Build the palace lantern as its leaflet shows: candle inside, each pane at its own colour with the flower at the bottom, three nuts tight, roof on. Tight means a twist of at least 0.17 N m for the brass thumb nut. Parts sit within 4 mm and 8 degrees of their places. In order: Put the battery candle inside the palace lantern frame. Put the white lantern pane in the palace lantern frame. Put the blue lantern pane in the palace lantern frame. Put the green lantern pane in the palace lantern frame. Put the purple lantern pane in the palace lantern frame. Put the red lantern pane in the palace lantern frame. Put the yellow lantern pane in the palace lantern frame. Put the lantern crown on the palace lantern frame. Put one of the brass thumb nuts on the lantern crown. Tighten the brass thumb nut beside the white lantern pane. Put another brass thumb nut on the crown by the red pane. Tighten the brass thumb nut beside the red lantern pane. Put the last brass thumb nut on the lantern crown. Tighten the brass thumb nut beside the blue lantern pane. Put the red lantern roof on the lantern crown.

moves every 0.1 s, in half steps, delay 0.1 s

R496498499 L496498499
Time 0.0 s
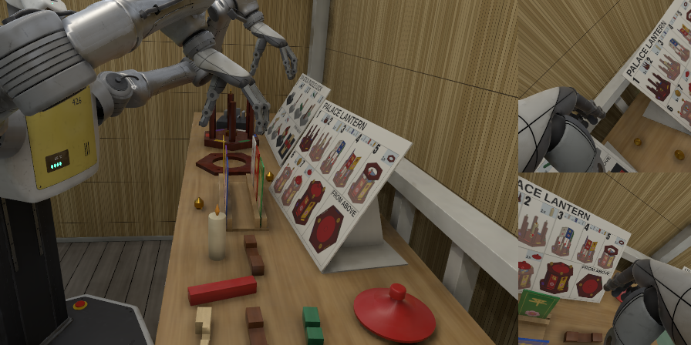C520 R489549452500600500596500473104t509490633i525612635m507613635r489613631e432515379 L511536563500600500404500527104t509510633i525388635m506387635r489387631e447542626

hold
Lr499511501
Lr499545493
Li501500500r500563468
Lr501553444
Lr502524450
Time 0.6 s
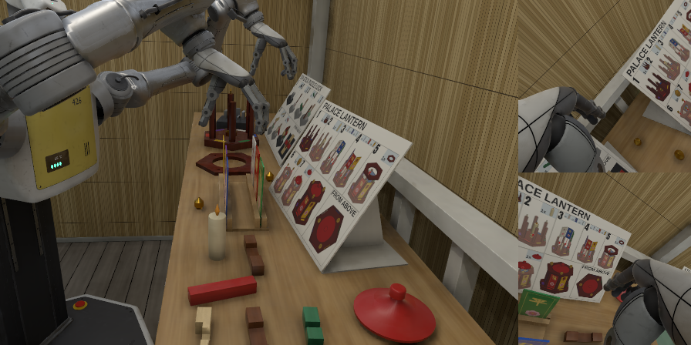C520 R489549452500600500596500473104t509490633i525612635m507613635r489613631e432515379 L511536563500600500404500527104t509510633i525388635m506387635r487432622e447542626

Lr501505473
Lr500500492
Lr500500497
Le487484506
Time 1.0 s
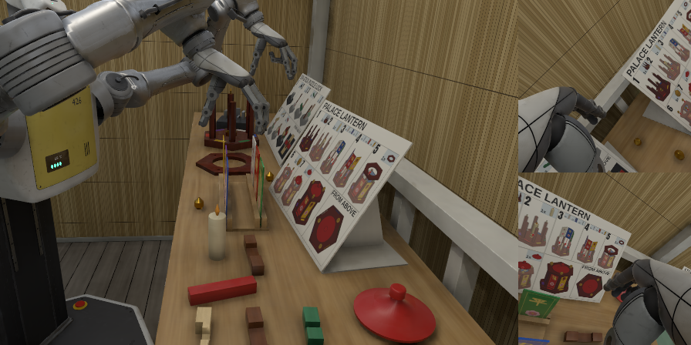C520 R489549452500600500596500473104t509490633i525612635m507613635r489613631e432515379 L511536563500600500404500527104t509510633i526388635m506387635r489457573e447542626

Le463452514
Le452440517
L496496499e455444512
Le464452506
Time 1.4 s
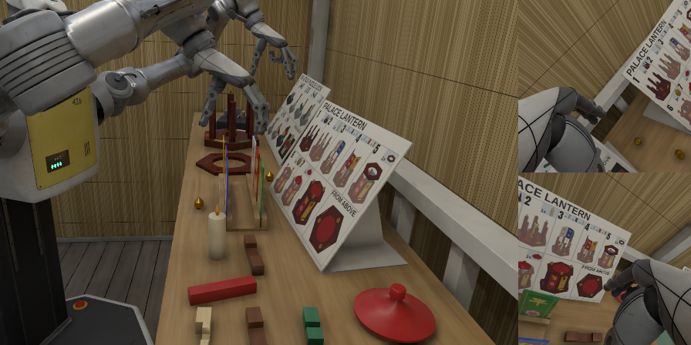C520 R489549452500600500596500473104t509490633i525612635m507613635r489613631e432515379 L511536563500600501404499527104t509510633i526388635m506387635r489456571e440533629

Le469458504
Le474464501
Le481472500
Le485480499
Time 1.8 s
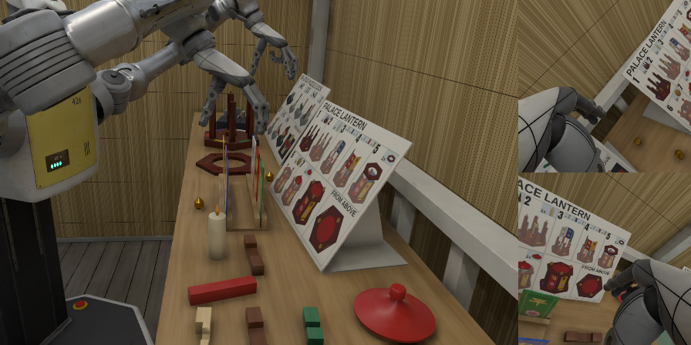C520 R489549452500600500596500473104t509490633i525612635m507613635r489613631e432515379 L511536563499600500404499527104t509510633i526388635m506387635r489457571e433524630

Le490482498
hold
Le494486498
hold
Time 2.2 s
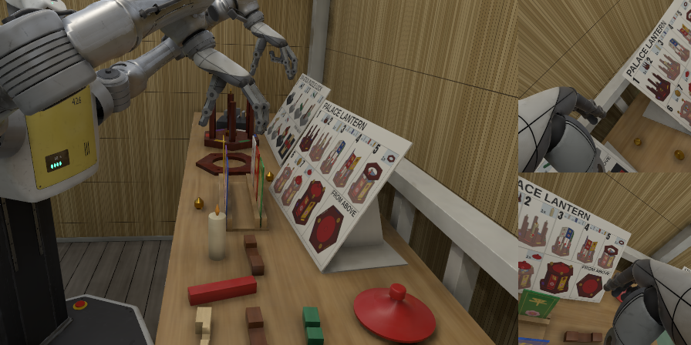C520 R489549452500600500596500473104t509490633i525612635m507613635r489613631e432514379 L511536563500600500404500527104t509510633i526388635m506387635r489457571e430520630

Le495486496
hold
Le495486496
hold
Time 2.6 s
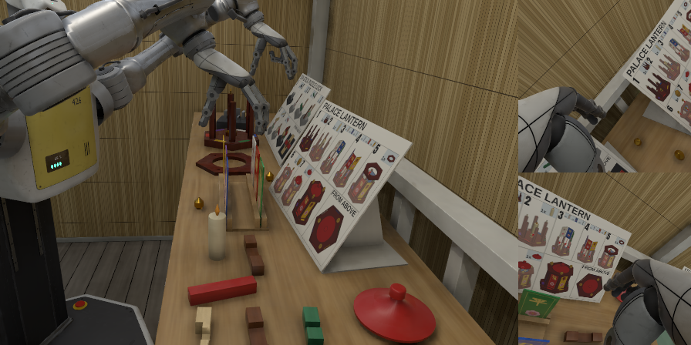C520 R489549452500600500596500473104t509490633i525612635m507613635r489613631e432515379 L511536563500600500404500527104t509510633i526388635m506387635r489457571e428517630

L496494499501500498500e497490497
Le497488497
hold
Le497488497
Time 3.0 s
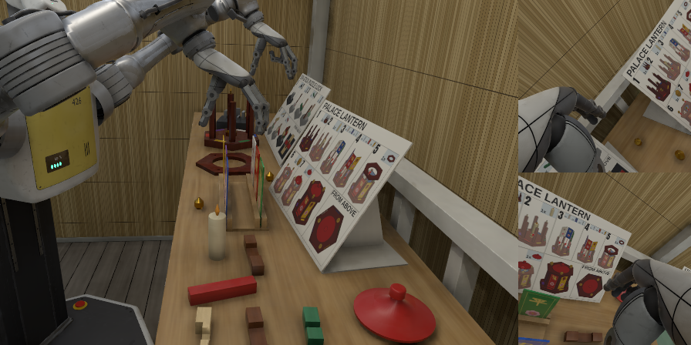C520 R489549452500600500596500473104t509490633i525612635m507613635r489613631e432515379 L511536563500600500404500527104t509510633i526388635m506387635r489457571e426515629

hold
hold
hold
hold
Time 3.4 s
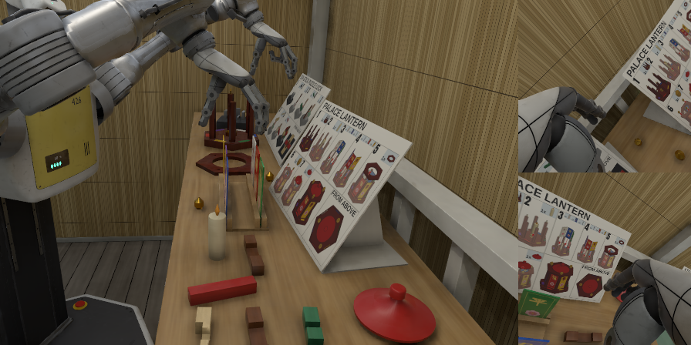C520 R489549452500600500596500473104t509490633i525612635m507613635r489613631e432515379 L511536563500600500404500527104t509510633i526388635m506387635r489457571e426513629

R484492469 L491506467500506500500t501495501i500504501m500503500
R466484435 L483516430500512500500t501492501i500507501m500507500
R456478410 L477520405500514500500t502489500i500510500m500510500
R452476404 L475524398500516500500t502490500i500510500m500510500
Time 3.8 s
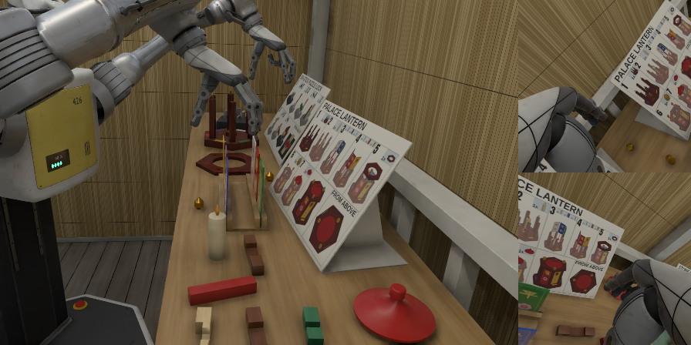C520 R485547443500600500596500473104t509490633i525612635m507613635r489613631e427515373 L509539554500600500405500533094t510504634i526394636m506392635r489457571e428512628

R452476404 L475526398500518500500t502490500i500510500m500510500e536468466
R453478406 L477528398498518499500t502491500i500510500m500511500e538464460
R452476404 L477526398498518499500t501495500i500510500m500511500
R451476401 L478526396498518499500t501496500i500503500m500505500
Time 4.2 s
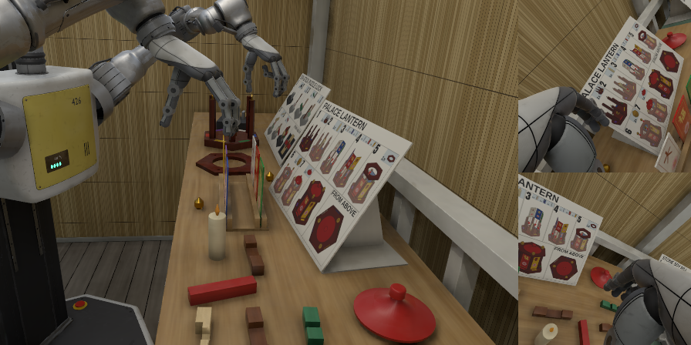C520 R474542422500600500596500473104t509490633i525612635m507613635r489613631e410516358 L504545531500600501410500544069t512491634i526407636m506406635r489457571e435505621

R452476402 L476526396498518499500t501496500i500503500m500504500
R452476404 L476526396498518499500t500493500i500502500m500503500
R452476404 L475528398497518501500t500499500i500500499m500501500e552472434
R453476406500500500500 L477526398497518501500t500498500i500501500m500501500e552472427
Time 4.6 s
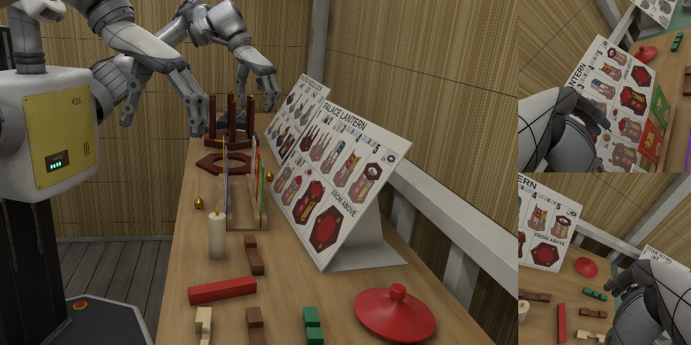C520 R464537400500600500596500473104t509490633i525612635m507613635r489613631e388518348 L499551508500600501417500556058t513486634i526411636m506412635r489457571e446499609

R457478414 L477526398498518499500t500501500e553480423
R461482426 L478528396498518499500i500501500e554486420
R471486445 L479528399498518499500e551492416
R481490463 L479526399498518499500e548496413
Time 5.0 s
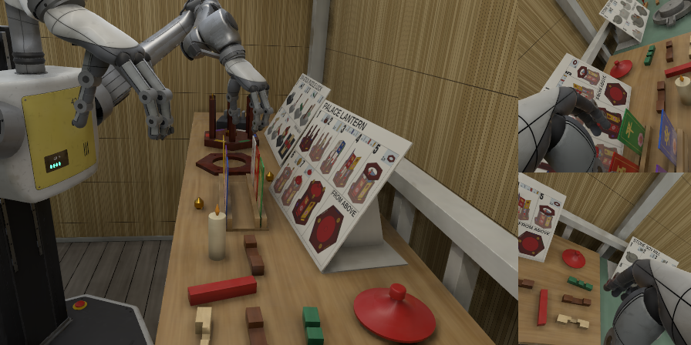C520 R455533382500600500596500473104t509490633i525612635m507613635r489613631e368519344 L494558486500600501426499567058t513486634i526412635m506412635r489457571e457494592

R491494484 L479526399497518501500e547500411
L479526399497518501500e543504409
R499498504 L478528401496518499500e540510408
L477530400496518499500e538516407
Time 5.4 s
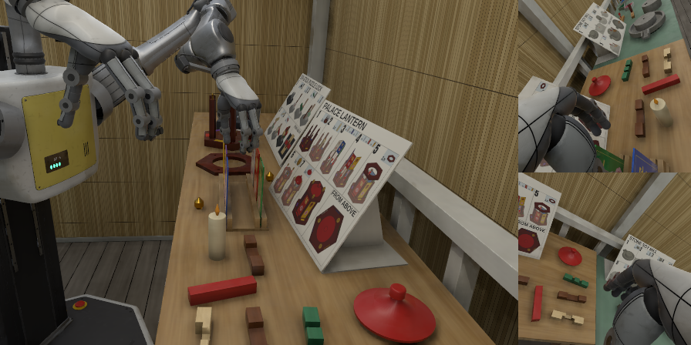C520 R454532378500600500596500473104t509490633i525612635m507613635r489613631e363519344 L490564463500600501436499577058t513486634i526412635m506412635r489457571e467493572

L477530400498518499500e534520406
L480532403498516499500e530524406
L483532413496514499500e524526415
L484530426496514499500e518526428
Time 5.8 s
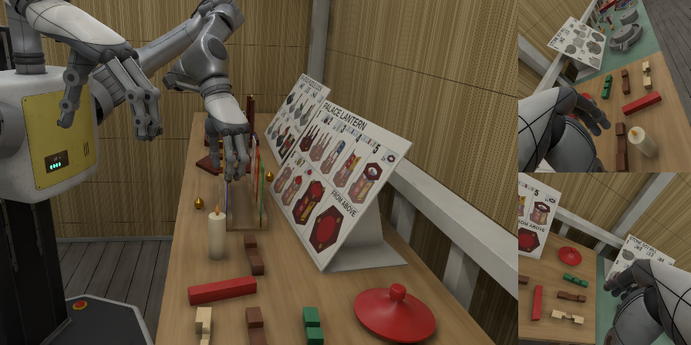C520 R453532378500600500596500473104t509490633i525612635m507613635r489613631e363519344 L485571441500600501446499584058t513486634i526412635m506412635r489457571e474496551

L490528452
L494526475498504499500
L499514491
hold
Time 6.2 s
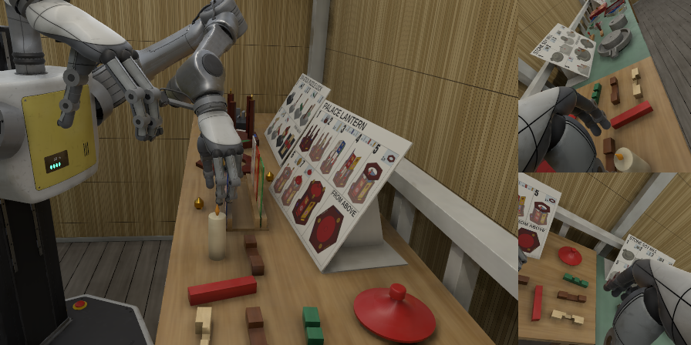C520 R453532379500600500596500473104t509490633i525612635m507613635r489613631e363519344 L483577432500600501451499587058t513486634i526412635m506412635r489457571e476500540

hold
hold
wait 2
R499496504 L499498504
R496496505 L498496506
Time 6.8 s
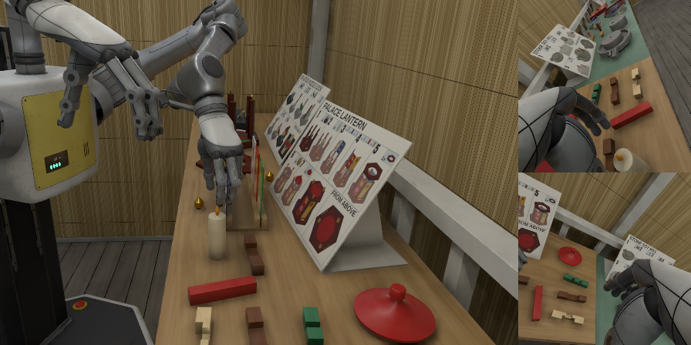C520 R453532379500600500596500473104t509490633i525612635m507613635r489613631e363519344 L483578432500600500451500587058t513486634i526412635m506412635r489457571e477501540

hold
hold
hold
L499522502t500498500i500502500m500502500
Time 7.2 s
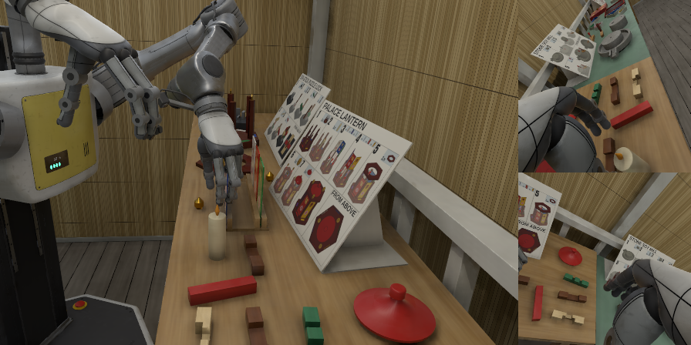C520 R453532379500600500596500473104t509490633i525612635m507613635r489613631e363519344 L483577432500600500451500587058t513486634i526412635m506412635r489457571e477501540

L499546502t501495500i500505500m500505500
L501556503t500499500i500501500m500501500
L499552502t500494500i500503500m500503500r500500499
L499542502t500499500r501500500
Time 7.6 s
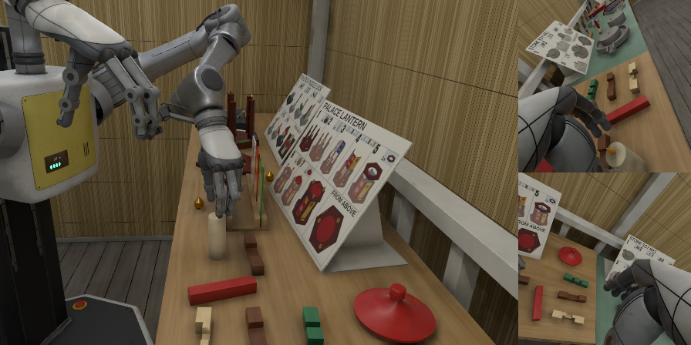C520 R453532379500600500596500473104t509490633i525612635m507613635r489613631e363519344 L483586432500600501451500587052t513483634i526415635m506415635r489456571e480507539

L499532504t500498500i500502500
L497518503t500492499i500505500m500505499r500500499
Lt500499500i500501500m501500500r500500501
L499498502t500501500
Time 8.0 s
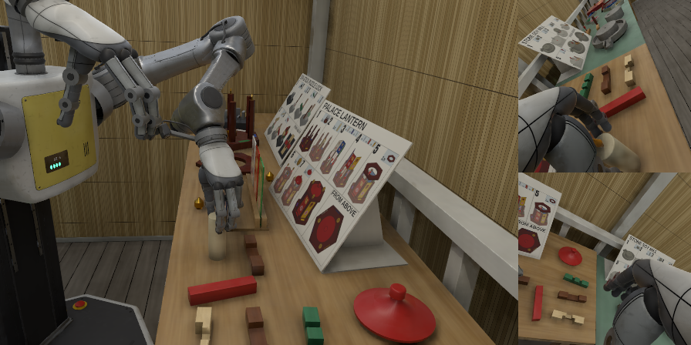C520 R453532379500600500596500473104t509490633i525612635m507613635r489613631e363519344 L483593432500600500451500587046t514480634i526417635m506418635r490456571e482513538

Lt500501500i500501500m500501500r500500501e499496497
Lt501496500i500506500m500506500
Lt501491500i500509500m500509500
Lt502490500i500510500m500510500
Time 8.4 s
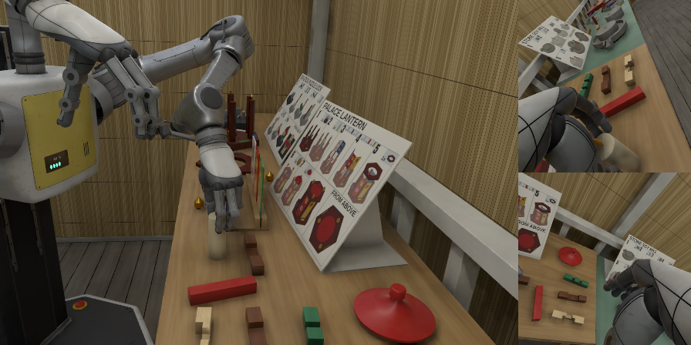C520 R453532379500600500596500473104t509490633i525612635m507613635r489613631e363519344 L483593432500600500451500587042t514478634i526420635m507420635r490457572e482512538

Lt500497500i500502500m500501500r500500499
Lt500492498i499503499m500503498r500500497
Lt501485496i499505498m500506497
Lt501485496i499507498r500500497
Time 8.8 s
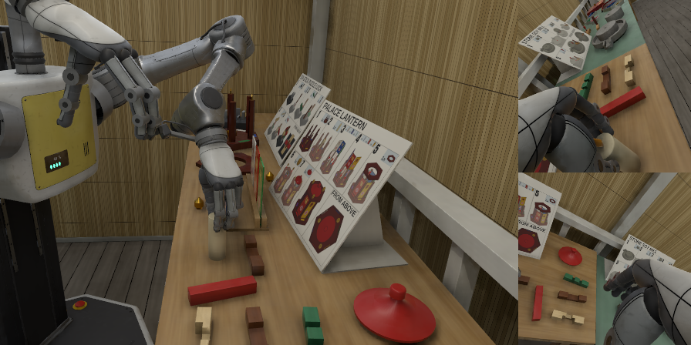C520 R453532379500600500596500473104t509490633i525612635m507613635r489613631e363519344 L483593432500600500451500587030t515472634i526426635m507425635r490456570e482512538

L497494501t501485496i499508498m499508498r500500497
L497476501t501486496r500500497
L499454504t501486496r500500497
L499434504t500486496i499508498r500500497
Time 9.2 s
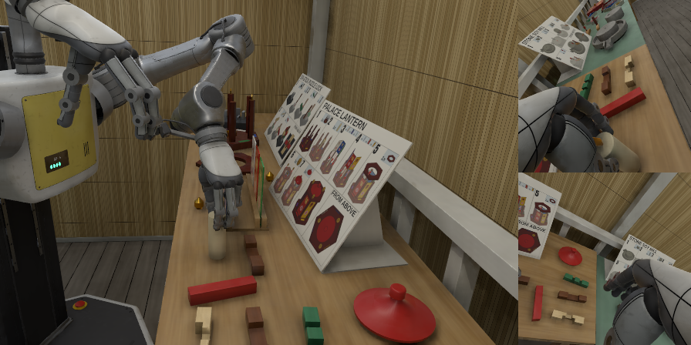C520 R453532379500600500596500473104t509490633i525612635m507613635r489613631e363519344 L483591432500600500451500587028t515471633i525427635m506426635r490456566e481511538

L497420501t500486496r500499497e472444507
L499410502t500486496r500499497e466438507
L499402502t500486496e465442509
L497398501t500486496r500499498e467448509
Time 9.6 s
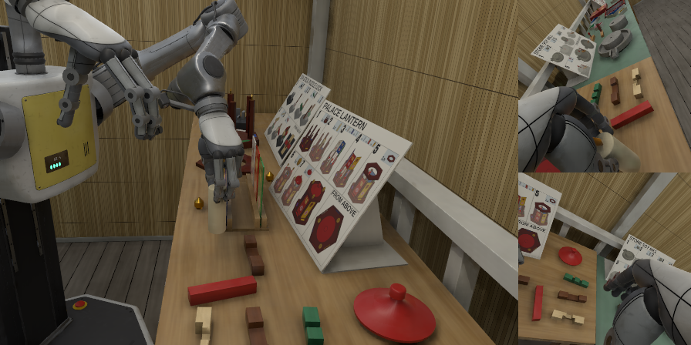C520 R453532379500600500596500473104t509490633i525612635m507613635r489613631e363519344 L483575432500600500451500587028t515471633i525427635m506426635r489456563e476499540

L497398503t500486496e469454508
L499410504t500486496r499499499e475464506
L499424502500500500500t500486496r499499499e480474501
L499444502t500486496
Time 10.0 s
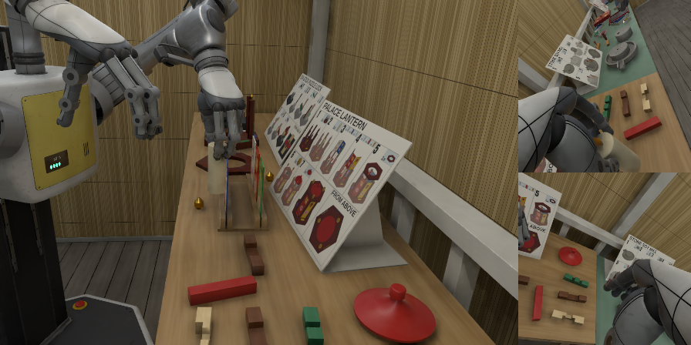C520 R453532379500600500596500473104t509490633i525612635m507613635r489613631e363519344 L483554432500600500451500587028t515471633i525427635m506426635r489455561e469489543

L499460502t500486497
L499480502t499486497
Lt499486496
Lt499485496
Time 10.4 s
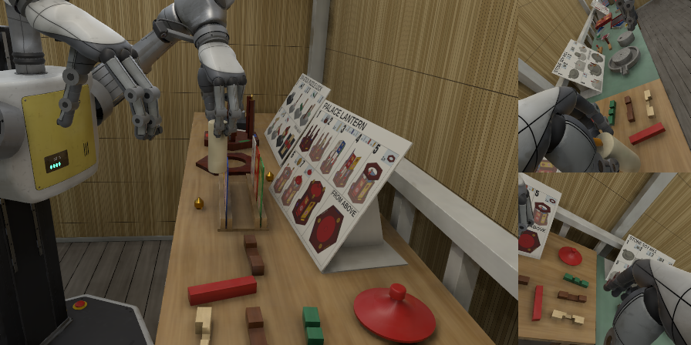C520 R453532379500600500596500473104t509490633i525612635m507613635r489613631e363519344 L483545432500600500451500587028t515471634i525427635m506427635r489454560e467486543

Lt499485496
Lt499485496 B499500501
Lt499485496 B491500510
Lt499485496 B477499527
Lt499485496 B464497543
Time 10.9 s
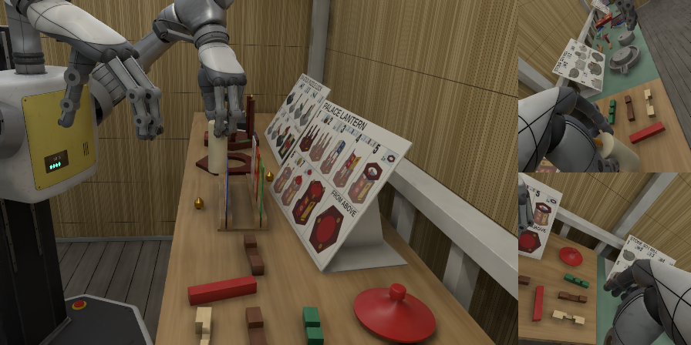C520 R454532380500600501597500474104t509490633i525612635m507613635r489613631e364519344 L483546433500600500450500587028t515471634i525427635m506427635r489454560e465486545

L488490509t499486496 B454496554
Lt499486496 B451495558
Lt498485496 B453495555
Lt498485496 B462497545
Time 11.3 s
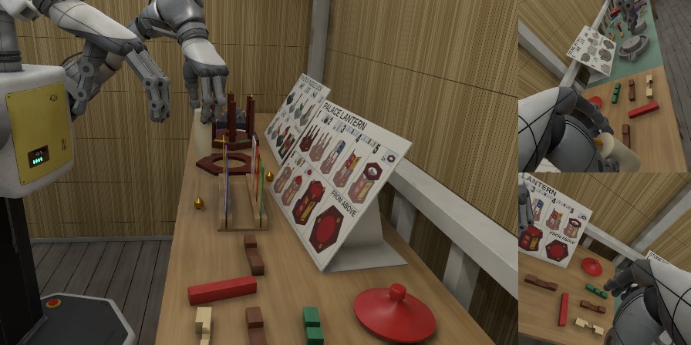C520 R451531400500600500599500489104t509490633i525612635m507613635r489613631e368519350 L472545457500600500437500578028t515471633i525427635m506427635r489454560e438486564

Lt498485496 B476499529
Lt498485496 B491499512
Lt498485496
R502500501 Lt498485496
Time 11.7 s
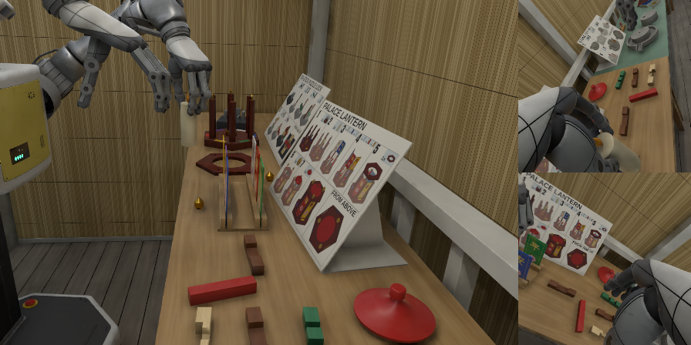C520 R448532411500600500600500498104t509490633i525612635m507613635r489613631e371519354 L464545470500600500430500572028t515471634i525427635m506427635r489454560e420487573

Lt498486496
Lt498486496
Lt498485496
Lt498485496
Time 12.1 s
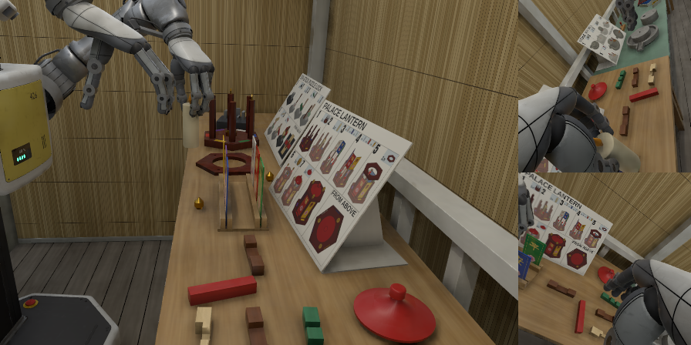C520 R449532411500600500600500498104t509490633i525612635m507613635r489613631e371519354 L465545470500600500431500572028t515471633i525427635m506427635r489454560e420486573

Lt497485496
Lt497486496
Lt497486496
L497496514500498500500t497486496
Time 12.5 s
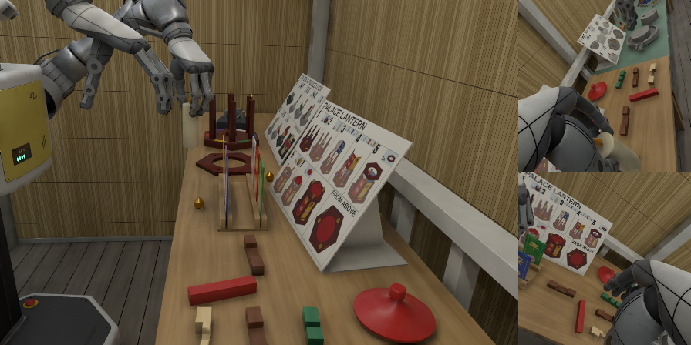C520 R449532411500600500600500498104t509490633i525612635m507613635r489613631e371519354 L465545469500600500431500572028t515471634i525427635m506427635r489454560e420486573

L501496545500494500500t497485496
L504494576500490500500t497485496
L504492599500486500500t497486496e474500573
L505490610500484500500t497486496e465500579
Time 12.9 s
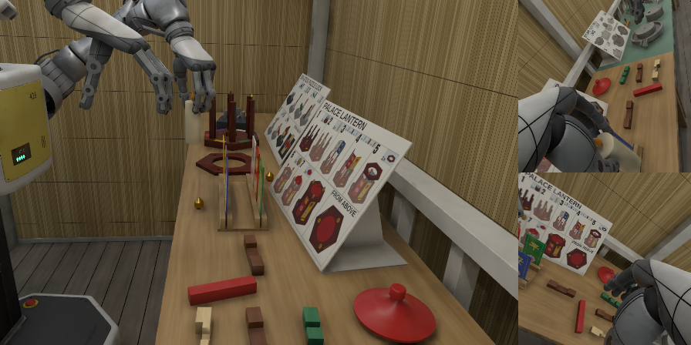C520 R449532411500600500600500498104t509490633i525612635m507613635r489613631e371519354 L466545478500600500427500569028t515471634i525427635m506427635r489454560e418487581

L505490610500482500500t497486496e463504578
L505490610500482500500t497486496e462508576
L507492611502484501500t496485496e461512573
L507490611502484501500t496485496e458514570
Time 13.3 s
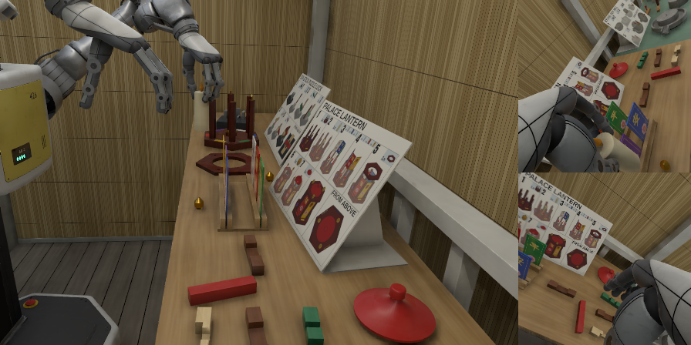C520 R449532411500600500600500498104t509490633i525612635m507613635r489613631e371519354 L467543502500600499419501559028t515471633i525427635m506427635r489454560e410487599

L507490611502484501500t496486496e457516567
L507490611502484501500t496486496m501507497e456518563
L505492610502482501500t496486496e454520558
L504492612502482501500t496485496m500507498e452522555
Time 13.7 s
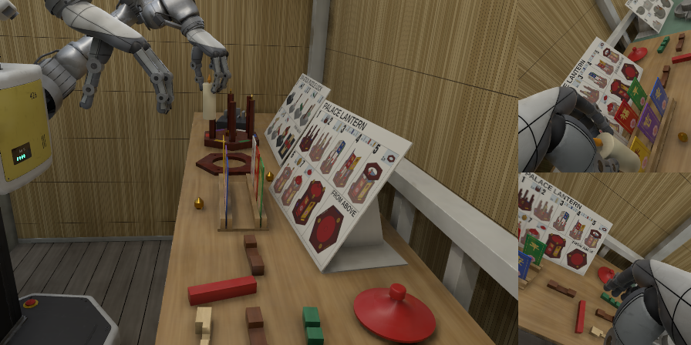C520 R449532411500600500600500498104t509490633i525612635m507613635r489613631e371519354 L469542526500600500413500549028t515471634i525427635m506427635r489454560e400491615

L507490611502484501500t496485496e454524551
L507490611500484500500t496485496e455524548
L507490611500482500500t496485496
L507490611502482501500t496485496
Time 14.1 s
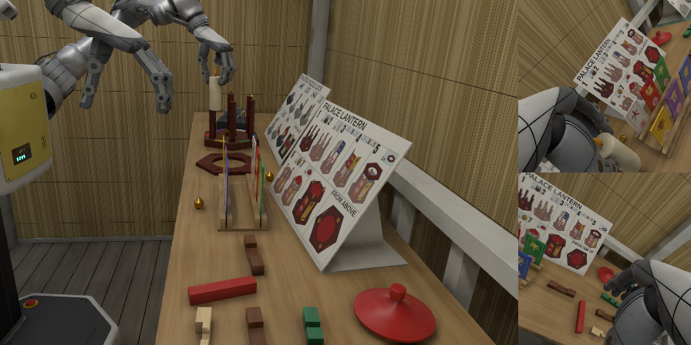C520 R449532411500600500600500498104t509490633i525612635m507613635r489613631e371519354 L471540550500600499407500537028t515471634i525427635m507427635r489454560e388496627

L507492611502484501500t496485496
L507492609503484499500t496485496
L506490608503484499500t496485496e466520524
L505490610502482501500t495485496e467516520
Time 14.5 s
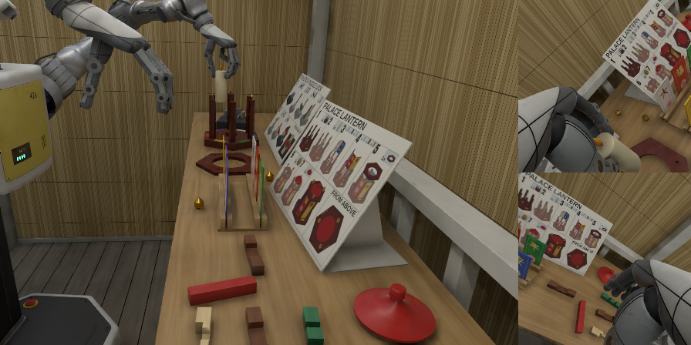C520 R449532411500600500600500498104t509490633i525612635m507613635r489613631e371519354 L473539574500600499403500525028t515471634i525427635m507427635r489454560e379503636

L506490608502482501500t495485496e472518518
L507492609502484501500t495485496e477518515
L507492609503484499500t495485496e480516514
L506492608501482498500t495485496e483514511
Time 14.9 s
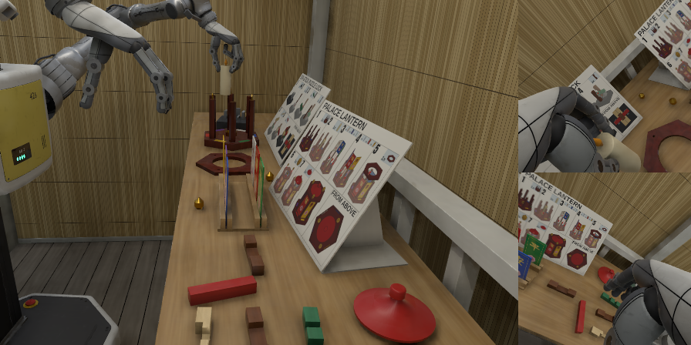C520 R449532411500600500600500498104t509490633i525612635m507613635r489613631e371519354 L475537598500600500401500512028t515471634i525427635m507427635r489454560e372507640

L506494608500482500500t495485496e487512508
L506496608502484501500t495485496
L507500609503484499500t495485496
L506514600503484499500t495485496
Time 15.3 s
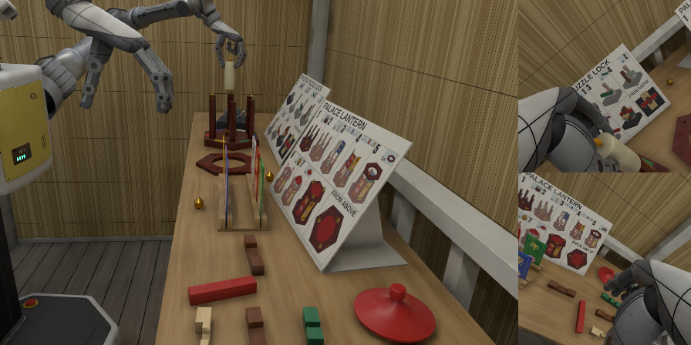C520 R449532411500600500600500498104t509490633i525612635m507613635r489613631e371519354 L476537622500600499400500500028t515471634i525427635m507427635r489454560e368510643

L504546578503488499500t495485496
L503574552503492499500t495485496
L500584523t495485496
L501578504t495485496
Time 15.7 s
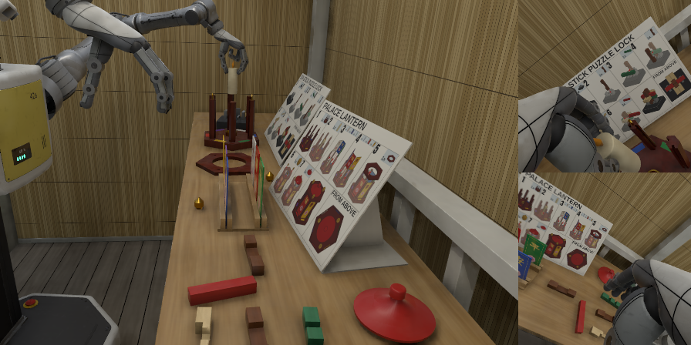C520 R449532411500600500600500498104t509490633i525612635m507613635r489613631e371519354 L478546640500600500400500490028t515471634i525427635m507427635r489454560e366514645

L499558497t495485496
L497536497t494485496
L496516499t494485496
Lt494485496
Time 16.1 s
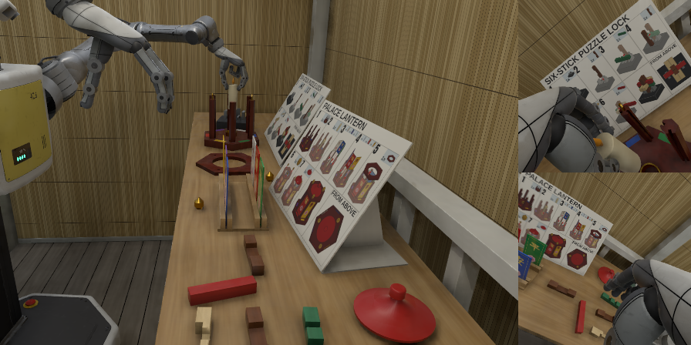C520 R449532411500600500600500498104t509490633i525612635m507613635r489613631e371519354 L478560641500600501400500490028t515471634i525427635m507427635r489454560e365517646

Lt494485496
Lt494485496
Lt494485496
Lt494485496
L497496497t494485496
L497496497500498500500t494485496
Lt494485496
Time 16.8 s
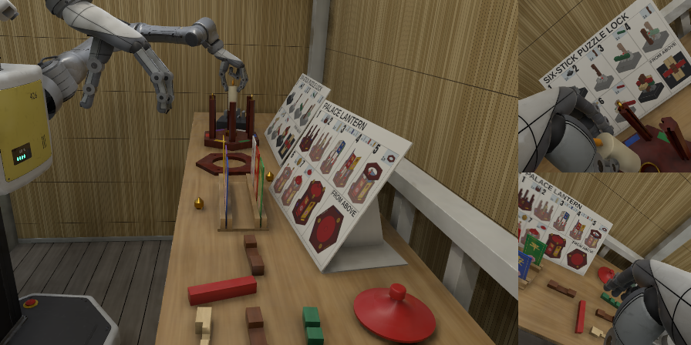C520 R449532411500600500600500498104t509490633i525612635m507613635r489613631e371519354 L478561641500600500400500490028t515471634i525427635m507427635r489454560e364518646

Lt494485496
Lt494485496
Lt494485496
L497522497t494485496
L494554494t494485496
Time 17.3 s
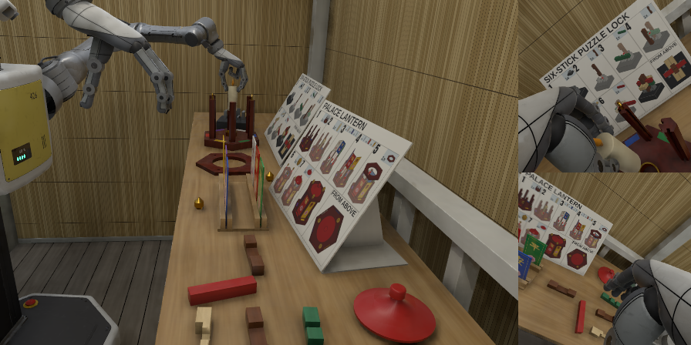C520 R449532411500600500600500498104t509490633i525612635m507613635r489613631e371519354 L478561640500600500401500489028t515471634i525427635m507427635r489454560e364518646

L492572497t493485496
L494574498t493485496e502502501
L496560499t493485496e506502500
L499540497t493485496
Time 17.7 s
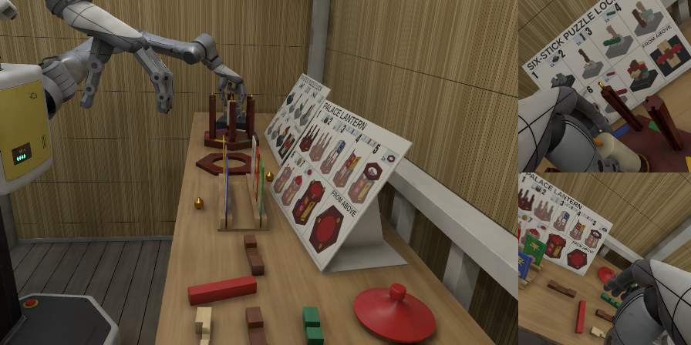C520 R449532411500600500600500498104t509490633i525612635m507613635r489613631e371519354 L477577640500600500401500489028t515471634i525427635m507427635r489454560e364519647

L497530501t493485496
L498522499t493485496
L496520499t493485496
L498518499t493485496
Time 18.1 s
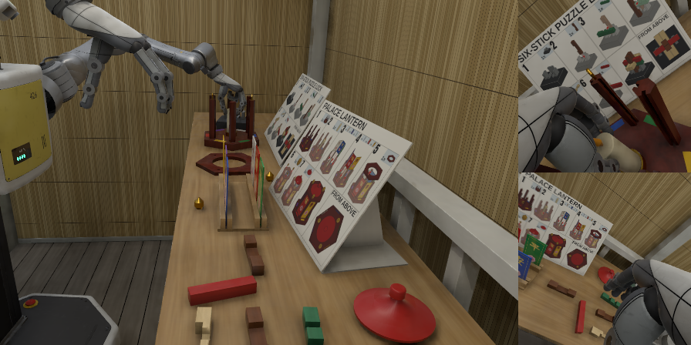C520 R449532411500600500600500498104t509490633i525612635m507613635r489613631e371519354 L477584640500600500401500489028t515471634i525427635m507427635r489454560e364520647

L498512499t493485496
Lt493485496
Lt493485496i500507499
Lt493485496
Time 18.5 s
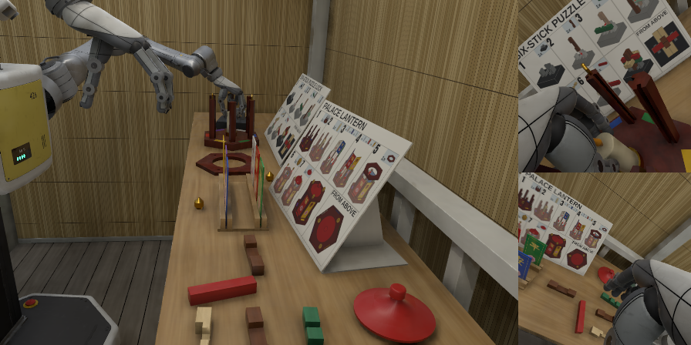C520 R449532411500600500600500498104t509490633i525612635m507613635r489613631e371519354 L477586640500600500401500489028t515471634i525427635m507427635r489454560e365521648

Lt494487496i499506499m500506498
L498500499502502501500t497494498i499502499m500503499
Lt500501500i499500500m499500500
L498498499500500500500i500499500m500499500
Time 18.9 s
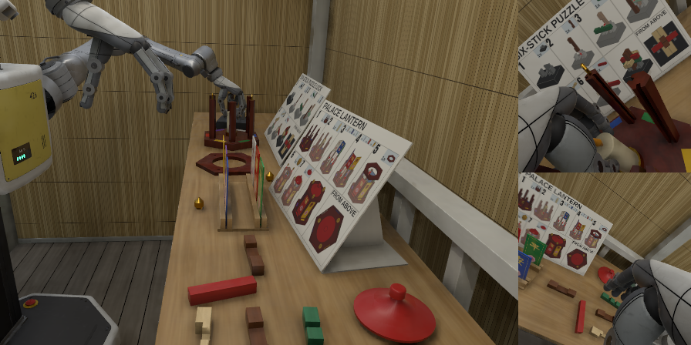C520 R449532411500600500600500498104t509490633i525612635m507613635r489613631e371519354 L477586640500600501400500490029t515472633i526427635m507427635r489454560e365521648

Li500499500m500499500
Lt500501500i500499500m500499500
Li500498500m500498500
Lt499506500i500494500m500494500r500501502
L498498499t499506500i500493500m500494500r500501505
Lm500495500r501502508
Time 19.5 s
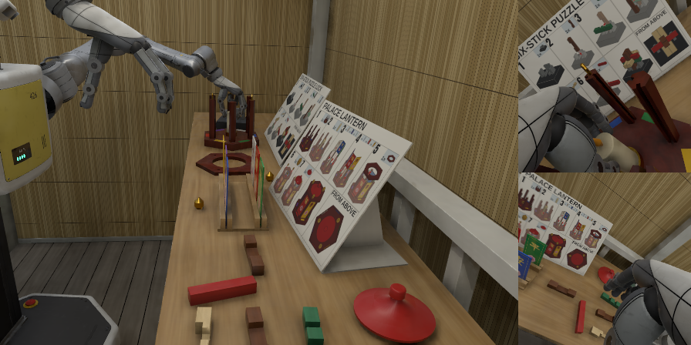C520 R449532411500600500600500498104t509490633i525612635m507613635r489613631e371519354 L477586640500600501401500490035t514475634i526424635m506423635r489454560e365521648

Lr501502507
Lr500501505
Lr500500503
L498474499r500500502
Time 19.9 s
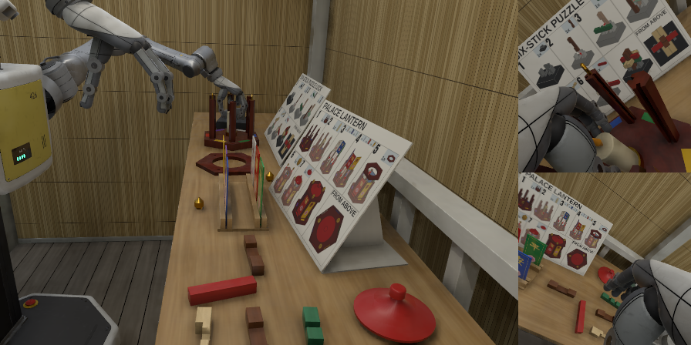C520 R449532411500600500600500498104t509490633i525612635m507613635r489613631e371519354 L477586640500600501401500490045t514480634i526418635m506418635r489457569e365521648

L498440499
L496412499r500500501
L497398497
L501396485t500497500i500504500m500504500
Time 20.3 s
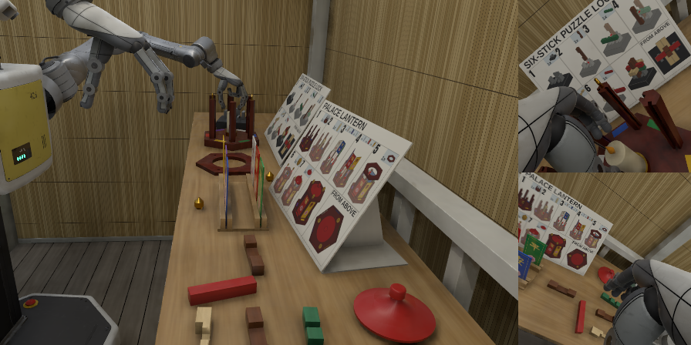C520 R449532411500600500600500498104t509490633i525612635m507613635r489613631e371519354 L477575640500600501401500490045t514480634i526418635m506418635r489456571e363520647

L506402466t501493500i500507500m500507500
L512430438t501490501i500510500m500510500e524472485
L517464411501500498500t502490501i500511500m500511500
L520488397t501492500i500505500m500505500
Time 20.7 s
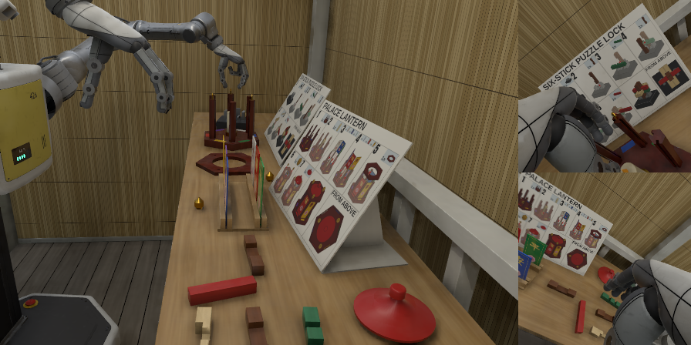C520 R449532411500600500600500498104t509490633i525612635m507613635r489613631e371519354 L479556633500600501401500490033t515474634i526425635m506425635r489456571e366515645

L519500394t501497500i500504500m500504500
L518502396499500497500m500501500
L518506396t500495498i499504499m500504499r500500499e547476475
L519508394t500499500i500501500m500501500r500501500
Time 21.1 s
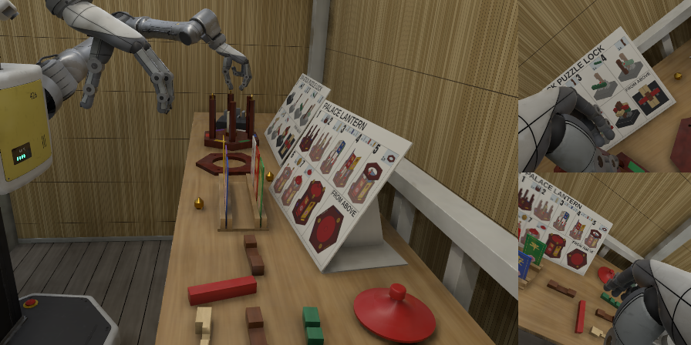C520 R449532411500600500600500498104t509490633i525612635m507613635r489613631e371519354 L483555610502600501401502490019t516467634i526432635m506432635r489456571e375511642

L519508394501502498500t500497499i500502499m500501499r500500499
L518512396t500494499i500503499m500502499r500500498
L518512398499500497500t500501500i500499500m500500501r500500501e559480460
L518512398e561478454
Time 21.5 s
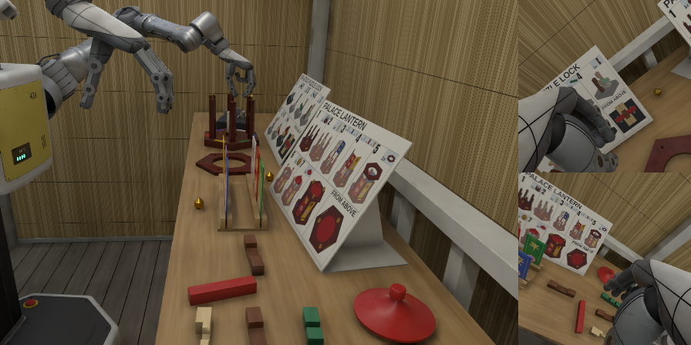C520 R449532411500600500600500498104t509490633i525612635m507613635r489613631e371519354 L488557587503600502401503490013t516463633i525435634m506434634r489456570e387507635

L518510396499500497500e565482449
L518510396499502497500m500499500e565486445
L520512397499502497500t500501501e564488440
L520510399499500497500e565490436
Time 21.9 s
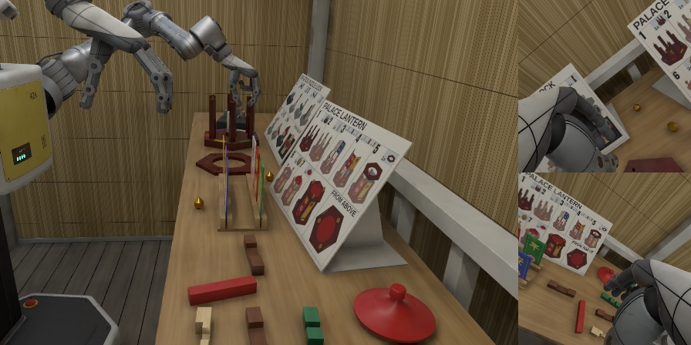C520 R449532411500600500600500498104t509490633i525612635m507613635r489613631e371519354 L492560564504600501401504490016t516466634i525433635m506433636r489457572e400502623

L518510398499500496500e563492431
L518512398e560494428
L518512398e559498424
L518512404499500497500e555502424
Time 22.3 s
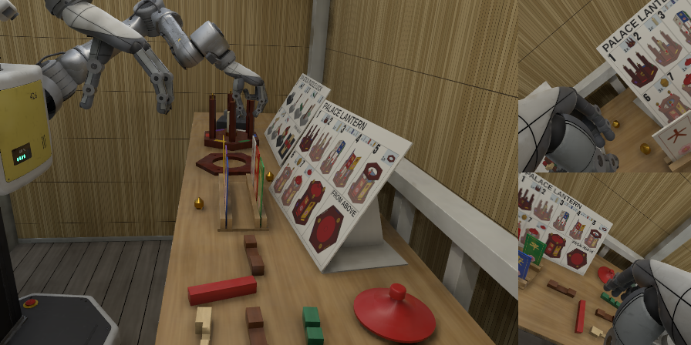C520 R449532411500600500600500498104t509490633i525612635m507613635r489613631e371519354 L497563541505600501401506490017t516466635i525433635m506432635r489457572e413500608

L515512418e543504433
L510514442
L504516465499502497500
L500512487
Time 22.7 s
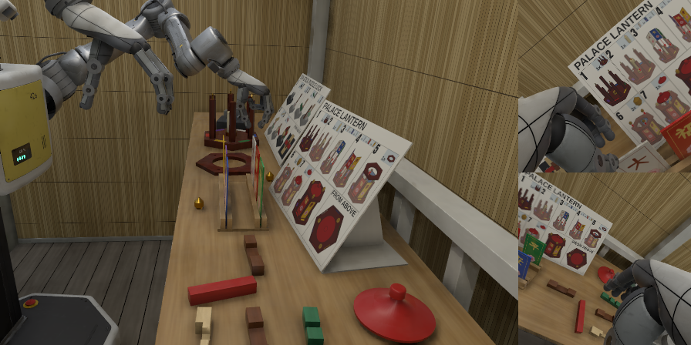C520 R449532410500600500600500498104t509490633i525612635m507613635r489613631e371519354 L501566522506600501401506490017t516466635i525433635m506432635r489457572e423500594

L498504499
hold
hold
hold
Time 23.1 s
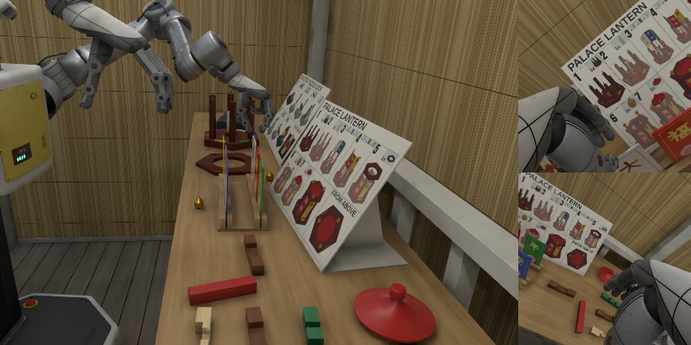C520 R449532411500600500600500498104t509490633i525612635m507613635r489613631e371519354 L501568520507600501401507491017t516466635i525433635m506432635r489457572e424501593

hold
hold
L498500506
hold
hold
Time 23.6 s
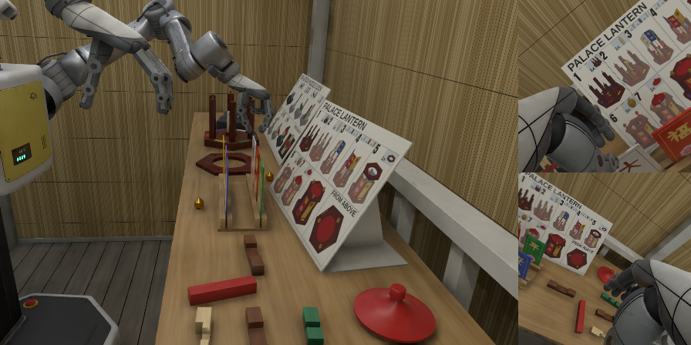C520 R449532411500600500600500498104t509490633i525612635m507613635r489613631e371519354 L501568521507600501401507491017t516466635i525433635m506432635r489457572e424501593

L497500503t500499500i500499501m500501500
L497516501t501496500i500502501m500504500
L496532501t500496499i500501500m500502499r500500499
L496538501t501492498i500504499m500504499r500500497
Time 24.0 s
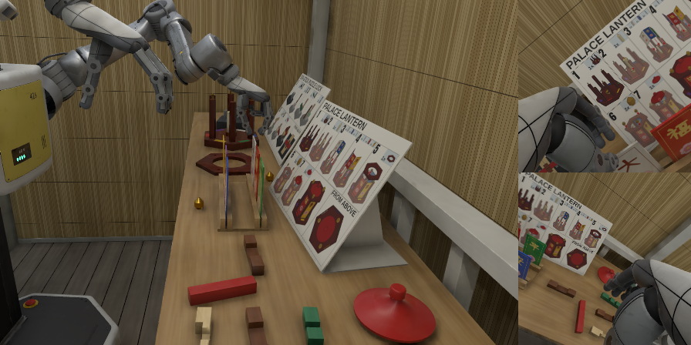C520 R449532411500600500600500498104t509490633i525612635m507613635r489613631e371519354 L501570521507600501401507491014t516464635i526433636m506435636r489457572e424502593

L497534503t500499500i500502500m500501500r500500499
L497528503t500497499i500503499m500502499
L497520501t500496499i499504499m500502499r500499497e508508495
L497510501t500502501i500501500m500500501r500500501
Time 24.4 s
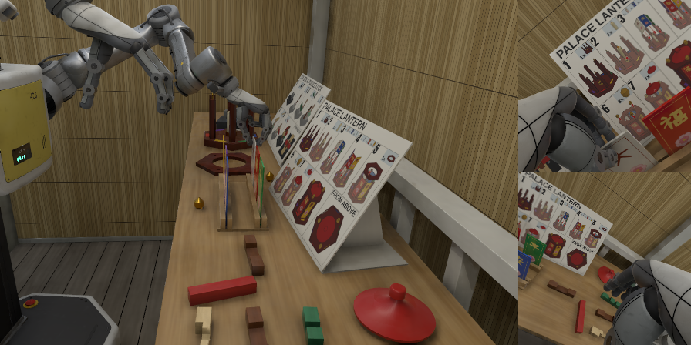C520 R449532411500600500600500498104t509490633i525612635m507613635r489613631e371519354 L500578521507600501401507491007t517460633i525437635m506437634r489457570e427506594

L497502501m500499501
hold
Lt500499500i500501500m500501500
Lt501495500i500505500m500505500
hold
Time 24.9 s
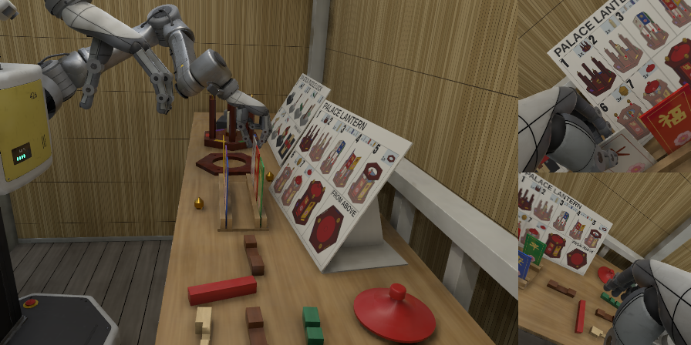C520 R449532411500600500600500498104t509490633i525612635m507613635r489613631e371519354 L500579521507600501401507491009t516462635i525437635m506437635r489457571e427506593

Lt501495500i500505500m500505500
L497496501t500500499i500505500m500505500
L497482501t500495498i499502499m500501499
L497466501t501491497i499503498m500502498r500500497
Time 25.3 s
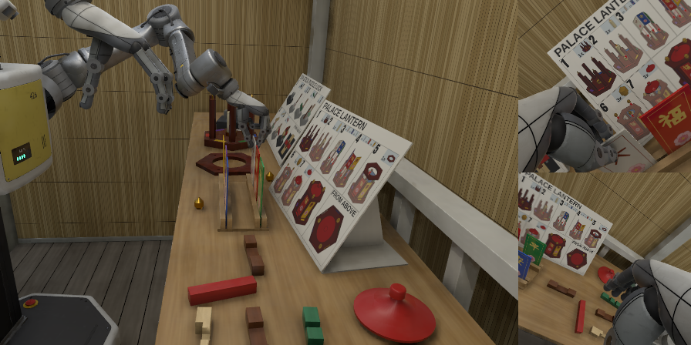C520 R449532411500600500600500498104t509490633i525612635m507613635r489613631e371519354 L500578521507600501401507491001t517459635i526442636m507442636r489457571e427506593

L497456501t501489497i499501498
L497456501t501491498i499503499m500503499r500500497
L499464504t500493498i499505499r500500497
L499474504t500494498m500504498r500500497
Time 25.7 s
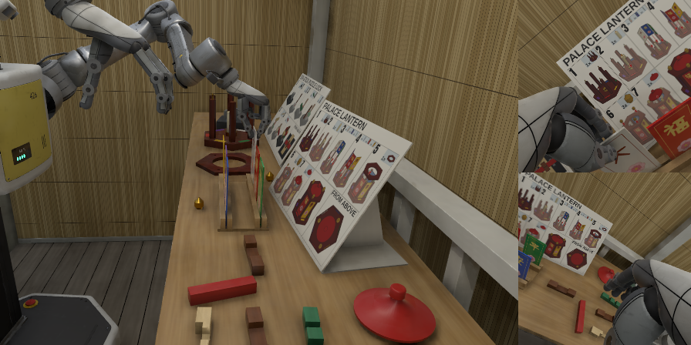C520 R449532411500600500600500498104t509490633i525612635m507613635r489613631e371519354 L500571520507600501401507491000t517456634i525441635m507441635r489457568e425502593

L499484502t500493498i499505498r500500497
Lt501493497r500499497
L497498501
hold
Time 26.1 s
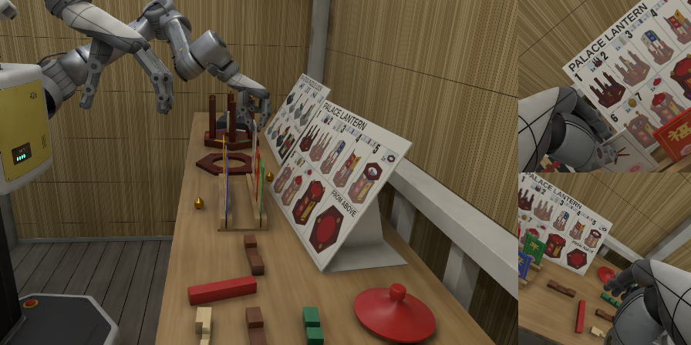C520 R449532411500600500600500498104t509490633i525612635m507613635r489613631e371519354 L501567521507600501401507491000t517457634i525442635m507442635r489456564e424501593

L497498503500498500500t501492498r500499498
L499498504500488500500e504494482
L499496502500476500500
L498494499500470500500t501492498r500499499
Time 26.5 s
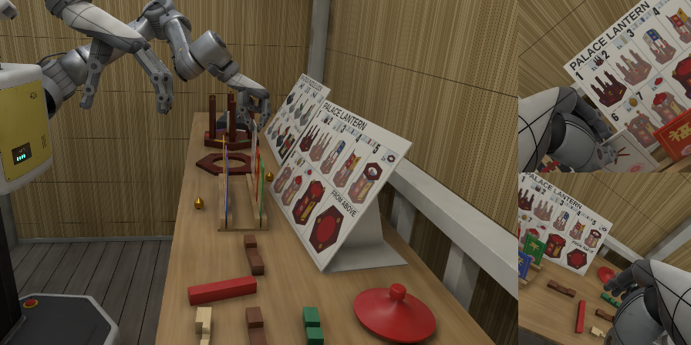C520 R449532411500600500600500498104t509490633i525612635m507613635r489613631e371519354 L500567521507600501401507487000t517457634i525442635m507442635r489455562e424500592

L497494501500466500500
L498494506501464498500
L495490513501464498500
L492476540500468500500e492484493
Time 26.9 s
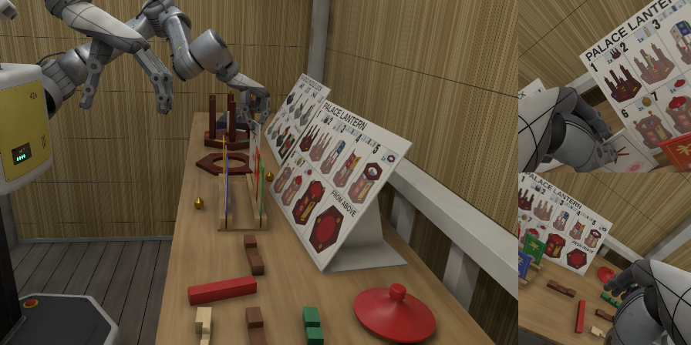C520 R449532411500600500600500498104t509490633i525612635m507613635r489613631e371519354 L501566521507600502407507463000t517457635i525442635m507442635r489454561e426498586

L489464571500472500500e478480520
L486456591500480500500e470482542
L486454597502486501500e464486553
L487454600502486501500e463490555
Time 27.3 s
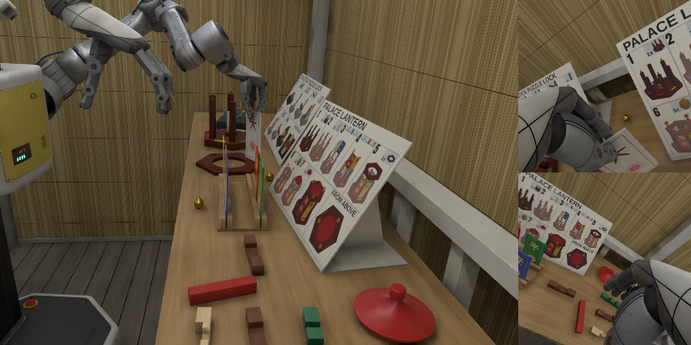C520 R449532411500600500600500498104t509490633i525612635m507613635r489613631e371519354 L499560534506600503417507444000t517457635i525442635m507442635r489454561e421494590

L488454598500488500500e462492552
L487454595500488500500e460492552
L486454597502488501500e461496548
L486454599502488501500e463498544
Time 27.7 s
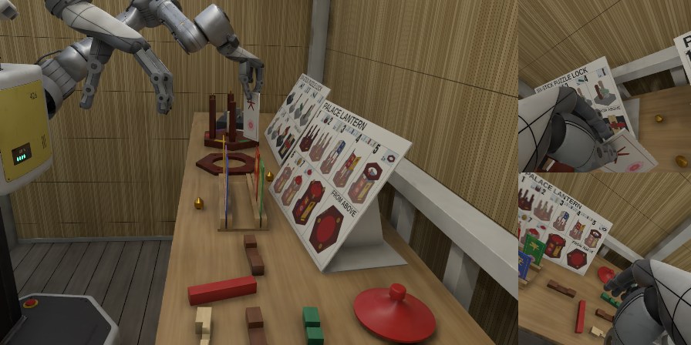C520 R449532411500600500600500498104t509490633i525612635m507613635r489613631e371519354 L497550555506600503423507437000t517457635i525442635m507442635r489454561e412492603

L486454597500486500500e464500540
L488454598500486500500e465502538
L488454598502488501500e466504535
L486454597502488501500e468504531
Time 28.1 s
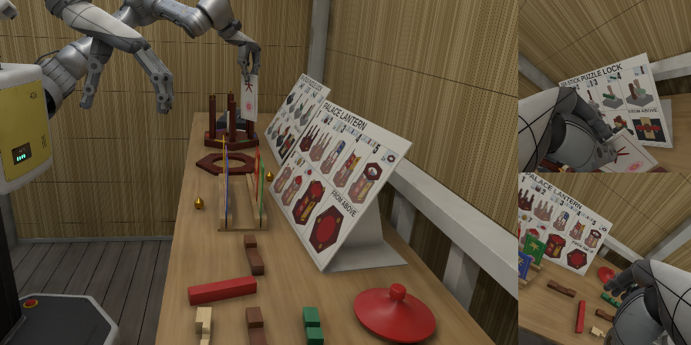C520 R449532411500600500600500498104t509490633i525612635m507613635r489613631e371519354 L494540577506600504429507429000t517457635i525442635m507442635r489454561e402492613

L487454595500488500500e469504527
L486456597500486500500e472504524
L486458599502486501500
L486464599503488499500
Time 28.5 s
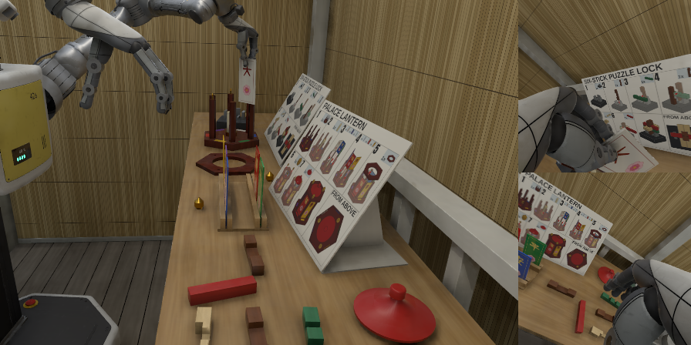C520 R449532411500600500600500498104t509490633i525612635m507613635r489613631e371519354 L492531598504600504436506423000t517457635i525442635m507442635r489454561e395493620

L487472602501486498500
L486482603500486500500e482510519
L486488603502486501500e483510517
L485492605503486499500e487514519
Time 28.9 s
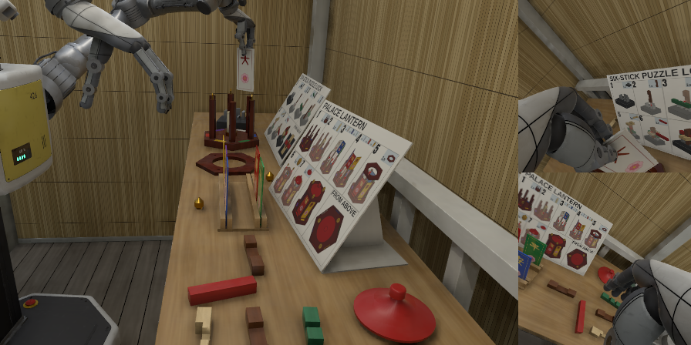C520 R449532411500600500600500498104t509490633i525612635m507613635r489613631e371519354 L489525620504600504444506417000t517457635i525442635m507442635r489454561e389495626

L485498605501486498500e489518517
L485502605501486498500e493516514
L487506602503486499500
L488520581503490499500
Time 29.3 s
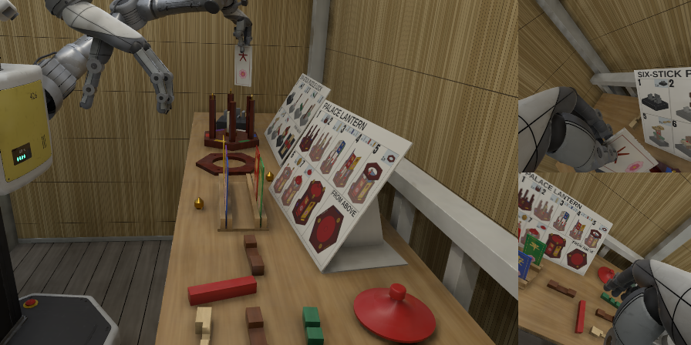C520 R449532411500600500600500498104t509490633i525612635m507613635r489613631e371519354 L487524644504600505453506412000t517457635i525442635m507442635r489454561e386499630

L490538556502494501500
L494540528502496501500
L497534508501498498500
L499518497
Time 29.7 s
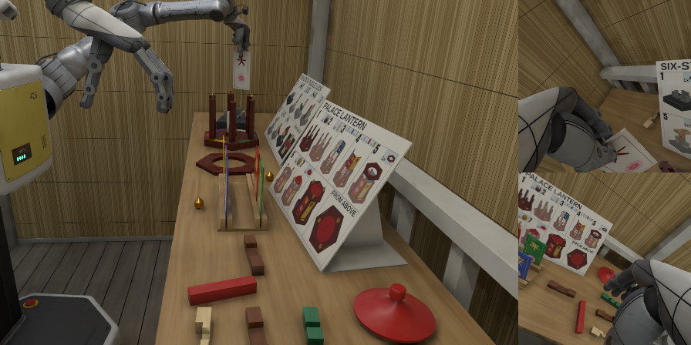C520 R449532411500600500600500498104t509490633i525612635m507613635r489613631e371519354 L485531657503600506459506409000t517457635i525442635m507442635r489454561e385503633

hold
Lt500492497i500503499m499503499
hold
L498498499
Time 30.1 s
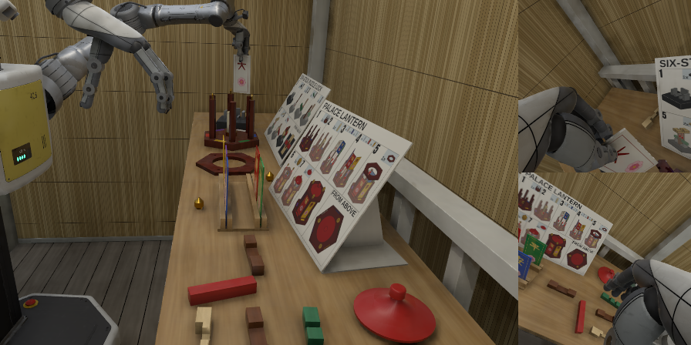C520 R449532411500600500600500498104t509490633i525612635m507613635r489613631e371519354 L485534657504600506459507409000t517457634i525441635m507442635r489454561e384504634

Lt500493498i499504499
L497498497t500493498
Lt500493498
Lt500492497
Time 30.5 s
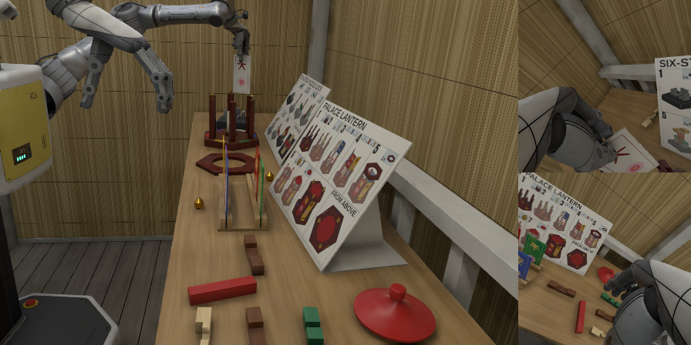C520 R449532411500600500600500498104t509490633i525612635m507613635r489613631e371519354 L485534657504600506459507409000t517457634i526441636m506442635r489454561e384504634

Lt500492497
Lt500492497
Lt500493498
L496498499t500493498
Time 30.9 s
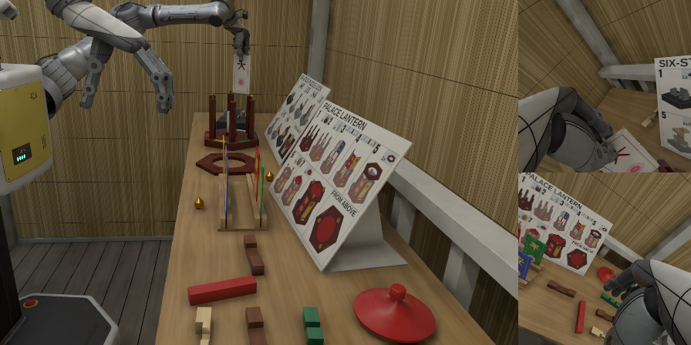C520 R449532411500600500600500498104t509490633i525612635m507613635r489613631e371519354 L485534657504600506459507409000t517457634i526441636m506442635r489454561e384504634

L494500500t500493498
L493504502t500492498
L495506502t500492498
L496508499t500492497
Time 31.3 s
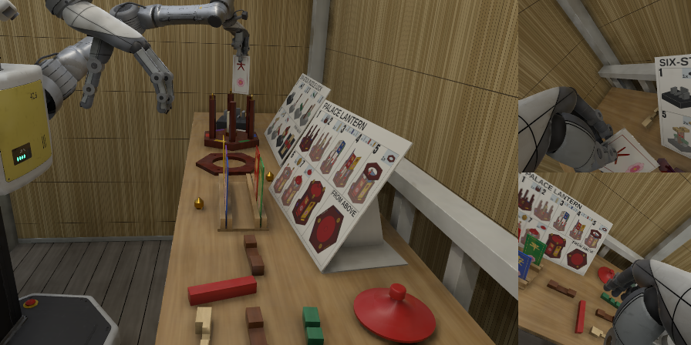C520 R449532411500600500600500498104t509490633i525612635m507613635r489613631e371519354 L485535657504600506459507409000t517457634i526442636m506442635r489454561e383504635

L496510499t500493497
L498510499t500493497
L498508499t500493497
L498506499t500492498
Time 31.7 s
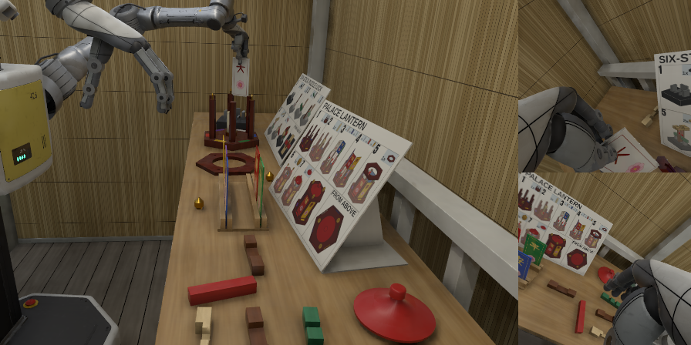C520 R449532411500600500600500498104t509490633i525612635m507613635r489613631e371519354 L484537657504600506459507409000t517457634i526442636m506442635r489454561e383505635

Lt500492498
Lt500492498
Lt500492497
Lt500493497
L496512499t500493497
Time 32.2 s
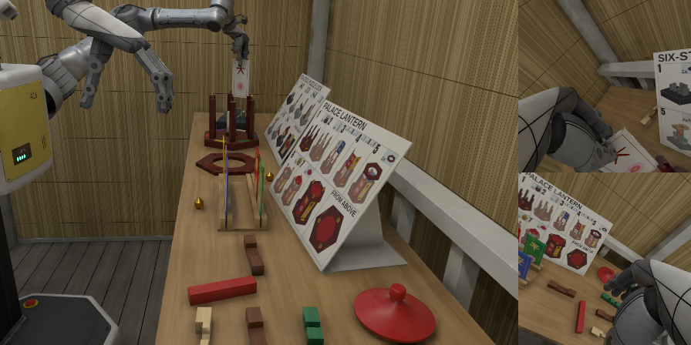C520 R449532411500600500600500498104t509490633i525612635m507613635r489613631e371519354 L485538657504600506459507409000t517457634i526442636m506442635r489454561e383505636

L496536499t500493498e496506505
L496558501t500493498e495512509
L496572501501502498500t500492498e496518511
L498582499t500492498e498520510
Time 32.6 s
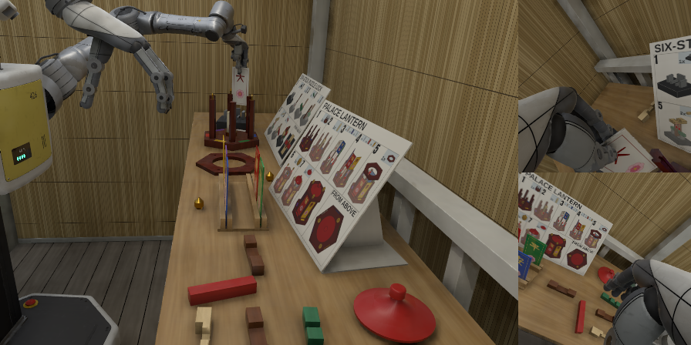C520 R449532411500600500600500498104t509490633i525612635m507613635r489613631e371519354 L484548657504600506459507409000t517457634i526442636m506442635r489454561e382507637

L498584499t500492498
L498578499t500493498
L496566499t500493497
L496550499t500493497
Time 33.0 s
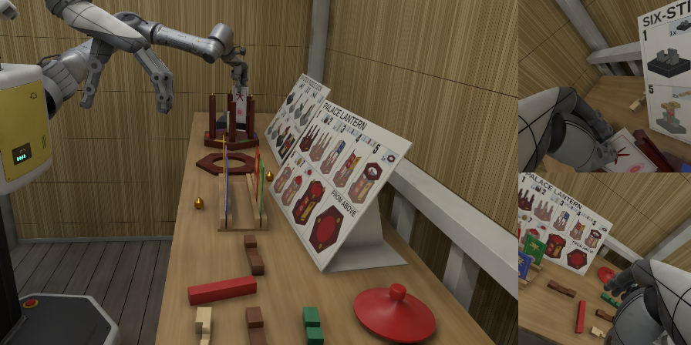C520 R449532411500600500600500498104t509490633i525612635m507613635r489613631e371519354 L484566657504600506458507410000t517457634i526442636m506442635r489454561e381512640

L498534499t500493497
L498520499t500496499i500502499m500501499
L498508499t500500501i500499500m500500501
L498502499m500499500
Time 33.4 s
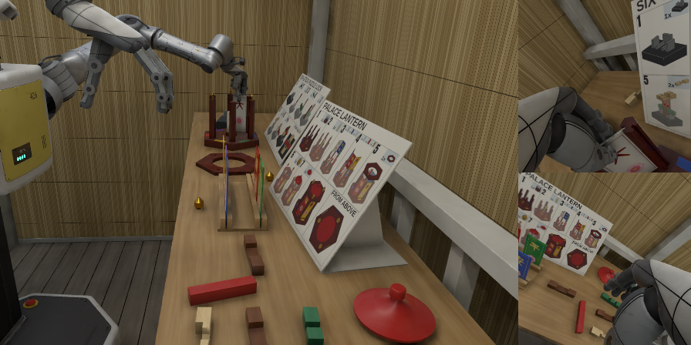C520 R449532411500600500600500498104t509490633i525612635m507613635r489613631e371519354 L484573657504600506458507410000t517458634i526442636m506442635r489454561e382514640

Lt500501500m500499500
Li500499500m500499499
Lt500501499i500499500m500498500
Lt499505500i500495500m500495500r500500501
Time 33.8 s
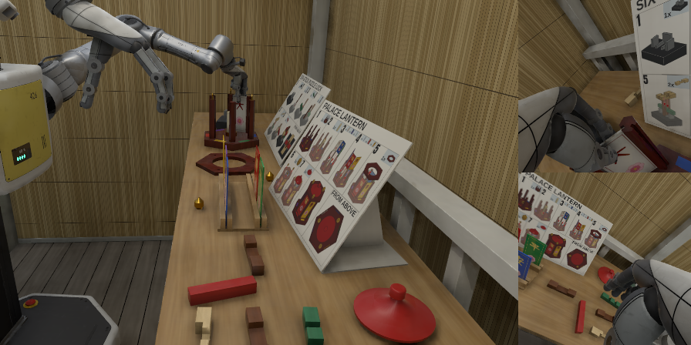C520 R449532411500600500600500498104t509490633i525612635m507613635r489613631e371519354 L484573657504600506458507410003t517459635i526440636m506440635r489454561e382514640

Lt499506500i500494500m500495500r500502505
Lm500496500r500501506
Li500498500r500501506
L498478499r500501505
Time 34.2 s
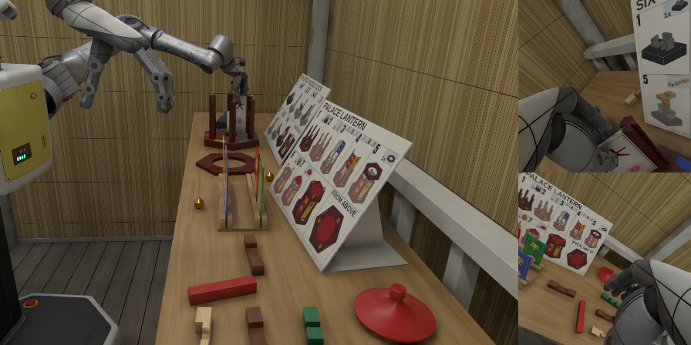C520 R449532411500600500600500498104t509490633i525612635m507613635r489613631e371519354 L484573657504600506458507410014t516464634i526434636m506435635r489456566e382514640

L498444499r500501504
L497420486500502500500t500501500i500499500m500498500e502476490
L496414463500506500500e503470486
L498432434502510501500t500501500
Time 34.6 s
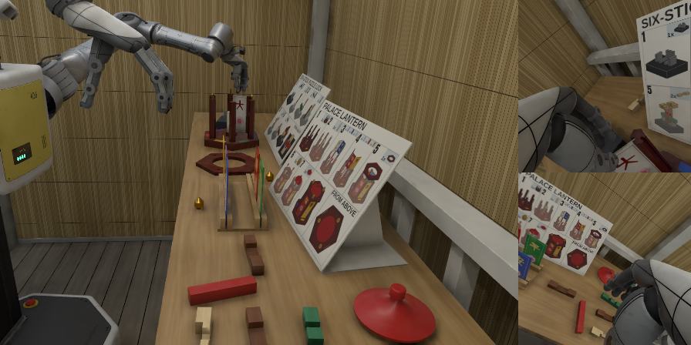C520 R449532411500600500600500498104t509490633i525612635m507613635r489613631e371519354 L484561655505600506457507410015t516465634i526434636m506433635r489456571e381512640

L499464408501514503500t500501500
L499488396499516502500
L499498391500516500500e516482485
L500500389500518500500e519480482
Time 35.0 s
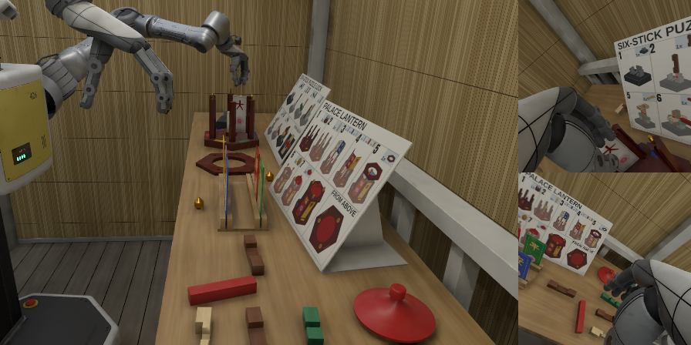C520 R449532411500600500600500498104t509490633i525612635m507613635r489613631e371519354 L484554635505600506448508415017t516466634i526433636m506433635r489456571e381508638

L498502389497518501500e525482479
L497504390497518501500e530482477
L499504391499518502500e533482474
L500506389499518502500e536482471
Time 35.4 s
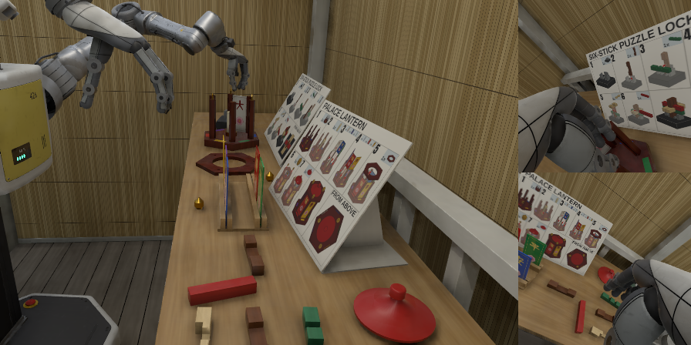C520 R449532411500600500600500498104t509490633i525612635m507613635r489613631e371519354 L484555611506600506437508423017t516466634i526433636m506433635r489456571e385504634

L499508391497518501500e538482467
L499506391497518501500e539480463
L499506391498518499500e542482460
L499508391498518499500e545482457
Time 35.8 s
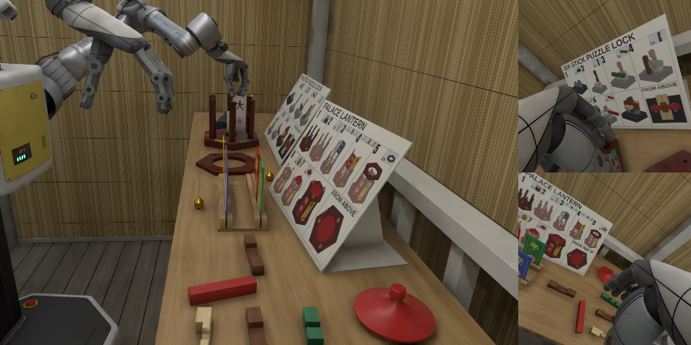C520 R449532411500600500600500498104t509490633i525612635m507613635r489613631e371519354 L484556587506600505427508432017t516466634i526433636m506433635r489456571e393499626

L498508393499518502500e547482453
L498506393499518502500e547484447
L498506393498518499500e546486444
L499506391498518499500e544486442
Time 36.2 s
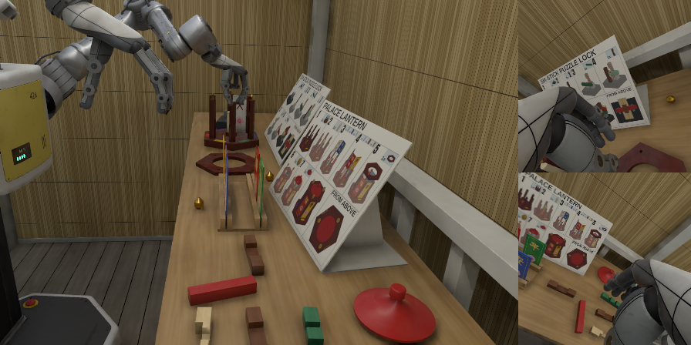C520 R449532411500600500600500498104t509490633i525612635m507613635r489613631e371519354 L485558562506600504418507443017t516466634i526433636m506433635r489456571e403495616

L498506393498518499500e546488438
L498506393498518499500e545492435
L500508394500518500500e543494433
L500508394500518500500e542498430
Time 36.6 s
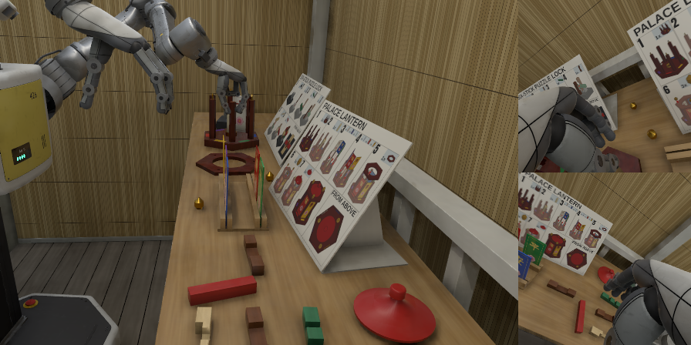C520 R449532411500600500600500498104t509490633i525612635m507613635r489613631e371519354 L485560538507600504411508454017t516466634i526433636m506433635r489456571e412492603

L498506393497518501500e538500429
L498506395498518499500e535502427
L498506395498518499500e533504425
L499506396498516499500e532506422
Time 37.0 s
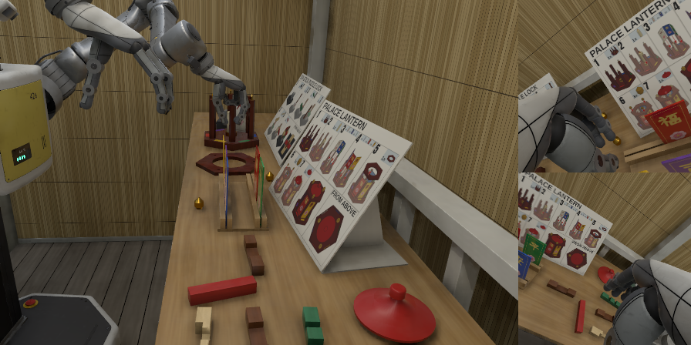C520 R449532411500600500600500498104t509490633i525612635m507613635r489613631e371519354 L485562514507600503406507467017t516466634i526433636m506433635r489456571e420491586

L500506394498518499500e530510422
L498506393498518499500e527512420
L498506395498518499500e523516419
L499506402498516499500e519518424
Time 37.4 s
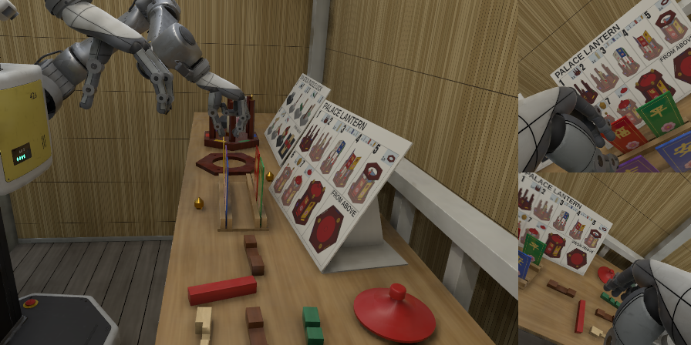C520 R449532411500600500600500498104t509490633i525612635m507613635r489613631e371519354 L485564490506600502402506479017t516466634i526433636m506433635r489456571e426492569

L500508411498516499500e517520430
L499510432499512497500
L498516459499508497500
L498514482
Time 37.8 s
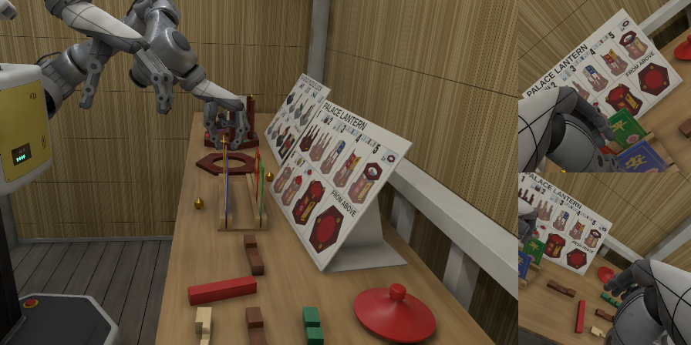C520 R449532411500600500600500498104t509490633i525612635m507613635r489613631e371519354 L485566472507600502401507489017t516466634i526433636m506433635r489456571e429496554

hold
hold
hold
hold
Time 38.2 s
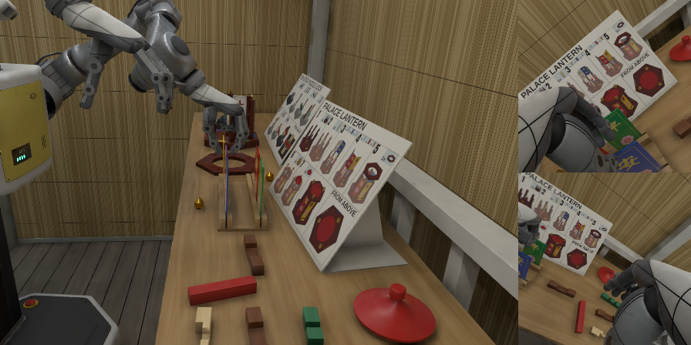C520 R449532411500600500600500498104t509490633i525612635m507613635r489613631e371519354 L485568470507600501401507490017t516466634i526433636m506433635r489456571e430497552

hold
hold
L499498504
L498498506
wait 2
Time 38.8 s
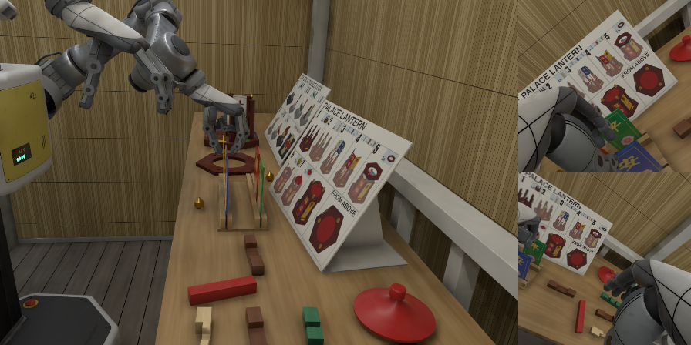C520 R449532411500600500600500498104t509490633i525612635m507613635r489613631e371519354 L485568471507600501401507490017t516466634i526433636m506433635r489456571e430497552

hold
L502516501t501496500i500503500m500504500
L504532501t500496499i499503499m500502499
L502538501t501492498i499505499m500504499r500500497
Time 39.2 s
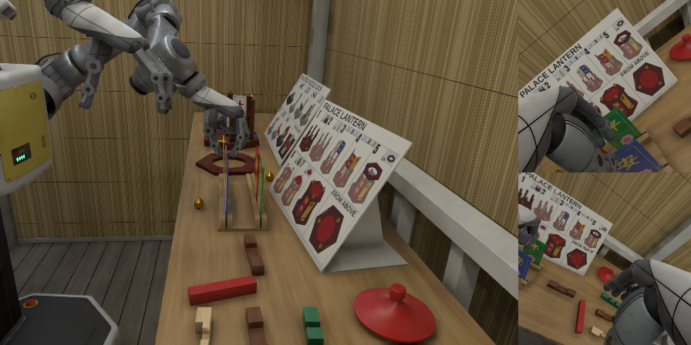C520 R449532411500600500600500498104t509490633i525612635m507613635r489613631e371519354 L485570471507600501401507490014t516464634i526435636m506434635r489456571e430498552

L499536502t500501500i500501500m501500500r500500501
L497528501t500498500i500502500m500502500r500500501
L497520501t500495499i500503499m500503499r500499498
L497510503t500501500i500499500m499500500r500500501
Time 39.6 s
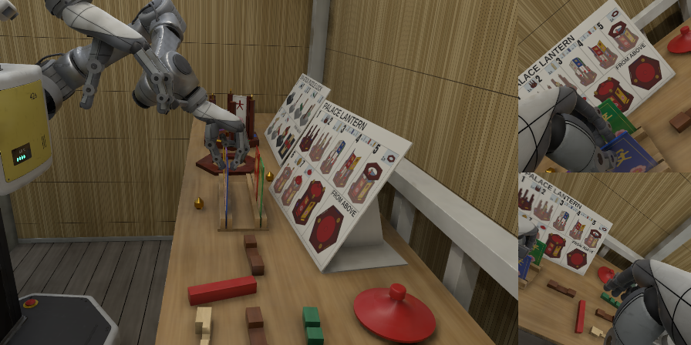C520 R449532411500600500600500498104t509490633i525612635m507613635r489613631e371519354 L486578471507600501401507490008t517461634i525438635m507436635r489456571e433502551

L499502504m500499501r500500501
Lt499504501
Lt500501501i500501500m500501500
L497498501t500497501i500505500m500505500
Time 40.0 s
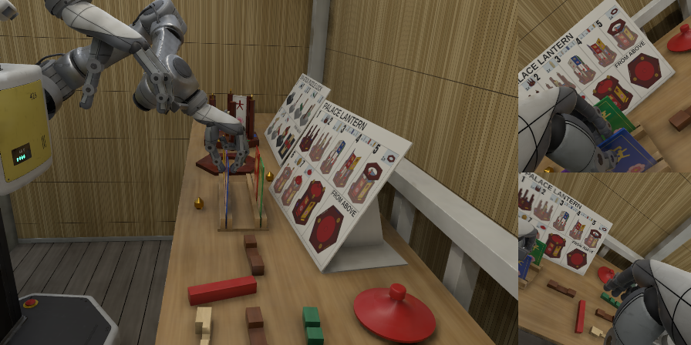C520 R449532411500600500600500498104t509490633i525612635m507613635r489613631e371519354 L486579471507600501401507490010t516463634i525436635m507436635r489456571e433503551

Lt501496500m500505500
Lt501495500i500505500m500505500
Lt501495500i500505500m500505500
Lt500499500i500503500m500502500
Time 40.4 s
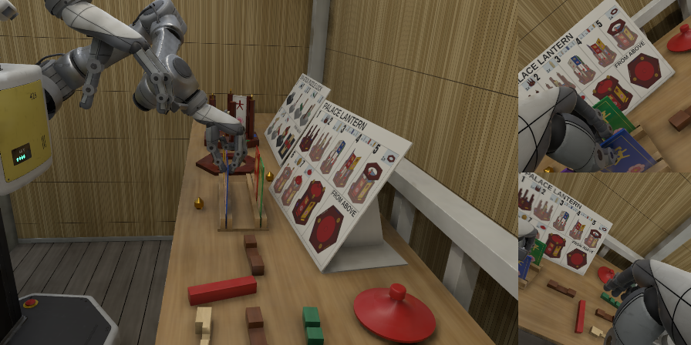C520 R449532411500600500600500498104t509490633i525612635m507613635r489613631e371519354 L486579471507600501401507490001t517459635i526442636m507442636r489456571e433503551

Lt500496498i499502499m500502499r500500499
Lt501491496i499502498m500503497r500500497
L499496502t501491497m500502498e498496495
L499480502t501491498i499504499m500504499r500500497
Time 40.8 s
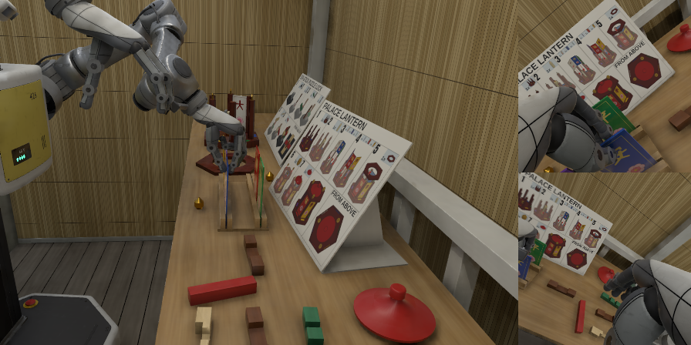C520 R449532411500600500600500498104t509490633i525612635m507613635r489613631e371519354 L486579471507600501401507490000t517458634i525442635m507442635r489456569e433503551

L497464503t501492498m500504499r500500497
L497456503t500493498m500505498r500500497
L497456501t501492497i499505498r500500497
L497464501
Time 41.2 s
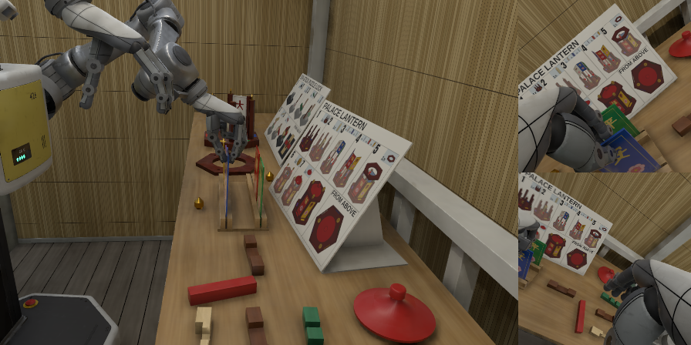C520 R449532411500600500600500498104t509490633i525612635m507613635r489613631e371519354 L486572471507600501401507490000t517458634i525442636m507443636r489456566e431500552

L499474502t501492497m499504498r500499497
L499486504
hold
Lt501492498i499504499r500499498
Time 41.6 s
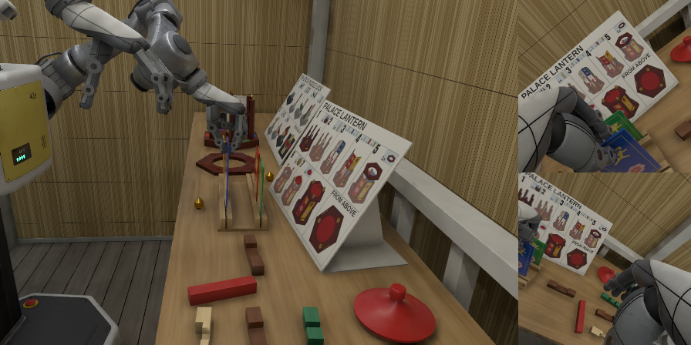C520 R449532411500600500600500498104t509490633i525612635m507613635r489613631e371519354 L486567471507600501401507490000t517458634i525443635m507443635r489455563e430498552

L497498501
hold
hold
L499464508e490484505
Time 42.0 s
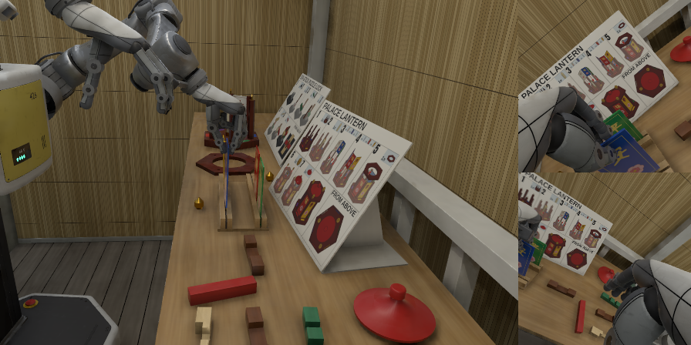C520 R449532411500600500600500498104t509490633i525612635m507613635r489613631e371519354 L486567471507600501401507490000t517458634i525443636m507443635r489454561e430498552

L498428516499502497500e479468516
L496406524e474462525
L497398531e473464527
L501402545e474466537
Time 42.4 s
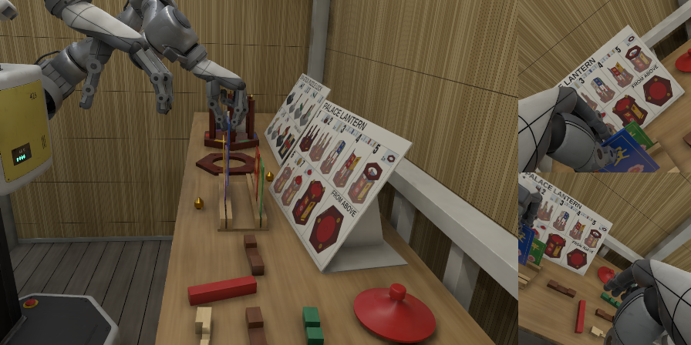C520 R449532411500600500600500498104t509490633i525612635m507613635r489613631e371519354 L486552474508600500401508491000t517458634i525443636m507443635r489454561e426491556

L503414563500500500500e473472550
L504436584e476482568
L503458599e479492582
L504476608e480500586
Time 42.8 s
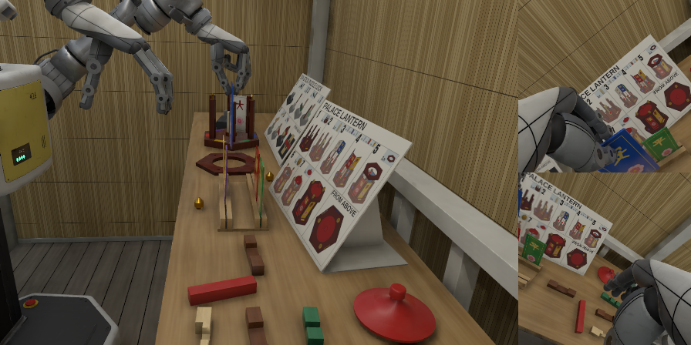C520 R449532411500600500600500498104t509490633i525612635m507613635r489613631e371519354 L487536489508600500401508491000t517458634i525443636m507443635r489454561e420485568

L503486610500500500500e479506588
L503490610e476510585
L503488610t500492497r500499500e473514582
L503488610t500492497e470516578
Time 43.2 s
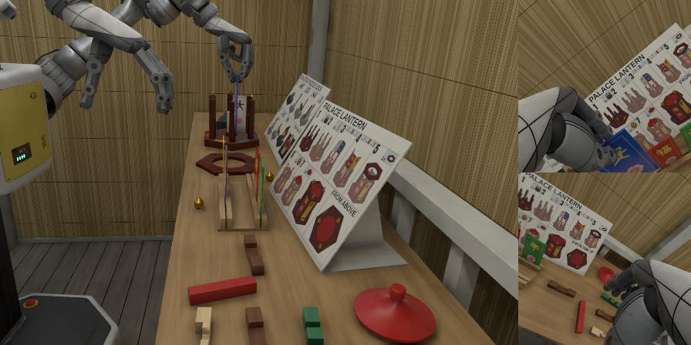C520 R449532411500600500600500498104t509490633i525612635m507613635r489613631e371519354 L488533513509600499401509491000t517458634i525443636m507443635r489454561e414485588

L505488610t500492497e467518575
L503488610t500492497e466520571
L503488610t500492498m500503499e465520566
L503488610t500492498e462522563
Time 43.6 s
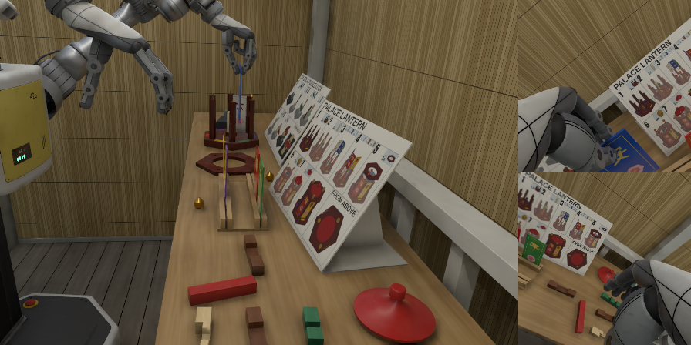C520 R449532411500600500600500498104t509490633i525612635m507613635r489613631e371519354 L489530537509600499401509491000t517458634i525443636m507443635r489453561e407489606

L503488610t500492498e462524559
L504488608t500492497e464524553
L504488608t500492497e463522548
L503490610t500492497e463524544
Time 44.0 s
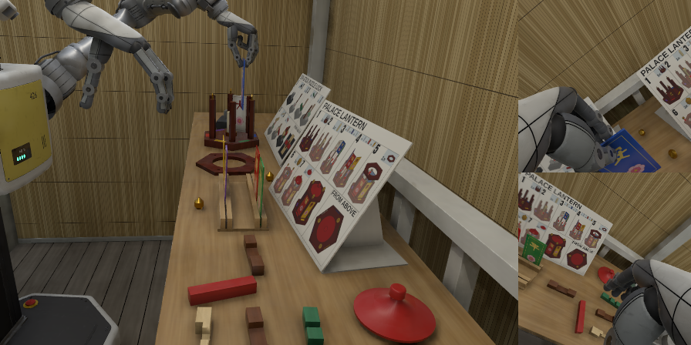C520 R449532411500600500600500498104t509490633i525612635m507613635r489613631e371519354 L491528561509600499401508491000t517458634i525443636m507443636r489453561e398494619

L503490610501500498500t500492497e466524541
L506488608t500492498e468522535
L504488608t500492498e473520528
L503488610t500492498e474520525
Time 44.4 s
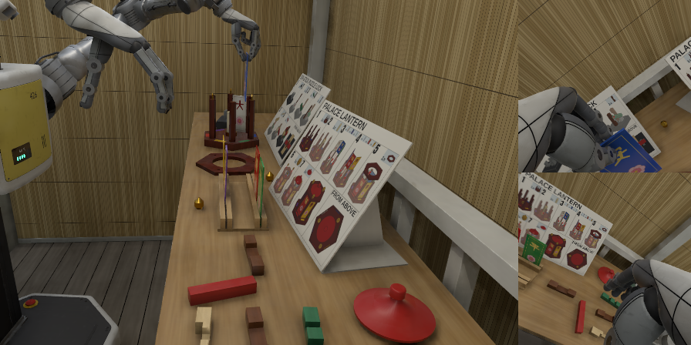C520 R449532411500600500600500498104t509490633i525612635m507613635r489613631e371519354 L492526585509600499401509492000t517458634i525443636m507443636r489453561e389499629

L503488610t500492497e477516522
L504492608t500492497
L502494607t500492497
L504494608t500492498
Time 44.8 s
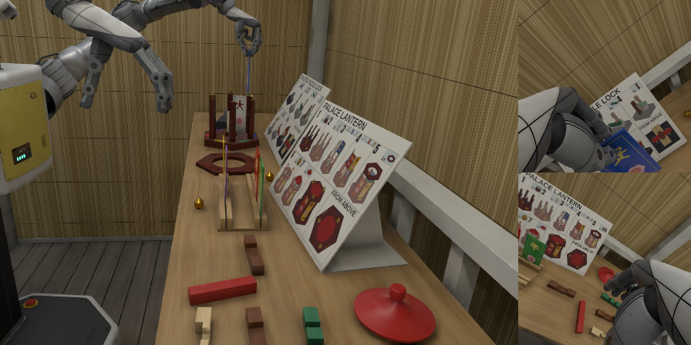C520 R449532411500600500600500498104t509490633i525612635m507613635r489613631e371519354 L494525609509600499401509492000t517458634i525443636m507443636r489453561e384503634

L504496608t500492498
L504498608t500492498e499508504
L501504603t500492497e504506501
L502518584501500498500t500492497e503510503
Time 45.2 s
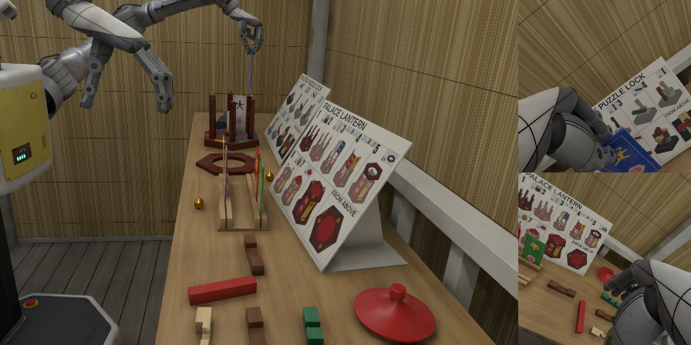C520 R449532411500600500600500498104t509490633i525612635m507613635r489613631e371519354 L495525633509600499401509492000t517458635i525443636m507443636r489453561e382506636

L501536562t500492497
L499540532t500492498
L499534508t500492498
L496518499t500492498
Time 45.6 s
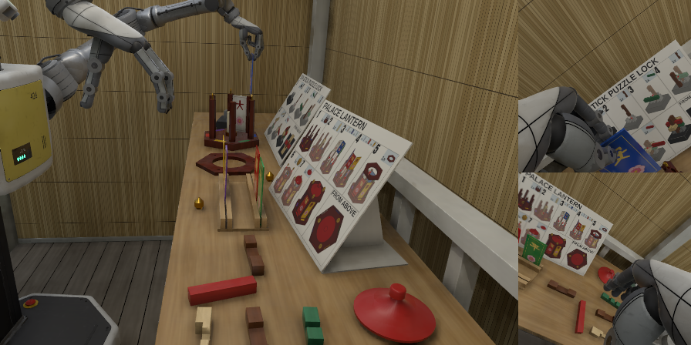C520 R449532411500600500600500498104t509490633i525612635m507613635r489613631e371519354 L496532644509600499401509492000t517458634i525443636m507443636r489453561e381509638

Lt500492497
Lt500492497
Lt500492497m499504498
Lt500492498
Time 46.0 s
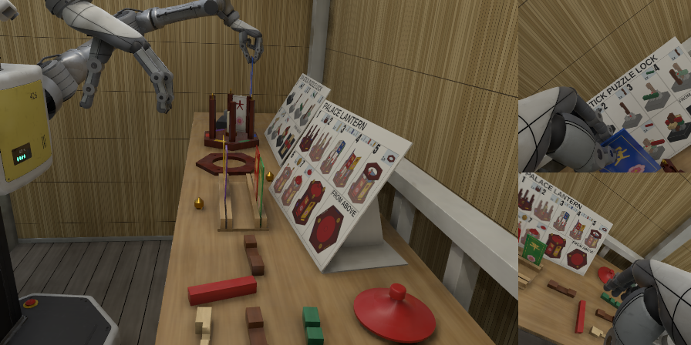C520 R449532411500600500600500498104t509490633i525612635m507613635r489613631e371519354 L495534644510600499401509492000t517458634i525443636m507443636r489453561e381510639

L498498499t500492498
L499498497t500492497
L498498495t500492497
Lt500492497
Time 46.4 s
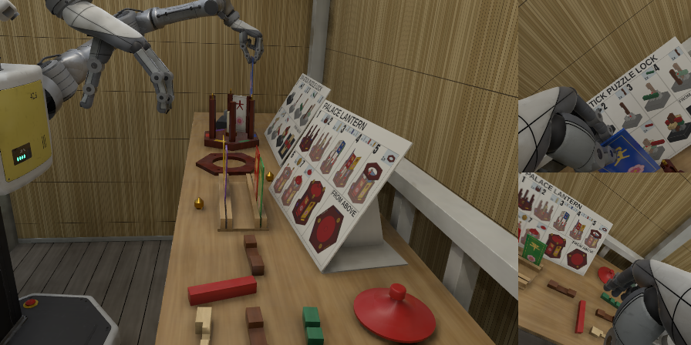C520 R449532411500600500600500498104t509490633i525612635m507613635r489613631e371519354 L496534644510600499401509492000t517458634i525443636m506443635r489453561e381510639

Lt500492497
Lt500492498m500503499
Lt500492498
L499498497t500492498
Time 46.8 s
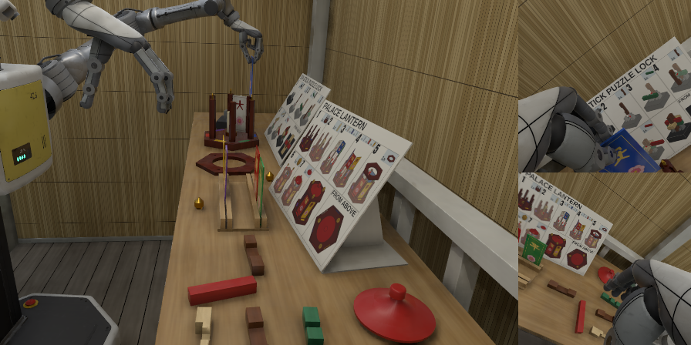C520 R449532411500600500600500498104t509490633i525612635m507613635r489613631e371519354 L496534643510600499401509492000t517458634i525443636m506443636r489453561e381510639

L498500493t500492497m500503498
L499502491t499492497
L498506495t499492497
L498508499t499492498
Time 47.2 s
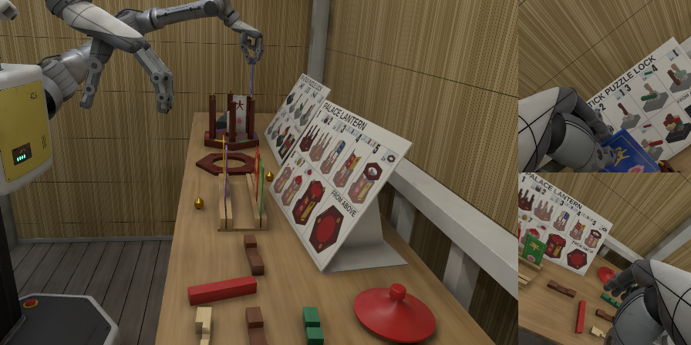C520 R449532411500600500600500498104t509490633i525612635m507613635r489613631e371519354 L496535642510600500401509492000t517458634i525443636m507443635r489453561e381510639

L497510501t499492498
L498510499t499492498
L498510499t499492497
L496506499t499492497
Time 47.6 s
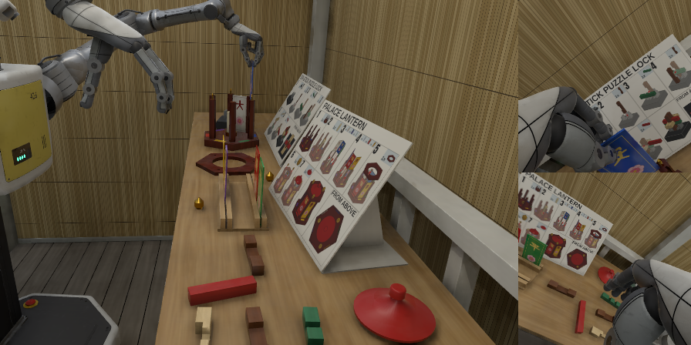C520 R449532411500600500600500498104t509490633i525612635m507613635r489613631e371519354 L496537642510600499401509492000t517458635i525443636m507443635r489453561e380511640

Lt499492497
Lt499492498
Lt499492498
Lt499492498
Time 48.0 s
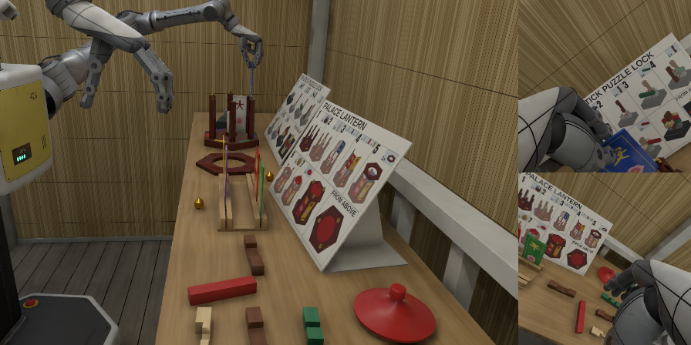C520 R449532411500600500600500498104t509490633i525612635m507613635r489613631e371519354 L496538642510600499401509492000t517458634i525443636m507443635r489453561e380511640

L498510499t499492497
L498534499498500499500t499492497
L498558499498498499500t499492497
L496576499t499492498
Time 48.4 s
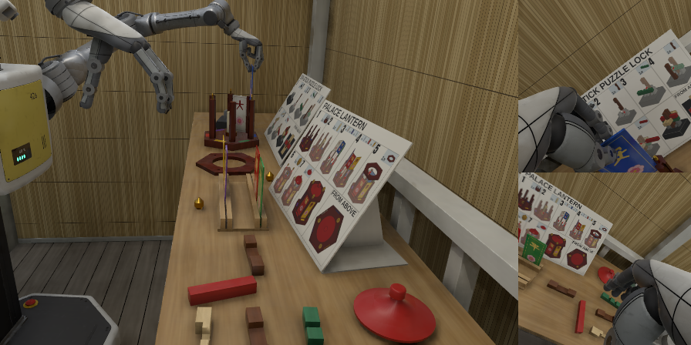C520 R449532411500600500600500498104t509490633i525612635m507613635r489613631e371519354 L496543642510600499401509491000t517458634i525443636m507443635r489453561e379512641

L496582499t499492498
L498584499t499492498e497514508
L498578499t499492497e501512504
L496566499t499492497e505512504
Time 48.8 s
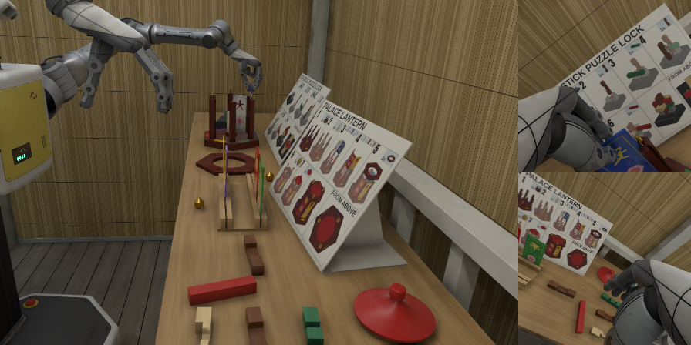C520 R449532411500600500600500498104t509490633i525612635m507613635r489613631e371519354 L496562642509600499401509491000t517458635i525443636m507443635r489453561e377517643

L496552499t499492497
L496536499t499492498
L498522499t499496499i500502499m500502499
Lt500499500i500501500m500500501
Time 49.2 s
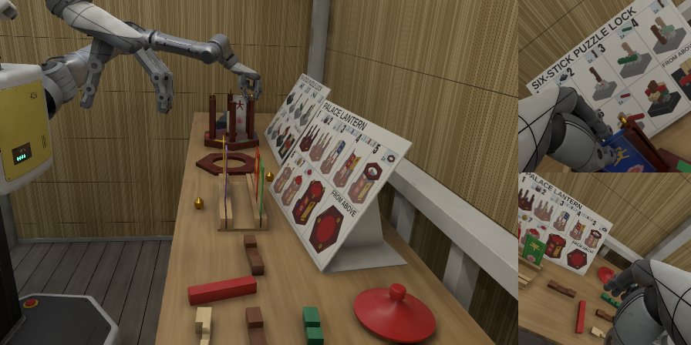C520 R449532411500600500600500498104t509490633i525612635m507613635r489613631e371519354 L495573642510600499401509491000t517458635i525443636m507443635r489453561e377519644

L499500497t500501500i500499500m500499500
hold
Lt500501499i500499499m500499499
L498498499t500501500i500498500m500498500
Lt499505500i500495500m500495500
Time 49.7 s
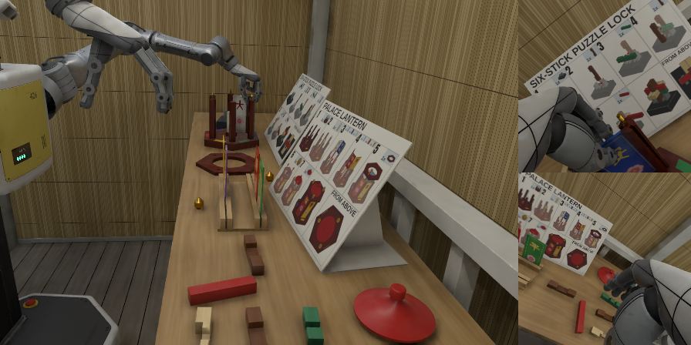C520 R449532411500600500600500498104t509490633i525612635m507613635r489613631e371519354 L496573642510600499401510491002t517460635i525441636m507441635r489453561e377519644

Lt499506500i500493500m500493500r500502505
Lt499504500m500495500r500501506
Lt500501500i500497500r500501506
L498480499r500501505
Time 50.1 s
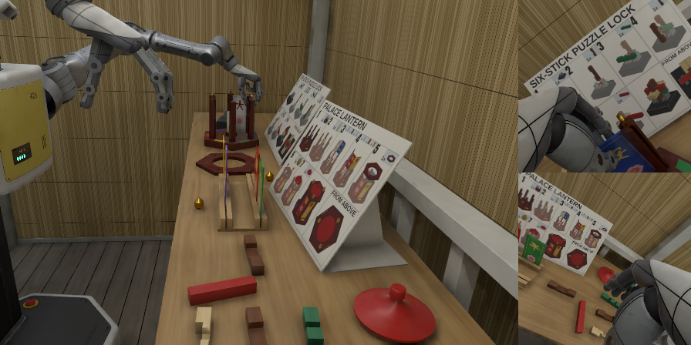C520 R449532411500600500600500498104t509490633i525612635m507613635r489613631e371519354 L496573642510600499401510491014t516465634i525435635m507435635r489455565e377519644

L498446499r500502504
L498420489t500501500i500499500m500498500r500501503
L499412468
L501428439i500499500r500500501
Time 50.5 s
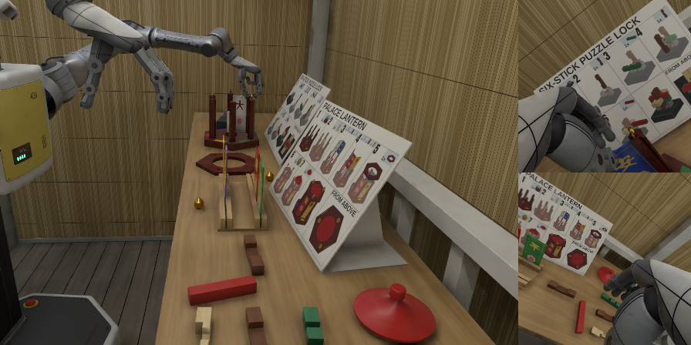C520 R449532411500600500600500498104t509490633i525612635m507613635r489613631e371519354 L496564641510599499401510491015t516465635i525434636m507434635r489457570e377518644

L504462412e520480486
L505488398e525482484
L505496393e530486483
L503502391499500502500e534488482
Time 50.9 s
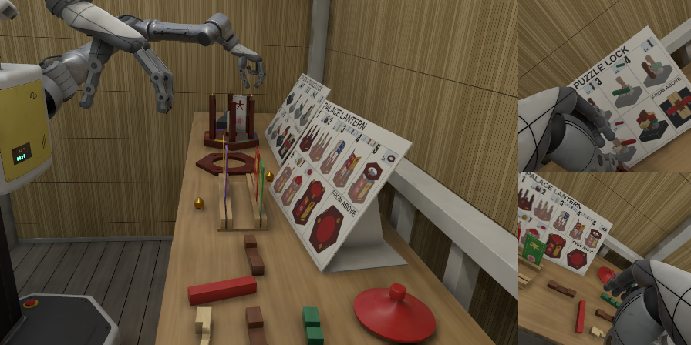C520 R449532411500600500600500498104t509490633i525612635m507613635r489613631e371519354 L497554624510600499401510491017t516466635i525433636m507433635r489457571e379514641

L505502393e540486478
L505504393e543486475
L505506393e546488472
L505508393e550486467
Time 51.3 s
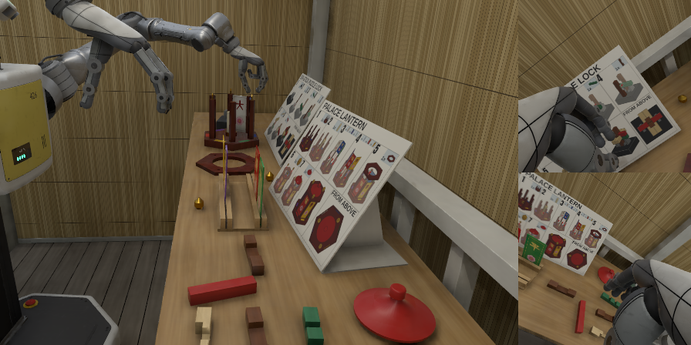C520 R449532411500600500600500498104t509490633i525612635m507613635r489613631e371519354 L498555600509600499401509490017t516466635i525433636m507433635r489457571e387511637

L505508393502500501500
L505506393
L504506395
L504506395e554484449
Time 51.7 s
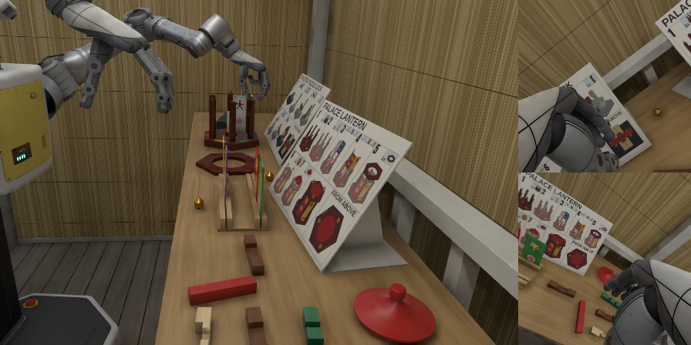C520 R449532411500600500600500498104t509490633i525612635m507613635r489613631e371519354 L499557577509600500401509490017t516466635i525433636m507433635r489457571e398508629

L504508395e557482442
L505506393e558488438
L505506393e558490434
L504506395499500502500e556492429
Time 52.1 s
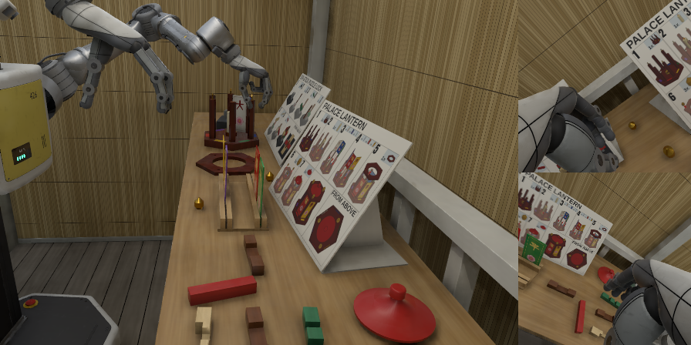C520 R449532411500600500600500498104t509490633i525612635m507613635r489613631e371519354 L501559553509600500401509490017t516466635i525433636m507433635r489457571e409504617

L504506395e552492427
L502508394e552494421
L504506395e549496418
L504506395e544500414
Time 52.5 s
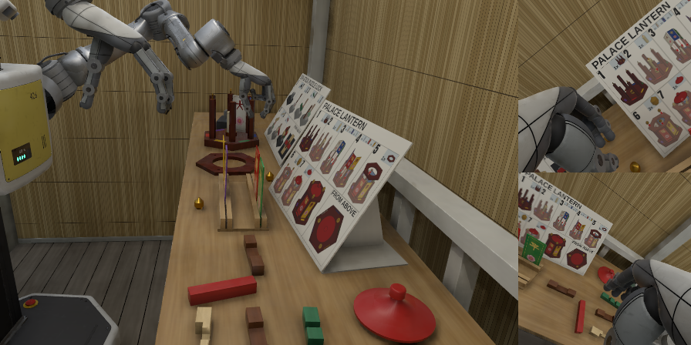C520 R449532411500600500600500498104t509490633i525612635m507613635r489613631e371519354 L502561530507600500401507490017t516466635i525433636m507433635r489457571e421502601

L504506395e541502411
L504506395500500500500e538506407
L504506395e534508406
L503508397e528510404
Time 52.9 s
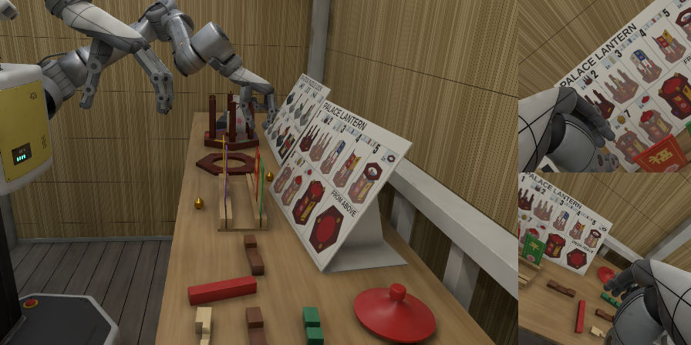C520 R449532411500600500600500498104t509490633i525612635m507613635r489613631e371519354 L503562506507600500401507490017t516466635i525433636m507433635r489457571e429502581

L503506397e523514400
L504506401e518516404
L504506412
L502510435
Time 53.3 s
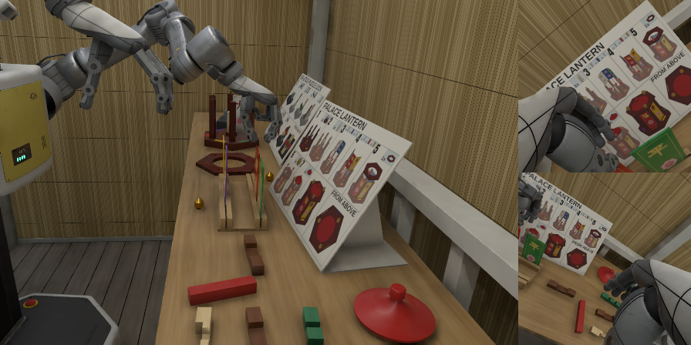C520 R449532411500600500600500498104t509490633i525612635m507613635r489613631e371519354 L504564483506600501401506490017t516466635i525433636m507433635r489457571e434504560

L499516461
L499512485
L499504497
L497500501500500500500
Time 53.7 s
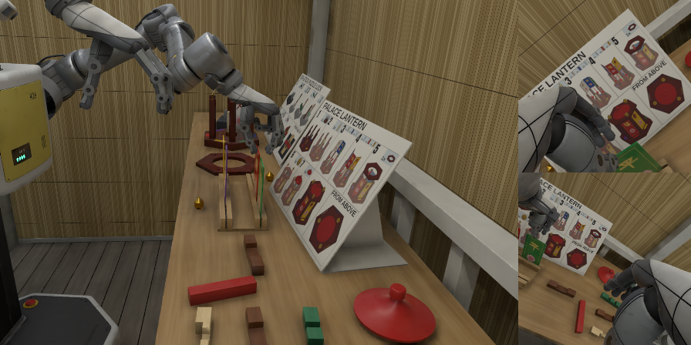C520 R449532411500600500600500498104t509490633i525612635m507613635r489613631e371519354 L505567472507600501401507490017t516466635i525433636m507433635r489457571e435507550

hold
hold
hold
L499498504
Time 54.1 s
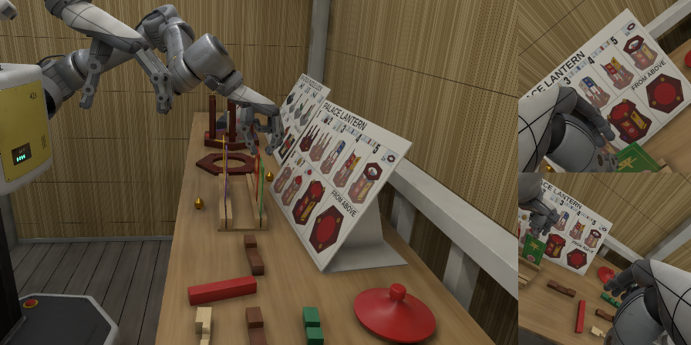C520 R449532411500600500600500498104t509490633i525612635m507613635r489613631e371519354 L505568472507600501401507490017t516466635i525433636m507433635r489457571e435507550

L498496506
L498496506
hold
hold
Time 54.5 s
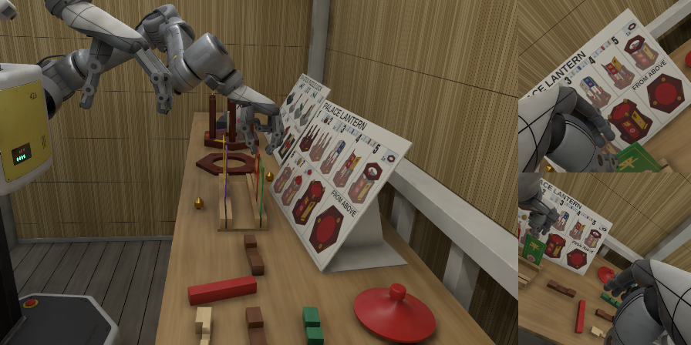C520 R449532411500600500600500498104t509490633i525612635m507613635r489613631e371519354 L505567473507600501401507490017t516466635i525433636m507433635r489457571e435507550

L501516504t500497500i500502500m500502500
L502534505i500501500m500501500
L501540503t501493498i500503499m500503499r500500498
L499536502t500499500i500502500m500503500r500500501e507518492
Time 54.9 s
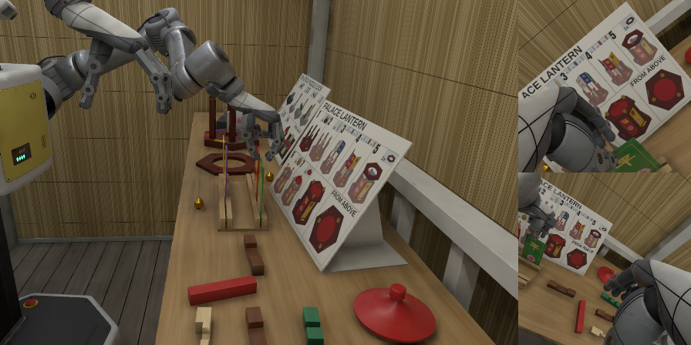C520 R449532411500600500600500498104t509490633i525612635m507613635r489613631e371519354 L505572473506600501401507490013t516463635i525434636m507434635r489457571e436509551

L497528501t500497499m500502499r499500500
L497520501t500494498i500503499m500502499r500500498
L497510503t500501500i500501500m500501500r501500500
Lm500500501r500500501
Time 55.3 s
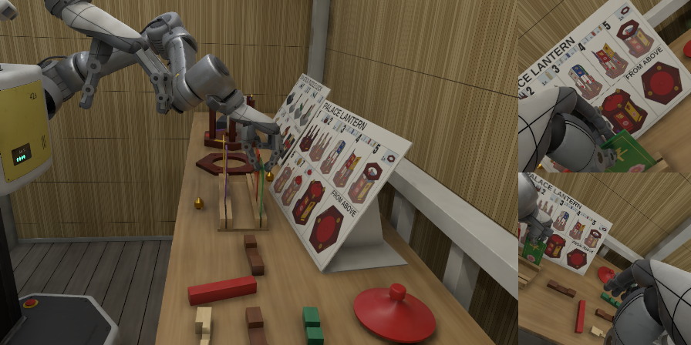C520 R449532411500600500600500498104t509490633i525612635m507613635r489613631e371519354 L506579473506600501401507490005t517458633i525437635m507437634r489457570e437512550

Lr500500502
Lt500501501i500501500m500501500
L499498502t500497501i500505500m500504500
Lt501496500i500505500m500505500
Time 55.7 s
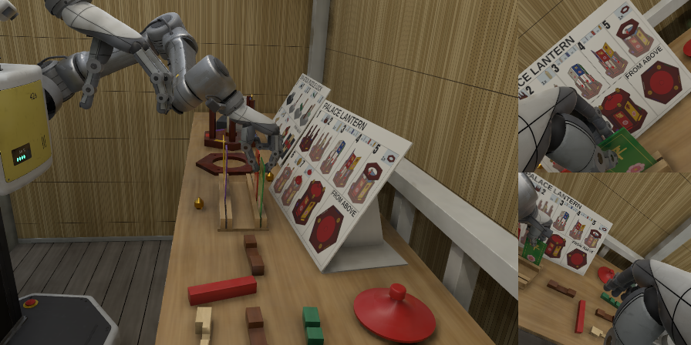C520 R449532411500600500600500498104t509490633i525612635m507613635r489613631e371519354 L505578473507600501401507490008t516462634i526437635m507437635r489457571e437512550

Lt501495500i500505500m500505500
L497494503t501495500i500505500m500505500
L497480503t500498499i500501499m500501499
L497464501t501494497i499503498m500502498r500500498
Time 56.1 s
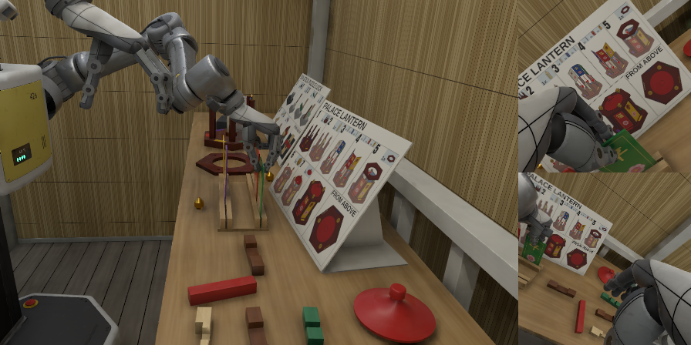C520 R449532411500600500600500498104t509490633i525612635m507613635r489613631e371519354 L506578473507600501401507490000t517459635i526442636m507442636r489457572e437512550

L497456501t501491497i499503498m500502498r500500497
L497458501t501492498r500500497
L499464502t501493498m499503499r500500497
L499474504t500493498i499504499r500500497
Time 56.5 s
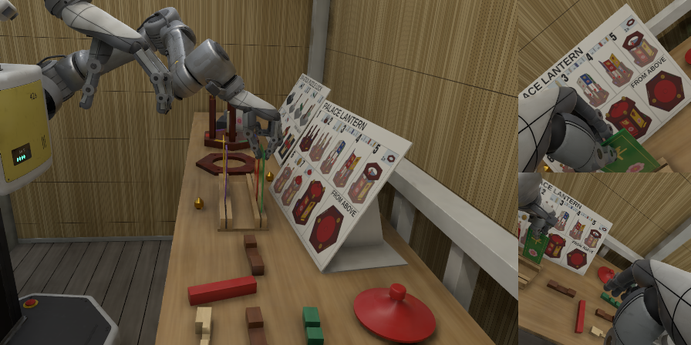C520 R449532411500600500600500498104t509490633i525612635m507613635r489613631e371519354 L506569473507600501401507490000t517457634i526442635m507442635r489457569e436509551

L497486503t500493498r500500497
hold
Lt500493497r500499497
hold
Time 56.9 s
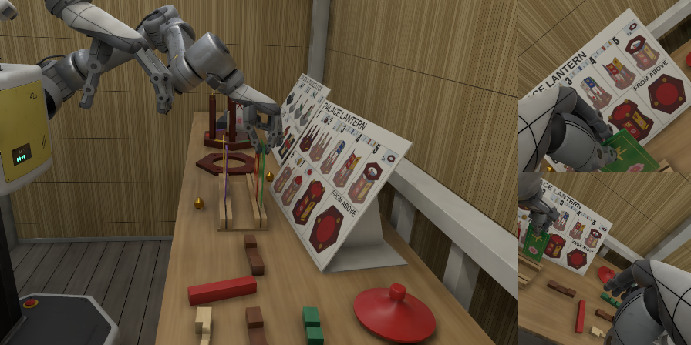C520 R449532411500600500600500498104t509490633i525612635m507613635r489613631e371519354 L505567473507600501401507490000t517458634i526442636m506442635r489456565e435508551

L499496502500502500500
L499496504500512500500t500493498r500499498e500498506
L497496503498522499500
L497494503499530497500
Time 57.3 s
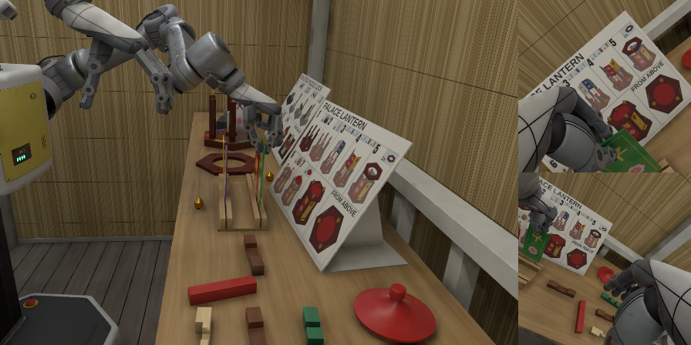C520 R449532411500600500600500498104t509490633i525612635m507613635r489613631e371519354 L506567473507600500400507496000t517458634i526442636m506442635r489455562e435507552

L499494504500534500500
L499488504500536500500
L498476506498536499500t500493498r500499499
L495444513498528499500t500493498e492486529
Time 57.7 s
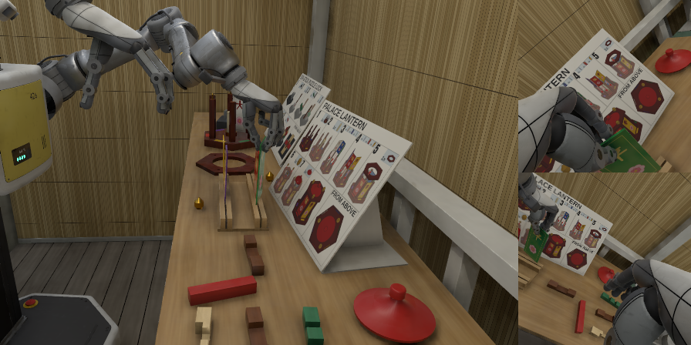C520 R449532411500600500600500498104t509490633i525612635m507613635r489613631e371519354 L506565473507600499403507522000t517458634i526442636m506442635r489455562e436508559

L494412521497520501500t500493498e483468524
L494396530499512502500t500493498e478462520
L492398540500506500500t500493498e477464522
L489414560500506500500t500493498e476470542
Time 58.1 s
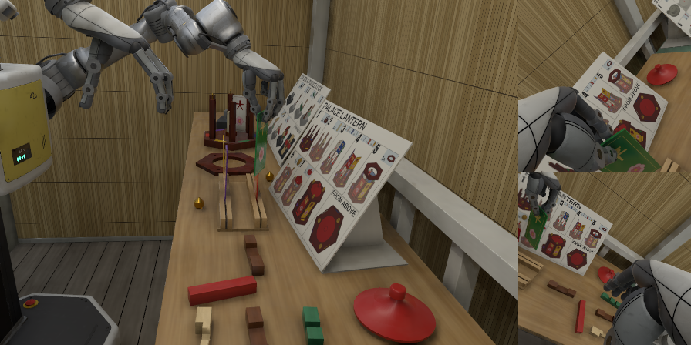C520 R449532411500600500600500498104t509490633i525612635m507613635r489613631e371519354 L505547478507600497407507535000t517458634i526442636m506442635r489454561e432502565

L488432581500508500500t500493498e478480562
L486454597500510500500t500493498e476492578
L485476605499512502500t500493497e475504587
L486486610499512502500t500493497e472510590
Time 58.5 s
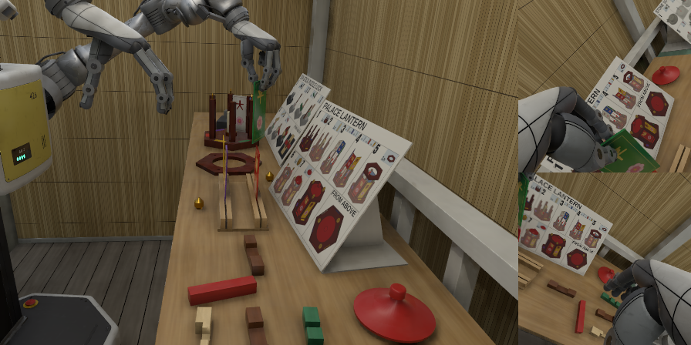C520 R449532411500600500600500498104t509490633i525612635m507613635r489613631e371519354 L503534496507600497409508541000t517458634i526442636m506442635r489454561e426497580

L486488610500512500500t500493498e471514587
L484490609500512500500t499493498i499504498e468516582
L484490609501512503500t499493498e465518574
L483492611501512503500t499493498e464520570
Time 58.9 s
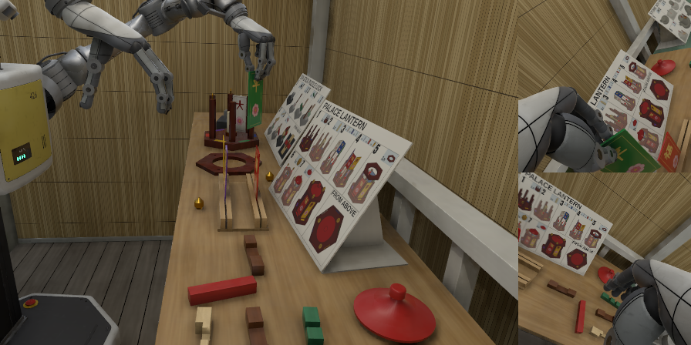C520 R449532411500600500600500498104t509490633i525612635m507613635r489613631e371519354 L500532519507600496414509550000t517458634i526443635m506442635r489454561e419499600

L485490612499514502500t499493498e464520566
L485490612499514502500t499493498e461520560
L484490609501512503500t499493498e464520553
L484488609502512501500t499493498e464518547
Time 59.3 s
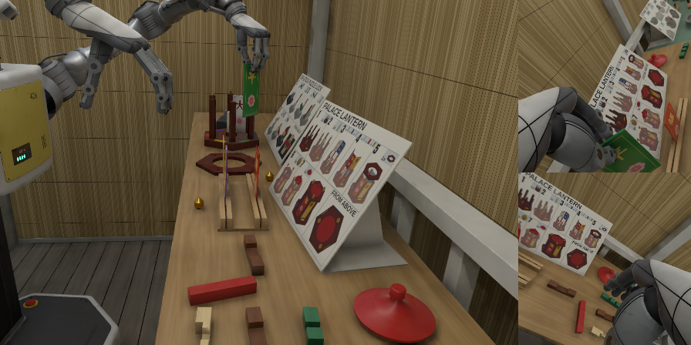C520 R449532411500600500600500498104t509490633i525612635m507613635r489613631e371519354 L497530543506600495419508558000t517458634i526443635m506442635r489454561e410503615

L484490609500512500500t499493498e465518543
L485490607499512502500t499493498e470518536
L487488608499512502500t499493498e472516530
L486490610502512501500t499493498e476514525
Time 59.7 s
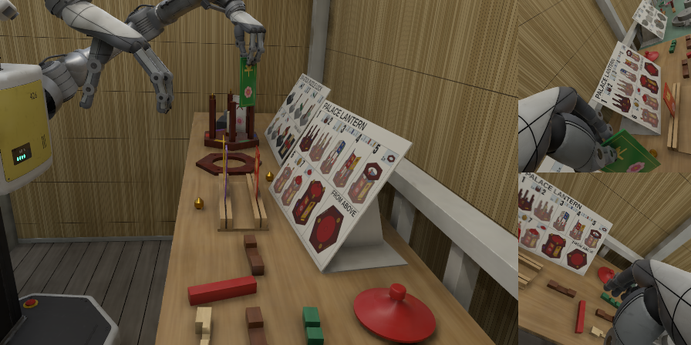C520 R449532411500600500600500498104t509490633i525612635m507613635r489613631e371519354 L494528567506600494425508565000t517458634i526443635m506442635r489454561e401507626

L484490609502512501500t499493498e482514521
L485488607499512502500t499493498e486512516
L485488607499512502500t499493498e492508510
L485490607502512501500t499493497e498508506
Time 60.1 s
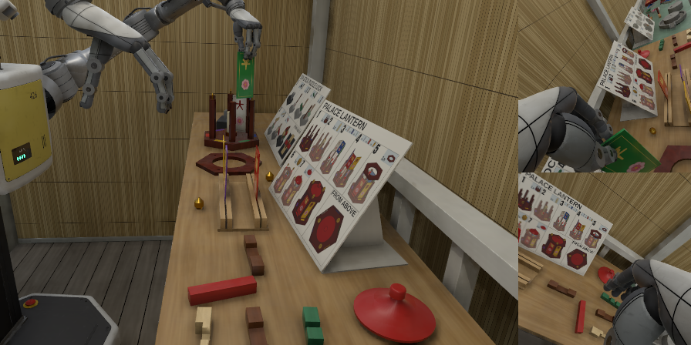C520 R449532411500600500600500498104t509490633i525612635m507613635r489613631e371519354 L491526591505600493431509572000t517458634i526442635m506442635r489454561e395510632

L485490605502512501500t499493497e504506499
L485492605501512503500t499493498e513500492
L486498603501510503500t499493498
L489518583502508501500t499493498
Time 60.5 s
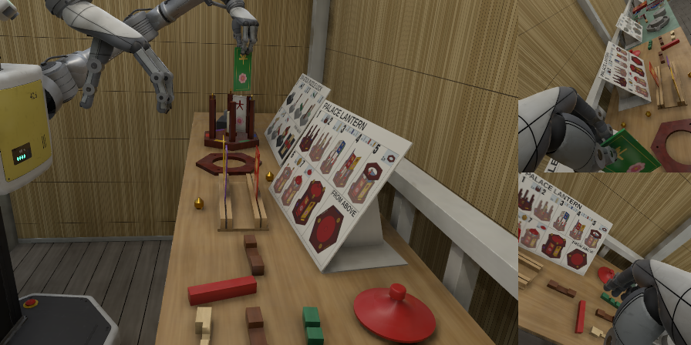C520 R449532411500600500600500498104t509490633i525612635m507613635r489613631e371519354 L488524614504600493438509578000t517458634i526443635m506442635r489454561e394511633

L492540557502506501500t499493498
L494544528t498493498
L497536508t498493497
L496518499502500501500t498493497
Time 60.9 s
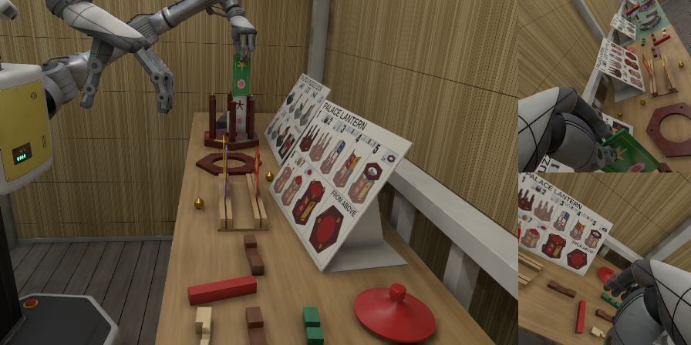C520 R449532411500600500600500498104t509490633i525612635m507613635r489613631e371519354 L487532625504600493441508581000t517458634i526443635m506442635r489454561e394514634

L497504497t498493497
Lt498493498i499503499
Lt498493498
Lt498493498
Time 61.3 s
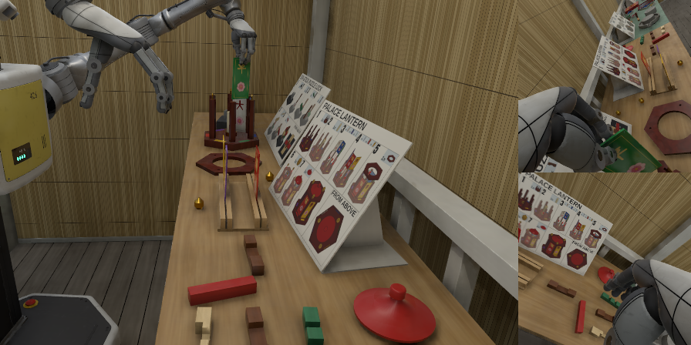C520 R449532411500600500600500498104t509490633i525612635m507613635r489613631e371519354 L487534625504600493441508581000t517458634i526442635m506442635r489454561e394516635

Lt498493498
L497496497t498493498
L498496495t498493498
Lt498493498i499504499
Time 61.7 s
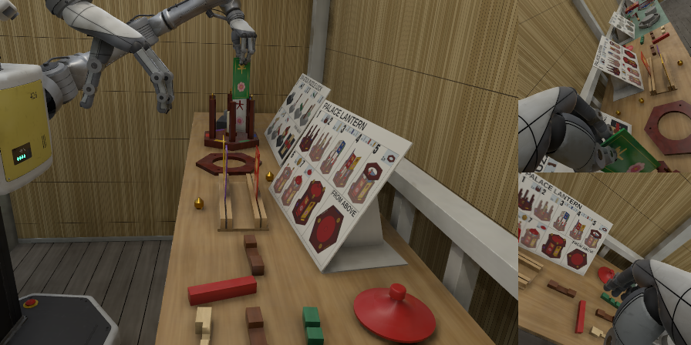C520 R449532411500600500600500498104t509490633i525612635m507613635r489613631e371519354 L487534625504600493441508581000t517458634i525442635m506442635r489454561e394515635

Lt498493498
Lt498493498
Lt498493498
L497500501t498493498
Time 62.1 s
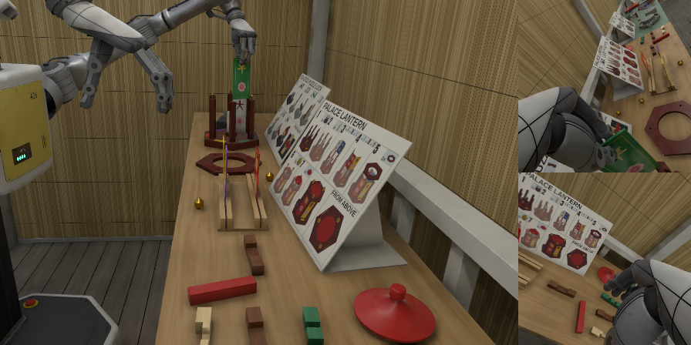C520 R449532411500600500600500498104t509490633i525612635m507613635r489613631e371519354 L487534624504600493441508581000t517458634i525442635m506442635r489454561e394515635

L501500504t498493498
L504502508500502500500t497493498
L504504506t497493497
L499506502t497493497
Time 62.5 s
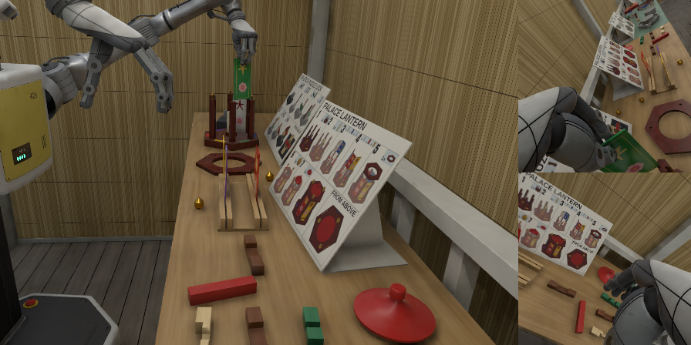C520 R449532411500600500600500498104t509490633i525612635m507613635r489613631e371519354 L488534626504600493442508581000t517458635i525442635m506442635r489454561e395516635

L497506501t497493497
L496508501t497493498
L496508499t497493498
L498510499t497493498
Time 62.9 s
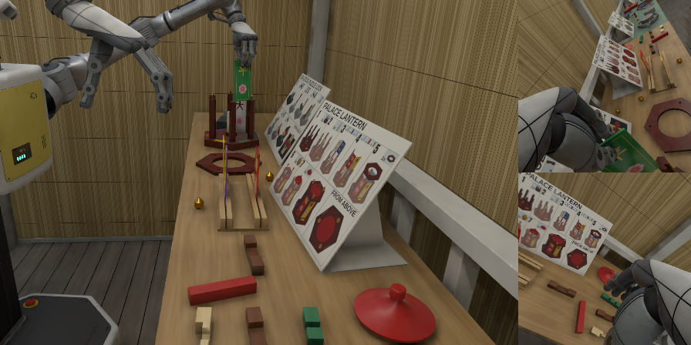C520 R449532411500600500600500498104t509490633i525612635m507613635r489613631e371519354 L488536626504600493442508581000t517458634i525443635m506442635r489454561e395516635

L498510499t497493498
L498506499t497493498
Lt497493498
Lt497493498
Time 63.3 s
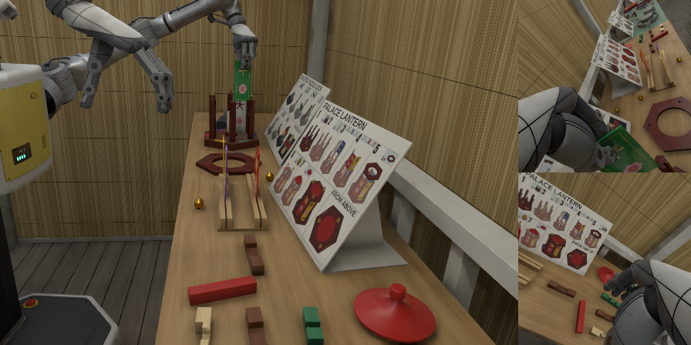C520 R449532411500600500600500498104t509490633i525612635m507613635r489613631e371519354 L488538626504600493442508581000t517458634i525443635m506442635r489454561e394517636

Lt497493498
L498496499t497493498
L498488499t497493498
L498480499t497493498
L496478499t497493497
L496482499t497493497
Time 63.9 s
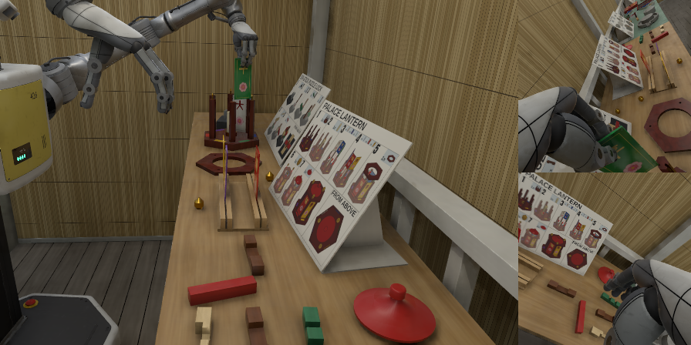C520 R449532411500600500600500498104t509490633i525612635m507613635r489613631e371519354 L488535626504600493442508581000t517458635i525442635m506442635r489454561e395517635

Lt497493498
Lt497493498
Lt497493498
Lt497493498
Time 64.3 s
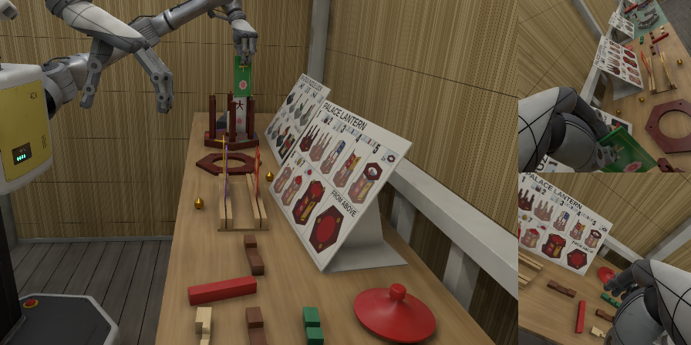C520 R449532411500600500600500498104t509490633i525612635m507613635r489613631e371519354 L488534626504600493442508581000t517458634i525442635m506442635r489454561e396516634

Lt497493498
L496502499t497493498
L496508499500498500500t497493497
L496510501t497493497
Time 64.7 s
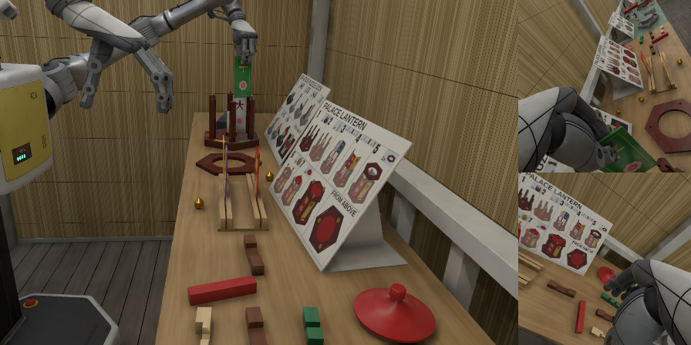C520 R449532411500600500600500498104t509490633i525612635m507613635r489613631e371519354 L488535626504600493442507581000t517458635i525442635m506442635r489454561e395516635

L497510501t497493498
L498508499t497493498
L498508499t497493498
L496508499t497493498
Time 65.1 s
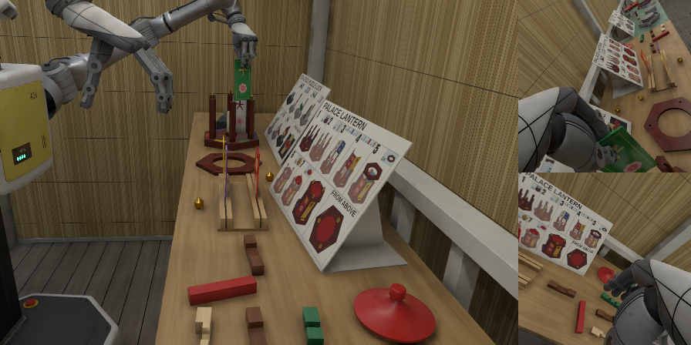C520 R449532411500600500600500498104t509490633i525612635m507613635r489613631e371519354 L488537626503600493441507581000t517458634i525442635m506442635r489454561e394517636

L496510499t497493498e498496499
L496510499t497493498e498498499
L498504499t497493497
Lt497493497
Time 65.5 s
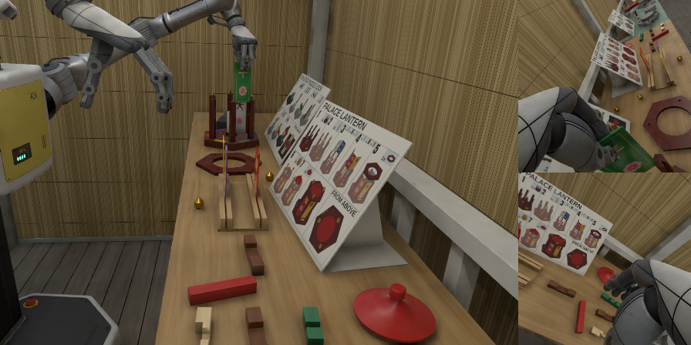C520 R449532411500600500600500498104t509490633i525612635m507613635r489613631e371519354 L488540626504600493441507581000t517458635i525442635m506442635r489454561e393517636

Lt497493497
Lt497493498
Lt497493498
L497516497t497493498
L500540494504500501500t497493498
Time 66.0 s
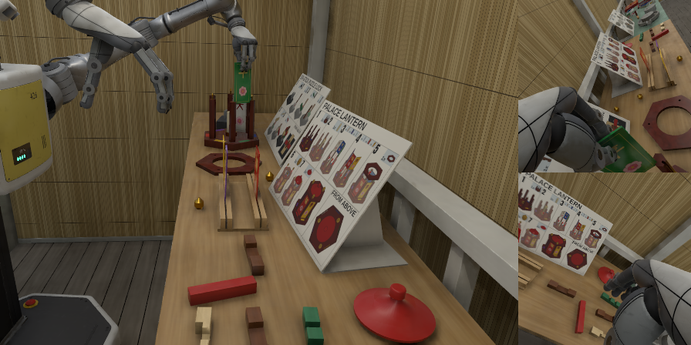C520 R449532411500600500600500498104t509490633i525612635m507613635r489613631e371519354 L488540626504600493441508581000t517458634i525443635m506442635r489454561e393517636

L499562496t497493498
L499576497t497493498
L498582499t497493498
L498584499t497493498e491522512
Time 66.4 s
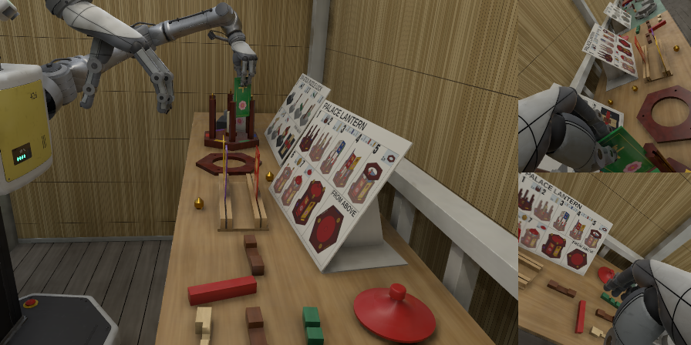C520 R449532411500600500600500498104t509490633i525612635m507613635r489613631e371519354 L488555625503600495441505581000t517458634i525443635m506442635r489454561e391522639

L498576499t497493497e495518509
L496564499t497493497e498516506
L496548499t497493498
L498532499t497494498i500503499m500502499
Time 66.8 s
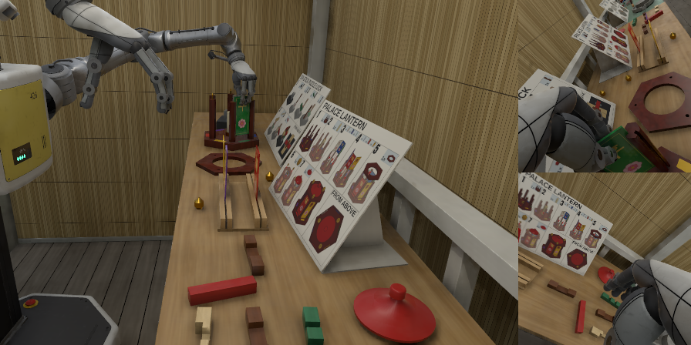C520 R449532411500600500600500498104t509490633i525612635m507613635r489613631e371519354 L488571625503600495441505581000t517458634i525443635m506442635r489454561e389526642

L498518499t499497499i500501499m500501499
L496508499t500500499i500499500m500499500
Lt500501500
Li500499500m500499500
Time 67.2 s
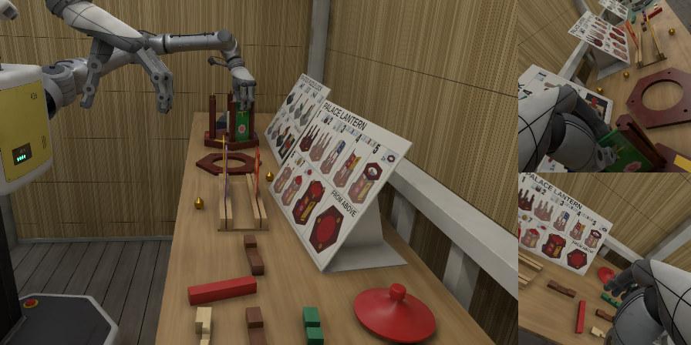C520 R449532411500600500600500498104t509490633i525612635m507613635r489613631e371520354 L488575625503600495441506581001t517459634i526442635m506441635r489454561e388527642

Lt500501500i500499500m500499500
Lt500502500i500498500m500498500
Lt499505500i500494500m500494500r500501502
Li500494500r500502505
Lr500501506
L498496499r500501506
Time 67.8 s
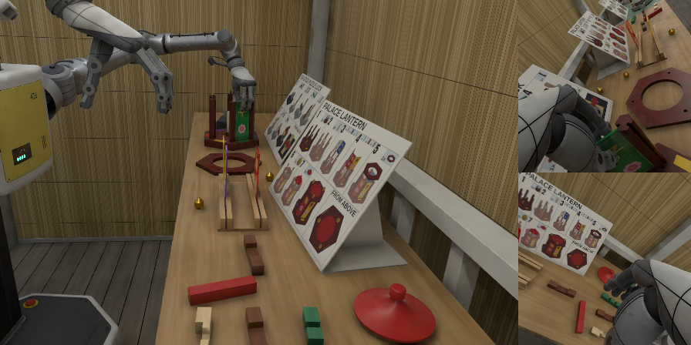C520 R449532411500600500600500498104t509490633i525612635m507613635r489613631e371520354 L488575625503600495441506581011t516464634i525436635m506436635r489455563e388527642

L498474499r500501505
L499440497m500499500r500501504
L498416489502498501500t500502500i500498500m500498500
L496406475502494501500
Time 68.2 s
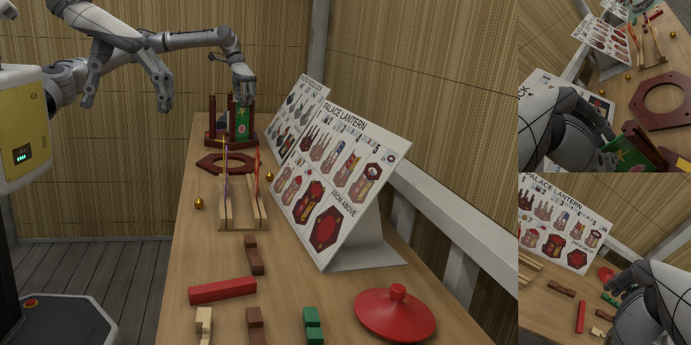C520 R449532411500600500600500498104t509490633i525612635m507613635r489613631e371520354 L488569625503600495441506581014t516465634i526434635m506435635r489456570e389526642

L496428447500488500500
L495462415500482500500e483478500
L494488398500478500500e482482502
L494500394498476499500e487488502
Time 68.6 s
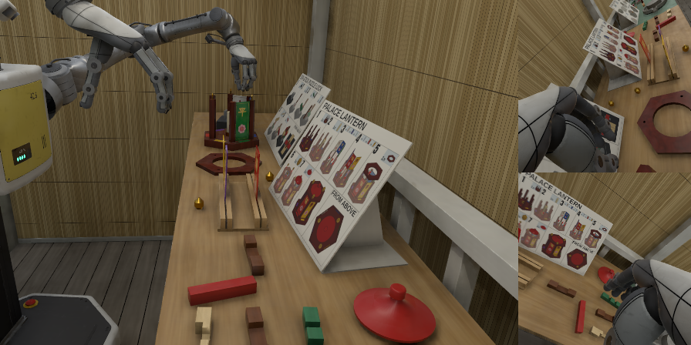C520 R449532411500600500600500498104t509490633i525612635m507613635r489613631e371519354 L488555614503600496434505575017t516466634i526433635m506433635r489456571e387521641

L494508394498476499500
L494510394499476497500
L494510394499476497500
L492508393499476497500
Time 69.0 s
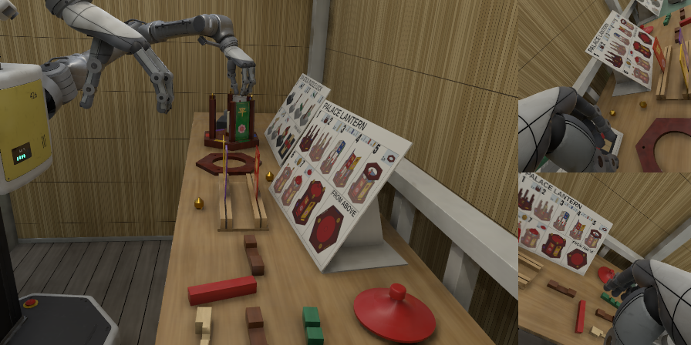C520 R449532411500600500600500498104t509490633i525612635m507613635r489613631e371519354 L487556591504600497422505562018t516466634i526433635m506433635r489456571e385518641

L493508391498476499500e535488479
L494510394498476499500e544486471
L494510394501476498500
L494510394500476500500
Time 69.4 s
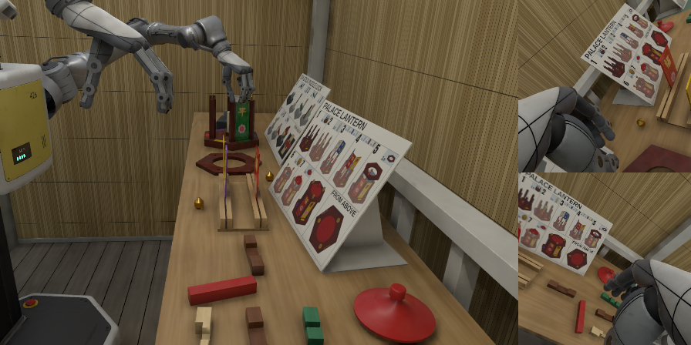C520 R449532411500600500600500498104t509490633i525612635m507613635r489613631e371519354 L486558567505600497412506546018t516466634i526433635m506433635r489456571e392516636

L494508394498476499500
L493508395499476497500
L493508395499476497500e571486432
L496508394498476499500
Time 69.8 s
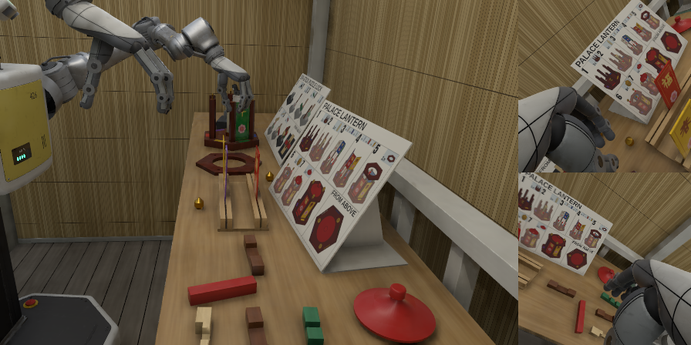C520 R449532411500600500600500498104t509490633i525612635m507613635r489613631e371519354 L485560544506600498405506529018t516466634i526433635m506433635r489456571e406514626

L496510394500476500500
L493510395500474500500
L493508395501476498500e563484397
L493508395501476498500e556484391
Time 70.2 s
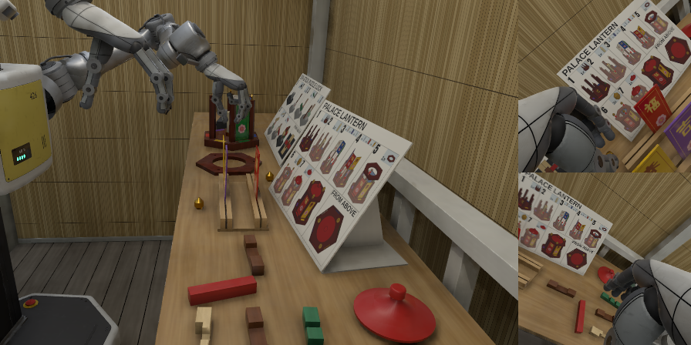C520 R449532411500600500600500498104t509490633i525612635m507613635r489613631e371519354 L484563521506600499401506510018t516466634i526433635m506433635r489456571e421511608

L494508404501478498500e547490394
L494510417501480498500e537496403
L495512438498486499500e526502427
L496516464498492499500
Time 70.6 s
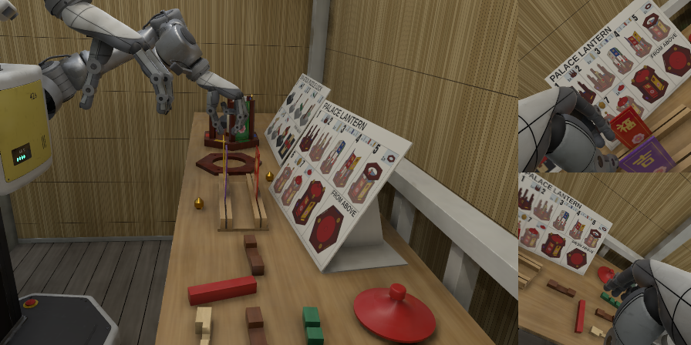C520 R449532410500600500600500498104t509490633i525612635m507613635r489613631e371519354 L483565499507600501400507493018t516466634i526433635m506433635r489456571e431508585

L498514487
hold
hold
hold
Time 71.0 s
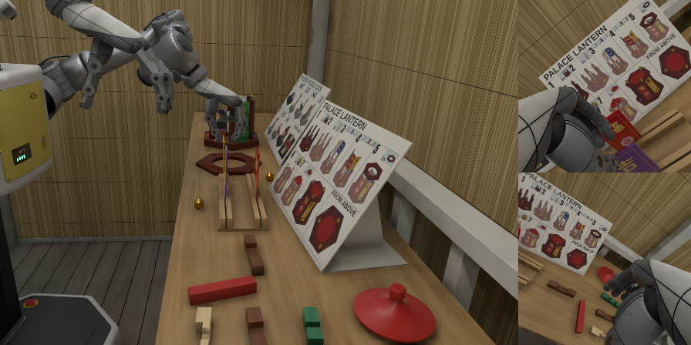C520 R449532411500600500600500498104t509490633i525612635m507613635r489613631e371519354 L483568494507600501401507490018t516466634i526433635m506433635r489456571e434509579

hold
L497498503
L498498506
hold
hold
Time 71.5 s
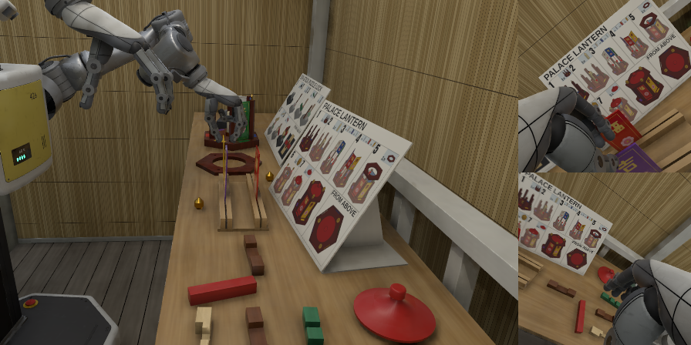C520 R449532411500600500600500498104t509490633i525612635m507613635r489613631e371519354 L483568494507600501401507490018t516466634i526433635m506433635r489456571e434509579

hold
L499516504t500497500i500502500m500502500
L502532507t500498500i500501500m501500500
L502540507t500494498i500503499m500502499r500500499
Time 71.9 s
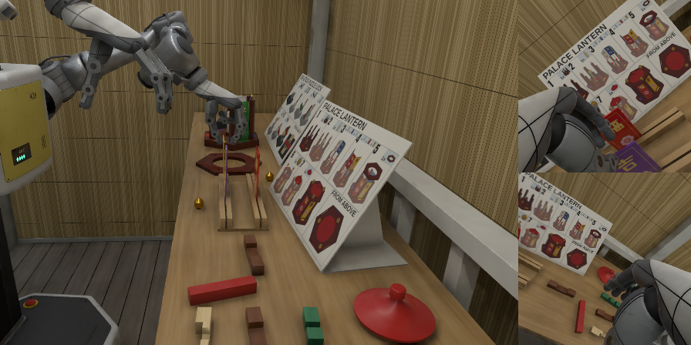C520 R449532411500600500600500498104t509490633i525612635m507613635r489613631e371519354 L483570495507600501401507490015t516465634i526433635m506434635r489456571e434510580

L501536504t500498500i500503500m500502500r500500501
L497528501t500498500i500501500m500501500r500500501
L497520501t500495499i499502499m500502499r500500498
L497512503t500500501i500501500m500501500r500501500
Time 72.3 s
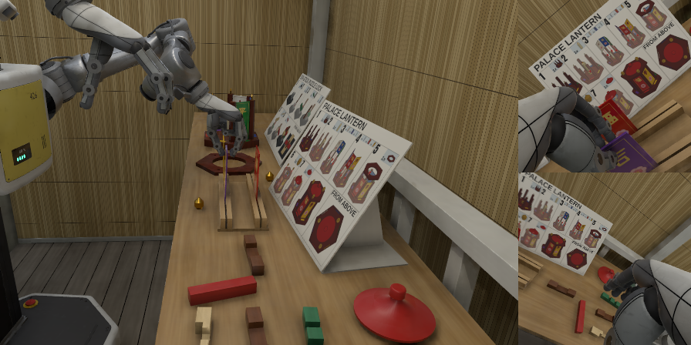C520 R449532411500600500600500498104t509490633i525612635m507613635r489613631e371519354 L484578495507600501401507490010t516462634i526436635m507435635r489456571e436515580

Lt500499500i500501500r500501500
Lt499503501i501498501m500499501r500500502
Lt500499500i500499500r500499500
Lt500495498i500502499m500502499r500499498
Lt500498500i500503500m500503500r500499500
Lt500497501i500503501m500504501r500500501
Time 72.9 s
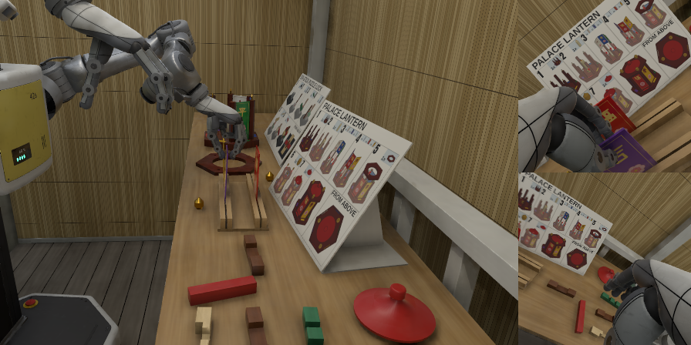C520 R449532411500600500600500498104t509490633i525612635m507613635r489613631e371519354 L483579495507600501401507490008t517460634i525436635m507436635r489456571e436516580

Lt499504501i500503501m500503501
Li500505500m500505500
L499496502i500506500m500506500
L499480502t501495499i500502499m500501499
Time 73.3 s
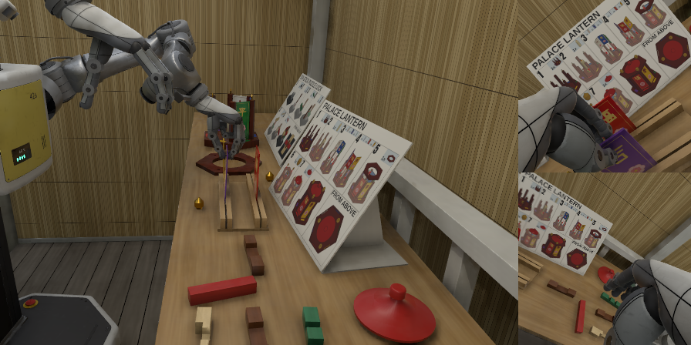C520 R449532411500600500600500498104t509490633i525612635m507613635r489613631e371519354 L483579495507600501401507490004t517461634i526441636m507441636r489456571e436516580

L497464501t501489498i499502498m500501498r500500497e492478497
L497458501t501488497i499502498m500501498e491474497
L497458501t501492498m500503498r500500497
L497464503t500494498r500500497
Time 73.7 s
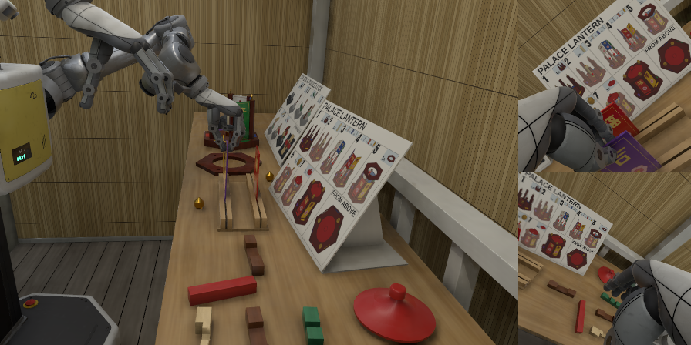C520 R449532411500600500600500498104t509490633i525612635m507613635r489613631e371519354 L484573495507600501401507490000t517457634i526442635m507442635r489456569e435512580

L499472504t500494498r500500497
Lt500494498r500500497
L497494501t500494498r500500497
Lt500494498r500499497
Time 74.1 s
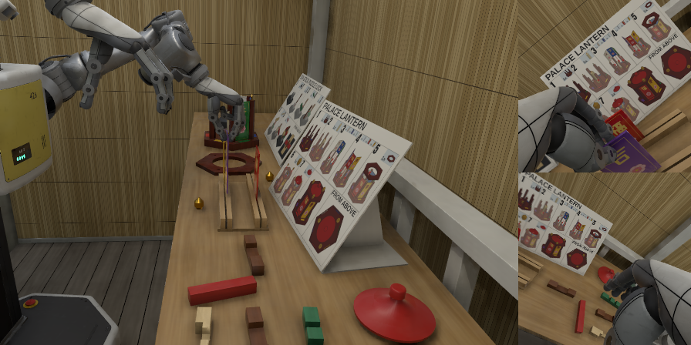C520 R449532411500600500600500498104t509490633i525612635m507613635r489613631e371519354 L484567496507600501401507490000t517458634i526442635m507442634r489456566e433509580

Lt500493498r500499497
L497498501500502500500t500493498m499503499
L497496501500512500500t500493498r500499498
L499494502500524500500t500493498
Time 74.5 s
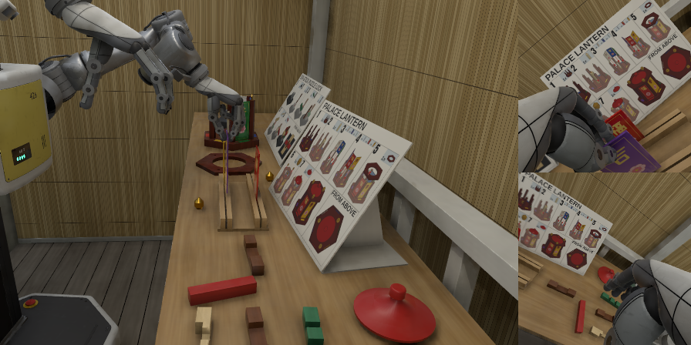C520 R449532411500600500600500498104t509490633i525612635m507613635r489613631e371519354 L484567495507600501401507491000t517458634i526442635m507442634r489455562e433509580

L499492504500530500500t499493498r500499499
L498490506498534499500t499493498
L499488508498536499500t499493498
L504484518500536500500t499493498e487508542
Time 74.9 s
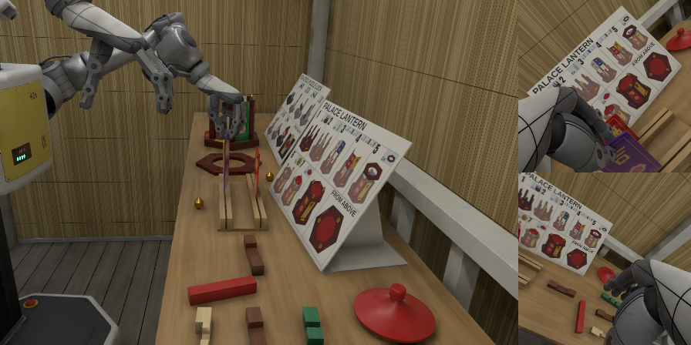C520 R449532411500600500600500498104t509490633i525612635m507613635r489613631e371519354 L484566495507600500401507512000t517458634i526442635m506442635r489454561e432511586

L513476547500532500500t499493498e475502559
L523468578498526499500t499493498e465502574
L527464597497518501500t499493498e460502577
L527462601497512501500t499493498e458502568
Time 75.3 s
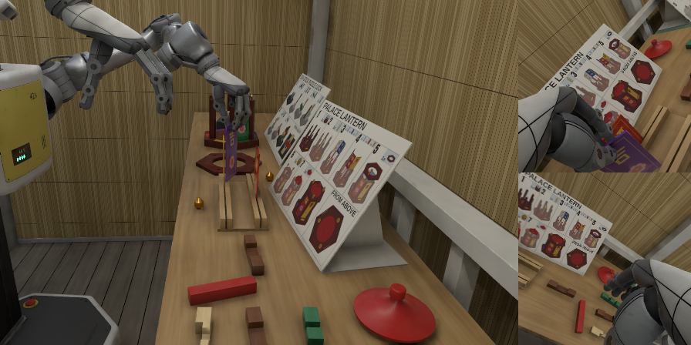C520 R449532411500600500600500498104t509490633i525612635m507613635r489613631e371519354 L487561505507600498407507536000t517457634i526442635m506442635r489454561e427512599

L527462601500510500500t498493498e457500559
L523462600500510500500t498493498e458500553
L521460601500510500500t498493498e458502551
L516462604500510500500t498493498e460502545
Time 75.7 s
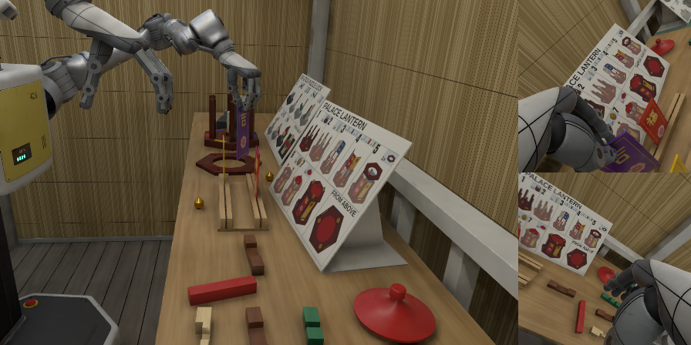C520 R449532411500600500600500498104t509490633i525612635m507613635r489613631e371519354 L493553526507600497410507544000t517457634i526442635m506442635r489454561e417512614

L511462604500510500500t498493498e462502541
L509462603500510500500t498493498e464504536
L506460602500510500500t498493498e465504532
L501460603502512501500t498493497e469504527
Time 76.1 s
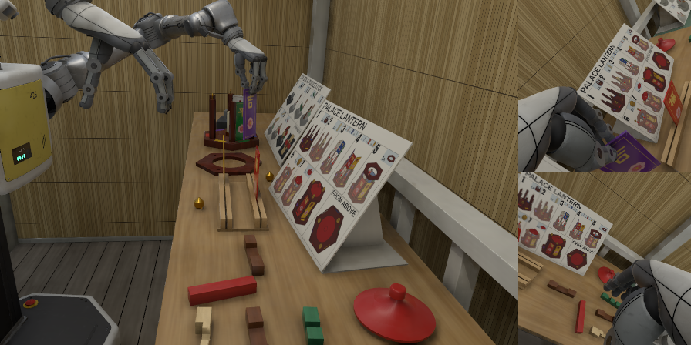C520 R449532411500600500600500498104t509490633i525612635m507613635r489613631e371519354 L496545549506600496414508551000t517457635i526442635m506442635r489454561e408512624

L497460603502512501500t498493497e470502523
L495460602500510500500t497493497e474502520
L489460602500510500500t497493498e474502518
L485460601502512501500t497493498e477502515
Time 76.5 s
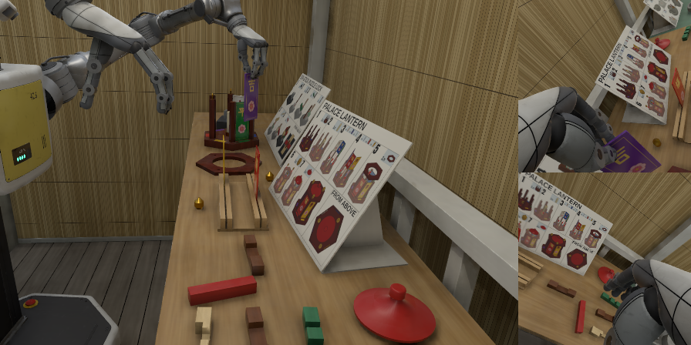C520 R449532411500600500600500498104t509490633i525612635m507613635r489613631e371519354 L497537571506600495419508558000t517457634i526442635m506442635r489454561e400513630

L481460599502512501500t497493498e481500512
L477462598500510500500t497493498e486498510
L474462601500510500500t497493498e489498507
L472464601502512501500t497493498e495498502
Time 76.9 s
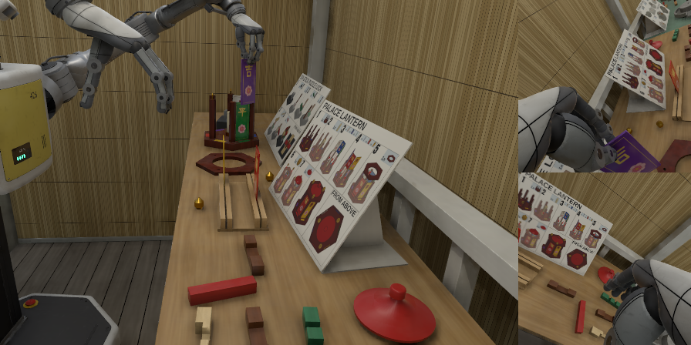C520 R449532411500600500600500498104t509490633i525612635m507613635r489613631e371519354 L493529594506600495424508565000t517458634i526442635m506442635r489454561e394513634

L468472601502512501500t497493497e495496502
L464480600502510501500t497493497
L458488600501510503500t497493497
L452496598501510503500t497493498
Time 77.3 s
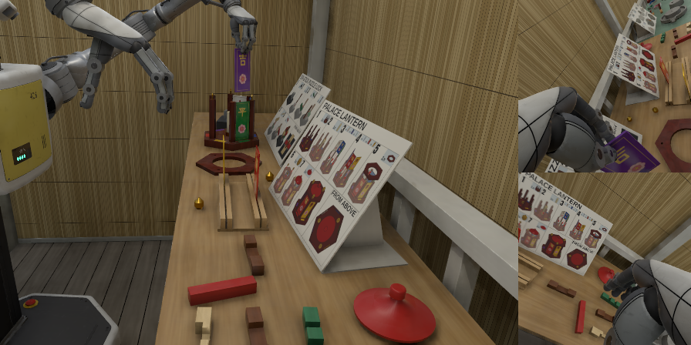C520 R449532411500600500600500498104t509490633i525612635m507613635r489613631e371519354 L487523616506600494430508571000t517458634i526442635m506442635r489454561e390513636

L448498596502512501500t497493498
L447498594502512501500t497493498
L443500592501510503500t497493498
L443506588501510503500t497493498
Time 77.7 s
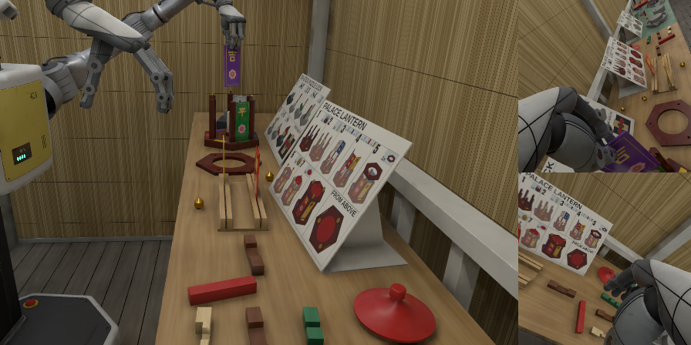C520 R449532411500600500600500498104t509490633i525612635m507613635r489613631e371519354 L476522638506600494437509577000t517458634i526442635m506442635r489454561e387514638

L453522570501508503500t497493497e498500499
L467538550501506503500t497493497
L482540527t497493497m500502499
L493534508t497493498i499503499
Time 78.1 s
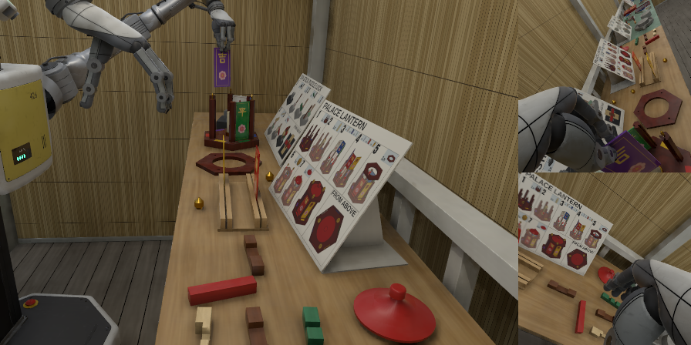C520 R449532411500600500600500498104t509490633i525612635m507613635r489613631e371519354 L466527654505600493442508581000t517458634i526442635m506442635r489454561e385515639

L497518497t497493498
L497504497t497493498
Lt497493498
Lt497493498
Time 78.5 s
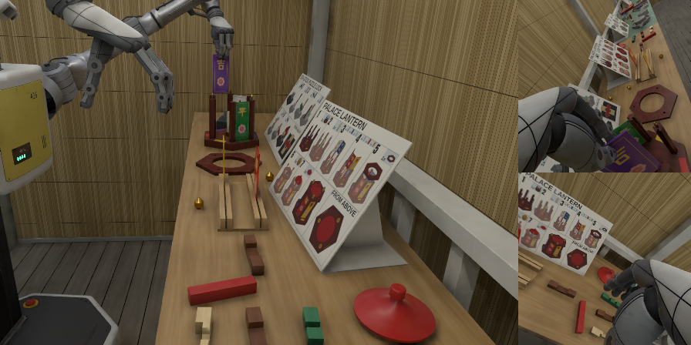C520 R449532411500600500600500498104t509490633i525612635m507613635r489613631e371519354 L466532655504600494442508581000t517458634i525442635m506442635r489454561e383517641

Lt497493498
Lt497493498
L498496495t497493498
Lt497493497
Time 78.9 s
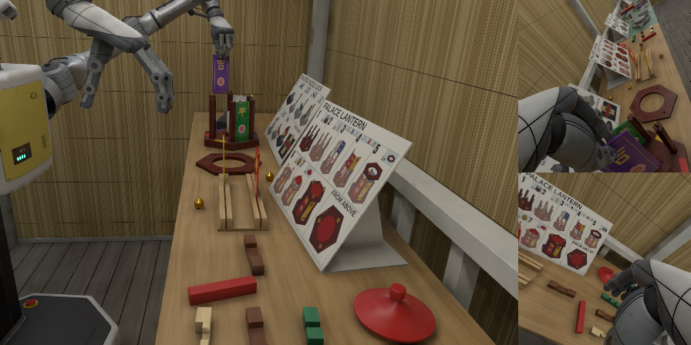C520 R449532411500600500600500498104t509490633i525612635m507613635r489613631e371519354 L465532655504600494442508581000t517457634i525442635m506442635r489454561e383517641

Lt497493497
L497498497t497493497
Lt497493498
Lt497493498
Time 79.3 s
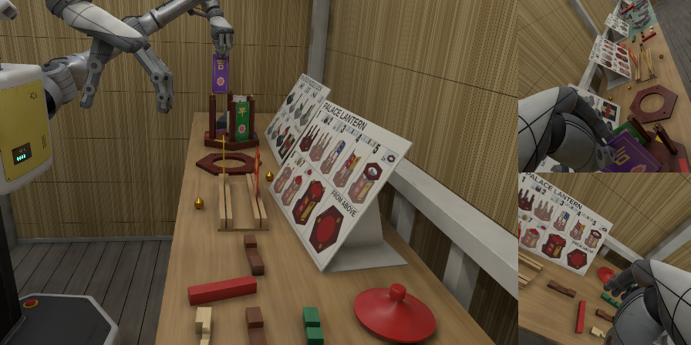C520 R449532411500600500600500498104t509490633i525612635m507613635r489613631e371519354 L465532654504600494442508581000t517457634i525442635m506442635r489454561e383517641

L500498500t497493498
L504500501501502498500t497493498i500503499
L506502502t497493498
L504504501t497493498
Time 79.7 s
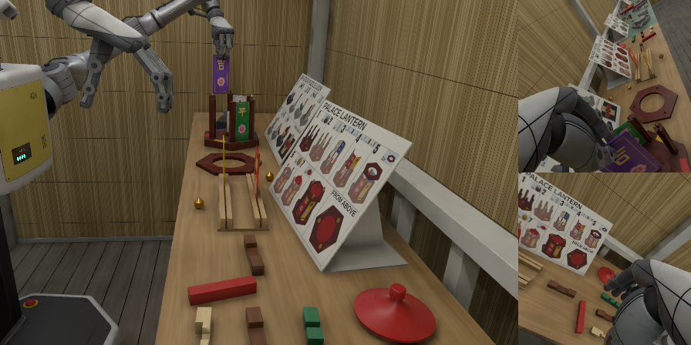C520 R449532411500600500600500498104t509490633i525612635m507613635r489613631e371519354 L466532655505600494443508582000t517457634i525442635m506442635r489454561e384517641

L500506500t497493497
L498508499t497493497
L498508499t497493498
L498508499t497493498
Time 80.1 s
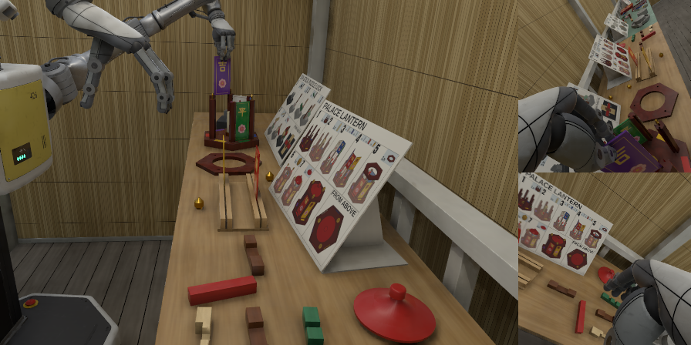C520 R449532411500600500600500498104t509490633i525612635m507613635r489613631e371519354 L467534655505600494443508582000t517457634i526442635m506442635r489454561e384517641

L498508499t497493498
L496506499t497493498
Lt497493498
Lt497493498
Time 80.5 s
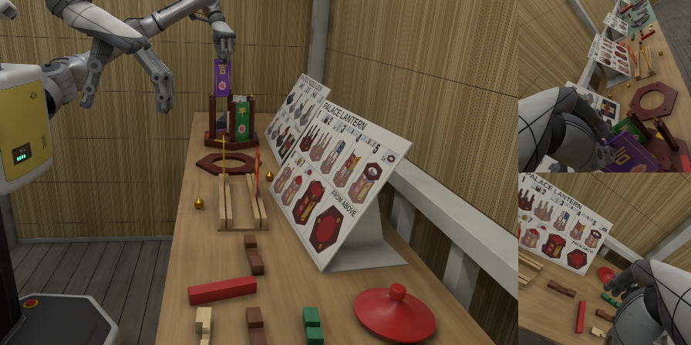C520 R449532411500600500600500498104t509490633i525612635m507613635r489613631e371519354 L467537655505600494443508582000t517457634i526442635m506442635r489454561e383518641

L499498497t497493497
Lt497493497
L497510497t497493497
L494534498t497493498
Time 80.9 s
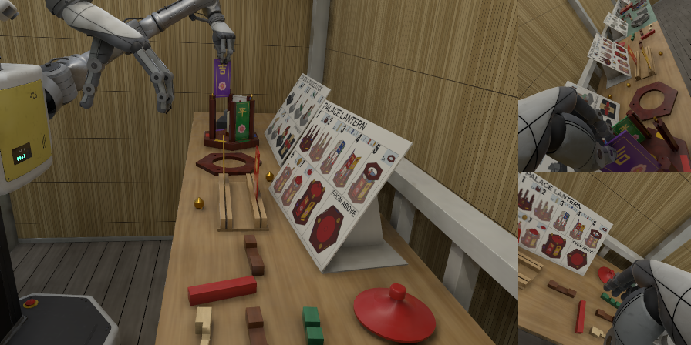C520 R449532411500600500600500498104t509490633i525612635m507613635r489613631e371519354 L467537655505600494443508582000t517457634i526442635m506442635r489454561e383518641

L494558500501498498500t497493498
L494572500t497493498
L496580499t497493498
L498584499t497493498
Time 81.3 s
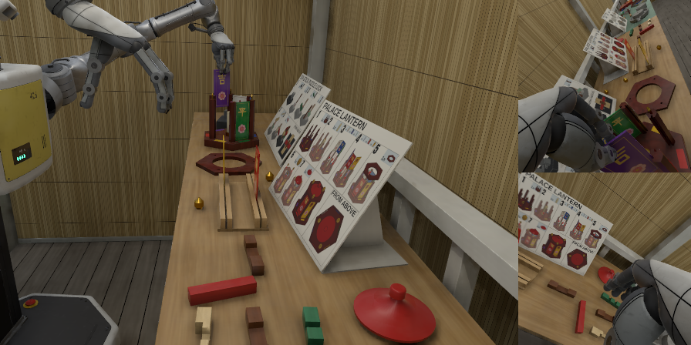C520 R449532411500600500600500498104t509490633i525612635m507613635r489613631e371519354 L466549655505600494442507581000t517457634i526442635m506442635r489454561e377522645

L498578499t497493498e487512508
L496566499t497493498e492508505
L496548499t497493497e497508503
L496534499t497493497
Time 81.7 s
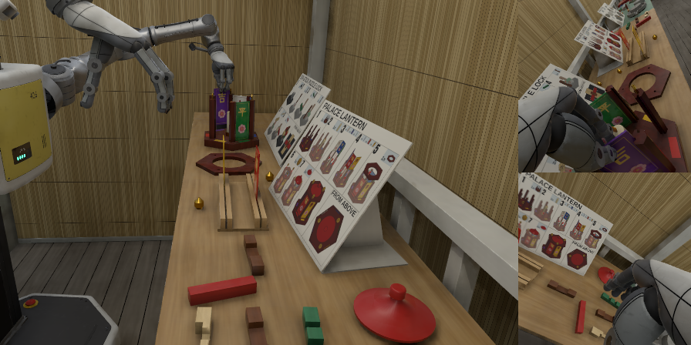C520 R449532411500600500600500498104t509490633i525612635m507613635r489613631e371519354 L467566655505600494442508581000t517457634i526442635m506442635r489454561e373525647

L498520499t498497499i500502500m500501500
L499508497t500500501i500499500m500501500
L499500497m500499500
Lt500501500
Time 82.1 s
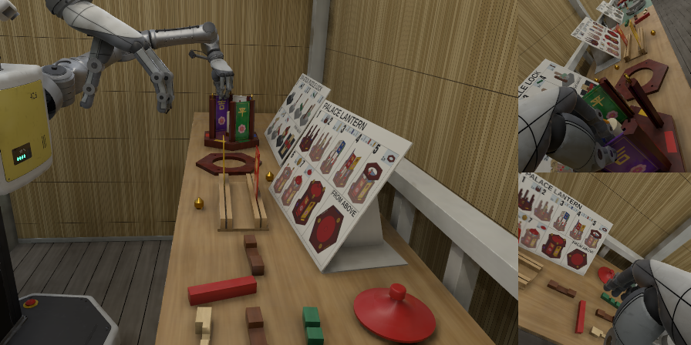C520 R449532411500600500600500498104t509490633i525612635m507613635r489613631e371519354 L466572655505600494442508581000t517458634i526441636m506441635r489454561e373526647

Li500499500m500498500
Lt500501499i500498500
Lt499505500i500495500m500495500r500500501
Li500495500m500495500r500502505
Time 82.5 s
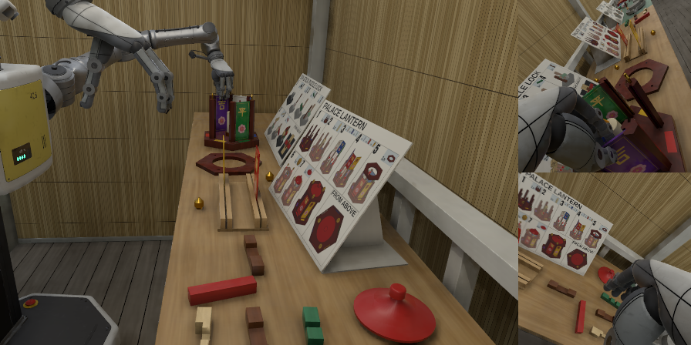C520 R449532411500600500600500498104t509490633i525612635m507613635r489613631e371519354 L466572655505600494442508581003t517459634i526440635m506440635r489454561e373526647

Lr500501506
Lt500502500r500501506
L498478499r500501505
L498446499r500501504
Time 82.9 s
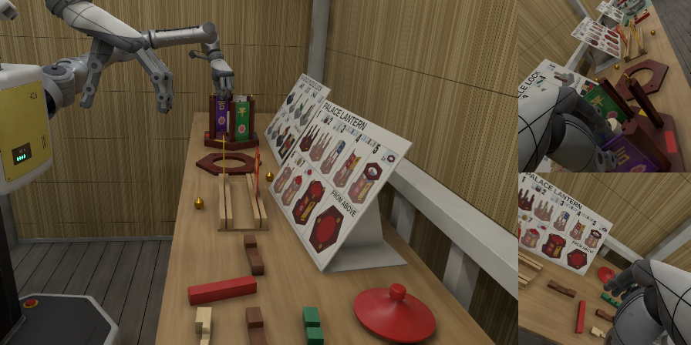C520 R449532411500600500600500498104t509490633i525612635m507613635r489613631e371519354 L466572655505600494442508581013t516464635i526435635m506435635r489455567e373526647

L500424483500498500500t500502500i500498500m500498500
L506420455500492500500r500500502
L513438428500488500500r500500501
L519468407500484500500
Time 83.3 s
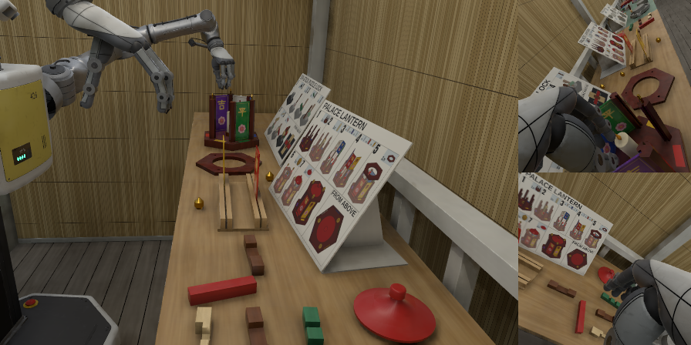C520 R449532411500600500600500498104t509490633i525612635m507613635r489613631e371519354 L467558651506600494440508580016t516466635i526433635m506433635r489456571e373524647

L522490397500480500500
L524498394500478500500
L522498391498480499500
L522500391499480497500e508492496
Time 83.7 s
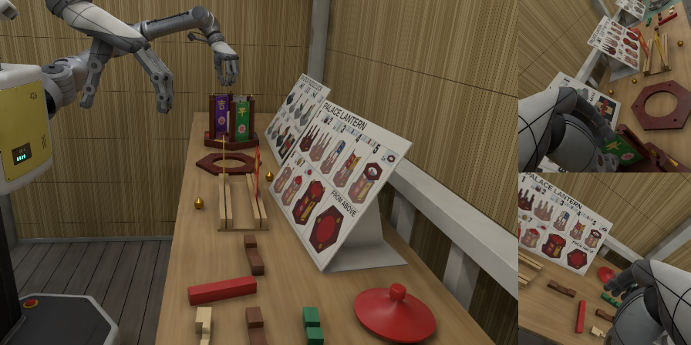C520 R449532411500600500600500498104t509490633i525612635m507613635r489613631e371519354 L472554630505600496429507570017t516466635i526433635m506433635r489456571e369522647

L522502393499480497500e515492495
L522504393498480499500e526496492
L522506393498480499500e536498489
L522508391501480498500
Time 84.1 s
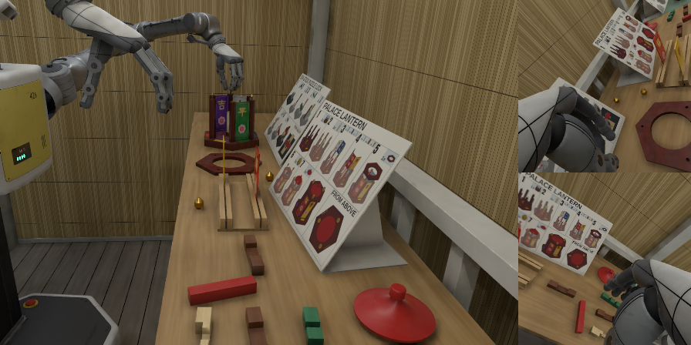C520 R449532411500600500600500498104t509490633i525612635m507613635r489613631e371519354 L477555606506600496419507559017t516466635i526433635m506433635r489456571e372521646

L522508393501480498500
L522510393498480499500
L524510394498480499500
L524510394498480499500
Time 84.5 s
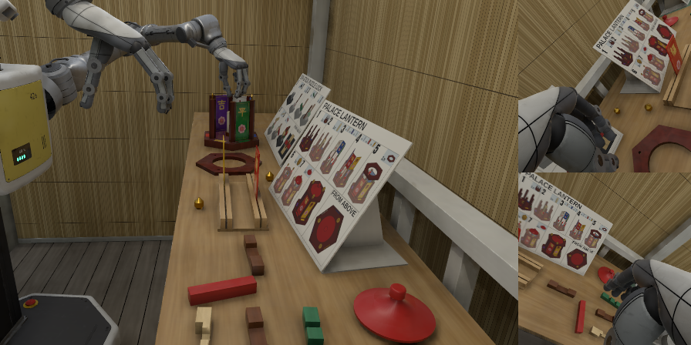C520 R449532411500600500600500498104t509490633i525612635m507613635r489613631e371520354 L483557583506600498411507545017t516466635i526433635m506433635r489456571e383521642

L523510396501480498500e579496458
L521510395501480498500e582494451
L522508393498480499500e584498443
L521508395498480499500e586500433
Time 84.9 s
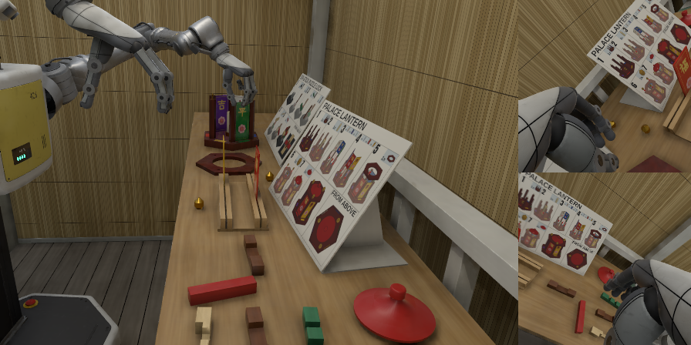C520 R449532411500600500600500498104t509490633i525612635m507613635r489613631e371519354 L488559560507600499405507531017t516466635i526433635m506433635r489456571e400520633

L523510396500480500500e584500426
L523510396501480498500e580498418
L521508395501480498500
L521508395501480498500
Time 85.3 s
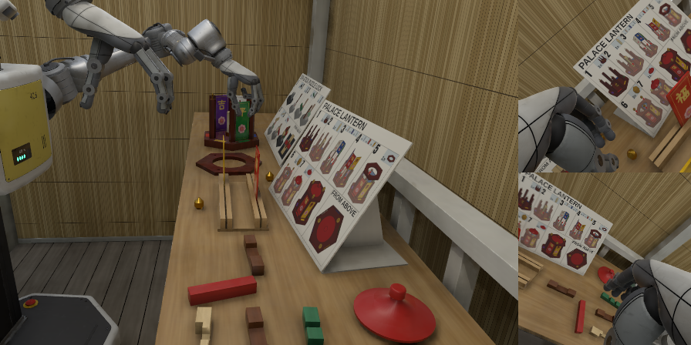C520 R449532411500600500600500498104t509490633i525612635m507613635r489613631e371519354 L494561536507600499402507516017t516466635i526433635m506433635r489456571e418519617

L522508397499480497500
L522510397498480499500e558498393
L520508403500482500500
L517508411501484498500
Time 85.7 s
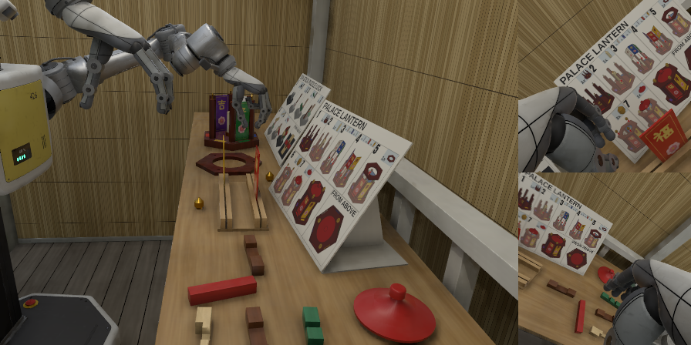C520 R449532411500600500600500498104t509490633i525612635m507613635r489613631e371519354 L499564513506600500400506501017t516466635i526433635m506433635r489456571e432519595

L514512433499488497500
L508518460499492497500
L504514484
L499506497500498500500
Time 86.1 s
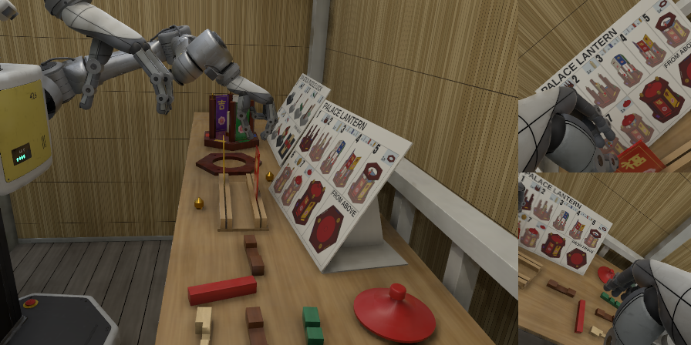C520 R449532410500600500600500498104t509490633i525612635m507613635r489613631e371519354 L502567497507600501401507491017t516466635i526433635m506433635r489456571e438520578

hold
hold
hold
hold
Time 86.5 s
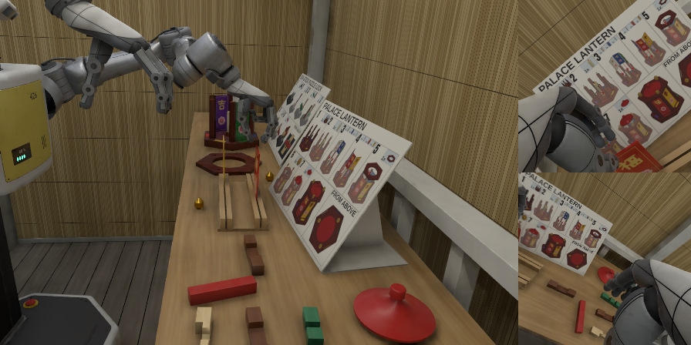C520 R449532411500600500600500498104t509490633i525612635m507613635r489613631e371519354 L502568497507600501401507490017t516466635i526433635m506433635r489456571e438520577

hold
L498498506
hold
hold
hold
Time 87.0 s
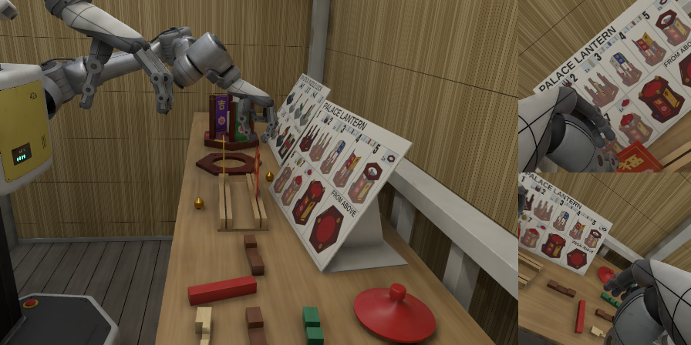C520 R449532411500600500600500498104t509490633i525612635m507613635r489613631e371519354 L502568497507600501401507490017t516466635i526433635m506433635r489456571e438520578

L500516500t501496500i500504500m500503500
L503532499t501495499i499502500m500501500
L502540501t501491498i499504499m500503499r500500497e507522498
L499536502t500499500i500501500m500502500r499500500e504516499
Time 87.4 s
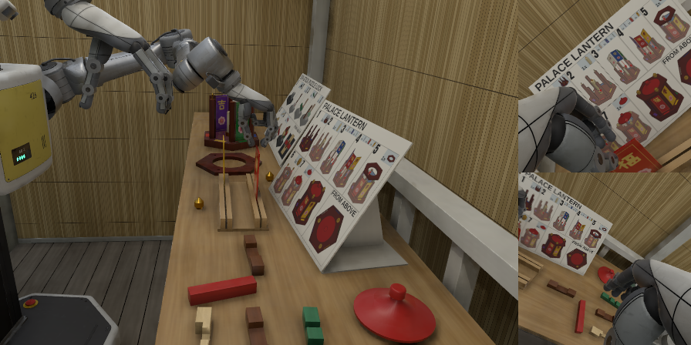C520 R449532411500600500600500498104t509490633i525612635m507613635r489613631e371519354 L503571497507600501401507490012t516463634i526435636m506435635r489456571e439523577

L497528503t500498499i500502499m500502499r499500500
L497520503t499503501i500500501m500500501r500500502
L499510502
Lm500500501
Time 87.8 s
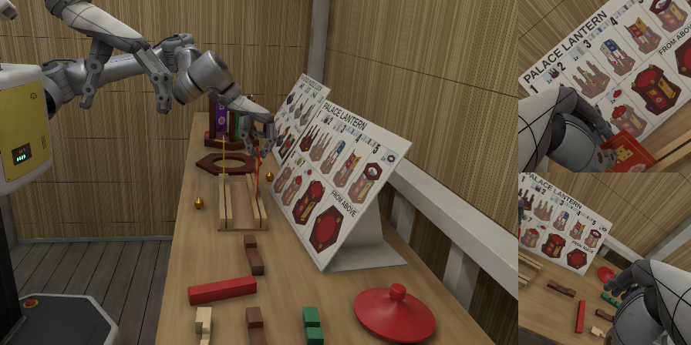C520 R449532411500600500600500498104t509490633i525612635m507613635r489613631e371519354 L503578497507600501401507490007t517460634i525437635m506436635r489457571e440525578

hold
Lt500498500i500503500m500502500
Lt501495500i500507500m500505500
Lt501495500i500507499m500506499
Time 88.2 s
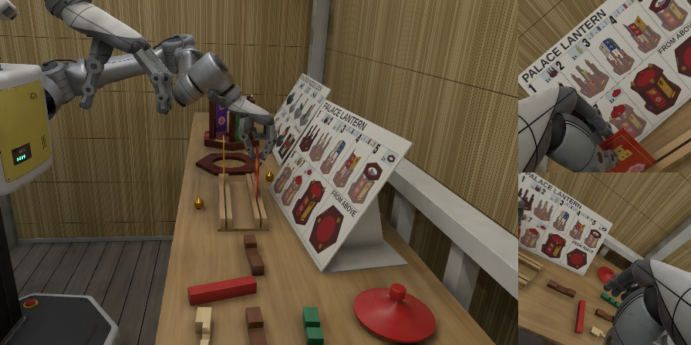C520 R449532411500600500600500498104t509490633i525612635m507613635r489613631e371519354 L503579497507600501401507490008t517461634i525438636m506437636r489456571e440526578

Lt501495500i500506499m500506499
L497494501t500499499i500503499m500501499
L497480501t501494498i499504499m500501499r500500499
L497464503t501491496i499505498m500502498r500500497
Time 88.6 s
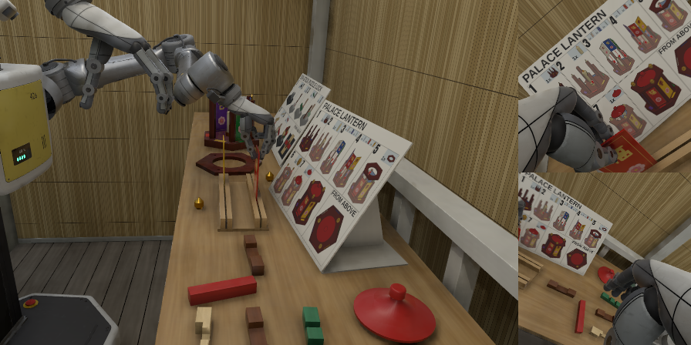C520 R449532411500600500600500498104t509490633i525612635m507613635r489613631e371519354 L503578497507600501401507490001t517459635i526443636m507442635r489456571e440526578

L497456503t501491497
L497458501t501492498m500503499r500500497
L497466501t500493498r500500497
L497474501t501493498r500500497
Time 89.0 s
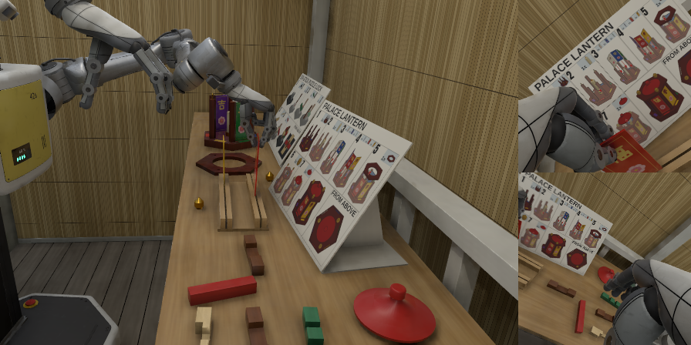C520 R449532411500600500600500498104t509490633i525612635m507613635r489613631e371519354 L503570497507600501401507490000t517458634i526443636m507442635r489456568e439522577

L499484502t501492498r500500497
hold
Lt501492498r500499497
hold
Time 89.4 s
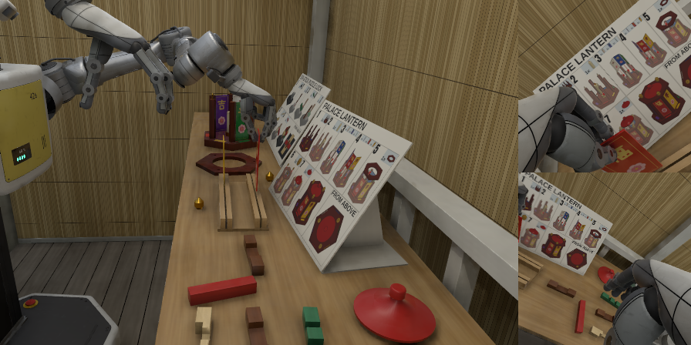C520 R449532411500600500600500498104t509490633i525612635m507613635r489613631e371519354 L503567497507600501401507490000t517458634i526443636m507442635r489456565e438520577

L495496507
L489486526501496498500t501493497r500499498
L482472549503492499500e485478531
L475464574502494501500e474474554
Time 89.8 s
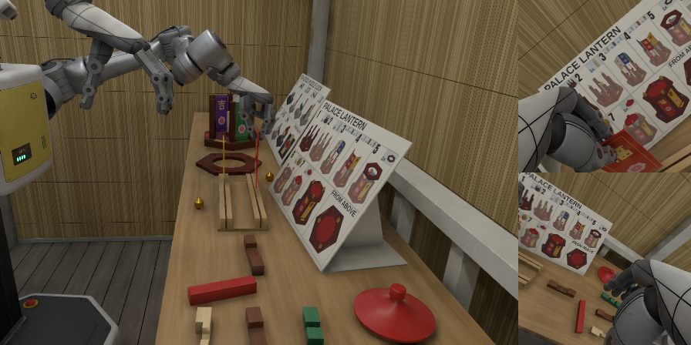C520 R449532411500600500600500498104t509490633i525612635m507613635r489613631e371519354 L502565500507600502401508488000t517458634i526443636m507442635r489455562e438520579

L469460593e467478575
L468460601e459482583
L468460599
L467460597
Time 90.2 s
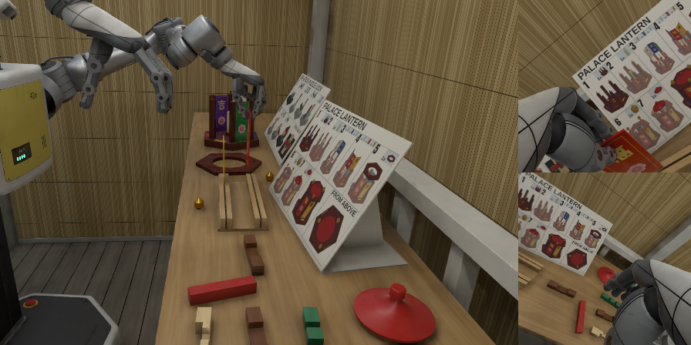C520 R449532411500600500600500498104t509490633i525612635m507613635r489613631e371519354 L496557520508600502401508486000t517458634i526443636m507442635r489455561e430514595

L468460599
L468460601501498503500
L468460601e438486567
L466458600e432488565
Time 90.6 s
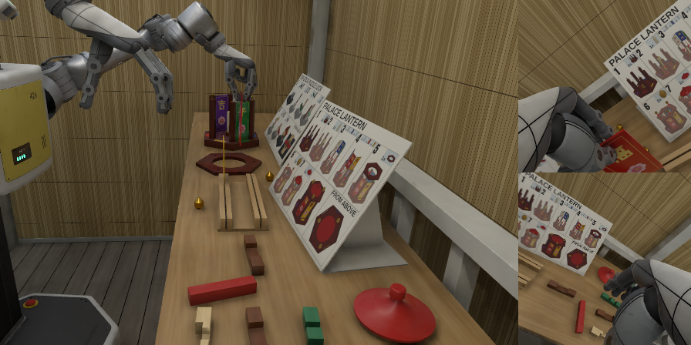C520 R449532411500600500600500498104t509490633i525612635m507613635r489613631e371519354 L489549541507600502401507485000t517458634i526443636m507442635r489455561e418512613

L467458598e431494560
L468460599e433498555
L468460599e432500552
L467460598e432502546
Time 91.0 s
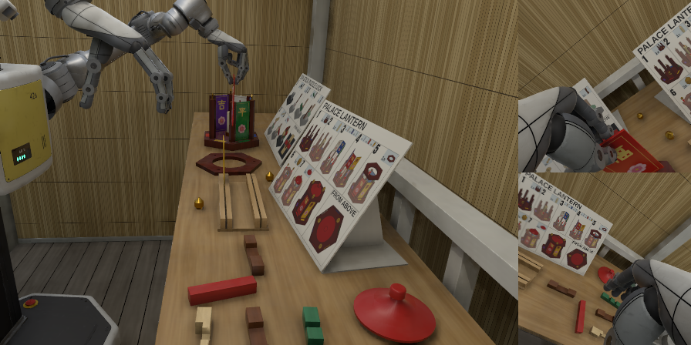C520 R449532411500600500600500498104t509490633i525612635m507613635r489613631e371519354 L483540563507600503401507486000t517458634i526443636m507442635r489455561e402510627

L467460597e433502539
L469460597502498501500
L468460599
L467462598
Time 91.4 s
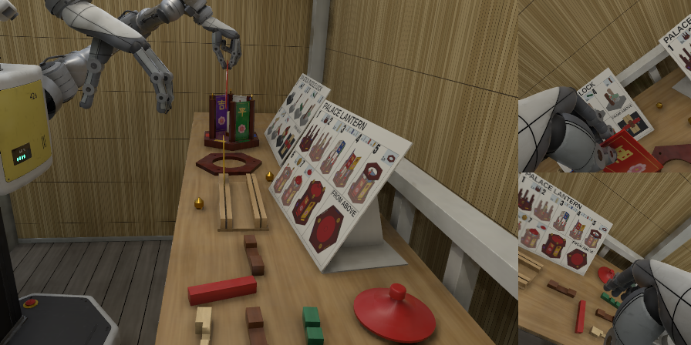C520 R449532411500600500600500498104t509490633i525612635m507613635r489613631e371520354 L476532585507600503401507485000t517458634i526443636m507442635r489455561e387511637

L467466598
L468472601
L467478603
L465486602
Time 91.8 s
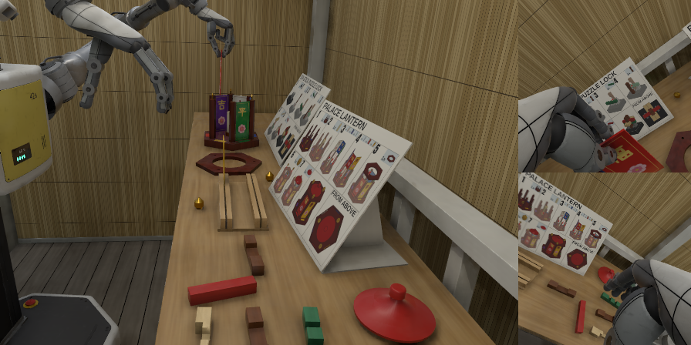C520 R449532411500600500600500498104t509490633i525612635m507613635r489613631e371520354 L469526607506600503401507485000t517458634i526443636m507442635r489455561e373514643

L465492602501498498500m500504498r500499500
L465498602
L467504598
L473520582
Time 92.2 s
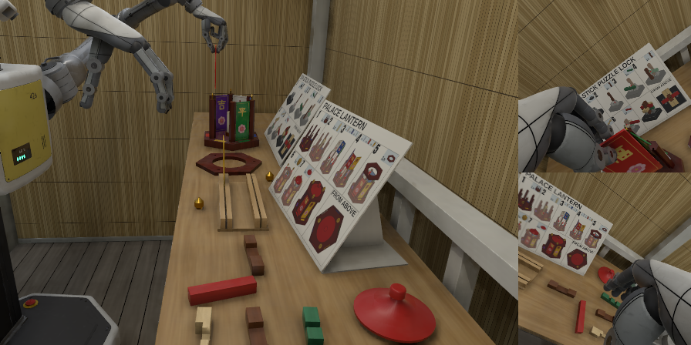C520 R449532411500600500600500498104t509490633i525612635m507613635r489613631e371520354 L462525629507600503402508484000t517458634i526443636m507442635r489454561e360517647

L479536558
L489542530
L495534509
L496518499
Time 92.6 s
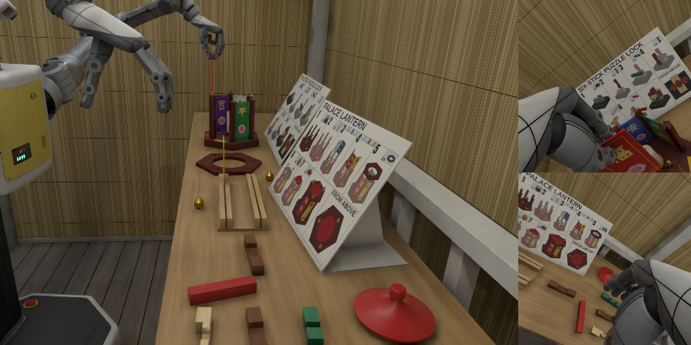C520 R449532411500600500600500498104t509490633i525612635m507613635r489613631e371520354 L459533640507600503402507484000t517458634i526443636m507442635r489454561e351519648

L499504497
hold
hold
L496498499
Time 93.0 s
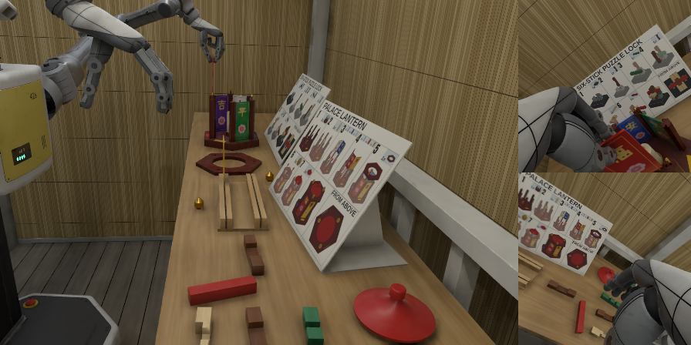C520 R449532411500600500600500498104t509490633i525612635m507613635r489613631e371520354 L459534640507600503402508484000t517458634i526443636m507442635r489454561e350520648

hold
L497498497
L501498492
L502498490500502500500
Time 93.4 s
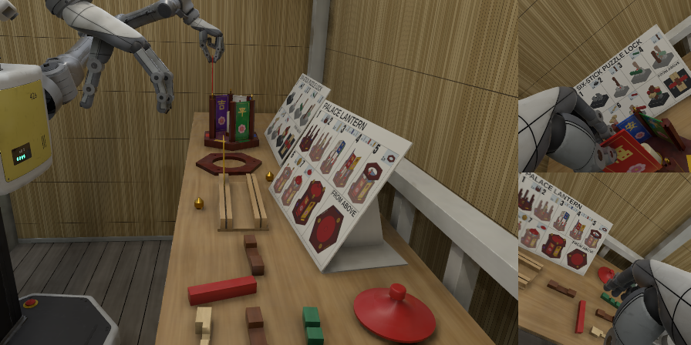C520 R449532411500600500600500498104t509490633i525612635m507613635r489613631e371520354 L459534640507600503402508484000t517458634i526443636m507442635r489454561e349520648

L500500489
L498504493
L497508497
L498510499
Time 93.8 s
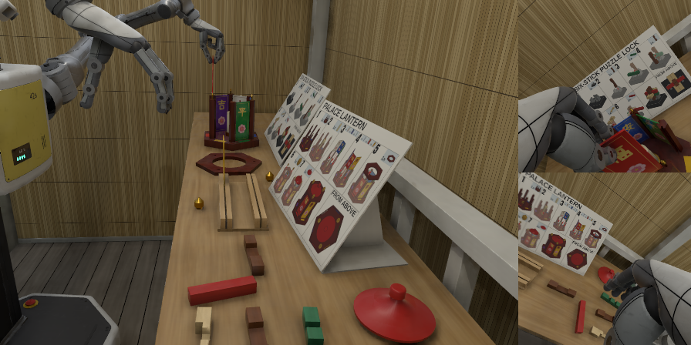C520 R449532411500600500600500498104t509490633i525612635m507613635r489613631e371520354 L459535638507600503401507485000t517458634i526443636m507442635r489454561e350520648

L498510499
L498508499
L498506499
hold
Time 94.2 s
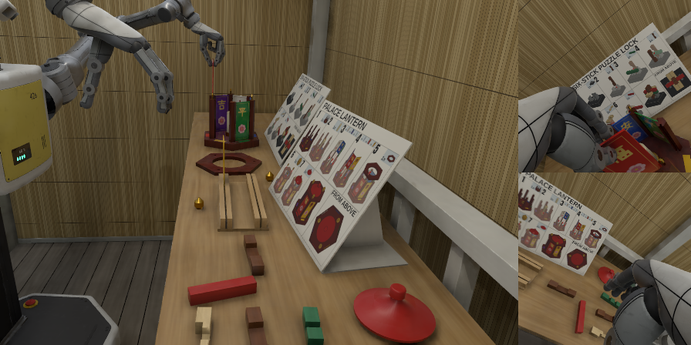C520 R449532411500600500600500498104t509490633i525612635m507613635r489613631e371520354 L460538638507600503401507485000t517458634i526443636m507442635r489454561e349520649

L496500499
hold
Lt503492498m499504498
hold
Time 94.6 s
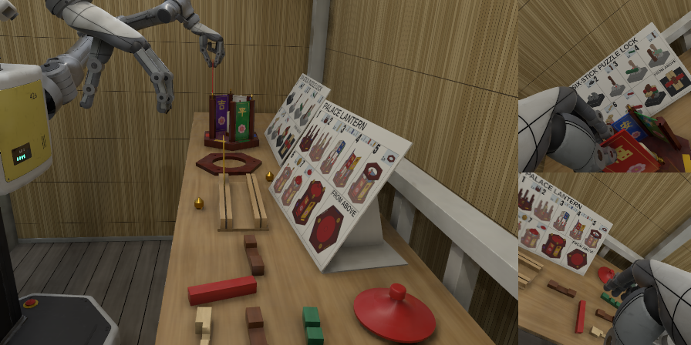C520 R449532411500600500600500498104t509490633i525612635m507613635r489613631e371520354 L459538638507600503401507485000t517458634i526443636m507442635r489454561e349520649

hold
L499498497
hold
L497496497
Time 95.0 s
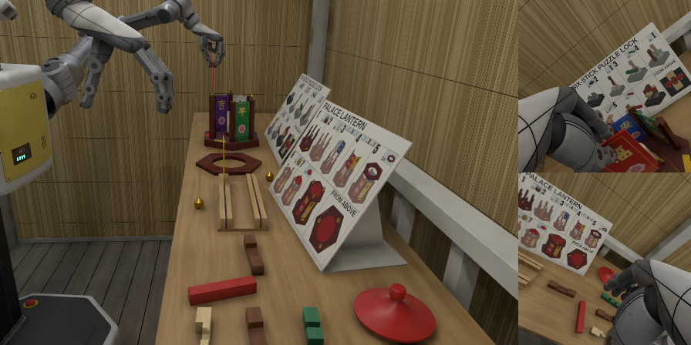C520 R449532411500600500600500498104t509490633i525612635m507613635r489613631e371520354 L460538638507600503401507485000t517458634i526443636m506442635r489454561e349520649

hold
hold
L497524501500502500500
L497550503498502499500
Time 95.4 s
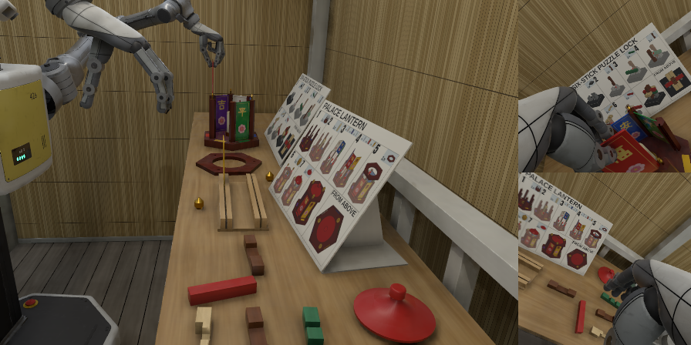C520 R449532411500600500600500498104t509490633i525612635m507613635r489613631e371520354 L459539638507600503401508485000t517458634i526443636m506442635r489454561e349520649

L495568502
L495578502
L497584501
L498584499e488512504
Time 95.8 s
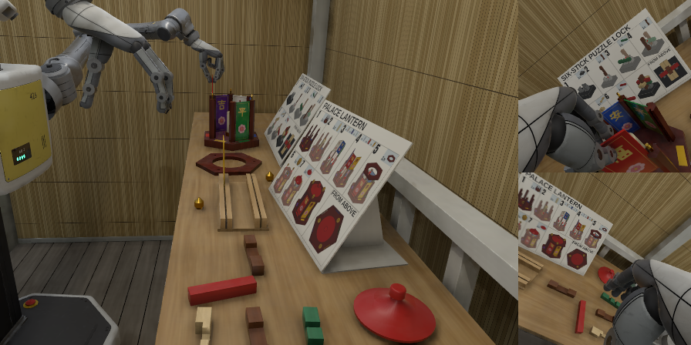C520 R449532411500600500600500498104t509490633i525612635m507613635r489613631e371520354 L459555638507600503401507486000t517458634i526443636m506442635r489454561e344521649

L498572499499500497500
L498558499
L496546499
L496530499t502494498i499503499m500503498
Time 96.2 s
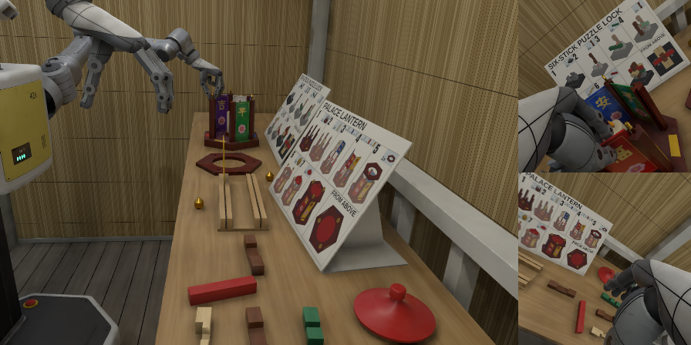C520 R449532411500600500600500498104t509490633i525612635m507613635r489613631e371519354 L459570638508600502401508486000t517458634i526443636m506442635r489454561e342523649

L498514499t501498500i500501500m500501500
L498504499t500501500i500499500m500499500
hold
Lt500501500i500499500m500499500
Lt500501500i500499500m500499500
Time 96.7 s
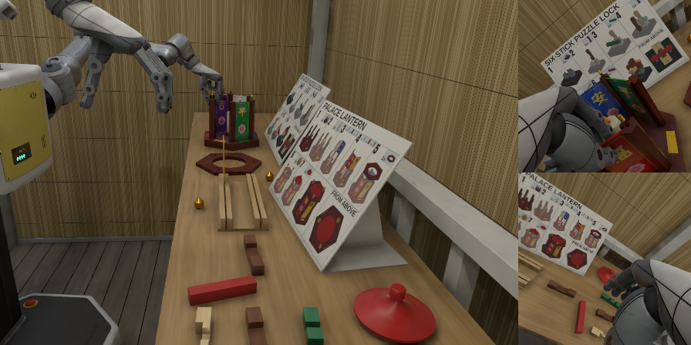C520 R449532411500600500600500498104t509490633i525612635m507613635r489613631e371519354 L459574638508600502401508486002t517460634i526442636m507441635r489454561e342523649

Lt500503500i500497500m500497500
Lt499505500i500493500m500494500r500501503
Lr500501505
Li499495500r500501506
L498492499r500501506
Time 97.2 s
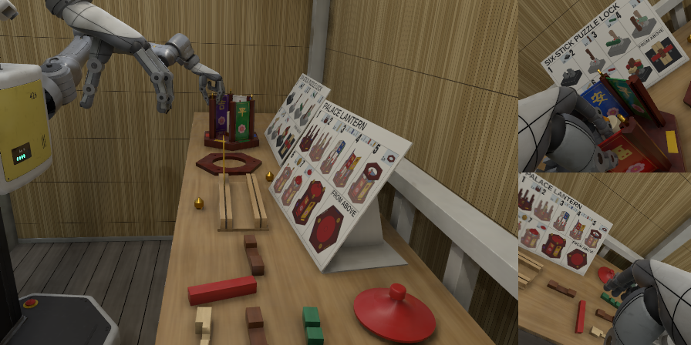C520 R449532411500600500600500498104t509490633i525612635m507613635r489613631e371519354 L459574638508600502401508486012t516464635i526436636m507436635r489455564e342523649

L498464499r500501505
L499432496t500501500m500499501r500501503
L501414479i500499500m500498501r500501502
L505416457t500501500
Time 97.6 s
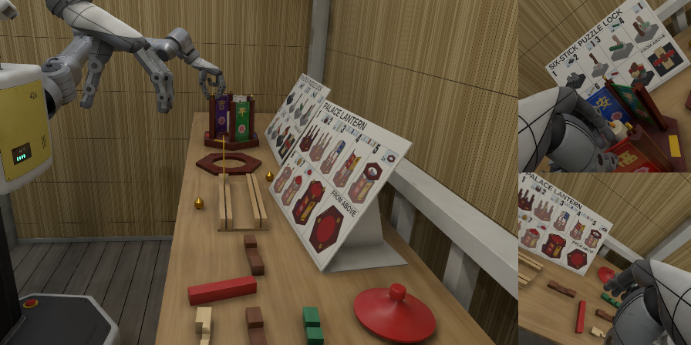C520 R449532411500600500600500498104t509490633i525612635m507613635r489613631e371519354 L459566638508600502401508486014t516465634i525434636m507435635r489456570e342522649

L511446428499502502500m500499500
L517476406
L518494396
L517500394500502500500
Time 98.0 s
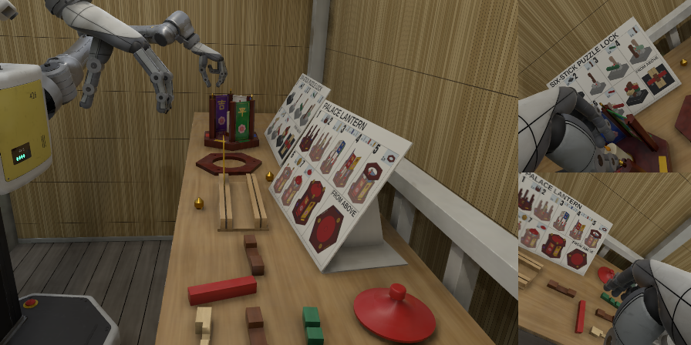C520 R449532411500600500600500498104t509490633i525612635m507613635r489613631e371519354 L462554624508600501401508486017t516466634i525433636m507433636r489457571e349521649

L517504395
L517508395
L517510394e578490484
L517512394500502500500e582488479
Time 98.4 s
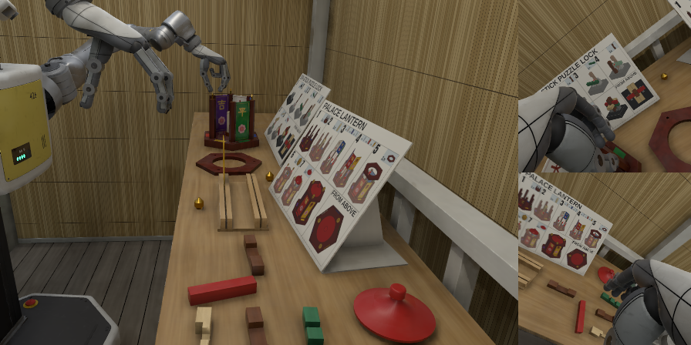C520 R449532411500600500600500498104t509490633i525612635m507613635r489613631e371519354 L466555601508600502401508487017t516466634i525433636m507433636r489457571e363520647

L517510395e586490474
L516512397e588492468
L517512395e593492461
L518510396497502501500e593492455
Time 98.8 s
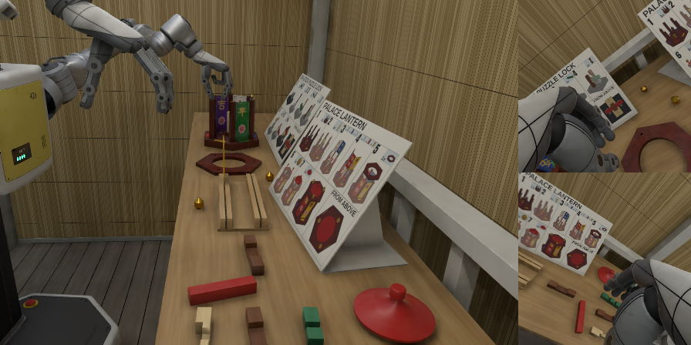C520 R449532411500600500600500498104t509490633i525612635m507613635r489613631e371519354 L470558577508600502401508488017t516466634i525433636m507433636r489457571e382517642

L518510396e591494448
L517512395500502500500e589494441
L517512395
L516510397
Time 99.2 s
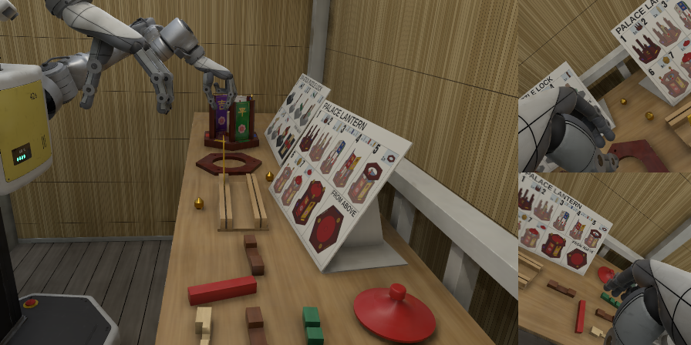C520 R449532411500600500600500498104t509490633i525612635m507613635r489613631e371520354 L474561554507600501401507489017t516466634i525433636m507433636r489457571e402515630

L516510397498502499500
L515510399e572496420
L514512407
L511512421
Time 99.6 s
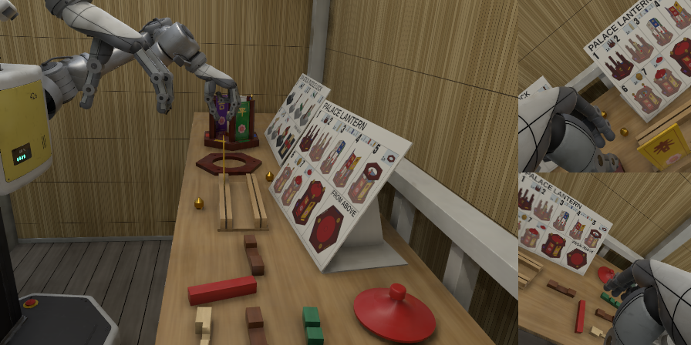C520 R449532411500600500600500498104t509490633i525612635m507613635r489613631e371519354 L478564531506600501401506490017t516466634i525433636m507433636r489457571e419514613

L508516450
L503516474
L501510492
hold
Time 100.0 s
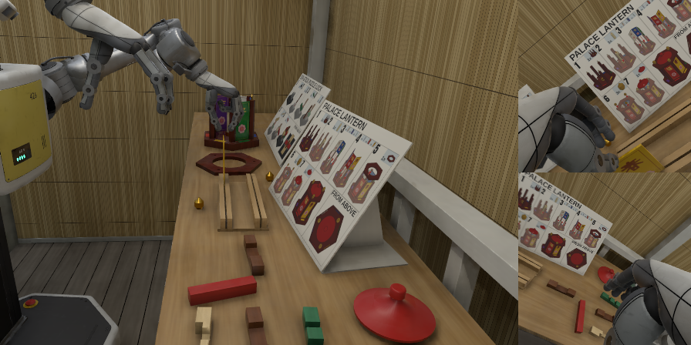C520 R449532411500600500600500498104t509490633i525612635m507613635r489613631e371519354 L480567518507600501401507490017t516466634i525433636m507433636r489457571e427515602

L497500501
hold
hold
hold
L498498506
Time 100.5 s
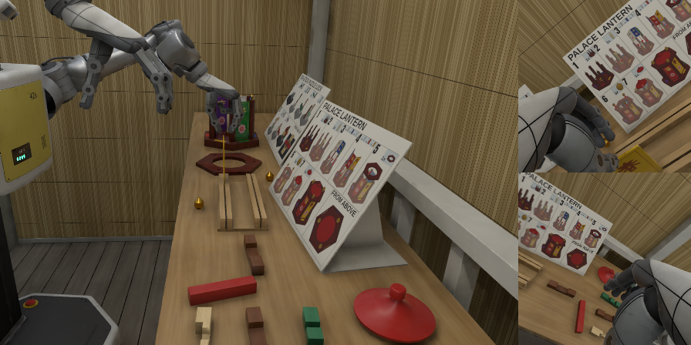C520 R449532411500600500600500498104t509490633i525612635m507613635r489613631e371519354 L480568518507600501401507490017t516466634i525433636m507433636r489457571e427516602

hold
hold
hold
L495516502t500499500i500501500m500501500
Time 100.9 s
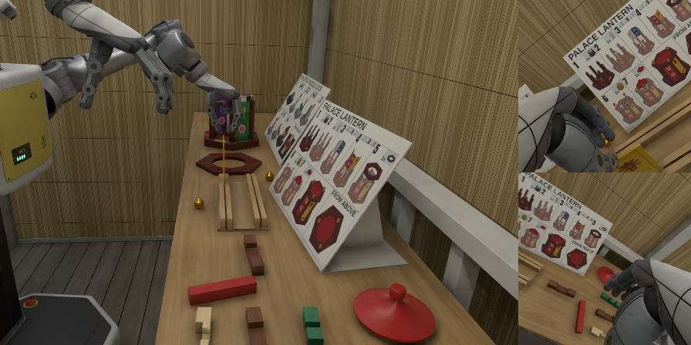C520 R449532411500600500600500498104t509490633i525612635m507613635r489613631e371519354 L480568518507600501401507490017t516466634i525433636m507433636r489457571e427516603

L493532502t501494499i500503499m500503499r500500499
L495538502t500498500i500502500m500502500r500500501
L497538501t500498500i500502500m500501500r500500501
L497530501t500495498i500503499m500502499r500500499
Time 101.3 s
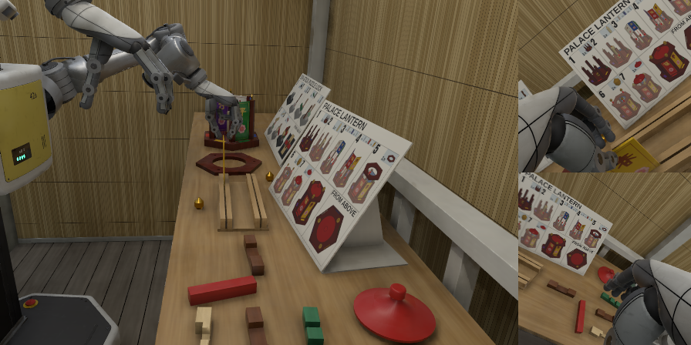C520 R449532411500600500600500498104t509490633i525612635m507613635r489613631e371519354 L480574519507600501401507490011t516462634i525435635m507435635r489457571e428519603

L497520501t500499500i500501500m500501500r500500499e504510499
L497510501t500501500m500501500e503504499
Lr500500501e501500498
hold
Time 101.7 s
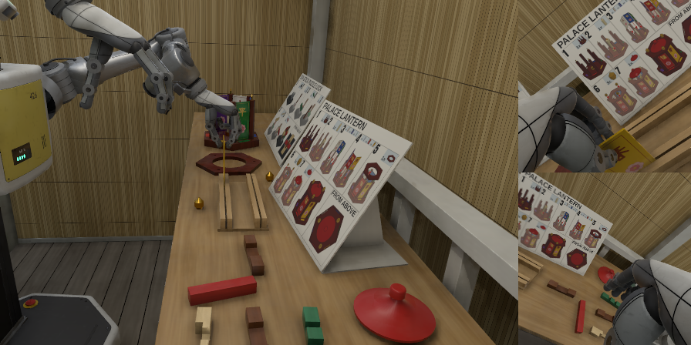C520 R449532411500600500600500498104t509490633i525612635m507613635r489613631e371519354 L480579518507600501401507490009t517461634i525436635m507436635r489457571e429522603

Lt500499500i500502500m500501500
Lt501496500i500506500m500505500
hold
Lt501497500i500506499m500505500
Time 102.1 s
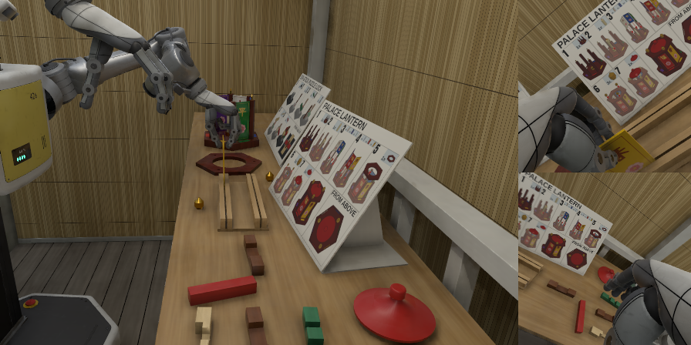C520 R449532411500600500600500498104t509490633i525612635m507613635r489613631e371519354 L480579518507600501401507490007t517461634i525438636m507438635r489457572e429521603

Lt500497500i500505499m500505500
Lt500499500i500502500m500501500
Lt500494498i499502499m500501499r500500498
Lt501492497i499503499m500501498r500500497
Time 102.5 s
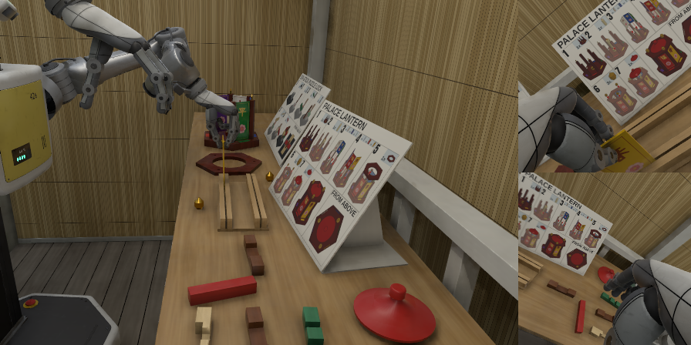C520 R449532411500600500600500498104t509490633i525612635m507613635r489613631e371519354 L480579518507600501401507490001t517460635i526443636m507443636r489457572e429521603

L497496503t501491497i499505498m500504498r500500497
L497482503t501493498r500500497
L497464501t500493498r500500497
L497456501t501493498r500500497
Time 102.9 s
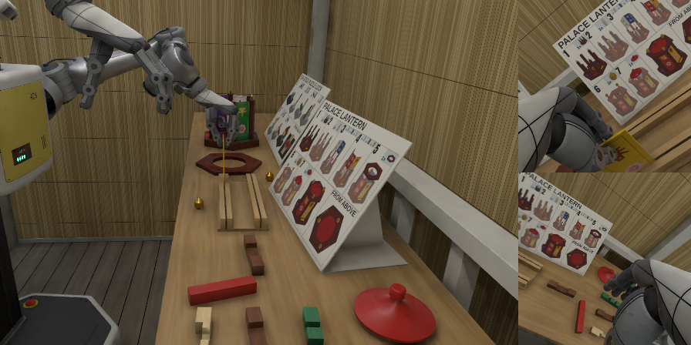C520 R449532411500600500600500498104t509490633i525612635m507613635r489613631e371519354 L480577519507600501401507490000t517458634i526443636m507442635r489457568e429521603

L497456501t501492498r500500497
L499466502
L499474502t501492498r500499497
hold
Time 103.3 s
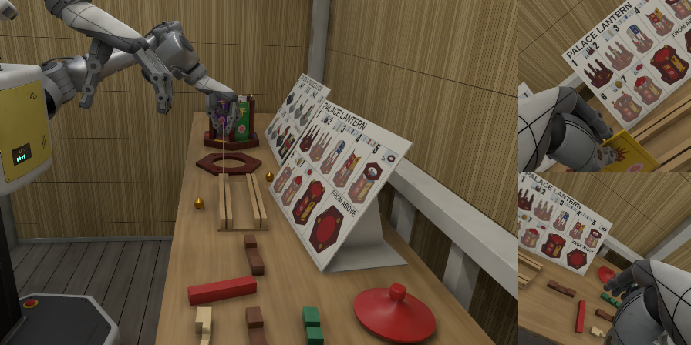C520 R449532411500600500600500498104t509490633i525612635m507613635r489613631e371519354 L480569518507600501401507490000t517458634i526443635m507443635r489457564e427517603

L497494501
Lt501492497r500499499
hold
hold
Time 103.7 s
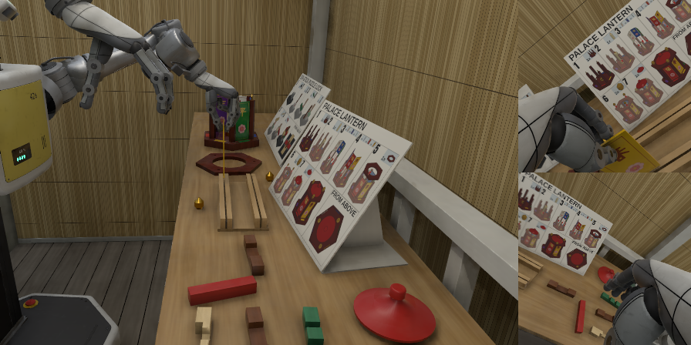C520 R449532411500600500600500498104t509490633i525612635m507613635r489613631e371519354 L480567518507600501401507490000t517458634i526443635m507442635r489455562e427516603

L499498504500490500500
L499496504500476500500
L498496499500468500500
L498494499500466500500e512480460
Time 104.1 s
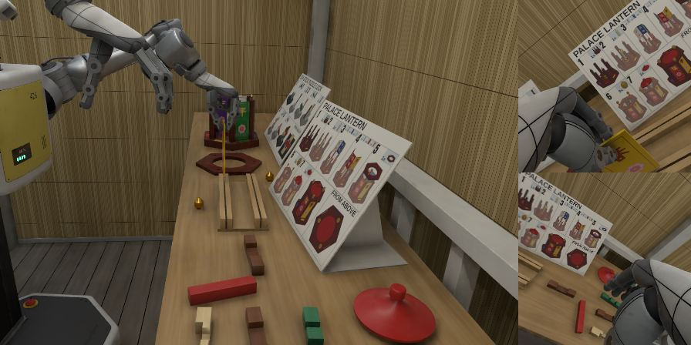C520 R449532411500600500600500498104t509490633i525612635m507613635r489613631e371519354 L480567519507600501402507481000t517458634i526443635m507442635r489455562e428515600

L498492506502464501500
L496488518502462501500
L493476544500466500500
L492464574500470500500
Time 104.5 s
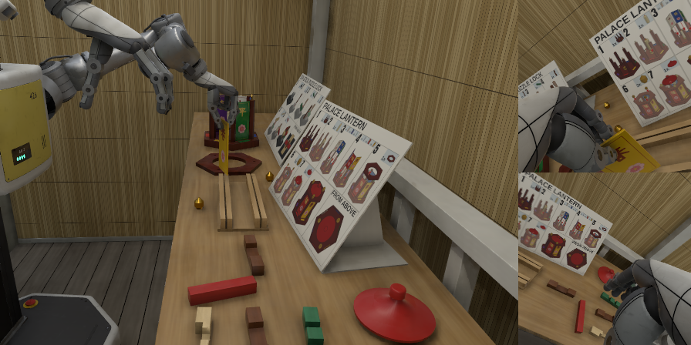C520 R449532411500600500600500498104t509490633i525612635m507613635r489613631e371519354 L480566520506600503411506455000t517458634i526443635m507442635r489455562e429511594

L490456592500476500500e457468548
L489452600499480502500e444458554
L489450602501482503500e444470556
L489452600502484501500e449484554
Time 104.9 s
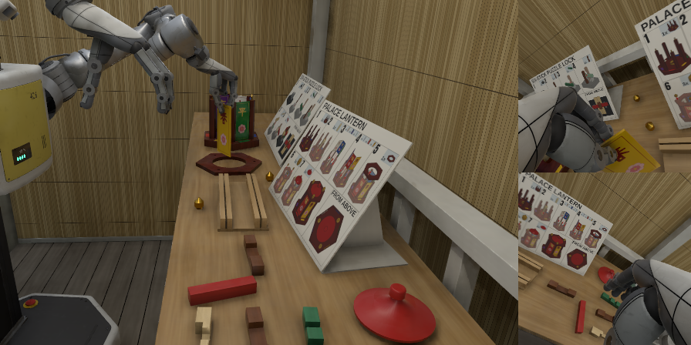C520 R449532411500600500600500498104t509490633i525612635m507613635r489613631e371519354 L478557538505600503421506439000t517458634i526443635m507442635r489455562e420505604

L491454601502482501500
L491452601502482501500
L489452600500482500500
L489454600500482500500
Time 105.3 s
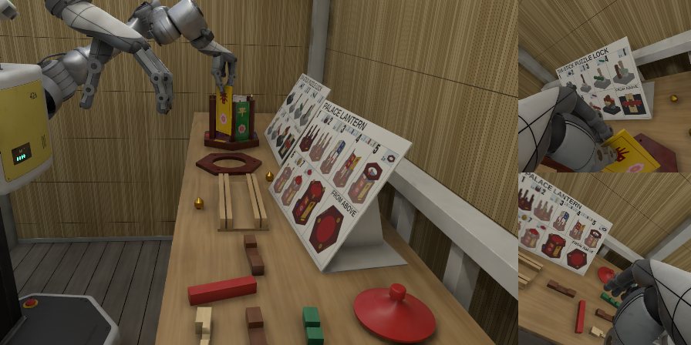C520 R449532411500600500600500498104t509490633i525612635m507613635r489613631e371519354 L476547560504600504430506429000t517458634i526443635m507442635r489455562e409502616

L489454600502482501500
L489452600502484501500e451488529
L490452598502484501500e447480523
L490452598500482500500e458492521
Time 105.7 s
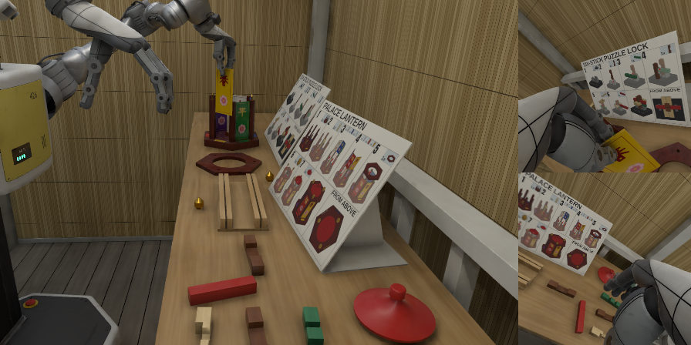C520 R449532411500600500600500498104t509490633i525612635m507613635r489613631e371519354 L475537582503600504440505421000t517458634i526443635m507442635r489455562e397502625

L490454598501482498500e467504522
L490458603503482499500e472506520
L490466605502482501500
L489478600502482501500
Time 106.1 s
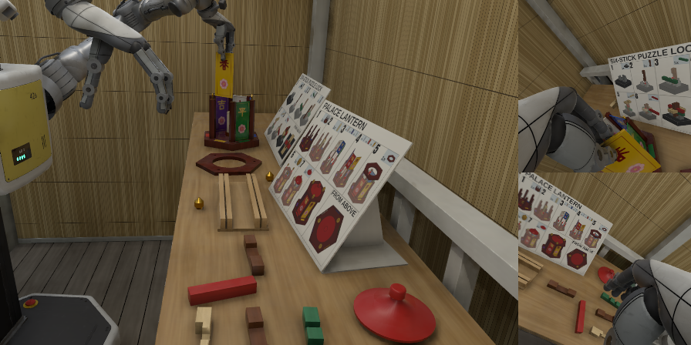C520 R449532411500600500600500498104t509490633i525612635m507613635r489613631e371519354 L473527604502600504451505413000t517458634i526443635m507442635r489455562e388501630

L492508582503484499500
L493536559503490499500
L495544530500494500500
L497536509
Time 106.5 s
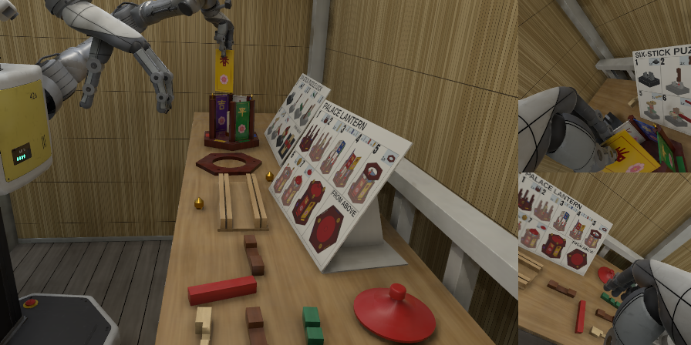C520 R449532411500600500600500498104t509490633i525612635m507613635r489613631e371519354 L472529622502600505461505408000t517458634i526443635m507442635r489455562e384505635

L498520499
hold
hold
hold
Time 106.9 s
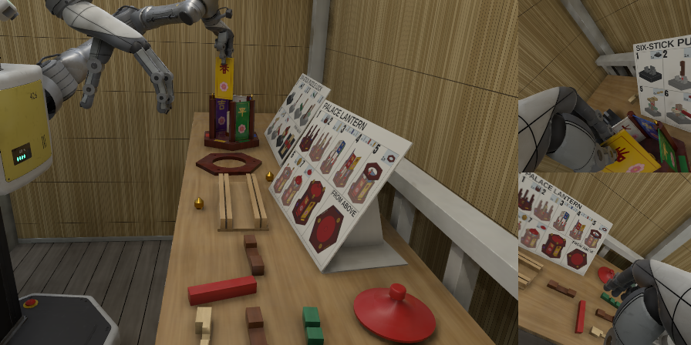C520 R449532411500600500600500498104t509490633i525612635m507613635r489613631e371519354 L471534624501600504462505408000t517458634i526443635m507442635r489455562e383507637

hold
hold
L497496497
hold
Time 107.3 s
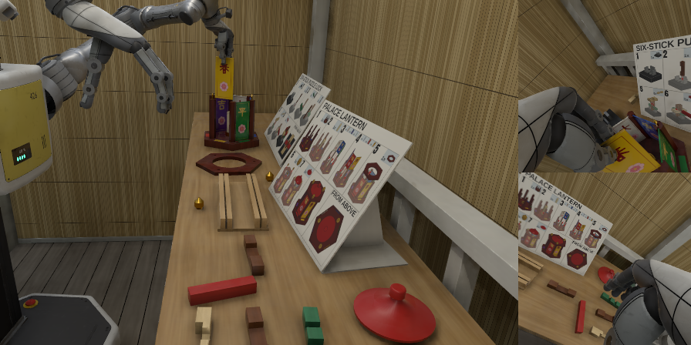C520 R449532411500600500600500498104t509490633i525612635m507613635r489613631e371519354 L471534623501600504462505408000t517458634i526443635m507442635r489455562e383507637

hold
hold
L497500501
L494502504
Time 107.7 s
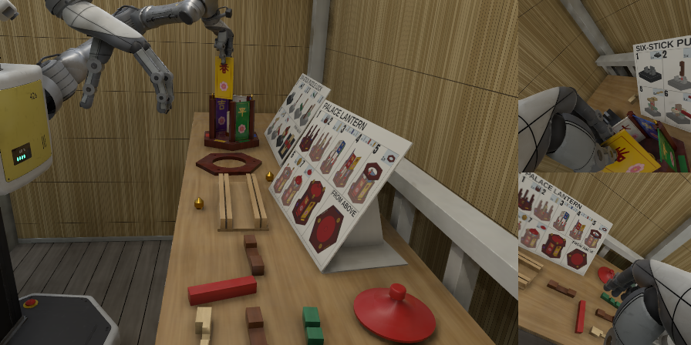C520 R449532411500600500600500498104t509490633i525612635m507613635r489613631e371519354 L471534623501600504462505408000t517458634i526443635m507442635r489455562e383507636

L493504508
L494506506
L495508502
L497508501
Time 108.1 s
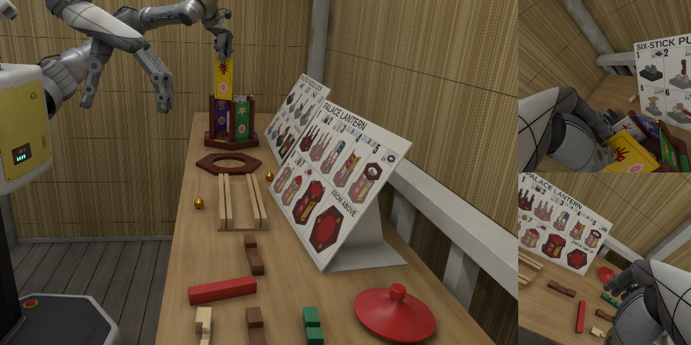C520 R449532411500600500600500498104t509490633i525612635m507613635r489613631e371519354 L471535624501600504462505408000t517458634i526443635m507442635r489455562e382508637

L497508501
L497510501
L498510499
L498506499
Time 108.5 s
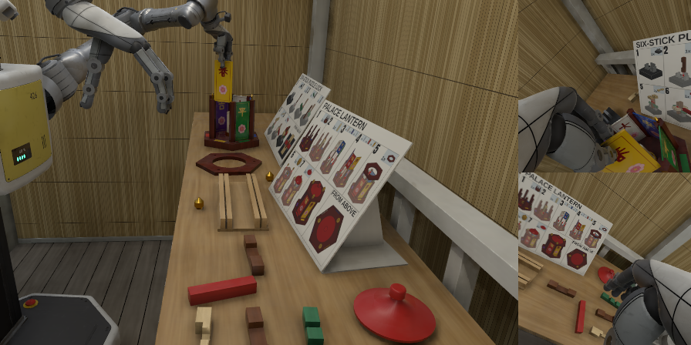C520 R449532411500600500600500498104t509490633i525612635m507613635r489613631e371519354 L470537624501600505462505408000t517458634i526443635m507442635r489455562e382509638

hold
hold
L495522496503500499500e497500501
L494548494505500498500
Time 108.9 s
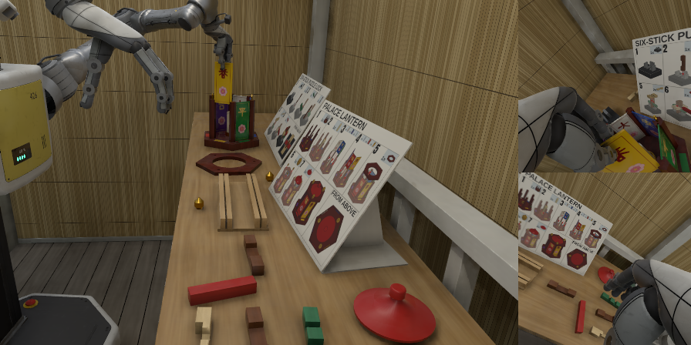C520 R449532411500600500600500498104t509490633i525612635m507613635r489613631e371519354 L471538624501600505462505408000t517458634i526443635m507442635r489455562e382509638

L495568496
L498580499
L498586499500500500500
L498582499
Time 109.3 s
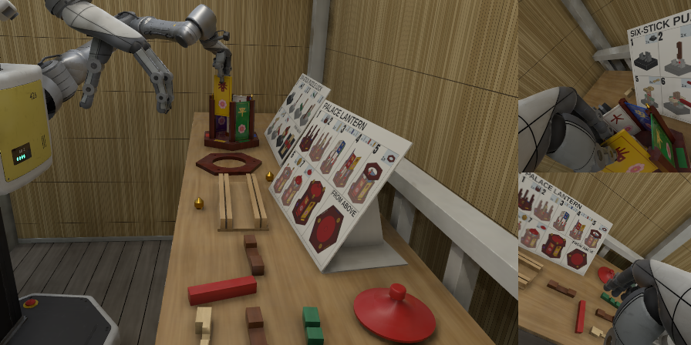C520 R449532411500600500600500498104t509490633i525612635m507613635r489613631e371519354 L470553624502600507462507408000t517458634i526443635m507442635r489455562e381512640

L497572501
L496558501e503510503
L498542499e504502499
L498528499t502494498i499503499m499503499r500499499e506506500
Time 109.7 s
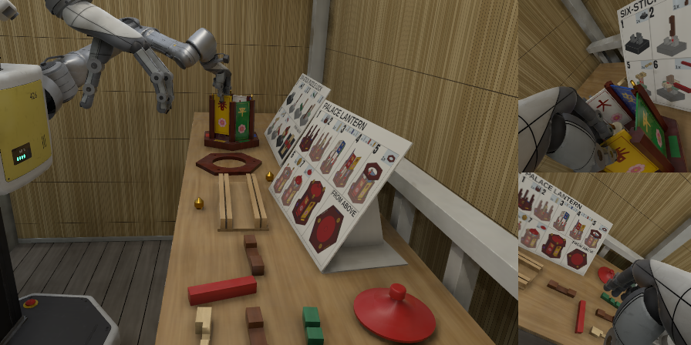C520 R449532411500600500600500498104t509490633i525612635m507613635r489613631e371519354 L470569624502600507462507408000t517458634i526443635m507443635r489455562e381516641

L498516499t501498500i500501500m500501500r500499500e504506501
Lt500501500i500499500m500499500r500501500
Lr500501501
Lt500501500i500499500m500499500
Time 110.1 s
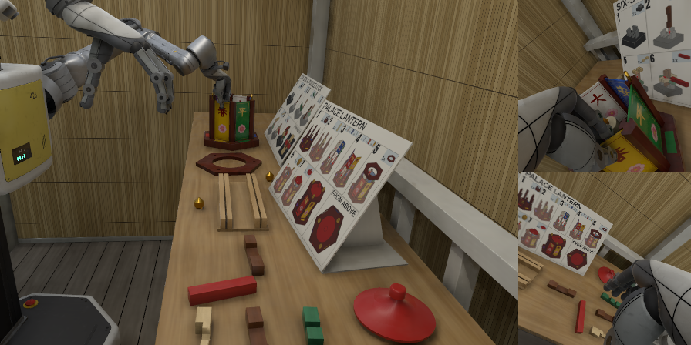C520 R449532411500600500600500498104t509490633i525612635m507613635r489613631e371519354 L470573623502600507462507408001t517459634i526442636m507442636r489455562e381517642

Lt500501500i500499500m500499500
Lt500503500i500497500m500497500
Lt499505500i500493500m500493500r500501502
Lm500494500r500501505
Lt500502500r500501506
L497494501r500501506
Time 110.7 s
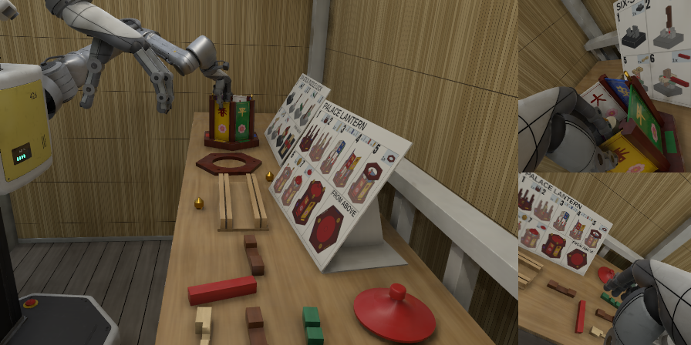C520 R449532411500600500600500498104t509490633i525612635m507613635r489613631e371519354 L470573623502600507462507408012t516464634i526436636m507435635r489456564e381517642

L497468501
L497438497t500501500i499499500m500499500r500500503
L498418482500504500500t499505500i499495500m500495500
L496418464500508500500t499508500i500492500m500492500
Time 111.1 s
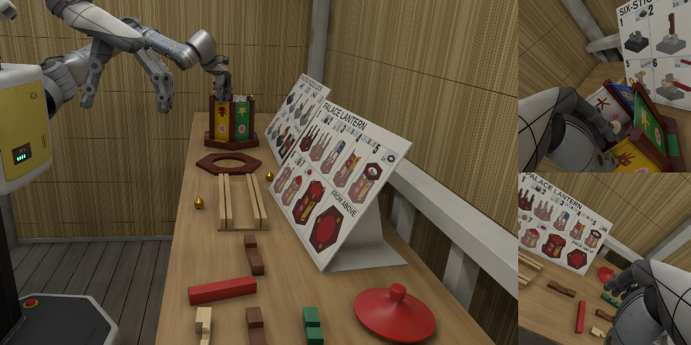C520 R449532411500600500600500498104t509490633i525612635m507613635r489613631e371519354 L470567623502600507462507408014t516464634i526434636m507434635r489457570e381515641

L495444438500514500500t498510500i500490500m500490500
L493480414497520501500t498511500i500489500m500489500e521478482
L493512406497522503500t498511500i500489500m500489500
L492532410497520503500t498511500i500489500m500489500
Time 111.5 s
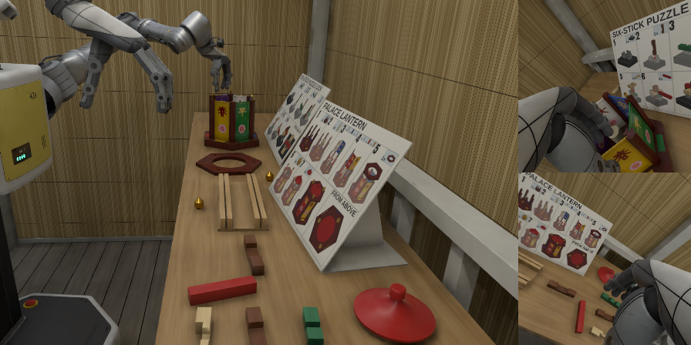C520 R449532411500600500600500498104t509490633i525612635m507613635r489613631e371519354 L469555611503600506452507412036t514475634i525423636m507423635r489456571e383511639

L493552419497518503500t499508500i500492500m500492500
L493564425496516501500
L494568428496516501500
L494570430497516501500e544508480
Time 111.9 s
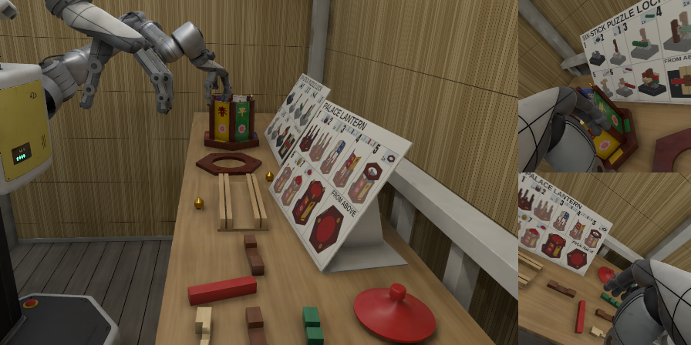C520 R449532411500600500600500498104t509490633i525612635m507613635r489613631e371519354 L468566592502600504441505420058t513486634i525412636m507412635r489456571e390511635

L493570431497516503500
L495570432495516502500
L494570434496516501500
L494570434497514501500
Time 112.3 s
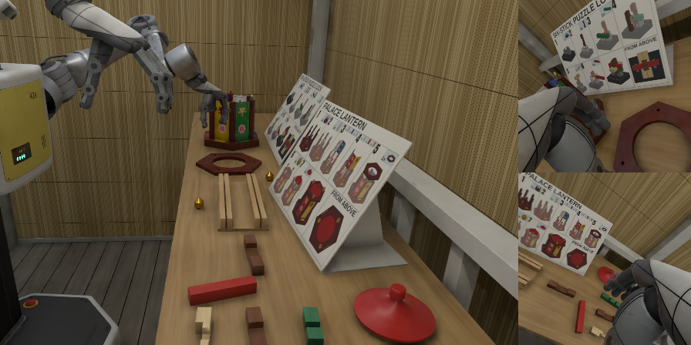C520 R449532411500600500600500498104t509490633i525612635m507613635r489613631e371519354 L467581576501600502431502427058t513486634i525412636m507412635r489456571e400514630

L494562440497514501500
L494554451497512501500e541522474
L496542471e528514480
L497530486498504499500e519518490
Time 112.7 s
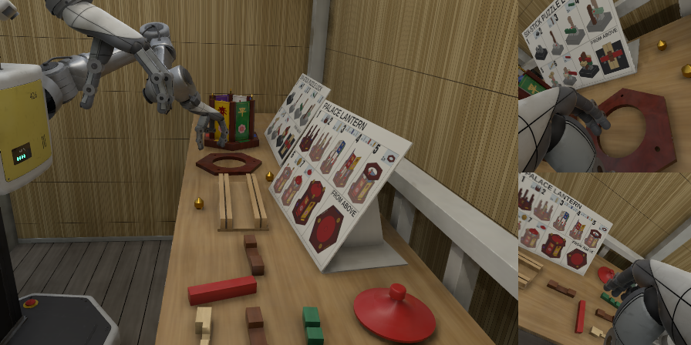C520 R449532411500600500600500498104t509490633i525612635m507613635r489613631e371519354 L466596563500600501424501435058t513486634i525412636m507412635r489456571e411519624

L498514495e507510498
Le503504499
hold
hold
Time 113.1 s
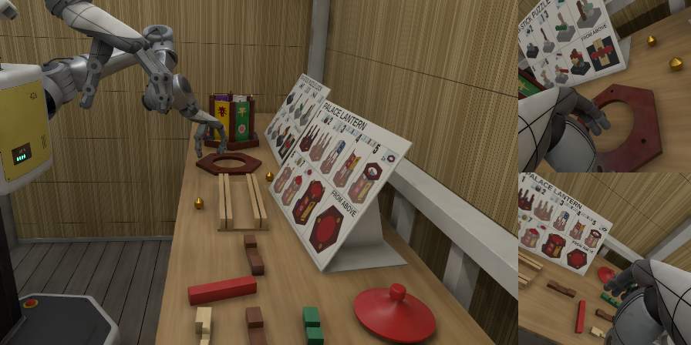C520 R449532411500600500600500498104t509490633i525612635m507613635r489613631e371519354 L466600561500600500423500436058t513486634i525412636m507412635r489456571e413521623

hold
hold
L499500502
L499500504
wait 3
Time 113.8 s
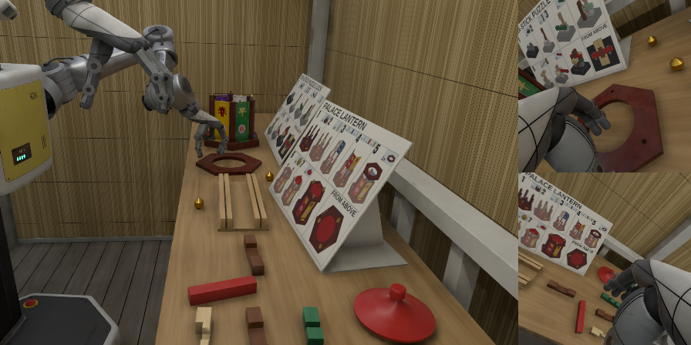C520 R449532411500600500600500498104t509490633i525612635m507613635r489613631e371519354 L466600561500600500423500436058t513486634i525412636m507412635r489456571e413522623

L496516499t501497500i500503500m500504500
L494534498500498500500t500495500i500502500m500502500
L496540499t501488499i500505499m500505499r500500498
L498536499t500499500i500502500m500501500r500501500
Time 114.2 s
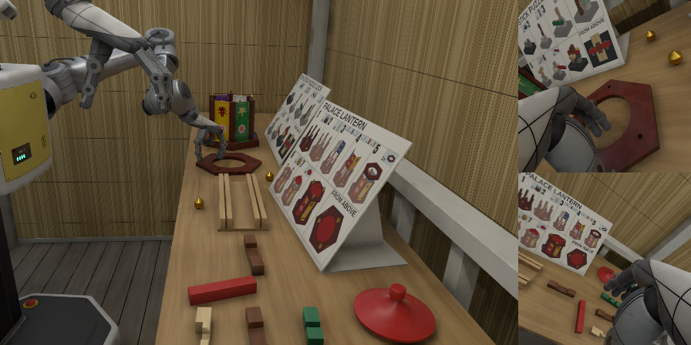C520 R449532411500600500600500498104t509490633i525612635m507613635r489613631e371519354 L465605561500600500424500436053t513483634i525414636m507414635r489456571e414524623

L497530501i500501500m500501500r500500501
L499522502r500500501
hold
L498502499
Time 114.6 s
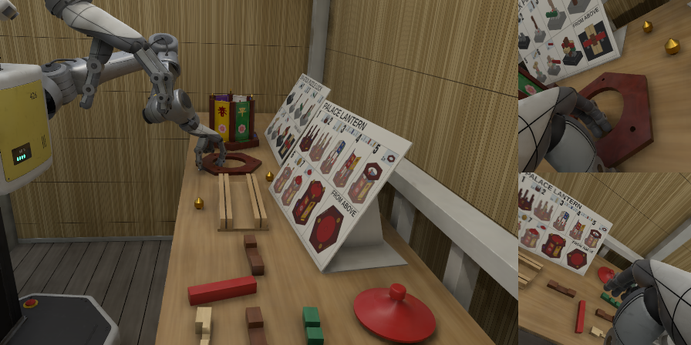C520 R449532411500600500600500498104t509490633i525612635m507613635r489613631e371519354 L466611561500600500424500436051t513483634i525416636m507415635r489457571e417528622

Lt500498500i500502500m500502500
L497500501t501495500i500506500m500505500
Lt501492500i500509500m500508500
Lt502489500i500511500m500510500
Lt502489500i500506500m500510500
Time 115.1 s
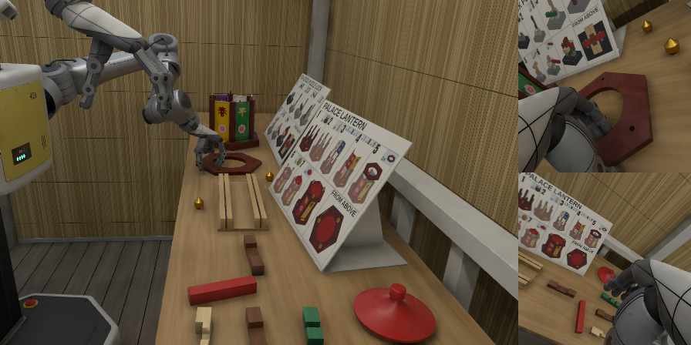C520 R449532411500600500600500498104t509490633i525612635m507613635r489613631e371519354 L465611561500600500424500436043t514480634i525421636m507420635r489457571e417529623

Lt500500499i500502500m500501500
Lt501490497i499506498m499504498r500500499
Lt502480494i499511497m499508496r500500497
L497496501t503472492i498514496m499512495r500500497
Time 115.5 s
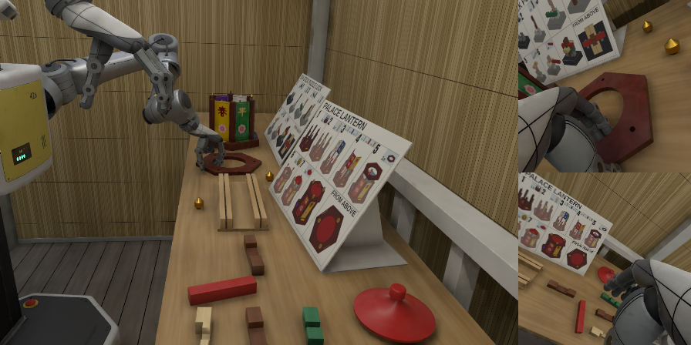C520 R449532411500600500600500498104t509490633i525612635m507613635r489613631e371519354 L466611561500600500424500436035t514476634i525425635m507425635r489457571e417529623

L497478501t502473493r500500497
L498458499t502473492i498514496m500512496r500500497e492472499
L500454500t502474493r500500497e490468498
L500460500t502474492r500500497
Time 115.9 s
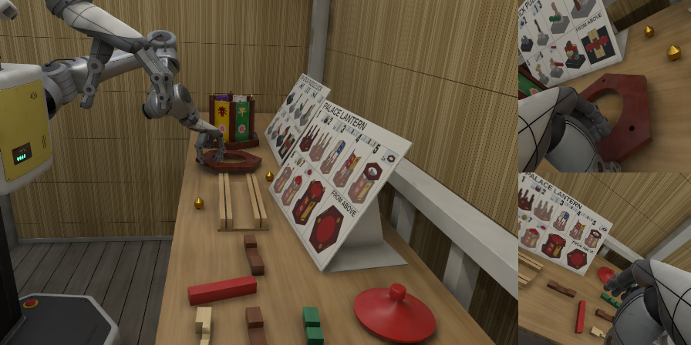C520 R449532411500600500600500498104t509490633i525612635m507613635r489613631e371519354 L465606561500600500423500436033t514475634i525425635m507425635r489457567e415526623

L497478501t502474492r500499497
Lt502474492r500499497
Lt502474493m499513495r500499497
Lt502475493
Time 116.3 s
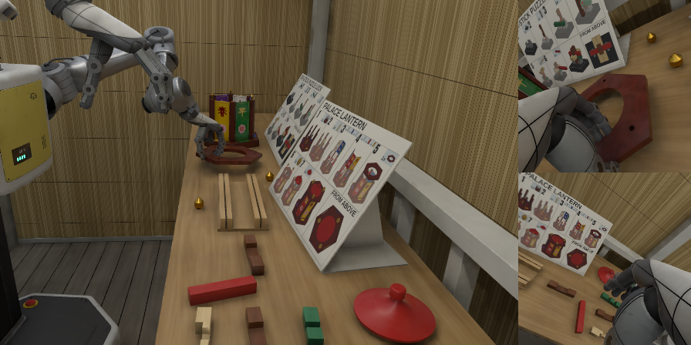C520 R449532411500600500600500498104t509490633i525612635m507613635r489613631e371519354 L465602561500600500424500436033t515474634i525425635m507425635r489456563e414523623

L499490502t501474493r500499498
L497464509501502498500t501474493
L496432518501504498500t501474493i499515496r500498499
L496410524503504499500t501474492
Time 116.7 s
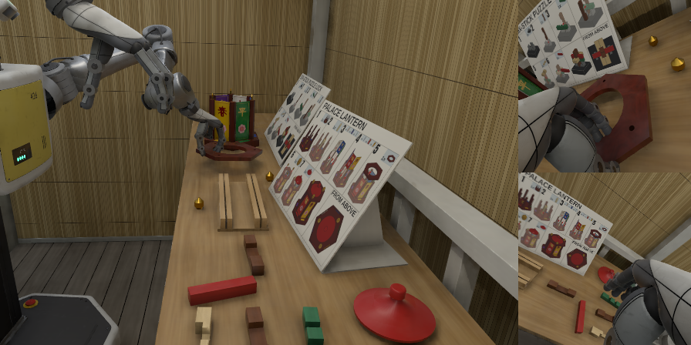C520 R449532411500600500600500498104t509490633i525612635m507613635r489613631e371519354 L465597562500600500423500436033t514474634i525425635m507425635r489455560e412521624

L495398526503506499500t501474492e452454517
L495394526501506498500t501474492e446454519
L497394526501506498500t501474493
L495396530502506501500t501475493
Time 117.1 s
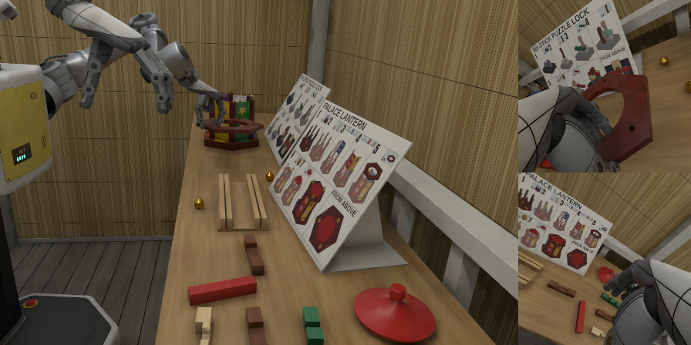C520 R449532411500600500600500498104t509490633i525612635m507613635r489613631e371519354 L465575568501600500420501440033t515474634i526425635m507425635r489453560e401512629

L495400538502508501500t501474493
L492414557503512499500t501474492
L489434577503516497500t501474492
L488462593503520497500t501474492
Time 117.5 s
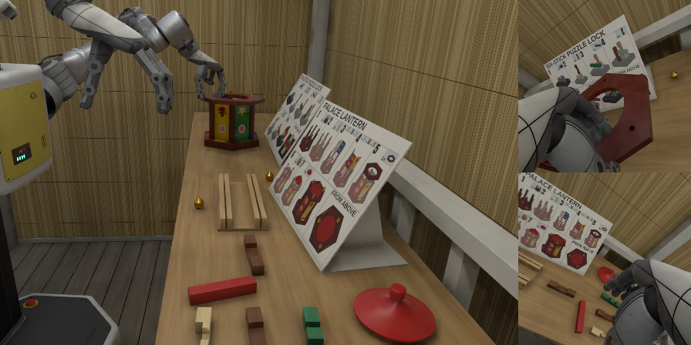C520 R449532411500600500600500498104t509490633i525612635m507613635r489613631e371519354 L464556578501600501416501446033t515474634i526425635m507425635r489453560e388508634

L489484602503522499500t501474493
L487496606503522499500t501475493
L487500606503524497500t501475493
L487500606503524497500t501474493
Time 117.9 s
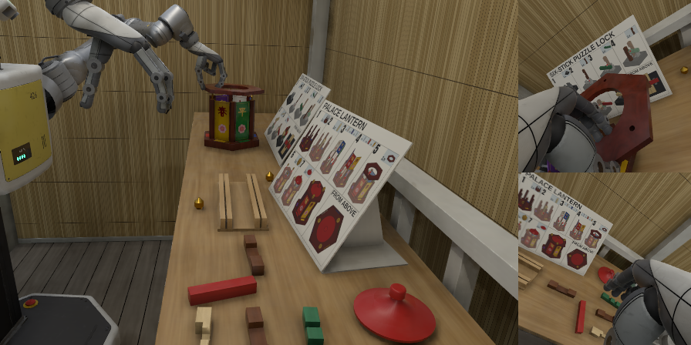C520 R449532411500600500600500498104t509490633i525612635m507613635r489613631e371519354 L462553601501600502408502461033t514474634i526425635m507425635r489453560e370514644

L486500603503522497500t501474493
L486500603501522496500t501474493
L486500603501522496500t501474492
L488504593503520497500t501474492
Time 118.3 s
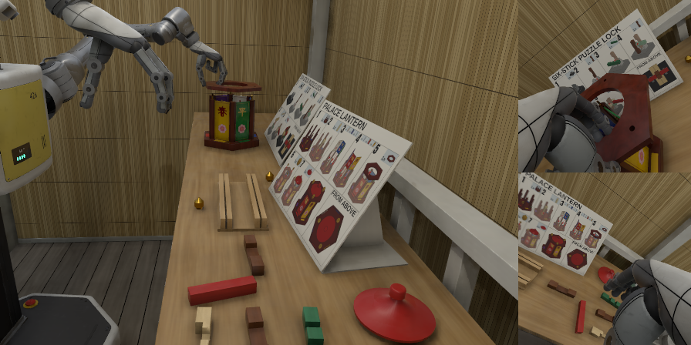C520 R449532411500600500600500498104t509490633i525612635m507613635r489613631e371519354 L459554624503600503402503478033t514474634i526425635m507425635r489453560e353520649

L489508577503516497500t501474492
L493516549501510496500t500475493
L495522519501504496500t500475493e490512503
L497514503t500475493
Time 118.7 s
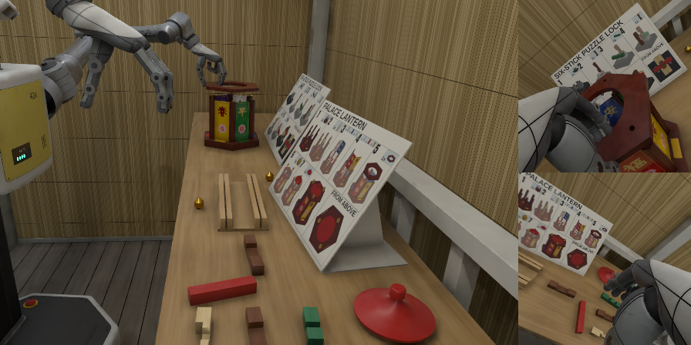C520 R449532411500600500600500498104t509490633i525612635m507613635r489613631e371519354 L458557638504600504401505489033t514474634i526425635m507425635r489453560e345523649

L498500499t500475493
Lt500475493
Lt500475493
Lt500475493
Lt500475493
L497496497t500475493
L498496495t500475493
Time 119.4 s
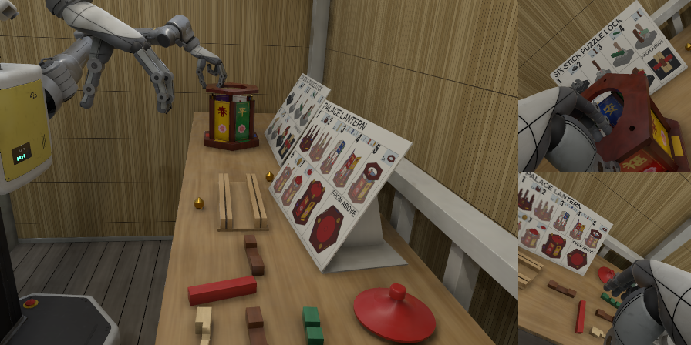C520 R449532411500600500600500498104t509490633i525612635m507613635r489613631e371519354 L458559639505600504401505489033t514474634i526425635m507425635r489453560e344524650

Lt500475493
Lt500475493
Lt500475493
Lt500475493
Lt500475493
L498496499498500499500t500475493
L498500499t500475493
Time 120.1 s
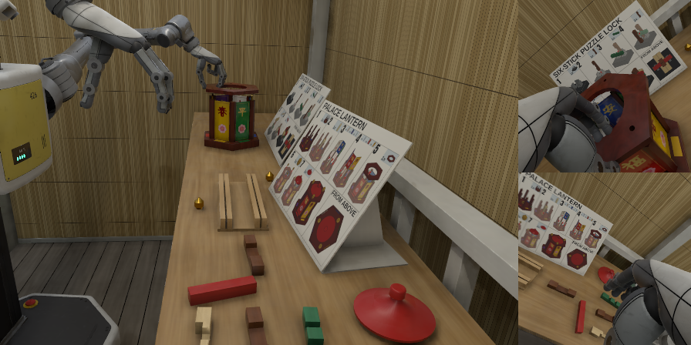C520 R449532411500600500600500498104t509490633i525612635m507613635r489613631e371519354 L458559638505600504401505489033t514474634i526425635m507425635r489453560e344524650

L498504499t500475493
L498506499t500475493
L498508499t500475493
L496508499t500475493
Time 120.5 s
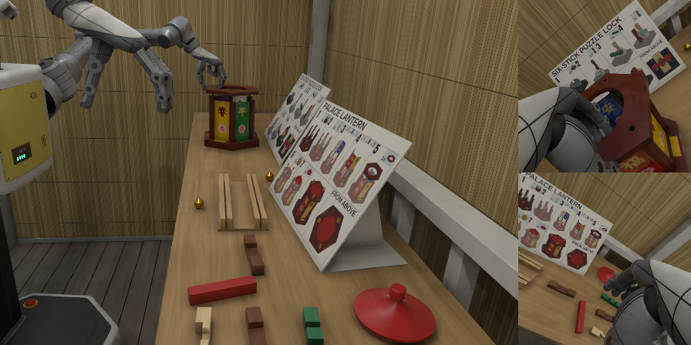C520 R449532411500600500600500498104t509490633i525612635m507613635r489613631e371519354 L458560638504600503401505489033t514474634i526425635m507425635r489453560e344524650

L496508499t500475493
L498508499t500475493
L498508499t500475493
L498508499t500475493
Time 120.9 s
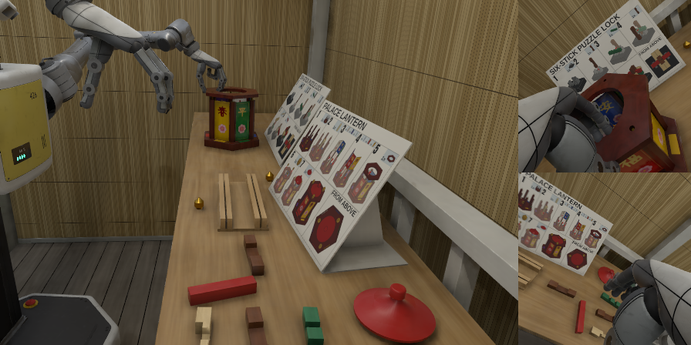C520 R449532411500600500600500498104t509490633i525612635m507613635r489613631e371519354 L458563638504600503401505489033t514474634i526425635m507425635r489453560e344524650

L498508499t499475493
L498506499t499475493
L496506499t499475493
L496504499t499475493
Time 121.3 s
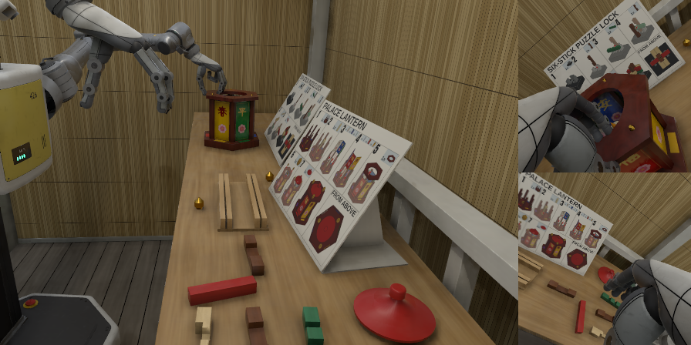C520 R449532411500600500600500498104t509490633i525612635m507613635r489613631e371519354 L458565638504600503401505489033t514474634i526425635m507425635r489453560e343524650

Lt499475493
Lt499475493
Lt499475493
Lt499480495i498512497m500511496
Lt500492499i499505499m500504499
Lt500501500i500499500m500499500
hold
Li500499500m500499500
Lt500500499i500499500m500499500
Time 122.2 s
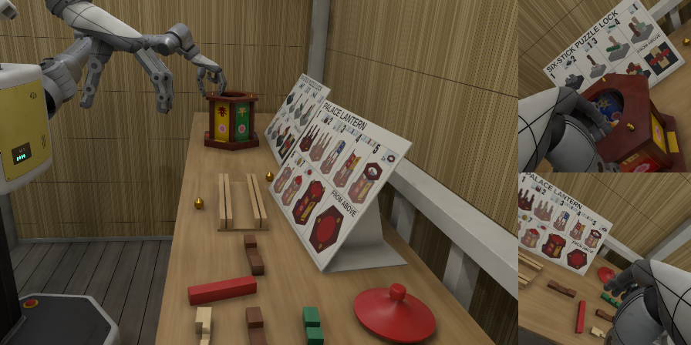C520 R449532411500600500600500498104t509490633i525612635m507613635r489613631e371519354 L458566638505600503401505489037t514477634i526423636m507423636r489453560e343524650

Lt500502500i500498500m500498500
Lt499506500i500494500m500494500r500501503
Lt499507500i500493500m500493500r500501505
Lt499505500r500501506
Lt500502500r500501506
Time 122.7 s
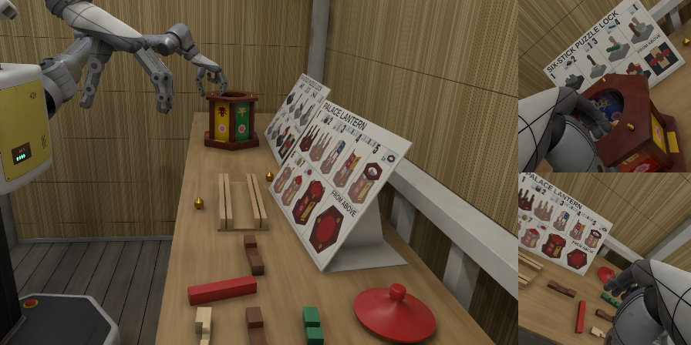C520 R449532411500600500600500498104t509490633i525612635m507613635r489613631e371519354 L458566638505600503401505489050t513483634i526417636m507416636r489454564e343524650

Lr500501505
L499494497r500502504
L499468496
L498438487500502500500t500498501i500502500m500502500r500501502
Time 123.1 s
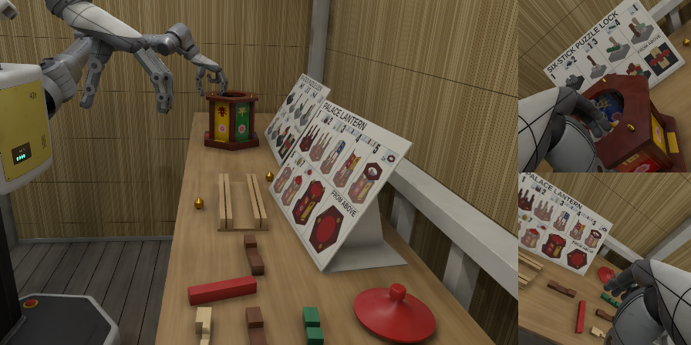C520 R449532411500600500600500498104t509490633i525612635m507613635r489613631e371519354 L458565638505600503401505489052t513484634i526416636m507415636r489456570e343524650

L500440453499512502500t501495501i500505500m500506500
L503460416499524502500t501495500
L505484398499528502500m500502499
L505502391499530502500t501490498i499505499m500504498r500500498
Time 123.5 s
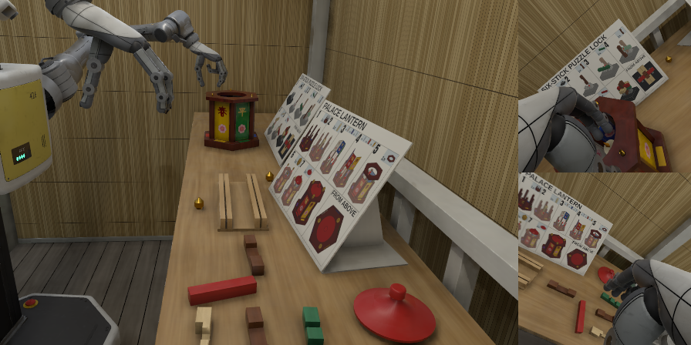C520 R449532411500600500600500498104t509490633i525612635m507613635r489613631e371519354 L459554625505600503400505501043t514479634i526420636m507421636r489457572e347522649

L505514391499530502500t500499500i500501500m500501500r500500499
L505522393497530501500m500500501r500500501
L505528393497530501500r500500501
L504530395498528499500i500499500m500499500
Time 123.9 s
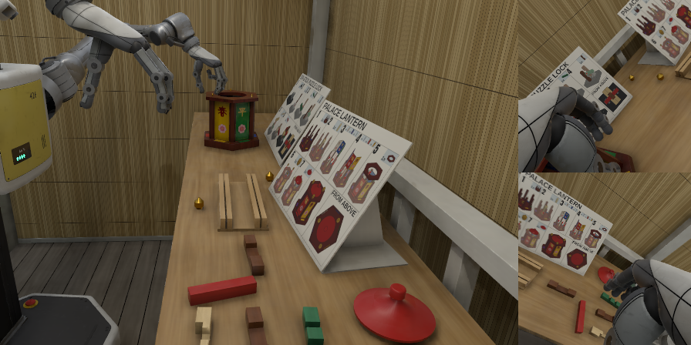C520 R449532411500600500600500498104t509490633i525612635m507613635r489613631e371519354 L460558602504600502403503523039t514477634i526422636m507421635r489457571e354520648

L504532395498528499500
L506534396497528501500e561482484
L506534396497528501500e567480480
L504534395499530502500e572484477
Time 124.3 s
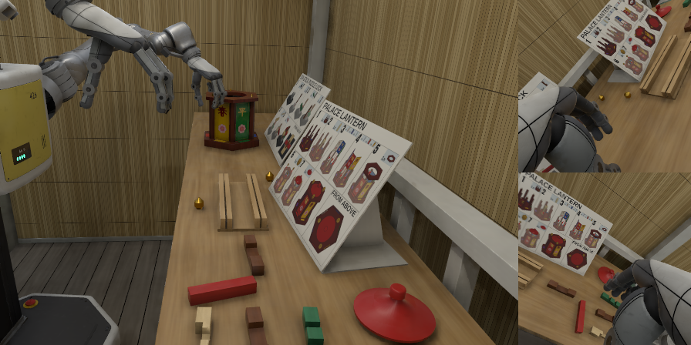C520 R449532411500600500600500498104t509490633i525612635m507613635r489613631e371519354 L461565579503600501410503543040t514477634i526421636m507421635r489457571e366517646

L503534397499530502500e575488474
L506534396498528499500e579490469
L504534395498528499500e583494464
L504534395497528501500e585496458
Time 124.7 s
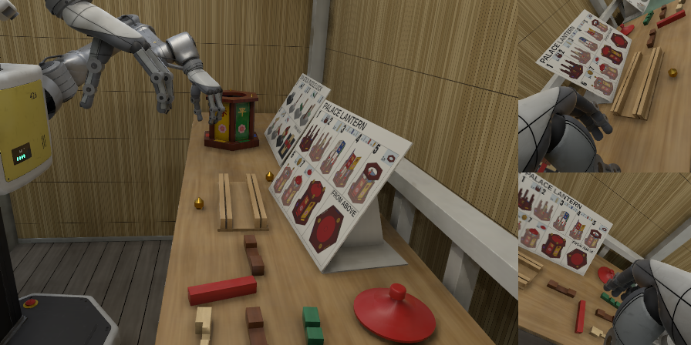C520 R449532411500600500600500498104t509490633i525612635m507613635r489613631e371519354 L463573556502600501421502562040t514477634i526421636m507421635r489457571e382514640

L506534396497528501500e587500453
L504534395498528499500e587504446
L503534397498528499500
L505534398498530499500
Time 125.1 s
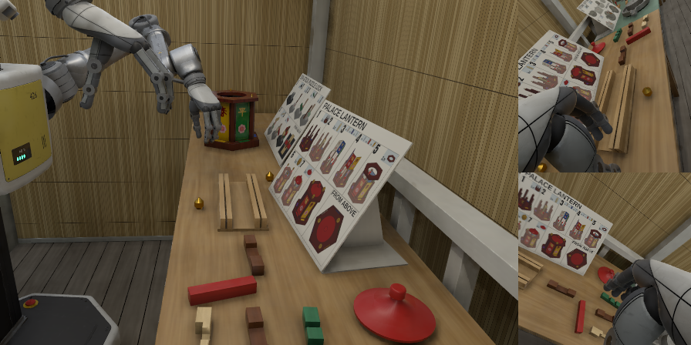C520 R449532411500600500600500498104t509490633i525612635m507613635r489613631e371519354 L464580533501600500436501577040t514477634i526421636m507421635r489457571e401513629

L506534396498530499500
L506534396500528500500e581516423
L506534396500528500500e575514416
L505534398498528499500e569520414
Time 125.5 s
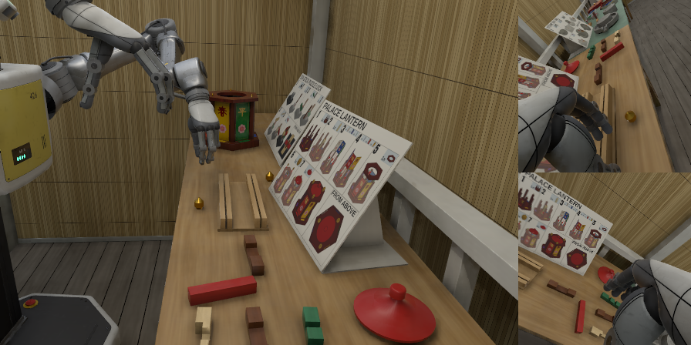C520 R449532411500600500600500498104t509490633i525612635m507613635r489613631e371519354 L465588510501600501455500589040t514477634i526421636m507421635r489457571e419516614

L504532408498526499500e559522419
L503530420498522499500e547522428
L503526446498514499500
L501524468498508499500
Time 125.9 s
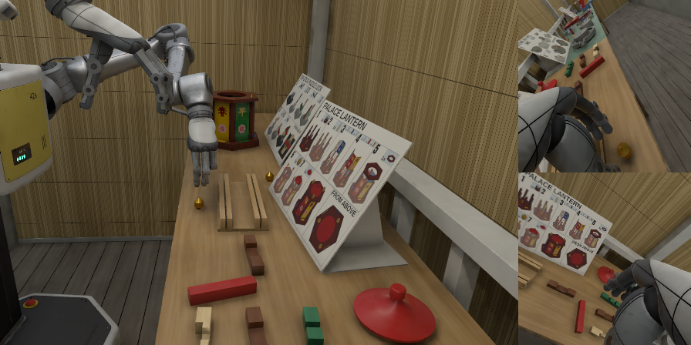C520 R449532411500600500600500498104t509490633i525612635m507613635r489613631e371519354 L466595491500600501472499596040t514477634i526421636m507421635r489457571e431519596

L500514487498504499500
hold
hold
hold
hold
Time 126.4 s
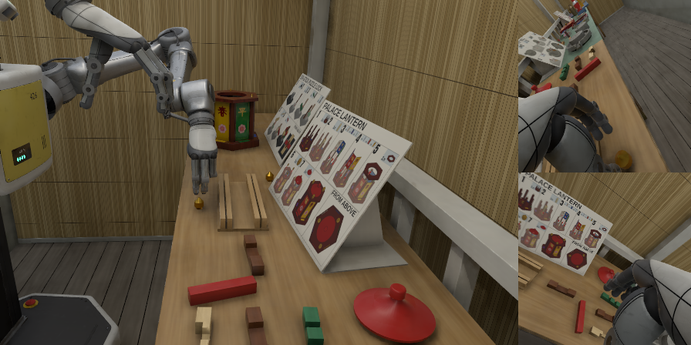C520 R449532411500600500600500498104t509490633i525612635m507613635r489613631e371519354 L466598488500600500474500597040t514477634i526421636m507421635r489457571e434522592

hold
L498500506
hold
hold
hold
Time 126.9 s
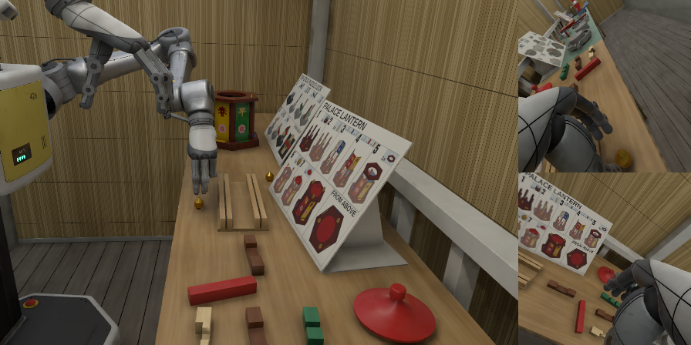C520 R449532411500600500600500498104t509490633i525612635m507613635r489613631e371519354 L466598488500600500474500597040t514477634i526421636m507421635r489457571e434522593

L499518502t501497500i500504500m500503500
L499536502i500502500m500501500
L499544502t501492498i499504499m500504499r500500498
L497540501t500499500i500501500m500502500r499500500
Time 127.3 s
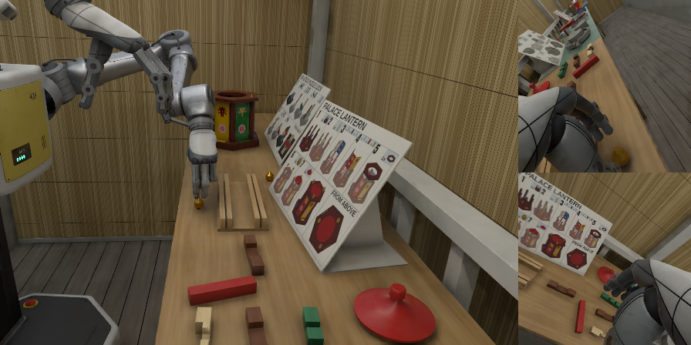C520 R449532411500600500600500498104t509490633i525612635m507613635r489613631e371519354 L467602488500600500474500597036t514475634i526423636m507422635r489457571e435525593

L497532501t500497500i500502500m500502500r500500499
L497522501t500503501i500500501m500500501r500500501
L497512501
Lt500502500
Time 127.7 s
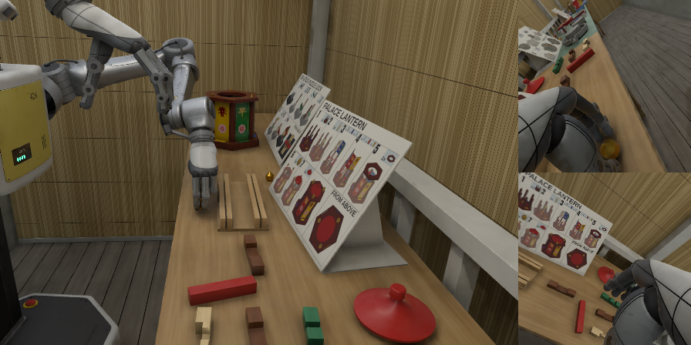C520 R449532411500600500600500498104t509490633i525612635m507613635r489613631e371519354 L467610488500600500474500597031t515472634i526425635m507424635r489457571e436530592

hold
Lt500498500i500504499m500502499
Lt501495500i500507499m500506499
Lm500505500
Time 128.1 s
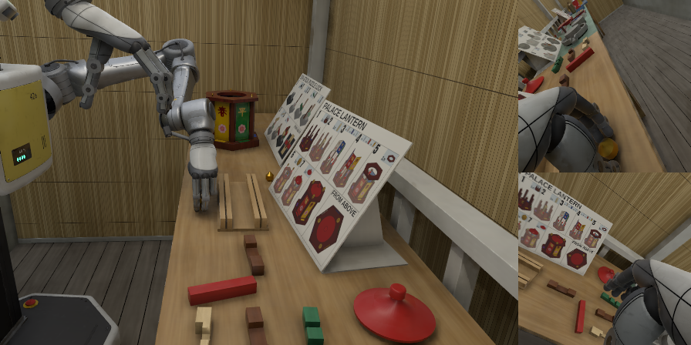C520 R449532411500600500600500498104t509490633i525612635m507613635r489613631e371519354 L467610488500600500474500597031t515473634i525427635m507425635r489457571e437531592

Lt501496500i500504500m500504500
Lt501497500i500503500m500504500
Lt500497500m500504500
Lt500499500i500501500m500501500
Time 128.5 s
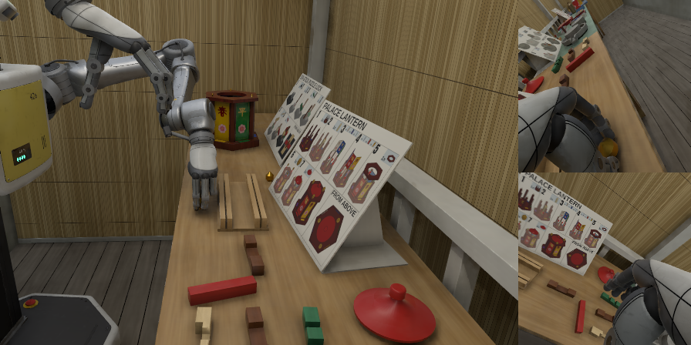C520 R449532411500600500600500498104t509490633i525612635m507613635r489613631e371519354 L467610488500600500474500597021t515469634i525432635m507431635r489457571e437531592

Lt500494498i500503499m500501499r500500498
Lt501488496i499505498m500504497r500500497
Lt501487496i499506498r500500497
L497496501t501488497i499507498m500505498r500500497
L497482501t500489497i499508498r500500497
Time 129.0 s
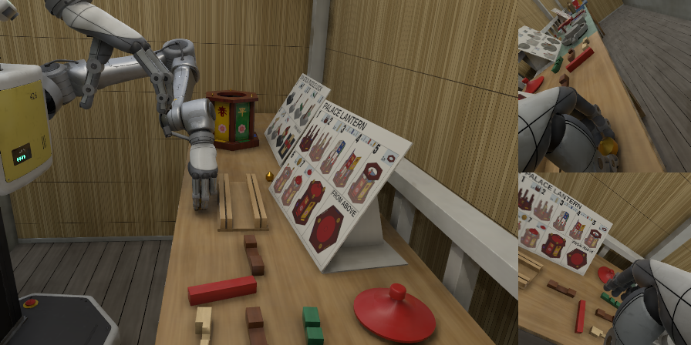C520 R449532411500600500600500498104t509490633i525612635m507613635r489613631e371519354 L467610488500600500474500597018t516466633i526432635m507433634r489457568e437531592

L497466501t500491498i499507498m499504499r500500497e495472496
L497466501t500493499i499506499m499503500r500499497
L497474501t500492498r500499497
L499486504t500490497i499506498m500503499r500499497
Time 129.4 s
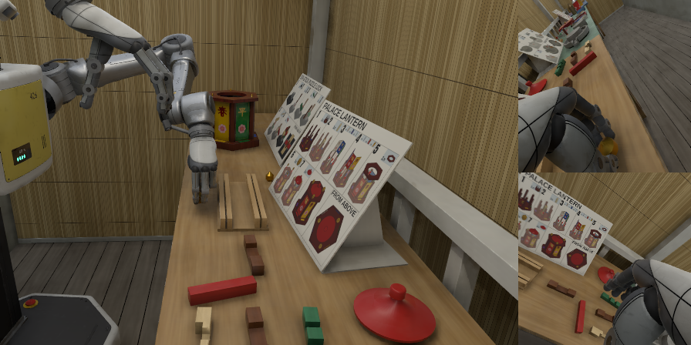C520 R449532411500600500600500498104t509490633i525612635m507613635r489613631e371519354 L466605488500600500474500597018t516467634i526432635m506433634r489456565e436526592

Lt500488497i499507498r500499497
Lt500488496m500504498
Lt500487496i498509497m500505498r500499499
L499494504500498500500t500487496r500498499
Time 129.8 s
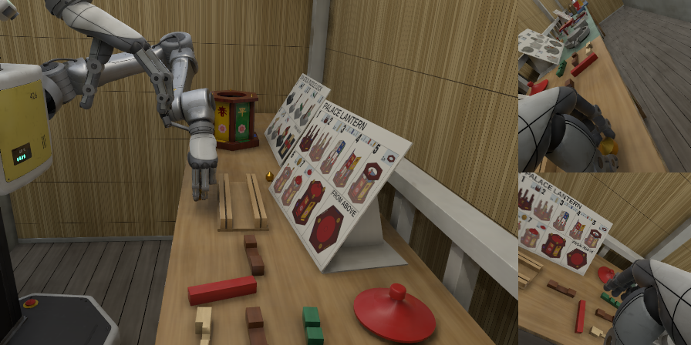C520 R449532411500600500600500498104t509490633i525612635m507613635r489613631e371519354 L467604488500600500474500597017t516466634i526432635m506433635r489455561e435525593

L499474525500490500500t500488497
L499454551500478500500t500488497
L499450568500470500500t500487497
L502456577500466500500t500487497m500504499
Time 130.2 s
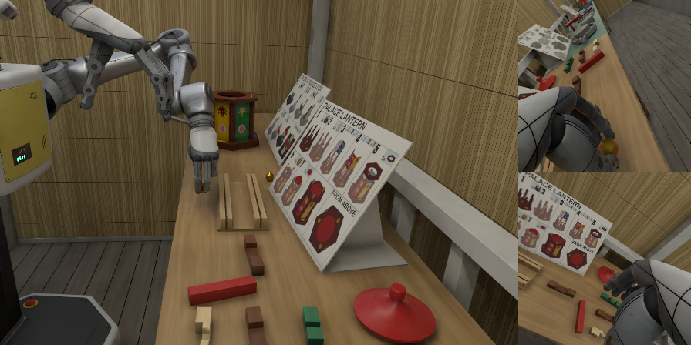C520 R449532411500600500600500498104t509490633i525612635m507613635r489613631e371519354 L467599494500600500466500594017t516467634i525433635m506434634r489453560e432522598

L502462582500464500500t500487496
L501466581500464500500t500487496e452480557
L501470581502464501500t500487496i499508498
L501470581502464501500t500488497
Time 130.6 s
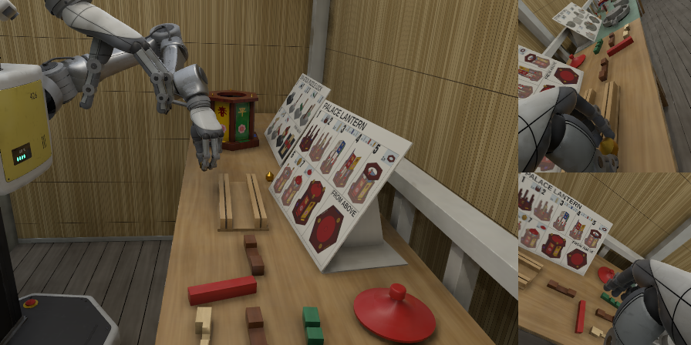C520 R449532411500600500600500498104t509490633i525612635m507613635r489613631e371519354 L468590511500600499442501582017t516467634i525433635m506434635r489453560e422518612

L501470579500464500500t500488497
L503468580500464500500t500488497
L502468582502464501500t500489497m500503499
L502468582502464501500t499490497e450484533
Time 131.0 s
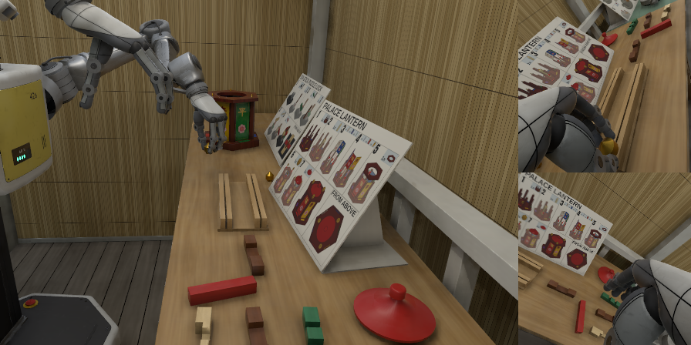C520 R449532411500600500600500498104t509490633i525612635m507613635r489613631e371519354 L468584528500600499422501562017t516467634i526433635m506434635r489453560e410516624

L501470579502466501500t499490497i499507498e454486528
L501470579502464501500t499491497m500502499e454490528
L501468581502464501500t499491497e454492526
L501468581502464501500t499490497e455492524
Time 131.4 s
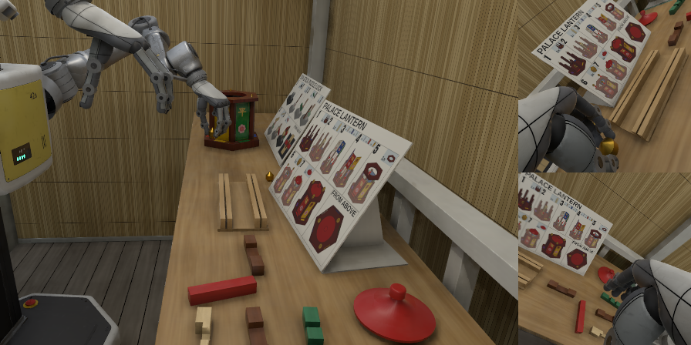C520 R449532411500600500600500498104t509490633i525612635m507613635r489613631e371519354 L469577546500600500408500539018t516467634i526433635m506434635r489453560e398514632

L503468580500464500500t499489497i498508498m500503499
L503470580502464501500t499487497m500504499
L503470580502464501500t500487496i498509497
L503468580502464501500t499487496
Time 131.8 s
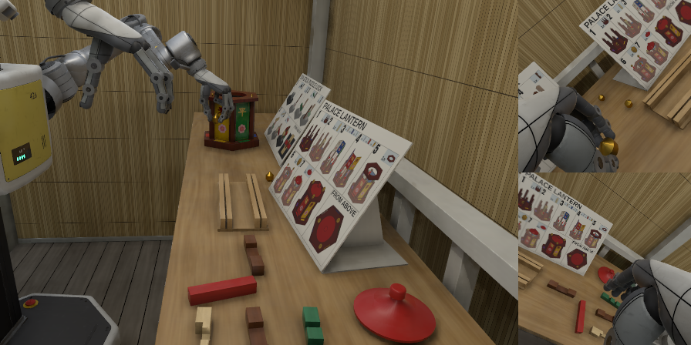C520 R449532411500600500600500498104t509490633i525612635m507613635r489613631e371519354 L470571564500600499401500512018t516467634i526433636m506434635r489453560e388513637

L501468579502464501500t499488497
L501468579502464501500t499489497i499508498m500503499
L503468580502464501500t499489497
L503468580502464501500t499489497m500502499e479494505
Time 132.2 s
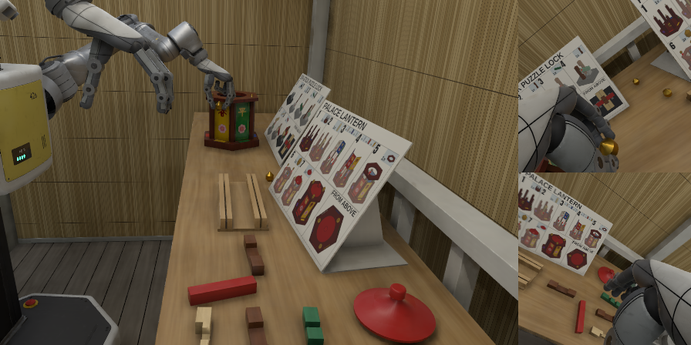C520 R449532411500600500600500498104t509490633i525612635m507613635r489613631e371519354 L471564581500600499401500484017t516467634i525433635m506434635r489453560e380513641

L501470579502464501500t499490497e484494503
L501468579502464501500t499490497i499507497e488498504
L502470582502464501500t499491497e493498502
L503476580502464501500t499491498i499507498
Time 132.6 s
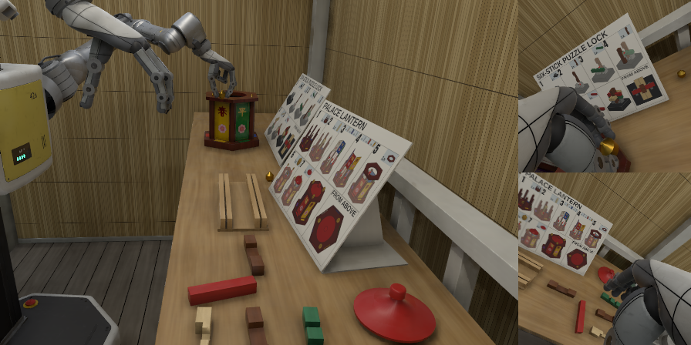C520 R449532411500600500600500498104t509490633i525612635m507613635r489613631e371519354 L472558599500600499409500458018t516467634i526433636m507434635r489453560e375513642

L503482580502464501500t499489497
L503486580502464501500t499487497i498508498m500503499
L501490579502464501500t499487496
L501494579502464501500t499487497i498509497m500504499
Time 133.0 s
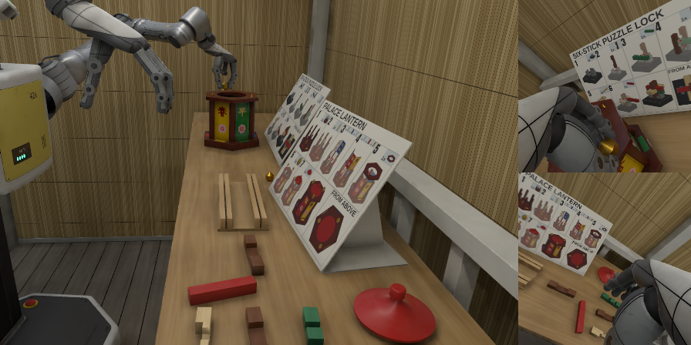C520 R449532411500600500600500498104t509490633i525612635m507613635r489613631e371519354 L473554617500600499424499435017t516467634i526433636m507434635r489453560e374513643

L503498580503464499500t499488497
L503500580503464499500t499489497m500503499
L503500580502464501500t499489497i499508498e515494493
L504498578502464501500t498490497i499507498m500502499
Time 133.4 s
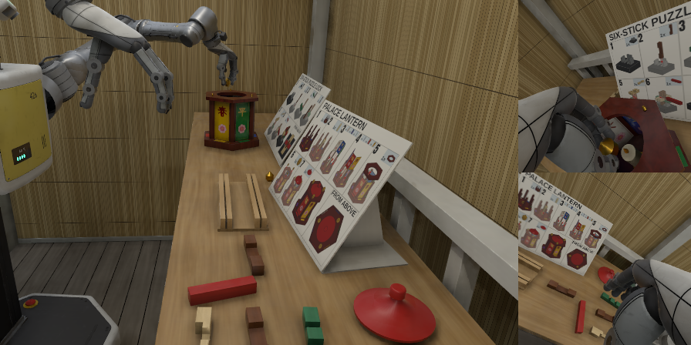C520 R449532411500600500600500498104t509490633i525612635m507613635r489613631e371519354 L473553634501600499445500417017t516467634i526433635m507434635r489453560e374515643

L502496577502464501500t498491497
L502498577502464501500t498492498
L504500572502468501500t498492498m500502499
L504504561502472501500t498490498
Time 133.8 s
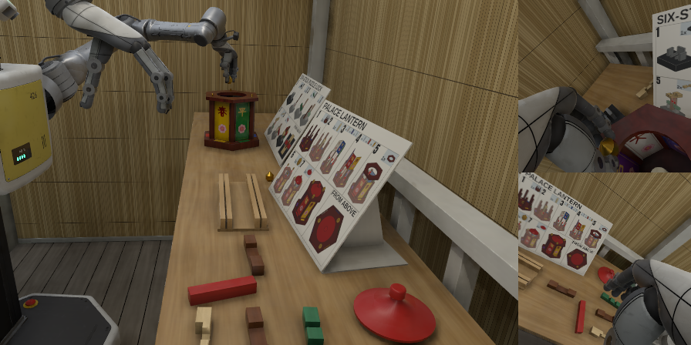C520 R449532411500600500600500498104t509490633i525612635m507613635r489613631e371519354 L474553652500600499470499405018t516467634i526433636m507434635r489453560e377514642

L501512539503480499500t498490498
L500518519503490499500t498490498
L499512508t498491498
L497502501502500501500t498492498
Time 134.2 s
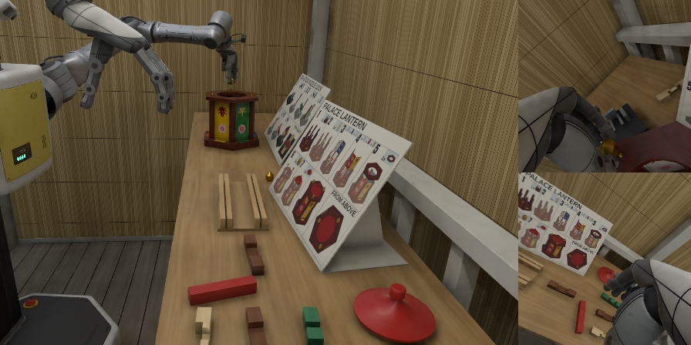C520 R449532411500600500600500498104t509490633i525612635m507613635r489613631e371519354 L475556661500600500485500401018t516467635i526433636m507434635r489453560e380515641

Lt498493498i499506498m500501500r500501501
Lt498493498i499505499
Lt498494498r500501502
Lt498494498
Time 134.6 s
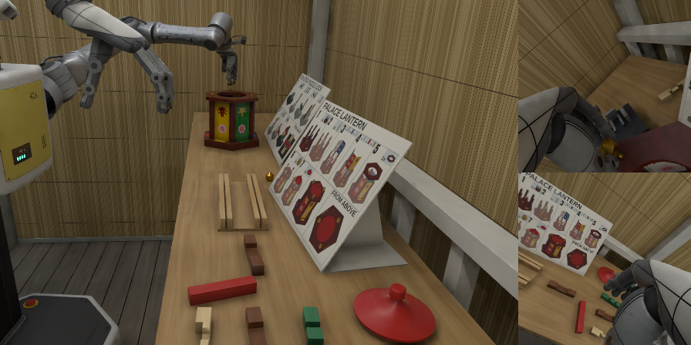C520 R449532411500600500600500498104t509490633i525612635m507613635r489613631e371519354 L475557662500600500485500401018t515468635i526433636m507434635r489454561e381515641

L499498497t498495498i499505498r500501502
L499496496t498494498
Lt498492498i499505498
Lt498489497i499506498m500502499r500500499
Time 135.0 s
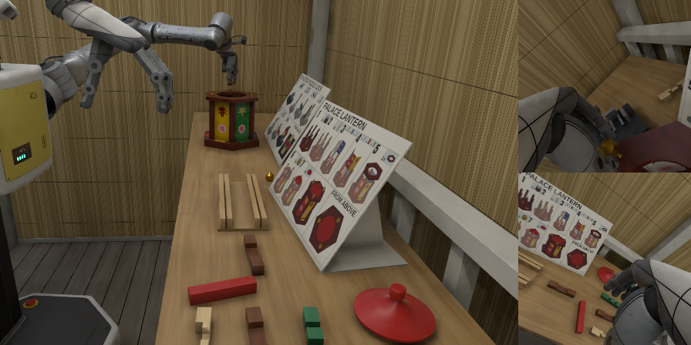C520 R449532411500600500600500498104t509490633i525612635m507613635r489613631e371519354 L475557661500600500485500401019t515468634i526433635m507434635r489455563e381515641

Lt499486496i498508497m500504498r500499498
Lt499486496
L496500499t499487496
L496506499t499486496i499509497r500499499
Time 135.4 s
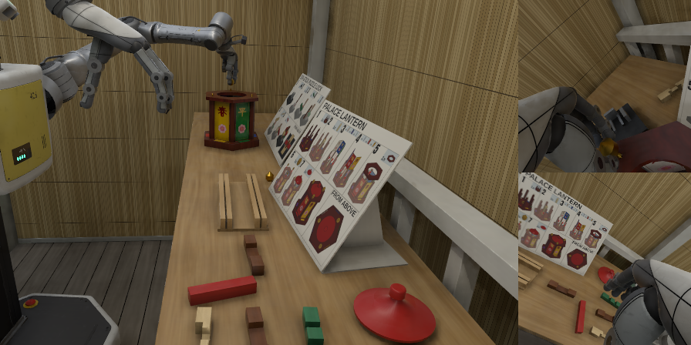C520 R449532411500600500600500498104t509490633i525612635m507613635r489613631e371519354 L475557661500600500485500401017t516467634i525433635m507434635r489454561e381515641

L496510499498498499500t498486496
L496508499t498486496
L496506501t498486496
L497506501t498486496
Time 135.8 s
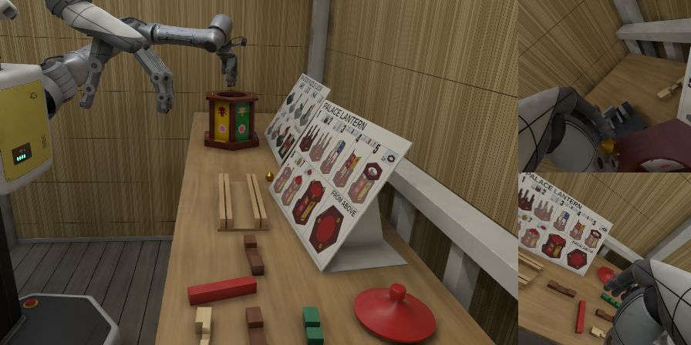C520 R449532411500600500600500498104t509490633i525612635m507613635r489613631e371519354 L474559661500600499486499401017t516467634i526433635m507434635r489453561e381516642

L497504501t498486496
L498504499t498486496
L499504497t498486496
L499504497t498486496
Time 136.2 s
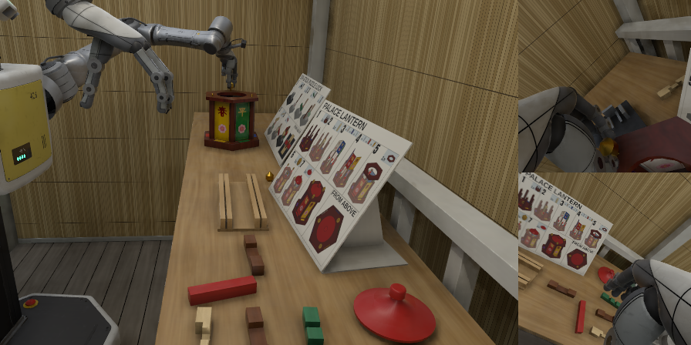C520 R449532411500600500600500498104t509490633i525612635m507613635r489613631e371519354 L474560661500600499485499401017t516467634i526433635m507434635r489453560e380516642

Lt498486496
L496500499t498486496
Lt498486496
Lt498486496i498510497
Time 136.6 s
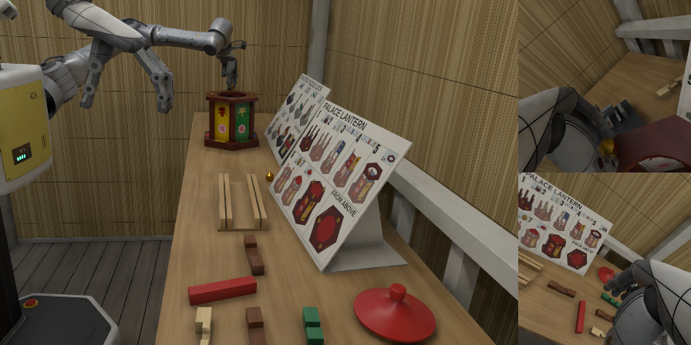C520 R449532411500600500600500498104t509490633i525612635m507613635r489613631e371519354 L475561661500600499485500401017t516467634i526433635m507434635r489453560e380517642

Lt498486496
L498496499500508500500t498486496
L499496497502522501500t498486496
L497496497502528501500t498487496
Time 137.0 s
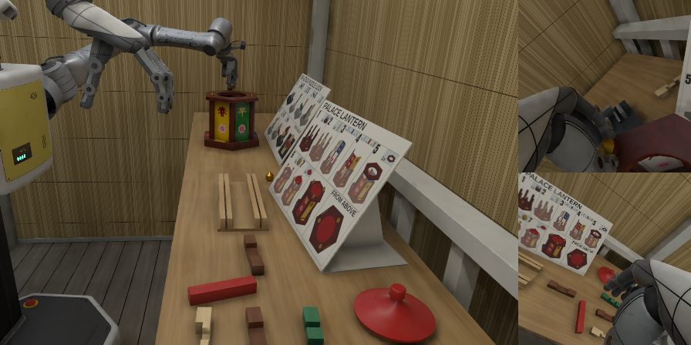C520 R449532411500600500600500498104t509490633i525612635m507613635r489613631e371519354 L475561661500600500481500402017t516467634i526433635m507434635r489453560e380517642

L497496497500526500500t498487496
L498496499498542499500t498487497
L499496497498578499500t498488497
L497498497498602499500t498487496
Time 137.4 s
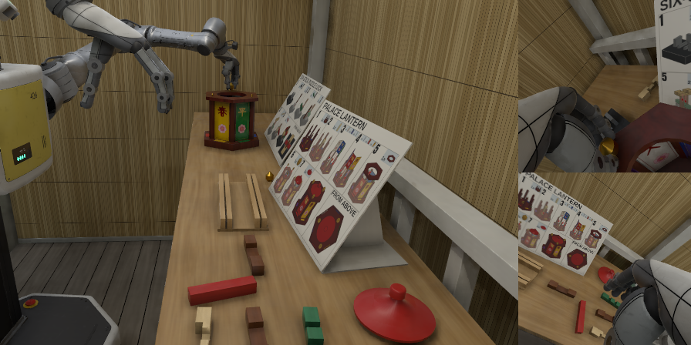C520 R449532411500600500600500498104t509490633i525612635m507613635r489613631e371519354 L475561661499600500452500412017t516467634i526433635m507434635r489453560e374518644

L496498499499610497500t497488497i498509498
L497498497499608497500t497490497
L497496497499604497500t497490497i498510497
L499498497498600499500t497492497i499509497m501503499e519490494
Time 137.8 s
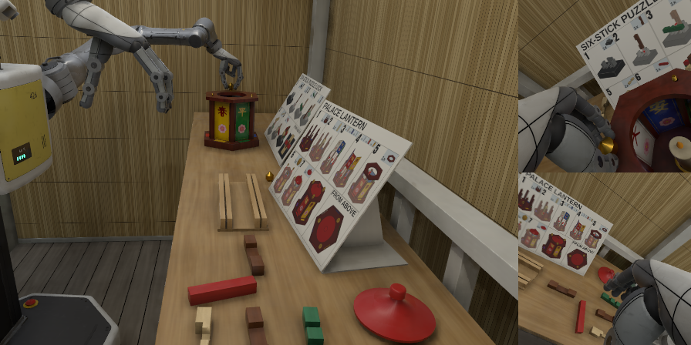C520 R449532411500600500600500498104t509490633i525612635m507613635r489613631e371519354 L474562661499600501403499474017t516466634i525432636m506433635r489453560e363520648

L497498497498600499500t497492497
L497496497498596499500t498494499i499506499m500502500
L498496495498580499500t499498500i499501500m500501500
L498496495498548499500t500499500i499499500m499500500
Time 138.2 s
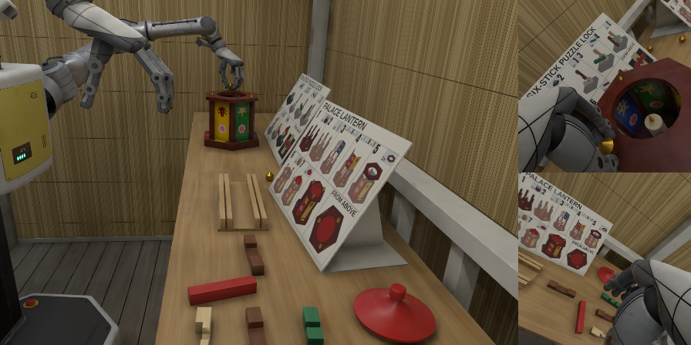C520 R449532411500600500600500498104t509490633i525612635m507613635r489613631e371519354 L475562661500600501411499545018t516467634i526433636m507433635r489453560e371519646

L497496497500482500500t500500499
L496498499501424503500i500498500m500499500
L494496498500400500500t500501500
L497496497501398496500t500503500i500497500m500498499
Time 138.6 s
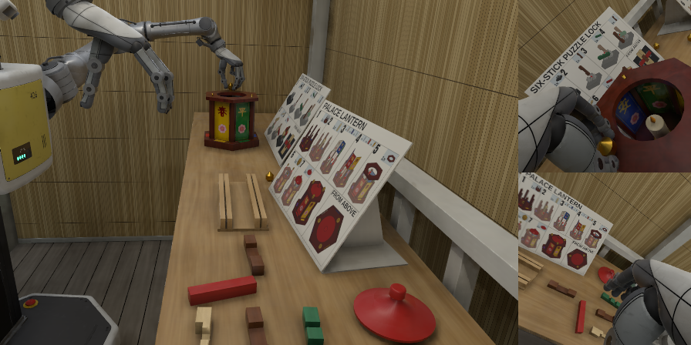C520 R449532411500600500600500498104t509490633i525612635m507613635r489613631e371519354 L474562661498600500403498523021t516467633i525430636m506430636r489453560e369519646

L499498497501398496500i500497500m500499499
L501498498501396498500t500501500m500499498
L501498496503394499500m500499499e529490491
L501496496503390499500t500501500i500503499m500499500r500503510
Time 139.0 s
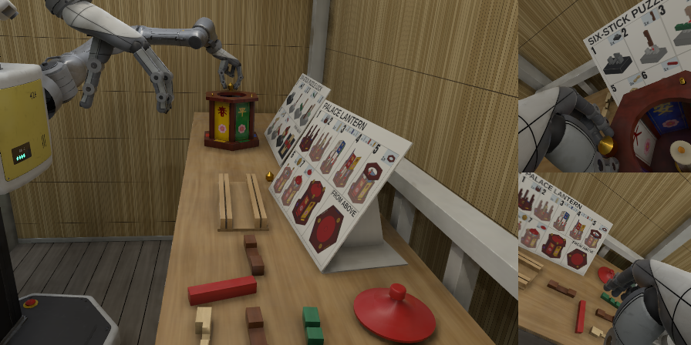C520 R449532411500600500600500498104t509490633i525612635m507613635r489613631e371519354 L474562661499600499415498448026t515470634i525427636m507429634r489453560e363520648

L501494498503388497500t500497500i500507499m500503501r500504511
L501498498504390499500m500503501e588480468
L501496498504422501500i501500500m500504501r500500503
L499492497504468501500t500497500i500498500m500503500
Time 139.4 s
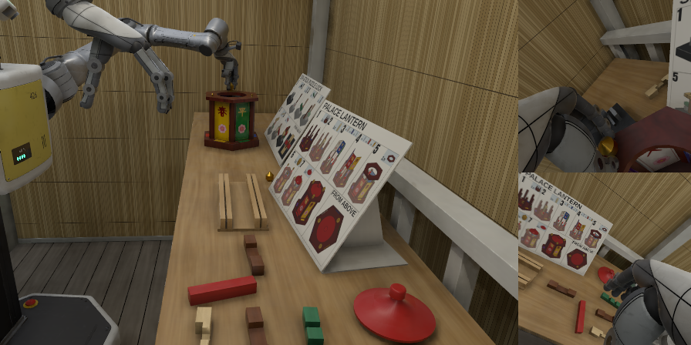C520 R449532411500600500600500498104t509490633i525612635m507613635r489613631e371519354 L475562661500600499478499403021t516468634i526432636m506431635r489457571e376517643

L496494499502510501500t500499500i500502500m500501500
L498496499500540500500t500494498i499506499m500503498r500500498
L498498499500568500500t500494498r500500497
L498498499501594498500t500493498m500503498r500500497
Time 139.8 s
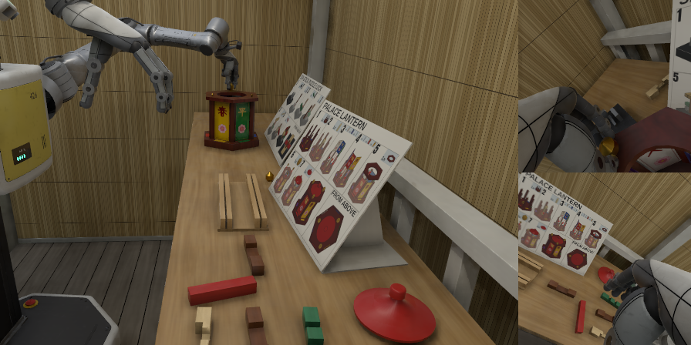C520 R449532411500600500600500498104t509490633i525612635m507613635r489613631e371519354 L475561661499600500465500406019t516467634i526431636m506432635r489456570e377516643

L498498499499606497500t500492498i499506498m500503499r500500497
L498498499499610497500t500490498i499507498m500504499r500500497
L499498497499608497500t500489497m500505498r500500497
L499496497499604497500t500489497i499507498r500499497
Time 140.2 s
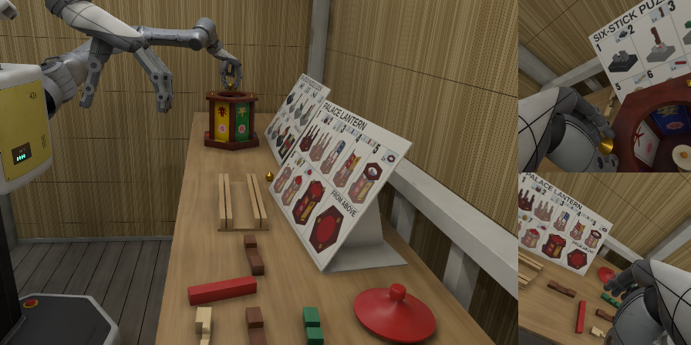C520 R449532411500600500600500498104t509490633i525612635m507613635r489613631e371519354 L474562661499600500409499460018t516466633i526432635m506432635r489456566e364520647

L499498497498600499500t500489497r500499497
L499498497498600499500t500490497r500499497e552484485
L499496497498592499500t500494498i499504499m500503499r500500499
L499494496499576497500t500499500i500501500m500501500r500501501
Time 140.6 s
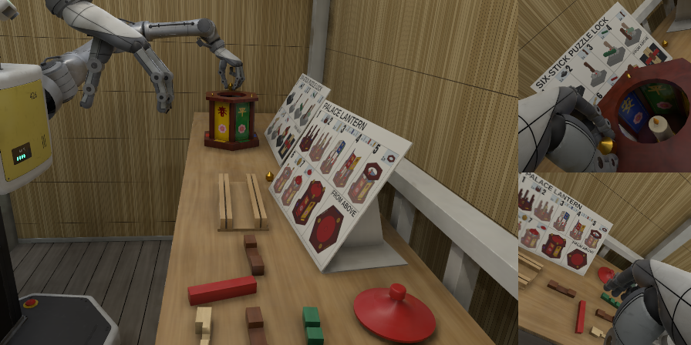C520 R449532411500600500600500498104t509490633i525612635m507613635r489613631e371519354 L475562661499600500406499533017t516466633i526432635m506433634r489455563e368518646

L498496495499554497500t500499500i500499500m500499500r500501502
L498496495500526500500t500499500
L497496497t500499500i500498500m500498500
Lt500500499i500498500
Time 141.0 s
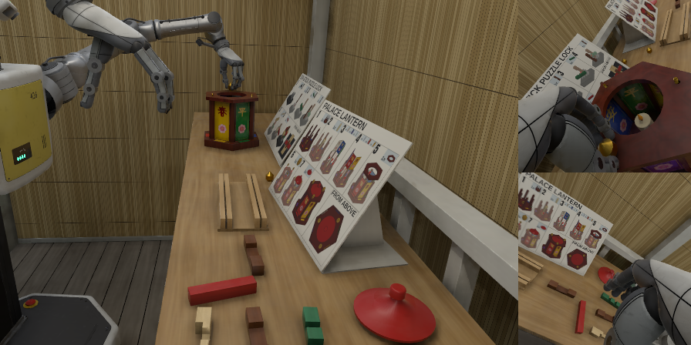C520 R449532411500600500600500498104t509490633i525612635m507613635r489613631e371519354 L475562661500600500422500562021t515469634i526431635m506431635r489456564e378518643

Lt500500499i500498500m500498500
L498498499500494500500m500499500
L499498502500482500500i500499500
L499498504500466500500
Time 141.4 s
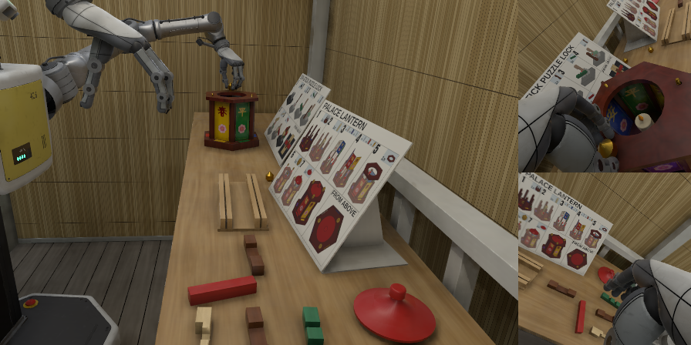C520 R449532411500600500600500498104t509490633i525612635m507613635r489613631e371519354 L475562661500600500419500559024t515470633i526429635m506430635r489456564e378518643

L497498501500444500500
L496498501502424501500
L496498499503410499500i500499500m500499500r500500503
L499498496501404498500t500501501r500500504
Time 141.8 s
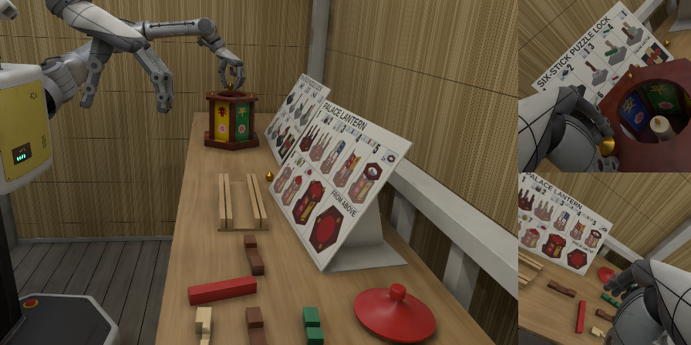C520 R449532411500600500600500498104t509490633i525612635m507613635r489613631e371519354 L475562662498600500401498516024t515469633i526429635m506430635r489456564e368518646

L499496496501400498500r500500505
L499498497503396499500t500501501m500499501r500500504
L499498497503392499500t500501500e536488489
L501498498503390499500t500499500i500502500m500501500r500500502
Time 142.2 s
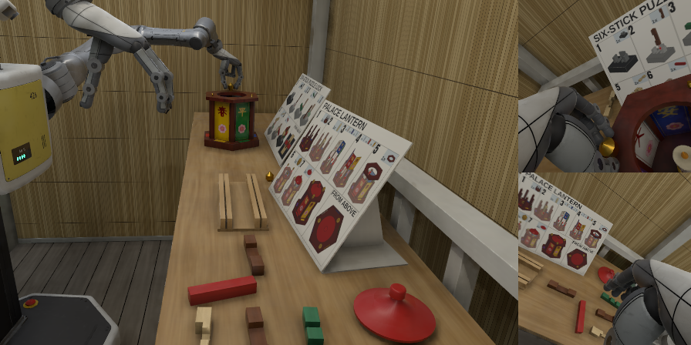C520 R449532411500600500600500498104t509490633i525612635m507613635r489613631e371519354 L475562662499600499418499442026t515470634i526428636m506428635r489456570e364519647

L501496498504390499500t501495500i500505500m500505500
L498498499504398501500i500505500
L498498499503436503500t500499500i500501500m501500500
L498498499501480503500t500495498i500501499m500500499r500500499
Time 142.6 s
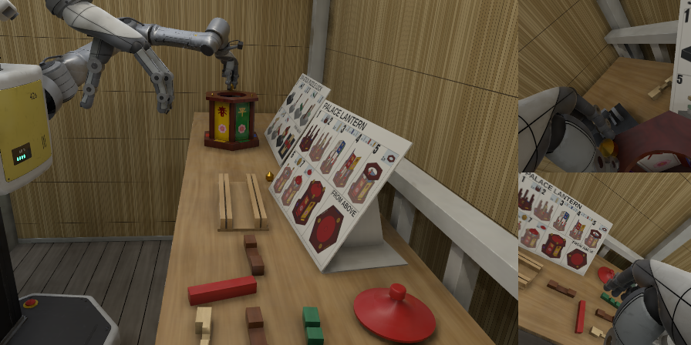C520 R449532411500600500600500498104t509490633i525612635m507613635r489613631e371519354 L475561661501600500480500402020t515469635i526432636m506432635r489456572e378516643

L496498501501518503500t501490497i499503499m500502498r500500497
L496498501502548501500t501486496i499505498m500505498
L497498501500578500500t501487496r500500497
L497498503500600500500t501487496i499506498m500505498r500500497
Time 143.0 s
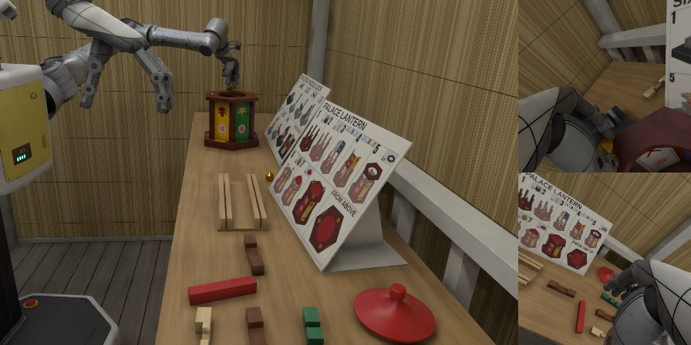C520 R449532411500600500600500498104t509490633i525612635m507613635r489613631e371519354 L475562661500600500460500408018t516467634i525433635m507432634r489456569e376517643

L497498503498608499500t501487497r500500497
L497498503498610499500t501488497r500500497
L497498501499606497500t501488497m500504499r500499497e478498503
L497498503499602497500t501488497r500499497
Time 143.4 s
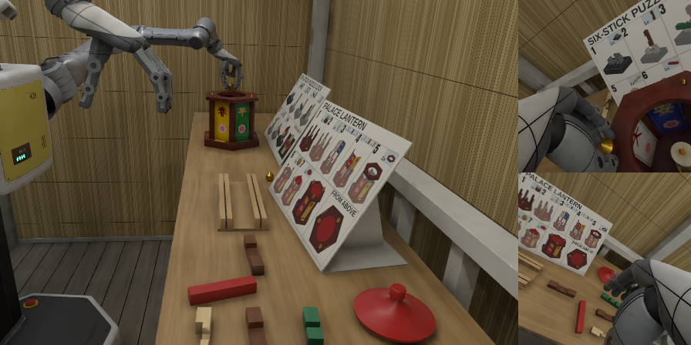C520 R449532411500600500600500498104t509490633i525612635m507613635r489613631e371519354 L475562661498600500406498465017t516466634i525433635m507433634r489456565e364520647

L499498504498600499500t500488497r500499497
L499498502498600499500t500489497
L499498502499590497500t500495498i500503499m500502499r500500499
L500498500499572497500t500501500i499500500m500500499r500500502
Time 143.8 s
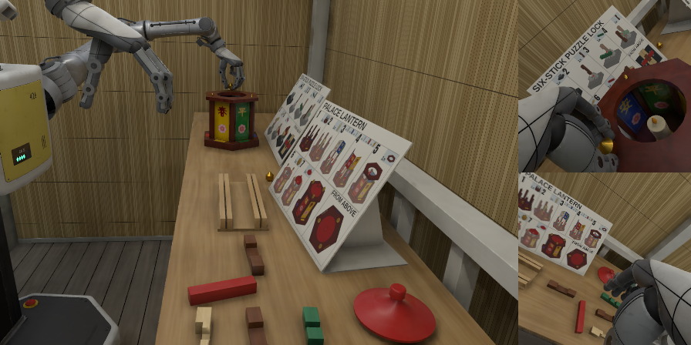C520 R449532411500600500600500498104t509490633i525612635m507613635r489613631e371520354 L475562661499600501407499538017t516466634i525433635m507432634r489455562e369518646

L500498500498518499500i500499500m500499500
L497498501499448502500
L494496500502408501500t500500499i500499500m500498501
L494496498501400498500t500501500i500499500m500498500
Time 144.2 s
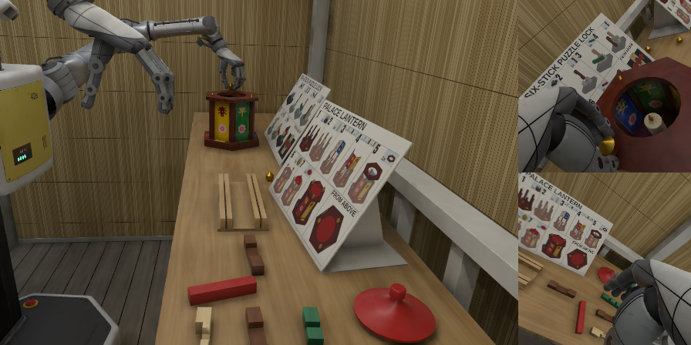C520 R449532411500600500600500498104t509490633i525612635m507613635r489613631e371520354 L475562662498600500405498531021t516468634i526430635m507432634r489455564e372518645

L499496496501400498500
L501498496503398499500
L501500498503396499500t500501500r500501501e515490495
L499498497503392499500i500501500
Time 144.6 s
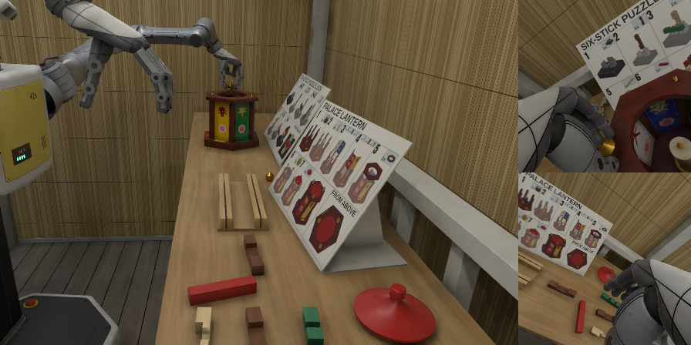C520 R449532411500600500600500498104t509490633i525612635m507613635r489613631e371520354 L475562662499600499410499456023t515469634i526429635m507430634r489455564e363520647

L499496497503390499500t500498500m500500501r500501507
L499500497502390501500t500501500i500504500m500503501
L500498500504404501500
L500496500504444501500t500499500i500499500m500499500
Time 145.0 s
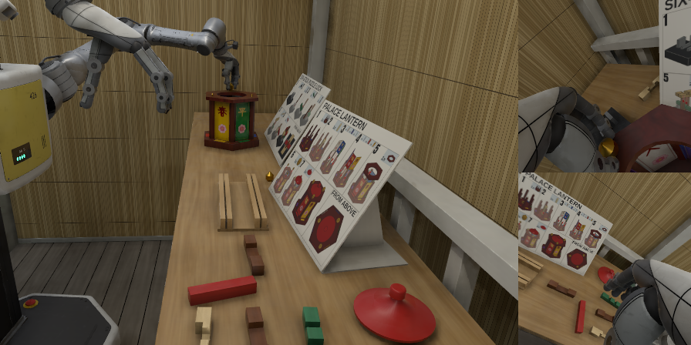C520 R449532411500600500600500498104t509490633i525612635m507613635r489613631e371519354 L475562661501600499470499405022t515470634i526432635m507431635r489456570e374516644

L498498499501490503500t501492499i500501500m500501499r500500499
L496498501501526503500t501486497i499503499m500504498r500500497
L496498501501554503500t501485496i499506498m500506498
L496500501500582500500t501486496r500500497
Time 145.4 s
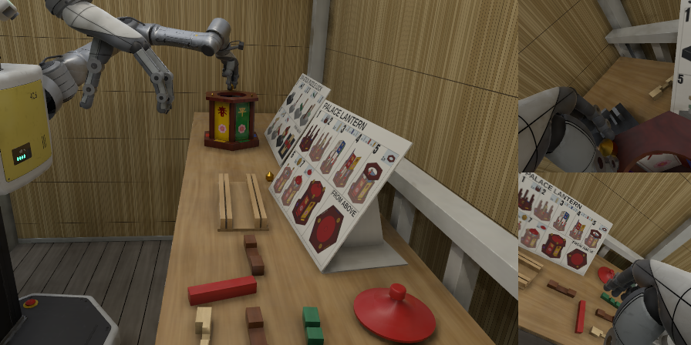C520 R449532411500600500600500498104t509490633i525612635m507613635r489613631e371519354 L475562661500600500471500404018t516467634i525433635m507432634r489456569e378516642

L497500503498602499500t501486496m500505498r500500497
L497498503498610499500t501487496i499505499r500500497
L497498503500608500500t501487496r500499497
L497498501499606497500t501487497r500499497e485496501
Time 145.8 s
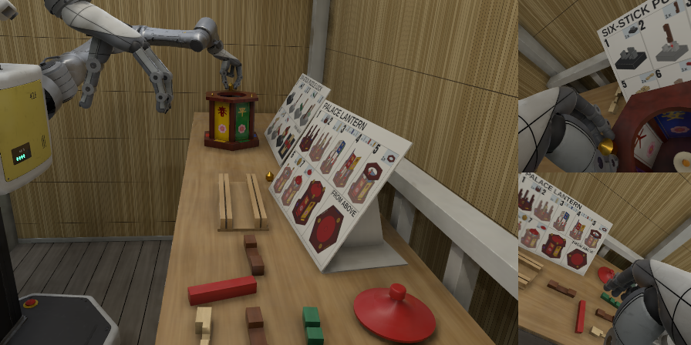C520 R449532411500600500600500498104t509490633i525612635m507613635r489613631e371519354 L475562661498600500413499450018t516466634i525433635m507432634r489456565e365519647

L497498503499602497500t501487496r500499497
L499498504499600497500t501487496r500499497
L499498504498598499500t500489497
L500498500498586499500t500496499i500502499m500502499r500500501
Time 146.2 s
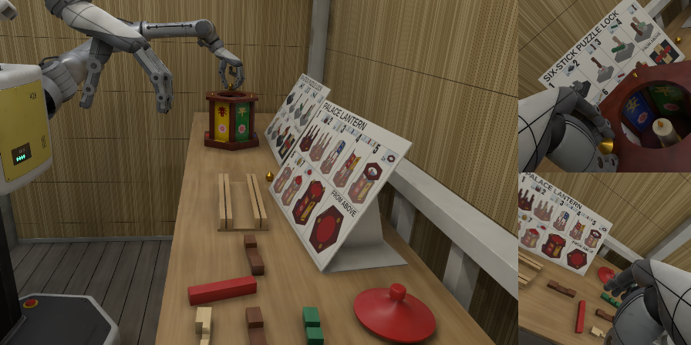C520 R449532411500600500600500498104t509490633i525612635m507613635r489613631e371520354 L475562661499600501403499524017t516466634i525432635m507432634r489455561e366518646

L500498500499568497500t500501500i500501500m499500500
L500496500499540497500i500499500m500499500
Lt500501500m500499500
Li500499500m501498500
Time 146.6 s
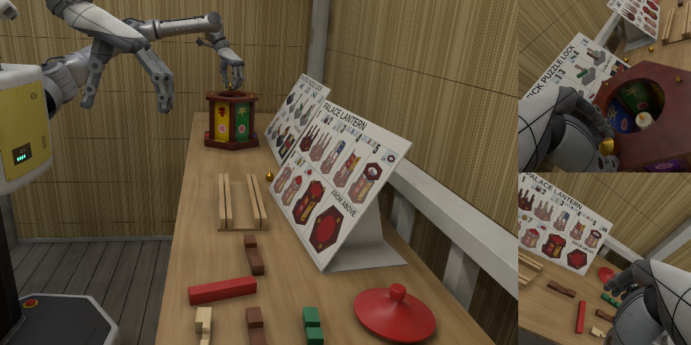C520 R449532411500600500600500498104t509490633i525612635m507613635r489613631e371520354 L475562662501600500421500561021t516468634i526431635m507432634r489455563e378518643

L497498497t500501500i500498500m500498500
hold
L498498499500498500500
L497498501501466503500
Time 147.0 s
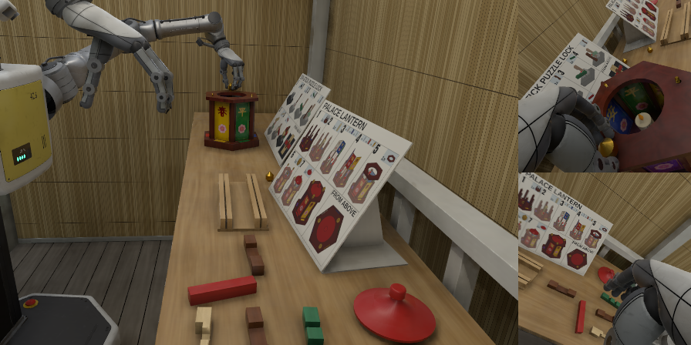C520 R449532411500600500600500498104t509490633i525612635m507613635r489613631e371520354 L475562661500600500421500561024t515469634i526429635m507430634r489455563e379518643

L496498501501422503500
L494496498500402500500r500501502
L497496497501400496500t500501500r500501503
L499498496501398496500
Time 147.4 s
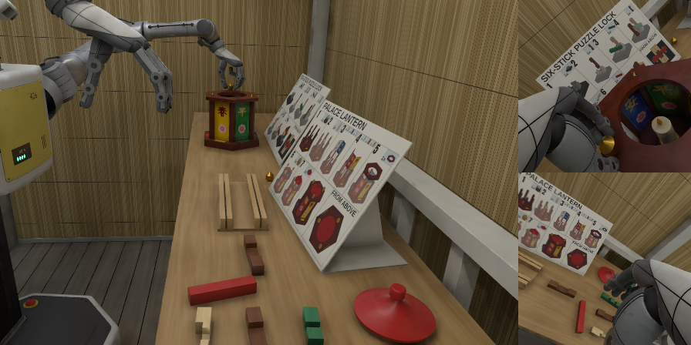C520 R449532411500600500600500498104t509490633i525612635m507613635r489613631e371520354 L474562662498600500400498509024t515469634i526428635m507429634r489456564e367518646

L502498494501396498500
L501498496503396499500m500499500r500500502e522490493
L499498496503394499500i500499500m500499501r500501503
L499496497503390499500t500498500i500503500m500502501r500501505
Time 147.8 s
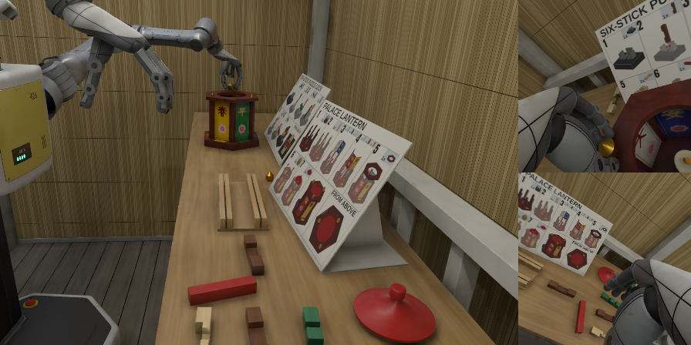C520 R449532411500600500600500498104t509490633i525612635m507613635r489613631e371520354 L475562662499600499423499436025t515470634i526429635m507429634r489456567e365519647

L499496497504388501500t501496500i500505500m500504500
L501496498504410501500m500505500e580476467
L501498498504454501500t500498500i500500499m500500499
L496498499502498501500t500493498i499501499m500501499r500499498
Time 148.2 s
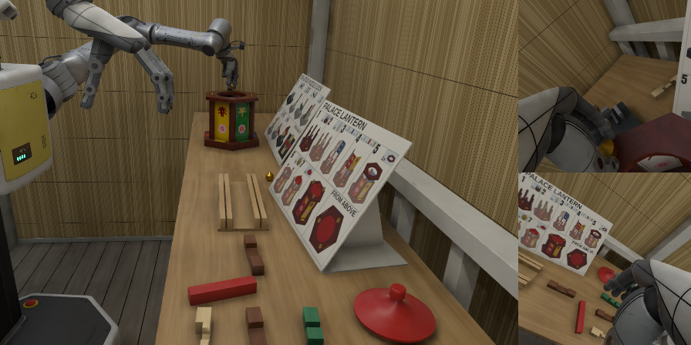C520 R449532411500600500600500498104t509490633i525612635m507613635r489613631e371519354 L475562661500600500483500401021t515469634i526433635m507432635r489457571e379515642

L496498501500530500500t501487496i499503498m500504497r500500497
L497498501500560500500t501487496i499505499r500500497
L497498501500588500500t501487497i499506499m499505499r500500497
L497498503500604500500t501488497r500500497
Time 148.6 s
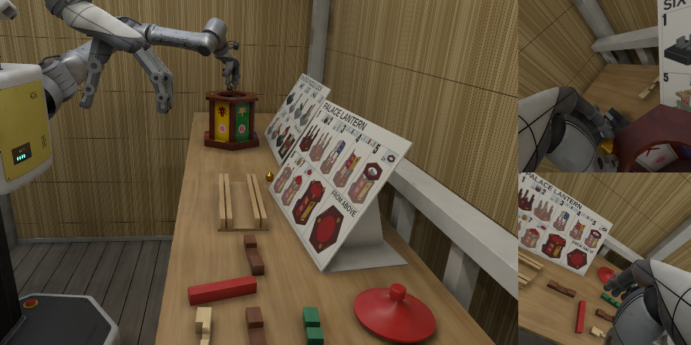C520 R449532411500600500600500498104t509490633i525612635m507613635r489613631e371519354 L475562661500600500454500411018t516467634i525433634m507433634r489457568e375516643

L497498503500610500500t500488497r500500497
L497498503498608499500t500488496r500499497
L497498503499604497500t500488496r500499497
L497500503499602497500t500488496r500499497
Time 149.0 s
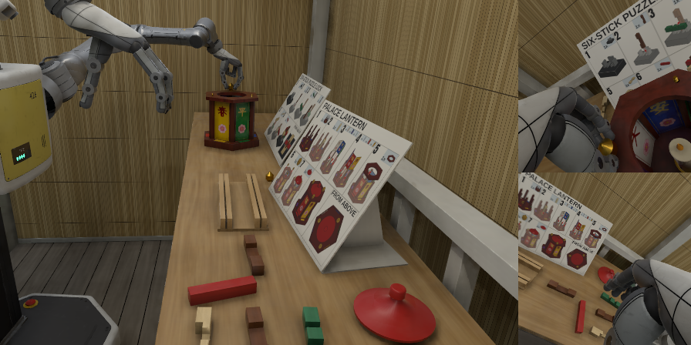C520 R449532411500600500600500498104t509490633i525612635m507613635r489613631e371519354 L475562661498600500404498472017t516467634i525433635m506433635r489456564e363519647

L497500503498600499500t500489497e545486487
L499498504498596499500t500492498i500504499m500504499r500499499
L501496503498582499500t500498500i500502500m500502500r500500501
L500498500498556499500t500501500i500501500m500500499
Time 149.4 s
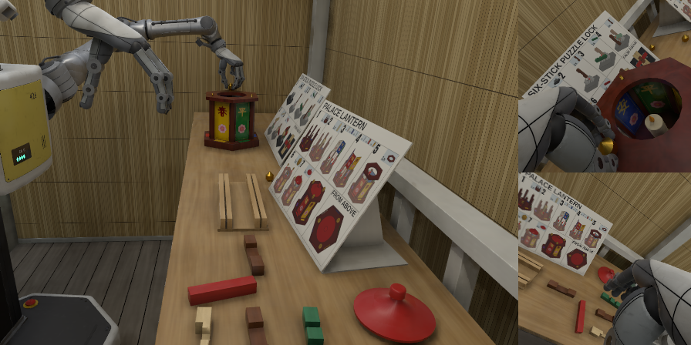C520 R449532411500600500600500498104t509490633i525612635m507613635r489613631e371520354 L475562662499600501410499543017t516466633i526432635m506433635r489455562e370517645

L498498499498490499500t500501500i499500500m500499500
L496498501499428502500t500501500m500498500
L494496500500402500500i499499499m500498500
L497496497501398498500t500501500m500498500
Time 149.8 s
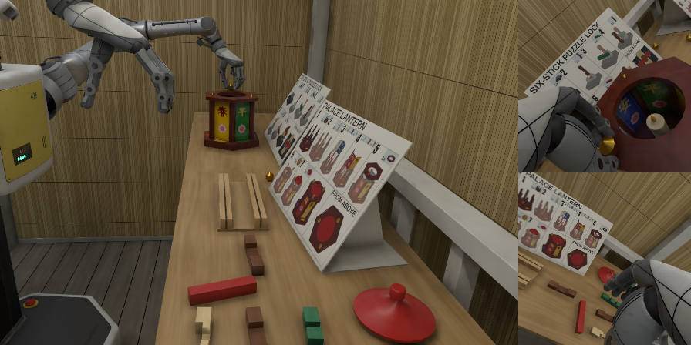C520 R449532411500600500600500498104t509490633i525612635m507613635r489613631e371520354 L474562662498600500403498524021t516468634i525430636m506432635r489455563e370518645

L499498496501398496500
L501498496503398497500
L501498496503396499500e526488492
L499498496503392499500t500501501i501498501m501499501r500501503
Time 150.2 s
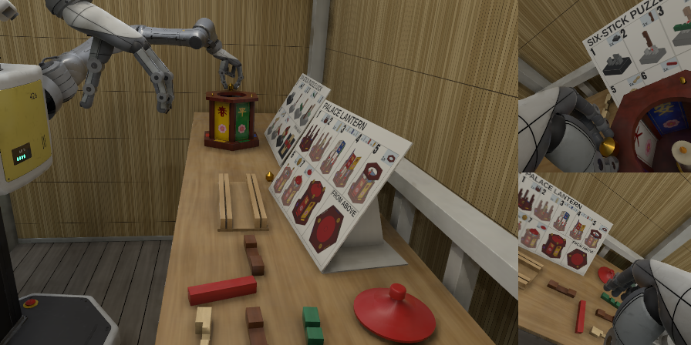C520 R449532411500600500600500498104t509490633i525612635m507613635r489613631e371520354 L475562662499600499414499450023t515469634i525430635m506430635r489455563e363519647

L499496497503388499500i501502501m501502501r500501509
L500498500502390501500t500501500i501504500m501504500r500501508e589472464
L501498498502418501500t500496499i500502499m500502499
L499494497504464501500t501490498i499503499m500503499r500500499
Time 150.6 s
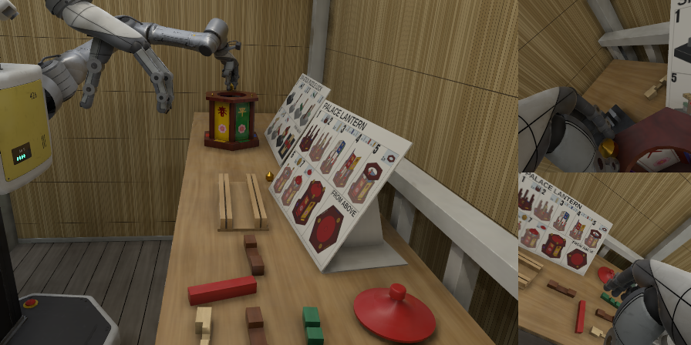C520 R449532411500600500600500498104t509490633i525612635m507613635r489613631e371519354 L475562662501600499476499403022t515471634i526432635m507433635r489457571e376515643

L496496499501504503500t501485497i499504499m499505498r500500497
L496498501501536503500t501485496i499505498m499506497r500500497
L497498503500566500500t501486496i500506498m500507497r500500497
L497498501500592500500t501486496r500500497
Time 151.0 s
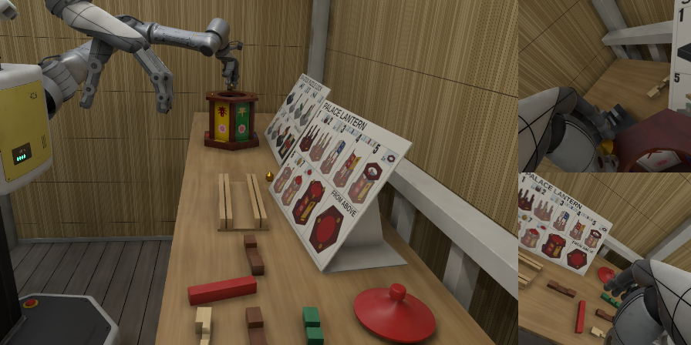C520 R449532411500600500600500498104t509490633i525612635m507613635r489613631e371519354 L475562661500600500466500406018t516467634i525433635m506433634r489457568e377514642

L497498501500606500500t501486496r500500497
L497498501498610499500t501486496r500499497
L497498501499608497500t501486496r500499497
L497498501499604497500t500486496r500499497
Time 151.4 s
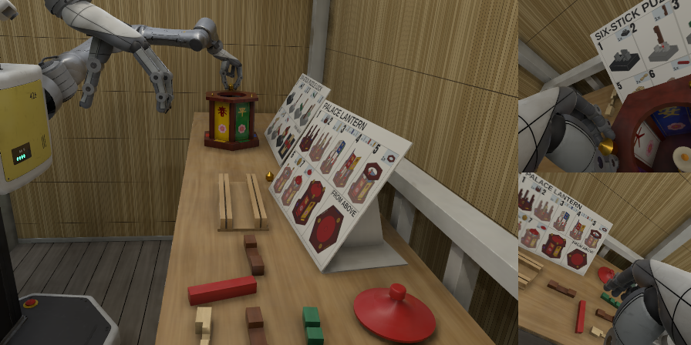C520 R449532411500600500600500498104t509490633i525612635m507613635r489613631e371519354 L475562661498600500410499457017t516467634i526433635m507433634r489456564e364519647

L497498501498602499500t500486496m499506498r500499497e524488492
L499498502498600499500t500487496
L499496502498594499500t500491498i499504499m500504499
L500496500499578497500t500498500i500501500m501501500r500500501
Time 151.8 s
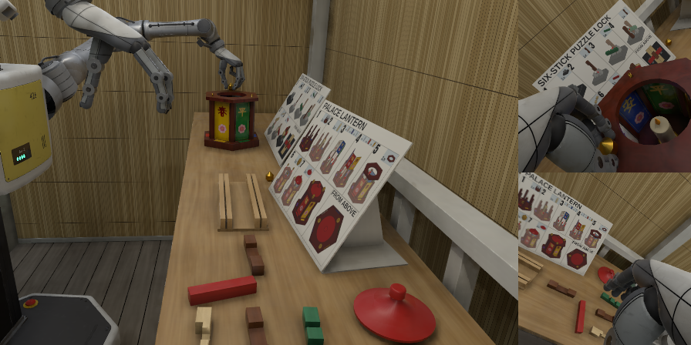C520 R449532411500600500600500498104t509490633i525612635m507613635r489613631e371519354 L475562662499600501405499531017t516466634i526433635m506433635r489455561e368517646

L500498500499558497500t500501500i500500499m501500500
L498498499498530499500t500501500i500499500m500499500r500501501
hold
Lt500501500i500499500m500498500
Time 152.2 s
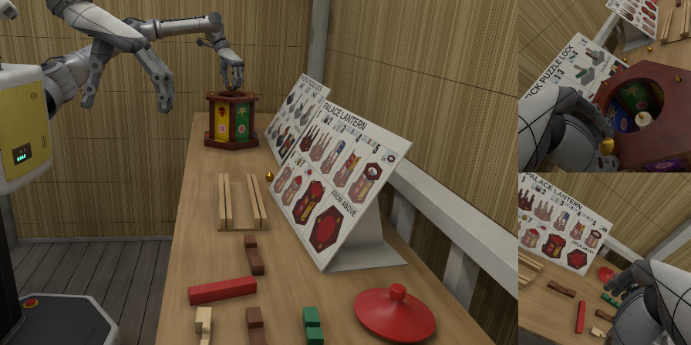C520 R449532411500600500600500498104t509490633i525612635m507613635r489613631e371519354 L475562662500600500421500562020t515468634i527431635m507432635r489455562e379517643

Lt500502500i500499500m500497500
hold
hold
L499496497500490500500m500499500r500500504
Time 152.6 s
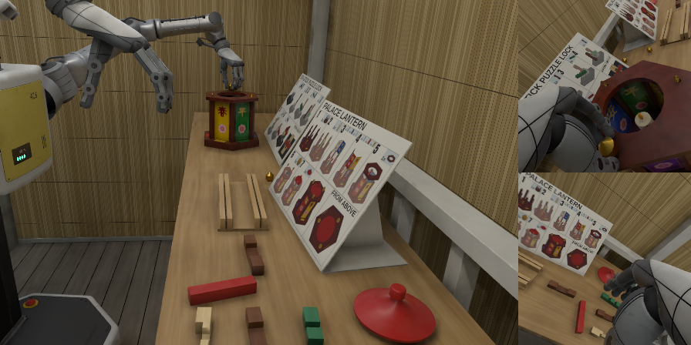C520 R449532411500600500600500498104t509490633i525612635m507613635r489613631e371519354 L475562662500600500421500562024t515470634i527430635m507429635r489456562e379517642

L499496497500478500500i499499500r500501506
L496496499500456500500t500501500m500499500r500501506
L496498499502436501500i499499500r500500505
L496496499503418499500r500500503
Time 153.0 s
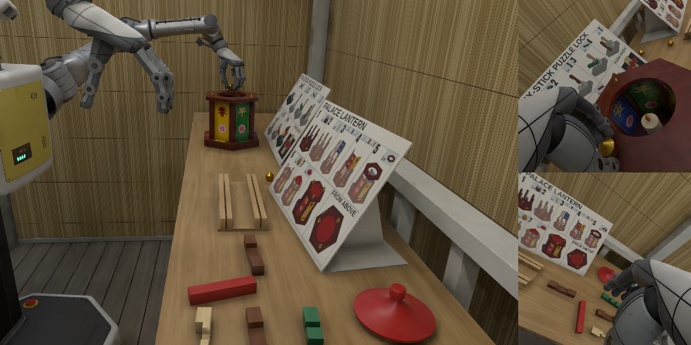C520 R449532411500600500600500498104t509490633i525612635m507613635r489613631e371519354 L475562662499600500408499540025t515470634i526429635m507428635r489457568e374517644

L497498497501406498500i500499500r500500502
L499498496501400498500
L501496496501398498500r500500501e494496500
L499498496503396499500
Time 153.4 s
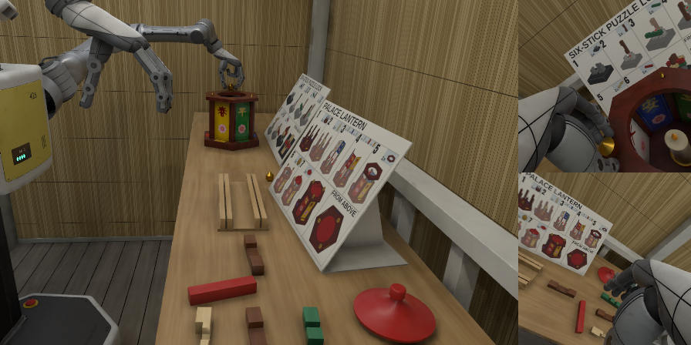C520 R449532411500600500600500498104t509490633i525612635m507613635r489613631e371519354 L475562662498600499404498471026t515471634i525428635m507428635r489457571e363519647

L499496496503392499500
L500498500503390499500t500497500i500501500m500503500
L500498500504390501500t501495500i500503500m500504500e587470465
L499498497504410501500m500504500
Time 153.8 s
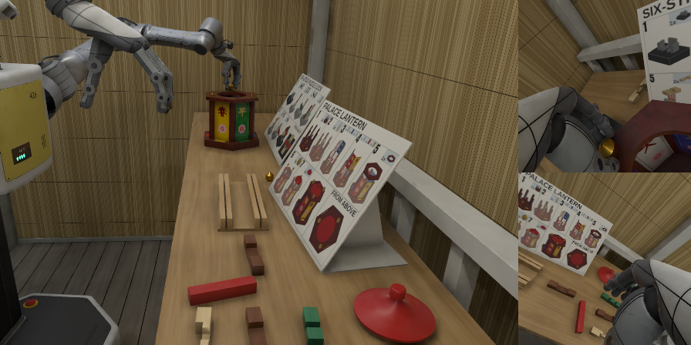C520 R449532411500600500600500498104t509490633i525612635m507613635r489613631e371519354 L475562661500600498456499410024t515470634i526428635m507430635r489457571e371516645

L499494497504454501500t500501500i500503500m500503500
L497498501501498503500i500503500m499500500
L496498501501530503500t501494499i500501500m500502499r500500499
L496498501500560500500t501488497i499502499m500505498r500500497
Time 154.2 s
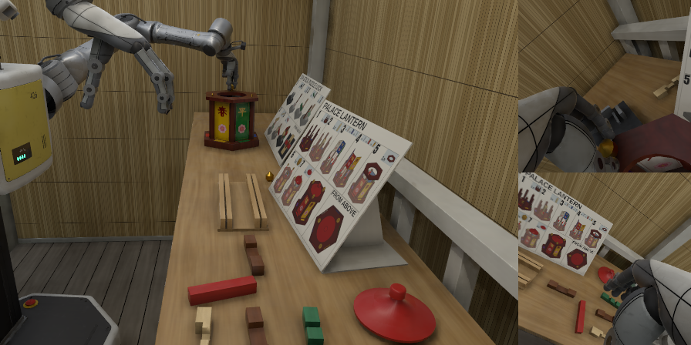C520 R449532411500600500600500498104t509490633i525612635m507613635r489613631e371519354 L475562661500600500479500402022t515470634i526432635m507432635r489457571e379513641

L498498499500588500500t501484496i499504499m500506498
L497498501500604500500t501486496i499505498r500500497
L497498501498610499500t501487497m500506498r500500497
L497498501499608497500t501487497r500500497
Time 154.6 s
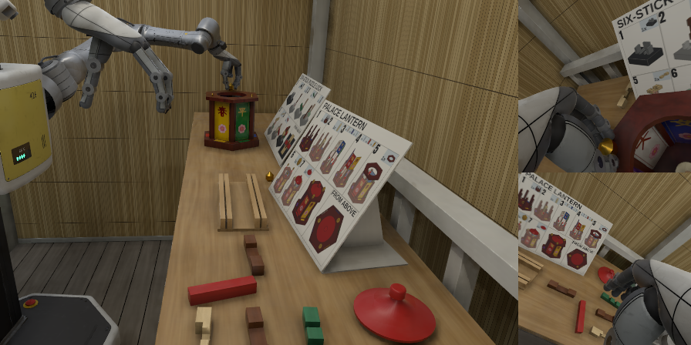C520 R449532411500600500600500498104t509490633i525612635m507613635r489613631e371519354 L475562661498600500423499437017t516466634i525432635m507433635r489457568e367517646

L497498501499604497500t501487497r500500497
L497498501498602499500t501487496r500499497
L499498502498600499500t500488496r500499497e546482485
L499498502498596499500t500491497i500504499m499505498r500500498
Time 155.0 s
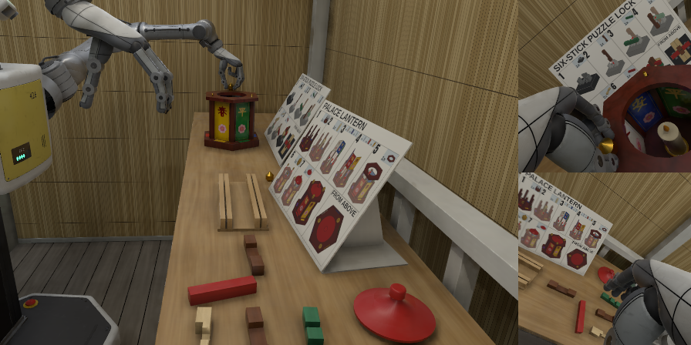C520 R449532411500600500600500498104t509490633i525612635m507613635r489613631e371519354 L475562661498600501401498510017t516466634i525432634m507433635r489456564e364518647

L500496500499582497500t500497500i500502500m500502500r500501501
L501496498496556499500t500500501i499500500m500499500r500501502
L498498499498490499500t500501500i500499500
L497498501501428503500i500499500
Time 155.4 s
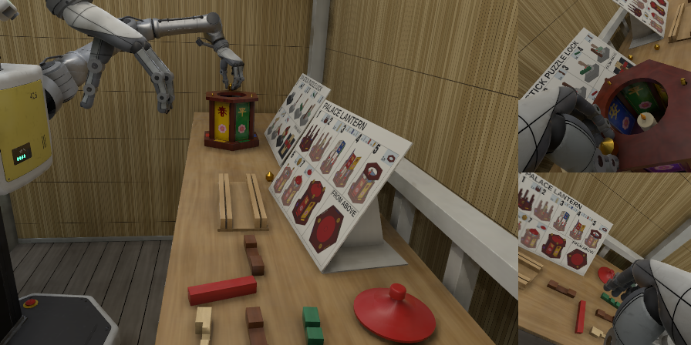C520 R449532411500600500600500498104t509490633i525612635m507613635r489613631e371519354 L475562662500600500416500555020t515468635i525431635m507432635r489457564e377516643

L494496498500402500500t500500499i500499500m500498500
L498496495501398498500t500502500i500498500m500497500
L499496496501398496500
L501498496501396496500i500499499
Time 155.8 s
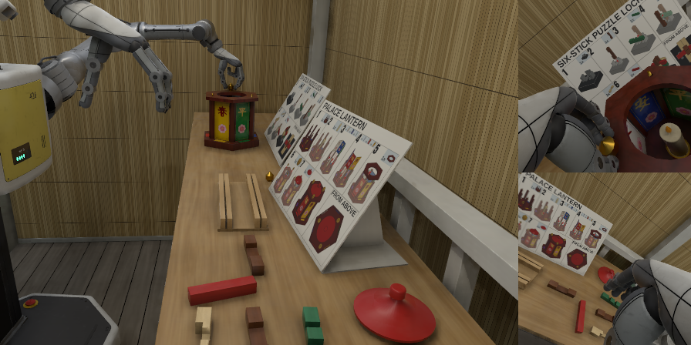C520 R449532411500600500600500498104t509490633i525612635m507613635r489613631e371519354 L474562662498600500401498486023t515468634i525428635m507430635r489457565e364518647

L501498496503394499500t500502500i500499500m500499500r500500503e527486491
L499498496502392501500t500499500i500498501r500500506
L499496497503390499500t501496500i500502501m500504500r500500506
L498498499502390501500i500504500
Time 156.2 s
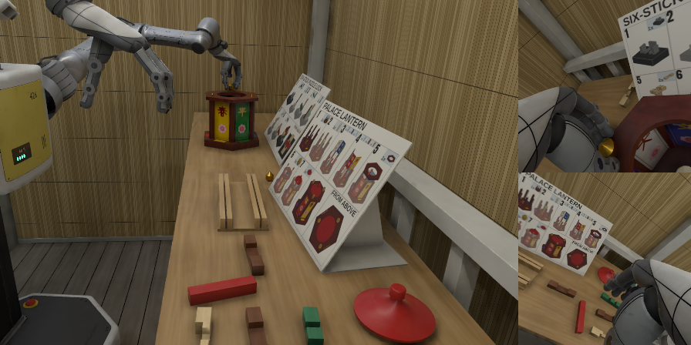C520 R449532411500600500600500498104t509490633i525612635m507613635r489613631e371519354 L475562661500600499441499419026t515469634i526426635m507428635r489457569e368516645

L500496500504418501500t500499500i500505500m500505500e576474466
L501498498504462501500t500498500m499500500
L498498499502504501500t501493498m500502499
L496498501499536502500t501488497i499503499m500504498r500500497
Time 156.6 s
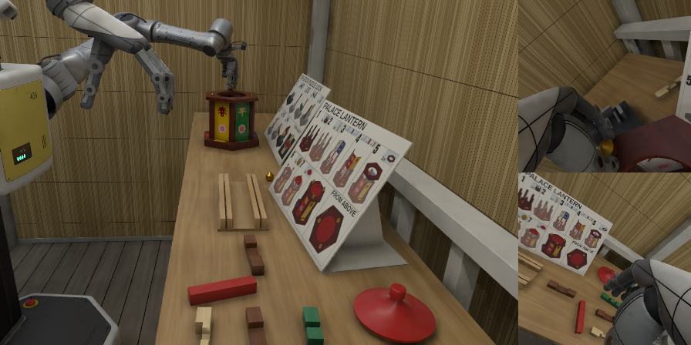C520 R449532411500600500600500498104t509490633i525612635m507613635r489613631e371519354 L475562661501600500484500401021t515468635i526431636m507432635r489457571e380512640

L496498501499566502500t501485495i499505498m500507497
L497498501500592500500t501486496r500500497
L497498501500606500500t501485496m500507497r500500497
L497498501498610499500t501486496r500500497
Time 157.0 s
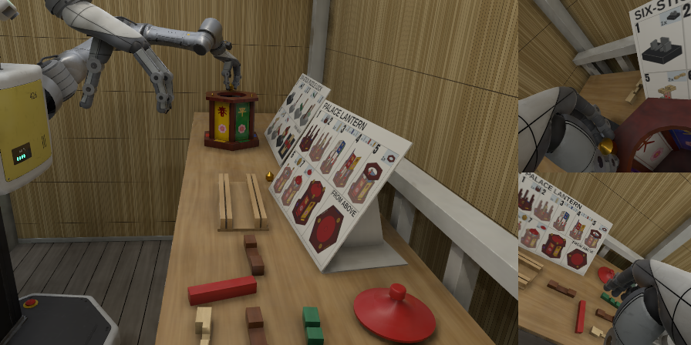C520 R449532411500600500600500498104t509490633i525612635m507613635r489613631e371519354 L475562661499600500434499425018t516466634i525432635m507433635r489457568e370516645

L497496501499608497500t501486496r500500497
L497496501499604497500t501486496i499505499r500499497
L499498502498600499500t501486496r500499497e524488492
L499498502498600499500t500486496r500499497
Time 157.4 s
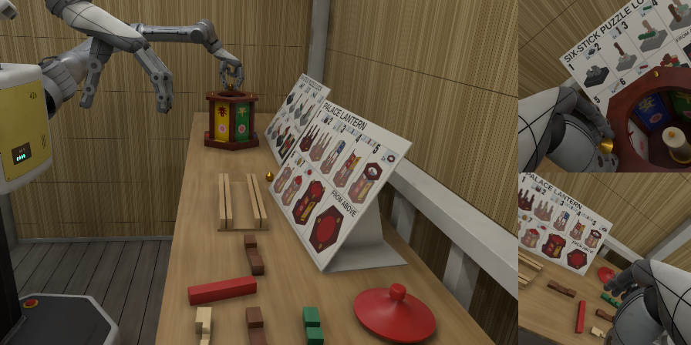C520 R449532411500600500600500498104t509490633i525612635m507613635r489613631e371519354 L475562661498600501400498495017t516466634i525432635m507432635r489456564e363519647

L499496502499594497500t500491498i500503499m499505499r500500499
L500496500499578497500t500498500i500501500m500501500r500500501
L501496498498556499500t500501500i500499500m500499500
L501496498498530499500
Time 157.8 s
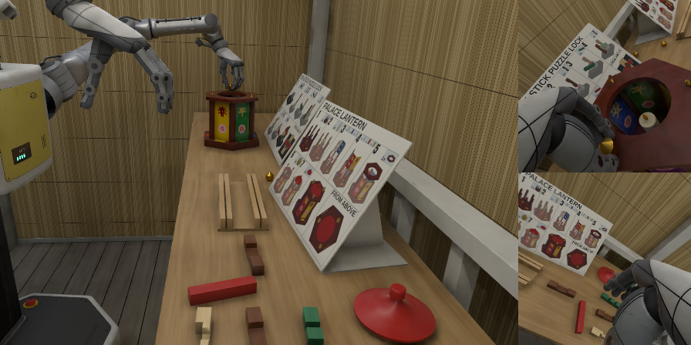C520 R449532411500600500600500498104t509490633i525612635m507613635r489613631e371519354 L475562662500600501417500555019t516467635i526431635m507432635r489456563e375516644

L499498497t500500499m500499499
Lt500500499i500499500m500498500
Lt500501500i500498500m500497500
Lt500501500m500498500
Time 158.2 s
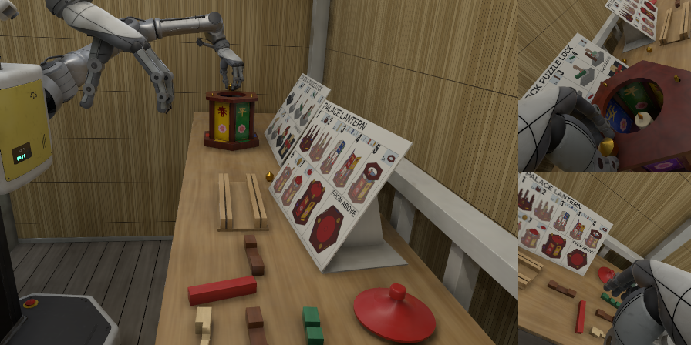C520 R449532411500600500600500498104t509490633i525612635m507613635r489613631e371519354 L475562662500600500421500562022t515469634i525430635m507430635r489456563e379517642

L499498497499498502500t500501500
L498498499501468503500i500501500e473492505
L497498501502426501500i500501500
L494496500501404498500
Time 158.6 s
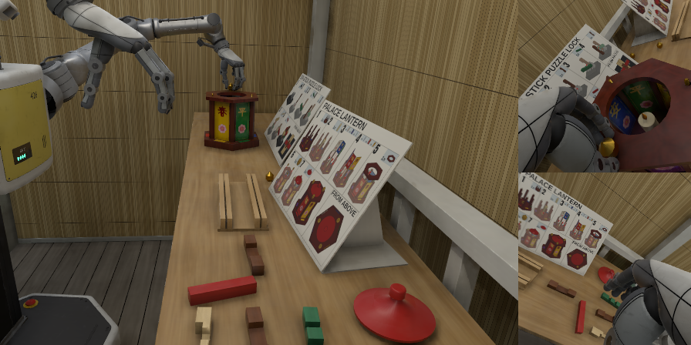C520 R449532411500600500600500498104t509490633i525612635m507613635r489613631e371519354 L475562662498600501412498547025t515470634i525429635m507429635r489456563e377516643

L495496496501402498500t500501500i500499500r500501503
L499496496501402496500
L501498496501400496500
L499498496503396499500r500500502
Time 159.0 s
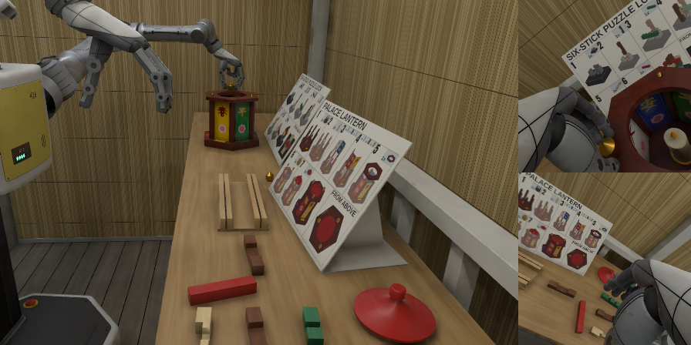C520 R449532411500600500600500498104t509490633i525612635m507613635r489613631e371519354 L475562662499600499403499474026t515471634i525429635m507429635r489457566e363518647

L499498496503392499500m500499501r500500503e541480485
L499498497503390499500t500498500i500502500m500501501r500500505
L499494497503390499500t501496500i500505500m500504500
L498498499504404501500m500505500
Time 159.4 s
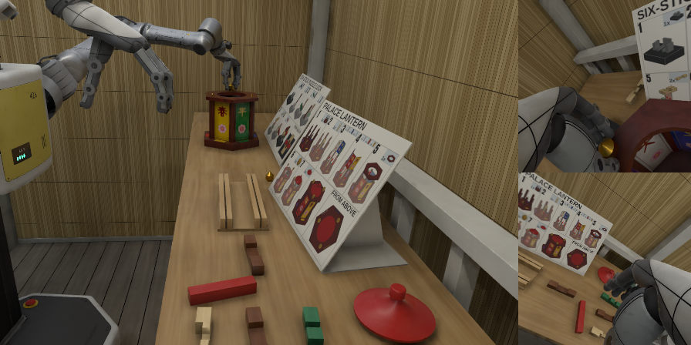C520 R449532411500600500600500498104t509490633i525612635m507613635r489613631e371519354 L475562661500600499452499412024t515470634i525430635m507429635r489457570e370515644

L499498497503446503500t501496500m500504500
L498498499501490503500t500497499i500501499m500501499
L497496501502524501500t501491498i499503499m500503498r500500497e486498503
L496498501500552500500t501486496i499505498m499505497
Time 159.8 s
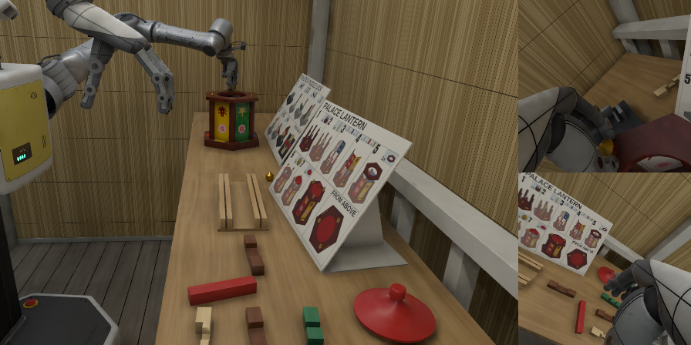C520 R449532411500600500600500498104t509490633i525612635m507613635r489613631e371519354 L475562661500600500480500402020t515469634i526432635m507432635r489457571e380512640

L496498501500582500500t501486496r500500497
L497498501500602500500t501487496i499507498m500506498r500500497
L497498501498610499500t501487497r500500497
L497498501499610497500t501488497r500500497
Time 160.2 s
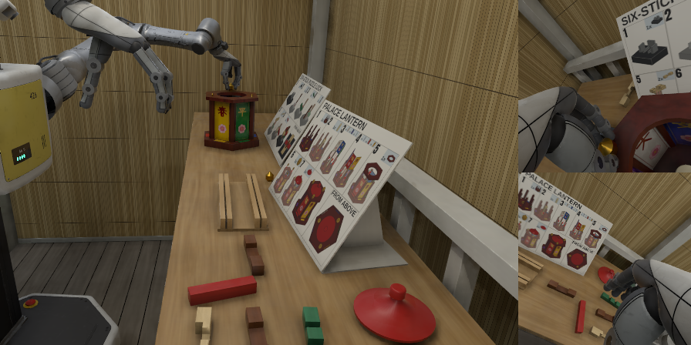C520 R449532411500600500600500498104t509490633i525612635m507613635r489613631e371519354 L475562661498600500425499433017t516466634i525433635m507433634r489456567e368516645

L497496501499604497500t500488496r500499497
L497498501498598499500t500487496r500499497
L497498501498596499500t500488496r500499497e536484488
L497498501498594499500t500488497i499506499m500505499
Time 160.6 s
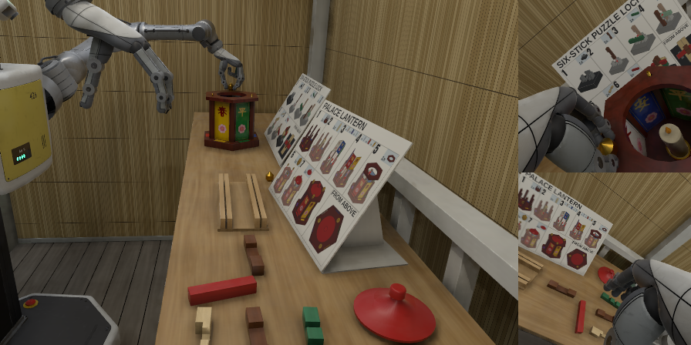C520 R449532411500600500600500498104t509490633i525612635m507613635r489613631e371519354 L475562661498600501400498504017t516466634i525433635m507433634r489456563e364518647

L500496500499586497500t500495498i500503499m500502499
L500496500499570497500t500501500i500501500m500501500r500500502
L498498499498518499500i500500499m500499500
L496498499499452502500t500501500i499499500m500499500
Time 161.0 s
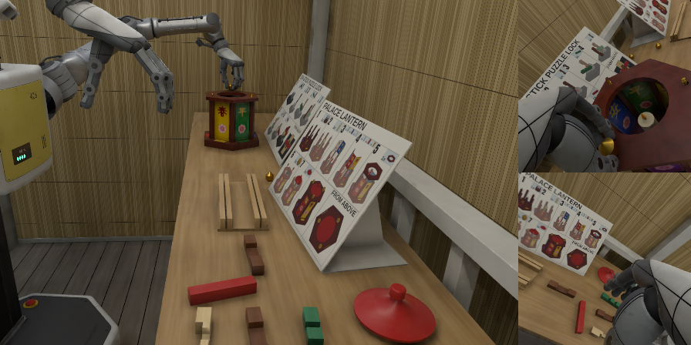C520 R449532411500600500600500498104t509490633i525612635m507613635r489613631e371519354 L475562662500600500417500556019t516468634i526432635m507433635r489455563e376516643

L494496500501412503500m500498500
L496496499501404498500t500501500i499499500m500498500
L499498497501404496500m500498499
L501500496501400498500i500500499
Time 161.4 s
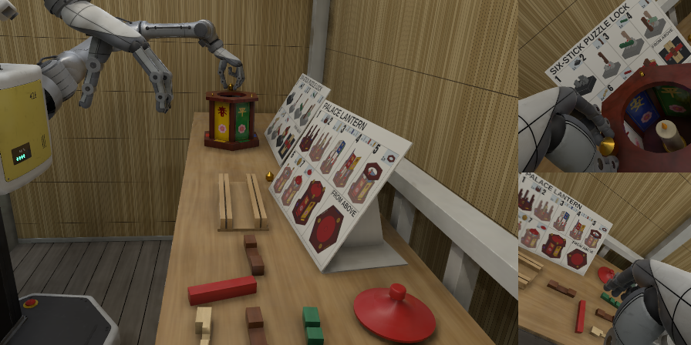C520 R449532411500600500600500498104t509490633i525612635m507613635r489613631e371519354 L474562662499600500400499497022t515468634i525430635m507430635r489455564e365517646

L501498496501396498500t500501500e510490495
L499498497503392499500
L499496497503390499500t500499501i500499501m500499502r500501507
L498498499502390501500t501496501i500502501m500502502e580468467
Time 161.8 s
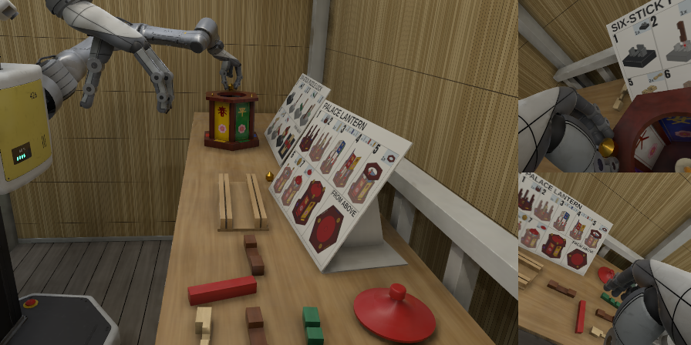C520 R449532411500600500600500498104t509490633i525612635m507613635r489613631e371519354 L475562661500600499432499427024t515470634i525430635m507429634r489455564e366516646

L500498500504398501500i500503501m500503501r500501506
L499494497504434501500t500498500i500501500m500501500
L498496499503480503500t501493498i500501499m500501499r500500499
L497498501501520503500t501497499i500502499m500503499r500500501
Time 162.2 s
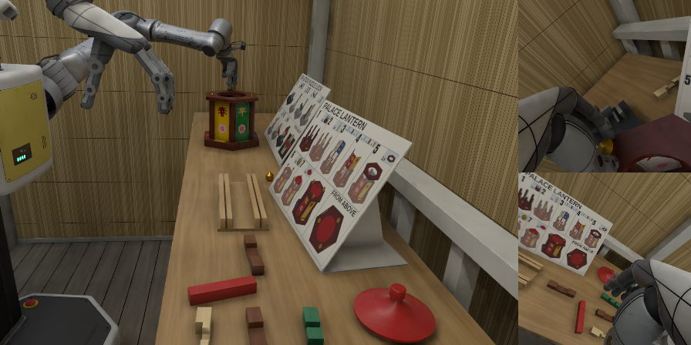C520 R449532411500600500600500498104t509490633i525612635m507613635r489613631e371520354 L475562661501600500485500401021t515468635i525431636m507430636r489457571e379511640

L497498501500548500500t501496499i500501500m500501500
L496498501500576500500t501492498i500503499m500503499r500500499
L496500501500598500500t501486496i499505498m500504498r500500497
L497500501500610500500t502484495i499507498m499506497
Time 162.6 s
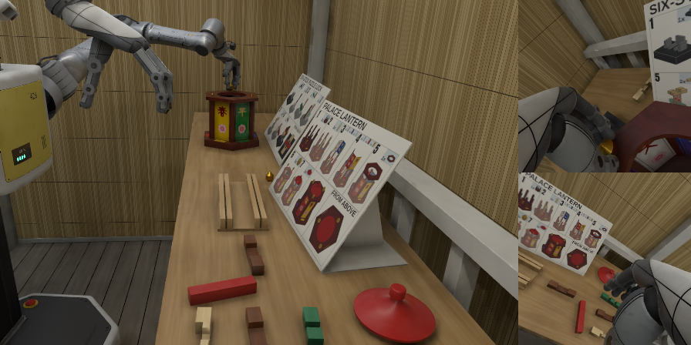C520 R449532411500600500600500498104t509490633i525612635m507613635r489613631e371520354 L475562661499600500444500417019t516467634i526432635m507432635r489457571e372514643

L497498501498610499500t501484496r500500497
L497498503499604497500t501485496r500500497e479502505
L497498503499600497500t501485496m500506498r500500497
L499498504498596499500t501486496r500500497
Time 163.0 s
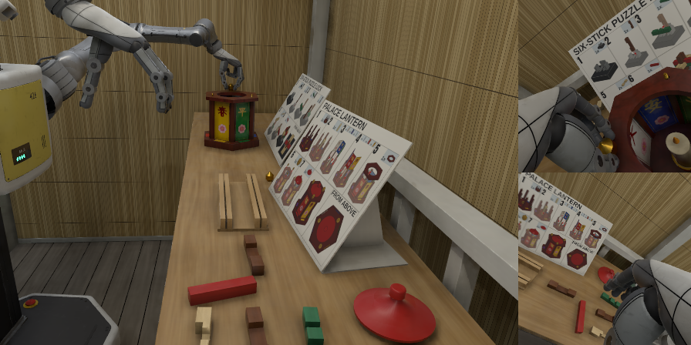C520 R449532411500600500600500498104t509490633i525612635m507613635r489613631e371519354 L475562661499600501402499482017t516466634i526433635m506432634r489457567e363518647

L499498502498596499500t501487496r500499497
L500498500498590499500t500493498i499504499m500503499r500500499
L500498500498572499500t500499500i500501500m500501500r500500502
L500498500498550499500t500501500i500499500m500499500
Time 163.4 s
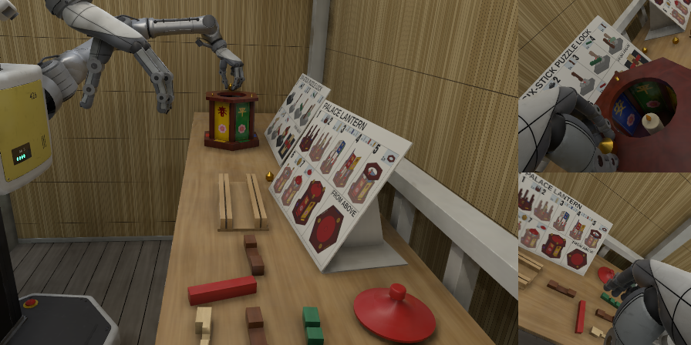C520 R449532411500600500600500498104t509490633i525612635m507613635r489613631e371519354 L475562661499600501412499548018t516466634i526432635m506432635r489456564e372515644

L500498500498524499500
Lt500500499i500499500m500498500
L497496497500502500500t500500499i500499500m500498500
Lt500502500i500497500m500497500
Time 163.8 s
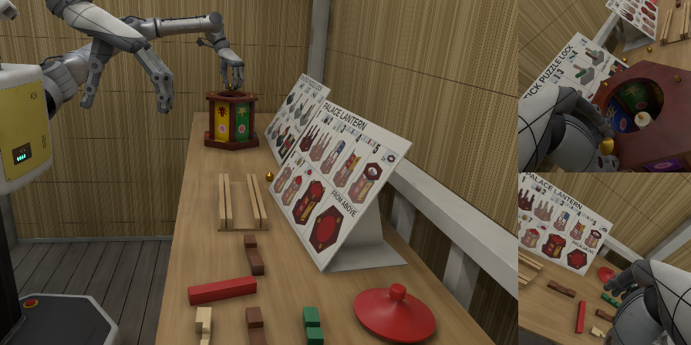C520 R449532411500600500600500498104t509490633i525612635m507613635r489613631e371519354 L475562662500600500421500562021t515468634i526430635m506431635r489456566e380516642

L499498497t500502500m500499500
L499498497500494500500i500499500
L499498497501480498500m500501500
L499496497501466498500
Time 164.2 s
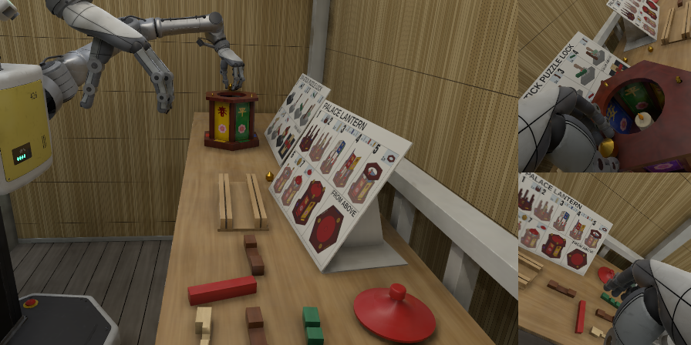C520 R449532411500600500600500498104t509490633i525612635m507613635r489613631e371519354 L475562661500600500419500559025t515470634i526428635m506429635r489456566e379516642

L496496499500452500500
L496498499500436500500t500501500r500500501
L496500499500422500500m500499500r500500502
L499498497501412498500r500500503
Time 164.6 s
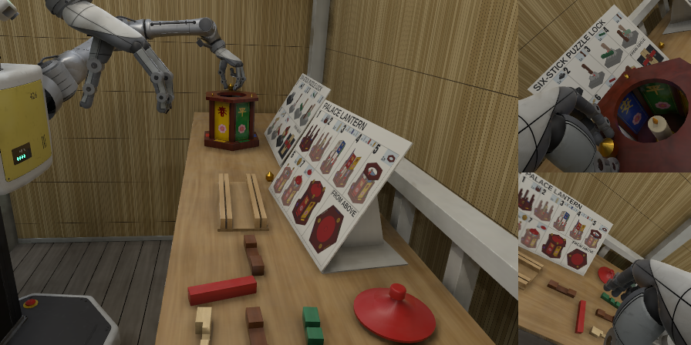C520 R449532411500600500600500498104t509490633i525612635m507613635r489613631e371519354 L475562661499600500402499521025t515471634i526429635m506430635r489456567e369516645

L499496497501408498500i500499500r500500503
L499496496503410499500m500499500r500500503
L499498497503408499500
L499500497503408499500
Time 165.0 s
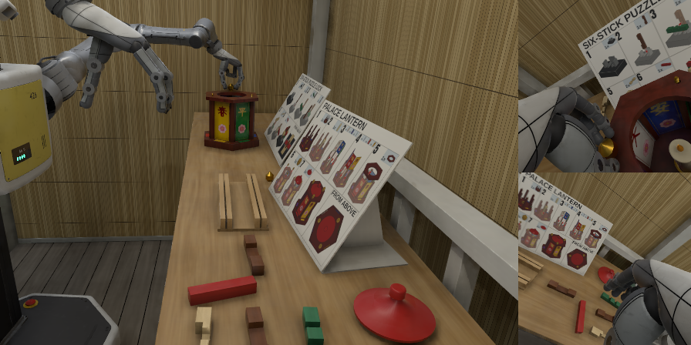C520 R449532411500600500600500498104t509490633i525612635m507613635r489613631e371519354 L475562661499600499411499455027t515471634i526428635m506428635r489456571e363518647

L498498499502408501500e551478482
L498498499502408501500
L498496499502408501500
L498498499502424501500e569476468
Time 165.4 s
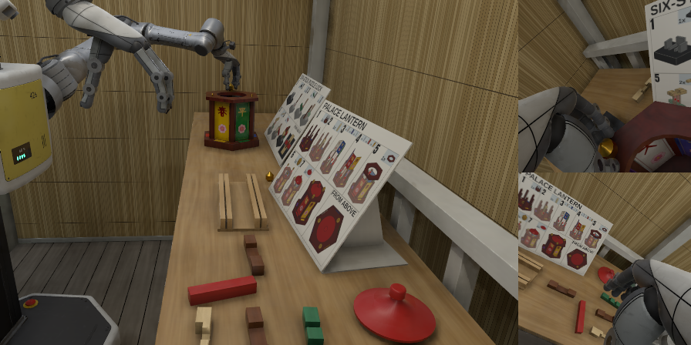C520 R449532411500600500600500498104t509490633i525612635m507613635r489613631e371519354 L475562661501600499461500408027t515471634i526428635m506428635r489456571e372515644

L499498497503462503500
hold
hold
L497498501500500500500t500497500i500503500m501502500
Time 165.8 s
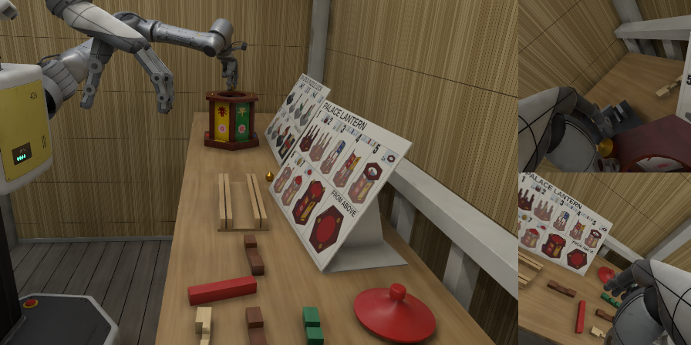C520 R449532411500600500600500498104t509490633i525612635m507613635r489613631e371519354 L475562661500600500485500401027t515471634i526428635m506428635r489456571e380512640

Lt501494500i500507500m501505500
Lt501491500i500507500m500509500
Lt500501500i500505500m500504500
Lt500496499i499503499m500501499
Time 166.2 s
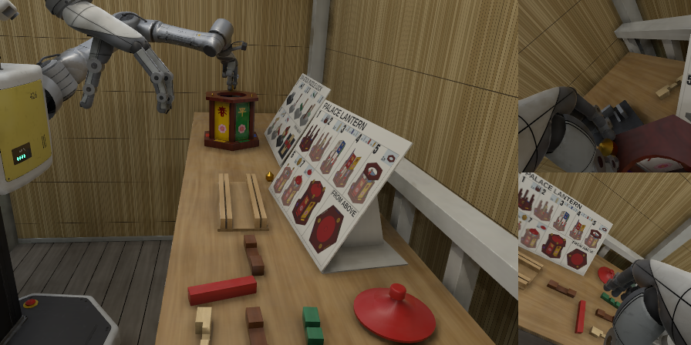C520 R449532411500600500600500498104t509490633i525612635m507613635r489613631e371519354 L475562661500600500485500401019t515468635i526433636m507432636r489456571e380512640

Lt502482494i498509497m499507496r500500498
Lt503469488i497514495m499513494r500500497
Lt504467486i497515494m499514493r500500497
L496498499500506500500t502476492i498511496m500510496r500500497
L497498501500520500500t502477492r500500497
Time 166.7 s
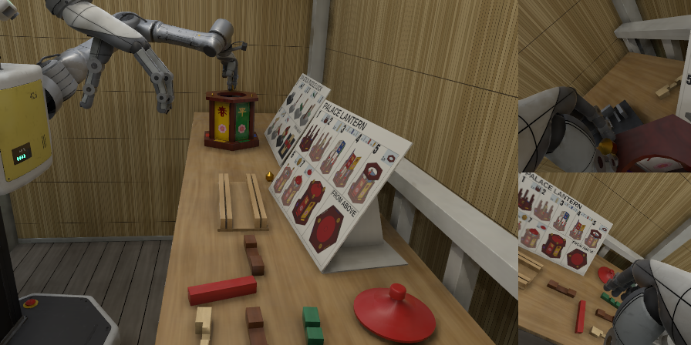C520 R449532411500600500600500498104t509490633i525612635m507613635r489613631e371519354 L475562661500600500485500401016t516466634i526434635m506433635r489456568e380512640

L497498501500544500500t502477492r500500497
L497498501500574500500t502475491i498512496m500511496r500499497
L497498501498592499500t502472489i498514495m499513494r500499497
L497498501498598499500t503469487i497515494m499515493r500499497
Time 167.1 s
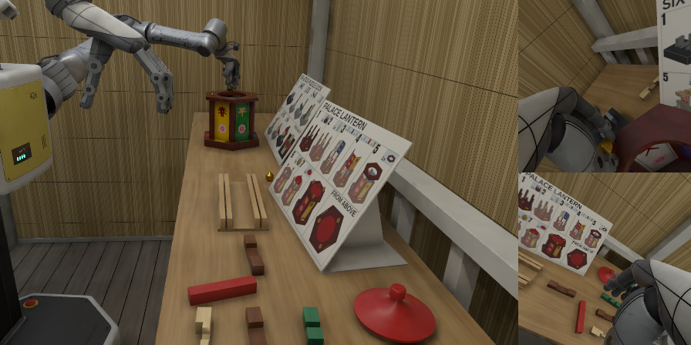C520 R449532411500600500600500498104t509490633i525612635m507613635r489613631e371519354 L475562661499600500453500411016t516466634i526434635m507433635r489456565e373514643

L497498501498600499500t503467486i497516494r500499497
L497498501499600497500t503467486i497515494
L497498501499600497500t503467486r500499498
L499498502499600497500t503468486r500499499e522488493
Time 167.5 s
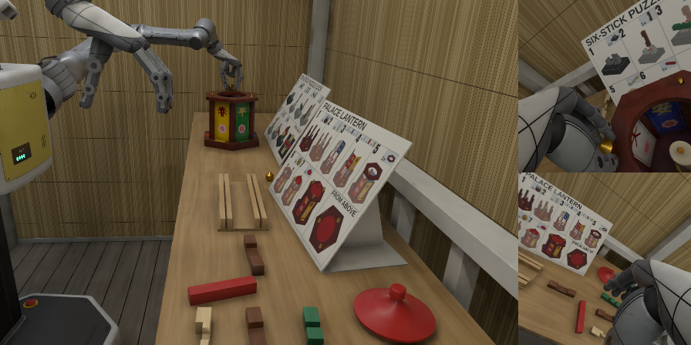C520 R449532411500600500600500498104t509490633i525612635m507613635r489613631e371519354 L475562661499600500406499467015t516466634i526435635m506433634r489455561e363518647

L499498502500598500500t502468486
L499498502500598500500t502468486
L500496500499590497500t502468486
L503496499497570497500t502468487i497516494
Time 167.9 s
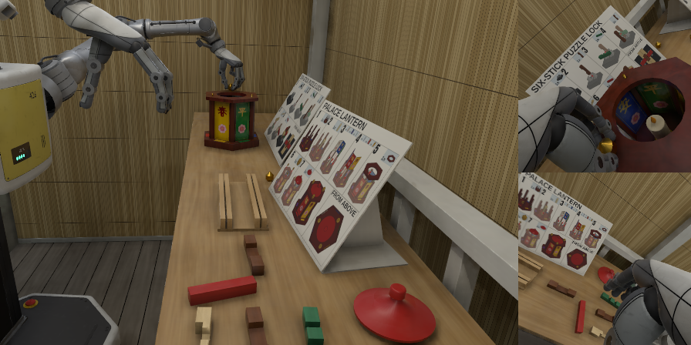C520 R449532411500600500600500498104t509490633i525612635m507613635r489613631e371519354 L474562661499600501408499539015t516465634i526435635m506433634r489454560e371516645

L501496498498544499500t502469487
L501496496500520500500t502469487
Lt501469487
Lt501469487
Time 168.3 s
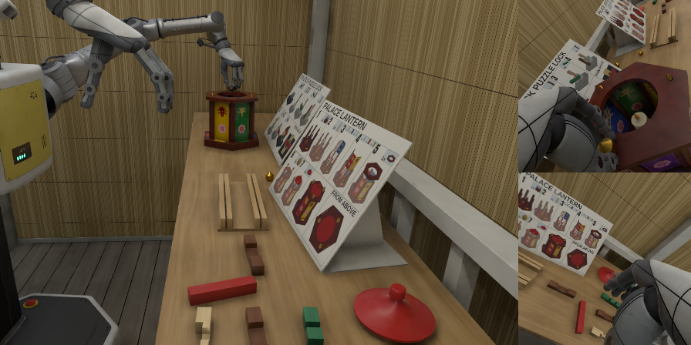C520 R449532411500600500600500498104t509490633i525612635m507613635r489613631e371519354 L475562661501600500427500569015t516465633i526434635m505433634r489454560e382517641

Lt501469487
Lt501469487
L497496497500502500500t501469487
Lt501469487
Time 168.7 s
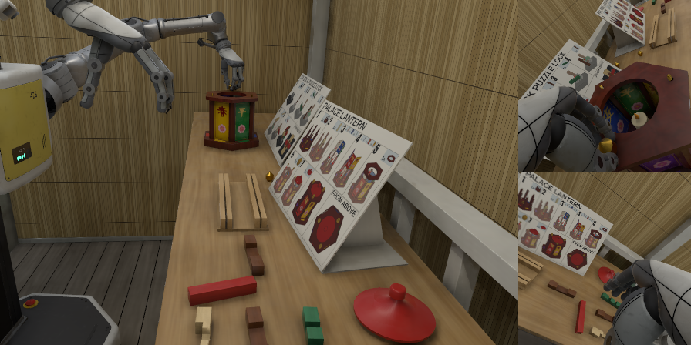C520 R449532411500600500600500498104t509490633i525612635m507613635r489613631e371519354 L475562661500600500427500569015t516465633i526434635m505433634r489454560e383517641

Lt501469487
Lt500479492i498511496m500510496
Lt500495499i500503499m500502499
Lt500501500i500499500m500499500
hold
Li500499500
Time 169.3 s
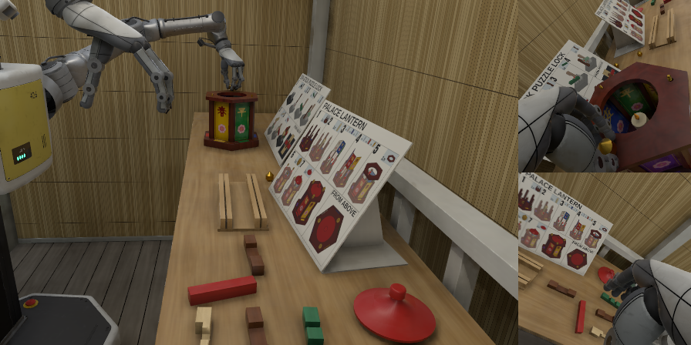C520 R449532411500600500600500498104t509490633i525612635m507613635r489613631e371519354 L475562661500600500428500569018t516467634i526433635m505432635r489454560e383517641

Lt500500499i500499500m500500499
Lt500503500i500496500m500497500
Lt499505500i500495500m501494500r500502504
Lm501494501r500501506
Lm501497500r500501507
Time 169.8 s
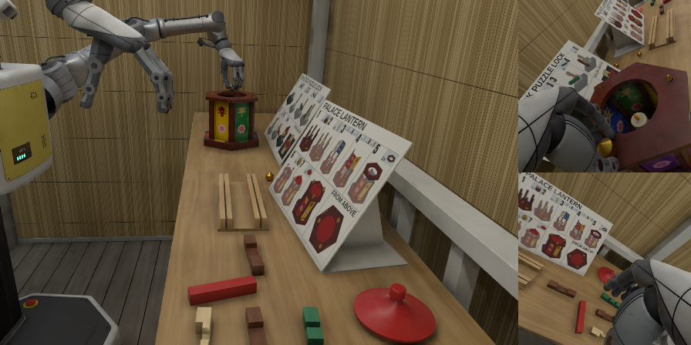C520 R449532411500600500600500498104t509490633i525612635m507613635r489613631e371519354 L475562661500600500428500569027t515471634i526428635m506427635r489455562e383517641

L499498497500496500500t500500501i499500500m501502500r500501508
L500498500499484502500t500496500i499502500m501502500r500501505e492492497
L500498500499470502500t500500501i500501500m500499500r500501503
L498496499502456501500t500501500m500501500
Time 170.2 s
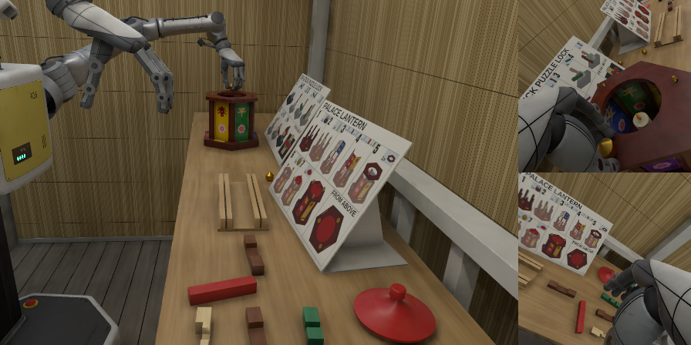C520 R449532411500600500600500498104t509490633i525612635m507613635r489613631e371519354 L475562661499600500422500563026t515470634i525428635m507427635r489456571e382516641

L496498501502442501500t500501500
L496498501501426498500
L496498499501426498500
L499496496501456496500
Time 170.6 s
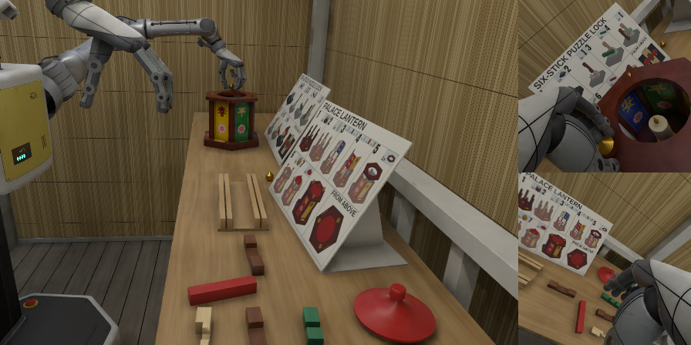C520 R449532411500600500600500498104t509490633i525612635m507613635r489613631e371519354 L475562662498600500402498520027t515471634i526428635m507428635r489456571e370516645

hold
hold
L496498499500500500500t500498500i500503500m500502500
Lt501494500i500505500m500505500
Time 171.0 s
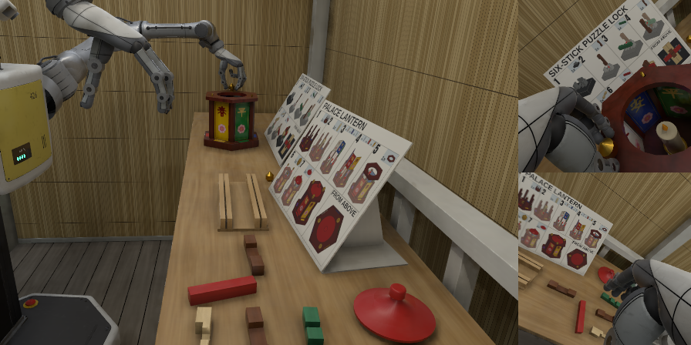C520 R449532411500600500600500498104t509490633i525612635m507613635r489613631e371519354 L475562661499600500400499508027t515471634i526428635m507428635r489456571e365517646

Lt501491500i500505500m500508500
Lt501496500i500501500m500504500
L498498499t500498499i499503499m500501499
Lt501485494i498509497m500507496r500500498
Lt503472489i497515495m499513494r500500497
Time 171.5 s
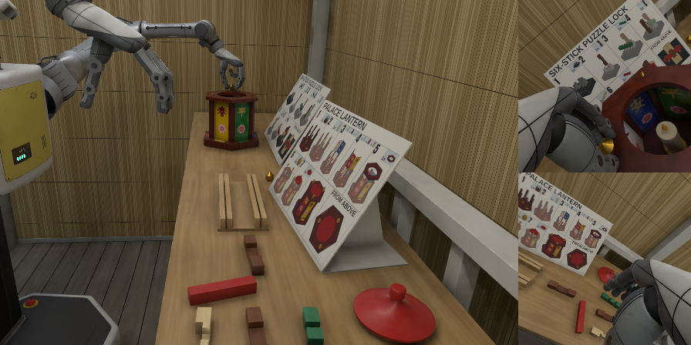C520 R449532411500600500600500498104t509490633i525612635m507613635r489613631e371519354 L475562661499600500400499508020t516467635i526431636m507431636r489456571e365517646

Lt504466486i497518494m499516493r500500497
Lt503467486r500500497
L498496499500502500500t503468486r500500497
L499496497500508500500t503468486r500500497
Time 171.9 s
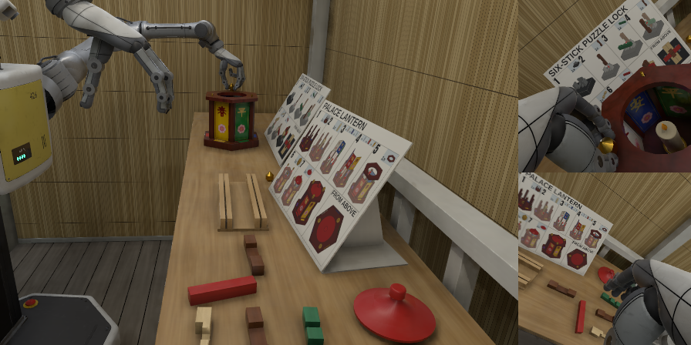C520 R449532411500600500600500498104t509490633i525612635m507613635r489613631e371519354 L475562661499600500400499508016t516465634i526433635m506433634r489456568e365517646

L499496497500522500500t503468486i497518493r500499497
L499496497500536500500t503468486r500499497
L499496497500544500500t503468486r500499497
L499496497500540500500t503468486r500499497e539490486
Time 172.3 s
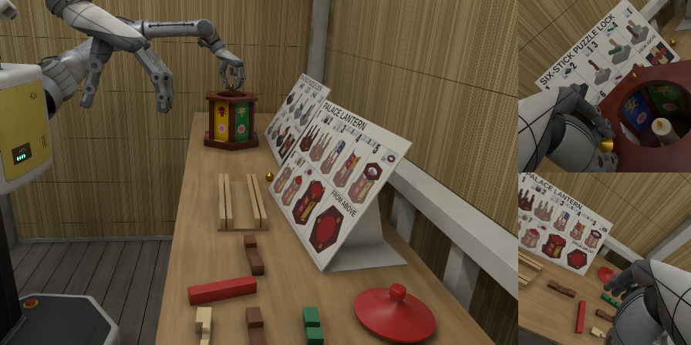C520 R449532411500600500600500498104t509490633i525612635m507613635r489613631e371519354 L475562661499600500403499524015t516464634i526433635m506433634r489456564e368516645

L499496497501524498500t503469486i497517494
Lt503469486r500499499
Lt502469486r500499499
Lt502469486
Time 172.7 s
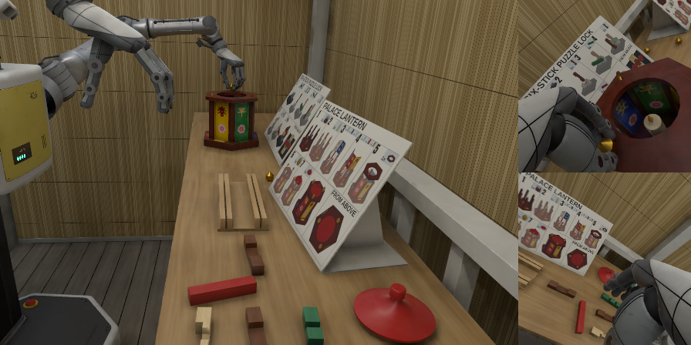C520 R449532411500600500600500498104t509490633i525612635m507613635r489613631e371519354 L475562661500600500409500541015t516464633i526433635m506433634r489454561e372515644

Lt502469486
Lt502469486
Lt502469486
Lt502469486
Lt502469486
Lt501469486
Lt501469486
Lt501472489i497516494m500513494
Lt500487496i499507498m500506498
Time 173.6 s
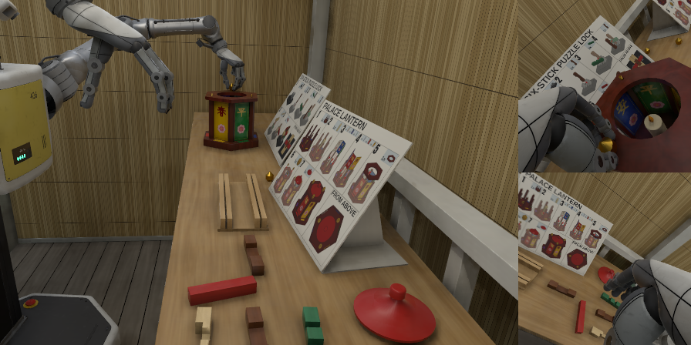C520 R449532411500600500600500498104t509490633i525612635m507613635r489613631e371519354 L476562661500600500409500541015t516464634i526433635m505433635r489454560e372515644

Lt500501500i501500500m501500500
Li500499500m500499500
L496496499
Lt500500499i499499500m500500499
Lt500501500i500499500m500499500
Lt499506500i500495500m500495500r500501502
Lt499508500i500493499m501492500r500501505
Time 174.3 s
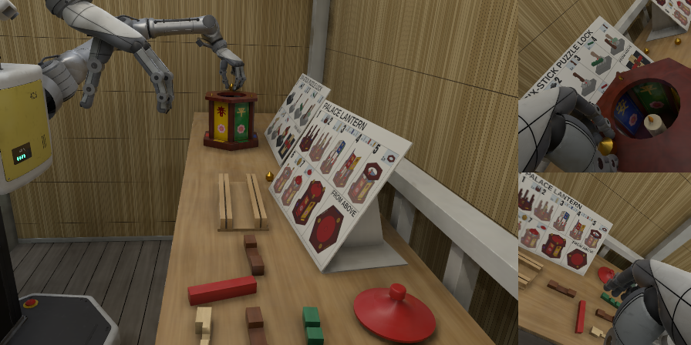C520 R449532411500600500600500498104t509490633i525612635m507613635r489613631e371519354 L475562661500600500409500542021t516467633i526430636m506430635r489454560e372515644

Lt499506500r500502508
Li500498500m501498501r500502507
Lm500501500r500501505
Lm500502500r500500503
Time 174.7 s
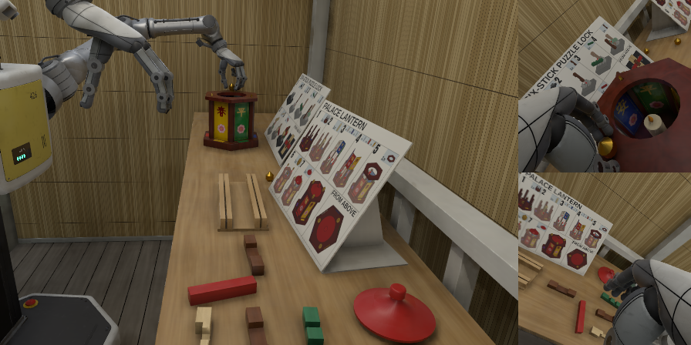C520 R449532411500600500600500498104t509490633i525612635m507613635r489613631e371519354 L475562661500600500409500542034t515474634i526424635m507423635r489456568e372515644

Lt500500501r500500502
hold
hold
Lr500500501
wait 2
L497462497
L502430490500498500500t500501500i500499500m500499500
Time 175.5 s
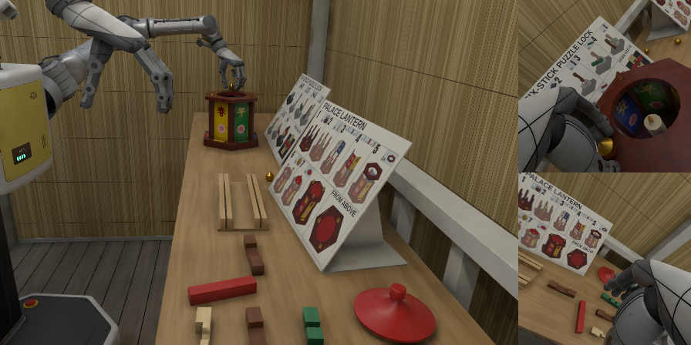C520 R449532411500600500600500498104t509490633i525612635m507613635r489613631e371519354 L475562661500600500409500542033t515474634i526424636m507425635r489456572e372515644

L519434464500494500500t499504500i500497500m500496500
L538458435500492500500
L551482416499488497500e527478484
L556500410499486497500
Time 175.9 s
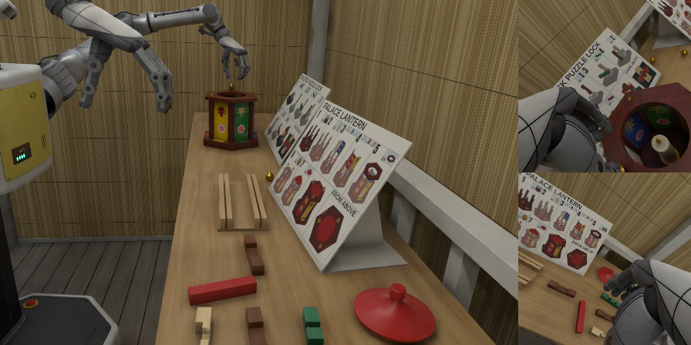C520 R449532411500600500600500498104t509490633i525612635m507613635r489613631e371519354 L480550654500600500408500538039t514477635i526422636m507422635r489456572e375512642

L557506408499486496500
L555508407499488496500
L555508407499488496500
L557510408499486496500e545480469
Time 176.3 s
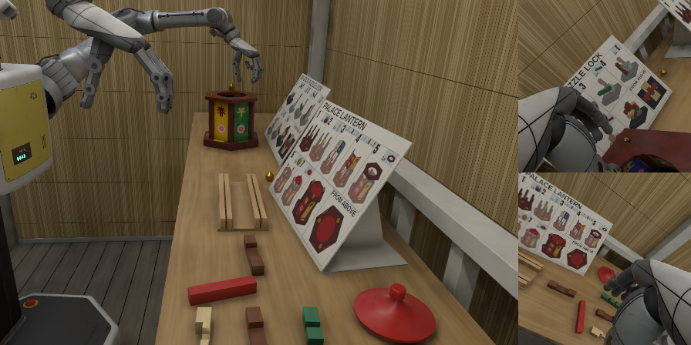C520 R449532411500600500600500498104t509490633i525612635m507613635r489613631e371519354 L493551634502600499404502529040t514478635i526421636m507421635r489456572e381509638

L557510408498486495500e549476465
L557508408498486495500e552480461
L557508408500486494500e556480456
L557510408500486494500e558482451
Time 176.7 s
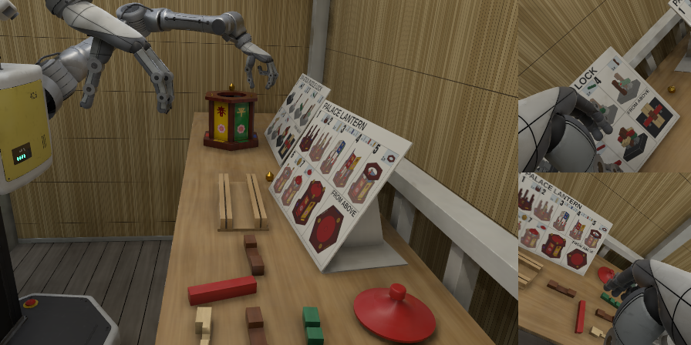C520 R449532411500600500600500498104t509490633i525612635m507613635r489613631e371519354 L505553614504600499402504518040t514478635i526421636m507421635r489456572e391504631

L557508408499488496500e563484444
L557508408499488496500e565486438
L556510410499486496500e564488434
L556510410499486496500e564492428
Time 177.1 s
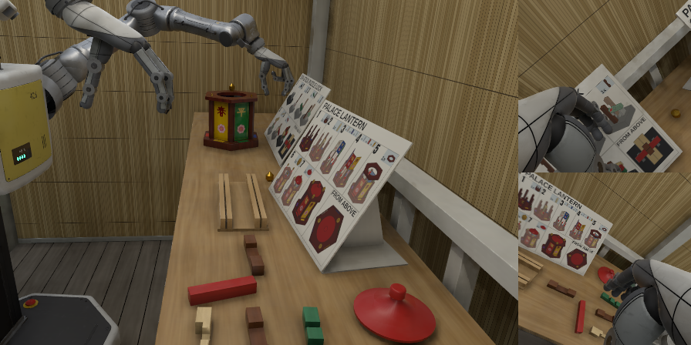C520 R449532411500600500600500498104t509490633i525612635m507613635r489613631e371519354 L518555594506600499401506509040t514478635i526421636m507421635r489456572e404500619

L557510408500486494500
L556512410502486494500
L555520412501488496500
L551534418499488496500e561520418
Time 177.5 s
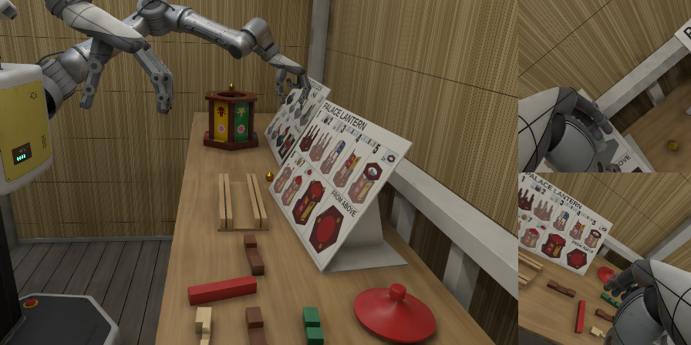C520 R449532411500600500600500498104t509490633i525612635m507613635r489613631e371519354 L531558573509600500400509498040t514478635i526421636m507421635r489456572e417499603

L539562438499490496500e551530435
L526588458501494496500
L515604476501496496500e541564487
L511606483499496497500
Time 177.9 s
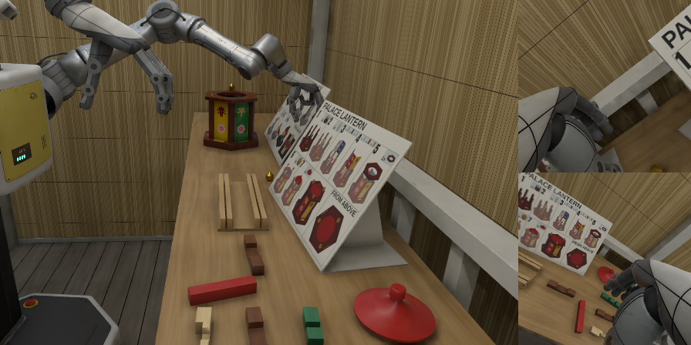C520 R449532410500600500600500498104t509490633i525612635m507613635r489613631e371519354 L540571559510599501401510491040t514478635i526421636m507421635r489456572e428505589

L509598486
L506584489499498497500
L503562492
L499540497
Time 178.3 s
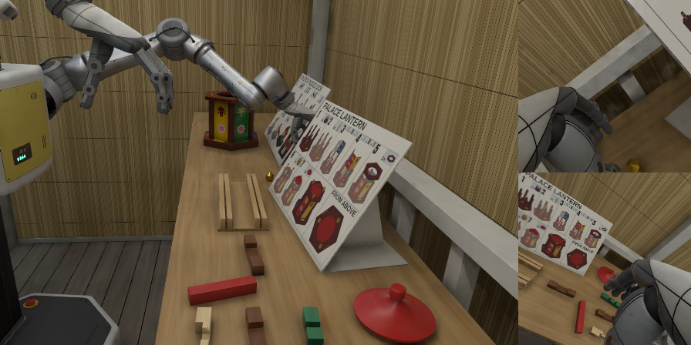C520 R449532411500600500600500498104t509490633i525612635m507613635r489613631e371519354 L543592555511599501401511489040t514478635i526421636m507421635r489456572e434517588

L497520501
hold
hold
hold
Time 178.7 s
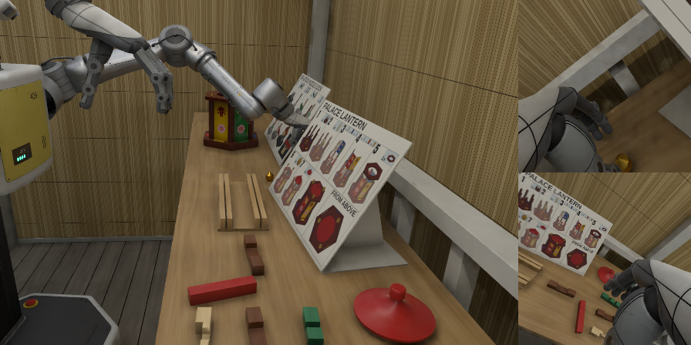C520 R449532411500600500600500498104t509490633i525612635m507613635r489613631e371519354 L543598554512599501401512489040t514478635i526421636m507421635r489456572e435521588

hold
hold
L498500506
L500500506
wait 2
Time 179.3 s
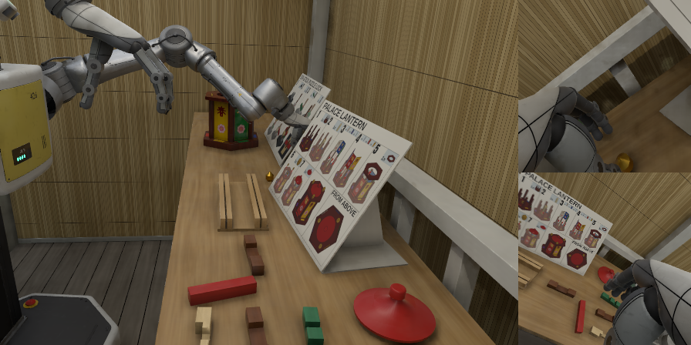C520 R449532411500600500600500498104t509490633i525612635m507613635r489613631e371519354 L543598555512599501401512489040t514478635i526421636m507421635r489456572e435521589

L497506503498500510500t501497500i500501500
L499520504498500518500t501496500i500503500m500504500e515512465
L497534501498500516500t501494499m500502500r500500499
L497542501500500511500t500499500m500501500r500500499
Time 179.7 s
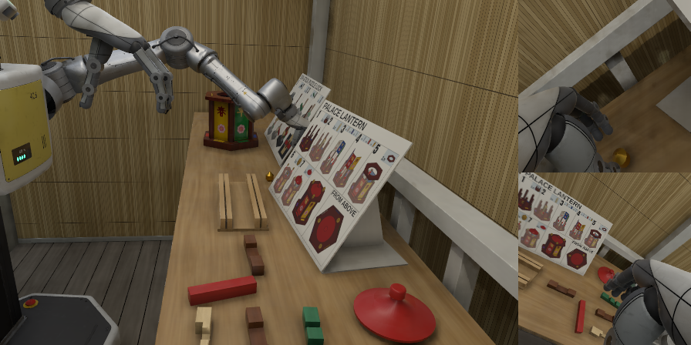C520 R449532411500600500600500498104t509490633i525612635m507613635r489613631e371519354 L543601555503600500401503489036t514475634i526423636m507423635r489456572e437522585

L497542503t500499500m501500500r500501500
L497534503t500501500m500502500r500500501
L497518501m500502500
hold
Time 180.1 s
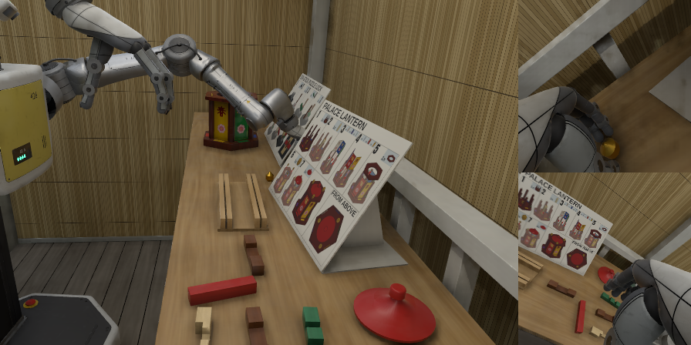C520 R449532411500600500600500498104t509490633i525612635m507613635r489613631e371519354 L543610556499600500401499489033t515473634i526424636m507424635r489457572e439527584

hold
Lt500499500i500502500m500501500
Lt501496500i500506500m500505500
hold
Lt501496500i500506500m500505500
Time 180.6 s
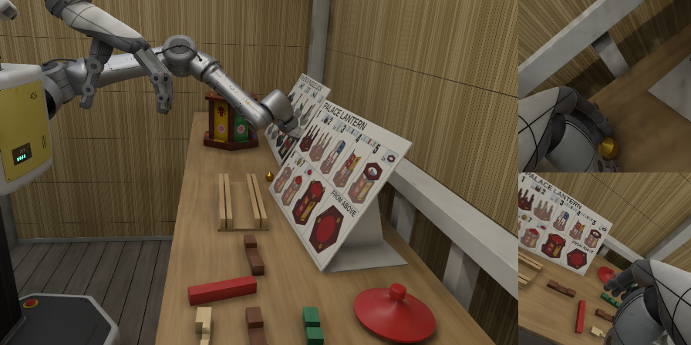C520 R449532411500600500600500498104t509490633i525612635m507613635r489613631e371519354 L543610555500600500401500489030t515473634i526427636m507426635r489456572e439528584

Lt501497500i500505500m500505500
Lt501497500
Lt501497500i500501499
Lt500497499i499503499r500500499
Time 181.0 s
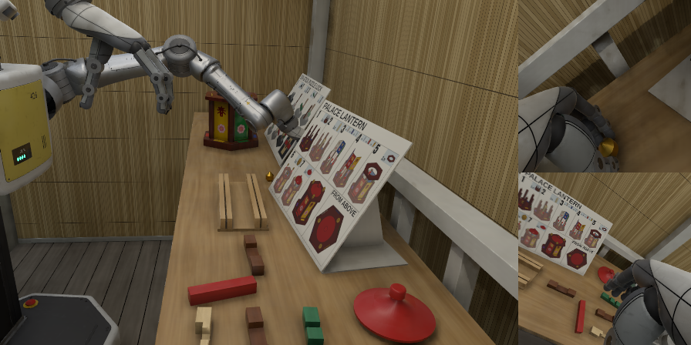C520 R449532411500600500600500498104t509490633i525612635m507613635r489613631e371519354 L543610555500600500401500489020t515469634i526432636m507433635r489456572e439528584

Lt501492497i499506498m500503498r500500497
Lt501489497i499507498m500505498
L497496501t501489497r500500497
L497482501t501489497i499507498r500500497
L497466501t500490497r500500497
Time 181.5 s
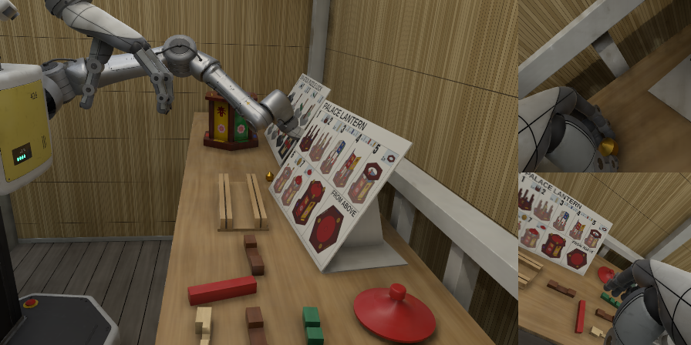C520 R449532411500600500600500498104t509490633i525612635m507613635r489613631e371519354 L543610555500600500401500489018t516467634i526433635m507434635r489456569e439528584

L497466501t500492498i499506499m500503499r500500497
L497476503t500491498r500500497
L497486503t500490497i498507498m500504498r500499497e501496492
Lt501488497i498508497r500499497
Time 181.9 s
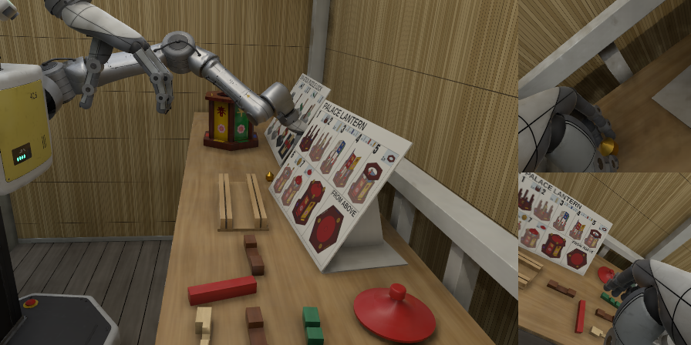C520 R449532411500600500600500498104t509490633i525612635m507613635r489613631e371519354 L543604555500600500401500489018t516467634i526433636m507434635r489456565e438525584

Lt501487497m499505498r500499497
Lt501487497r500499498
L493494502t501487497
L475472504500494500500t501487497m500504499r500498499
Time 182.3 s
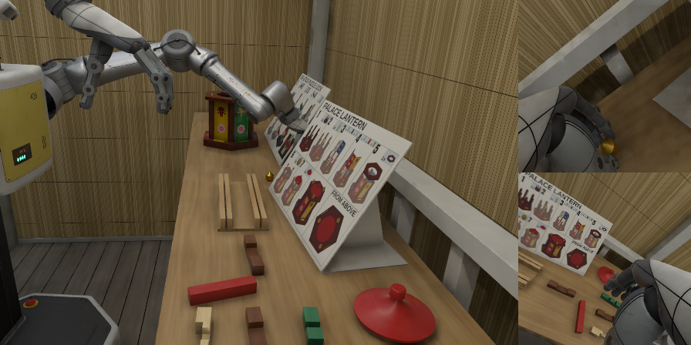C520 R449532411500600500600500498104t509490633i525612635m507613635r489613631e371519354 L543604555500600500401500489017t516467634i526433635m506435634r489455561e438524584

L454448505500490500500t500488497
L434432506500488500500t500488497m500503499
L419432511499484502500t500489497i499507498
L411442517499480502500t500490497e451448553
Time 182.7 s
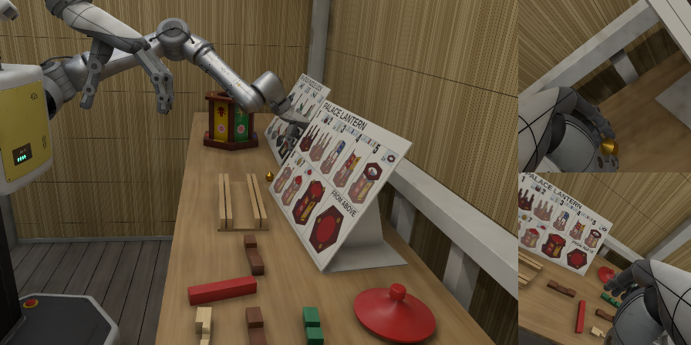C520 R449532411500600500600500498104t509490633i525612635m507613635r489613631e371519354 L534595556500600500402500482017t516467634i526433635m506435635r489453560e432514589

L406454524499480502500t500491497m500502499
L404458529499478502500t500491497
L406458532499476502500t500491497i498506498
L406458536501476503500t500490497i498507498
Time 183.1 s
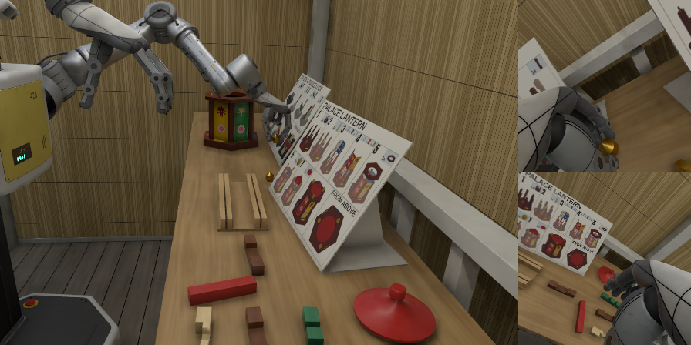C520 R449532411500600500600500498104t509490633i525612635m507613635r489613631e371519354 L515584561501600500405501467017t516467634i526433635m506434635r489453560e420503602

L409458541501476504500t500488497i498508498m500504499e442464537
L413458547501476504500t500488497e443478545
L415456552501476503500t500487496i499509497m500504498e442496555
L421458561501476503500t500487496e439496552
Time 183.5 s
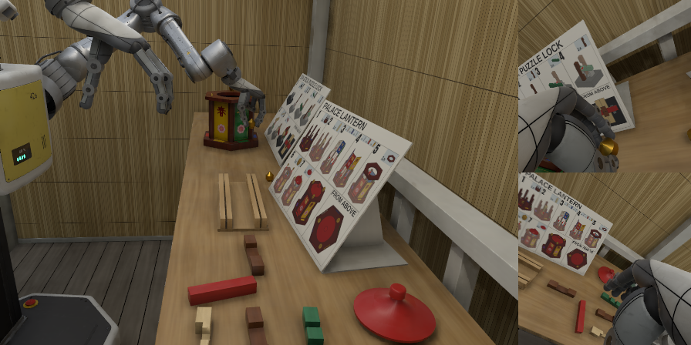C520 R449532411500600500600500498104t509490633i525612635m507613635r489613631e371519354 L495575569501600500413501451017t516467634i526433636m506435635r489453560e407496613

L425456566499476504500t500488497i499508498e437494545
L429456572501474504500t499488497e436496543
L434458576501474503500t499487497i498508498e439500540
L441458581501476503500t499488496e439506540
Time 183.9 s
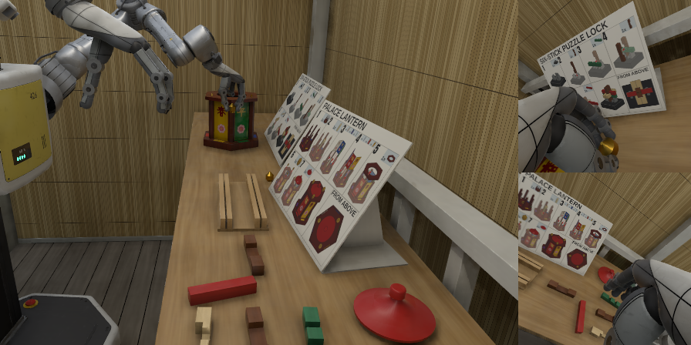C520 R449532411500600500600500498104t509490633i525612635m507613635r489613631e371519354 L479566583501600499423500436017t516467634i526433636m506435634r489453560e392496625

L447458583501476503500t499489497m501503499e445522542
L450460586501476503500t499490497m501502499e448534543
L454462592501476503500t499490498i499507498e450532537
L461472596502476501500t499490498e452528532
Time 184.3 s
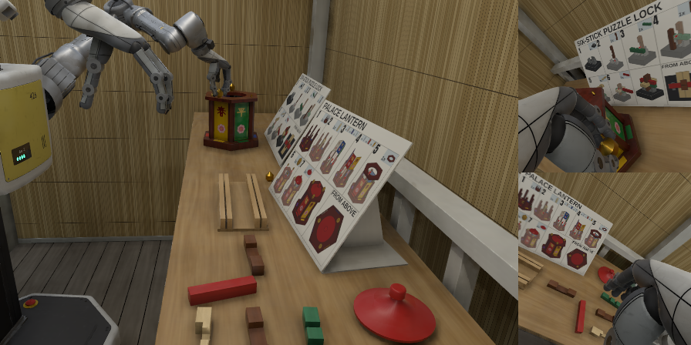C520 R449532411500600500600500498104t509490633i525612635m507613635r489613631e371519354 L468557601500600499436500423017t516467634i526433636m507434635r489453560e378501635

L465486596502478501500t499490498
L471496592501480503500t499491498m500502500
L478502579501482503500t499492498i499506498
L485512552502488501500t499493498m500501500
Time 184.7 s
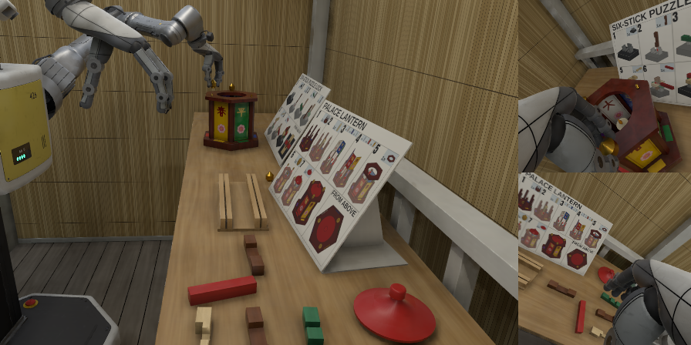C520 R449532411500600500600500498104t509490633i525612635m507613635r489613631e371519354 L461554621500600499450499414017t516467634i526433636m507434635r489453560e368508642

L492518527502494501500t498494498i499505498
L496512511t498495499r500501501
L497502501t498495499i499504499r500501502
Lt499493498i499505499
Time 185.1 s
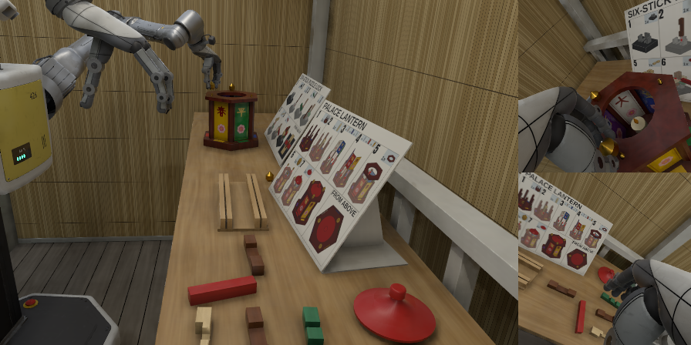C520 R449532411500600500600500498104t509490633i525612635m507613635r489613631e371519354 L459557629499600499455499411018t516468634i526433635m507434635r489453560e365511644

Lt499492498
Lt499492498r500500499
Lt499493498
Lt499494498
L499498497t499494498
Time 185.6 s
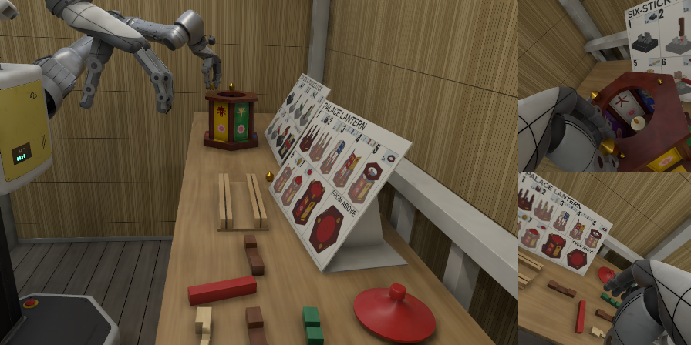C520 R449532411500600500600500498104t509490633i525612635m507613635r489613631e371519354 L459557629499600500455499411018t516468634i526433636m507434635r489454561e365511644

Lt499494498r500500501
Lt499492498i498506498
Lt499490497m500502499r499500500
Lt499489497i498507498m500503499
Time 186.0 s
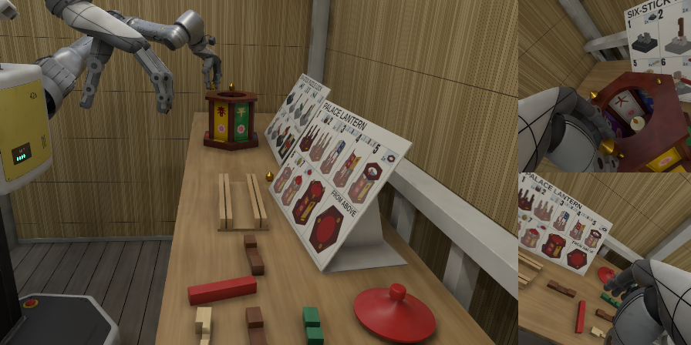C520 R449532411500600500600500498104t509490633i525612635m507613635r489613631e371519354 L459557629499600500455499411018t516468634i526433636m507434635r489454562e366511644

L498502499501500498500t499489497r500499499
L499508497t499488497i499508498
L499512496t499488497
L499510497t499489497r500500499
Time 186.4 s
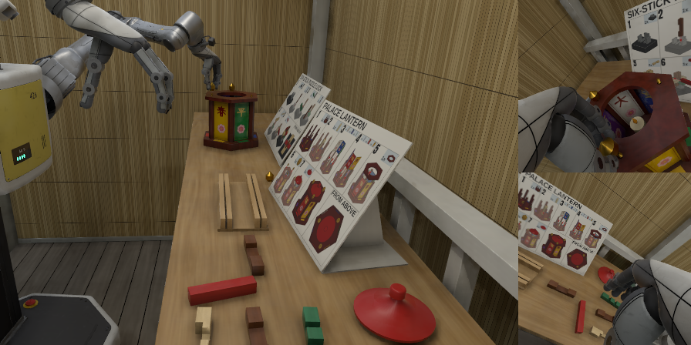C520 R449532411500600500600500498104t509490633i525612635m507613635r489613631e371519354 L459558629500600500455500411017t516467634i526433636m507434635r489453561e366511644

L498506499t499490497
L497506503t499491498i498507498
L497506503t499492498
L497506501t499492498m500502499
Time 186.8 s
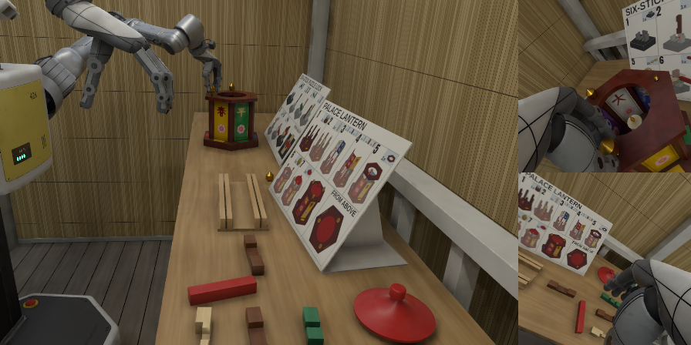C520 R449532411500600500600500498104t509490633i525612635m507613635r489613631e371519354 L459560628500600500455500411017t516467634i526433636m507434635r489453560e366512644

L498504499t499492498i499506498
L498504499t499492498m500501499
L498502499t499492498
Lt499492498
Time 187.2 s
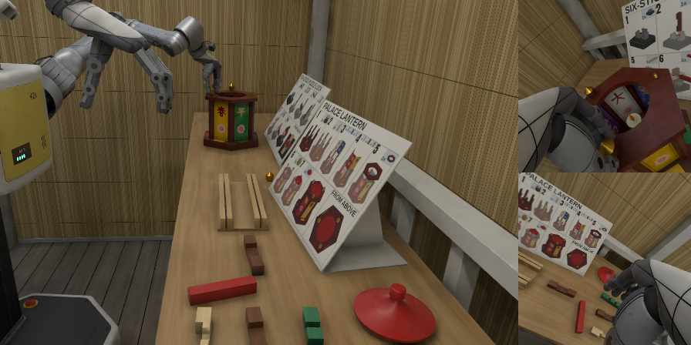C520 R449532411500600500600500498104t509490633i525612635m507613635r489613631e371519354 L459562628500600500455500411018t516468634i526434636m507435635r489453560e366512644

Lt499490497
L497500501t499490497
Lt499489497i499506498
L498500499501506498500t499489497i499507498m499502500
L498498499500520500500t499488497
L498498499498528499500t499487497m500503500
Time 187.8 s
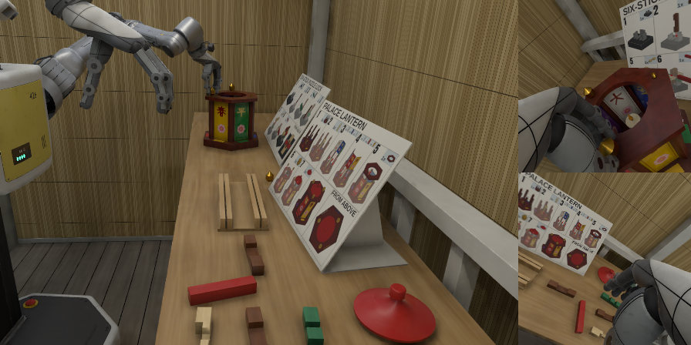C520 R449532411500600500600500498104t509490633i525612635m507613635r489613631e371519354 L459562628500600500451501413017t516468634i526433636m507434635r489453560e365512644

L498498499498526499500t499487497i498508498m500503499
L498498499500544500500t499489497
L498498499500578500500t499491497i499507498m500502499
L496498499498600499500t498492498
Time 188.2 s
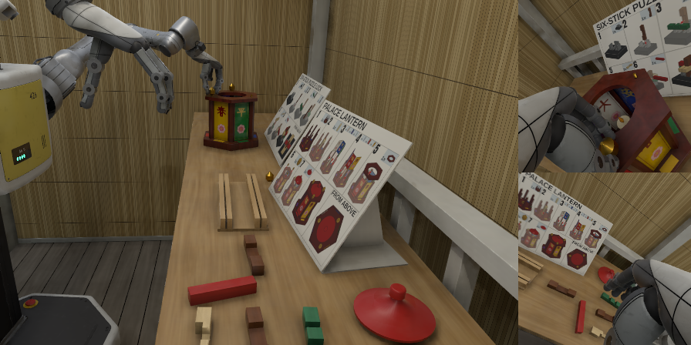C520 R449532411500600500600500498104t509490633i525612635m507613635r489613631e371519354 L459562628499600500426500432017t516467634i526433636m506434635r489453560e360516647

L496498499499608497500t498494498i499506498m500501499
L496498499499610497500t498494498r500500501
L496498499499606497500t498495499i499507498
L498498499498604499500t498492498i499509497m500503499
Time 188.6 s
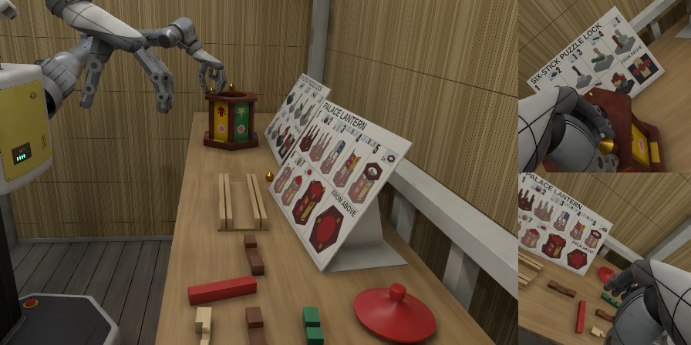C520 R449532411500600500600500498104t509490633i525612635m507613635r489613631e371519354 L459562628500600501400500507017t516466634i526432636m506433635r489453560e349524650

L498498499499604502500t498489497i498510497m500505499
L497498497498598499500t499494498i499506498m500503499
L497496497498578499500t500499500i499501500m500501500e558456481
Lt500501500i500499500m500499500
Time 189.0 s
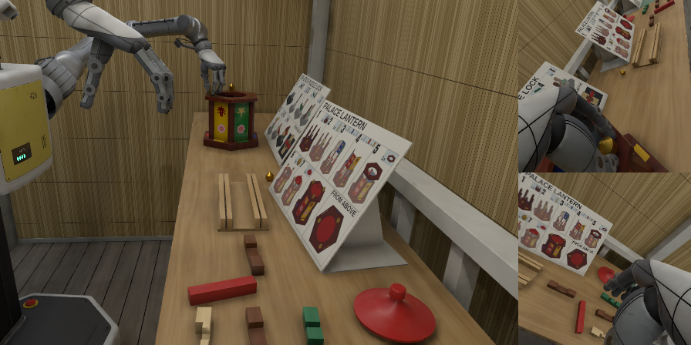C520 R449532411500600500600500498104t509490633i525612635m507613635r489613631e371519354 L460562629501600500431500572017t516466634i527433636m506434635r489453561e356519648

L494496498499466502500t500501500i500498500m500498500
L494498500499412502500t500501500
L496496499500394500500t500501500i500499500m500499500
L499496497501392498500t500502500i500498500m500498499
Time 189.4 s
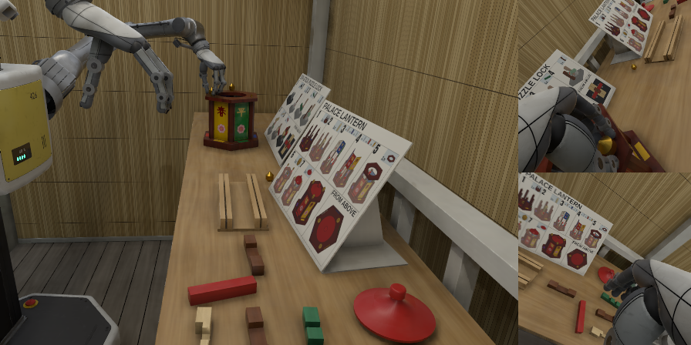C520 R449532411500600500600500498104t509490633i525612635m507613635r489613631e371519354 L459562629499600500412499547022t516468634i527430636m506430636r489453561e353521649

L499498496501392498500i499498500
L499498496501390496500
L499498497501390496500
L501496498501390498500t500499501i500505500m501501501r500503510
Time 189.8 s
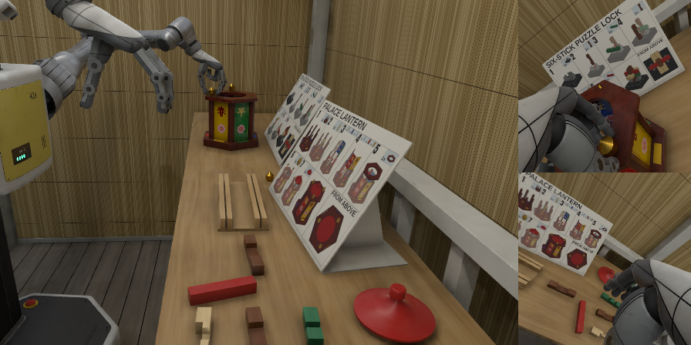C520 R449532411500600500600500498104t509490633i525612635m507613635r489613631e371519354 L459562628499600499405499467025t515469634i526428636m506429634r489453561e350524650

L501496498503388499500t501496501i500506500m501503501e579444475
L501496496503402499500i500505499m501504500
L499494497504444499500t500498500i499504499m500501500
L498496499504488501500t501493498i499505498m500501499r500500499
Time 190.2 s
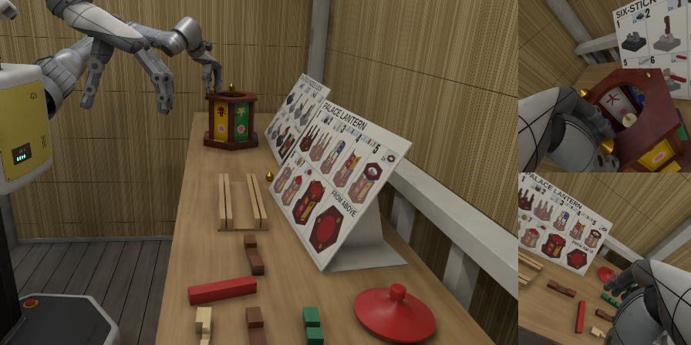C520 R449532411500600500600500498104t509490633i525612635m507613635r489613631e371519354 L459562628501600499452499412020t515468635i526432636m507432635r489456571e363514645

L497498501502524501500t501490496i499506498m499502498r500500497
L497498501500554500500t500495498i499504499m500501499
L497498501500582500500t500495498r500500497
L497496501498602499500t500492498i499506499m500501500r500500497
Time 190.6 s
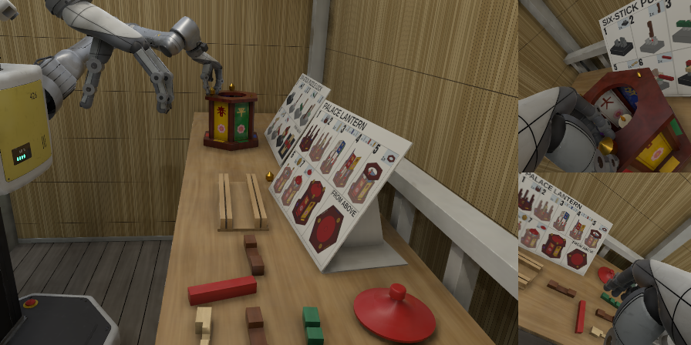C520 R449532411500600500600500498104t509490633i525612635m507613635r489613631e371519354 L459562628499600500431500428019t516467634i526432636m507432634r489456568e361516646

L496496501499610497500t500489497i499507498m500503499r500500497
L497498501499610497500t500488497i499509498r500499497
L498498499499608497500t500488497i498510497m500504499r500499497
L498496499499606497500t500489497r500499497
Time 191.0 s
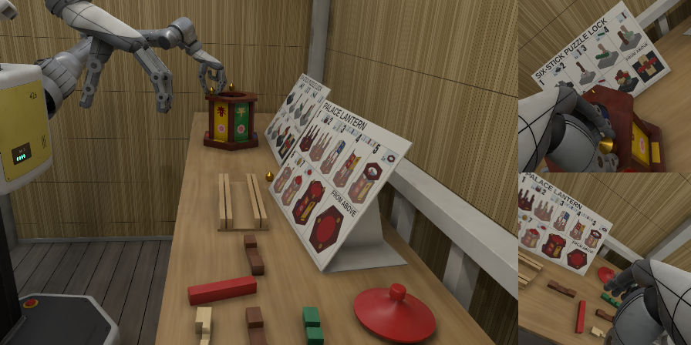C520 R449532411500600500600500498104t509490633i525612635m507613635r489613631e371519354 L459562628499600501400499501017t516465634i526432636m507432634r489456564e350524650

L498498499498604499500t500488497m500505499r500499497
L498498499498602499500t500491498i499508498m500504499r500499499
L498496499498584499500t500497499i500503499m500501499r500500501e560456481
L497496497498562499500t500500499i500499500m500499500r500501502
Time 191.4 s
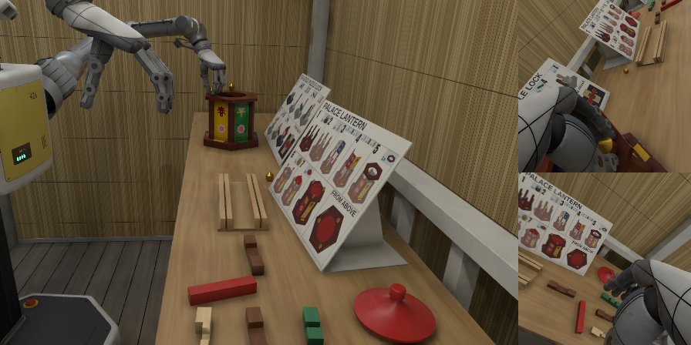C520 R449532411500600500600500498104t509490633i525612635m507613635r489613631e371519354 L459562628500600500428500570017t516466634i526432636m507433635r489454561e355520648

L497494497500534500500t500500499
Lt500500499i500498500m500499500
Li500498500m500499500
L498498499t500502500i500497500m500497500
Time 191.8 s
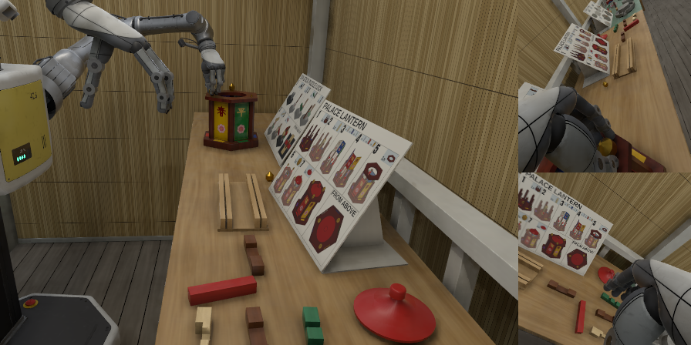C520 R449532411500600500600500498104t509490633i525612635m507613635r489613631e371520354 L459562628501600500445500583021t516468633i526431636m507430635r489455563e362515646

L498498499500498500500m500497499
L500498500500486500500i500498500m500498500
L500496500499470502500i500498500r500500502
L500496500499450502500t500501501m500501501r500501505
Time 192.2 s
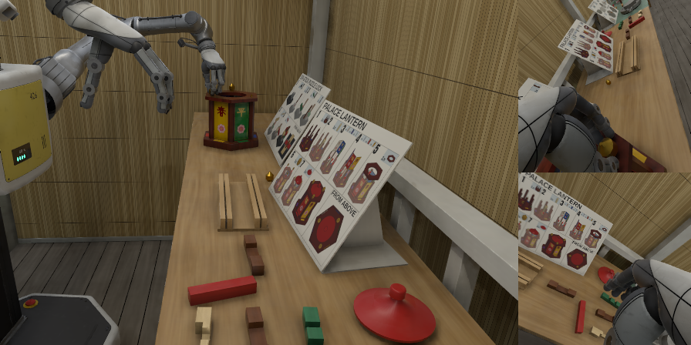C520 R449532411500600500600500498104t509490633i525612635m507613635r489613631e371520354 L460562628500600500439500579025t515469633i526428636m507428634r489455563e361515646

L498498499502430501500i500500499r500501506
L496500499503412499500r500501505
L496498499501400498500t500501500m500499500r500500503
L499498497501394498500m500499500r500500502
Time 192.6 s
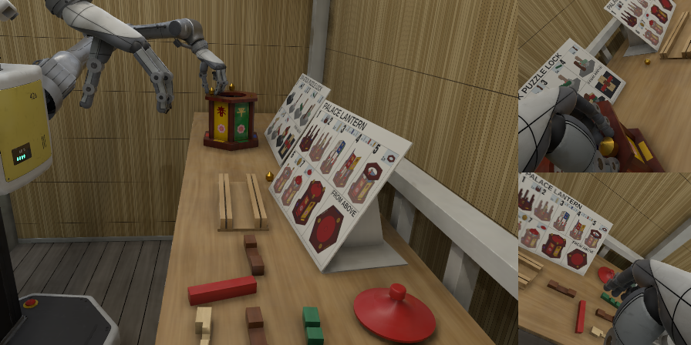C520 R449532411500600500600500498104t509490633i525612635m507613635r489613631e371520354 L459562629498600500406498533026t515470634i526428635m507429635r489457570e352522649

L499498497501392498500
L499498497503392499500
L499498497503390499500t500498500m500501500
L499498497503390499500t501495500i500504500m500505500e572446477
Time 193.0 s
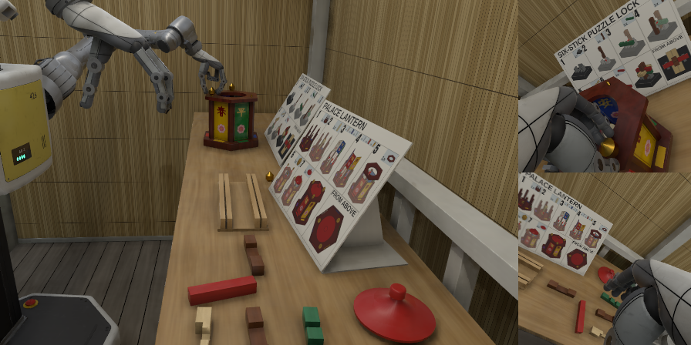C520 R449532411500600500600500498104t509490633i525612635m507613635r489613631e371520354 L460562628499600499411498454027t515471634i526427635m507428635r489457571e352522649

L501498498504396499500
L500494500504432499500t501496500i500504500m500505500
Lt500498499i500499500m500500499
L497498501501516503500t501493498i499501500m500502499r500500499
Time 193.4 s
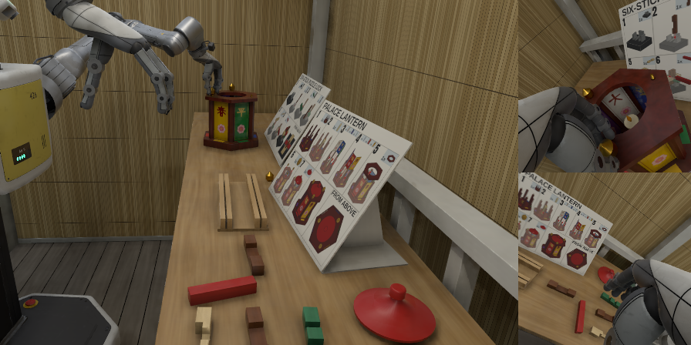C520 R449532411500600500600500498104t509490633i525612635m507613635r489613631e371519354 L460561628501600499454500411021t515469635i526432635m507432636r489457571e365512644

L497500501501544503500t501488497i499503499m500505498r500500497
L497500501500574500500t501485496i499506499m500506498
L497500503500598500500t501486496r500500497
L497500503500608500500t501486496m499507498r500500497
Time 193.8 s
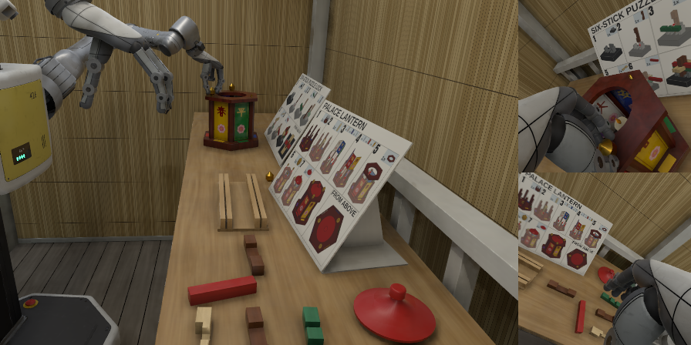C520 R449532411500600500600500498104t509490633i525612635m507613635r489613631e371519354 L460562628499600500422499437018t516467634i525433635m507432635r489457568e359517647

L497498503498610499500t501486496r500500497
L499498504498610499500t501486496r500499497
L499500504499606497500t501487496i499504498r500499497
L499500504496606499500t501486496r500499497
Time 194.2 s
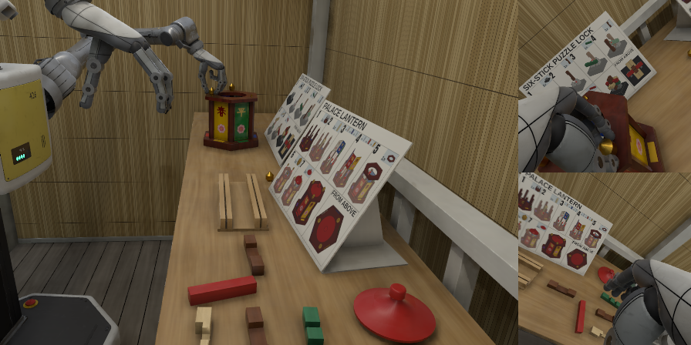C520 R449532411500600500600500498104t509490633i525612635m507613635r489613631e371519354 L459562628498600501401498514017t516467634i525433635m506433635r489456564e350523650

L501500504498604499500t501488497m500506498
L501498503498590499500t500495499i500502500m500503499r501500500e560456481
L502496501498568499500t500501500i500501500m500500499r500500502
L499498502498510499500t500501500i500500501m500499500
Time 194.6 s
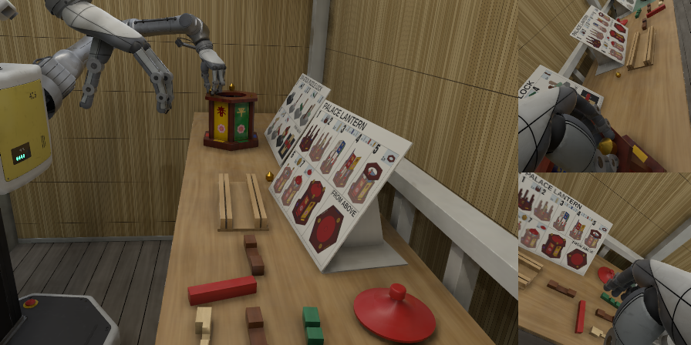C520 R449532411500600500600500498104t509490633i525612635m507613635r489613631e371519354 L459562628500600501434499575018t516467634i525432635m506433635r490455563e358517647

L497500501499440502500t500501500i500499500
L496498501500402500500m500498501
L496494499501394498500t500502500i500499499m500497500
L499496497501394498500i499499500
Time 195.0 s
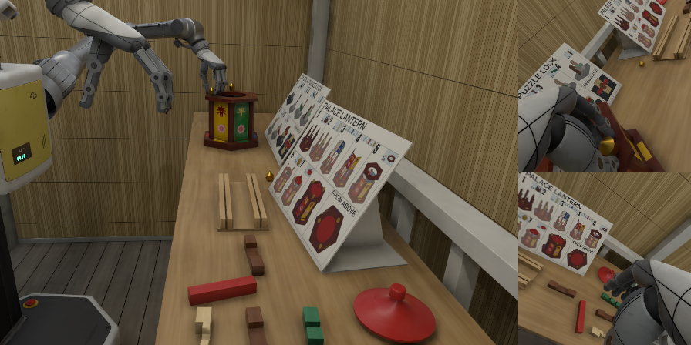C520 R449532411500600500600500498104t509490633i525612635m507613635r489613631e371519354 L459562629498600500408499539022t515468634i526430635m506431635r489455564e353521649

L499498496503392499500i499499500
L499500496503390499500
L499498497503390499500i501500500m501500500r500501506
L499498497503390499500t501496500i501503500m501503500r500501507e567452480
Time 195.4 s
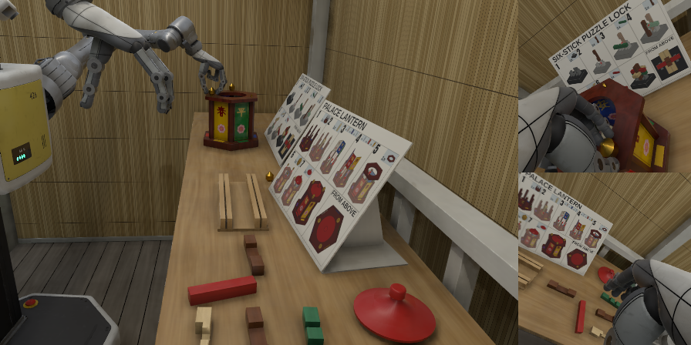C520 R449532411500600500600500498104t509490633i525612635m507613635r489613631e371519354 L460562628499600499409498459025t515470634i525429635m506429635r489455564e352522649

L499498497503390499500t501495500i501504500m501504500
L500494500504418499500t500498500i500502500m500501500
L500498500504462501500t500496499
L497498501501506503500t501491497i499502499m500502498r500500497
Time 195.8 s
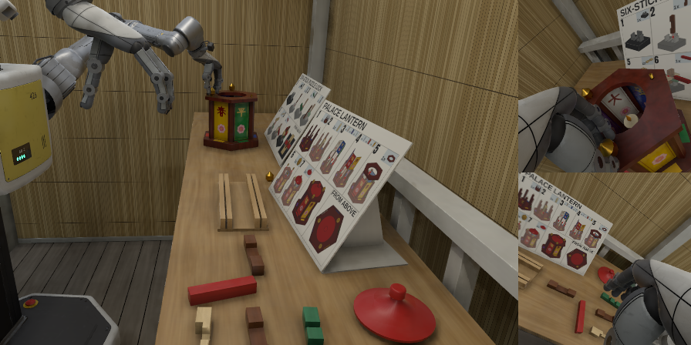C520 R449532411500600500600500498104t509490633i525612635m507613635r489613631e371519354 L460562628501600499454500411021t515469635i526432635m507431635r489456571e365513645

L497498501501536503500t501486496i499504499m500505498
L497500503500566500500t501487496i499504498r500500497
L497500503500592500500t501487497i499505499m500505499r500500497
L497498503500606500500t501487497r500500497
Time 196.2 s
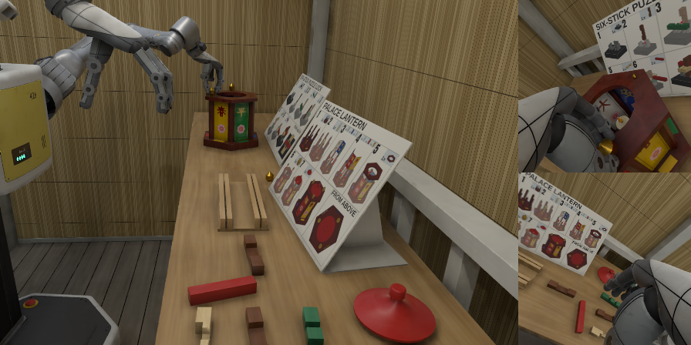C520 R449532411500600500600500498104t509490633i525612635m507613635r489613631e371519354 L460562628499600500426499433018t516467634i525433634m507432634r489456568e360516647

L499498504498610499500t501487496r500500497
L499500504498610499500t501487496r500499497
L499500504499608497500t501487496r500499497
L499500504496606499500t501487496r500499497
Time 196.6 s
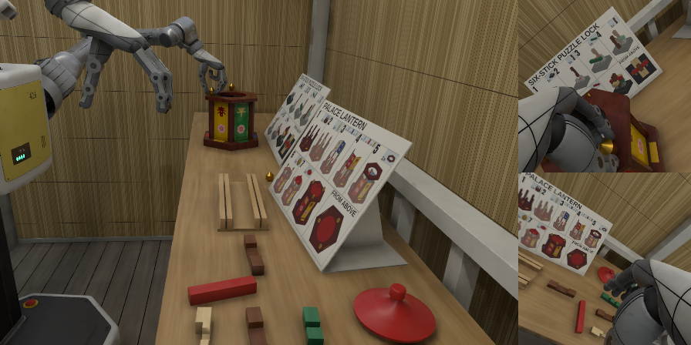C520 R449532411500600500600500498104t509490633i525612635m507613635r489613631e371519354 L459562628498600501400498508017t516466634i525433635m507432635r489456564e350523650

L499500504498604499500t501487496
L501500503498596499500t500493498i500503499m500503499e558452481
L502498501498576499500t500499500i500501500m500501500r500500501
L500496500498550499500t500501500i499500500m500499500
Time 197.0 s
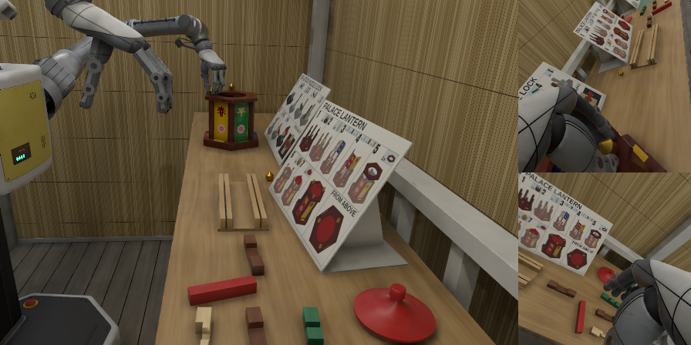C520 R449532411500600500600500498104t509490633i525612635m507613635r489613631e371519354 L460562628500600500432499573018t516467634i526433635m507432635r489455561e357518648

L498498499499524502500t500501500i499500500
Li500499500m500498500
L498498499500502500500t500501500
Lt500501500i500498500m500498500
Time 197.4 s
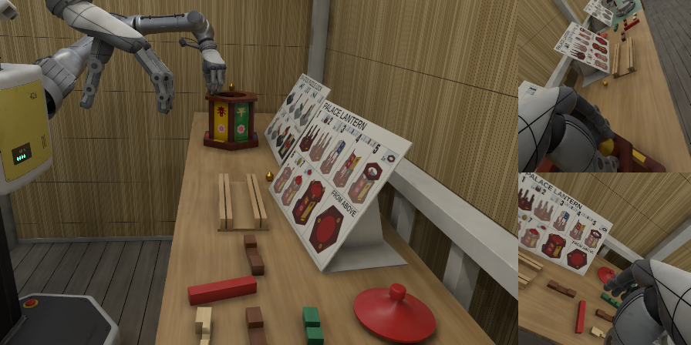C520 R449532411500600500600500498104t509490633i525612635m507613635r489613631e371519354 L460562628499600500445500583022t515469634i525431635m507431635r489455563e362514645

Lt500502500
L498498499500478500500t500501500
L497498501502434501500r500500501
L496498501502404501500i500499500m500499500r500501504
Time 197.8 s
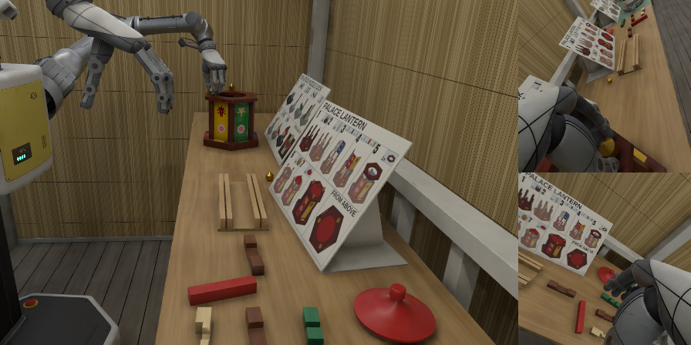C520 R449532411500600500600500498104t509490633i525612635m507613635r489613631e371519354 L460562629499600500434499575025t515470634i525430635m507429635r489455563e361515646

L494496498501394498500r500501505
L497496497499394496500r500501504
L499498496501392496500r500500503
L499498496501390498500r500500502
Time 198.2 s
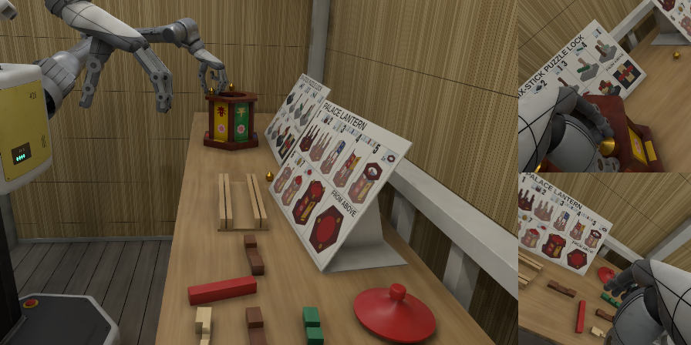C520 R449532411500600500600500498104t509490633i525612635m507613635r489613631e371519354 L459562629498600499400498506026t515470634i525429636m507428635r489456568e350524650

L499498496503390499500r500500502
L499498497503390499500t500498500i501503500m500502500r500500503
L501498498503390499500t501496500i501505500m500504500e578440473
L498498499504406499500
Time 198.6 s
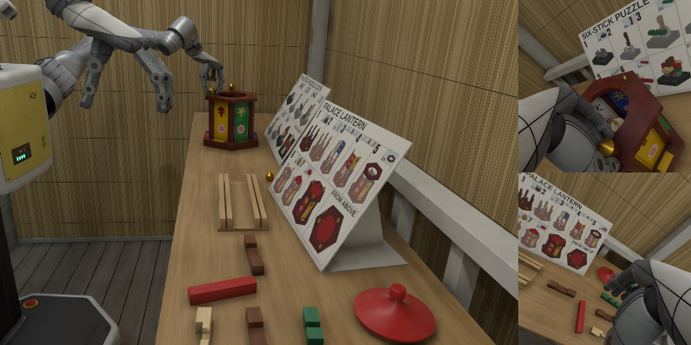C520 R449532411500600500600500498104t509490633i525612635m507613635r489613631e371519354 L460562628500600498428499430024t515469634i526430636m507429635r489456571e357519648

L498494499504448499500t500499500i500501500m500499500
L498498499502494501500t500495499i499501499m499500500r500500499
L497498501501528503500t501490497i499504498m499503498r500500497
L497500503499556502500t501486496i499506498m500506498
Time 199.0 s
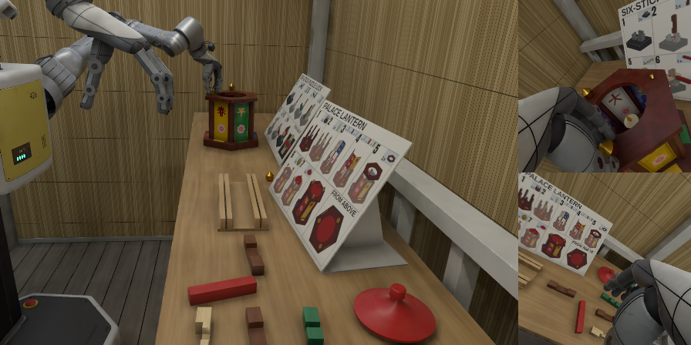C520 R449532411500600500600500498104t509490633i525612635m507613635r489613631e371519354 L460562628500600500450500414020t515468634i525433635m507431635r489456571e365512644

L497500501500584500500t501487496r500500497
L497498503500604500500t501487497i499506499r500500497
L497498503498610499500t501487497r500500497
L497500503498610499500t501487496r500500497
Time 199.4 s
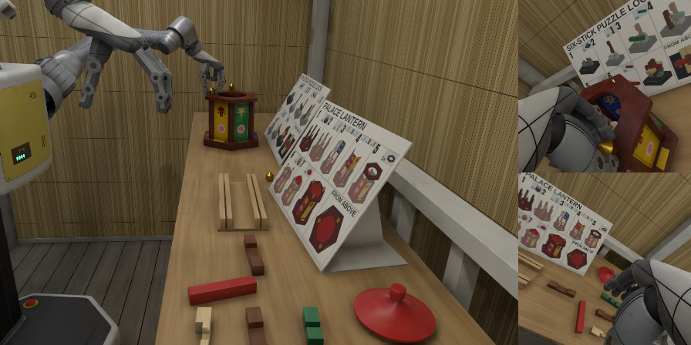C520 R449532411500600500600500498104t509490633i525612635m507613635r489613631e371519354 L460562628498600500407499462018t516467634i526434635m507432634r489456567e354520649

L499500504499608497500t501487496r500499497
L499500504497606497500t501488496i499506498r500499497
L499500504498604499500t501488497r500499497
L501498504498600499500t500491498i499504499m500503499
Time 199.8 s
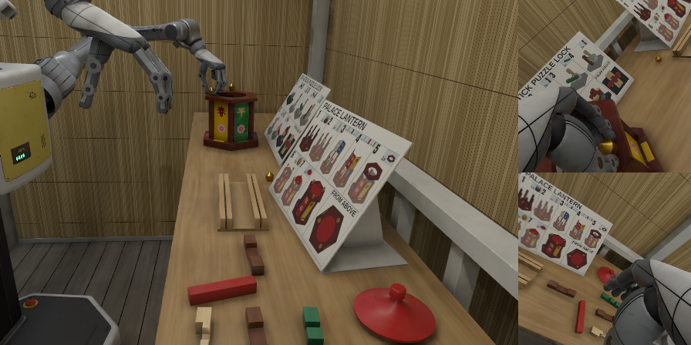C520 R449532411500600500600500498104t509490633i525612635m507613635r489613631e371519354 L459562628499600501409499541017t516466634i526434635m507432634r489455563e351522649

L501498503498582499500t500498500i500502500m500501500r500500501
L502498501498550499500t500501500i499500500m500500499
L499500502499482502500i499500500m500499500
L497500501499420502500t500500499i500499500
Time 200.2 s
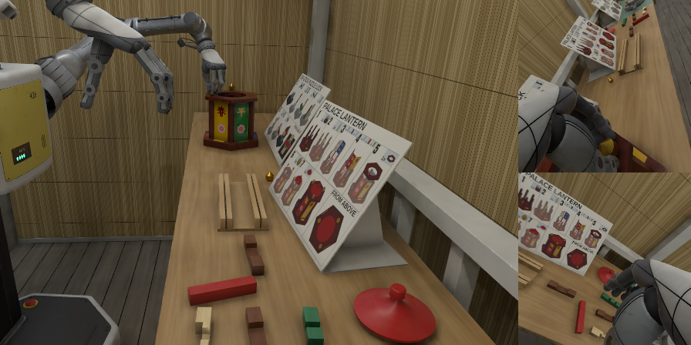C520 R449532411500600500600500498104t509490633i525612635m507613635r489613631e371519354 L460562628500600501437499577020t515468634i526432636m507432634r489455563e360516647

L494496500500396500500t500501500m500498501
L497494497501394498500t500502500i500499499m500498500
L499496496501392496500
L499498496501390496500
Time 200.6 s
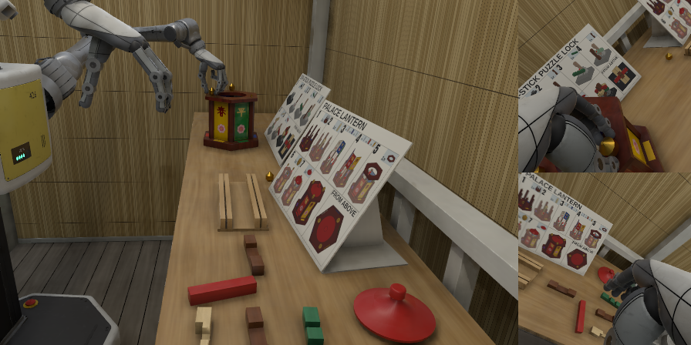C520 R449532411500600500600500498104t509490633i525612635m507613635r489613631e371519354 L460562628498600500401498513023t515469634i526430635m507430634r489455564e350522649

L499500497501390498500i500499500r500501501
L499498497503390499500t500499500i500500501m500500501r500502508
L501498498503390499500t501496500i500504500m500503501e576452477
L501498498502396501500i500504500
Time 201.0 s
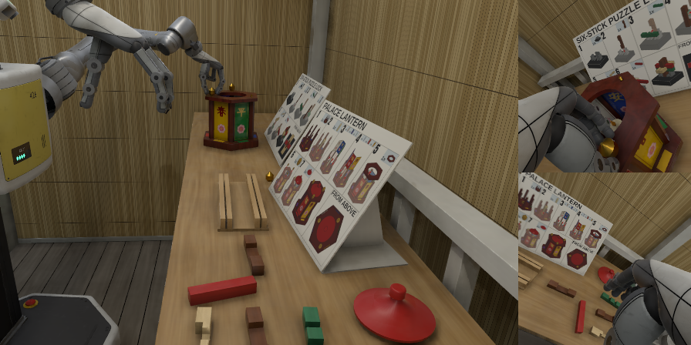C520 R449532411500600500600500498104t509490633i525612635m507613635r489613631e371519354 L460562628500600499424499435024t515470634i526430636m507429635r489457568e355520648

L497492501504434501500t500501500i500501500m500501500
L498498499504480501500t500496499i500501499m500500499r500499499
L497498501502520501500t501491498i499504499m499503499r500500497
L497498501500548500500t501488497i499505498m499504498r500500497
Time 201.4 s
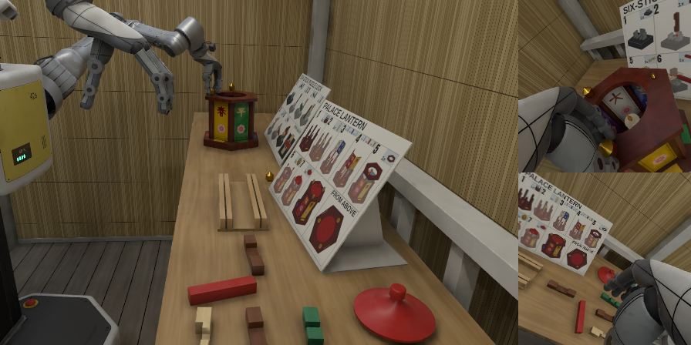C520 R449532411500600500600500498104t509490633i525612635m507613635r489613631e371519354 L460562628500600500452500412020t515469634i526433635m507431635r489456571e366513644

L496498501500576500500t501488497r500500497
L497500503500600500500t501487496i499505498m500504498r500500497
L497500503500608500500t500488497r500500497
L497498503498610499500t501488497i499506499r500500497
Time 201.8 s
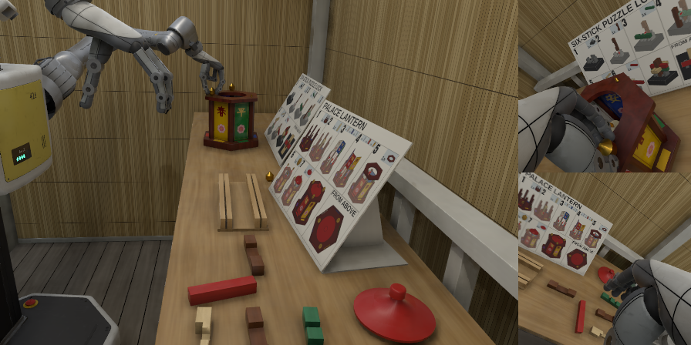C520 R449532411500600500600500498104t509490633i525612635m507613635r489613631e371519354 L460562628499600500410499457017t516467634i525434634m506433634r489457567e355520648

L499498504496608499500t500488497r500499497
L499498504497606497500t500488497m500505499r500499497
L499500504499606497500t500488497r500499497
L499500504498604499500t500490497i499505498m500504499
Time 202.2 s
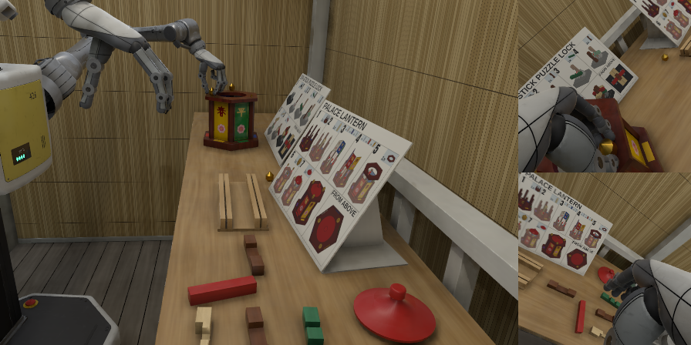C520 R449532411500600500600500498104t509490633i525612635m507613635r489613631e371520354 L459562628499600501407499535017t516466634i525434635m506433634r489456563e350523649

L501500503498588499500t500496499i500502499m500502499r500500501e560456481
L502498501498568499500t500501500i500501500m500500499
L499496502498540499500i500499500m500499500
Lt500501500m500498500
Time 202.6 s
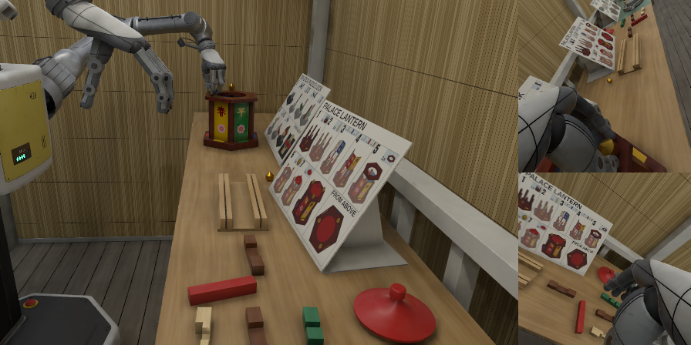C520 R449532411500600500600500498104t509490633i525612635m507613635r489613631e371519354 L460562628500600500442500582019t516468634i526433635m506433634r489456563e361515646

L498498499i499499500m500498500
Lt500502500i500498500m500497500
L498498499500498500500i500498500m500499500
L497500501502462501500
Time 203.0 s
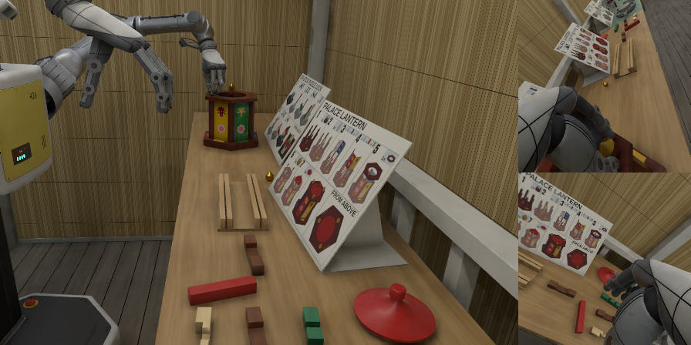C520 R449532411500600500600500498104t509490633i525612635m507613635r489613631e371519354 L460562628500600500444500583023t515470634i525431635m507430634r489455563e363514646

L497500501502418501500i500498500r500501503
L494496498500398500500m500499501r500501504
L495494496501394498500
L499498496501392496500r500500502
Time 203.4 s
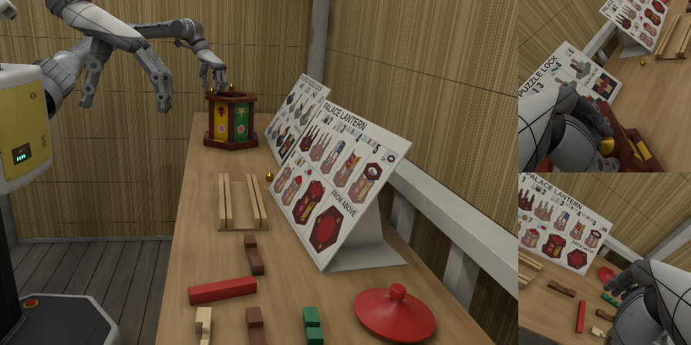C520 R449532411500600500600500498104t509490633i525612635m507613635r489613631e371519354 L459562629498600500407498537025t515470634i525428635m507429635r489456566e353521649

L501498496501392496500
L499498496501392498500r500500502
L499498496503390499500r500500504
L499498497503390499500t501496500i500504500m500504500
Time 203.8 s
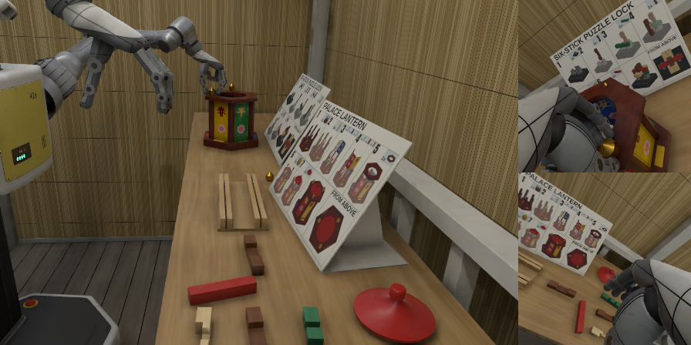C520 R449532411500600500600500498104t509490633i525612635m507613635r489613631e371519354 L460562628499600499409498458026t515470634i525428635m507429635r489457569e352522649

L499498497503390499500m500505500e583442470
L499498497504422501500t500499500i500504500
L498494499504468501500t500498499i500500499m500500499
L497498501502510501500t501492498i500502499m500502498r500500497
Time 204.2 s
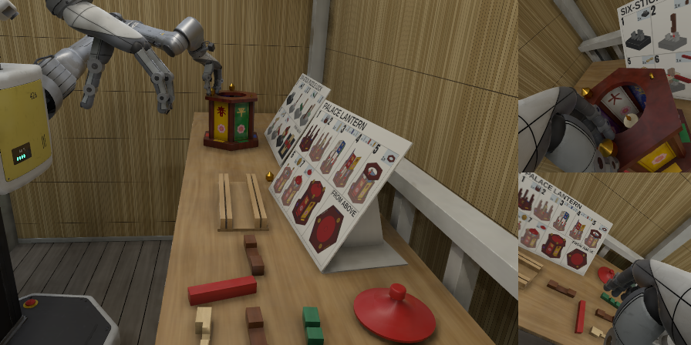C520 R449532411500600500600500498104t509490633i525612635m507613635r489613631e371519354 L460562628500600499454499411021t515469634i525432635m507432636r489456571e365513645

L497498501502540501500t501488497i499503499m500504498
L497498501500568500500t501488497i499504499r500500497
L497498501500594500500t501487497m500505499r500500497
L497498501498608499500t501488497r500500497
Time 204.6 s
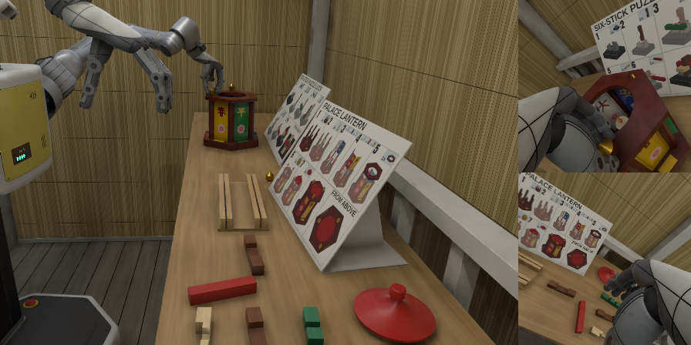C520 R449532411500600500600500498104t509490633i525612635m507613635r489613631e371519354 L460562628499600500425499434018t516467634i525433635m507433635r489456568e360517647

L497498503498610499500t501487497i500505499m500506498r500500497
L497498501499608497500t501487497r500499497
L499498502499606497500t501488497r500499497
L499500502498606499500t500488497r500499497
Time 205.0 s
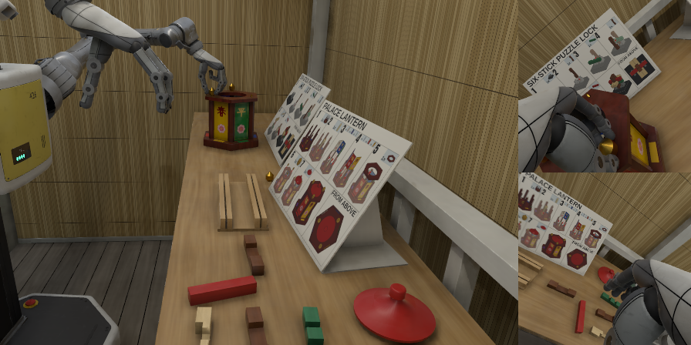C520 R449532411500600500600500498104t509490633i525612635m507613635r489613631e371519354 L459562628499600501401499510017t516467634i526433635m507433635r489456564e350523650

L499500502497606501500t500488496r500499497
L499498502498594499500t500494498i499503499m500503499r500500499e559458483
L500498500496574499500t500501500i500501500m500501500r500500502
L500498500498522499500i500499500m500499500r500501502
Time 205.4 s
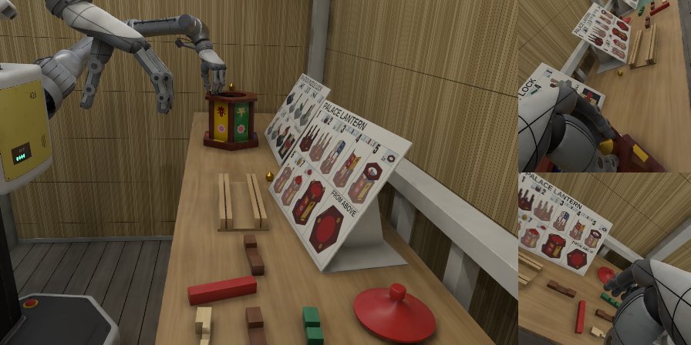C520 R449532411500600500600500498104t509490633i525612635m507613635r489613631e371519354 L460562628500600501433499574018t516467634i526433635m507433635r489455561e357518648

L497500501499452502500t500501500m500499500
L496498501501408503500i500499500m500498500
L496496499501396498500t500501500i500499500m500498500
L499496497501392496500t500502500i500498500m500497500
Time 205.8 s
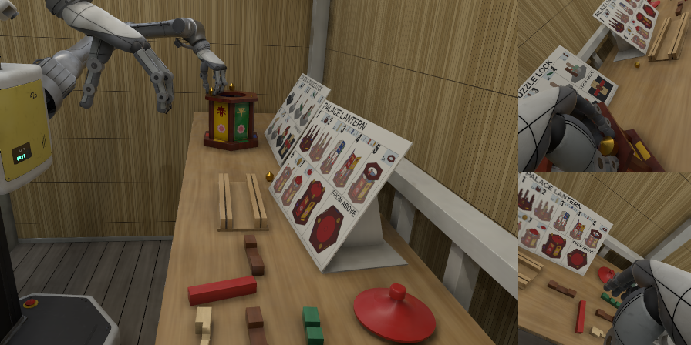C520 R449532411500600500600500498104t509490633i525612635m507613635r489613631e371519354 L460562629498600500410498543021t515468634i526430635m507431635r489456563e354520649

L499498496501392498500m500498500
L499500496501390498500r500500501
L499500497503390499500t500501500m500499500r500501504
L499498497503390499500t500497500i499503500m500503500r500501508
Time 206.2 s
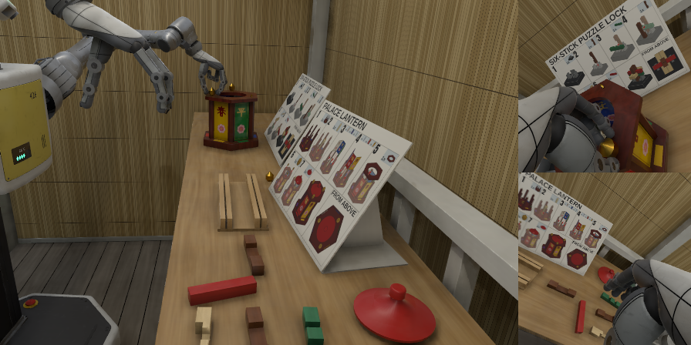C520 R449532411500600500600500498104t509490633i525612635m507613635r489613631e371519354 L460562628499600499407499463025t515470634i526429635m507429635r489456564e351522649

L499498497502390501500t501495500i499505500m500504500e582444472
L498498499504410501500m500505500
L498494499504454499500t500499500i500500499m500499500
L498498499502498501500t500493498i500501499m500501499r500500499
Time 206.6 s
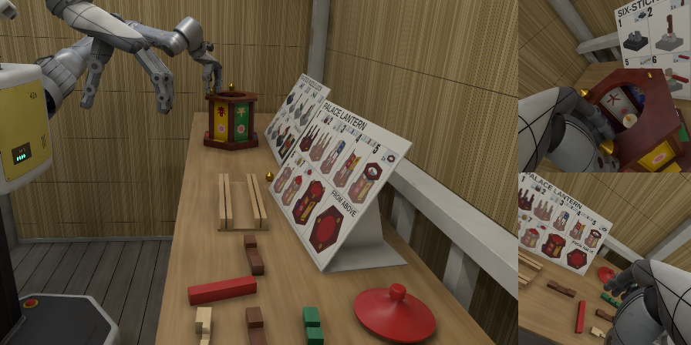C520 R449532411500600500600500498104t509490633i525612635m507613635r489613631e371519354 L460562628500600499453500412020t515469635i525433635m507432635r489457571e365513645

L497498501501530503500t501488497i499504499m500504498r500500497
L497500503499558502500t501488496
L497500501500586500500t501488496i499504499r500500497
L497500503500604500500t501488496m500504498r500500497
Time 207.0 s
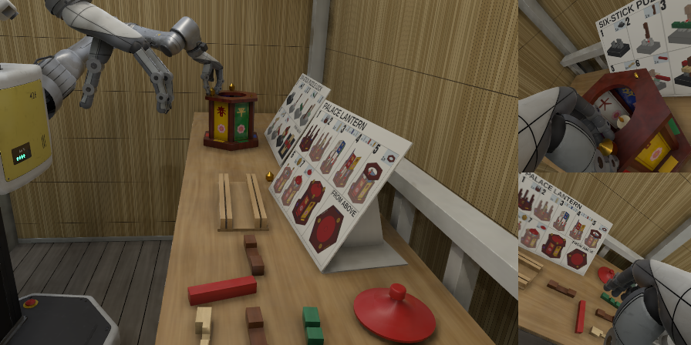C520 R449532411500600500600500498104t509490633i525612635m507613635r489613631e371519354 L460562628499600500429499430018t516467634i525433635m507433635r489457569e361516646

L497498503498610499500t501487496i500506498m500505498r500500497
L499498502498610499500t501487497r500499497
L499498502499608497500t501487497r500499497
L499498504496606499500t501487497r500499497
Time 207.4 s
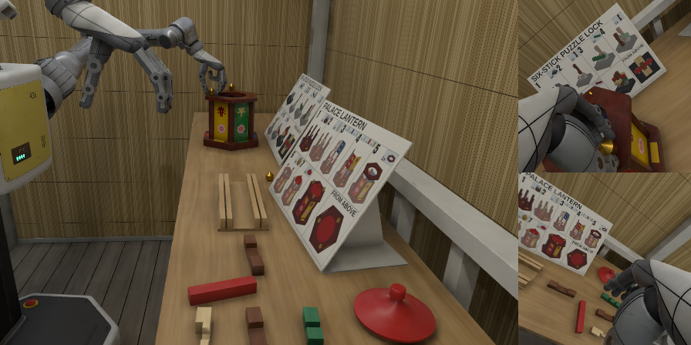C520 R449532411500600500600500498104t509490633i525612635m507613635r489613631e371519354 L460562628498600501400498505017t516467634i526434635m507433634r489456565e350523650

L499500504498604499500t501487497r500499497
L499498502498598499500t500492498i499504499m500503499r500500499
L500498500498582499500t500498500i500501500m500501500r500500501e561456479
L500498500498558499500t500501500i500501500m500500499
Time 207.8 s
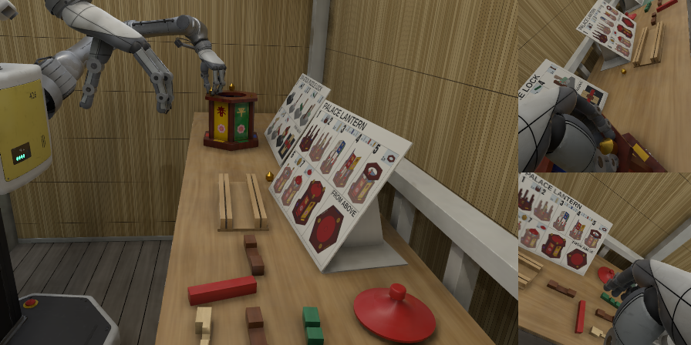C520 R449532411500600500600500498104t509490633i525612635m507613635r489613631e371519354 L460562628500600501430499571018t516466634i526433635m507432634r489455562e356519648

L498496499498528499500t500501500i500499500m500499500
Lm500499500
Lt500501499i500499499m500498500
L498498499t500501499i500498499m500498500
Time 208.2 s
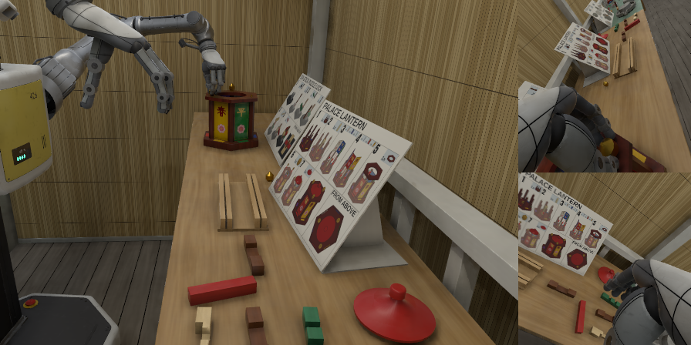C520 R449532411500600500600500498104t509490633i525612635m507613635r489613631e371519354 L460562628500600500444500583021t515469634i526431635m507432634r489455563e362515646

L498498499500488500500i500499500
L497500501501446503500t500501500
L496500501501408503500m500499500r500501503
L496496499501394498500i500499501m500499501r500501505
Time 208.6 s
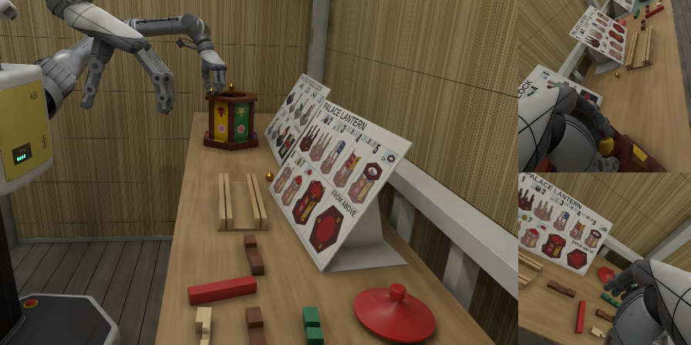C520 R449532411500600500600500498104t509490633i525612635m507613635r489613631e371519354 L460563629498600500424498565024t515470633i526430635m507430634r489455563e358517647

L497496497501394496500i500499500
L499496496501394496500r500500502
L499498496501390498500
L499498496503390499500t500501501m500499500r500500502
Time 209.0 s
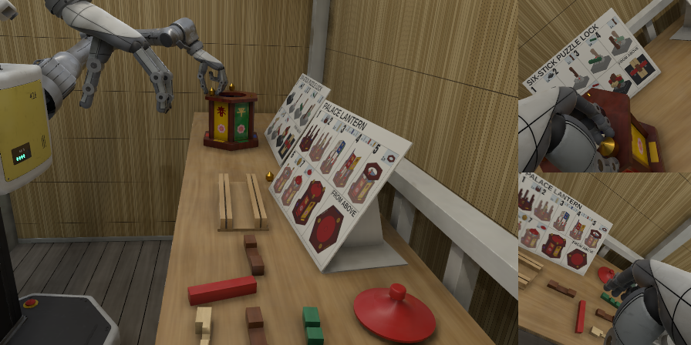C520 R449532411500600500600500498104t509490633i525612635m507613635r489613631e371519354 L459562629499600499401499490025t515470634i526429635m507429635r489456568e350524650

L499498497503390499500t500500501i499501501m500502500r500500503
L501498498503390499500t501496500i499504500m500505500r500500503e577444475
L501498498504400501500t501495500
L498494499504440501500t500496499i500502499m499501499
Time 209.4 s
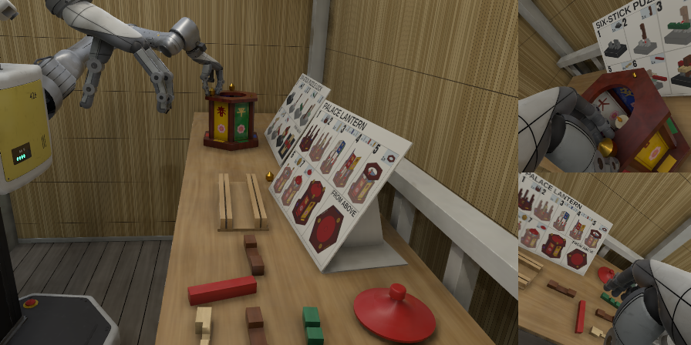C520 R449532411500600500600500498104t509490633i525612635m507613635r489613631e371519354 L460562628500600498440499420022t515469634i525431635m507432635r489456571e360517647

L498498499504484501500t501491498i500502499m499502498r500500498
L497498501502522501500t501487497i499504499m499505498r500500497
L497498501500552500500t501491498i500503500m500503499r500500497
L497498503500580500500t500490497i500503499m500503499r500500497
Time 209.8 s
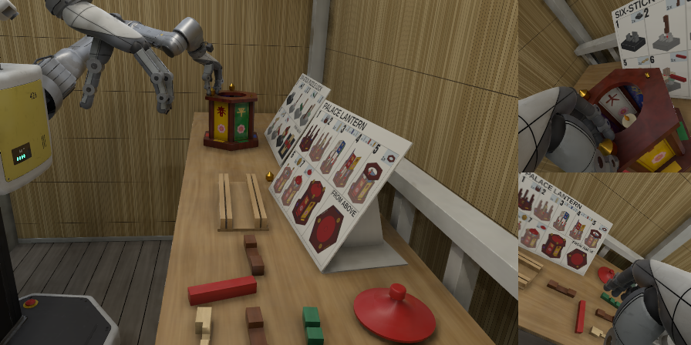C520 R449532411500600500600500498104t509490633i525612635m507613635r489613631e371519354 L460562628500600500443500418018t516467634i525433635m506433635r489456569e364513645

L497498503500600500500t500489497i500504499m500504499r500500497
L497498503498610499500t500487496m500505498r500500497
L497498503498610499500t500488496i499504499r500499497
L499498504499608497500t500486496i499506498m500506498r500499497
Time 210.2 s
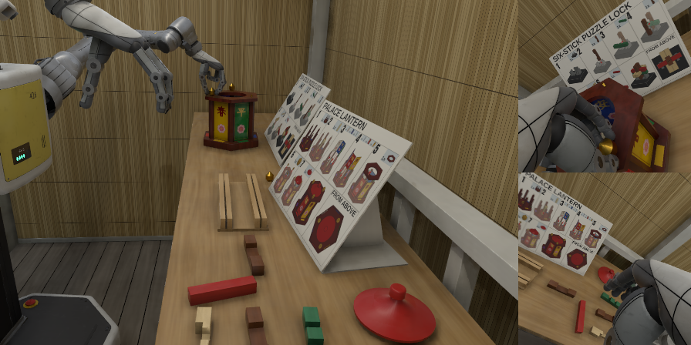C520 R449532411500600500600500498104t509490633i525612635m507613635r489613631e371519354 L460562628498600500402498478017t516466634i526433635m506433635r489456565e352522649

L499498502498606499500t500487496r500499497
L499498502498606499500t500487496r500499497
L499498502496602499500t500489498i499505499m500505499
L499496502496586499500t500496499i500502499m500502499r500500501e560456481
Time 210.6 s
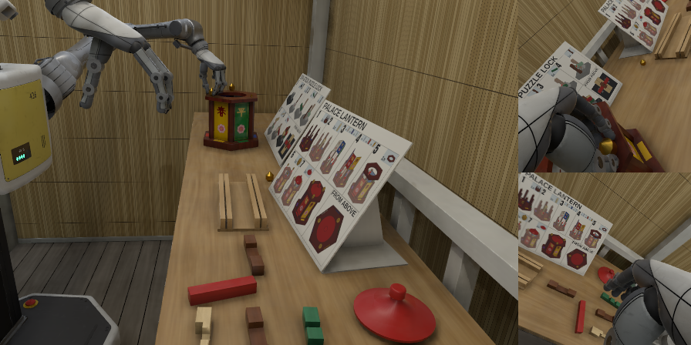C520 R449532411500600500600500498104t509490633i525612635m507613635r489613631e371519354 L459562628499600501416499555017t516466634i526433635m507433635r489455561e353521649

L500496500498560499500t500501500i500499500m500500499
L499498502500496500500m500499500
L499500502501428503500i500499500m500499500
L496498501500398500500t500500499i500499500m500498500
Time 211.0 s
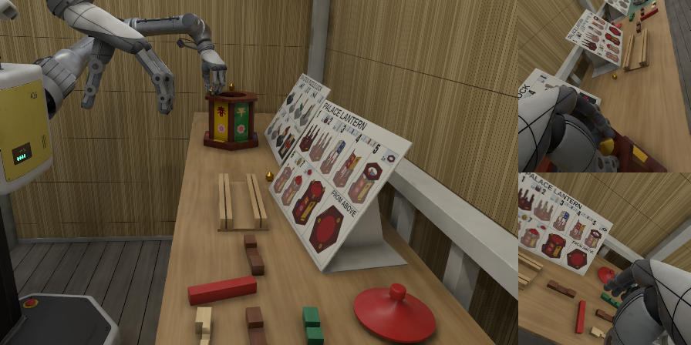C520 R450532411500600500600500498104t509490633i525612635m507613635r489613631e371519354 L460563629499600500427499569020t516468634i526431635m507432635r489455563e359516647

L496496499501394496500t500502500i500499500m500498500
L499496497501394496500i499499500m500498500
L499498496501392498500
L499498496501390498500r500501501
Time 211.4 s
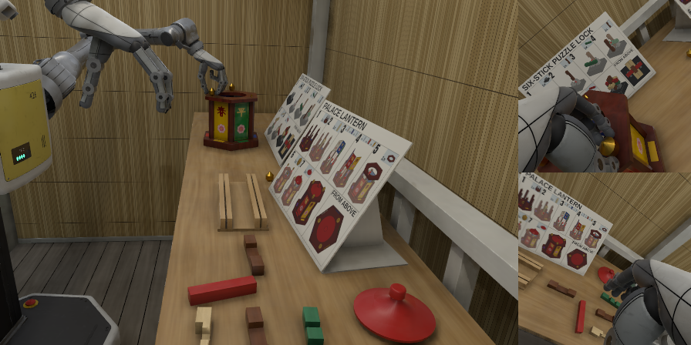C520 R449532411500600500600500498104t509490633i525612635m507613635r489613631e371519354 L460562629499600500400499496024t515469634i526430635m507430635r489455563e350524650

L499498497503390499500r500502509
L499498497503390499500t501496500i500503500m500503500e572448477
L499498497502392501500i500504500
L500494500504426501500m500504500
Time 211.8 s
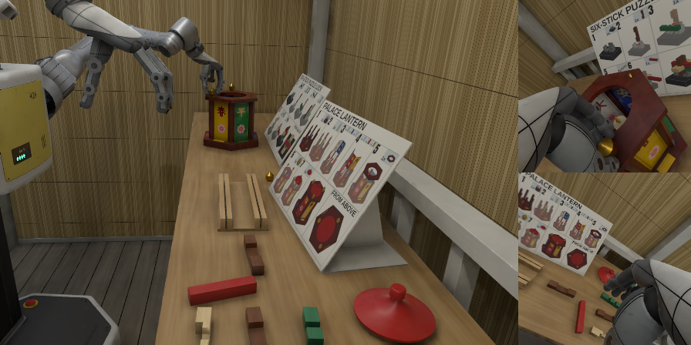C520 R449532411500600500600500498104t509490633i525612635m507613635r489613631e371519354 L460562628500600498436499423022t515469634i525431635m507431635r489457571e359517647

Lt500497499i500499500m500499500
L497498501502512501500t501491498i500501499m500502499r500500497
L495498502502542501500t501486496i499504499m500504498
L497500503500572500500t501486496i499504499r500500497
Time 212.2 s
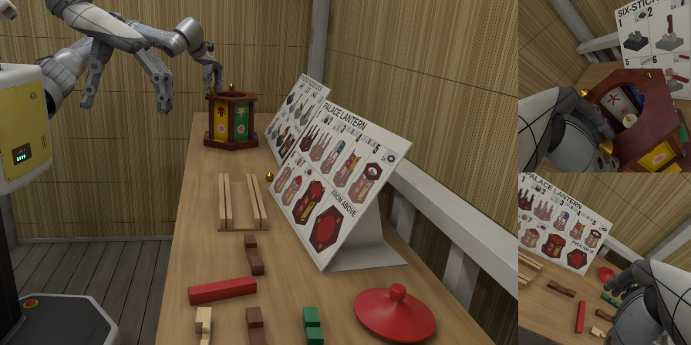C520 R449532411500600500600500498104t509490633i525612635m507613635r489613631e371519354 L460562628500600500446500416020t516468634i525432635m507432635r489457570e365513645

L497500501499596502500t501486496i499505499m500506498r500500497
L497500503500608500500t501486496r500500497
L499500504498612499500t501487496r500500497
L499498504498608499500t501487496r500499497
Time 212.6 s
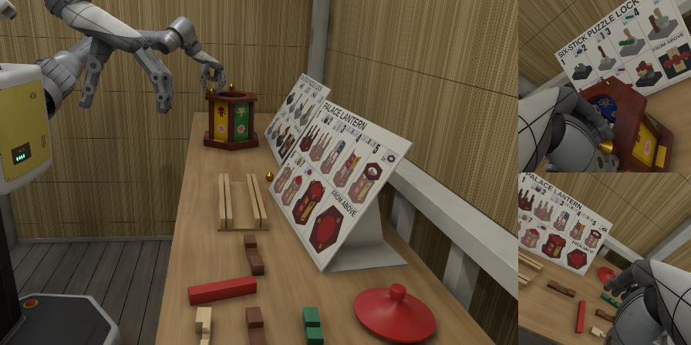C520 R449532411500600500600500498104t509490633i525612635m507613635r489613631e371519354 L459562628499600501404499472017t516466634i525433635m507433634r489457566e353522649

L499498502496606499500t501487496r500499497
L499500504496606499500t501487496r500499497
L499500502498606499500t501488497r500499497
L500498500498592499500t500494499i500503499m500502499r500500499e560454481
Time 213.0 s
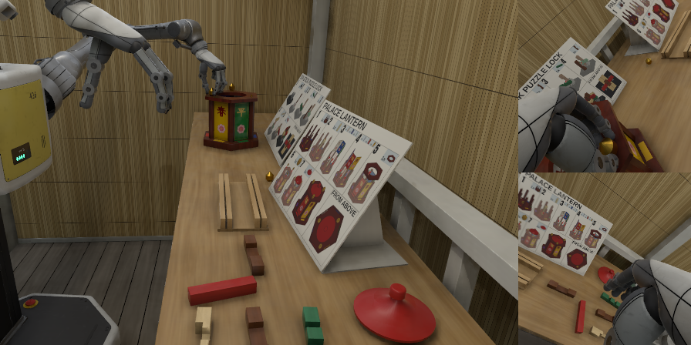C520 R449532411500600500600500498104t509490633i525612635m507613635r489613631e371519354 L459562628499600501413499550017t516466633i525432635m507433634r489456562e352522649

L500498500498572499500t500501500i500501500m500501500r500501502
L500496500498546499500i500499500m500499500
Lt500501500m500499500r500500502
L498498499500504500500t500501500i500499500m500498500
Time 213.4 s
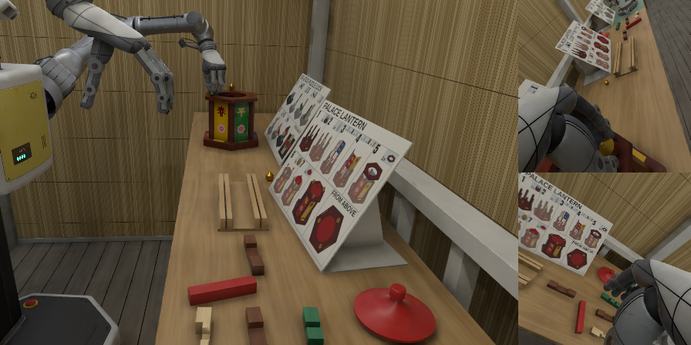C520 R449532411500600500600500498104t509490633i525612635m507613635r489613631e371519354 L460562628500600500444500583020t515468634i526432635m507432634r489456564e362515646

Lt500501500i500498500m500498500
Lm500498500
L498498499500472500500
L497500501502426501500t500501500i500499500m500499500r500501503
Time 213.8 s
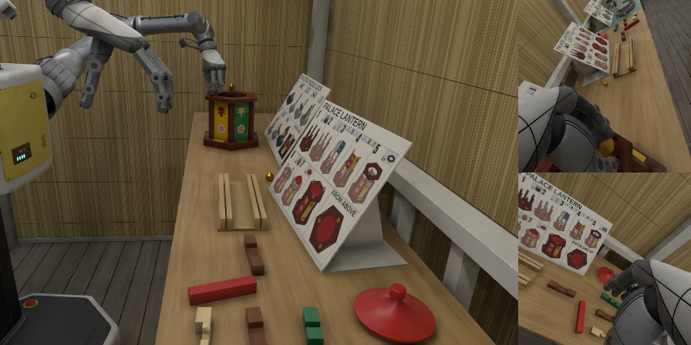C520 R449532411500600500600500498104t509490633i525612635m507613635r489613631e371519354 L460562628500600500442500582023t515469634i526430635m507430634r489456564e363514646

L494498500500400500500
L495496496499394497500r500500503
L499496496501394498500m500499501r500500502
L499498496503392499500
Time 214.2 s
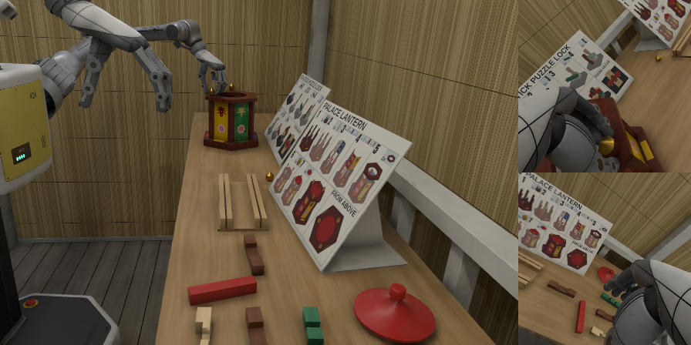C520 R449532411500600500600500498104t509490633i525612635m507613635r489613631e371519354 L459562629498600500403498522025t515470634i526429635m507429634r489457567e351523649

L499498496503390497500t500501500i500499500r500500502
L499498497503390497500r500500502
L499496497503390499500r500500502e564452481
L499498497503390499500r500500502
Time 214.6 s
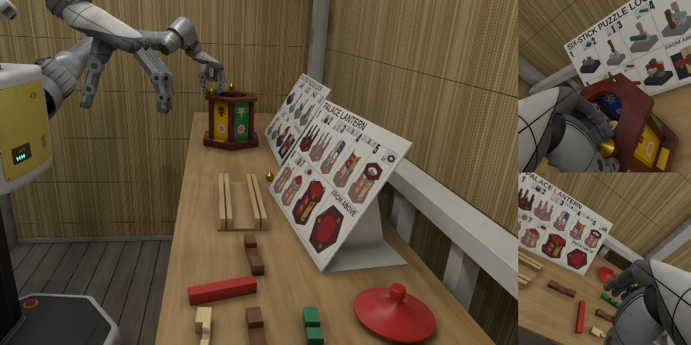C520 R449532411500600500600500498104t509490633i525612635m507613635r489613631e371519354 L460562628499600499417499444026t515471634i526428635m507428635r489457570e354521649

L501494498503414499500
L498498499502458501500m500499500
hold
L496498501502498501500
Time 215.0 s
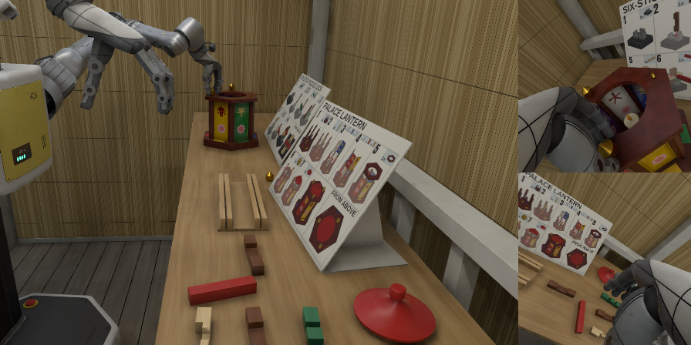C520 R449532411500600500600500498104t509490633i525612635m507613635r489613631e371519354 L460562628500600499454499411027t515471634i526428635m507428635r489457571e366512644

L498498499t500498500i500503500m500504500
Lt501494500i500506500m500508500
Lt501491501i500509500m500505500
Lt500501500i500505500m500505500
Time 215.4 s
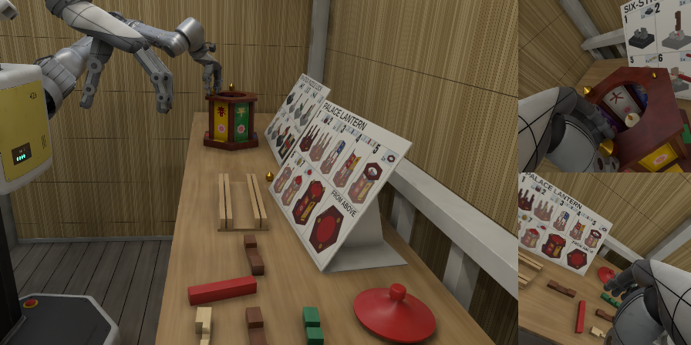C520 R449532411500600500600500498104t509490633i525612635m507613635r489613631e371519354 L460562628500600500455500411020t515469634i526432635m507433636r489457571e366512644

Lt500499500i500501500m500502500
Lt501486496i499506498m500508497r500500499
Lt503472491i498511496m499512494r500500497
Lt504463484i497516493m499516491
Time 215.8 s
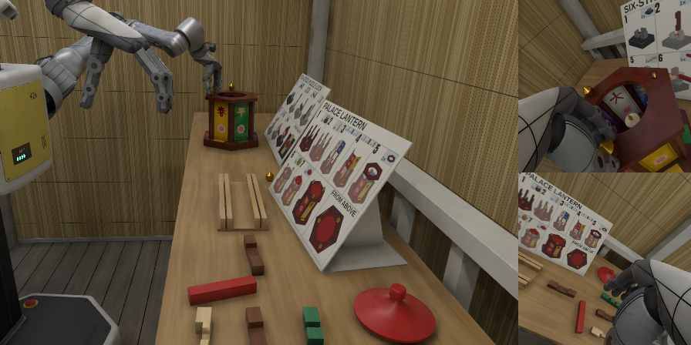C520 R449532411500600500600500498104t509490633i525612635m507613635r489613631e371519354 L460562628500600500455500411017t515468635i526435635m507434636r489457571e366512644

L498498499500508500500t504466485m499516492r500500497
L499498502500524500500t504466486i497517494r500500497
L499498502500546500500t504467486m499517493r500500497
L499498502500570500500t504466486m499516493r500500497
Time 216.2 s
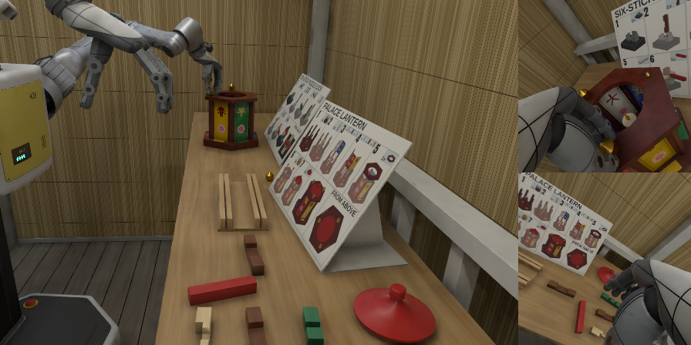C520 R449532411500600500600500498104t509490633i525612635m507613635r489613631e371519354 L460562628499600500444499417015t516466634i526435635m507435635r489457567e364513645

L497498501498584499500t504468487i497516494m499515493r500499497
L497498501499588497500t503469488i497514494m500514493r500499497
L498498499499590497500t503471489i497514495m500513494r500499497
L498498499499590497500t503473490i497513495m500512494
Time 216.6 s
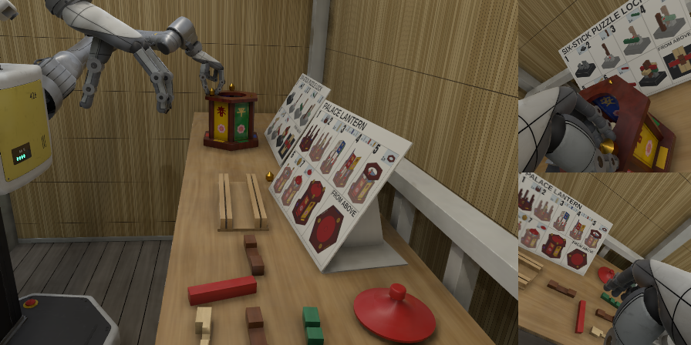C520 R449532411500600500600500498104t509490633i525612635m507613635r489613631e371519354 L460562628499600500406499466015t516466634i526435635m507435636r489456563e353521649

L498498499498590499500t503473490r500499498
L498498499498590499500t502474490
L498500499498590499500t502474490r500498499
L497498501498590499500t502473490
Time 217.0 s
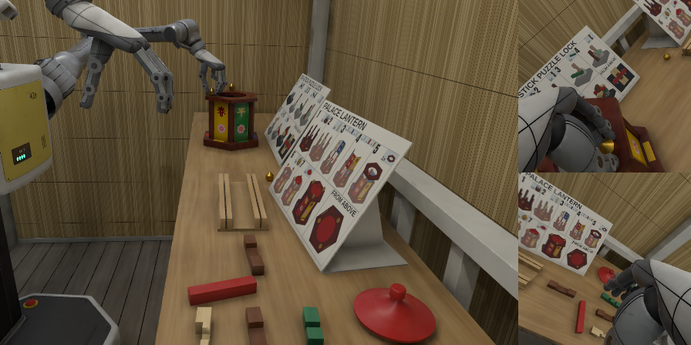C520 R449532411500600500600500498104t509490633i525612635m507613635r489613631e371519354 L460562628499600500406499533016t516466634i526434635m507435635r489455561e350523649

L498498499498580499500t503473490i498514495m499513494e550460484
L498498499498562499500t503472490i498515495m499514494
L498496499500540500500t503471489
L499496497500518500500t503471489i497516494
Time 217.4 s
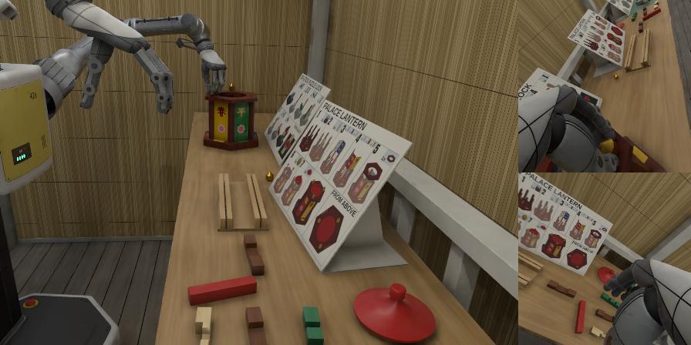C520 R449532411500600500600500498104t509490633i525612635m507613635r489613631e371519354 L460562628500600500435500576016t516466634i526434636m507435635r489453560e358517647

Lt503472489
L497496497500502500500t503472489i497516494m499513494
Lt502473490m499512494
L499496497500508500500t502473490i497515494
L499498497500522500500t502473490
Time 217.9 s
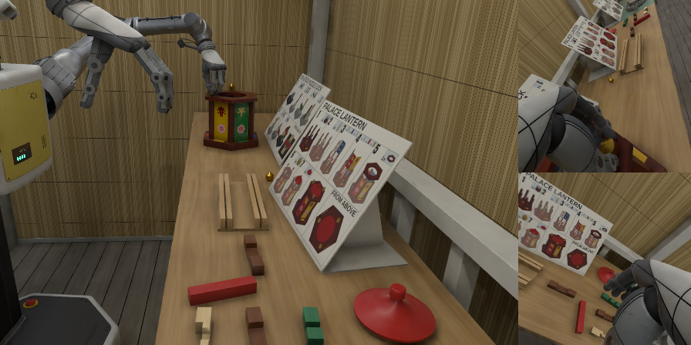C520 R449532411500600500600500498104t509490633i525612635m507613635r489613631e371519354 L460562628500600500438500579015t516466634i527434636m506436635r489453560e360515646

L499498497500530500500t502473490
L497496497500532500500t502472490i497516495
L497496497500526500500t502471489i497517494m500511495
L497496497500514500500t502471489
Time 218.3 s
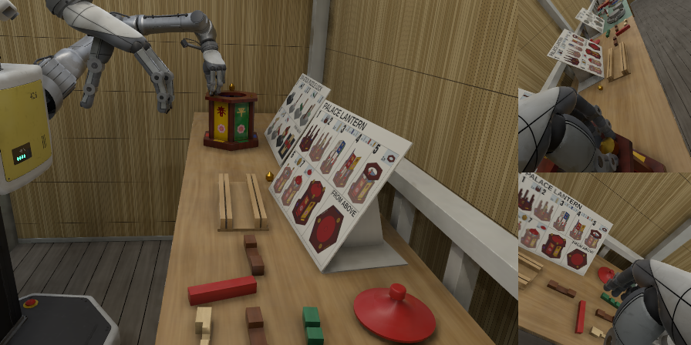C520 R449532411500600500600500498104t509490633i525612635m507613635r489613631e371519354 L460562628500600500454500589015t516466634i526434635m506437635r489453560e365513644

Lt502472489
Lt502473490m500510496
Lt502474490m501509496
L497496497t502474490i496516494
Lt502474490
Lt502474490
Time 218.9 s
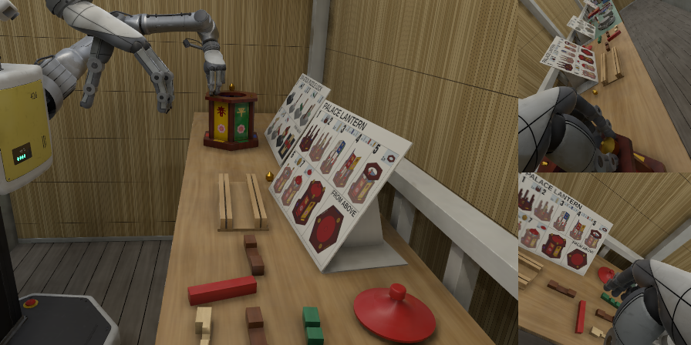C520 R449532411500600500600500498104t509490633i525612635m507613635r489613631e371519354 L460562628500600500459500591014t516466634i526433636m506437635r489453560e367512644

Lt502474490i497517494
Lt501484495i498510497m500505498
Lt500497500i500502500m500501500
Lt500501500i500499500m500499500
hold
L496498499t500500499i499499499m500499499
Li500499500m500499500
Lt500502500i500496500m500496500
Lt499506500i500493500m500490500r500502504
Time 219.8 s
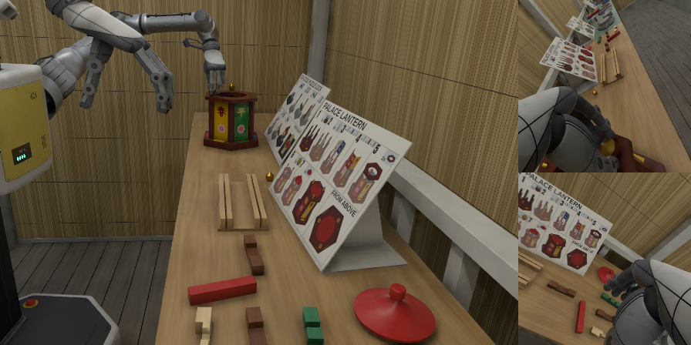C520 R449532411500600500600500498104t509490633i525612635m507613635r489613631e371519354 L460562628500600500460500591020t515469634i526431636m506434635r489453560e367512644

Lt499507500m501489500r500501505
Lt499504500m501494500r500501506
Lt500501500r500501506
Lt500499500m500501500r500501505
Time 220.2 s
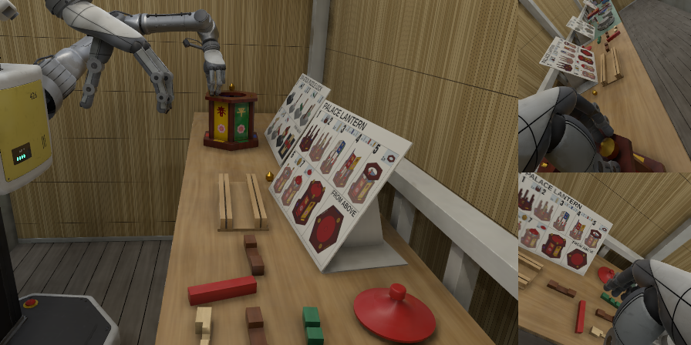C520 R449532411500600500600500498104t509490633i525612635m507613635r489613631e371519354 L460562628500600500460500591035t514475634i526425636m507424635r489455565e367512644

Lr500502504
Lr500501502
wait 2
L496498499t500497500i500503500m500503500
L494498498502500501500t500495499i499503499m500502499
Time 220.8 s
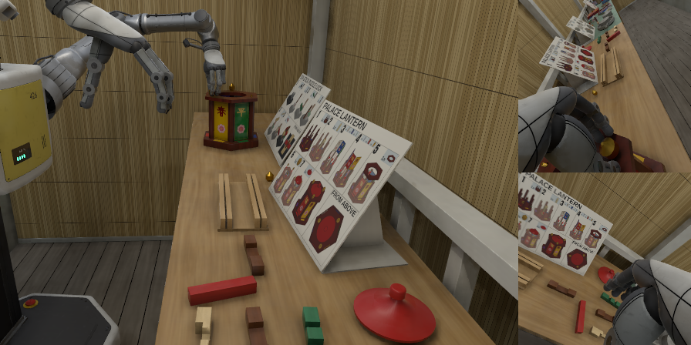C520 R449532411500600500600500498104t509490633i525612635m507613635r489613631e371519354 L460562628500600500460500591033t514474634i526424636m507425635r489457571e367512644

L494498498t501484496i499508498m500507497r500500498
Lt500498500i500503500m500502500r500500501
Lt499504501i500504501m500504501r500500501
Li500506501m500506502
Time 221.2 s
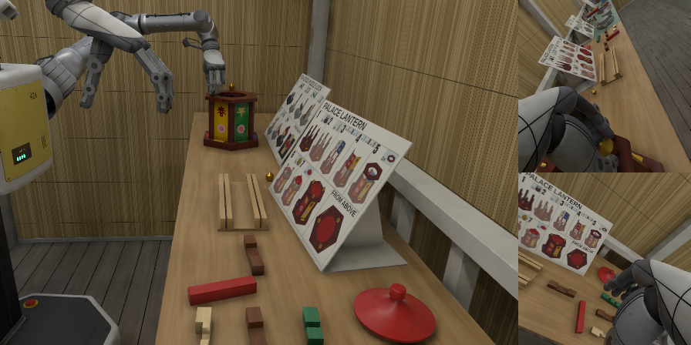C520 R449532411500600500600500498104t509490633i525612635m507613635r489613631e371519354 L459562628500600500460500591020t516467633i525431634m507430634r489457570e367512644

Li500504500m500504500
Lt500499500i500501500m500501500
Lt501484497i499506498m499506497r500500498
Lt503472491i498513495m499512494r500500497
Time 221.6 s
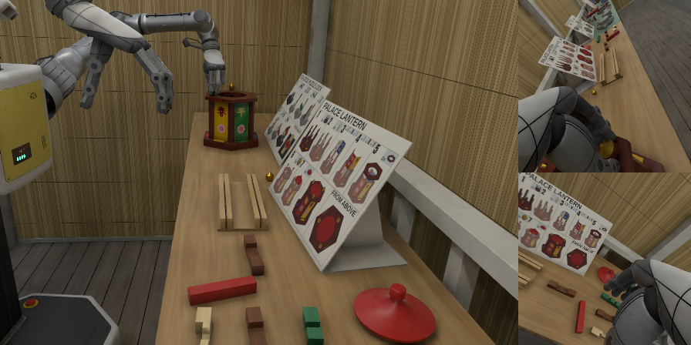C520 R449532411500600500600500498104t509490633i525612635m507613635r489613631e371519354 L460562628500600500460500592023t515472634i526433636m507433636r489457571e367512644

Lt504467486i497517493m499516492r500500497
Lt503469487r500500497
L496498499500502500500t503469487i497518493m500516493r500500497
L496498499500506500500t503469487r500500497
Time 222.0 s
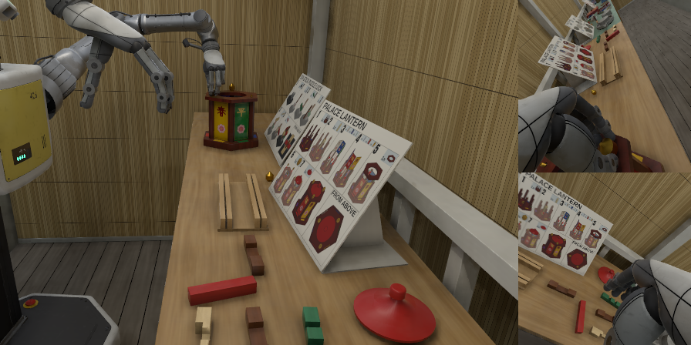C520 R449532411500600500600500498104t509490633i525612635m507613635r489613631e371519354 L459562628500600500460500592015t516466633i525434635m506434634r489457568e367512644

L497498497500520500500t503469487r500499497
L497498497500534500500t503469487r500499497
L496498499500542500500t503469487r500499497
L498498499500544500500t503468486r500499497
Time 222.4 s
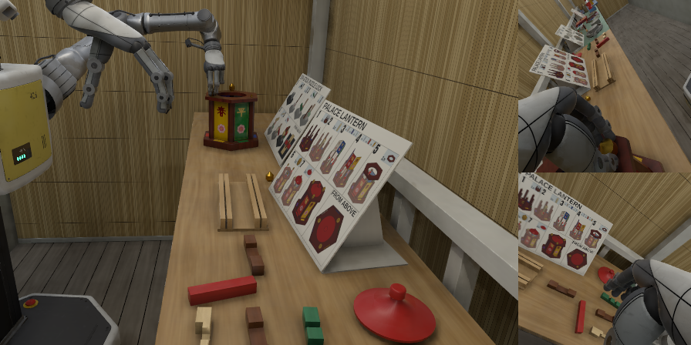C520 R449532411500600500600500498104t509490633i525612635m507613635r489613631e371519354 L459562628500600500473500596015t516466634i526435635m507434634r489456564e371511642

L499498497500528500500t503469487
Lt503469487r500499498
L498498499502504501500t503469487r500499499
Lt502469487r500499499
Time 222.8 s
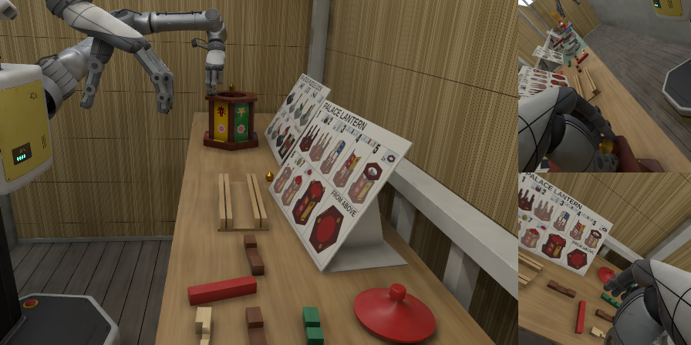C520 R449532411500600500600500498104t509490633i525612635m507613635r489613631e371519354 L459562628500600500492500600015t516466634i526435635m507434635r489455561e376510640

Lt502469487
Lt502476491i498513495m499512495
Lt500492498i499504499m500504499
Lt500501500i500499500m501500500
Lm501499500
Li500499500
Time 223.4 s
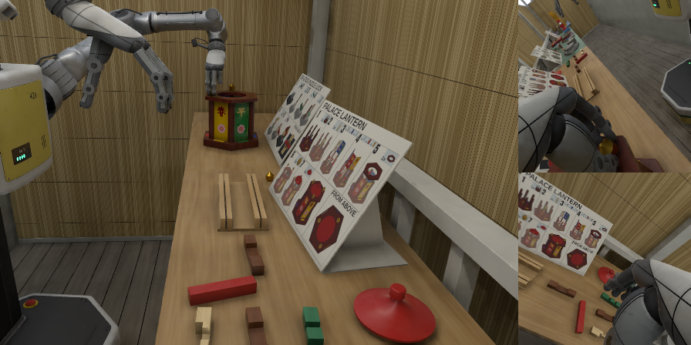C520 R449532411500600500600500498104t509490633i525612635m507613635r489613631e371519354 L459562628500600500493500600017t516467634i526434635m507433635r489454560e377510640

Lt500500499m500499500
Lt500502500i500497500m500497500
Lt499506500i499492500m500493500r500502503
Lt499506501i499491500m500492500r500503507
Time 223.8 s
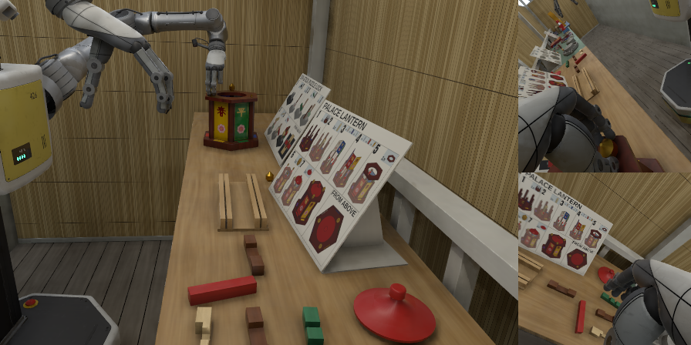C520 R449532411500600500600500498104t509490633i525612635m507613635r489613631e371519354 L459562628500600501493499600023t515470634i526431635m507430635r489454560e377510640

Lt499504500i500495500m500495500r500502508
Lt500501500r500501506
Lr500500504
L498492499r500500503
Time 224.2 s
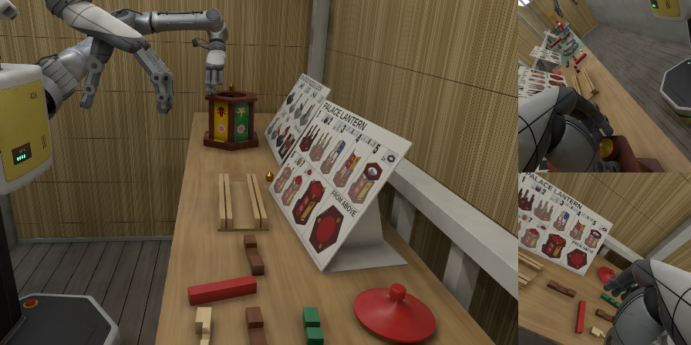C520 R449532411500600500600500498104t509490633i525612635m507613635r489613631e371519354 L459562628500600501493499600034t514475634i526425635m507424635r489457569e377510640

L498464499
L496436492500498500500t500502500i500498500m500498500
L492438463500488500500t499503500i500496500m500497500
L490458435500478500500
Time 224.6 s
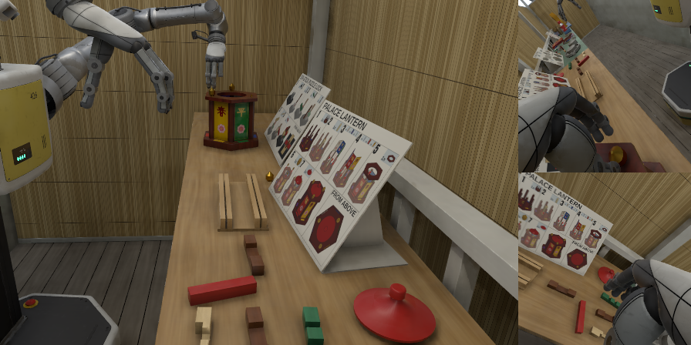C520 R449532411500600500600500498104t509490633i525612635m507613635r489613631e371519354 L459553627500600500491500600036t514475634i526424635m507423635r489456571e377508639

L490488416500470500500
L493518406500464500500
L499534408498464499500
L505538410498464499500
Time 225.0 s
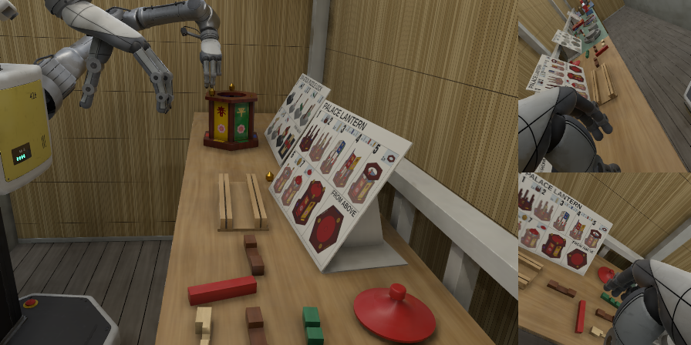C520 R449532411500600500600500498104t509490633i525612635m507613635r489613631e371519354 L458553608499600502468498595040t514477634i526421635m507421635r489456571e369509642

L509538412498464499500e494498500
L512538413499464497500e504490495
L517538417499464497500e513488492
L522540421497464497500e526484486
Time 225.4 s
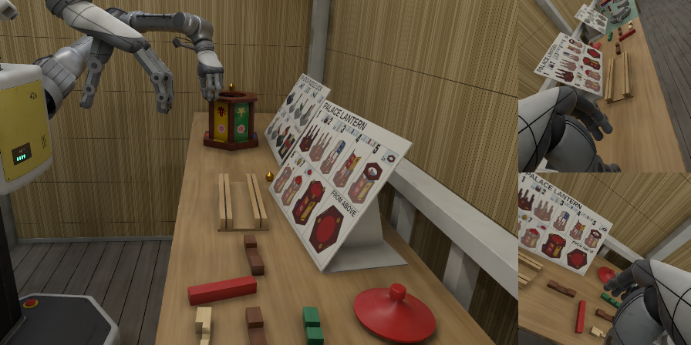C520 R449532411500600500600500498104t509490633i525612635m507613635r489613631e371519354 L461562589498600501444498583040t514477634i526421635m507421635r489456571e368509642

L527542425499464497500
L532540429499464497500e549484477
L538540431499464497500e557484472
L543540433499464497500e567490469
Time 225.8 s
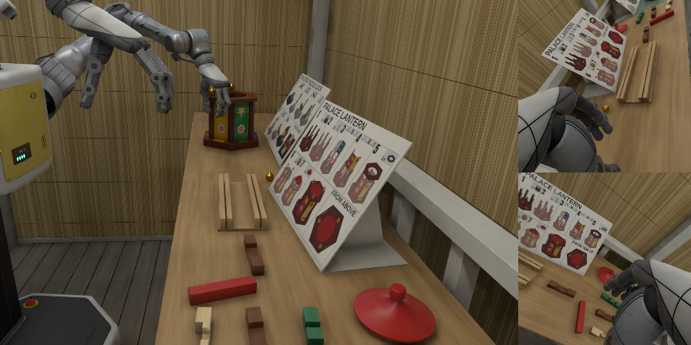C520 R449532411500600500600500498104t509490633i525612635m507613635r489613631e371519354 L468570573498600501423498564040t514478634i526421635m507421635r489456571e376504638

L547540436499464496500e576500466
L552540438499464496500
L559540443499464497500
L564540447499464497500
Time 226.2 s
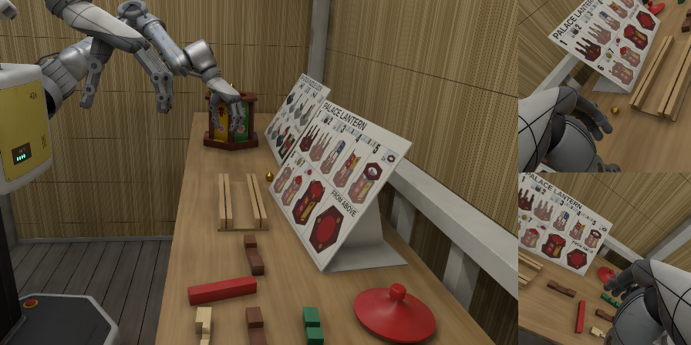C520 R449532411500600500600500498104t509490633i525612635m507613635r489613631e371519354 L479579559498600501409498541040t514478634i526421635m507421635r489456571e392503630

L569540450499464497500
L575542452499462497500
L580540456501462496500e587522423
L582540462501464496500e580522418
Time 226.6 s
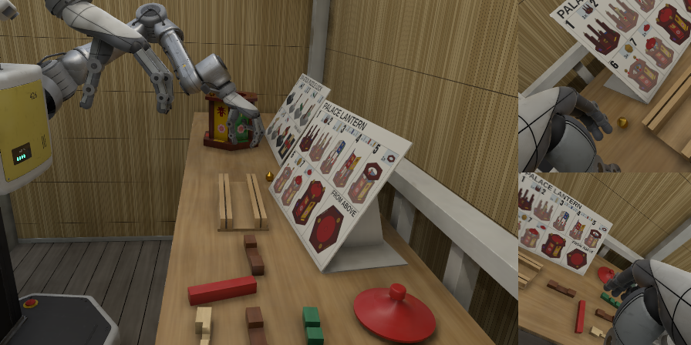C520 R449532411500600500600500498104t509490633i525612635m507613635r489613631e371519354 L495588548498600500401498514040t514478634i526421635m507421635r489456571e411505616

L578538467501468498500
L568534471501472498500
L545530482499482496500
L524526492499490496500
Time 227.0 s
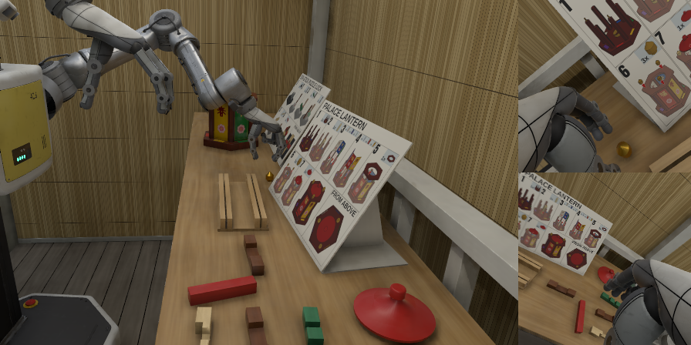C520 R449532411500600500600500498104t509490633i525612635m507613635r489613631e371519354 L510595540498600500400498492040t514477634i526421635m507421635r489456571e426510600

L509516499
L502504501501498498500
L499500502
hold
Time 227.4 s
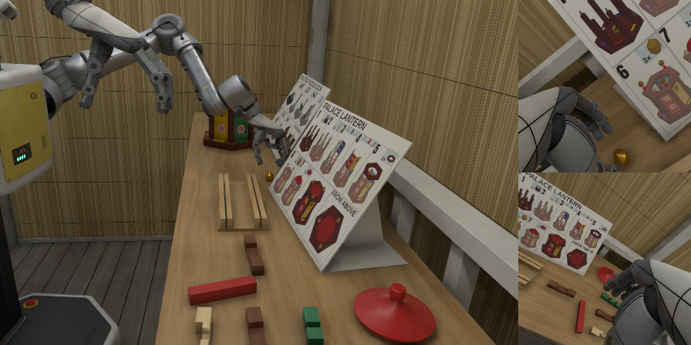C520 R449532411500600500600500498104t509490633i525612635m507613635r489613631e371519354 L513598540500600500401500489040t514478634i526421635m507421635r489456571e429513597

hold
hold
L499500504
L498500506
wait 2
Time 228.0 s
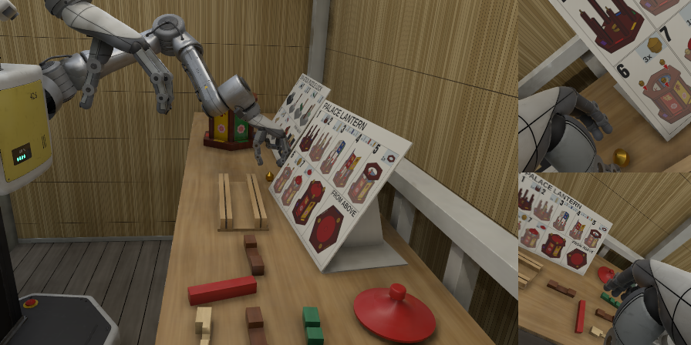C520 R449532411500600500600500498104t509490633i525612635m507613635r489613631e371519354 L513599540500600500401500489040t514478634i526421635m507421635r489456571e429513597

L497498501
hold
L497508501t501497500i500504500m500503500
L497526503t500496500i499502500m500501500
L499538504t501491499i499504499m500504499r500500498e513522494
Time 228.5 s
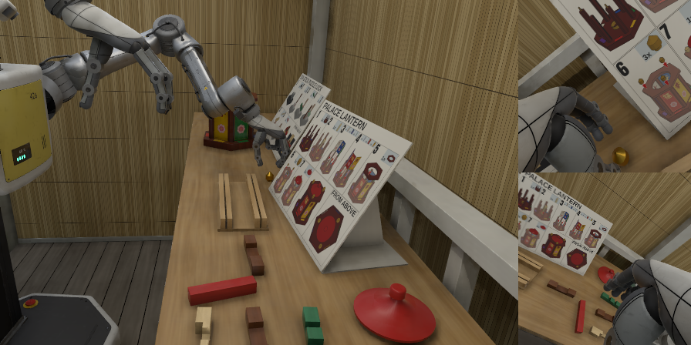C520 R449532411500600500600500498104t509490633i525612635m507613635r489613631e371519354 L513600540500600500401500489037t514476634i526423635m507423635r489456571e429514597

L499540504t500499500i500501500m500502500r500500501e513522494
L497536501t500497500i500503500m500502500r501500500
L497528503t499503501i500499501m500500501r500500501
L497518503i500500501
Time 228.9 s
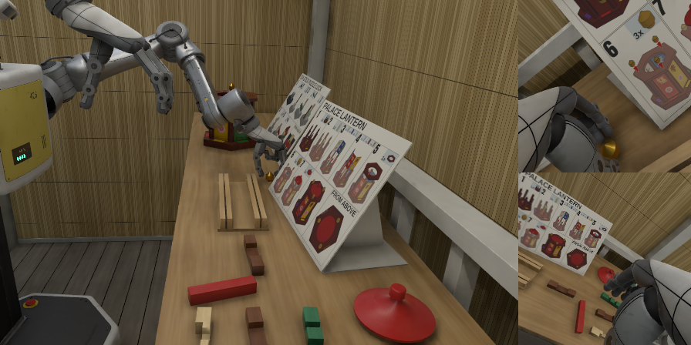C520 R449532411500600500600500498104t509490633i525612635m507613635r489613631e371519354 L513609540500600500401500489030t515472634i525425635m507425635r490456571e431518597

Li500499500
Lt500501500
hold
Lt501495500i500505500m500504500
Lt501494500m500506500
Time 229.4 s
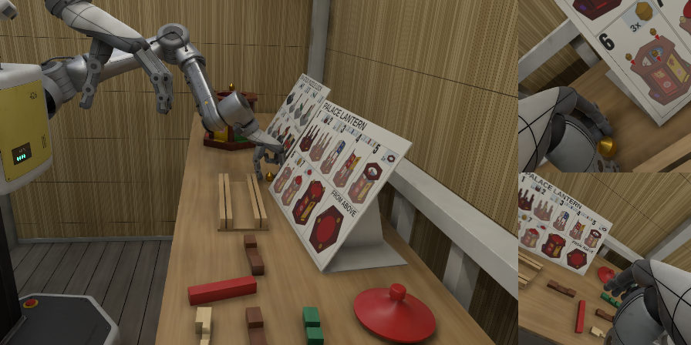C520 R449532411500600500600500498104t509490633i525612635m507613635r489613631e371519354 L513610541500600500401500489033t514474634i525424635m507425636r489456571e432520597

Li500505500m500506500
Lt501495500i500506500m500506500
Lt500497499i500502499m500502499
Lt501493498i500504499m500504498r500500498
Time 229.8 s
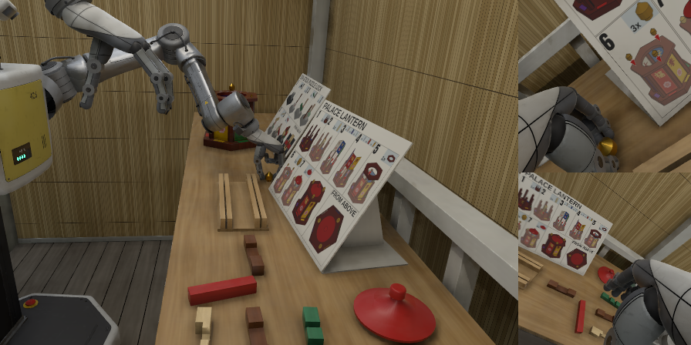C520 R449532411500600500600500498104t509490633i525612635m507613635r489613631e371519354 L513610541500600500401500489020t516468635i526431636m507432636r489456571e432520597

Lt501488496i499505498m499505497r500500497
Lt501487496i499507498m499506497r500500497
L499490502t501488497r500500497
L499474502t500489497m500506498r500500497
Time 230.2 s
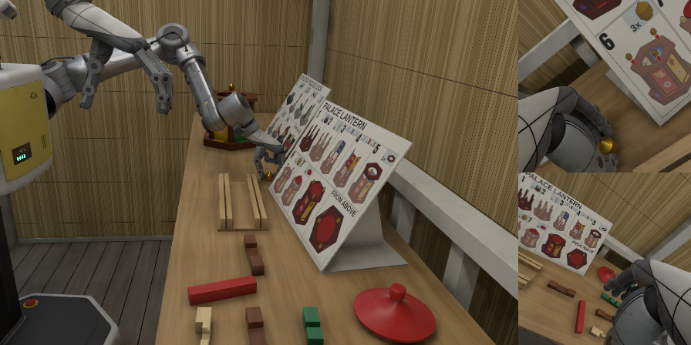C520 R449532411500600500600500498104t509490633i525612635m507613635r489613631e371519354 L513610541500600500401500489017t516465633i526432635m506433634r489456568e432520597

L497466501t500489497r500500497
L497468501t500489496r500499497
L497480501t500488496r500499497
L498490499t500489497r500499497
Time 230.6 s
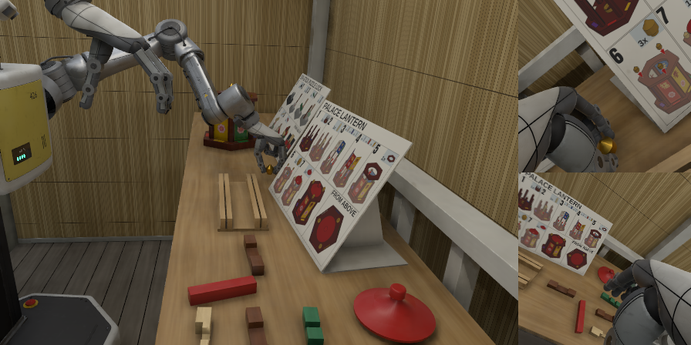C520 R449532411500600500600500498104t509490633i525612635m507613635r489613631e371519354 L513604541500600500401500489017t516465633i526432635m506433635r489456564e430517597

Lt500489497r500499497
Lt500489497
Lt500489497r500499499
L496488518500496500500t500489497r500499499
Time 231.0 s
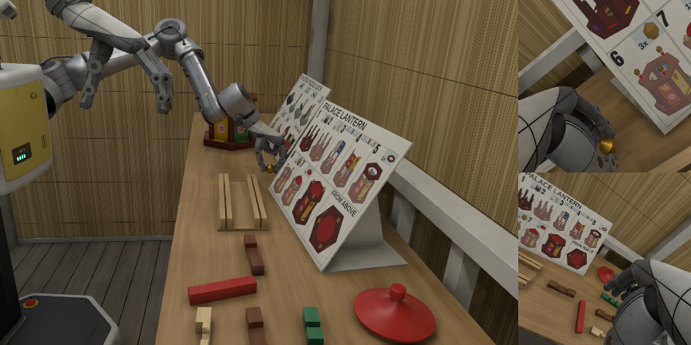C520 R449532411500600500600500498104t509490633i525612635m507613635r489613631e371519354 L513604540500600500401500489017t516465633i526432635m506433635r489455561e430516597

L491468543500488500500t500489497e482478515
L486450569500478500500t500489497e469466527
L483440583500474500500t500489497e462466535
L480438591500472500500t500488497m500505498e459468536
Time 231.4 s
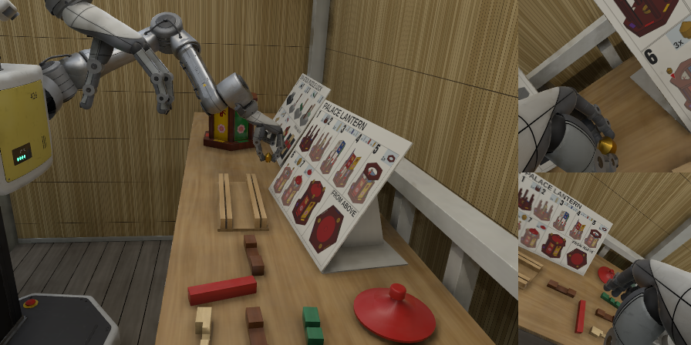C520 R449532411500600500600500498104t509490633i525612635m507613635r489613631e371519354 L511596551500600500403500477017t516465633i526432635m506433635r489454560e426512601

L481438593502470501500t499488497e460470534
L481438593501470503500t499489497e461474533
L482438591499470502500t499489496i499507498e459476530
L481438593502470501500t499489496e461478526
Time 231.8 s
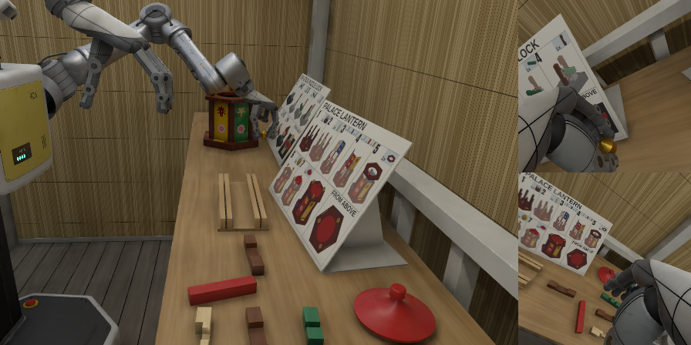C520 R449532411500600500600500498104t509490633i525612635m507613635r489613631e371519354 L507583571500600499410499457017t516465634i526432635m507433635r489454560e416505610

L481438593502472501500t499489496e464480523
L481438593502472501500t499489497e465482521
L482438591502470501500t499489497
L482438591502470501500t499489497
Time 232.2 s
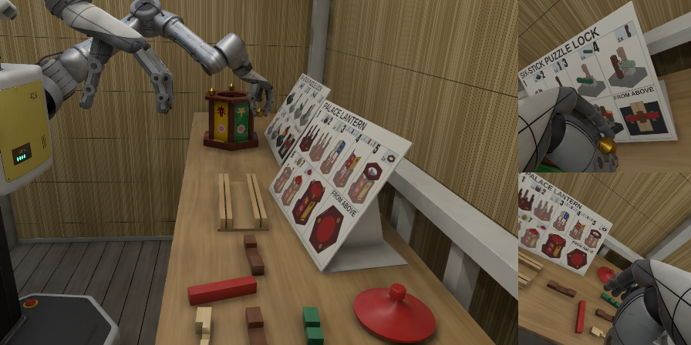C520 R449532411500600500600500498104t509490633i525612635m507613635r489613631e371519354 L504570591500600500421500438017t516465633i526432635m507433635r489454560e406500617

L481438593502470501500t499488497
L481442595502470501500t499488497e477490511
L480448597502468501500t499488497e482492508
L480464597502468501500t499488496e488500510
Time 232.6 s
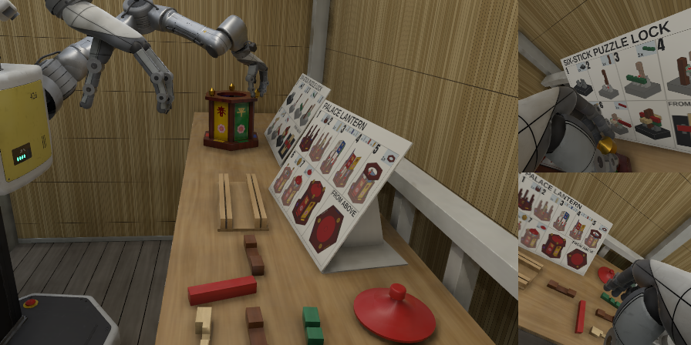C520 R449532411500600500600500498104t509490633i525612635m507613635r489613631e371519354 L500558611500600500437500422017t516465634i526432635m507433635r489454560e399498622

L482482591502470501500t499488496e495516515
L484500573502478501500t499488496e500524517
L491516543502486501500t499489497
L496518518t499489497
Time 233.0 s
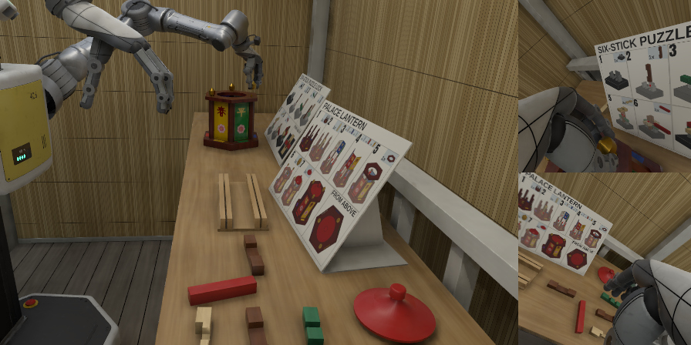C520 R449532411500600500600500498104t509490633i525612635m507613635r489613631e371519354 L497556628500600500453499412017t516465633i526432635m507433635r489454560e396501626

L496508505500498500500t498489497
Lt498488496
Lt498488496
Lt498488496
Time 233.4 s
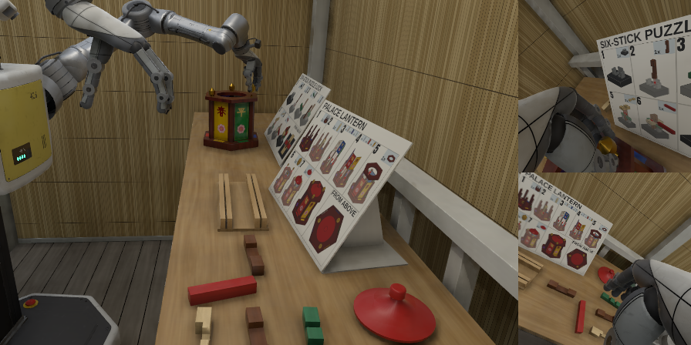C520 R449532411500600500600500498104t509490633i525612635m507613635r489613631e371519354 L497558630500600500455499411017t516465633i526432635m507433635r489454560e396502626

Lt498489497
Lt498489497
L499496497t498489497
Lt498488497
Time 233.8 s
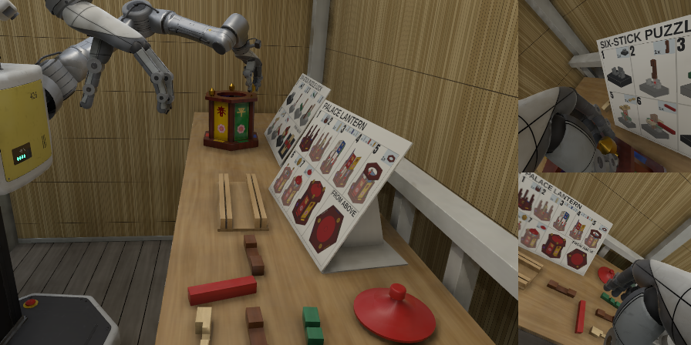C520 R449532411500600500600500498104t509490633i525612635m507613635r489613631e371519354 L497558630500600500455499411017t516466634i526432635m507433635r489454560e396502626

Lt498488497
Lt498488496
Lt498488496
Lt498488496
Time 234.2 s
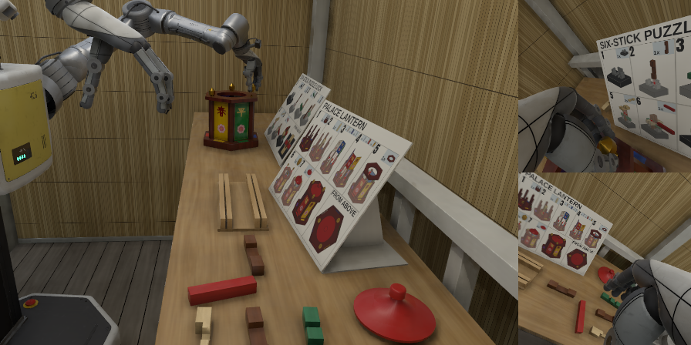C520 R449532411500600500600500498104t509490633i525612635m507613635r489613631e371519354 L497558629500600500455499411017t516465634i526432635m507433635r489454560e396502626

L496502501t498489497m500505499
L493508502503500499500t498489497
L495510502t498489496
L496508501t498488497m500505498
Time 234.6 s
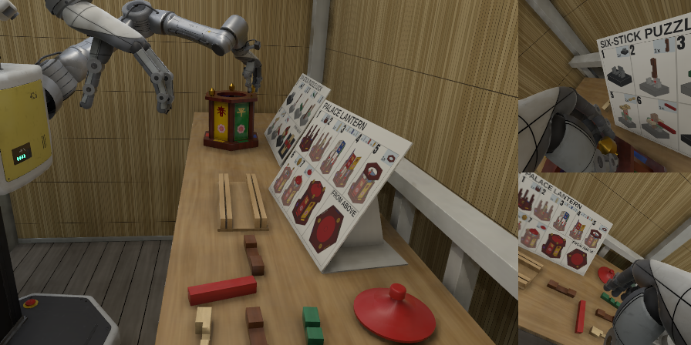C520 R449532411500600500600500498104t509490633i525612635m507613635r489613631e371519354 L496559630500600501455501411017t516466634i526432635m507433635r489454560e396502627

L497506501t498488497
L497504503t498489497
L497504501t498488496
L498506499t498489496
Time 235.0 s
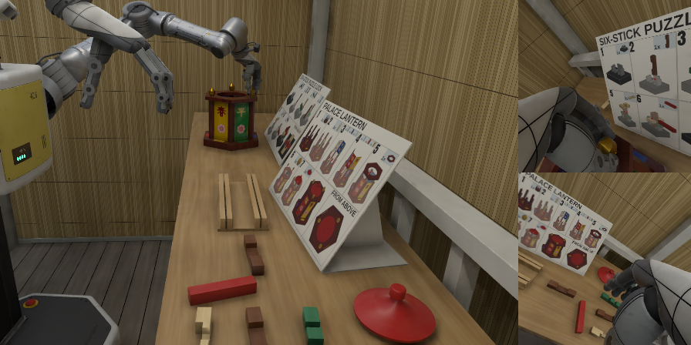C520 R449532411500600500600500498104t509490633i525612635m507613635r489613631e371519354 L496561630500600501455501411017t516466634i526432635m507433635r489454560e396503627

L498504499t497489496
L498502499t497489497
L498502499t497489497
Lt497488497
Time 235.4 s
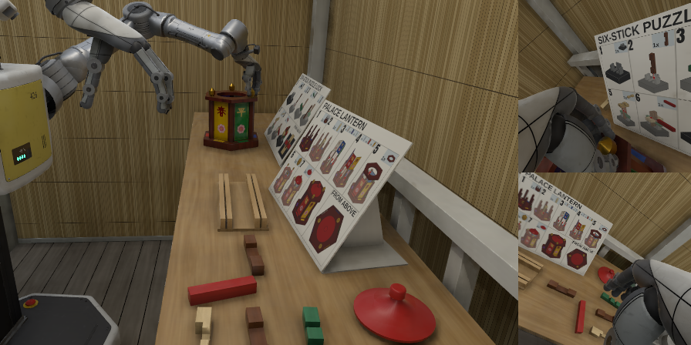C520 R449532411500600500600500498104t509490633i525612635m507613635r489613631e371519354 L496562630500600501454501411017t516466634i526433635m507433635r489454560e396504628

Lt497488496
Lt497488496
Lt497488496
L498498499498512499500t497488496
L498496499498526499500t497488497
L496498499498528499500t497489497
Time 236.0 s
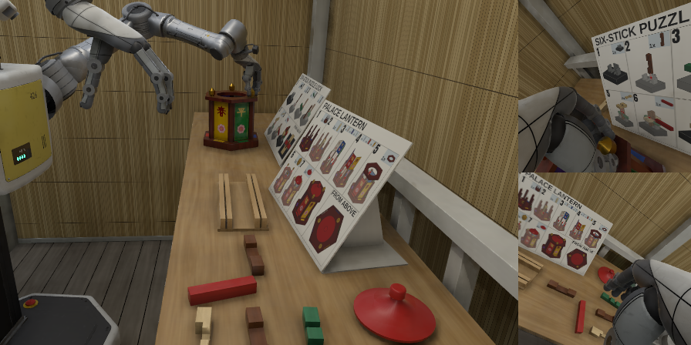C520 R449532411500600500600500498104t509490633i525612635m507613635r489613631e371519354 L496562630500600500449500414017t516466633i526433635m507433635r489454560e395504628

L498498499498530499500t497489497
L498498499498560499500t497489497e465512526
L498498499500592500500t497488496
L496498499498602499500t497489496
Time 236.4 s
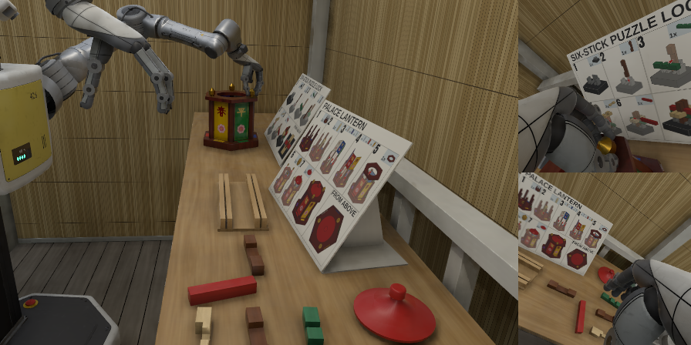C520 R449532411500600500600500498104t509490633i525612635m507613635r489613631e371519354 L496562630499600500421499439016t516465634i526433635m507433635r489454560e389506633

L498498499498602499500t497489496
L499498497499600497500t497489497
L499496497499596497500t497489497
L499496497498596499500t497488497e542532496
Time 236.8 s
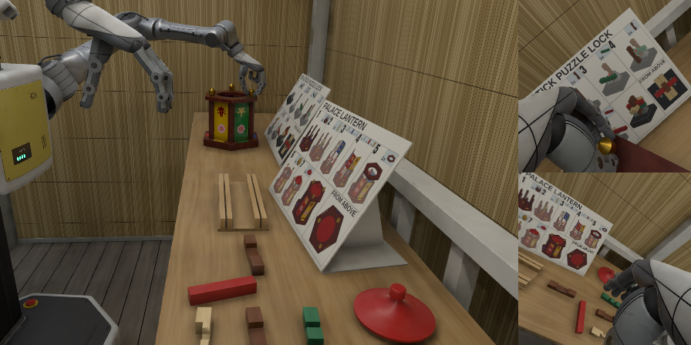C520 R449532411500600500600500498104t509490633i525612635m507613635r489613631e371519354 L496562630499600500401499511017t516466633i526433635m507433635r489454560e383511639

L499498497498602499500t497488496
L498498495498596499500t498493498i499503499m500502499
L498498495498578499500t500499500i499500500m500499500
L498498495500530500500t500499500i500499500
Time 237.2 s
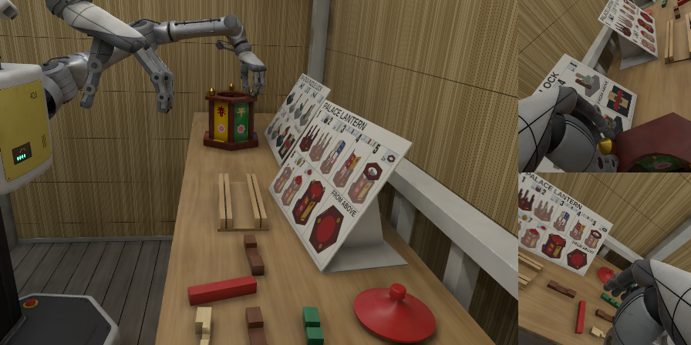C520 R449532411500600500600500498104t509490633i525612635m507613635r489613631e371519354 L496562630501600499432501573017t516467634i525434635m507434635r489454560e394518636

L497498497501458503500t500500499i501498500m500499500
L496496501501410503500t500499499i501498500m500498500e428474529
L494496500502400501500t500500499i500498500m500498500
L497498497500402500500i500498500m500498500
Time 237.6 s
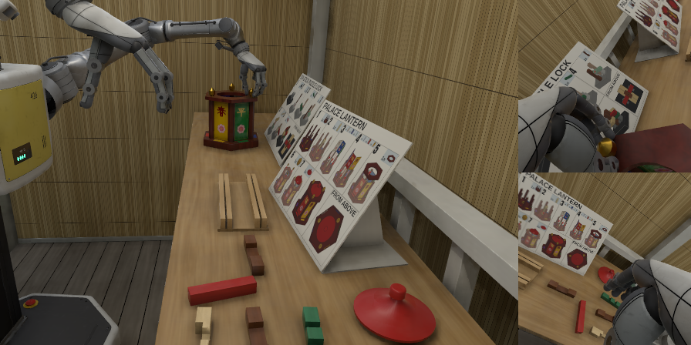C520 R449532411500600500600500498104t509490633i525612635m507613635r489613631e371519354 L496562630499600500411499545021t515469634i526432635m507431635r489454560e390516637

L499500496501404498500m500499500
L499500497501404498500
L496498499503398499500e516482486
L498498499502392501500t500502501i500498501r500502508
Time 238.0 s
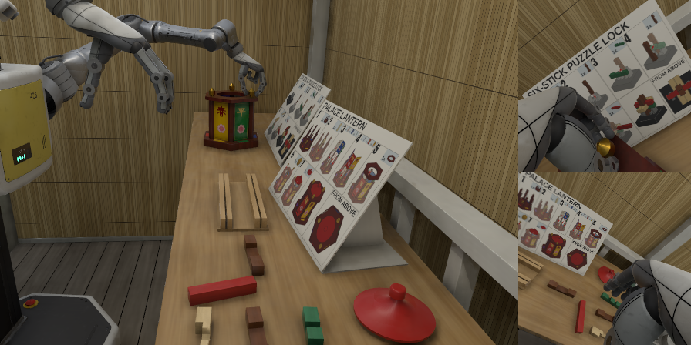C520 R449532411500600500600500498104t509490633i525612635m507613635r489613631e371519354 L496562630499600498403499475023t515469633i526430635m507430635r489454560e383513639

L500496500503390499500t500498501i500502501r500503511
L500498500504392501500i500503501r500502510e575476446
L498496499504426501500t501496500i500505500
Lt500498499i499501499m500501499r500500501
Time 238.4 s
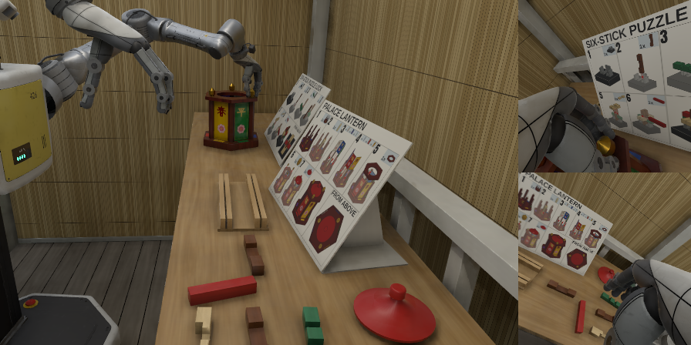C520 R449532411500600500600500498104t509490633i525612635m507613635r489613631e371519354 L496562630500600498449498414021t516468634i526431636m507429635r489457571e394509632

L495496502504512499500t500494499i499503499m500504499r500500498
L495496502503540499500t500493498i499504499m500505499r500500497
L496498501500570500500t500491498i499505499m500505499r500500497
L497498501500596500500t500491497i499506498m500505498r500500497e448518537
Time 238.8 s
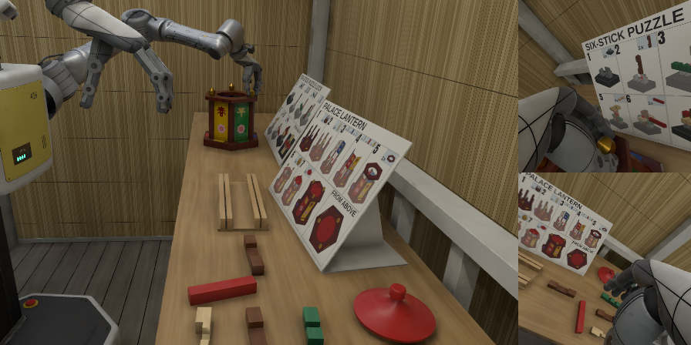C520 R449532411500600500600500498104t509490633i525612635m507613635r489613631e371519354 L496562630500600499436499423018t516465634i526431636m507431635r489456569e393509632

L497498501501606498500t500490497i499507498r500500497
L498498499499606497500t500490497r500500497
L498498499499602497500t501488497i499508498m500506498r500499497
L500496500499598497500t501488497i499507498r500499497
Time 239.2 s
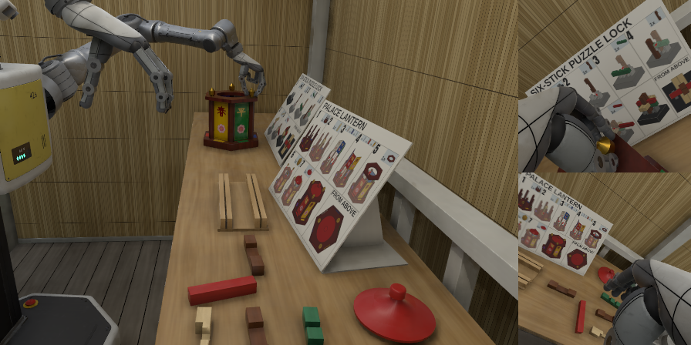C520 R449532411500600500600500498104t509490633i525612635m507613635r489613631e371519354 L496562630499600500400499490017t516465634i526433635m507431635r489456565e383513639

L500496500498600499500t501488496r500499497e541528493
L500496500498604499500t501487496r500499497
L501498498496598499500t500493498i499503499m500502499r500500499
L499496496498578499500t500499500i500501500m500500499r500500502
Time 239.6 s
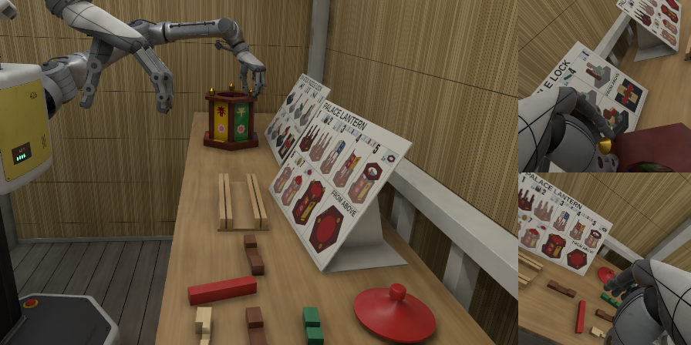C520 R449532411500600500600500498104t509490633i525612635m507613635r489613631e371519354 L496562630500600500421500561017t516466634i526433635m507433635r489455561e390518638

L498496495498552499500t500500501i500499500m500499500
L498498495500524500500t500500499m500498500
Lt500499499i500498500
Lt500499499i500498500m500498500
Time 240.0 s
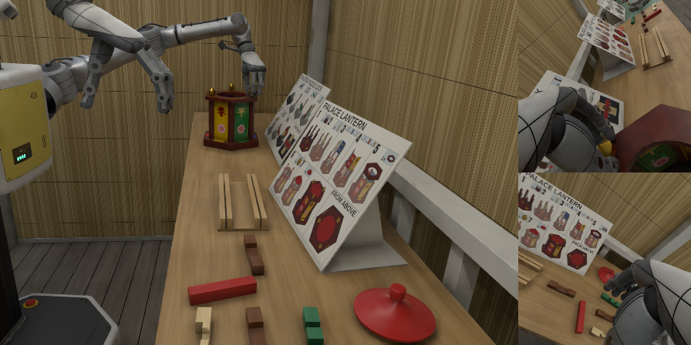C520 R449532411500600500600500498104t509490633i525612635m507613635r489613631e371519354 L496562630501600499445501583022t515470634i526433635m507431634r489455564e401521633

Lt500500499i500497500m500498500
L497496501501494503500
L499494504501482503500t500499500
L498494506501462503500
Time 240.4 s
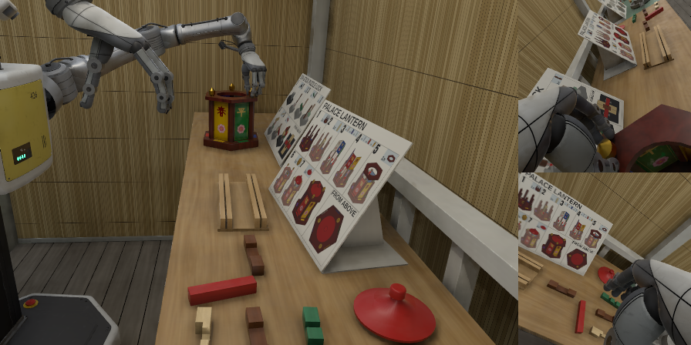C520 R449532411500600500600500498104t509490633i525612635m507613635r489613631e371519354 L496562630500600500442500581025t515471633i526430635m507429634r489455564e401521633

L497494503502440501500
L497496501503422499500i500499500r500501502
L496498501503410499500t500501500m500499501r500501505e439478523
L497498497501404498500i500499500r500501505
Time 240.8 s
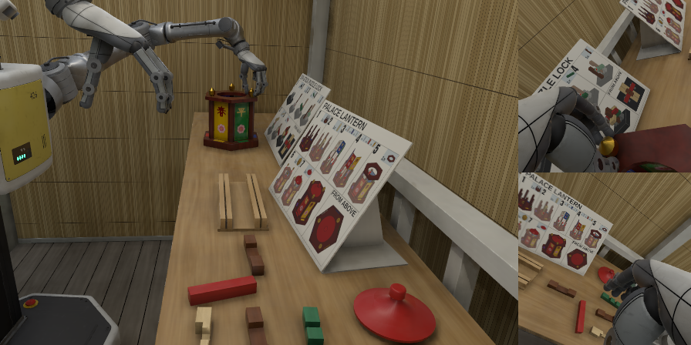C520 R449532411500600500600500498104t509490633i525612635m507613635r489613631e371519354 L496562631498600501410498544024t515470634i526429635m507429634r489456565e391519638

L498498495501402498500r500501504
L499500497503400497500r500500502
L498498499503396497500r500500502
L499498497503390499500t500499500i500501500m500502500e544482471
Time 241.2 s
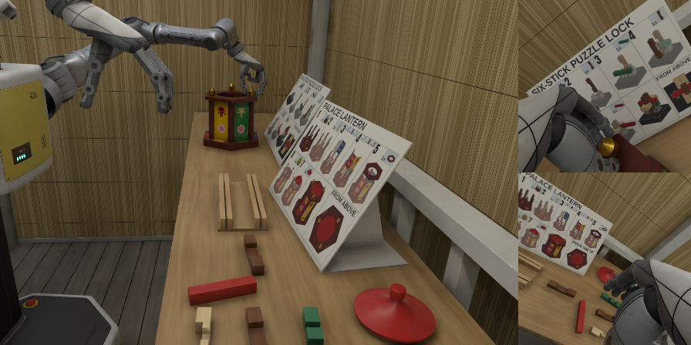C520 R449532411500600500600500498104t509490633i525612635m507613635r489613631e371519354 L496562631498600500404498471026t515470634i526428635m507428635r489457570e384516640

L501498498503390499500t501496500i500504500m500505500
L501496498504398499500m500505500
L498498499504434501500t500499500i500504500
L498498499504480501500t500497499i499500500m500500499
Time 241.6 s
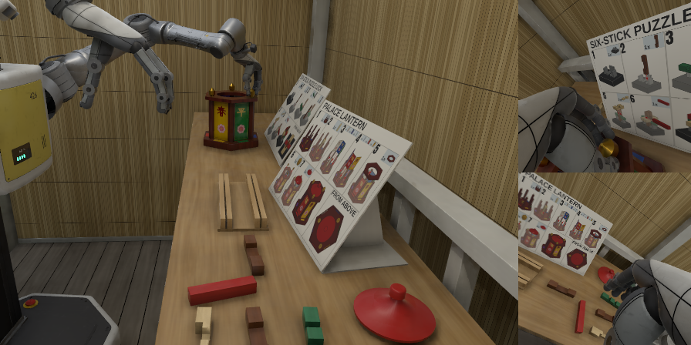C520 R449532411500600500600500498104t509490633i525612635m507613635r489613631e371519354 L496562630500600499451499413021t515469634i526432635m507432635r489457571e395512633

L497498503502520501500t500492498i499502499m500503498r500500498
L495498502502548501500t501486496i499504498m500505497r500500497e470502519
L497498503500576500500t501487496r500500497
L497498501497598501500t501487497i500505499m500505499r500500497
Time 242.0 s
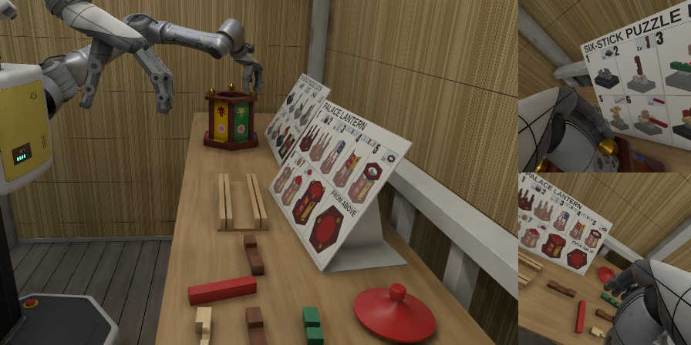C520 R449532411500600500600500498104t509490633i525612635m507613635r489613631e371519354 L496562630499600501434500425018t516467634i525433635m507433634r489456569e393512634

L497498503498606499500t501488497r500500497
L497498501498608499500t501488497r500500497
L497498501496604499500t501488497r500499497e494506504
L499498502496600499500t500489497m499506498r500499497
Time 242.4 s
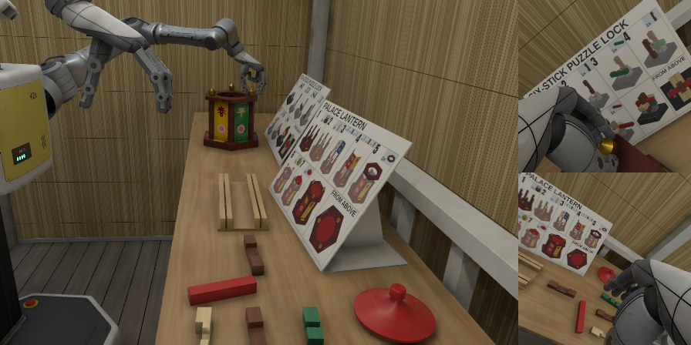C520 R449532411500600500600500498104t509490633i525612635m507613635r489613631e371519354 L496562630498600501400498495017t516466634i526433635m507433635r489456565e384516640

L499498502498604499500t500489497r500499497
L499498502498608499500t500490497e575532476
L500498500496594499500t500495499i499502499m500502499r500500499
L498498499496570499500t500500499i500499500m501500500r500500502
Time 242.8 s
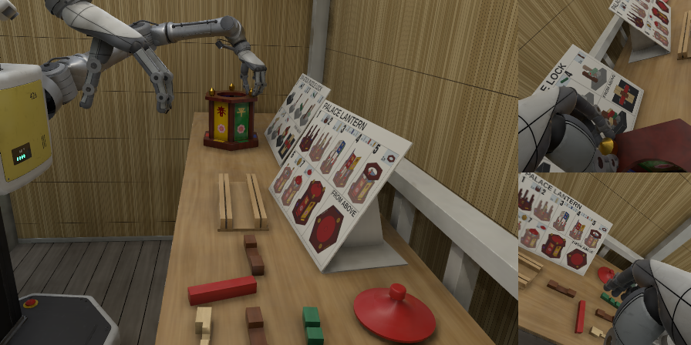C520 R449532411500600500600500498104t509490633i525612635m507613635r489613631e371519354 L496562631499600501425498566017t516466634i526432635m506433635r489455562e392519637

L498498499498510499500t500501500m501499500
L497498501499440502500m500499500
L496496501502404501500t500501500i500499500m500498500e425472530
L494496498501398498500t500502500i500498500m500497500
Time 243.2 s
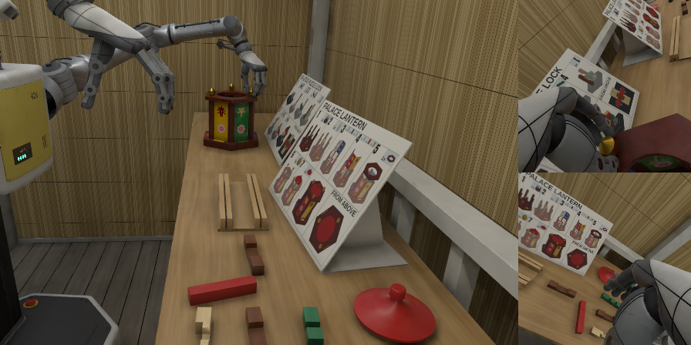C520 R449532411500600500600500498104t509490633i525612635m507613635r489613631e371519354 L496562631498600501418498557021t516468634i526430636m507432635r489455564e394521637

L497498497501398498500t500501500
L499500497501400498500
L501500498503398499500m500499500r500501501
L499498497503394499500t500501500m500499500r500501504
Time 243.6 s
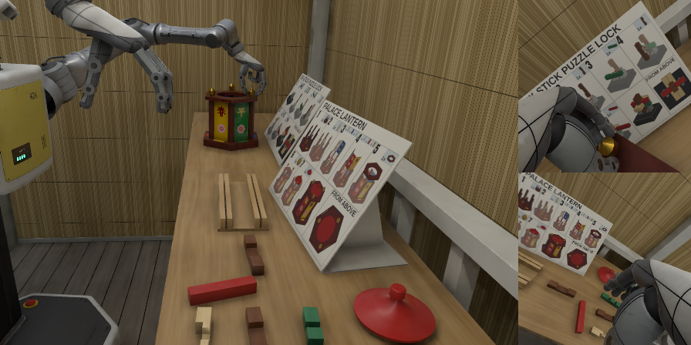C520 R449532411500600500600500498104t509490633i525612635m507613635r489613631e371519354 L496562631498600499401498484024t515469634i526429635m507429635r489455564e384517641

L499496497503390497500t500499501i500503500m500503500r500501507e551484470
L501496498504390499500t500497501i500505500m500505500
L499496497504408499500
L499498497504450499500t500497499i499501500m500500499
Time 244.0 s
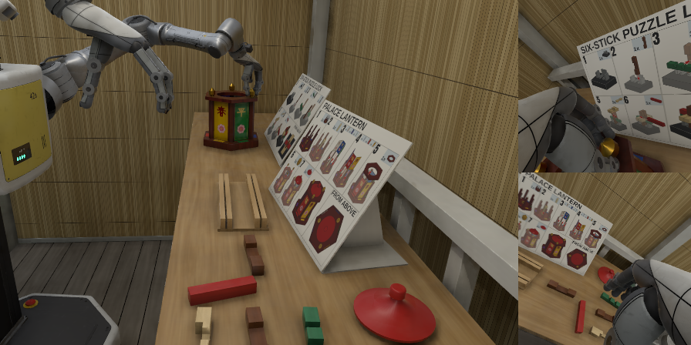C520 R449532411500600500600500498104t509490633i525612635m507613635r489613631e371519354 L496562631499600499443499418021t515469635i526432636m507432635r489457571e393514635

L497498501504492501500t501493498i499502499m500501499r500500498
L497498503501528503500t501489496i499504498m500503498r500500497
L497498501499556502500t501487496i499505498m500504498r500500497
L497498501498584499500t501488496r500500497e451508531
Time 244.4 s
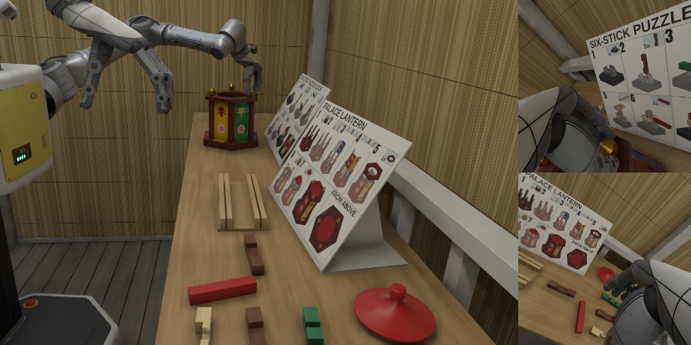C520 R449532411500600500600500498104t509490633i525612635m507613635r489613631e371519354 L496562630499600500441499419018t516467634i526433635m507433634r489456569e395514633

L497496503498604499500t501487497i499506499m500505499r500500497
L497496501498610499500t501487497r500500497
L499496502496608499500t500488497i499507498r500499497
L499496502496606499500t500488497r500499497
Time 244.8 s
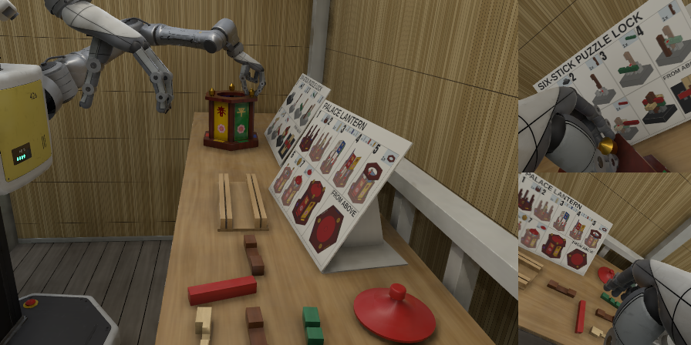C520 R449532411500600500600500498104t509490633i525612635m507613635r489613631e371519354 L496562630498600501402498482017t516466634i526433635m507433635r489456565e385516640

L499496502497602497500t500488497i499506498r500499497
L499496502498604499500t500489497
L498498499498604499500t500492498i499504499m500503499
L498498499496586499500t500498499i500502499m500501499r500500501
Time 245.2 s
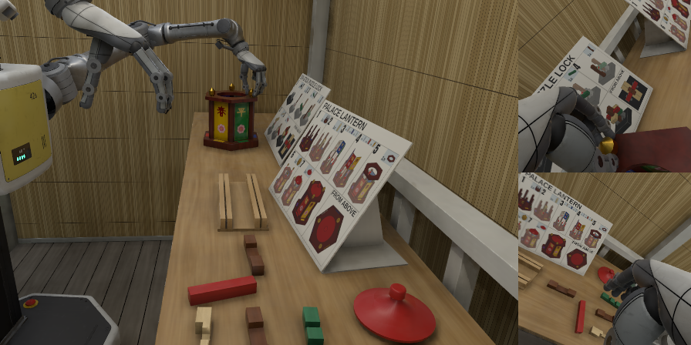C520 R449532411500600500600500498104t509490633i525612635m507613635r489613631e371519354 L496562631498600502418498557017t516466634i526432635m507433635r489455562e390519639

L498496499496562501500t500501500i500501500m500500499
L498498499497532501500t500501500i500500499m500499500
L497498497500510500500t500501500i499500500
Lt500501500i500499500m500499500
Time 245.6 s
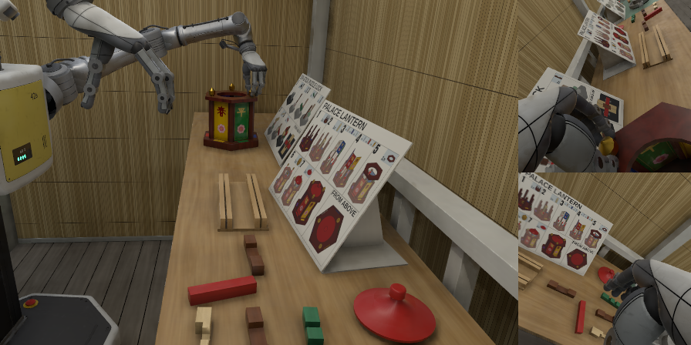C520 R449532411500600500600500498104t509490633i525612635m507613635r489613631e371519354 L497562631499600500444500583020t516468634i526431635m507432635r489455563e402523633

Lt500503500i500498500m500497500
L498498499
Lm500498500
L498498499500472500500i500499500r500501503
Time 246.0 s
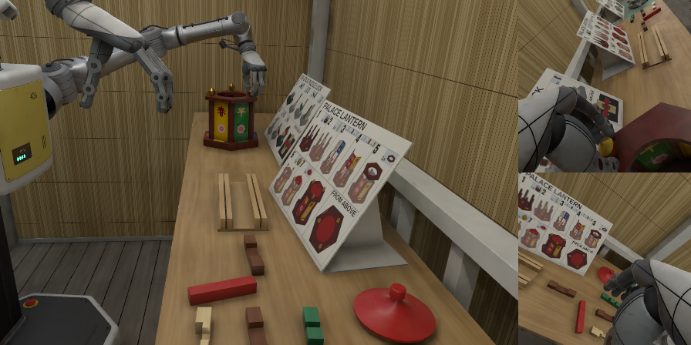C520 R449532411500600500600500498104t509490633i525612635m507613635r489613631e371519354 L496562631499600500444499583025t515470634i526429635m507429635r489455563e403523633

L498498499502426501500r500501506
L494496500502400501500r500501506
L494494498501398498500i500499500r500500505e428476527
L497498497501400496500r500500503
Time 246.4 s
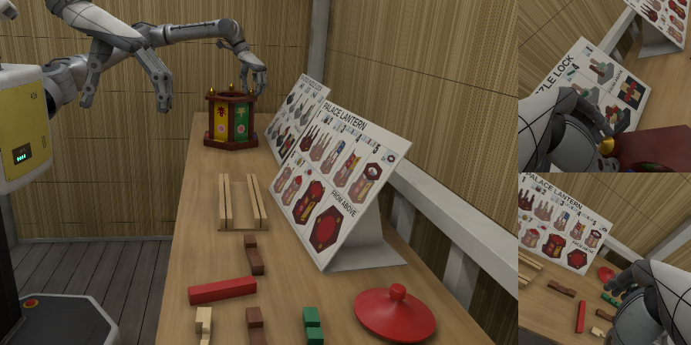C520 R449532411500600500600500498104t509490633i525612635m507613635r489613631e371519354 L496562631497600501409497541026t515471634i526428635m507428635r489456569e391520639

L499500496501400496500
L499500496501398496500
L499498497503396497500
L499496497503392499500t500498500i500502500m500501500e549486471
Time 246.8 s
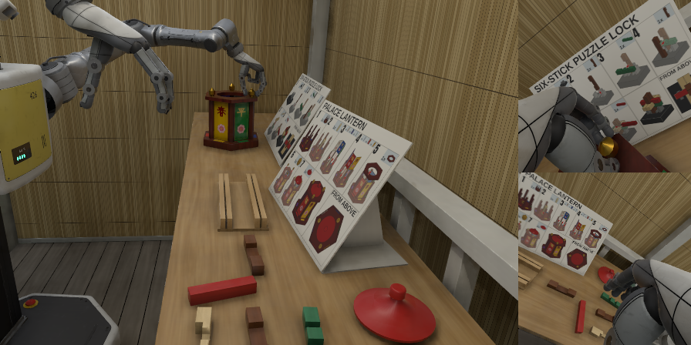C520 R449532411500600500600500498104t509490633i525612635m507613635r489613631e371519354 L496562631498600500406498467026t515471634i526428635m507428635r489456571e385518641

L499496497503390499500t501495500i500504500m500504500
L499496497504402499500i500504500
L498496499504444499500t500501500i500504500m500504500
L498498499502490501500t500497499i499500500m500499500
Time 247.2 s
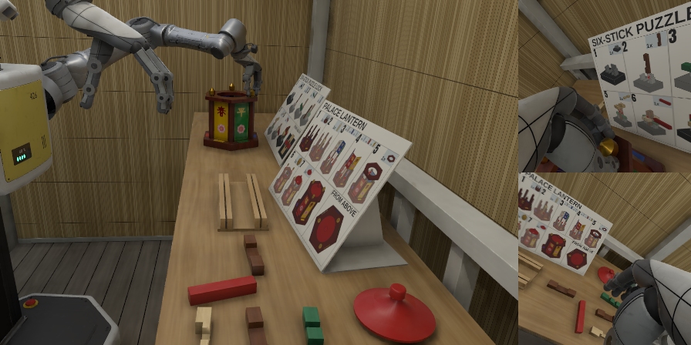C520 R449532411500600500600500498104t509490633i525612635m507613635r489613631e371519354 L496562630500600499452499412021t515468634i526432635m507432635r489456571e396515634

L497498503502524501500t501492498i499502499m500501499r500500498
L497498501500552500500t501490498r500500497e468500518
L497498501499582502500t501491498r500500497
L497498501497602501500t501491497i500502499m499502499r500500497
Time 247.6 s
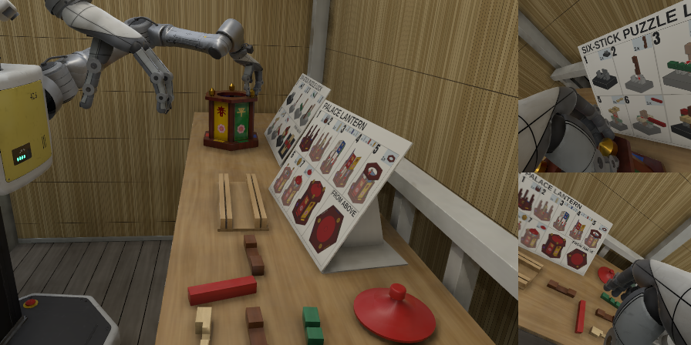C520 R449532411500600500600500498104t509490633i525612635m507613635r489613631e371520354 L496562630499600500431499427019t516467634i525432635m507432634r489456569e393515635

L499498504498610499500t500490497i500504499m499503499r500500497
L499498504497610497500t501489497i499505499m500504499r500500497
L499496502497606497500t500488497m500504499r500499497e499504504
L499496502496602499500t500489497r500499497
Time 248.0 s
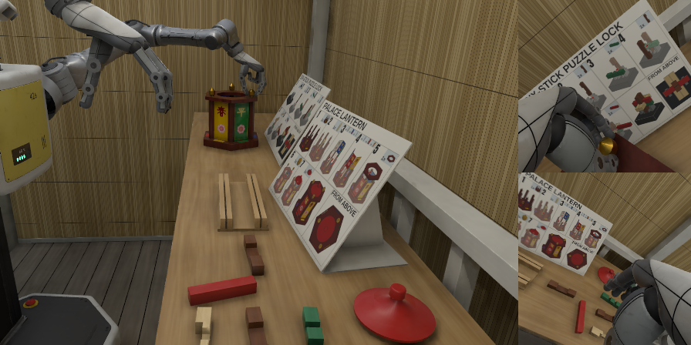C520 R449532411500600500600500498104t509490633i525612635m507613635r489613631e371520354 L496562631498600501400498500018t516466634i525432635m507433634r489456565e384518641

L500496500496604499500t500488497i499507498m500505499r500499497e555524484
L500496500496604499500t500491498i499506499m500504499
L500496500496588499500t500497499i500502499m500501499r500500501
L499496497498556499500t500501500i500499500m500499500
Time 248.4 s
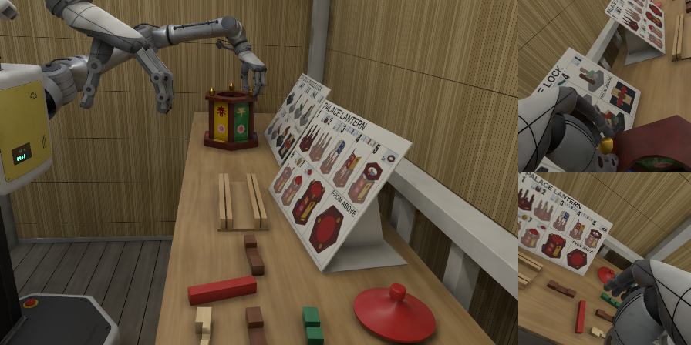C520 R449532411500600500600500498104t509490633i525612635m507613635r489613631e371519354 L496562631499600501428499569018t516466634i525432635m507433635r489455562e394522638

L498498499500488500500
L498496499501424503500t500501500i500499500m500499500
L494494500500400500500i500499500m500498500e425476532
L494496498501398498500t500501500i500499500m500498500
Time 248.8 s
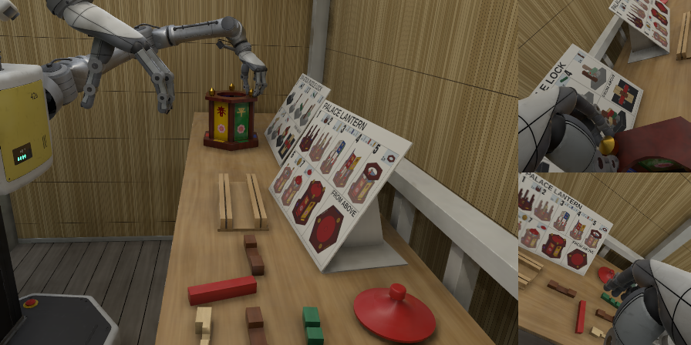C520 R449532411500600500600500498104t509490633i525612635m507613635r489613631e371519354 L496562631498600501414498551021t516468634i526429635m507432635r489455563e393522638

L497500497501400498500
L499500496501400496500
L499500497503396497500t500501500r500501501
L499498497503392499500m500499501r500501506e537490479
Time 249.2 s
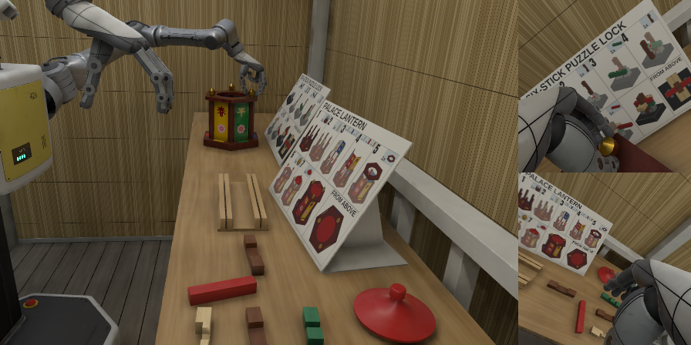C520 R449532411500600500600500498104t509490633i525612635m507613635r489613631e371519354 L496562631498600500402498478023t515469634i526429635m507430635r489455563e384519641

L501498498503390499500t500497501i500504500m500502501r500501508
L501496496504390499500t500499500i500501500m500500501
L499496497504418499500t500493498i500503499m500502498r500500501e566488458
L498498499504464501500t501488497i499504499m500504498r500500497
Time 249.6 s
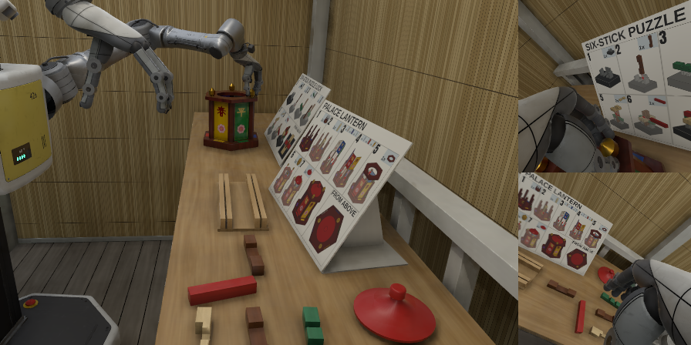C520 R449532411500600500600500498104t509490633i525612635m507613635r489613631e371519354 L496562631500600499447499415022t515469635i526431635m507431636r489457571e394517635

L497498501502506501500t501486496i499505499m500505498
L497498503500536500500t501487496i499504499r500500497
L497498503499564502500t501486496i499506498m500505498r500500497
L499498502499592502500t501486496r500500497
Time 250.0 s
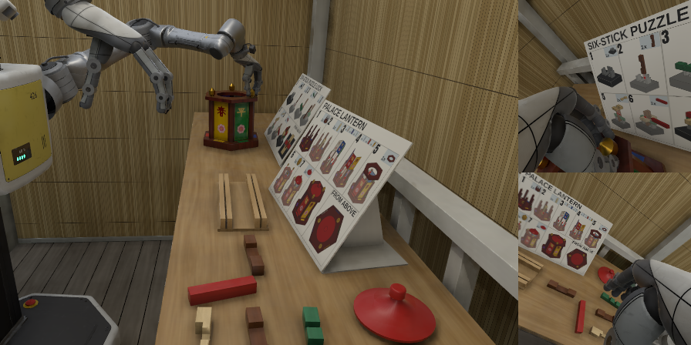C520 R449532411500600500600500498104t509490633i525612635m507613635r489613631e371519354 L496562630499600500438500421018t516467634i525432635m507433634r489456567e395516635

L499498504498606499500t501487497r500499497e447508530
L497498503496610499500t501486497m500504499r500499497
L497498503496608499500t501487496r500499497
L499498502497604497500t501487496r500499497
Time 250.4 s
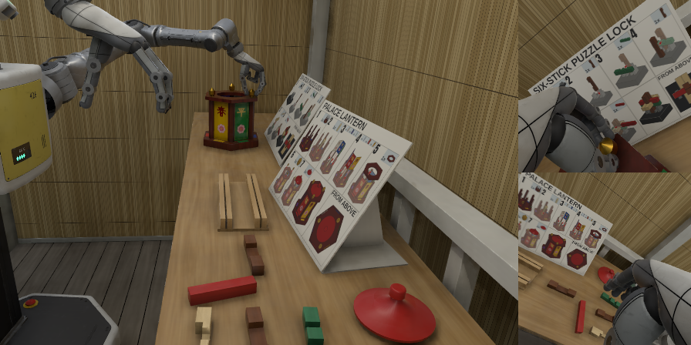C520 R449532411500600500600500498104t509490633i525612635m507613635r489613631e371519354 L496562630497600501401498488017t516466634i525432635m507432634r489456563e385518641

L499498502497602497500t500488496m500505498
L499498502498604499500t500487496r500499498
L500498500498598499500t500493498i500504499m500503499r500499500e582516462
L500498500496580499500t500499500i500501500m500501500r500500501
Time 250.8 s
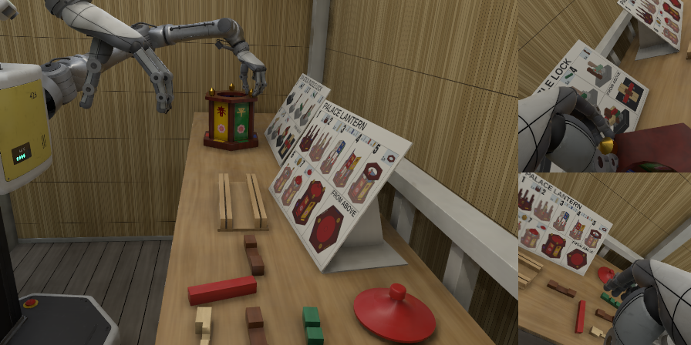C520 R449532411500600500600500498104t509490633i525612635m507613635r489613631e371519354 L496562631499600501420498560017t516466634i525432635m507432634r489454560e391521639

L500498500498554499500t500501500i499500500m500499500r500501501
L498498499499526502500t500501500i499499500
Lt500501500m500499500
Lt500501500i500499500m500499500
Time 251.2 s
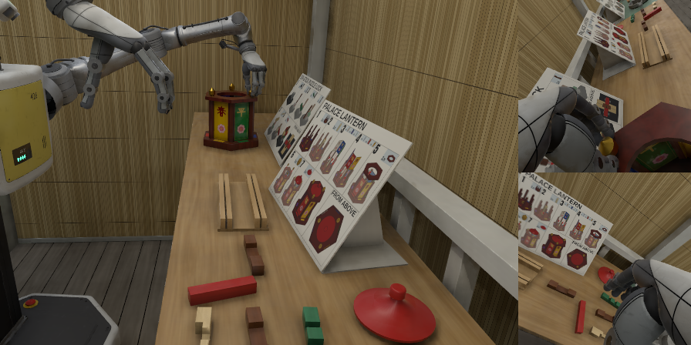C520 R449532411500600500600500498104t509490633i525612635m507613635r489613631e371520354 L496562631499600500444499583021t516468634i525430635m507431634r489455561e402523633

Lt500501500m500498500
L498498499500484500500i500499500
L498498499502440501500t500501500m500499500r500500501
L496498501503406499500t500501500i500500499e412474543
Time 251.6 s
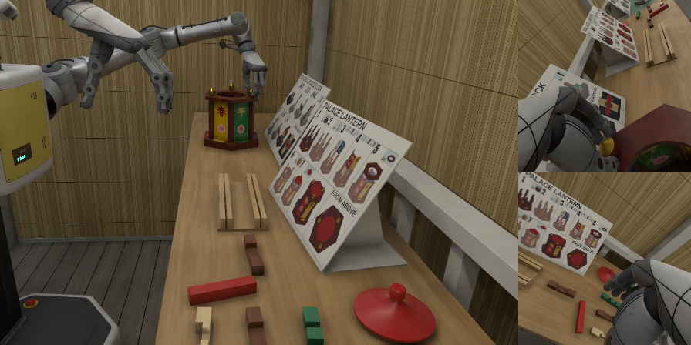C520 R449532411500600500600500498104t509490633i525612635m507613635r489613631e371520354 L497562631498600500435498576023t515469634i525429635m507429634r489455561e402523633

L494496498501398496500i501500500r500501503
L495498496501398498500t500501500r500501503
L499500496501400498500i500501500
L499498496501400496500r500500502
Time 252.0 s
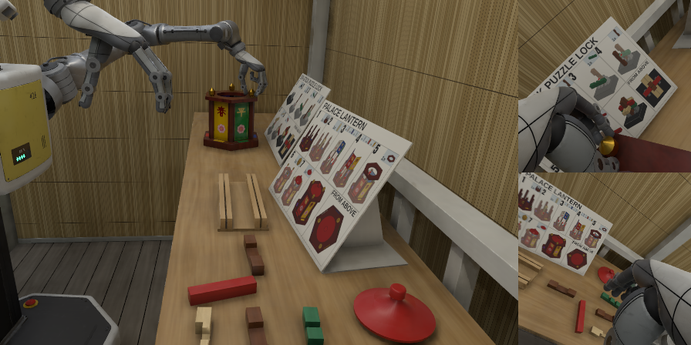C520 R449532411500600500600500498104t509490633i525612635m507613635r489613631e371519354 L496562631497600500401497510025t515470634i526429635m507429634r489456565e386519640

L499498497503396497500i500499500m500499501r500500503
L498498499503392497500t500499500i500500501m500500501r500501506e542488477
L499498497503390499500t501496500i500503500m500503500
L499496497503394499500i500505500m500505500r500500503
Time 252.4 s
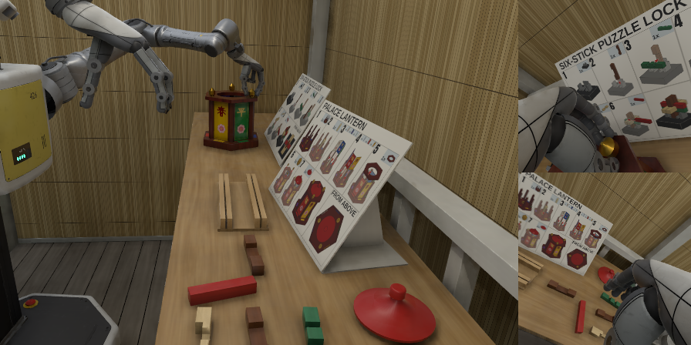C520 R449532411500600500600500498104t509490633i525612635m507613635r489613631e371519354 L496562631499600499423499436025t515470634i526429636m507429635r489457569e388517639

L499498497504430499500t500498500i500502500m500501500
L498498499504478501500t500496499i500501500m500500499
L497498501501516503500t501491497i499503498m500502498r500500497e496496501
L497498503499544502500t501486496i499506498m500505498
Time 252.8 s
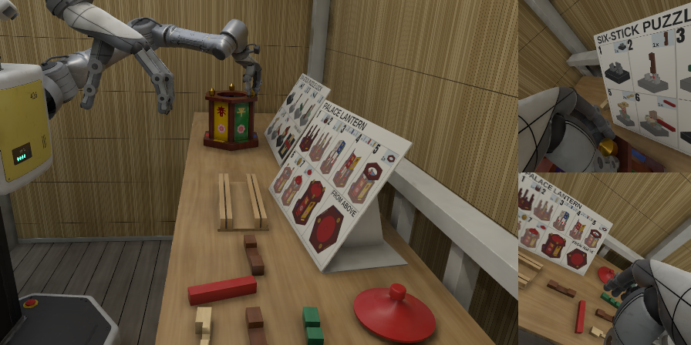C520 R449532411500600500600500498104t509490633i525612635m507613635r489613631e371519354 L496562630499600500452500412020t515468634i526432635m507432635r489457571e397515633

L497498503500574500500t501487496r500500497
L497498503498598499500t501487497r500500497
L497498503498608499500t501487497m499504499r500500497
L497496501498610499500t501488497r500500497e469506516
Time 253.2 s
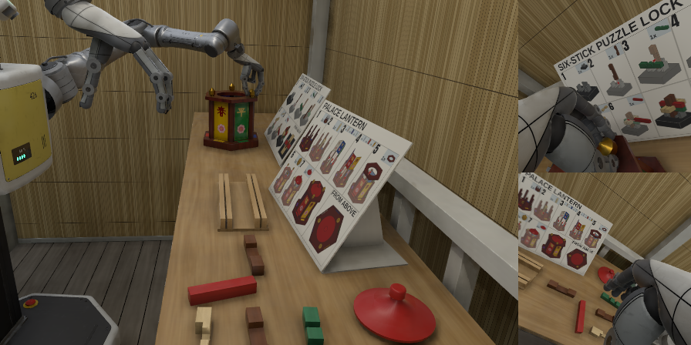C520 R449532411500600500600500498104t509490633i525612635m507613635r489613631e371519354 L496562630498600500411498454017t516466634i526433635m507433634r489457567e388517639

L499496502496608499500t501488496i499506498r500499497
L499496504496602499500t500489496m500505498r500499497
L499496502496604499500t500489496r500499497
L499496502496606499500t500490497
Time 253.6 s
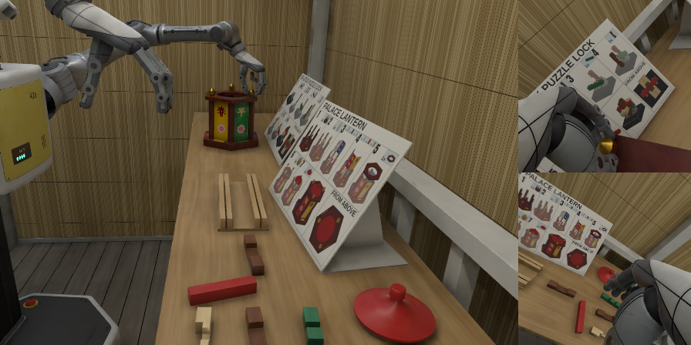C520 R449532411500600500600500498104t509490633i525612635m507613635r489613631e371519354 L496562631498600501405498532017t516466633i526432635m506433634r489456563e386519641

L500496500496594499500t500495499i500502499m500502499r500499500
L500496500498570499500t500500501i500500501m499500500r500500502
L500496500500510500500t500501500i500499500m500499500
L498498499500440500500m500499500r500501501
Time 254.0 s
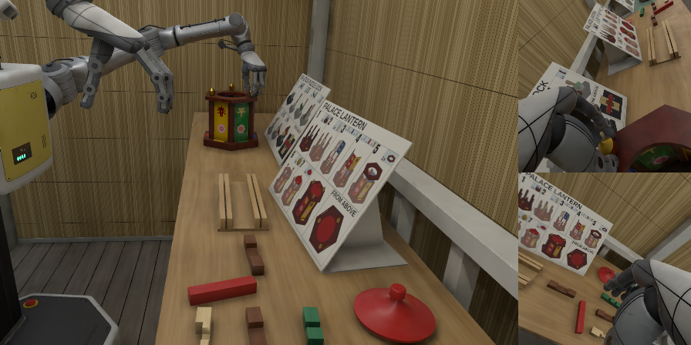C520 R449532411500600500600500498104t509490633i525612635m507613635r489613631e371519354 L497562631499600501438499579019t516468634i526431636m506433634r489455563e400523635

L494496500500404500500t500500499i500499499m500498500
L494496500501398498500t500501500i500499500m500498500
L499498497501398498500
L499500496501398498500i499500500m500499500
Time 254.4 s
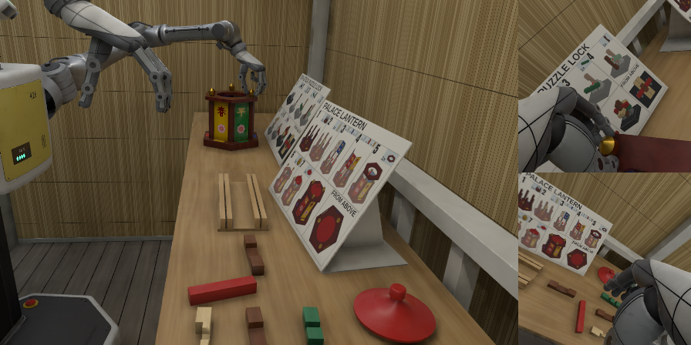C520 R449532411500600500600500498104t509490633i525612635m507613635r489613631e371519354 L496562631498600500402498521022t516468634i526429635m506431634r489456563e387520641

L499500497503396499500
L499496497503392497500t500501500m500499500r500500503e532488482
L499496497504390499500t500498500i500503500m501501501r500501508
L499496497504390499500t501496500i500504500m501503501
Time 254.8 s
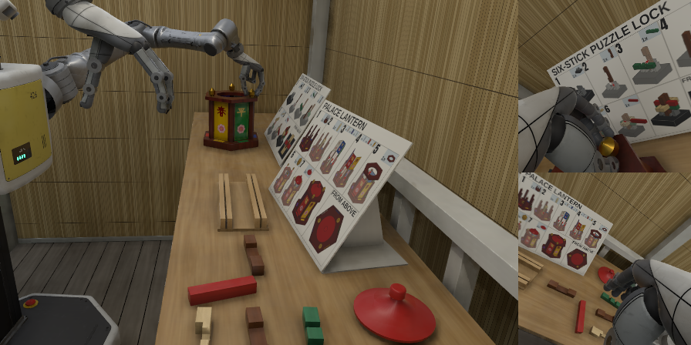C520 R449532411500600500600500498104t509490633i525612635m507613635r489613631e371519354 L496562631499600499417499445024t515469634i525429635m506430634r489456565e387518640

L501498498504410499500i500504500e567488456
L501498498504454501500t500498500i500500499m500500499
L498496499502498501500t501492498i500502499m500501499r500499498
L497498501500530500500t501487496i499504498m500504498r500500497
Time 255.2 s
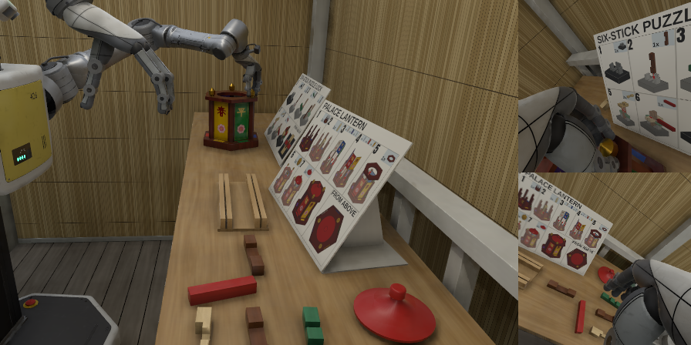C520 R449532411500600500600500498104t509490633i525612635m507613635r489613631e371519354 L496562630499600500454500411021t515469634i526432635m507432635r489457571e397516633

L497498503500558500500t501486496i499505499r500500497
L497498501499588502500t501486496i499506499m500505498r500500497
L497498503499604502500t501487497r500500497
L497498503498610499500t501487496r500500497e456506522
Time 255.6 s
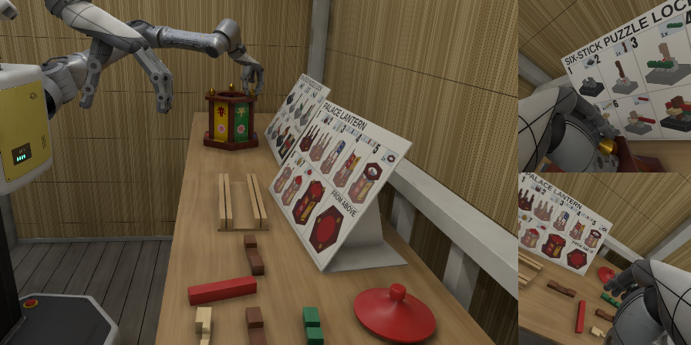C520 R449532411500600500600500498104t509490633i525612635m507613635r489613631e371519354 L496562630498600501416498446018t516466634i525433635m507433634r489456567e390518638

L497498501496610499500t501487496r500499497
L499498502496604499500t500488496r500499497
L499498502496602499500t500488497i499507498r500499497
L499498502496604499500t500488497r500499497
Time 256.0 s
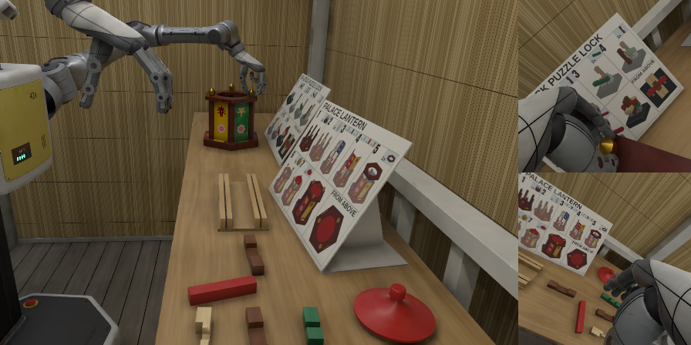C520 R449532411500600500600500498104t509490633i525612635m507613635r489613631e371519354 L496562631498600501403498522017t516466634i526433635m507433634r489455563e385519641

L500498500496600499500t500492498i499505499m500504499r500500499
L498498499498582499500t500498500i500501500m500501500r500500501
L498498499498560499500t500500499i500499500m500499500e570508459
L498498499500532500500t500501500
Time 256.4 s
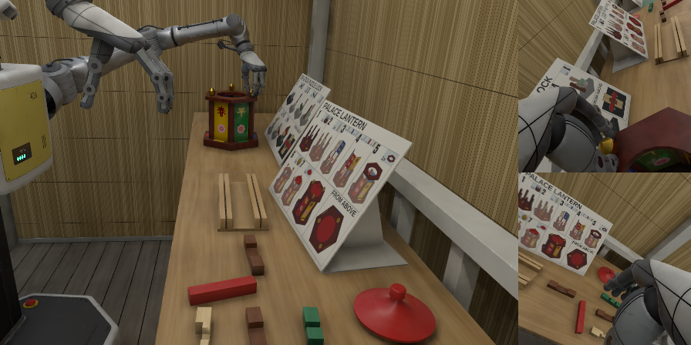C520 R449532411500600500600500498104t509490633i525612635m507613635r489613631e371519354 L496562631499600501437499578019t516467634i526432636m507432635r489455562e398523636

L498496499499510502500m500499500
L496498499499502502500t500501500i500499500m500499500
Lt500502500i500499500m500498500
L498498499500496500500
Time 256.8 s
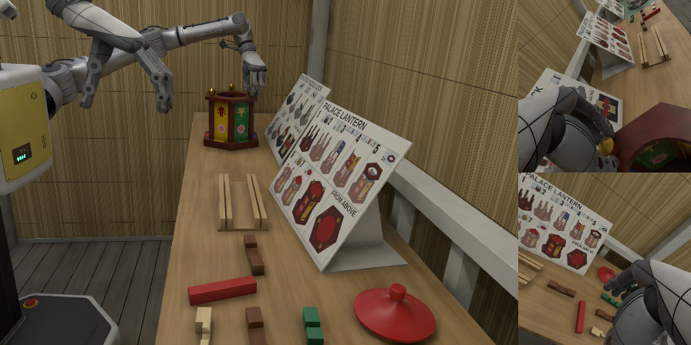C520 R449532411500600500600500498104t509490633i525612635m507613635r489613631e371519354 L496562631499600500445499583022t515468634i526430636m507431635r489455563e403523632

L499498497501484498500i500499500r500501501
L497498497501470498500t500501500i500499500r500501504
L494498498501448498500m500499500r500501506
L496498499501428498500i500499500r500501506
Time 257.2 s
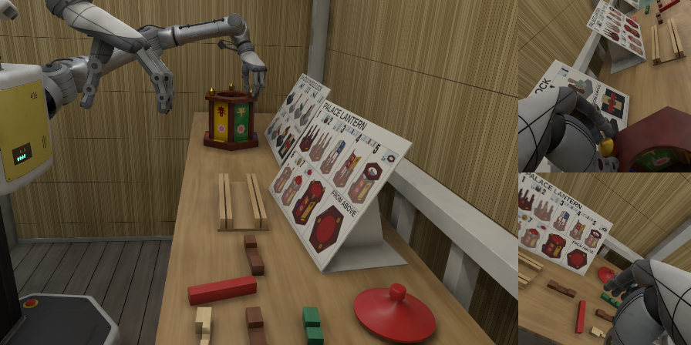C520 R449532411500600500600500498104t509490633i525612635m507613635r489613631e371519354 L497562631499600501431499573025t515470634i526429636m507429635r489456565e399523635

L496498499501414498500m500499501
L498496499501404498500r500500502
L499498497499400497500r500500501e465484509
L498498495501400498500t500501500r500500501
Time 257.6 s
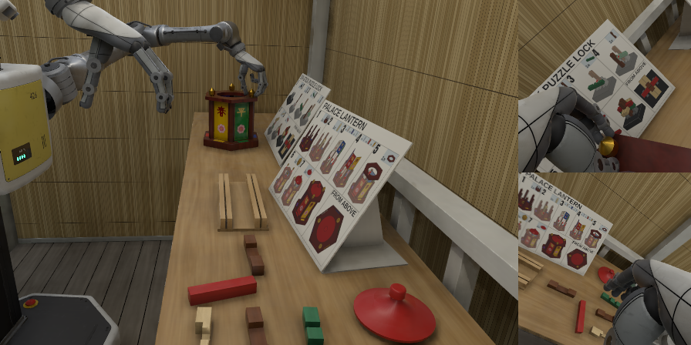C520 R449532411500600500600500498104t509490633i525612635m507613635r489613631e371519354 L496562631498600500401498514026t515470634i526428636m507428635r489457570e385520641

L497498497501398498500
L499498497503394499500i500501500m500501500
L500498500503390499500t501496501i500505500m500505500
L501496498503390499500i500506500m500506500e576484453
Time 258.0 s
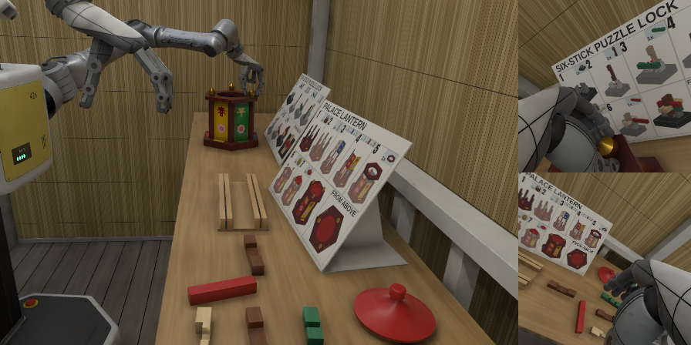C520 R449532411500600500600500498104t509490633i525612635m507613635r489613631e371519354 L496562630499600499420499440026t515471634i526429636m507429636r489457571e387518640

L499496497504422499500t501496500m500504500
Lt500497499i499501499m500501499
L497498501502510501500t500493498i499502499m499503498r500499498
L497498503500538500500t500493498i499503499m499505498r500500497
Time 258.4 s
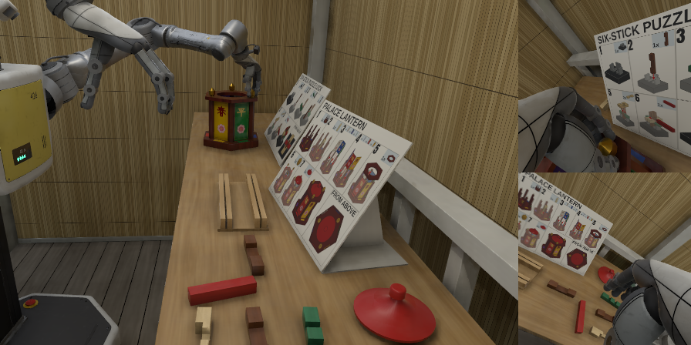C520 R449532411500600500600500498104t509490633i525612635m507613635r489613631e371519354 L496562630501600500453500412019t515468634i526433635m507432636r489457571e397515633

L497496501499568502500t501490497i499504499m500505498r500500497
L497498501499594502500t501488496i499506498m500506497r500500497
L497498501500608500500t500488496r500500497e447508528
L496496501499610497500t500487496i500507498m500507497r500500497
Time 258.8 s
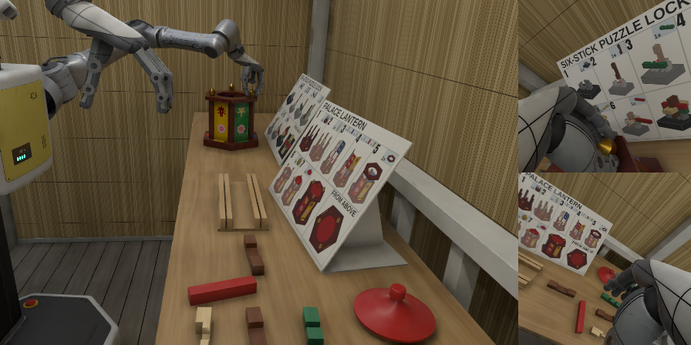C520 R449532411500600500600500498104t509490633i525612635m507613635r489613631e371519354 L496563630499600500413499451017t516466634i525434635m507433635r489456567e389518639

L497496501499608497500t500487497m500507498r500499497
L499494502499604497500t500488497r500499497
L499494502498604499500t500487497r500499497
L497496501498606499500t500487496r500499497
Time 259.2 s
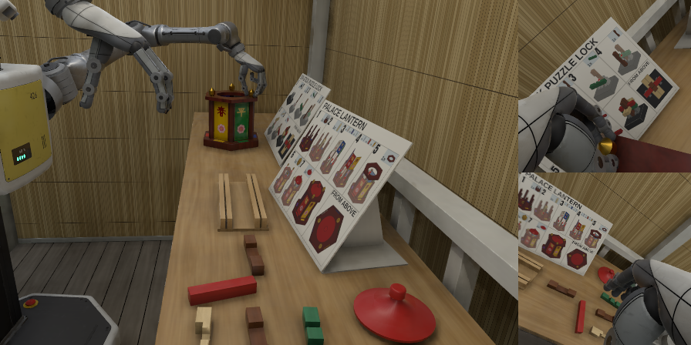C520 R449532411500600500600500498104t509490633i525612635m507613635r489613631e371519354 L496563630499600501404499528017t516466634i526434635m507433635r489455563e385519641

L498496499498598499500t500494498i499503499m500504498r500500499
L498496499498578499500t500501500i500501500m500501500r500500502
L498496499498524499500i500499500m500499500
L498496499499452502500t500501500
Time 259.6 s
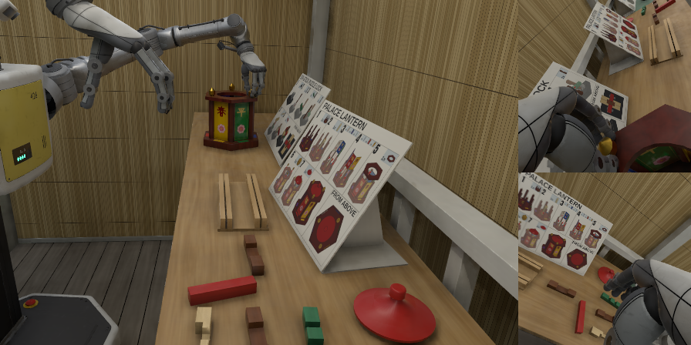C520 R449532411500600500600500498104t509490633i525612635m507613635r489613631e371519354 L496563630501600501439500579019t515468634i526434635m507433635r489455563e398523635

L496496501499408502500i500499500m500499500
L496496501499398497500t500501500i500499500m500499500
L498498499501398498500t500503500i499498499m500497499
L499498497501400498500t500502500
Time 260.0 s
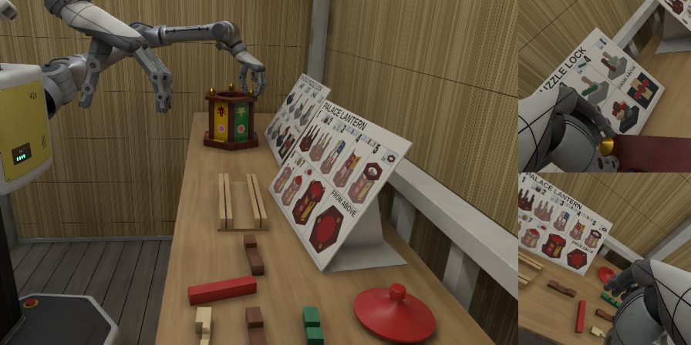C520 R449532411500600500600500498104t509490633i525612635m507613635r489613631e371519354 L496562631499600500403499525022t515469634i527431636m507431635r489455564e387521641

L499498496501400498500m500498500
L499500497501396498500i500499500r500501501e524488485
L499498497503390499500t500498500i500500501m500501501r500502508
L499496497503388499500t501496500i500502501m500504500
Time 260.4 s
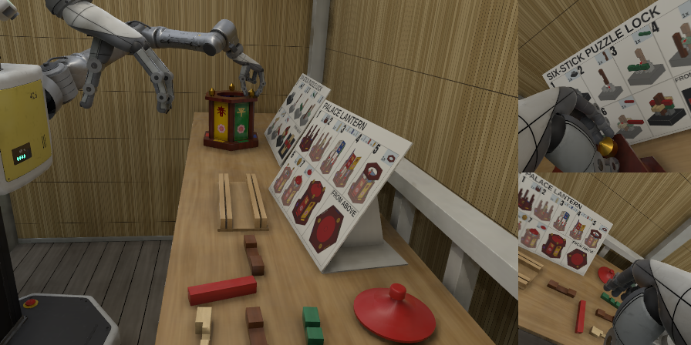C520 R449532411500600500600500498104t509490633i525612635m507613635r489613631e371519354 L496563631499600499413499450025t515470634i526429635m507428635r489456564e386519641

L501498498503400499500t501496500i500503500m500505500
L500498500504440501500t500499500i500501500m500501500
L498498499504484501500t500495499i499502499m500501499r500499499
L496498501502522501500t501490497i499504499m499503498r500500497
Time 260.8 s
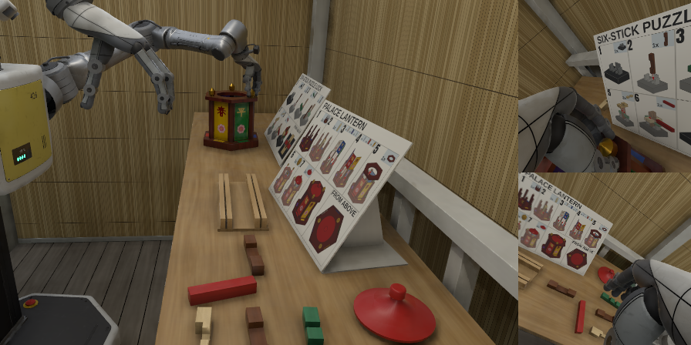C520 R449532411500600500600500498104t509490633i525612635m507613635r489613631e371519354 L496562630501600500454500411021t515469634i526431635m507431635r489457571e397518634

L497498503499552502500t501488497m499505498r500500497e468500518
L497498501499580502500t500491498m500504499r500500497
L497498501500600500500t500490497i499504499r500500497
L497498501498608499500t500489497i499505499m500504499r500500497
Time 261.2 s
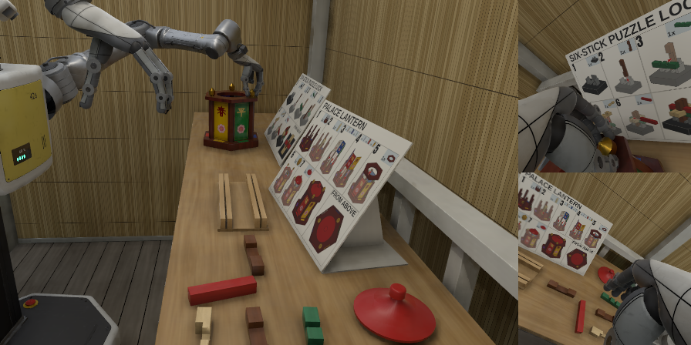C520 R449532411500600500600500498104t509490633i525612635m507613635r489613631e371519354 L496562630499600500420499441018t516466634i525432635m506432635r489457568e391518638

L497498501498610499500t500489496i499505498m500505498r500500497
L499496502499608497500t500489497r500499497e495502502
L499496502499602497500t500489497r500499497
L500496500498602499500t500489497r500499497
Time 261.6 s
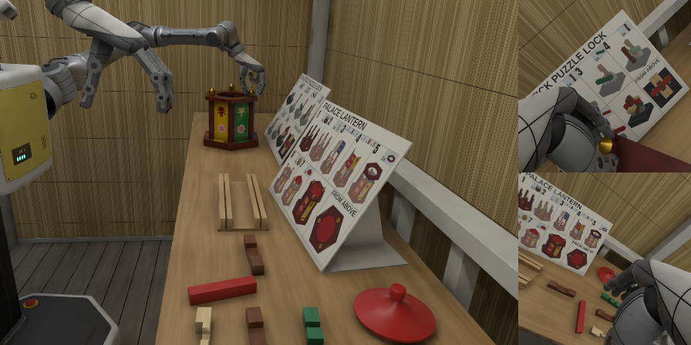C520 R449532411500600500600500498104t509490633i525612635m507613635r489613631e371520354 L496563630499600501402499517017t516466633i525433635m507433635r489456564e384520642

L500496500498602499500t500491498m500504499
L501496498496590499500t500496499i500502499m500502499r500500501
L499496497498568499500t500501500i499500500m500499500
L497496497498540499500i500499500
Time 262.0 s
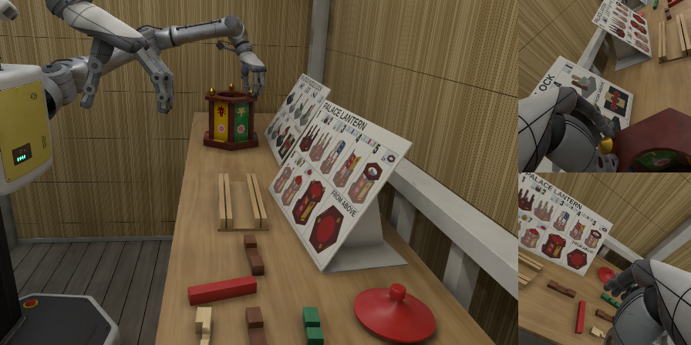C520 R449532411500600500600500498104t509490633i525612635m507613635r489613631e371520354 L496563631500600501435500576018t516466634i526432635m507433635r489456562e396523637

L497496497t500501500
Li500499500m500499500
Lt500501500i500499500m500498500
hold
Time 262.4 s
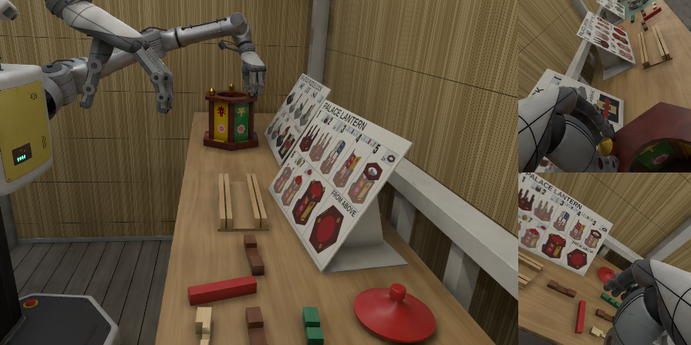C520 R449532411500600500600500498104t509490633i525612635m507613635r489613631e371520354 L496562631501600500444500583021t515468634i525431635m507431635r489456563e401525634

L499498497501490503500
L501498498501476503500e487488506
L500496500502454501500
L497496501500434500500t500499499
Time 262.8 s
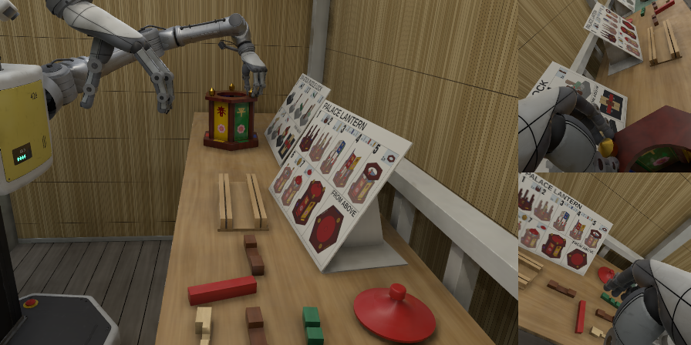C520 R449532411500600500600500498104t509490633i525612635m507613635r489613631e371519354 L497562631499600501434499575024t515470634i525430635m507429635r489456563e400523635

L496498501501418498500
L496498499501406498500
L497498497501402498500
L498498495501400496500
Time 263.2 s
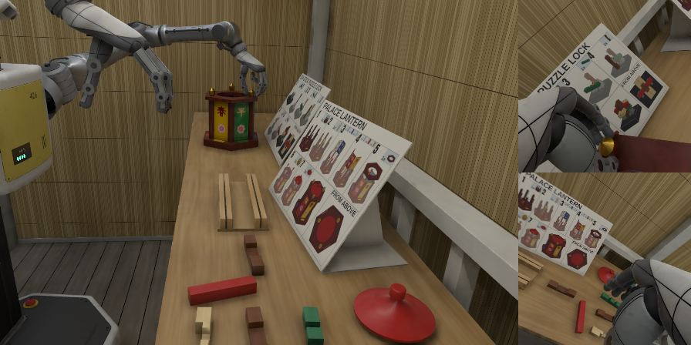C520 R449532411500600500600500498104t509490633i525612635m507613635r489613631e371519354 L496562631498600500402498520023t515469633i525430635m507429635r489456563e387520641

L499498496503398497500e507486492
L499498497503394499500
L499496497503392499500t500500501r500501501
L500498500504392499500
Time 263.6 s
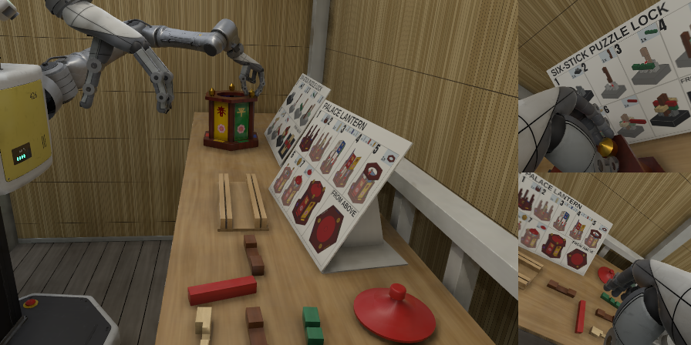C520 R449532411500600500600500498104t509490633i525612635m507613635r489613631e371519354 L496562630499600499416498445023t515469633i525430635m507429635r489456563e387517640

L500498500504410499500t500501500i500499500m500499500r500501503e569488457
L499498497504454501500r500500504
L496496499
Lt500500501r500500502
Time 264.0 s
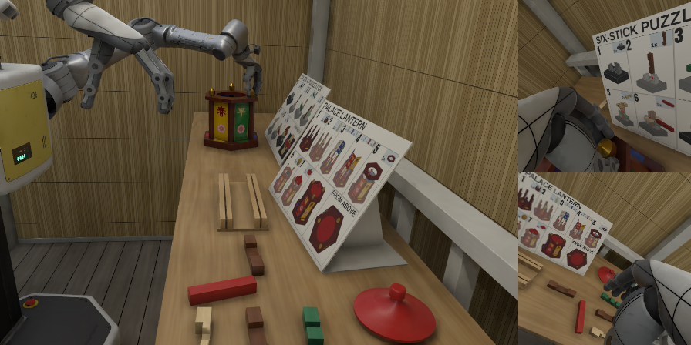C520 R449532411500600500600500498104t509490633i525612635m507613635r489613631e371519354 L497562630499600500454500411025t515470633i525429635m507429635r489457567e397515633

Lt500499501i500501501m500502501r500500504
L500498500500500500500t501496501i500504501m500506501
Lt501495500i500508500m500506500
L498498499t500499500i500506500m500506500
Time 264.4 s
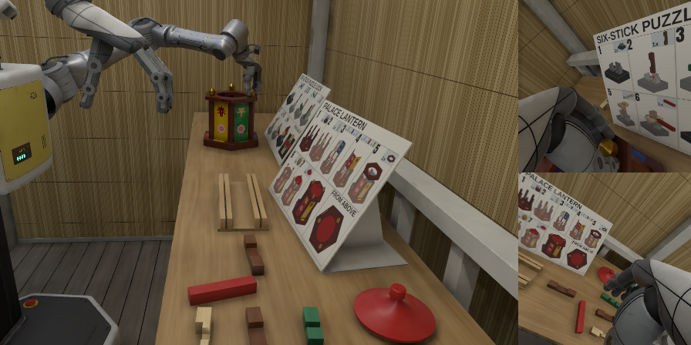C520 R449532411500600500600500498104t509490633i525612635m507613635r489613631e371519354 L497562630499600500454500411021t515469635i525431636m507432636r489457571e398515633

Lt500498499m500502499
Lt501486496i499505498m500507497r500500499
Lt503473491i498511496m499512494r500500497
Lt504463485i497516493m499517492
L498498499500506500500t504465485r500500497
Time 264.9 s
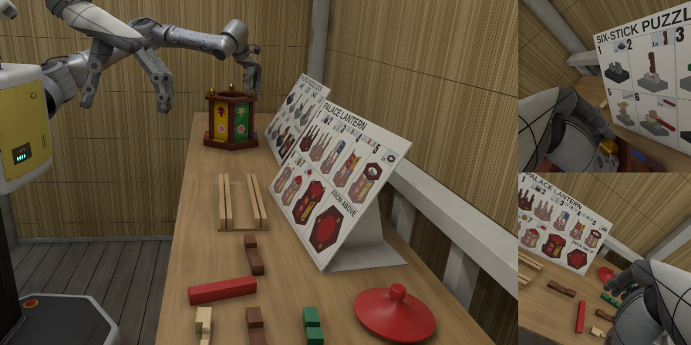C520 R449532411500600500600500498104t509490633i525612635m507613635r489613631e371519354 L496562630499600500454500411016t516467634i525434636m506434635r489456569e398515633

L498498499500520500500t504468487m500515493r500500497
L498498499500544500500t503468487i498517494r500500497
L499498502498574499500t503469487r500500497
L497498501498592499500t502475491i498513496m499512495r500499497
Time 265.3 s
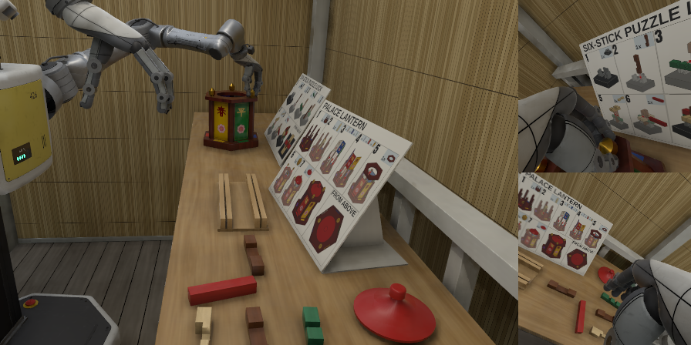C520 R449532411500600500600500498104t509490633i525612635m507613635r489613631e371519354 L496562630498600501434499425015t516466634i526435635m507435635r489456566e394516635

L498498499498598499500t503473490i497513495m499513494r500499497
L498498499498600499500t503471489i497514495r500499497e469504514
L498498499498598499500t503471488i497515494
L498498499498598499500t503472489r500499498
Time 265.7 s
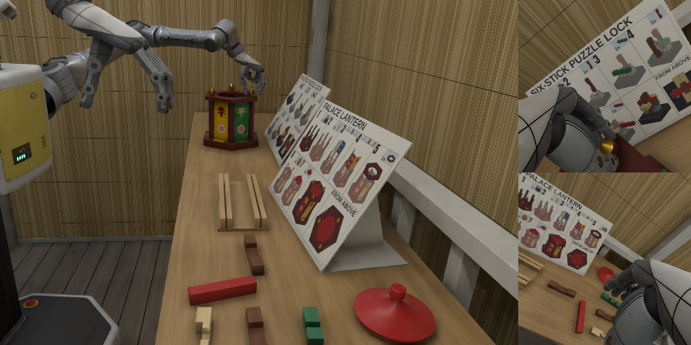C520 R449532411500600500600500498104t509490633i525612635m507613635r489613631e371519354 L496562631498600501401498490015t516466634i526434636m507435635r489455562e385518641

L498498499496598499500t503472490i497514495
L500496500496598499500t503472490r500498499
L500496500497600501500t503472489
L499496497497590501500t503472490e595516449
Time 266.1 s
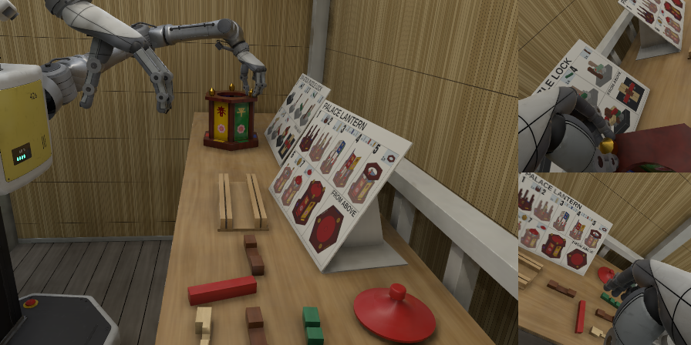C520 R449532411500600500600500498104t509490633i525612635m507613635r489613631e371520354 L496562631499600501420499560016t516466634i525434636m507435635r489454560e390521639

L499498497497568501500t503473490
L497496497498544499500t503473490
L497498497499520502500t502473490
Lt502473490i498516494
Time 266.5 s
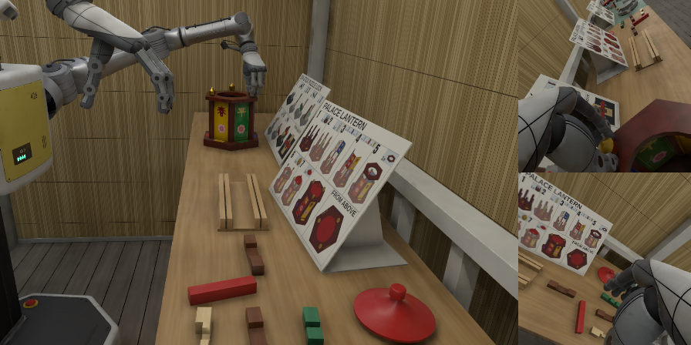C520 R449532411500600500600500498104t509490633i525612635m507613635r489613631e371519354 L497562631500600500453500588016t516466634i525433636m507435635r489453560e405524631

Lt502473490m499512494
L495496496500502500500t502473490
Lt502473490
Lt502473490
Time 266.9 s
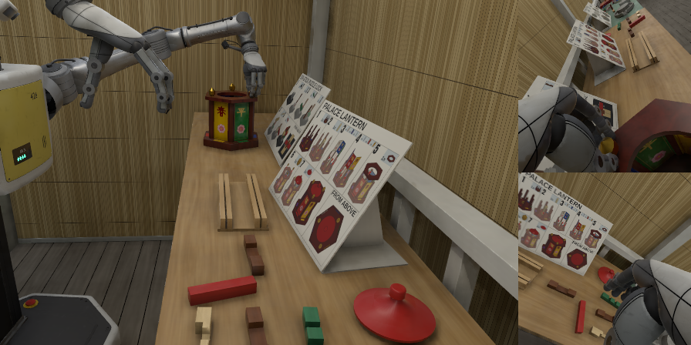C520 R449532411500600500600500498104t509490633i525612635m507613635r489613631e371519354 L497562631499600500454500589016t516466634i526433636m507435635r489453560e407524630

Lt501485495i498509497m500506497
Lt500499500i500501500m500501500
Lt500501500i500499500m500499500
hold
Lt500500499i500499500m500499500
Lm500499500
Lt499504500i500496500m500496500
Lt499506500i500495499m500492499r500502505
Lt499504500r500503507
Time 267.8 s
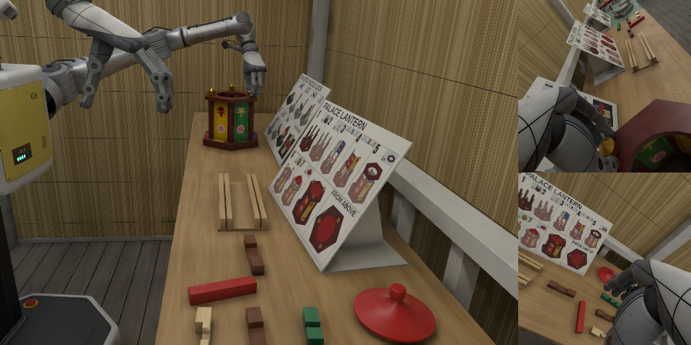C520 R449532411500600500600500498104t509490633i525612635m507613635r489613631e371519354 L496562630499600500455500589022t515469634i526430636m506432636r489453560e407524630

Lt500501500i499498500m500497500r500503507
L498498499500494500500t500498500i499501500m500501500r500501506
L496498499501480498500
L494498498501466498500t500498500r500500503
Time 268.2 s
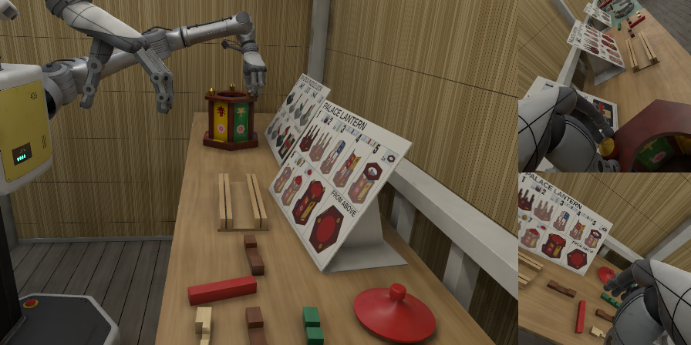C520 R449532411500600500600500498104t509490633i525612635m507613635r489613631e371519354 L497562630499600500453500588030t515473634i525426636m506426635r489457568e407524630

L494496500501452498500
L496496501501436498500e437482533
L498498499501420498500
L497496497499430497500
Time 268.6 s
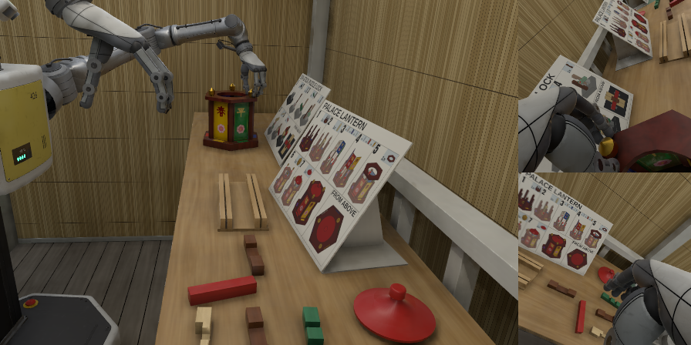C520 R449532411500600500600500498104t509490633i525612635m507613635r489613631e371520354 L496562630499600501425499566027t515471634i525428635m506427635r489457571e394521637

L497496497499464497500
L498498499499490497500
hold
Lt500498500i500503500m500502500
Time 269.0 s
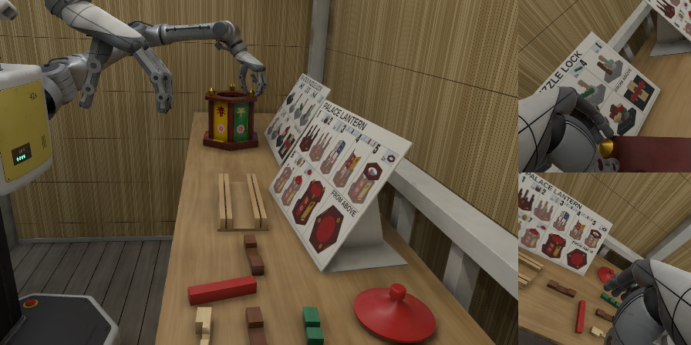C520 R449532411500600500600500498104t509490633i525612635m507613635r489613631e371520354 L496562630500600500408500539027t515471634i525428635m506427635r489457571e387520640

Lt501494500i500506500m500506500
Lt501491500i500509500m500509500
Lt501496500i500505500m500504500
Lt500499500i500501500m500499500
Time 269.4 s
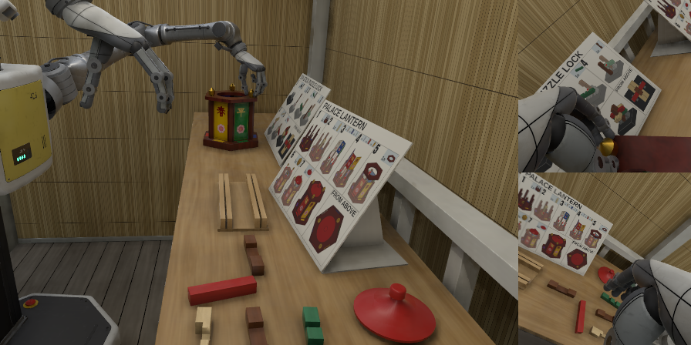C520 R449532411500600500600500498104t509490633i525612635m507613635r489613631e371520354 L496562630500600500408500539019t516468635i526432636m506432635r489457571e387520640

Lt501487496i499506498m500504498r500500499
Lt503474490i498512495m500511495r500500497
Lt504465485i497518493m499516493
Lt504466485m499515493r500500497
L498498499500502500500t504466485i497518493m499516492r500500497
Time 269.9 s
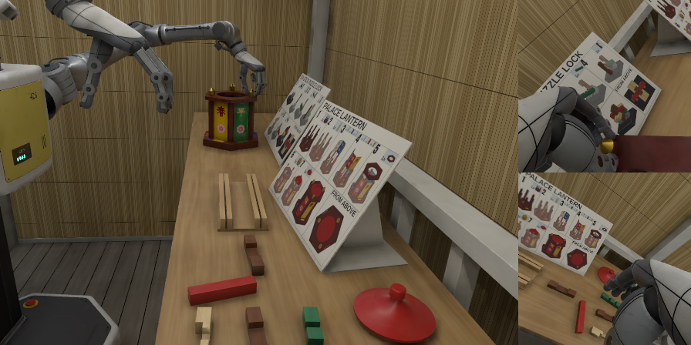C520 R449532411500600500600500498104t509490633i525612635m507613635r489613631e371520354 L496562630500600500408500539016t516465634i526433635m507434635r489456569e387520640

L500498500502510501500t504467485m500515493r500500497
L500498500502526501500t504467485r500500497
L498498499500538500500t504467485r500499497
L499498497500544500500t503468486r500499497
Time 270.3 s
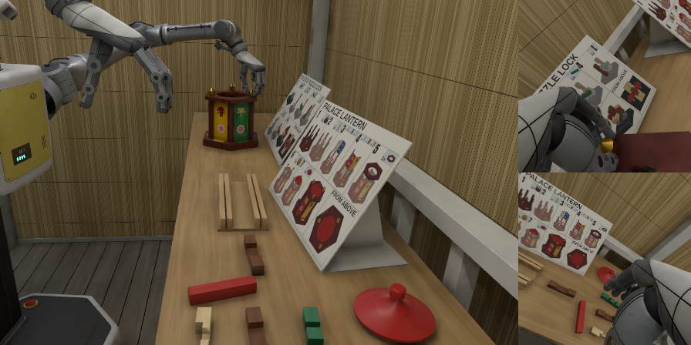C520 R449532411500600500600500498104t509490633i525612635m507613635r489613631e371520354 L496562630500600501412499547015t516465634i526433635m506434634r489456565e389520640

L499496497500538500500t503468486r500499497
L499496497498522499500t503468487i497517494m500514494
Lt503468487r500499498
Lt503469487
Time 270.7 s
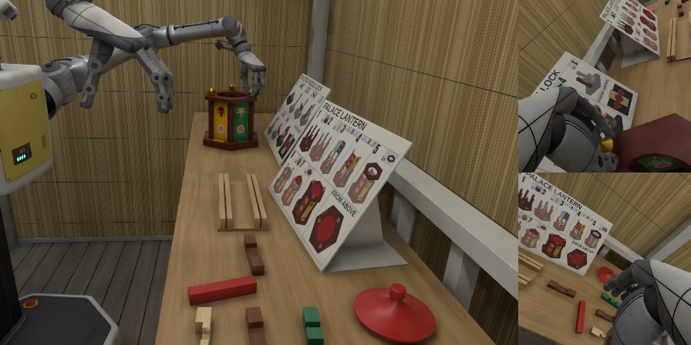C520 R449532411500600500600500498104t509490633i525612635m507613635r489613631e371520354 L496562630500600500426500567015t516465634i527433635m506434634r489455562e394522638

Lt503470487r500498499
Lt501482494i497510497m500508497r500499500
Lt500498500i500501500m500501500r500501501
Lt500501500i500499500m500499500
hold
L497498497i500499500m500499500
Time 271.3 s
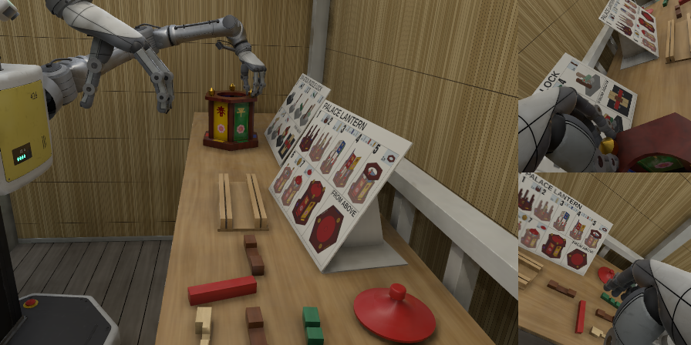C520 R449532411500600500600500498104t509490633i525612635m507613635r489613631e371520354 L496562630500600500426500568018t516467634i527432636m506434635r489455561e394522637

Lt500499500i500499500m500499500
Lt500503500i500496500m500495500
Lt499507500i499493500m500490500r500501504
Lt499508499r500501506
L498498499t499504499m501496500r500501506
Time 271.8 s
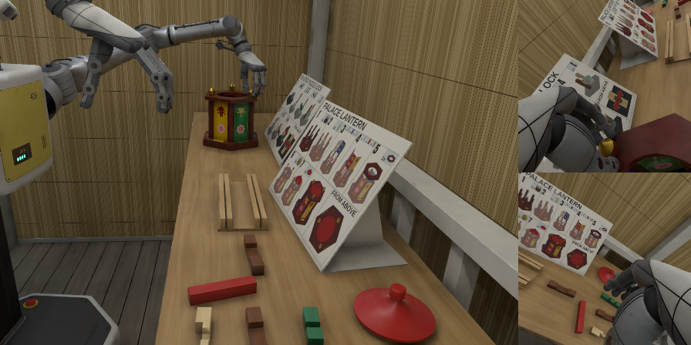C520 R449532411500600500600500498104t509490633i525612635m507613635r489613631e371520354 L496562630500600500427500568027t515471634i527428636m506428635r489455562e394522637

Li499499500m501500500r500500506
Lt500499500r500500504
hold
Lr500500501
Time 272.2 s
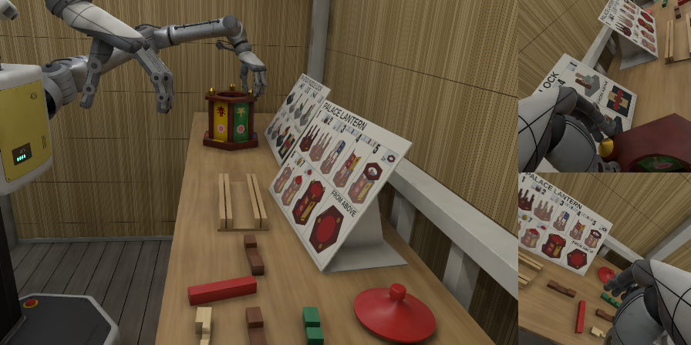C520 R449532411500600500600500498104t509490633i525612635m507613635r489613631e371520354 L496562630500600500427500568035t514475634i526424636m507424635r489456570e394522637

hold
hold
L498470499e512484490
L498442499502500501500
L497428497
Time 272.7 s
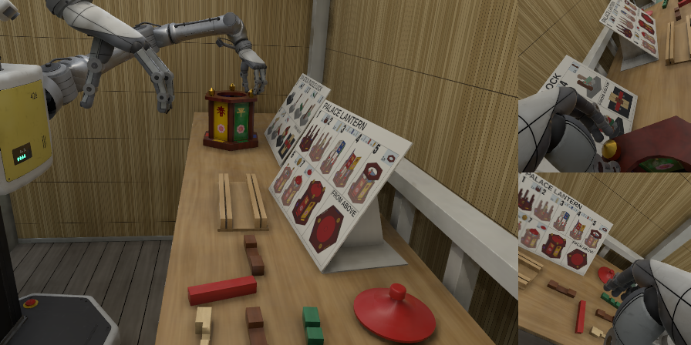C520 R449532411500600500600500498104t509490633i525612635m507613635r489613631e371519354 L496558630500600500427500568034t514475634i525424636m507424635r489456571e395521637

L496434499
L498448499
L498466499
L498482499
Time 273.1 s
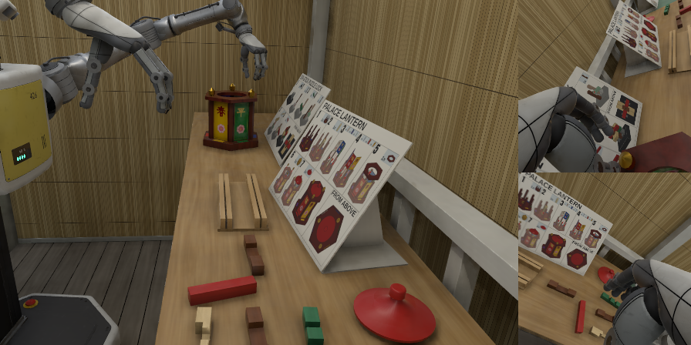C520 R449532411500600500600500498104t509490633i525612635m507613635r489613631e371519354 L496546630500600500427500568034t514475634i525424636m507424635r489456571e397517634

hold
hold
hold
B501498500
B506491499
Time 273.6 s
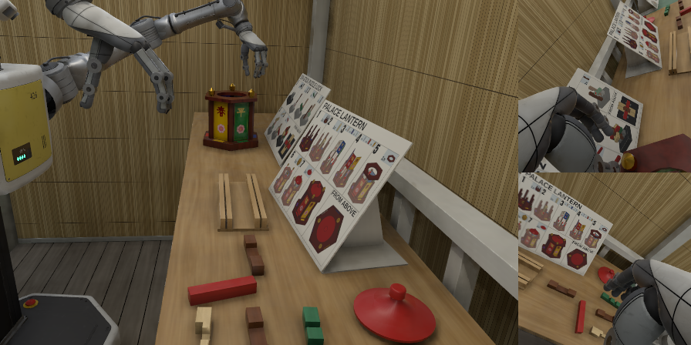C520 R449532411500600500600500498104t509490633i525612635m507613635r489613631e371519354 L496545630500600500427499568034t514475634i525424636m507424635r489456571e398516633

B512482498
B518473498
B523465497
B528458497
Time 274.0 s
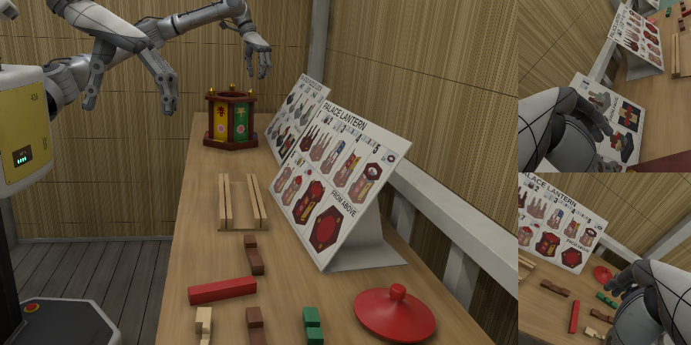C520 R453532404500600500600500498104t509490633i525612635m507613635r489613631e375520346 L501545623500600500427500568034t514475634i525424636m507424635r489456571e403516625

B532453496
B534449496
B535445495
B536445495
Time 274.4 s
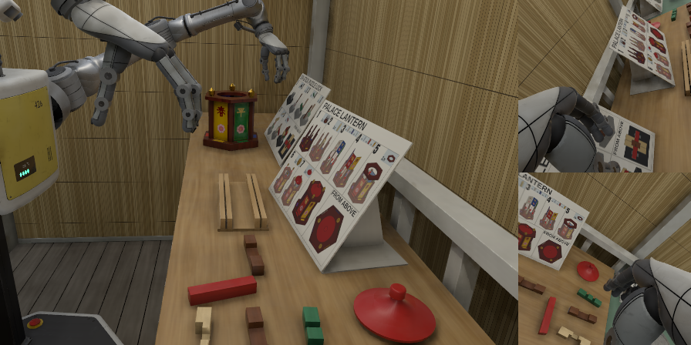C520 R465532382500600500600500497104t509490633i525612635m507613635r489613631e386519325 L516545600500600500428499569034t514475634i525424636m507424635r489456571e418516604

B536446495
B533449496
L497498503 B530453496
B527459496
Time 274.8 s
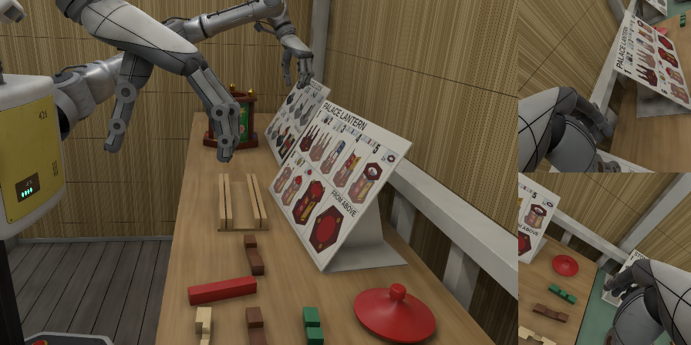C520 R479532355500600500600500495104t509490633i525612635m507613635r489613631e399519300 L532545573499600501429499570034t514475634i525424636m507424635r489456571e434516579

B523467497
B517475498
B511483499
hold
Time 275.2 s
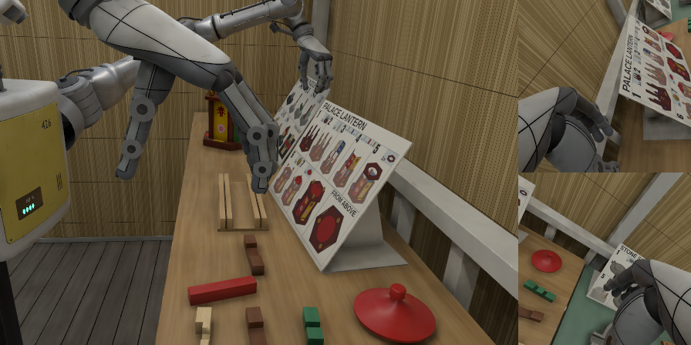C520 R487532338500600501600500494104t509490633i525612635m507613635r489613631e406519284 L543544555500600501429499571034t514475634i525424636m507424635r489456571e444516562

hold
hold
hold
hold
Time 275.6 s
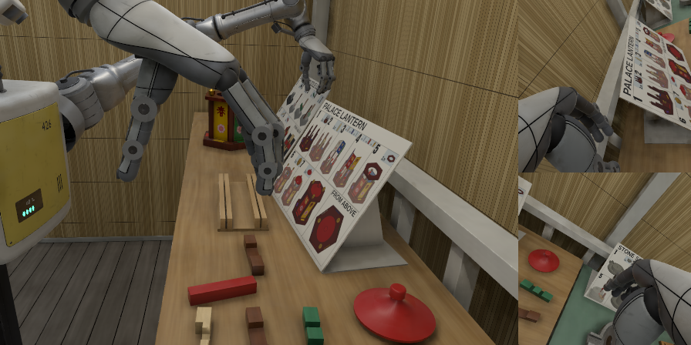C520 R487531337500600500600500494104t509490633i525612635m507613635r489613631e407519282 L543544554500600500429500571034t514475634i525424636m507424635r489456571e445516561

hold
hold
hold
hold
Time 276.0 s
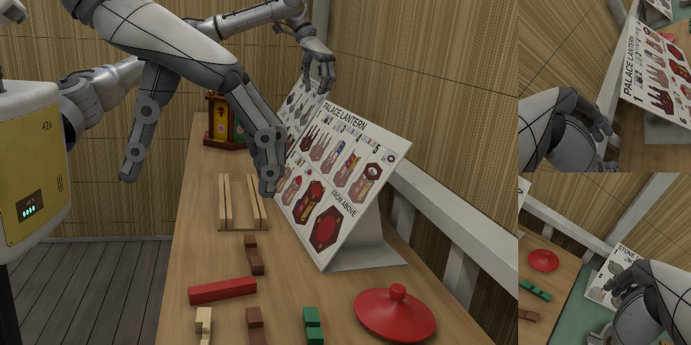C520 R488532337500600500600500494104t509490633i525612635m507613635r489613631e407519283 L544544554500600501429499571034t514475634i525424636m507424635r489456571e445516560

hold
L501482467500498500500t500502500i500498499m500498500
L505468432500494500500t499505500i500494499m500495500
L508466407500492500500i500494500
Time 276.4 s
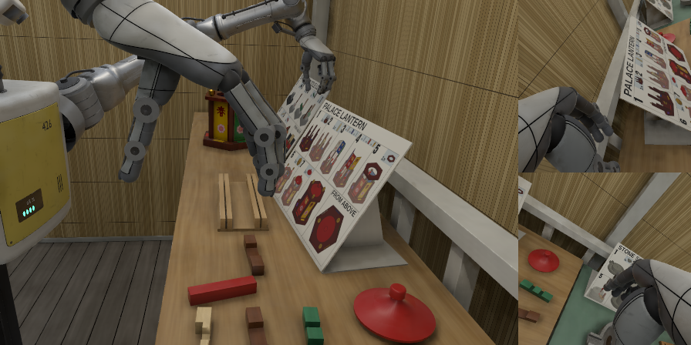C520 R488532337500600500600500494104t509490633i525612635m507613635r489613631e408519283 L544543552500600500429499570035t514475634i525424636m507424635r489456571e445515560

L508474396500490500500
L510484391500490500500e511482483
L510492391498490499500e514482479
L510496389499490497500e518486479
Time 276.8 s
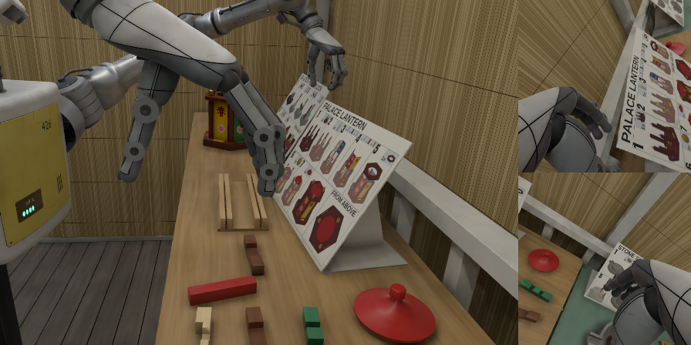C520 R488532337500600500600500494104t509490633i525612635m507613635r489613631e408519283 L546538530499600501424499565044t514479634i526418635m507419635r489456571e446512558

L510498389499492497500e525486473
L510498391498492499500
L510498391498490499500
L510500391501490498500
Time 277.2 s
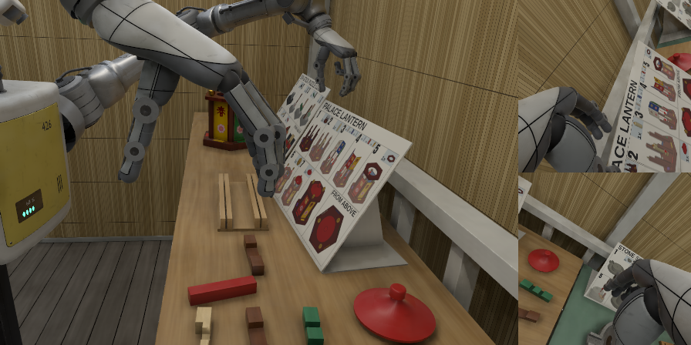C520 R488532337500600500600500494104t509490633i525612635m507613635r489613631e408520283 L549538505499600500420499560045t514479634i526418636m507419635r489456571e451508552

L510498391501490498500e537482452
L510498391498490499500e537480445
L510498391498490499500e539482440
L510500391501492498500e540486436
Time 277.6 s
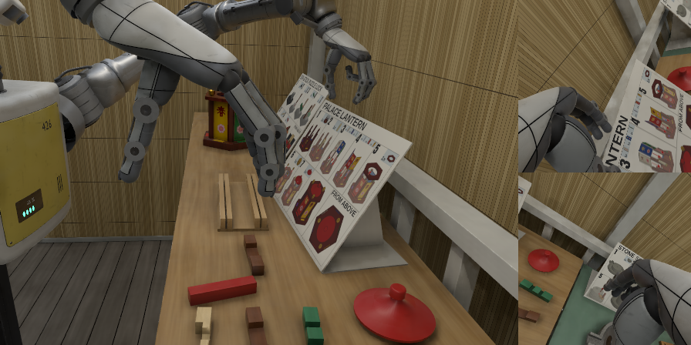C520 R488532337500600500600500494104t509490633i525612635m507613635r489613631e408519283 L551538481499600500415499553045t514479634i525418636m507419635r489456571e458504542

L510498391501492498500e540486430
L509498393498490499500e538486424
L509500393498490499500e537490420
L512498391499490497500e536492413
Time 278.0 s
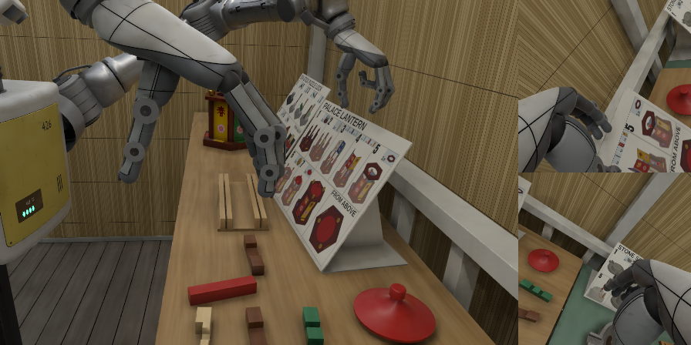C520 R488532337500600500600500494104t509490633i525612635m507613635r489613631e408519283 L554538457499600501412499547045t514479634i525418636m507419635r489456571e466500527

L512500391499490497500e533494408
L508506395501490498500e530498406
L508514396501490498500e528504406
L508538407499492497500e527518418
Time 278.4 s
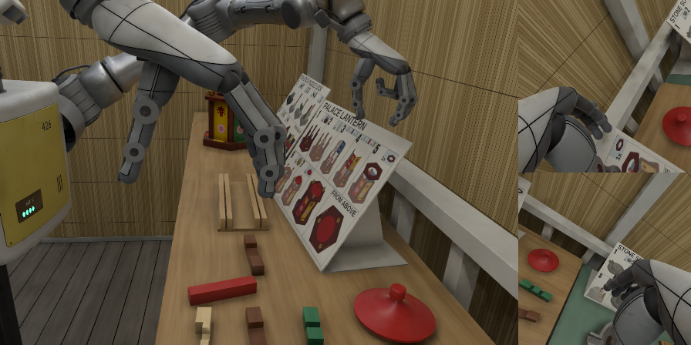C520 R488532336500600500600500494104t509490633i525612635m507613635r489613631e408519283 L557538432499600501408499540045t514479634i525418636m507419635r489456571e473499507

L507564422498494499500e526528433
L507582434498494499500e525536443
L507588441499494497500e525542447
L506590443499494497500e525546447
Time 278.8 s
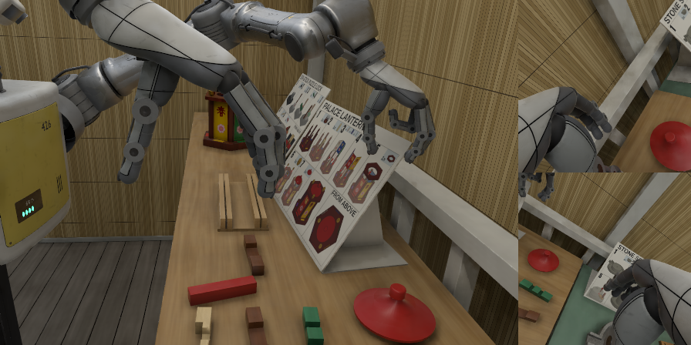C520 R488532336500600500600500494104t509490633i525612635m507613635r489613631e408519283 L559551413499600500406499534045t514479634i525418636m507419635r489456571e478503491

L505590440498494499500e523550442
L503590439498496499500e519552441
L504590442501496498500
L506584449501494498500
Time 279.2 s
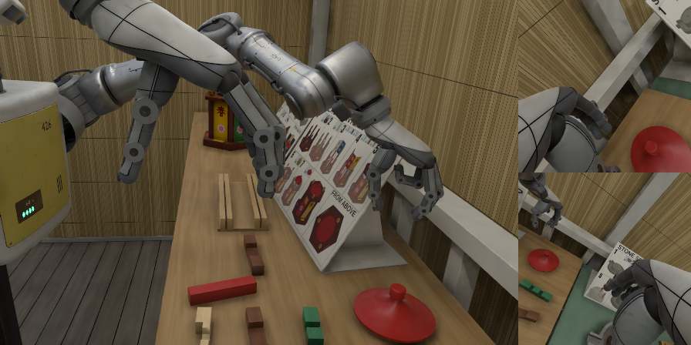C520 R488532336500600500600500494104t509490633i525612635m507613635r489613631e408519283 L560571399499600500405499531045t514479634i525418636m507419635r489456571e482513480

L503574456
L501556473499498497500
L500536487
L499518497
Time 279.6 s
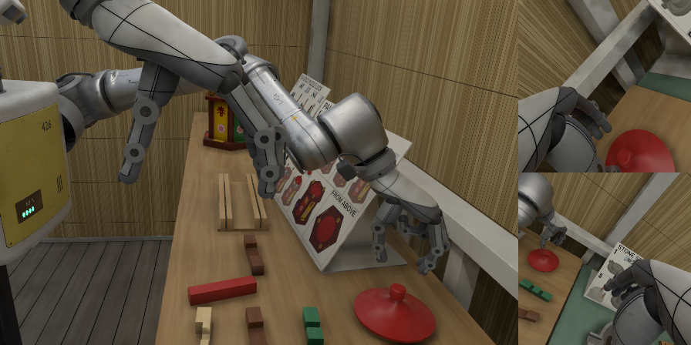C520 R488532336500600500600500494104t509490633i525612635m507613635r489613631e408519283 L562587389500600501404499528045t514479634i525418636m507419635r489456571e484523469

L497504501
hold
hold
hold
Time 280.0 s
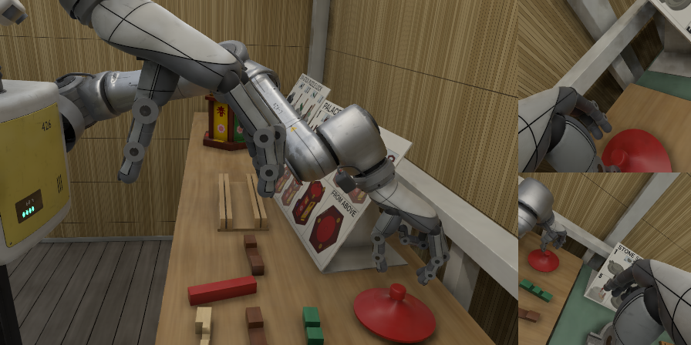C520 R488532336500600500600500494104t509490633i525612635m507613635r489613631e408519283 L562590389500600500404500527045t514479634i525418636m507419635r489456571e485525468

hold
hold
L498498506
hold
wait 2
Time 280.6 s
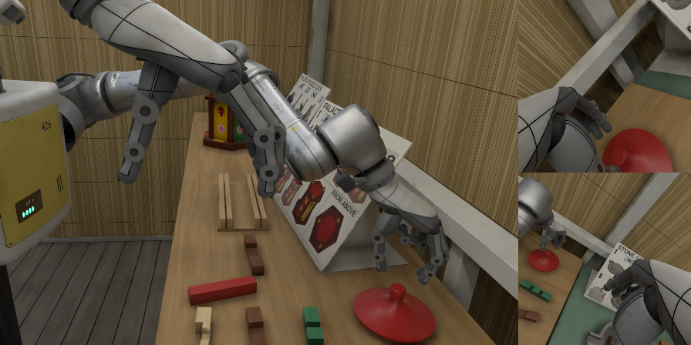C520 R488532336500600500600500494104t509490633i525612635m507613635r489613631e408519283 L562590389500600500404500528045t514479634i525418636m507419635r489456571e485525469

L497522503t501496500i500504500m500503500e503514492
L498544506t500497500i500502500m500501500e505524493
L498548506t501492499i500504499m500503499r500500499e506528494
L499536504t500499500i500502500m500502500r500500501
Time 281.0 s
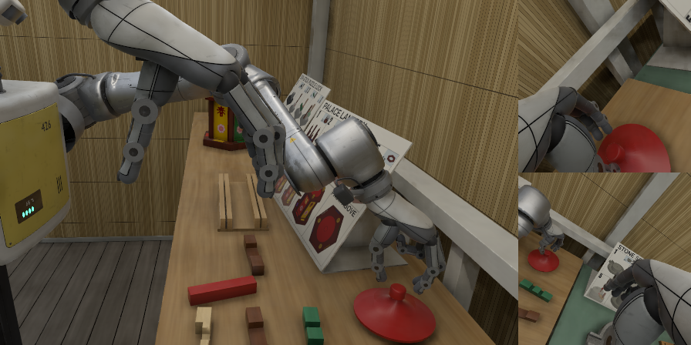C520 R488532336500600500600500494104t509490633i525612635m507613635r489613631e408519283 L562596390500600501404500528039t514476634i525421635m507421635r489456571e485527469

L497518503t500497500i500502500r500501500
L497506503t500493499i500505500m500504500r500500498
Lt500501500i500501500m500500501r500500501
Lt500502500i500501500m500501500r500500501
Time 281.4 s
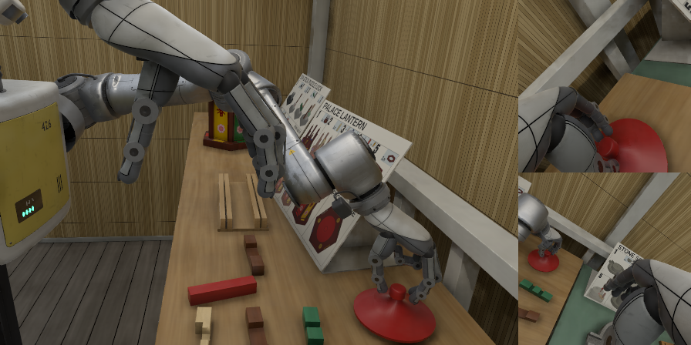C520 R488532336500600500600500494104t509490633i525612635m507613635r489613631e408519283 L562600390500600500404500528030t515471633i525425635m507424635r489457570e486530469

Lt500501501i500502500m500503500
Lt501495501i500507500m500507500
Lt501491501i500510500m500510500
Lt500498500i500501500m500501500
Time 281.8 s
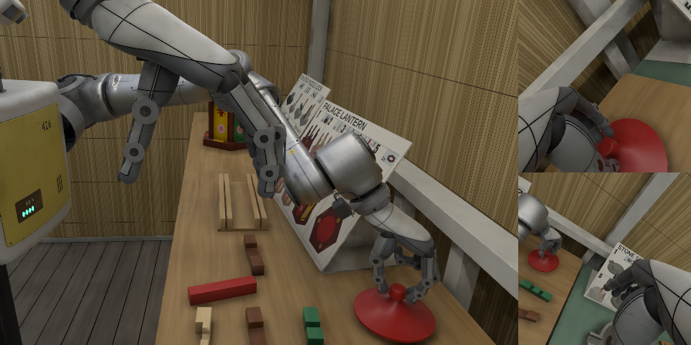C520 R488532336500600500600500494104t509490633i525612635m507613635r489613631e408519283 L562600390500600500404500528025t515470634i526429635m507429635r489457572e486530469

Lt500493498i499503499m500503499r500500498
Lt501486496i499505498m499505498r500500497
Lt501484495i499508498m499507497r500500497
L497494501t501485495i499509497m499507497r500500497
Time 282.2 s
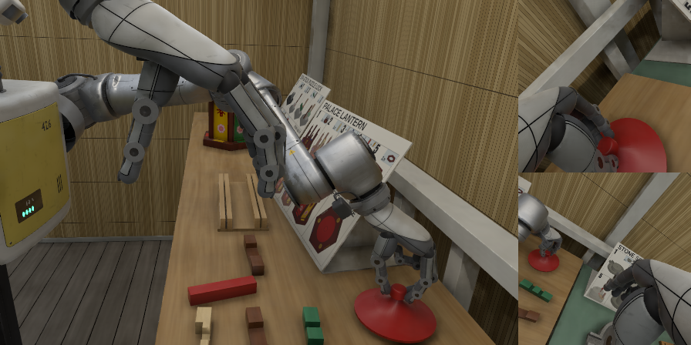C520 R488532336500600500600500494104t509490633i525612635m507613635r489613631e408519283 L562600390500600500404500528019t516466634i525431635m507432635r489457569e486530469

L497478501t501488497i499508498m500506498r500500497
L497462501t500491498i499507499m500505499r500500497
L497460503t500491498r500500497
L497466503t500489497i499506498m500505498r500499497
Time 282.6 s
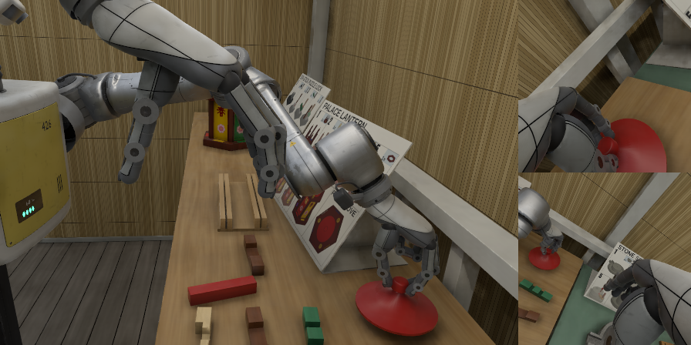C520 R488532336500600500600500494104t509490633i525612635m507613635r489613631e408519283 L562596390500600500404500528018t516467634i526432635m506432635r489457566e486528469

Lt500487496i499507497r500499497
L499492504t501485495i499508497m500506497r500499497
Lt501484495r500499498
Lt500485496
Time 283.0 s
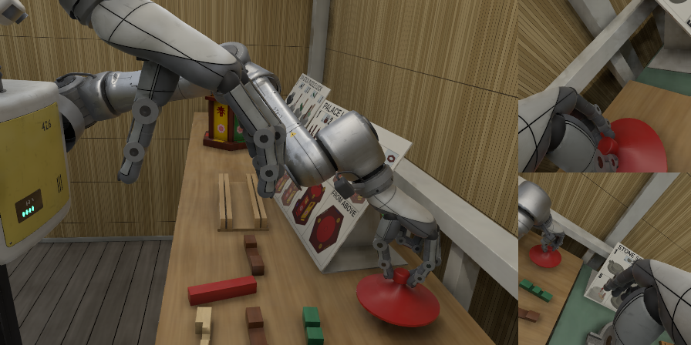C520 R488532336500600500600500494104t509490633i525612635m507613635r489613631e408519283 L562593390500600500404500528018t516466634i526432635m506433635r489455562e485526469

L497492503t500485496r500498499
L493464512500496500500t500485496
L489432524t500485495e491460514
L487408531500496500500t500485495e486446521
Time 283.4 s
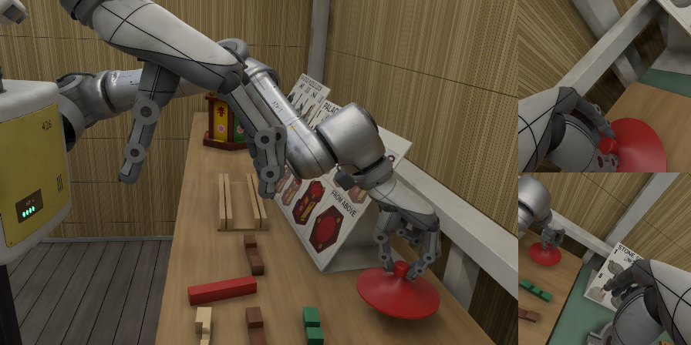C520 R488532336500600500600500494104t509490633i525612635m507613635r489613631e408519283 L561588391500600500403500526018t516466634i526432635m506433635r489453560e485524470

L487396536500494500500t500485495e484444522
L485392535499494502500t500485496e482446519
L486392533499494502500t500485496e479450516
L486392533500494500500t500485496e478452513
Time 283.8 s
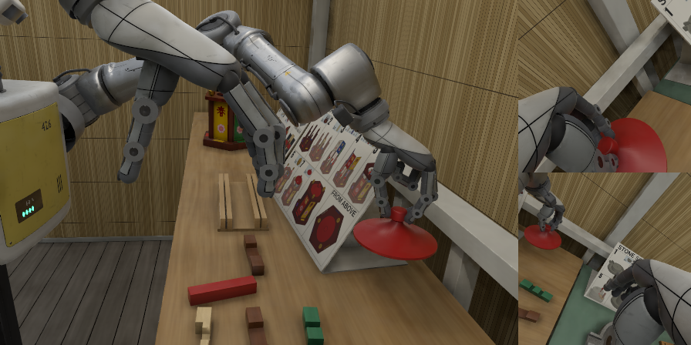C520 R488532337500600500600500494104t509490633i525612635m507613635r489613631e408519283 L559566398500600500402500522018t516466634i526432635m506432635r489453560e481511477

L487392536502494501500t500485495e477454511
L486392540502492501500t500485495e478458509
L483396541500492500500t500485495e478460509
L480406555500490500500t500486495e475460523
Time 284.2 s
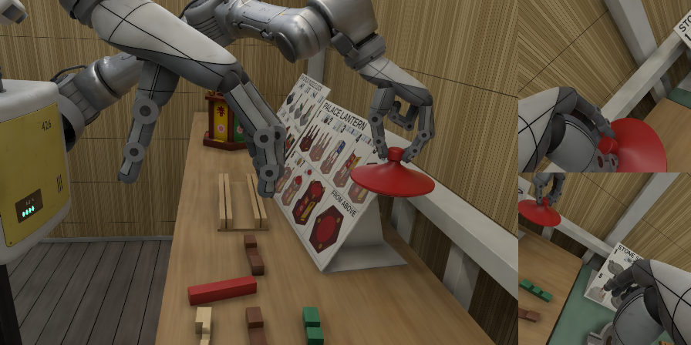C520 R488532336500600500600500494104t509490633i525612635m507613635r489613631e408519283 L556543406500600500401500517017t516466634i526432635m506432635r489453560e476500481

L475420570500488500500t500486495e475460540
L469446587502484501500t500486496e474466561
L464472600502482501500t500485496e473472575
L462488605501482503500t499485496e470480583
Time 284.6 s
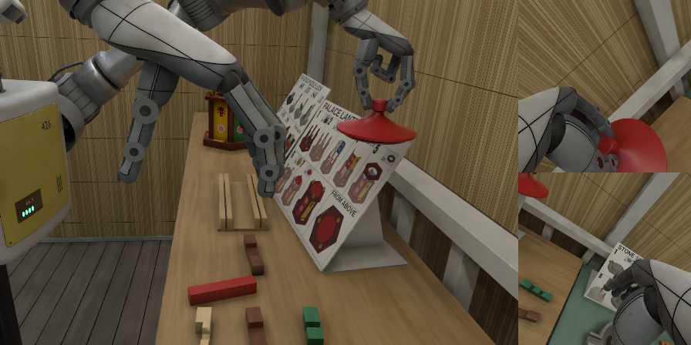C520 R488532336500600500600500494104t509490633i525612635m507613635r489613631e408519283 L551529422501600500400501506018t516466634i526432635m506433635r489453560e470490492

L462496605501480503500t499485496e469486580
L462498605500480500500t499485496e467490580
L463500608502480501500t499485495e465494579
L463500608501480503500t499485495e463496574
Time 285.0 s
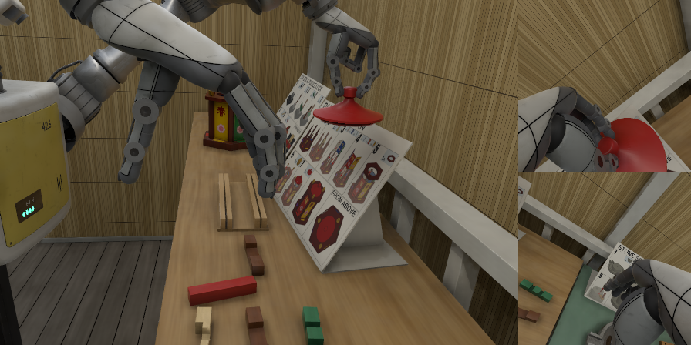C520 R488532336500600500600500494104t509490633i525612635m507613635r489613631e408519283 L543528445501600500400501492018t516466634i526432635m506432635r489453560e462486512

L461500607501480503500t499485495e462500571
L461502607501480503500t499486495e460506570
L462504605501480503500t499486495e458508568
L462504605502480501500t499485496e457510565
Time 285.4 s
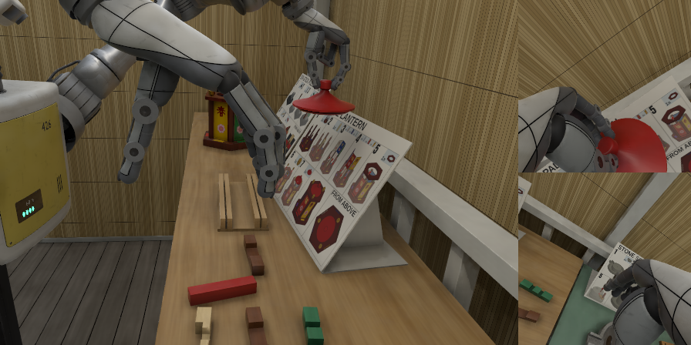C520 R488532337500600500600500494104t509490633i525612635m507613635r489613631e407519283 L535528468500600500403500477018t516466634i526432635m506433635r489453560e452486529

L464506606502480501500t499485496e455514565
L464506606499480502500t499485496e456518563
L464506606501480503500t499485495e456522558
L461506607502480501500t499485495e452524555
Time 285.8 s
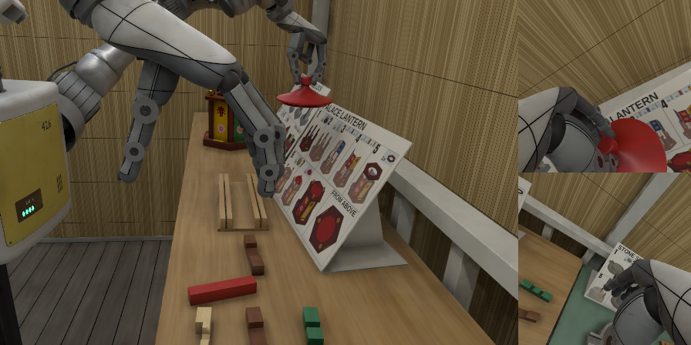C520 R488532337500600500600500494104t509490633i525612635m507613635r489613631e407519283 L527530491500600499407500463018t516466634i526432635m506432635r489453560e442489544

L462506605502480501500t499485495e453526553
L462506605501480503500t499486496i498509498e454528551
L462506605501480503500t499486496e453530547
L462506605502480501500t499486495e452534544
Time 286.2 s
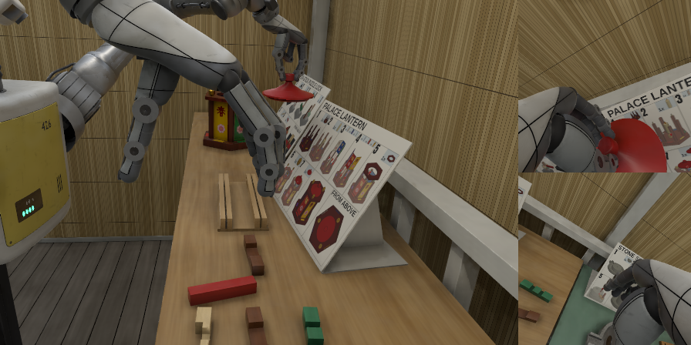C520 R488532337500600500600500494104t509490633i525612635m507613635r489613631e408519283 L519531514500600500414500449018t516466634i526432635m506433635r489453560e431495557

L464504606502480501500t499485495e453536542
L464506606502480501500t499485495e456536539
L463506603502480501500t498485496e455536535
L463506603502480501500t498485496
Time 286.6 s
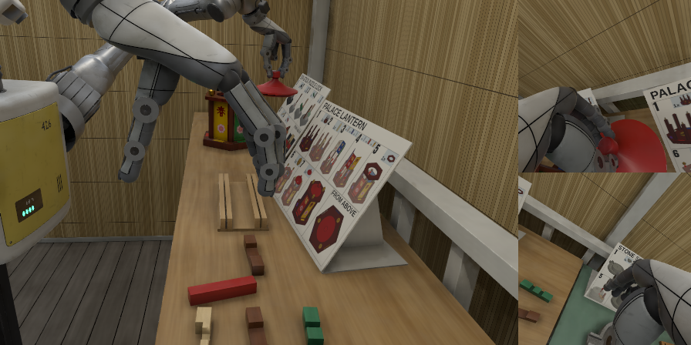C520 R488532337500600500600500494104t509490633i525612635m507613635r489613631e408519283 L512533537500600500422500437018t516466634i526432636m506433635r489453560e419503567

L463506603502480501500t498485496
L463506603502480501500t498485495
L462504605502480501500t498485495
L462504605502480501500t498485495
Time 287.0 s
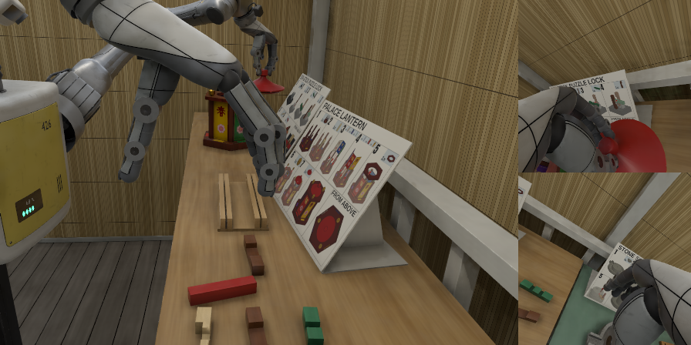C520 R488532337500600500600500494104t509490633i525612635m507613635r489613631e408519283 L504534559500600500433500426018t516466634i526432636m506433635r489453560e409512574

L463506603502480501500t498486495i498509497
L463506603502480501500t498486495
L463504603502480501500t498485495
L463504603502480501500t498485495
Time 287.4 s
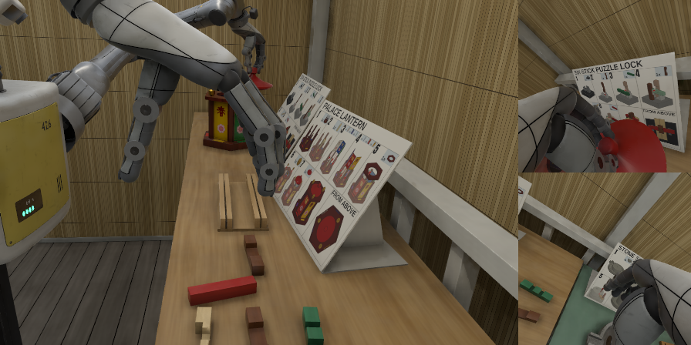C520 R488532337500600500600500494104t509490633i525612635m507613635r489613631e408519283 L496536582500600499444499417018t516466634i525432635m506433634r489453560e402519578

L463504603502480501500t498485495
L463504603503480499500t498485495
L463504603503480499500t498485496i499509497
L463504603503480499500t497485496
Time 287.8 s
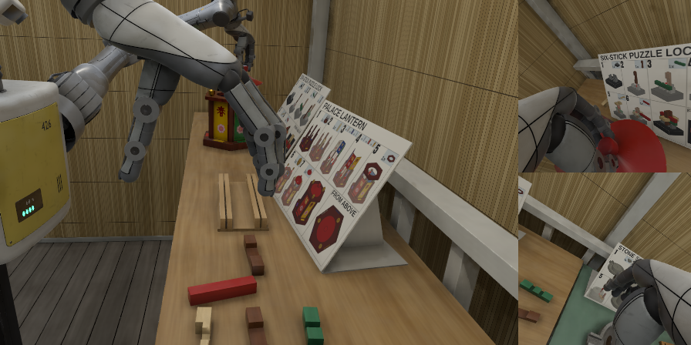C520 R488532337500600500600500494104t509490633i525612635m507613635r489613631e408519283 L488537605500600499457499410018t516466634i525432635m506433634r489453560e396523579

L463504603504480501500t497485496e499510502
L463504602504480501500t497485495
L465504598503482499500t497485495
L467516586503484499500t497485495
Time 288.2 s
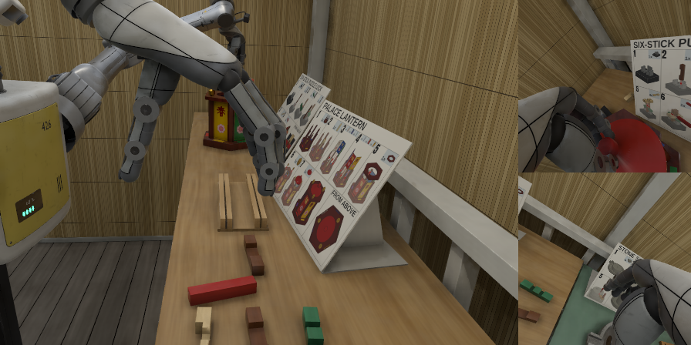C520 R488532337500600500600500494104t509490633i525612635m507613635r489613631e408520283 L481539628499600499471499404018t516466634i525433635m506433634r489453560e396525580

L474528567504486499500t497485495
L485534537t497485495m501505498
L494530511t497485495
L498516499t497485495
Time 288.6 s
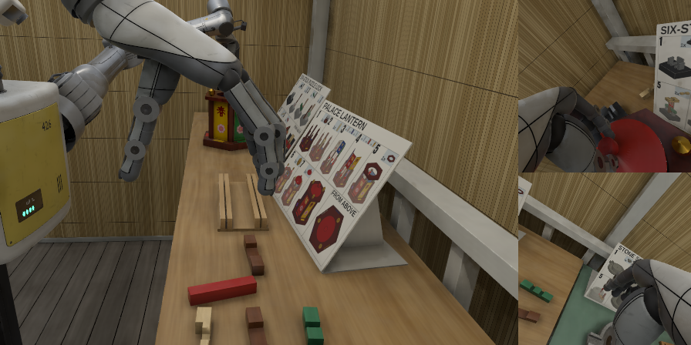C520 R488532337500600500600500494104t509490633i525612635m507613635r489613631e408520283 L476546640499600500478499402018t516466634i525433635m507433635r489453560e395525580

L499504497t497485495
L499498497t497485495
Lt497485495
Lt497485495
Lt497485495
L498496495t497485495
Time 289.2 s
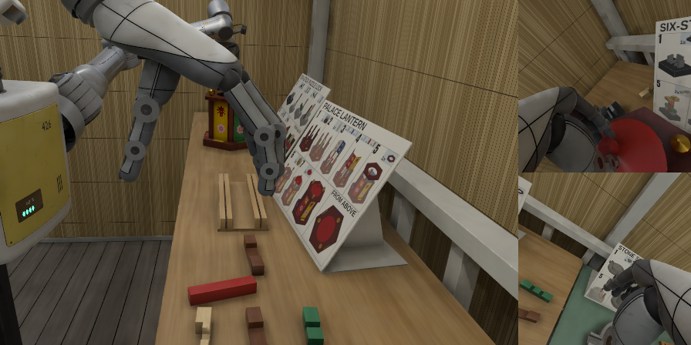C520 R488532337500600500600500494104t509490633i525612635m507613635r489613631e408520283 L477547640499600500478500402018t516467634i526433635m508433635r489453560e394526580

L498494493t497485495
Lt497485496
Lt497485496
Lt497485496
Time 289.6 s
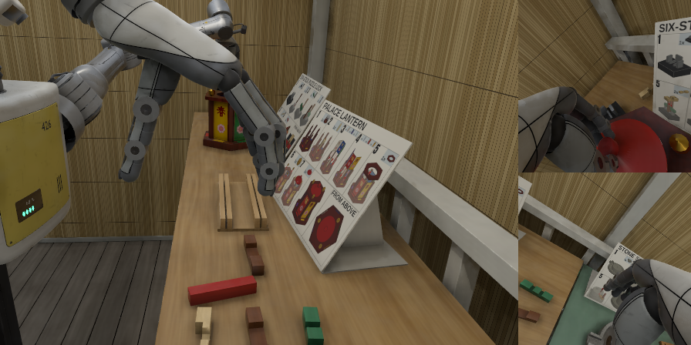C520 R488532337500600500600500494104t509490633i525612635m507613635r489613631e408520283 L477547639499600500478500402018t516467634i525433635m508433635r489453560e394526580

Lt497485495
L496502499t497485495
L496514499499500496500t497485495
L496524499t497485495
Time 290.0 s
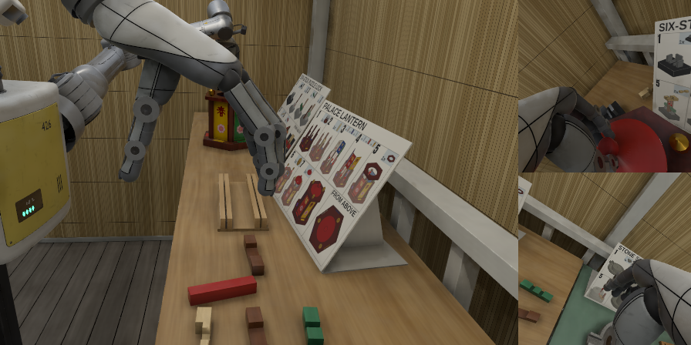C520 R488532337500600500600500494104t509490633i525612635m507613635r489613631e408520283 L477548639500600500478500402018t516467634i525433635m508433635r489453560e394526580

L499522497499500496500t497485495
L499518497t497485495
L497514497t497485496
L497510497t497485496
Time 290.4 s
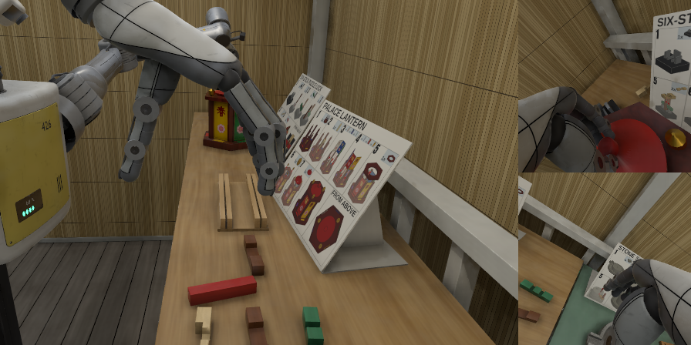C520 R488532337500600500600500494104t509490633i525612635m507613635r489613631e408520283 L477554639502600500478500402018t516467634i525433635m508433635r489453560e391528580

Lt497485496
L498498499t497485495
Lt497485495
Lt497485495m499505499
Lt498491497i499505498m500503499
Lt500498500i500501500m500501500
Lt500501500i500499500m501499500
Lm500499500
Li500499500m500499500
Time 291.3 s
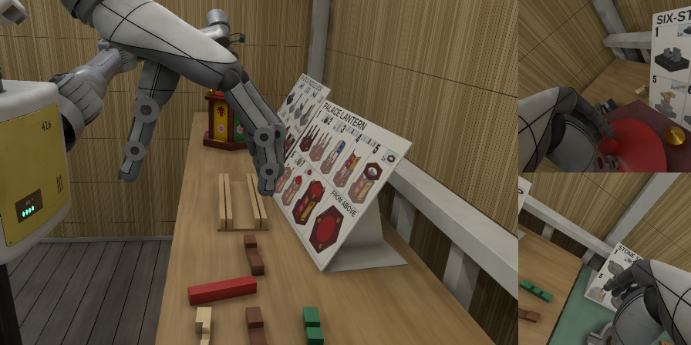C520 R488532337500600500600500494104t509490633i525612635m507613635r489613631e408520283 L477555639502600500478500402021t515468634i526431635m508432635r489453560e390529580

Lt500501500i500499500m500499500
Lt499504500i500496500m500496500
Lt499508500i500492500m500493500r500502504
Lt499506500r500503507
Li500496500m499496500r500503507
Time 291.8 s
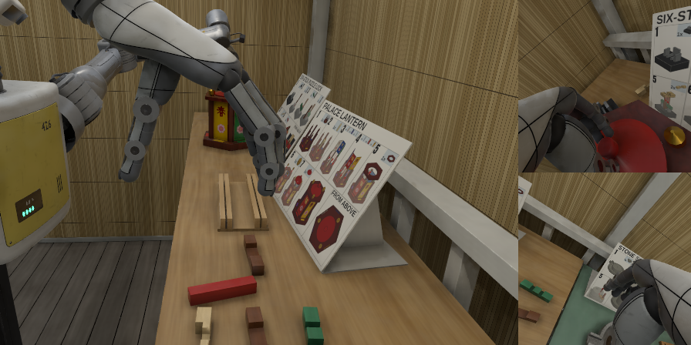C520 R488532337500600500600500494104t509490633i525612635m507613635r489613631e408520283 L477555639502600500478500402032t515474634i526425635m508426635r489455563e390529580

Lr500501506
Lr500500504
L497486497t500502500i500498500m500497500
L497454497t499505500i500494500m500494500
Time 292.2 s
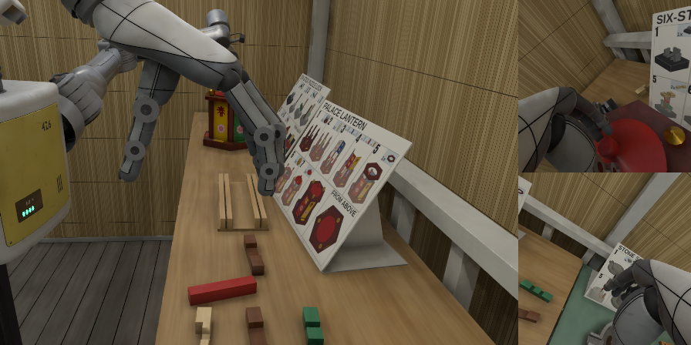C520 R488532337500600500600500494104t509490633i525612635m507613635r489613631e408520283 L477555639502600500478500402037t514476634i526423635m507423635r489457570e390529580

L495422492t499508500i500491500m500491500r500500501
L488408474t498510500i500490500m500490500
L480406461t499509500i500491500m500491500
L477416458
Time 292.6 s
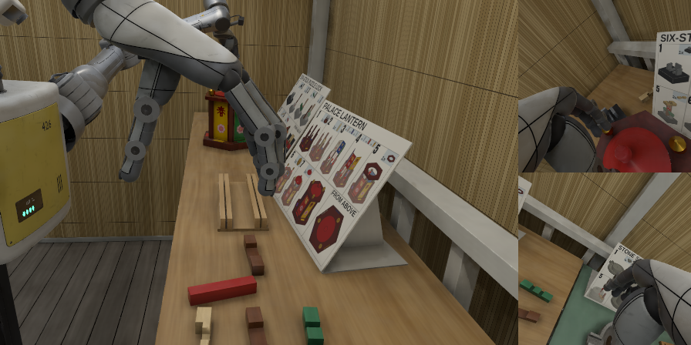C520 R488532337500600500600500494104t509490633i525612635m507613635r489613631e408520283 L475538636503600500478501402056t513485634i526413635m507413635r489456571e393526580

L478434460
L484452469
L489470479
L493486489
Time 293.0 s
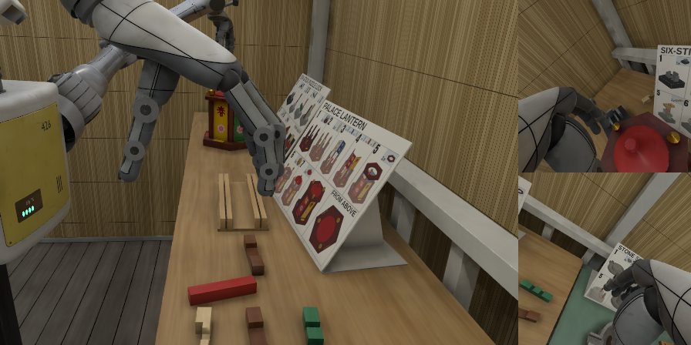C520 R488532337500600500600500494104t509490633i525612635m507613635r489613631e408520283 L471526629503600500478501402064t512489634i526409635m507409635r489456571e394524579

hold
hold
L498498499
hold
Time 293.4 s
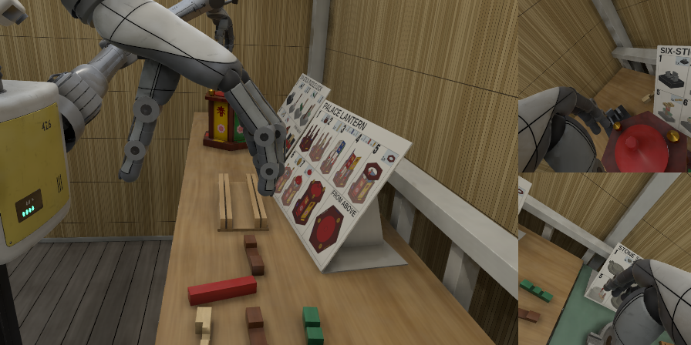C520 R488532337500600500600500494104t509490633i525612635m507613635r489613631e408520283 L471525628502600500478501402064t512489634i526409635m507409635r489456571e394524579

hold
hold
hold
hold
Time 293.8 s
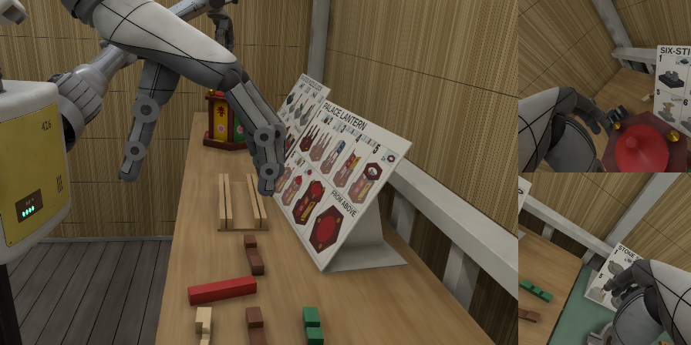C520 R488532337500600500600500494104t509490633i525612635m507613635r489613631e408520283 L471525628502600500478500402064t512489634i526409635m507409635r489456571e394524579

done
